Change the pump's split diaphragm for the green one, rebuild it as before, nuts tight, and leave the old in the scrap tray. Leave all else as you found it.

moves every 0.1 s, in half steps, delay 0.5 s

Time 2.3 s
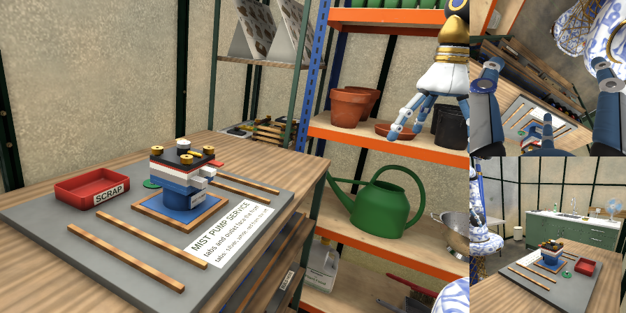C520 R605533399501600499467500406142t500418647i571541647m429541647e637457326

hold
R500496500
R500484500e500484500
R500466500e500466500
R500454500e500456500
R500448500e502456499
R500450500e500456500
R500454500e500456500
R500456500e500458500
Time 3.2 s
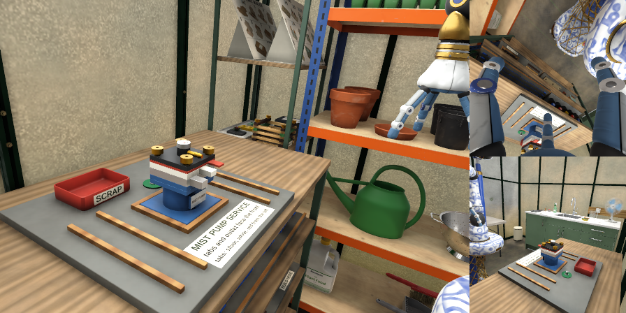C520 R605531399501600499467500406142t500418647i571541647m429541647e638456326

R500458500e500458500
R500458500e500458500
R500460500e500458500
R500468500e498458501
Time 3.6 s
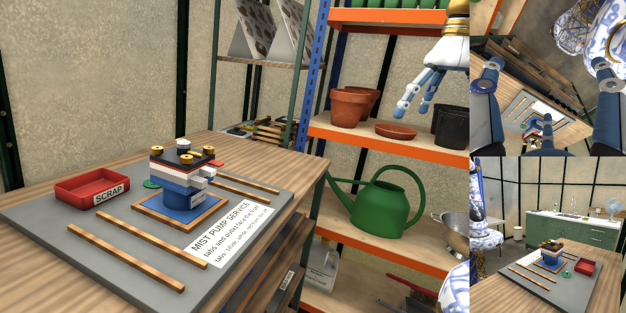C520 R605521399501600499467500406142t500418647i571541647m429541647e638447326

R500482500e498470501
hold
R500500500
hold
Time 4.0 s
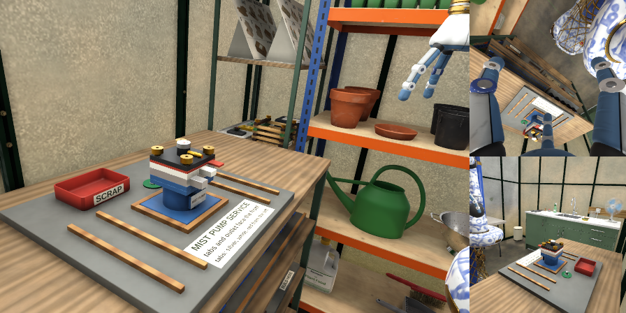C520 R605511399501600499467500406142t500418647i571541647m429541647e638438326

hold
hold
B503502499
B509505496
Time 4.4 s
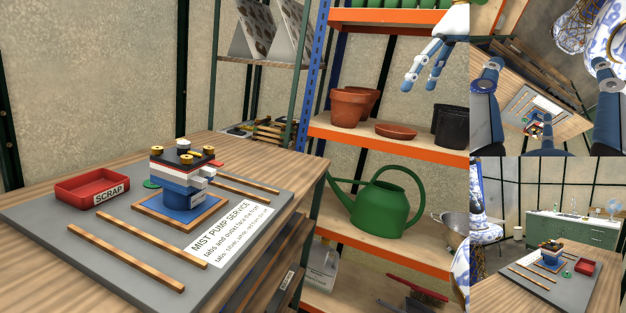C520 R605508399501600499467499406142t500418647i571541647m429541647e637432326

B517510493
B525515490
B532519487
B538522484
B543524482
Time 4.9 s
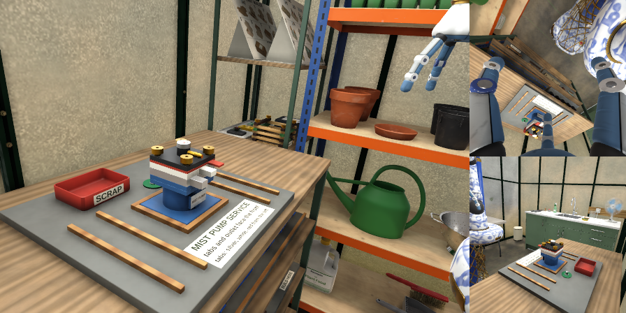C520 R605508399501600499467499406142t500418647i571541647m429541647e637432326

B547526481
B548527480
B548527480
B546526481
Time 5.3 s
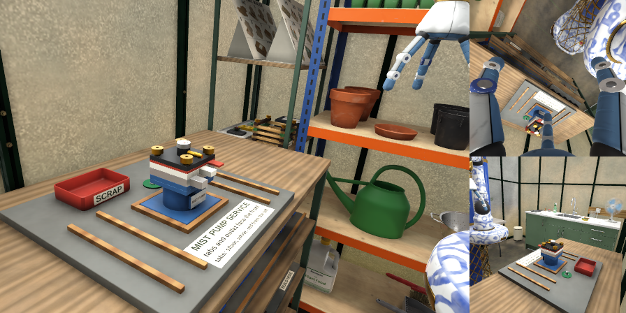C520 R594508398501600499464499407142t500418647i571541647m429541647e626432324

B544525483
B539523484
B533519486
B526515489
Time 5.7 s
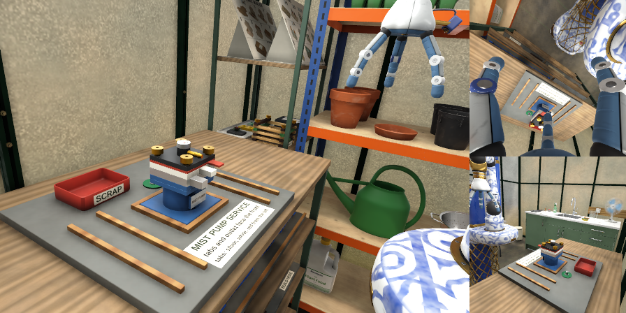C520 R576508397501600499459500409142t500418647i571541647m429541647e604432321

B519511492
B511506496
hold
hold
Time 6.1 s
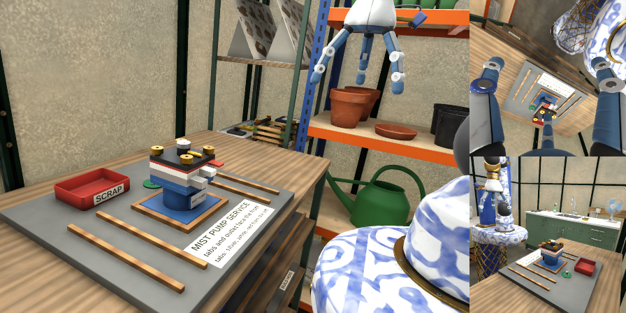C520 R559508396501600499454500411142t500418647i571541647m429541647e583432319

hold
hold
hold
hold
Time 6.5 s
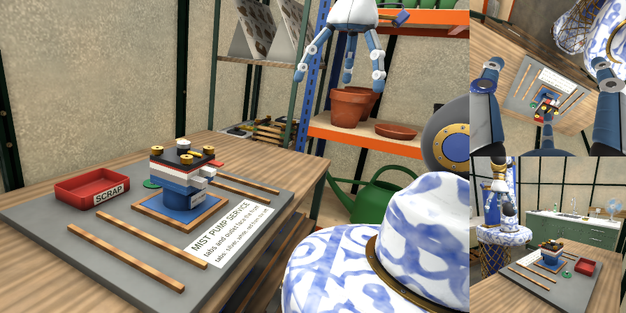C520 R553508397501600499452500412142t500418647i571541647m429541647e573432319

R490502501500512500500t500502500i498499500m502499500
R474506501500528500500t500508500i493496500m507496500
R452512502500552500500t500512500i490494500m510494500
R432516500500576500500t500511500i491495500m509495500
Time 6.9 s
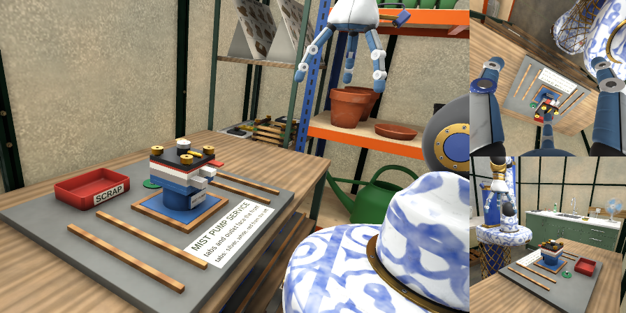C520 R553508397501600499452500412142t500418647i571541647m429541647e573432319

R415520499500594500500t500508500i491495500m509495500
R406522501500604500500t500506500i491495500m509495500
R402522502501610502500t500505500i491495500m509495500
R403522501500610503500t500505500i491495500m509495500
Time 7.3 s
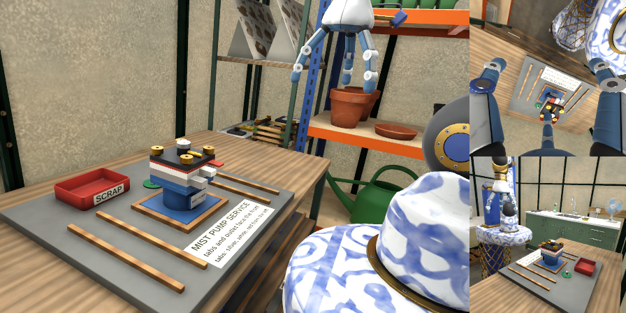C520 R550509397501600499440500420137t500423647i566538647m434538647e573432320

R408522500500610503500t500507500i491495500m509495500
R413524500500610503500t500507500i491494500m509494500
R422524501500610503500t500508500i491494500m510494500
R433524502500610503500t500508500i490494500m510494500
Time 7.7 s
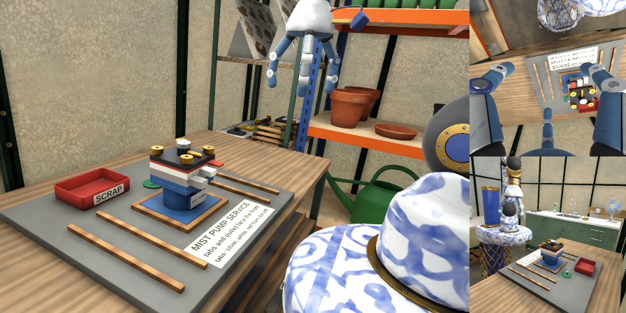C520 R532513397502600499403501476112t500435647i555532647m445532647e568431326

R446524501498610504500t500508500i490494500m510494500
R452526502498610504500t500508500i489494500m511494500
R459526501497610503500t500509500i489494500m511494500
R464526501497610503500t500512499i489494499m511494499
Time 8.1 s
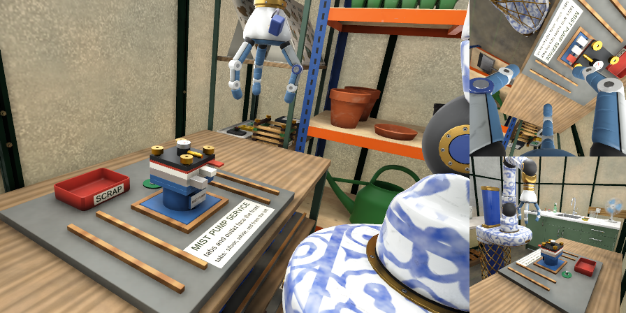C520 R513518398501600499415501553091t500442647i544526647m456525647e560432335

R472526501495610504500t500512499i489494499m510494499
R476526499495610504500t500512500i495497500m505497500
R479526500494610502500t500512500i496497500m504498500
R482526500494610502500t500511500i498499500
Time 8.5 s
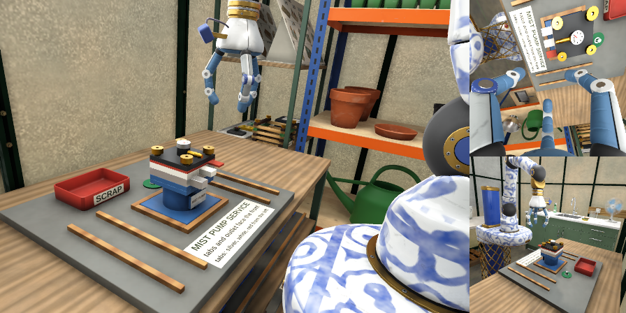C520 R501524398499600498480501598066t500452647i533519647m468519647e554434341

R487526500493610504500t500504499i492496498m508496498
R489528499493610504500t500514494i478488489m522487489
R490528501490608503500t500501500i499499500m501499500
R493528501488606502500t500511497i491494495m509494495
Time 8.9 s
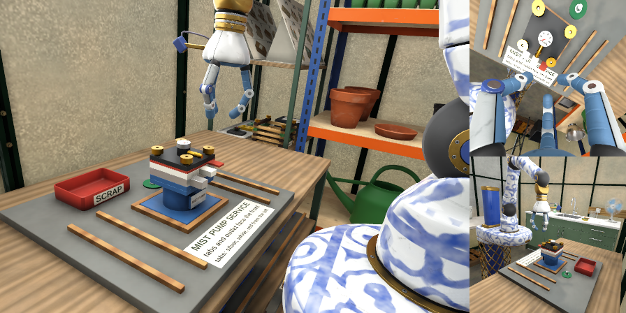C520 R495529398497600498548504588042t500465646i523513646m477513646e549436344

R496524501488600502500t500496503i512507505m488507505
R497520500491588502500
R500516500493564501500
R500510500496540501500
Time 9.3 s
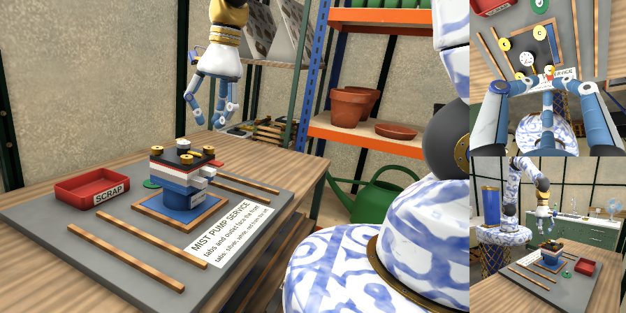C520 R492535398492600497598508517013t500479644i510506642m490506642e545437344

R500504500497520500500
hold
R500500500500500500500
hold
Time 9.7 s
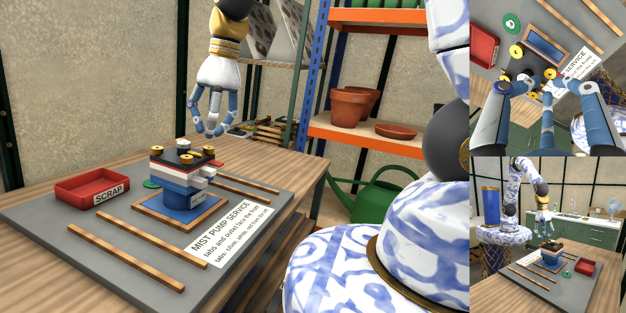C520 R491540398489599497586508450026t500478646i518510645m482510646e542438345

R501502502
R501508504
R501516507
R501526507
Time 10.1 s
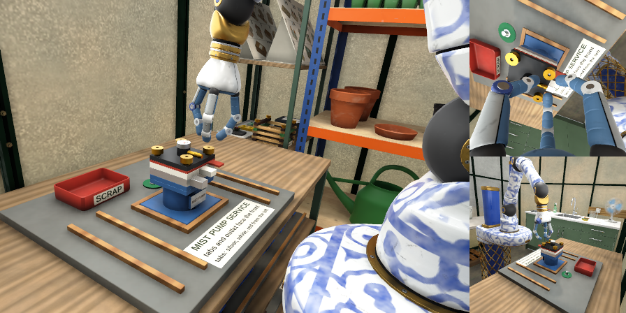C520 R491541398489599497579507439031t500477646i520512646m480512646e542438345

R501530504
R501528502
R501520502t500502500i498499500m502499500
R500510500t500508500i494496500m507496500
R500504500t500505500i497498500m503498500
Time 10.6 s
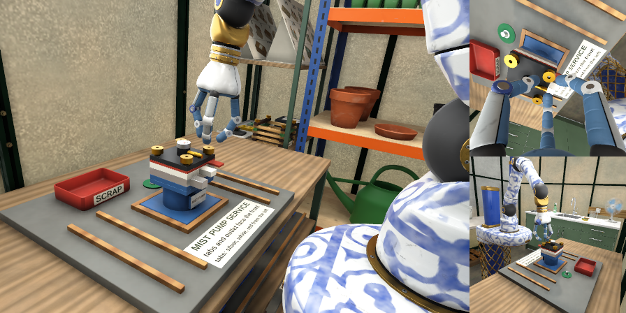C520 R491543399488599497579507440031t500477646i520512646m480512646e541439346

Rt500504499i495497498m505497498
Rt500505497i492496496m508496496
Rt500507496i491495495m510495495
Rm509495496
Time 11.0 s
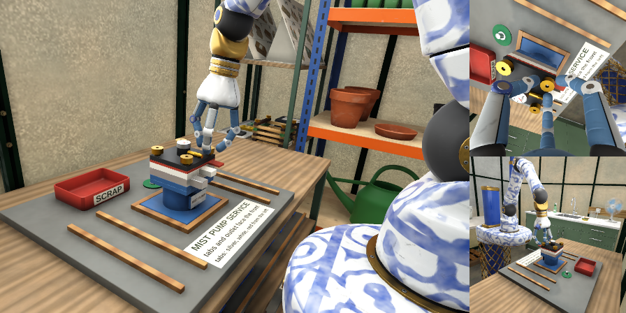C520 R491548400489599497579507440031t500477646i520512646m480512646e539440348

R500498500500498500500t500508497m509494496
R500498500501490502500
R500498500504458502500
R500498500510424502500i492495497
R500498500514398504500
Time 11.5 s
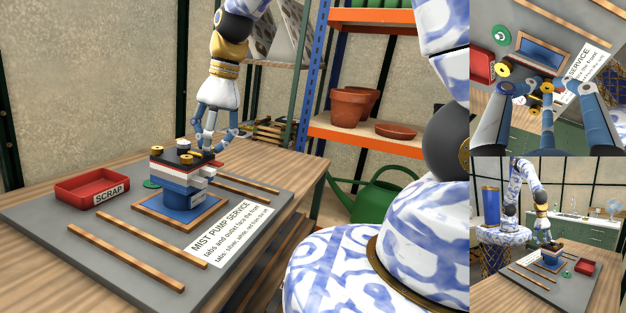C520 R491549400488599497579507440020t500482646i515509645m485509646e538441348

R502498499515386505500e520498514
R502498499515380505500
R500498500515380503500
R500498500517380504500
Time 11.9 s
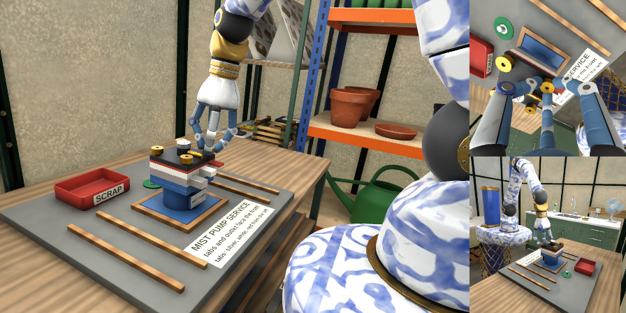C520 R491549400488599496590509457019t500482646i515509645m484508646e539441348

R500498500515380505500
R503500500515380505500
R503500500515378503500
R502498499515378503500
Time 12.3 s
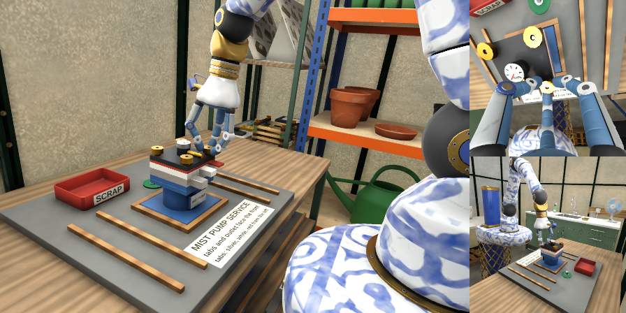C520 R491549400488599497591512539019t500481646i515508646m485508646e542440351

R501500502515380505500i490495494m507495496
R501500502515380505500e521502519
R501500502517380504500
R501500502515380503500
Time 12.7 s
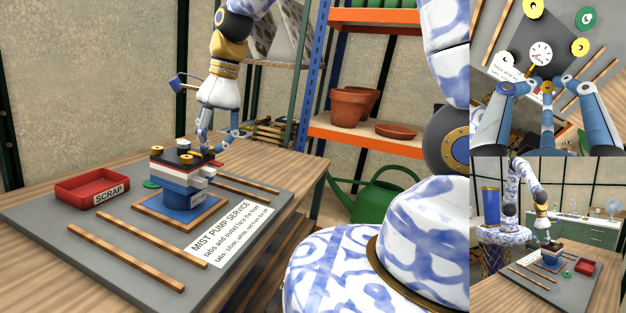C520 R491549400488599497528507596019t500482646i516508646m485508645e545440353

R501500502514380504500
R501500502514380504500
R501498502515380505500
R501498502517380504500
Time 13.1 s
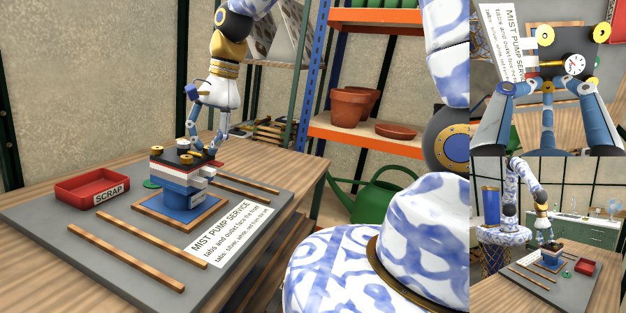C520 R491549400488599497444496583019t500483646i516508646m485509645e548440356

R500498503517378504500t500505498m509493495
R500500503514378504500e523508527
R500500503514380504500
R501498502515380505500
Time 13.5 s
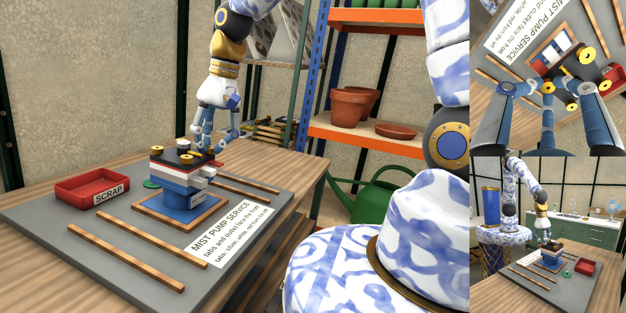C520 R491549400489599496401489509019t500483645i515509646m484509646e551441359

R500498500515380505500
R500498500517380504500i492494496m511494494
R501498502515382503500
R500498500514390504500
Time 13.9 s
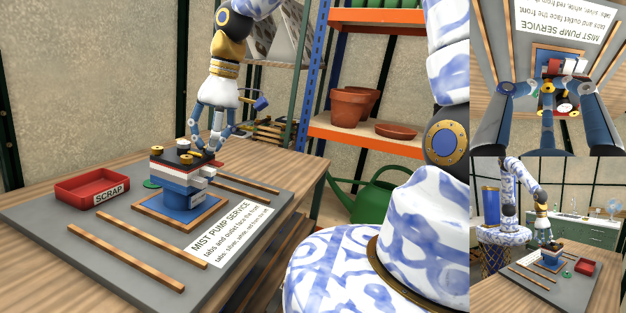C520 R491549400489599496431490428019t500483645i515509645m484509646e555442363

R500498500511404504500t500506497i494495497m512495494
R500498500507442502500
hold
hold
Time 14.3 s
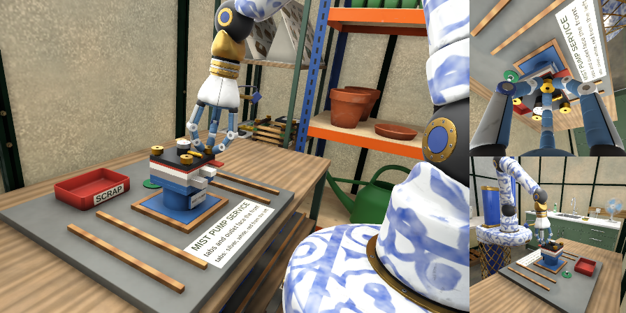C520 R491549400489599497512498401019t500483646i514509645m483508646e560444368

hold
R500496500t500503499i497498499m506498498
R500494500498504501500t500501500i499500500m501500500
R500492500497522500500t500499500i501500500m499500500
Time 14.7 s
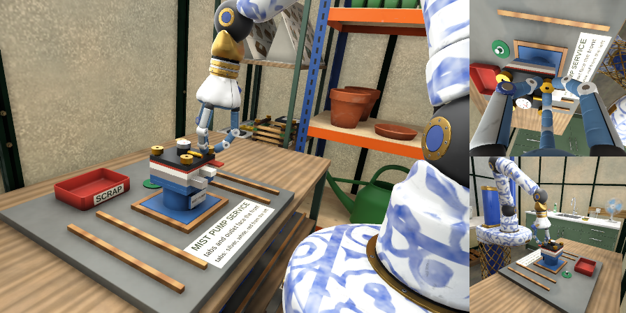C520 R491549400489599497563505422019t500482646i514508645m483508646e564447373

R500490500494548500500t500498500i501501500m499500500
R500492500490580498500t500497499i502501499m498501499
R502496499486604496500t500497500e482486476
R500498500485614497500i501501500
R500500500485616497500i502501501m499501500
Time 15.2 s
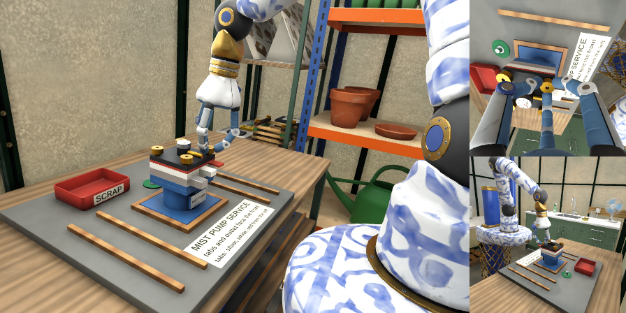C520 R491549400489599497562504421021t500482646i515509645m483509647e564447373

R500500500486618496500t500498501i503502502m499501501
R500500500485618495500
R500498500486616496500
R500500500485616497500i501501500m500501500
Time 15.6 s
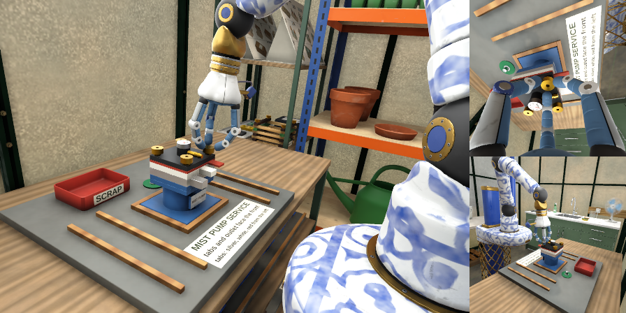C520 R491547400488599497523500403024t500480646i516509645m482509646e561444369

R499500498485616497500
R500500500483618496500
R500500500485618495500
R500500500486616496500
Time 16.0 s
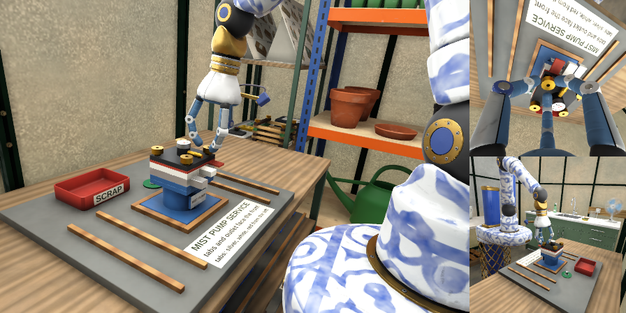C520 R491547400488599497442491419028t500478646i518511646m480511646e556442363

R500500500486616496500
R500500500485616497500
R500498500485618497500e492498491
R502498499485618497500
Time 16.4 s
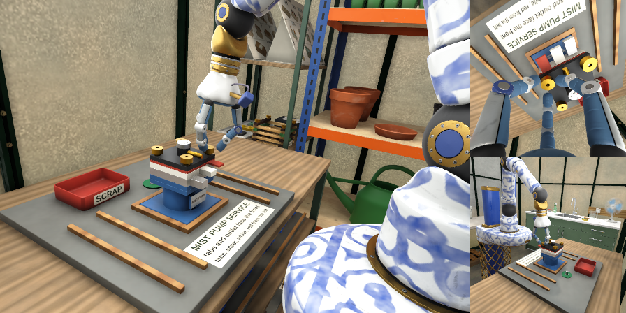C520 R491547400488599496401488503030t500477647i520512646m480512647e552441359

R502500499485616495500
R499500498485616495500
R498500501486618496500
R501500502486618496500
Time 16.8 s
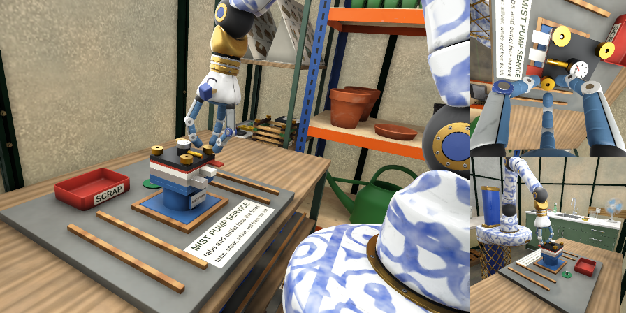C520 R491547400488599497437495577031t500477647i520512646m480512647e549440356

R502500499485616497500
R499500498485616497500
R500500500486618496500
R500500500486618496500
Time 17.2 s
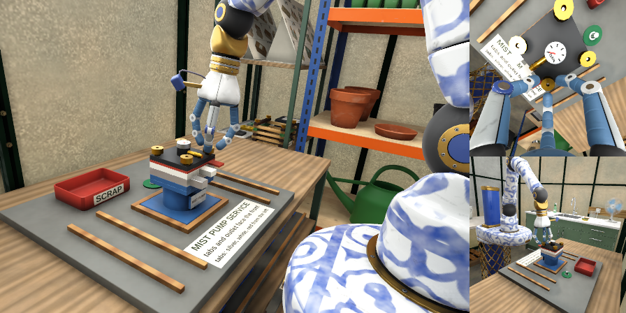C520 R491547400489599496517506598031t500477647i520512646m480512647e546440354

R500502500486616496500
R500504500486612496500t500503500i498499500m503499500
R500508500487594498500t500509500i493496500m507496500
R500508500490568498500t500503499i499499499m502499499
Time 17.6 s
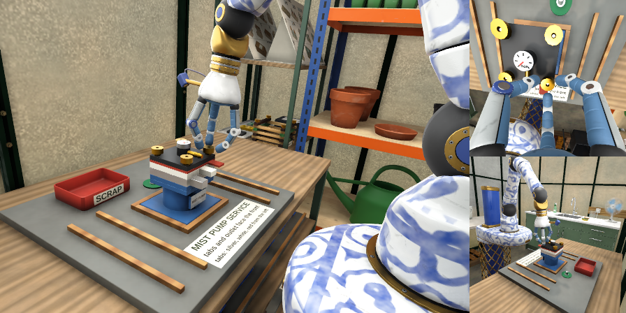C520 R491547400488599496585512551031t500477647i520512646m480512647e544440351

R500506500496534498500t500505498i494496498m506496497
R500504500500504500500t500507496i492495496m509494495
R500500500506460500500t500509496i490494495m510493495e511500509
R500500500510422502500t500506498i494496497m507495497
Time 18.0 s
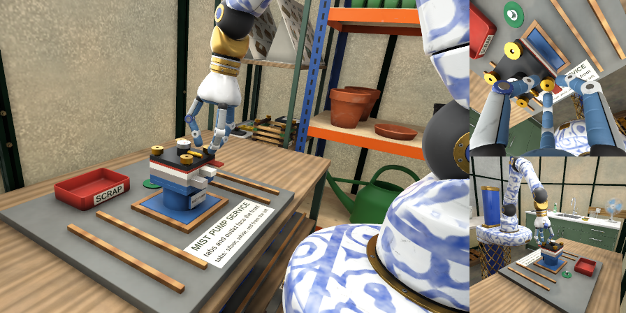C520 R491548400488599497594510468030t500477647i520512646m480512647e541440349

R501500502513398502500t500505498i496497498m506497498
R500498500514386504500t500506498i495496498
R500500500515380505500t500507497i494495497m508497497
R500500500515380505500t500508497i493494496m509496496
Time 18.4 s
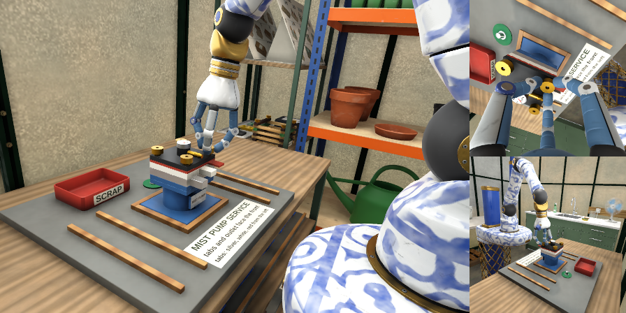C520 R491549400488599497580508441021t500481646i516509645m484510646e539440348

R500500500517380504500
R500500500517380504500
R500500500517380504500i492493496
R500500500514378504500
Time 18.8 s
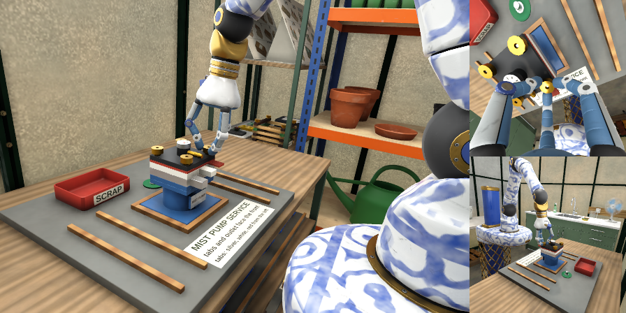C520 R491549400489599497599512506020t500482646i515509645m484509646e542440351

R500500500514378504500
R500500500515380505500i491492494m507496497e518502519
R500500500517380504500
R500500500517380504500
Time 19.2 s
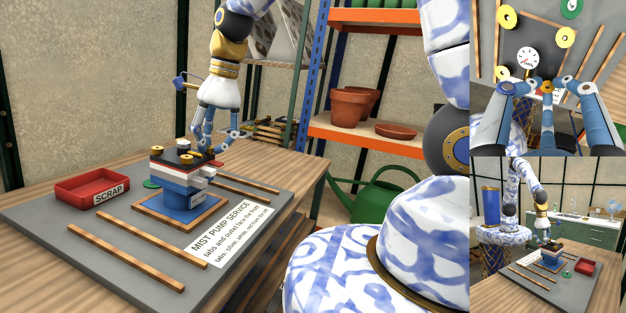C520 R491549400488599497558509581019t500482646i515509646m485509645e544440353

R499500498514380504500
R500500500514380504500
R500500500514380504500
R500500500517378504500
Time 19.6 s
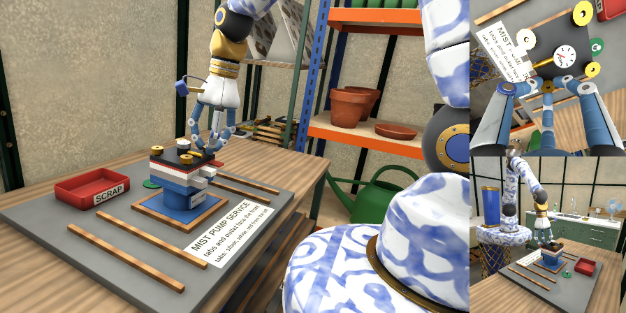C520 R491549400488599497474500596019t500483646i516509646m485509645e548440356

R500500500517378504500e524506522
R502500499515380505500
R500500500514380504500
R500502500514380504500t500505498i491491494m509495496
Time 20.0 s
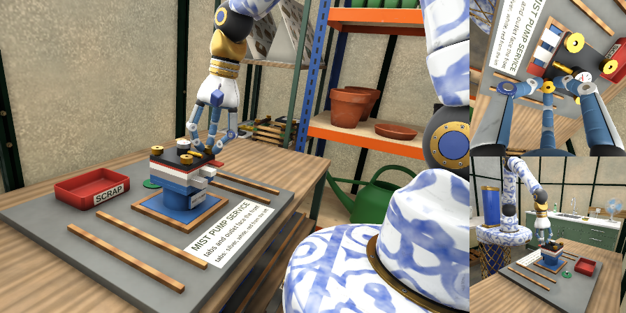C520 R491549400488599496409491541019t500483646i515509646m485509645e551441359

R502502499514380504500
R502500499515380505500
R500500500517380504500
R500502500515382503500i493491495m510497496
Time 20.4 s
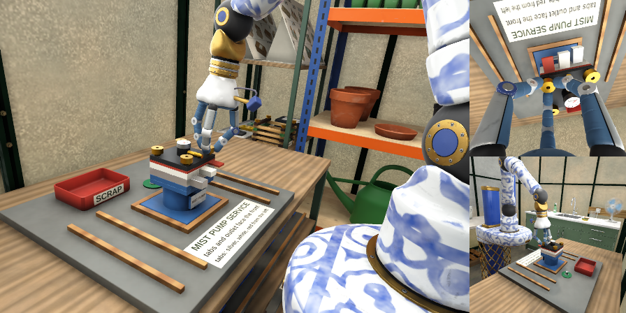C520 R491549400488599497412488455019t500483646i515510646m484509646e555442363

R500500500514390504500
R500500500511404504500e527520532
R500500500507442502500
hold
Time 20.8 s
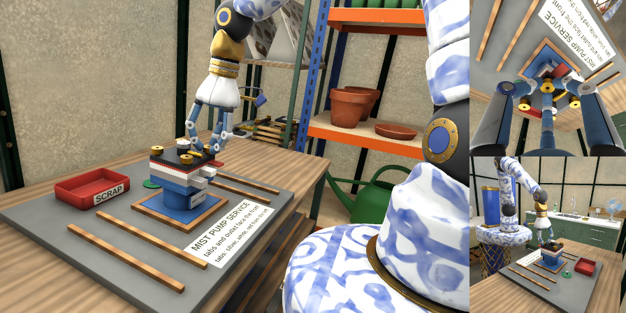C520 R491549400488599497479494402019t500483646i514509645m483509646e559444368

hold
Rt500504498i495495497m505499498
Ri496496498m504499498
Rt500501499i499499499m501500499
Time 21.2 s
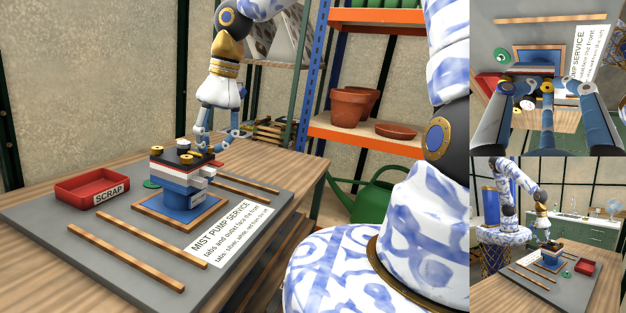C520 R491549400488599497555504417019t500482646i514508645m484509646e564448374

R500496500498504501500t500499500i501500500m499500500
R500494500497522500500t500499500i501500500
R500492500493548498500t500498500i501500500m499501500
R500492500490580498500t500498500i502501500m498501500
R500494500487604498500t500498500
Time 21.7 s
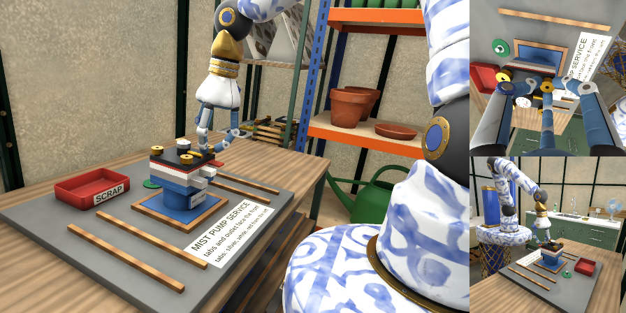C520 R491549400489599497562505422020t500481646i515508645m484509646e565448375

R502498499486614496500
R500500500483616496500t500499500m498501500
R500500500485618497500t500499500i501501501
R500500500486618496500i502502501m499501500
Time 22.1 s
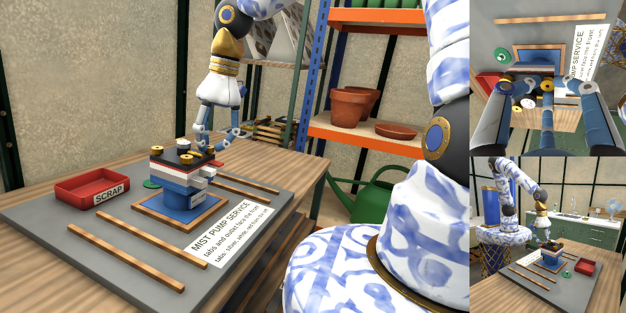C520 R491548400488599496542502409024t500479646i517509645m483510646e564447373

R500500500485616495500
R500498500483616496500
R500498500485616497500i501501501
R500500500486616496500
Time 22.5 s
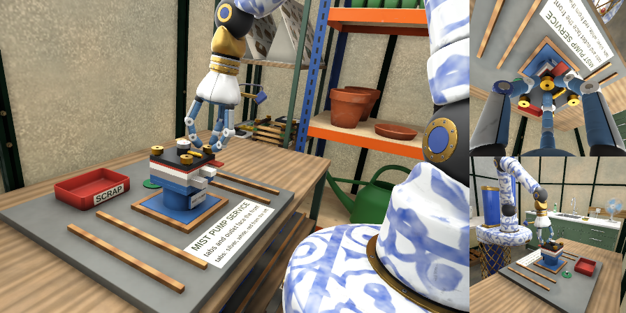C520 R491547400488599496461492408028t500477646i518510645m481511646e559443367

R500500500486616496500
R500500500486618496500
R500500500483618496500e489498491
R500500500483616496500
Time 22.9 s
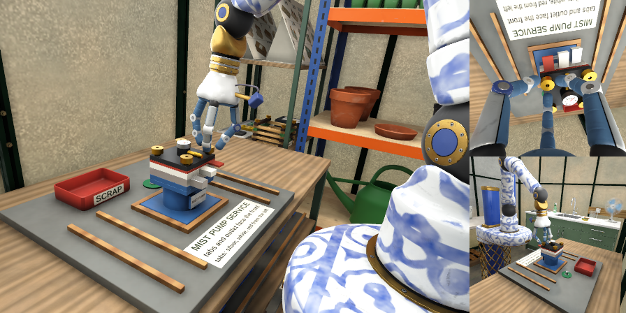C520 R491547400488599496405488471030t500477646i520511646m480511646e555441362

R501500502486616496500
R500498500486616496500
R500498500485618497500
R501500502485618497500
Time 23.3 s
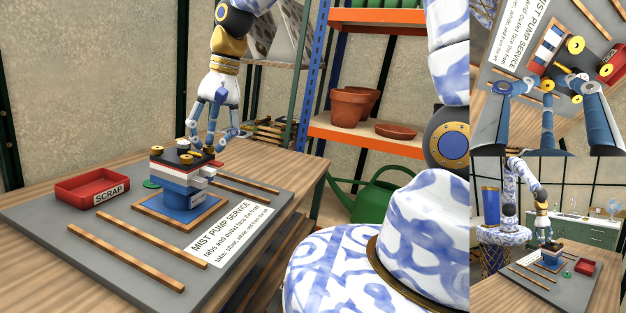C520 R491547400488599497416492554031t500477646i520512647m480511646e551440358

R502500499486616496500
R499500498485616495500
R500500500485618495500
R501500502486618496500
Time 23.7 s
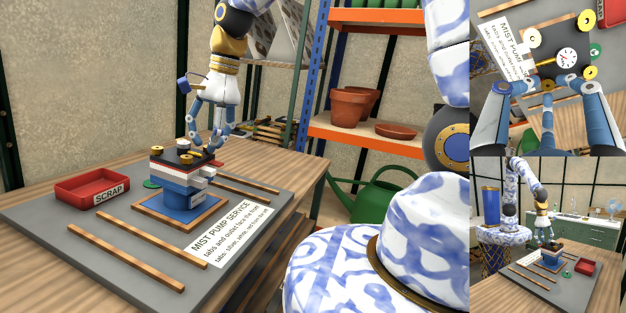C520 R491547400488599497485502599031t500477646i520512647m480511646e548440355

R500500500486616496500
R500500500485616497500e494500492
R500502500485618497500
R500504500486614496500t500502500i497498500m502499500
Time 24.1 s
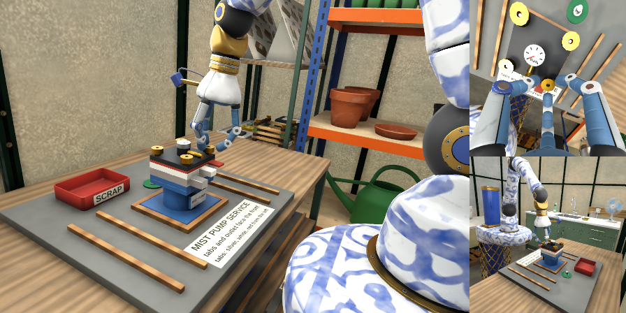C520 R491547400489599496565510575031t500477646i520512647m480511646e545440353

R500506500489592496500t500508500i492495500m507496500
R500508500492568496500t500503500i498499499m501499500
R501506502496536498500t500505498i494496497m506496497
R500504500500502500500t500507497i491495495m510494495
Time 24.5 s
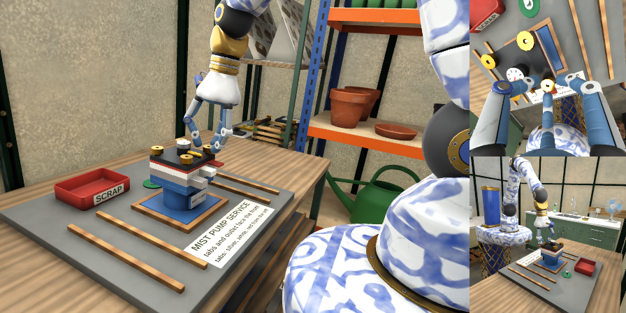C520 R491547400488599496599512510031t500477646i520512647m480512646e543440350

R500500500504460502500t500508496i489494495m511494495
R500500500510424502500
R499500498514398504500i492495496
R500498500514384504500
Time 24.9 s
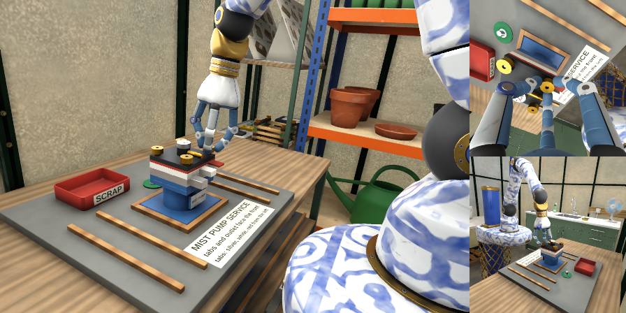C520 R491549400488599497583508444022t500481647i516509647m483510647e540440349

R500500500515380503500
R500500500517380504500e519498516
R502498499515380505500
R502500499515380505500
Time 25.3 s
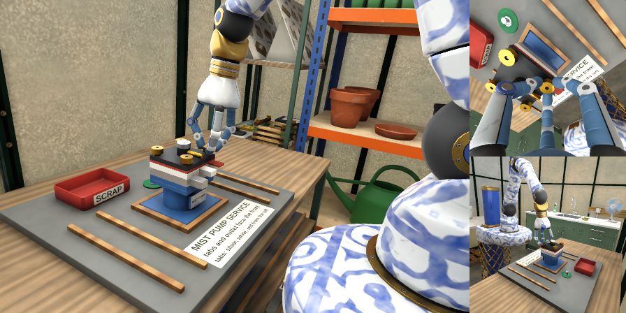C520 R491549400488599497596510474019t500482646i514509645m484508646e541440350

R500500497515378505500
R500500500515378503500i490495495m507495497
R500500500515380503500
R500500500515380505500
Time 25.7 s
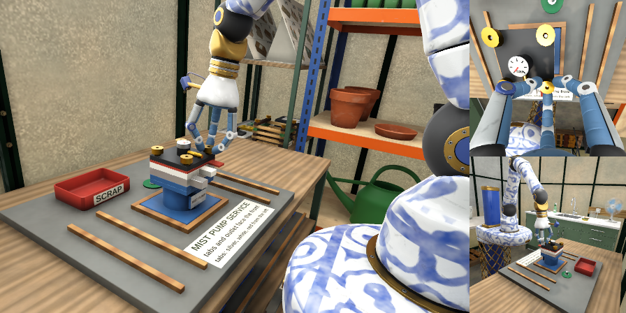C520 R491549400489599497581511558019t500482646i515509646m485508645e544440352

R502500499515380505500
R502500499514380504500
R502500499515380503500e520506520
R500500500514378504500t500506498i490492494m508494496
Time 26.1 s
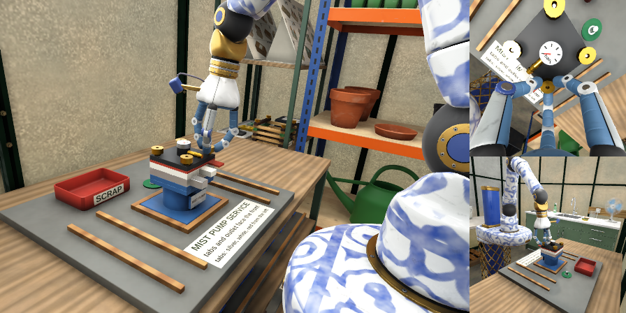C520 R491549400489599497506504600019t500482645i516509646m486509645e546440355

R500500500515378505500
R500500500515380505500
R500500500515380503500
R500500500515380503500
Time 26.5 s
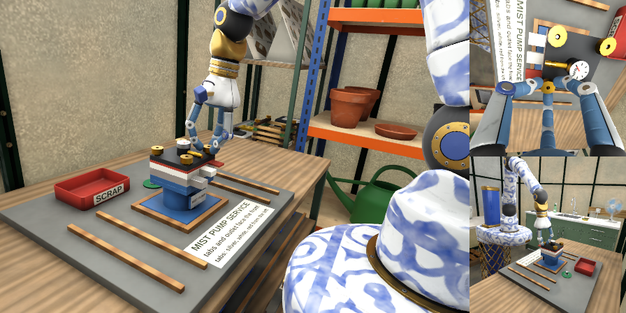C520 R491549400489599497427494569019t500483645i515510646m485509646e549440358

R500500500514380504500
R500502500514380504500e527512529
R500500500515380505500i492493496m511495495
R500500500515380505500
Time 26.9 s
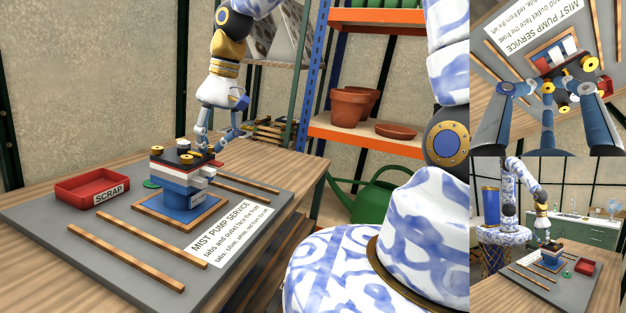C520 R491549400488599497402488487019t500483645i515509646m484509646e554442361

R500500500514380504500
R500502500514380504500
R500502500514390504500
R500500500511406504500
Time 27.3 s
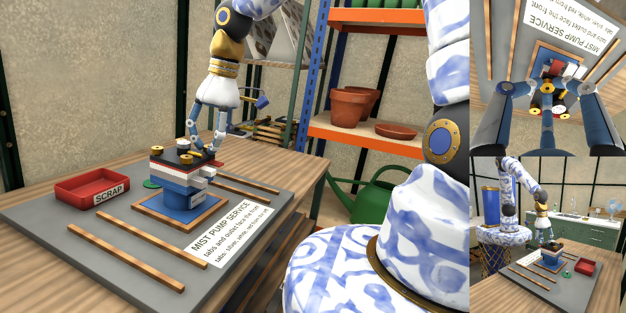C520 R491549400489599497448491415019t500483645i515509646m484509646e558444366

R500500500507442502500
hold
Rt500506497i495495497m509496495
hold
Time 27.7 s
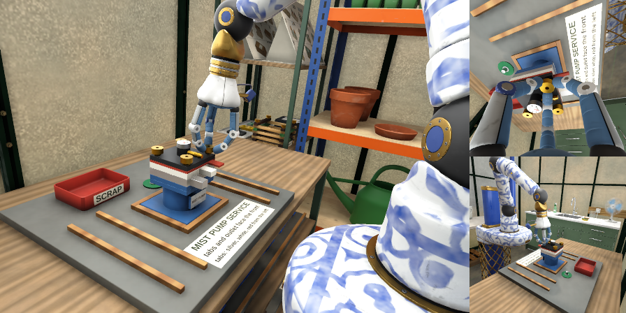C520 R491549400488599497532500405019t500482646i515509646m484509646e563447373

Rt500504499i497497499m505498498
Rt500501500i499499500m502499500
R500496500500504500500t500499500i500501500m499500500
R499494498497522500500i501501500m499501500
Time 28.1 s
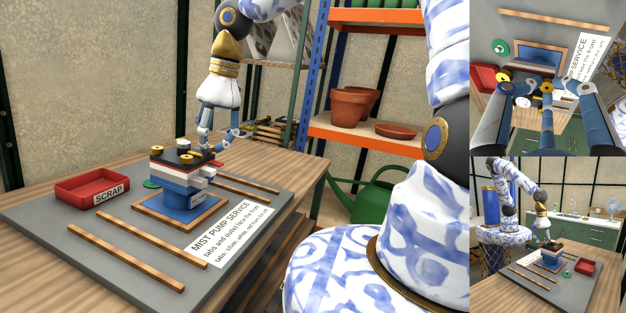C520 R491549400489599497563505422019t500482646i515508645m484508646e566449376

R499492498494548500500t500498500i501501500m499501500
R500492500490580498500t500498500i502501500m498501500
R500496500486604496500
R498498501485614497500i502501500m498501500
R500498500486616496500t500499500i502501500m498501500
R500498500486616496500t500499500
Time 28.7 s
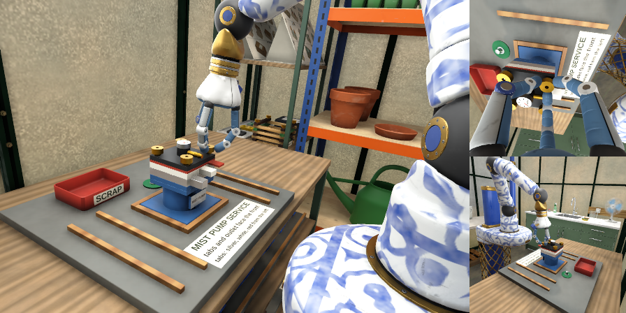C520 R491548400489599497557504418023t500480646i516509646m483509647e566449375

R500500500486618496500t500499500i502501500m499501500
R500500500485618497500
R500500500485616497500e484492485
R500500500485616497500
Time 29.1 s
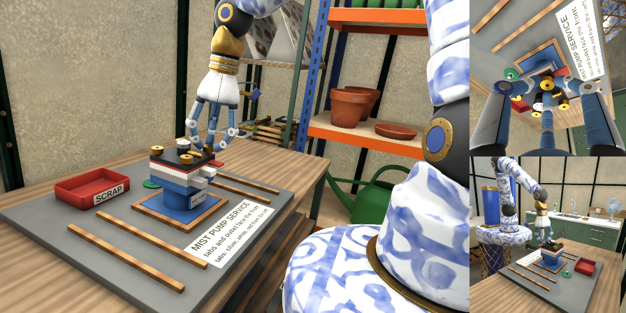C520 R491547400488599496492495400026t500478646i518510646m481510647e561445369

R501500502485616495500i500500501
R500498500485616495500
R500500500486618496500
R500500500485618497500
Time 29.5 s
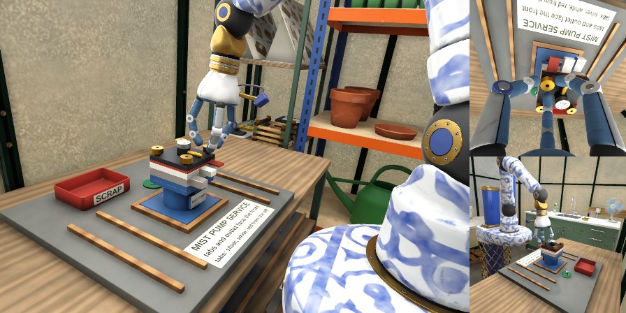C520 R491547400488599497426489434029t500477646i519511646m480511647e556442363

R500500500485616497500
R500500500486616496500
R500500500486618496500
R500498500485618497500
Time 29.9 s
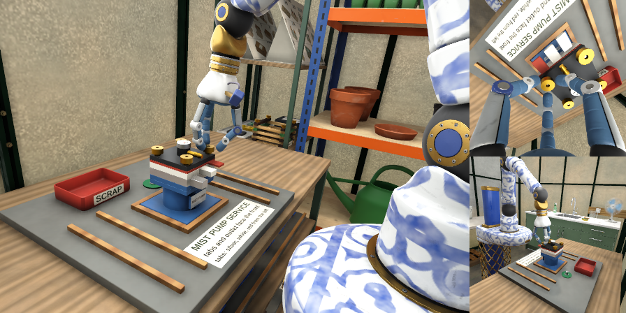C520 R491547400489599497403490524030t500477646i520512647m480511647e553441360

R501498502485616497500
R500500500483616496500e494500492
R500500500485616495500
R501500502486618496500
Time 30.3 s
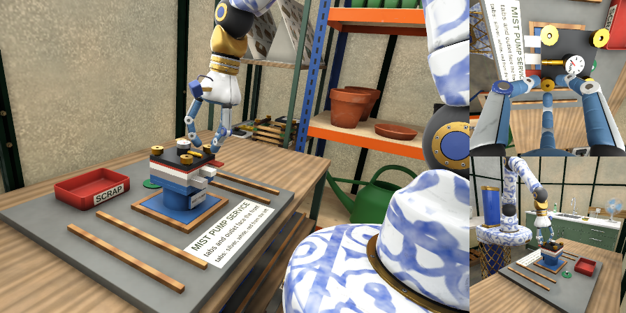C520 R491547400488599497455498589030t500477646i520511647m480511647e549440356

R500500500486618496500
R502500499486616496500
R500500500486616496500
R500502500485618497500
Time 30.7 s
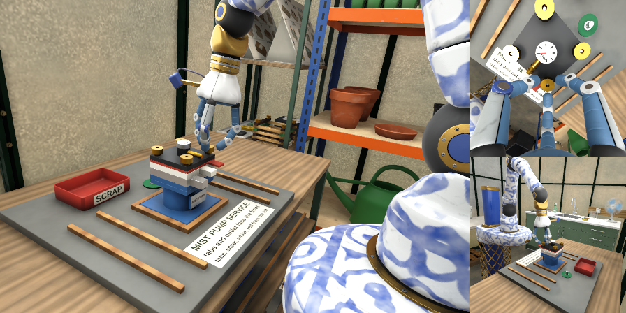C520 R491547400488599496538508592030t500477646i520511647m480511647e547440354

R500504500485614497500t500502500i497498500m503499500
R500508500489594496500t500508500i495497500m507496500
R500508500492568496500t500510500i495497500m509495500
R500506500496534498500t500502501i495497500m505497500
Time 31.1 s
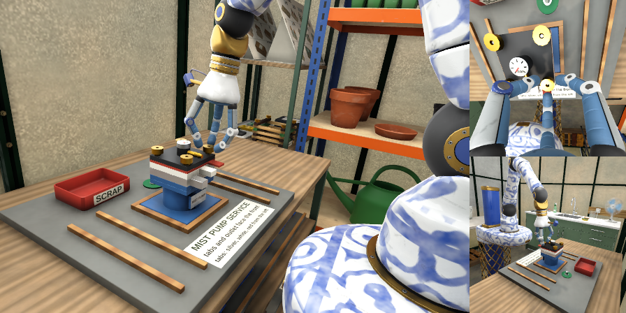C520 R491547400488599497594512531030t500477646i520511647m480511647e544440351

R501502502500502500500t500498499m499500499
R500502500504460502500t500505497i495498497m506496496
R500502500510422502500t500510496i492496496m511494495
R500500500513396502500t500511496i491494494m513494494e516500515
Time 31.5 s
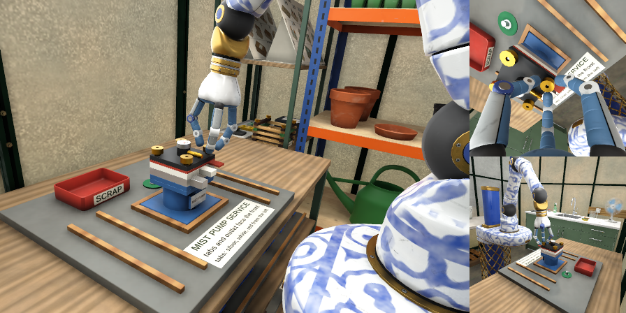C520 R491548400488599497588509453025t500479646i518510647m482510647e541440349

R502500499515384503500t500511496i490493495m514494494
R501500502515382505500i490492494
R500498500515380505500m513495494
R500500500515380505500m513496494
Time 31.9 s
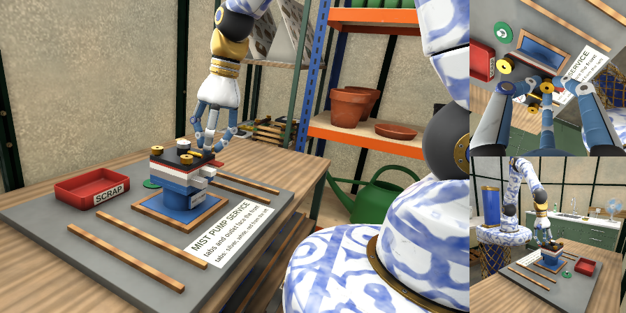C520 R491549400488599497586509450021t500480647i515509647m483509647e541440349

R500500500517380504500
R500500500517380504500
R500500500515378503500
R498500501514378504500e517502520
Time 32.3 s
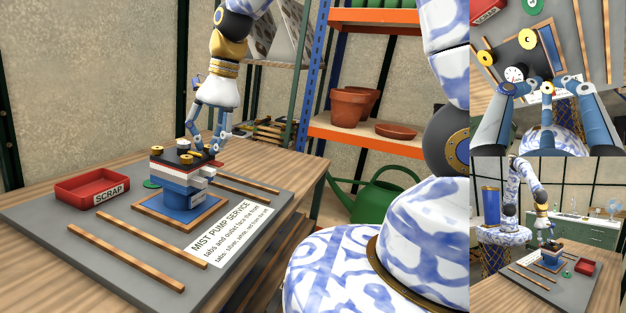C520 R491549400488599497595512528019t500482647i515509647m484507646e544440352

R498500501515380505500i488491493m511495496
R500500500515380505500
R500500500517380504500
R498500501515380503500
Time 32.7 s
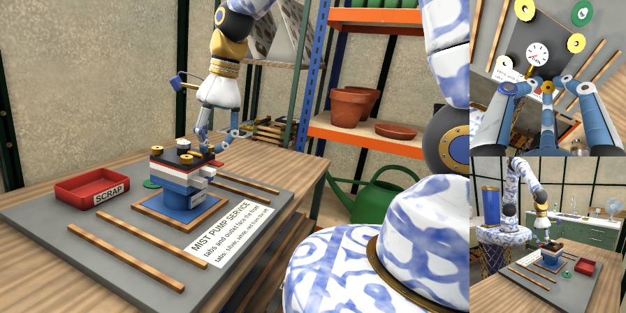C520 R491549400488599497549508587019t500483647i516509647m485508646e546440354

R499500498514380504500
R499500498514378504500e522506523
R499500498515378505500t500508496m513495494
R499502498515380505500
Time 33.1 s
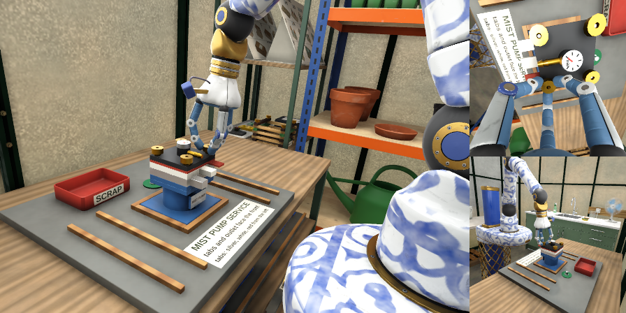C520 R491549400488599497453497588019t500483646i516509647m485508646e550440358

R499500498514380504500
R499500498510378502500
R499500498504378502500
R499500498500380500500e520532554
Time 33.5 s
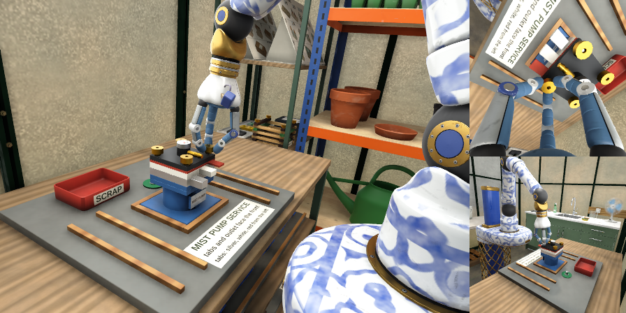C520 R491549400489599497403490520019t500484646i516509647m485508647e553441361

R500500500500380500500
R499500498500378500500
R499500498502380499500
R500500497502388499500
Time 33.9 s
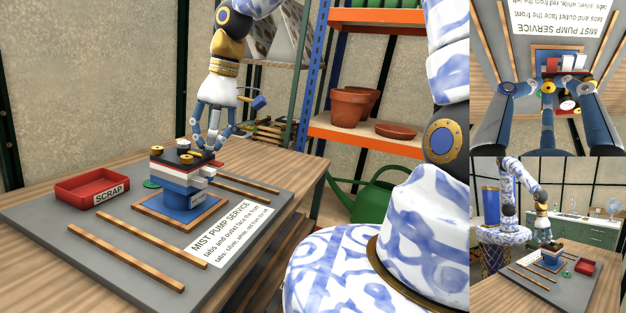C520 R491549400489599496424489436019t500483646i516509647m485508647e557443366

R500500497500404500500
R502496499499442498500
R502494499
R502494499
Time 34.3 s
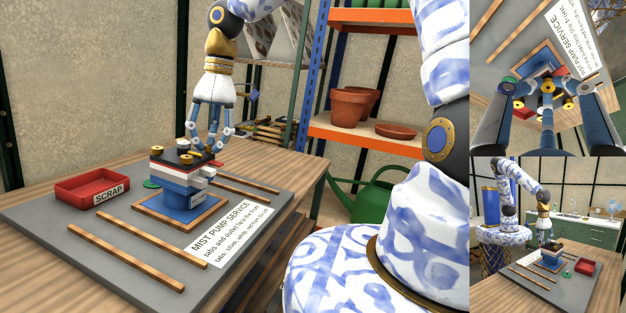C520 R490549400496599489501489401019t500483646i516508647m486508647e560450377

R502496499500500500500
Rt500509497i487493493m512496494
hold
R502498499
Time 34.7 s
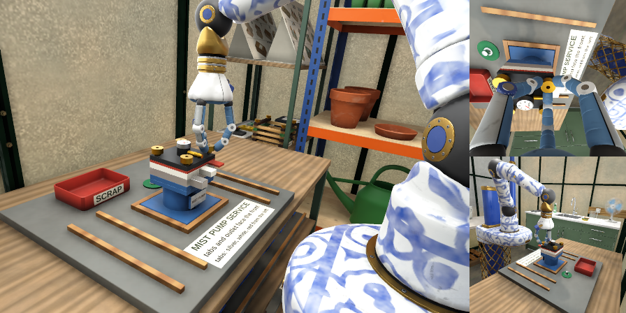C520 R490548400504599489562489422019t500483646i516508647m486508647e560455383

R502488499
R503476497500502500500
R507466496502510499500
R512466495503522497500t500506497i490495495m508498496
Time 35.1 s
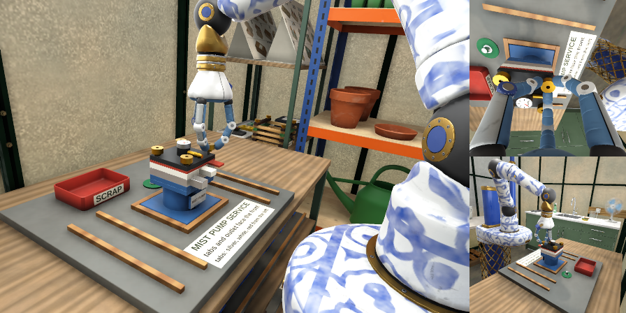C520 R490548400504599489563489423019t500482646i516508647m486508647e560455383

R523476491505548496500
R538488486506572495500
R550496484509592495500t500507497i488494494m508496496
R554500483509604495500i487493494m510495496
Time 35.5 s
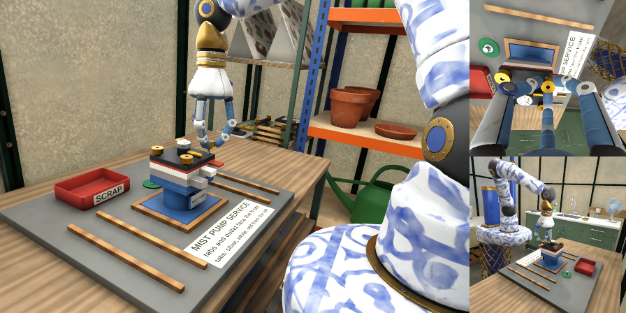C520 R491545400504599489563489423019t500483647i516508647m486508647e560454382

R555504482507610496500t500508497i486493493m511495495
R553510482507610496500
R550522484506610498500
R542534485504610499500t500508496
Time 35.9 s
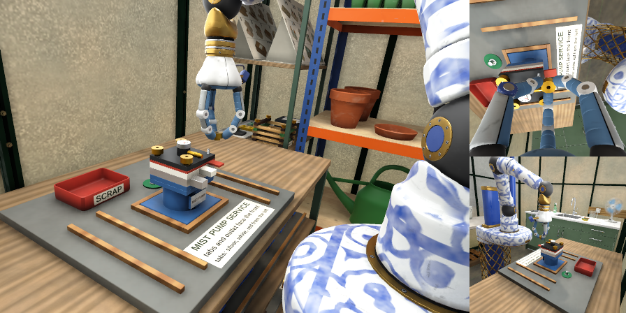C520 R495540398503600491534490407019t500483647i517509647m486509647e563447373

R533552490504612499500e494496490
R525570492503610500500
R516588497501604502500
R507598499500596500500
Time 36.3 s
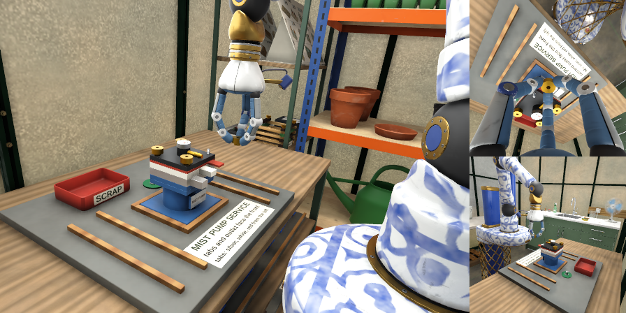C520 R507541394501600496458497409019t500483647i516509647m486509647e564438356

R500598500500588500500
R497592500500580500500
R499572498500560500500
R500550500500536500500
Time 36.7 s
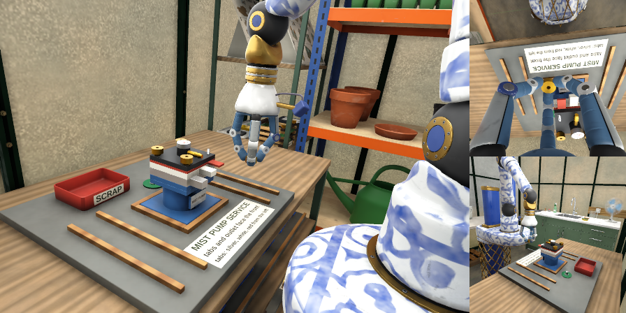C520 R514552392500600499405500468019t500483646i516509647m486509647e563436353

R500530500501518502500
R500520500
R500510500t501506498i488493494m510496496
Rt500505499i490494495m508497497
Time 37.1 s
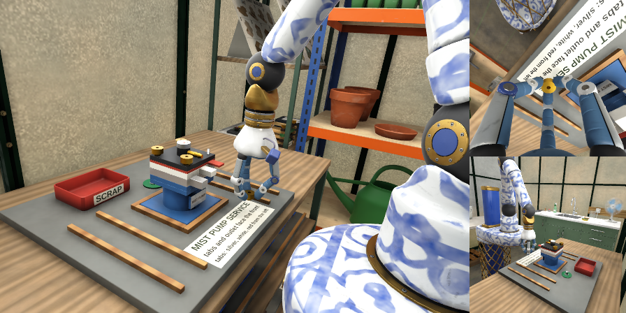C520 R515573391500600499405500532019t500483646i516509647m486509647e554443365

Rt501506498i489493494m509496496
Rt501507497i488493493m511496495
Rt500506497i490494495m509497496
Rt500502499i497498499m503499499
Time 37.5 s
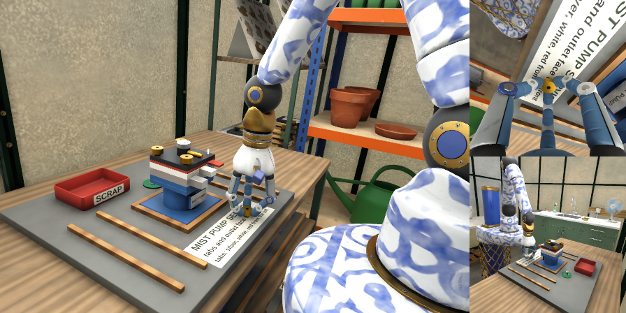C520 R515581391500600500412500548019t500483646i516509647m486509647e548447369

R500502500t500499500i500500501m499500500
Rt500498500i501501500m499501500
Rt500498500i501501500m498501500
Rt500497500i502501499m498501500
Rt500495500i504502500m495503500
Rm496502500
Ri502501500
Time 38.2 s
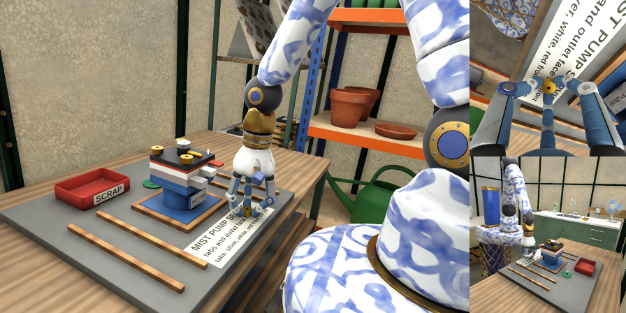C520 R515581391500600500412500548021t500482647i517510647m485509647e548447369

hold
R500496500i499500500
R500486500
R500470500500506500500
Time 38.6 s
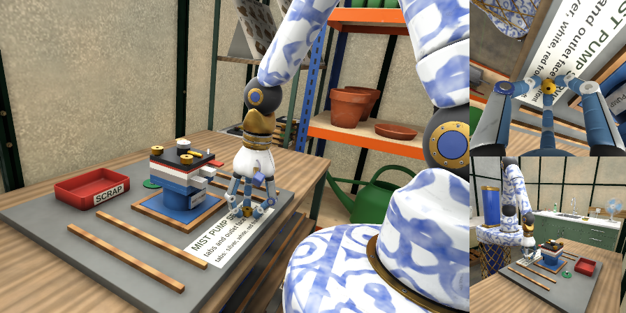C520 R515581391500600500412500548026t500479647i519511647m482510647e548447369

R500442500500534500500
R502416499500564500500
R502398499499584498500
R496392498497596500500
R480398498499608498500
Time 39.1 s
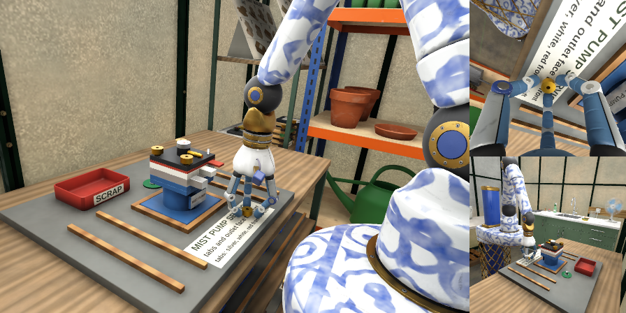C520 R515580391500600500412500548031t500476646i520512647m480512647e549446368

R462408498499616498500
R440428501500618497500
R422448501502620496500
R403468501505620496500e455516525
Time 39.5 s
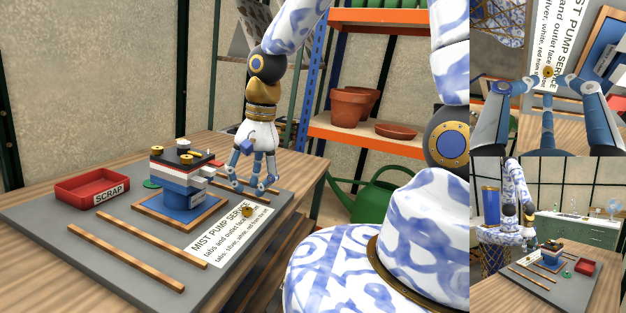C520 R515564391500600501437500578031t500476646i520512647m479512647e554439355

R391484498506616495500e440524535
R388494498507614496500
R388498498509610495500
R394502498510604497500
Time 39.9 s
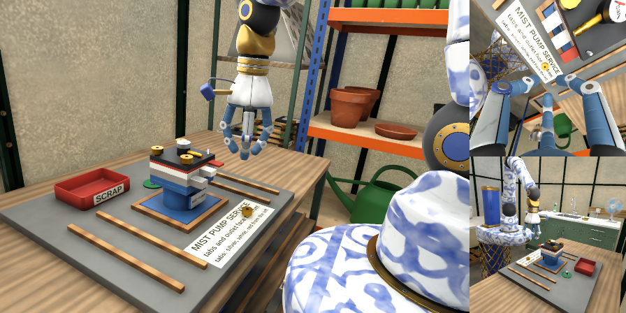C520 R510546391501600500503500600031t500476646i520512647m479512647e555435344

R402508499512592498500
R431524499508566501500
R460540500506540500500
R486540502503518500500
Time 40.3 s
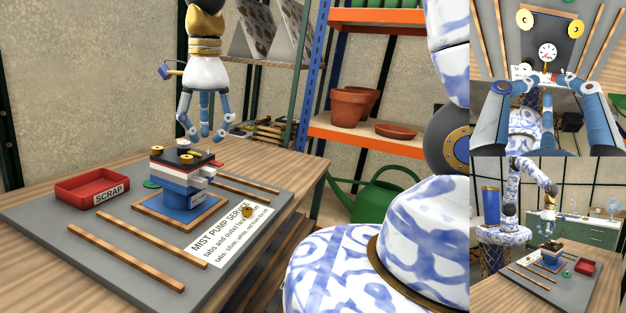C520 R486540392507600502583493555031t500476646i520512647m479512647e542440350

R496532501
R500518500
hold
hold
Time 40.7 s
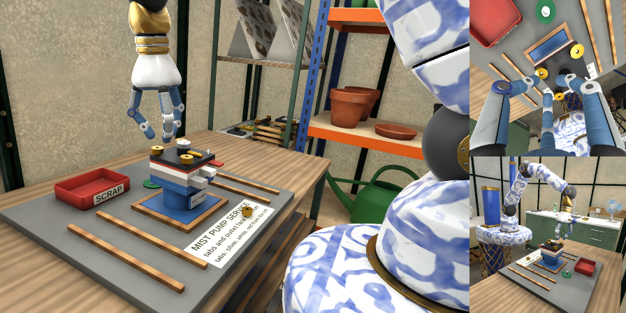C520 R468541392511599503599489497031t500476646i520512647m479512647e526449353

hold
R501500504t500505500i495497500m506497500
R501500507t500511500i491494500m510494500
R501500504500498500500t500503499i496497498m504498498
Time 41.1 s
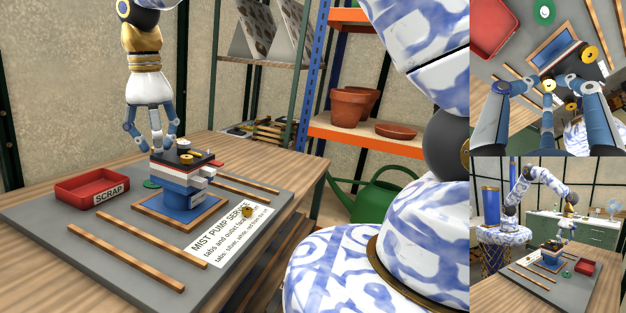C520 R465549392512599503598488485031t500476646i520512647m479512647e522452354

R501500502498490501500t500505498i492495496m508495496
R500500500496458498500t500508496i489493493m512493493
R500500500492424496500t500507497i491495495m509495495e511502519
R500498500489398496500t500505498i494495497m507497497
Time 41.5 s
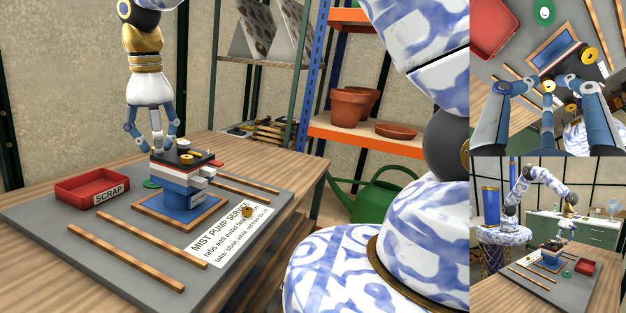C520 R465549392512599504598489485027t500479647i518511647m482511647e522452354

R500498500487386498500i493494496m508496496
R500498500486382496500t500506497m510495495
R500498500488380495500t500507497i491493496m511495495
R500498500488378495500e516508528
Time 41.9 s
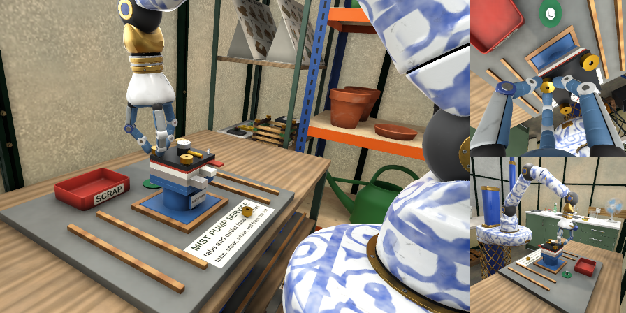C520 R465549393512599504599488506019t500482646i515509646m485508646e522452355

R502498499486378496500i492493496
R502498499486380496500t500506497i494493496m509497495
R502500499486380496500t500505498i495494497m508497496
R502500499488380495500t500506497i494494496m509496495
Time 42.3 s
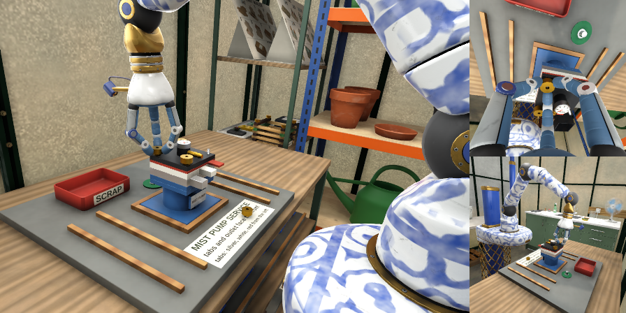C520 R465550393512599503562490578019t500482646i514509646m484508646e525453360

R502498499488380495500t500507497i493493496m510495495e513512531
R502498499488378495500i492493496m510494495
R502500499486378496500t500508497
R502500499486380493500
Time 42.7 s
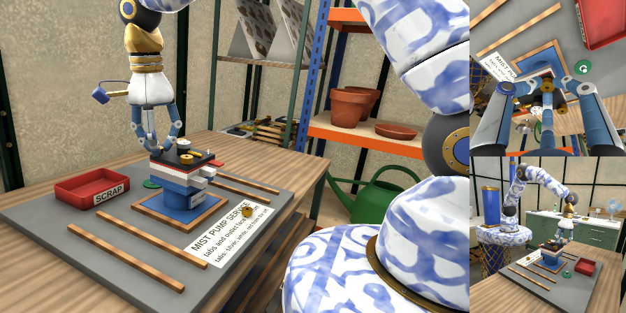C520 R465549393512599504490497599019t500482646i514509646m485508647e528454365

R503498500486380493500e510520531
R503498500488380495500
R503500500488380495500
R503500500488380495500t500508496i492491496e510522531
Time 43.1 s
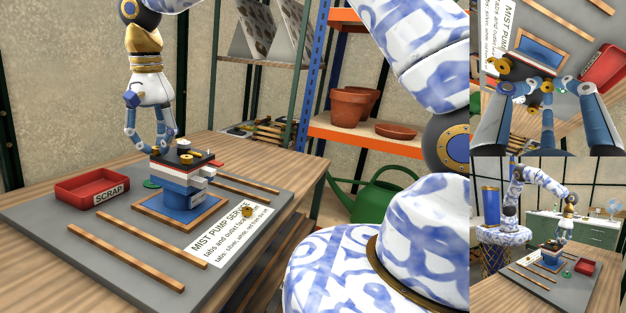C520 R464549393511599504411508546019t500482646i515509646m485509646e531456371

R503500500488380495500
R503500500488378495500
R501500502488378495500
R501500502488380495500e509530529
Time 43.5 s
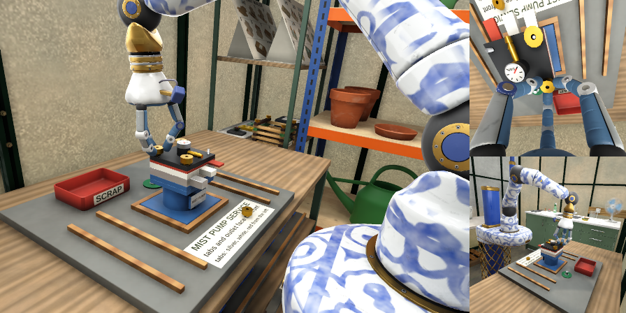C520 R464549392511599504409512460019t500482646i515509646m485509646e533460377

R501500502488380495500
R501500502488380495500
R501500502488380495500
R501500502489390496500e505528522
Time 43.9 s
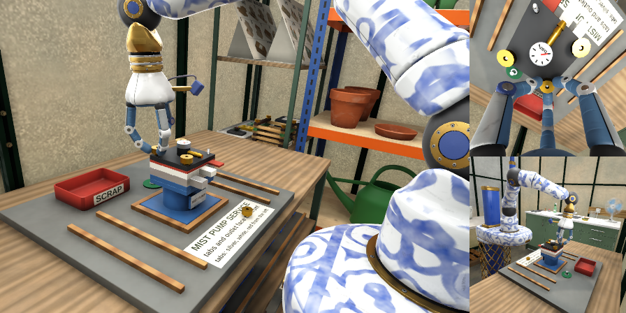C520 R464549392511599504474507404019t500482646i515509647m485508646e535464382

R501500502490406495500
R501500502495442497500
R501500502497478500500
hold
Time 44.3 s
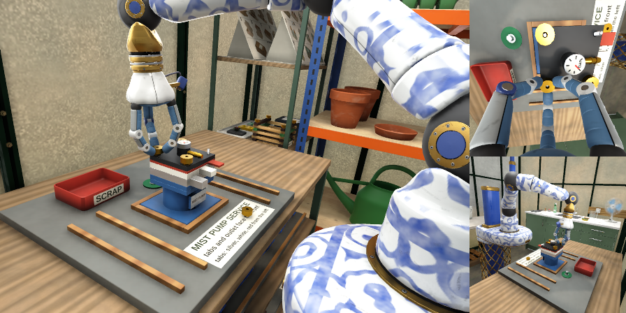C520 R464549392511599504557496418019t500482646i515509647m486509646e537470388

hold
R500498500t500506498i494494496m507496497
R500496500502504499500t500502499i498498499m502498499
R500494500503524500500t500499500i501500500m499500500
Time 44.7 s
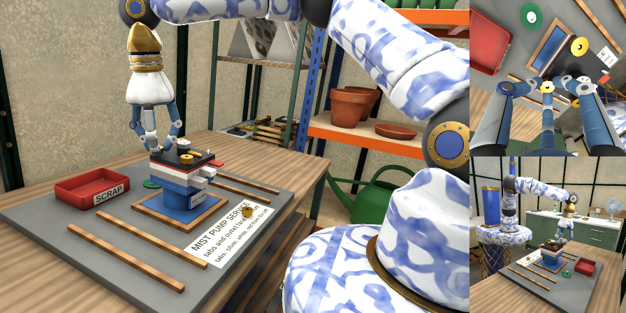C520 R464549392512599504592491461019t500482646i515509647m485509646e538474391

R500490500506550500500t500499500i501501500m499501500
R500490500508582504500t500498500i501501500m499501500e497480487
R500494500511604504500t500498500i502502500m499500500e497478484
R501498502511614504500t500497500i503502500m498501500
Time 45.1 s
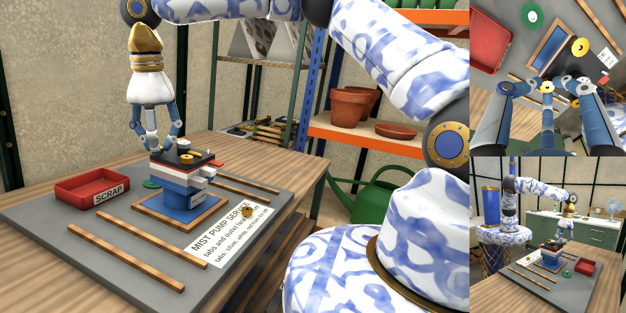C520 R464549392511599503592491462019t500482646i515509647m485509646e538474391

R499500498511616504500t500498500i504502500m497501500
R499500498514618504500
R500500500514618504500e493476477
R500498500512618505500
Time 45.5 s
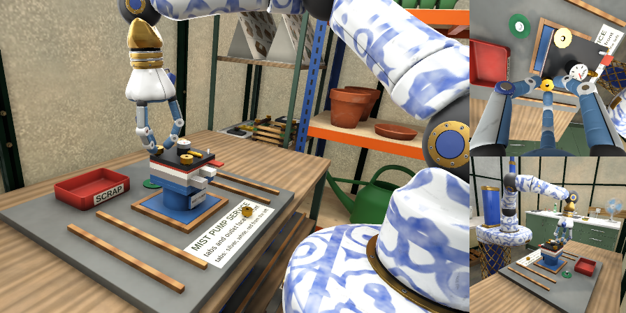C520 R464548392511599503566495425023t500480646i516510647m483510647e538471389

R500500500511618504500
R500498500511616504500t500499500
R500498500512616505500e492482475
R500500500512618505500
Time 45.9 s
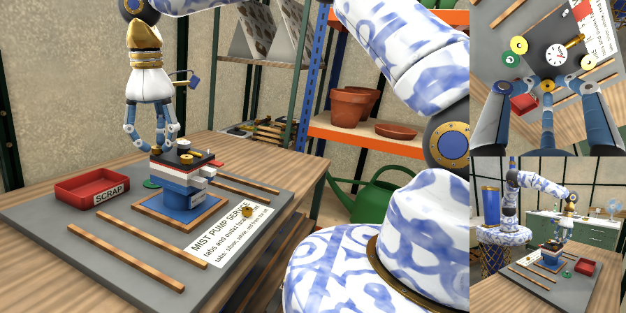C520 R465548392512599504488505401029t500477646i520512647m481511647e536465384

R500500500512618505500
R500498500513618502500
R502498499511616504500e491488477
R500500500512616505500
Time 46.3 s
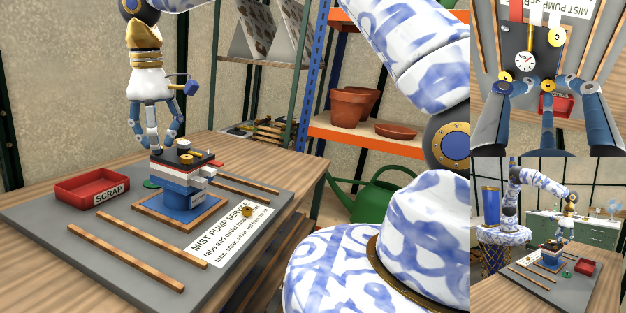C520 R465548393512599503417512445030t500477646i520512647m480511647e534461379

R500500500512618505500
R499498498514618504500
R500500500513616502500e489490478
R501500502511616504500
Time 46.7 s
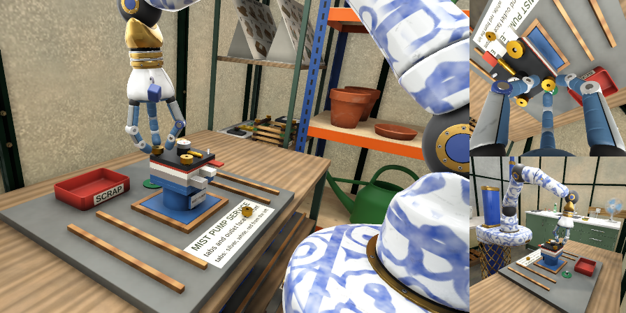C520 R465548393512599503405511528031t500476646i520512647m480511647e532457373

R500500500512618505500
R500500500512618505500
R500500500514616504500
R500498500514616504500e490496479
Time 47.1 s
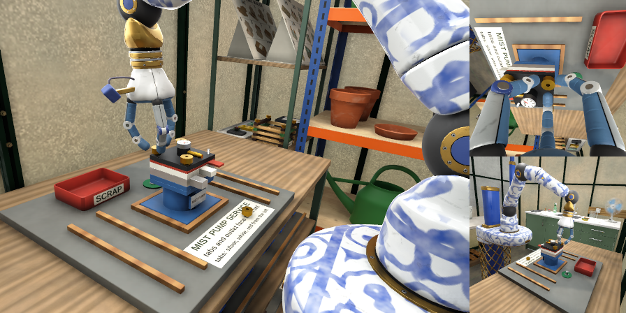C520 R465548393512599504459501591031t500476646i520512647m480511647e529454367

R500500500512618505500
R500502500512618505500
R500504500511612504500t500502500i496498499m503498499
R500506500510592502500t500508500i494497499m505497499
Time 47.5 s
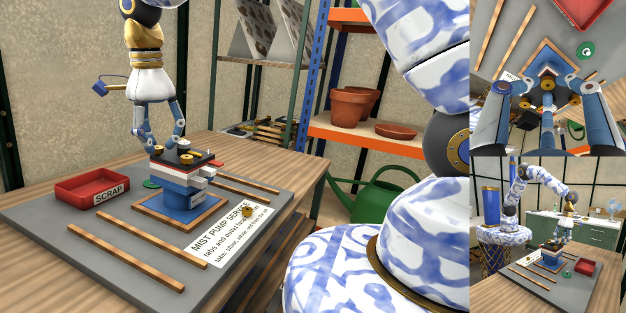C520 R465548393512599503542492590031t500476646i520512647m480511647e527453362

R501508502507568502500t500511501m505497500
R502506499504536502500t500504500i496497500m504498500
R502504499500504500500t500498499i499499500m499501500
R503502500496460498500t500504498i495497498m504497498
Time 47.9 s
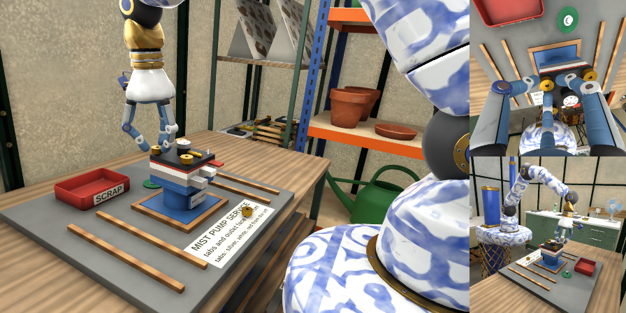C520 R465548393511599504596488527031t500477646i520512647m480511647e524452358

R500502500492422496500t500509497i491496496m508495496e510502521
R500500500489396496500t500512495i489494494m512494494
R502500499489384496500t500511495
R502500499488380495500
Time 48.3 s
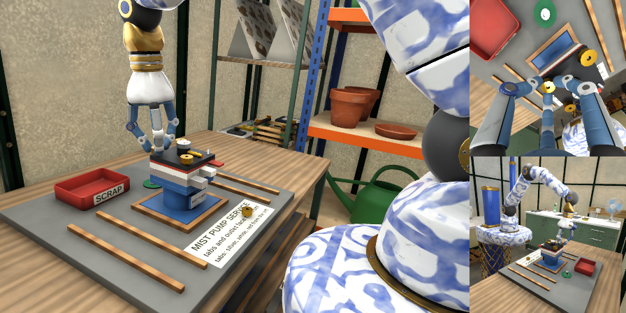C520 R465549393511599503598489486021t500482648i516509647m484510647e522452355

R503498500488378495500t500509496m511493494e516506528
R503498500486378496500
R503498500486380496500
R503498500488380495500
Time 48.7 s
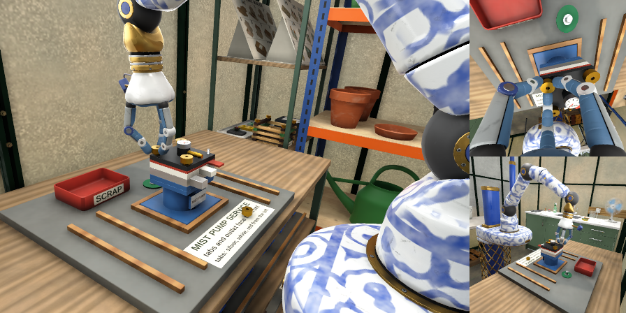C520 R464549393511599503589488543019t500483647i514509646m484509646e524452358

R503500500488378495500
R503498500488378495500e514512532
R501498502488380495500t500510496i492494496
R501498502486380496500
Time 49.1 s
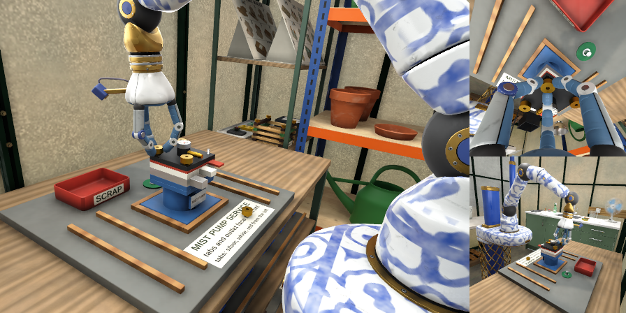C520 R464549393511599503523494597019t500483647i514509646m484508646e527453363

R501498502486380496500
R501500502488380495500
R501498502488378495500e510520531
R501498502488378495500
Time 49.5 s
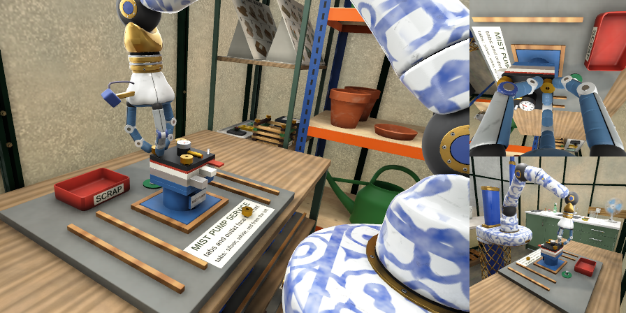C520 R464549392512599504439504579019t500482647i514509645m484508646e529455368

R501500502488380495500
R500500500488380495500e509524529
R500498500488380495500
R500498500488378495500m510495496
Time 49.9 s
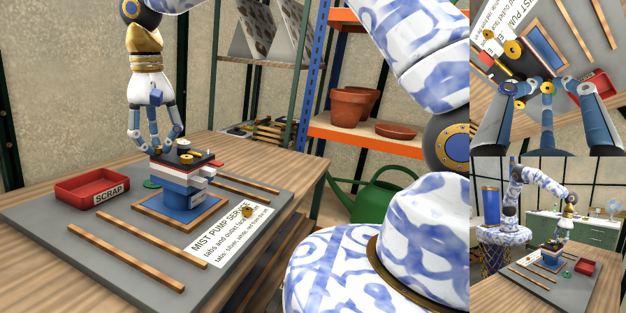C520 R465549392511599504401511504019t500482647i514508645m484508646e532457374

R500500500488378495500e508526528
R500500500488380495500
R500500500488380495500
R502500499488380495500e506528526
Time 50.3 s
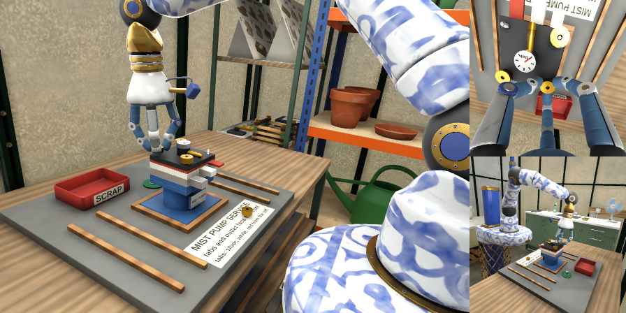C520 R465549392511599503435510425019t500482647i515509646m485508646e535462380

R502500499488380495500
R502500499489388496500
R502500499490404498500
R502500499493442498500
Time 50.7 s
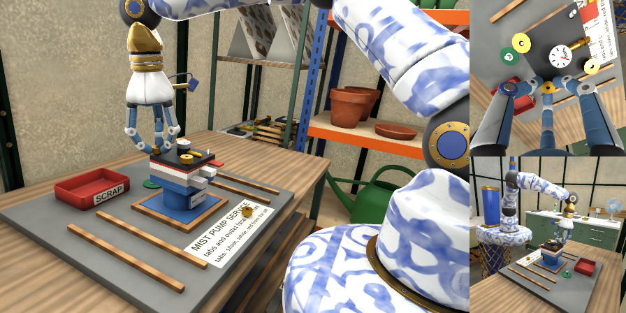C520 R464549393512599503517501401019t500483647i515509646m485509646e536467386

hold
hold
hold
R502498499t500505498i495497498m505497498
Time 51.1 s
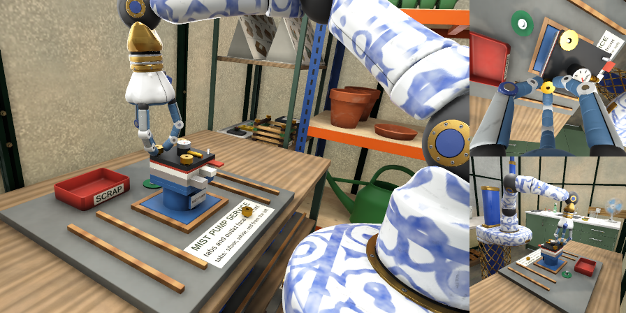C520 R464549392511599504584492446019t500483647i515509646m484509646e538472390

R502496499502504499500t500501500i500500501m501500500
R502492499503524500500t500499500i501500500m499500500e500498497
R502490499504550502500t500498500i501501500m499501500
R502492499508582504500t500498499i501501499m498501499
R500494500511604504500t500498499i502502499m497501499
R499498498511614504500t500496500i503502500m496502500e493476480
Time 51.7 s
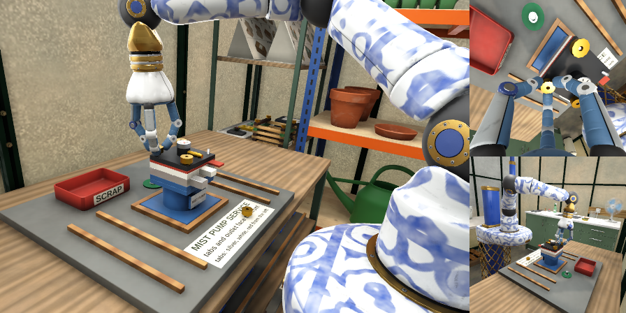C520 R464549393511599503592491462019t500483647i515509646m484509646e538474391

R500500500511618504500t500497500i503502500m498501500
R500500500513618502500
R500498500514618504500e492476475
R500498500512618505500
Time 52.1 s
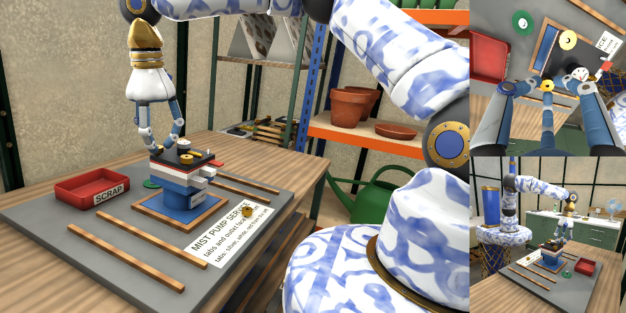C520 R465548392511599504574494433023t500480647i517509647m483510647e538471389

R500500500512616505500
R500500500511616504500
R500500500511618504500e491482477
R500498500512618505500
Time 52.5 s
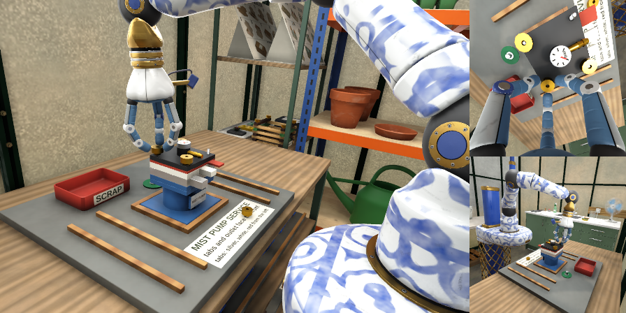C520 R465548392512599503499504400030t500477647i520511646m480511646e536466384

R500498500514618504500
R500500500511616504500
R500500500511616504500e492488478
R500498500512618505500
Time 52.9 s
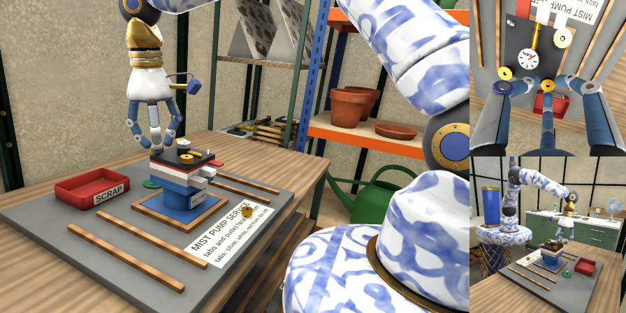C520 R464548392512599504424511436030t500477647i520512646m480511646e534461379

R502500499514618504500
R502500499514616504500
R500500500512616505500e490492479
R500498500512618505500
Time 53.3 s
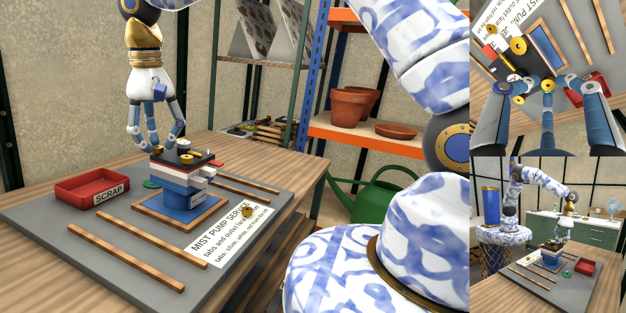C520 R465548392512599503402511517030t500477647i520512646m480511646e532457373

R500500500512618505500
R500500500512618505500
R500500500511616504500
R501498502511616504500
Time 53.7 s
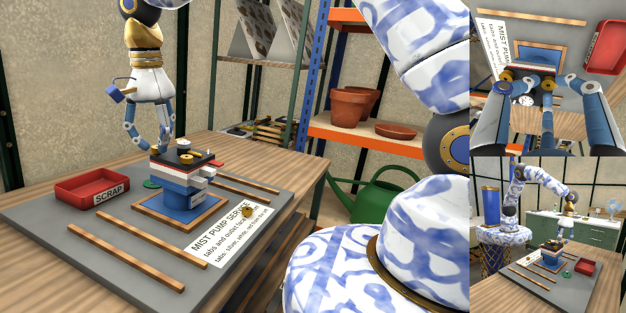C520 R465548393512599504449503586030t500477647i520512646m480511646e530454367

R500500500514618504500e490496482
R500502500514618504500
R501504502511614504500t500503500i498499500m502499501
R500508500508592504500t500509500i493496500m506496501
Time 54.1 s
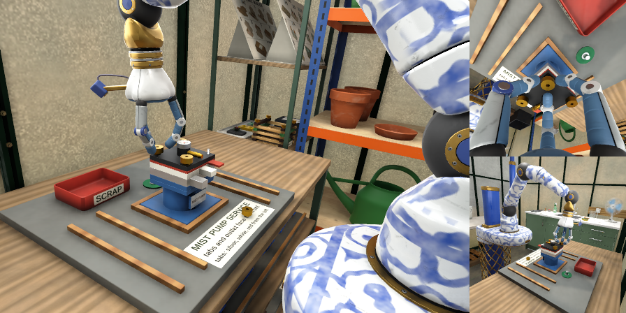C520 R465548393511599504522494597030t500477647i520512646m480511646e527453362

R500508500507568502500t500504500i497498500m503499500
R500506500506536500500t500505498i494496498m506497497
R500502500503502500500t500507496i492495496m509495495
R500502500496460498500t500509496i490495495m510493495
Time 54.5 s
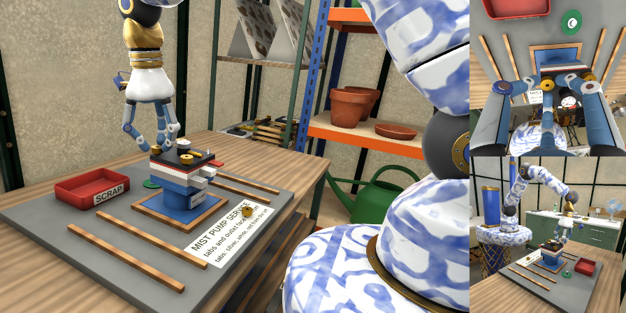C520 R465548393512599504592488537030t500477647i520512646m480511646e525452358

R500500500492422496500
R500500500489396496500t500507497i492495496m508495496
R502500499487386498500t500507497i492493496m510494495e516502528
R502500499486382496500i493493496
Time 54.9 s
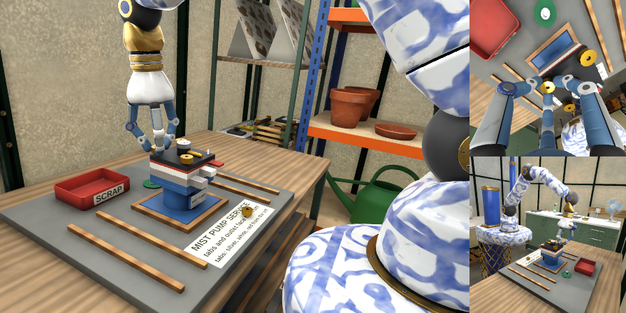C520 R465549393512599503598489486022t500481647i516509646m484510647e522452355

R500500500488380495500
R500498500488378495500m510495495
R502498499486378496500e516508528
R502500499486380496500
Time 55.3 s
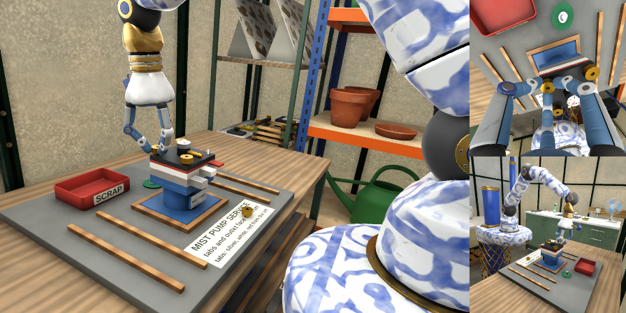C520 R465549393512599504593488534020t500483646i514510646m484509646e524452357

R502500499486380496500t500507497i495494497m509496496
R500498500488380495500t500508496i494494496m510495495
R500498500488380495500e513514531
R500500500488378495500
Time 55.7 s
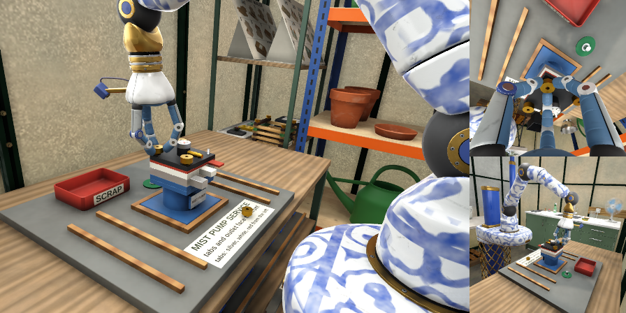C520 R465549393512599504533492594019t500483646i514509645m484508646e527453363

R503498500488378495500i494494497
R502498499488380495500
R500498500486380493500e512520532
R500498500486380493500
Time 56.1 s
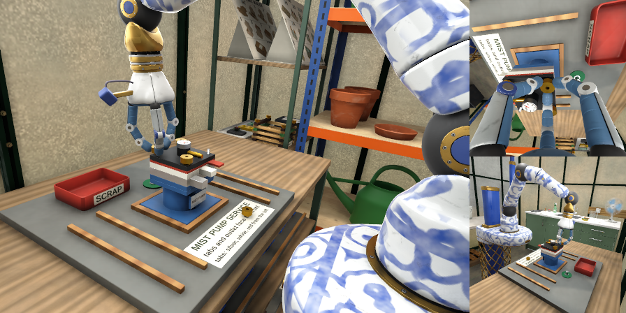C520 R464549393511599504449503586019t500482646i514509645m484509646e529455368

R500500500486380496500
R502500499486378496500
R502498499488378495500e511524528
R500500500488380495500
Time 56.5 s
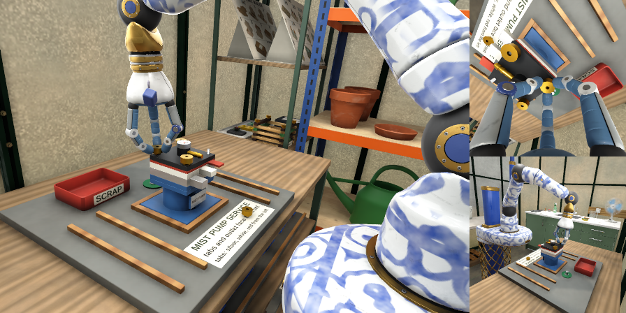C520 R464549392511599504402511514019t500482646i514509645m484509646e532458374

R501500502488380495500
R501500502488380495500i493493496m508496496
R500500500488380495500e508528528
R501498502486378496500
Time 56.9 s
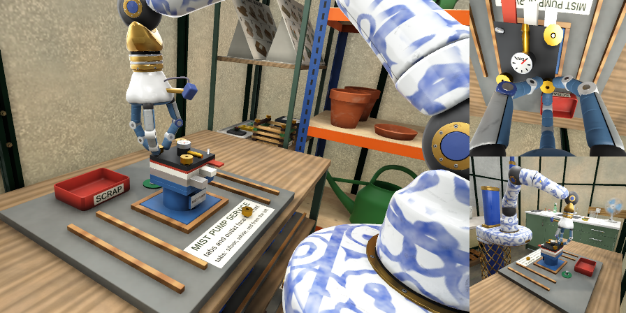C520 R464549392511599503427510432019t500482646i515509645m484508645e535462380

R501500502486380496500
R502500499489390496500e506526519
R500498500492406496500
R500498500493442498500
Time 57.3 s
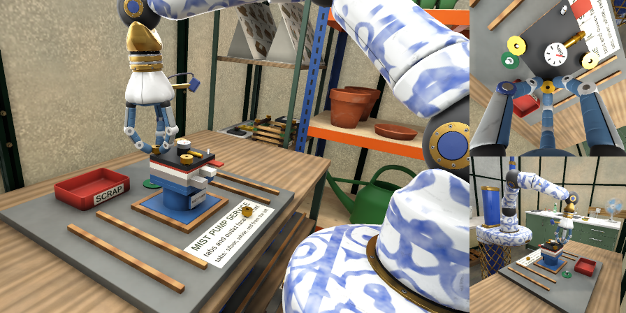C520 R464549392512599503506503400019t500483646i515509646m485509645e536467385

R500500500497478500500t500507497i492492495m508494496
Rt500506498i494493496m506496498
Rt500505498i495494497m505497498
Rt500504499i496495498m504498499
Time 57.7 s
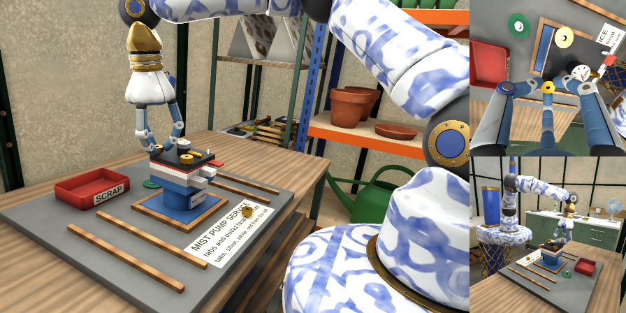C520 R464549392512599503579493439019t500483646i516509646m484509645e538473390

R501498502t500501499i499498499m501499499
R501496502502504499500t500499500i501500500m500500499
R500492500503524500500i501501500m499500500
R500490500504550502500t500499500i502501500m499501500
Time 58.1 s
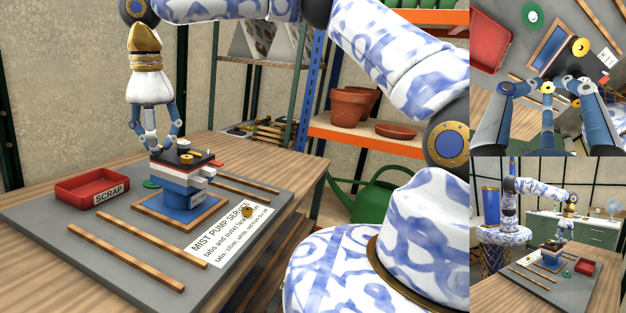C520 R464549392511599503592491462020t500483646i516509646m484509646e538475392

R502492499508580504500t500498500i502501500m499501500e500482487
R502496499511604504500e497478484
R499498498511614504500i501501500
R500498500513616502500t500498500i501501500m499501500
R500498500514618504500i501501500e493474477
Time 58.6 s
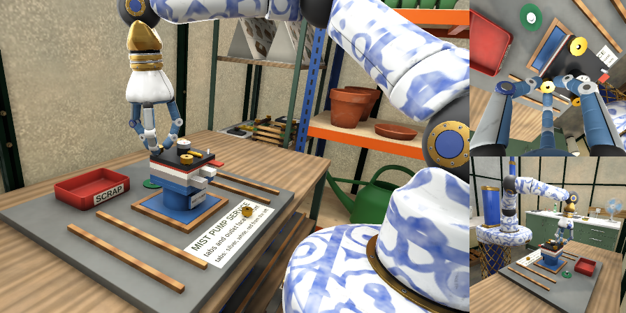C520 R464548392512599504589491455023t500481646i517509646m483510646e538474391

R500500500512618505500t500498500i502501500m498501500
R500500500512618505500
R500500500511616504500
R500498500511616504500t500499501m499500501e492482475
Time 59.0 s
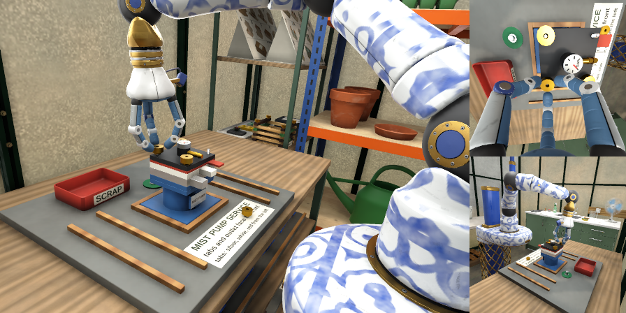C520 R464547392511599503549497413026t500480646i518510646m482510646e537469387

R500498500512618505500
R500500500514618504500
R500500500513616502500
R500500500511616504500e492486478
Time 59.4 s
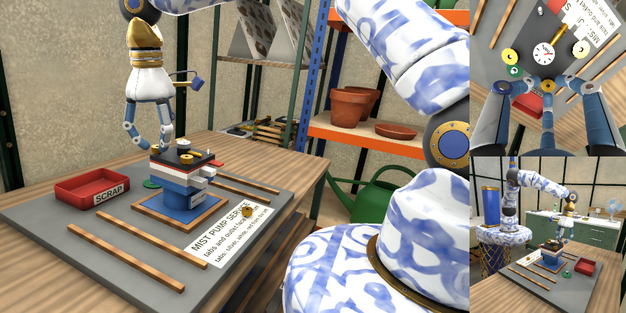C520 R464547393511599504457508410030t500477646i520512646m480511646e536463382

R501498502512618505500
R500498500512618505500
R499500498512618505500
R500500500512618505500e491490477
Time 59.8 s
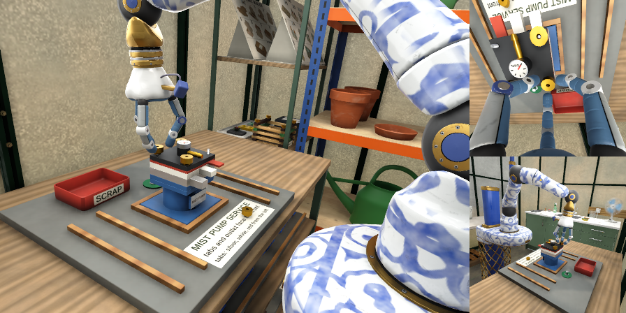C520 R464547393511599504407512465031t500476647i520512646m479512647e534459376

R501500502511616504500
R502500499511616504500
R500498500514618504500
R500498500514618504500
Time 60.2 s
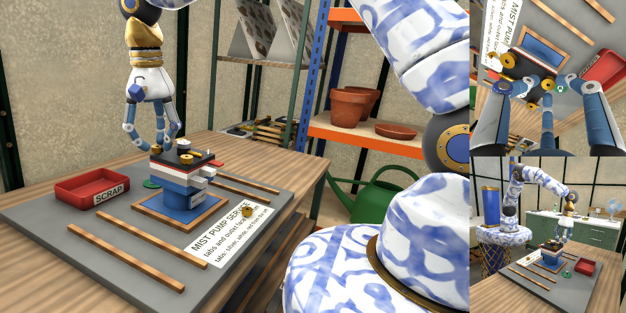C520 R465547393512599504418508557032t500476647i520512646m479512647e531456371

R500500500512616505500e490494482
R500500500512616505500
R503500500511618504500
R502502499511618504500
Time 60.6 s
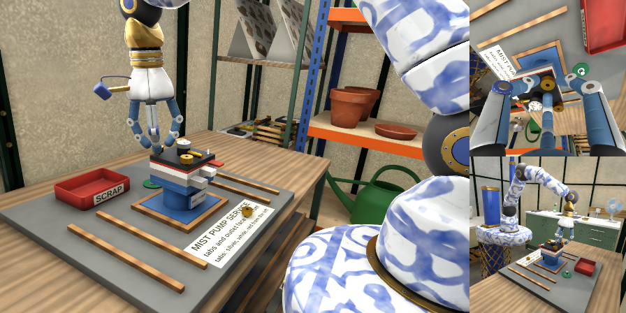C520 R465547393512599503489498599032t500476647i520512646m479512647e529454365

R500504500513614502500t500504500i498499501m503499500
R500508500511592504500t500509500i493496501m508496500
R500508500508566504500t500505499i497498499m504498499e494500492
R500506500504536502500t500505498i494496497m507496497
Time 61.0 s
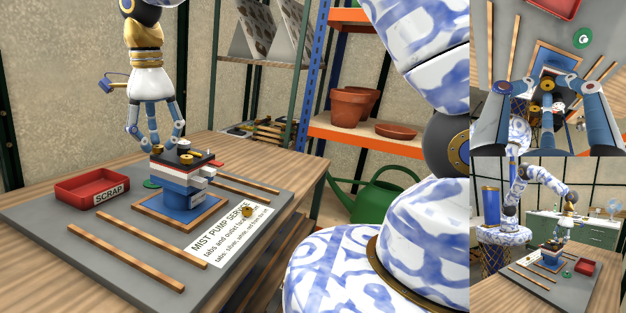C520 R465547393511599504568490572032t500476647i520512646m479512647e526452361

R501502502500504500500t500507496i492495495m508495495
R500500500496460498500i492496496
R500500500492422496500t500505498i494498498m506496497
R500500500490398495500i494497497
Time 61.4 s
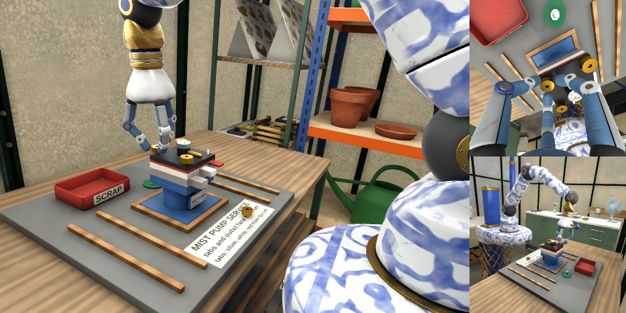C520 R465548393511599503599488502026t500480647i519511647m482511647e523452356

R502500499489384496500t500506497i494496497m508496496
R502500499486380496500t500507497i493495496m510495495e516504528
R502498499486380496500i492495496
R500498500488380495500m510494495
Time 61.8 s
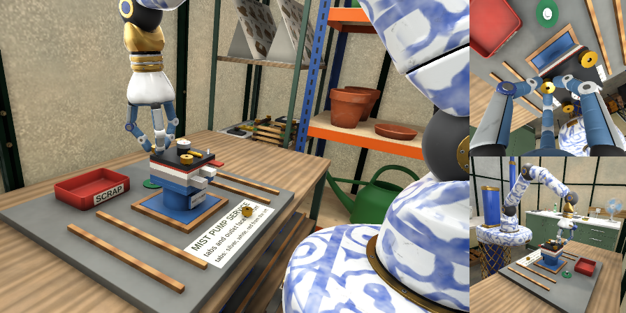C520 R465549393511599503599489497020t500482646i516509646m485509646e523452356

R502498499488378495500i493496497
R503498500488378495500e515510530
R503498500486380496500
R501498502486380496500
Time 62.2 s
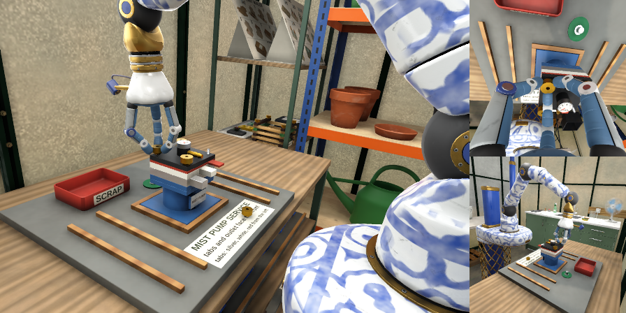C520 R465549393511599504570489570020t500483646i515509645m484509646e526453360

R500498500488380495500
R500498500488380495500e510516531
R500498500488380495500
R501498502488380495500t500508496i495495498m511496495
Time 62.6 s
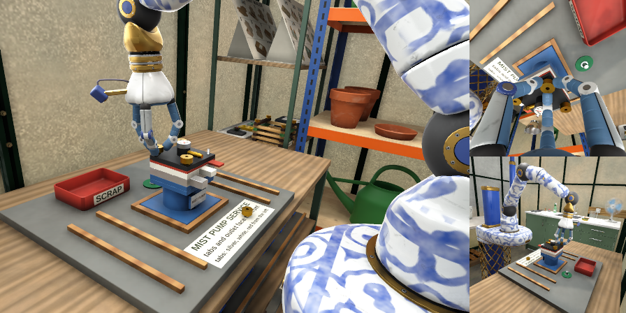C520 R464549393512599504489497599019t500482646i515509645m484508646e528454366

R501500502488378495500
R500500500488378495500e512522532
R500500500488380495500
R500500500488380495500
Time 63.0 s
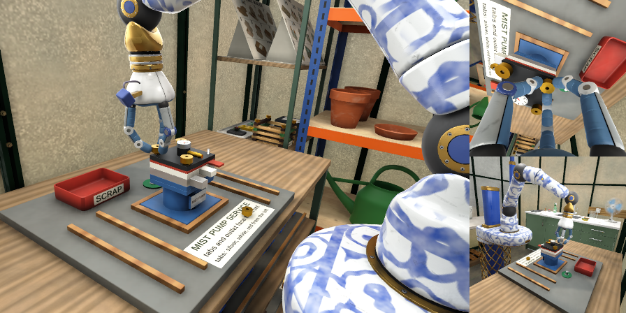C520 R464549392511599504417507555019t500482646i515509645m484508646e531456371

R500498500488380495500i492496497m509495496
R502498499493378495500e511518525
R502500499497378497500
R503500497502380499500
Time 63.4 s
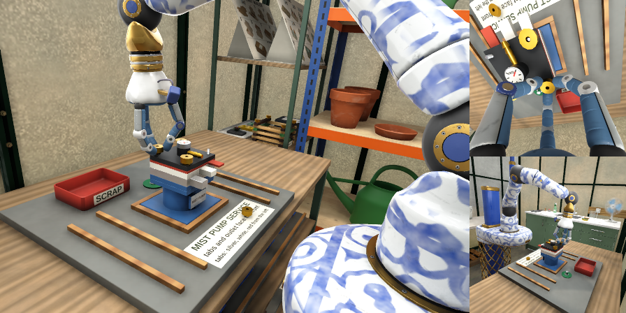C520 R464549392511599504405512470019t500482646i516508646m485508646e534460377

R503500497503380500500i491496496m509493495e527508519
R504498499503378500500
R503498500500380500500
R503498500500390500500
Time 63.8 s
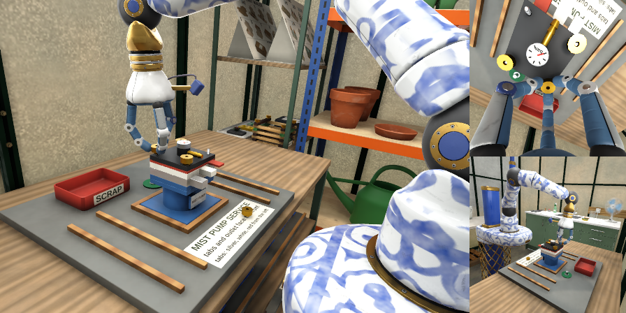C520 R464549392511599505463509407019t500483646i517508646m485509646e536464383

R501500502502404499500e528520526
R501498502501440502500i495495497
R500494500
R500494500t500506498i495496498m509496496
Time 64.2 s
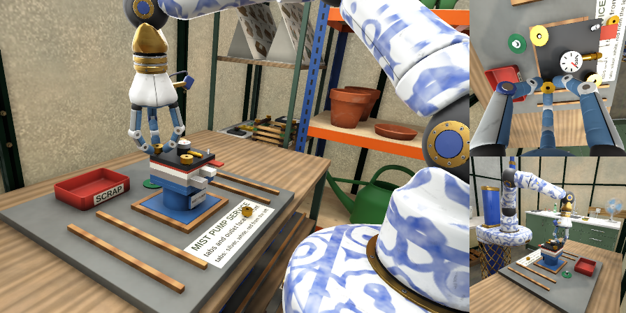C520 R465549392503599512549509413019t500483646i516509646m485509646e542466387

Rt500504498i496498498m507496497
hold
hold
R500488500
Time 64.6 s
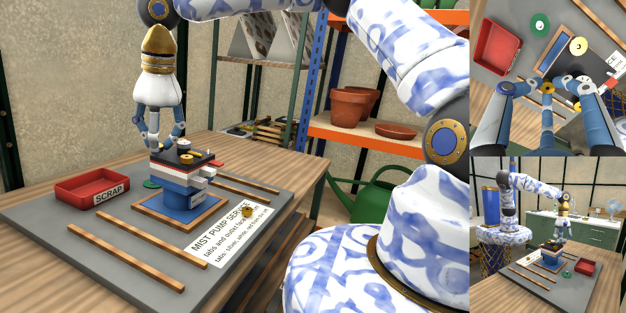C520 R465548392496599512592509461019t500483646i515509646m484508646e547469391

R500476500
R497468500500508500500
R493468498497520500500
R485476495494542502500
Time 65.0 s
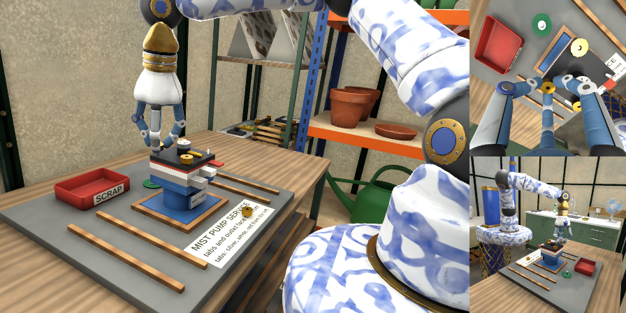C520 R465548392495599511592509462020t500483646i516509646m485509646e547469391

R478486495492568506500
R468494493491590508500e466496482
R465498493490604506500t500506498i494496497m508495496e460500481
R464500491490608503500i492496496m509494495e456500479
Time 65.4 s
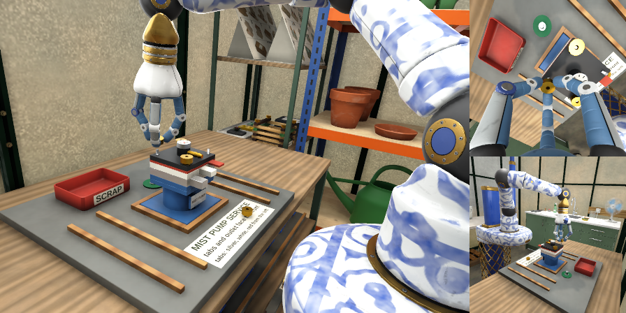C520 R464544392495599512591509460020t500482646i516509646m485509646e548467390

R465502490490610503500t500507497e458498478
R465508490491610505500m510494495e461502478
R468514493493610504500e462504480
R471524493493612501500e463506481
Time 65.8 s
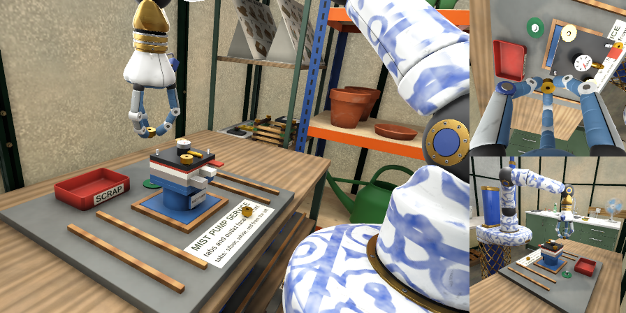C520 R460540391496600509564509424020t500482646i516509646m485509646e543465387

R476536494493612501500e466508484
R480552496496610501500e468512488
R485564497496610501500e471516491
R490582498496610501500e471518493
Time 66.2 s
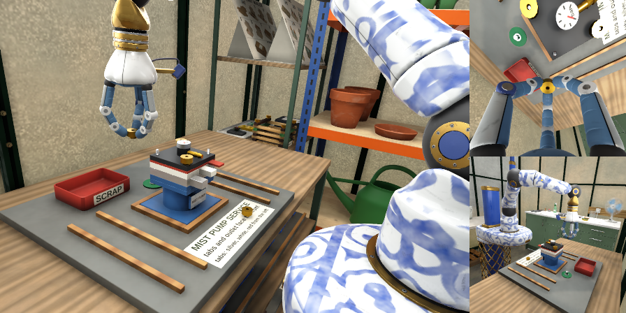C520 R452541389498600504489504401019t500483646i516509646m485509646e534465382

R496594498497608500500e472522495
R500598500500602500500e471524496
R500592500500594500500
R500572500498570501500
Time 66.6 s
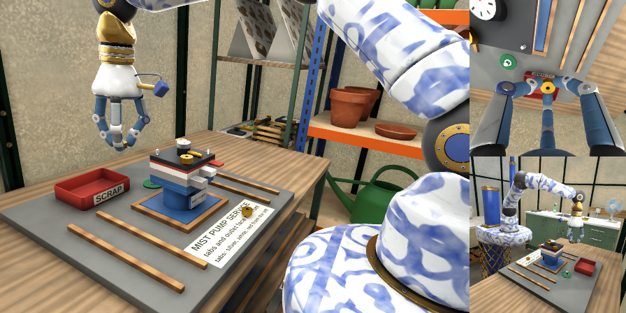C520 R447549388500600501420501439019t500483646i516509646m485509646e526467379

R500550500500544503500
R500530500501520502500
R500520500
R500510500500500500500t500504499i496498499m506495497
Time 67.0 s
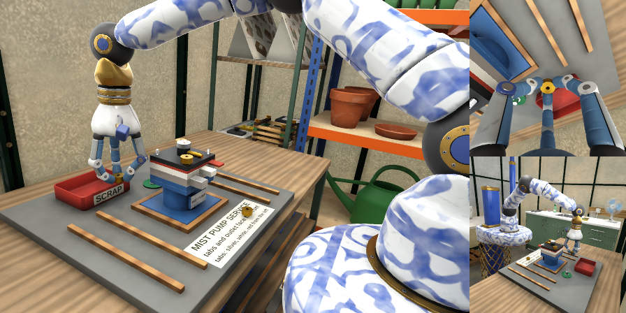C520 R446568388501600500401501513019t500483646i516509646m485509646e520472378

hold
Ri495498498m507495496
Rm506495497
Rt500503498i496499498m505496497
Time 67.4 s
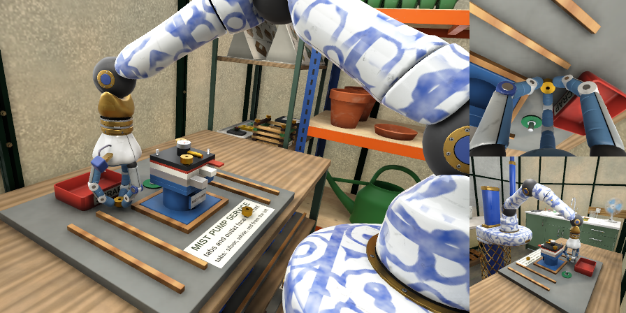C520 R446580388500600500412500548019t500483646i516509646m485509646e516476377

R500500500t500501499i499500499m502499499
Rt500499500i501500500m500501500
Rt500499500i501501500m499501500
Rt500498500i502501500m498501500
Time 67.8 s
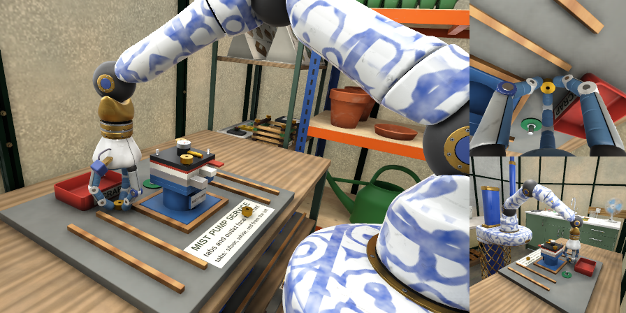C520 R446581388500600500412500548020t500482646i516509646m485509646e516476377

Rt500497500i502501500m498501500
Ri502501500m498501500
Rt500497500m498501500
R500496500
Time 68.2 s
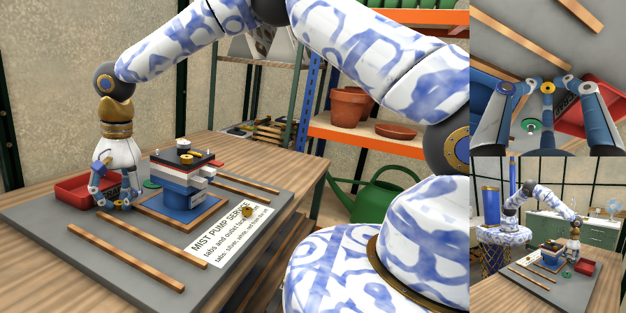C520 R446581388500600500412500548021t500482646i517509646m484509646e515476377

R500486500i501501501
R500472500500506500500m499501501
R500448500500532500500t500500501
R500426500500562500500
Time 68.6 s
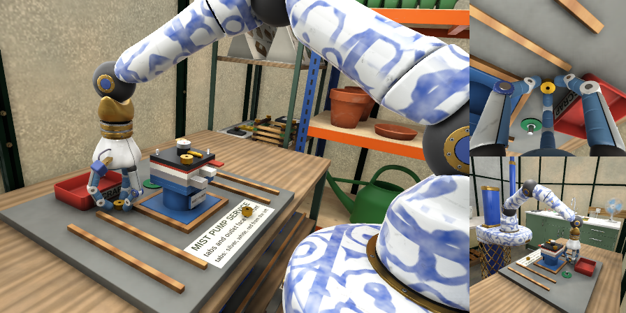C520 R446581388500600500412500548026t500479646i519510646m482510646e515476377

R502408499499586498500
R503398497497598500500e518450466
R509402498498604501500e523450465
R517412499500608500500e523450462
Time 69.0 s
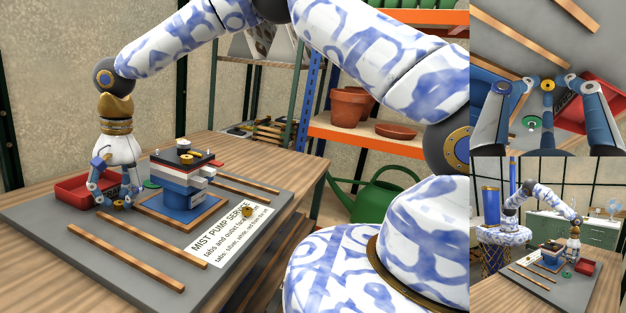C520 R446578388500600500413500549030t500477646i520511647m481511646e516475377

R527428495500612500500
R537446495501612502500
R547462494503612503500
R556472492503610503500
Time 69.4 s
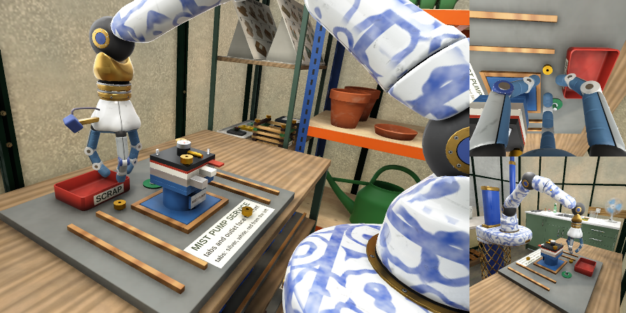C520 R446560388500600500453500588031t500477647i520512647m480512647e519465370

R563484491502610506500
R569492491502612506500
R572496492504612507500e546464458
R569500491502606509500
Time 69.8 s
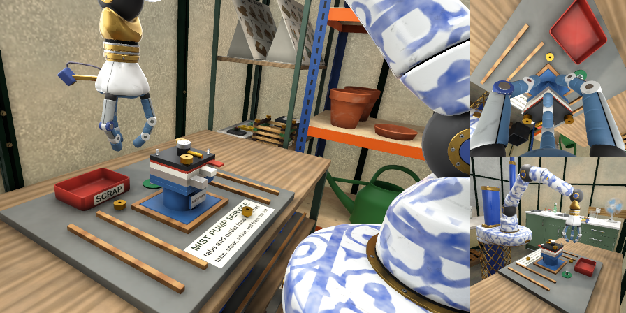C520 R451545387499600502531498595031t500477647i520512647m480512647e525454361

R553502494501582507500
R536504496501556504500
R527504498501542504500
R526504496500538503500e504492471
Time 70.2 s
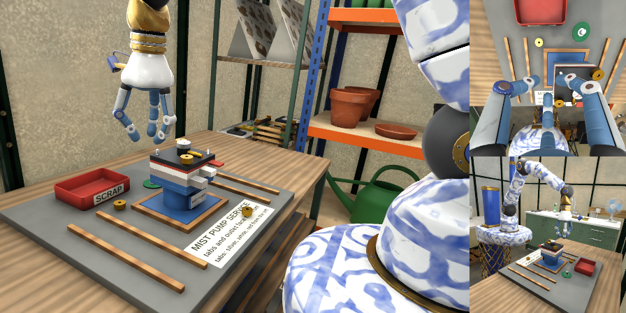C520 R464540385498600506591500542031t500477647i520512647m480512647e533444350

R523514496500534503500e485496458
R517534496500528503500e471502456
R512540498501520502500e470508468
R507534502e474510482
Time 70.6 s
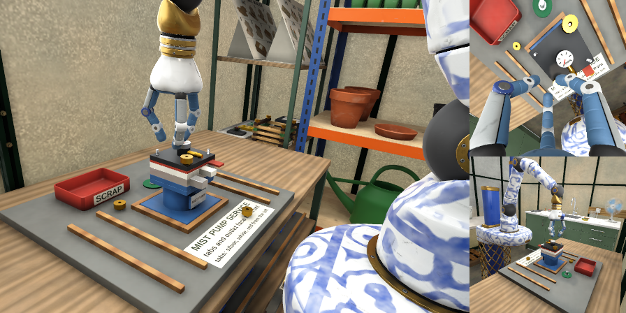C520 R476541384497599510598505483031t500477647i520512647m480512647e541438344

R503522503e484506493
R501510502500502500500
hold
hold
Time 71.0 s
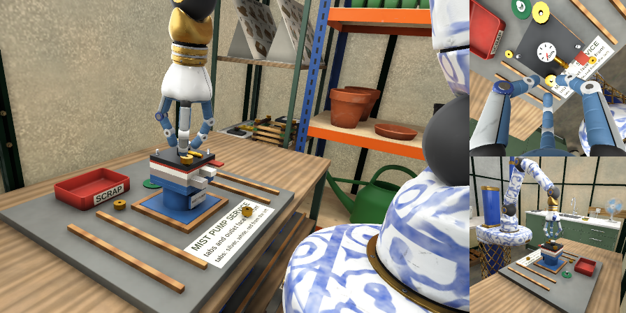C520 R480544383496599511591508459031t500477647i520512647m480512647e539438336

hold
R503498500t500506500i494497500m505497500
R503496500500498500500i491495500m509494500
Rt500506500i495497500m505497500
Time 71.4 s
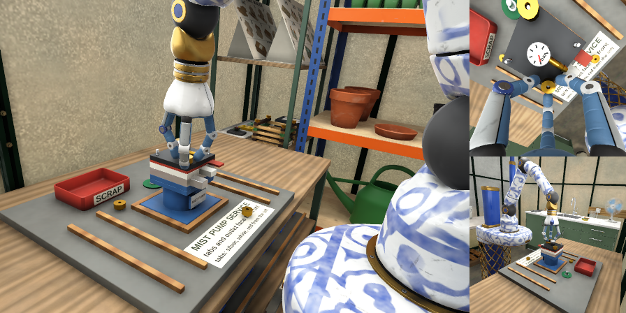C520 R481549383497599512589508454031t500477647i520512647m480512647e535439334

R501500502502490499500t500501499i494497499m506497499
R501500502503458495500t500505497i495497497m504497497
R500500500504424492500t500508496i491494495m509495495
R500500500504398489500t500509497m510496495
R500498500505386488500t500509497i491493495m511497495
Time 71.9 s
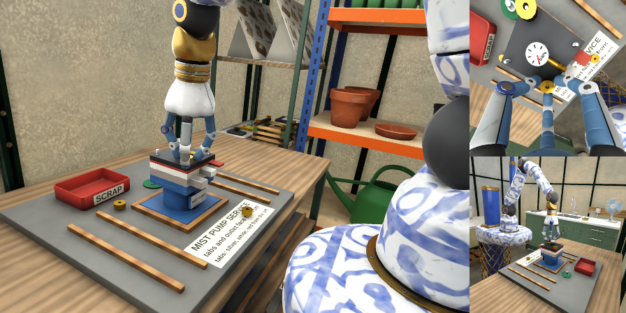C520 R482549383496599512589508455023t500480647i517510647m483510647e535439334

R500498500507380486500i490492494m512496494
R500498500505380485500t500509496i489490493m513496494
R500498500505380485500
R500498500505378485500m513495494
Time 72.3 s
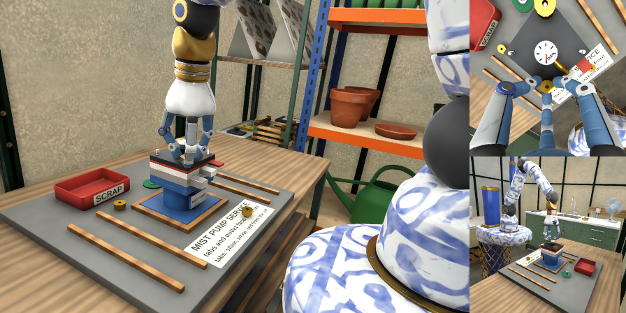C520 R482549383497599512598506482020t500481647i514510647m484507647e536439335

R500498500507378486500
R500498500507380486500
R500498500505380485500
R499498498505380485500m514495493
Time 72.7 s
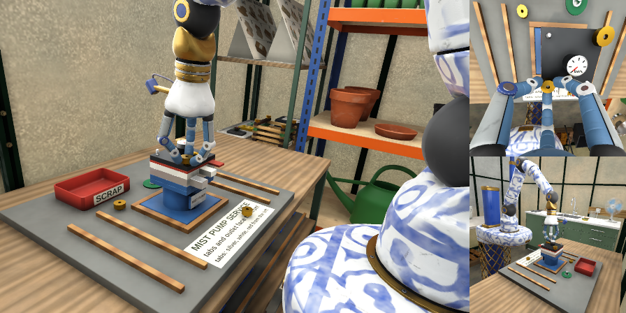C520 R482549383497599512578495562019t500483647i515510647m485508647e538438338

R499498498505380485500
R499498498505378488500
R499498498505378485500
R499498498505380485500t500507497i489489493m515496493
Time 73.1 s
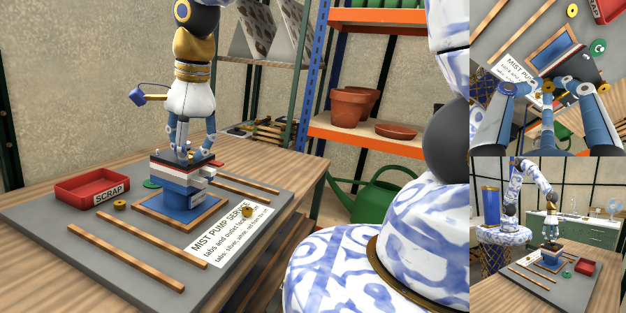C520 R482549383496599512501488599019t500483646i515510647m485508647e539438341

R499500498507380486500
R500498497507378486500
R500498497505380485500e511502519
R500500497505380485500
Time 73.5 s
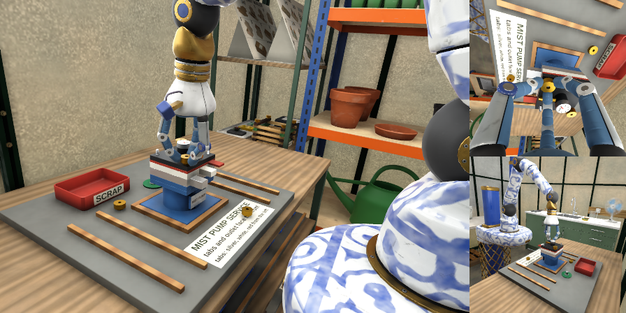C520 R482549383496599512423490563019t500483646i514510647m485508647e541438343

R500498497505380485500
R500498497507378486500i490490494m515498493
R502500499507378486500
R502500499505380485500
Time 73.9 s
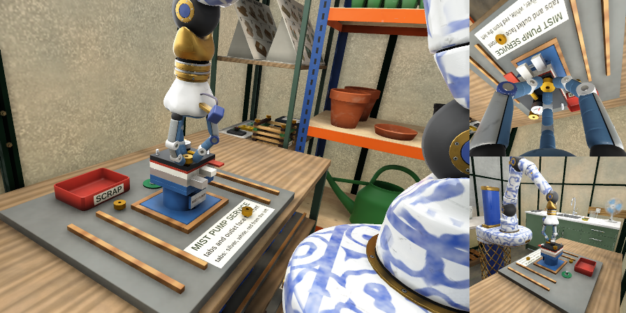C520 R481549383496599512402499481019t500482646i514509647m485508647e543438346

R502500499505380485500
R502498499505382485500
R502498499505390488500
R500498500504404489500
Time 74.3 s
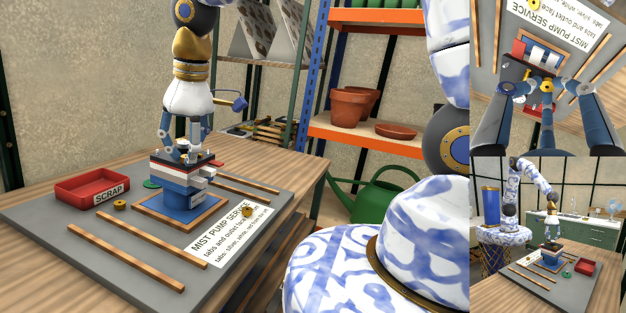C520 R481549383497599512453509412019t500481647i515508646m485508647e545439350

R501498502503442495500t500510496i487493494m511497495
R501498502502478499500
hold
hold
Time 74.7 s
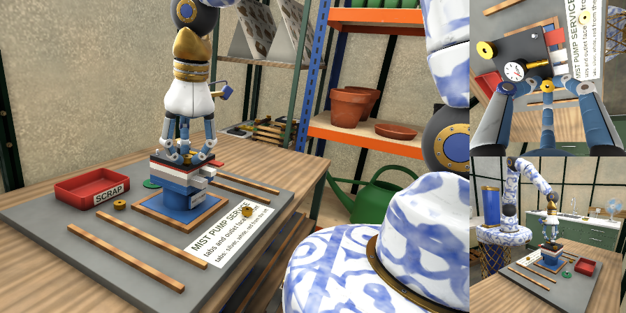C520 R481549383497599512538512408019t500481647i516507647m487508646e546440354

Rt500507497i490494495m508497496
R500494500500504500500t500502499i497498499m503499499
R500492500500524503500t500499500i501500500m499500500
R500490500498550507500t500499500i501501500m499501500
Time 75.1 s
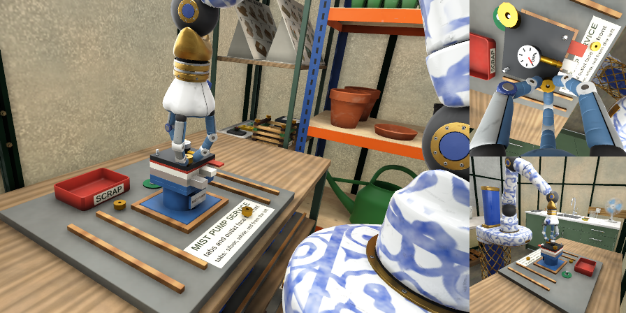C520 R481549383497599512575510435019t500481647i517508647m487509646e548440356

R502490499498580510500t500498500i501501500m499500500
R500494500495604512500t500497500i501501500m498501500
R500498500493616514500t500496500i504502500m496502500
R501500502493618514500i503502499m495502500
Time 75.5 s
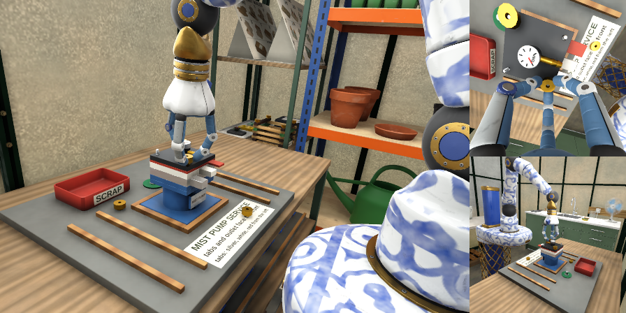C520 R481549383497599511573510433021t500481647i517509648m486509646e548440356

R501500502495616512500t500499499i501502499
R500500500496616514500
R500500500496618514500
R500498500493618514500m499500500
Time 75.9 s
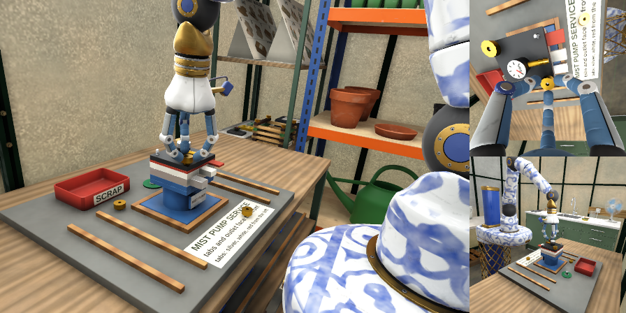C520 R481547383496599512529512405024t500479647i518509648m485510647e547439352

R500498500493616514500
R501500502495616512500
R500500500496618514500
R500500500495618515500
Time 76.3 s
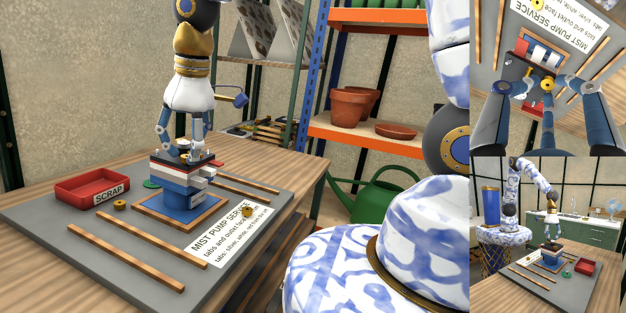C520 R481547383496599512438507422031t500477646i520511647m481512647e545438348

R500500500495618515500
R500500500493616514500
R500500500493616514500
R501500502496616514500
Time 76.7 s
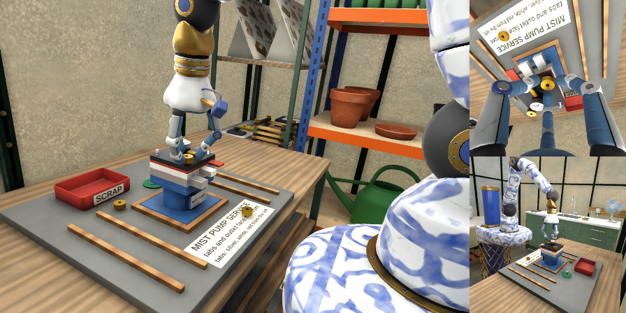C520 R482547383497599512401499485031t500477646i520512647m480512647e543438345

R501498502496618514500
R500498500493618514500
R500500500493618514500
R500500500496616514500e498500494
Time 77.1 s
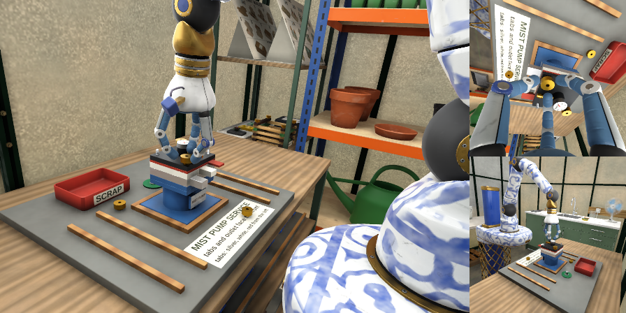C520 R481547383497599511432489573031t500477646i520512647m480512647e542438343

R500500500496616514500
R502500499495618515500
R500500500493618514500
R500500500495616512500
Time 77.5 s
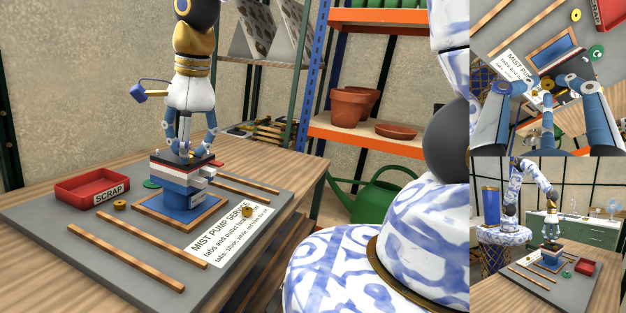C520 R482547383497599511512489599031t500477646i520512647m480512647e540438340

R500502500495616512500
R500504500496614514500t500502500i497499500m502499500
R501508502496594511500t500508500i492496500m507496500
R503510500496568508500t500505500i497498499m503498499
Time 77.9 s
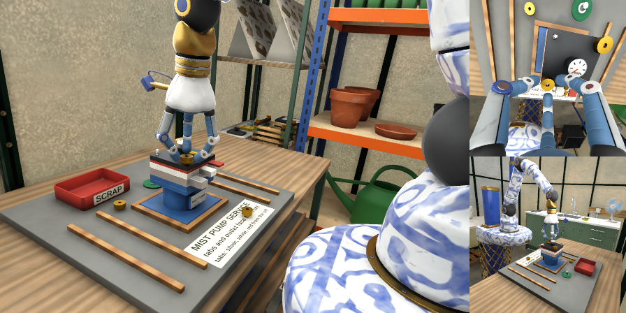C520 R482547383496599512583497555031t500477646i520512647m480512647e539438339

R500506500498536504500t500504499i494496498m506496498
R500502500500504500500t500506496i492495495m508495495
R500500500502460496500t500508496i490495495m510494495
R500500500504422492500m509494496
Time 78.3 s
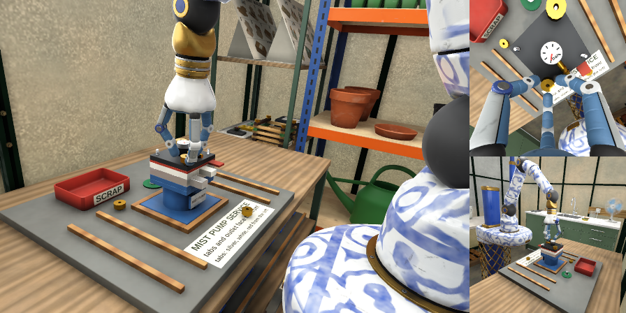C520 R482548383496599512597506476029t500478646i519511647m481511647e537438336

R500498500505396488500i492494496
R500498500507384486500
R500498500507380486500m508495496
R500498500505380485500
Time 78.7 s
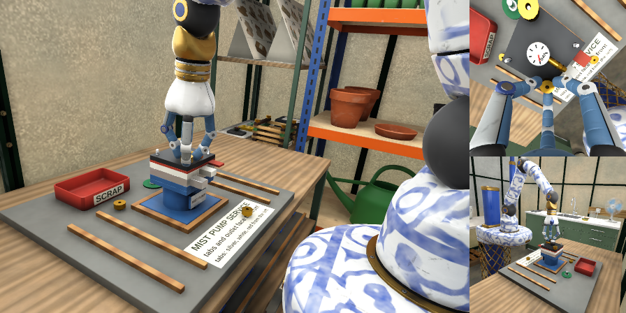C520 R482549383497599512591508460020t500481646i515509646m485509645e536439335

R500500500505380485500
R502500499505380485500
R502498499504380486500
R502498499504380486500i492492495
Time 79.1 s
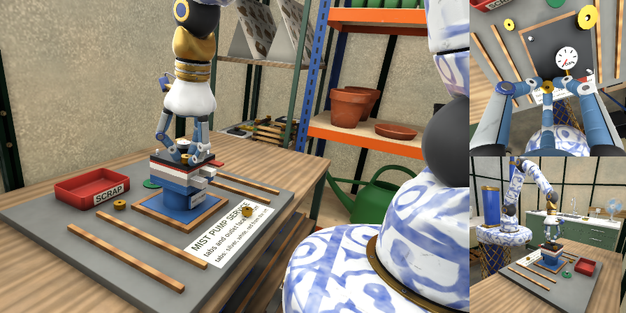C520 R482549383496599512594499534019t500482646i514509646m485509646e538438337

R502498499507378486500
R502500499507378486500
R502500499505380485500
R502498499505380485500
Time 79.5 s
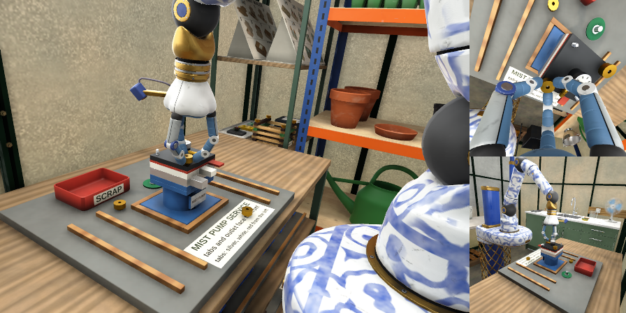C520 R482549383497599512534490594019t500483645i515510646m485509646e539438340

R502498499505380485500t500505498i493491495m509494495e511500519
R503500500505380485500
R503500500505380485500
R503500500507378486500
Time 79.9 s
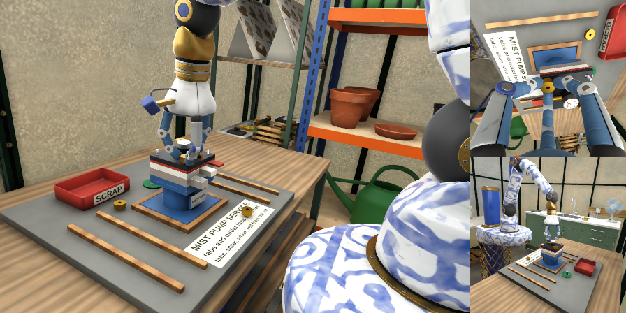C520 R481549383496599512448488585019t500483645i514510646m485509646e541438342

R503500500507378486500
R503498500505380485500
R501500502505380485500
R501500502505380485500i495492497m511494494
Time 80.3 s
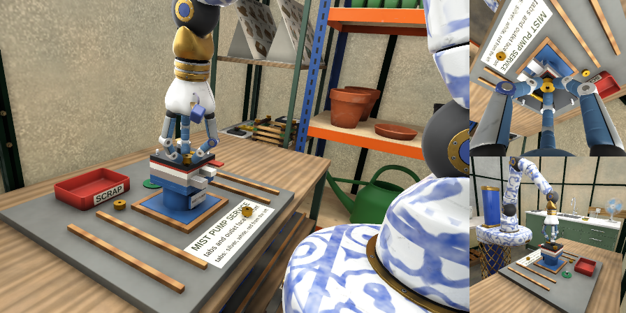C520 R481549383497599512401495514019t500483645i514510645m484509646e543438346

R501498502507380486500
R501500502507380486500
R501500502507378486500t500507497i495492497m509495496
R503500503505380485500
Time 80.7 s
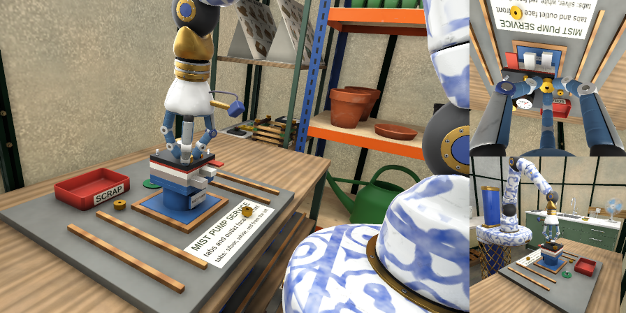C520 R481549383497599511426505432019t500482646i513509645m484509646e544439349

R501500502505390488500e514506525
R501500502504406489500
R500498503503442495500
R500500503
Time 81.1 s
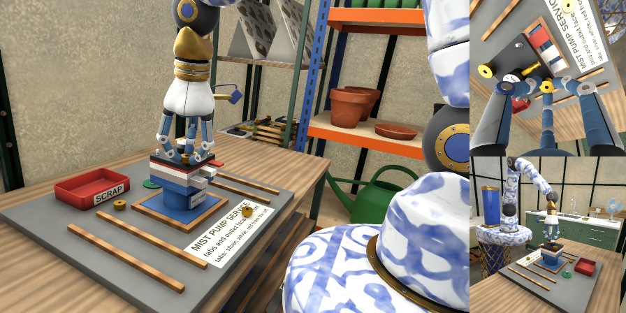C520 R481549383496599512506512401019t500481646i514508645m485508645e546439352

hold
hold
R500498503t500504498i497497498m504497498
R500496503500504500500t500499500i500500501m501500500
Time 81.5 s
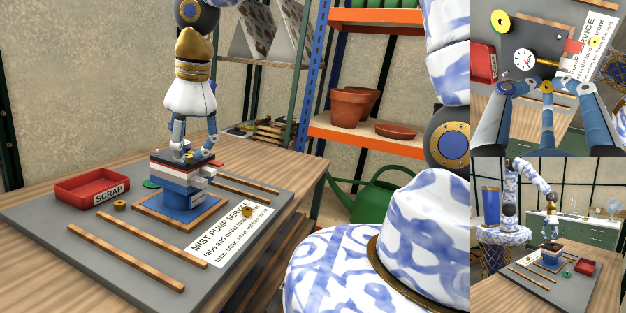C520 R482549383497599511572510432019t500481646i515508646m485508645e549441357

R500492503500524503500i501500500m499500500
R500490500500552506500t500498500i502500500m499501500
R500492500496582508500t500498500i502501499m499500499
R500496500495604512500m499500499
R500498500495616515500i502502500m498500500
R500498500495618515500t500499500i502502500m498501500
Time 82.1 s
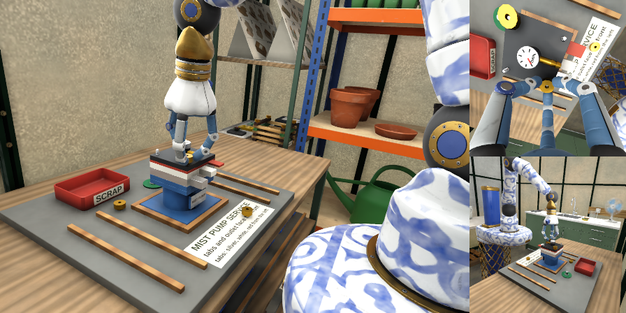C520 R482549383496599511575510434020t500480646i515509646m485509646e549441358

R500500500493618514500i502502501m498501501
R500500500493616514500t500499500i502501501m498501501
R500500500495616512500
R500500500495616512500i501501500
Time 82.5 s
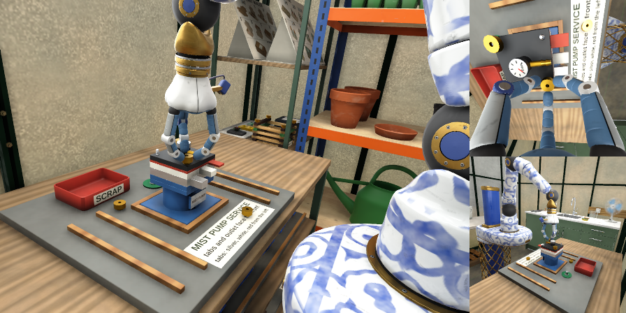C520 R482547383497599512529512405025t500478646i517509646m483510646e548439354

R500500500495618515500
R500498500495618515500
R500498500493618514500m499500500
R500500500495616512500
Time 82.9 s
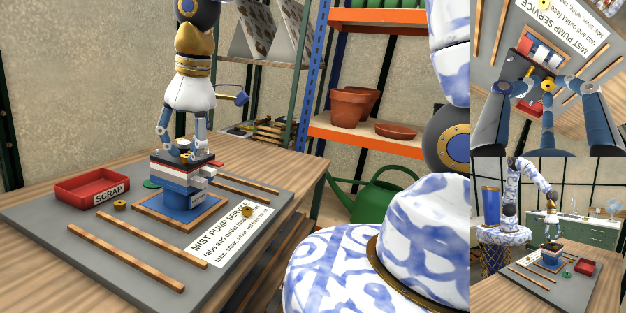C520 R482547383496599511446508416029t500477646i519511646m481511646e546438350

R500500500495616512500
R500500500495618515500
R500500500495618515500
R500500500495616515500
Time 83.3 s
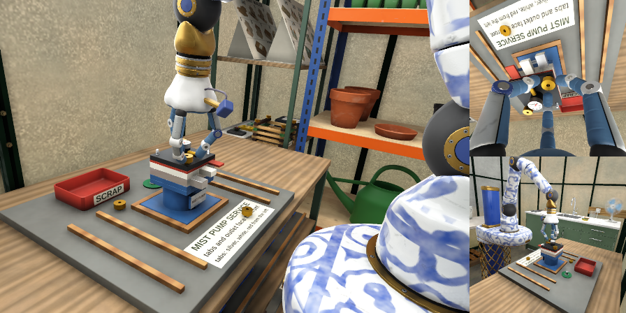C520 R482547383496599512401498486030t500477646i520512646m481511646e544438346

R500498500495616512500
R500500500495618512500
R500500500493618514500
R500500500495618515500
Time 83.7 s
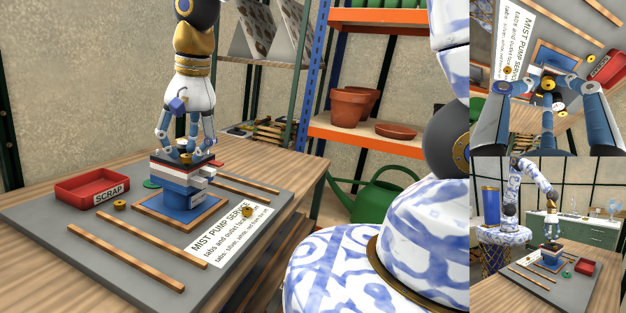C520 R482547383497599512425490565031t500477646i520512646m480511647e542438344

R500498500496616514500
R500500500496616514500e498500494
R500500500493618514500
R501500502493618514500
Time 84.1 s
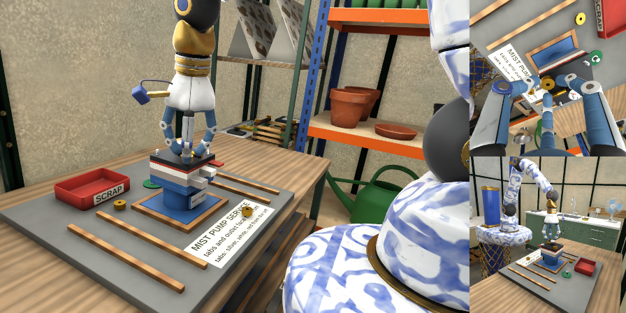C520 R482547383497599512501488599031t500477646i520512646m480511647e541438341

R500502500495616512500
R500504500495612512500t500502500i498499500m502499500
R500508500496594511500t500508500i493496500m507496500
R502510499498568507500t500502500i499499500m502499500
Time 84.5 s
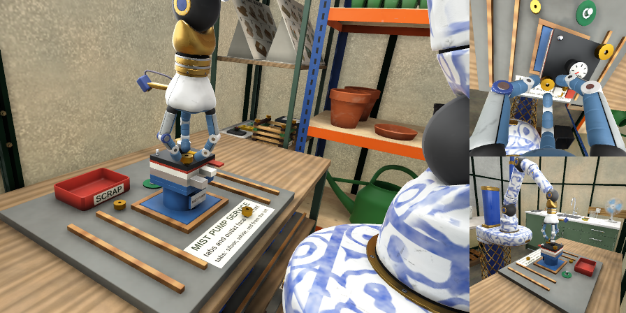C520 R482547383496599512576495564031t500477646i520512646m480511647e540438339

R502506499498536504500t500504499i494496498m506497498
R500502500500504500500t500506496i492495495m508495495
R500500500502460496500t500508496i490494495m510495495
R500500500504422492500t500508497m510495496
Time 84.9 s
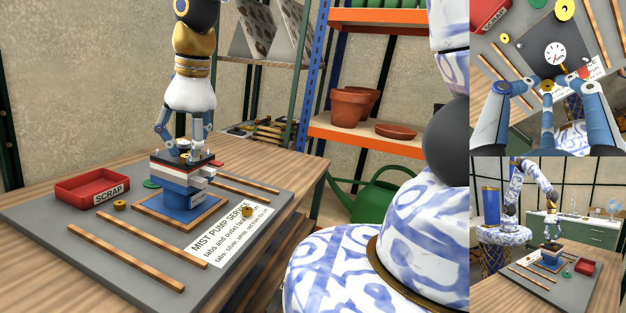C520 R482547383497599511599505485030t500477646i520512646m480511647e538438337

R500498500505398488500t500507498i493495497m508496497
R500498500507386486500i492495496m509495496
R502500499507380486500
R502500499504378486500t500507497i491494495
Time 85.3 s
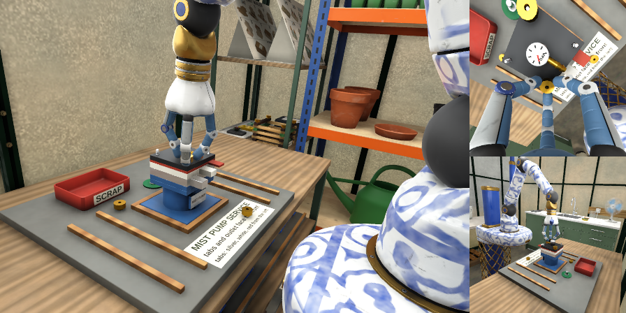C520 R482549383497599512590508457021t500481646i516509646m484509646e537438336

R502500499505378485500
R502500499505380485500
R502498499505380485500
R502498499505380485500
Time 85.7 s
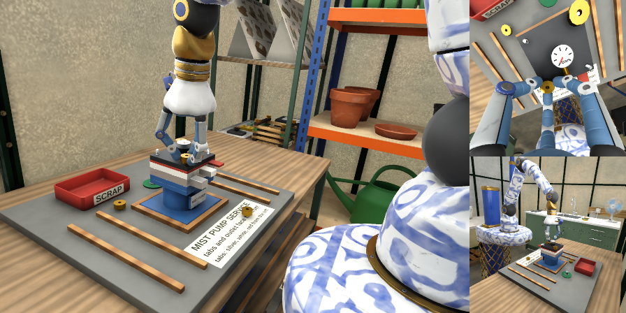C520 R482549383497599512597500523020t500482646i515509646m485509646e538438338

R502500499507378486500
R503500500505378488500
R501498502505380485500t500505498m509493494
R501498502505380485500
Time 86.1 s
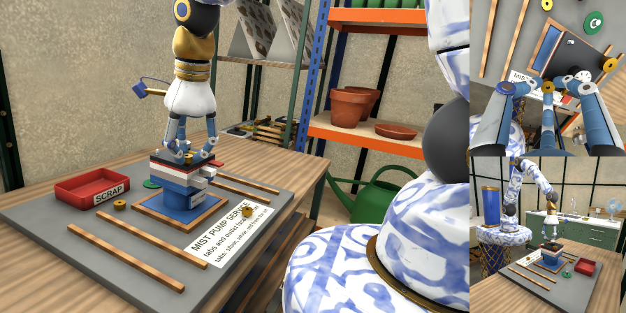C520 R482549383497599512544491589019t500483645i516510646m486509646e540438341

R500500500505380485500
R503500500507380486500
R503500500507380486500
R503498500505378485500
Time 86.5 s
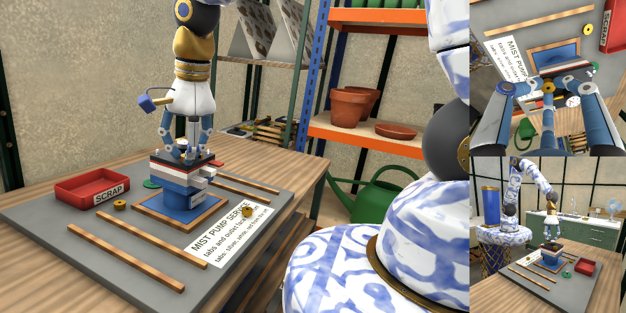C520 R482549383496599512458488590019t500483645i515510646m485510646e541438343

R500498500505380485500m512494494
R500500500507380486500
R501500502507380486500
R501500502505378485500i493493497m512495494
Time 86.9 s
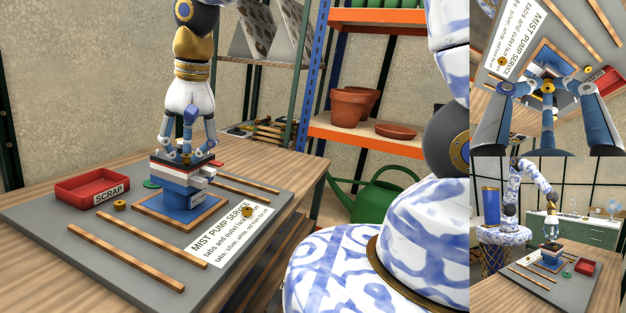C520 R481549383496599512403494525019t500483645i515510645m484509646e543438346

R500500500505380485500
R500500500507380486500e514504522
R500500500507380486500
R501500502507380486500
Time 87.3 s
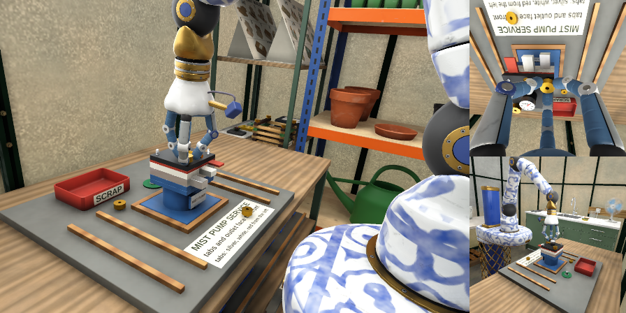C520 R482549383497599511413503450019t500482645i514510645m484509646e544439349

R501500502505388488500
R500500500504406489500
R500500500502444493500m510496495
R500500500500478497500
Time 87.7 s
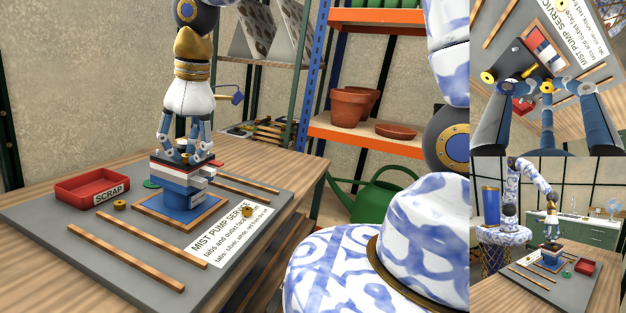C520 R482549383497599512495511401019t500481646i515509645m485508646e546439353

Rt500506498i494496497m507497497
Rt500505498i495497498m505497498
Rt500504498i496498498m504498498
R500498500t500501499i499499499m502499499
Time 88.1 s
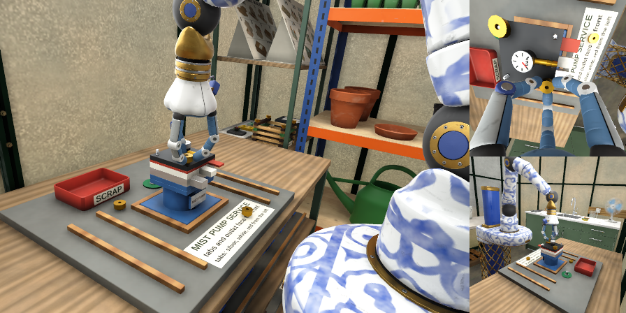C520 R482549383497599512568511428019t500481646i515508646m486508645e549440357

R500496500501504502500t500499500i501500500m500500499
R500492500500524503500t500499500i501500500m499501500
R500490500500550506500t500498500i501501500m499501500
R500492500498580510500t500498500i502501500m498501500
R500496500495604512500
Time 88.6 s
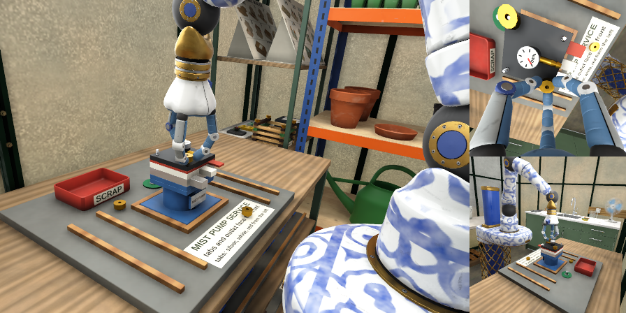C520 R482549383497599511575510435020t500481646i516508646m485508645e549441358

R501498502493614514500
R498498501495616515500i501501500m499500500
R500500500496618514500t500499500i501501500m498501501
R500500500493618514500i501502500m498501501
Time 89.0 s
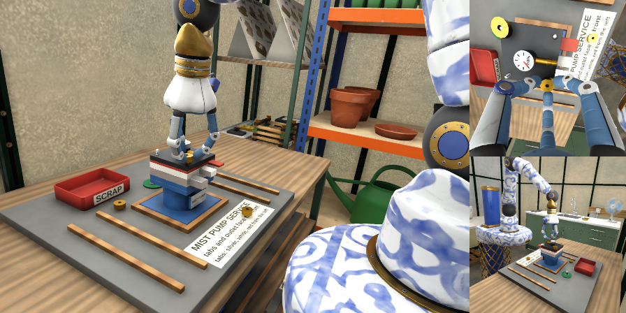C520 R482547383497599512556512418024t500479646i517509646m484510645e549440356

R500500500493616514500m498501501
R500500500495616512500
R500500500495618512500
R500500500495618515500
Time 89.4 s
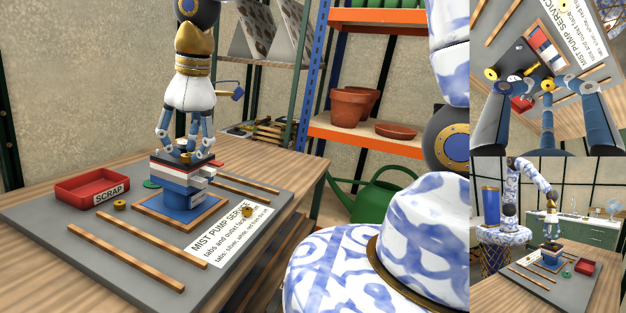C520 R482547383496599512476511403027t500478646i519510646m482510645e547439351

R500498500495618515500
R500498500495616515500
R500500500495616512500
R500500500493618514500
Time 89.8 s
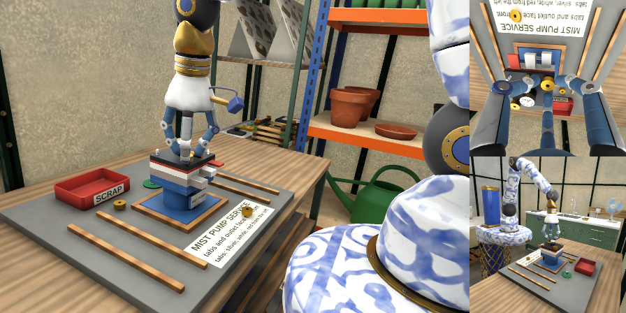C520 R482547383497599512411503455030t500477646i520512646m481511646e545438348

R500500500495618515500
R500500500496616514500
R500500500495616512500
R500500500493618514500
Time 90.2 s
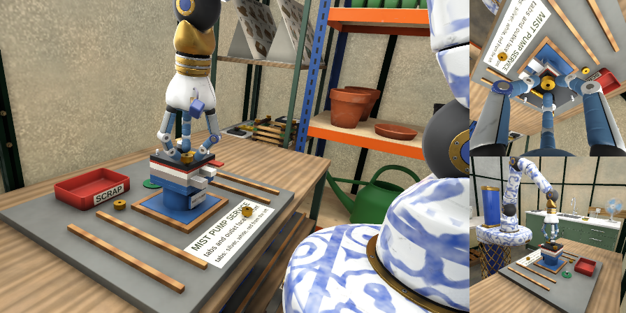C520 R482547383496599512408492538030t500477646i520512646m481511646e543438345

R501498502495618515500
R500498500496616514500
R500500500495616512500e498500494
R500500500493618514500
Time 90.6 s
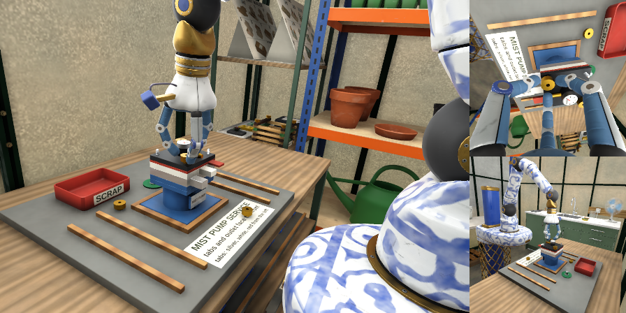C520 R482547383497599512469488594030t500477646i520512646m480511646e542438342

R501500502495618515500
R502500499496616514500
R500502497495616512500
R500504500495614512500t500502500i499499500m502499500
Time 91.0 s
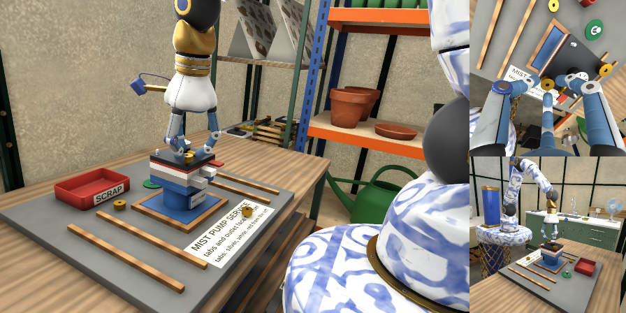C520 R482547383497599512552492585030t500477646i520512646m480511646e540438340

R500508500496594511500t500508500i494496500m507496500
R500510500496568508500t500505500i497498500m502499500
R500506500498534504500t500504498i495497498m505497498
R500502500500504500500t500506496i493496496m507496495
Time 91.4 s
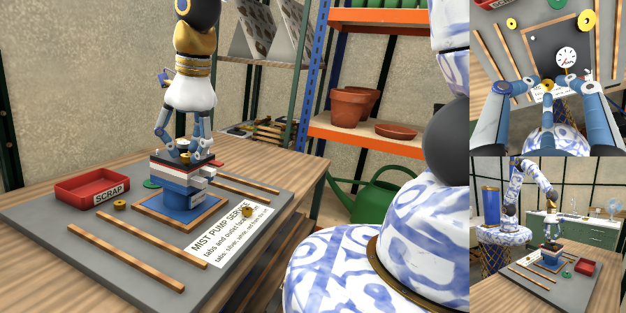C520 R482547383496599512599502516030t500477646i520512646m480511646e539438338

R502500499502460496500m508495496
R500500500504422492500t500505498i496498498m505497498
R501498502505398488500i496497498
R500498500507386486500t500505498i495495497m507498497
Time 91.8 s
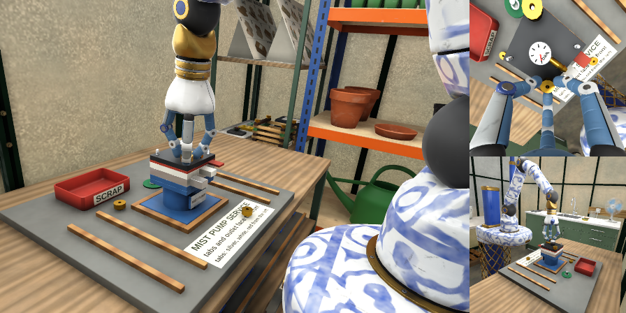C520 R482548383496599512590508457022t500480647i516510646m484509646e537438336

R500500500507380486500t500506498i494494497m508498497
R500500500505378485500i493494496m509497496
R500498500505380485500t500506498
R500498500504380486500i493493496
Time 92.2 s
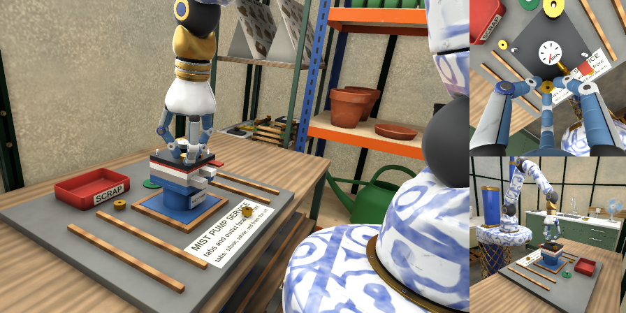C520 R482549383496599512600505491020t500481645i515510645m484508645e537438337

R500498500505378488500t500505498
R500500500507378486500m509497496
R500500500507380486500
R500500500505380485500
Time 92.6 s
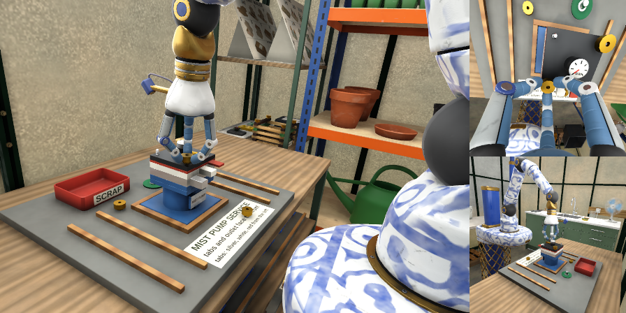C520 R482549383497599512571494570019t500482645i515510645m485508645e539438339

R500498500505380485500
R500498500505380485500
R500500500505378485500
R500500500507378486500
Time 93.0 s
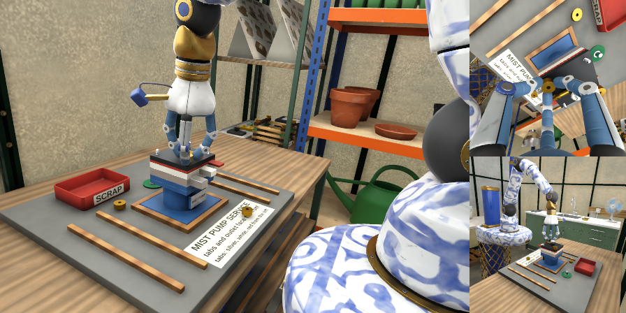C520 R482549383496599512501488599019t500483645i515510646m485508645e541438342

R502500499507380486500i493492496m510498495
R502500499505380485500
R500500497505380485500
R502500499507380486500
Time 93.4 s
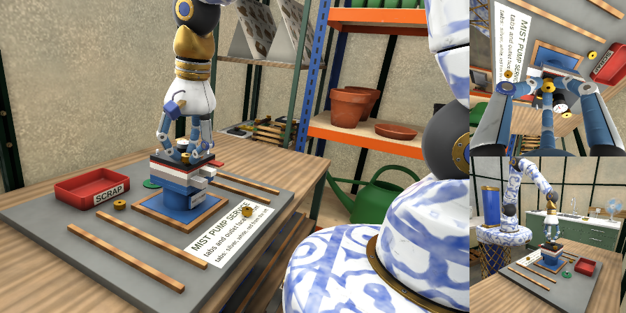C520 R482549383497599512423490564019t500483645i515510645m485508646e542438344

R502500499505378490500
R503500500503378495500
R504500502502378499500m508498497e528500526
R503498503501380502500
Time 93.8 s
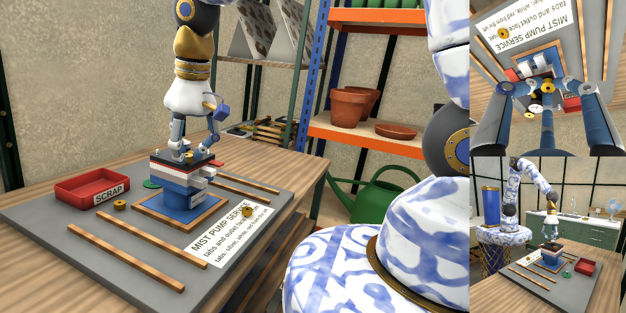C520 R481549383497599512405500470019t500482645i515510645m484508646e544438347

R503498503500380500500
R501500502502380499500
R500500503500388500500
R501498504500404500500
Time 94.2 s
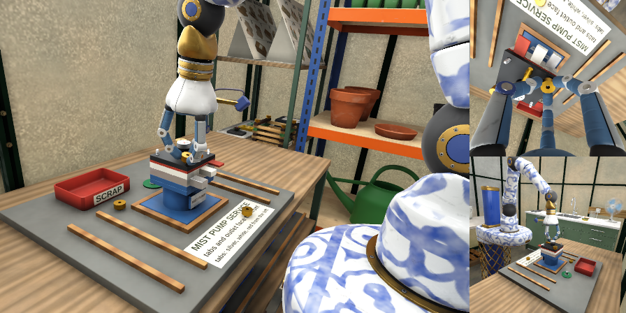C520 R482549383493599509463506407019t500482646i516508645m486508644e546439350

R501494502501442502500
R500492500501478502500
Ri491495496m507497497
Rt500503499i494498497m503499499
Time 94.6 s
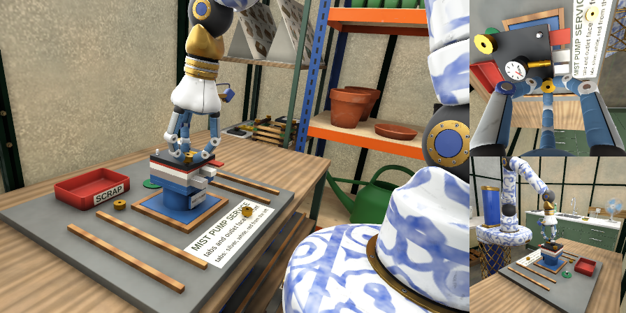C520 R482549383488599500547506412019t500482646i516508646m486508645e552440358

hold
hold
R500486500
R500474500500502500500
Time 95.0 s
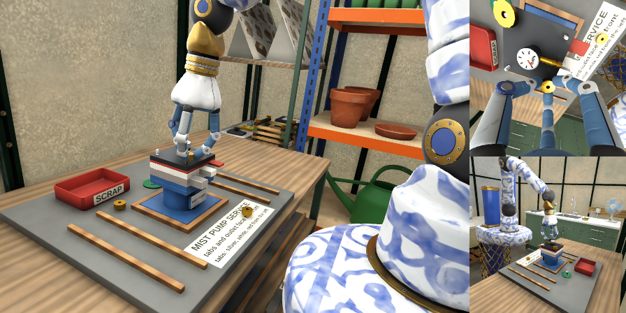C520 R482547383488599496575506434019t500482646i517508646m486509645e554442363

R503468495499510498500
R508468491497524497500
R516478481495550494500
R525490471494578492500i493497497m504498498
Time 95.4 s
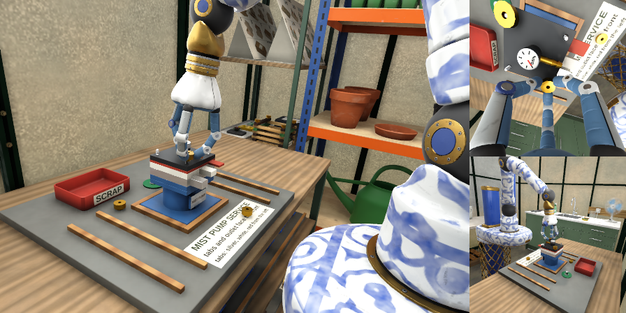C520 R482547383488599496575506434020t500482646i517509645m486509645e554442363

R530496461492598491500t500504498i492496496m506498497
R533498459494608490500t500505498i490496496m507497497
R533504459494612490500t500506497i490495495
R532510460495614491500
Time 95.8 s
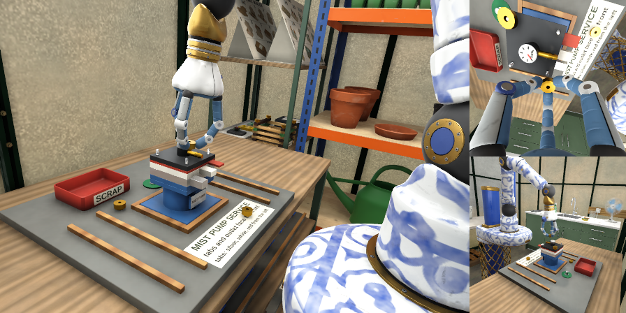C520 R483541382489599496566504425020t500482646i517509645m486509645e556440358

R530520464496614493500
R527532470496614493500t500505498
R520548475498614494500
R516566481499614496500
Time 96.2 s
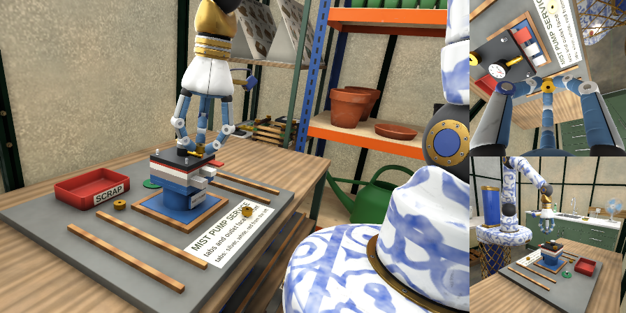C520 R489540374494600498500498400020t500482646i516509645m486508645e556435346

R510584487499612498500
R505598493499606498500
R502602499499598498500
R500596500498590501500
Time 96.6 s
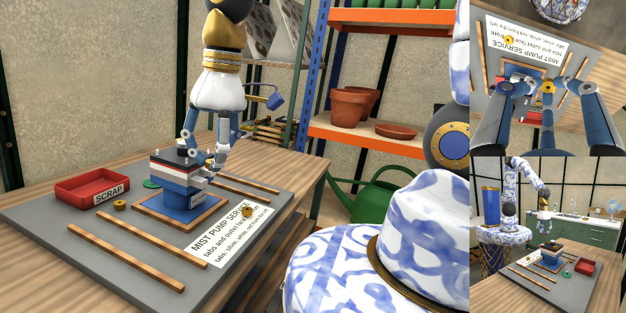C520 R495544367497600499433498426019t500482645i516509645m485508645e556434339

R500576500500568503500
R500554500501544502500
R500534500500522500500
R500520500
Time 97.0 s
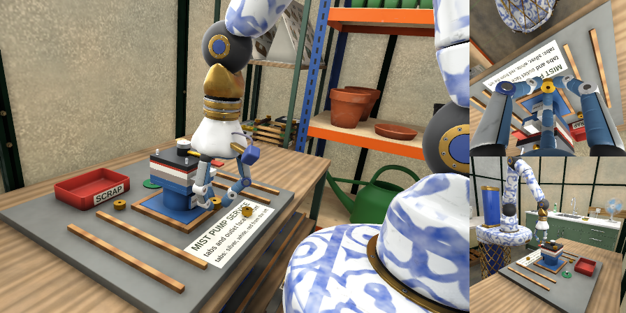C520 R497564364501600500400501505019t500482645i516509645m485508645e548437347

R500508500t500503498i492496496m506498497
Rt500502499i493497497m505499498
Rt500503499i492496497m506498498
R500502500t500505498i491496496m507498497
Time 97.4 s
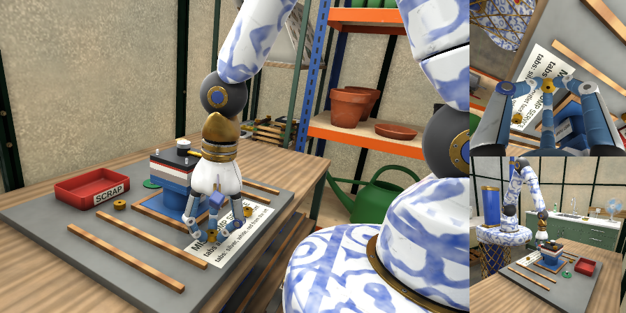C520 R497579364500600500412500547019t500482645i516509645m485508645e535444353

Rt500504499i493497497m506498498
Rt500501499i498499499m502499499
Rt500499500i501500500m499500500
Rt500498500i501501500m499501500
R500500500t500498500i501501500m499501500
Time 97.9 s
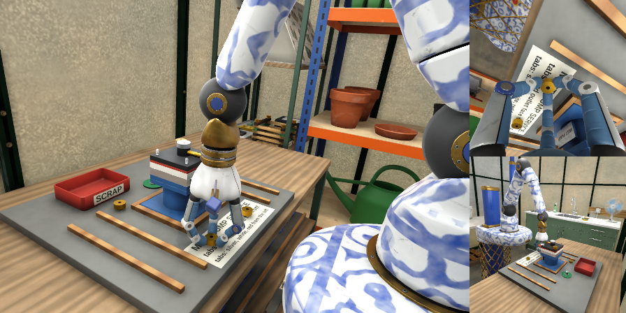C520 R497581364500600500413500548019t500482645i516509645m485508645e532445354

R500488500
R500470500500506500500
R501444502500534500500
R500420500500568500500t500499501i501500501m498501501
R500402500500594500500t500498501i502501501m497502501
R500396500499606498500t500498501m497502501
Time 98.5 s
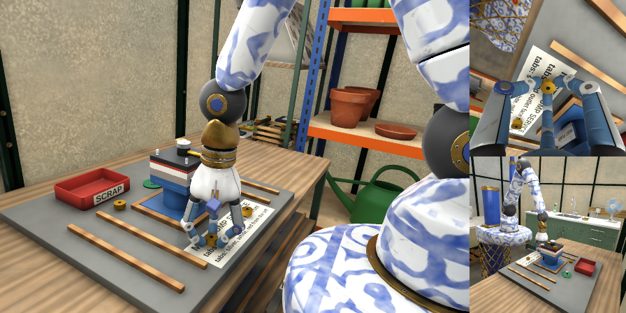C520 R497581364500600500412500548023t500480645i517510645m484509645e532445354

R495402510497612500500i502501501
R488414523497614500500m498501501
R480432538496614498500t500499500
R473446549495616497500
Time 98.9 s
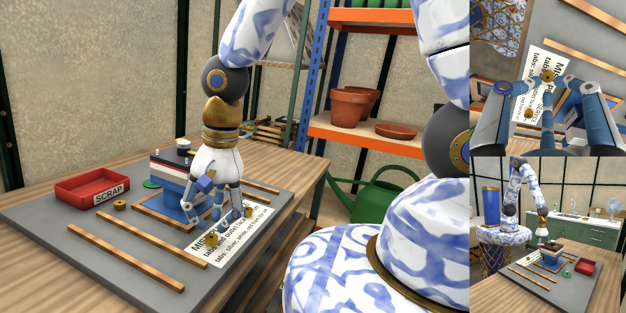C520 R497570364500600500427500568024t500479645i518510645m484509645e540440347

R468462561493616495500
R463474571495614494500e464518541
R458486580496614493500
R453494587496614493500
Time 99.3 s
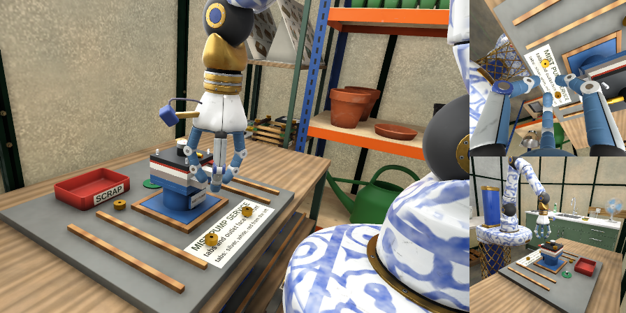C520 R496550366500600500498500600029t500477646i520511646m481511646e551434336

R450498590495614491500
R451500591497614490500
R455504586497606490500
R460508573498592491500
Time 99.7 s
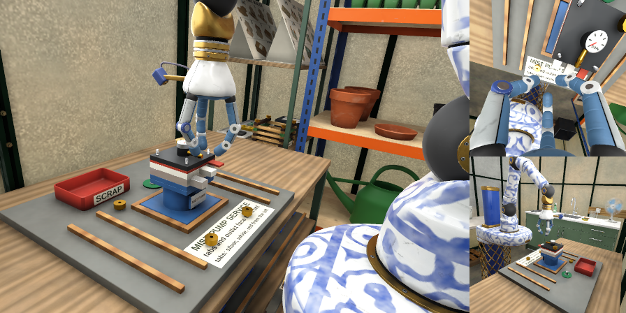C520 R490541378501600496573502568030t500477646i520511647m480511647e546436341

R473524552499566493500
R485540529502538496500
R493540511502516499500
R498530504
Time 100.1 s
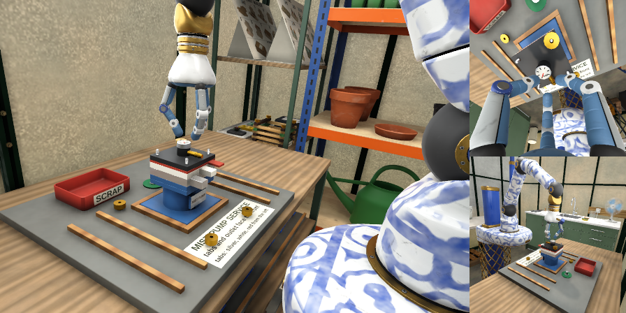C520 R480540397503600491600496491030t500477646i520511647m480511647e533444352

R501518502
hold
hold
hold
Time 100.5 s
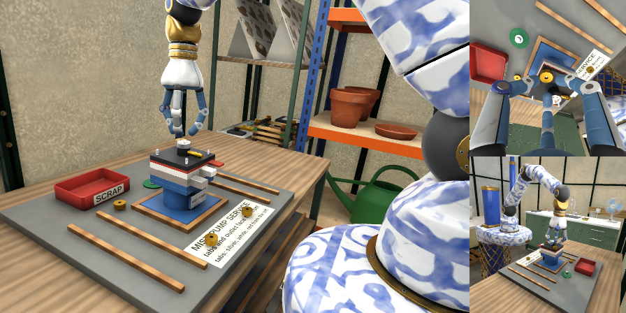C520 R474544408504599488584490446030t500477646i520511647m480511647e523454360

Rt500505500i495497500m505497500
R503500500t500510500i491495500m509495500
R503500500500498500500t500502499i496498498m504498498
R500500500498490501500t500504498i493496496m507496496
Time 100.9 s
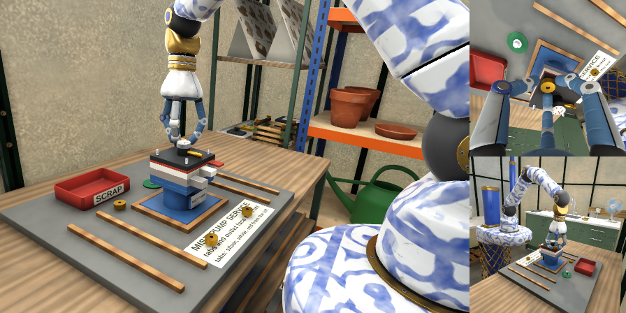C520 R474549409504599488581490443030t500477646i520511647m480511647e522455360

R500502500500458506500t500508496i490494494m510494494
R500500500498424510500m509495495
R500498500498398513500t500504498i495496497m506498497
R500498500498386513500t500505498i495494497m508500497e522498523
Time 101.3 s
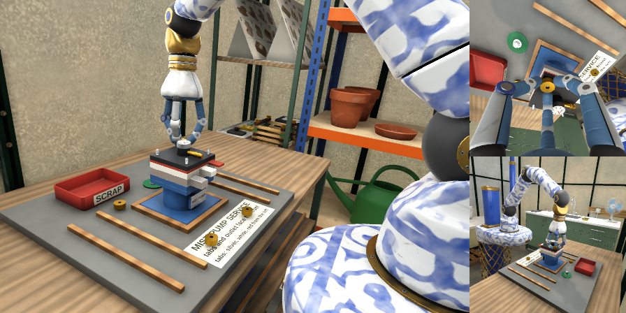C520 R474549409504599488582490443023t500480646i517509647m483509647e522455360

R502498499499380514500t500503498i497493497m508502497
R500498500497380515500t500504498
R500498500496380514500t500505498i495493497m509500497
R500498500496378514500t500506497i493492496m509498496
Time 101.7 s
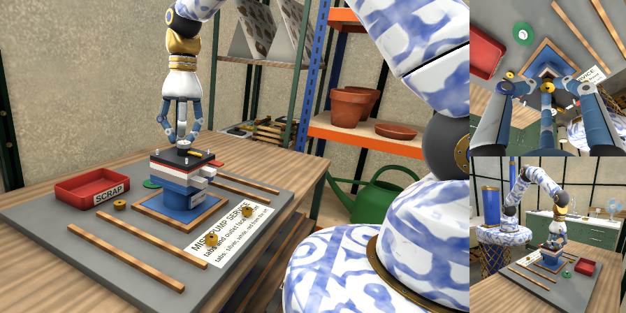C520 R474549409503599488597494478019t500482646i514510646m484505646e523455362

R500498500497378515500t500507497i492492495
R500498500497380515500
R500498500496380514500
R500498500496380514500i492491495m508499497e522508529
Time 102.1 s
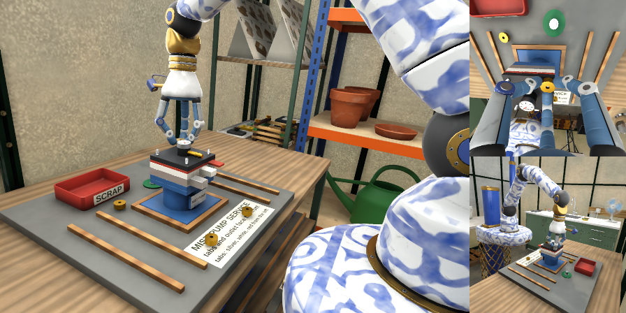C520 R474550409504599489580504560020t500481646i515510646m485507645e528455366

R499498498496380514500
R499498498496380514500
R499498498496378514500
R500498497496378514500
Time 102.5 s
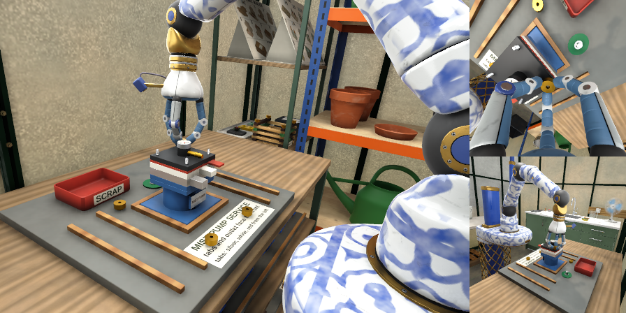C520 R474550409503599489504511599019t500482646i516509646m486507645e531455370

R502498499496380514500
R500498497496380514500e520516527
R502498499496380514500
R502498499496380514500
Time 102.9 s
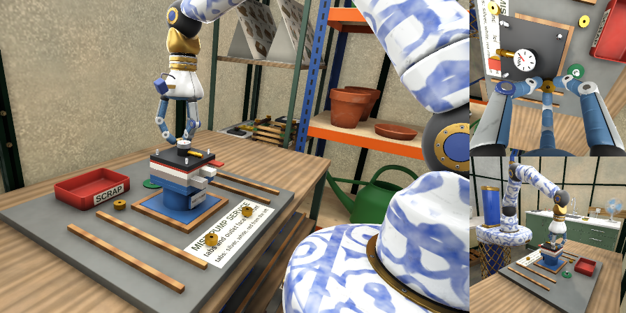C520 R474550409503599489425510566019t500482645i516509646m486507645e536456375

R503498497498380513500
R503500497498378513500
R503500497496378514500e520522530
R503500497496380514500
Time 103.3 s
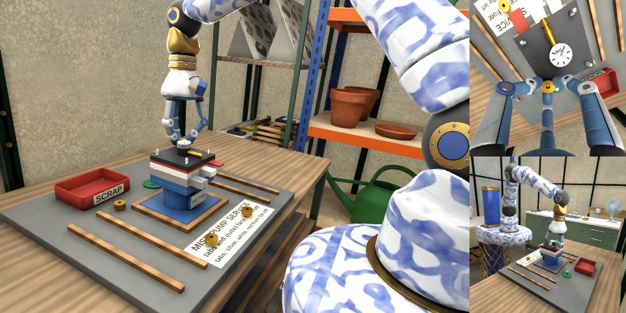C520 R474549409503599489401501483019t500482645i516508646m485508645e539459379

R504500499496380514500
R504500499498382513500
R503500500498390513500m510499496
R503500500498404510500e514526522
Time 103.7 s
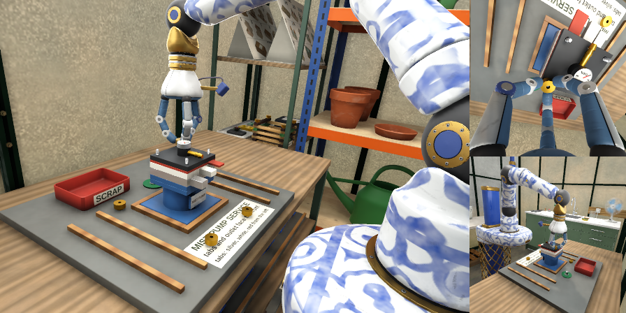C520 R474549409503599489451492413019t500483645i516508646m485508646e543462384

R503500500497442505500
R503500500498478501500
hold
hold
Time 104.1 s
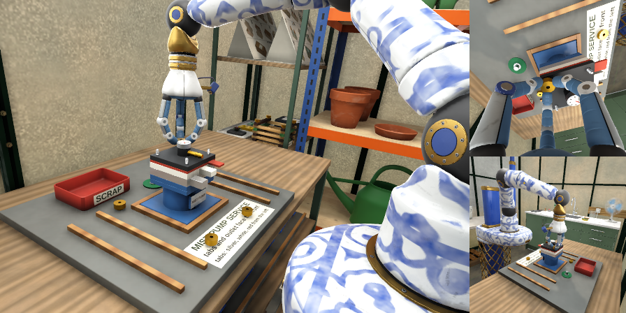C520 R474549409503599489534488407019t500482645i516508646m484508646e547467390

R503498500t500505498i494495497m508499497
R503496500500506500500t500502499i498498499m503500499
R503494500500526497500t500499500i501500500m499500500
R503492500500550494500t500499500i501501500m499500500
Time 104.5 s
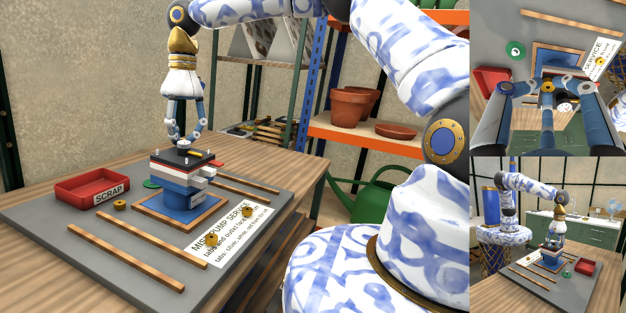C520 R474549409503599489566489425019t500482645i516508645m485508646e548471393

R502492499501582489500t500498500i502501500m498501500
R502496499502606487500i502502500
R500498500504616486500m497502500
R500500500501616486500t500498500i502502500
R500500500501616486500t500498501i502502501e486484480
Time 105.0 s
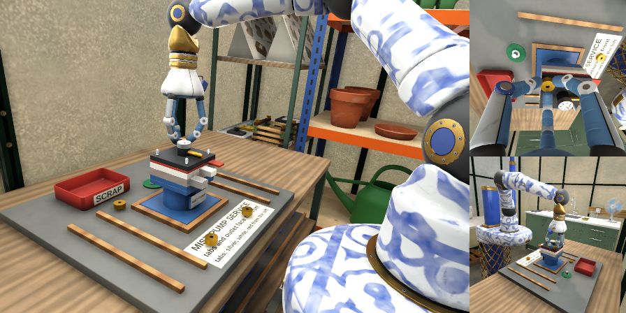C520 R474548409503599488556489418022t500481646i517508646m484509646e549470392

R500500500504618486500t500498501m499501500
R500498500504618486500
R499498498502616487500
R500500500502616487500
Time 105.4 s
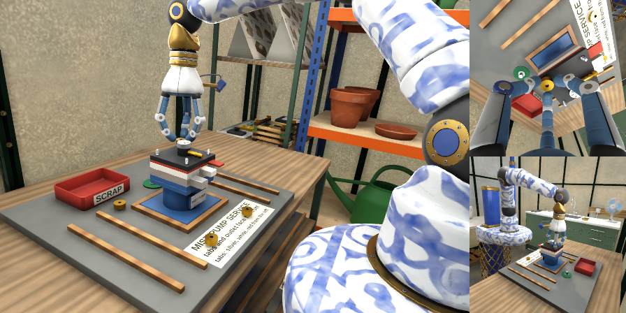C520 R474548409503599489484489402026t500479646i518509646m481510646e546464387

R500500500501618486500e485490479
R500500500501618486500
R501500502504616486500
R500500500504616486500
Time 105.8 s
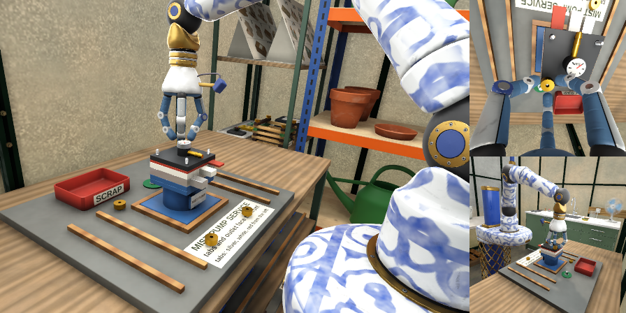C520 R474548409503599489414497449030t500477646i520511647m480511646e542460383

R500500497502616487500
R500498500502618487500e486492483
R500498500503618485500
R500500500503616485500
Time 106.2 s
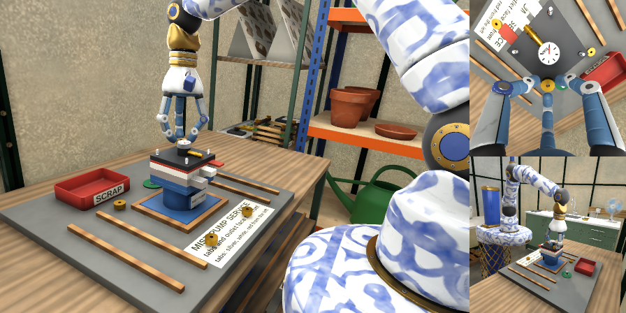C520 R474548409503599488405507531030t500477647i520511647m480511646e539458378

R500502500502616487500
R502500499502618487500
R500498500504618486500
R500500500504616486500
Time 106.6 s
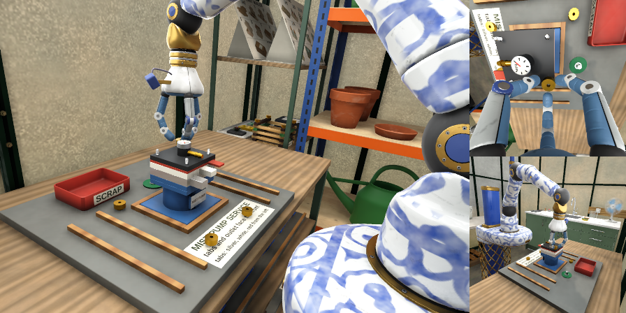C520 R474548409503599488452512587030t500477647i520511647m480511646e535455373

R500500500504616486500
R500500500502618487500e487500485
R500500500502618487500
R500502500503616485500
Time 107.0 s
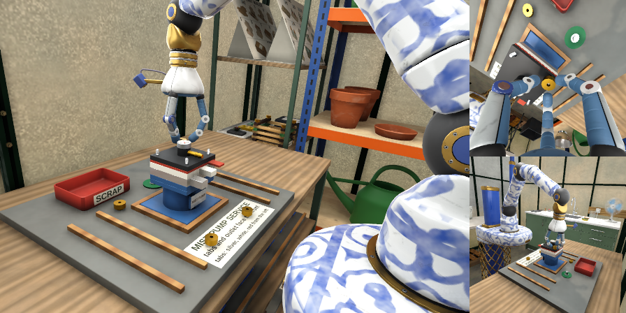C520 R474548409503599488536510593030t500477647i520511647m480511646e531454369

R500504500503612485500t500503500i497499500m502499500
R500508500502594487500t500508500i493496500m507496500
R503510500502568493500t500502500i498499500m501499500
R500506500502534496500t500504498i494496497m506497497
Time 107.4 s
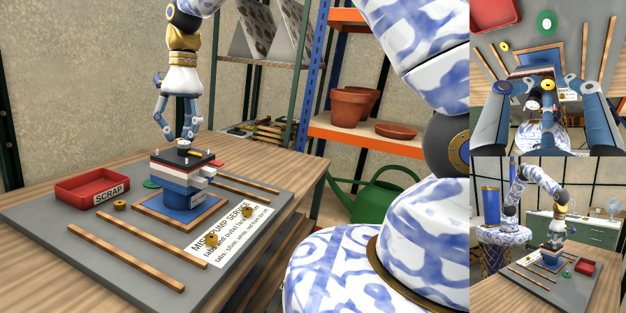C520 R474548409503599488597500523030t500477647i520511647m480511646e527454365

R500502500500504500500t500507496i491495495m509495495
R500500500498460504500t500509496i490494494m510494495
R500498500498422510500t500507497i491495495m508494496
R500498500498398513500i492494496m508495496e520496520
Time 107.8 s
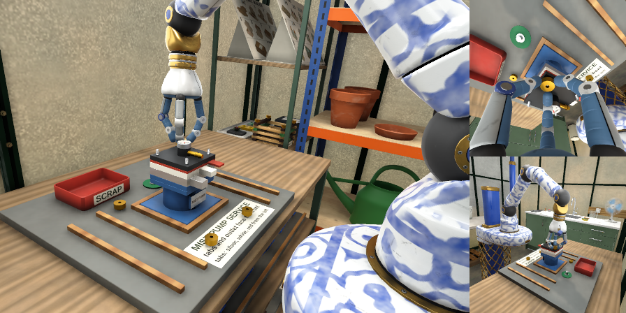C520 R474549409504599488587491452022t500481647i517510647m483510647e523455361

R500498500499386514500m509497496
R499498498497380515500t500507497i493493496
R499498498497378515500
R499498498496380514500
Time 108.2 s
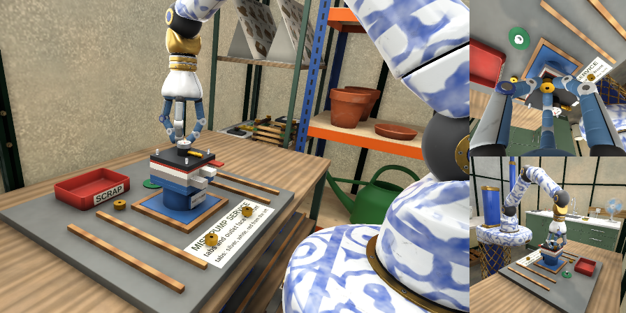C520 R474549409504599488592492461019t500482646i514509645m485508645e523455361

R500498497496380514500
R500498497497378515500i493492496e524504525
R502498499497378515500
R502498499496380514500
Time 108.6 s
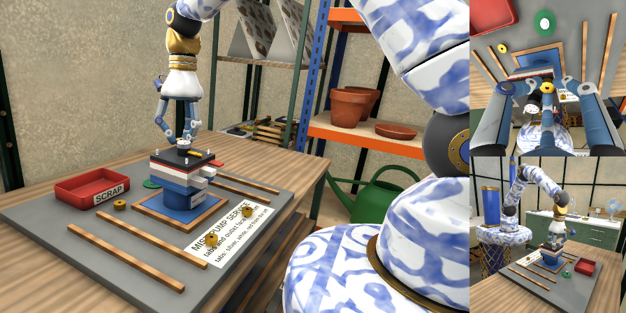C520 R474549409504599488595500531019t500482646i514509645m485508645e527455365

R500498497496380514500
R500498497496380514500
R500498497496380514500
R500500497496380514500e522510529
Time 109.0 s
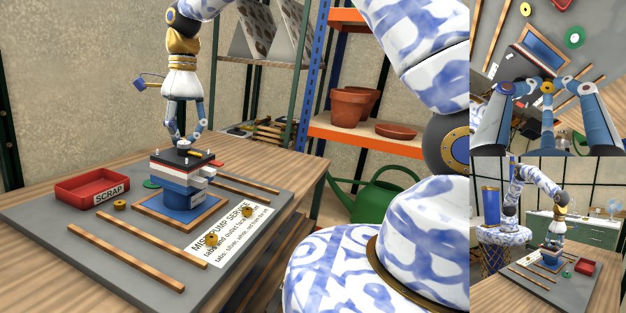C520 R474549409504599489536509593019t500482646i514510646m485509645e531455369

R502498499496378514500i492491495m506495497
R502498499496378514500
R500500497496380514500
R502500499496380514500
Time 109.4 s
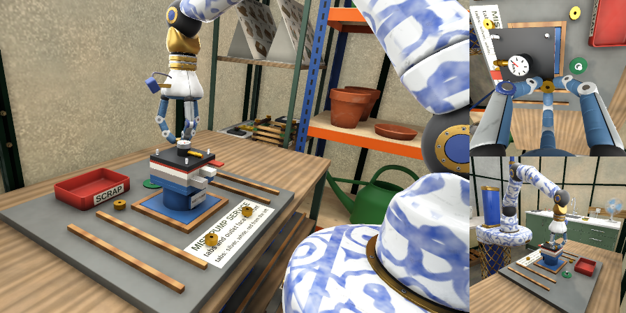C520 R474549409503599489442511580019t500482646i515509646m486509645e535456373

R502500499496380514500e520518527
R502500499498380513500
R503500500498380513500
R503500500496378514500
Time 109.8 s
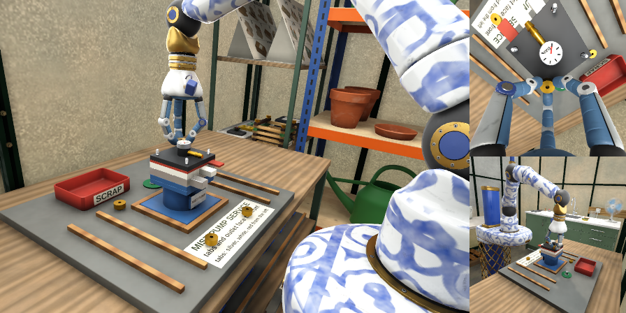C520 R474549409503599489400504505019t500482646i515509646m485508645e539458379

R503500500496378514500e520526530
R501500502496380514500
R501500502496382514500
R500500500498390513500
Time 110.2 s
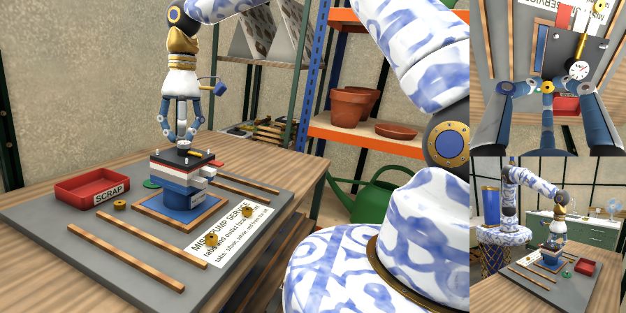C520 R474549409503599489432494427019t500482646i515509646m485508645e542461384

R500500500499406511500
R500500500498442507500
hold
Ri493491494m508496496
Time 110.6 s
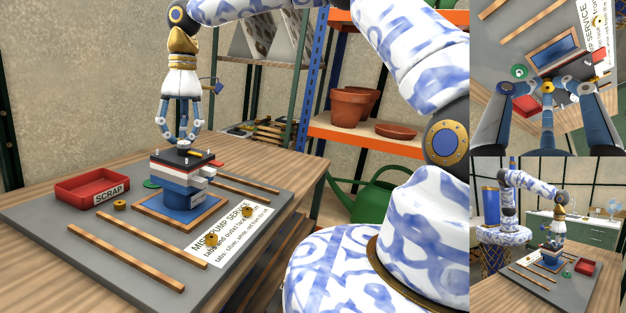C520 R474549409503599488514488402019t500482645i515509646m484509645e546466389

hold
R500500500500500500500t500505498i494493496m506497497
R500498500t500502499i498498499m502499499
R500494500500504500500t500499500i500500501m499500500
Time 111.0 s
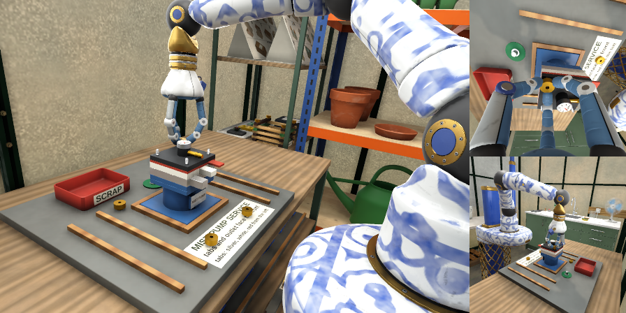C520 R474549409503599489565489425019t500482645i515509646m484509646e548470392

R500492500500524497500t500499500i501501500m499500500
R500490500500550494500t500498500i501501500m498500500e496492493
R500492500502580490500t500498500i502501500m498501500
R502496499502602487500m498501500
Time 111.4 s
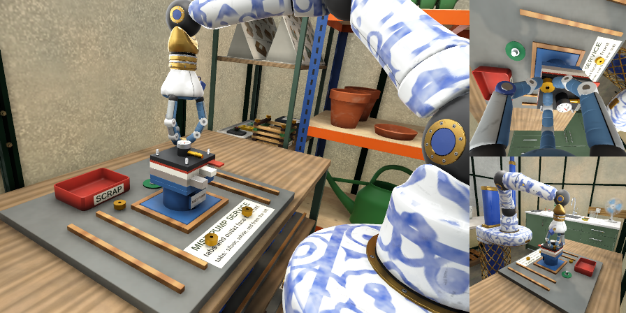C520 R474549409503599489565489425019t500482645i515509645m484509646e548470392

R502498499502614487500
R500500500502618487500t500499500i502501500m499501500
R500500500502618487500i502501500m499501500
R500498500501616486500t500498501i502501500e485484479
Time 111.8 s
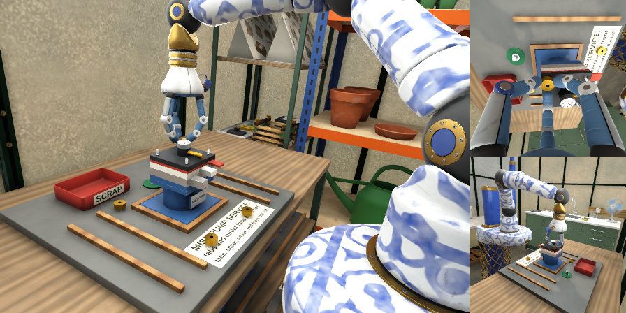C520 R474548409503599489544488411023t500480646i516510646m483510646e548469391

R500498500503616485500m499501501
R500500500503618485500
R499500498504618486500i501500500
R500500500502616487500e486486480
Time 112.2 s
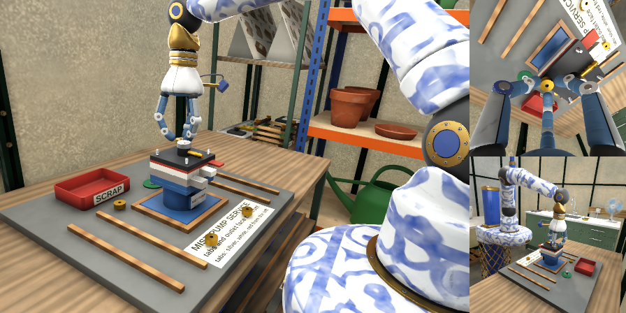C520 R474548409503599488463490408027t500478646i518511646m481511646e545464386

R501500502502616487500
R500500500502618487500
R499500498504618486500
R500500500504616486500
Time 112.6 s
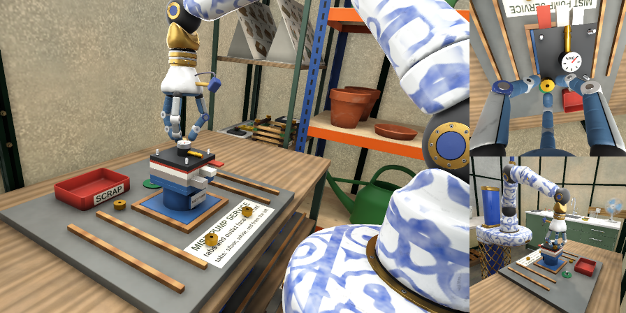C520 R474548409504599488405500468030t500477647i520512646m480512647e541460381

R501498502502616487500e486494483
R500498500502618487500
R500500500501618486500
R500500500503616485500
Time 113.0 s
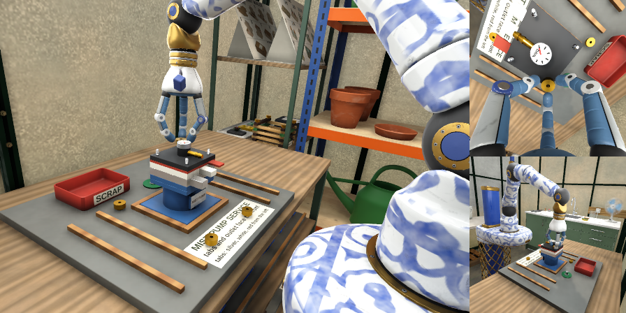C520 R474548409503599488414509550031t500477647i520512646m480512647e538457377

R501500502504616486500
R500500500504618486500
R502500499502618487500
R500500500502616487500e487498485
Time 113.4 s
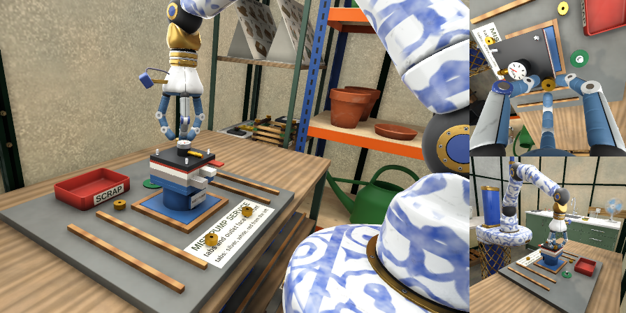C520 R474547409503599488483512598031t500477647i520512646m480512647e534455372

R500500500504616486500
R500500500503618485500
R500502500503618485500
R500504500502612487500t500503500i498499500m503498500
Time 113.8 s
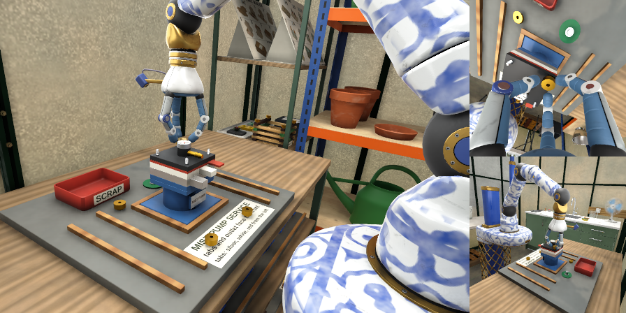C520 R474547409503599488564507577031t500477647i520512646m480512647e530454368

R500508500504592489500t500508500i493496500m508495500
R500508500502568490500t500502500i499499500m502498499
R500506500502536496500t500504498i494497498m506496497
R503502500500504500500t500507496i491495495m508495495
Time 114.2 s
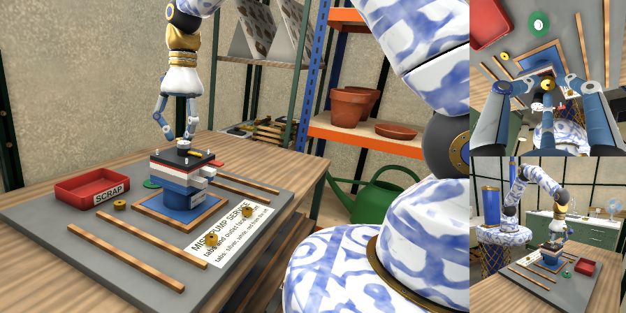C520 R474547409503599488600497502031t500477647i520512646m480512647e526454364

R503500500500460506500t500508496i490495495m510494495e512498514
R500500500498422510500t500508497
R500498500498396513500m510496496
R500498500498386513500
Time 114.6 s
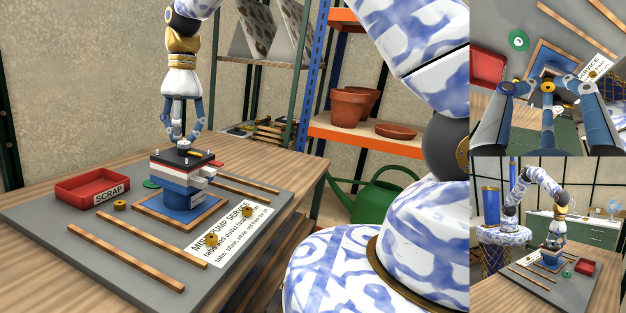C520 R474549409504599488583490445023t500480647i517510647m484509647e523455361

R500498500498380513500i493495497
R502498499496378514500
R502498499497380515500
R502498499497380515500e524500525
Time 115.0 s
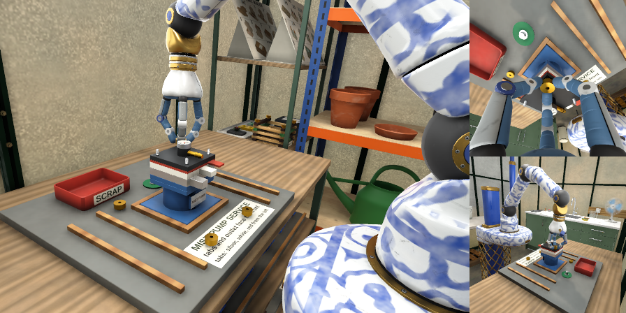C520 R474549409503599488597494478020t500481646i515509645m484508646e524455362

R500498500496380514500
R500500500496380514500i492494496
R500500500496380514500
R500500500496378514500
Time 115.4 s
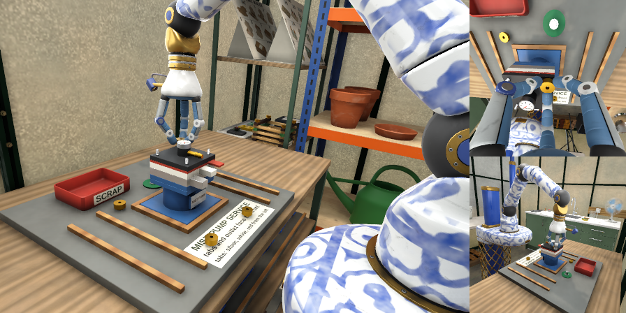C520 R474549409504599489580504560020t500481646i515509645m485508646e528455366

R500500500496378514500
R499500498496380514500e522510526
R500500497496380514500
R502498499496380514500
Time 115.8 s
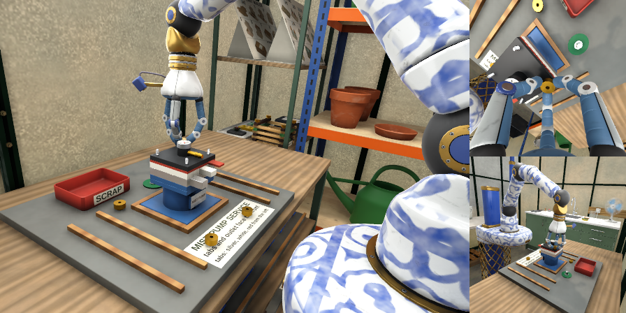C520 R474549409503599489504511599020t500482646i516509646m485508646e532455370

R500500497496380514500t500508496i492493495m508497496
R499500498496378514500
R500500497496378514500e519518528
R502500499496380514500
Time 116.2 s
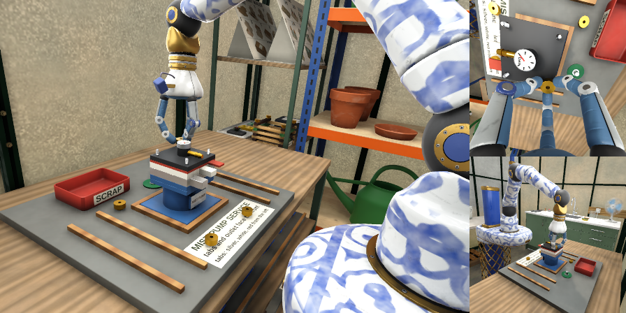C520 R474549409504599489425510566019t500482646i516509646m485508645e536457375

R502500499496380514500
R500500500496380514500
R499500498498380513500
R500498497498378513500e518524527
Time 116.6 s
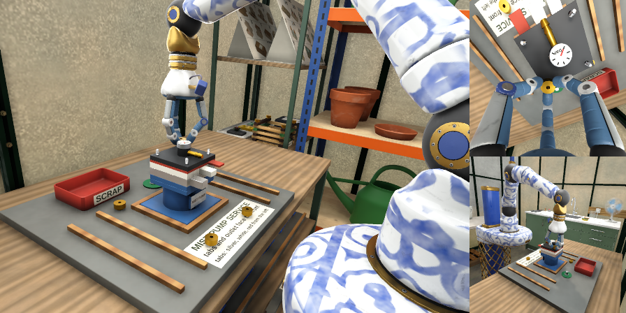C520 R474549409503599489401501483019t500482646i516508646m485508645e540459380

R502500499496378514500i491495495
R502500499496382514500
R502498499498390513500
R502500499496404511500
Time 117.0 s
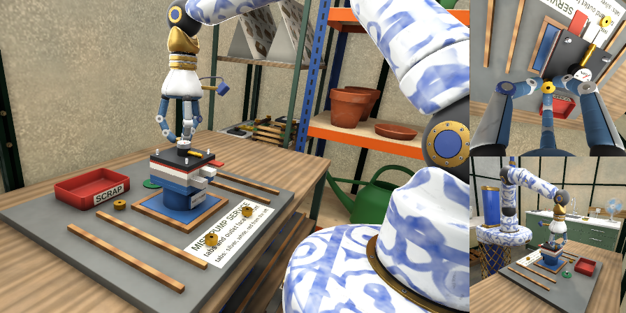C520 R474549409503599488450491414019t500483645i516508646m485509645e544463385

R502500499498442507500
hold
Ri492496497m511496496
hold
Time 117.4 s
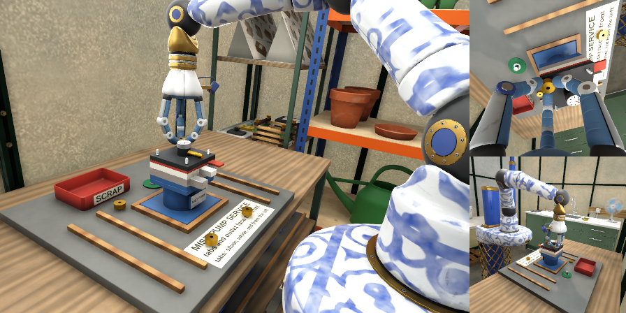C520 R474549409503599489525488404019t500483645i515508645m484509646e547468390

Rt500505498i494497498m508497497
R502498499t500502500i498499499m503499499
R502496499499504498500t500499500i500500499m499500500
R502492499500524497500t500499500i501501500m499501500
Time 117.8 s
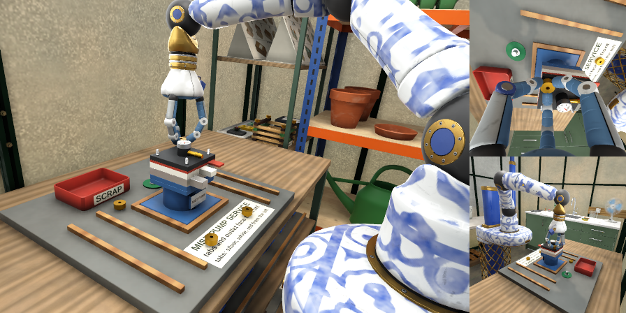C520 R474549409503599489565489425019t500483645i515508645m484508646e549470393

R499490498500550494500t500499499i502501499m498501499e496490493
R499492498502580490500t500499499m499501499e494484487
R500498500502604487500i501501500
R502498499502616487500t500499500i501501501m498501500
R500498500502618487500t500498501i502502501m498502500
R500498500504616486500
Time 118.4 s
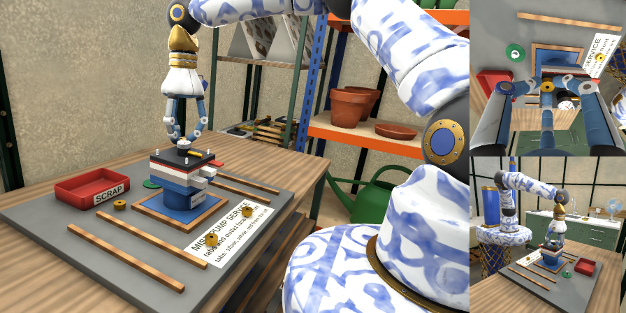C520 R474548409503599489556489418023t500480646i516509645m483509647e548470392

R500500500503616485500t500498501i502501501m499501501
R500500500501618486500i501501501e485486479
R500500500502618487500i501501501
R500498500504616486500t500499500
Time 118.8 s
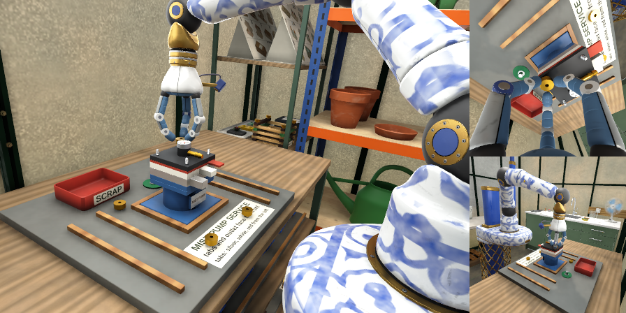C520 R474547409503599488484489402026t500479645i518510645m481510646e546465388

R499498498504616486500
R500500500502618487500
R500500500502618487500e487490482
R500500500502616487500
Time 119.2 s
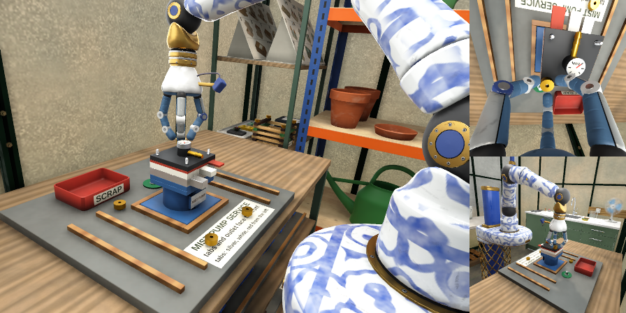C520 R474548409503599488414497449030t500478646i520511646m480511647e542461383

R500500500502616487500
R500500500501618486500
R500498500503618485500
R500500500504616486500
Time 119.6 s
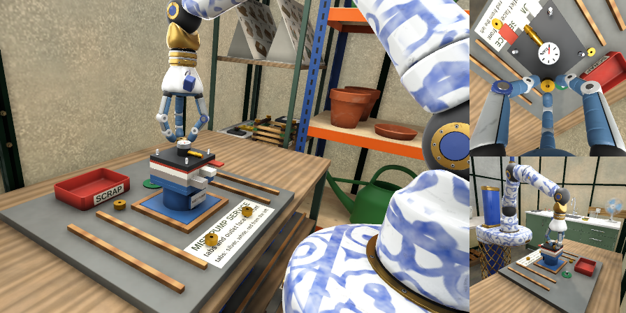C520 R474547409503599488405507531031t500477646i520512647m480511647e539457378

R502500499504616486500
R503500500502618487500e487496485
R501500502502618487500
R501500502504616486500
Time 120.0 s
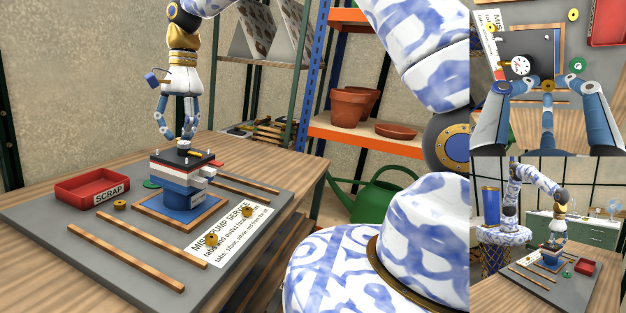C520 R474547409503599488462512592031t500477646i520512647m480511647e535456374

R499500498503616485500
R499500498503618485500
R500500500504618486500
R500502500504616486500
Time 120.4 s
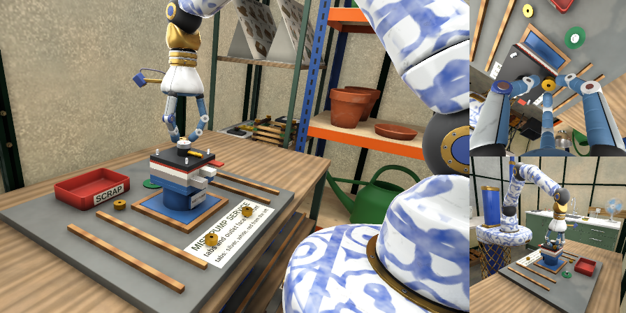C520 R474547409503599488546509588031t500477646i520512647m480511647e531454369

R500504500502612487500t500502500i498499500m503499500e487502488
R501508502502594490500t500508500i493496500m508496500
R501510502502568493500t500505500i497498499m502499499
R500506500502534496500t500504499i494496498m506496497
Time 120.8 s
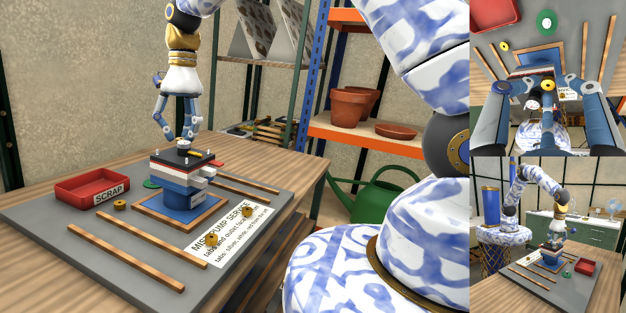C520 R474547409504599488597499523031t500477646i520512647m480511647e527454365

R500502500500502497500t500505497i492495496m509494495
R502500499498460504500t500504498i493497497m508495497
R500500500498424510500m507496497
R500498500498398513500t500504498i494497497
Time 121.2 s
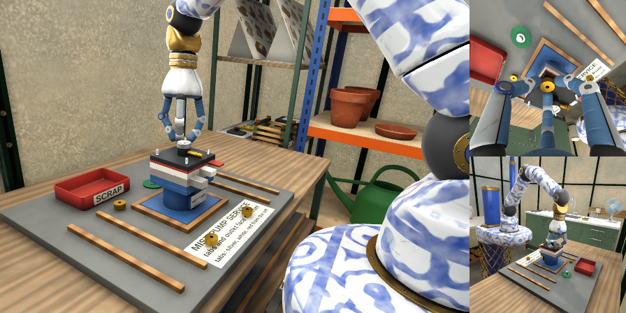C520 R474548409503599488587492451023t500481646i517510647m483510647e524454362

R500500500498384513500t500505498i494495497m509497496
R500500500497380515500i495495497m508498497e522500523
R500498500497380515500i494494497m509497496
R500498500497380515500t500506497i493494496m510496495
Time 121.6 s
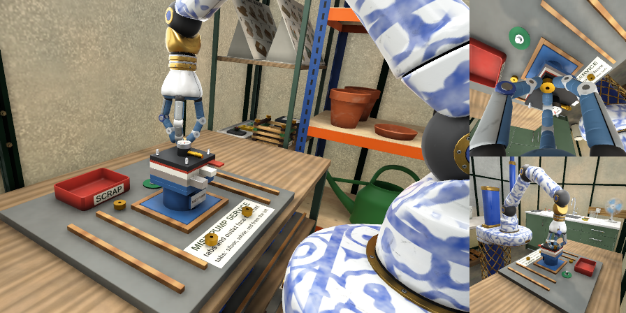C520 R474549409503599488591492460020t500481646i515509646m484508646e524455362

R499500498496380514500t500507497
R499500498496378514500i492494496
R499498498496378514500i492493496e521504524
R499498498497380515500m509497496
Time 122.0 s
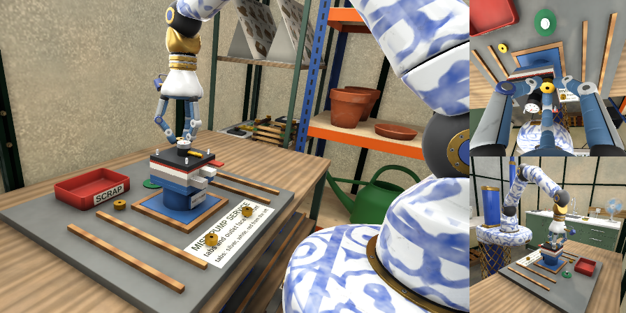C520 R474549409503599488591502541020t500482646i515509646m484508646e527455365

R500500500497380515500
R499500498496380514500
R499500498496380514500
R499498498496378514500e520512527
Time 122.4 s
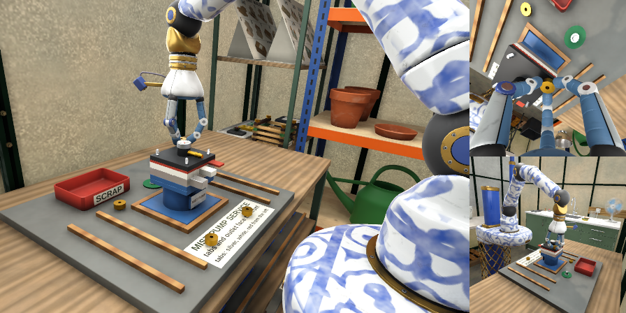C520 R474549409504599488525510596019t500482646i515510646m485508645e531455369

R500498497496378514500
R500500497496380514500i492492495m509497497
R500500497496380514500
R502500499496380514500
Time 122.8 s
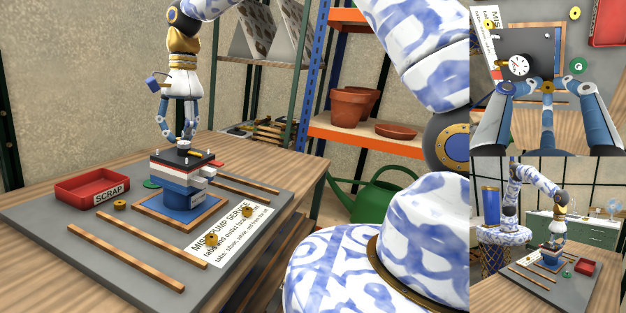C520 R474549409503599489442511580019t500482646i515509646m485508645e535456374

R502500499498380513500e519520528
R500500497498378507500
R500500497500378503500
R500500497500380500500
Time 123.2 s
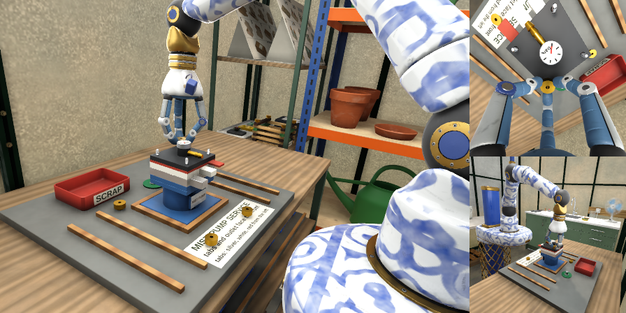C520 R474549409503599489400504505019t500482646i515509646m485508645e539458379

R502500496500380500500
R502500496502378499500
R502498496502380499500e508512512
R503500497502388499500
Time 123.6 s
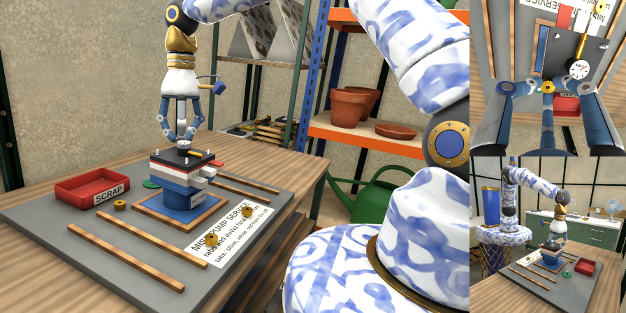C520 R474549409506599490433496426019t500482646i516509646m485509646e542462384

R503500500502404499500
R502496499502442499500
R503492500
Rt500505497i492495495m505498498
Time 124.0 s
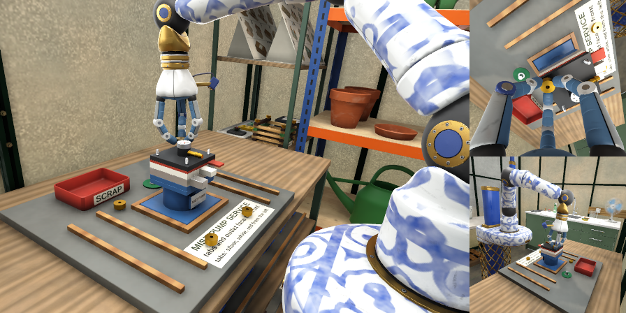C520 R473549409511599498515496401019t500482646i516508646m486509646e542465386

Rt500505498i493495496m504498499
Ri492495496m505497498
R501498502500500500500t500507497i491494495m507497497
Rm508496496
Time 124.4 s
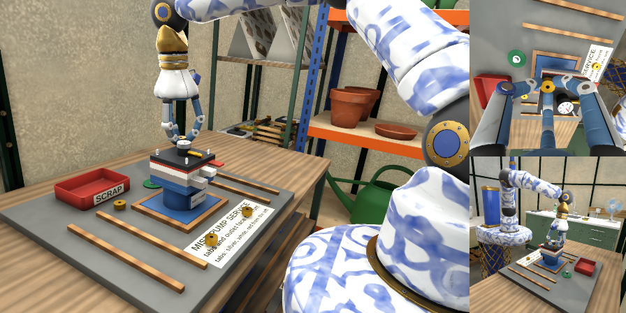C520 R474548409511599504565496424019t500482646i516508646m486509646e544466388

hold
hold
R503488500m508497497
R501474502500502500500
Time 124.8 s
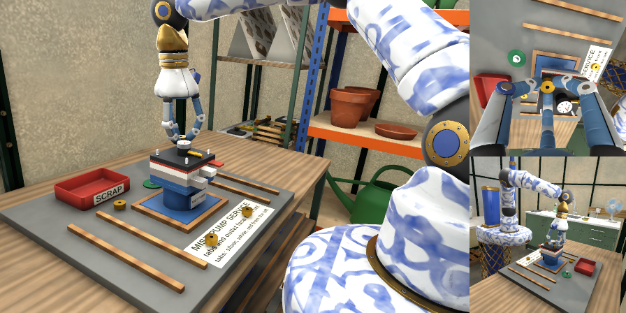C520 R474548409511599504565496424020t500482646i516508646m485509646e544466388

R500466506501510502500
R495466510501522502500t500504498i494495496m504499498
R488476523504546505500
R481488537504572507500
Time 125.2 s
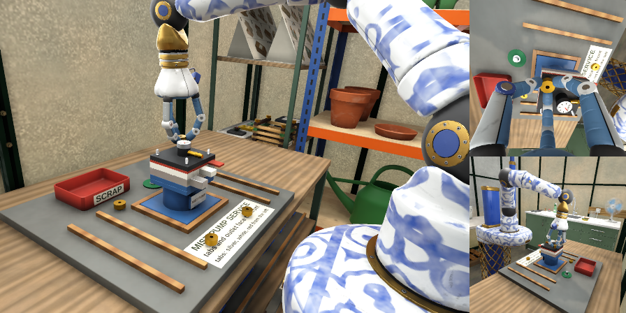C520 R474548409511599504565496424019t500482645i516508646m485508646e544466388

R476494546505594509500t500505498i493496497m504498499e477516504
R474498553503606510500t500506498i492495496m505497498
R474504553503610510500t500507497i491494495m507496497
R476510552503612510500i490494495
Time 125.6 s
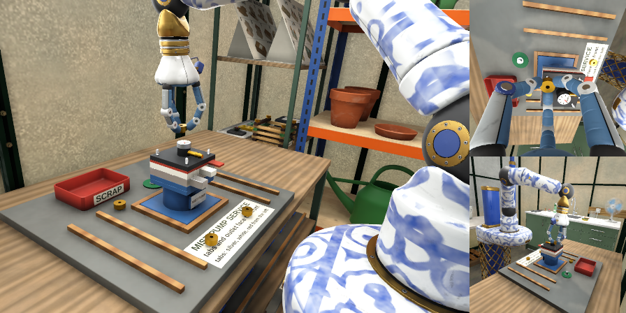C520 R473541410510599504556497417020t500482645i516508646m485509646e544464386

R476520546502612509500
R480534541501612507500
R482552534500610506500
R488568526498610504500e481536511
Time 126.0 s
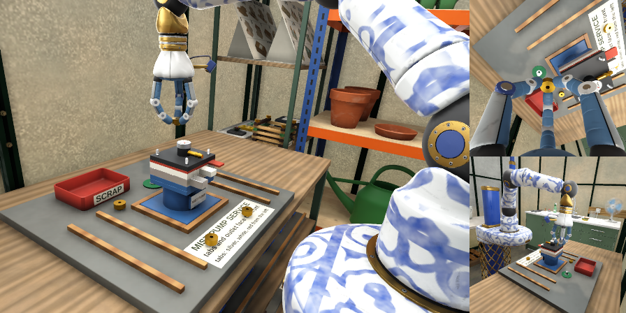C520 R469540419507600502500502400020t500482645i516509646m485509646e539467387

R493588516500606503500e485536513
R496600508500600503500
R497600503498590501500
R500592500500580500500
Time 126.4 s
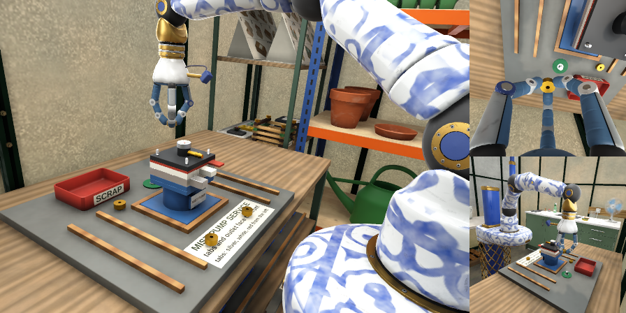C520 R463546430502600500420502440019t500482645i516509645m485509646e533472387

R500572500500560500500
R500550500500538500500
R500532500500518500500
R500520500t500505498i492495497m506497498
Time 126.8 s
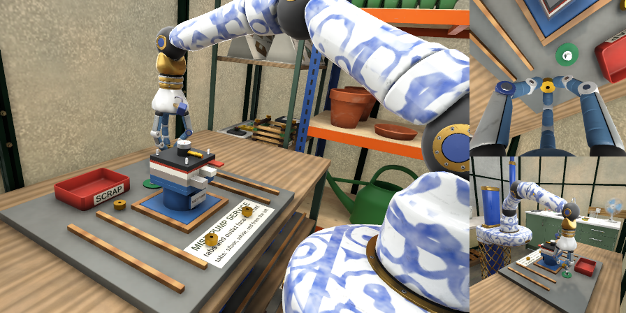C520 R462562433500600500400500502019t500482645i516509645m485509646e528480389

R502510499t500504498i494496497m504498498
hold
Ri493495497
hold
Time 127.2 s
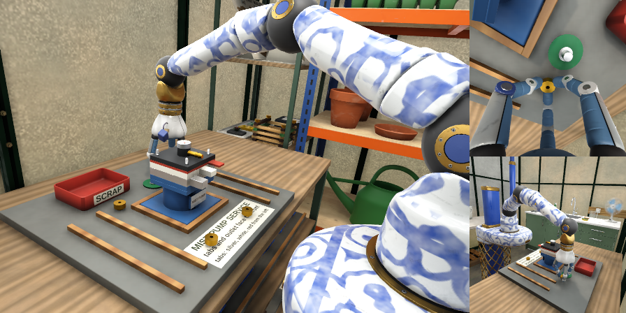C520 R462579433500600500412501547019t500482645i516509645m485509646e525486390

Rt500503499i495497498m503498499
Rt500501500i498499499m501499500
Rt500499500i501500500m499500500
Rt500499500i501501500m499501500
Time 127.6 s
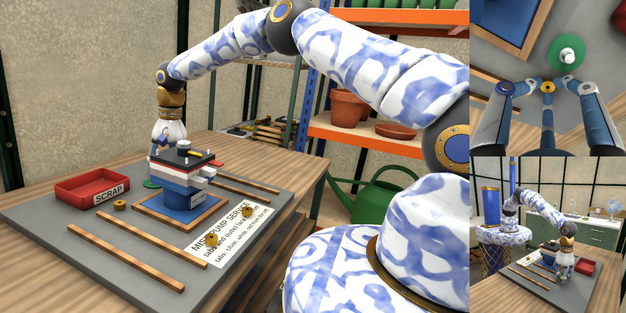C520 R462581433500600500412500548020t500482645i516509646m485509646e524487390

Rt500498500i502501500m498501500
Rt500498500i502501500m498502500
Rt500497500i502501500m497502500
Ri503502500m496502500
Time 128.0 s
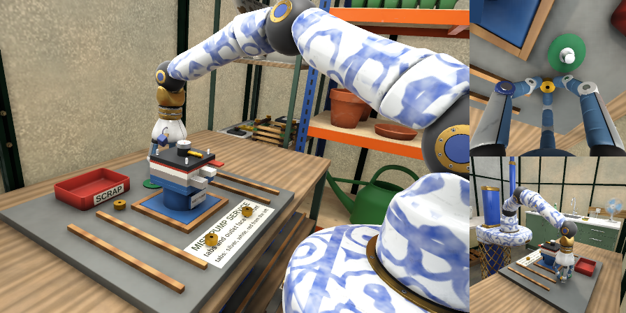C520 R462581433500600500412500548021t500481646i516509646m484509646e524487390

Rt500498500m497502500
Rt500498500
R500498500t500498501i501501500m499501500
R500486500
R500470500500506500500t500496500i503502500m497502500
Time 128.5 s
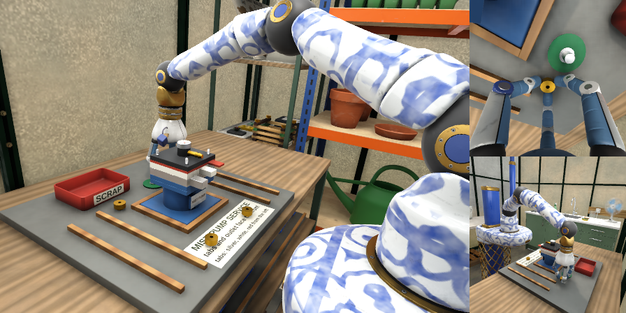C520 R462581433500600500412500548026t500478646i519510646m482510646e524487390

R502444499500528500500t500491500i508505500m492504500
R502418499500552500500t500486500i513507500m487507500
R502400499498568501500t500483500i515509500m485509500
R502394496498580501500t500482500i516509500m484509500
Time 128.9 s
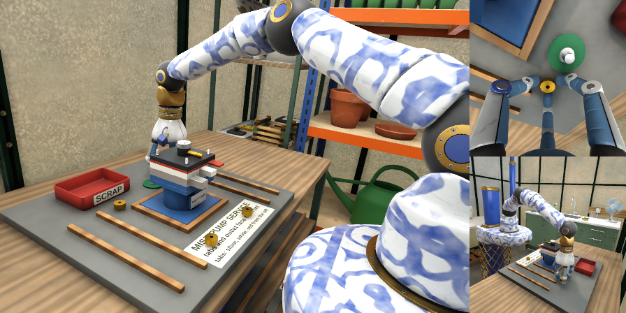C520 R462581433500600500412500548033t500475646i521512646m479512646e524487390

R504400486499594498500t500482500i516510500m483510500e505452472
R511410475497608497500t500482500i517510500m483510500
R516430463497614497500t500482500i517510500m483510500
R521450453499616498500t500482500i517509500m484509500
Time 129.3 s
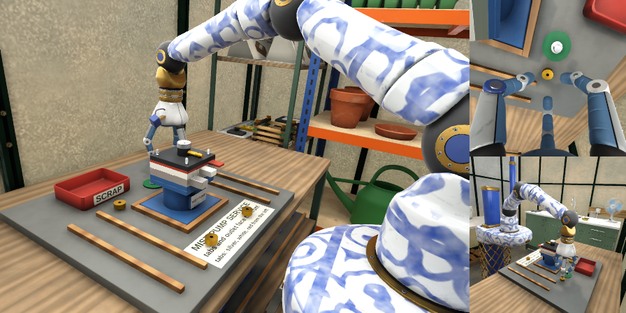C520 R462567433500600500427500569053t500464647i530517646m470517647e525481388

R523468447499616498500
R526480441497616497500
R528490437497616497500
R528496434499616496500i501501500e514456449
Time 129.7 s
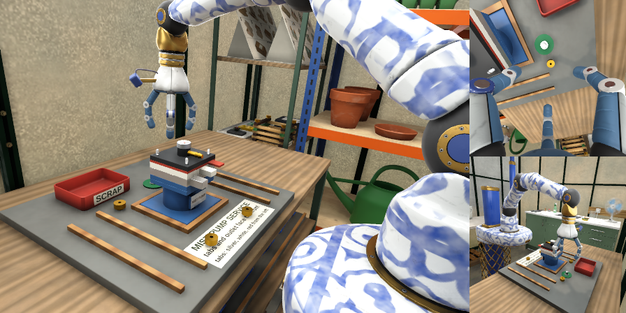C520 R463549430500600500480500598093t500445647i546527647m453527647e527470381

R530498433499616496500
R531500434500616494500
R528500437500608494500
R525502442500596494500
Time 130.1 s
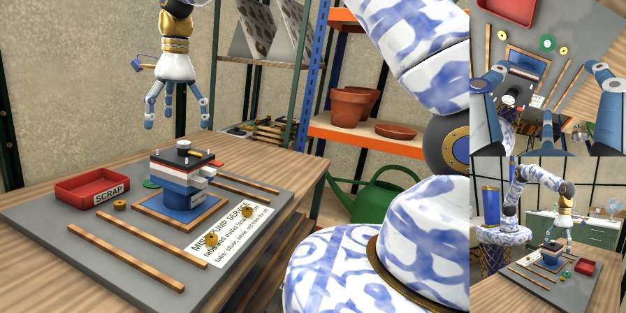C520 R469541418501600499568499573129t500427647i563536647m438536647e529457370

R518504459499572496500
R511506475500546497500
R505504490
R502502496499506498500
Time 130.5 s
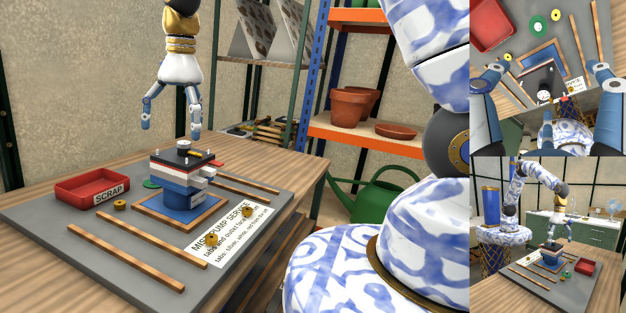C520 R475541404503600499600497497130t500427647i563537647m438536647e532448359

hold
R501500502500500500500
hold
R500498500
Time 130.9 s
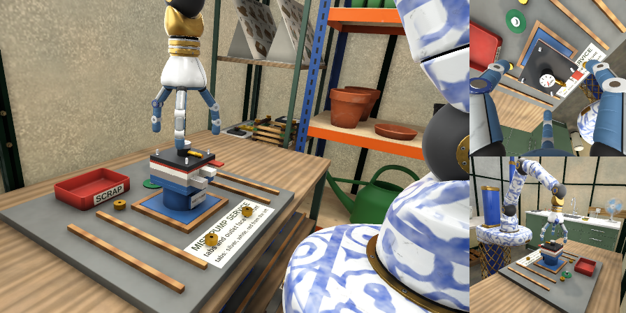C520 R478542396504600498588495453130t500427647i563537647m438536647e533444351

hold
hold
R501512502
R501526502
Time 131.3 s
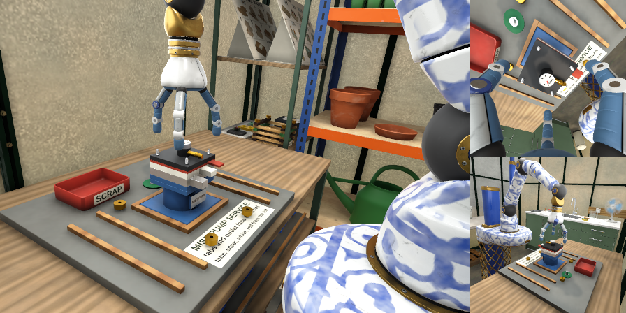C520 R478542396505600498588495452130t500427647i563537647m438536647e533444351

R501548502
R498564501
R498566501e467520504
R500558500t500504500i498499500m501499500e465518496
R500542500t500509500i493496500m506496500e475514495
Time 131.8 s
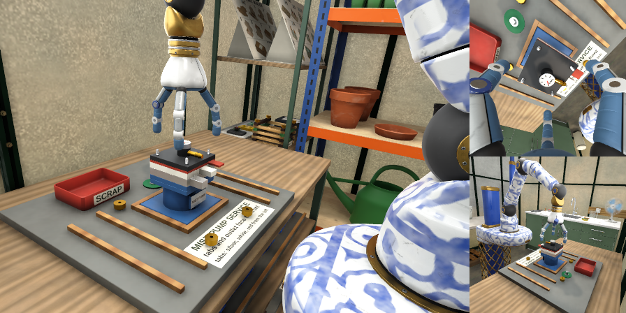C520 R478542396505600498588495452130t500427647i563537647m438536647e533444351

R500526500t500512500i490494500m509495500e485510497
R500512500t500510500i490494500m509495500e492506496
Rt500506500i490494500m509495500
Rt500504500i501501500m499501500
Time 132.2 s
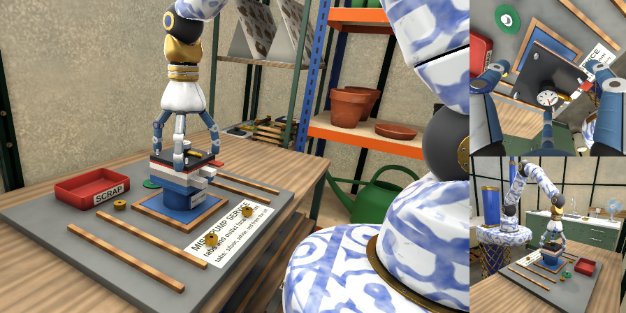C520 R478554396505600497588494452130t500427647i563537647m438536647e528448353

Rt500504500
Rt500506500
Rt500507500
Rt500501501i491495501m509496501
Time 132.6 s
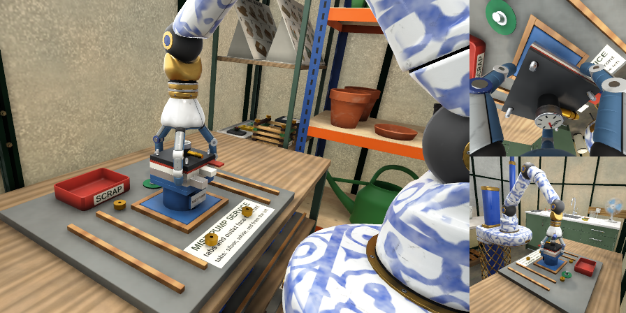C520 R478561396505600497588495452111t500438647i555532647m444532647e524450353

Rt500507500i482490500m518490500
R502498499t500513499i475486499m525486499
R500490500t500514499i477488499m523488499
R500480500t500514499
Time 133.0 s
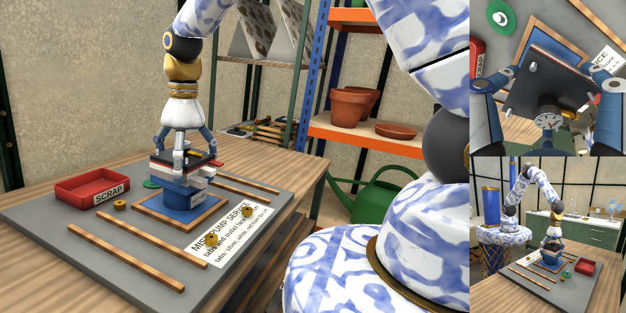C520 R478561396505600498588495452109t500443647i556532647m443533647e524450352

R500466500
R500456500
R500448500
R502448499
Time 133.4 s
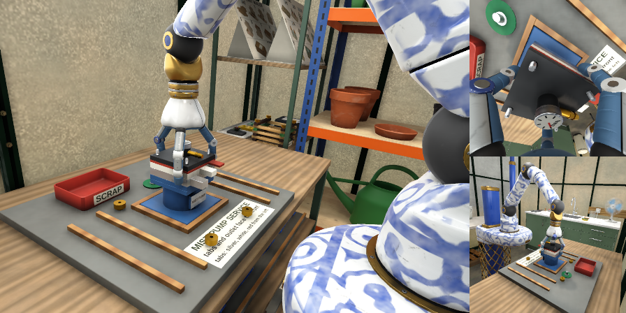C520 R478561396505600498588495452104t500444647i554530647m445530647e524450352

R503452500
R501456502
R501460502
R503462503
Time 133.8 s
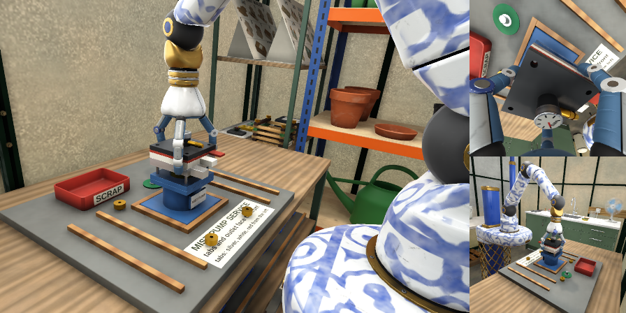C520 R478554396504600498588495452104t500444647i554530647m445530647e526448351

R510470515
R522482532
R534490550
R545494562
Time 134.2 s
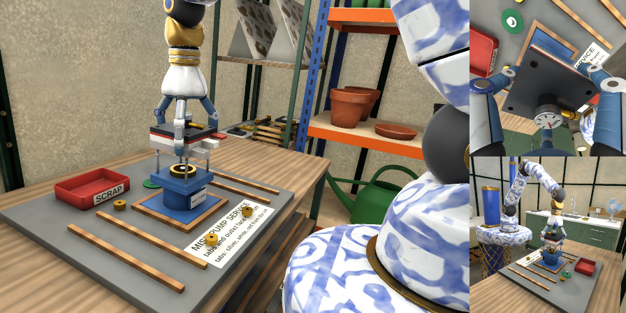C520 R478544396504600498588495452104t500444647i554530647m445530647e529445348

R550496571
R552498574
R552500577i478488499m522488500
R552502574
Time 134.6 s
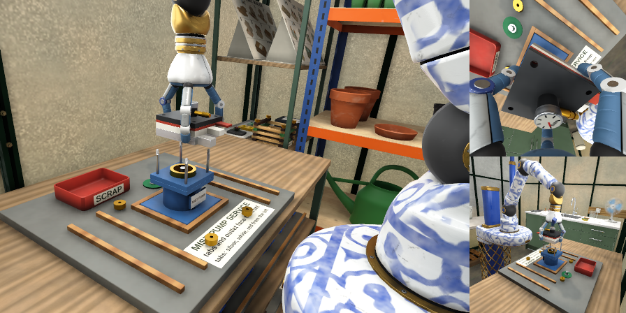C520 R481540401504600498588495452104t500444647i554530647m445530647e531444349

R547516568
R538534554e504520541
R525560536
R514578520
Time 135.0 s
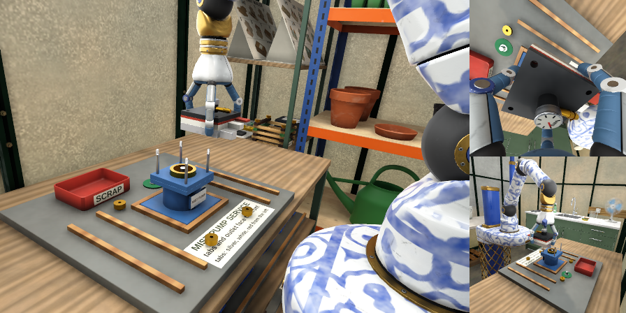C520 R492540415504600497588495452104t500444647i554530647m445530647e533446355

R504590507
R501592502
R500588500
R499578498
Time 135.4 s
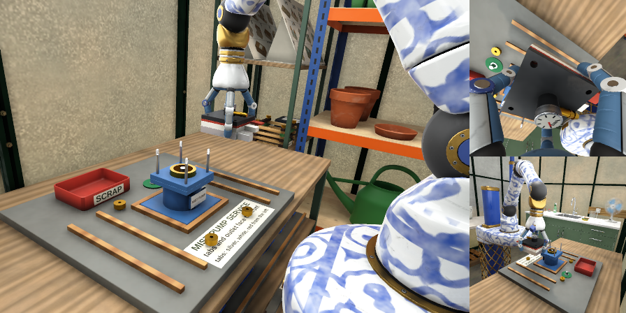C520 R500544427505600497588494452103t500444647i554529647m446528647e534449363

R499558498
R502538499
R502524499
R500516500
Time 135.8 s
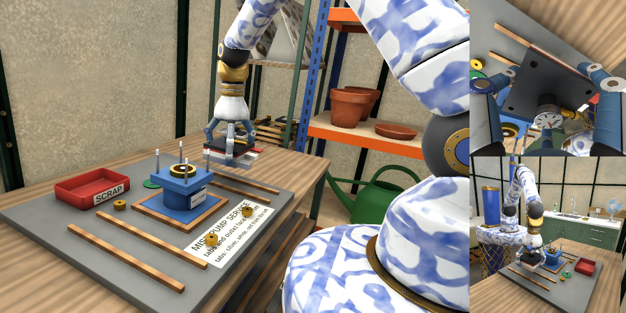C520 R503565430505600497588494452103t500444647i554529647m446528647e530456370

hold
hold
R500502500t500510500i483492500m516493500
Rt500503500i494497501m505498501
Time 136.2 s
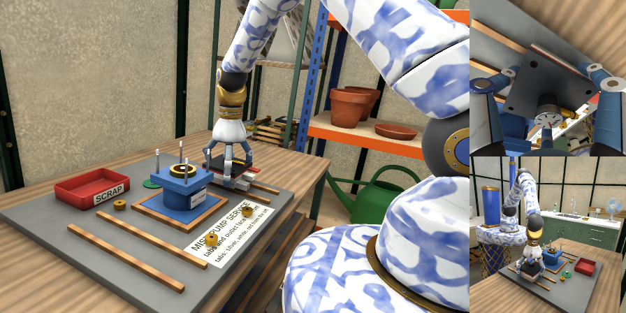C520 R502576430505600497588494452103t500444647i554528647m446528647e526462374

Rt500499500i501500500m499500500
Rt500499500i501501500m499501500
Rt500498500i501501500m499501500
Rt500498500i502501500m499501500
Rt500492500i505503500m496504500
Rt500487500i508506500m492507500
Rt500488500i505505500m493506500
Rm497503500
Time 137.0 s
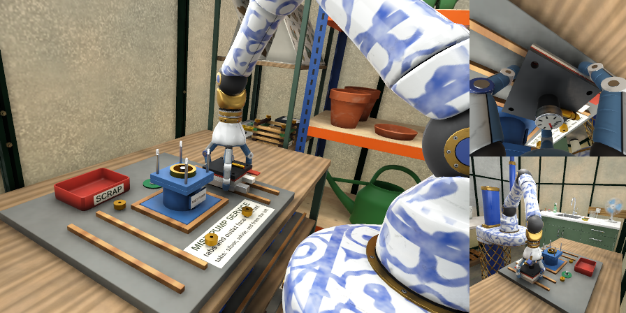C520 R502579430505600497588495452107t500443647i556529647m444529647e526463375

Rm501501499
hold
Ri500501500
hold
R500496500
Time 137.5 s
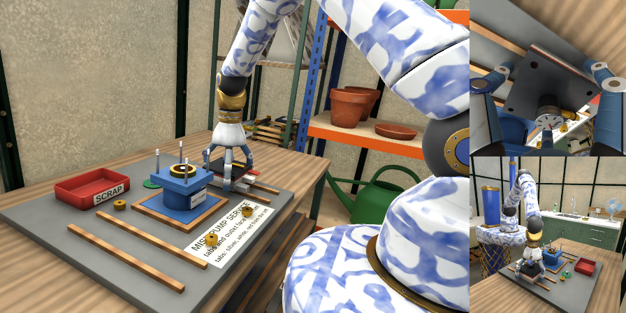C520 R502579430505600497588495452126t500431647i563534647m437535647e526463375

R502486499
R502470499
R500444500
R500426500500498500500t500502499i498499499m503498500
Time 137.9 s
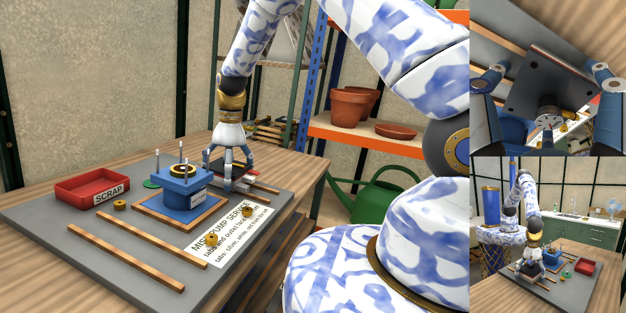C520 R502579430505600497588495452128t500428647i563536647m438536646e526463375

R500426500500484500500t500508499i494496499m508495500e527466482
R502434499498466501500t500511500i490495500m511494500
R500428500497436500500t500510500i489494500m511494500
R497418497496410501500t500507500i489494500m511494500
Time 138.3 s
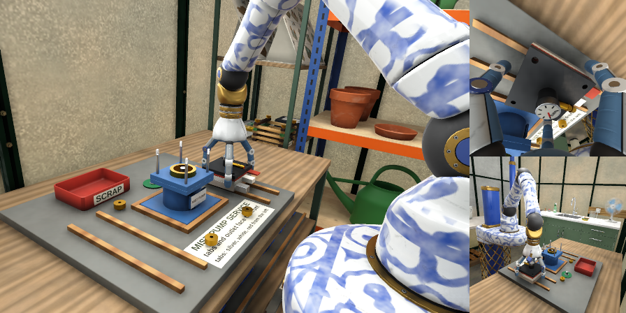C520 R503574430505600497588495452128t500428647i563536647m438536646e527462374

R490426485497392503500t500504500i490494500m511494500
R484442475495386504500t500504500i489494500m511494500
R475462461497384503500t500506500i489494500m511494500
R468478453497382503500t500508500i490494500m504497500
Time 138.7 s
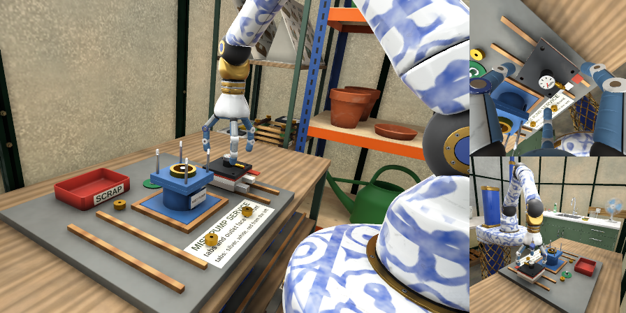C520 R502561430504600498593495463114t500435646i557533646m445532646e532455370

R463490447497382503500t500509500i496497500m504497500
R459496443498382504500t500510500i496498500m503498500
R459500440498382504500t500501500i498499500m502499500e512490492
R459500440498382504500t500504500i491495499m508496499e512494495
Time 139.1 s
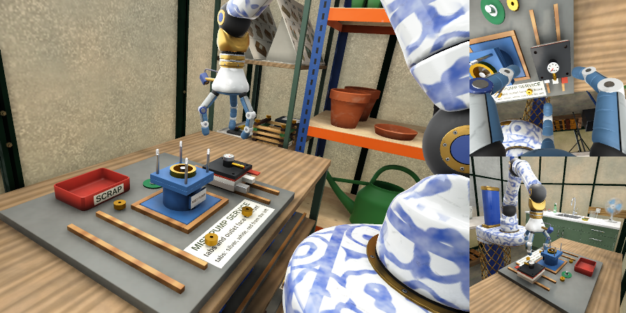C520 R500546427504600498594497535090t500443647i545526646m457525646e538449366

R459500443500384503500i499499500m501499500e507496496
R459500443500384503500t500505500
R463498445500392503500t500502500i502501500m498501500
R467500449500404503500t500506499i494496498m507496498
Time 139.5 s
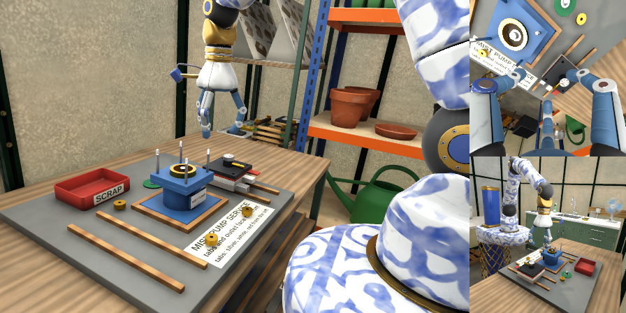C520 R491543415503600499524500597070t500454647i536521647m464521646e541446362

R476504465501430502500t500502500i501501500m499501500
R486508480500458500500
R494508492500482500500
hold
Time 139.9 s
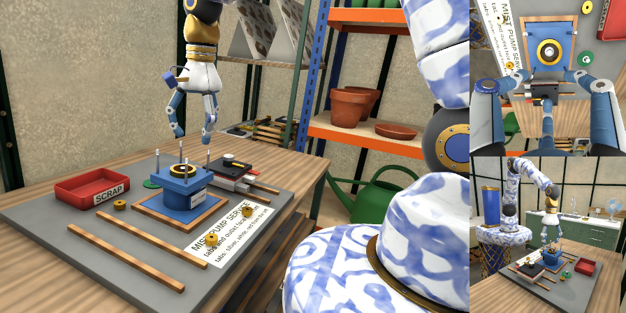C520 R484543404501600500451500587064t500457647i533519646m467519646e543444361

hold
hold
R500510500
R499524498
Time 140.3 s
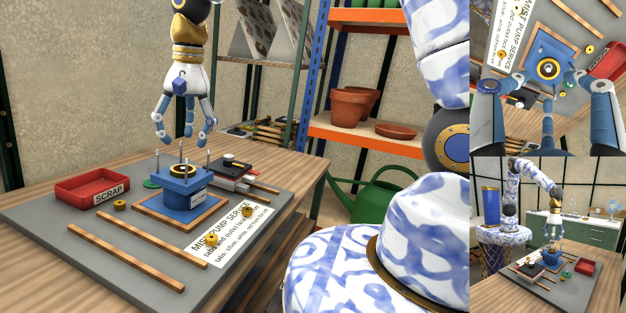C520 R478544396500600500413500549062t500460646i533519646m467519646e542444361

R499542498
R499554498
R500556500
R500550500
R500536500
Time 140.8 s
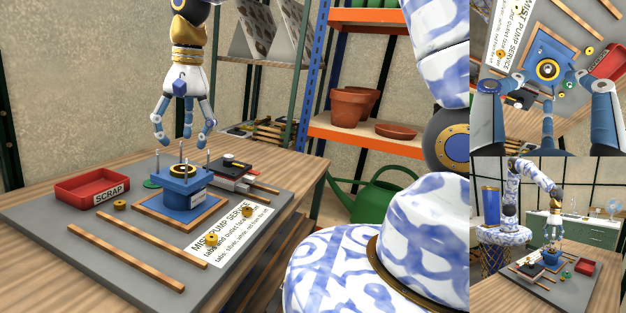C520 R478545396500600501412500548064t500460646i534520646m465520646e542445361

R500524500
hold
R500502500
R500502500
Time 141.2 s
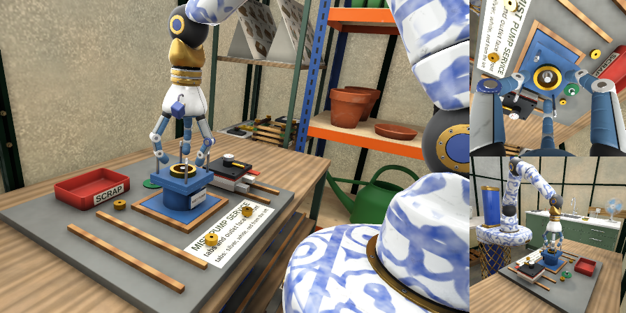C520 R478554396500600500412500548064t500460646i534520646m465520646e539448365

Rt500505500i496497500m504497500
Rt500511500i491494500m509495500
Rt500512500i490494500m510494500
Rt500501500i498499500m502499500
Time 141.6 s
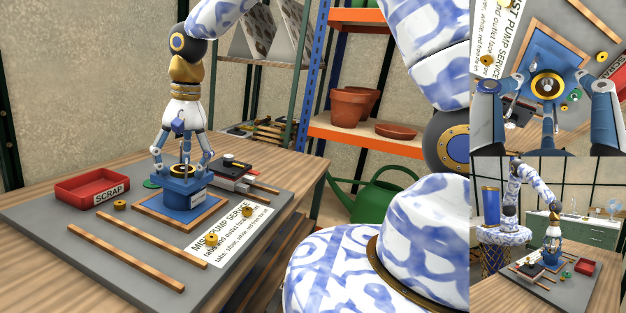C520 R478561396500600500412500548064t500460646i534520646m465520646e537450366

Rt500501499i495498498m505497498
R500504500t500505497i491495496m509495496
Rt500507498i490495497m511495497
Rm510495497
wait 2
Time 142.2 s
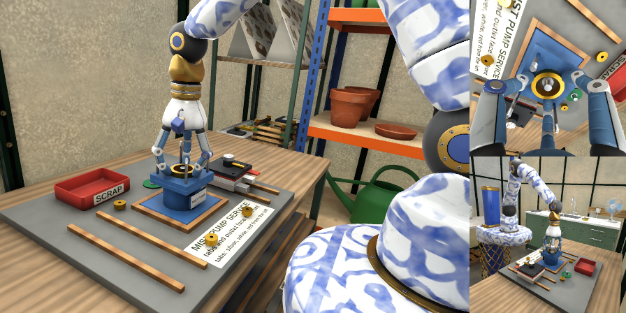C520 R478561396500600500412500548053t500466647i530517647m470517647e537450366

R500492500
R500482500
R500462500
R500446500
R502432499
R503428497
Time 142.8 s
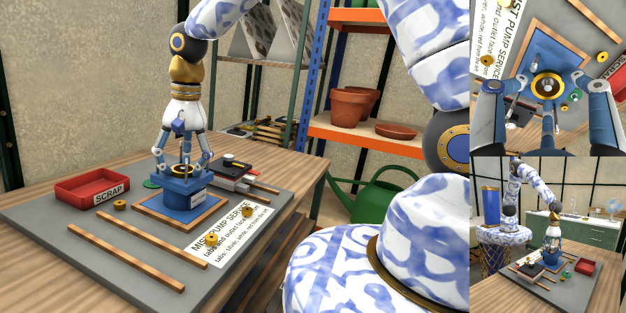C520 R478561396500600500412500548052t500466646i529516646m470517646e537450366

R518448490
R534476479
R560492462
R581496450
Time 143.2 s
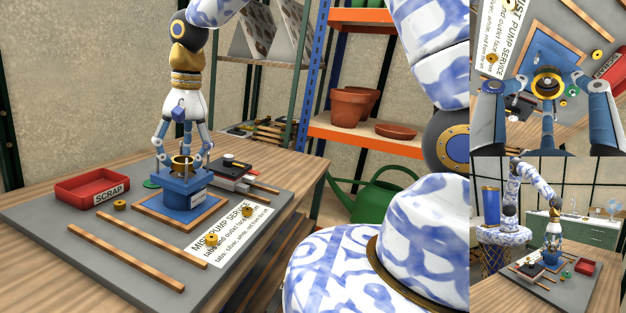C520 R478554396500600501412500548052t500466646i529516646m470517646e539447364

R593500442499498498500
R591506444
R576526454
R560550465
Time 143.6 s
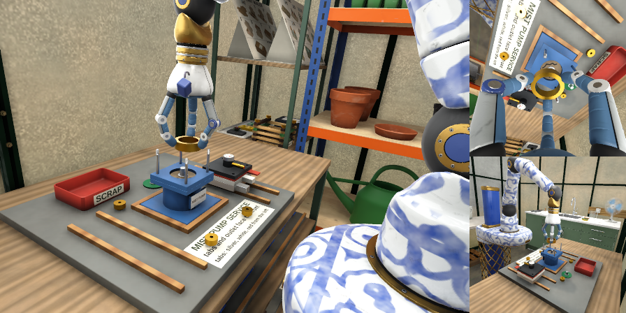C520 R481544394500600501412499548052t500466646i529516646m470517646e544442358

R534578481
R512598492e469522568
R500606500e456534584
R498602501
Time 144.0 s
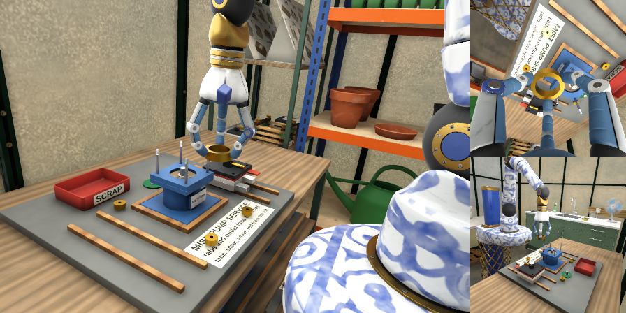C520 R499544382499600500412499548052t500466646i529516646m470517646e555435344

R499582498
R499560498
R500538500
R500522500
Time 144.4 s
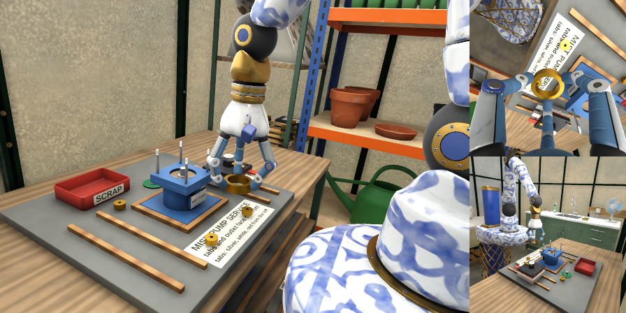C520 R507559377500600500412500548052t500466646i529516646m470517646e553436348

R500510500
hold
hold
Rt500503499i495498499m505498499
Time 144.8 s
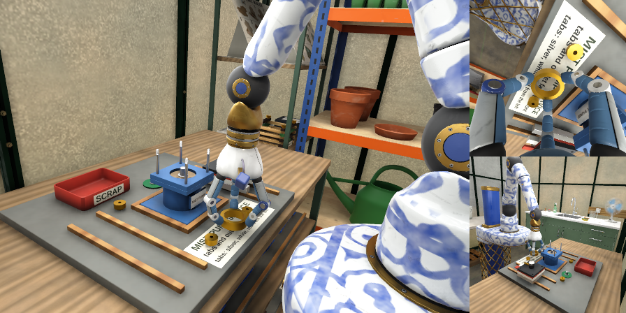C520 R507578377500600500412500548052t500466646i529516646m470517646e544444360

Rt500501500i500500501m500500501
R500502500500502500500t500499500i501500500m499500500
Rt500498500i501501500m499501500
Rt500497500i502501499m498501499
Rt500497500i502502500m498501500
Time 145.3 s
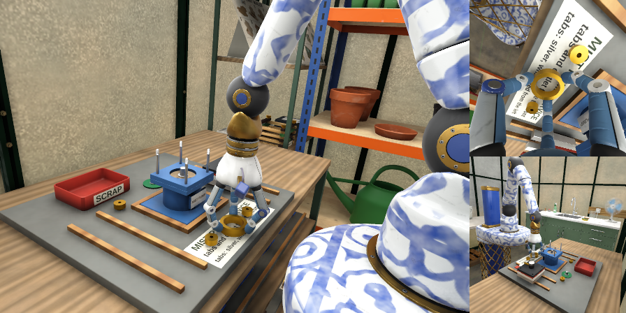C520 R507580377500600500412500548051t500466646i529516646m470517646e542445362

Rt500496500i504503500m496502500
hold
Rt500497500i503502500
hold
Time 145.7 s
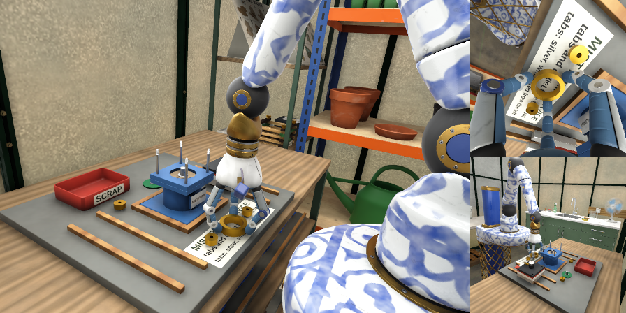C520 R507581377500600500412500548055t500464646i531517646m469518646e541445362

R500494500
R500482500
R500462500t500505500i495498500m504498500
R500438500t500510500i490495500m509495500
R503416500t500511500i490494500m510495500
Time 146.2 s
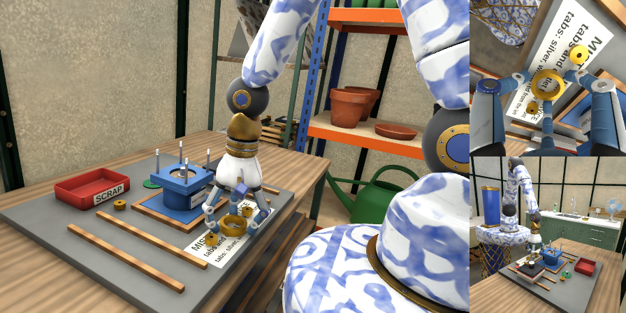C520 R507581377500600500412500548064t500460646i535520646m465520646e541445362

R502404499t500511500i490494500m510495500
R498400501t500511500i490494500m510495500
R494400502t500503500i499499500m502499500
R481414511t500503499i495497498m505497498
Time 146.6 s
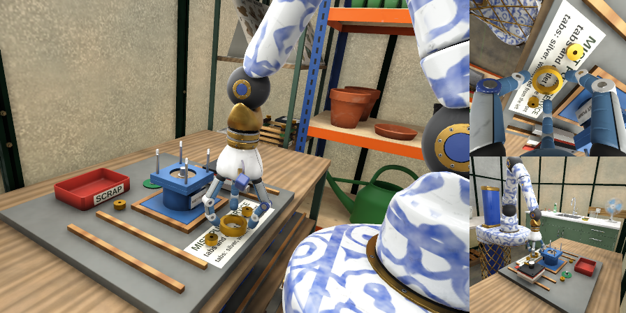C520 R507577377500600500412500548064t500460646i535520646m465520646e544443359

R460436524t500501500i498499500m501499500
R437462537t500503501i497498501m503498501
R422484548t500503501i498499501
R415496554t500503500m503498500
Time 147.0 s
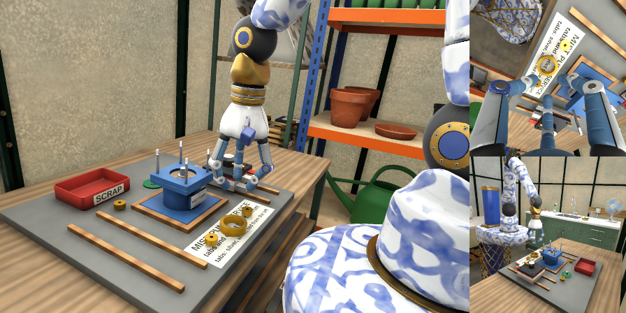C520 R507555377499600500413499548034t500476646i521512646m478513646e555435346

R413500555t500503499i495497498m504498498
R425506548t500501500i499499500m502499500e457538563
R443514535t500503499i496498499m503498499
R464532523t500505498i494496497m507496497
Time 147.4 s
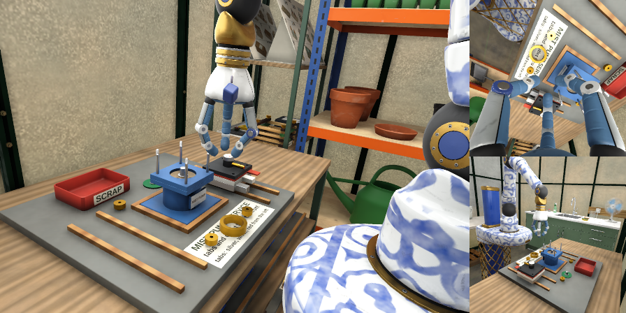C520 R499543382500600500413500549030t500477646i519511646m480512646e555435344

R482556510t500499501i501501501m499500501
R495568504t500498501i503502501
R500562500
R502546499
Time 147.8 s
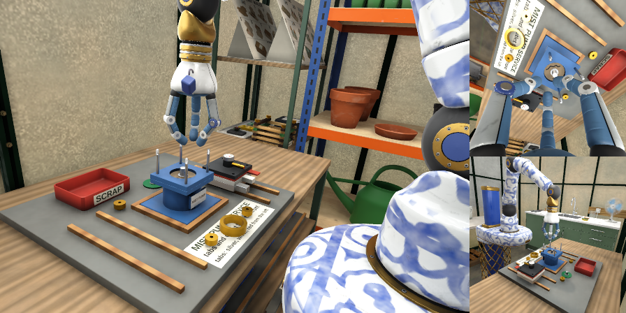C520 R481544394501600499413501548023t500480646i516509646m483510646e545442358

R500532500
R500518500
hold
hold
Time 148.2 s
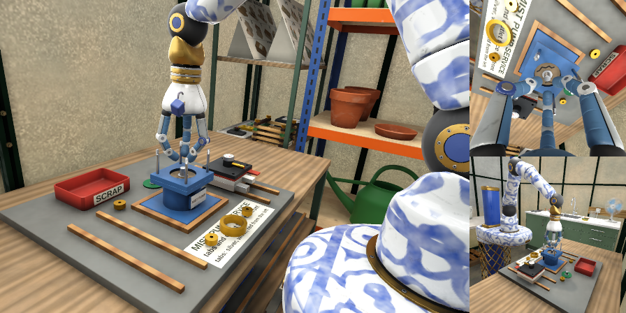C520 R478555396500600500412500548021t500481646i516509646m484509646e540448365

Rt500503500i498499500m503499500
Rt500505500i496498500m505498500
R500500500m505497500
Rt500505500i496498500m505497500
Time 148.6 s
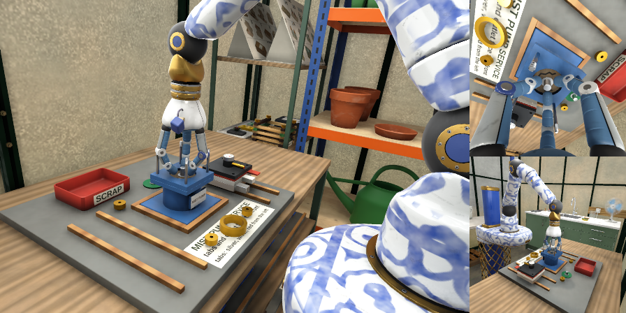C520 R478561396500600500412500548024t500480646i517510646m483510647e537450367

Rt500505500i496497500m505497500
Rt500505500i496497500m505497499
Rt500499500i496497500m501499499
Rt500503498i496498498m505497497
Rt500507496i492496495m510494494
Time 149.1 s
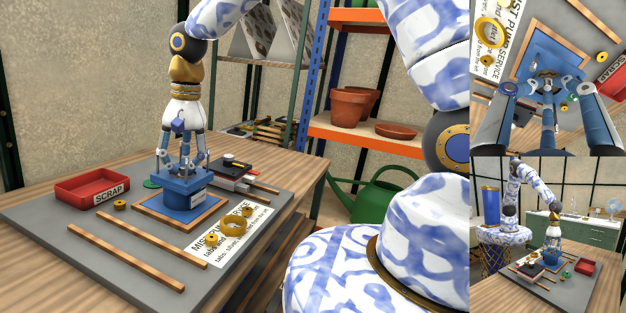C520 R478561396500600500412500548016t500484646i514509646m486508647e537450367

Ri493496495
hold
hold
R500488500
R500474500m508495495
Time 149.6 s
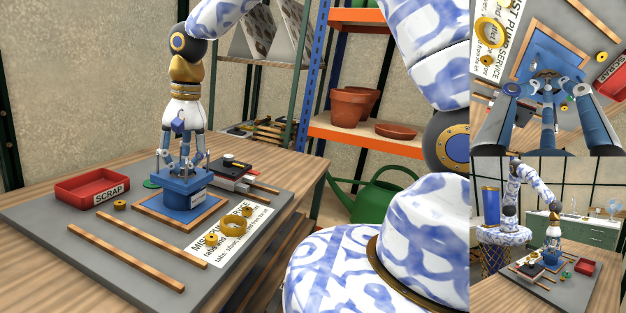C520 R478561396500600500412500548011t500486647i512507647m488507647e537450367

R502452499
R500436500
R494428500
R483432501t500507497i492496496m509494496
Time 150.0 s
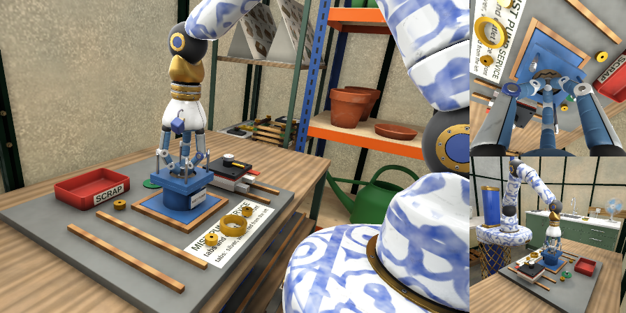C520 R478561396500600500412500548010t500487646i511506646m489506647e537450367

R456456504t500508496i491495495m510493495
R426480505t500509496i490495495m511493494
R403496506i490494494
R393498507
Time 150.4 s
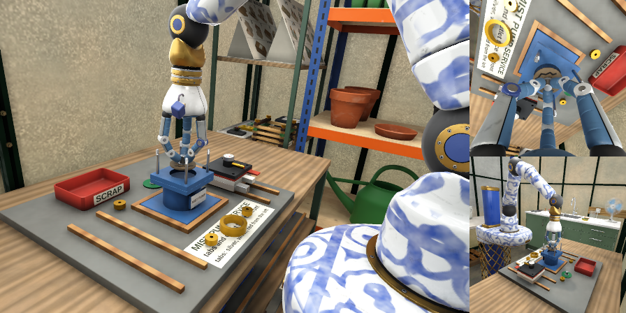C520 R478552396500600500412500548010t500487646i511506646m489506647e540447364

R389500508
R389502508
R391510508500500503500
R401524508
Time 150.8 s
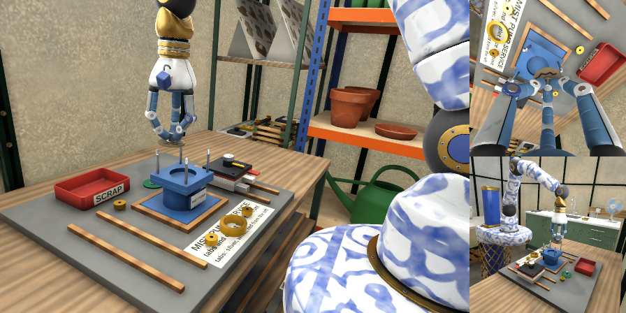C520 R469542397500600500412500548009t500488646i511506646m489506647e537448364

R427552507
R453578503
R477588504
R491584502
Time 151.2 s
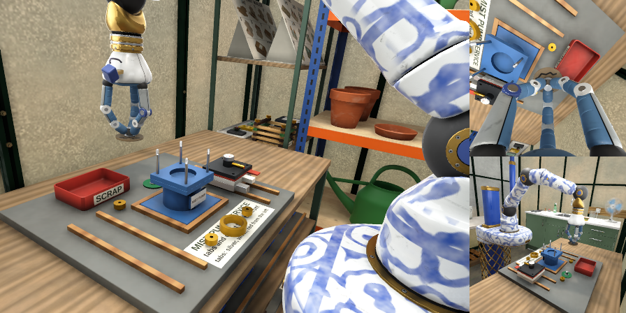C520 R449542398501600500412501548009t500488646i511506646m489506647e519463368

R498564501e499520514
R501542502
R500520500t500507497i492496496m510493495
Rt500506497i493497497m508494496
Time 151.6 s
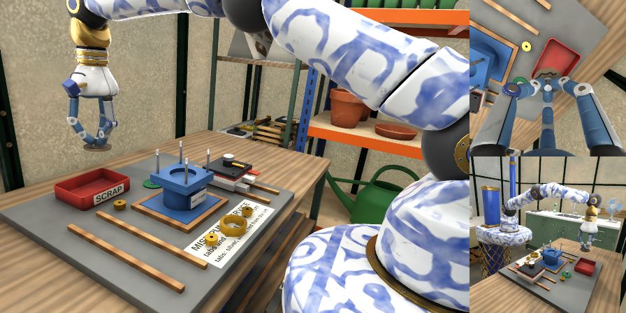C520 R430552400501600500412501548009t500488646i511506646m489506647e505482368

R500498500
hold
Ri493496496m508494495
hold
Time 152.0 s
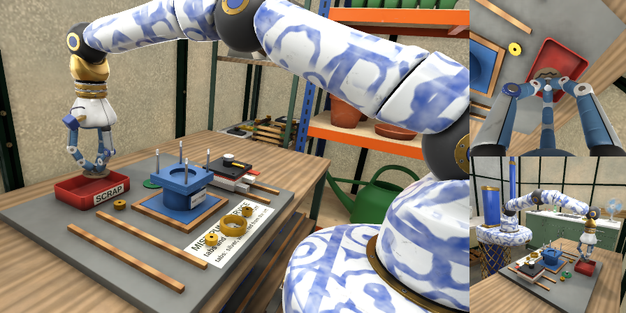C520 R429566400500600500412500548009t500488646i511506646m489506647e503487370

R500504500
R500510500
R497522500
R496536498
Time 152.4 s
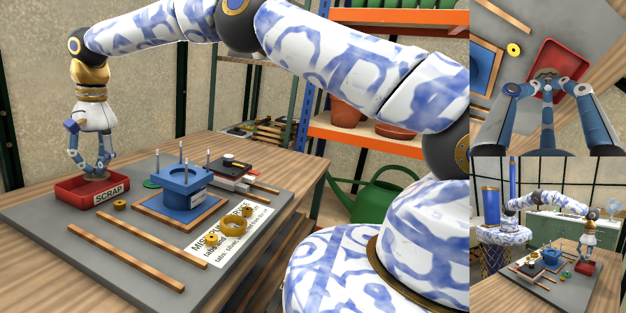C520 R429567400500600500412500548009t500488646i511507646m489506647e503487371

R496540498
R497534500
R500524500
R500518500
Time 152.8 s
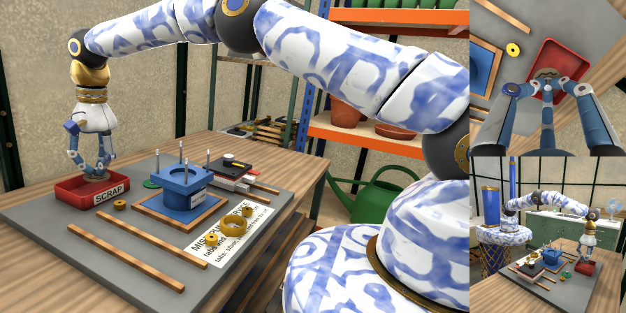C520 R429568400500600500412500548009t500487646i511507646m489506647e503488371

R500510500
hold
hold
hold
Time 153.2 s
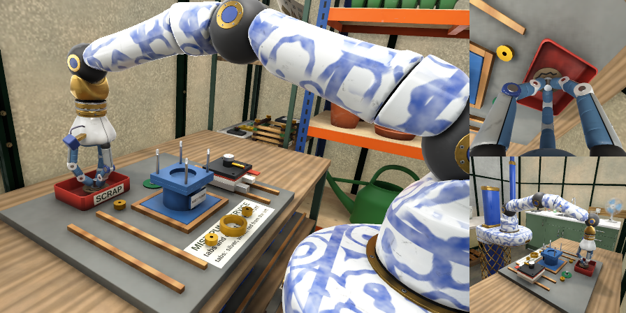C520 R428576400500600500412500548009t500487646i511507646m489506647e502492371

Rt500503499i497498499m504497498
Rt500501500i499500500m501500500
Rt500499500i501500500m499500500
Rt500498500i501501500m499501500
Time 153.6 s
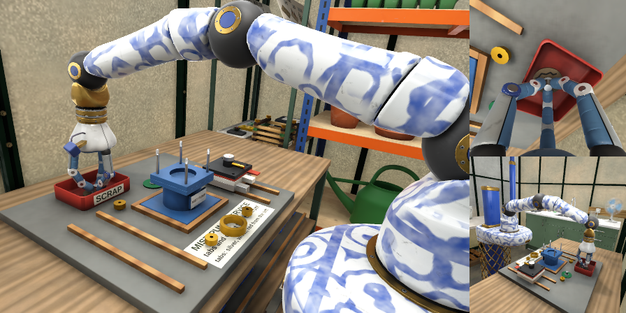C520 R428578400500600500412500548009t500487646i511507646m489506647e501493371

Rt500498499i502501499m498501499
Rt500497499i502501499m498501499
Rt500495500i505503500m495503500
Ri504502500
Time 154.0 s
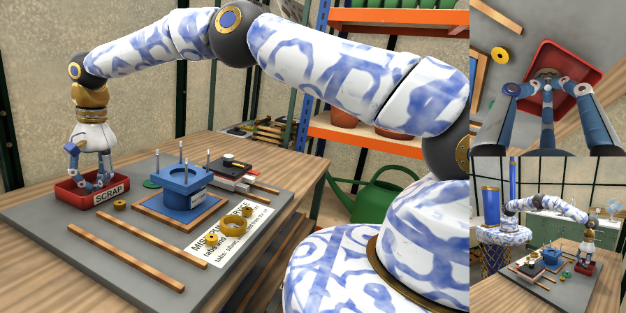C520 R428578400500600500412500548011t500487647i512507647m489506647e501493371

Rm497502500
hold
R500492500
R500480500
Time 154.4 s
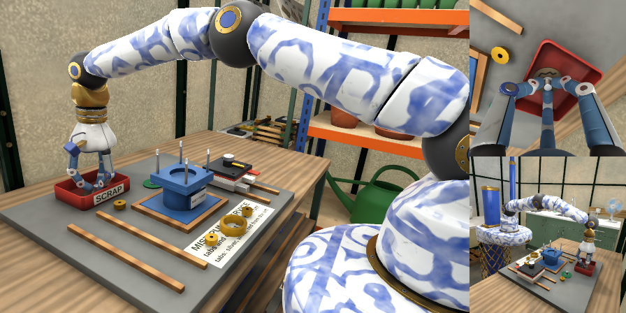C520 R428578400500600500412500548015t500484646i513508646m487507647e501493371

R501466502t500499500i501501501m499501500
R505458503
R523462515
R547470531
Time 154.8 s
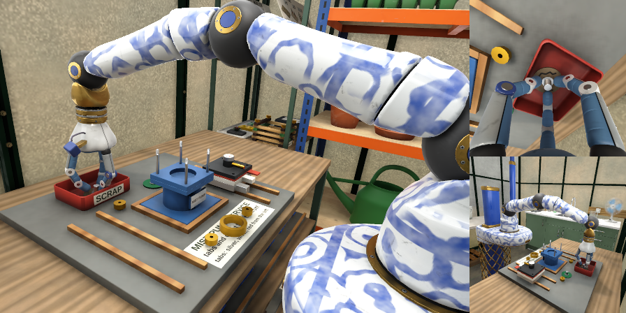C520 R428578400500600500412500548023t500480647i517510646m483510647e501493371

R571482547
R585492557
R587500560
R582506556
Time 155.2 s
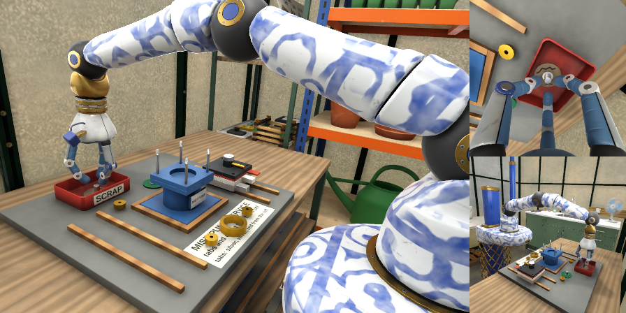C520 R428572400500600500412500548025t500480647i518510647m482510647e502490371

R564514545
R542518528e525498520
R519516513e512504514
R507508505e502504506
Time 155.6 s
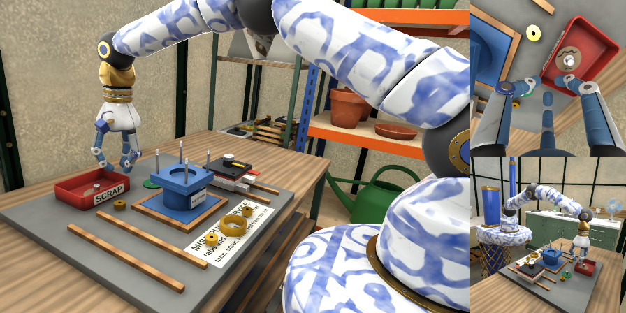C520 R442568409499600500412499548026t500479647i518511647m482511647e512479376

Re500502500
hold
hold
R497508503t500501500i499499500m501499500
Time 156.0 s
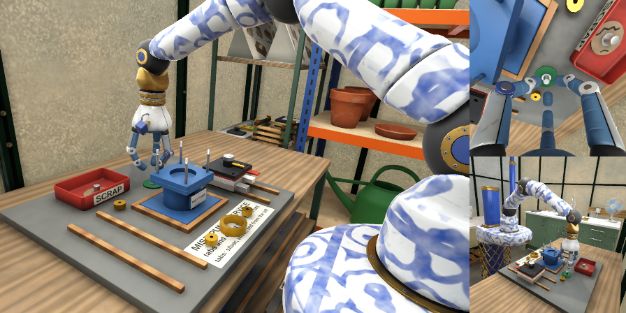C520 R456571418499600500412500548026t500479647i518511647m482511647e521475381

R495516507
R495526510
R496530508
R498526504
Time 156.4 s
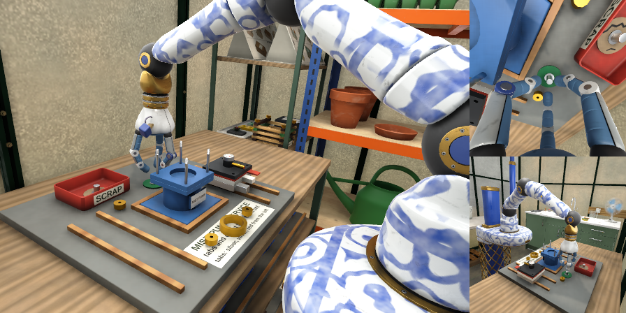C520 R457572419500600500412500548026t500479647i518511647m482511647e522475382

R498520501
R500510500
R500504500
hold
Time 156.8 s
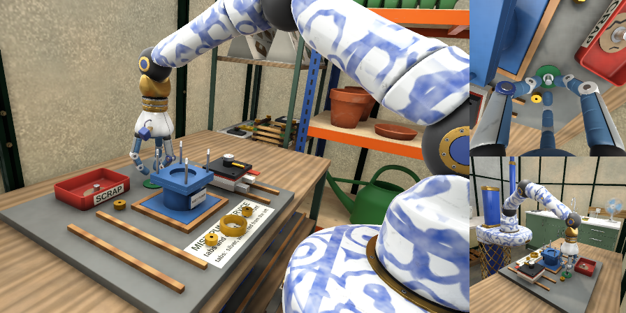C520 R456575420500600500412500548024t500480647i517510647m483510647e521478383

Rt500503500i497498500m503498500
Rt500505500i495497500m505497500
Rt500505500
Rt500505500i495497500m505497500
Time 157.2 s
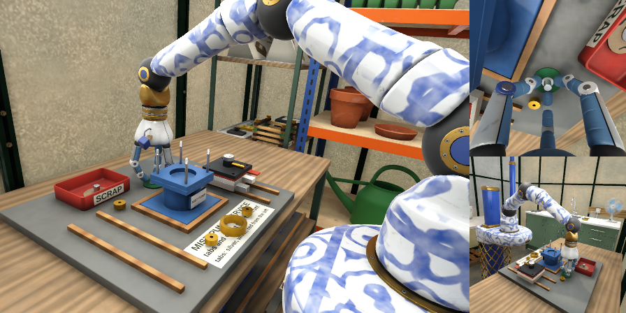C520 R456579420500600500412500548024t500480647i517510647m483510647e519481384

Rt500505500i495497500m505497500
Rt500505500i495497500m505497500
Rt500503499i496498498m504498498
Rt500506496i492495494m508495494
Rt500509495i488493492m512493492
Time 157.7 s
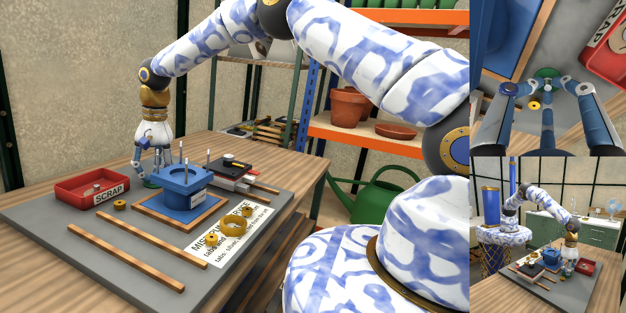C520 R456579420500600500412500548015t500484647i514508647m487508647e519481384

Rt500509495
hold
hold
R500488500
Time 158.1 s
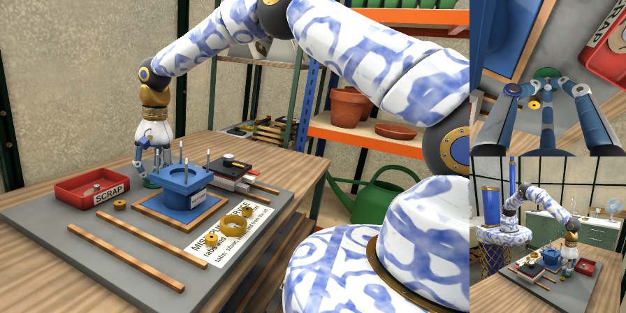C520 R456579420500600500412500548010t500487648i511507648m489507648e520481384

R500472500
R500448500
R502426499
R502408499
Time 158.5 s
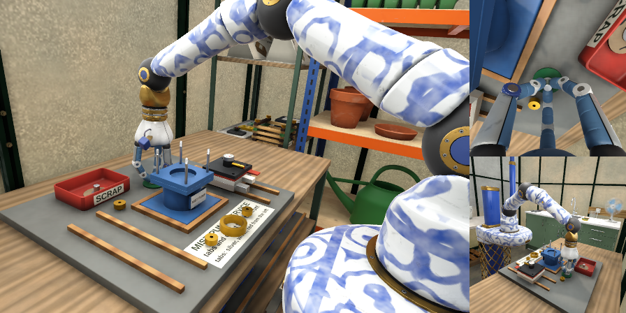C520 R456579420500600500412500548009t500488647i511506647m489506647e519481384

R502400499
R505400493
R514408483
R532428467
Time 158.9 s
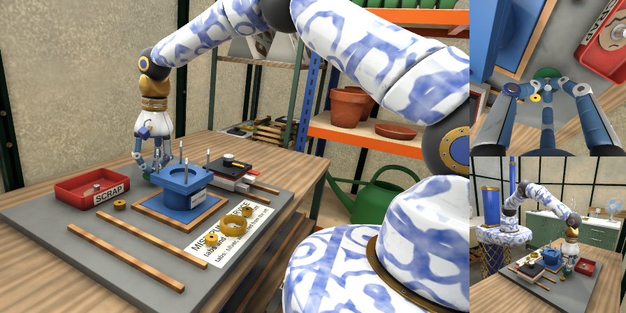C520 R455572420500600500412500548009t500488647i511506647m489506647e520478383

R549452450e552432472
R562476434e560428465
R567492427e557434456
R567502430500500497500e551444454
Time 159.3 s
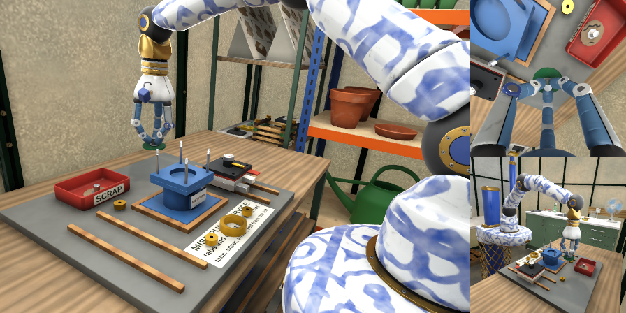C520 R456554420499600500412499548009t500488647i511506647m489506647e524469379

R559508440
R540524458
R522542476
R508554491
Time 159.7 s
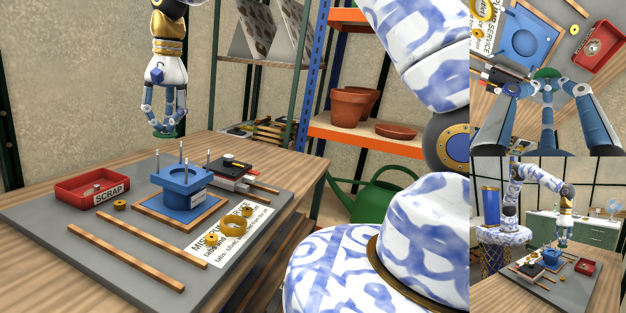C520 R467542408499600500412499548009t500488647i511506647m489506647e534455372

R502554496
R502544499
R500530500
R500516500
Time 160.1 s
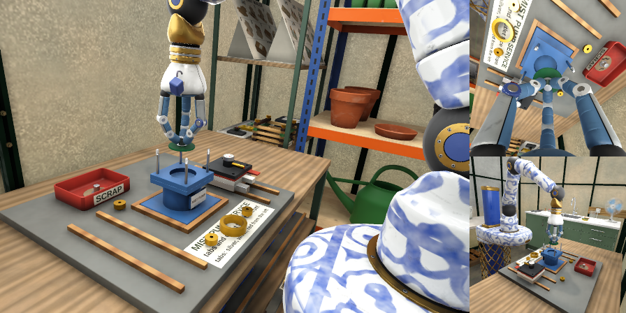C520 R477544397500600501413499548009t500488647i511506647m489506647e542446364

hold
hold
hold
R500504500
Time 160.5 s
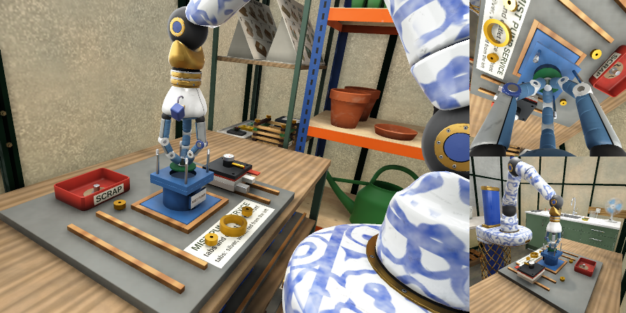C520 R478556396500600500413500548009t500488647i511506647m489506647e540448366

R501510502
R501512502
R500512500
R500514500
R501514502
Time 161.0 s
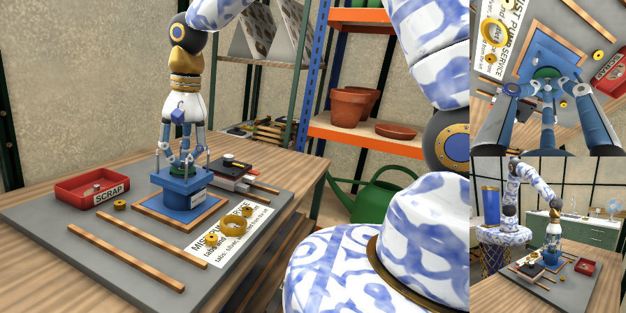C520 R478557396500600500412500548009t500488647i511506647m489506647e539449367

R501508502
hold
hold
Rt500506497i491496495m508495495
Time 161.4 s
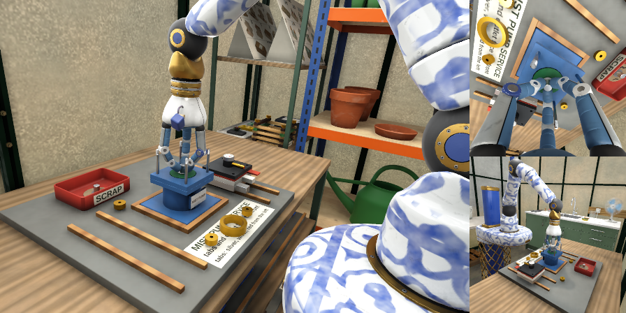C520 R478560396500600500412500548009t500488647i511506647m489506647e538450368

Rt500502499i497499499m503498499
R500500500t500499500i501500500m499500500
Rt500499500i501500500m499501500
Rt500498500i502501500m498501500
Rt500498500i502501500
Rt500494500i505503500m495503500
Rt500495500
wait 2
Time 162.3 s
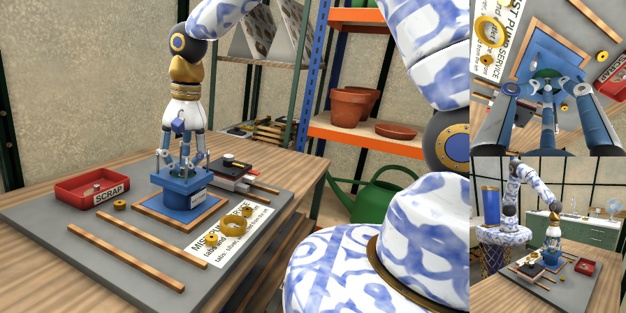C520 R478561396500600500412500548013t500486647i513507647m487507647e538450368

R500498500
R500488500
R500474500
R502450499
R502432499t500498500i502501500m498501500
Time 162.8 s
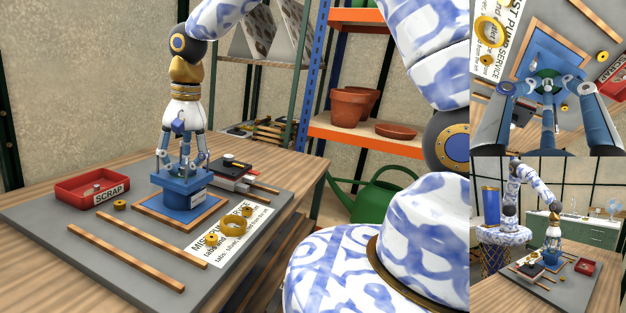C520 R478561396500600500412500548023t500480647i517510647m483510647e538450368

R502430499t500492500i507504500m494504500
R505442496t500487500i511507500m489506500
R524464485t500483500i514509500m485508500
R545482472t500486500i513508500m487508500
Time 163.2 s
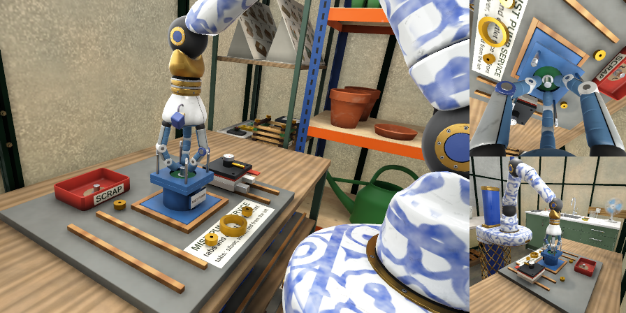C520 R478558396500600500412500548024t500480647i517510647m482510647e538449367

R567494459
R581500450
R587504445
R585512446
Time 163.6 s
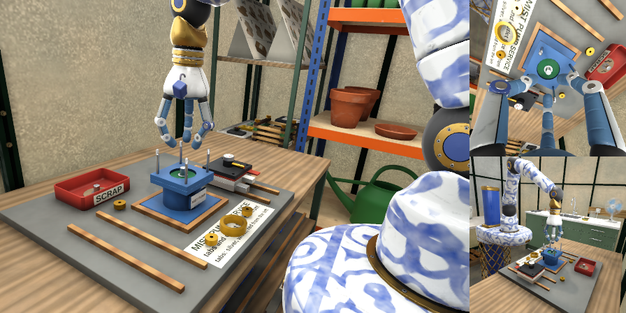C520 R479545396500600500412500548041t500471647i525514647m476514647e543445362

R570534456
R552558469
R528578484
R512590492e475522563
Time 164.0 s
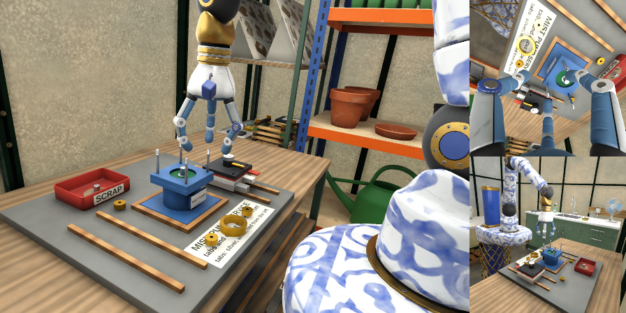C520 R493543386499600501412499548065t500459647i535521647m465521647e551438352

R502590499
R500580500
R499558498
R499536498
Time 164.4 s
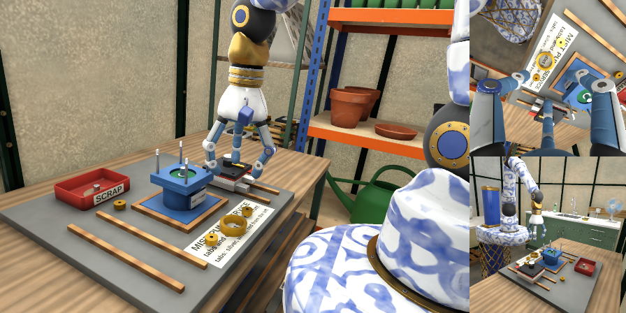C520 R506552378500600500413499549066t500459647i536521647m465521647e557434342

R500516500
hold
R500500500
R500500500
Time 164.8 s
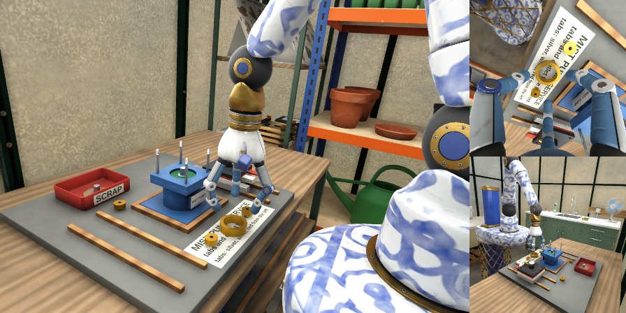C520 R507570377500600500412500548066t500459647i536521647m465521647e550440356

hold
R500506500
R500514500
R498522501
R498526501
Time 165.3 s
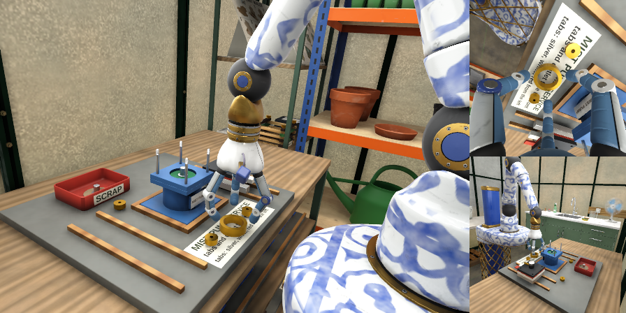C520 R507573377500600500412500548066t500459647i536521647m465521647e547442359

R500522500
R500516500
hold
R500502500
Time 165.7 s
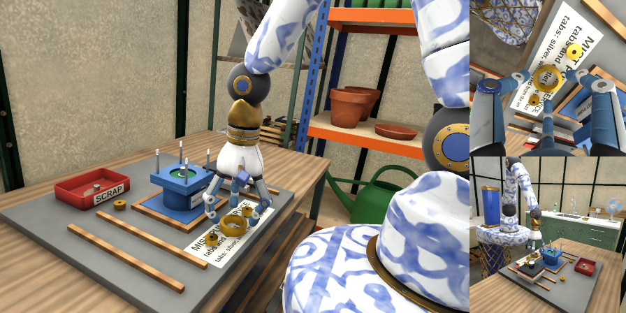C520 R507575377500600500412500548066t500459647i536521647m465521647e546442360

hold
Rt500506500i495497500m505497500
Rt500512500i490494500m510494500
R500500500t500512500i489493500m511493500
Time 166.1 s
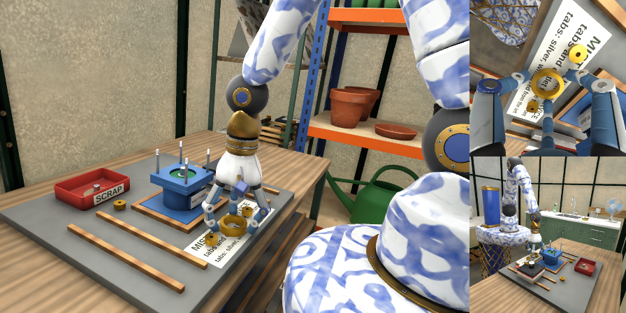C520 R507580377500600500412500548066t500459647i536521647m465521647e543445362

Rt500503499i495497499m505497499
Rt500504498i493496497m507495497
Rt500508496i489494495m511493495
Ri490494496
hold
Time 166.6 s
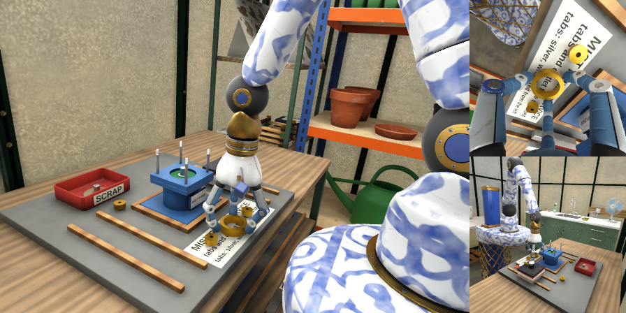C520 R507580377500600500412500548057t500464647i532519647m468519647e542445362

Rt500508498
hold
hold
R500488500
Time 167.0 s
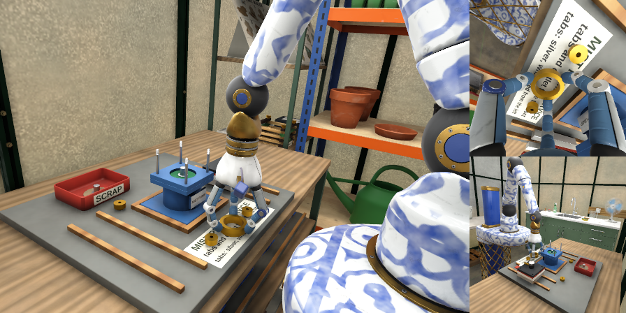C520 R507580377500600500412500548051t500466646i529517646m471517647e542445362

R500472500
R500446500
R503424500
R503408500
R500400500
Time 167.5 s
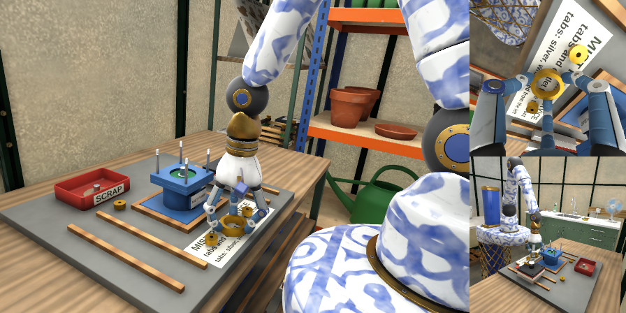C520 R507580377500600500412500548051t500466646i529517646m471516646e542445362

R490400503
R476408512
R455432528
R436456542
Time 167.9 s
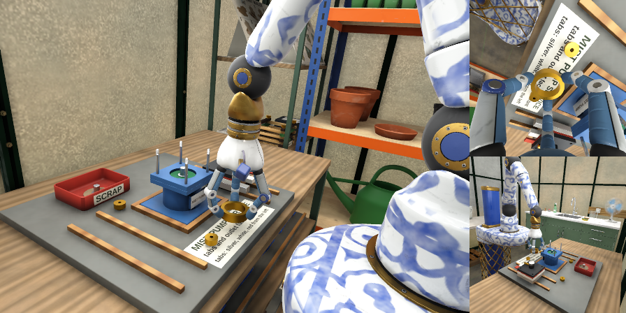C520 R507570377500600500412500548051t500466646i529516646m471516646e549440356

R421480552
R415494554e458534577
R418500552
R425504545
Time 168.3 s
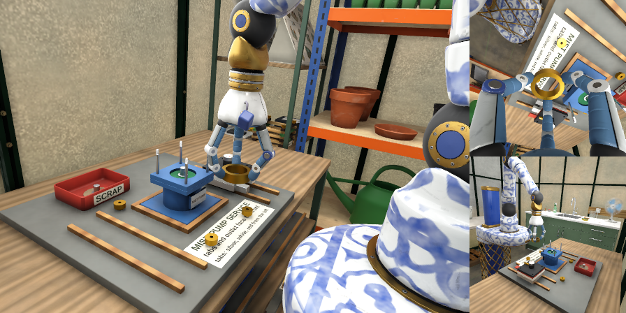C520 R505549378500600500413500548051t500466646i529516646m471516646e557434343

R446522533
R469542519
R488552508
R497552503
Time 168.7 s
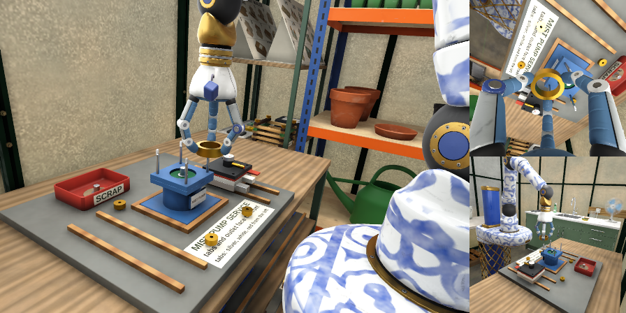C520 R490544388501600500412501548051t500466646i529516646m471516646e550439354

R500544500
R500530500
R500514500
R502504499i492494497
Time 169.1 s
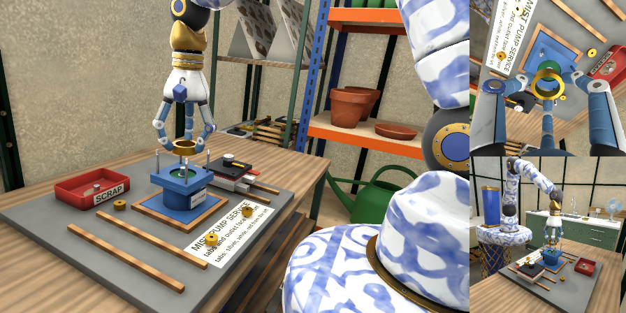C520 R479547396501600500413501548051t500466646i529516646m471516646e542446365

hold
hold
R500504500
R500510500
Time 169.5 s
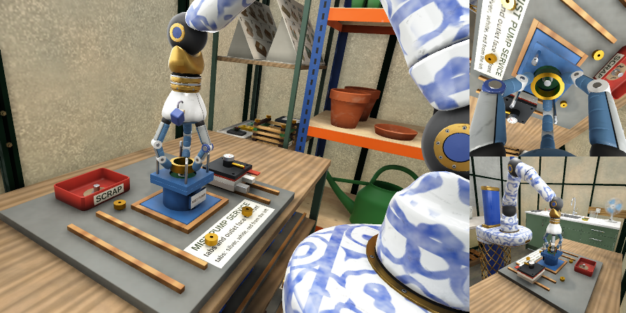C520 R478557396501600500412501548051t500466646i529516646m471516646e539450368

R500514500
R500512500
R500506500
hold
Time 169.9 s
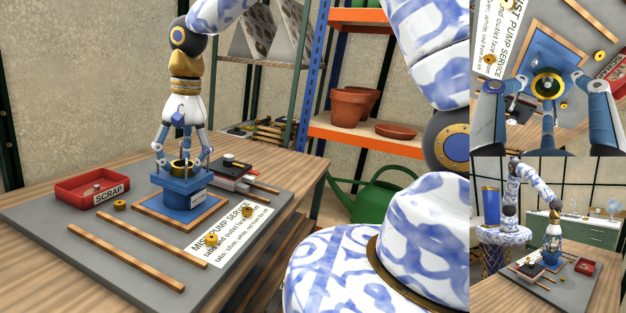C520 R478559396500600500412500548051t500466646i529516646m471517646e539450368

hold
Rt500504499i495497499m505497499
Rt500499500i499500500m500500501
Ri501500500m499500500
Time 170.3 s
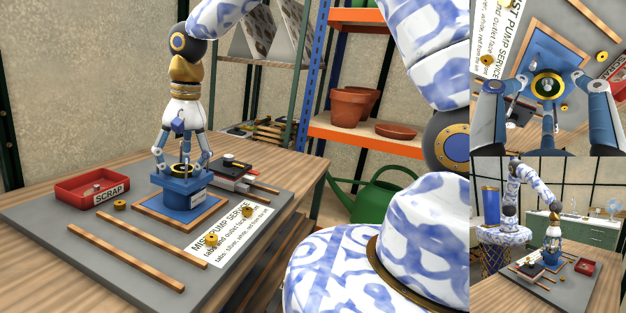C520 R478561396500600500412500548051t500466646i529516646m471517646e538451369

Rt500498500i502501500m498501500
Rt500498500i502501500
Rt500497500i503502500m497502500
Rt500497500i503502500m497502500
Rt500497500i503502500m497502500
Rt500497500i503502500m497502500
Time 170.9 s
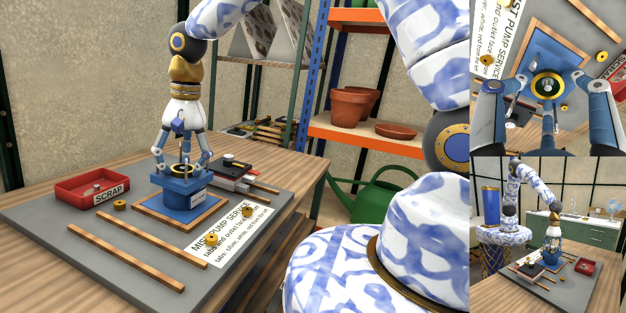C520 R478561396500600500412500548053t500465646i530516647m471517647e538451369

hold
R502494499
R502482499
R502462499t500501500i500500501
R500440500i499500500
R500436500i499500500
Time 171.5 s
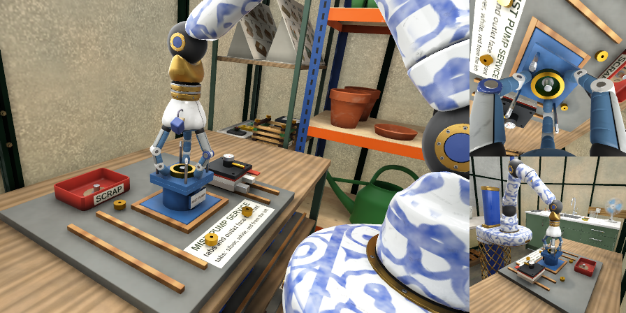C520 R478561396500600500412500548061t500461646i534519646m467519646e538451369

R500450500500504500500
R500470500500520500500
R500482500498544501500
R500488500497570500500t500493500i505503500m495503500
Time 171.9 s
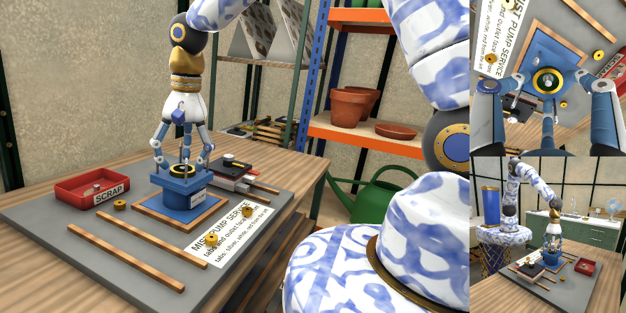C520 R478556396500600500412500548063t500461646i535519647m466520646e539449367

R500492500497594500500t500488500i510506500m490506500
R501492502500610500500t500483500i514509500m486508500e491494484
R503492503500614500500t500482500i516510500m484509500
R505494506500602500500t500482500i517510500m484509500
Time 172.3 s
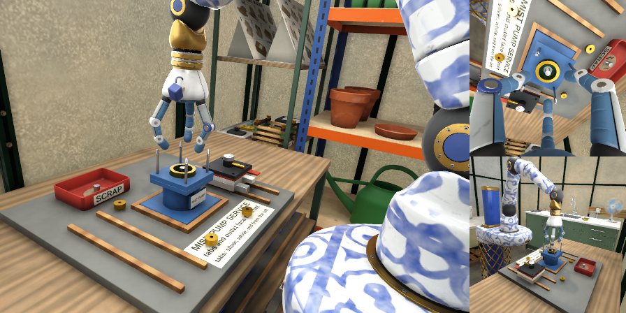C520 R478547396500600501415500553062t500461646i534519646m466520646e542445363

R506496510497580500500t500483500i516509500m484509500
R514498520499564498500
R525500536499556498500
R538500554500560497500t500498500
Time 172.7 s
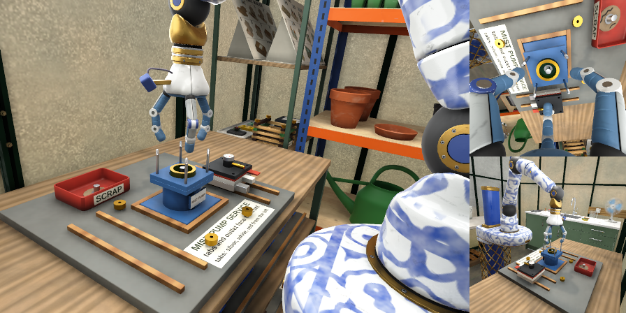C520 R478544396500600500474500597088t500447646i545526647m455526646e541444359

R551500575500576497500
R560500586499590496500
R564502590499598496500
R558512584502604496500e497520534
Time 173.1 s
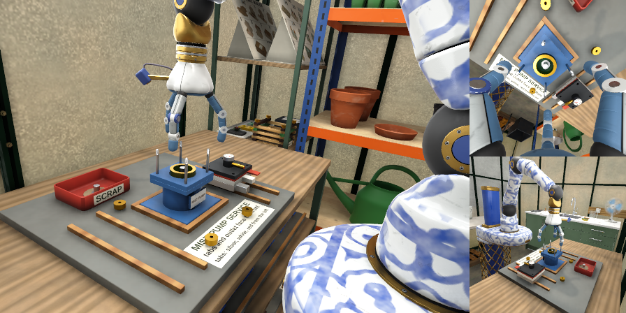C520 R480544399501600500531500595127t500428646i562536647m438536647e539444357

R550530571503610495500
R537546553503610495500
R521556534505604496500
R511552519503584497500
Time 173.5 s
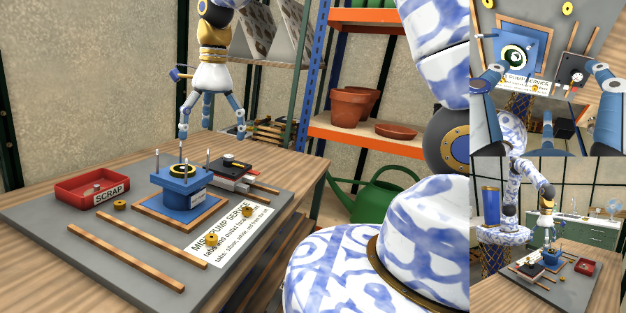C520 R492544415503600498578499562129t500427646i563536647m437536647e540445361

R505538506503558497500
R501522502502532499500
R499510498
R500502500501502502500
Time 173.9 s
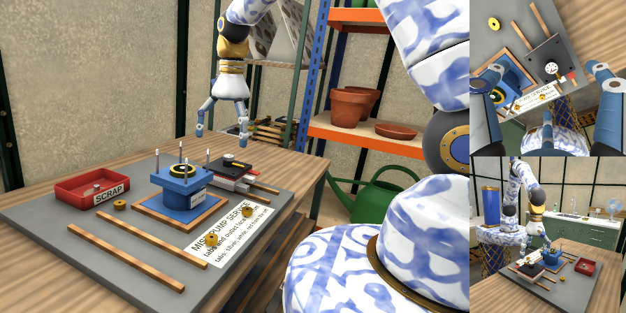C520 R501551429504600497599495488129t500427646i563536647m437536647e537450368

hold
hold
R502512499
R502528499
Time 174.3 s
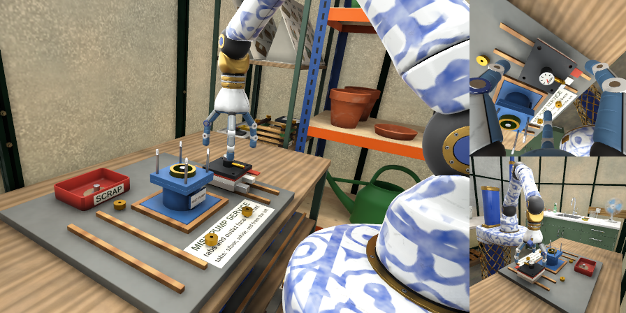C520 R502558430505600497588494452129t500427646i563536647m437536647e533454370

R501550502
R501568502
R501572502
R500562500t500505500i498499500m502499500e489528525
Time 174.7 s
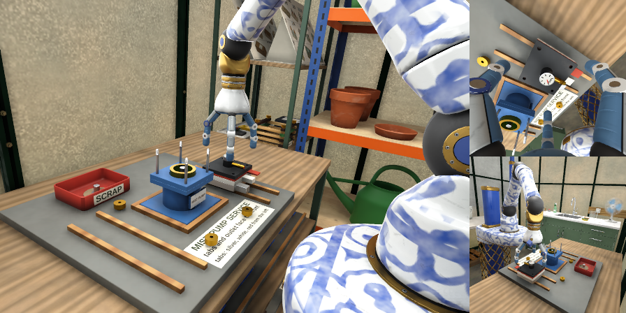C520 R502558430504600498588495452129t500427646i563536647m437536647e533454370

R500544500t500510500i493496500m507496500e494520518
R500528500t500513500i490494500m510494500e496514511
R499514498i490494500m510494500
Rt500506500i490494500m505497500
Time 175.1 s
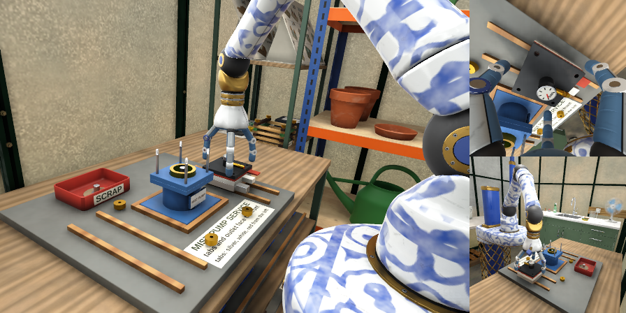C520 R503568430504600497588495452129t500427646i563536647m437536647e531458373

Rt500503500i501501500m499501500
Rt500504500
Rt500496501i495498501m506498501
Rt500502501i484491500m516491501
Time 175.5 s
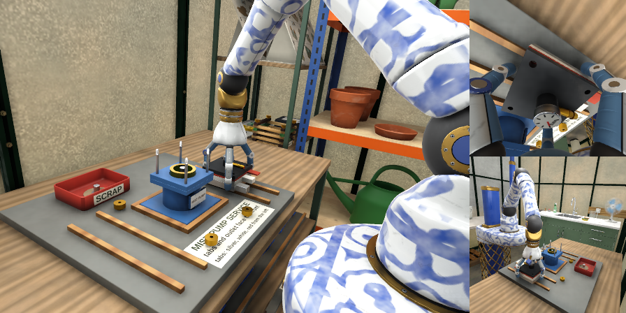C520 R503578430504600497588495452115t500436646i557533647m443533647e529463377

Rt500510500i476487499m524487499
Rt500515500i474486499m526486499
R500498500
R500488500
R500472500
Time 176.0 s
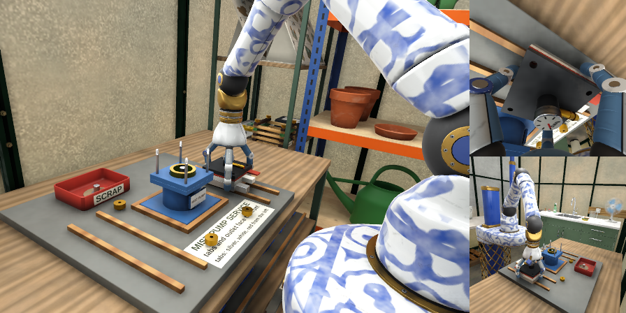C520 R503579430504600498588495452109t500442647i556532647m444532646e529463377

R500444500i475489498
R502418499i475490498m526490498
R500400500
R500394500
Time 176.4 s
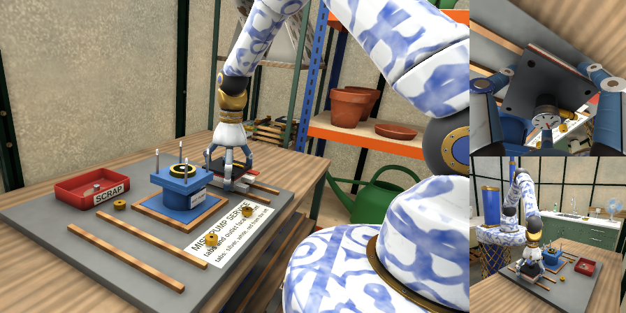C520 R503579430504600498588495452104t500442647i554528647m446529647e529463377

R499398493
R493406482
R481430459
R467458436499500498500
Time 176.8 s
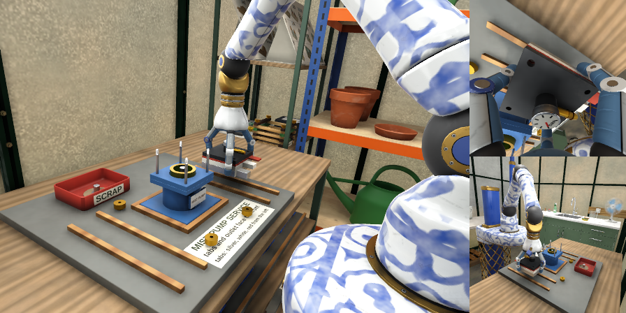C520 R503566430504600498588496452104t500442648i554528647m446528647e531458373

R458480417e503476458
R454492408e502478459
R454498405i474491498m526490499e499482459
R454498405
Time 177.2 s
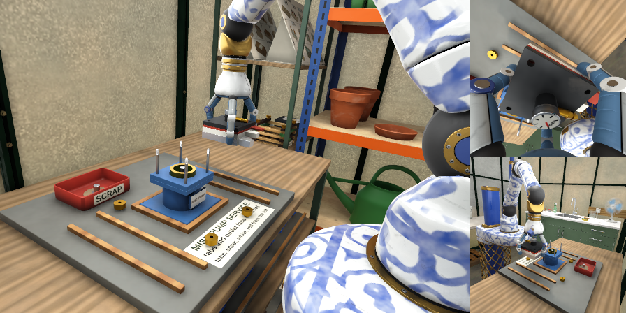C520 R502548428504600498588496452104t500442648i554528647m446528647e535450365

R458498417
R467500433
R479506460
R490512479
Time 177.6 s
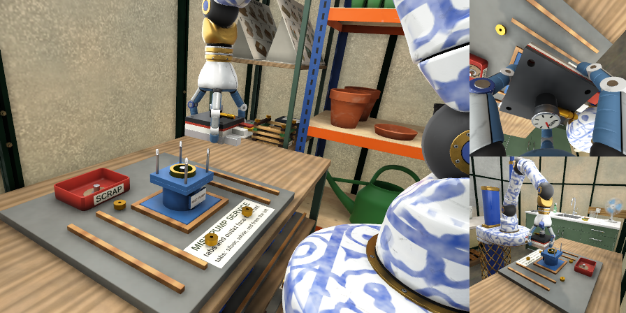C520 R494543413504600498588495452104t500442648i554528647m446529647e536445356

hold
R500502497
hold
hold
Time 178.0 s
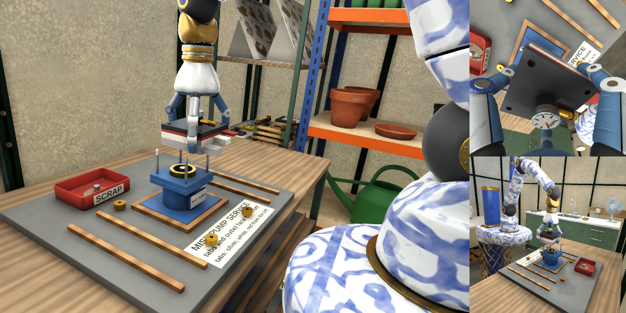C520 R484544395505600498588495452104t500442648i553529647m445529647e535442348

R501496502
R498496504
R490496506i474491498m527491498
R482496510
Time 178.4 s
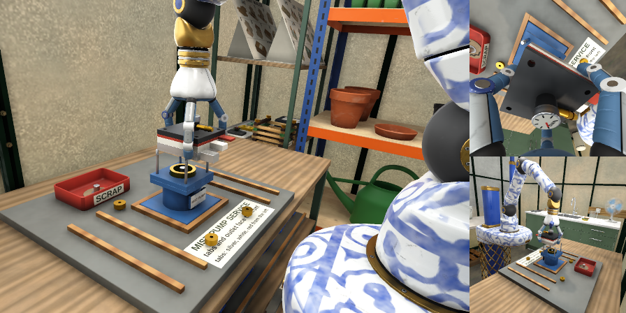C520 R483546393505600498588495452104t500442648i553529647m445529647e534442348

R478498514500502503500
R482502513
R490506506
R496510501501500502500
R500510500
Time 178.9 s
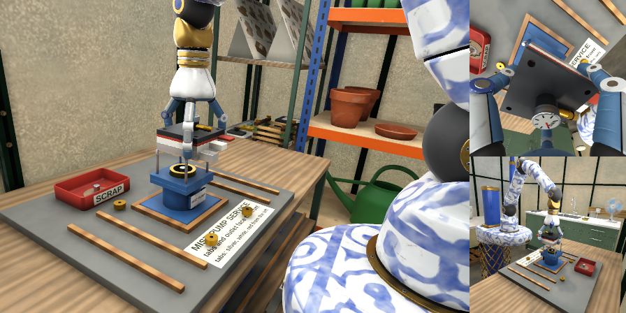C520 R482546394504600498588495452104t500442648i553529647m445529647e533443348

R500506500
hold
R502498499
hold
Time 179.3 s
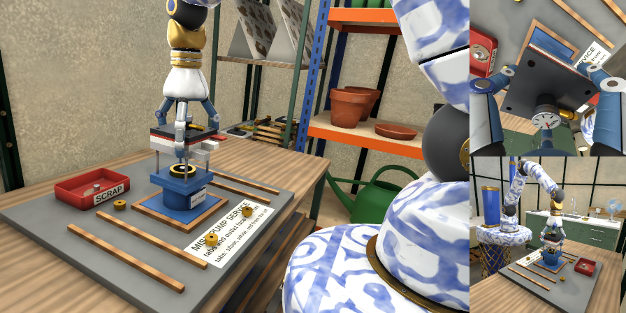C520 R479547396503600497587496451104t500442648i554529647m446529647e531445350

hold
hold
R500498500
Ri473492498m528492498
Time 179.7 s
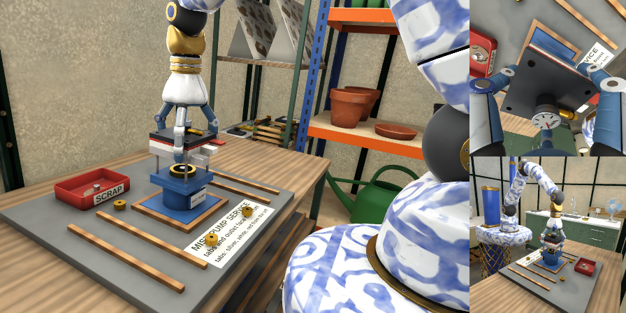C520 R478549396503600498587497451104t500442648i554529647m446529647e530445351

R500500500
R500502500
R500504500
R500504500
hold
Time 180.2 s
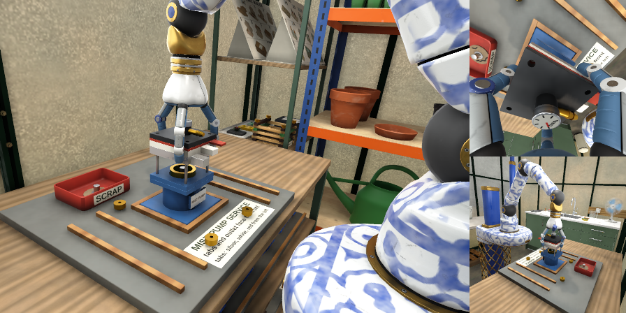C520 R479549396503600498587497451104t500442648i554529647m446529647e530445351

hold
hold
R500502500
R500508500
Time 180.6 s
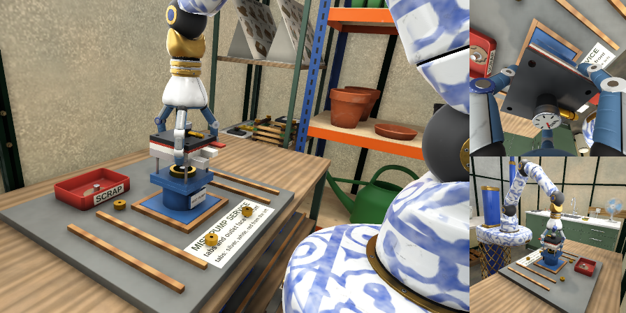C520 R478550396503600498587497451104t500443648i554529647m446530647e529446351

R500514500
R502514499
R502514499
R500514500
R500514500
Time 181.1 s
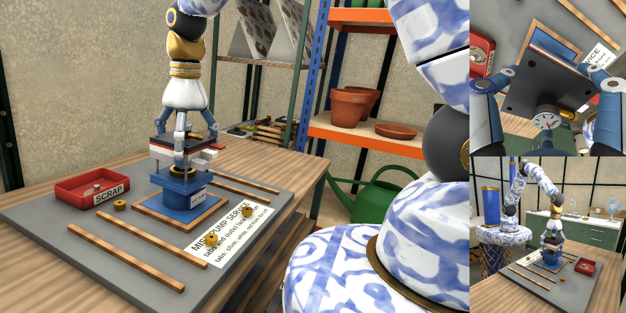C520 R478551396503600498587497451104t500443648i554529647m446530647e529446351

R500512500e488506495
R500506500
hold
Rt500511499i472492498
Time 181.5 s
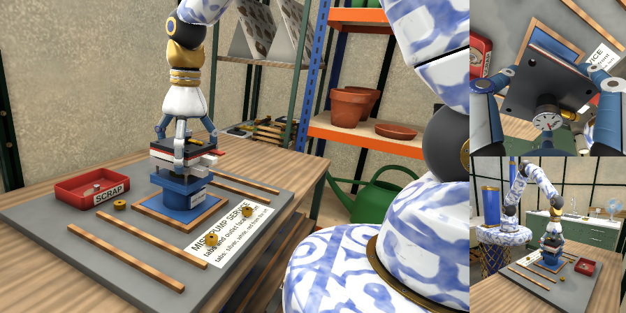C520 R478555396503600498587497451104t500443648i554529647m446530647e528447352

hold
hold
hold
hold
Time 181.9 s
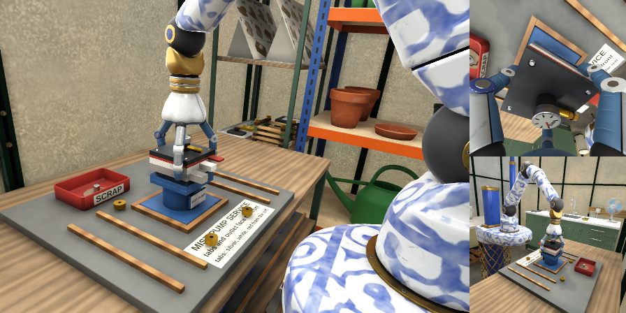C520 R478558396503600498587496451104t500443648i554530647m446530647e526448352

hold
R500502500
R500508500
R502512499
R502510499500502500500
R501506502
R501500502
hold
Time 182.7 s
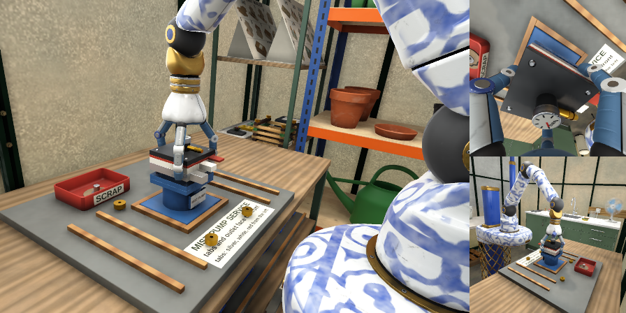C520 R478558396503600498587497451104t500443647i554530647m446530647e526448352

hold
R502502499t500505500i486496500m514496500
Rt500501500i500500501m500500501
R500500500t500499500i501500500m499500500
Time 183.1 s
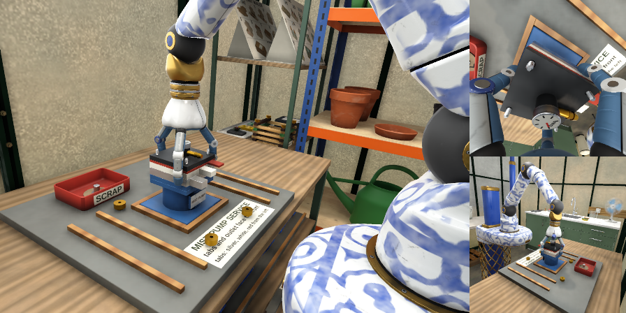C520 R478561396503600498587497451104t500443647i554530647m446530647e524449352

Rt500499500i501501500m499501500
Rt500498500i501501500m499501500
Rt500497500i502502500m498502500
Rt500489500i507505500m493505500
Rt500488500i507505500m493505500
Ri504503500m496503500
Rt500496499m500501500
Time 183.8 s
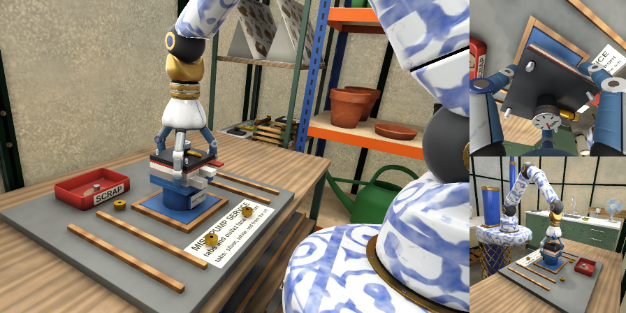C520 R478561396503600498587497451109t500441647i556531647m443531647e524449352

hold
hold
hold
hold
R500492500
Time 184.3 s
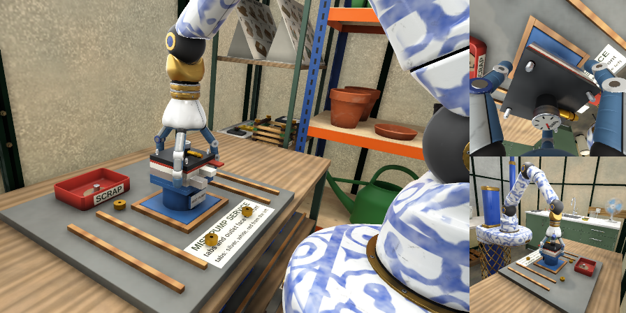C520 R478561396503600498587497451128t500429647i562536647m437536647e524449352

R502480499
R502460499
R502436499
R503424500500496500500t500507500i496498500m505498500
R504424499500490500500t500513500i491495500m509495500
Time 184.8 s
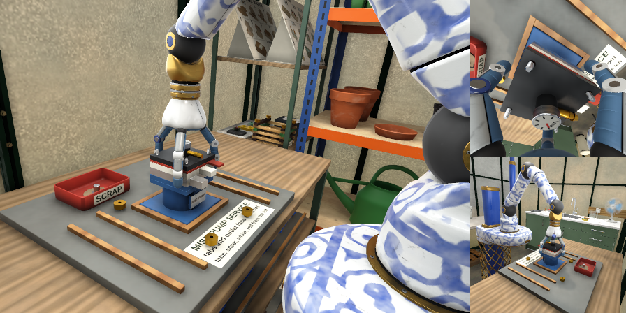C520 R478561396503600498587497451128t500428646i562536647m438536647e524449352

R514442498500474500500t500512500i490495500m510494500
R531466497500450500500i490495500m510494500
R549484495500426500500t500504500i490495500m510494500
R560494494498406501500t500503500i490494500m510494500
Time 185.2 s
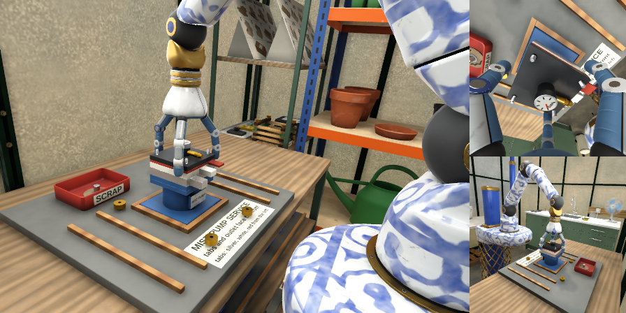C520 R479553396503600498587497451128t500428646i562536647m438536647e528446350

R566498491500394503500t500505500i490494500m510494500
R570500493500388503500t500507500i490494500m510494500
R567504493500388500500t500508500i490494500m510494500
R563510494500388500500t500508500i490494500m510494500
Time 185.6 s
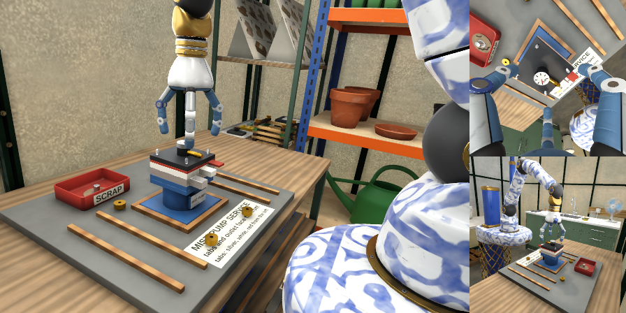C520 R482541396502600499595497469104t500441646i552530647m448530647e534442347

R556518495500388500500t500509500i489494500m511494500
R551528496500390500500t500512500i489494500m511494500
R546540495500390500500t500512500i490494500m510494500
R539552496500388500500t500512500i495497500m505497500
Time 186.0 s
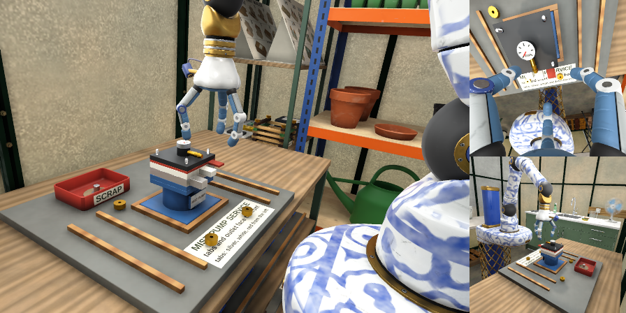C520 R495540394501600499591499541083t500446647i541524647m459523647e545437344

R530566498501388502500t500512500i496497500m504498500
R521580500503390500500t500501500i496498499m503498499
R513586500502396499500t500505498i489494496m511494496
R504586499502406499500t500504500i499500500m501500500
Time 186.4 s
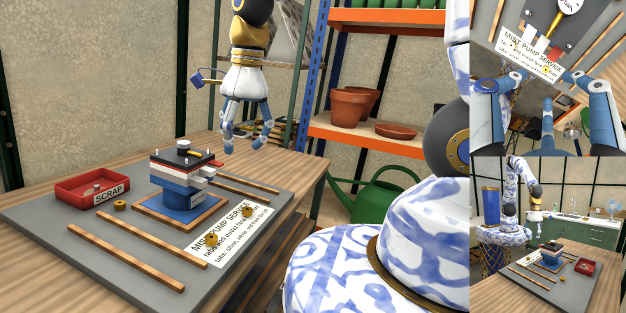C520 R508544392501600500533500594057t500457647i529517647m471516647e552435342

R500572500500426500500t500506499i496497498m504498498
R500548500500452500500t500510497i491495496m509495496
R502526499501474502500t500501501i503502501m497502501
R502510499i506503502
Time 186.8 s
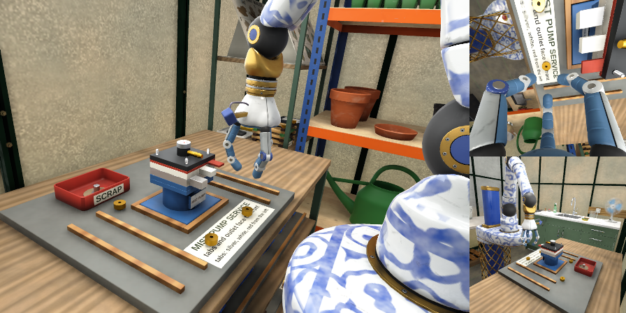C520 R514558391500600500454500589038t500471647i522513647m478513647e551437347

R500502500500498500500
hold
hold
R500506500
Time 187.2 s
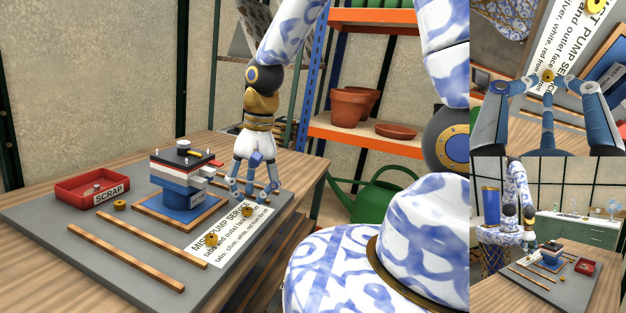C520 R515573391500600500415500552025t500476645i516509644m484510644e546442358

R498514501
R497522503
R498526501
R500522500
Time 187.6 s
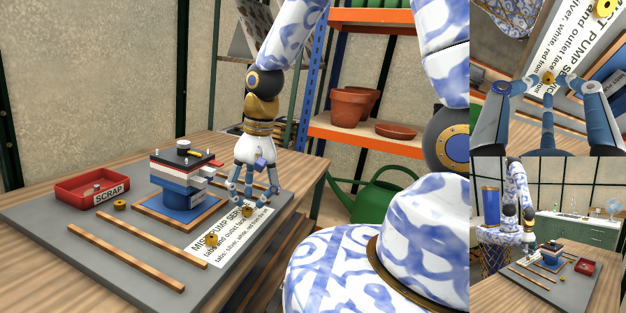C520 R515574391500600500412500548033t500475647i521512646m479512646e546443359

R500516500
R500508500
hold
hold
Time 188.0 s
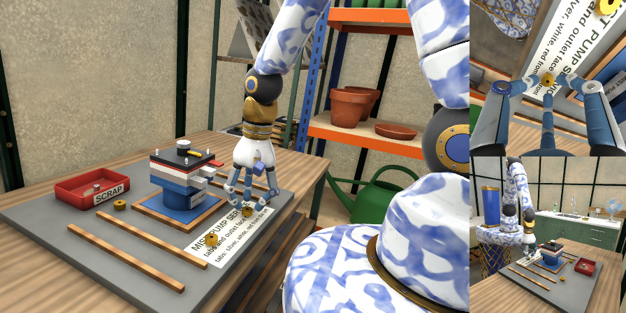C520 R515577392500600500412500548033t500475647i521512646m479513646e544444361

Rt500504499i498499500m502499500
R500500500t500509499i493496500m506496500
Rt500512500i490495500m510494500
Rt500501500i499500500m501499500
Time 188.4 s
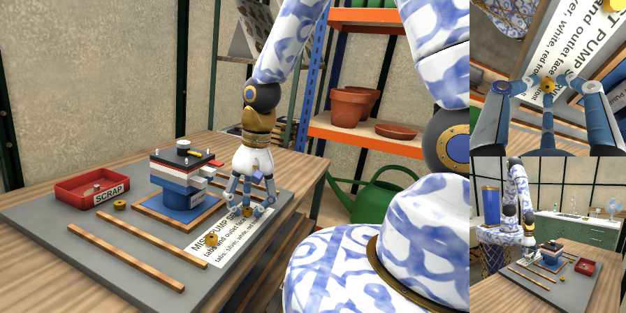C520 R515580392500600500412500548033t500475647i521512646m479513646e542446364

R500500500t500503498i495497497m505497497
Rt500506496i491494495m508495495
Ri491494495m509495495
Ri491495496
Rt500507497
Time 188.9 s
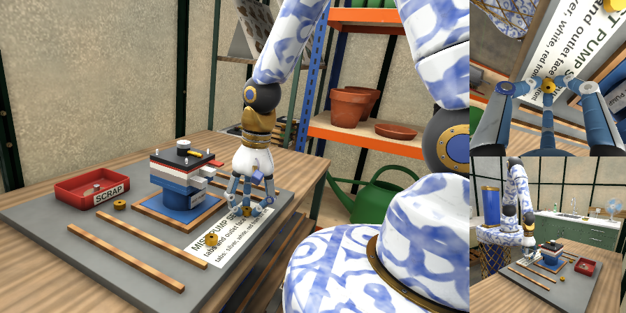C520 R515581392500600500412500548022t500482647i517510647m483510647e542446364

hold
hold
R500488500
R500472500500494500500
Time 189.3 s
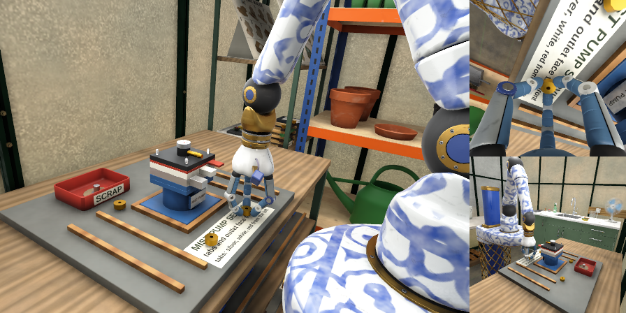C520 R515581392500600500412500548019t500483646i516509646m485509646e542446364

R502446499500470500500
R502424499500442500500
R500406500502422499500i490494495m509496496
R500398500502408499500
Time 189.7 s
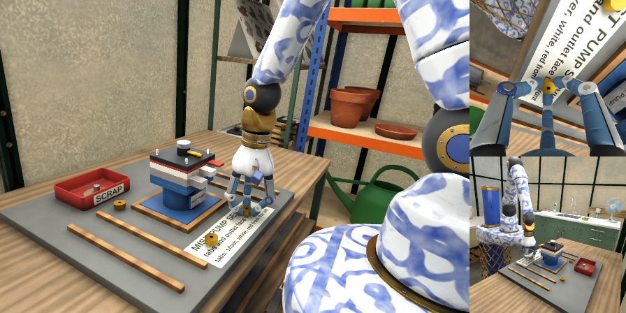C520 R515580392500600500412500548019t500483646i516509646m485508645e542446364

R494400502502398499500
R488408505499392498500
R478426508499388498500
R469444510500388500500
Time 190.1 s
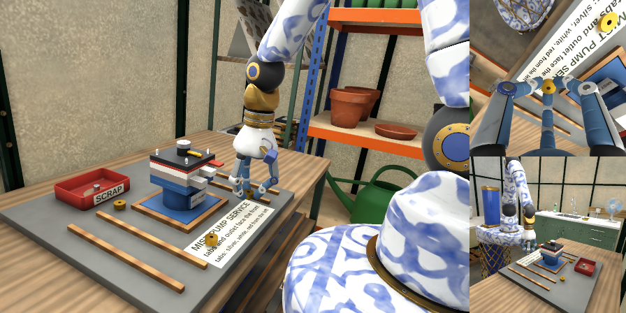C520 R515568391500600500402500521019t500483646i516509646m485508645e549441358

R462462511500388500500
R456476513502388499500e497508531
R452486517502388499500
R450494519500388500500
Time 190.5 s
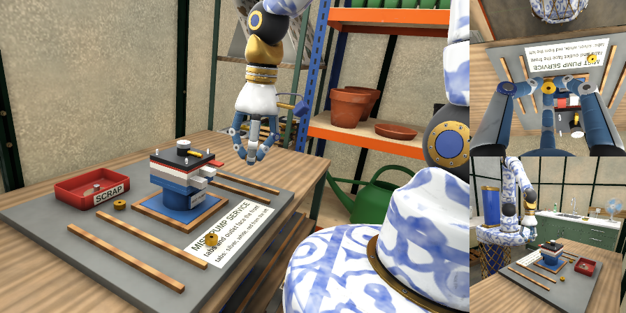C520 R513548392500600500414500450019t500483646i516509646m485509645e558435346

R446498517500390500500
R449502517501396502500
R458508515501412502500
R469514510501434502500
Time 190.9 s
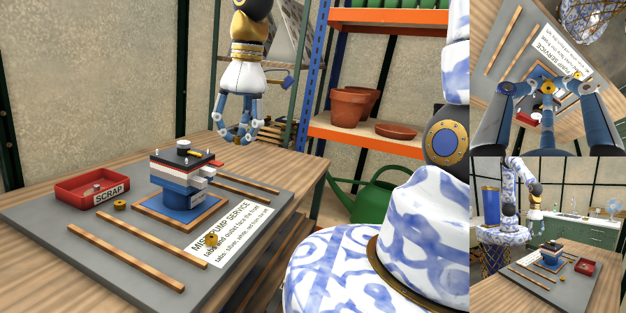C520 R506541394500600500468500405019t500483646i516509646m485509645e558435348

R483522504501462502500
R493524501500484500500
R498516501
hold
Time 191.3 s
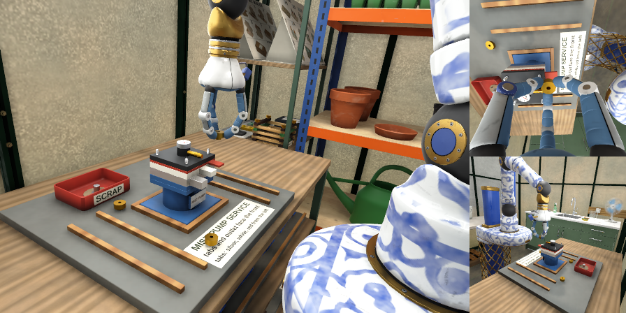C520 R494540399500600500553500415019t500483646i516509646m485509645e556440359

hold
R502498499501500502500
hold
hold
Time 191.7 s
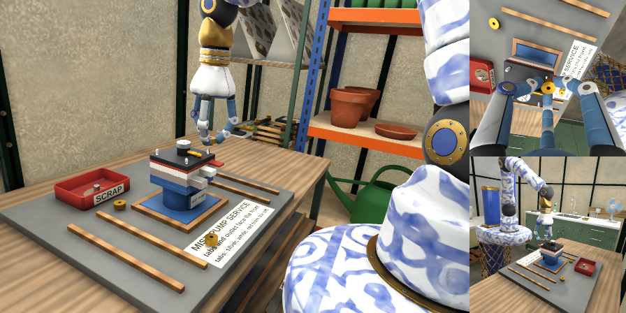C520 R491545400501600500572499431019t500483646i516509646m485509645e554443365

R497504500
R497506500
R497510500
R499512498
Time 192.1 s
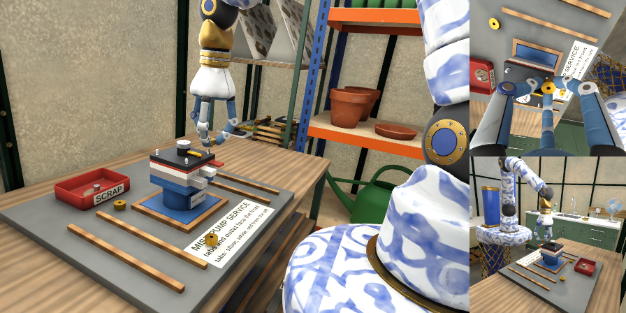C520 R491545400500600500572500431019t500483646i516509646m485509645e554443365

R500512500
R500510500
R500508500
R500506500
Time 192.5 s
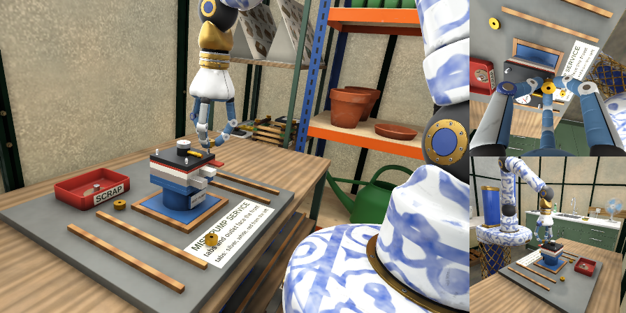C520 R490546400500600500572500431019t500483646i516509646m485509645e554444366

hold
hold
R504500502492540512500
R508500501487580522500m508497497
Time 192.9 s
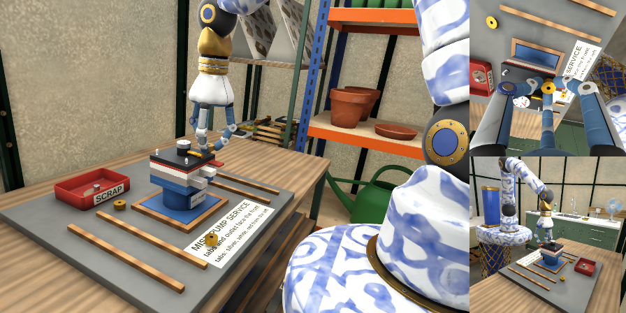C520 R490549400500600500572500431019t500483646i516509646m485509645e553444367

R508500501487604516500
R504502502485616504500
R502502499485620497500i492496496m510497495
R502500499483622496500
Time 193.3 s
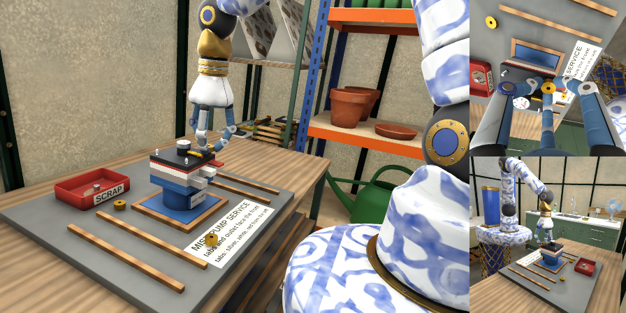C520 R490549400499600500570501429019t500483646i516509646m485509645e553445367

R502500499483622496500
R502500499485622497500
R502500499486620496500
R500500497483620496500i491494496m510495496
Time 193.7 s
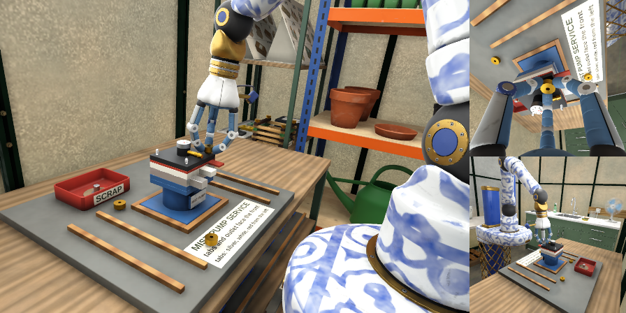C520 R491549400488599497512498401019t500483646i515509645m484509646e554442363

R500500500483620496500
R500500500485620497500
R499500498485620497500i489494495
R499500498483620496500
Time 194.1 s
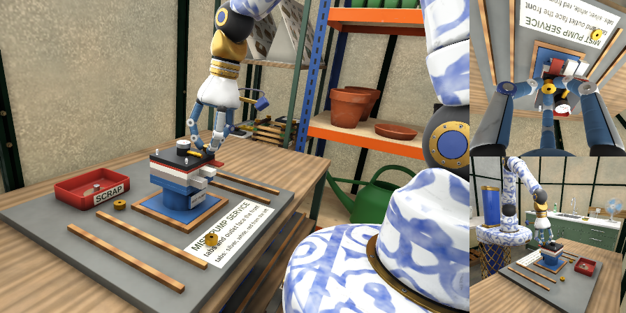C520 R491549400488599497423489437019t500484645i515510645m484510646e551441359

R498500501483620496500
R498500501486620496500i487495494m507494496
R500500500486622496500
R498500501485622497500
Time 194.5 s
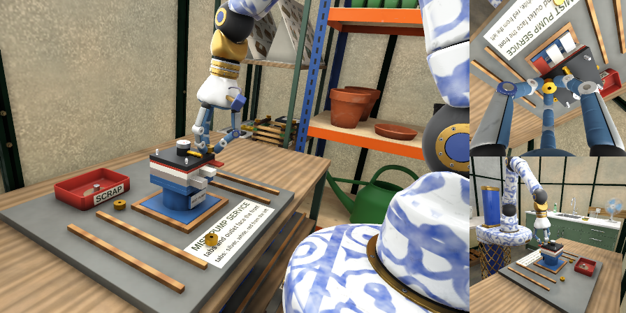C520 R491549400488599497403489520019t500484645i517509646m486510646e547440356

R500500503485620497500
R500500503485620497500
R501500502485620497500i488497495m507497497
R501500502483620496500
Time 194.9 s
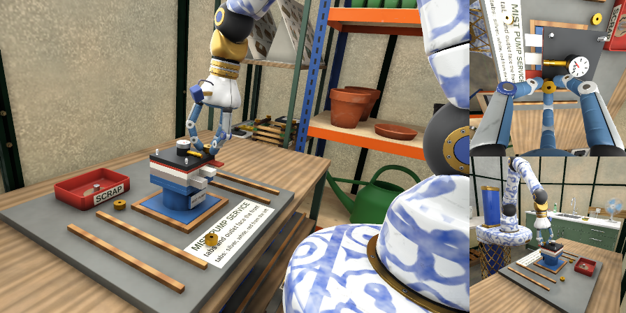C520 R491549400489599497453497588019t500483646i517509646m486509646e544440353

R501500502483620496500
R501500502485622495500
R501500502486622496500
R501500502486618496500
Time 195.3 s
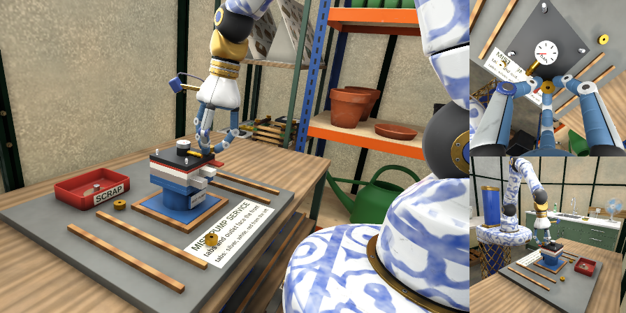C520 R491549400488599497539508592019t500482646i516508646m485507645e541440350

R503500503486610496500t500509496i491497496e492502494
R501500502487596498500t500507497i494498497m507499497
R501498502493558498500t500502499i498499499m503499499
R503496500497514500500t500499500i501500500m501500499
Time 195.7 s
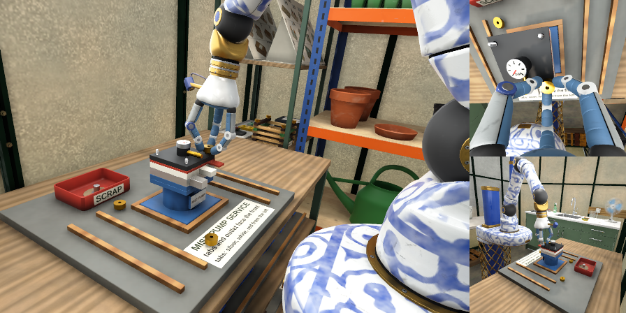C520 R491549400489599497595512527019t500482646i515508646m484507646e538440348

R503494500504464502500t500498500i502500500m500500499
R501492502510424502500t500498500i502501500m499501499
R501492502514398504500t500498500i503501501m499501500
R500494500514386504500t500498500i502501501m499502500
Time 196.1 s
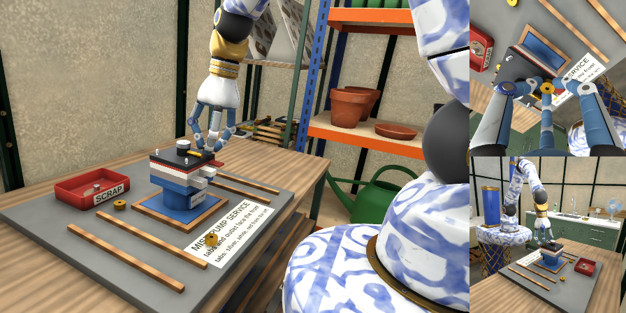C520 R491549400488599497589509455020t500482646i514509645m483508646e536441346

R502496499515380503500t500498500i502501500
R500498500517380504500i502501500
R500500500515380505500t500499500m499502500
R500500500514380504500i502501501
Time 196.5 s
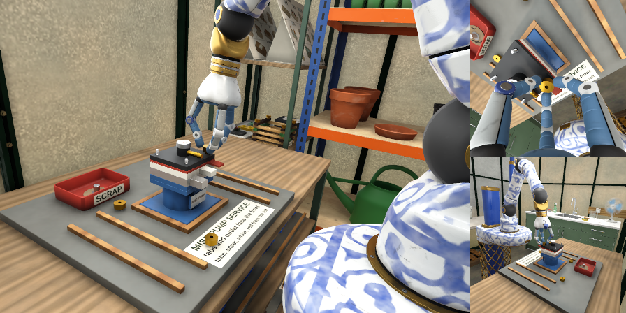C520 R491548400488599497598511487024t500480647i516510645m481508646e537441346

R500498500515380503500m499501501
R500498500515380503500
R500500500515380505500
R500500500514380504500
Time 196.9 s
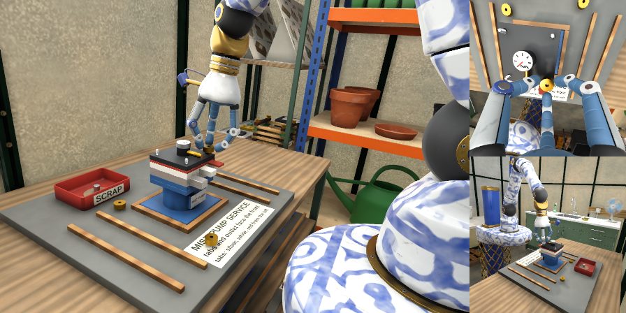C520 R491547400488599497573511567028t500477647i519511646m481510646e540440348

R500498500515378503500
R499498498515378503500
R500500500515380505500
R500500500514380504500
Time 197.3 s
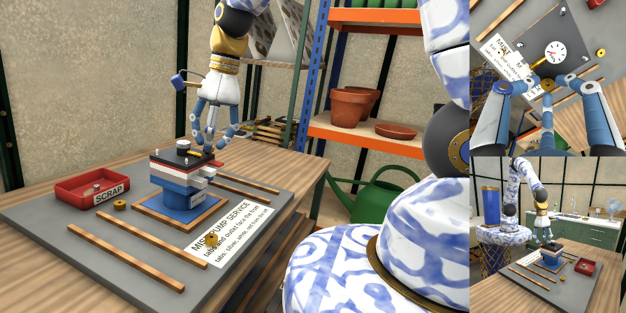C520 R491547400489599497494502600030t500477647i520511647m479511647e543440350

R500500500515380503500
R500498500515380503500
R502498499514380504500
R500498500514380504500
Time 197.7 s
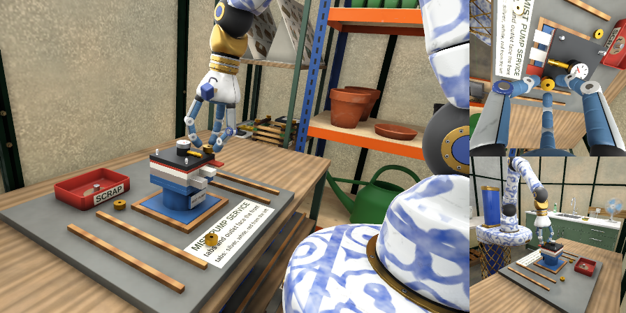C520 R491547400489599497419492558030t500477647i520511647m479511647e545440352

R500500500517380504500e520504517
R500500500517380504500
R502500499514380504500
R500500500514380504500
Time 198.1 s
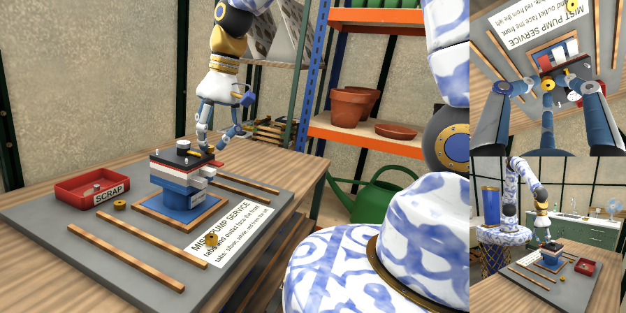C520 R491547400489599497404488474030t500477647i520511647m479511647e548440355

R500502500515380505500
R500504500517380504500t500503500i497499500m503499500
R500506500515390503500t500509500i493496500m508496500
R500508500513406502500t500502499i498499499m503499499e523512533
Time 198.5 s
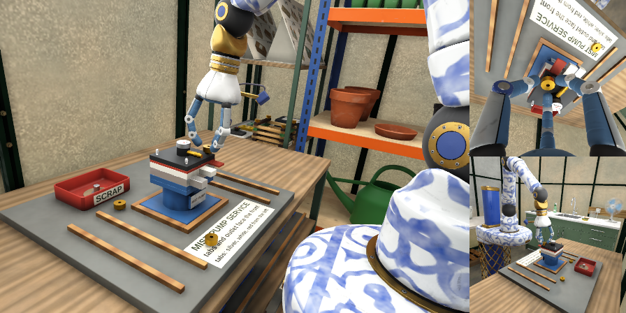C520 R491547400488599497459492409030t500477647i520511647m479511647e552441358

R500506500507442502500t500505498i493496497m508496497e520512527
Rt500508496i490494495m510494494
Rt500508497i491495496m510495495
Rt500506498i494496498m508496497
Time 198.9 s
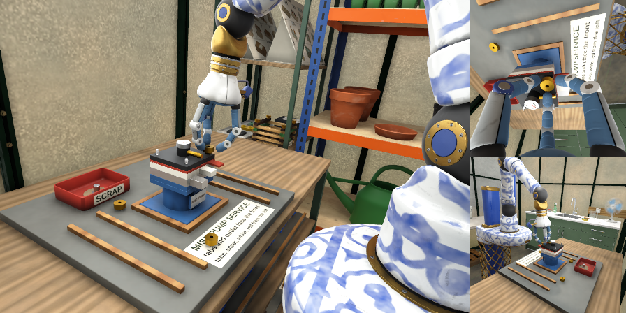C520 R491547400488599497534501406030t500477647i520511647m480511647e555442362

R500500500498506501500t500505498i495497498
R499500498494538500500
R500500500490576498500i494497497m508496496
R500500500486602496500t500506497i492497496m508495496
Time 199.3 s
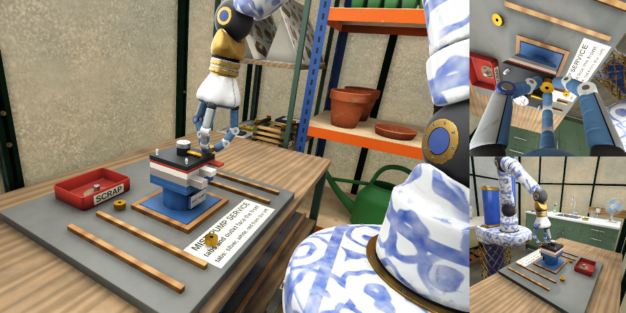C520 R491549400488599497572506431019t500482646i514508645m484509646e559444367

R500500500486614496500t500507497i491497495m509493495
R500500500485620495500i490496495
R500498500483620496500i489496495
R500498500485620497500m509492495
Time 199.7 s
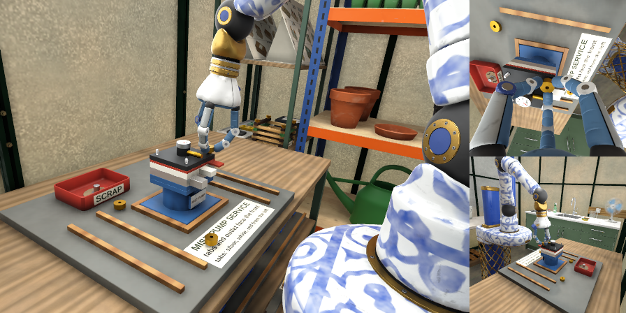C520 R491549400488599497558504418019t500482646i515507646m484509646e558443366

R500500500486620496500
R500500500485620495500
R501498502483622496500
R501500502485622497500
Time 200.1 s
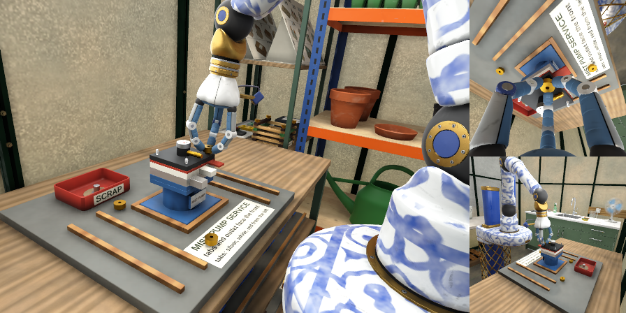C520 R491549400488599497478494403019t500483645i515508645m485510646e554442362

R501500502485620497500
R500500503485620497500i487496494m509491494
R500500503483620496500
R501500502483620496500
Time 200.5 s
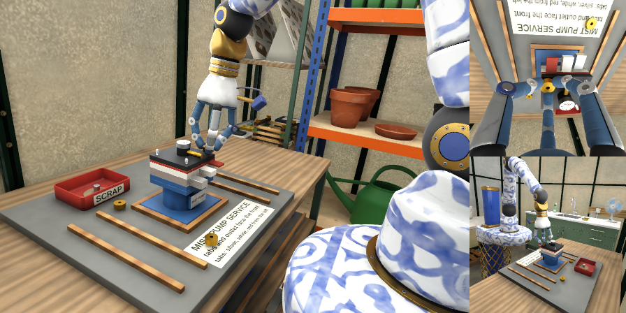C520 R491549400489599497411488455019t500483645i515508646m485510646e550441358

R501500502485620497500m507491495
R501500502485620497500
R503500503483622496500
R503500503485622495500
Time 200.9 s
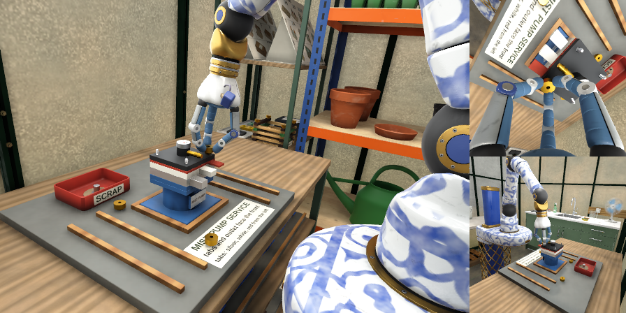C520 R491549400488599497409491541019t500483645i516508646m485510646e547440355

R503500500485620495500i486497493m507493497
R503500500485620497500
R503500500485620497500
R504500499485620495500
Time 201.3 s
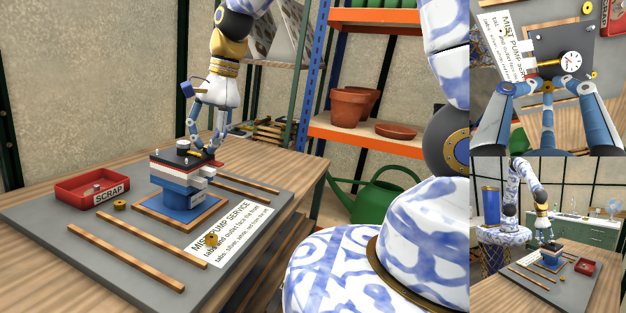C520 R491549400488599497474500596019t500482646i515508646m485509645e544440352

R504500499485620495500i488498495
R503500500485622497500
R502500499485620497500
R502500499486610496500
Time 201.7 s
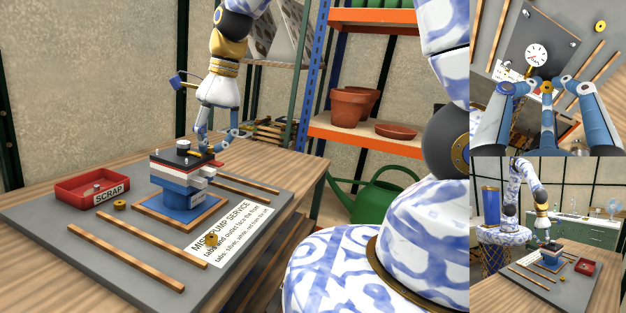C520 R491549400488599497549509587019t500481646i514507646m484508646e541440350

R502500499488594495500t500506498i493498497m508496497
R502498499493558498500t500502499i498499499m503499499
R500496500497516500500t500499500i501500500m500500499
R499492498504464502500t500498500i501501500m499500500
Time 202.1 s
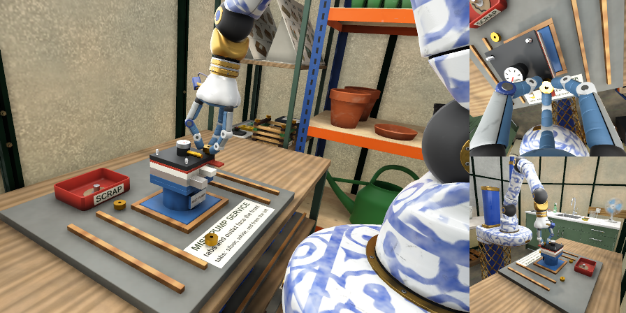C520 R491548400488599497599512505019t500481646i513508645m483507646e538441347

R499490498510424502500t500498500i501501500m499500500
R502492499514398504500t500497500i502501500m498501500
R500496500514386504500
R501498502517380504500i503502500m498502500
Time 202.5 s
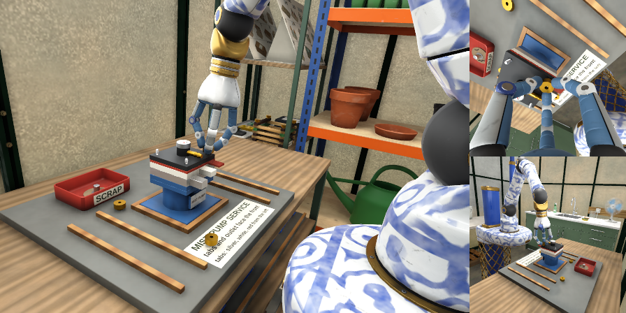C520 R491548400488599497587509452020t500481647i513508645m482508647e535441345

R500500500517380504500i503502501m499502500
R502500499514380504500i503502501e518498519
R500500500514380504500i503501501m500502500
R500498503515378505500
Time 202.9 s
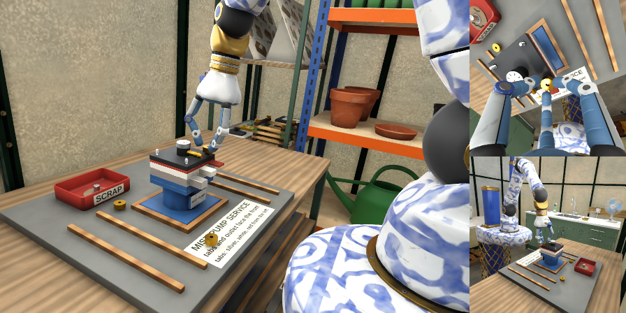C520 R491547400488599497599512497024t500479647i515509645m481508647e538440346

R500500500517378504500
R500500500515380503500
R500500500515380503500
R500500500514380504500
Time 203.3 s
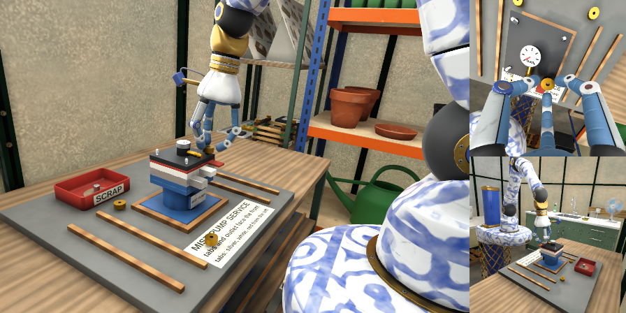C520 R491547400488599497557509582029t500477647i519511646m480511647e541440349

R500500500514380504500
R500500500514380504500
R500500500517380504500
R500500500517380504500
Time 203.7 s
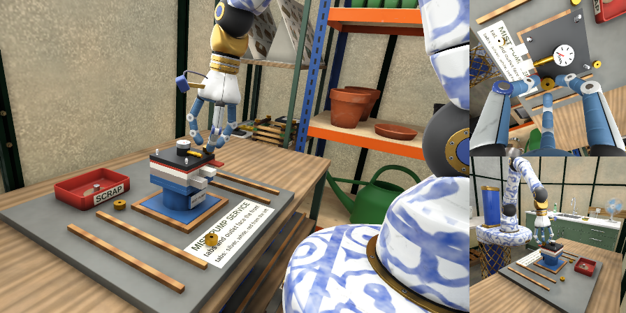C520 R491547400489599497472500596030t500477647i520511647m480512647e544440351

R500498500515380503500
R500500500514380504500
R500500500514380504500
R502500499517380504500
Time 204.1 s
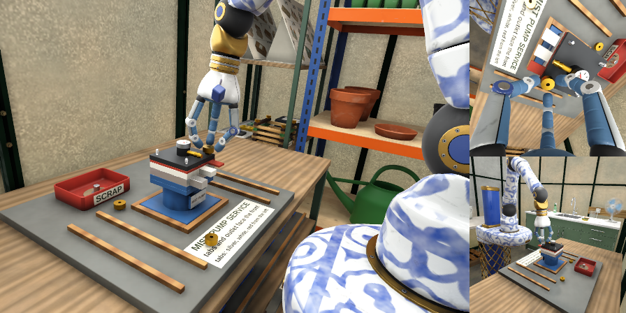C520 R491547400488599496409491539030t500477647i520511647m480512647e546440354

R500500497517380504500
R500500500515380503500
R500500500515378503500e521506524
R500502500514378504500
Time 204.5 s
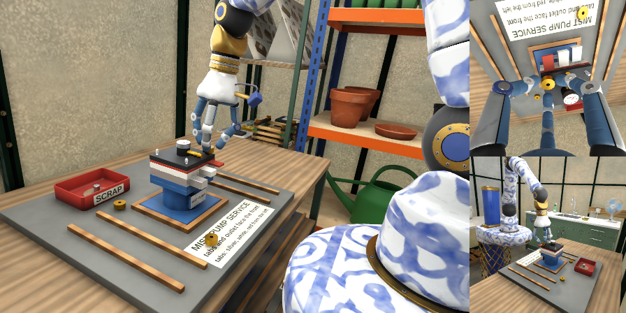C520 R491547400488599496412488454030t500477647i520511647m480512647e549440356

R500504500514382504500t500503500i498499500m503498500
R500508500514390504500t500508500i493496500m508496500
R500508500513406502500t500502499i498499499m502499499e522512529
R500506500507444502500t500505498i493496497m507496497e521510524
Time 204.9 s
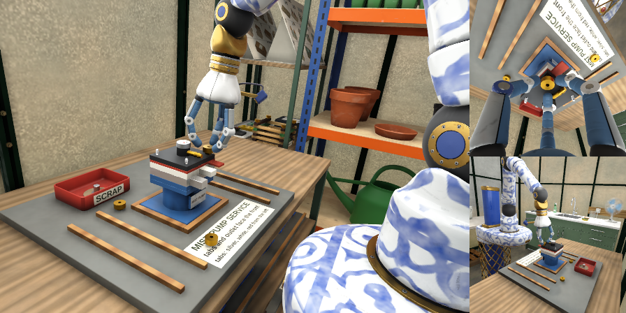C520 R491547400489599497480495402030t500477647i520511647m480512647e552441359

R501502502503480503500t500507496i491495495m509494494
Rt500508497i491494496m511494495
R500498500500500500500t500505498i495497498m506497497
Ri496497498
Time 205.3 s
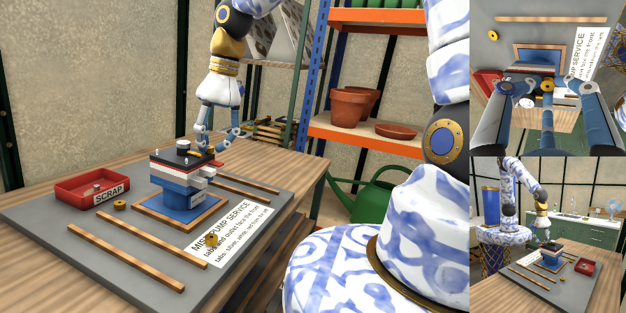C520 R491548400489599497559504420023t500481647i517510647m483510647e556442364

hold
R500500500500506500500i496496498
R500500500496538498500
R500500500490576498500
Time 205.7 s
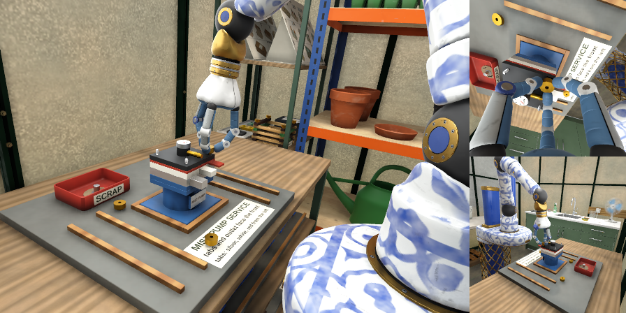C520 R491549400488599497572507431019t500482646i514509645m484509646e559444367

R500500500487602498500
R500498500485614497500t500506498i494497497m506494497
R500500500483620496500i493496497m507493497
R501500502483622496500t500507497i491496496m508492496
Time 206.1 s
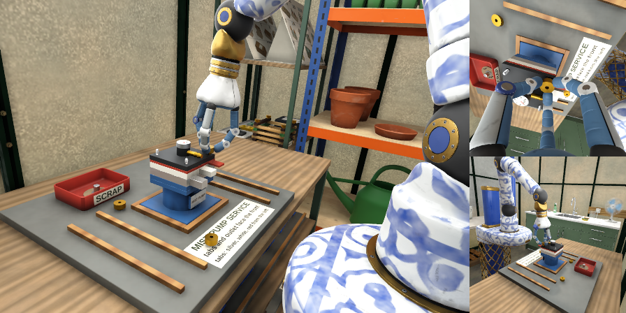C520 R491549400488599497569506428020t500482646i515509645m484509646e559444367

R501500502485620495500i491495496
R500500500485620495500
R501500502485620497500m508491495
R501500502485620497500
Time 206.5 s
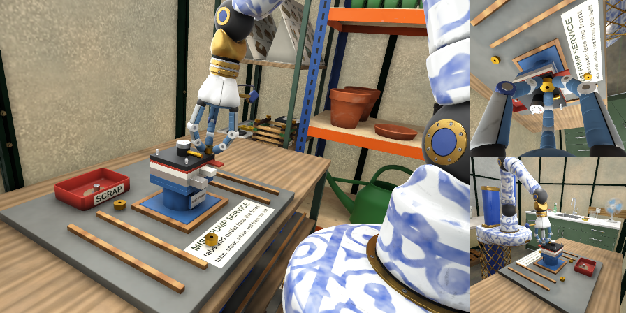C520 R491549400488599497501497400020t500482646i515508646m485510646e555442363

R501500502483620496500
R501500502483620496500
R501500502485620495500
R501500502485622495500t500505498i489494494
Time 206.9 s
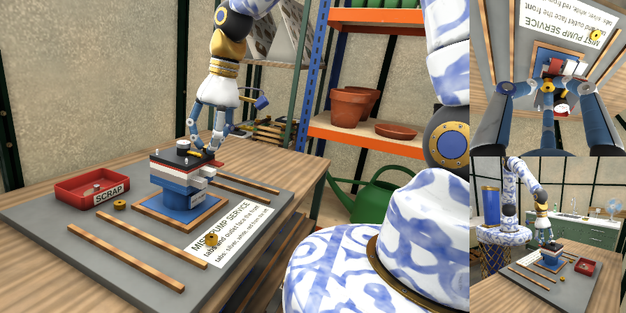C520 R491549400488599497423489437019t500483645i515509646m485510646e551441359

R501500502485622497500
R503500500485620497500
R503500500485620497500m505492496
R503500500483620496500
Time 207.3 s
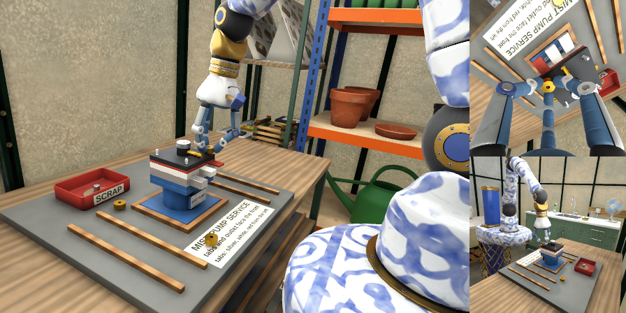C520 R491549400488599497403489520019t500483645i516509647m486510646e548440356

R502500499483620496500
R502500499483620496500t500508497m504492498
R502500499485620495500
R502500499485620495500
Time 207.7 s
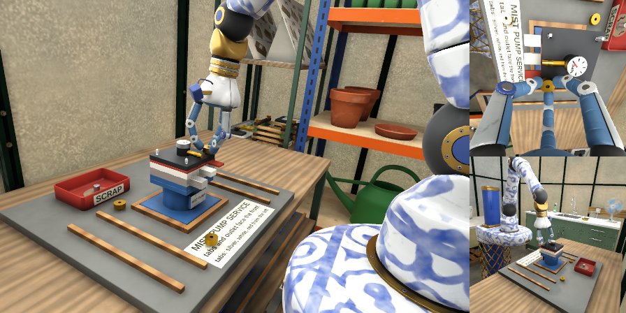C520 R491549400488599497454497589019t500482646i516508646m487510645e545440353

R502500499485620497500i491496495
R502500499485620497500
R500500500486620496500t500509496i493496496m505494497
R500500500485620495500
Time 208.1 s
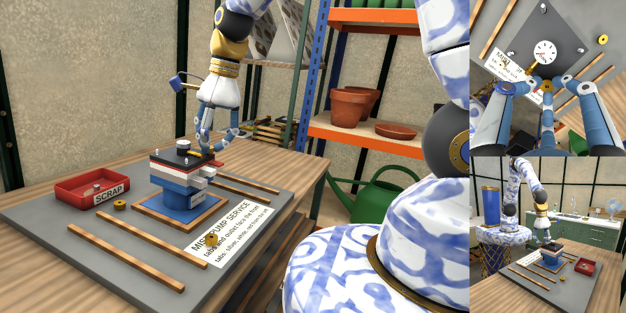C520 R491549400488599496539508592019t500481646i515508646m486508645e542440351

R500500500486612496500
R498500501487594498500t500507497i496496498m505496497
R498498501493558498500t500502499i499499499m502498499
R498496501499516498500t500499500i501500500m500499500
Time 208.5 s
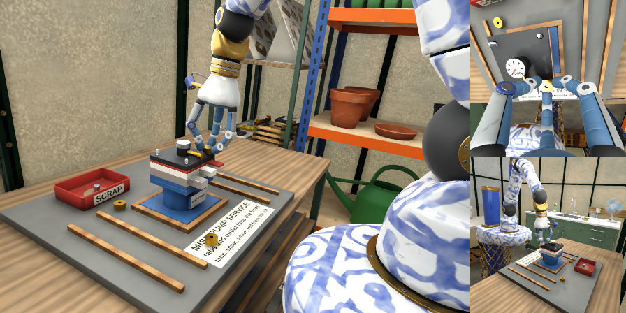C520 R491549400488599496595512528019t500481647i514508645m485507646e539440348

R500492500506464500500t500498500i501500500m499500500
R500490500510424502500t500497500i502500500m499500499
R500492500512398505500t500497500i502500500m498501499
R500496500514384504500i502501500e521496516
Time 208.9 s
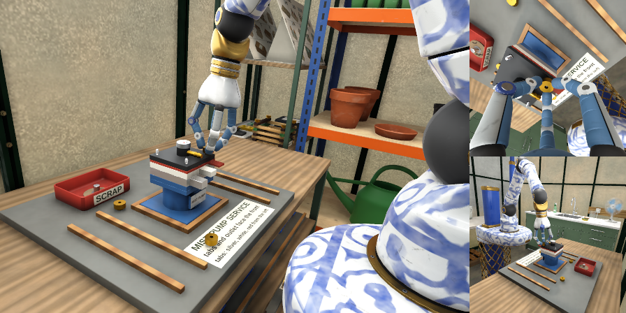C520 R491549400488599496589509455019t500481646i513508645m484508646e536441346

R501498502517380504500i503502501m498502501
R500500500515380505500i503502501m498502501
R499500498514380504500
R500500500515380503500i502501501
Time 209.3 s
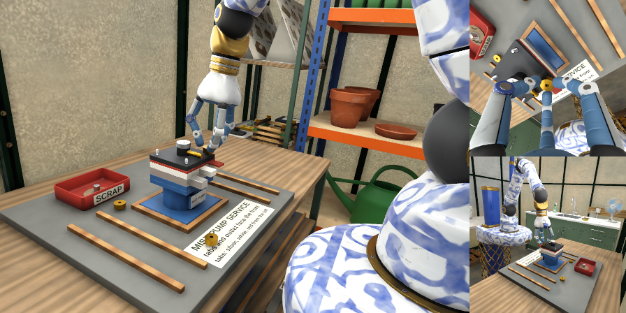C520 R491547400489599497598511486023t500478647i515509645m483508646e537440345

R500500500517380504500
R500500500515380505500m500501500
R500498500514380504500
R500500500515380503500
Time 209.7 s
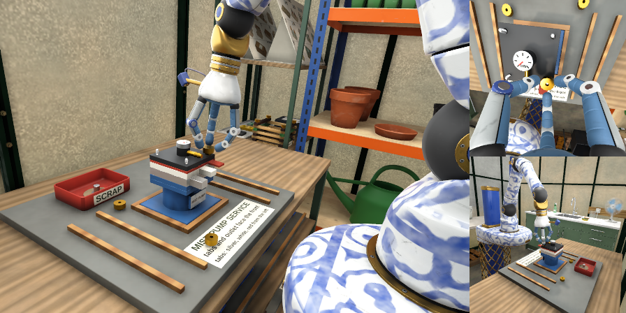C520 R491547400488599497580511559028t500477647i518510645m481510646e541440348

R500500500515380503500
R500500500515378503500
R500500500514378504500
R500500500514380504500
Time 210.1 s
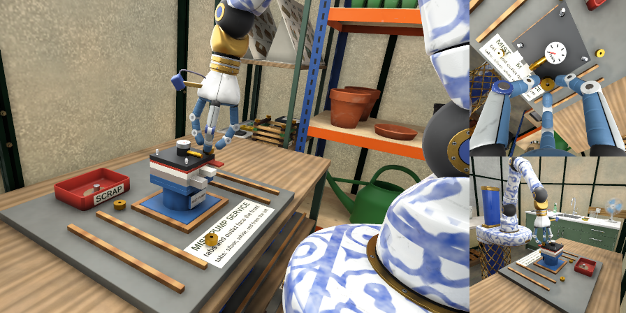C520 R491547400488599497494502600030t500477647i520511646m480511646e543440351

R500500500515380505500
R500500500517380504500
R502500499515380503500
R500498500515380503500
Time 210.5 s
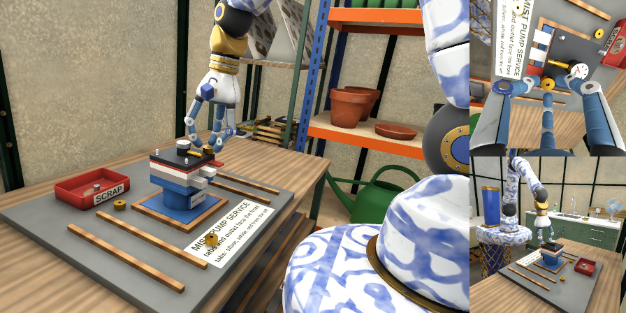C520 R491547400489599497419493558030t500477647i520511646m480512646e545440353

R500498500514380504500e520504520
R500500500514380504500
R500500500517380504500
R500500500517380504500
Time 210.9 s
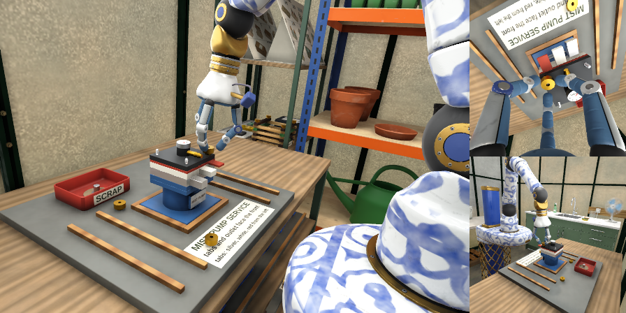C520 R491547400488599497404488474030t500477647i520511646m480512646e548440355

R502502499515380503500
R500506500514380504500t500503500i498499500m502499500
R500508500514390504500t500508500i493496500m507496500
R500508500511406504500t500502500i499499500m501499500e526514533
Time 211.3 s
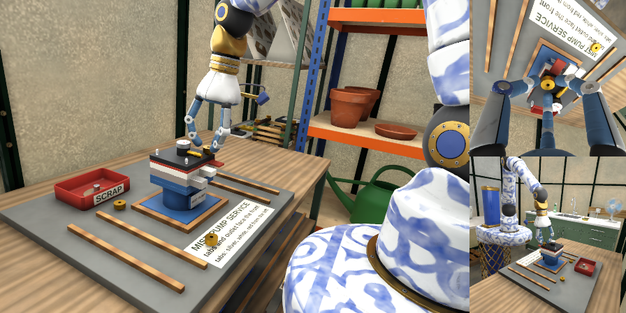C520 R491547400488599496459492409030t500477647i520511646m480512646e552441359

R500506500507442502500t500504498i494497497m506496497e522514529
Rt500507496i492495495m509495495
hold
Rt500505498i495497498m507498497
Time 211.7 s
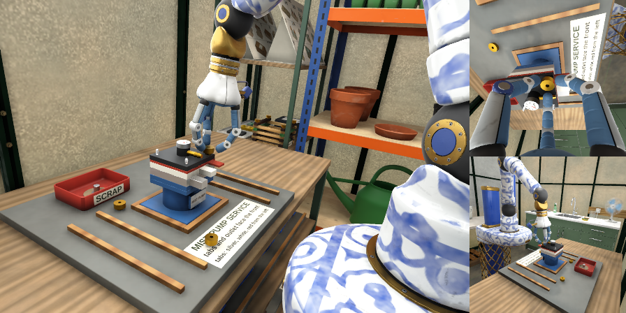C520 R491548400488599497544502410028t500478647i519511646m481511646e555442363

R501498502500506500500m506498498
R500498500496536498500
R502500499490570498500
R502500499487598498500
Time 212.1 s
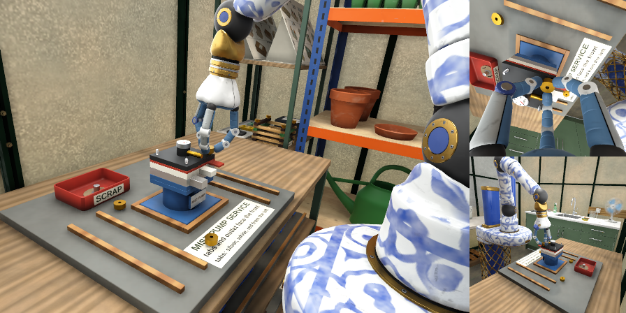C520 R491549400488599497572506431021t500481646i515509645m483509646e559444368

R502500499486612496500i493498497m507496497
R500500500486618496500t500506498i492497497m508495496
R500500500485620497500t500507497i491497496m509494495
R500498500485620497500m509493495
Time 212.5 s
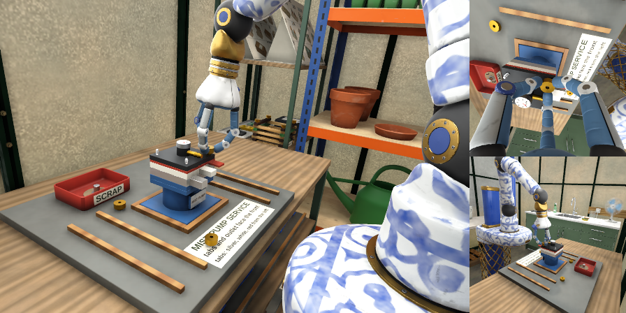C520 R491549400489599497559504419020t500481646i515508645m484510646e558444367

R500500500483620496500
R500500500483622496500m508492495
R500498500483622496500
R500498500483620496500
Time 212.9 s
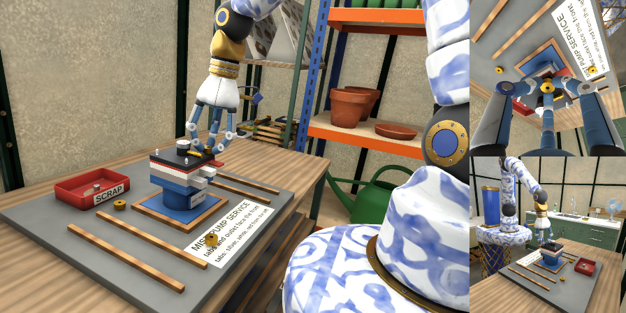C520 R491549400488599497482495402020t500482646i515508645m485510646e554442362

R500498500485620497500t500505498i489497495
R501500502486620496500
R501500502485620495500
R500498503483620496500
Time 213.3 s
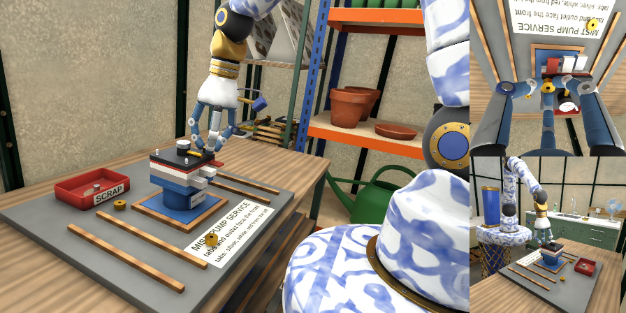C520 R491549400488599497418488443019t500483645i515508645m485511646e550441359

R501498502485620497500
R501500502485620497500
R501500502485622497500i488497494m506494497
R501500502483622496500
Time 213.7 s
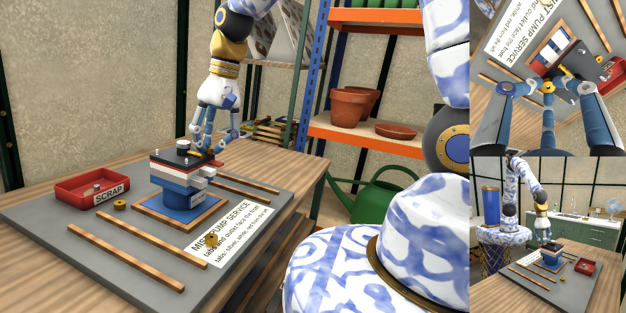C520 R491549400488599497405489528019t500483645i516508646m485510645e547440355

R501500502483620496500
R503500500485620495500
R503500500486620496500
R503500500485620497500
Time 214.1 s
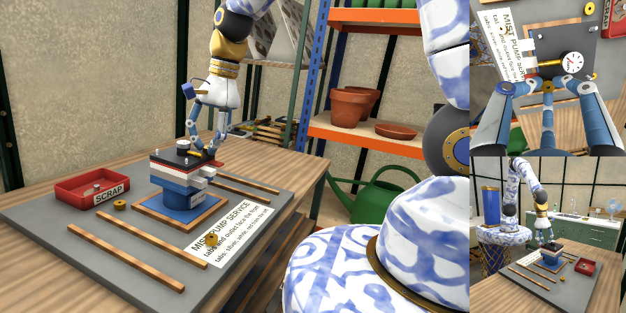C520 R491549400488599497471500596019t500482646i516508646m485509645e544440353

R503498500485620497500
R501500502483622496500
R500500500485622495500t500508497i490499496
R500500500485620495500
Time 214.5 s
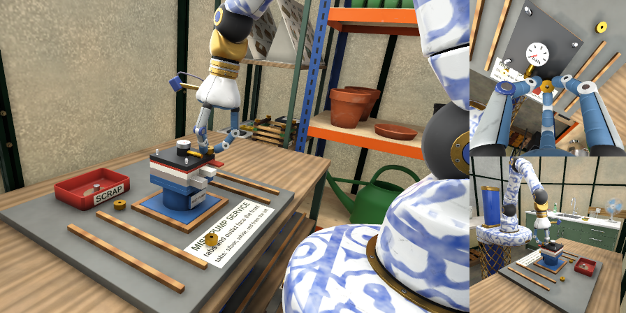C520 R491549400489599497556509583020t500481646i515507645m485508645e541440350

R502500499486618496500
R502500499486608496500i490500496m506491496e492500494
R500500500487590498500
R500500500493554498500i490502497m506490496
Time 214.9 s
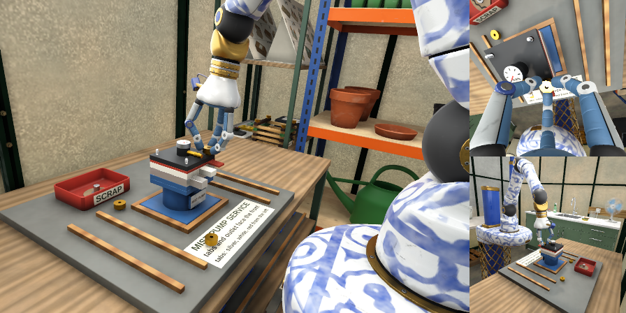C520 R491549400488599496599512508019t500481646i514506644m485509645e538441348

hold
Ri490503497m506487495
hold
Rt500504498i492503497m505490496
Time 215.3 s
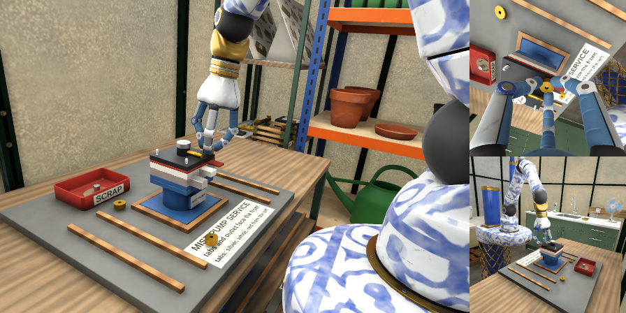C520 R491549400488599497579507440019t500482646i514505644m485511646e535441345

Rt500501499i497501499m502497499
Rt500499500i501500500m500501500
Rt500499500i501501500m499501500
Rt500498500i501502500m498501500
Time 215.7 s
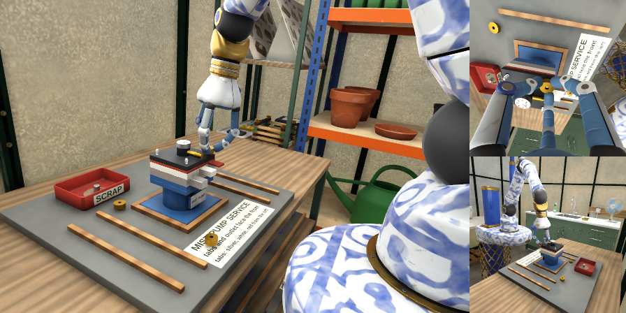C520 R491549400488599497563505423019t500483646i514505644m485511646e534441345

Rt500498500i501502500m497500500
Rt500498500i501502500
Rm499500500
R500496500
R500486500t500499500i501501501
R500474500t500497500i503504501m497500500
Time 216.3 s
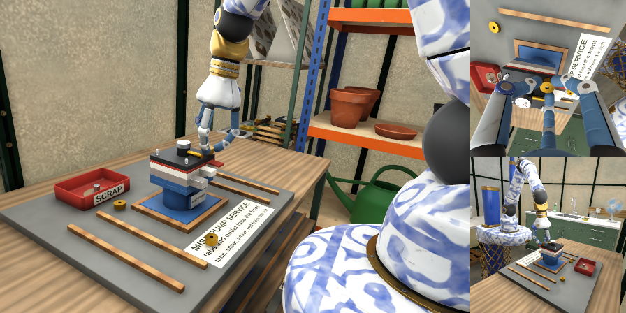C520 R491549400488599497563505423023t500480646i517506645m483513646e534441345

R496464498500492500500
R486462496503480500500i503504501
R465474490507452499500
R446488483510422499500t500499501
R429498479512400498500i501501501
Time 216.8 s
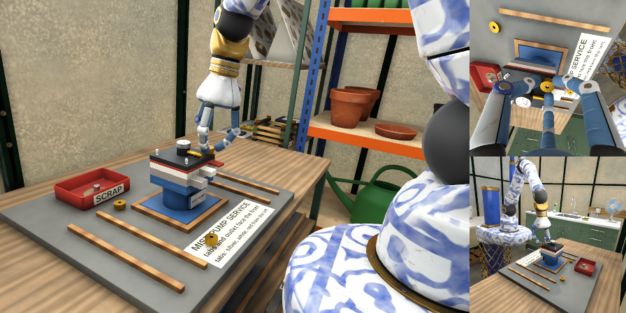C520 R491548400488599497563505423026t500479646i517507645m482513646e535441344

R421500478513388497500
R418500478512384498500
R420500476510382497500
R425506477509382498500
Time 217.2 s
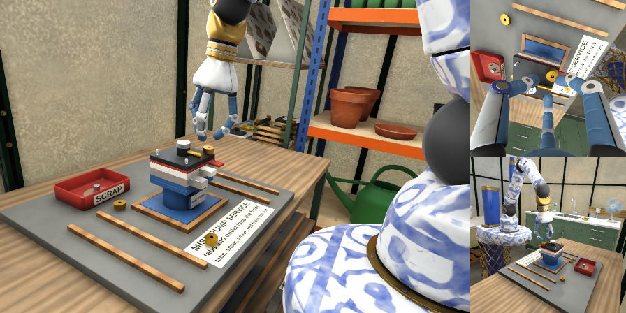C520 R488541399489599497575506435032t500476646i521511646m479513646e536440343

R428512477507382499500
R436522481506382498500
R442532484506382498500
R451542486504382499500
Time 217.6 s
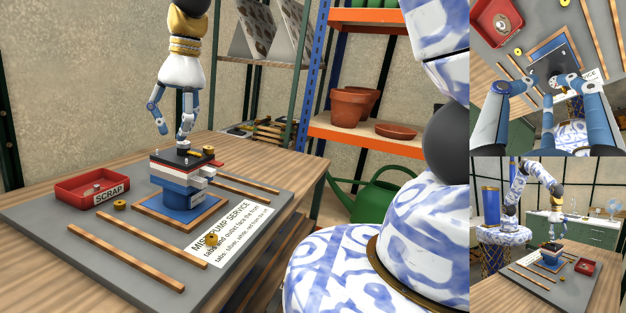C520 R474541396493600498600507497034t500475647i522512647m479513646e529444345

R458552488503382500500
R469566492503382500500
R476578494503382500500
R486584496501388502500
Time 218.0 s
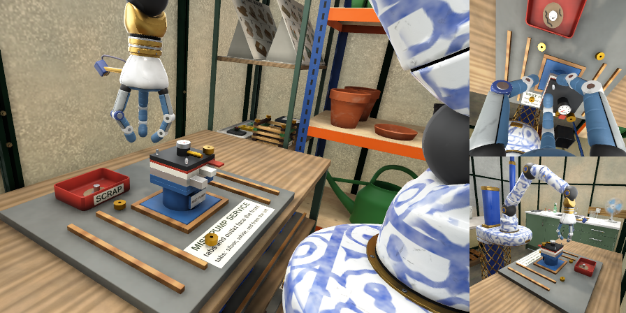C520 R457543391498600499558502581034t500475647i522512647m479513646e521450349

R493584498501400502500e488540542
R497566500501426502500
R500542500500452500500
R502518499500476500500
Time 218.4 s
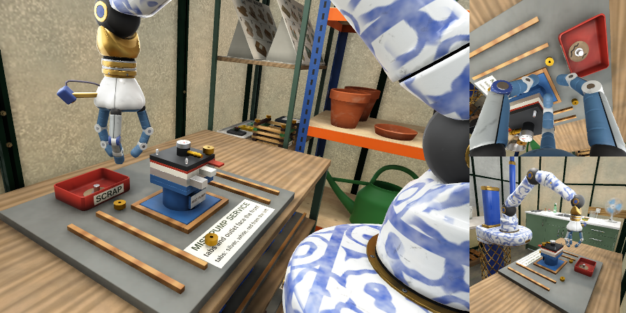C520 R448555388500600500476500597034t500475647i522512647m479513646e514458355

hold
hold
hold
hold
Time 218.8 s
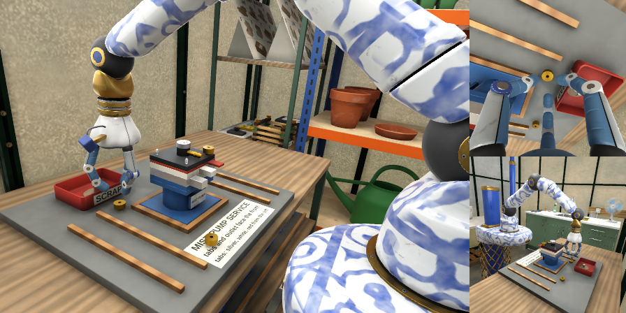C520 R446570388500600500421500562034t500475647i522512647m479513646e511467362

R501506502
R500514503
R500524503
R500528503
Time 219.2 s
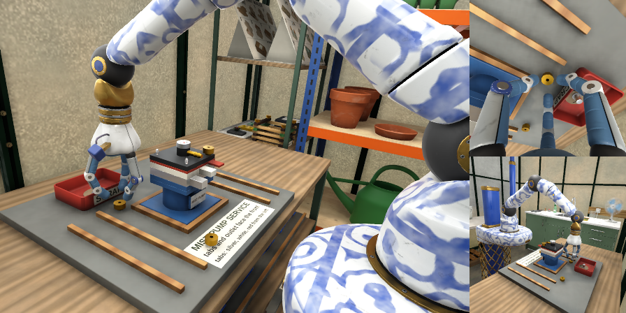C520 R446574388500600500413500549034t500475647i522512647m479513646e511468364

R500524500
R500516500
R500508500
R500502500
hold
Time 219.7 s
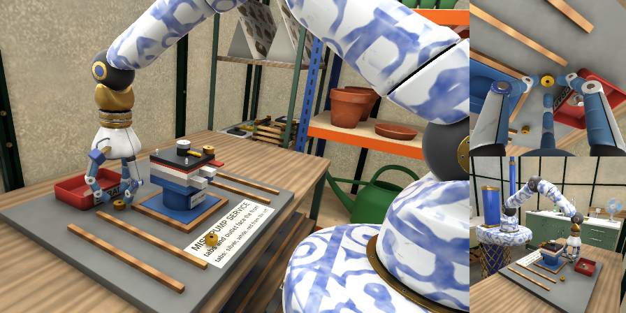C520 R446577388500600500413500549034t500475647i522512647m479513646e510469364

Rt500506500i495497500m504497501
R500500500t500512500i490494500m509494501
Ri490494500m510494500
Rt500504499i495497498m505497498
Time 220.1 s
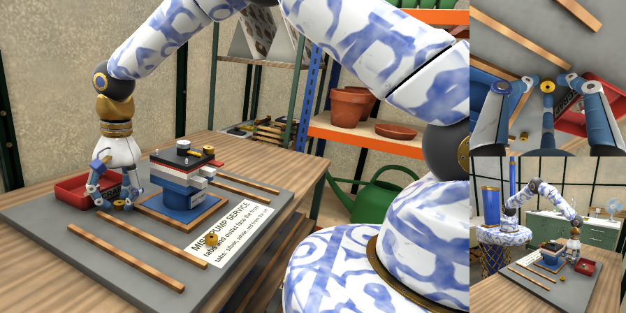C520 R446581388500600500413500549034t500475647i522512647m479513646e509471365

Rt500505496i492495495m507496495
Rt500506496i491495494m508495494
hold
Ri492496496
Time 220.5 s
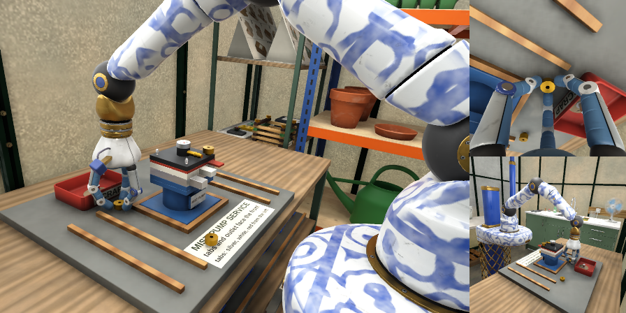C520 R446581388500600500413500549022t500482647i517510647m483510648e509471365

Rt500506497
hold
Ri492495496
R500492500t500507497m509496496
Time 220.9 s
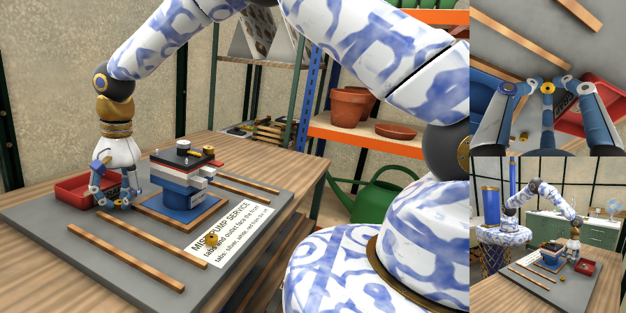C520 R446581388500600500413500549019t500483646i515509646m484509646e509471365

R500478500
R500454500500478500500
R502428499500442500500i491495495m509495496
R503404500501410502500i490494495
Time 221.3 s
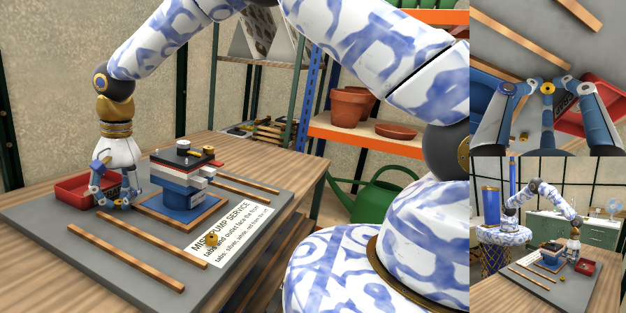C520 R446581388500600500413500549019t500483646i515509646m484509646e509471365

R503392500501394502500
R504396502502386499500m510495495
R510410502502382499500
R515426503502380499500
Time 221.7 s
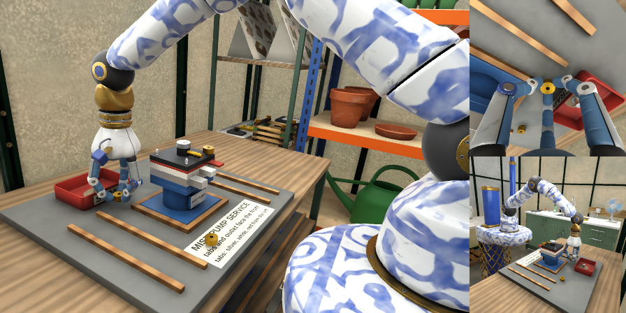C520 R446576388500600500410500544019t500483646i515509646m484509646e510469364

R522442505502380499500
R526460506502380499500
R531472508500380500500
R535482510500380500500e540494529
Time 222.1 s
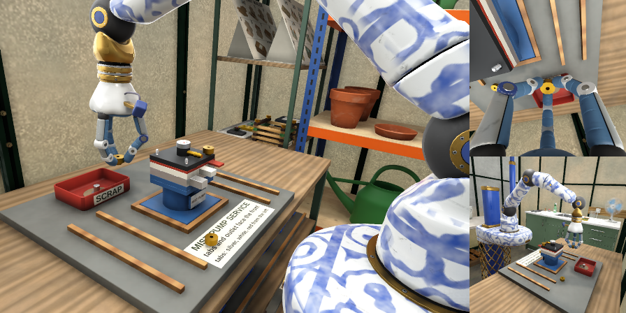C520 R446555388500600500404500473019t500483646i515508646m484509646e519461366

R537492510502380499500e542498530
R540498510503380500500e543498529
R540500510502382499500
R536504509500392500500
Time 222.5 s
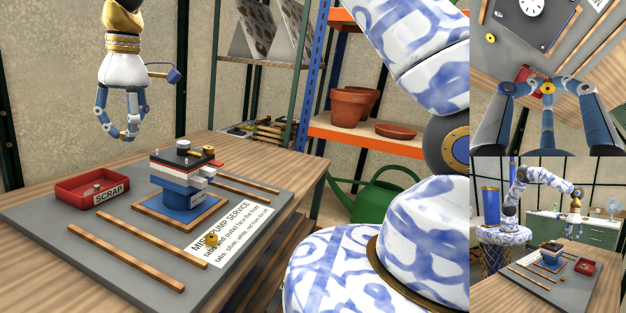C520 R451542389500600500469500405019t500483646i515508646m484509646e526457368

R529512507500410500500
R521518506500436500500
R511524504500466500500
R504522502500488500500
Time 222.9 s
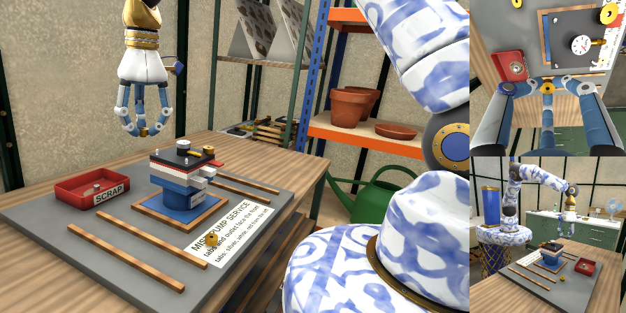C520 R458540391500600500544500410019t500483646i515508646m484509646e535456374

hold
hold
hold
R498504501
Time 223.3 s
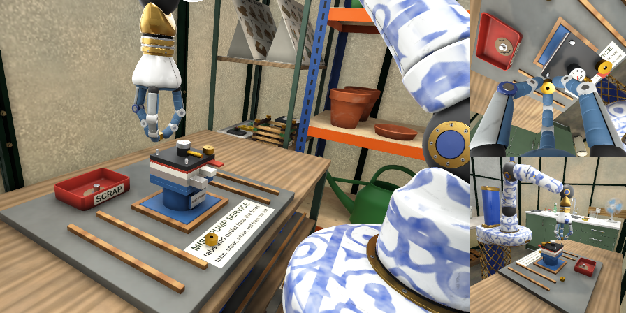C520 R464542392500600500590500456019t500483646i515508646m484509646e542457379

R497508503
R497510503
R498512501
R500514500
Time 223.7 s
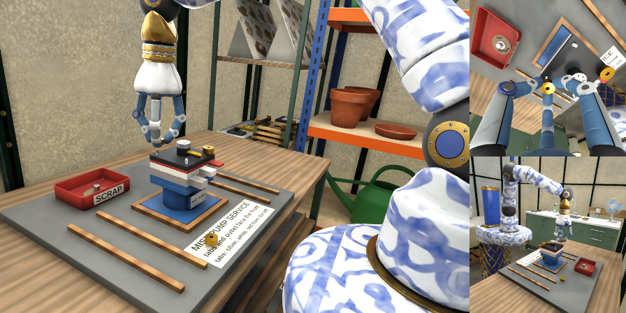C520 R465545393500600500592500461019t500483646i515508646m484509646e542458380

R500514500
R500510500
R500508500
hold
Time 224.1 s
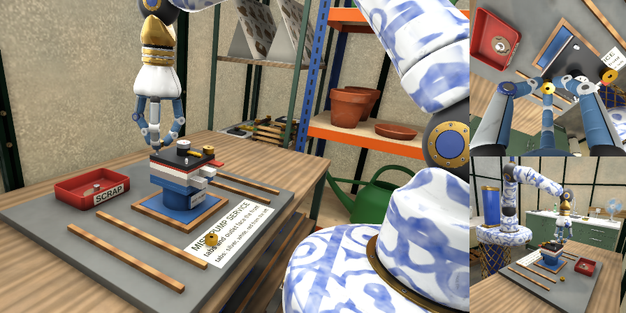C520 R465546393500600500592500461019t500483646i515508646m484509646e542459380

hold
R499504498505538488500
R497504497510578478500
R497504497511606482500
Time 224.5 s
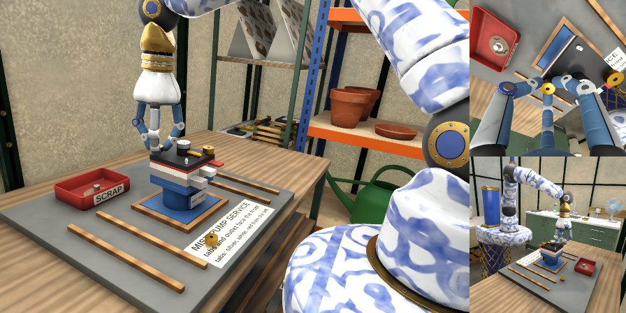C520 R465549393500600500592500461019t500483646i515508646m484509646e541459381

R502504499512616495500t500507497i489498495m508494496
R502502499513622502500i487500495m507492497e486488475
R502502499514622504500
R502504499513624502500
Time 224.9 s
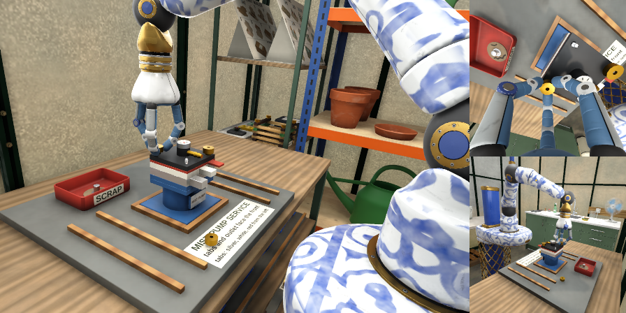C520 R465549393505600502583497445019t500483646i515507646m484509646e539459380

R500504500513624502500
R500504500512622505500
R500502500514622504500
R500502500514622504500
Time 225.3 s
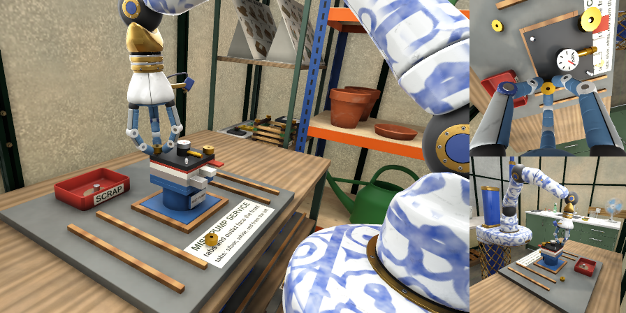C520 R465549393511599503515502401019t500483646i516507646m485510646e532458373

R498504501513622502500
R500504503512622505500
R500504503512624505500
R503504503513624502500e489496483
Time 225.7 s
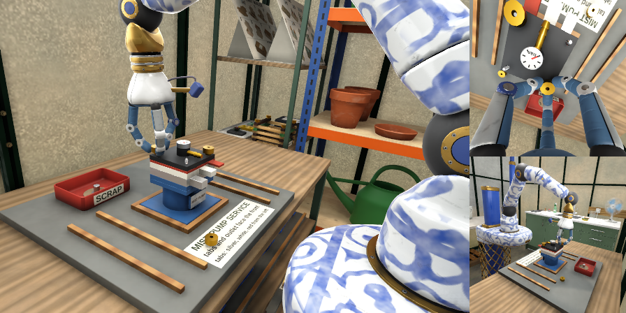C520 R465549393511599504434510426019t500483646i515508646m484509646e529455368

R501504504513622502500
R503504503513622502500i491497496m510495495
R503504503514622504500
R503504503514622504500
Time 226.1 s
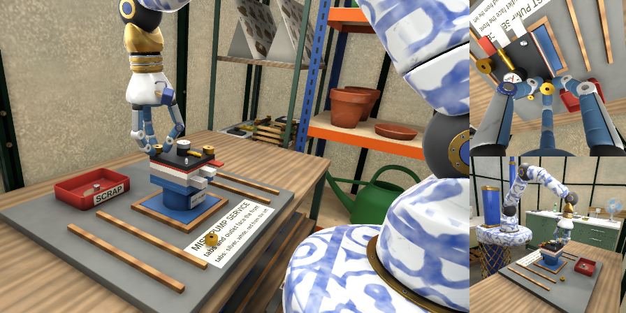C520 R465549392511599504401511505019t500483646i514508646m484509646e526453362

R503504503514624504500
R503504503511624504500
R505504503511622504500
R505504503513622502500i490498496m508493495
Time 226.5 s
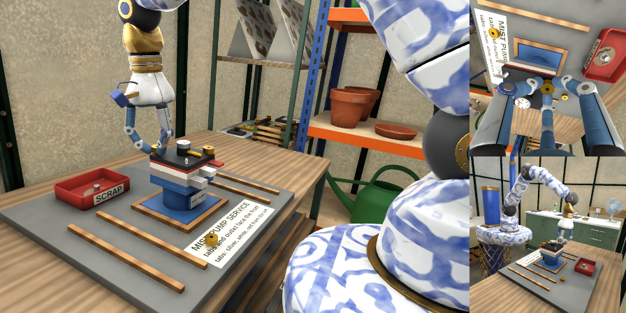C520 R464549392512599503441504581019t500483646i515508645m484509646e523452358

R504504502514624504500
R504504502514624504500
R506504500513620502500
R506504500511612501500
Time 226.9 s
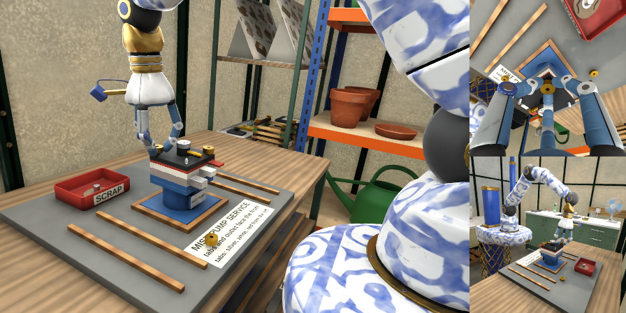C520 R464549393511599503525494597018t500483646i515507645m485510646e520452352

R506504500510598502500t500506497i492499497m507495496e490506485
R506502500506560500500t500502499i497499499m502498499
R504500499502516499500t500499500i501500500m499500500
R503496500497466497500t500499500i501501500m499501500
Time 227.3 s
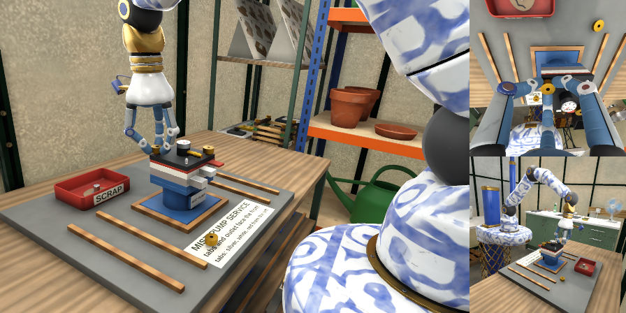C520 R464549393511599503585489551019t500483646i515508645m484509646e517452347

R503494500492426496500t500499500i502502500m498502500
R502494499489398496500t500499500i502502500m498502500
R502494499489386496500t500499499
R502496499489380496500
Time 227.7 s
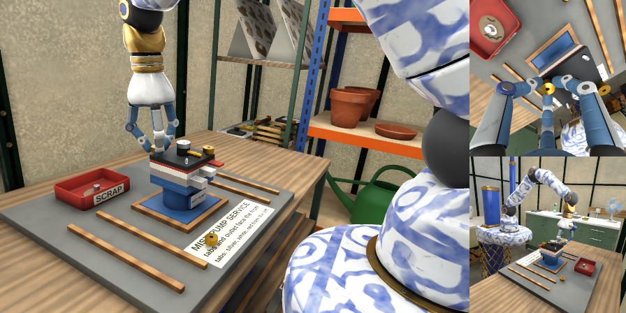C520 R465549393511599503599489487020t500482646i516508646m484509646e515453344

R500498500486378496500
R500498500486380496500
R501498502486380496500t500499500i501500500
R500498500486380496500t500499501i501501500
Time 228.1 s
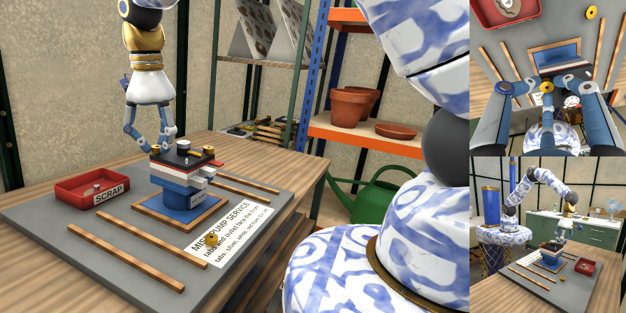C520 R465548393512599503590488543025t500479646i517509646m481511646e517452346

R500500500486380496500e516500528
R500500500487380498500i501501500
R500498500489378496500t500499500m499501500
R500498500488378495500t500499500
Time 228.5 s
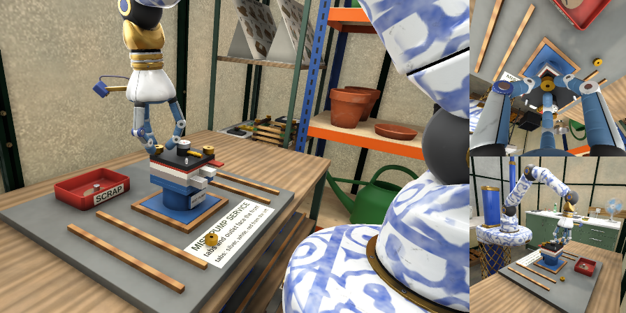C520 R465548393512599503534493594027t500479645i518510646m481511646e520452351

R500500500488380495500
R500500500486380496500
R500500500486380496500
R500500500486380496500
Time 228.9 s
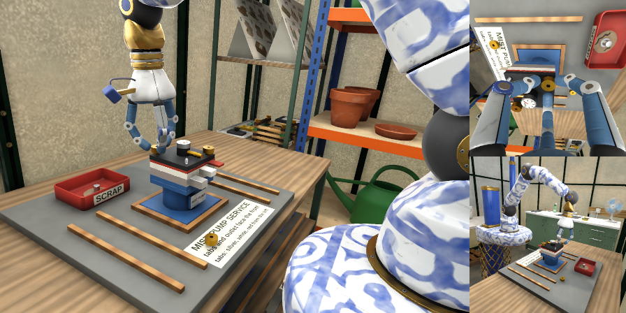C520 R465548393511599503440504580028t500478646i519511646m481511646e523452356

R500500500488380495500e515508530
R500498500488380495500
R500498500486380496500
R499500498486378496500
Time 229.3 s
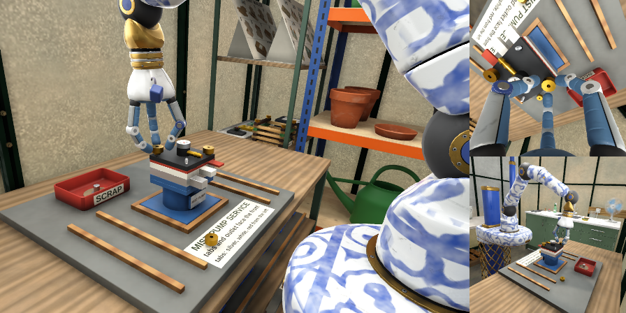C520 R465548393512599503401511504030t500477646i520511646m480512646e526452360

R500498500487378498500
R500500500487380498500
R500500500488380495500
R502502499488380495500
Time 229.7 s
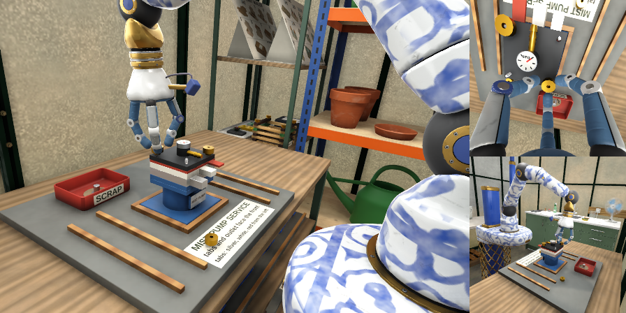C520 R465548393512599503434511425030t500477646i520511646m480512646e529454366

R500504500486382496500t500502500i499500500m501499500
R500506500487390498500t500508500i494497500m506496500e512522532
R500508500490404498500t500506500i495498500m505497500
R500506500494442500500t500503499i495497499m505497499
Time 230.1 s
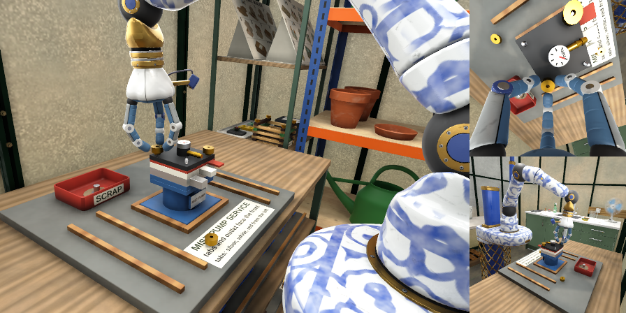C520 R465548393511599503516501401030t500477646i520511646m480512646e531456371

R502502499t500504497i494496496m507496496
R502502499500498500500t500506496i492495495m510496495
Rt500504498i496497497m506499497
R500500500502506499500m505499498
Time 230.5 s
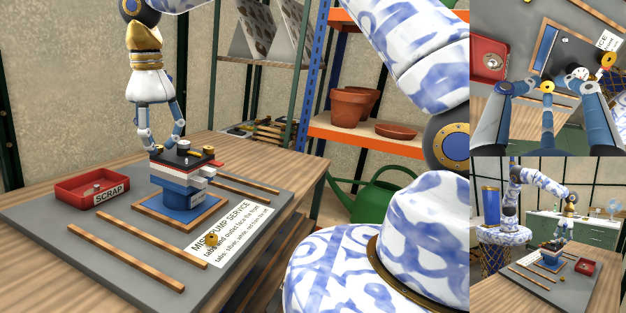C520 R464549393512599503584492446024t500481647i517510646m482510646e533460377

R500500500503538500500t500503499i497497498
R500500500507576502500
R501500502511602504500
R501500502514614504500t500504498i494499498m505497498
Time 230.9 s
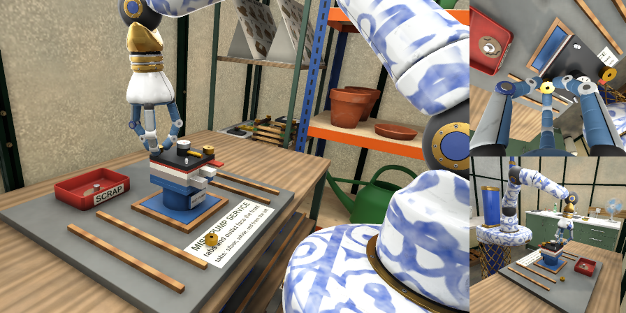C520 R465549393511599503592491461020t500482645i515509645m484508645e534461379

R503500500514620504500t500505498i492499497m505495497
R503500500512622505500t500506498i491498497m506494497
R501500502512622505500
R500500500514620504500t500506497e489490478
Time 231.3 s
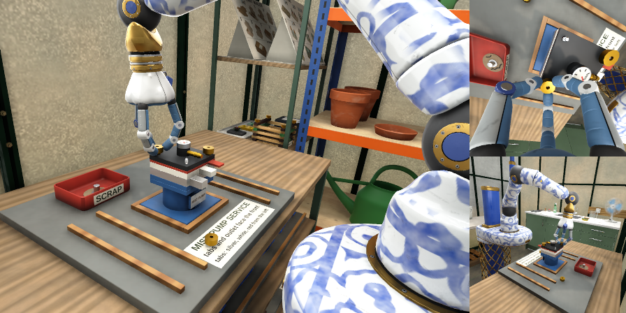C520 R464549393512599503571494430021t500482646i517507645m485510645e533460377

R500500500513620502500i493497497
R501500502511620504500
R501500502514622504500
R503500500514622504500
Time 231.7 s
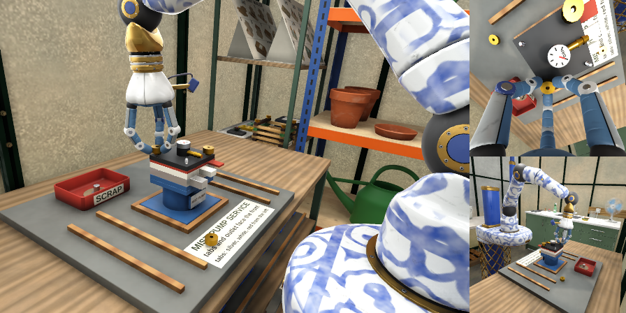C520 R465549393511599503493504400020t500482646i515508645m484509645e531456371

R500500500514620504500
R501500502513620502500
R501500502513622502500
R501500502512622505500
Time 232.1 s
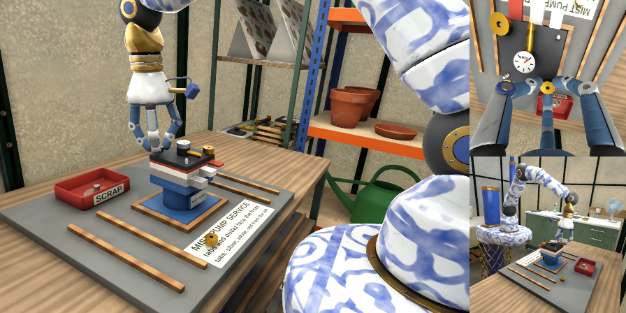C520 R465549393511599503419511443020t500482645i515508645m484509645e528454366

R501500502514620504500
R503502500514620504500
R501502502514620504500
R501500502511620504500
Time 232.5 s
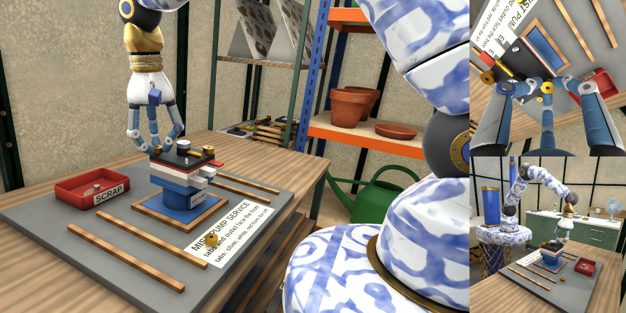C520 R465549393512599503404511528020t500482645i515508645m484509645e525453361

R501502502511620504500i492499497m507496496e489502483
R501502502513622502500
R503502500514622504500
R501502502514620504500
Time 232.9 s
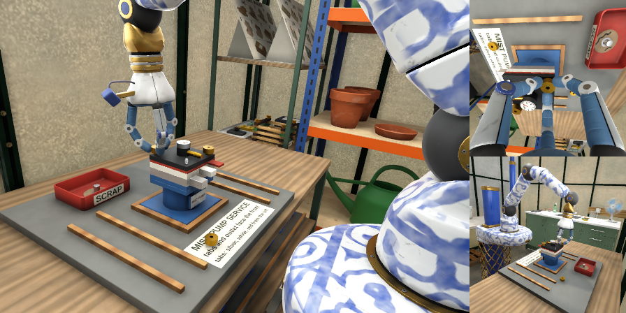C520 R465549393511599504461501592019t500482645i516508645m484508645e522452355

R501502502514620504500
R501502502513620502500
R504502502513612502500
R504502502510594502500t500504499i494498498m506498497
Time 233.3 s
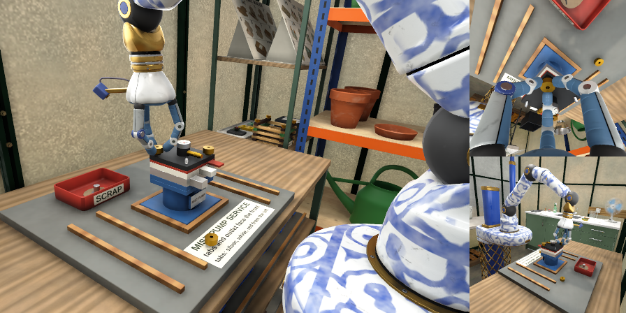C520 R465549393512599503546492588019t500482645i516508645m485508645e520452351

R504500502506558500500t500501499i498499499m502499499
R503498503502516499500t500499500i501500500m499500500
R501496502496464498500t500499500i501501500m499501500
R501492502493422498500i501501500
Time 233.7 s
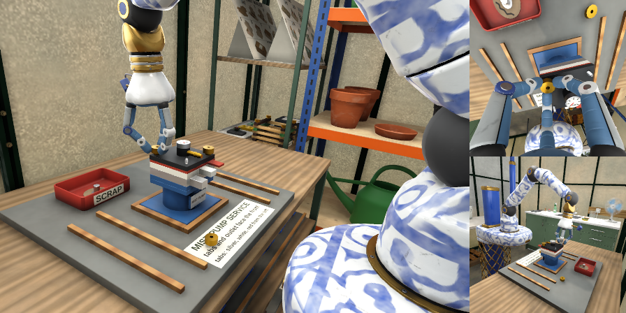C520 R465549393511599503597488521019t500482645i515509645m484508645e517452346

R501492502490396498500m500501500
R502494499489384496500e519494526
R500498497488380495500t500501499
R502500499488380495500
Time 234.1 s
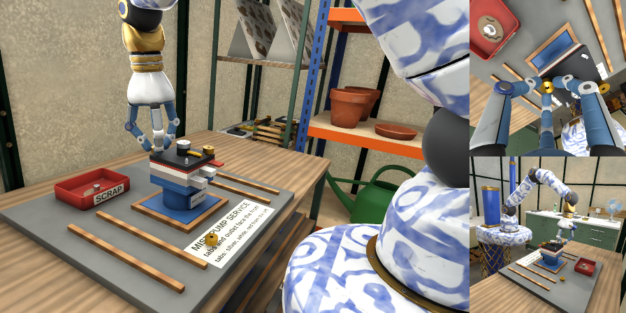C520 R465549393512599503599489490022t500480645i516509645m482508645e515453343

R500500500486380496500
R500498500486380496500
R500498500486378496500
R500500500486378496500t500501500
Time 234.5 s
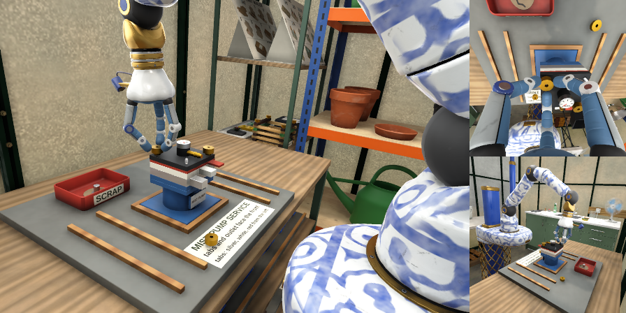C520 R465548393512599504578488562024t500479646i517509645m482509645e518452347

R500500500486380496500
R500500500488380495500
R500500500489380496500i500499499
R500500500486380496500e516504528
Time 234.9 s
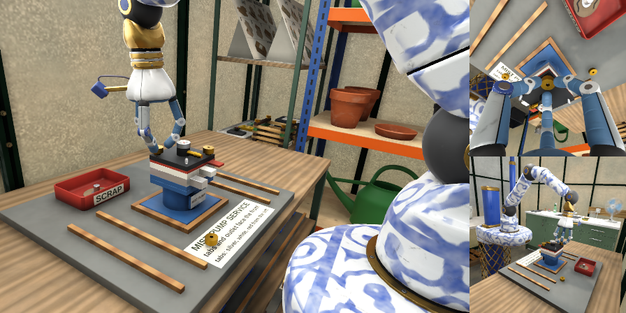C520 R465547393512599504502496600024t500480645i517510645m482509645e521451352

R502500499486380496500i500498499
R501500502488380495500t500499500i500499500m499501500
R500500500488380495500i500500501
R499500498486380496500i500501501
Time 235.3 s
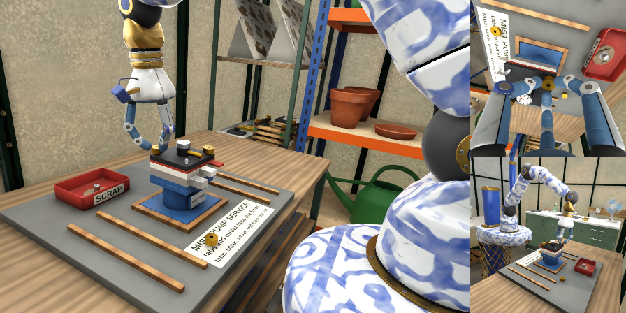C520 R465548393512599504424507565023t500481645i517510645m482509645e524452356

R500500500486378496500t500499501
R500498500489378496500t500498501i502501501m499501501
R500500500489380496500t500498501i502501501m499502501
R500500500486380496500t500498501i502501501e514514532
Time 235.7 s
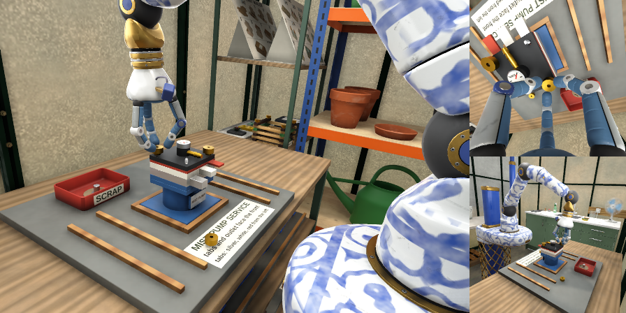C520 R465548393512599504401512493023t500481645i517509644m482509645e527453361

R500500500486380496500
R501500502488380495500i501501500
R500502500488380495500t500499500m499501500
R500504500486380496500t500502500i498499500m502499500
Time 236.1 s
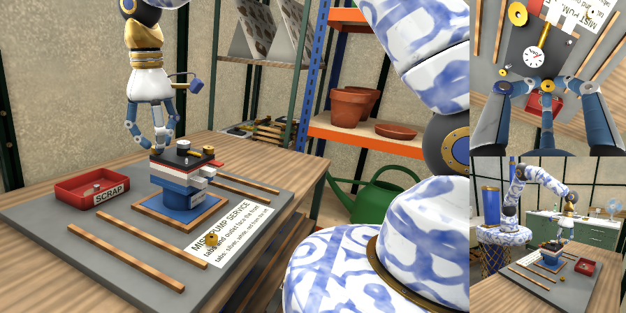C520 R465548393512599504453509412026t500479646i518510646m481510646e529454366

R500506500487390498500t500508500i493496500m507496500
R502508499490406498500t500502500i499500500m501499500
R500506500496442498500t500504499i495497498m506497498
R500504500t500507496i492495495m508495495
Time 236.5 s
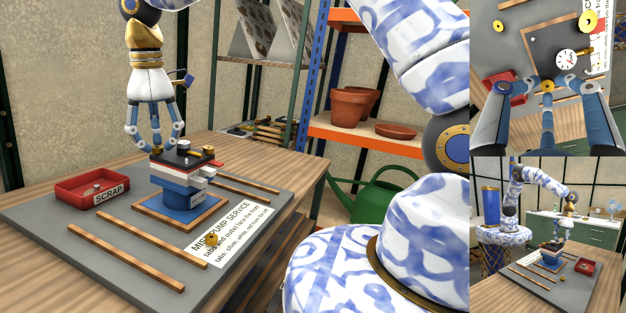C520 R465548393512599504537499407029t500477646i519511646m481511646e532457372

Rt500509496i490494495m510495495
Rt500505498i495497498m506497498
R500500500500506500500
R502500499503538500500
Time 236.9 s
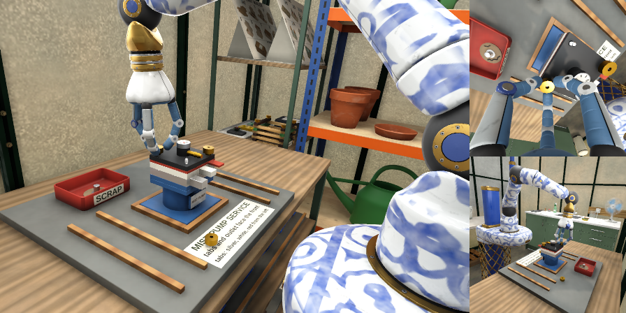C520 R465549393512599503590491457023t500480647i517510646m483509646e534460378

R502500499507576502500i494497497m506496497e495492488
R500500500511602504500
R500500500512614505500t500506498i492499497m506495497
R500502500512620505500t500506497i490501496m507493496
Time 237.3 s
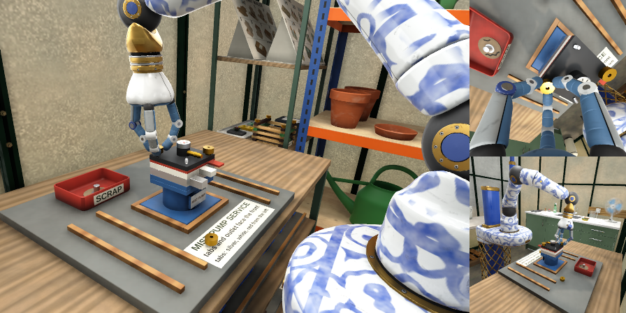C520 R465549393512599504591491460020t500482646i515509645m484509646e534461378

R500500500512622505500t500507497i490499496m507492496
R500500500514622504500
R500500500514622504500
R500500500514620504500
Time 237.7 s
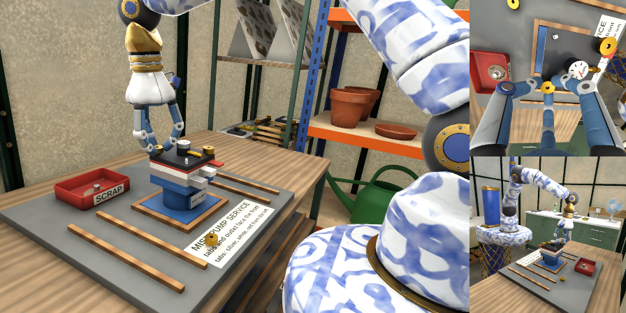C520 R465549393512599503564495423019t500482646i516506645m485510646e532459376

R501500502512620505500
R501500502511620504500
R500500503513620502500e487496482
R500500503513620502500
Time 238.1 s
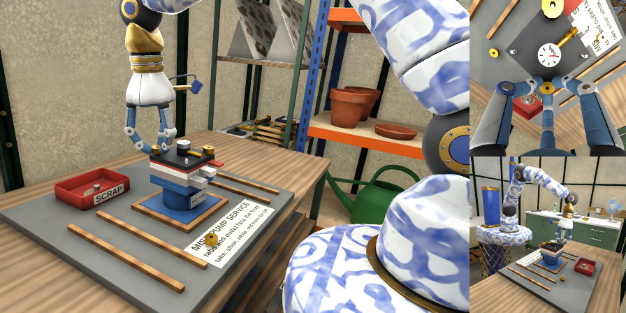C520 R465549393512599503471507405019t500482646i515508645m485509646e530456369

R501502502514622504500
R503500503514622504500
R503500503513622502500
R503502503513620502500
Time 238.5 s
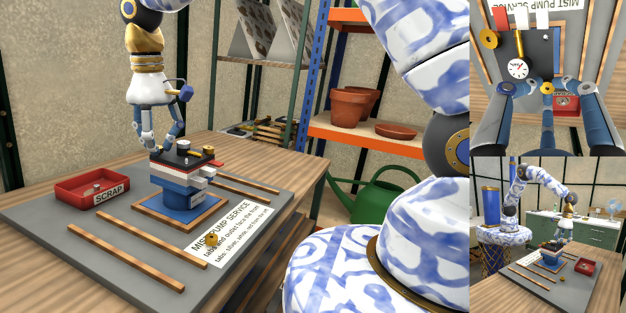C520 R465549392511599503408512462019t500482646i515508645m484509646e527453364

R503502503513620502500i491499498m508492495
R504500502514620504500
R504502502514622504500
R504502502513622502500
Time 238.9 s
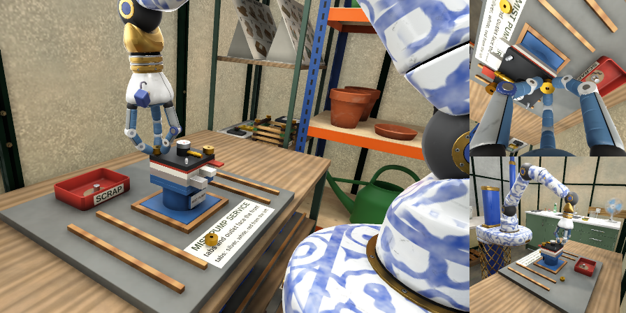C520 R464549392511599503413508548019t500483646i515508645m484509646e525452359

R504502502513620502500
R506502500513620502500
R506502500513622502500
R506502500513622502500e489504483
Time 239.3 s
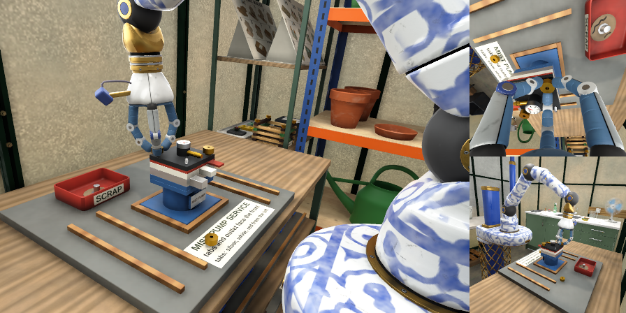C520 R464549393511599503471500596019t500483646i514508645m484509646e522452354

R504504499513618502500
R504504499511610504500
R504502499510596502500t500505498i494499497m507495496
R504500499506558500500t500501499i498500499m503498499
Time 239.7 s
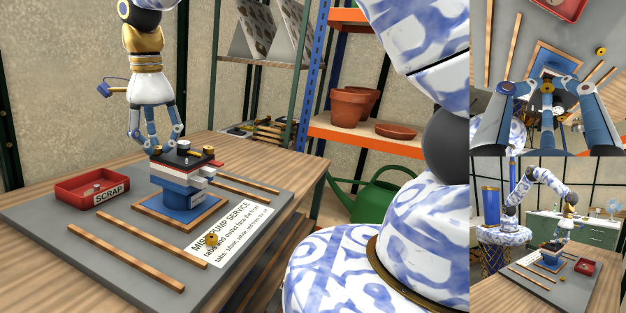C520 R464549393511599504555491583019t500482646i514508645m484509646e518452349

R502500499502514499500t500499500i501500500m499500500
R502496499496464498500t500499500i501501500m499501500
R502492499492424496500t500498500i501501500m498501500
R502492499489398496500t500498500i502501500m498501500
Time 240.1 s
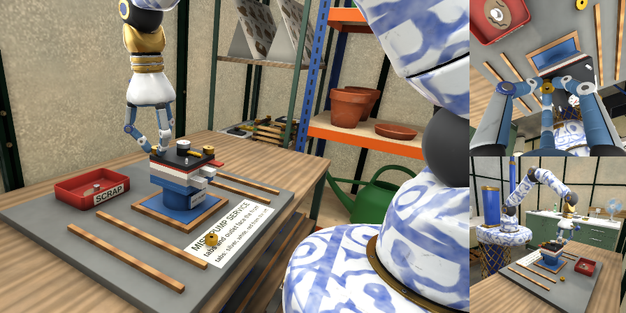C520 R465549393511599504599489503019t500482646i514508646m483508646e516453345

R502496499489386496500i502501500m498501500
R500498500489380496500
R500498500488378495500i502501500m499501500
R500498500486378496500
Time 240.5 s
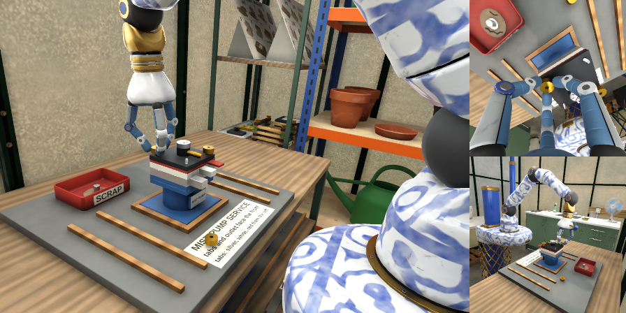C520 R465549393511599503599489505023t500480646i515509646m482509646e516453344

R500500500486380496500t500499500i502501500m500501500
R500500500486380496500m500501500
R500500500486380496500
R500500500486380496500
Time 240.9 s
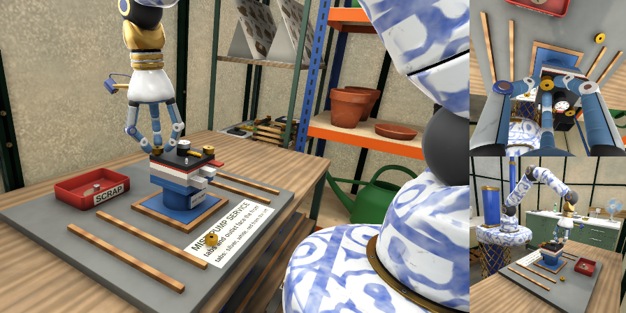C520 R465548393512599504563490577027t500478646i517510646m480510646e519452348

R500500500489380496500i501501500e516502528
R500500500489380496500t500499501i501501501
R500498500486380496500
R499498498486378496500
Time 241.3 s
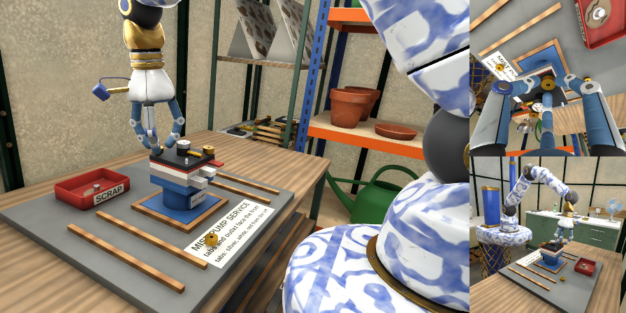C520 R465548393512599503480499598029t500478646i519511646m480511646e521451352

R500500500488378495500
R500500500488380495500
R500500500488380495500
R500500500486380496500
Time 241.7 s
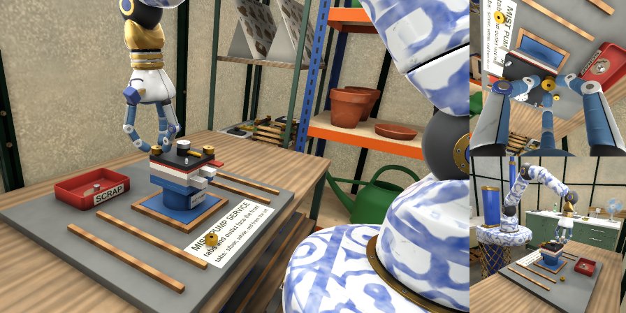C520 R465548393511599504412508547030t500477647i520512646m480511646e525452358

R500500500486380496500
R500500500488380495500
R500500500489380496500
R500500500487380498500e516512531
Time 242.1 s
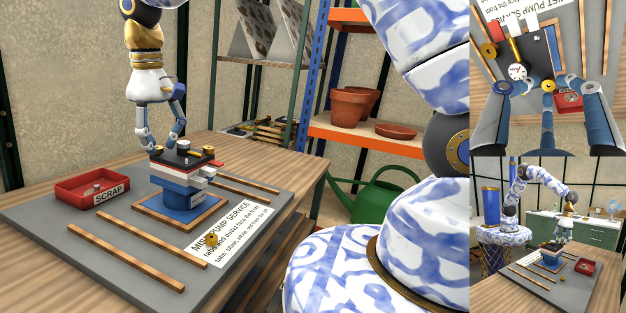C520 R465548393512599504409512461031t500476647i520512647m480511646e527453362

R500500500486378496500
R500502500488378495500
R502504499488382495500t500504500i497498500m502499501
R500506500489390496500t500509500i492495500m507497501
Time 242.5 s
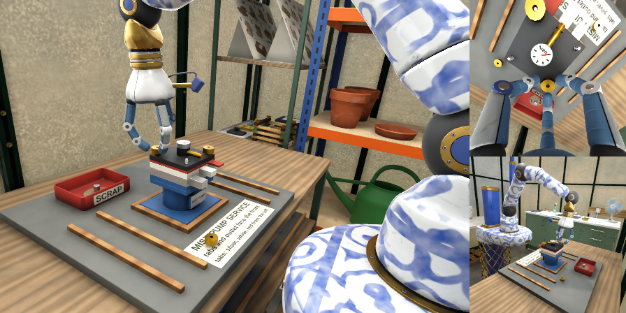C520 R465548393512599504473507404031t500476647i520512647m480511646e529455367

R501510502490406498500t500502499i498498499m502499499
R501508502493442498500t500505498i494496497m507496497
Rt500507496i492495495m509495494
Rt500509496i491494495m510494495
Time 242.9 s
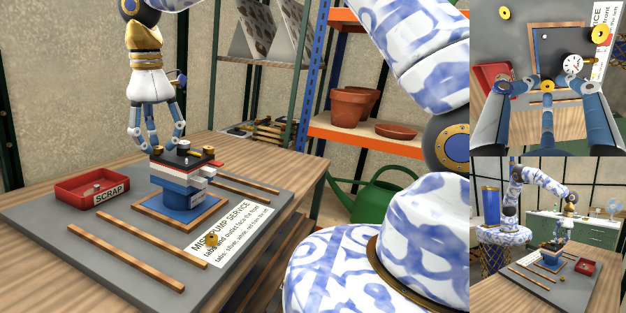C520 R465548393512599504557496418031t500476647i520512647m480511646e532458374

Rt500505498i495496498m506497498
R500498500501506502500
R500498500504536502500
R500500500507570502500m506496497
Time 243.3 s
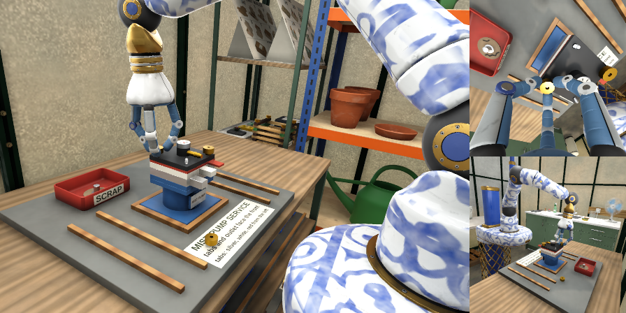C520 R465550393512599503592490461021t500481646i515509646m484509646e534461378

R500500500510598502500
R502500499511612504500t500505498i493500497m505493497e492486478
R502500499512620505500t500506497i490501496m505492496
R503500500512622505500t500507497i489499495m506492496
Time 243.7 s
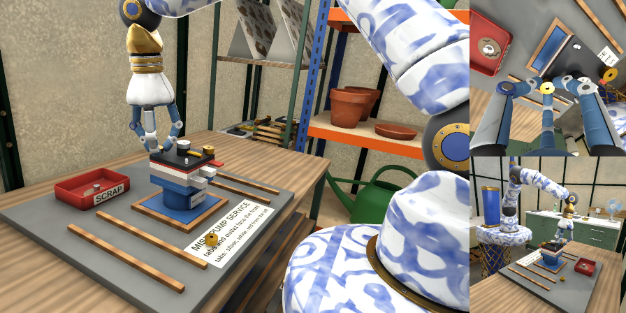C520 R465550393511599504590491457020t500482646i515509646m484510646e534461378

R500500500514622504500t500508496m508493495
R500500500514620504500t500508497
R500500500514620504500m509494496
R501500502514622504500
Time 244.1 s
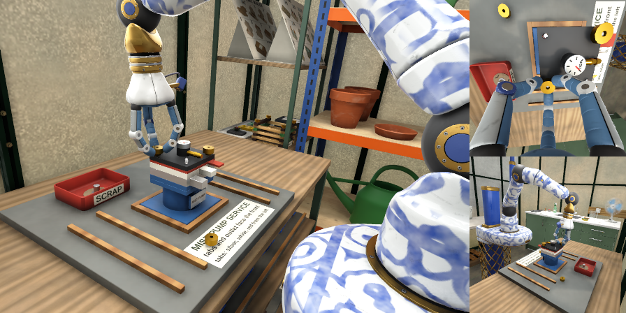C520 R464550393512599503549497413020t500482646i517507646m485510646e532458374

R501500502513622502500
R501500502511620504500
R501500502514620504500
R501500502514620504500e489496481
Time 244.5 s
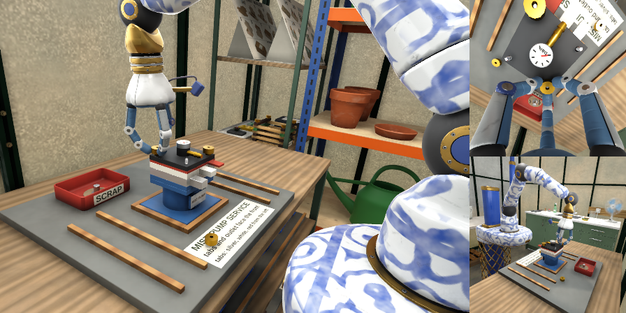C520 R465550393511599503454508412020t500482646i515508645m484509645e529455368

R501500502513620502500
R501500502511622504500
R501500502514622504500
R501500502514620504500
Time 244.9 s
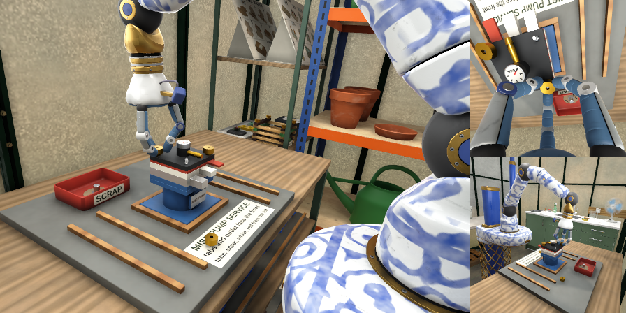C520 R465550393511599503403512481020t500483646i515509645m484509646e526453362

R501500502513620502500
R503500503513620502500
R504502502513622502500
R504502502514622504500
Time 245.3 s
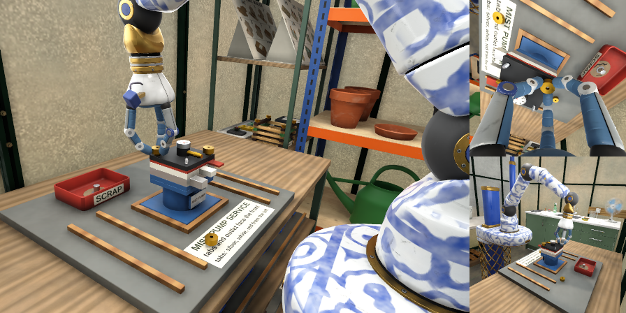C520 R465550393511599503424507564019t500483646i515509645m484510646e524452358

R503502500514622504500i491498497m506490495
R503502500514622504500t500508496i491500497m502487495
R503502500512620505500
R503502500513620502500
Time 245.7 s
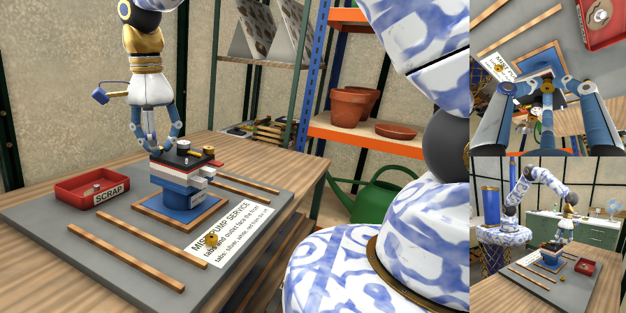C520 R464550393512599503500497600019t500483646i515508645m484509646e521452353

R503502500513622502500e487506482
R500502500513620502500
R501502502511608504500i493497497m504489496
R501502502510590502500
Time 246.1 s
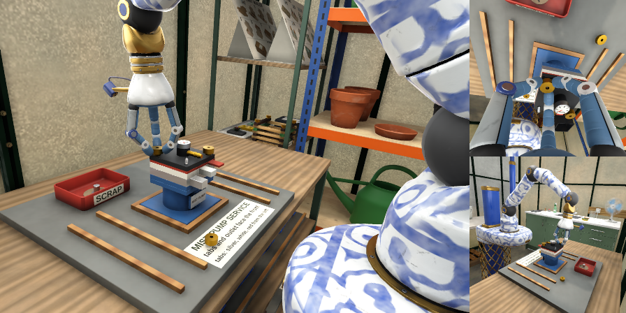C520 R465549393511599503577489562019t500482646i514508645m486510646e517452347

R503502500506554500500i491499497m506492497
R500502500503520500500
Ri490503497m506490496
hold
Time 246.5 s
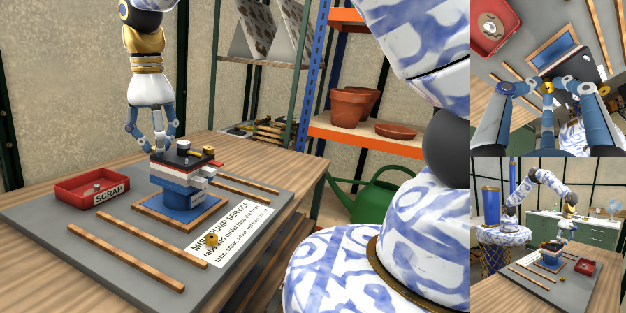C520 R465549393511599503598489481019t500482646i515508645m484507645e515453343

Rt500506498i493502498m506493497
Rt500502499i497501499m502497499
Rt500499500i501500500m499500500
Rt500499500i501501500m498500500
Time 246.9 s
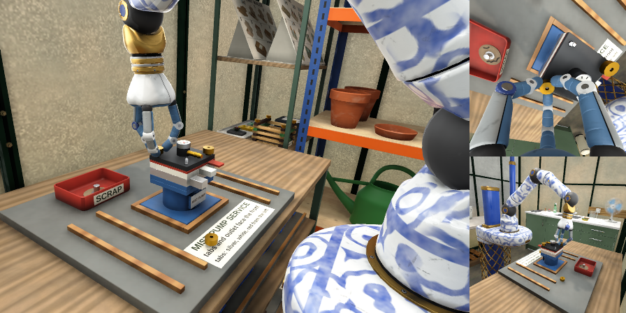C520 R465549393511599503586492450019t500482646i515505645m484509646e513454341

Rt500498500i501501500m498500500
R500500500t500498500i502502500m498501500
Rt500498500
hold
R502498499
R502488499
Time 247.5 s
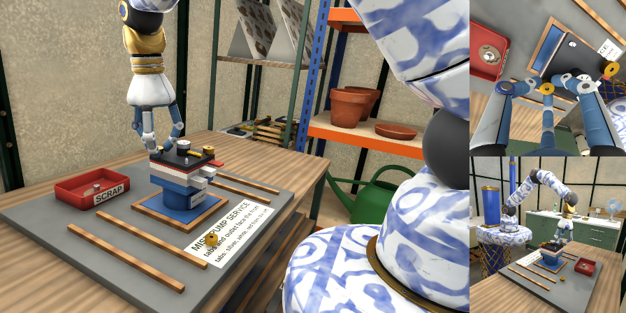C520 R465550393511599503586492450022t500481646i517506645m483511646e513454341

R502474499t500499500i503503500m499501500
R503462497500496500500t500498500m498501500
R508458494499486498500t500498500i502504501
R520466483496462501500t500498500
R535482470493438501500i501503501m499500500
R552492459491414502500
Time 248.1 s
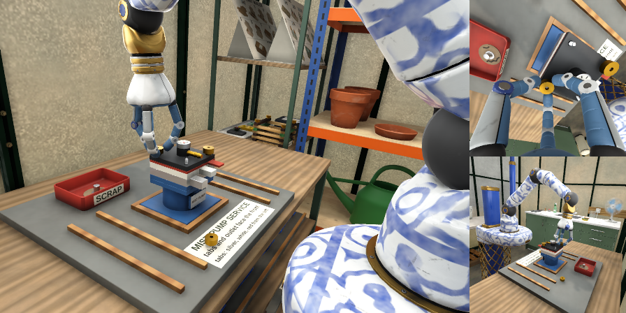C520 R465549393511599503586492450026t500478646i518506645m481511646e513454341

R558498451490398503500
R561498448490392503500
R561500448491390502500
R558506451494390502500
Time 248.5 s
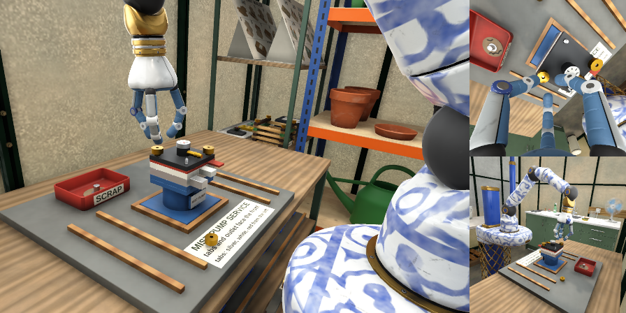C520 R467541391511599503592491462031t500476646i521510646m480512646e518450339

R555512453494390502500
R549522459494390502500
R544532462496388501500
R537544469497388503500
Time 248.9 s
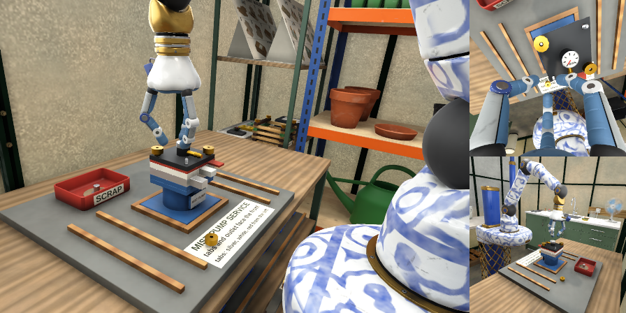C520 R478540381506600502595493530033t500476646i521512646m479512646e533440337

R530556474498390501500
R523572481498390501500
R515582487498390501500
R508584494500400500500
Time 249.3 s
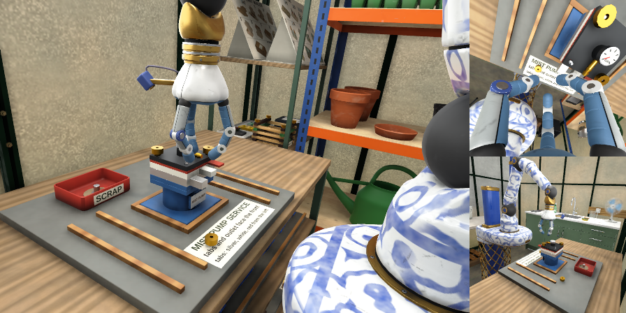C520 R489543371502600501544498590033t500476646i521512646m479512646e545435334

R503580497500414500500
R500560497500438500500
R500538500501462502500
R500518500501482502500
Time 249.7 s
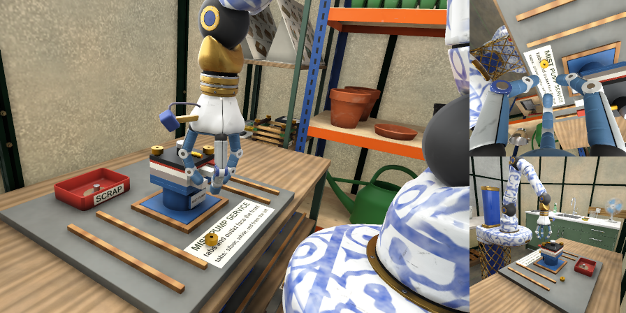C520 R496555365500600501465500594033t500476646i521512646m479512646e546435335

hold
hold
hold
R500506500
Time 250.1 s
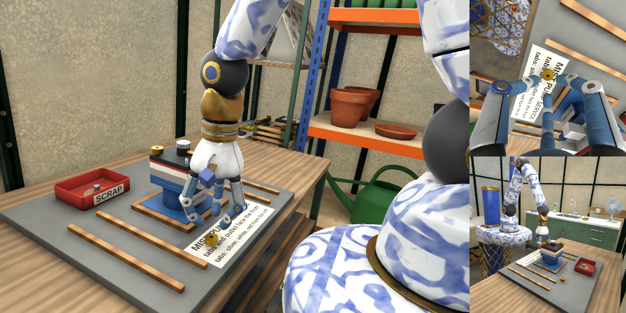C520 R497571364501600500417501556033t500476646i521512646m479512646e536440342

R500514500
R500522500
R500526500
R500524500
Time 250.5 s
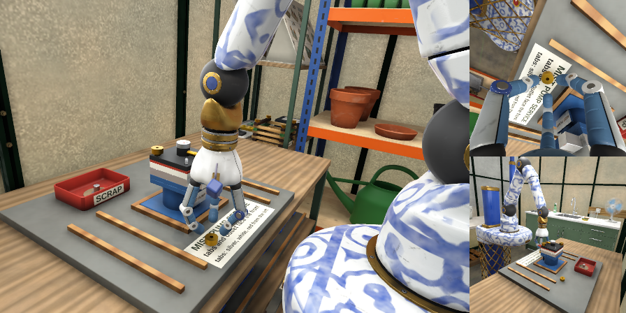C520 R497574364500600500413500549033t500476646i521512646m479512646e534441344

R500518500
hold
R500502500
hold
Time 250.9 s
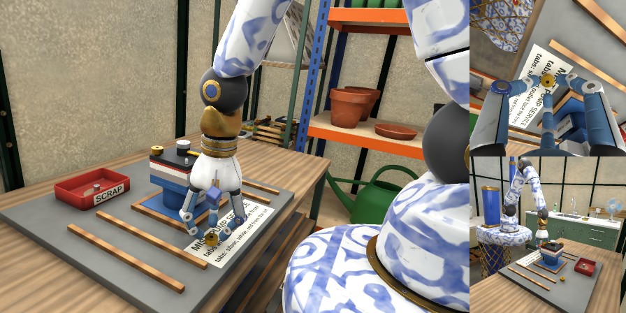C520 R497577364500600500413500549033t500476646i521512646m479512646e532442345

Rt500504500i496498500m504498500
Rt500510500i491495500m509495500
R500500500t500511500i490495500m509494500
Rt500502500i497499499m503498499
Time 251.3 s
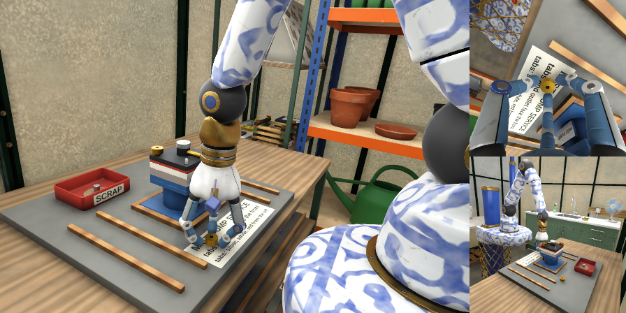C520 R497580364500600500413500549033t500476646i521512646m479512646e529444346

Rt500503497i494496496m506497496
Rt500506495i490494493m510494493
Ri490494495m510495495
Rt500506497m508496496
Rt500506498i491495496
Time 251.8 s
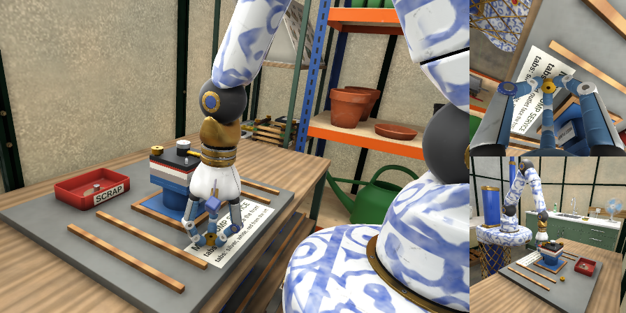C520 R497580364500600500413500549020t500483647i516509647m484509647e529444346

hold
hold
R500486500
R500470500500494500500
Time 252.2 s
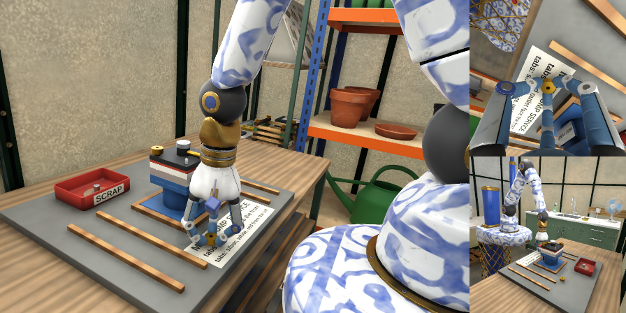C520 R497580364500600500413500549019t500482645i516508646m485508645e529444346

R500442500500466500500
R502420499500434500500
R501402502500410500500
R500396503502398499500
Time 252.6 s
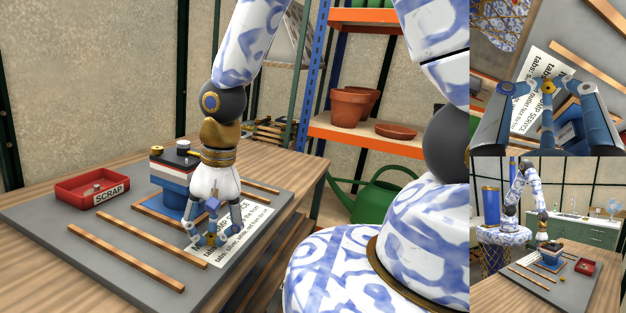C520 R497580364500600500413500549019t500482646i516509646m485508645e529444346

R497400505502390499500
R492412509502386499500
R486430517502384499500
R478446524500384497500
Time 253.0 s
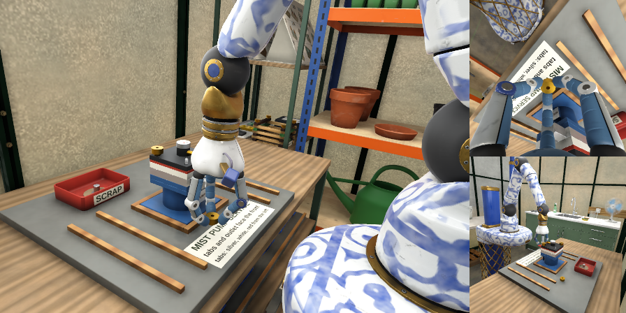C520 R497567364499600500402499519019t500482646i516508646m485508645e539439343

R473464530500384497500
R472476535500384500500
R469488537500384500500
R468494540501384502500i491494495m509497496
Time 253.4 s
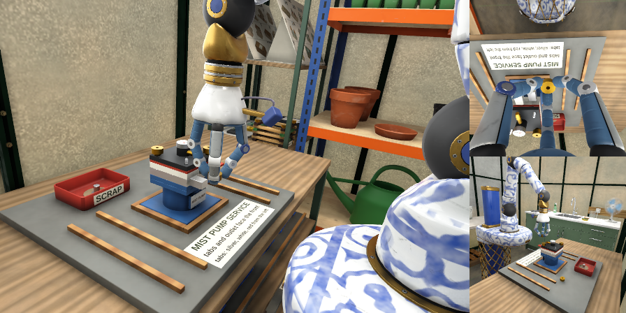C520 R496547365499600501418500442019t500482646i516508646m485508645e552434336

R465498543501384502500
R467500541503388500500
R473508533503406500500
R480514525501428502500
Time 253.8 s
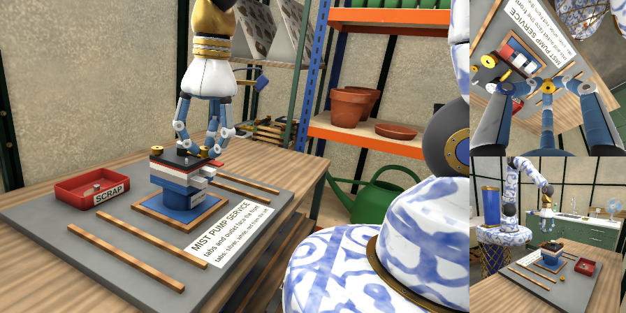C520 R491540371500600500478500402019t500482646i516508646m485508645e552434338

R488522513501458502500
R494524508501482502500
R498518501500494500500
hold
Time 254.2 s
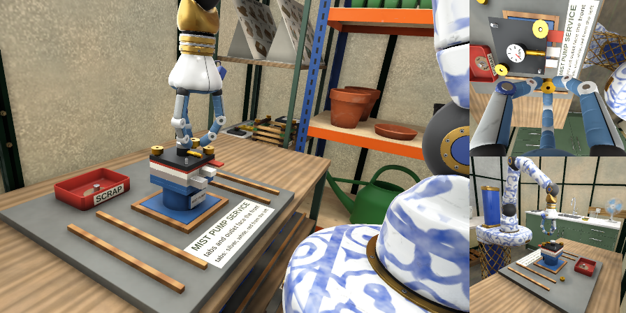C520 R484540381501600500565500424019t500482646i516508646m485509645e547437346

hold
hold
R499502498m508497497
R499506498
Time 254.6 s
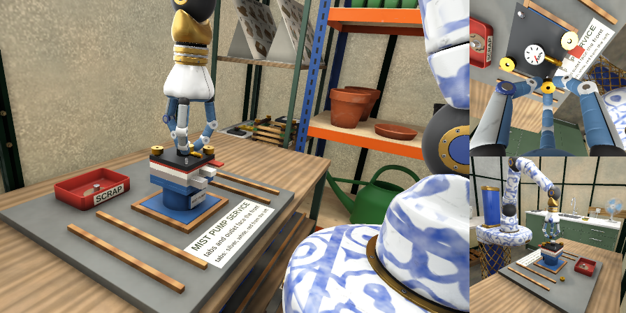C520 R481544384500600500583500444019t500482646i516508646m485509645e544440352

R499510498
R500512500
R500512500
R500512500
R500510500
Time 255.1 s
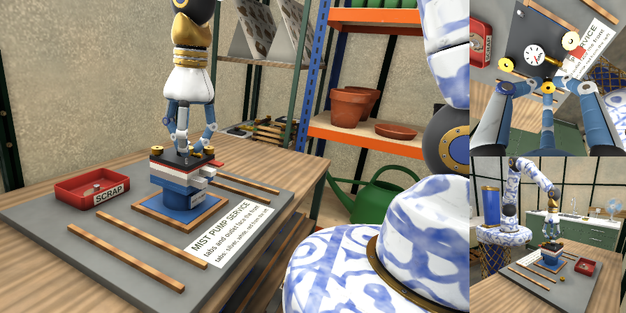C520 R481545383500600500583500444019t500482646i516508646m485509645e544440352

R500506500
R500502500
hold
Ri490495495m507496496
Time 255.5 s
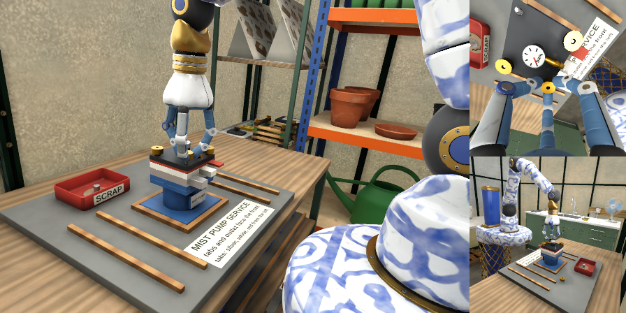C520 R481548383500600500583500444019t500482646i516508646m485509646e543441353

hold
R500502500501506502500
R502502499511540507500
R505502496520576512500
R505500496516602513500
R502500499503616513500t500507496i491496496
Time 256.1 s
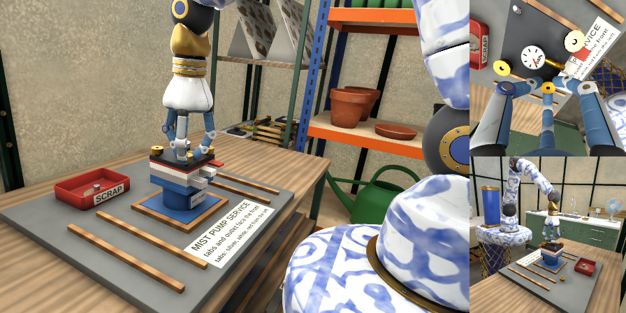C520 R481549383500600500583500444019t500482646i516508646m485509645e543441354

R501500502496620514500
R501500502493620514500
R502500499493622514500
R502500499495622515500
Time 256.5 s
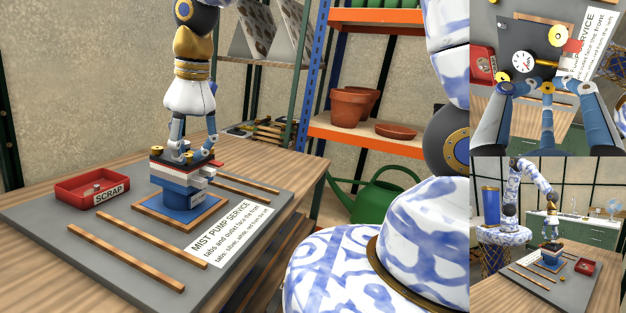C520 R481549383497599510558510419019t500481646i516507645m485508645e543439349

R502500499496620514500i493496497
R500500500495620512500
R500500500493620514500
R500500500495620515500t500507498m509494496
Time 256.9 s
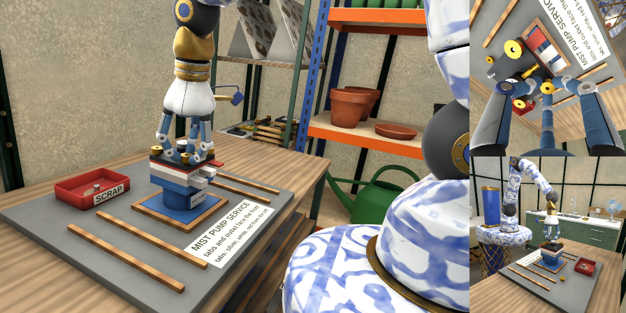C520 R481549383496599511474510404019t500482645i515508645m484509645e542438345

R500500500495622515500
R500500500495622515500t500506498i492498497m508492496
R501502502495620515500
R501502502493620514500i491499497m508491495
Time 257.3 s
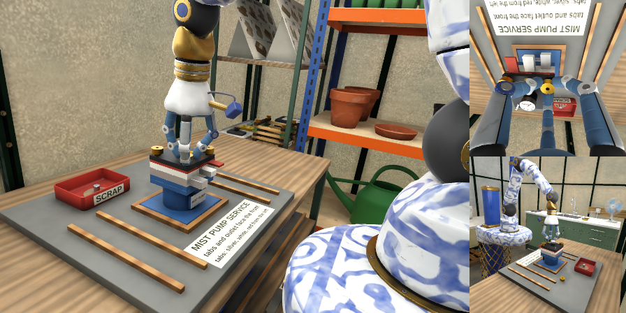C520 R482549383497599512409502459019t500482645i515507645m484510646e540438342

R501500502493620514500
R500502503495620512500
R501502502496622514500i489499496m507490495
R501502502496622514500
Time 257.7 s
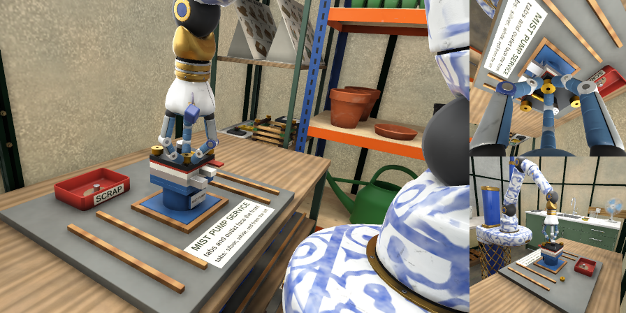C520 R482549383496599512411491545019t500483645i516507645m485511646e539438339

R501502502495620515500
R501502502495620515500
R503502500495620512500
R503502500495622512500
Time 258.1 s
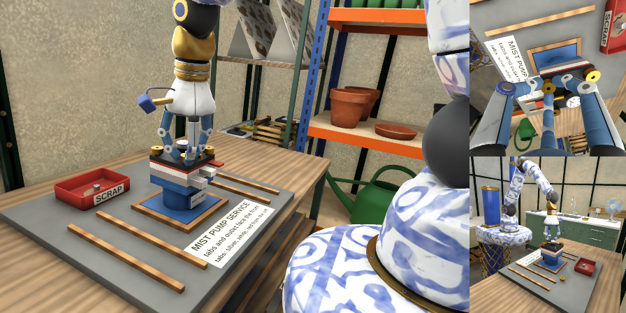C520 R481549383497599511478488597019t500483645i516507646m485510646e537439337

R503502500495622515500i489500495m506492496
R503502500495618515500
R503502500495610512500
R502502499495596510500t500506498i493500498m505495498
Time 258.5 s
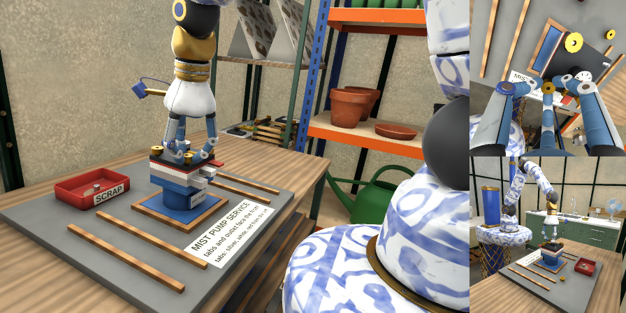C520 R481549383496599512562493578019t500483645i516508646m485509645e535439333

R502500499497558505500t500502499i498499499m502499499
R502498499500514500500t500500499i501500500m500501500
R502496499503464495500t500499499i502500500
R500492500504424492500t500499499i502501500m499501500
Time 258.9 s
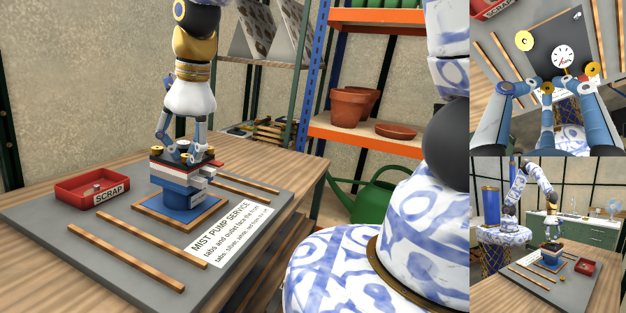C520 R481549384496599512600504503019t500482646i515508645m484508645e532440330

R500492500504398489500t500499500i502501500
R500494500505386488500m499501500
R500496500507380486500
R500498500507380486500t500499500i501501500m499501500
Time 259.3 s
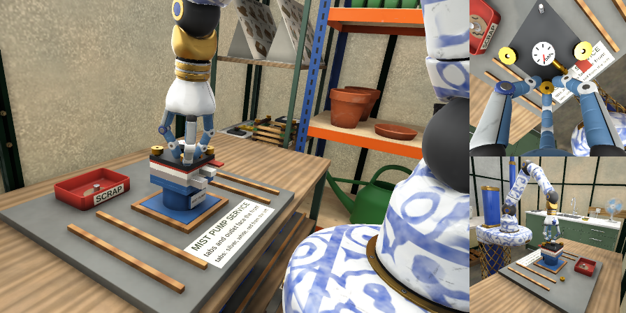C520 R482549383497599512596506473022t500480646i516508646m483508645e530441327

R500500500504380486500i502502501m498502501
R500498500504380486500t500498501
R500498500505380488500m498502501
R500498500507378486500
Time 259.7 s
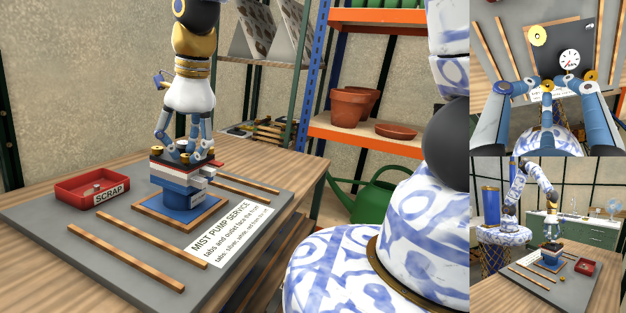C520 R482547383497599512593499535025t500479646i518509646m483509645e534439330

R500500500505378485500
R500500500505380485500
R500500500504380486500
R500498500504380486500
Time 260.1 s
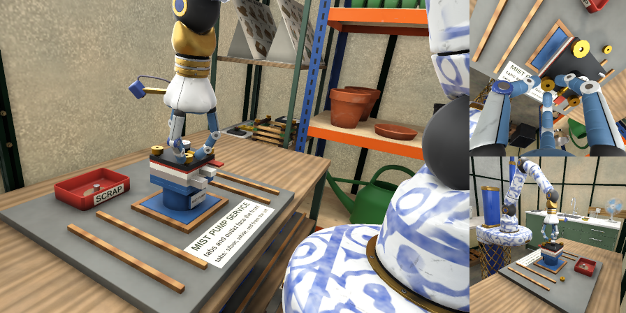C520 R482547383497599512521489597029t500477646i520511646m481511646e536438334

R500498500507380486500
R500500500507380486500
R500500500505380485500
R501500502505380485500
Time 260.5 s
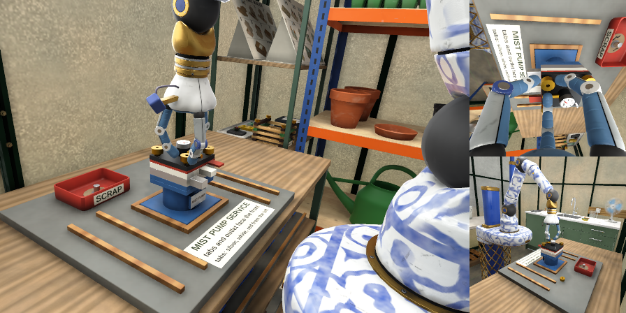C520 R482547383497599512437489577030t500477647i520511647m480511646e538438337

R500498500504380486500
R500498500505380485500
R500500500507380486500
R500500500507378486500
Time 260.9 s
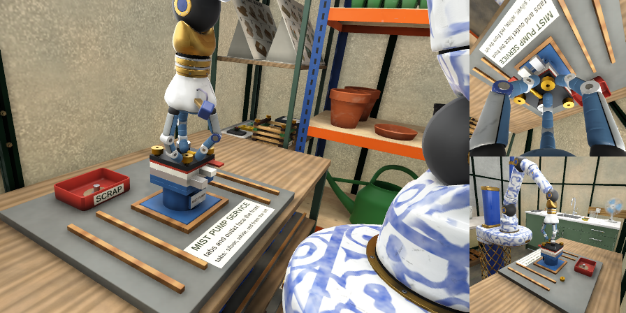C520 R482547383497599512400496500030t500477647i520511647m480511646e540438339

R500498500504378486500
R500500500505380485500
R500502500507380486500
R500504500507382486500t500503500i497499500m502499500
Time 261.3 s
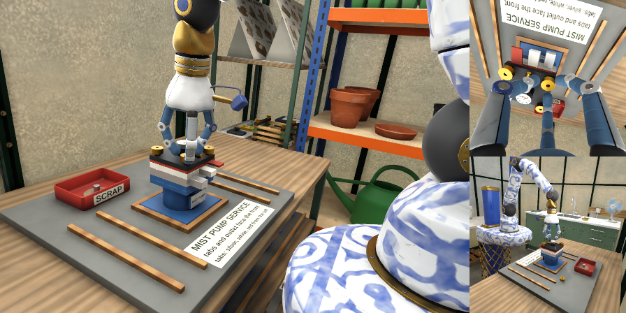C520 R482547383497599512428506431030t500477647i520511647m480511646e541438342

R500506500504390486500t500509500i493496500m507496500
R500510500504406489500t500503499i498499499m501499499
R500506500502442493500t500505498i494496497m506497498
Rt500507496i491494495m509495495
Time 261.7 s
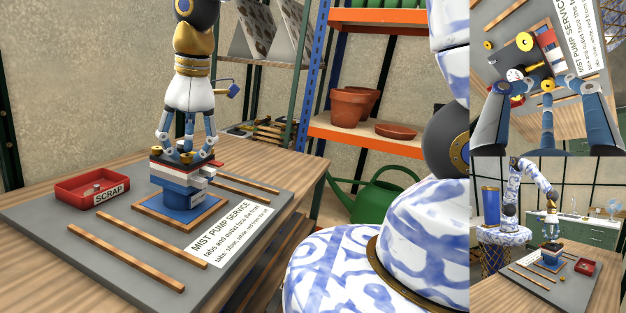C520 R482547383497599512508512401030t500477647i520511647m480511646e543438345

R500500500t500509496i490494495m511494495
Rt500505498i494496498m506497498
R500500500501506502500t500505498
R500500500500538506500
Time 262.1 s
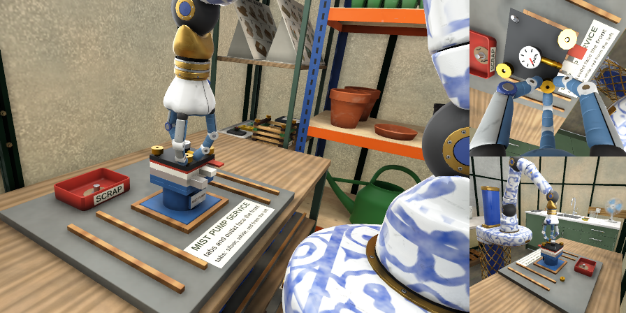C520 R482549383497599512581510442022t500481647i516510646m483510646e544439348

R500500500496576508500i494495497m506496497
R500500500495602512500t500506498m506495497
R500500500495614515500t500507497i492496496m506494496
R500500500495620515500t500508497i491495496m507493496
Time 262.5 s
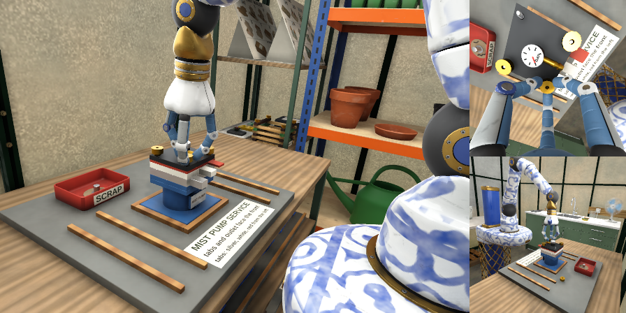C520 R482549383497599512583509445020t500482646i515509646m485509645e544439348

R501500502493620514500
R500500500493620514500
R500500500495620515500m508492495
R501500502495620515500
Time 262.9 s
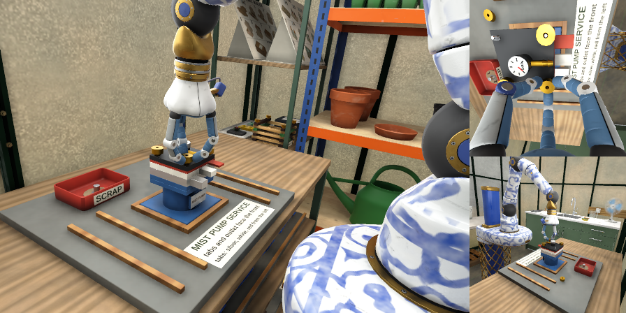C520 R481549383496599512539512409020t500482646i516508646m485510646e543439347

R501500502493622514500
R501500502493622514500
R501500502496620514500
R501500502496620514500
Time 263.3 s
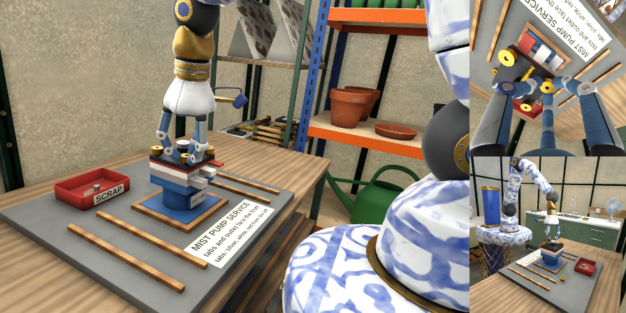C520 R481549383497599512453509412019t500482646i515508646m485509646e542438344

R501500502495620515500
R501500502495620515500
R502500499495622515500t500506497m509491494
R502502499493622514500
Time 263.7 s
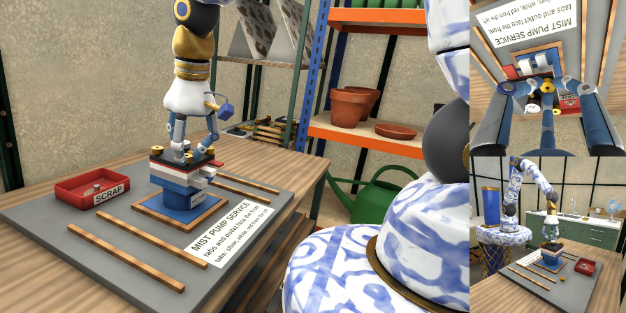C520 R481549383497599511402499480019t500483646i515509646m485509646e540438341

R501502502493620514500e486502480
R501500502496620514500
R502500499496620514500
R502502499495620515500t500506498i490494495m507491495
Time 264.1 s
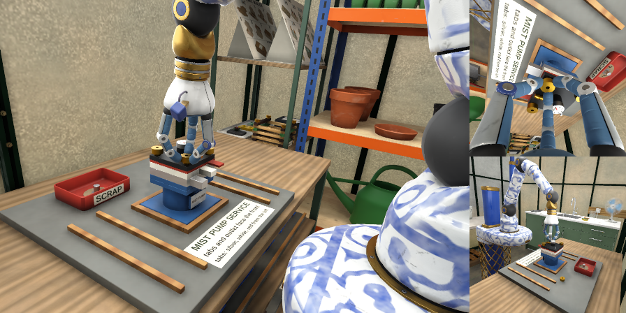C520 R481549383497599512423490563019t500483646i516509646m485510646e538438339

R502502499495622515500
R500500500495622512500
R500502500495620512500
R500502500495620512500
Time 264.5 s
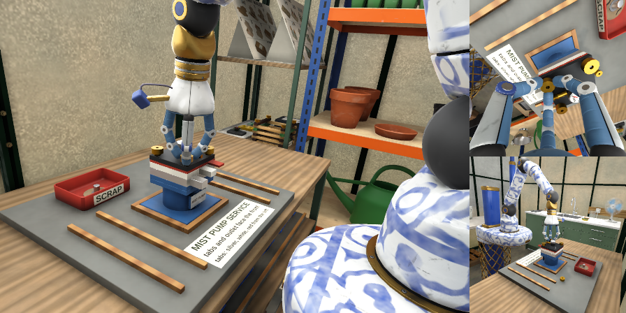C520 R481549383497599512490488599019t500483645i516509647m486509645e536439335

R500502500496618514500
R500502500496610514500
R500500500496596511500t500506498i492497496m504494497
R500500500497558505500t500502499i497499499m502498499
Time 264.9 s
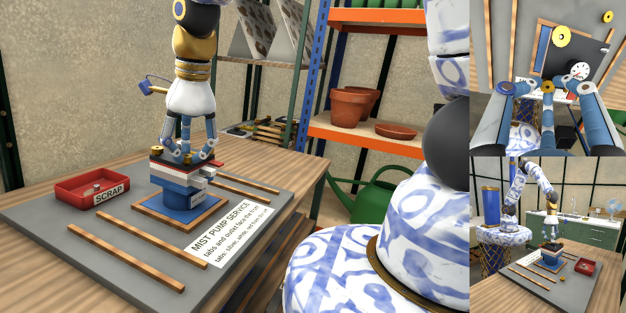C520 R482549384497599511578495562019t500482646i516508647m486509645e533439332

R498498501500514500500t500500499i501500500m500501500
R500494500502464496500t500499500i502501500m499501500
R500492500504424492500t500498500i502501500m499501500
R500492500507398489500t500498500i502501500m498501500
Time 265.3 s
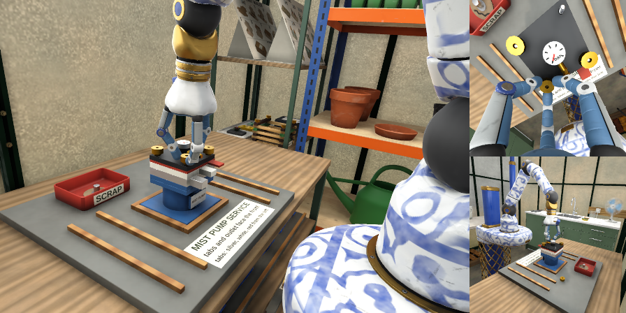C520 R482549383496599512599506485019t500481646i516508646m486508645e531440327

R500494500505386488500t500498500i502501500
R500496500507380486500
R500498503507380486500i502501500m499501501
R500500500505380485500i502501500m498501501
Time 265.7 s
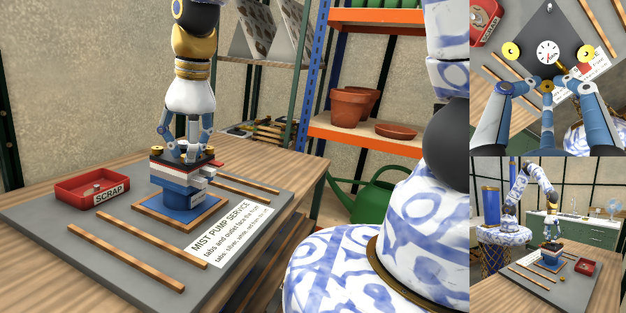C520 R482548383497599511599505486023t500480646i517509647m484509645e530441327

R500500500504380486500i501501500
R500500500504378486500t500499500m498501501
R500498500504380486500i500501500
R500498500507380486500
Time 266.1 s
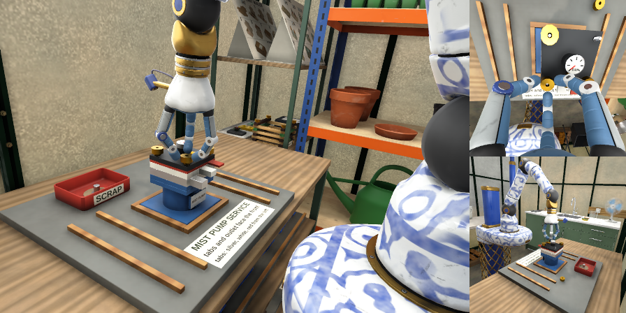C520 R482547383496599512577495564027t500477647i519510647m483510645e534439330

R500500500507380486500
R500500500505380485500
R500500500505380485500
R500500500504380486500
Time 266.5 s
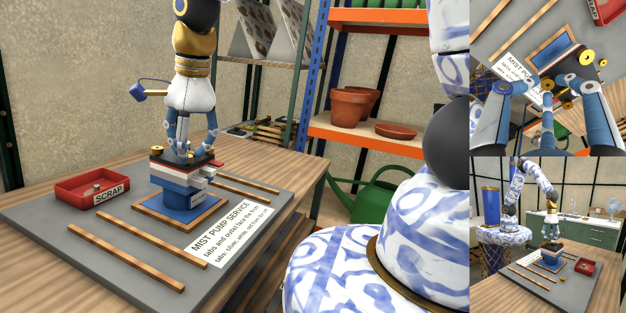C520 R482547383497599512499488599030t500477647i520511647m481511646e536438334

R500500500504378486500
R500498500505378485500
R500498500507380486500
R500500500507380486500
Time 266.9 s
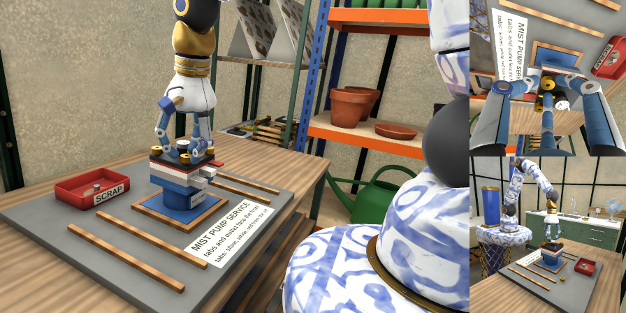C520 R482547383497599512422490562030t500476647i520512647m480511646e538438337

R500500500505380485500
R500500500505380485500
R500500500504380486500
R500500500504380486500
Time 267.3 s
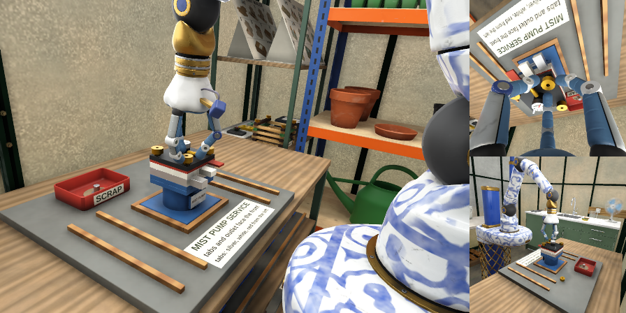C520 R481547383497599512402499478030t500476647i520512647m480511646e540438340

R500500500507380486500
R500502500507380486500
R500504500507380486500t500503500i497499500m502499500
R500508500505390488500t500508500i492496500m507496500
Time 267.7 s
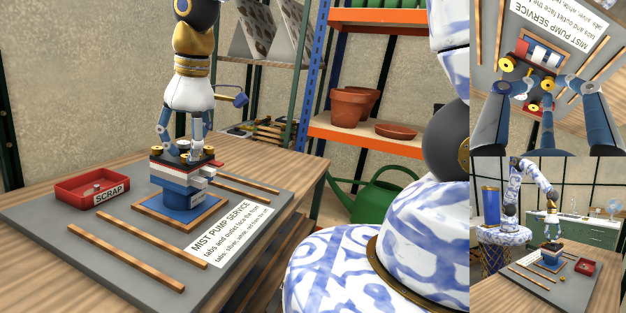C520 R481547383497599512455509411030t500476647i520512647m480511646e541438342

R500510500504406489500t500503499i498499499m502499499
R502506499502442493500t500505498i494496497m507496497
Rt500507496i491494495m509495495
Rt500507497m509496496
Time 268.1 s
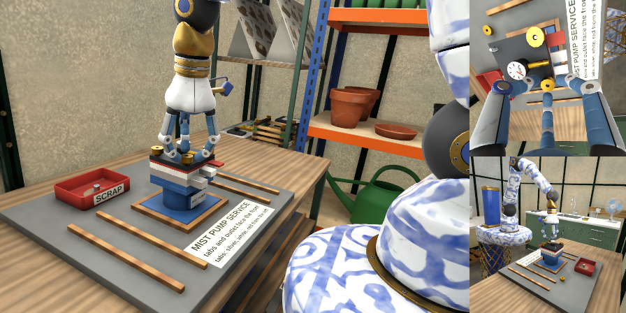C520 R481547383497599512530512405030t500476647i520512647m480511646e543438345

Rt500505499i494496498m506498498
R501498502500500500500
Rt500505498
R500500500498520501500m507499497
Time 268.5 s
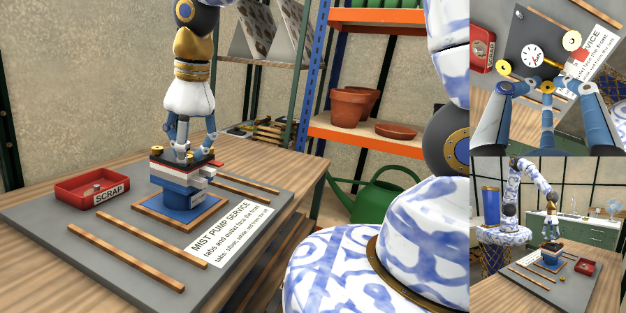C520 R481549383496599512583509445021t500481646i516509646m484508646e544439348

R500500500498558507500
R500500500496592511500
R503500500495610512500
R503500500493618514500t500506497i492496496m507496497
R503500500495620515500t500507497i491495496m509495496
R502500499495620515500i491495496
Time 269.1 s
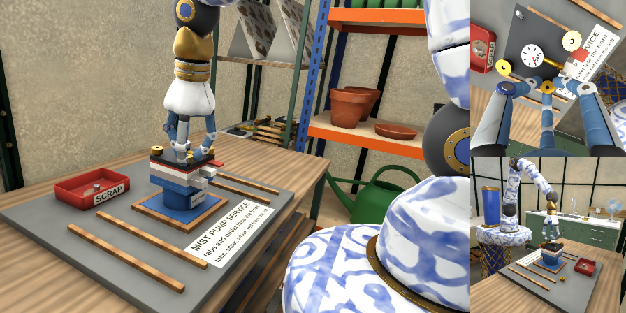C520 R481549383496599512582510444020t500482646i515509646m484508646e544439348

R500500500493620514500t500507497i492495496m510495495
R501500502493620514500
R502500499493622514500
R502500499496622514500
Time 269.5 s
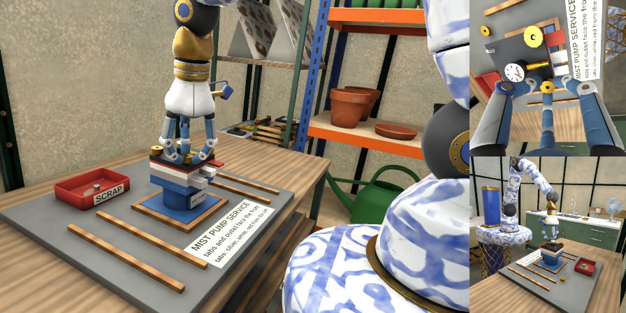C520 R481549383497599512528512405020t500481646i515508646m485509646e542438345

R500500500496620514500
R500500500495620515500
R500500500495620515500e489500481
R502500499495620515500
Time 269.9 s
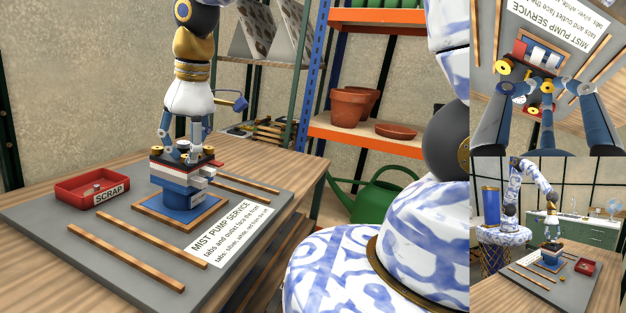C520 R481549383496599511435506424019t500482646i515509646m484509646e541438343

R500500500495620515500
R500500500493622514500
R500500500493622514500
R500500500496620514500i490494495m510494495
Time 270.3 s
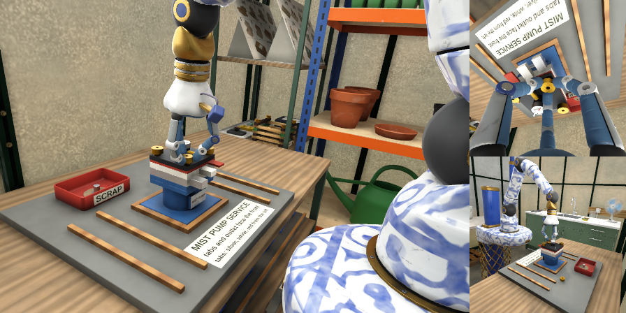C520 R482549383497599512400496502019t500483645i515509646m484509646e539438340

R500500500496620514500
R500500500496620514500
R500500500495620515500t500505498i488495494m508494495
R500500500495620515500
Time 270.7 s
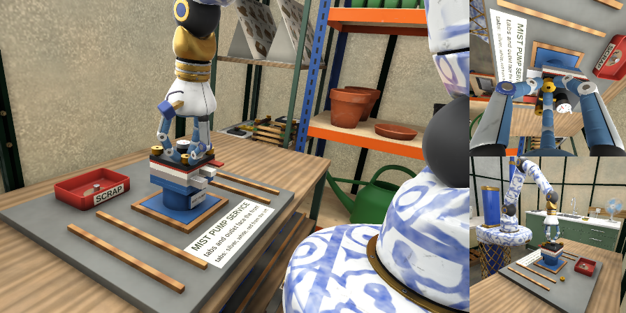C520 R482549383497599511439489578019t500483645i516509646m485509646e536439336

R500500503496622514500
R500500503495622512500
R501500502495620512500e480508473
R501502502495614512500m508496497
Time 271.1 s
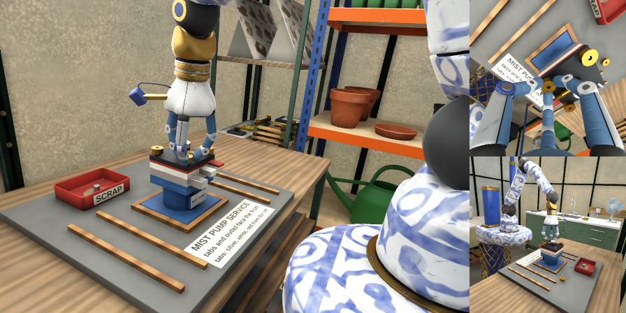C520 R482549383497599511512489599019t500483645i516509646m486509646e534439333

R500500500498606513500
R501500502498578510500t500503499i495498498m504498499
R501498502498538504500t500501500i500500501m501500500
R501496502500490497500t500499500i501501500m499500500
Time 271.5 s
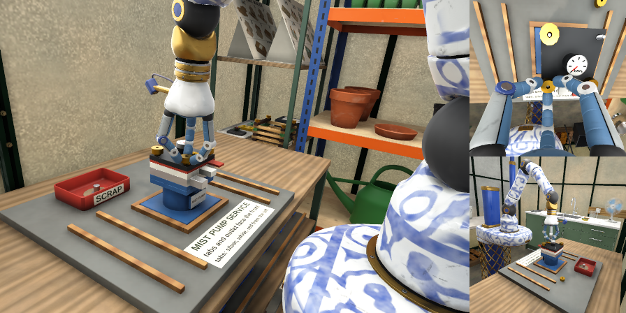C520 R482549383497599512585497553019t500482645i516509646m486508645e532440329

R501492502504442492500t500499500i501501500m499501500
R501492502505408490500t500498499i502501499m499501499
R500492500505388488500
R500496500505382488500t500499500
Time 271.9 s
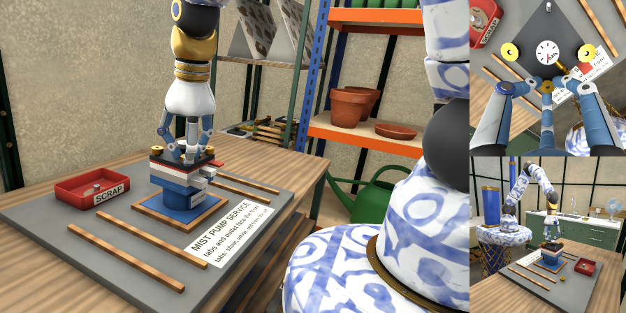C520 R482549383496599512596507472019t500481646i516508646m485507645e528441324

R500498500505380488500i502501500m499501500
R500500500505380488500t500499500i502502500m498502501
R500500500505378485500t500499501m497503502
R500500500505380485500t500498501
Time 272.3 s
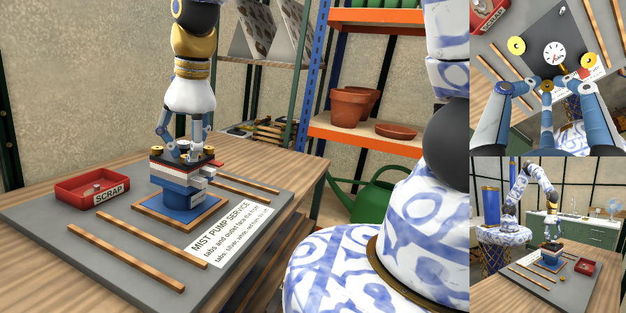C520 R482548383497599512600503504023t500480646i517509646m483508646e530440326

R500498500505380485500
R500498500505380488500
R500500500505380488500i500500501
R500500500505380485500
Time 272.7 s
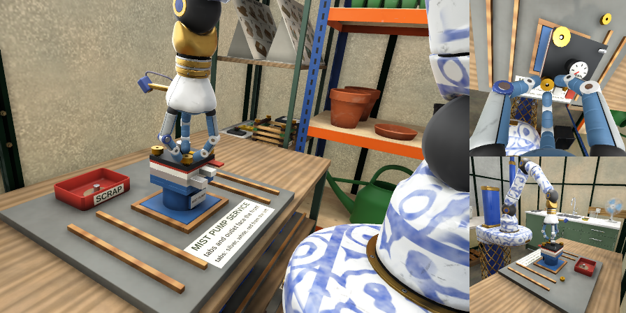C520 R482547383496599512561493579026t500478646i519510646m482509645e534439331

R500500500505378485500
R500500500505378485500
R500500500504380486500
R500498500504380486500
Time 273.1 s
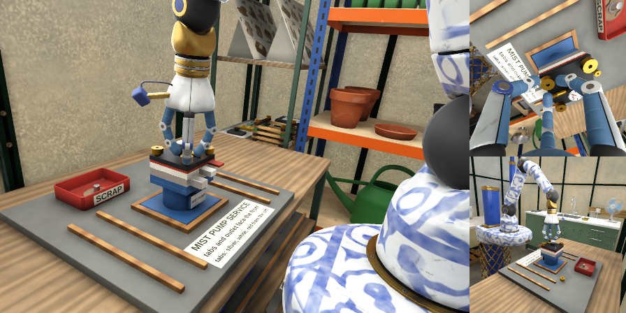C520 R482547383497599512488488598030t500477647i520512646m480511647e536438334

R500498500507380486500
R500500500507380486500
R500500500505380485500
R500500500505380485500
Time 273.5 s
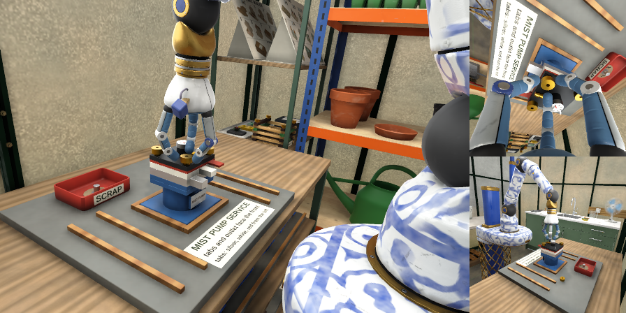C520 R482547383497599512410492543030t500477647i520512647m480511647e538438337

R500500500507380486500
R500500500505380488500
R500500500505380485500
R500500500505380485500
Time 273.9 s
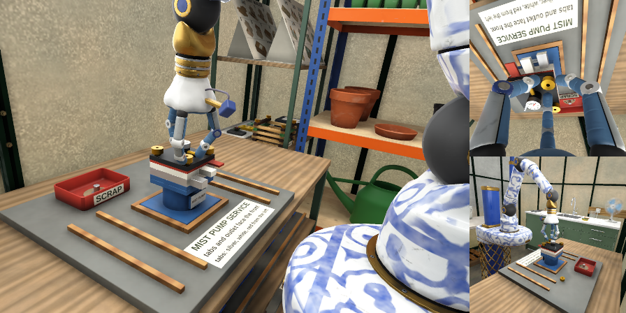C520 R482547383496599512409502458030t500477647i520512647m480511647e540438340

R500502500505378485500
R500506500505384488500t500506500i495497500m505497500
R500510500505394488500t500511500m509495500
R502508499504424492500t500506500i495497500m505497500
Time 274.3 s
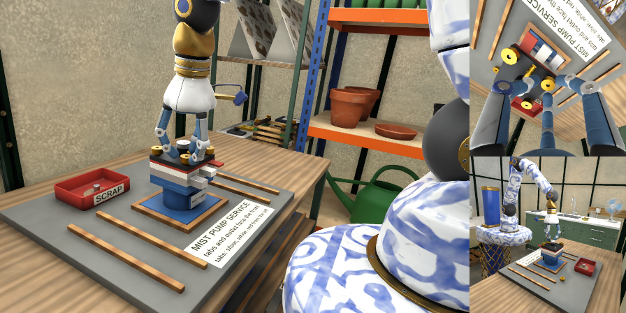C520 R481547383496599512475511404030t500477647i520512647m480511647e542438343

R502504499502464496500t500501500i495497500m501500500
Rt500504497i495497497m504498497
Rt500508496i492495495m509496495
R500502500500500500500t500512495i489493494m512494494
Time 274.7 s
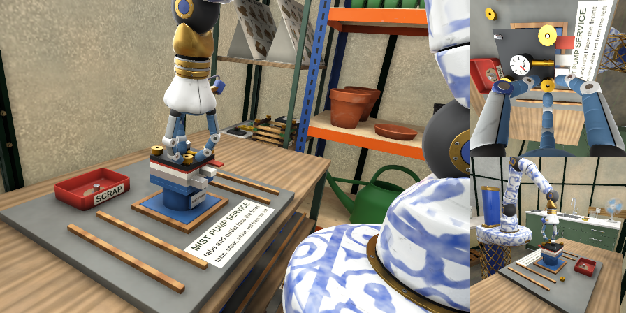C520 R481548383497599512550512414030t500477647i520512647m480511647e543438346

R500500500i489493494
Rt500510496m511494495
R502500499498520501500
R502500499497552505500
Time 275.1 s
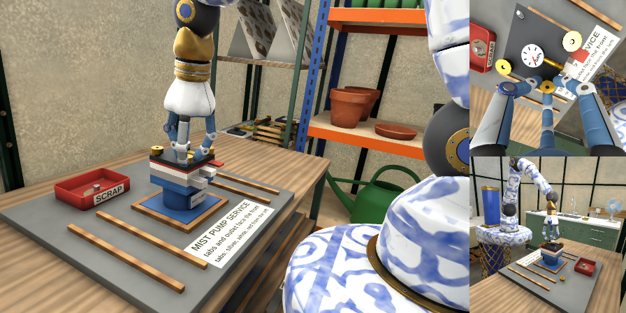C520 R482549383496599512583510445021t500481648i516509648m484509647e543438347

R500500500495584510500
R500500500495606512500
R500500500495618515500
R500500500495622515500i489495495m510492495
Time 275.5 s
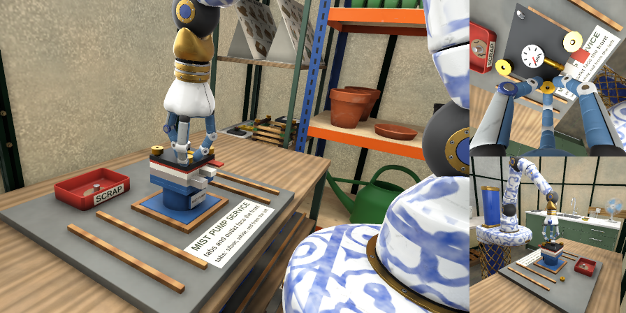C520 R481549383496599512582510444019t500483647i515509646m485509646e543439347

R500500500493620514500
R500500500493620514500
R500500500496620514500
R500500500496620514500m511491493e488500479
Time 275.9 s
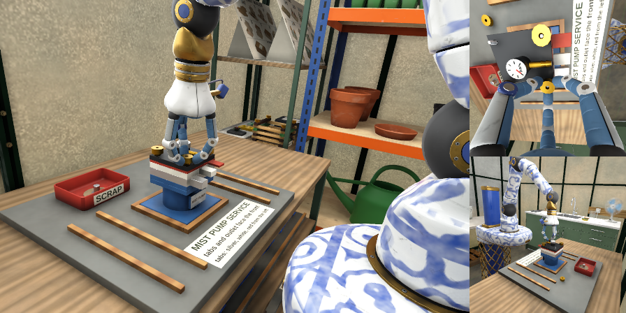C520 R481549383497599512542512410019t500483647i516508646m485509646e542438346

R500500500495622515500
R500500500495622515500
R500500500495620515500
R500500500493620514500
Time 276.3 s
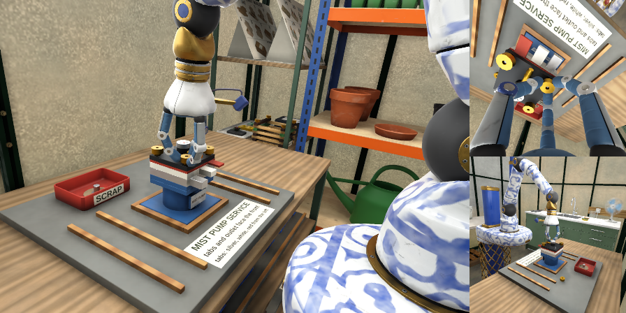C520 R482549383497599511446508416019t500483647i515509646m485509647e541438343

R501500502493620514500
R501500502495620515500
R501500502496620514500
R501500502496622514500
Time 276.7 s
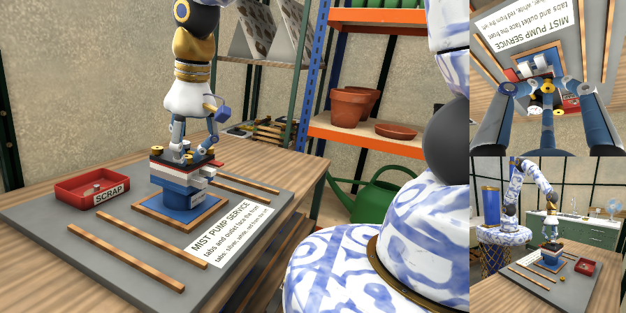C520 R482549383497599512401498489019t500484646i515509646m484509647e538438339

R501500502496622514500
R501500502495620515500
R501502502495620515500
R501502502496620514500
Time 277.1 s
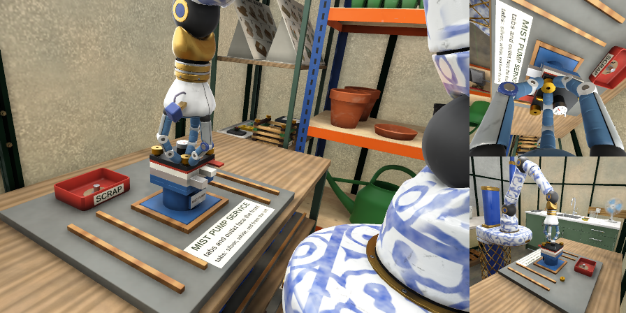C520 R482549383497599511428490569019t500484646i516509647m485510647e537438337

R501502502495620512500i487495494m510490494e482506473
R501502502495622512500
R503502500496622514500
R503502500496620514500
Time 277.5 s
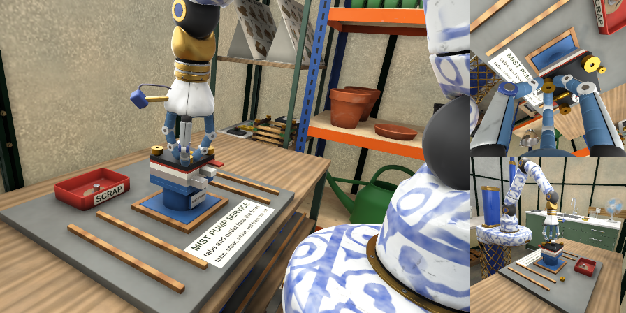C520 R481549383497599511498489599019t500484646i516509647m485510647e534439334

R503502500495620512500
R503502500495620512500
R503502500495614512500
R503502500496602511500
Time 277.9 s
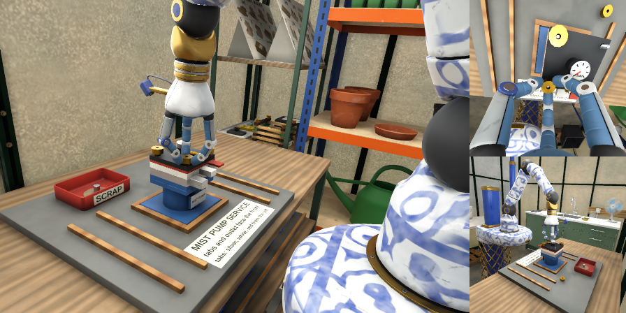C520 R481549383497599511583496556019t500483646i516509647m485509646e531440329

R501502502496572508500i487498494m508490494e475516471
R501502502498534504500
R501502502500510500500i488498495m506487495
hold
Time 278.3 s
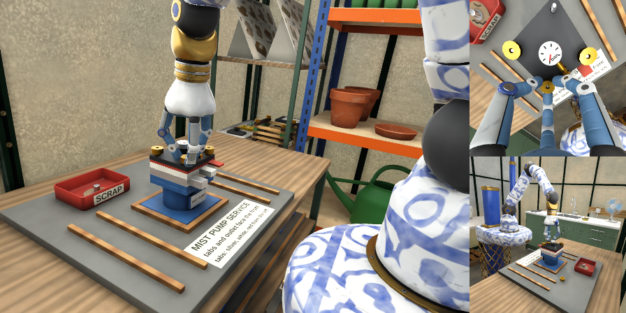C520 R481549383496599512598506483019t500483647i516508647m485509646e527442324

hold
Rt500505498i494499498m503494498
Rt500499500i500499500m501500500
Ri501500500m499500500
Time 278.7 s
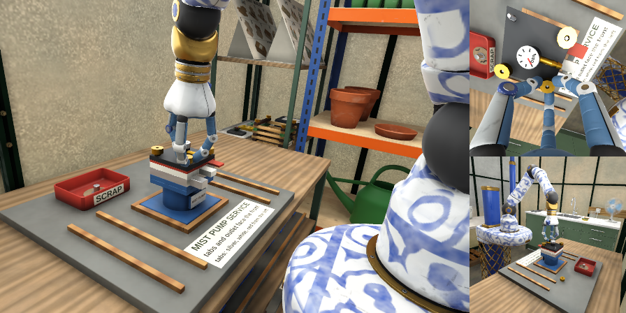C520 R481549383496599512576511436018t500482647i516507646m488510646e523444318

Rt500499500i501501500m498500500
Rt500498500i502502500m498500500
Rt500498500i503502500m498501500
Rt500496499i503503500m495501500
Rt500497499m493500500
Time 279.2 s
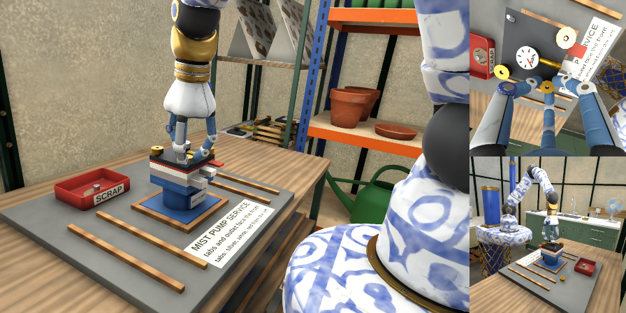C520 R482549383496599512575511435021t500481647i516507647m487512646e523445318

Rm496499500
Ri501501500
R500492500
R500480500t500501500e501502486
R500468503500496500500t500499500i501501500m499501500e503500485
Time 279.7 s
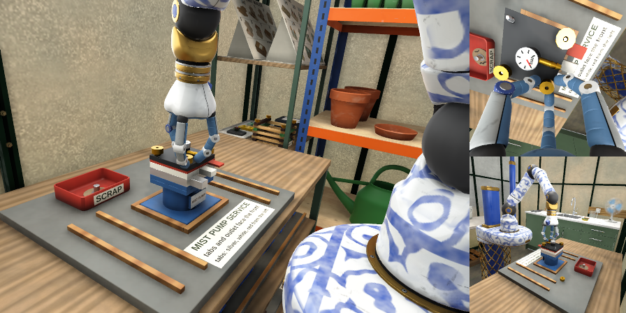C520 R482549383497599512575510435027t500478647i519509647m484513646e523445318

R498460507499492498500
R491462523499472496500i501501500
R480478548499442493500
R470490570499416490500
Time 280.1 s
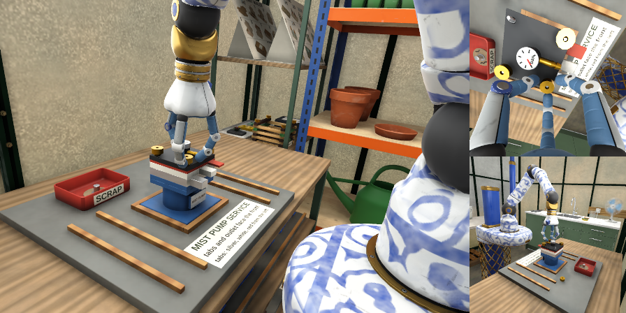C520 R482548383497599512575510435031t500476647i520511647m480512646e523445318

R466496584499398490500
R464498588498388491500
R464500591496386493500
R463502589498386494500
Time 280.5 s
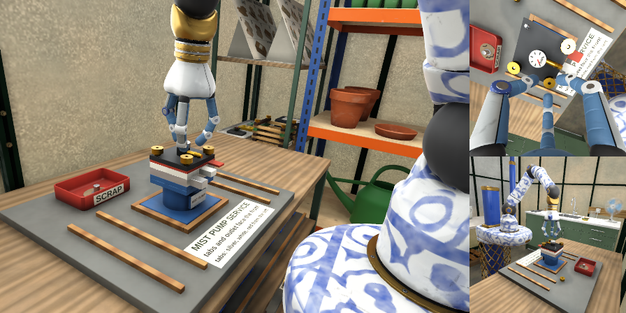C520 R481541385497599511581509442033t500475647i521512647m479513646e524444318

R465508585499384496500
R468516577499384496500
R473526570497386497500
R475538560499386498500
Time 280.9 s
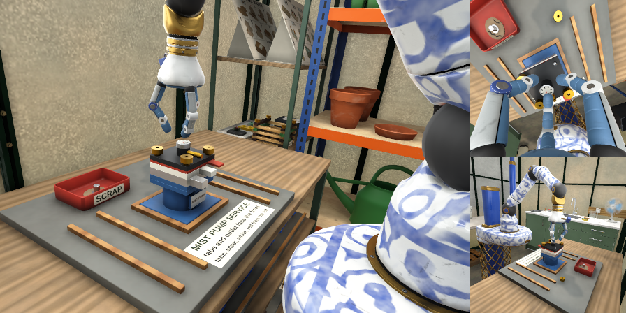C520 R474540404499600506598500519034t500475647i522512647m479513646e518449334

R480548551498386501500
R484562540500384500500
R488574532500384500500
R490584519501390502500
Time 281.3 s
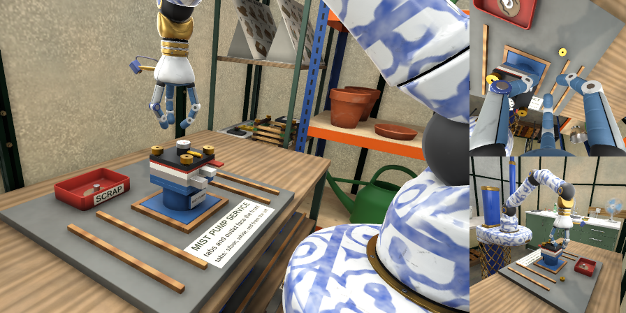C520 R467543421500600503551498586034t500475647i522512647m479513646e513459353

R495586510501400502500
R498574501501418502500
R500552500501444502500
R500528500501468502500
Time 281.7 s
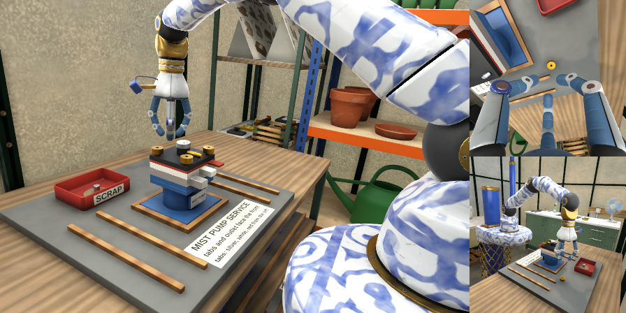C520 R463554431501600500470500596034t500475647i522512647m479513646e512470367

hold
hold
R500500500
hold
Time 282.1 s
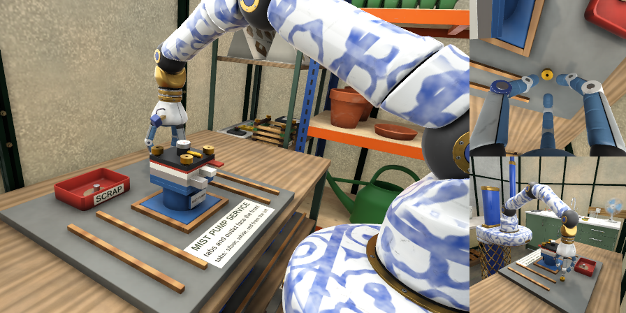C520 R462571433500600500418500557034t500475647i522512647m479513646e511478375

R502504499
R502510499
R502518499
R502526499
R500526500
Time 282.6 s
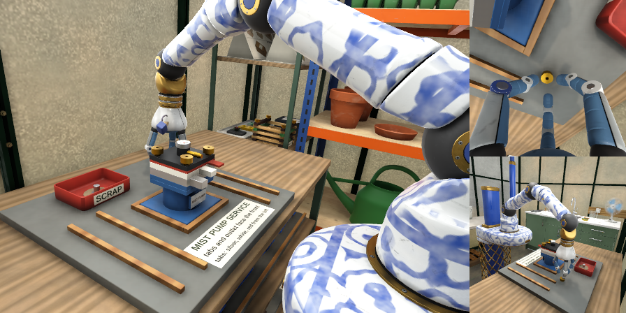C520 R462573433500600500413500549034t500475647i522512647m479513646e512480376

R500520500
R500512500
R500506500
hold
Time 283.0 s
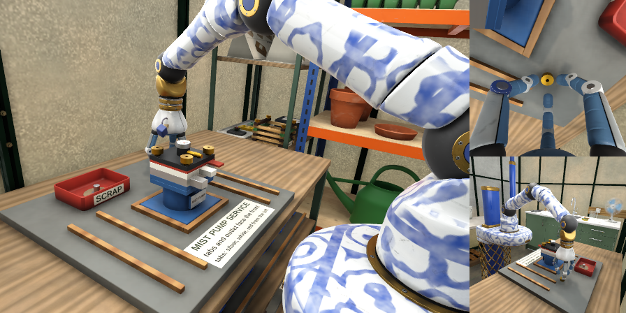C520 R462575433500600500413500549034t500475647i522512647m479513646e511480376

hold
Rt500506500i495497500m504497500
Rt500511500i490494500m509494500
Rt500512500i490494500m509494500
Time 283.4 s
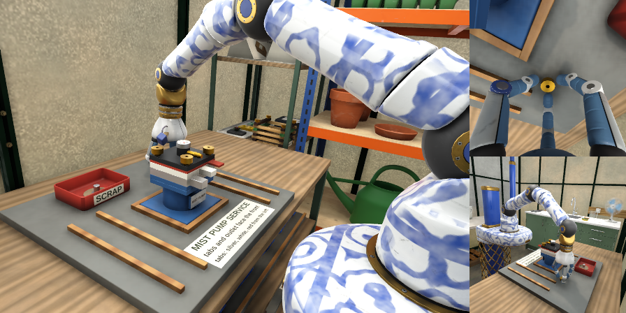C520 R462580433500600500413500549034t500475647i522512647m479513646e511483376

Rt500503499i496498498m503498499
Rt500504497i493496495m506496496
Rt500506496i490494494m509494494
Rt500507496i491495495m509495495
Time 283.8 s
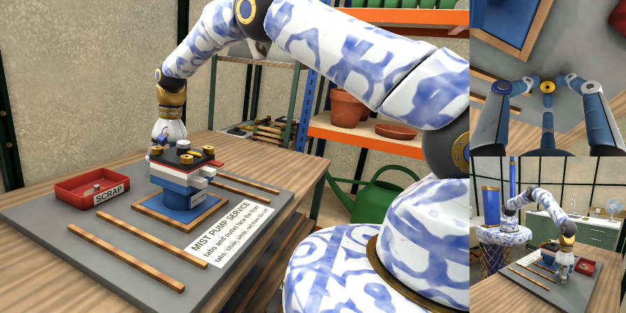C520 R462580433500600500413500549029t500478647i520511647m480512646e511483377

hold
hold
R500488500m509495496
R502472499500494500500t500507497
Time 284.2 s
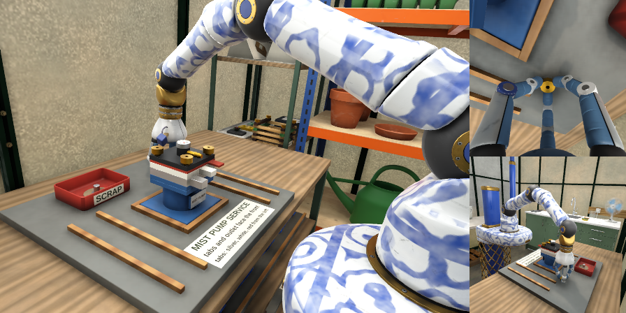C520 R462580433500600500413500549021t500482647i516509647m484510647e511483377

R502446499500472500500i491495495m509495495
R502424499500446500500
R500406500500424500500
R502398499502412499500e522462492
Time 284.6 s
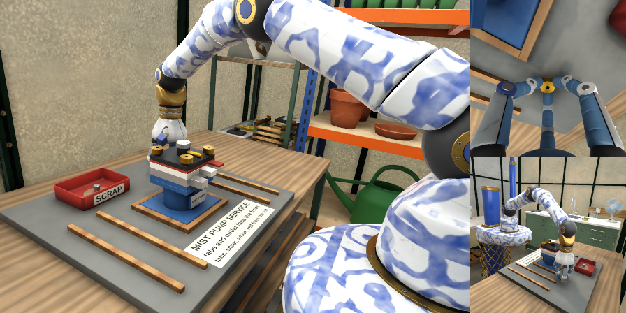C520 R462580433500600500413500549019t500482646i515509646m484509646e511483377

R503400495502402499500e523462491
R505408488502394499500e528462492
R513424481500390500500e532458491
R515440471500390500500e534456487
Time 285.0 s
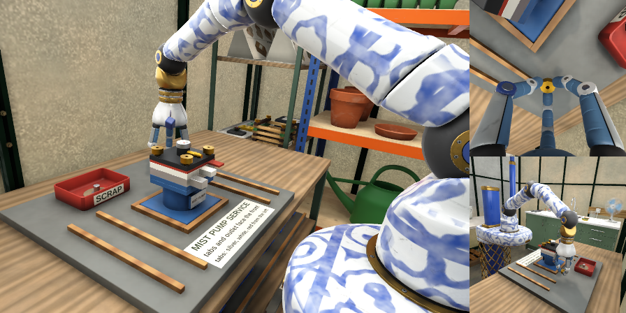C520 R462568433500600500403500524019t500482646i515509646m484509646e513477376

R519458463502390499500
R522474458502388499500
R525486452500388500500
R527494451500390500500
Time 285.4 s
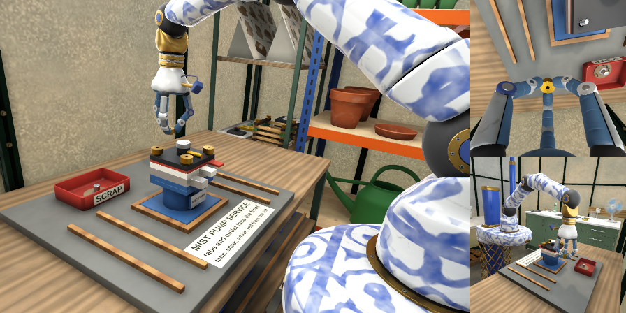C520 R463547431500600500412500453019t500482646i515509646m484509645e519469374

R527498448502392499500
R525500450502396499500
R522508461500412500500
R518516472500434500500i492494496
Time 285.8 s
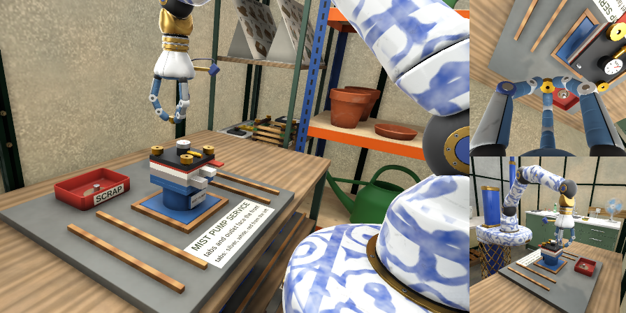C520 R467540423500600500473500404019t500482646i515509646m484509645e526459371

R510522484500464500500
R504522492500486500500
R500516500
R500506500
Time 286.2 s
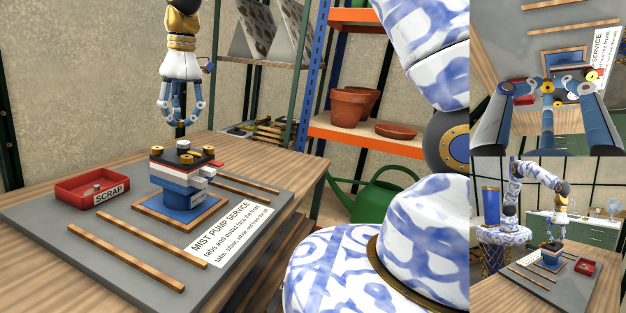C520 R473540412500600501548500412019t500482646i515509646m484509645e535451367

hold
hold
R500504500
R497508500
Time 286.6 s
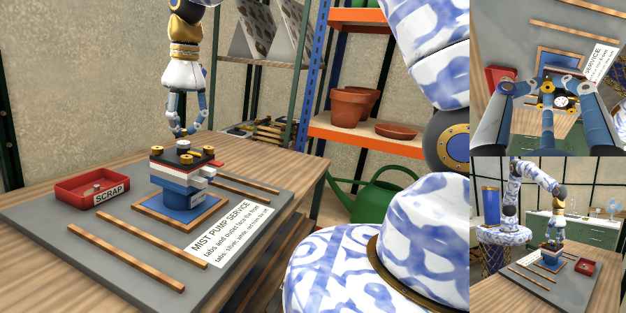C520 R474544409500600500567500426019t500482646i516508646m485509645e537450367

R499512498
R500512500
R500512500
R500510500
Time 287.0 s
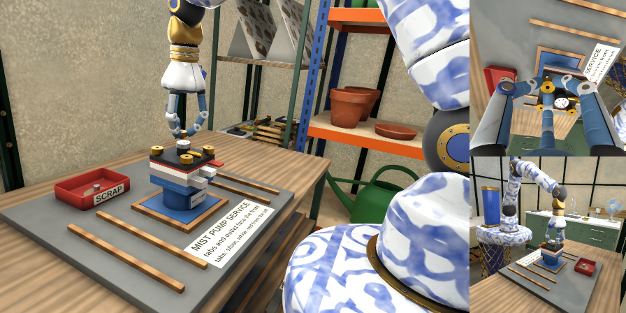C520 R474544409500600500567500426019t500482646i516508646m485509645e537450367

R500508500
R500506500
hold
hold
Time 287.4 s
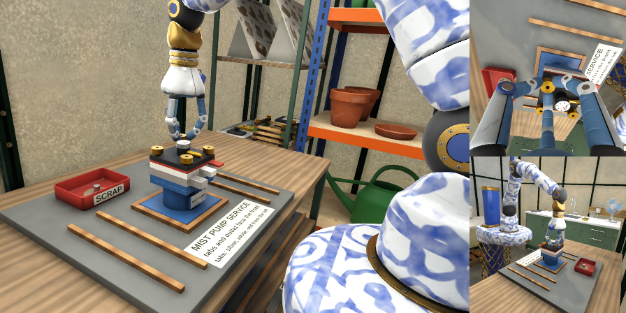C520 R474547409500600500567500426019t500482646i516508646m485509645e537451368

R500500503486538493500
R500500503477578488500
R500502503482604489500t500508496i491496496m508494496
R503502500495616488500
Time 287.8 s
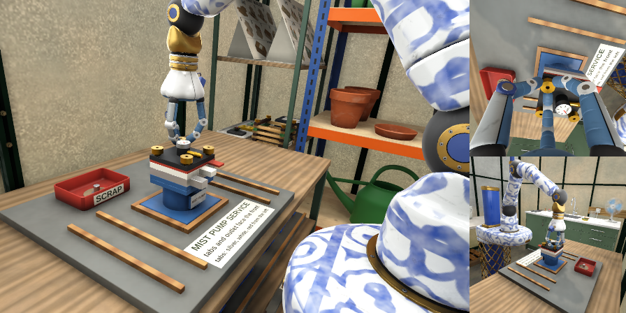C520 R474549409500600500567500426019t500482646i516508646m485509645e536451368

R502500499501620486500
R502500499501620486500
R502502499501620486500
R502502499501622486500
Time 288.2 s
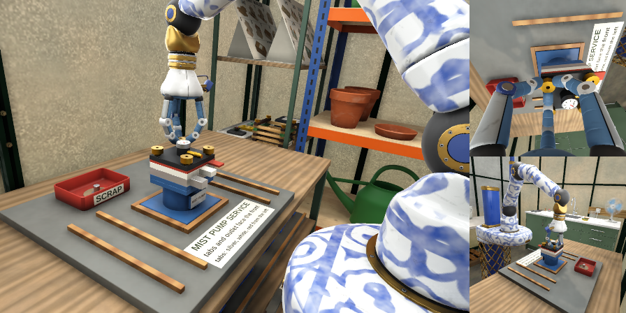C520 R474549409503599490536490407019t500483646i516508646m485510645e533454371

R502500499503622485500
R502500499503620485500
R502502499503620485500
R502502499501620486500t500507497i490495495e476504478
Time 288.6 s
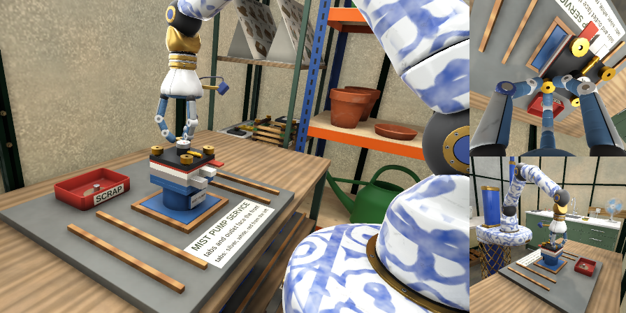C520 R474549409503599489461491408019t500483645i516508646m484509646e530454368

R502502499501620486500
R502502499503620485500
R502502499503622485500
R502502499503622485500
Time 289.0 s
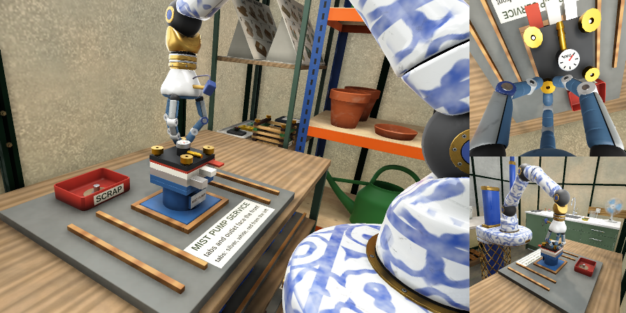C520 R474549409503599489402501482019t500483645i516508646m485509645e526454364

R502502499503620485500
R502502499503620485500
R502502499501620486500i489496495m506494497
R500502500502620487500
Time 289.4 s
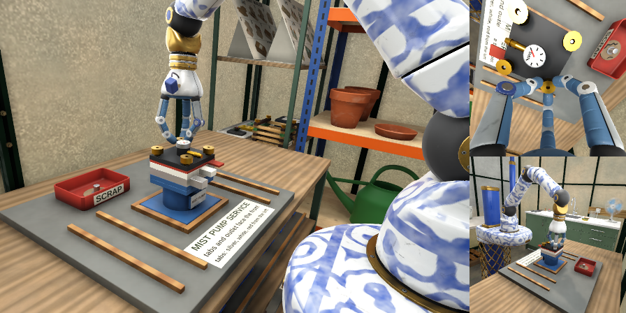C520 R474549409503599488417509556019t500483645i516508646m485509645e521455360

R501502502503620485500
R503502500503622485500
R503502500503622485500i491497497m508495497e472516476
R502502499503620485500
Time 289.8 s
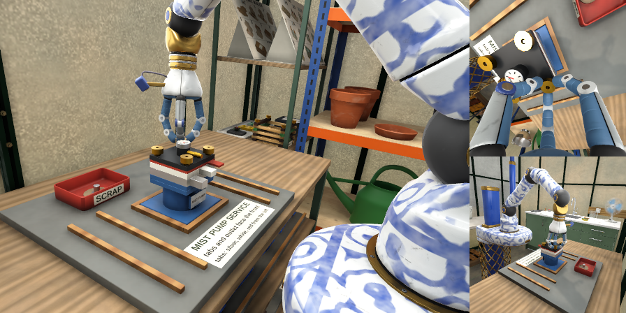C520 R474549409503599488503512599019t500482646i516508646m485509645e517456356

R502504499503620485500
R503504500503620485500
R503504500501610486500m509494495
R503504500502594487500t500506498i494497498m507496497
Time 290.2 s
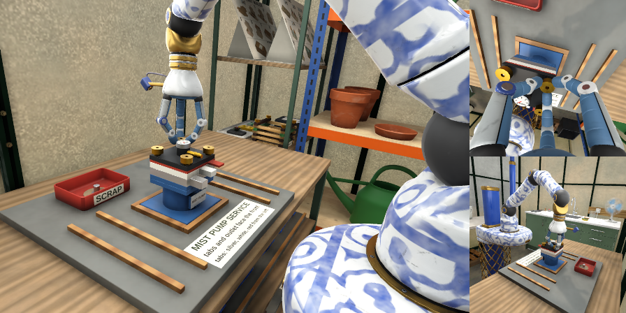C520 R474549410503599488579505561019t500482646i515508645m484508646e513458352

R503502500501558492500t500502499i498499499m502498499
R503500500500516497500t500499500i501500500m500501500
R503496500498466504500t500499500i501501500m499501500
R503492500498424510500t500498500i502501500m499501500
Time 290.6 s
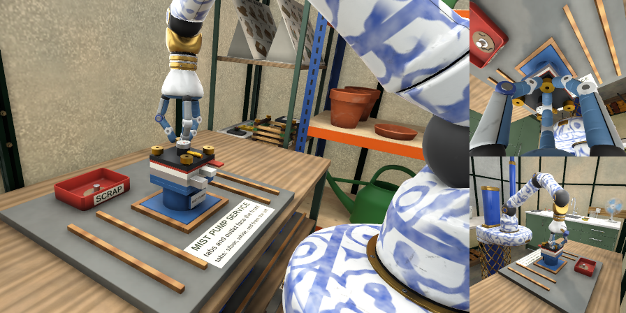C520 R474548409503599488598495479019t500482646i515508645m484508646e508461348

R501492502498396513500t500498500m498501500
R500496500498384513500
R499496498499382514500
R500498500497380515500i501501500m499501500
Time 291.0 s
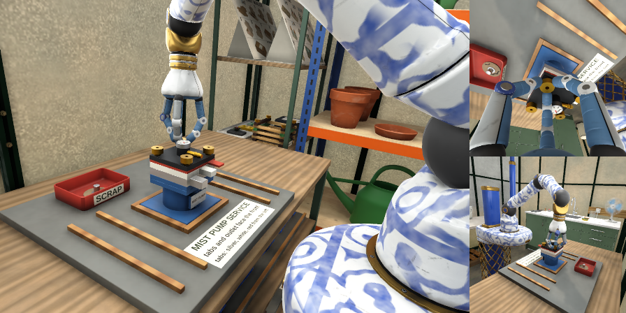C520 R474548409503599488586491450022t500481646i516508646m482509647e506463346

R500498500497380515500t500499500i502502500
R500500500496380514500e516492515
R500498500496380514500m499501500
R500498500497378515500i501501501
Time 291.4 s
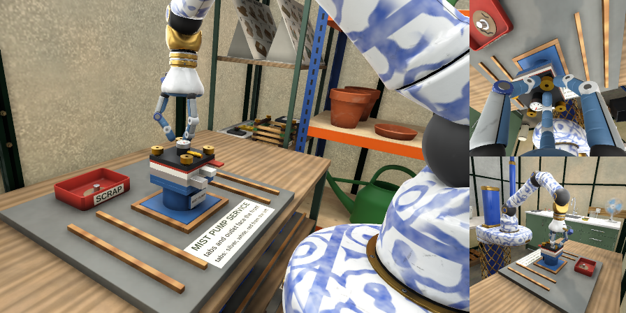C520 R474547410504599488599498513026t500478646i517509646m481510647e510460349

R500498500497380515500t500499501
R500498500496380514500
R500500500496380514500
R500500500497380515500
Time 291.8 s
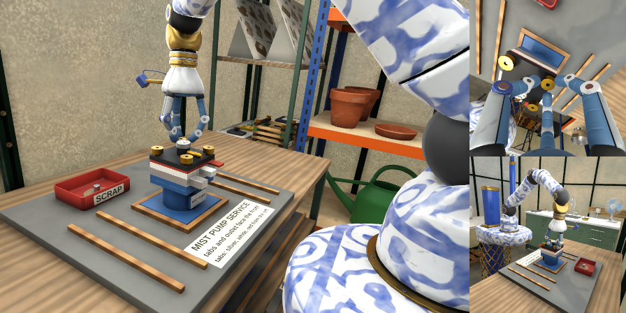C520 R474547409504599488544509589028t500478646i519511646m480511647e514457353

R500498500497380515500
R500498500498380513500
R500500500498380513500
R500500500496380514500
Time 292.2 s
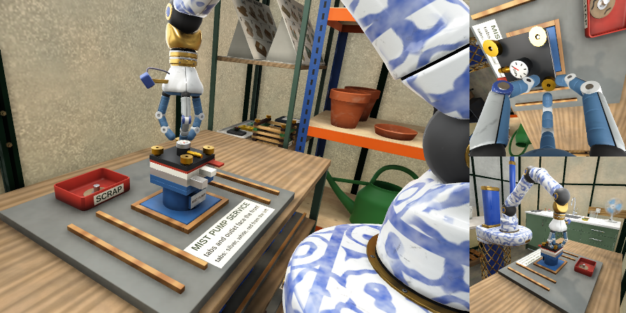C520 R474547409503599488468512594031t500477647i520512647m480511647e519455356

R500498500497380515500
R500500500497380515500
R500500500496378514500
R500500500496378514500
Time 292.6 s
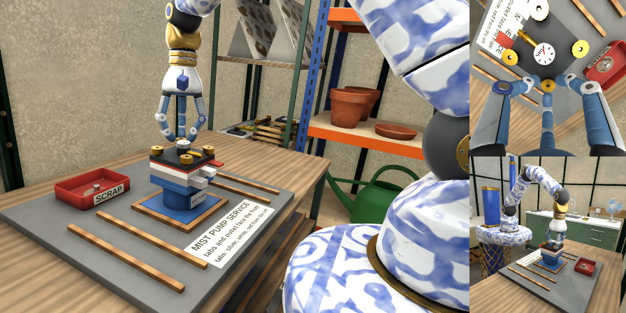C520 R474547409503599488407507535031t500476647i520512647m480511647e523454360

R500498500497380515500
R502498499499380514500
R500502500499380514500e512504514
R500506500496382514500t500503500i497498500m503499500
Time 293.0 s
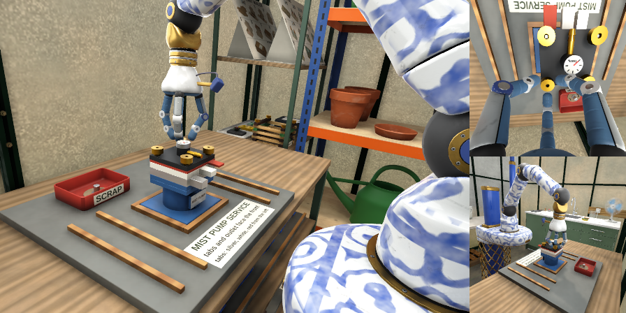C520 R474547409503599488419496441031t500476647i520512647m480511647e527454365

R500506500498390513500t500509500i493496500m508496500
R500506500499406511500t500502499i498499499m503499499
R499506498498442507500t500506498i493496497m507496497
Rt500508496i490494495m510495495
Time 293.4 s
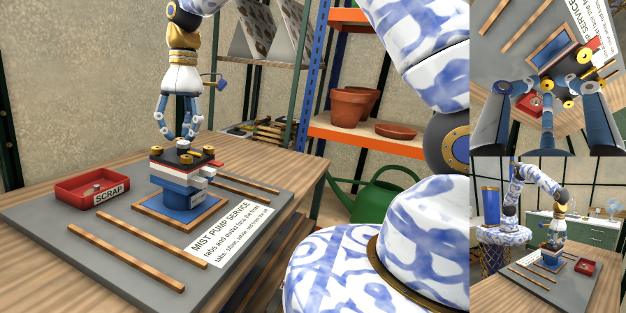C520 R474547409503599489495489401031t500476647i520512647m480511647e531454369

Rt500510496m510494495
R502500499500500500500
hold
hold
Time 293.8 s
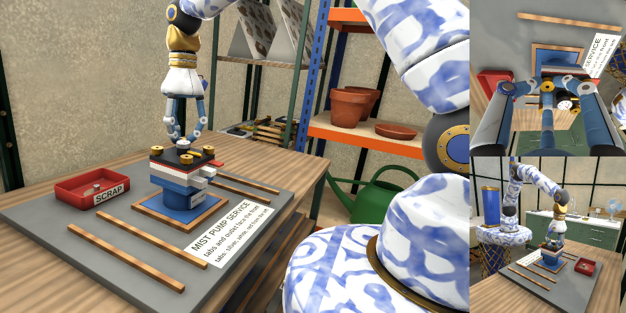C520 R474548409503599489560489420022t500481647i516509647m483509647e534456372

R500500500502540496500i492494496
R500500500502580490500
R500500500502604487500
R500500500502614487500
R500500500502620487500t500508497i490495495
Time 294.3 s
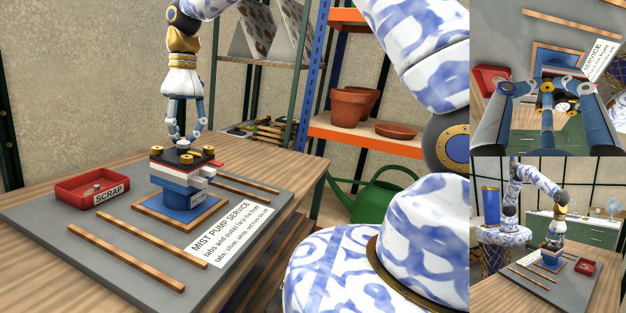C520 R474549409504599488567489427019t500482646i515509646m484508646e534456373

R500500500503620485500
R502500499503620485500
R502500499503620485500
R502500499503622485500
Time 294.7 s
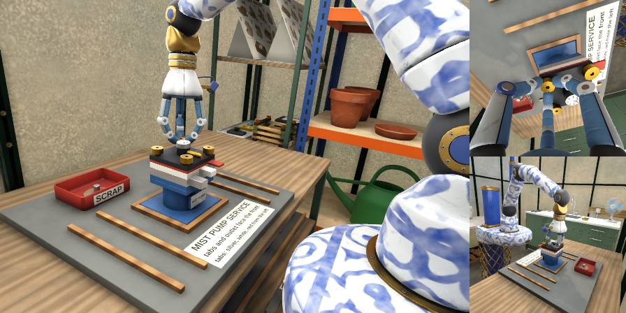C520 R474549409503599488515488402019t500482646i516508646m485509646e532455371

R500502500501622486500i489496494m507493496
R501502502502620487500
R503502500503620485500
R502500499503620485500e475504477
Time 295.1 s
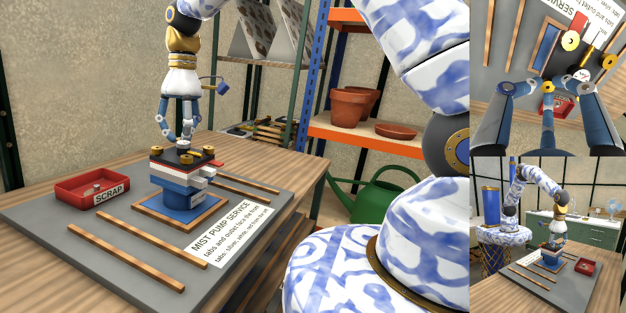C520 R474549409503599489433494426019t500482646i516508646m486509645e528455366

R500500500503620485500
R503502500503620485500t500508496i488496495m506492497
R503502500501622486500
R503502500501622486500
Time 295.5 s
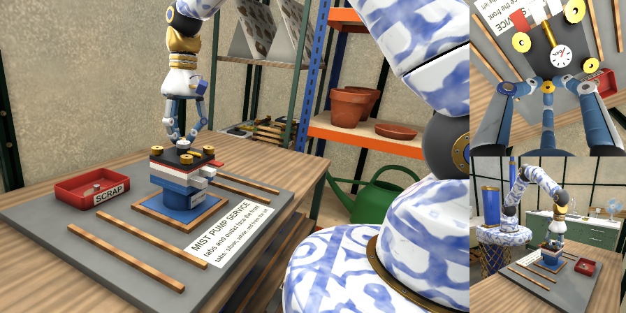C520 R474549409503599489400503504019t500482646i516508646m486509645e525454363

R503502500503620485500
R503502500503620485500
R503502500503620485500i489497496
R504502499503620485500
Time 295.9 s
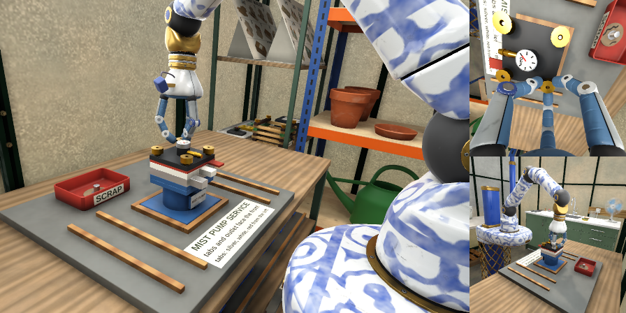C520 R474549409503599489440511580019t500482646i516508646m485509645e520455358

R504502499503620485500e475514477
R503502497501622486500
R503502497501622486500i491498497
R503502497503620485500
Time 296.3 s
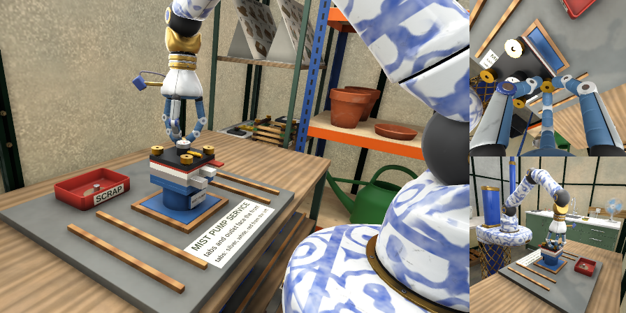C520 R474548410503599489525510596019t500482647i515507645m485508645e516457355

R502504499503618485500
R502504499501610486500
R502502499501594489500t500507497i494498498m507495497
R502502499501558492500t500502499i498499499m502498499
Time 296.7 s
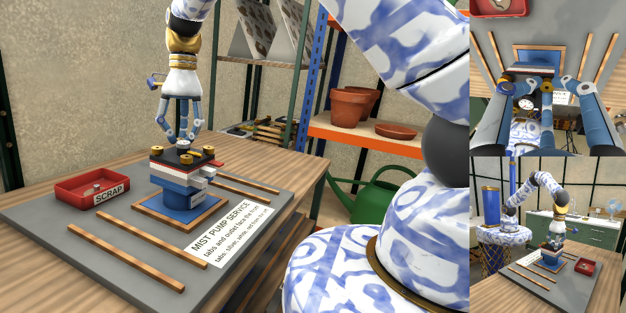C520 R474548410503599488591502542019t500482646i514508645m484508646e511459350

R502500499500516497500t500499500i501500500m500500499
R502496499498464504500t500498501i501500500m499500500
R502492499498424510500t500498500i502501500m499501500
R502492499498398513500t500498500i502501500m498501500e515484511
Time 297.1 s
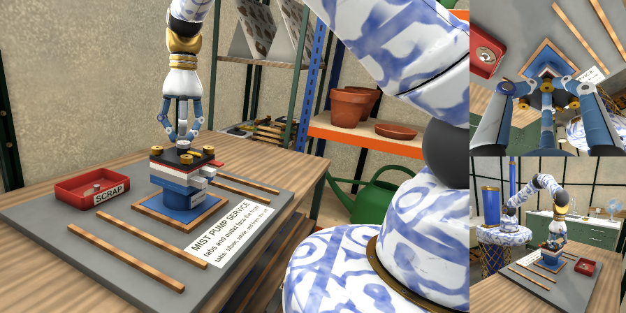C520 R474548410503599489595494470019t500482646i514508645m483508646e507462347

R500496500498384513500t500498500i502501500
R500498500498380513500t500498500m498501500
R500498500497380515500t500499500
R500498500497380515500i502501500m499501500
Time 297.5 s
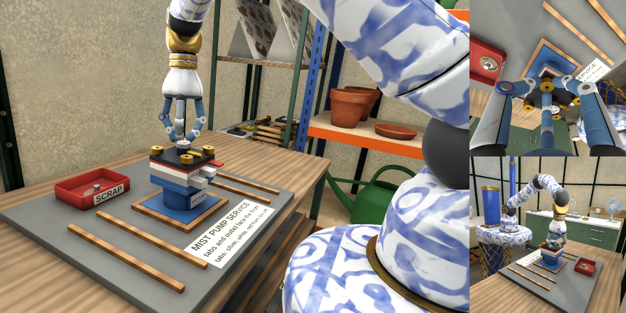C520 R474548410503599488589492456022t500480647i515509646m482508646e506463346

R500498500497380515500m500501500
R500498500496380514500m500501500
R500498500496380514500i501501501m500501500
R500500500497380515500i501501501
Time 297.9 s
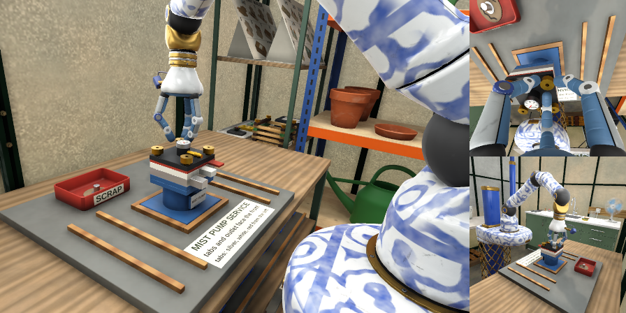C520 R474547409504599489590502544027t500477647i517510646m480510646e510460349

R500500500497378515500
R501500502496378514500t500499500m500501500
R498498501496380514500
R500498500497380515500
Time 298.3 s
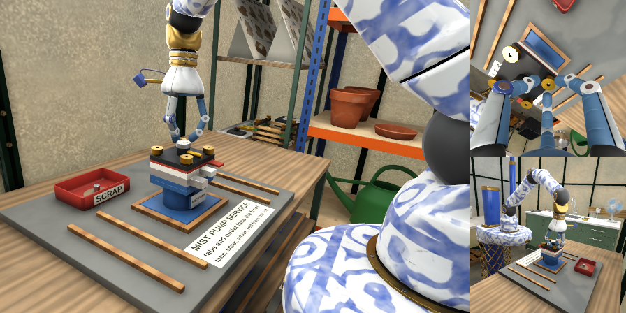C520 R474547409503599488534510594029t500477647i519511646m480510646e515457353

R502498499497380515500
R502500499498380513500
R500500500498380513500
R500500500497380515500
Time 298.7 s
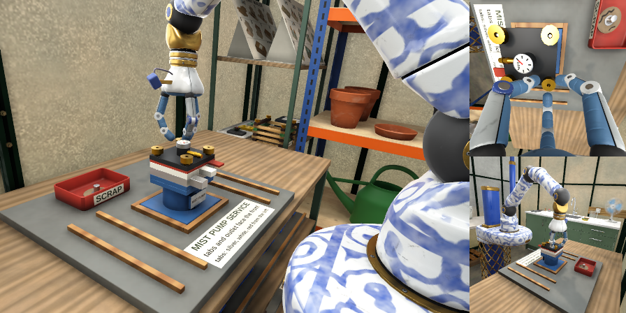C520 R474547409503599488439512578030t500477647i520511647m480511646e520455358

R500500500497380515500e514500514
R500500500496380514500
R498500501498380513500
R500500500497380515500
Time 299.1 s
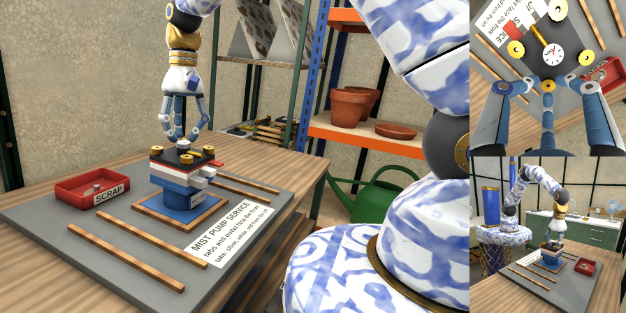C520 R474547409503599488401505513031t500476647i520511647m480512647e524454361

R500500500497380515500
R500500500499380514500
R500504500498380513500t500503500i497498500m502499500
R502508499498388513500t500509500i492496500m507496500
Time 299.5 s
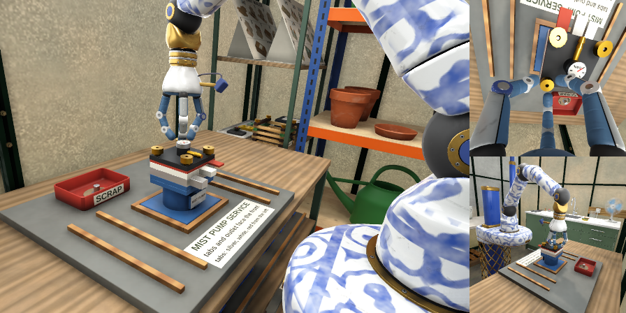C520 R474547409504599488435493425031t500476647i520511647m480512647e527454365

R500508500498406513500t500503499i498499499m502499499
R500504500498444507500t500505498i493496497m506496497
R500502500500478503500t500506496i492494495m509495495
Ri492494496
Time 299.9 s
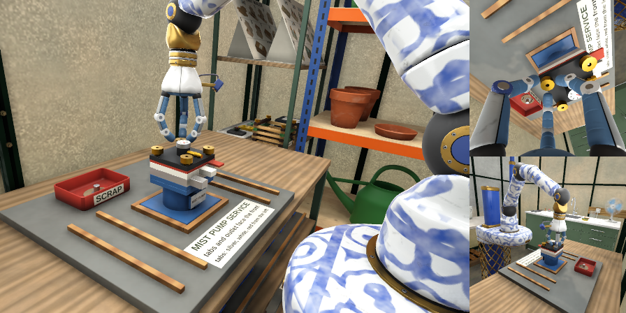C520 R474547409503599489517488402031t500476647i520511647m480512647e531455369

Rt500504498i495495497m506497498
R500500500499508498500
R500500500500540494500
R500500500502576490500
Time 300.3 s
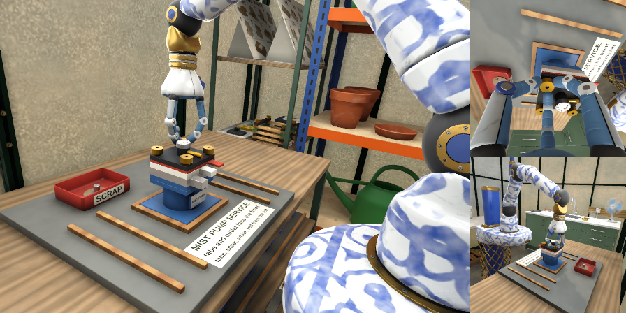C520 R474549409504599488567489426021t500481646i515509646m484509646e534456373

R500500500504602489500
R500500500502614487500t500506498i493496497m506495497
R501500502501620486500t500507498i491495496m507493497
R501500502503620485500m507493496
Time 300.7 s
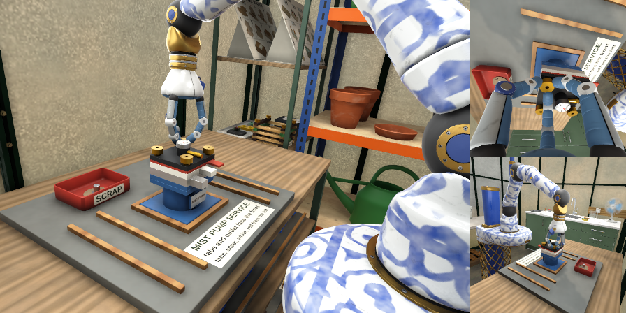C520 R474549409503599488563489424020t500481645i515509646m485509646e534456373

R501500502503620485500i490495495
R501500502503620485500i490494495
R503500500503622485500e476500475
R503500500503622485500
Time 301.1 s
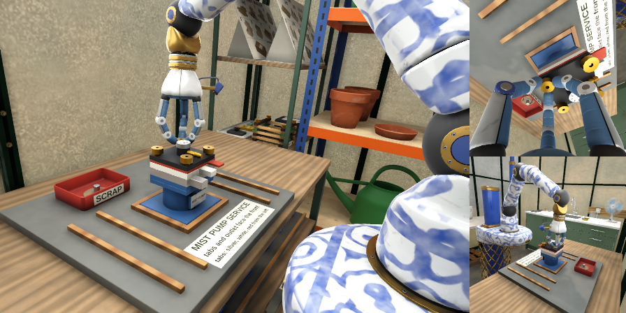C520 R474549409503599488493488401020t500482646i515508646m486510645e531455370

R503500500503620485500
R503502500503620485500t500507497m505493497
R503502500503620485500
R503502500501620486500
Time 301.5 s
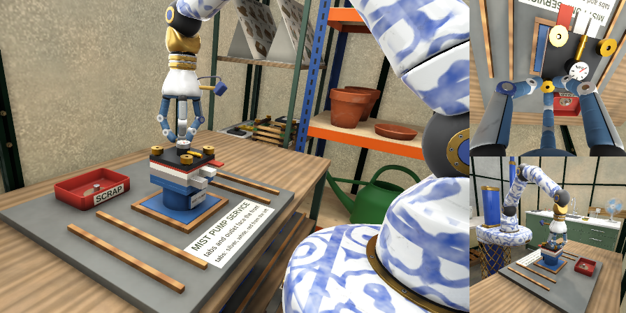C520 R474549409503599488419496442019t500482646i515509646m486510645e527455366

R503502500501620486500
R504502499503622485500
R503502497503622485500
R503502497503620485500
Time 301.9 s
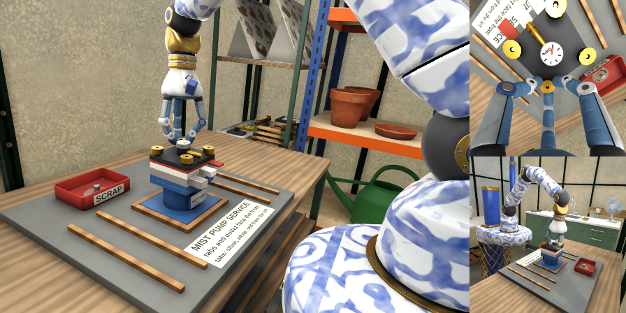C520 R474549410503599489404506526019t500482646i515508646m486510645e523455361

R503502497501620486500t500508496i490495495m504493498e473510478
R502502499501620486500
R502502499503620485500
R503502497503620485500
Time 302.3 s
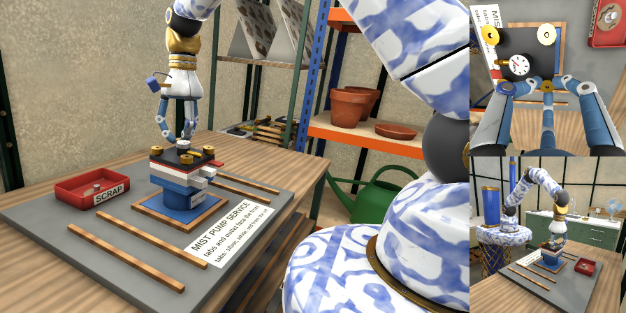C520 R474549410503599489450511586019t500482646i515508646m486509645e519456357

R503502497503622485500i492496497
R502502499501622486500
R500502497501620486500
R502504499503618485500
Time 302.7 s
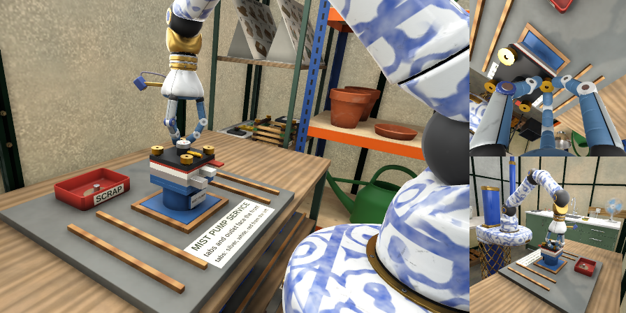C520 R474549410503599489545509589019t500481646i514508645m485508645e514457353

R502504499501610486500i493495496m507494496
R500502500501594489500t500506497i495496497m505495497e479520484
R500502500501558492500t500502499i498499499m502498499
R500500500500516497500t500499500i501500500m499500500
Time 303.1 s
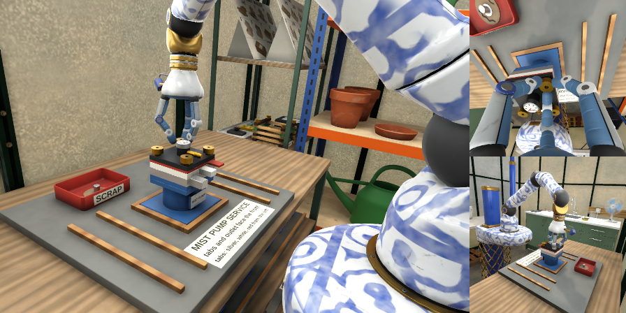C520 R474549410503599489595501532019t500481646i514508645m484508646e510460349

R500496500500464503500t500498500i501500500
R500492500499424508500t500498500i502501500m498500500
R500492500498398513500t500498500i502501500m498501500
R500494500496386514500t500498500
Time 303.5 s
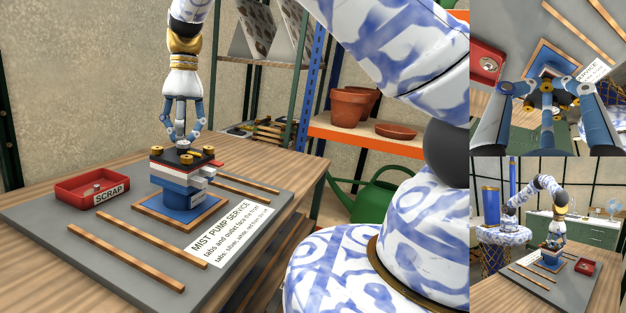C520 R474548410503599488586492450019t500481646i514508645m484508646e506463346

R500498500496380514500
R500498500497380515500i502501500m499502500
R502498499497380515500i503501500m499502500
R500498500497380515500i503501500
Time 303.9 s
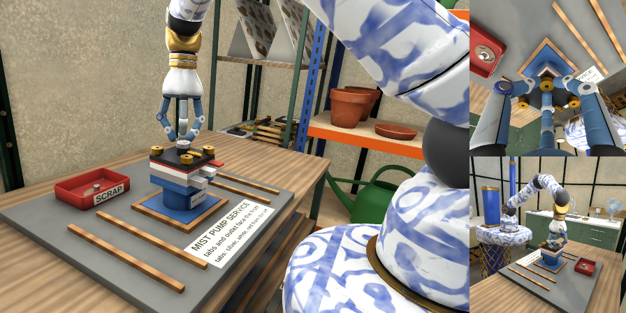C520 R474548410504599489598494480024t500479646i516510646m482509646e506463346

R500500500496378514500i502501501
R500500500496378514500
R500500500497380515500
R500498500497380515500
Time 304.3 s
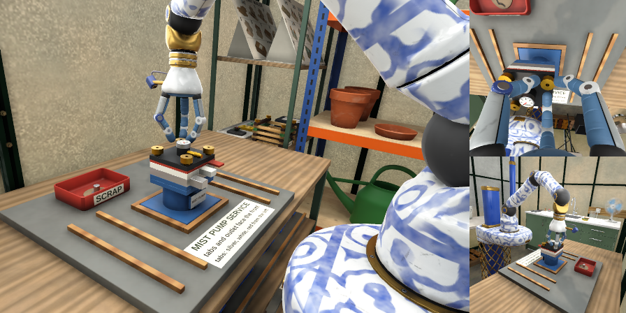C520 R474547409504599488585503553027t500477646i517510646m481510646e511459350

R500498500496380514500e514496514
R500500500496380514500
R500500500497380515500
R500498500497380515500
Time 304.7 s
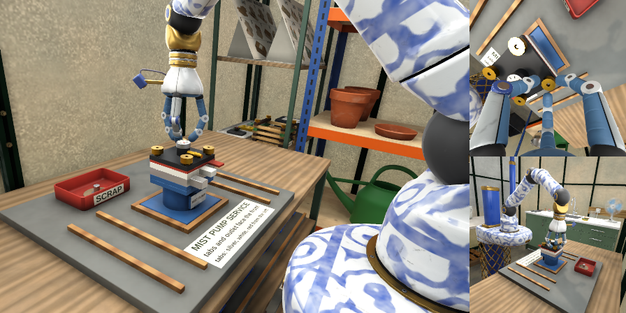C520 R474547409504599488512511599030t500477646i520512646m480511646e516456354

R500498500498380513500
R500500500498380513500
R500500500496380514500
R500500500497380515500
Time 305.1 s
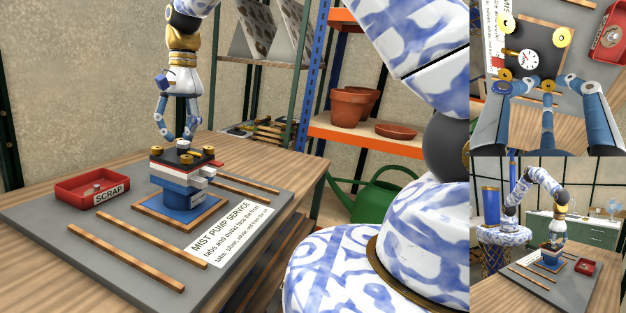C520 R474547409503599488423510563030t500477646i520512647m480511646e520455358

R500500500497378515500
R500498500496378514500
R500498500498380513500
R499500498497380515500
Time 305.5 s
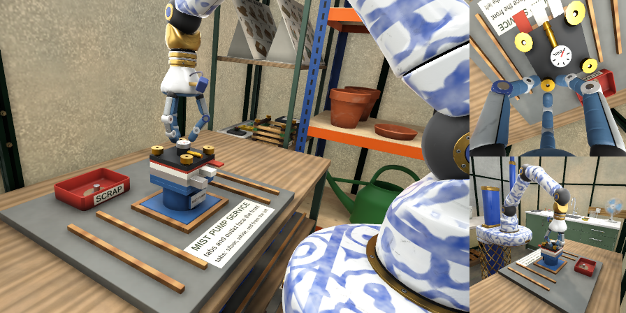C520 R474547409504599488402501481030t500477646i520512647m480511646e524454362

R500502497497380515500
R500504500496382514500t500502500i498499500m502499500
R500508500498390513500t500507500i493496500m507496500
R501508502499406511500t500504501i497498500m503499500
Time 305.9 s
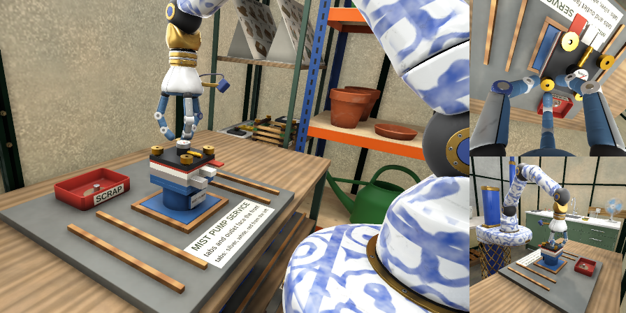C520 R474547409504599488453491412030t500477646i520512647m480511646e528454366

R502506499499442508500t500503499i494497498m505497498
Rt500505497i492495495m508496495
Rt500507496i491495495m510495495
Rm509496496
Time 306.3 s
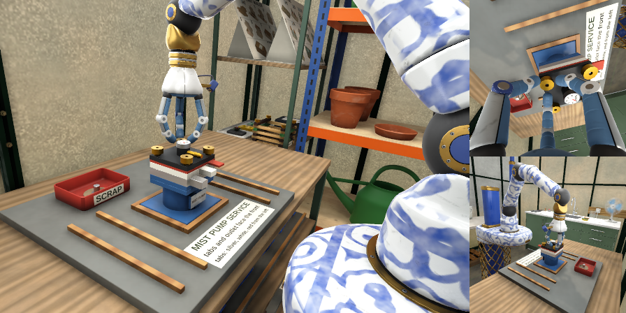C520 R474548409504599488537487408028t500478646i519511647m481511646e532455371

R500498500500506497500t500504498i496497498m505499498
R500498500500536494500
R500500500502570493500e484496482
R501500502502596490500
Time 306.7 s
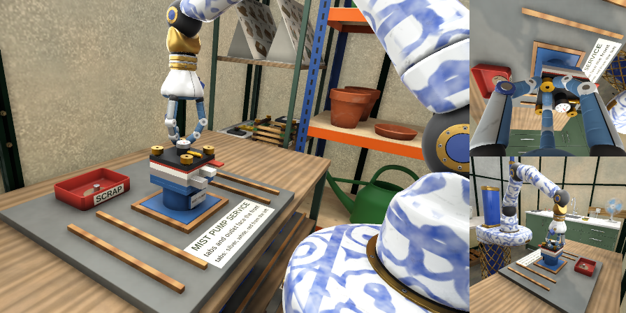C520 R474549409503599488567489427020t500481646i515509646m484508645e534456373

R501500502502612487500i493497497m505496498
R501500502503620485500t500506498i492497496m506496497
R502498499503622485500i491496496m507495497
R502500499503620485500
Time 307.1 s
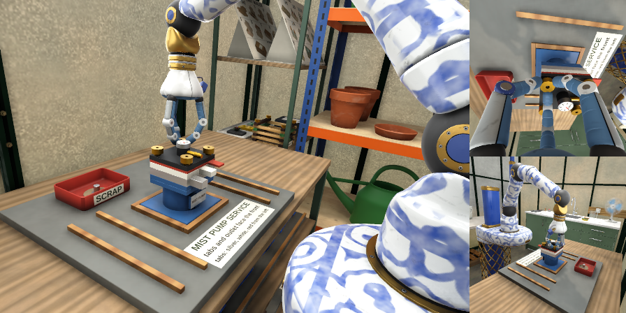C520 R474549409503599488553488416020t500481646i516508646m485509645e533456373

R502500499503620485500
R503500500503620485500t500506497
R502500499503620485500
R502500499504622486500
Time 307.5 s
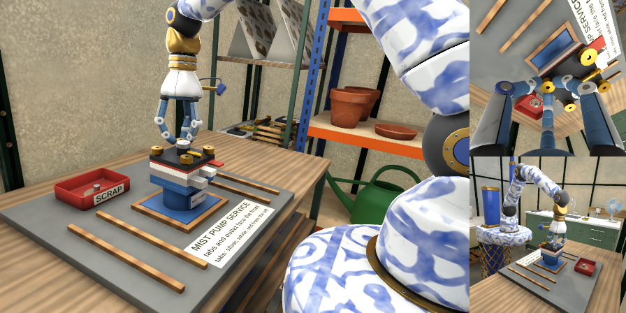C520 R474549409503599488474490404020t500482645i516509646m485509645e530455368

R502500499504622486500
R503500500501620486500i490497495m506494496
R501502502501620486500
R501500502503620485500m506493497e475506477
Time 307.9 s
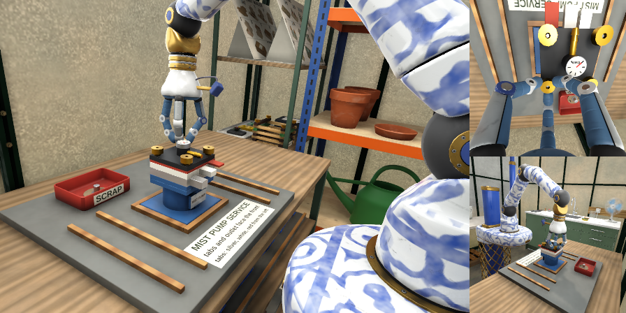C520 R474549409504599488409498458020t500482645i516508646m485510645e526455364

R502500499503620485500
R502502499503620485500m505494498
R503502500501622486500m506494497
R503500500503622485500
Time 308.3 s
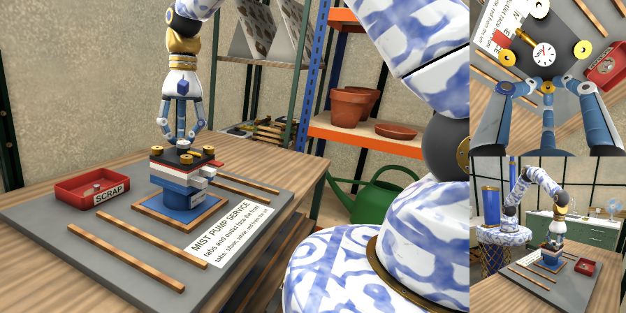C520 R474549409503599488410508544020t500482645i516508646m486510645e522455360

R503502500503620485500
R503502500503620485500
R503502500503620485500i491498497
R503502500503620485500
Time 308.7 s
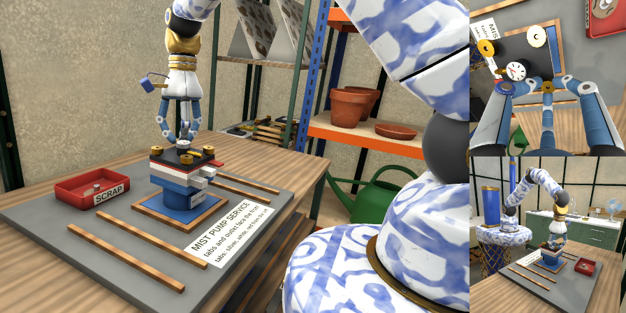C520 R474549409503599488478512597020t500482645i515508645m485509645e517456356

R503502500503620485500e475516477
R503502500503620485500
R503502500503622485500
R503502500503622485500
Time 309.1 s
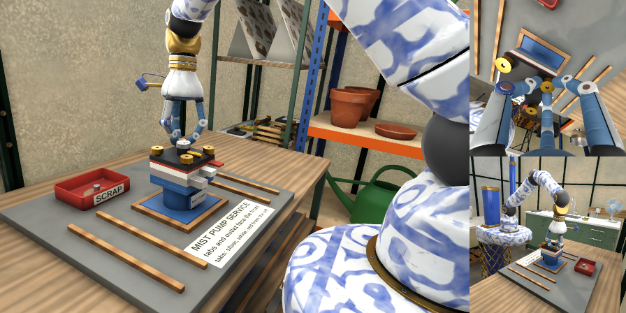C520 R474549410503599488562507578020t500481645i515508645m484508645e513458352

R503502500503618485500
R500504497504606486500i494501498m507493495
R502502499504590489500t500505498i494504499m505491496e480520483
R502502499500554494500i493504498m506489495
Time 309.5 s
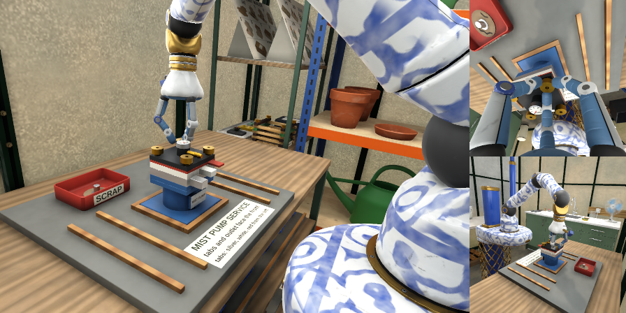C520 R474549410503599488599498514020t500481645i514508645m484508646e508461348

R500502500500520497500t500506498i491503498m505488496
Ri494499497m503488496
hold
Rt500505498i496498498m502491497
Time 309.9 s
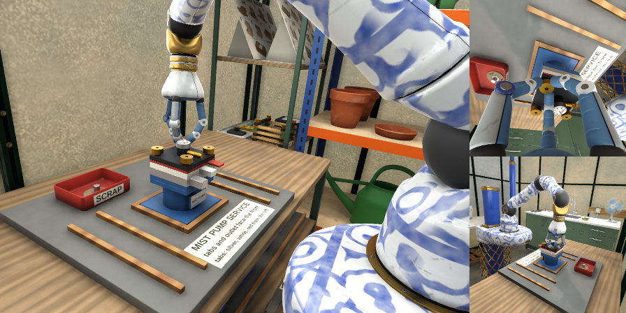C520 R474549410503599489570490429019t500482645i515505645m486512646e504465345

Rt500502499i499499499m501497499
R501500502t500499500i500501500m499500500
Rt500499500i501501500m499501500
Rt500498500i502501500m498500500
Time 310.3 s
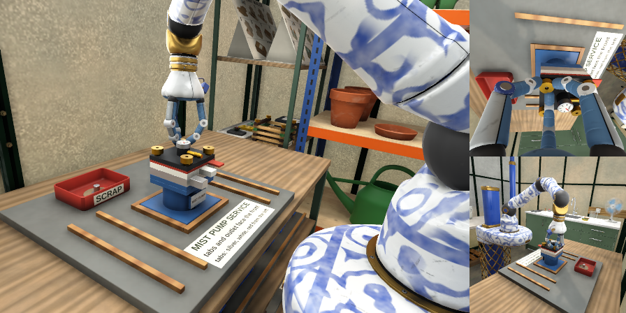C520 R474549409503599489558489419019t500481645i513509645m486511645e502467343

Rm499500500
R500498500
R500486500
R500470500t500499500i502502500m497500500
R500446500t500492500i510505501m491503500
R504428499t500485501i515508502m485506501
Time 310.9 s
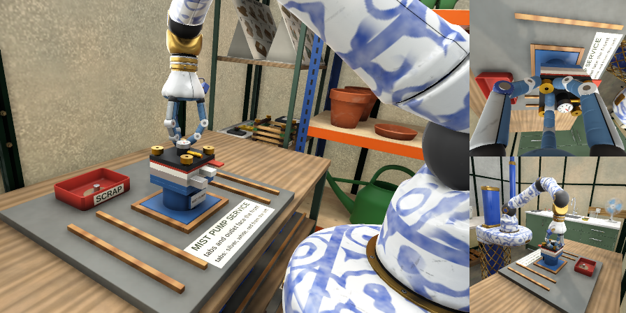C520 R475549410503599489558489419023t500479646i514510645m485513646e502467344

R521420488503500500500t500486501i515507501m486506501
R543422477507500502500
R558434466511500504500i505502500
R564448464514500504500
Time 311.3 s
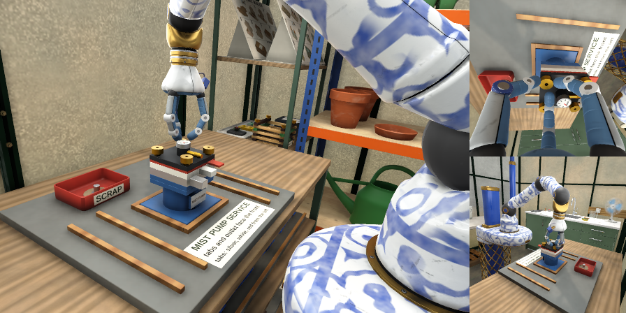C520 R475545410503599489558489419026t500478645i516511645m483513646e503466343

R552466472511500501500t500499500
R536480480507500499500m499500500
R516492491
R505496496500500500500
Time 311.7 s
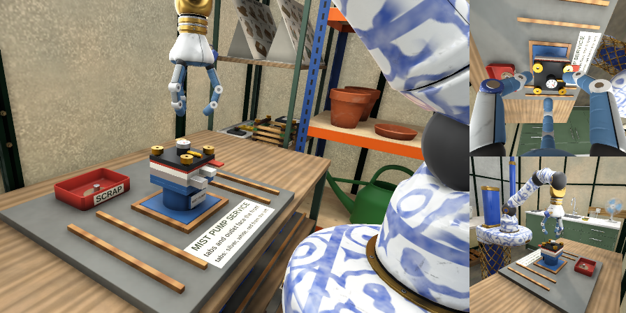C520 R480528406502600493558493419057t500463646i531519646m469519647e509457339

R500500500
hold
hold
hold
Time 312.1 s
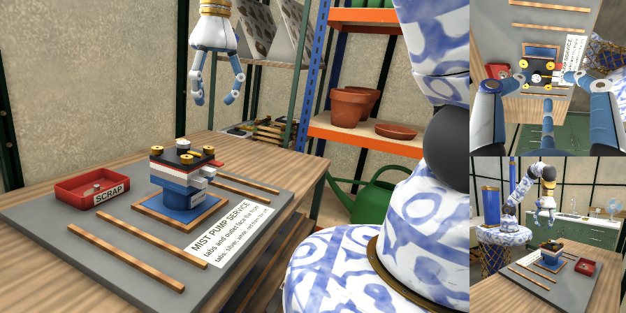C520 R490522401500600500558500418059t500462647i532519646m468519647e520446328

hold
hold
hold
hold
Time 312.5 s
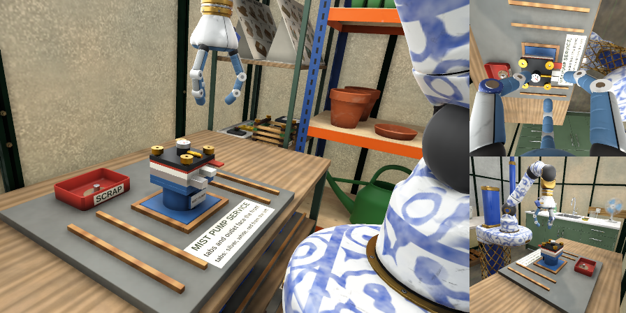C520 R490522401500600500558500418059t500462647i532519646m467519647e521446327

hold
hold
hold
hold
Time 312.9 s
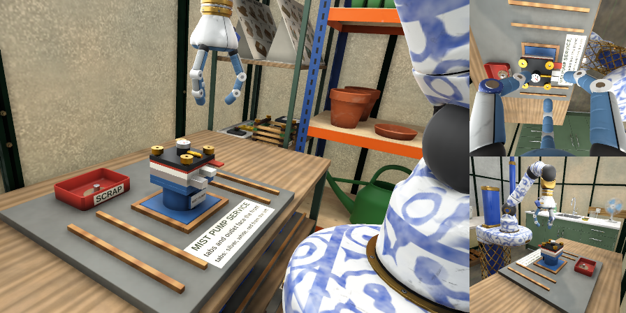C520 R490522401500600500558500418059t500462647i532519646m467519647e521446327

hold
hold
hold
hold
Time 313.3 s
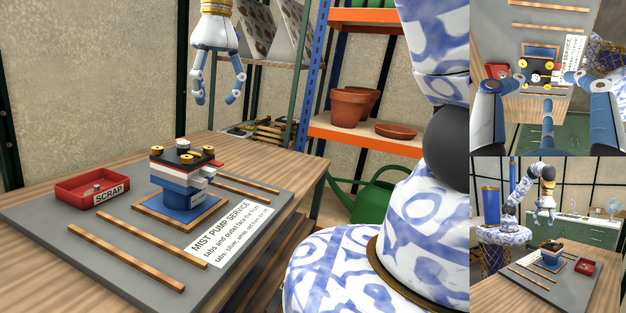C520 R490522401500600500558500418059t500462647i532519646m467519647e521446327

done
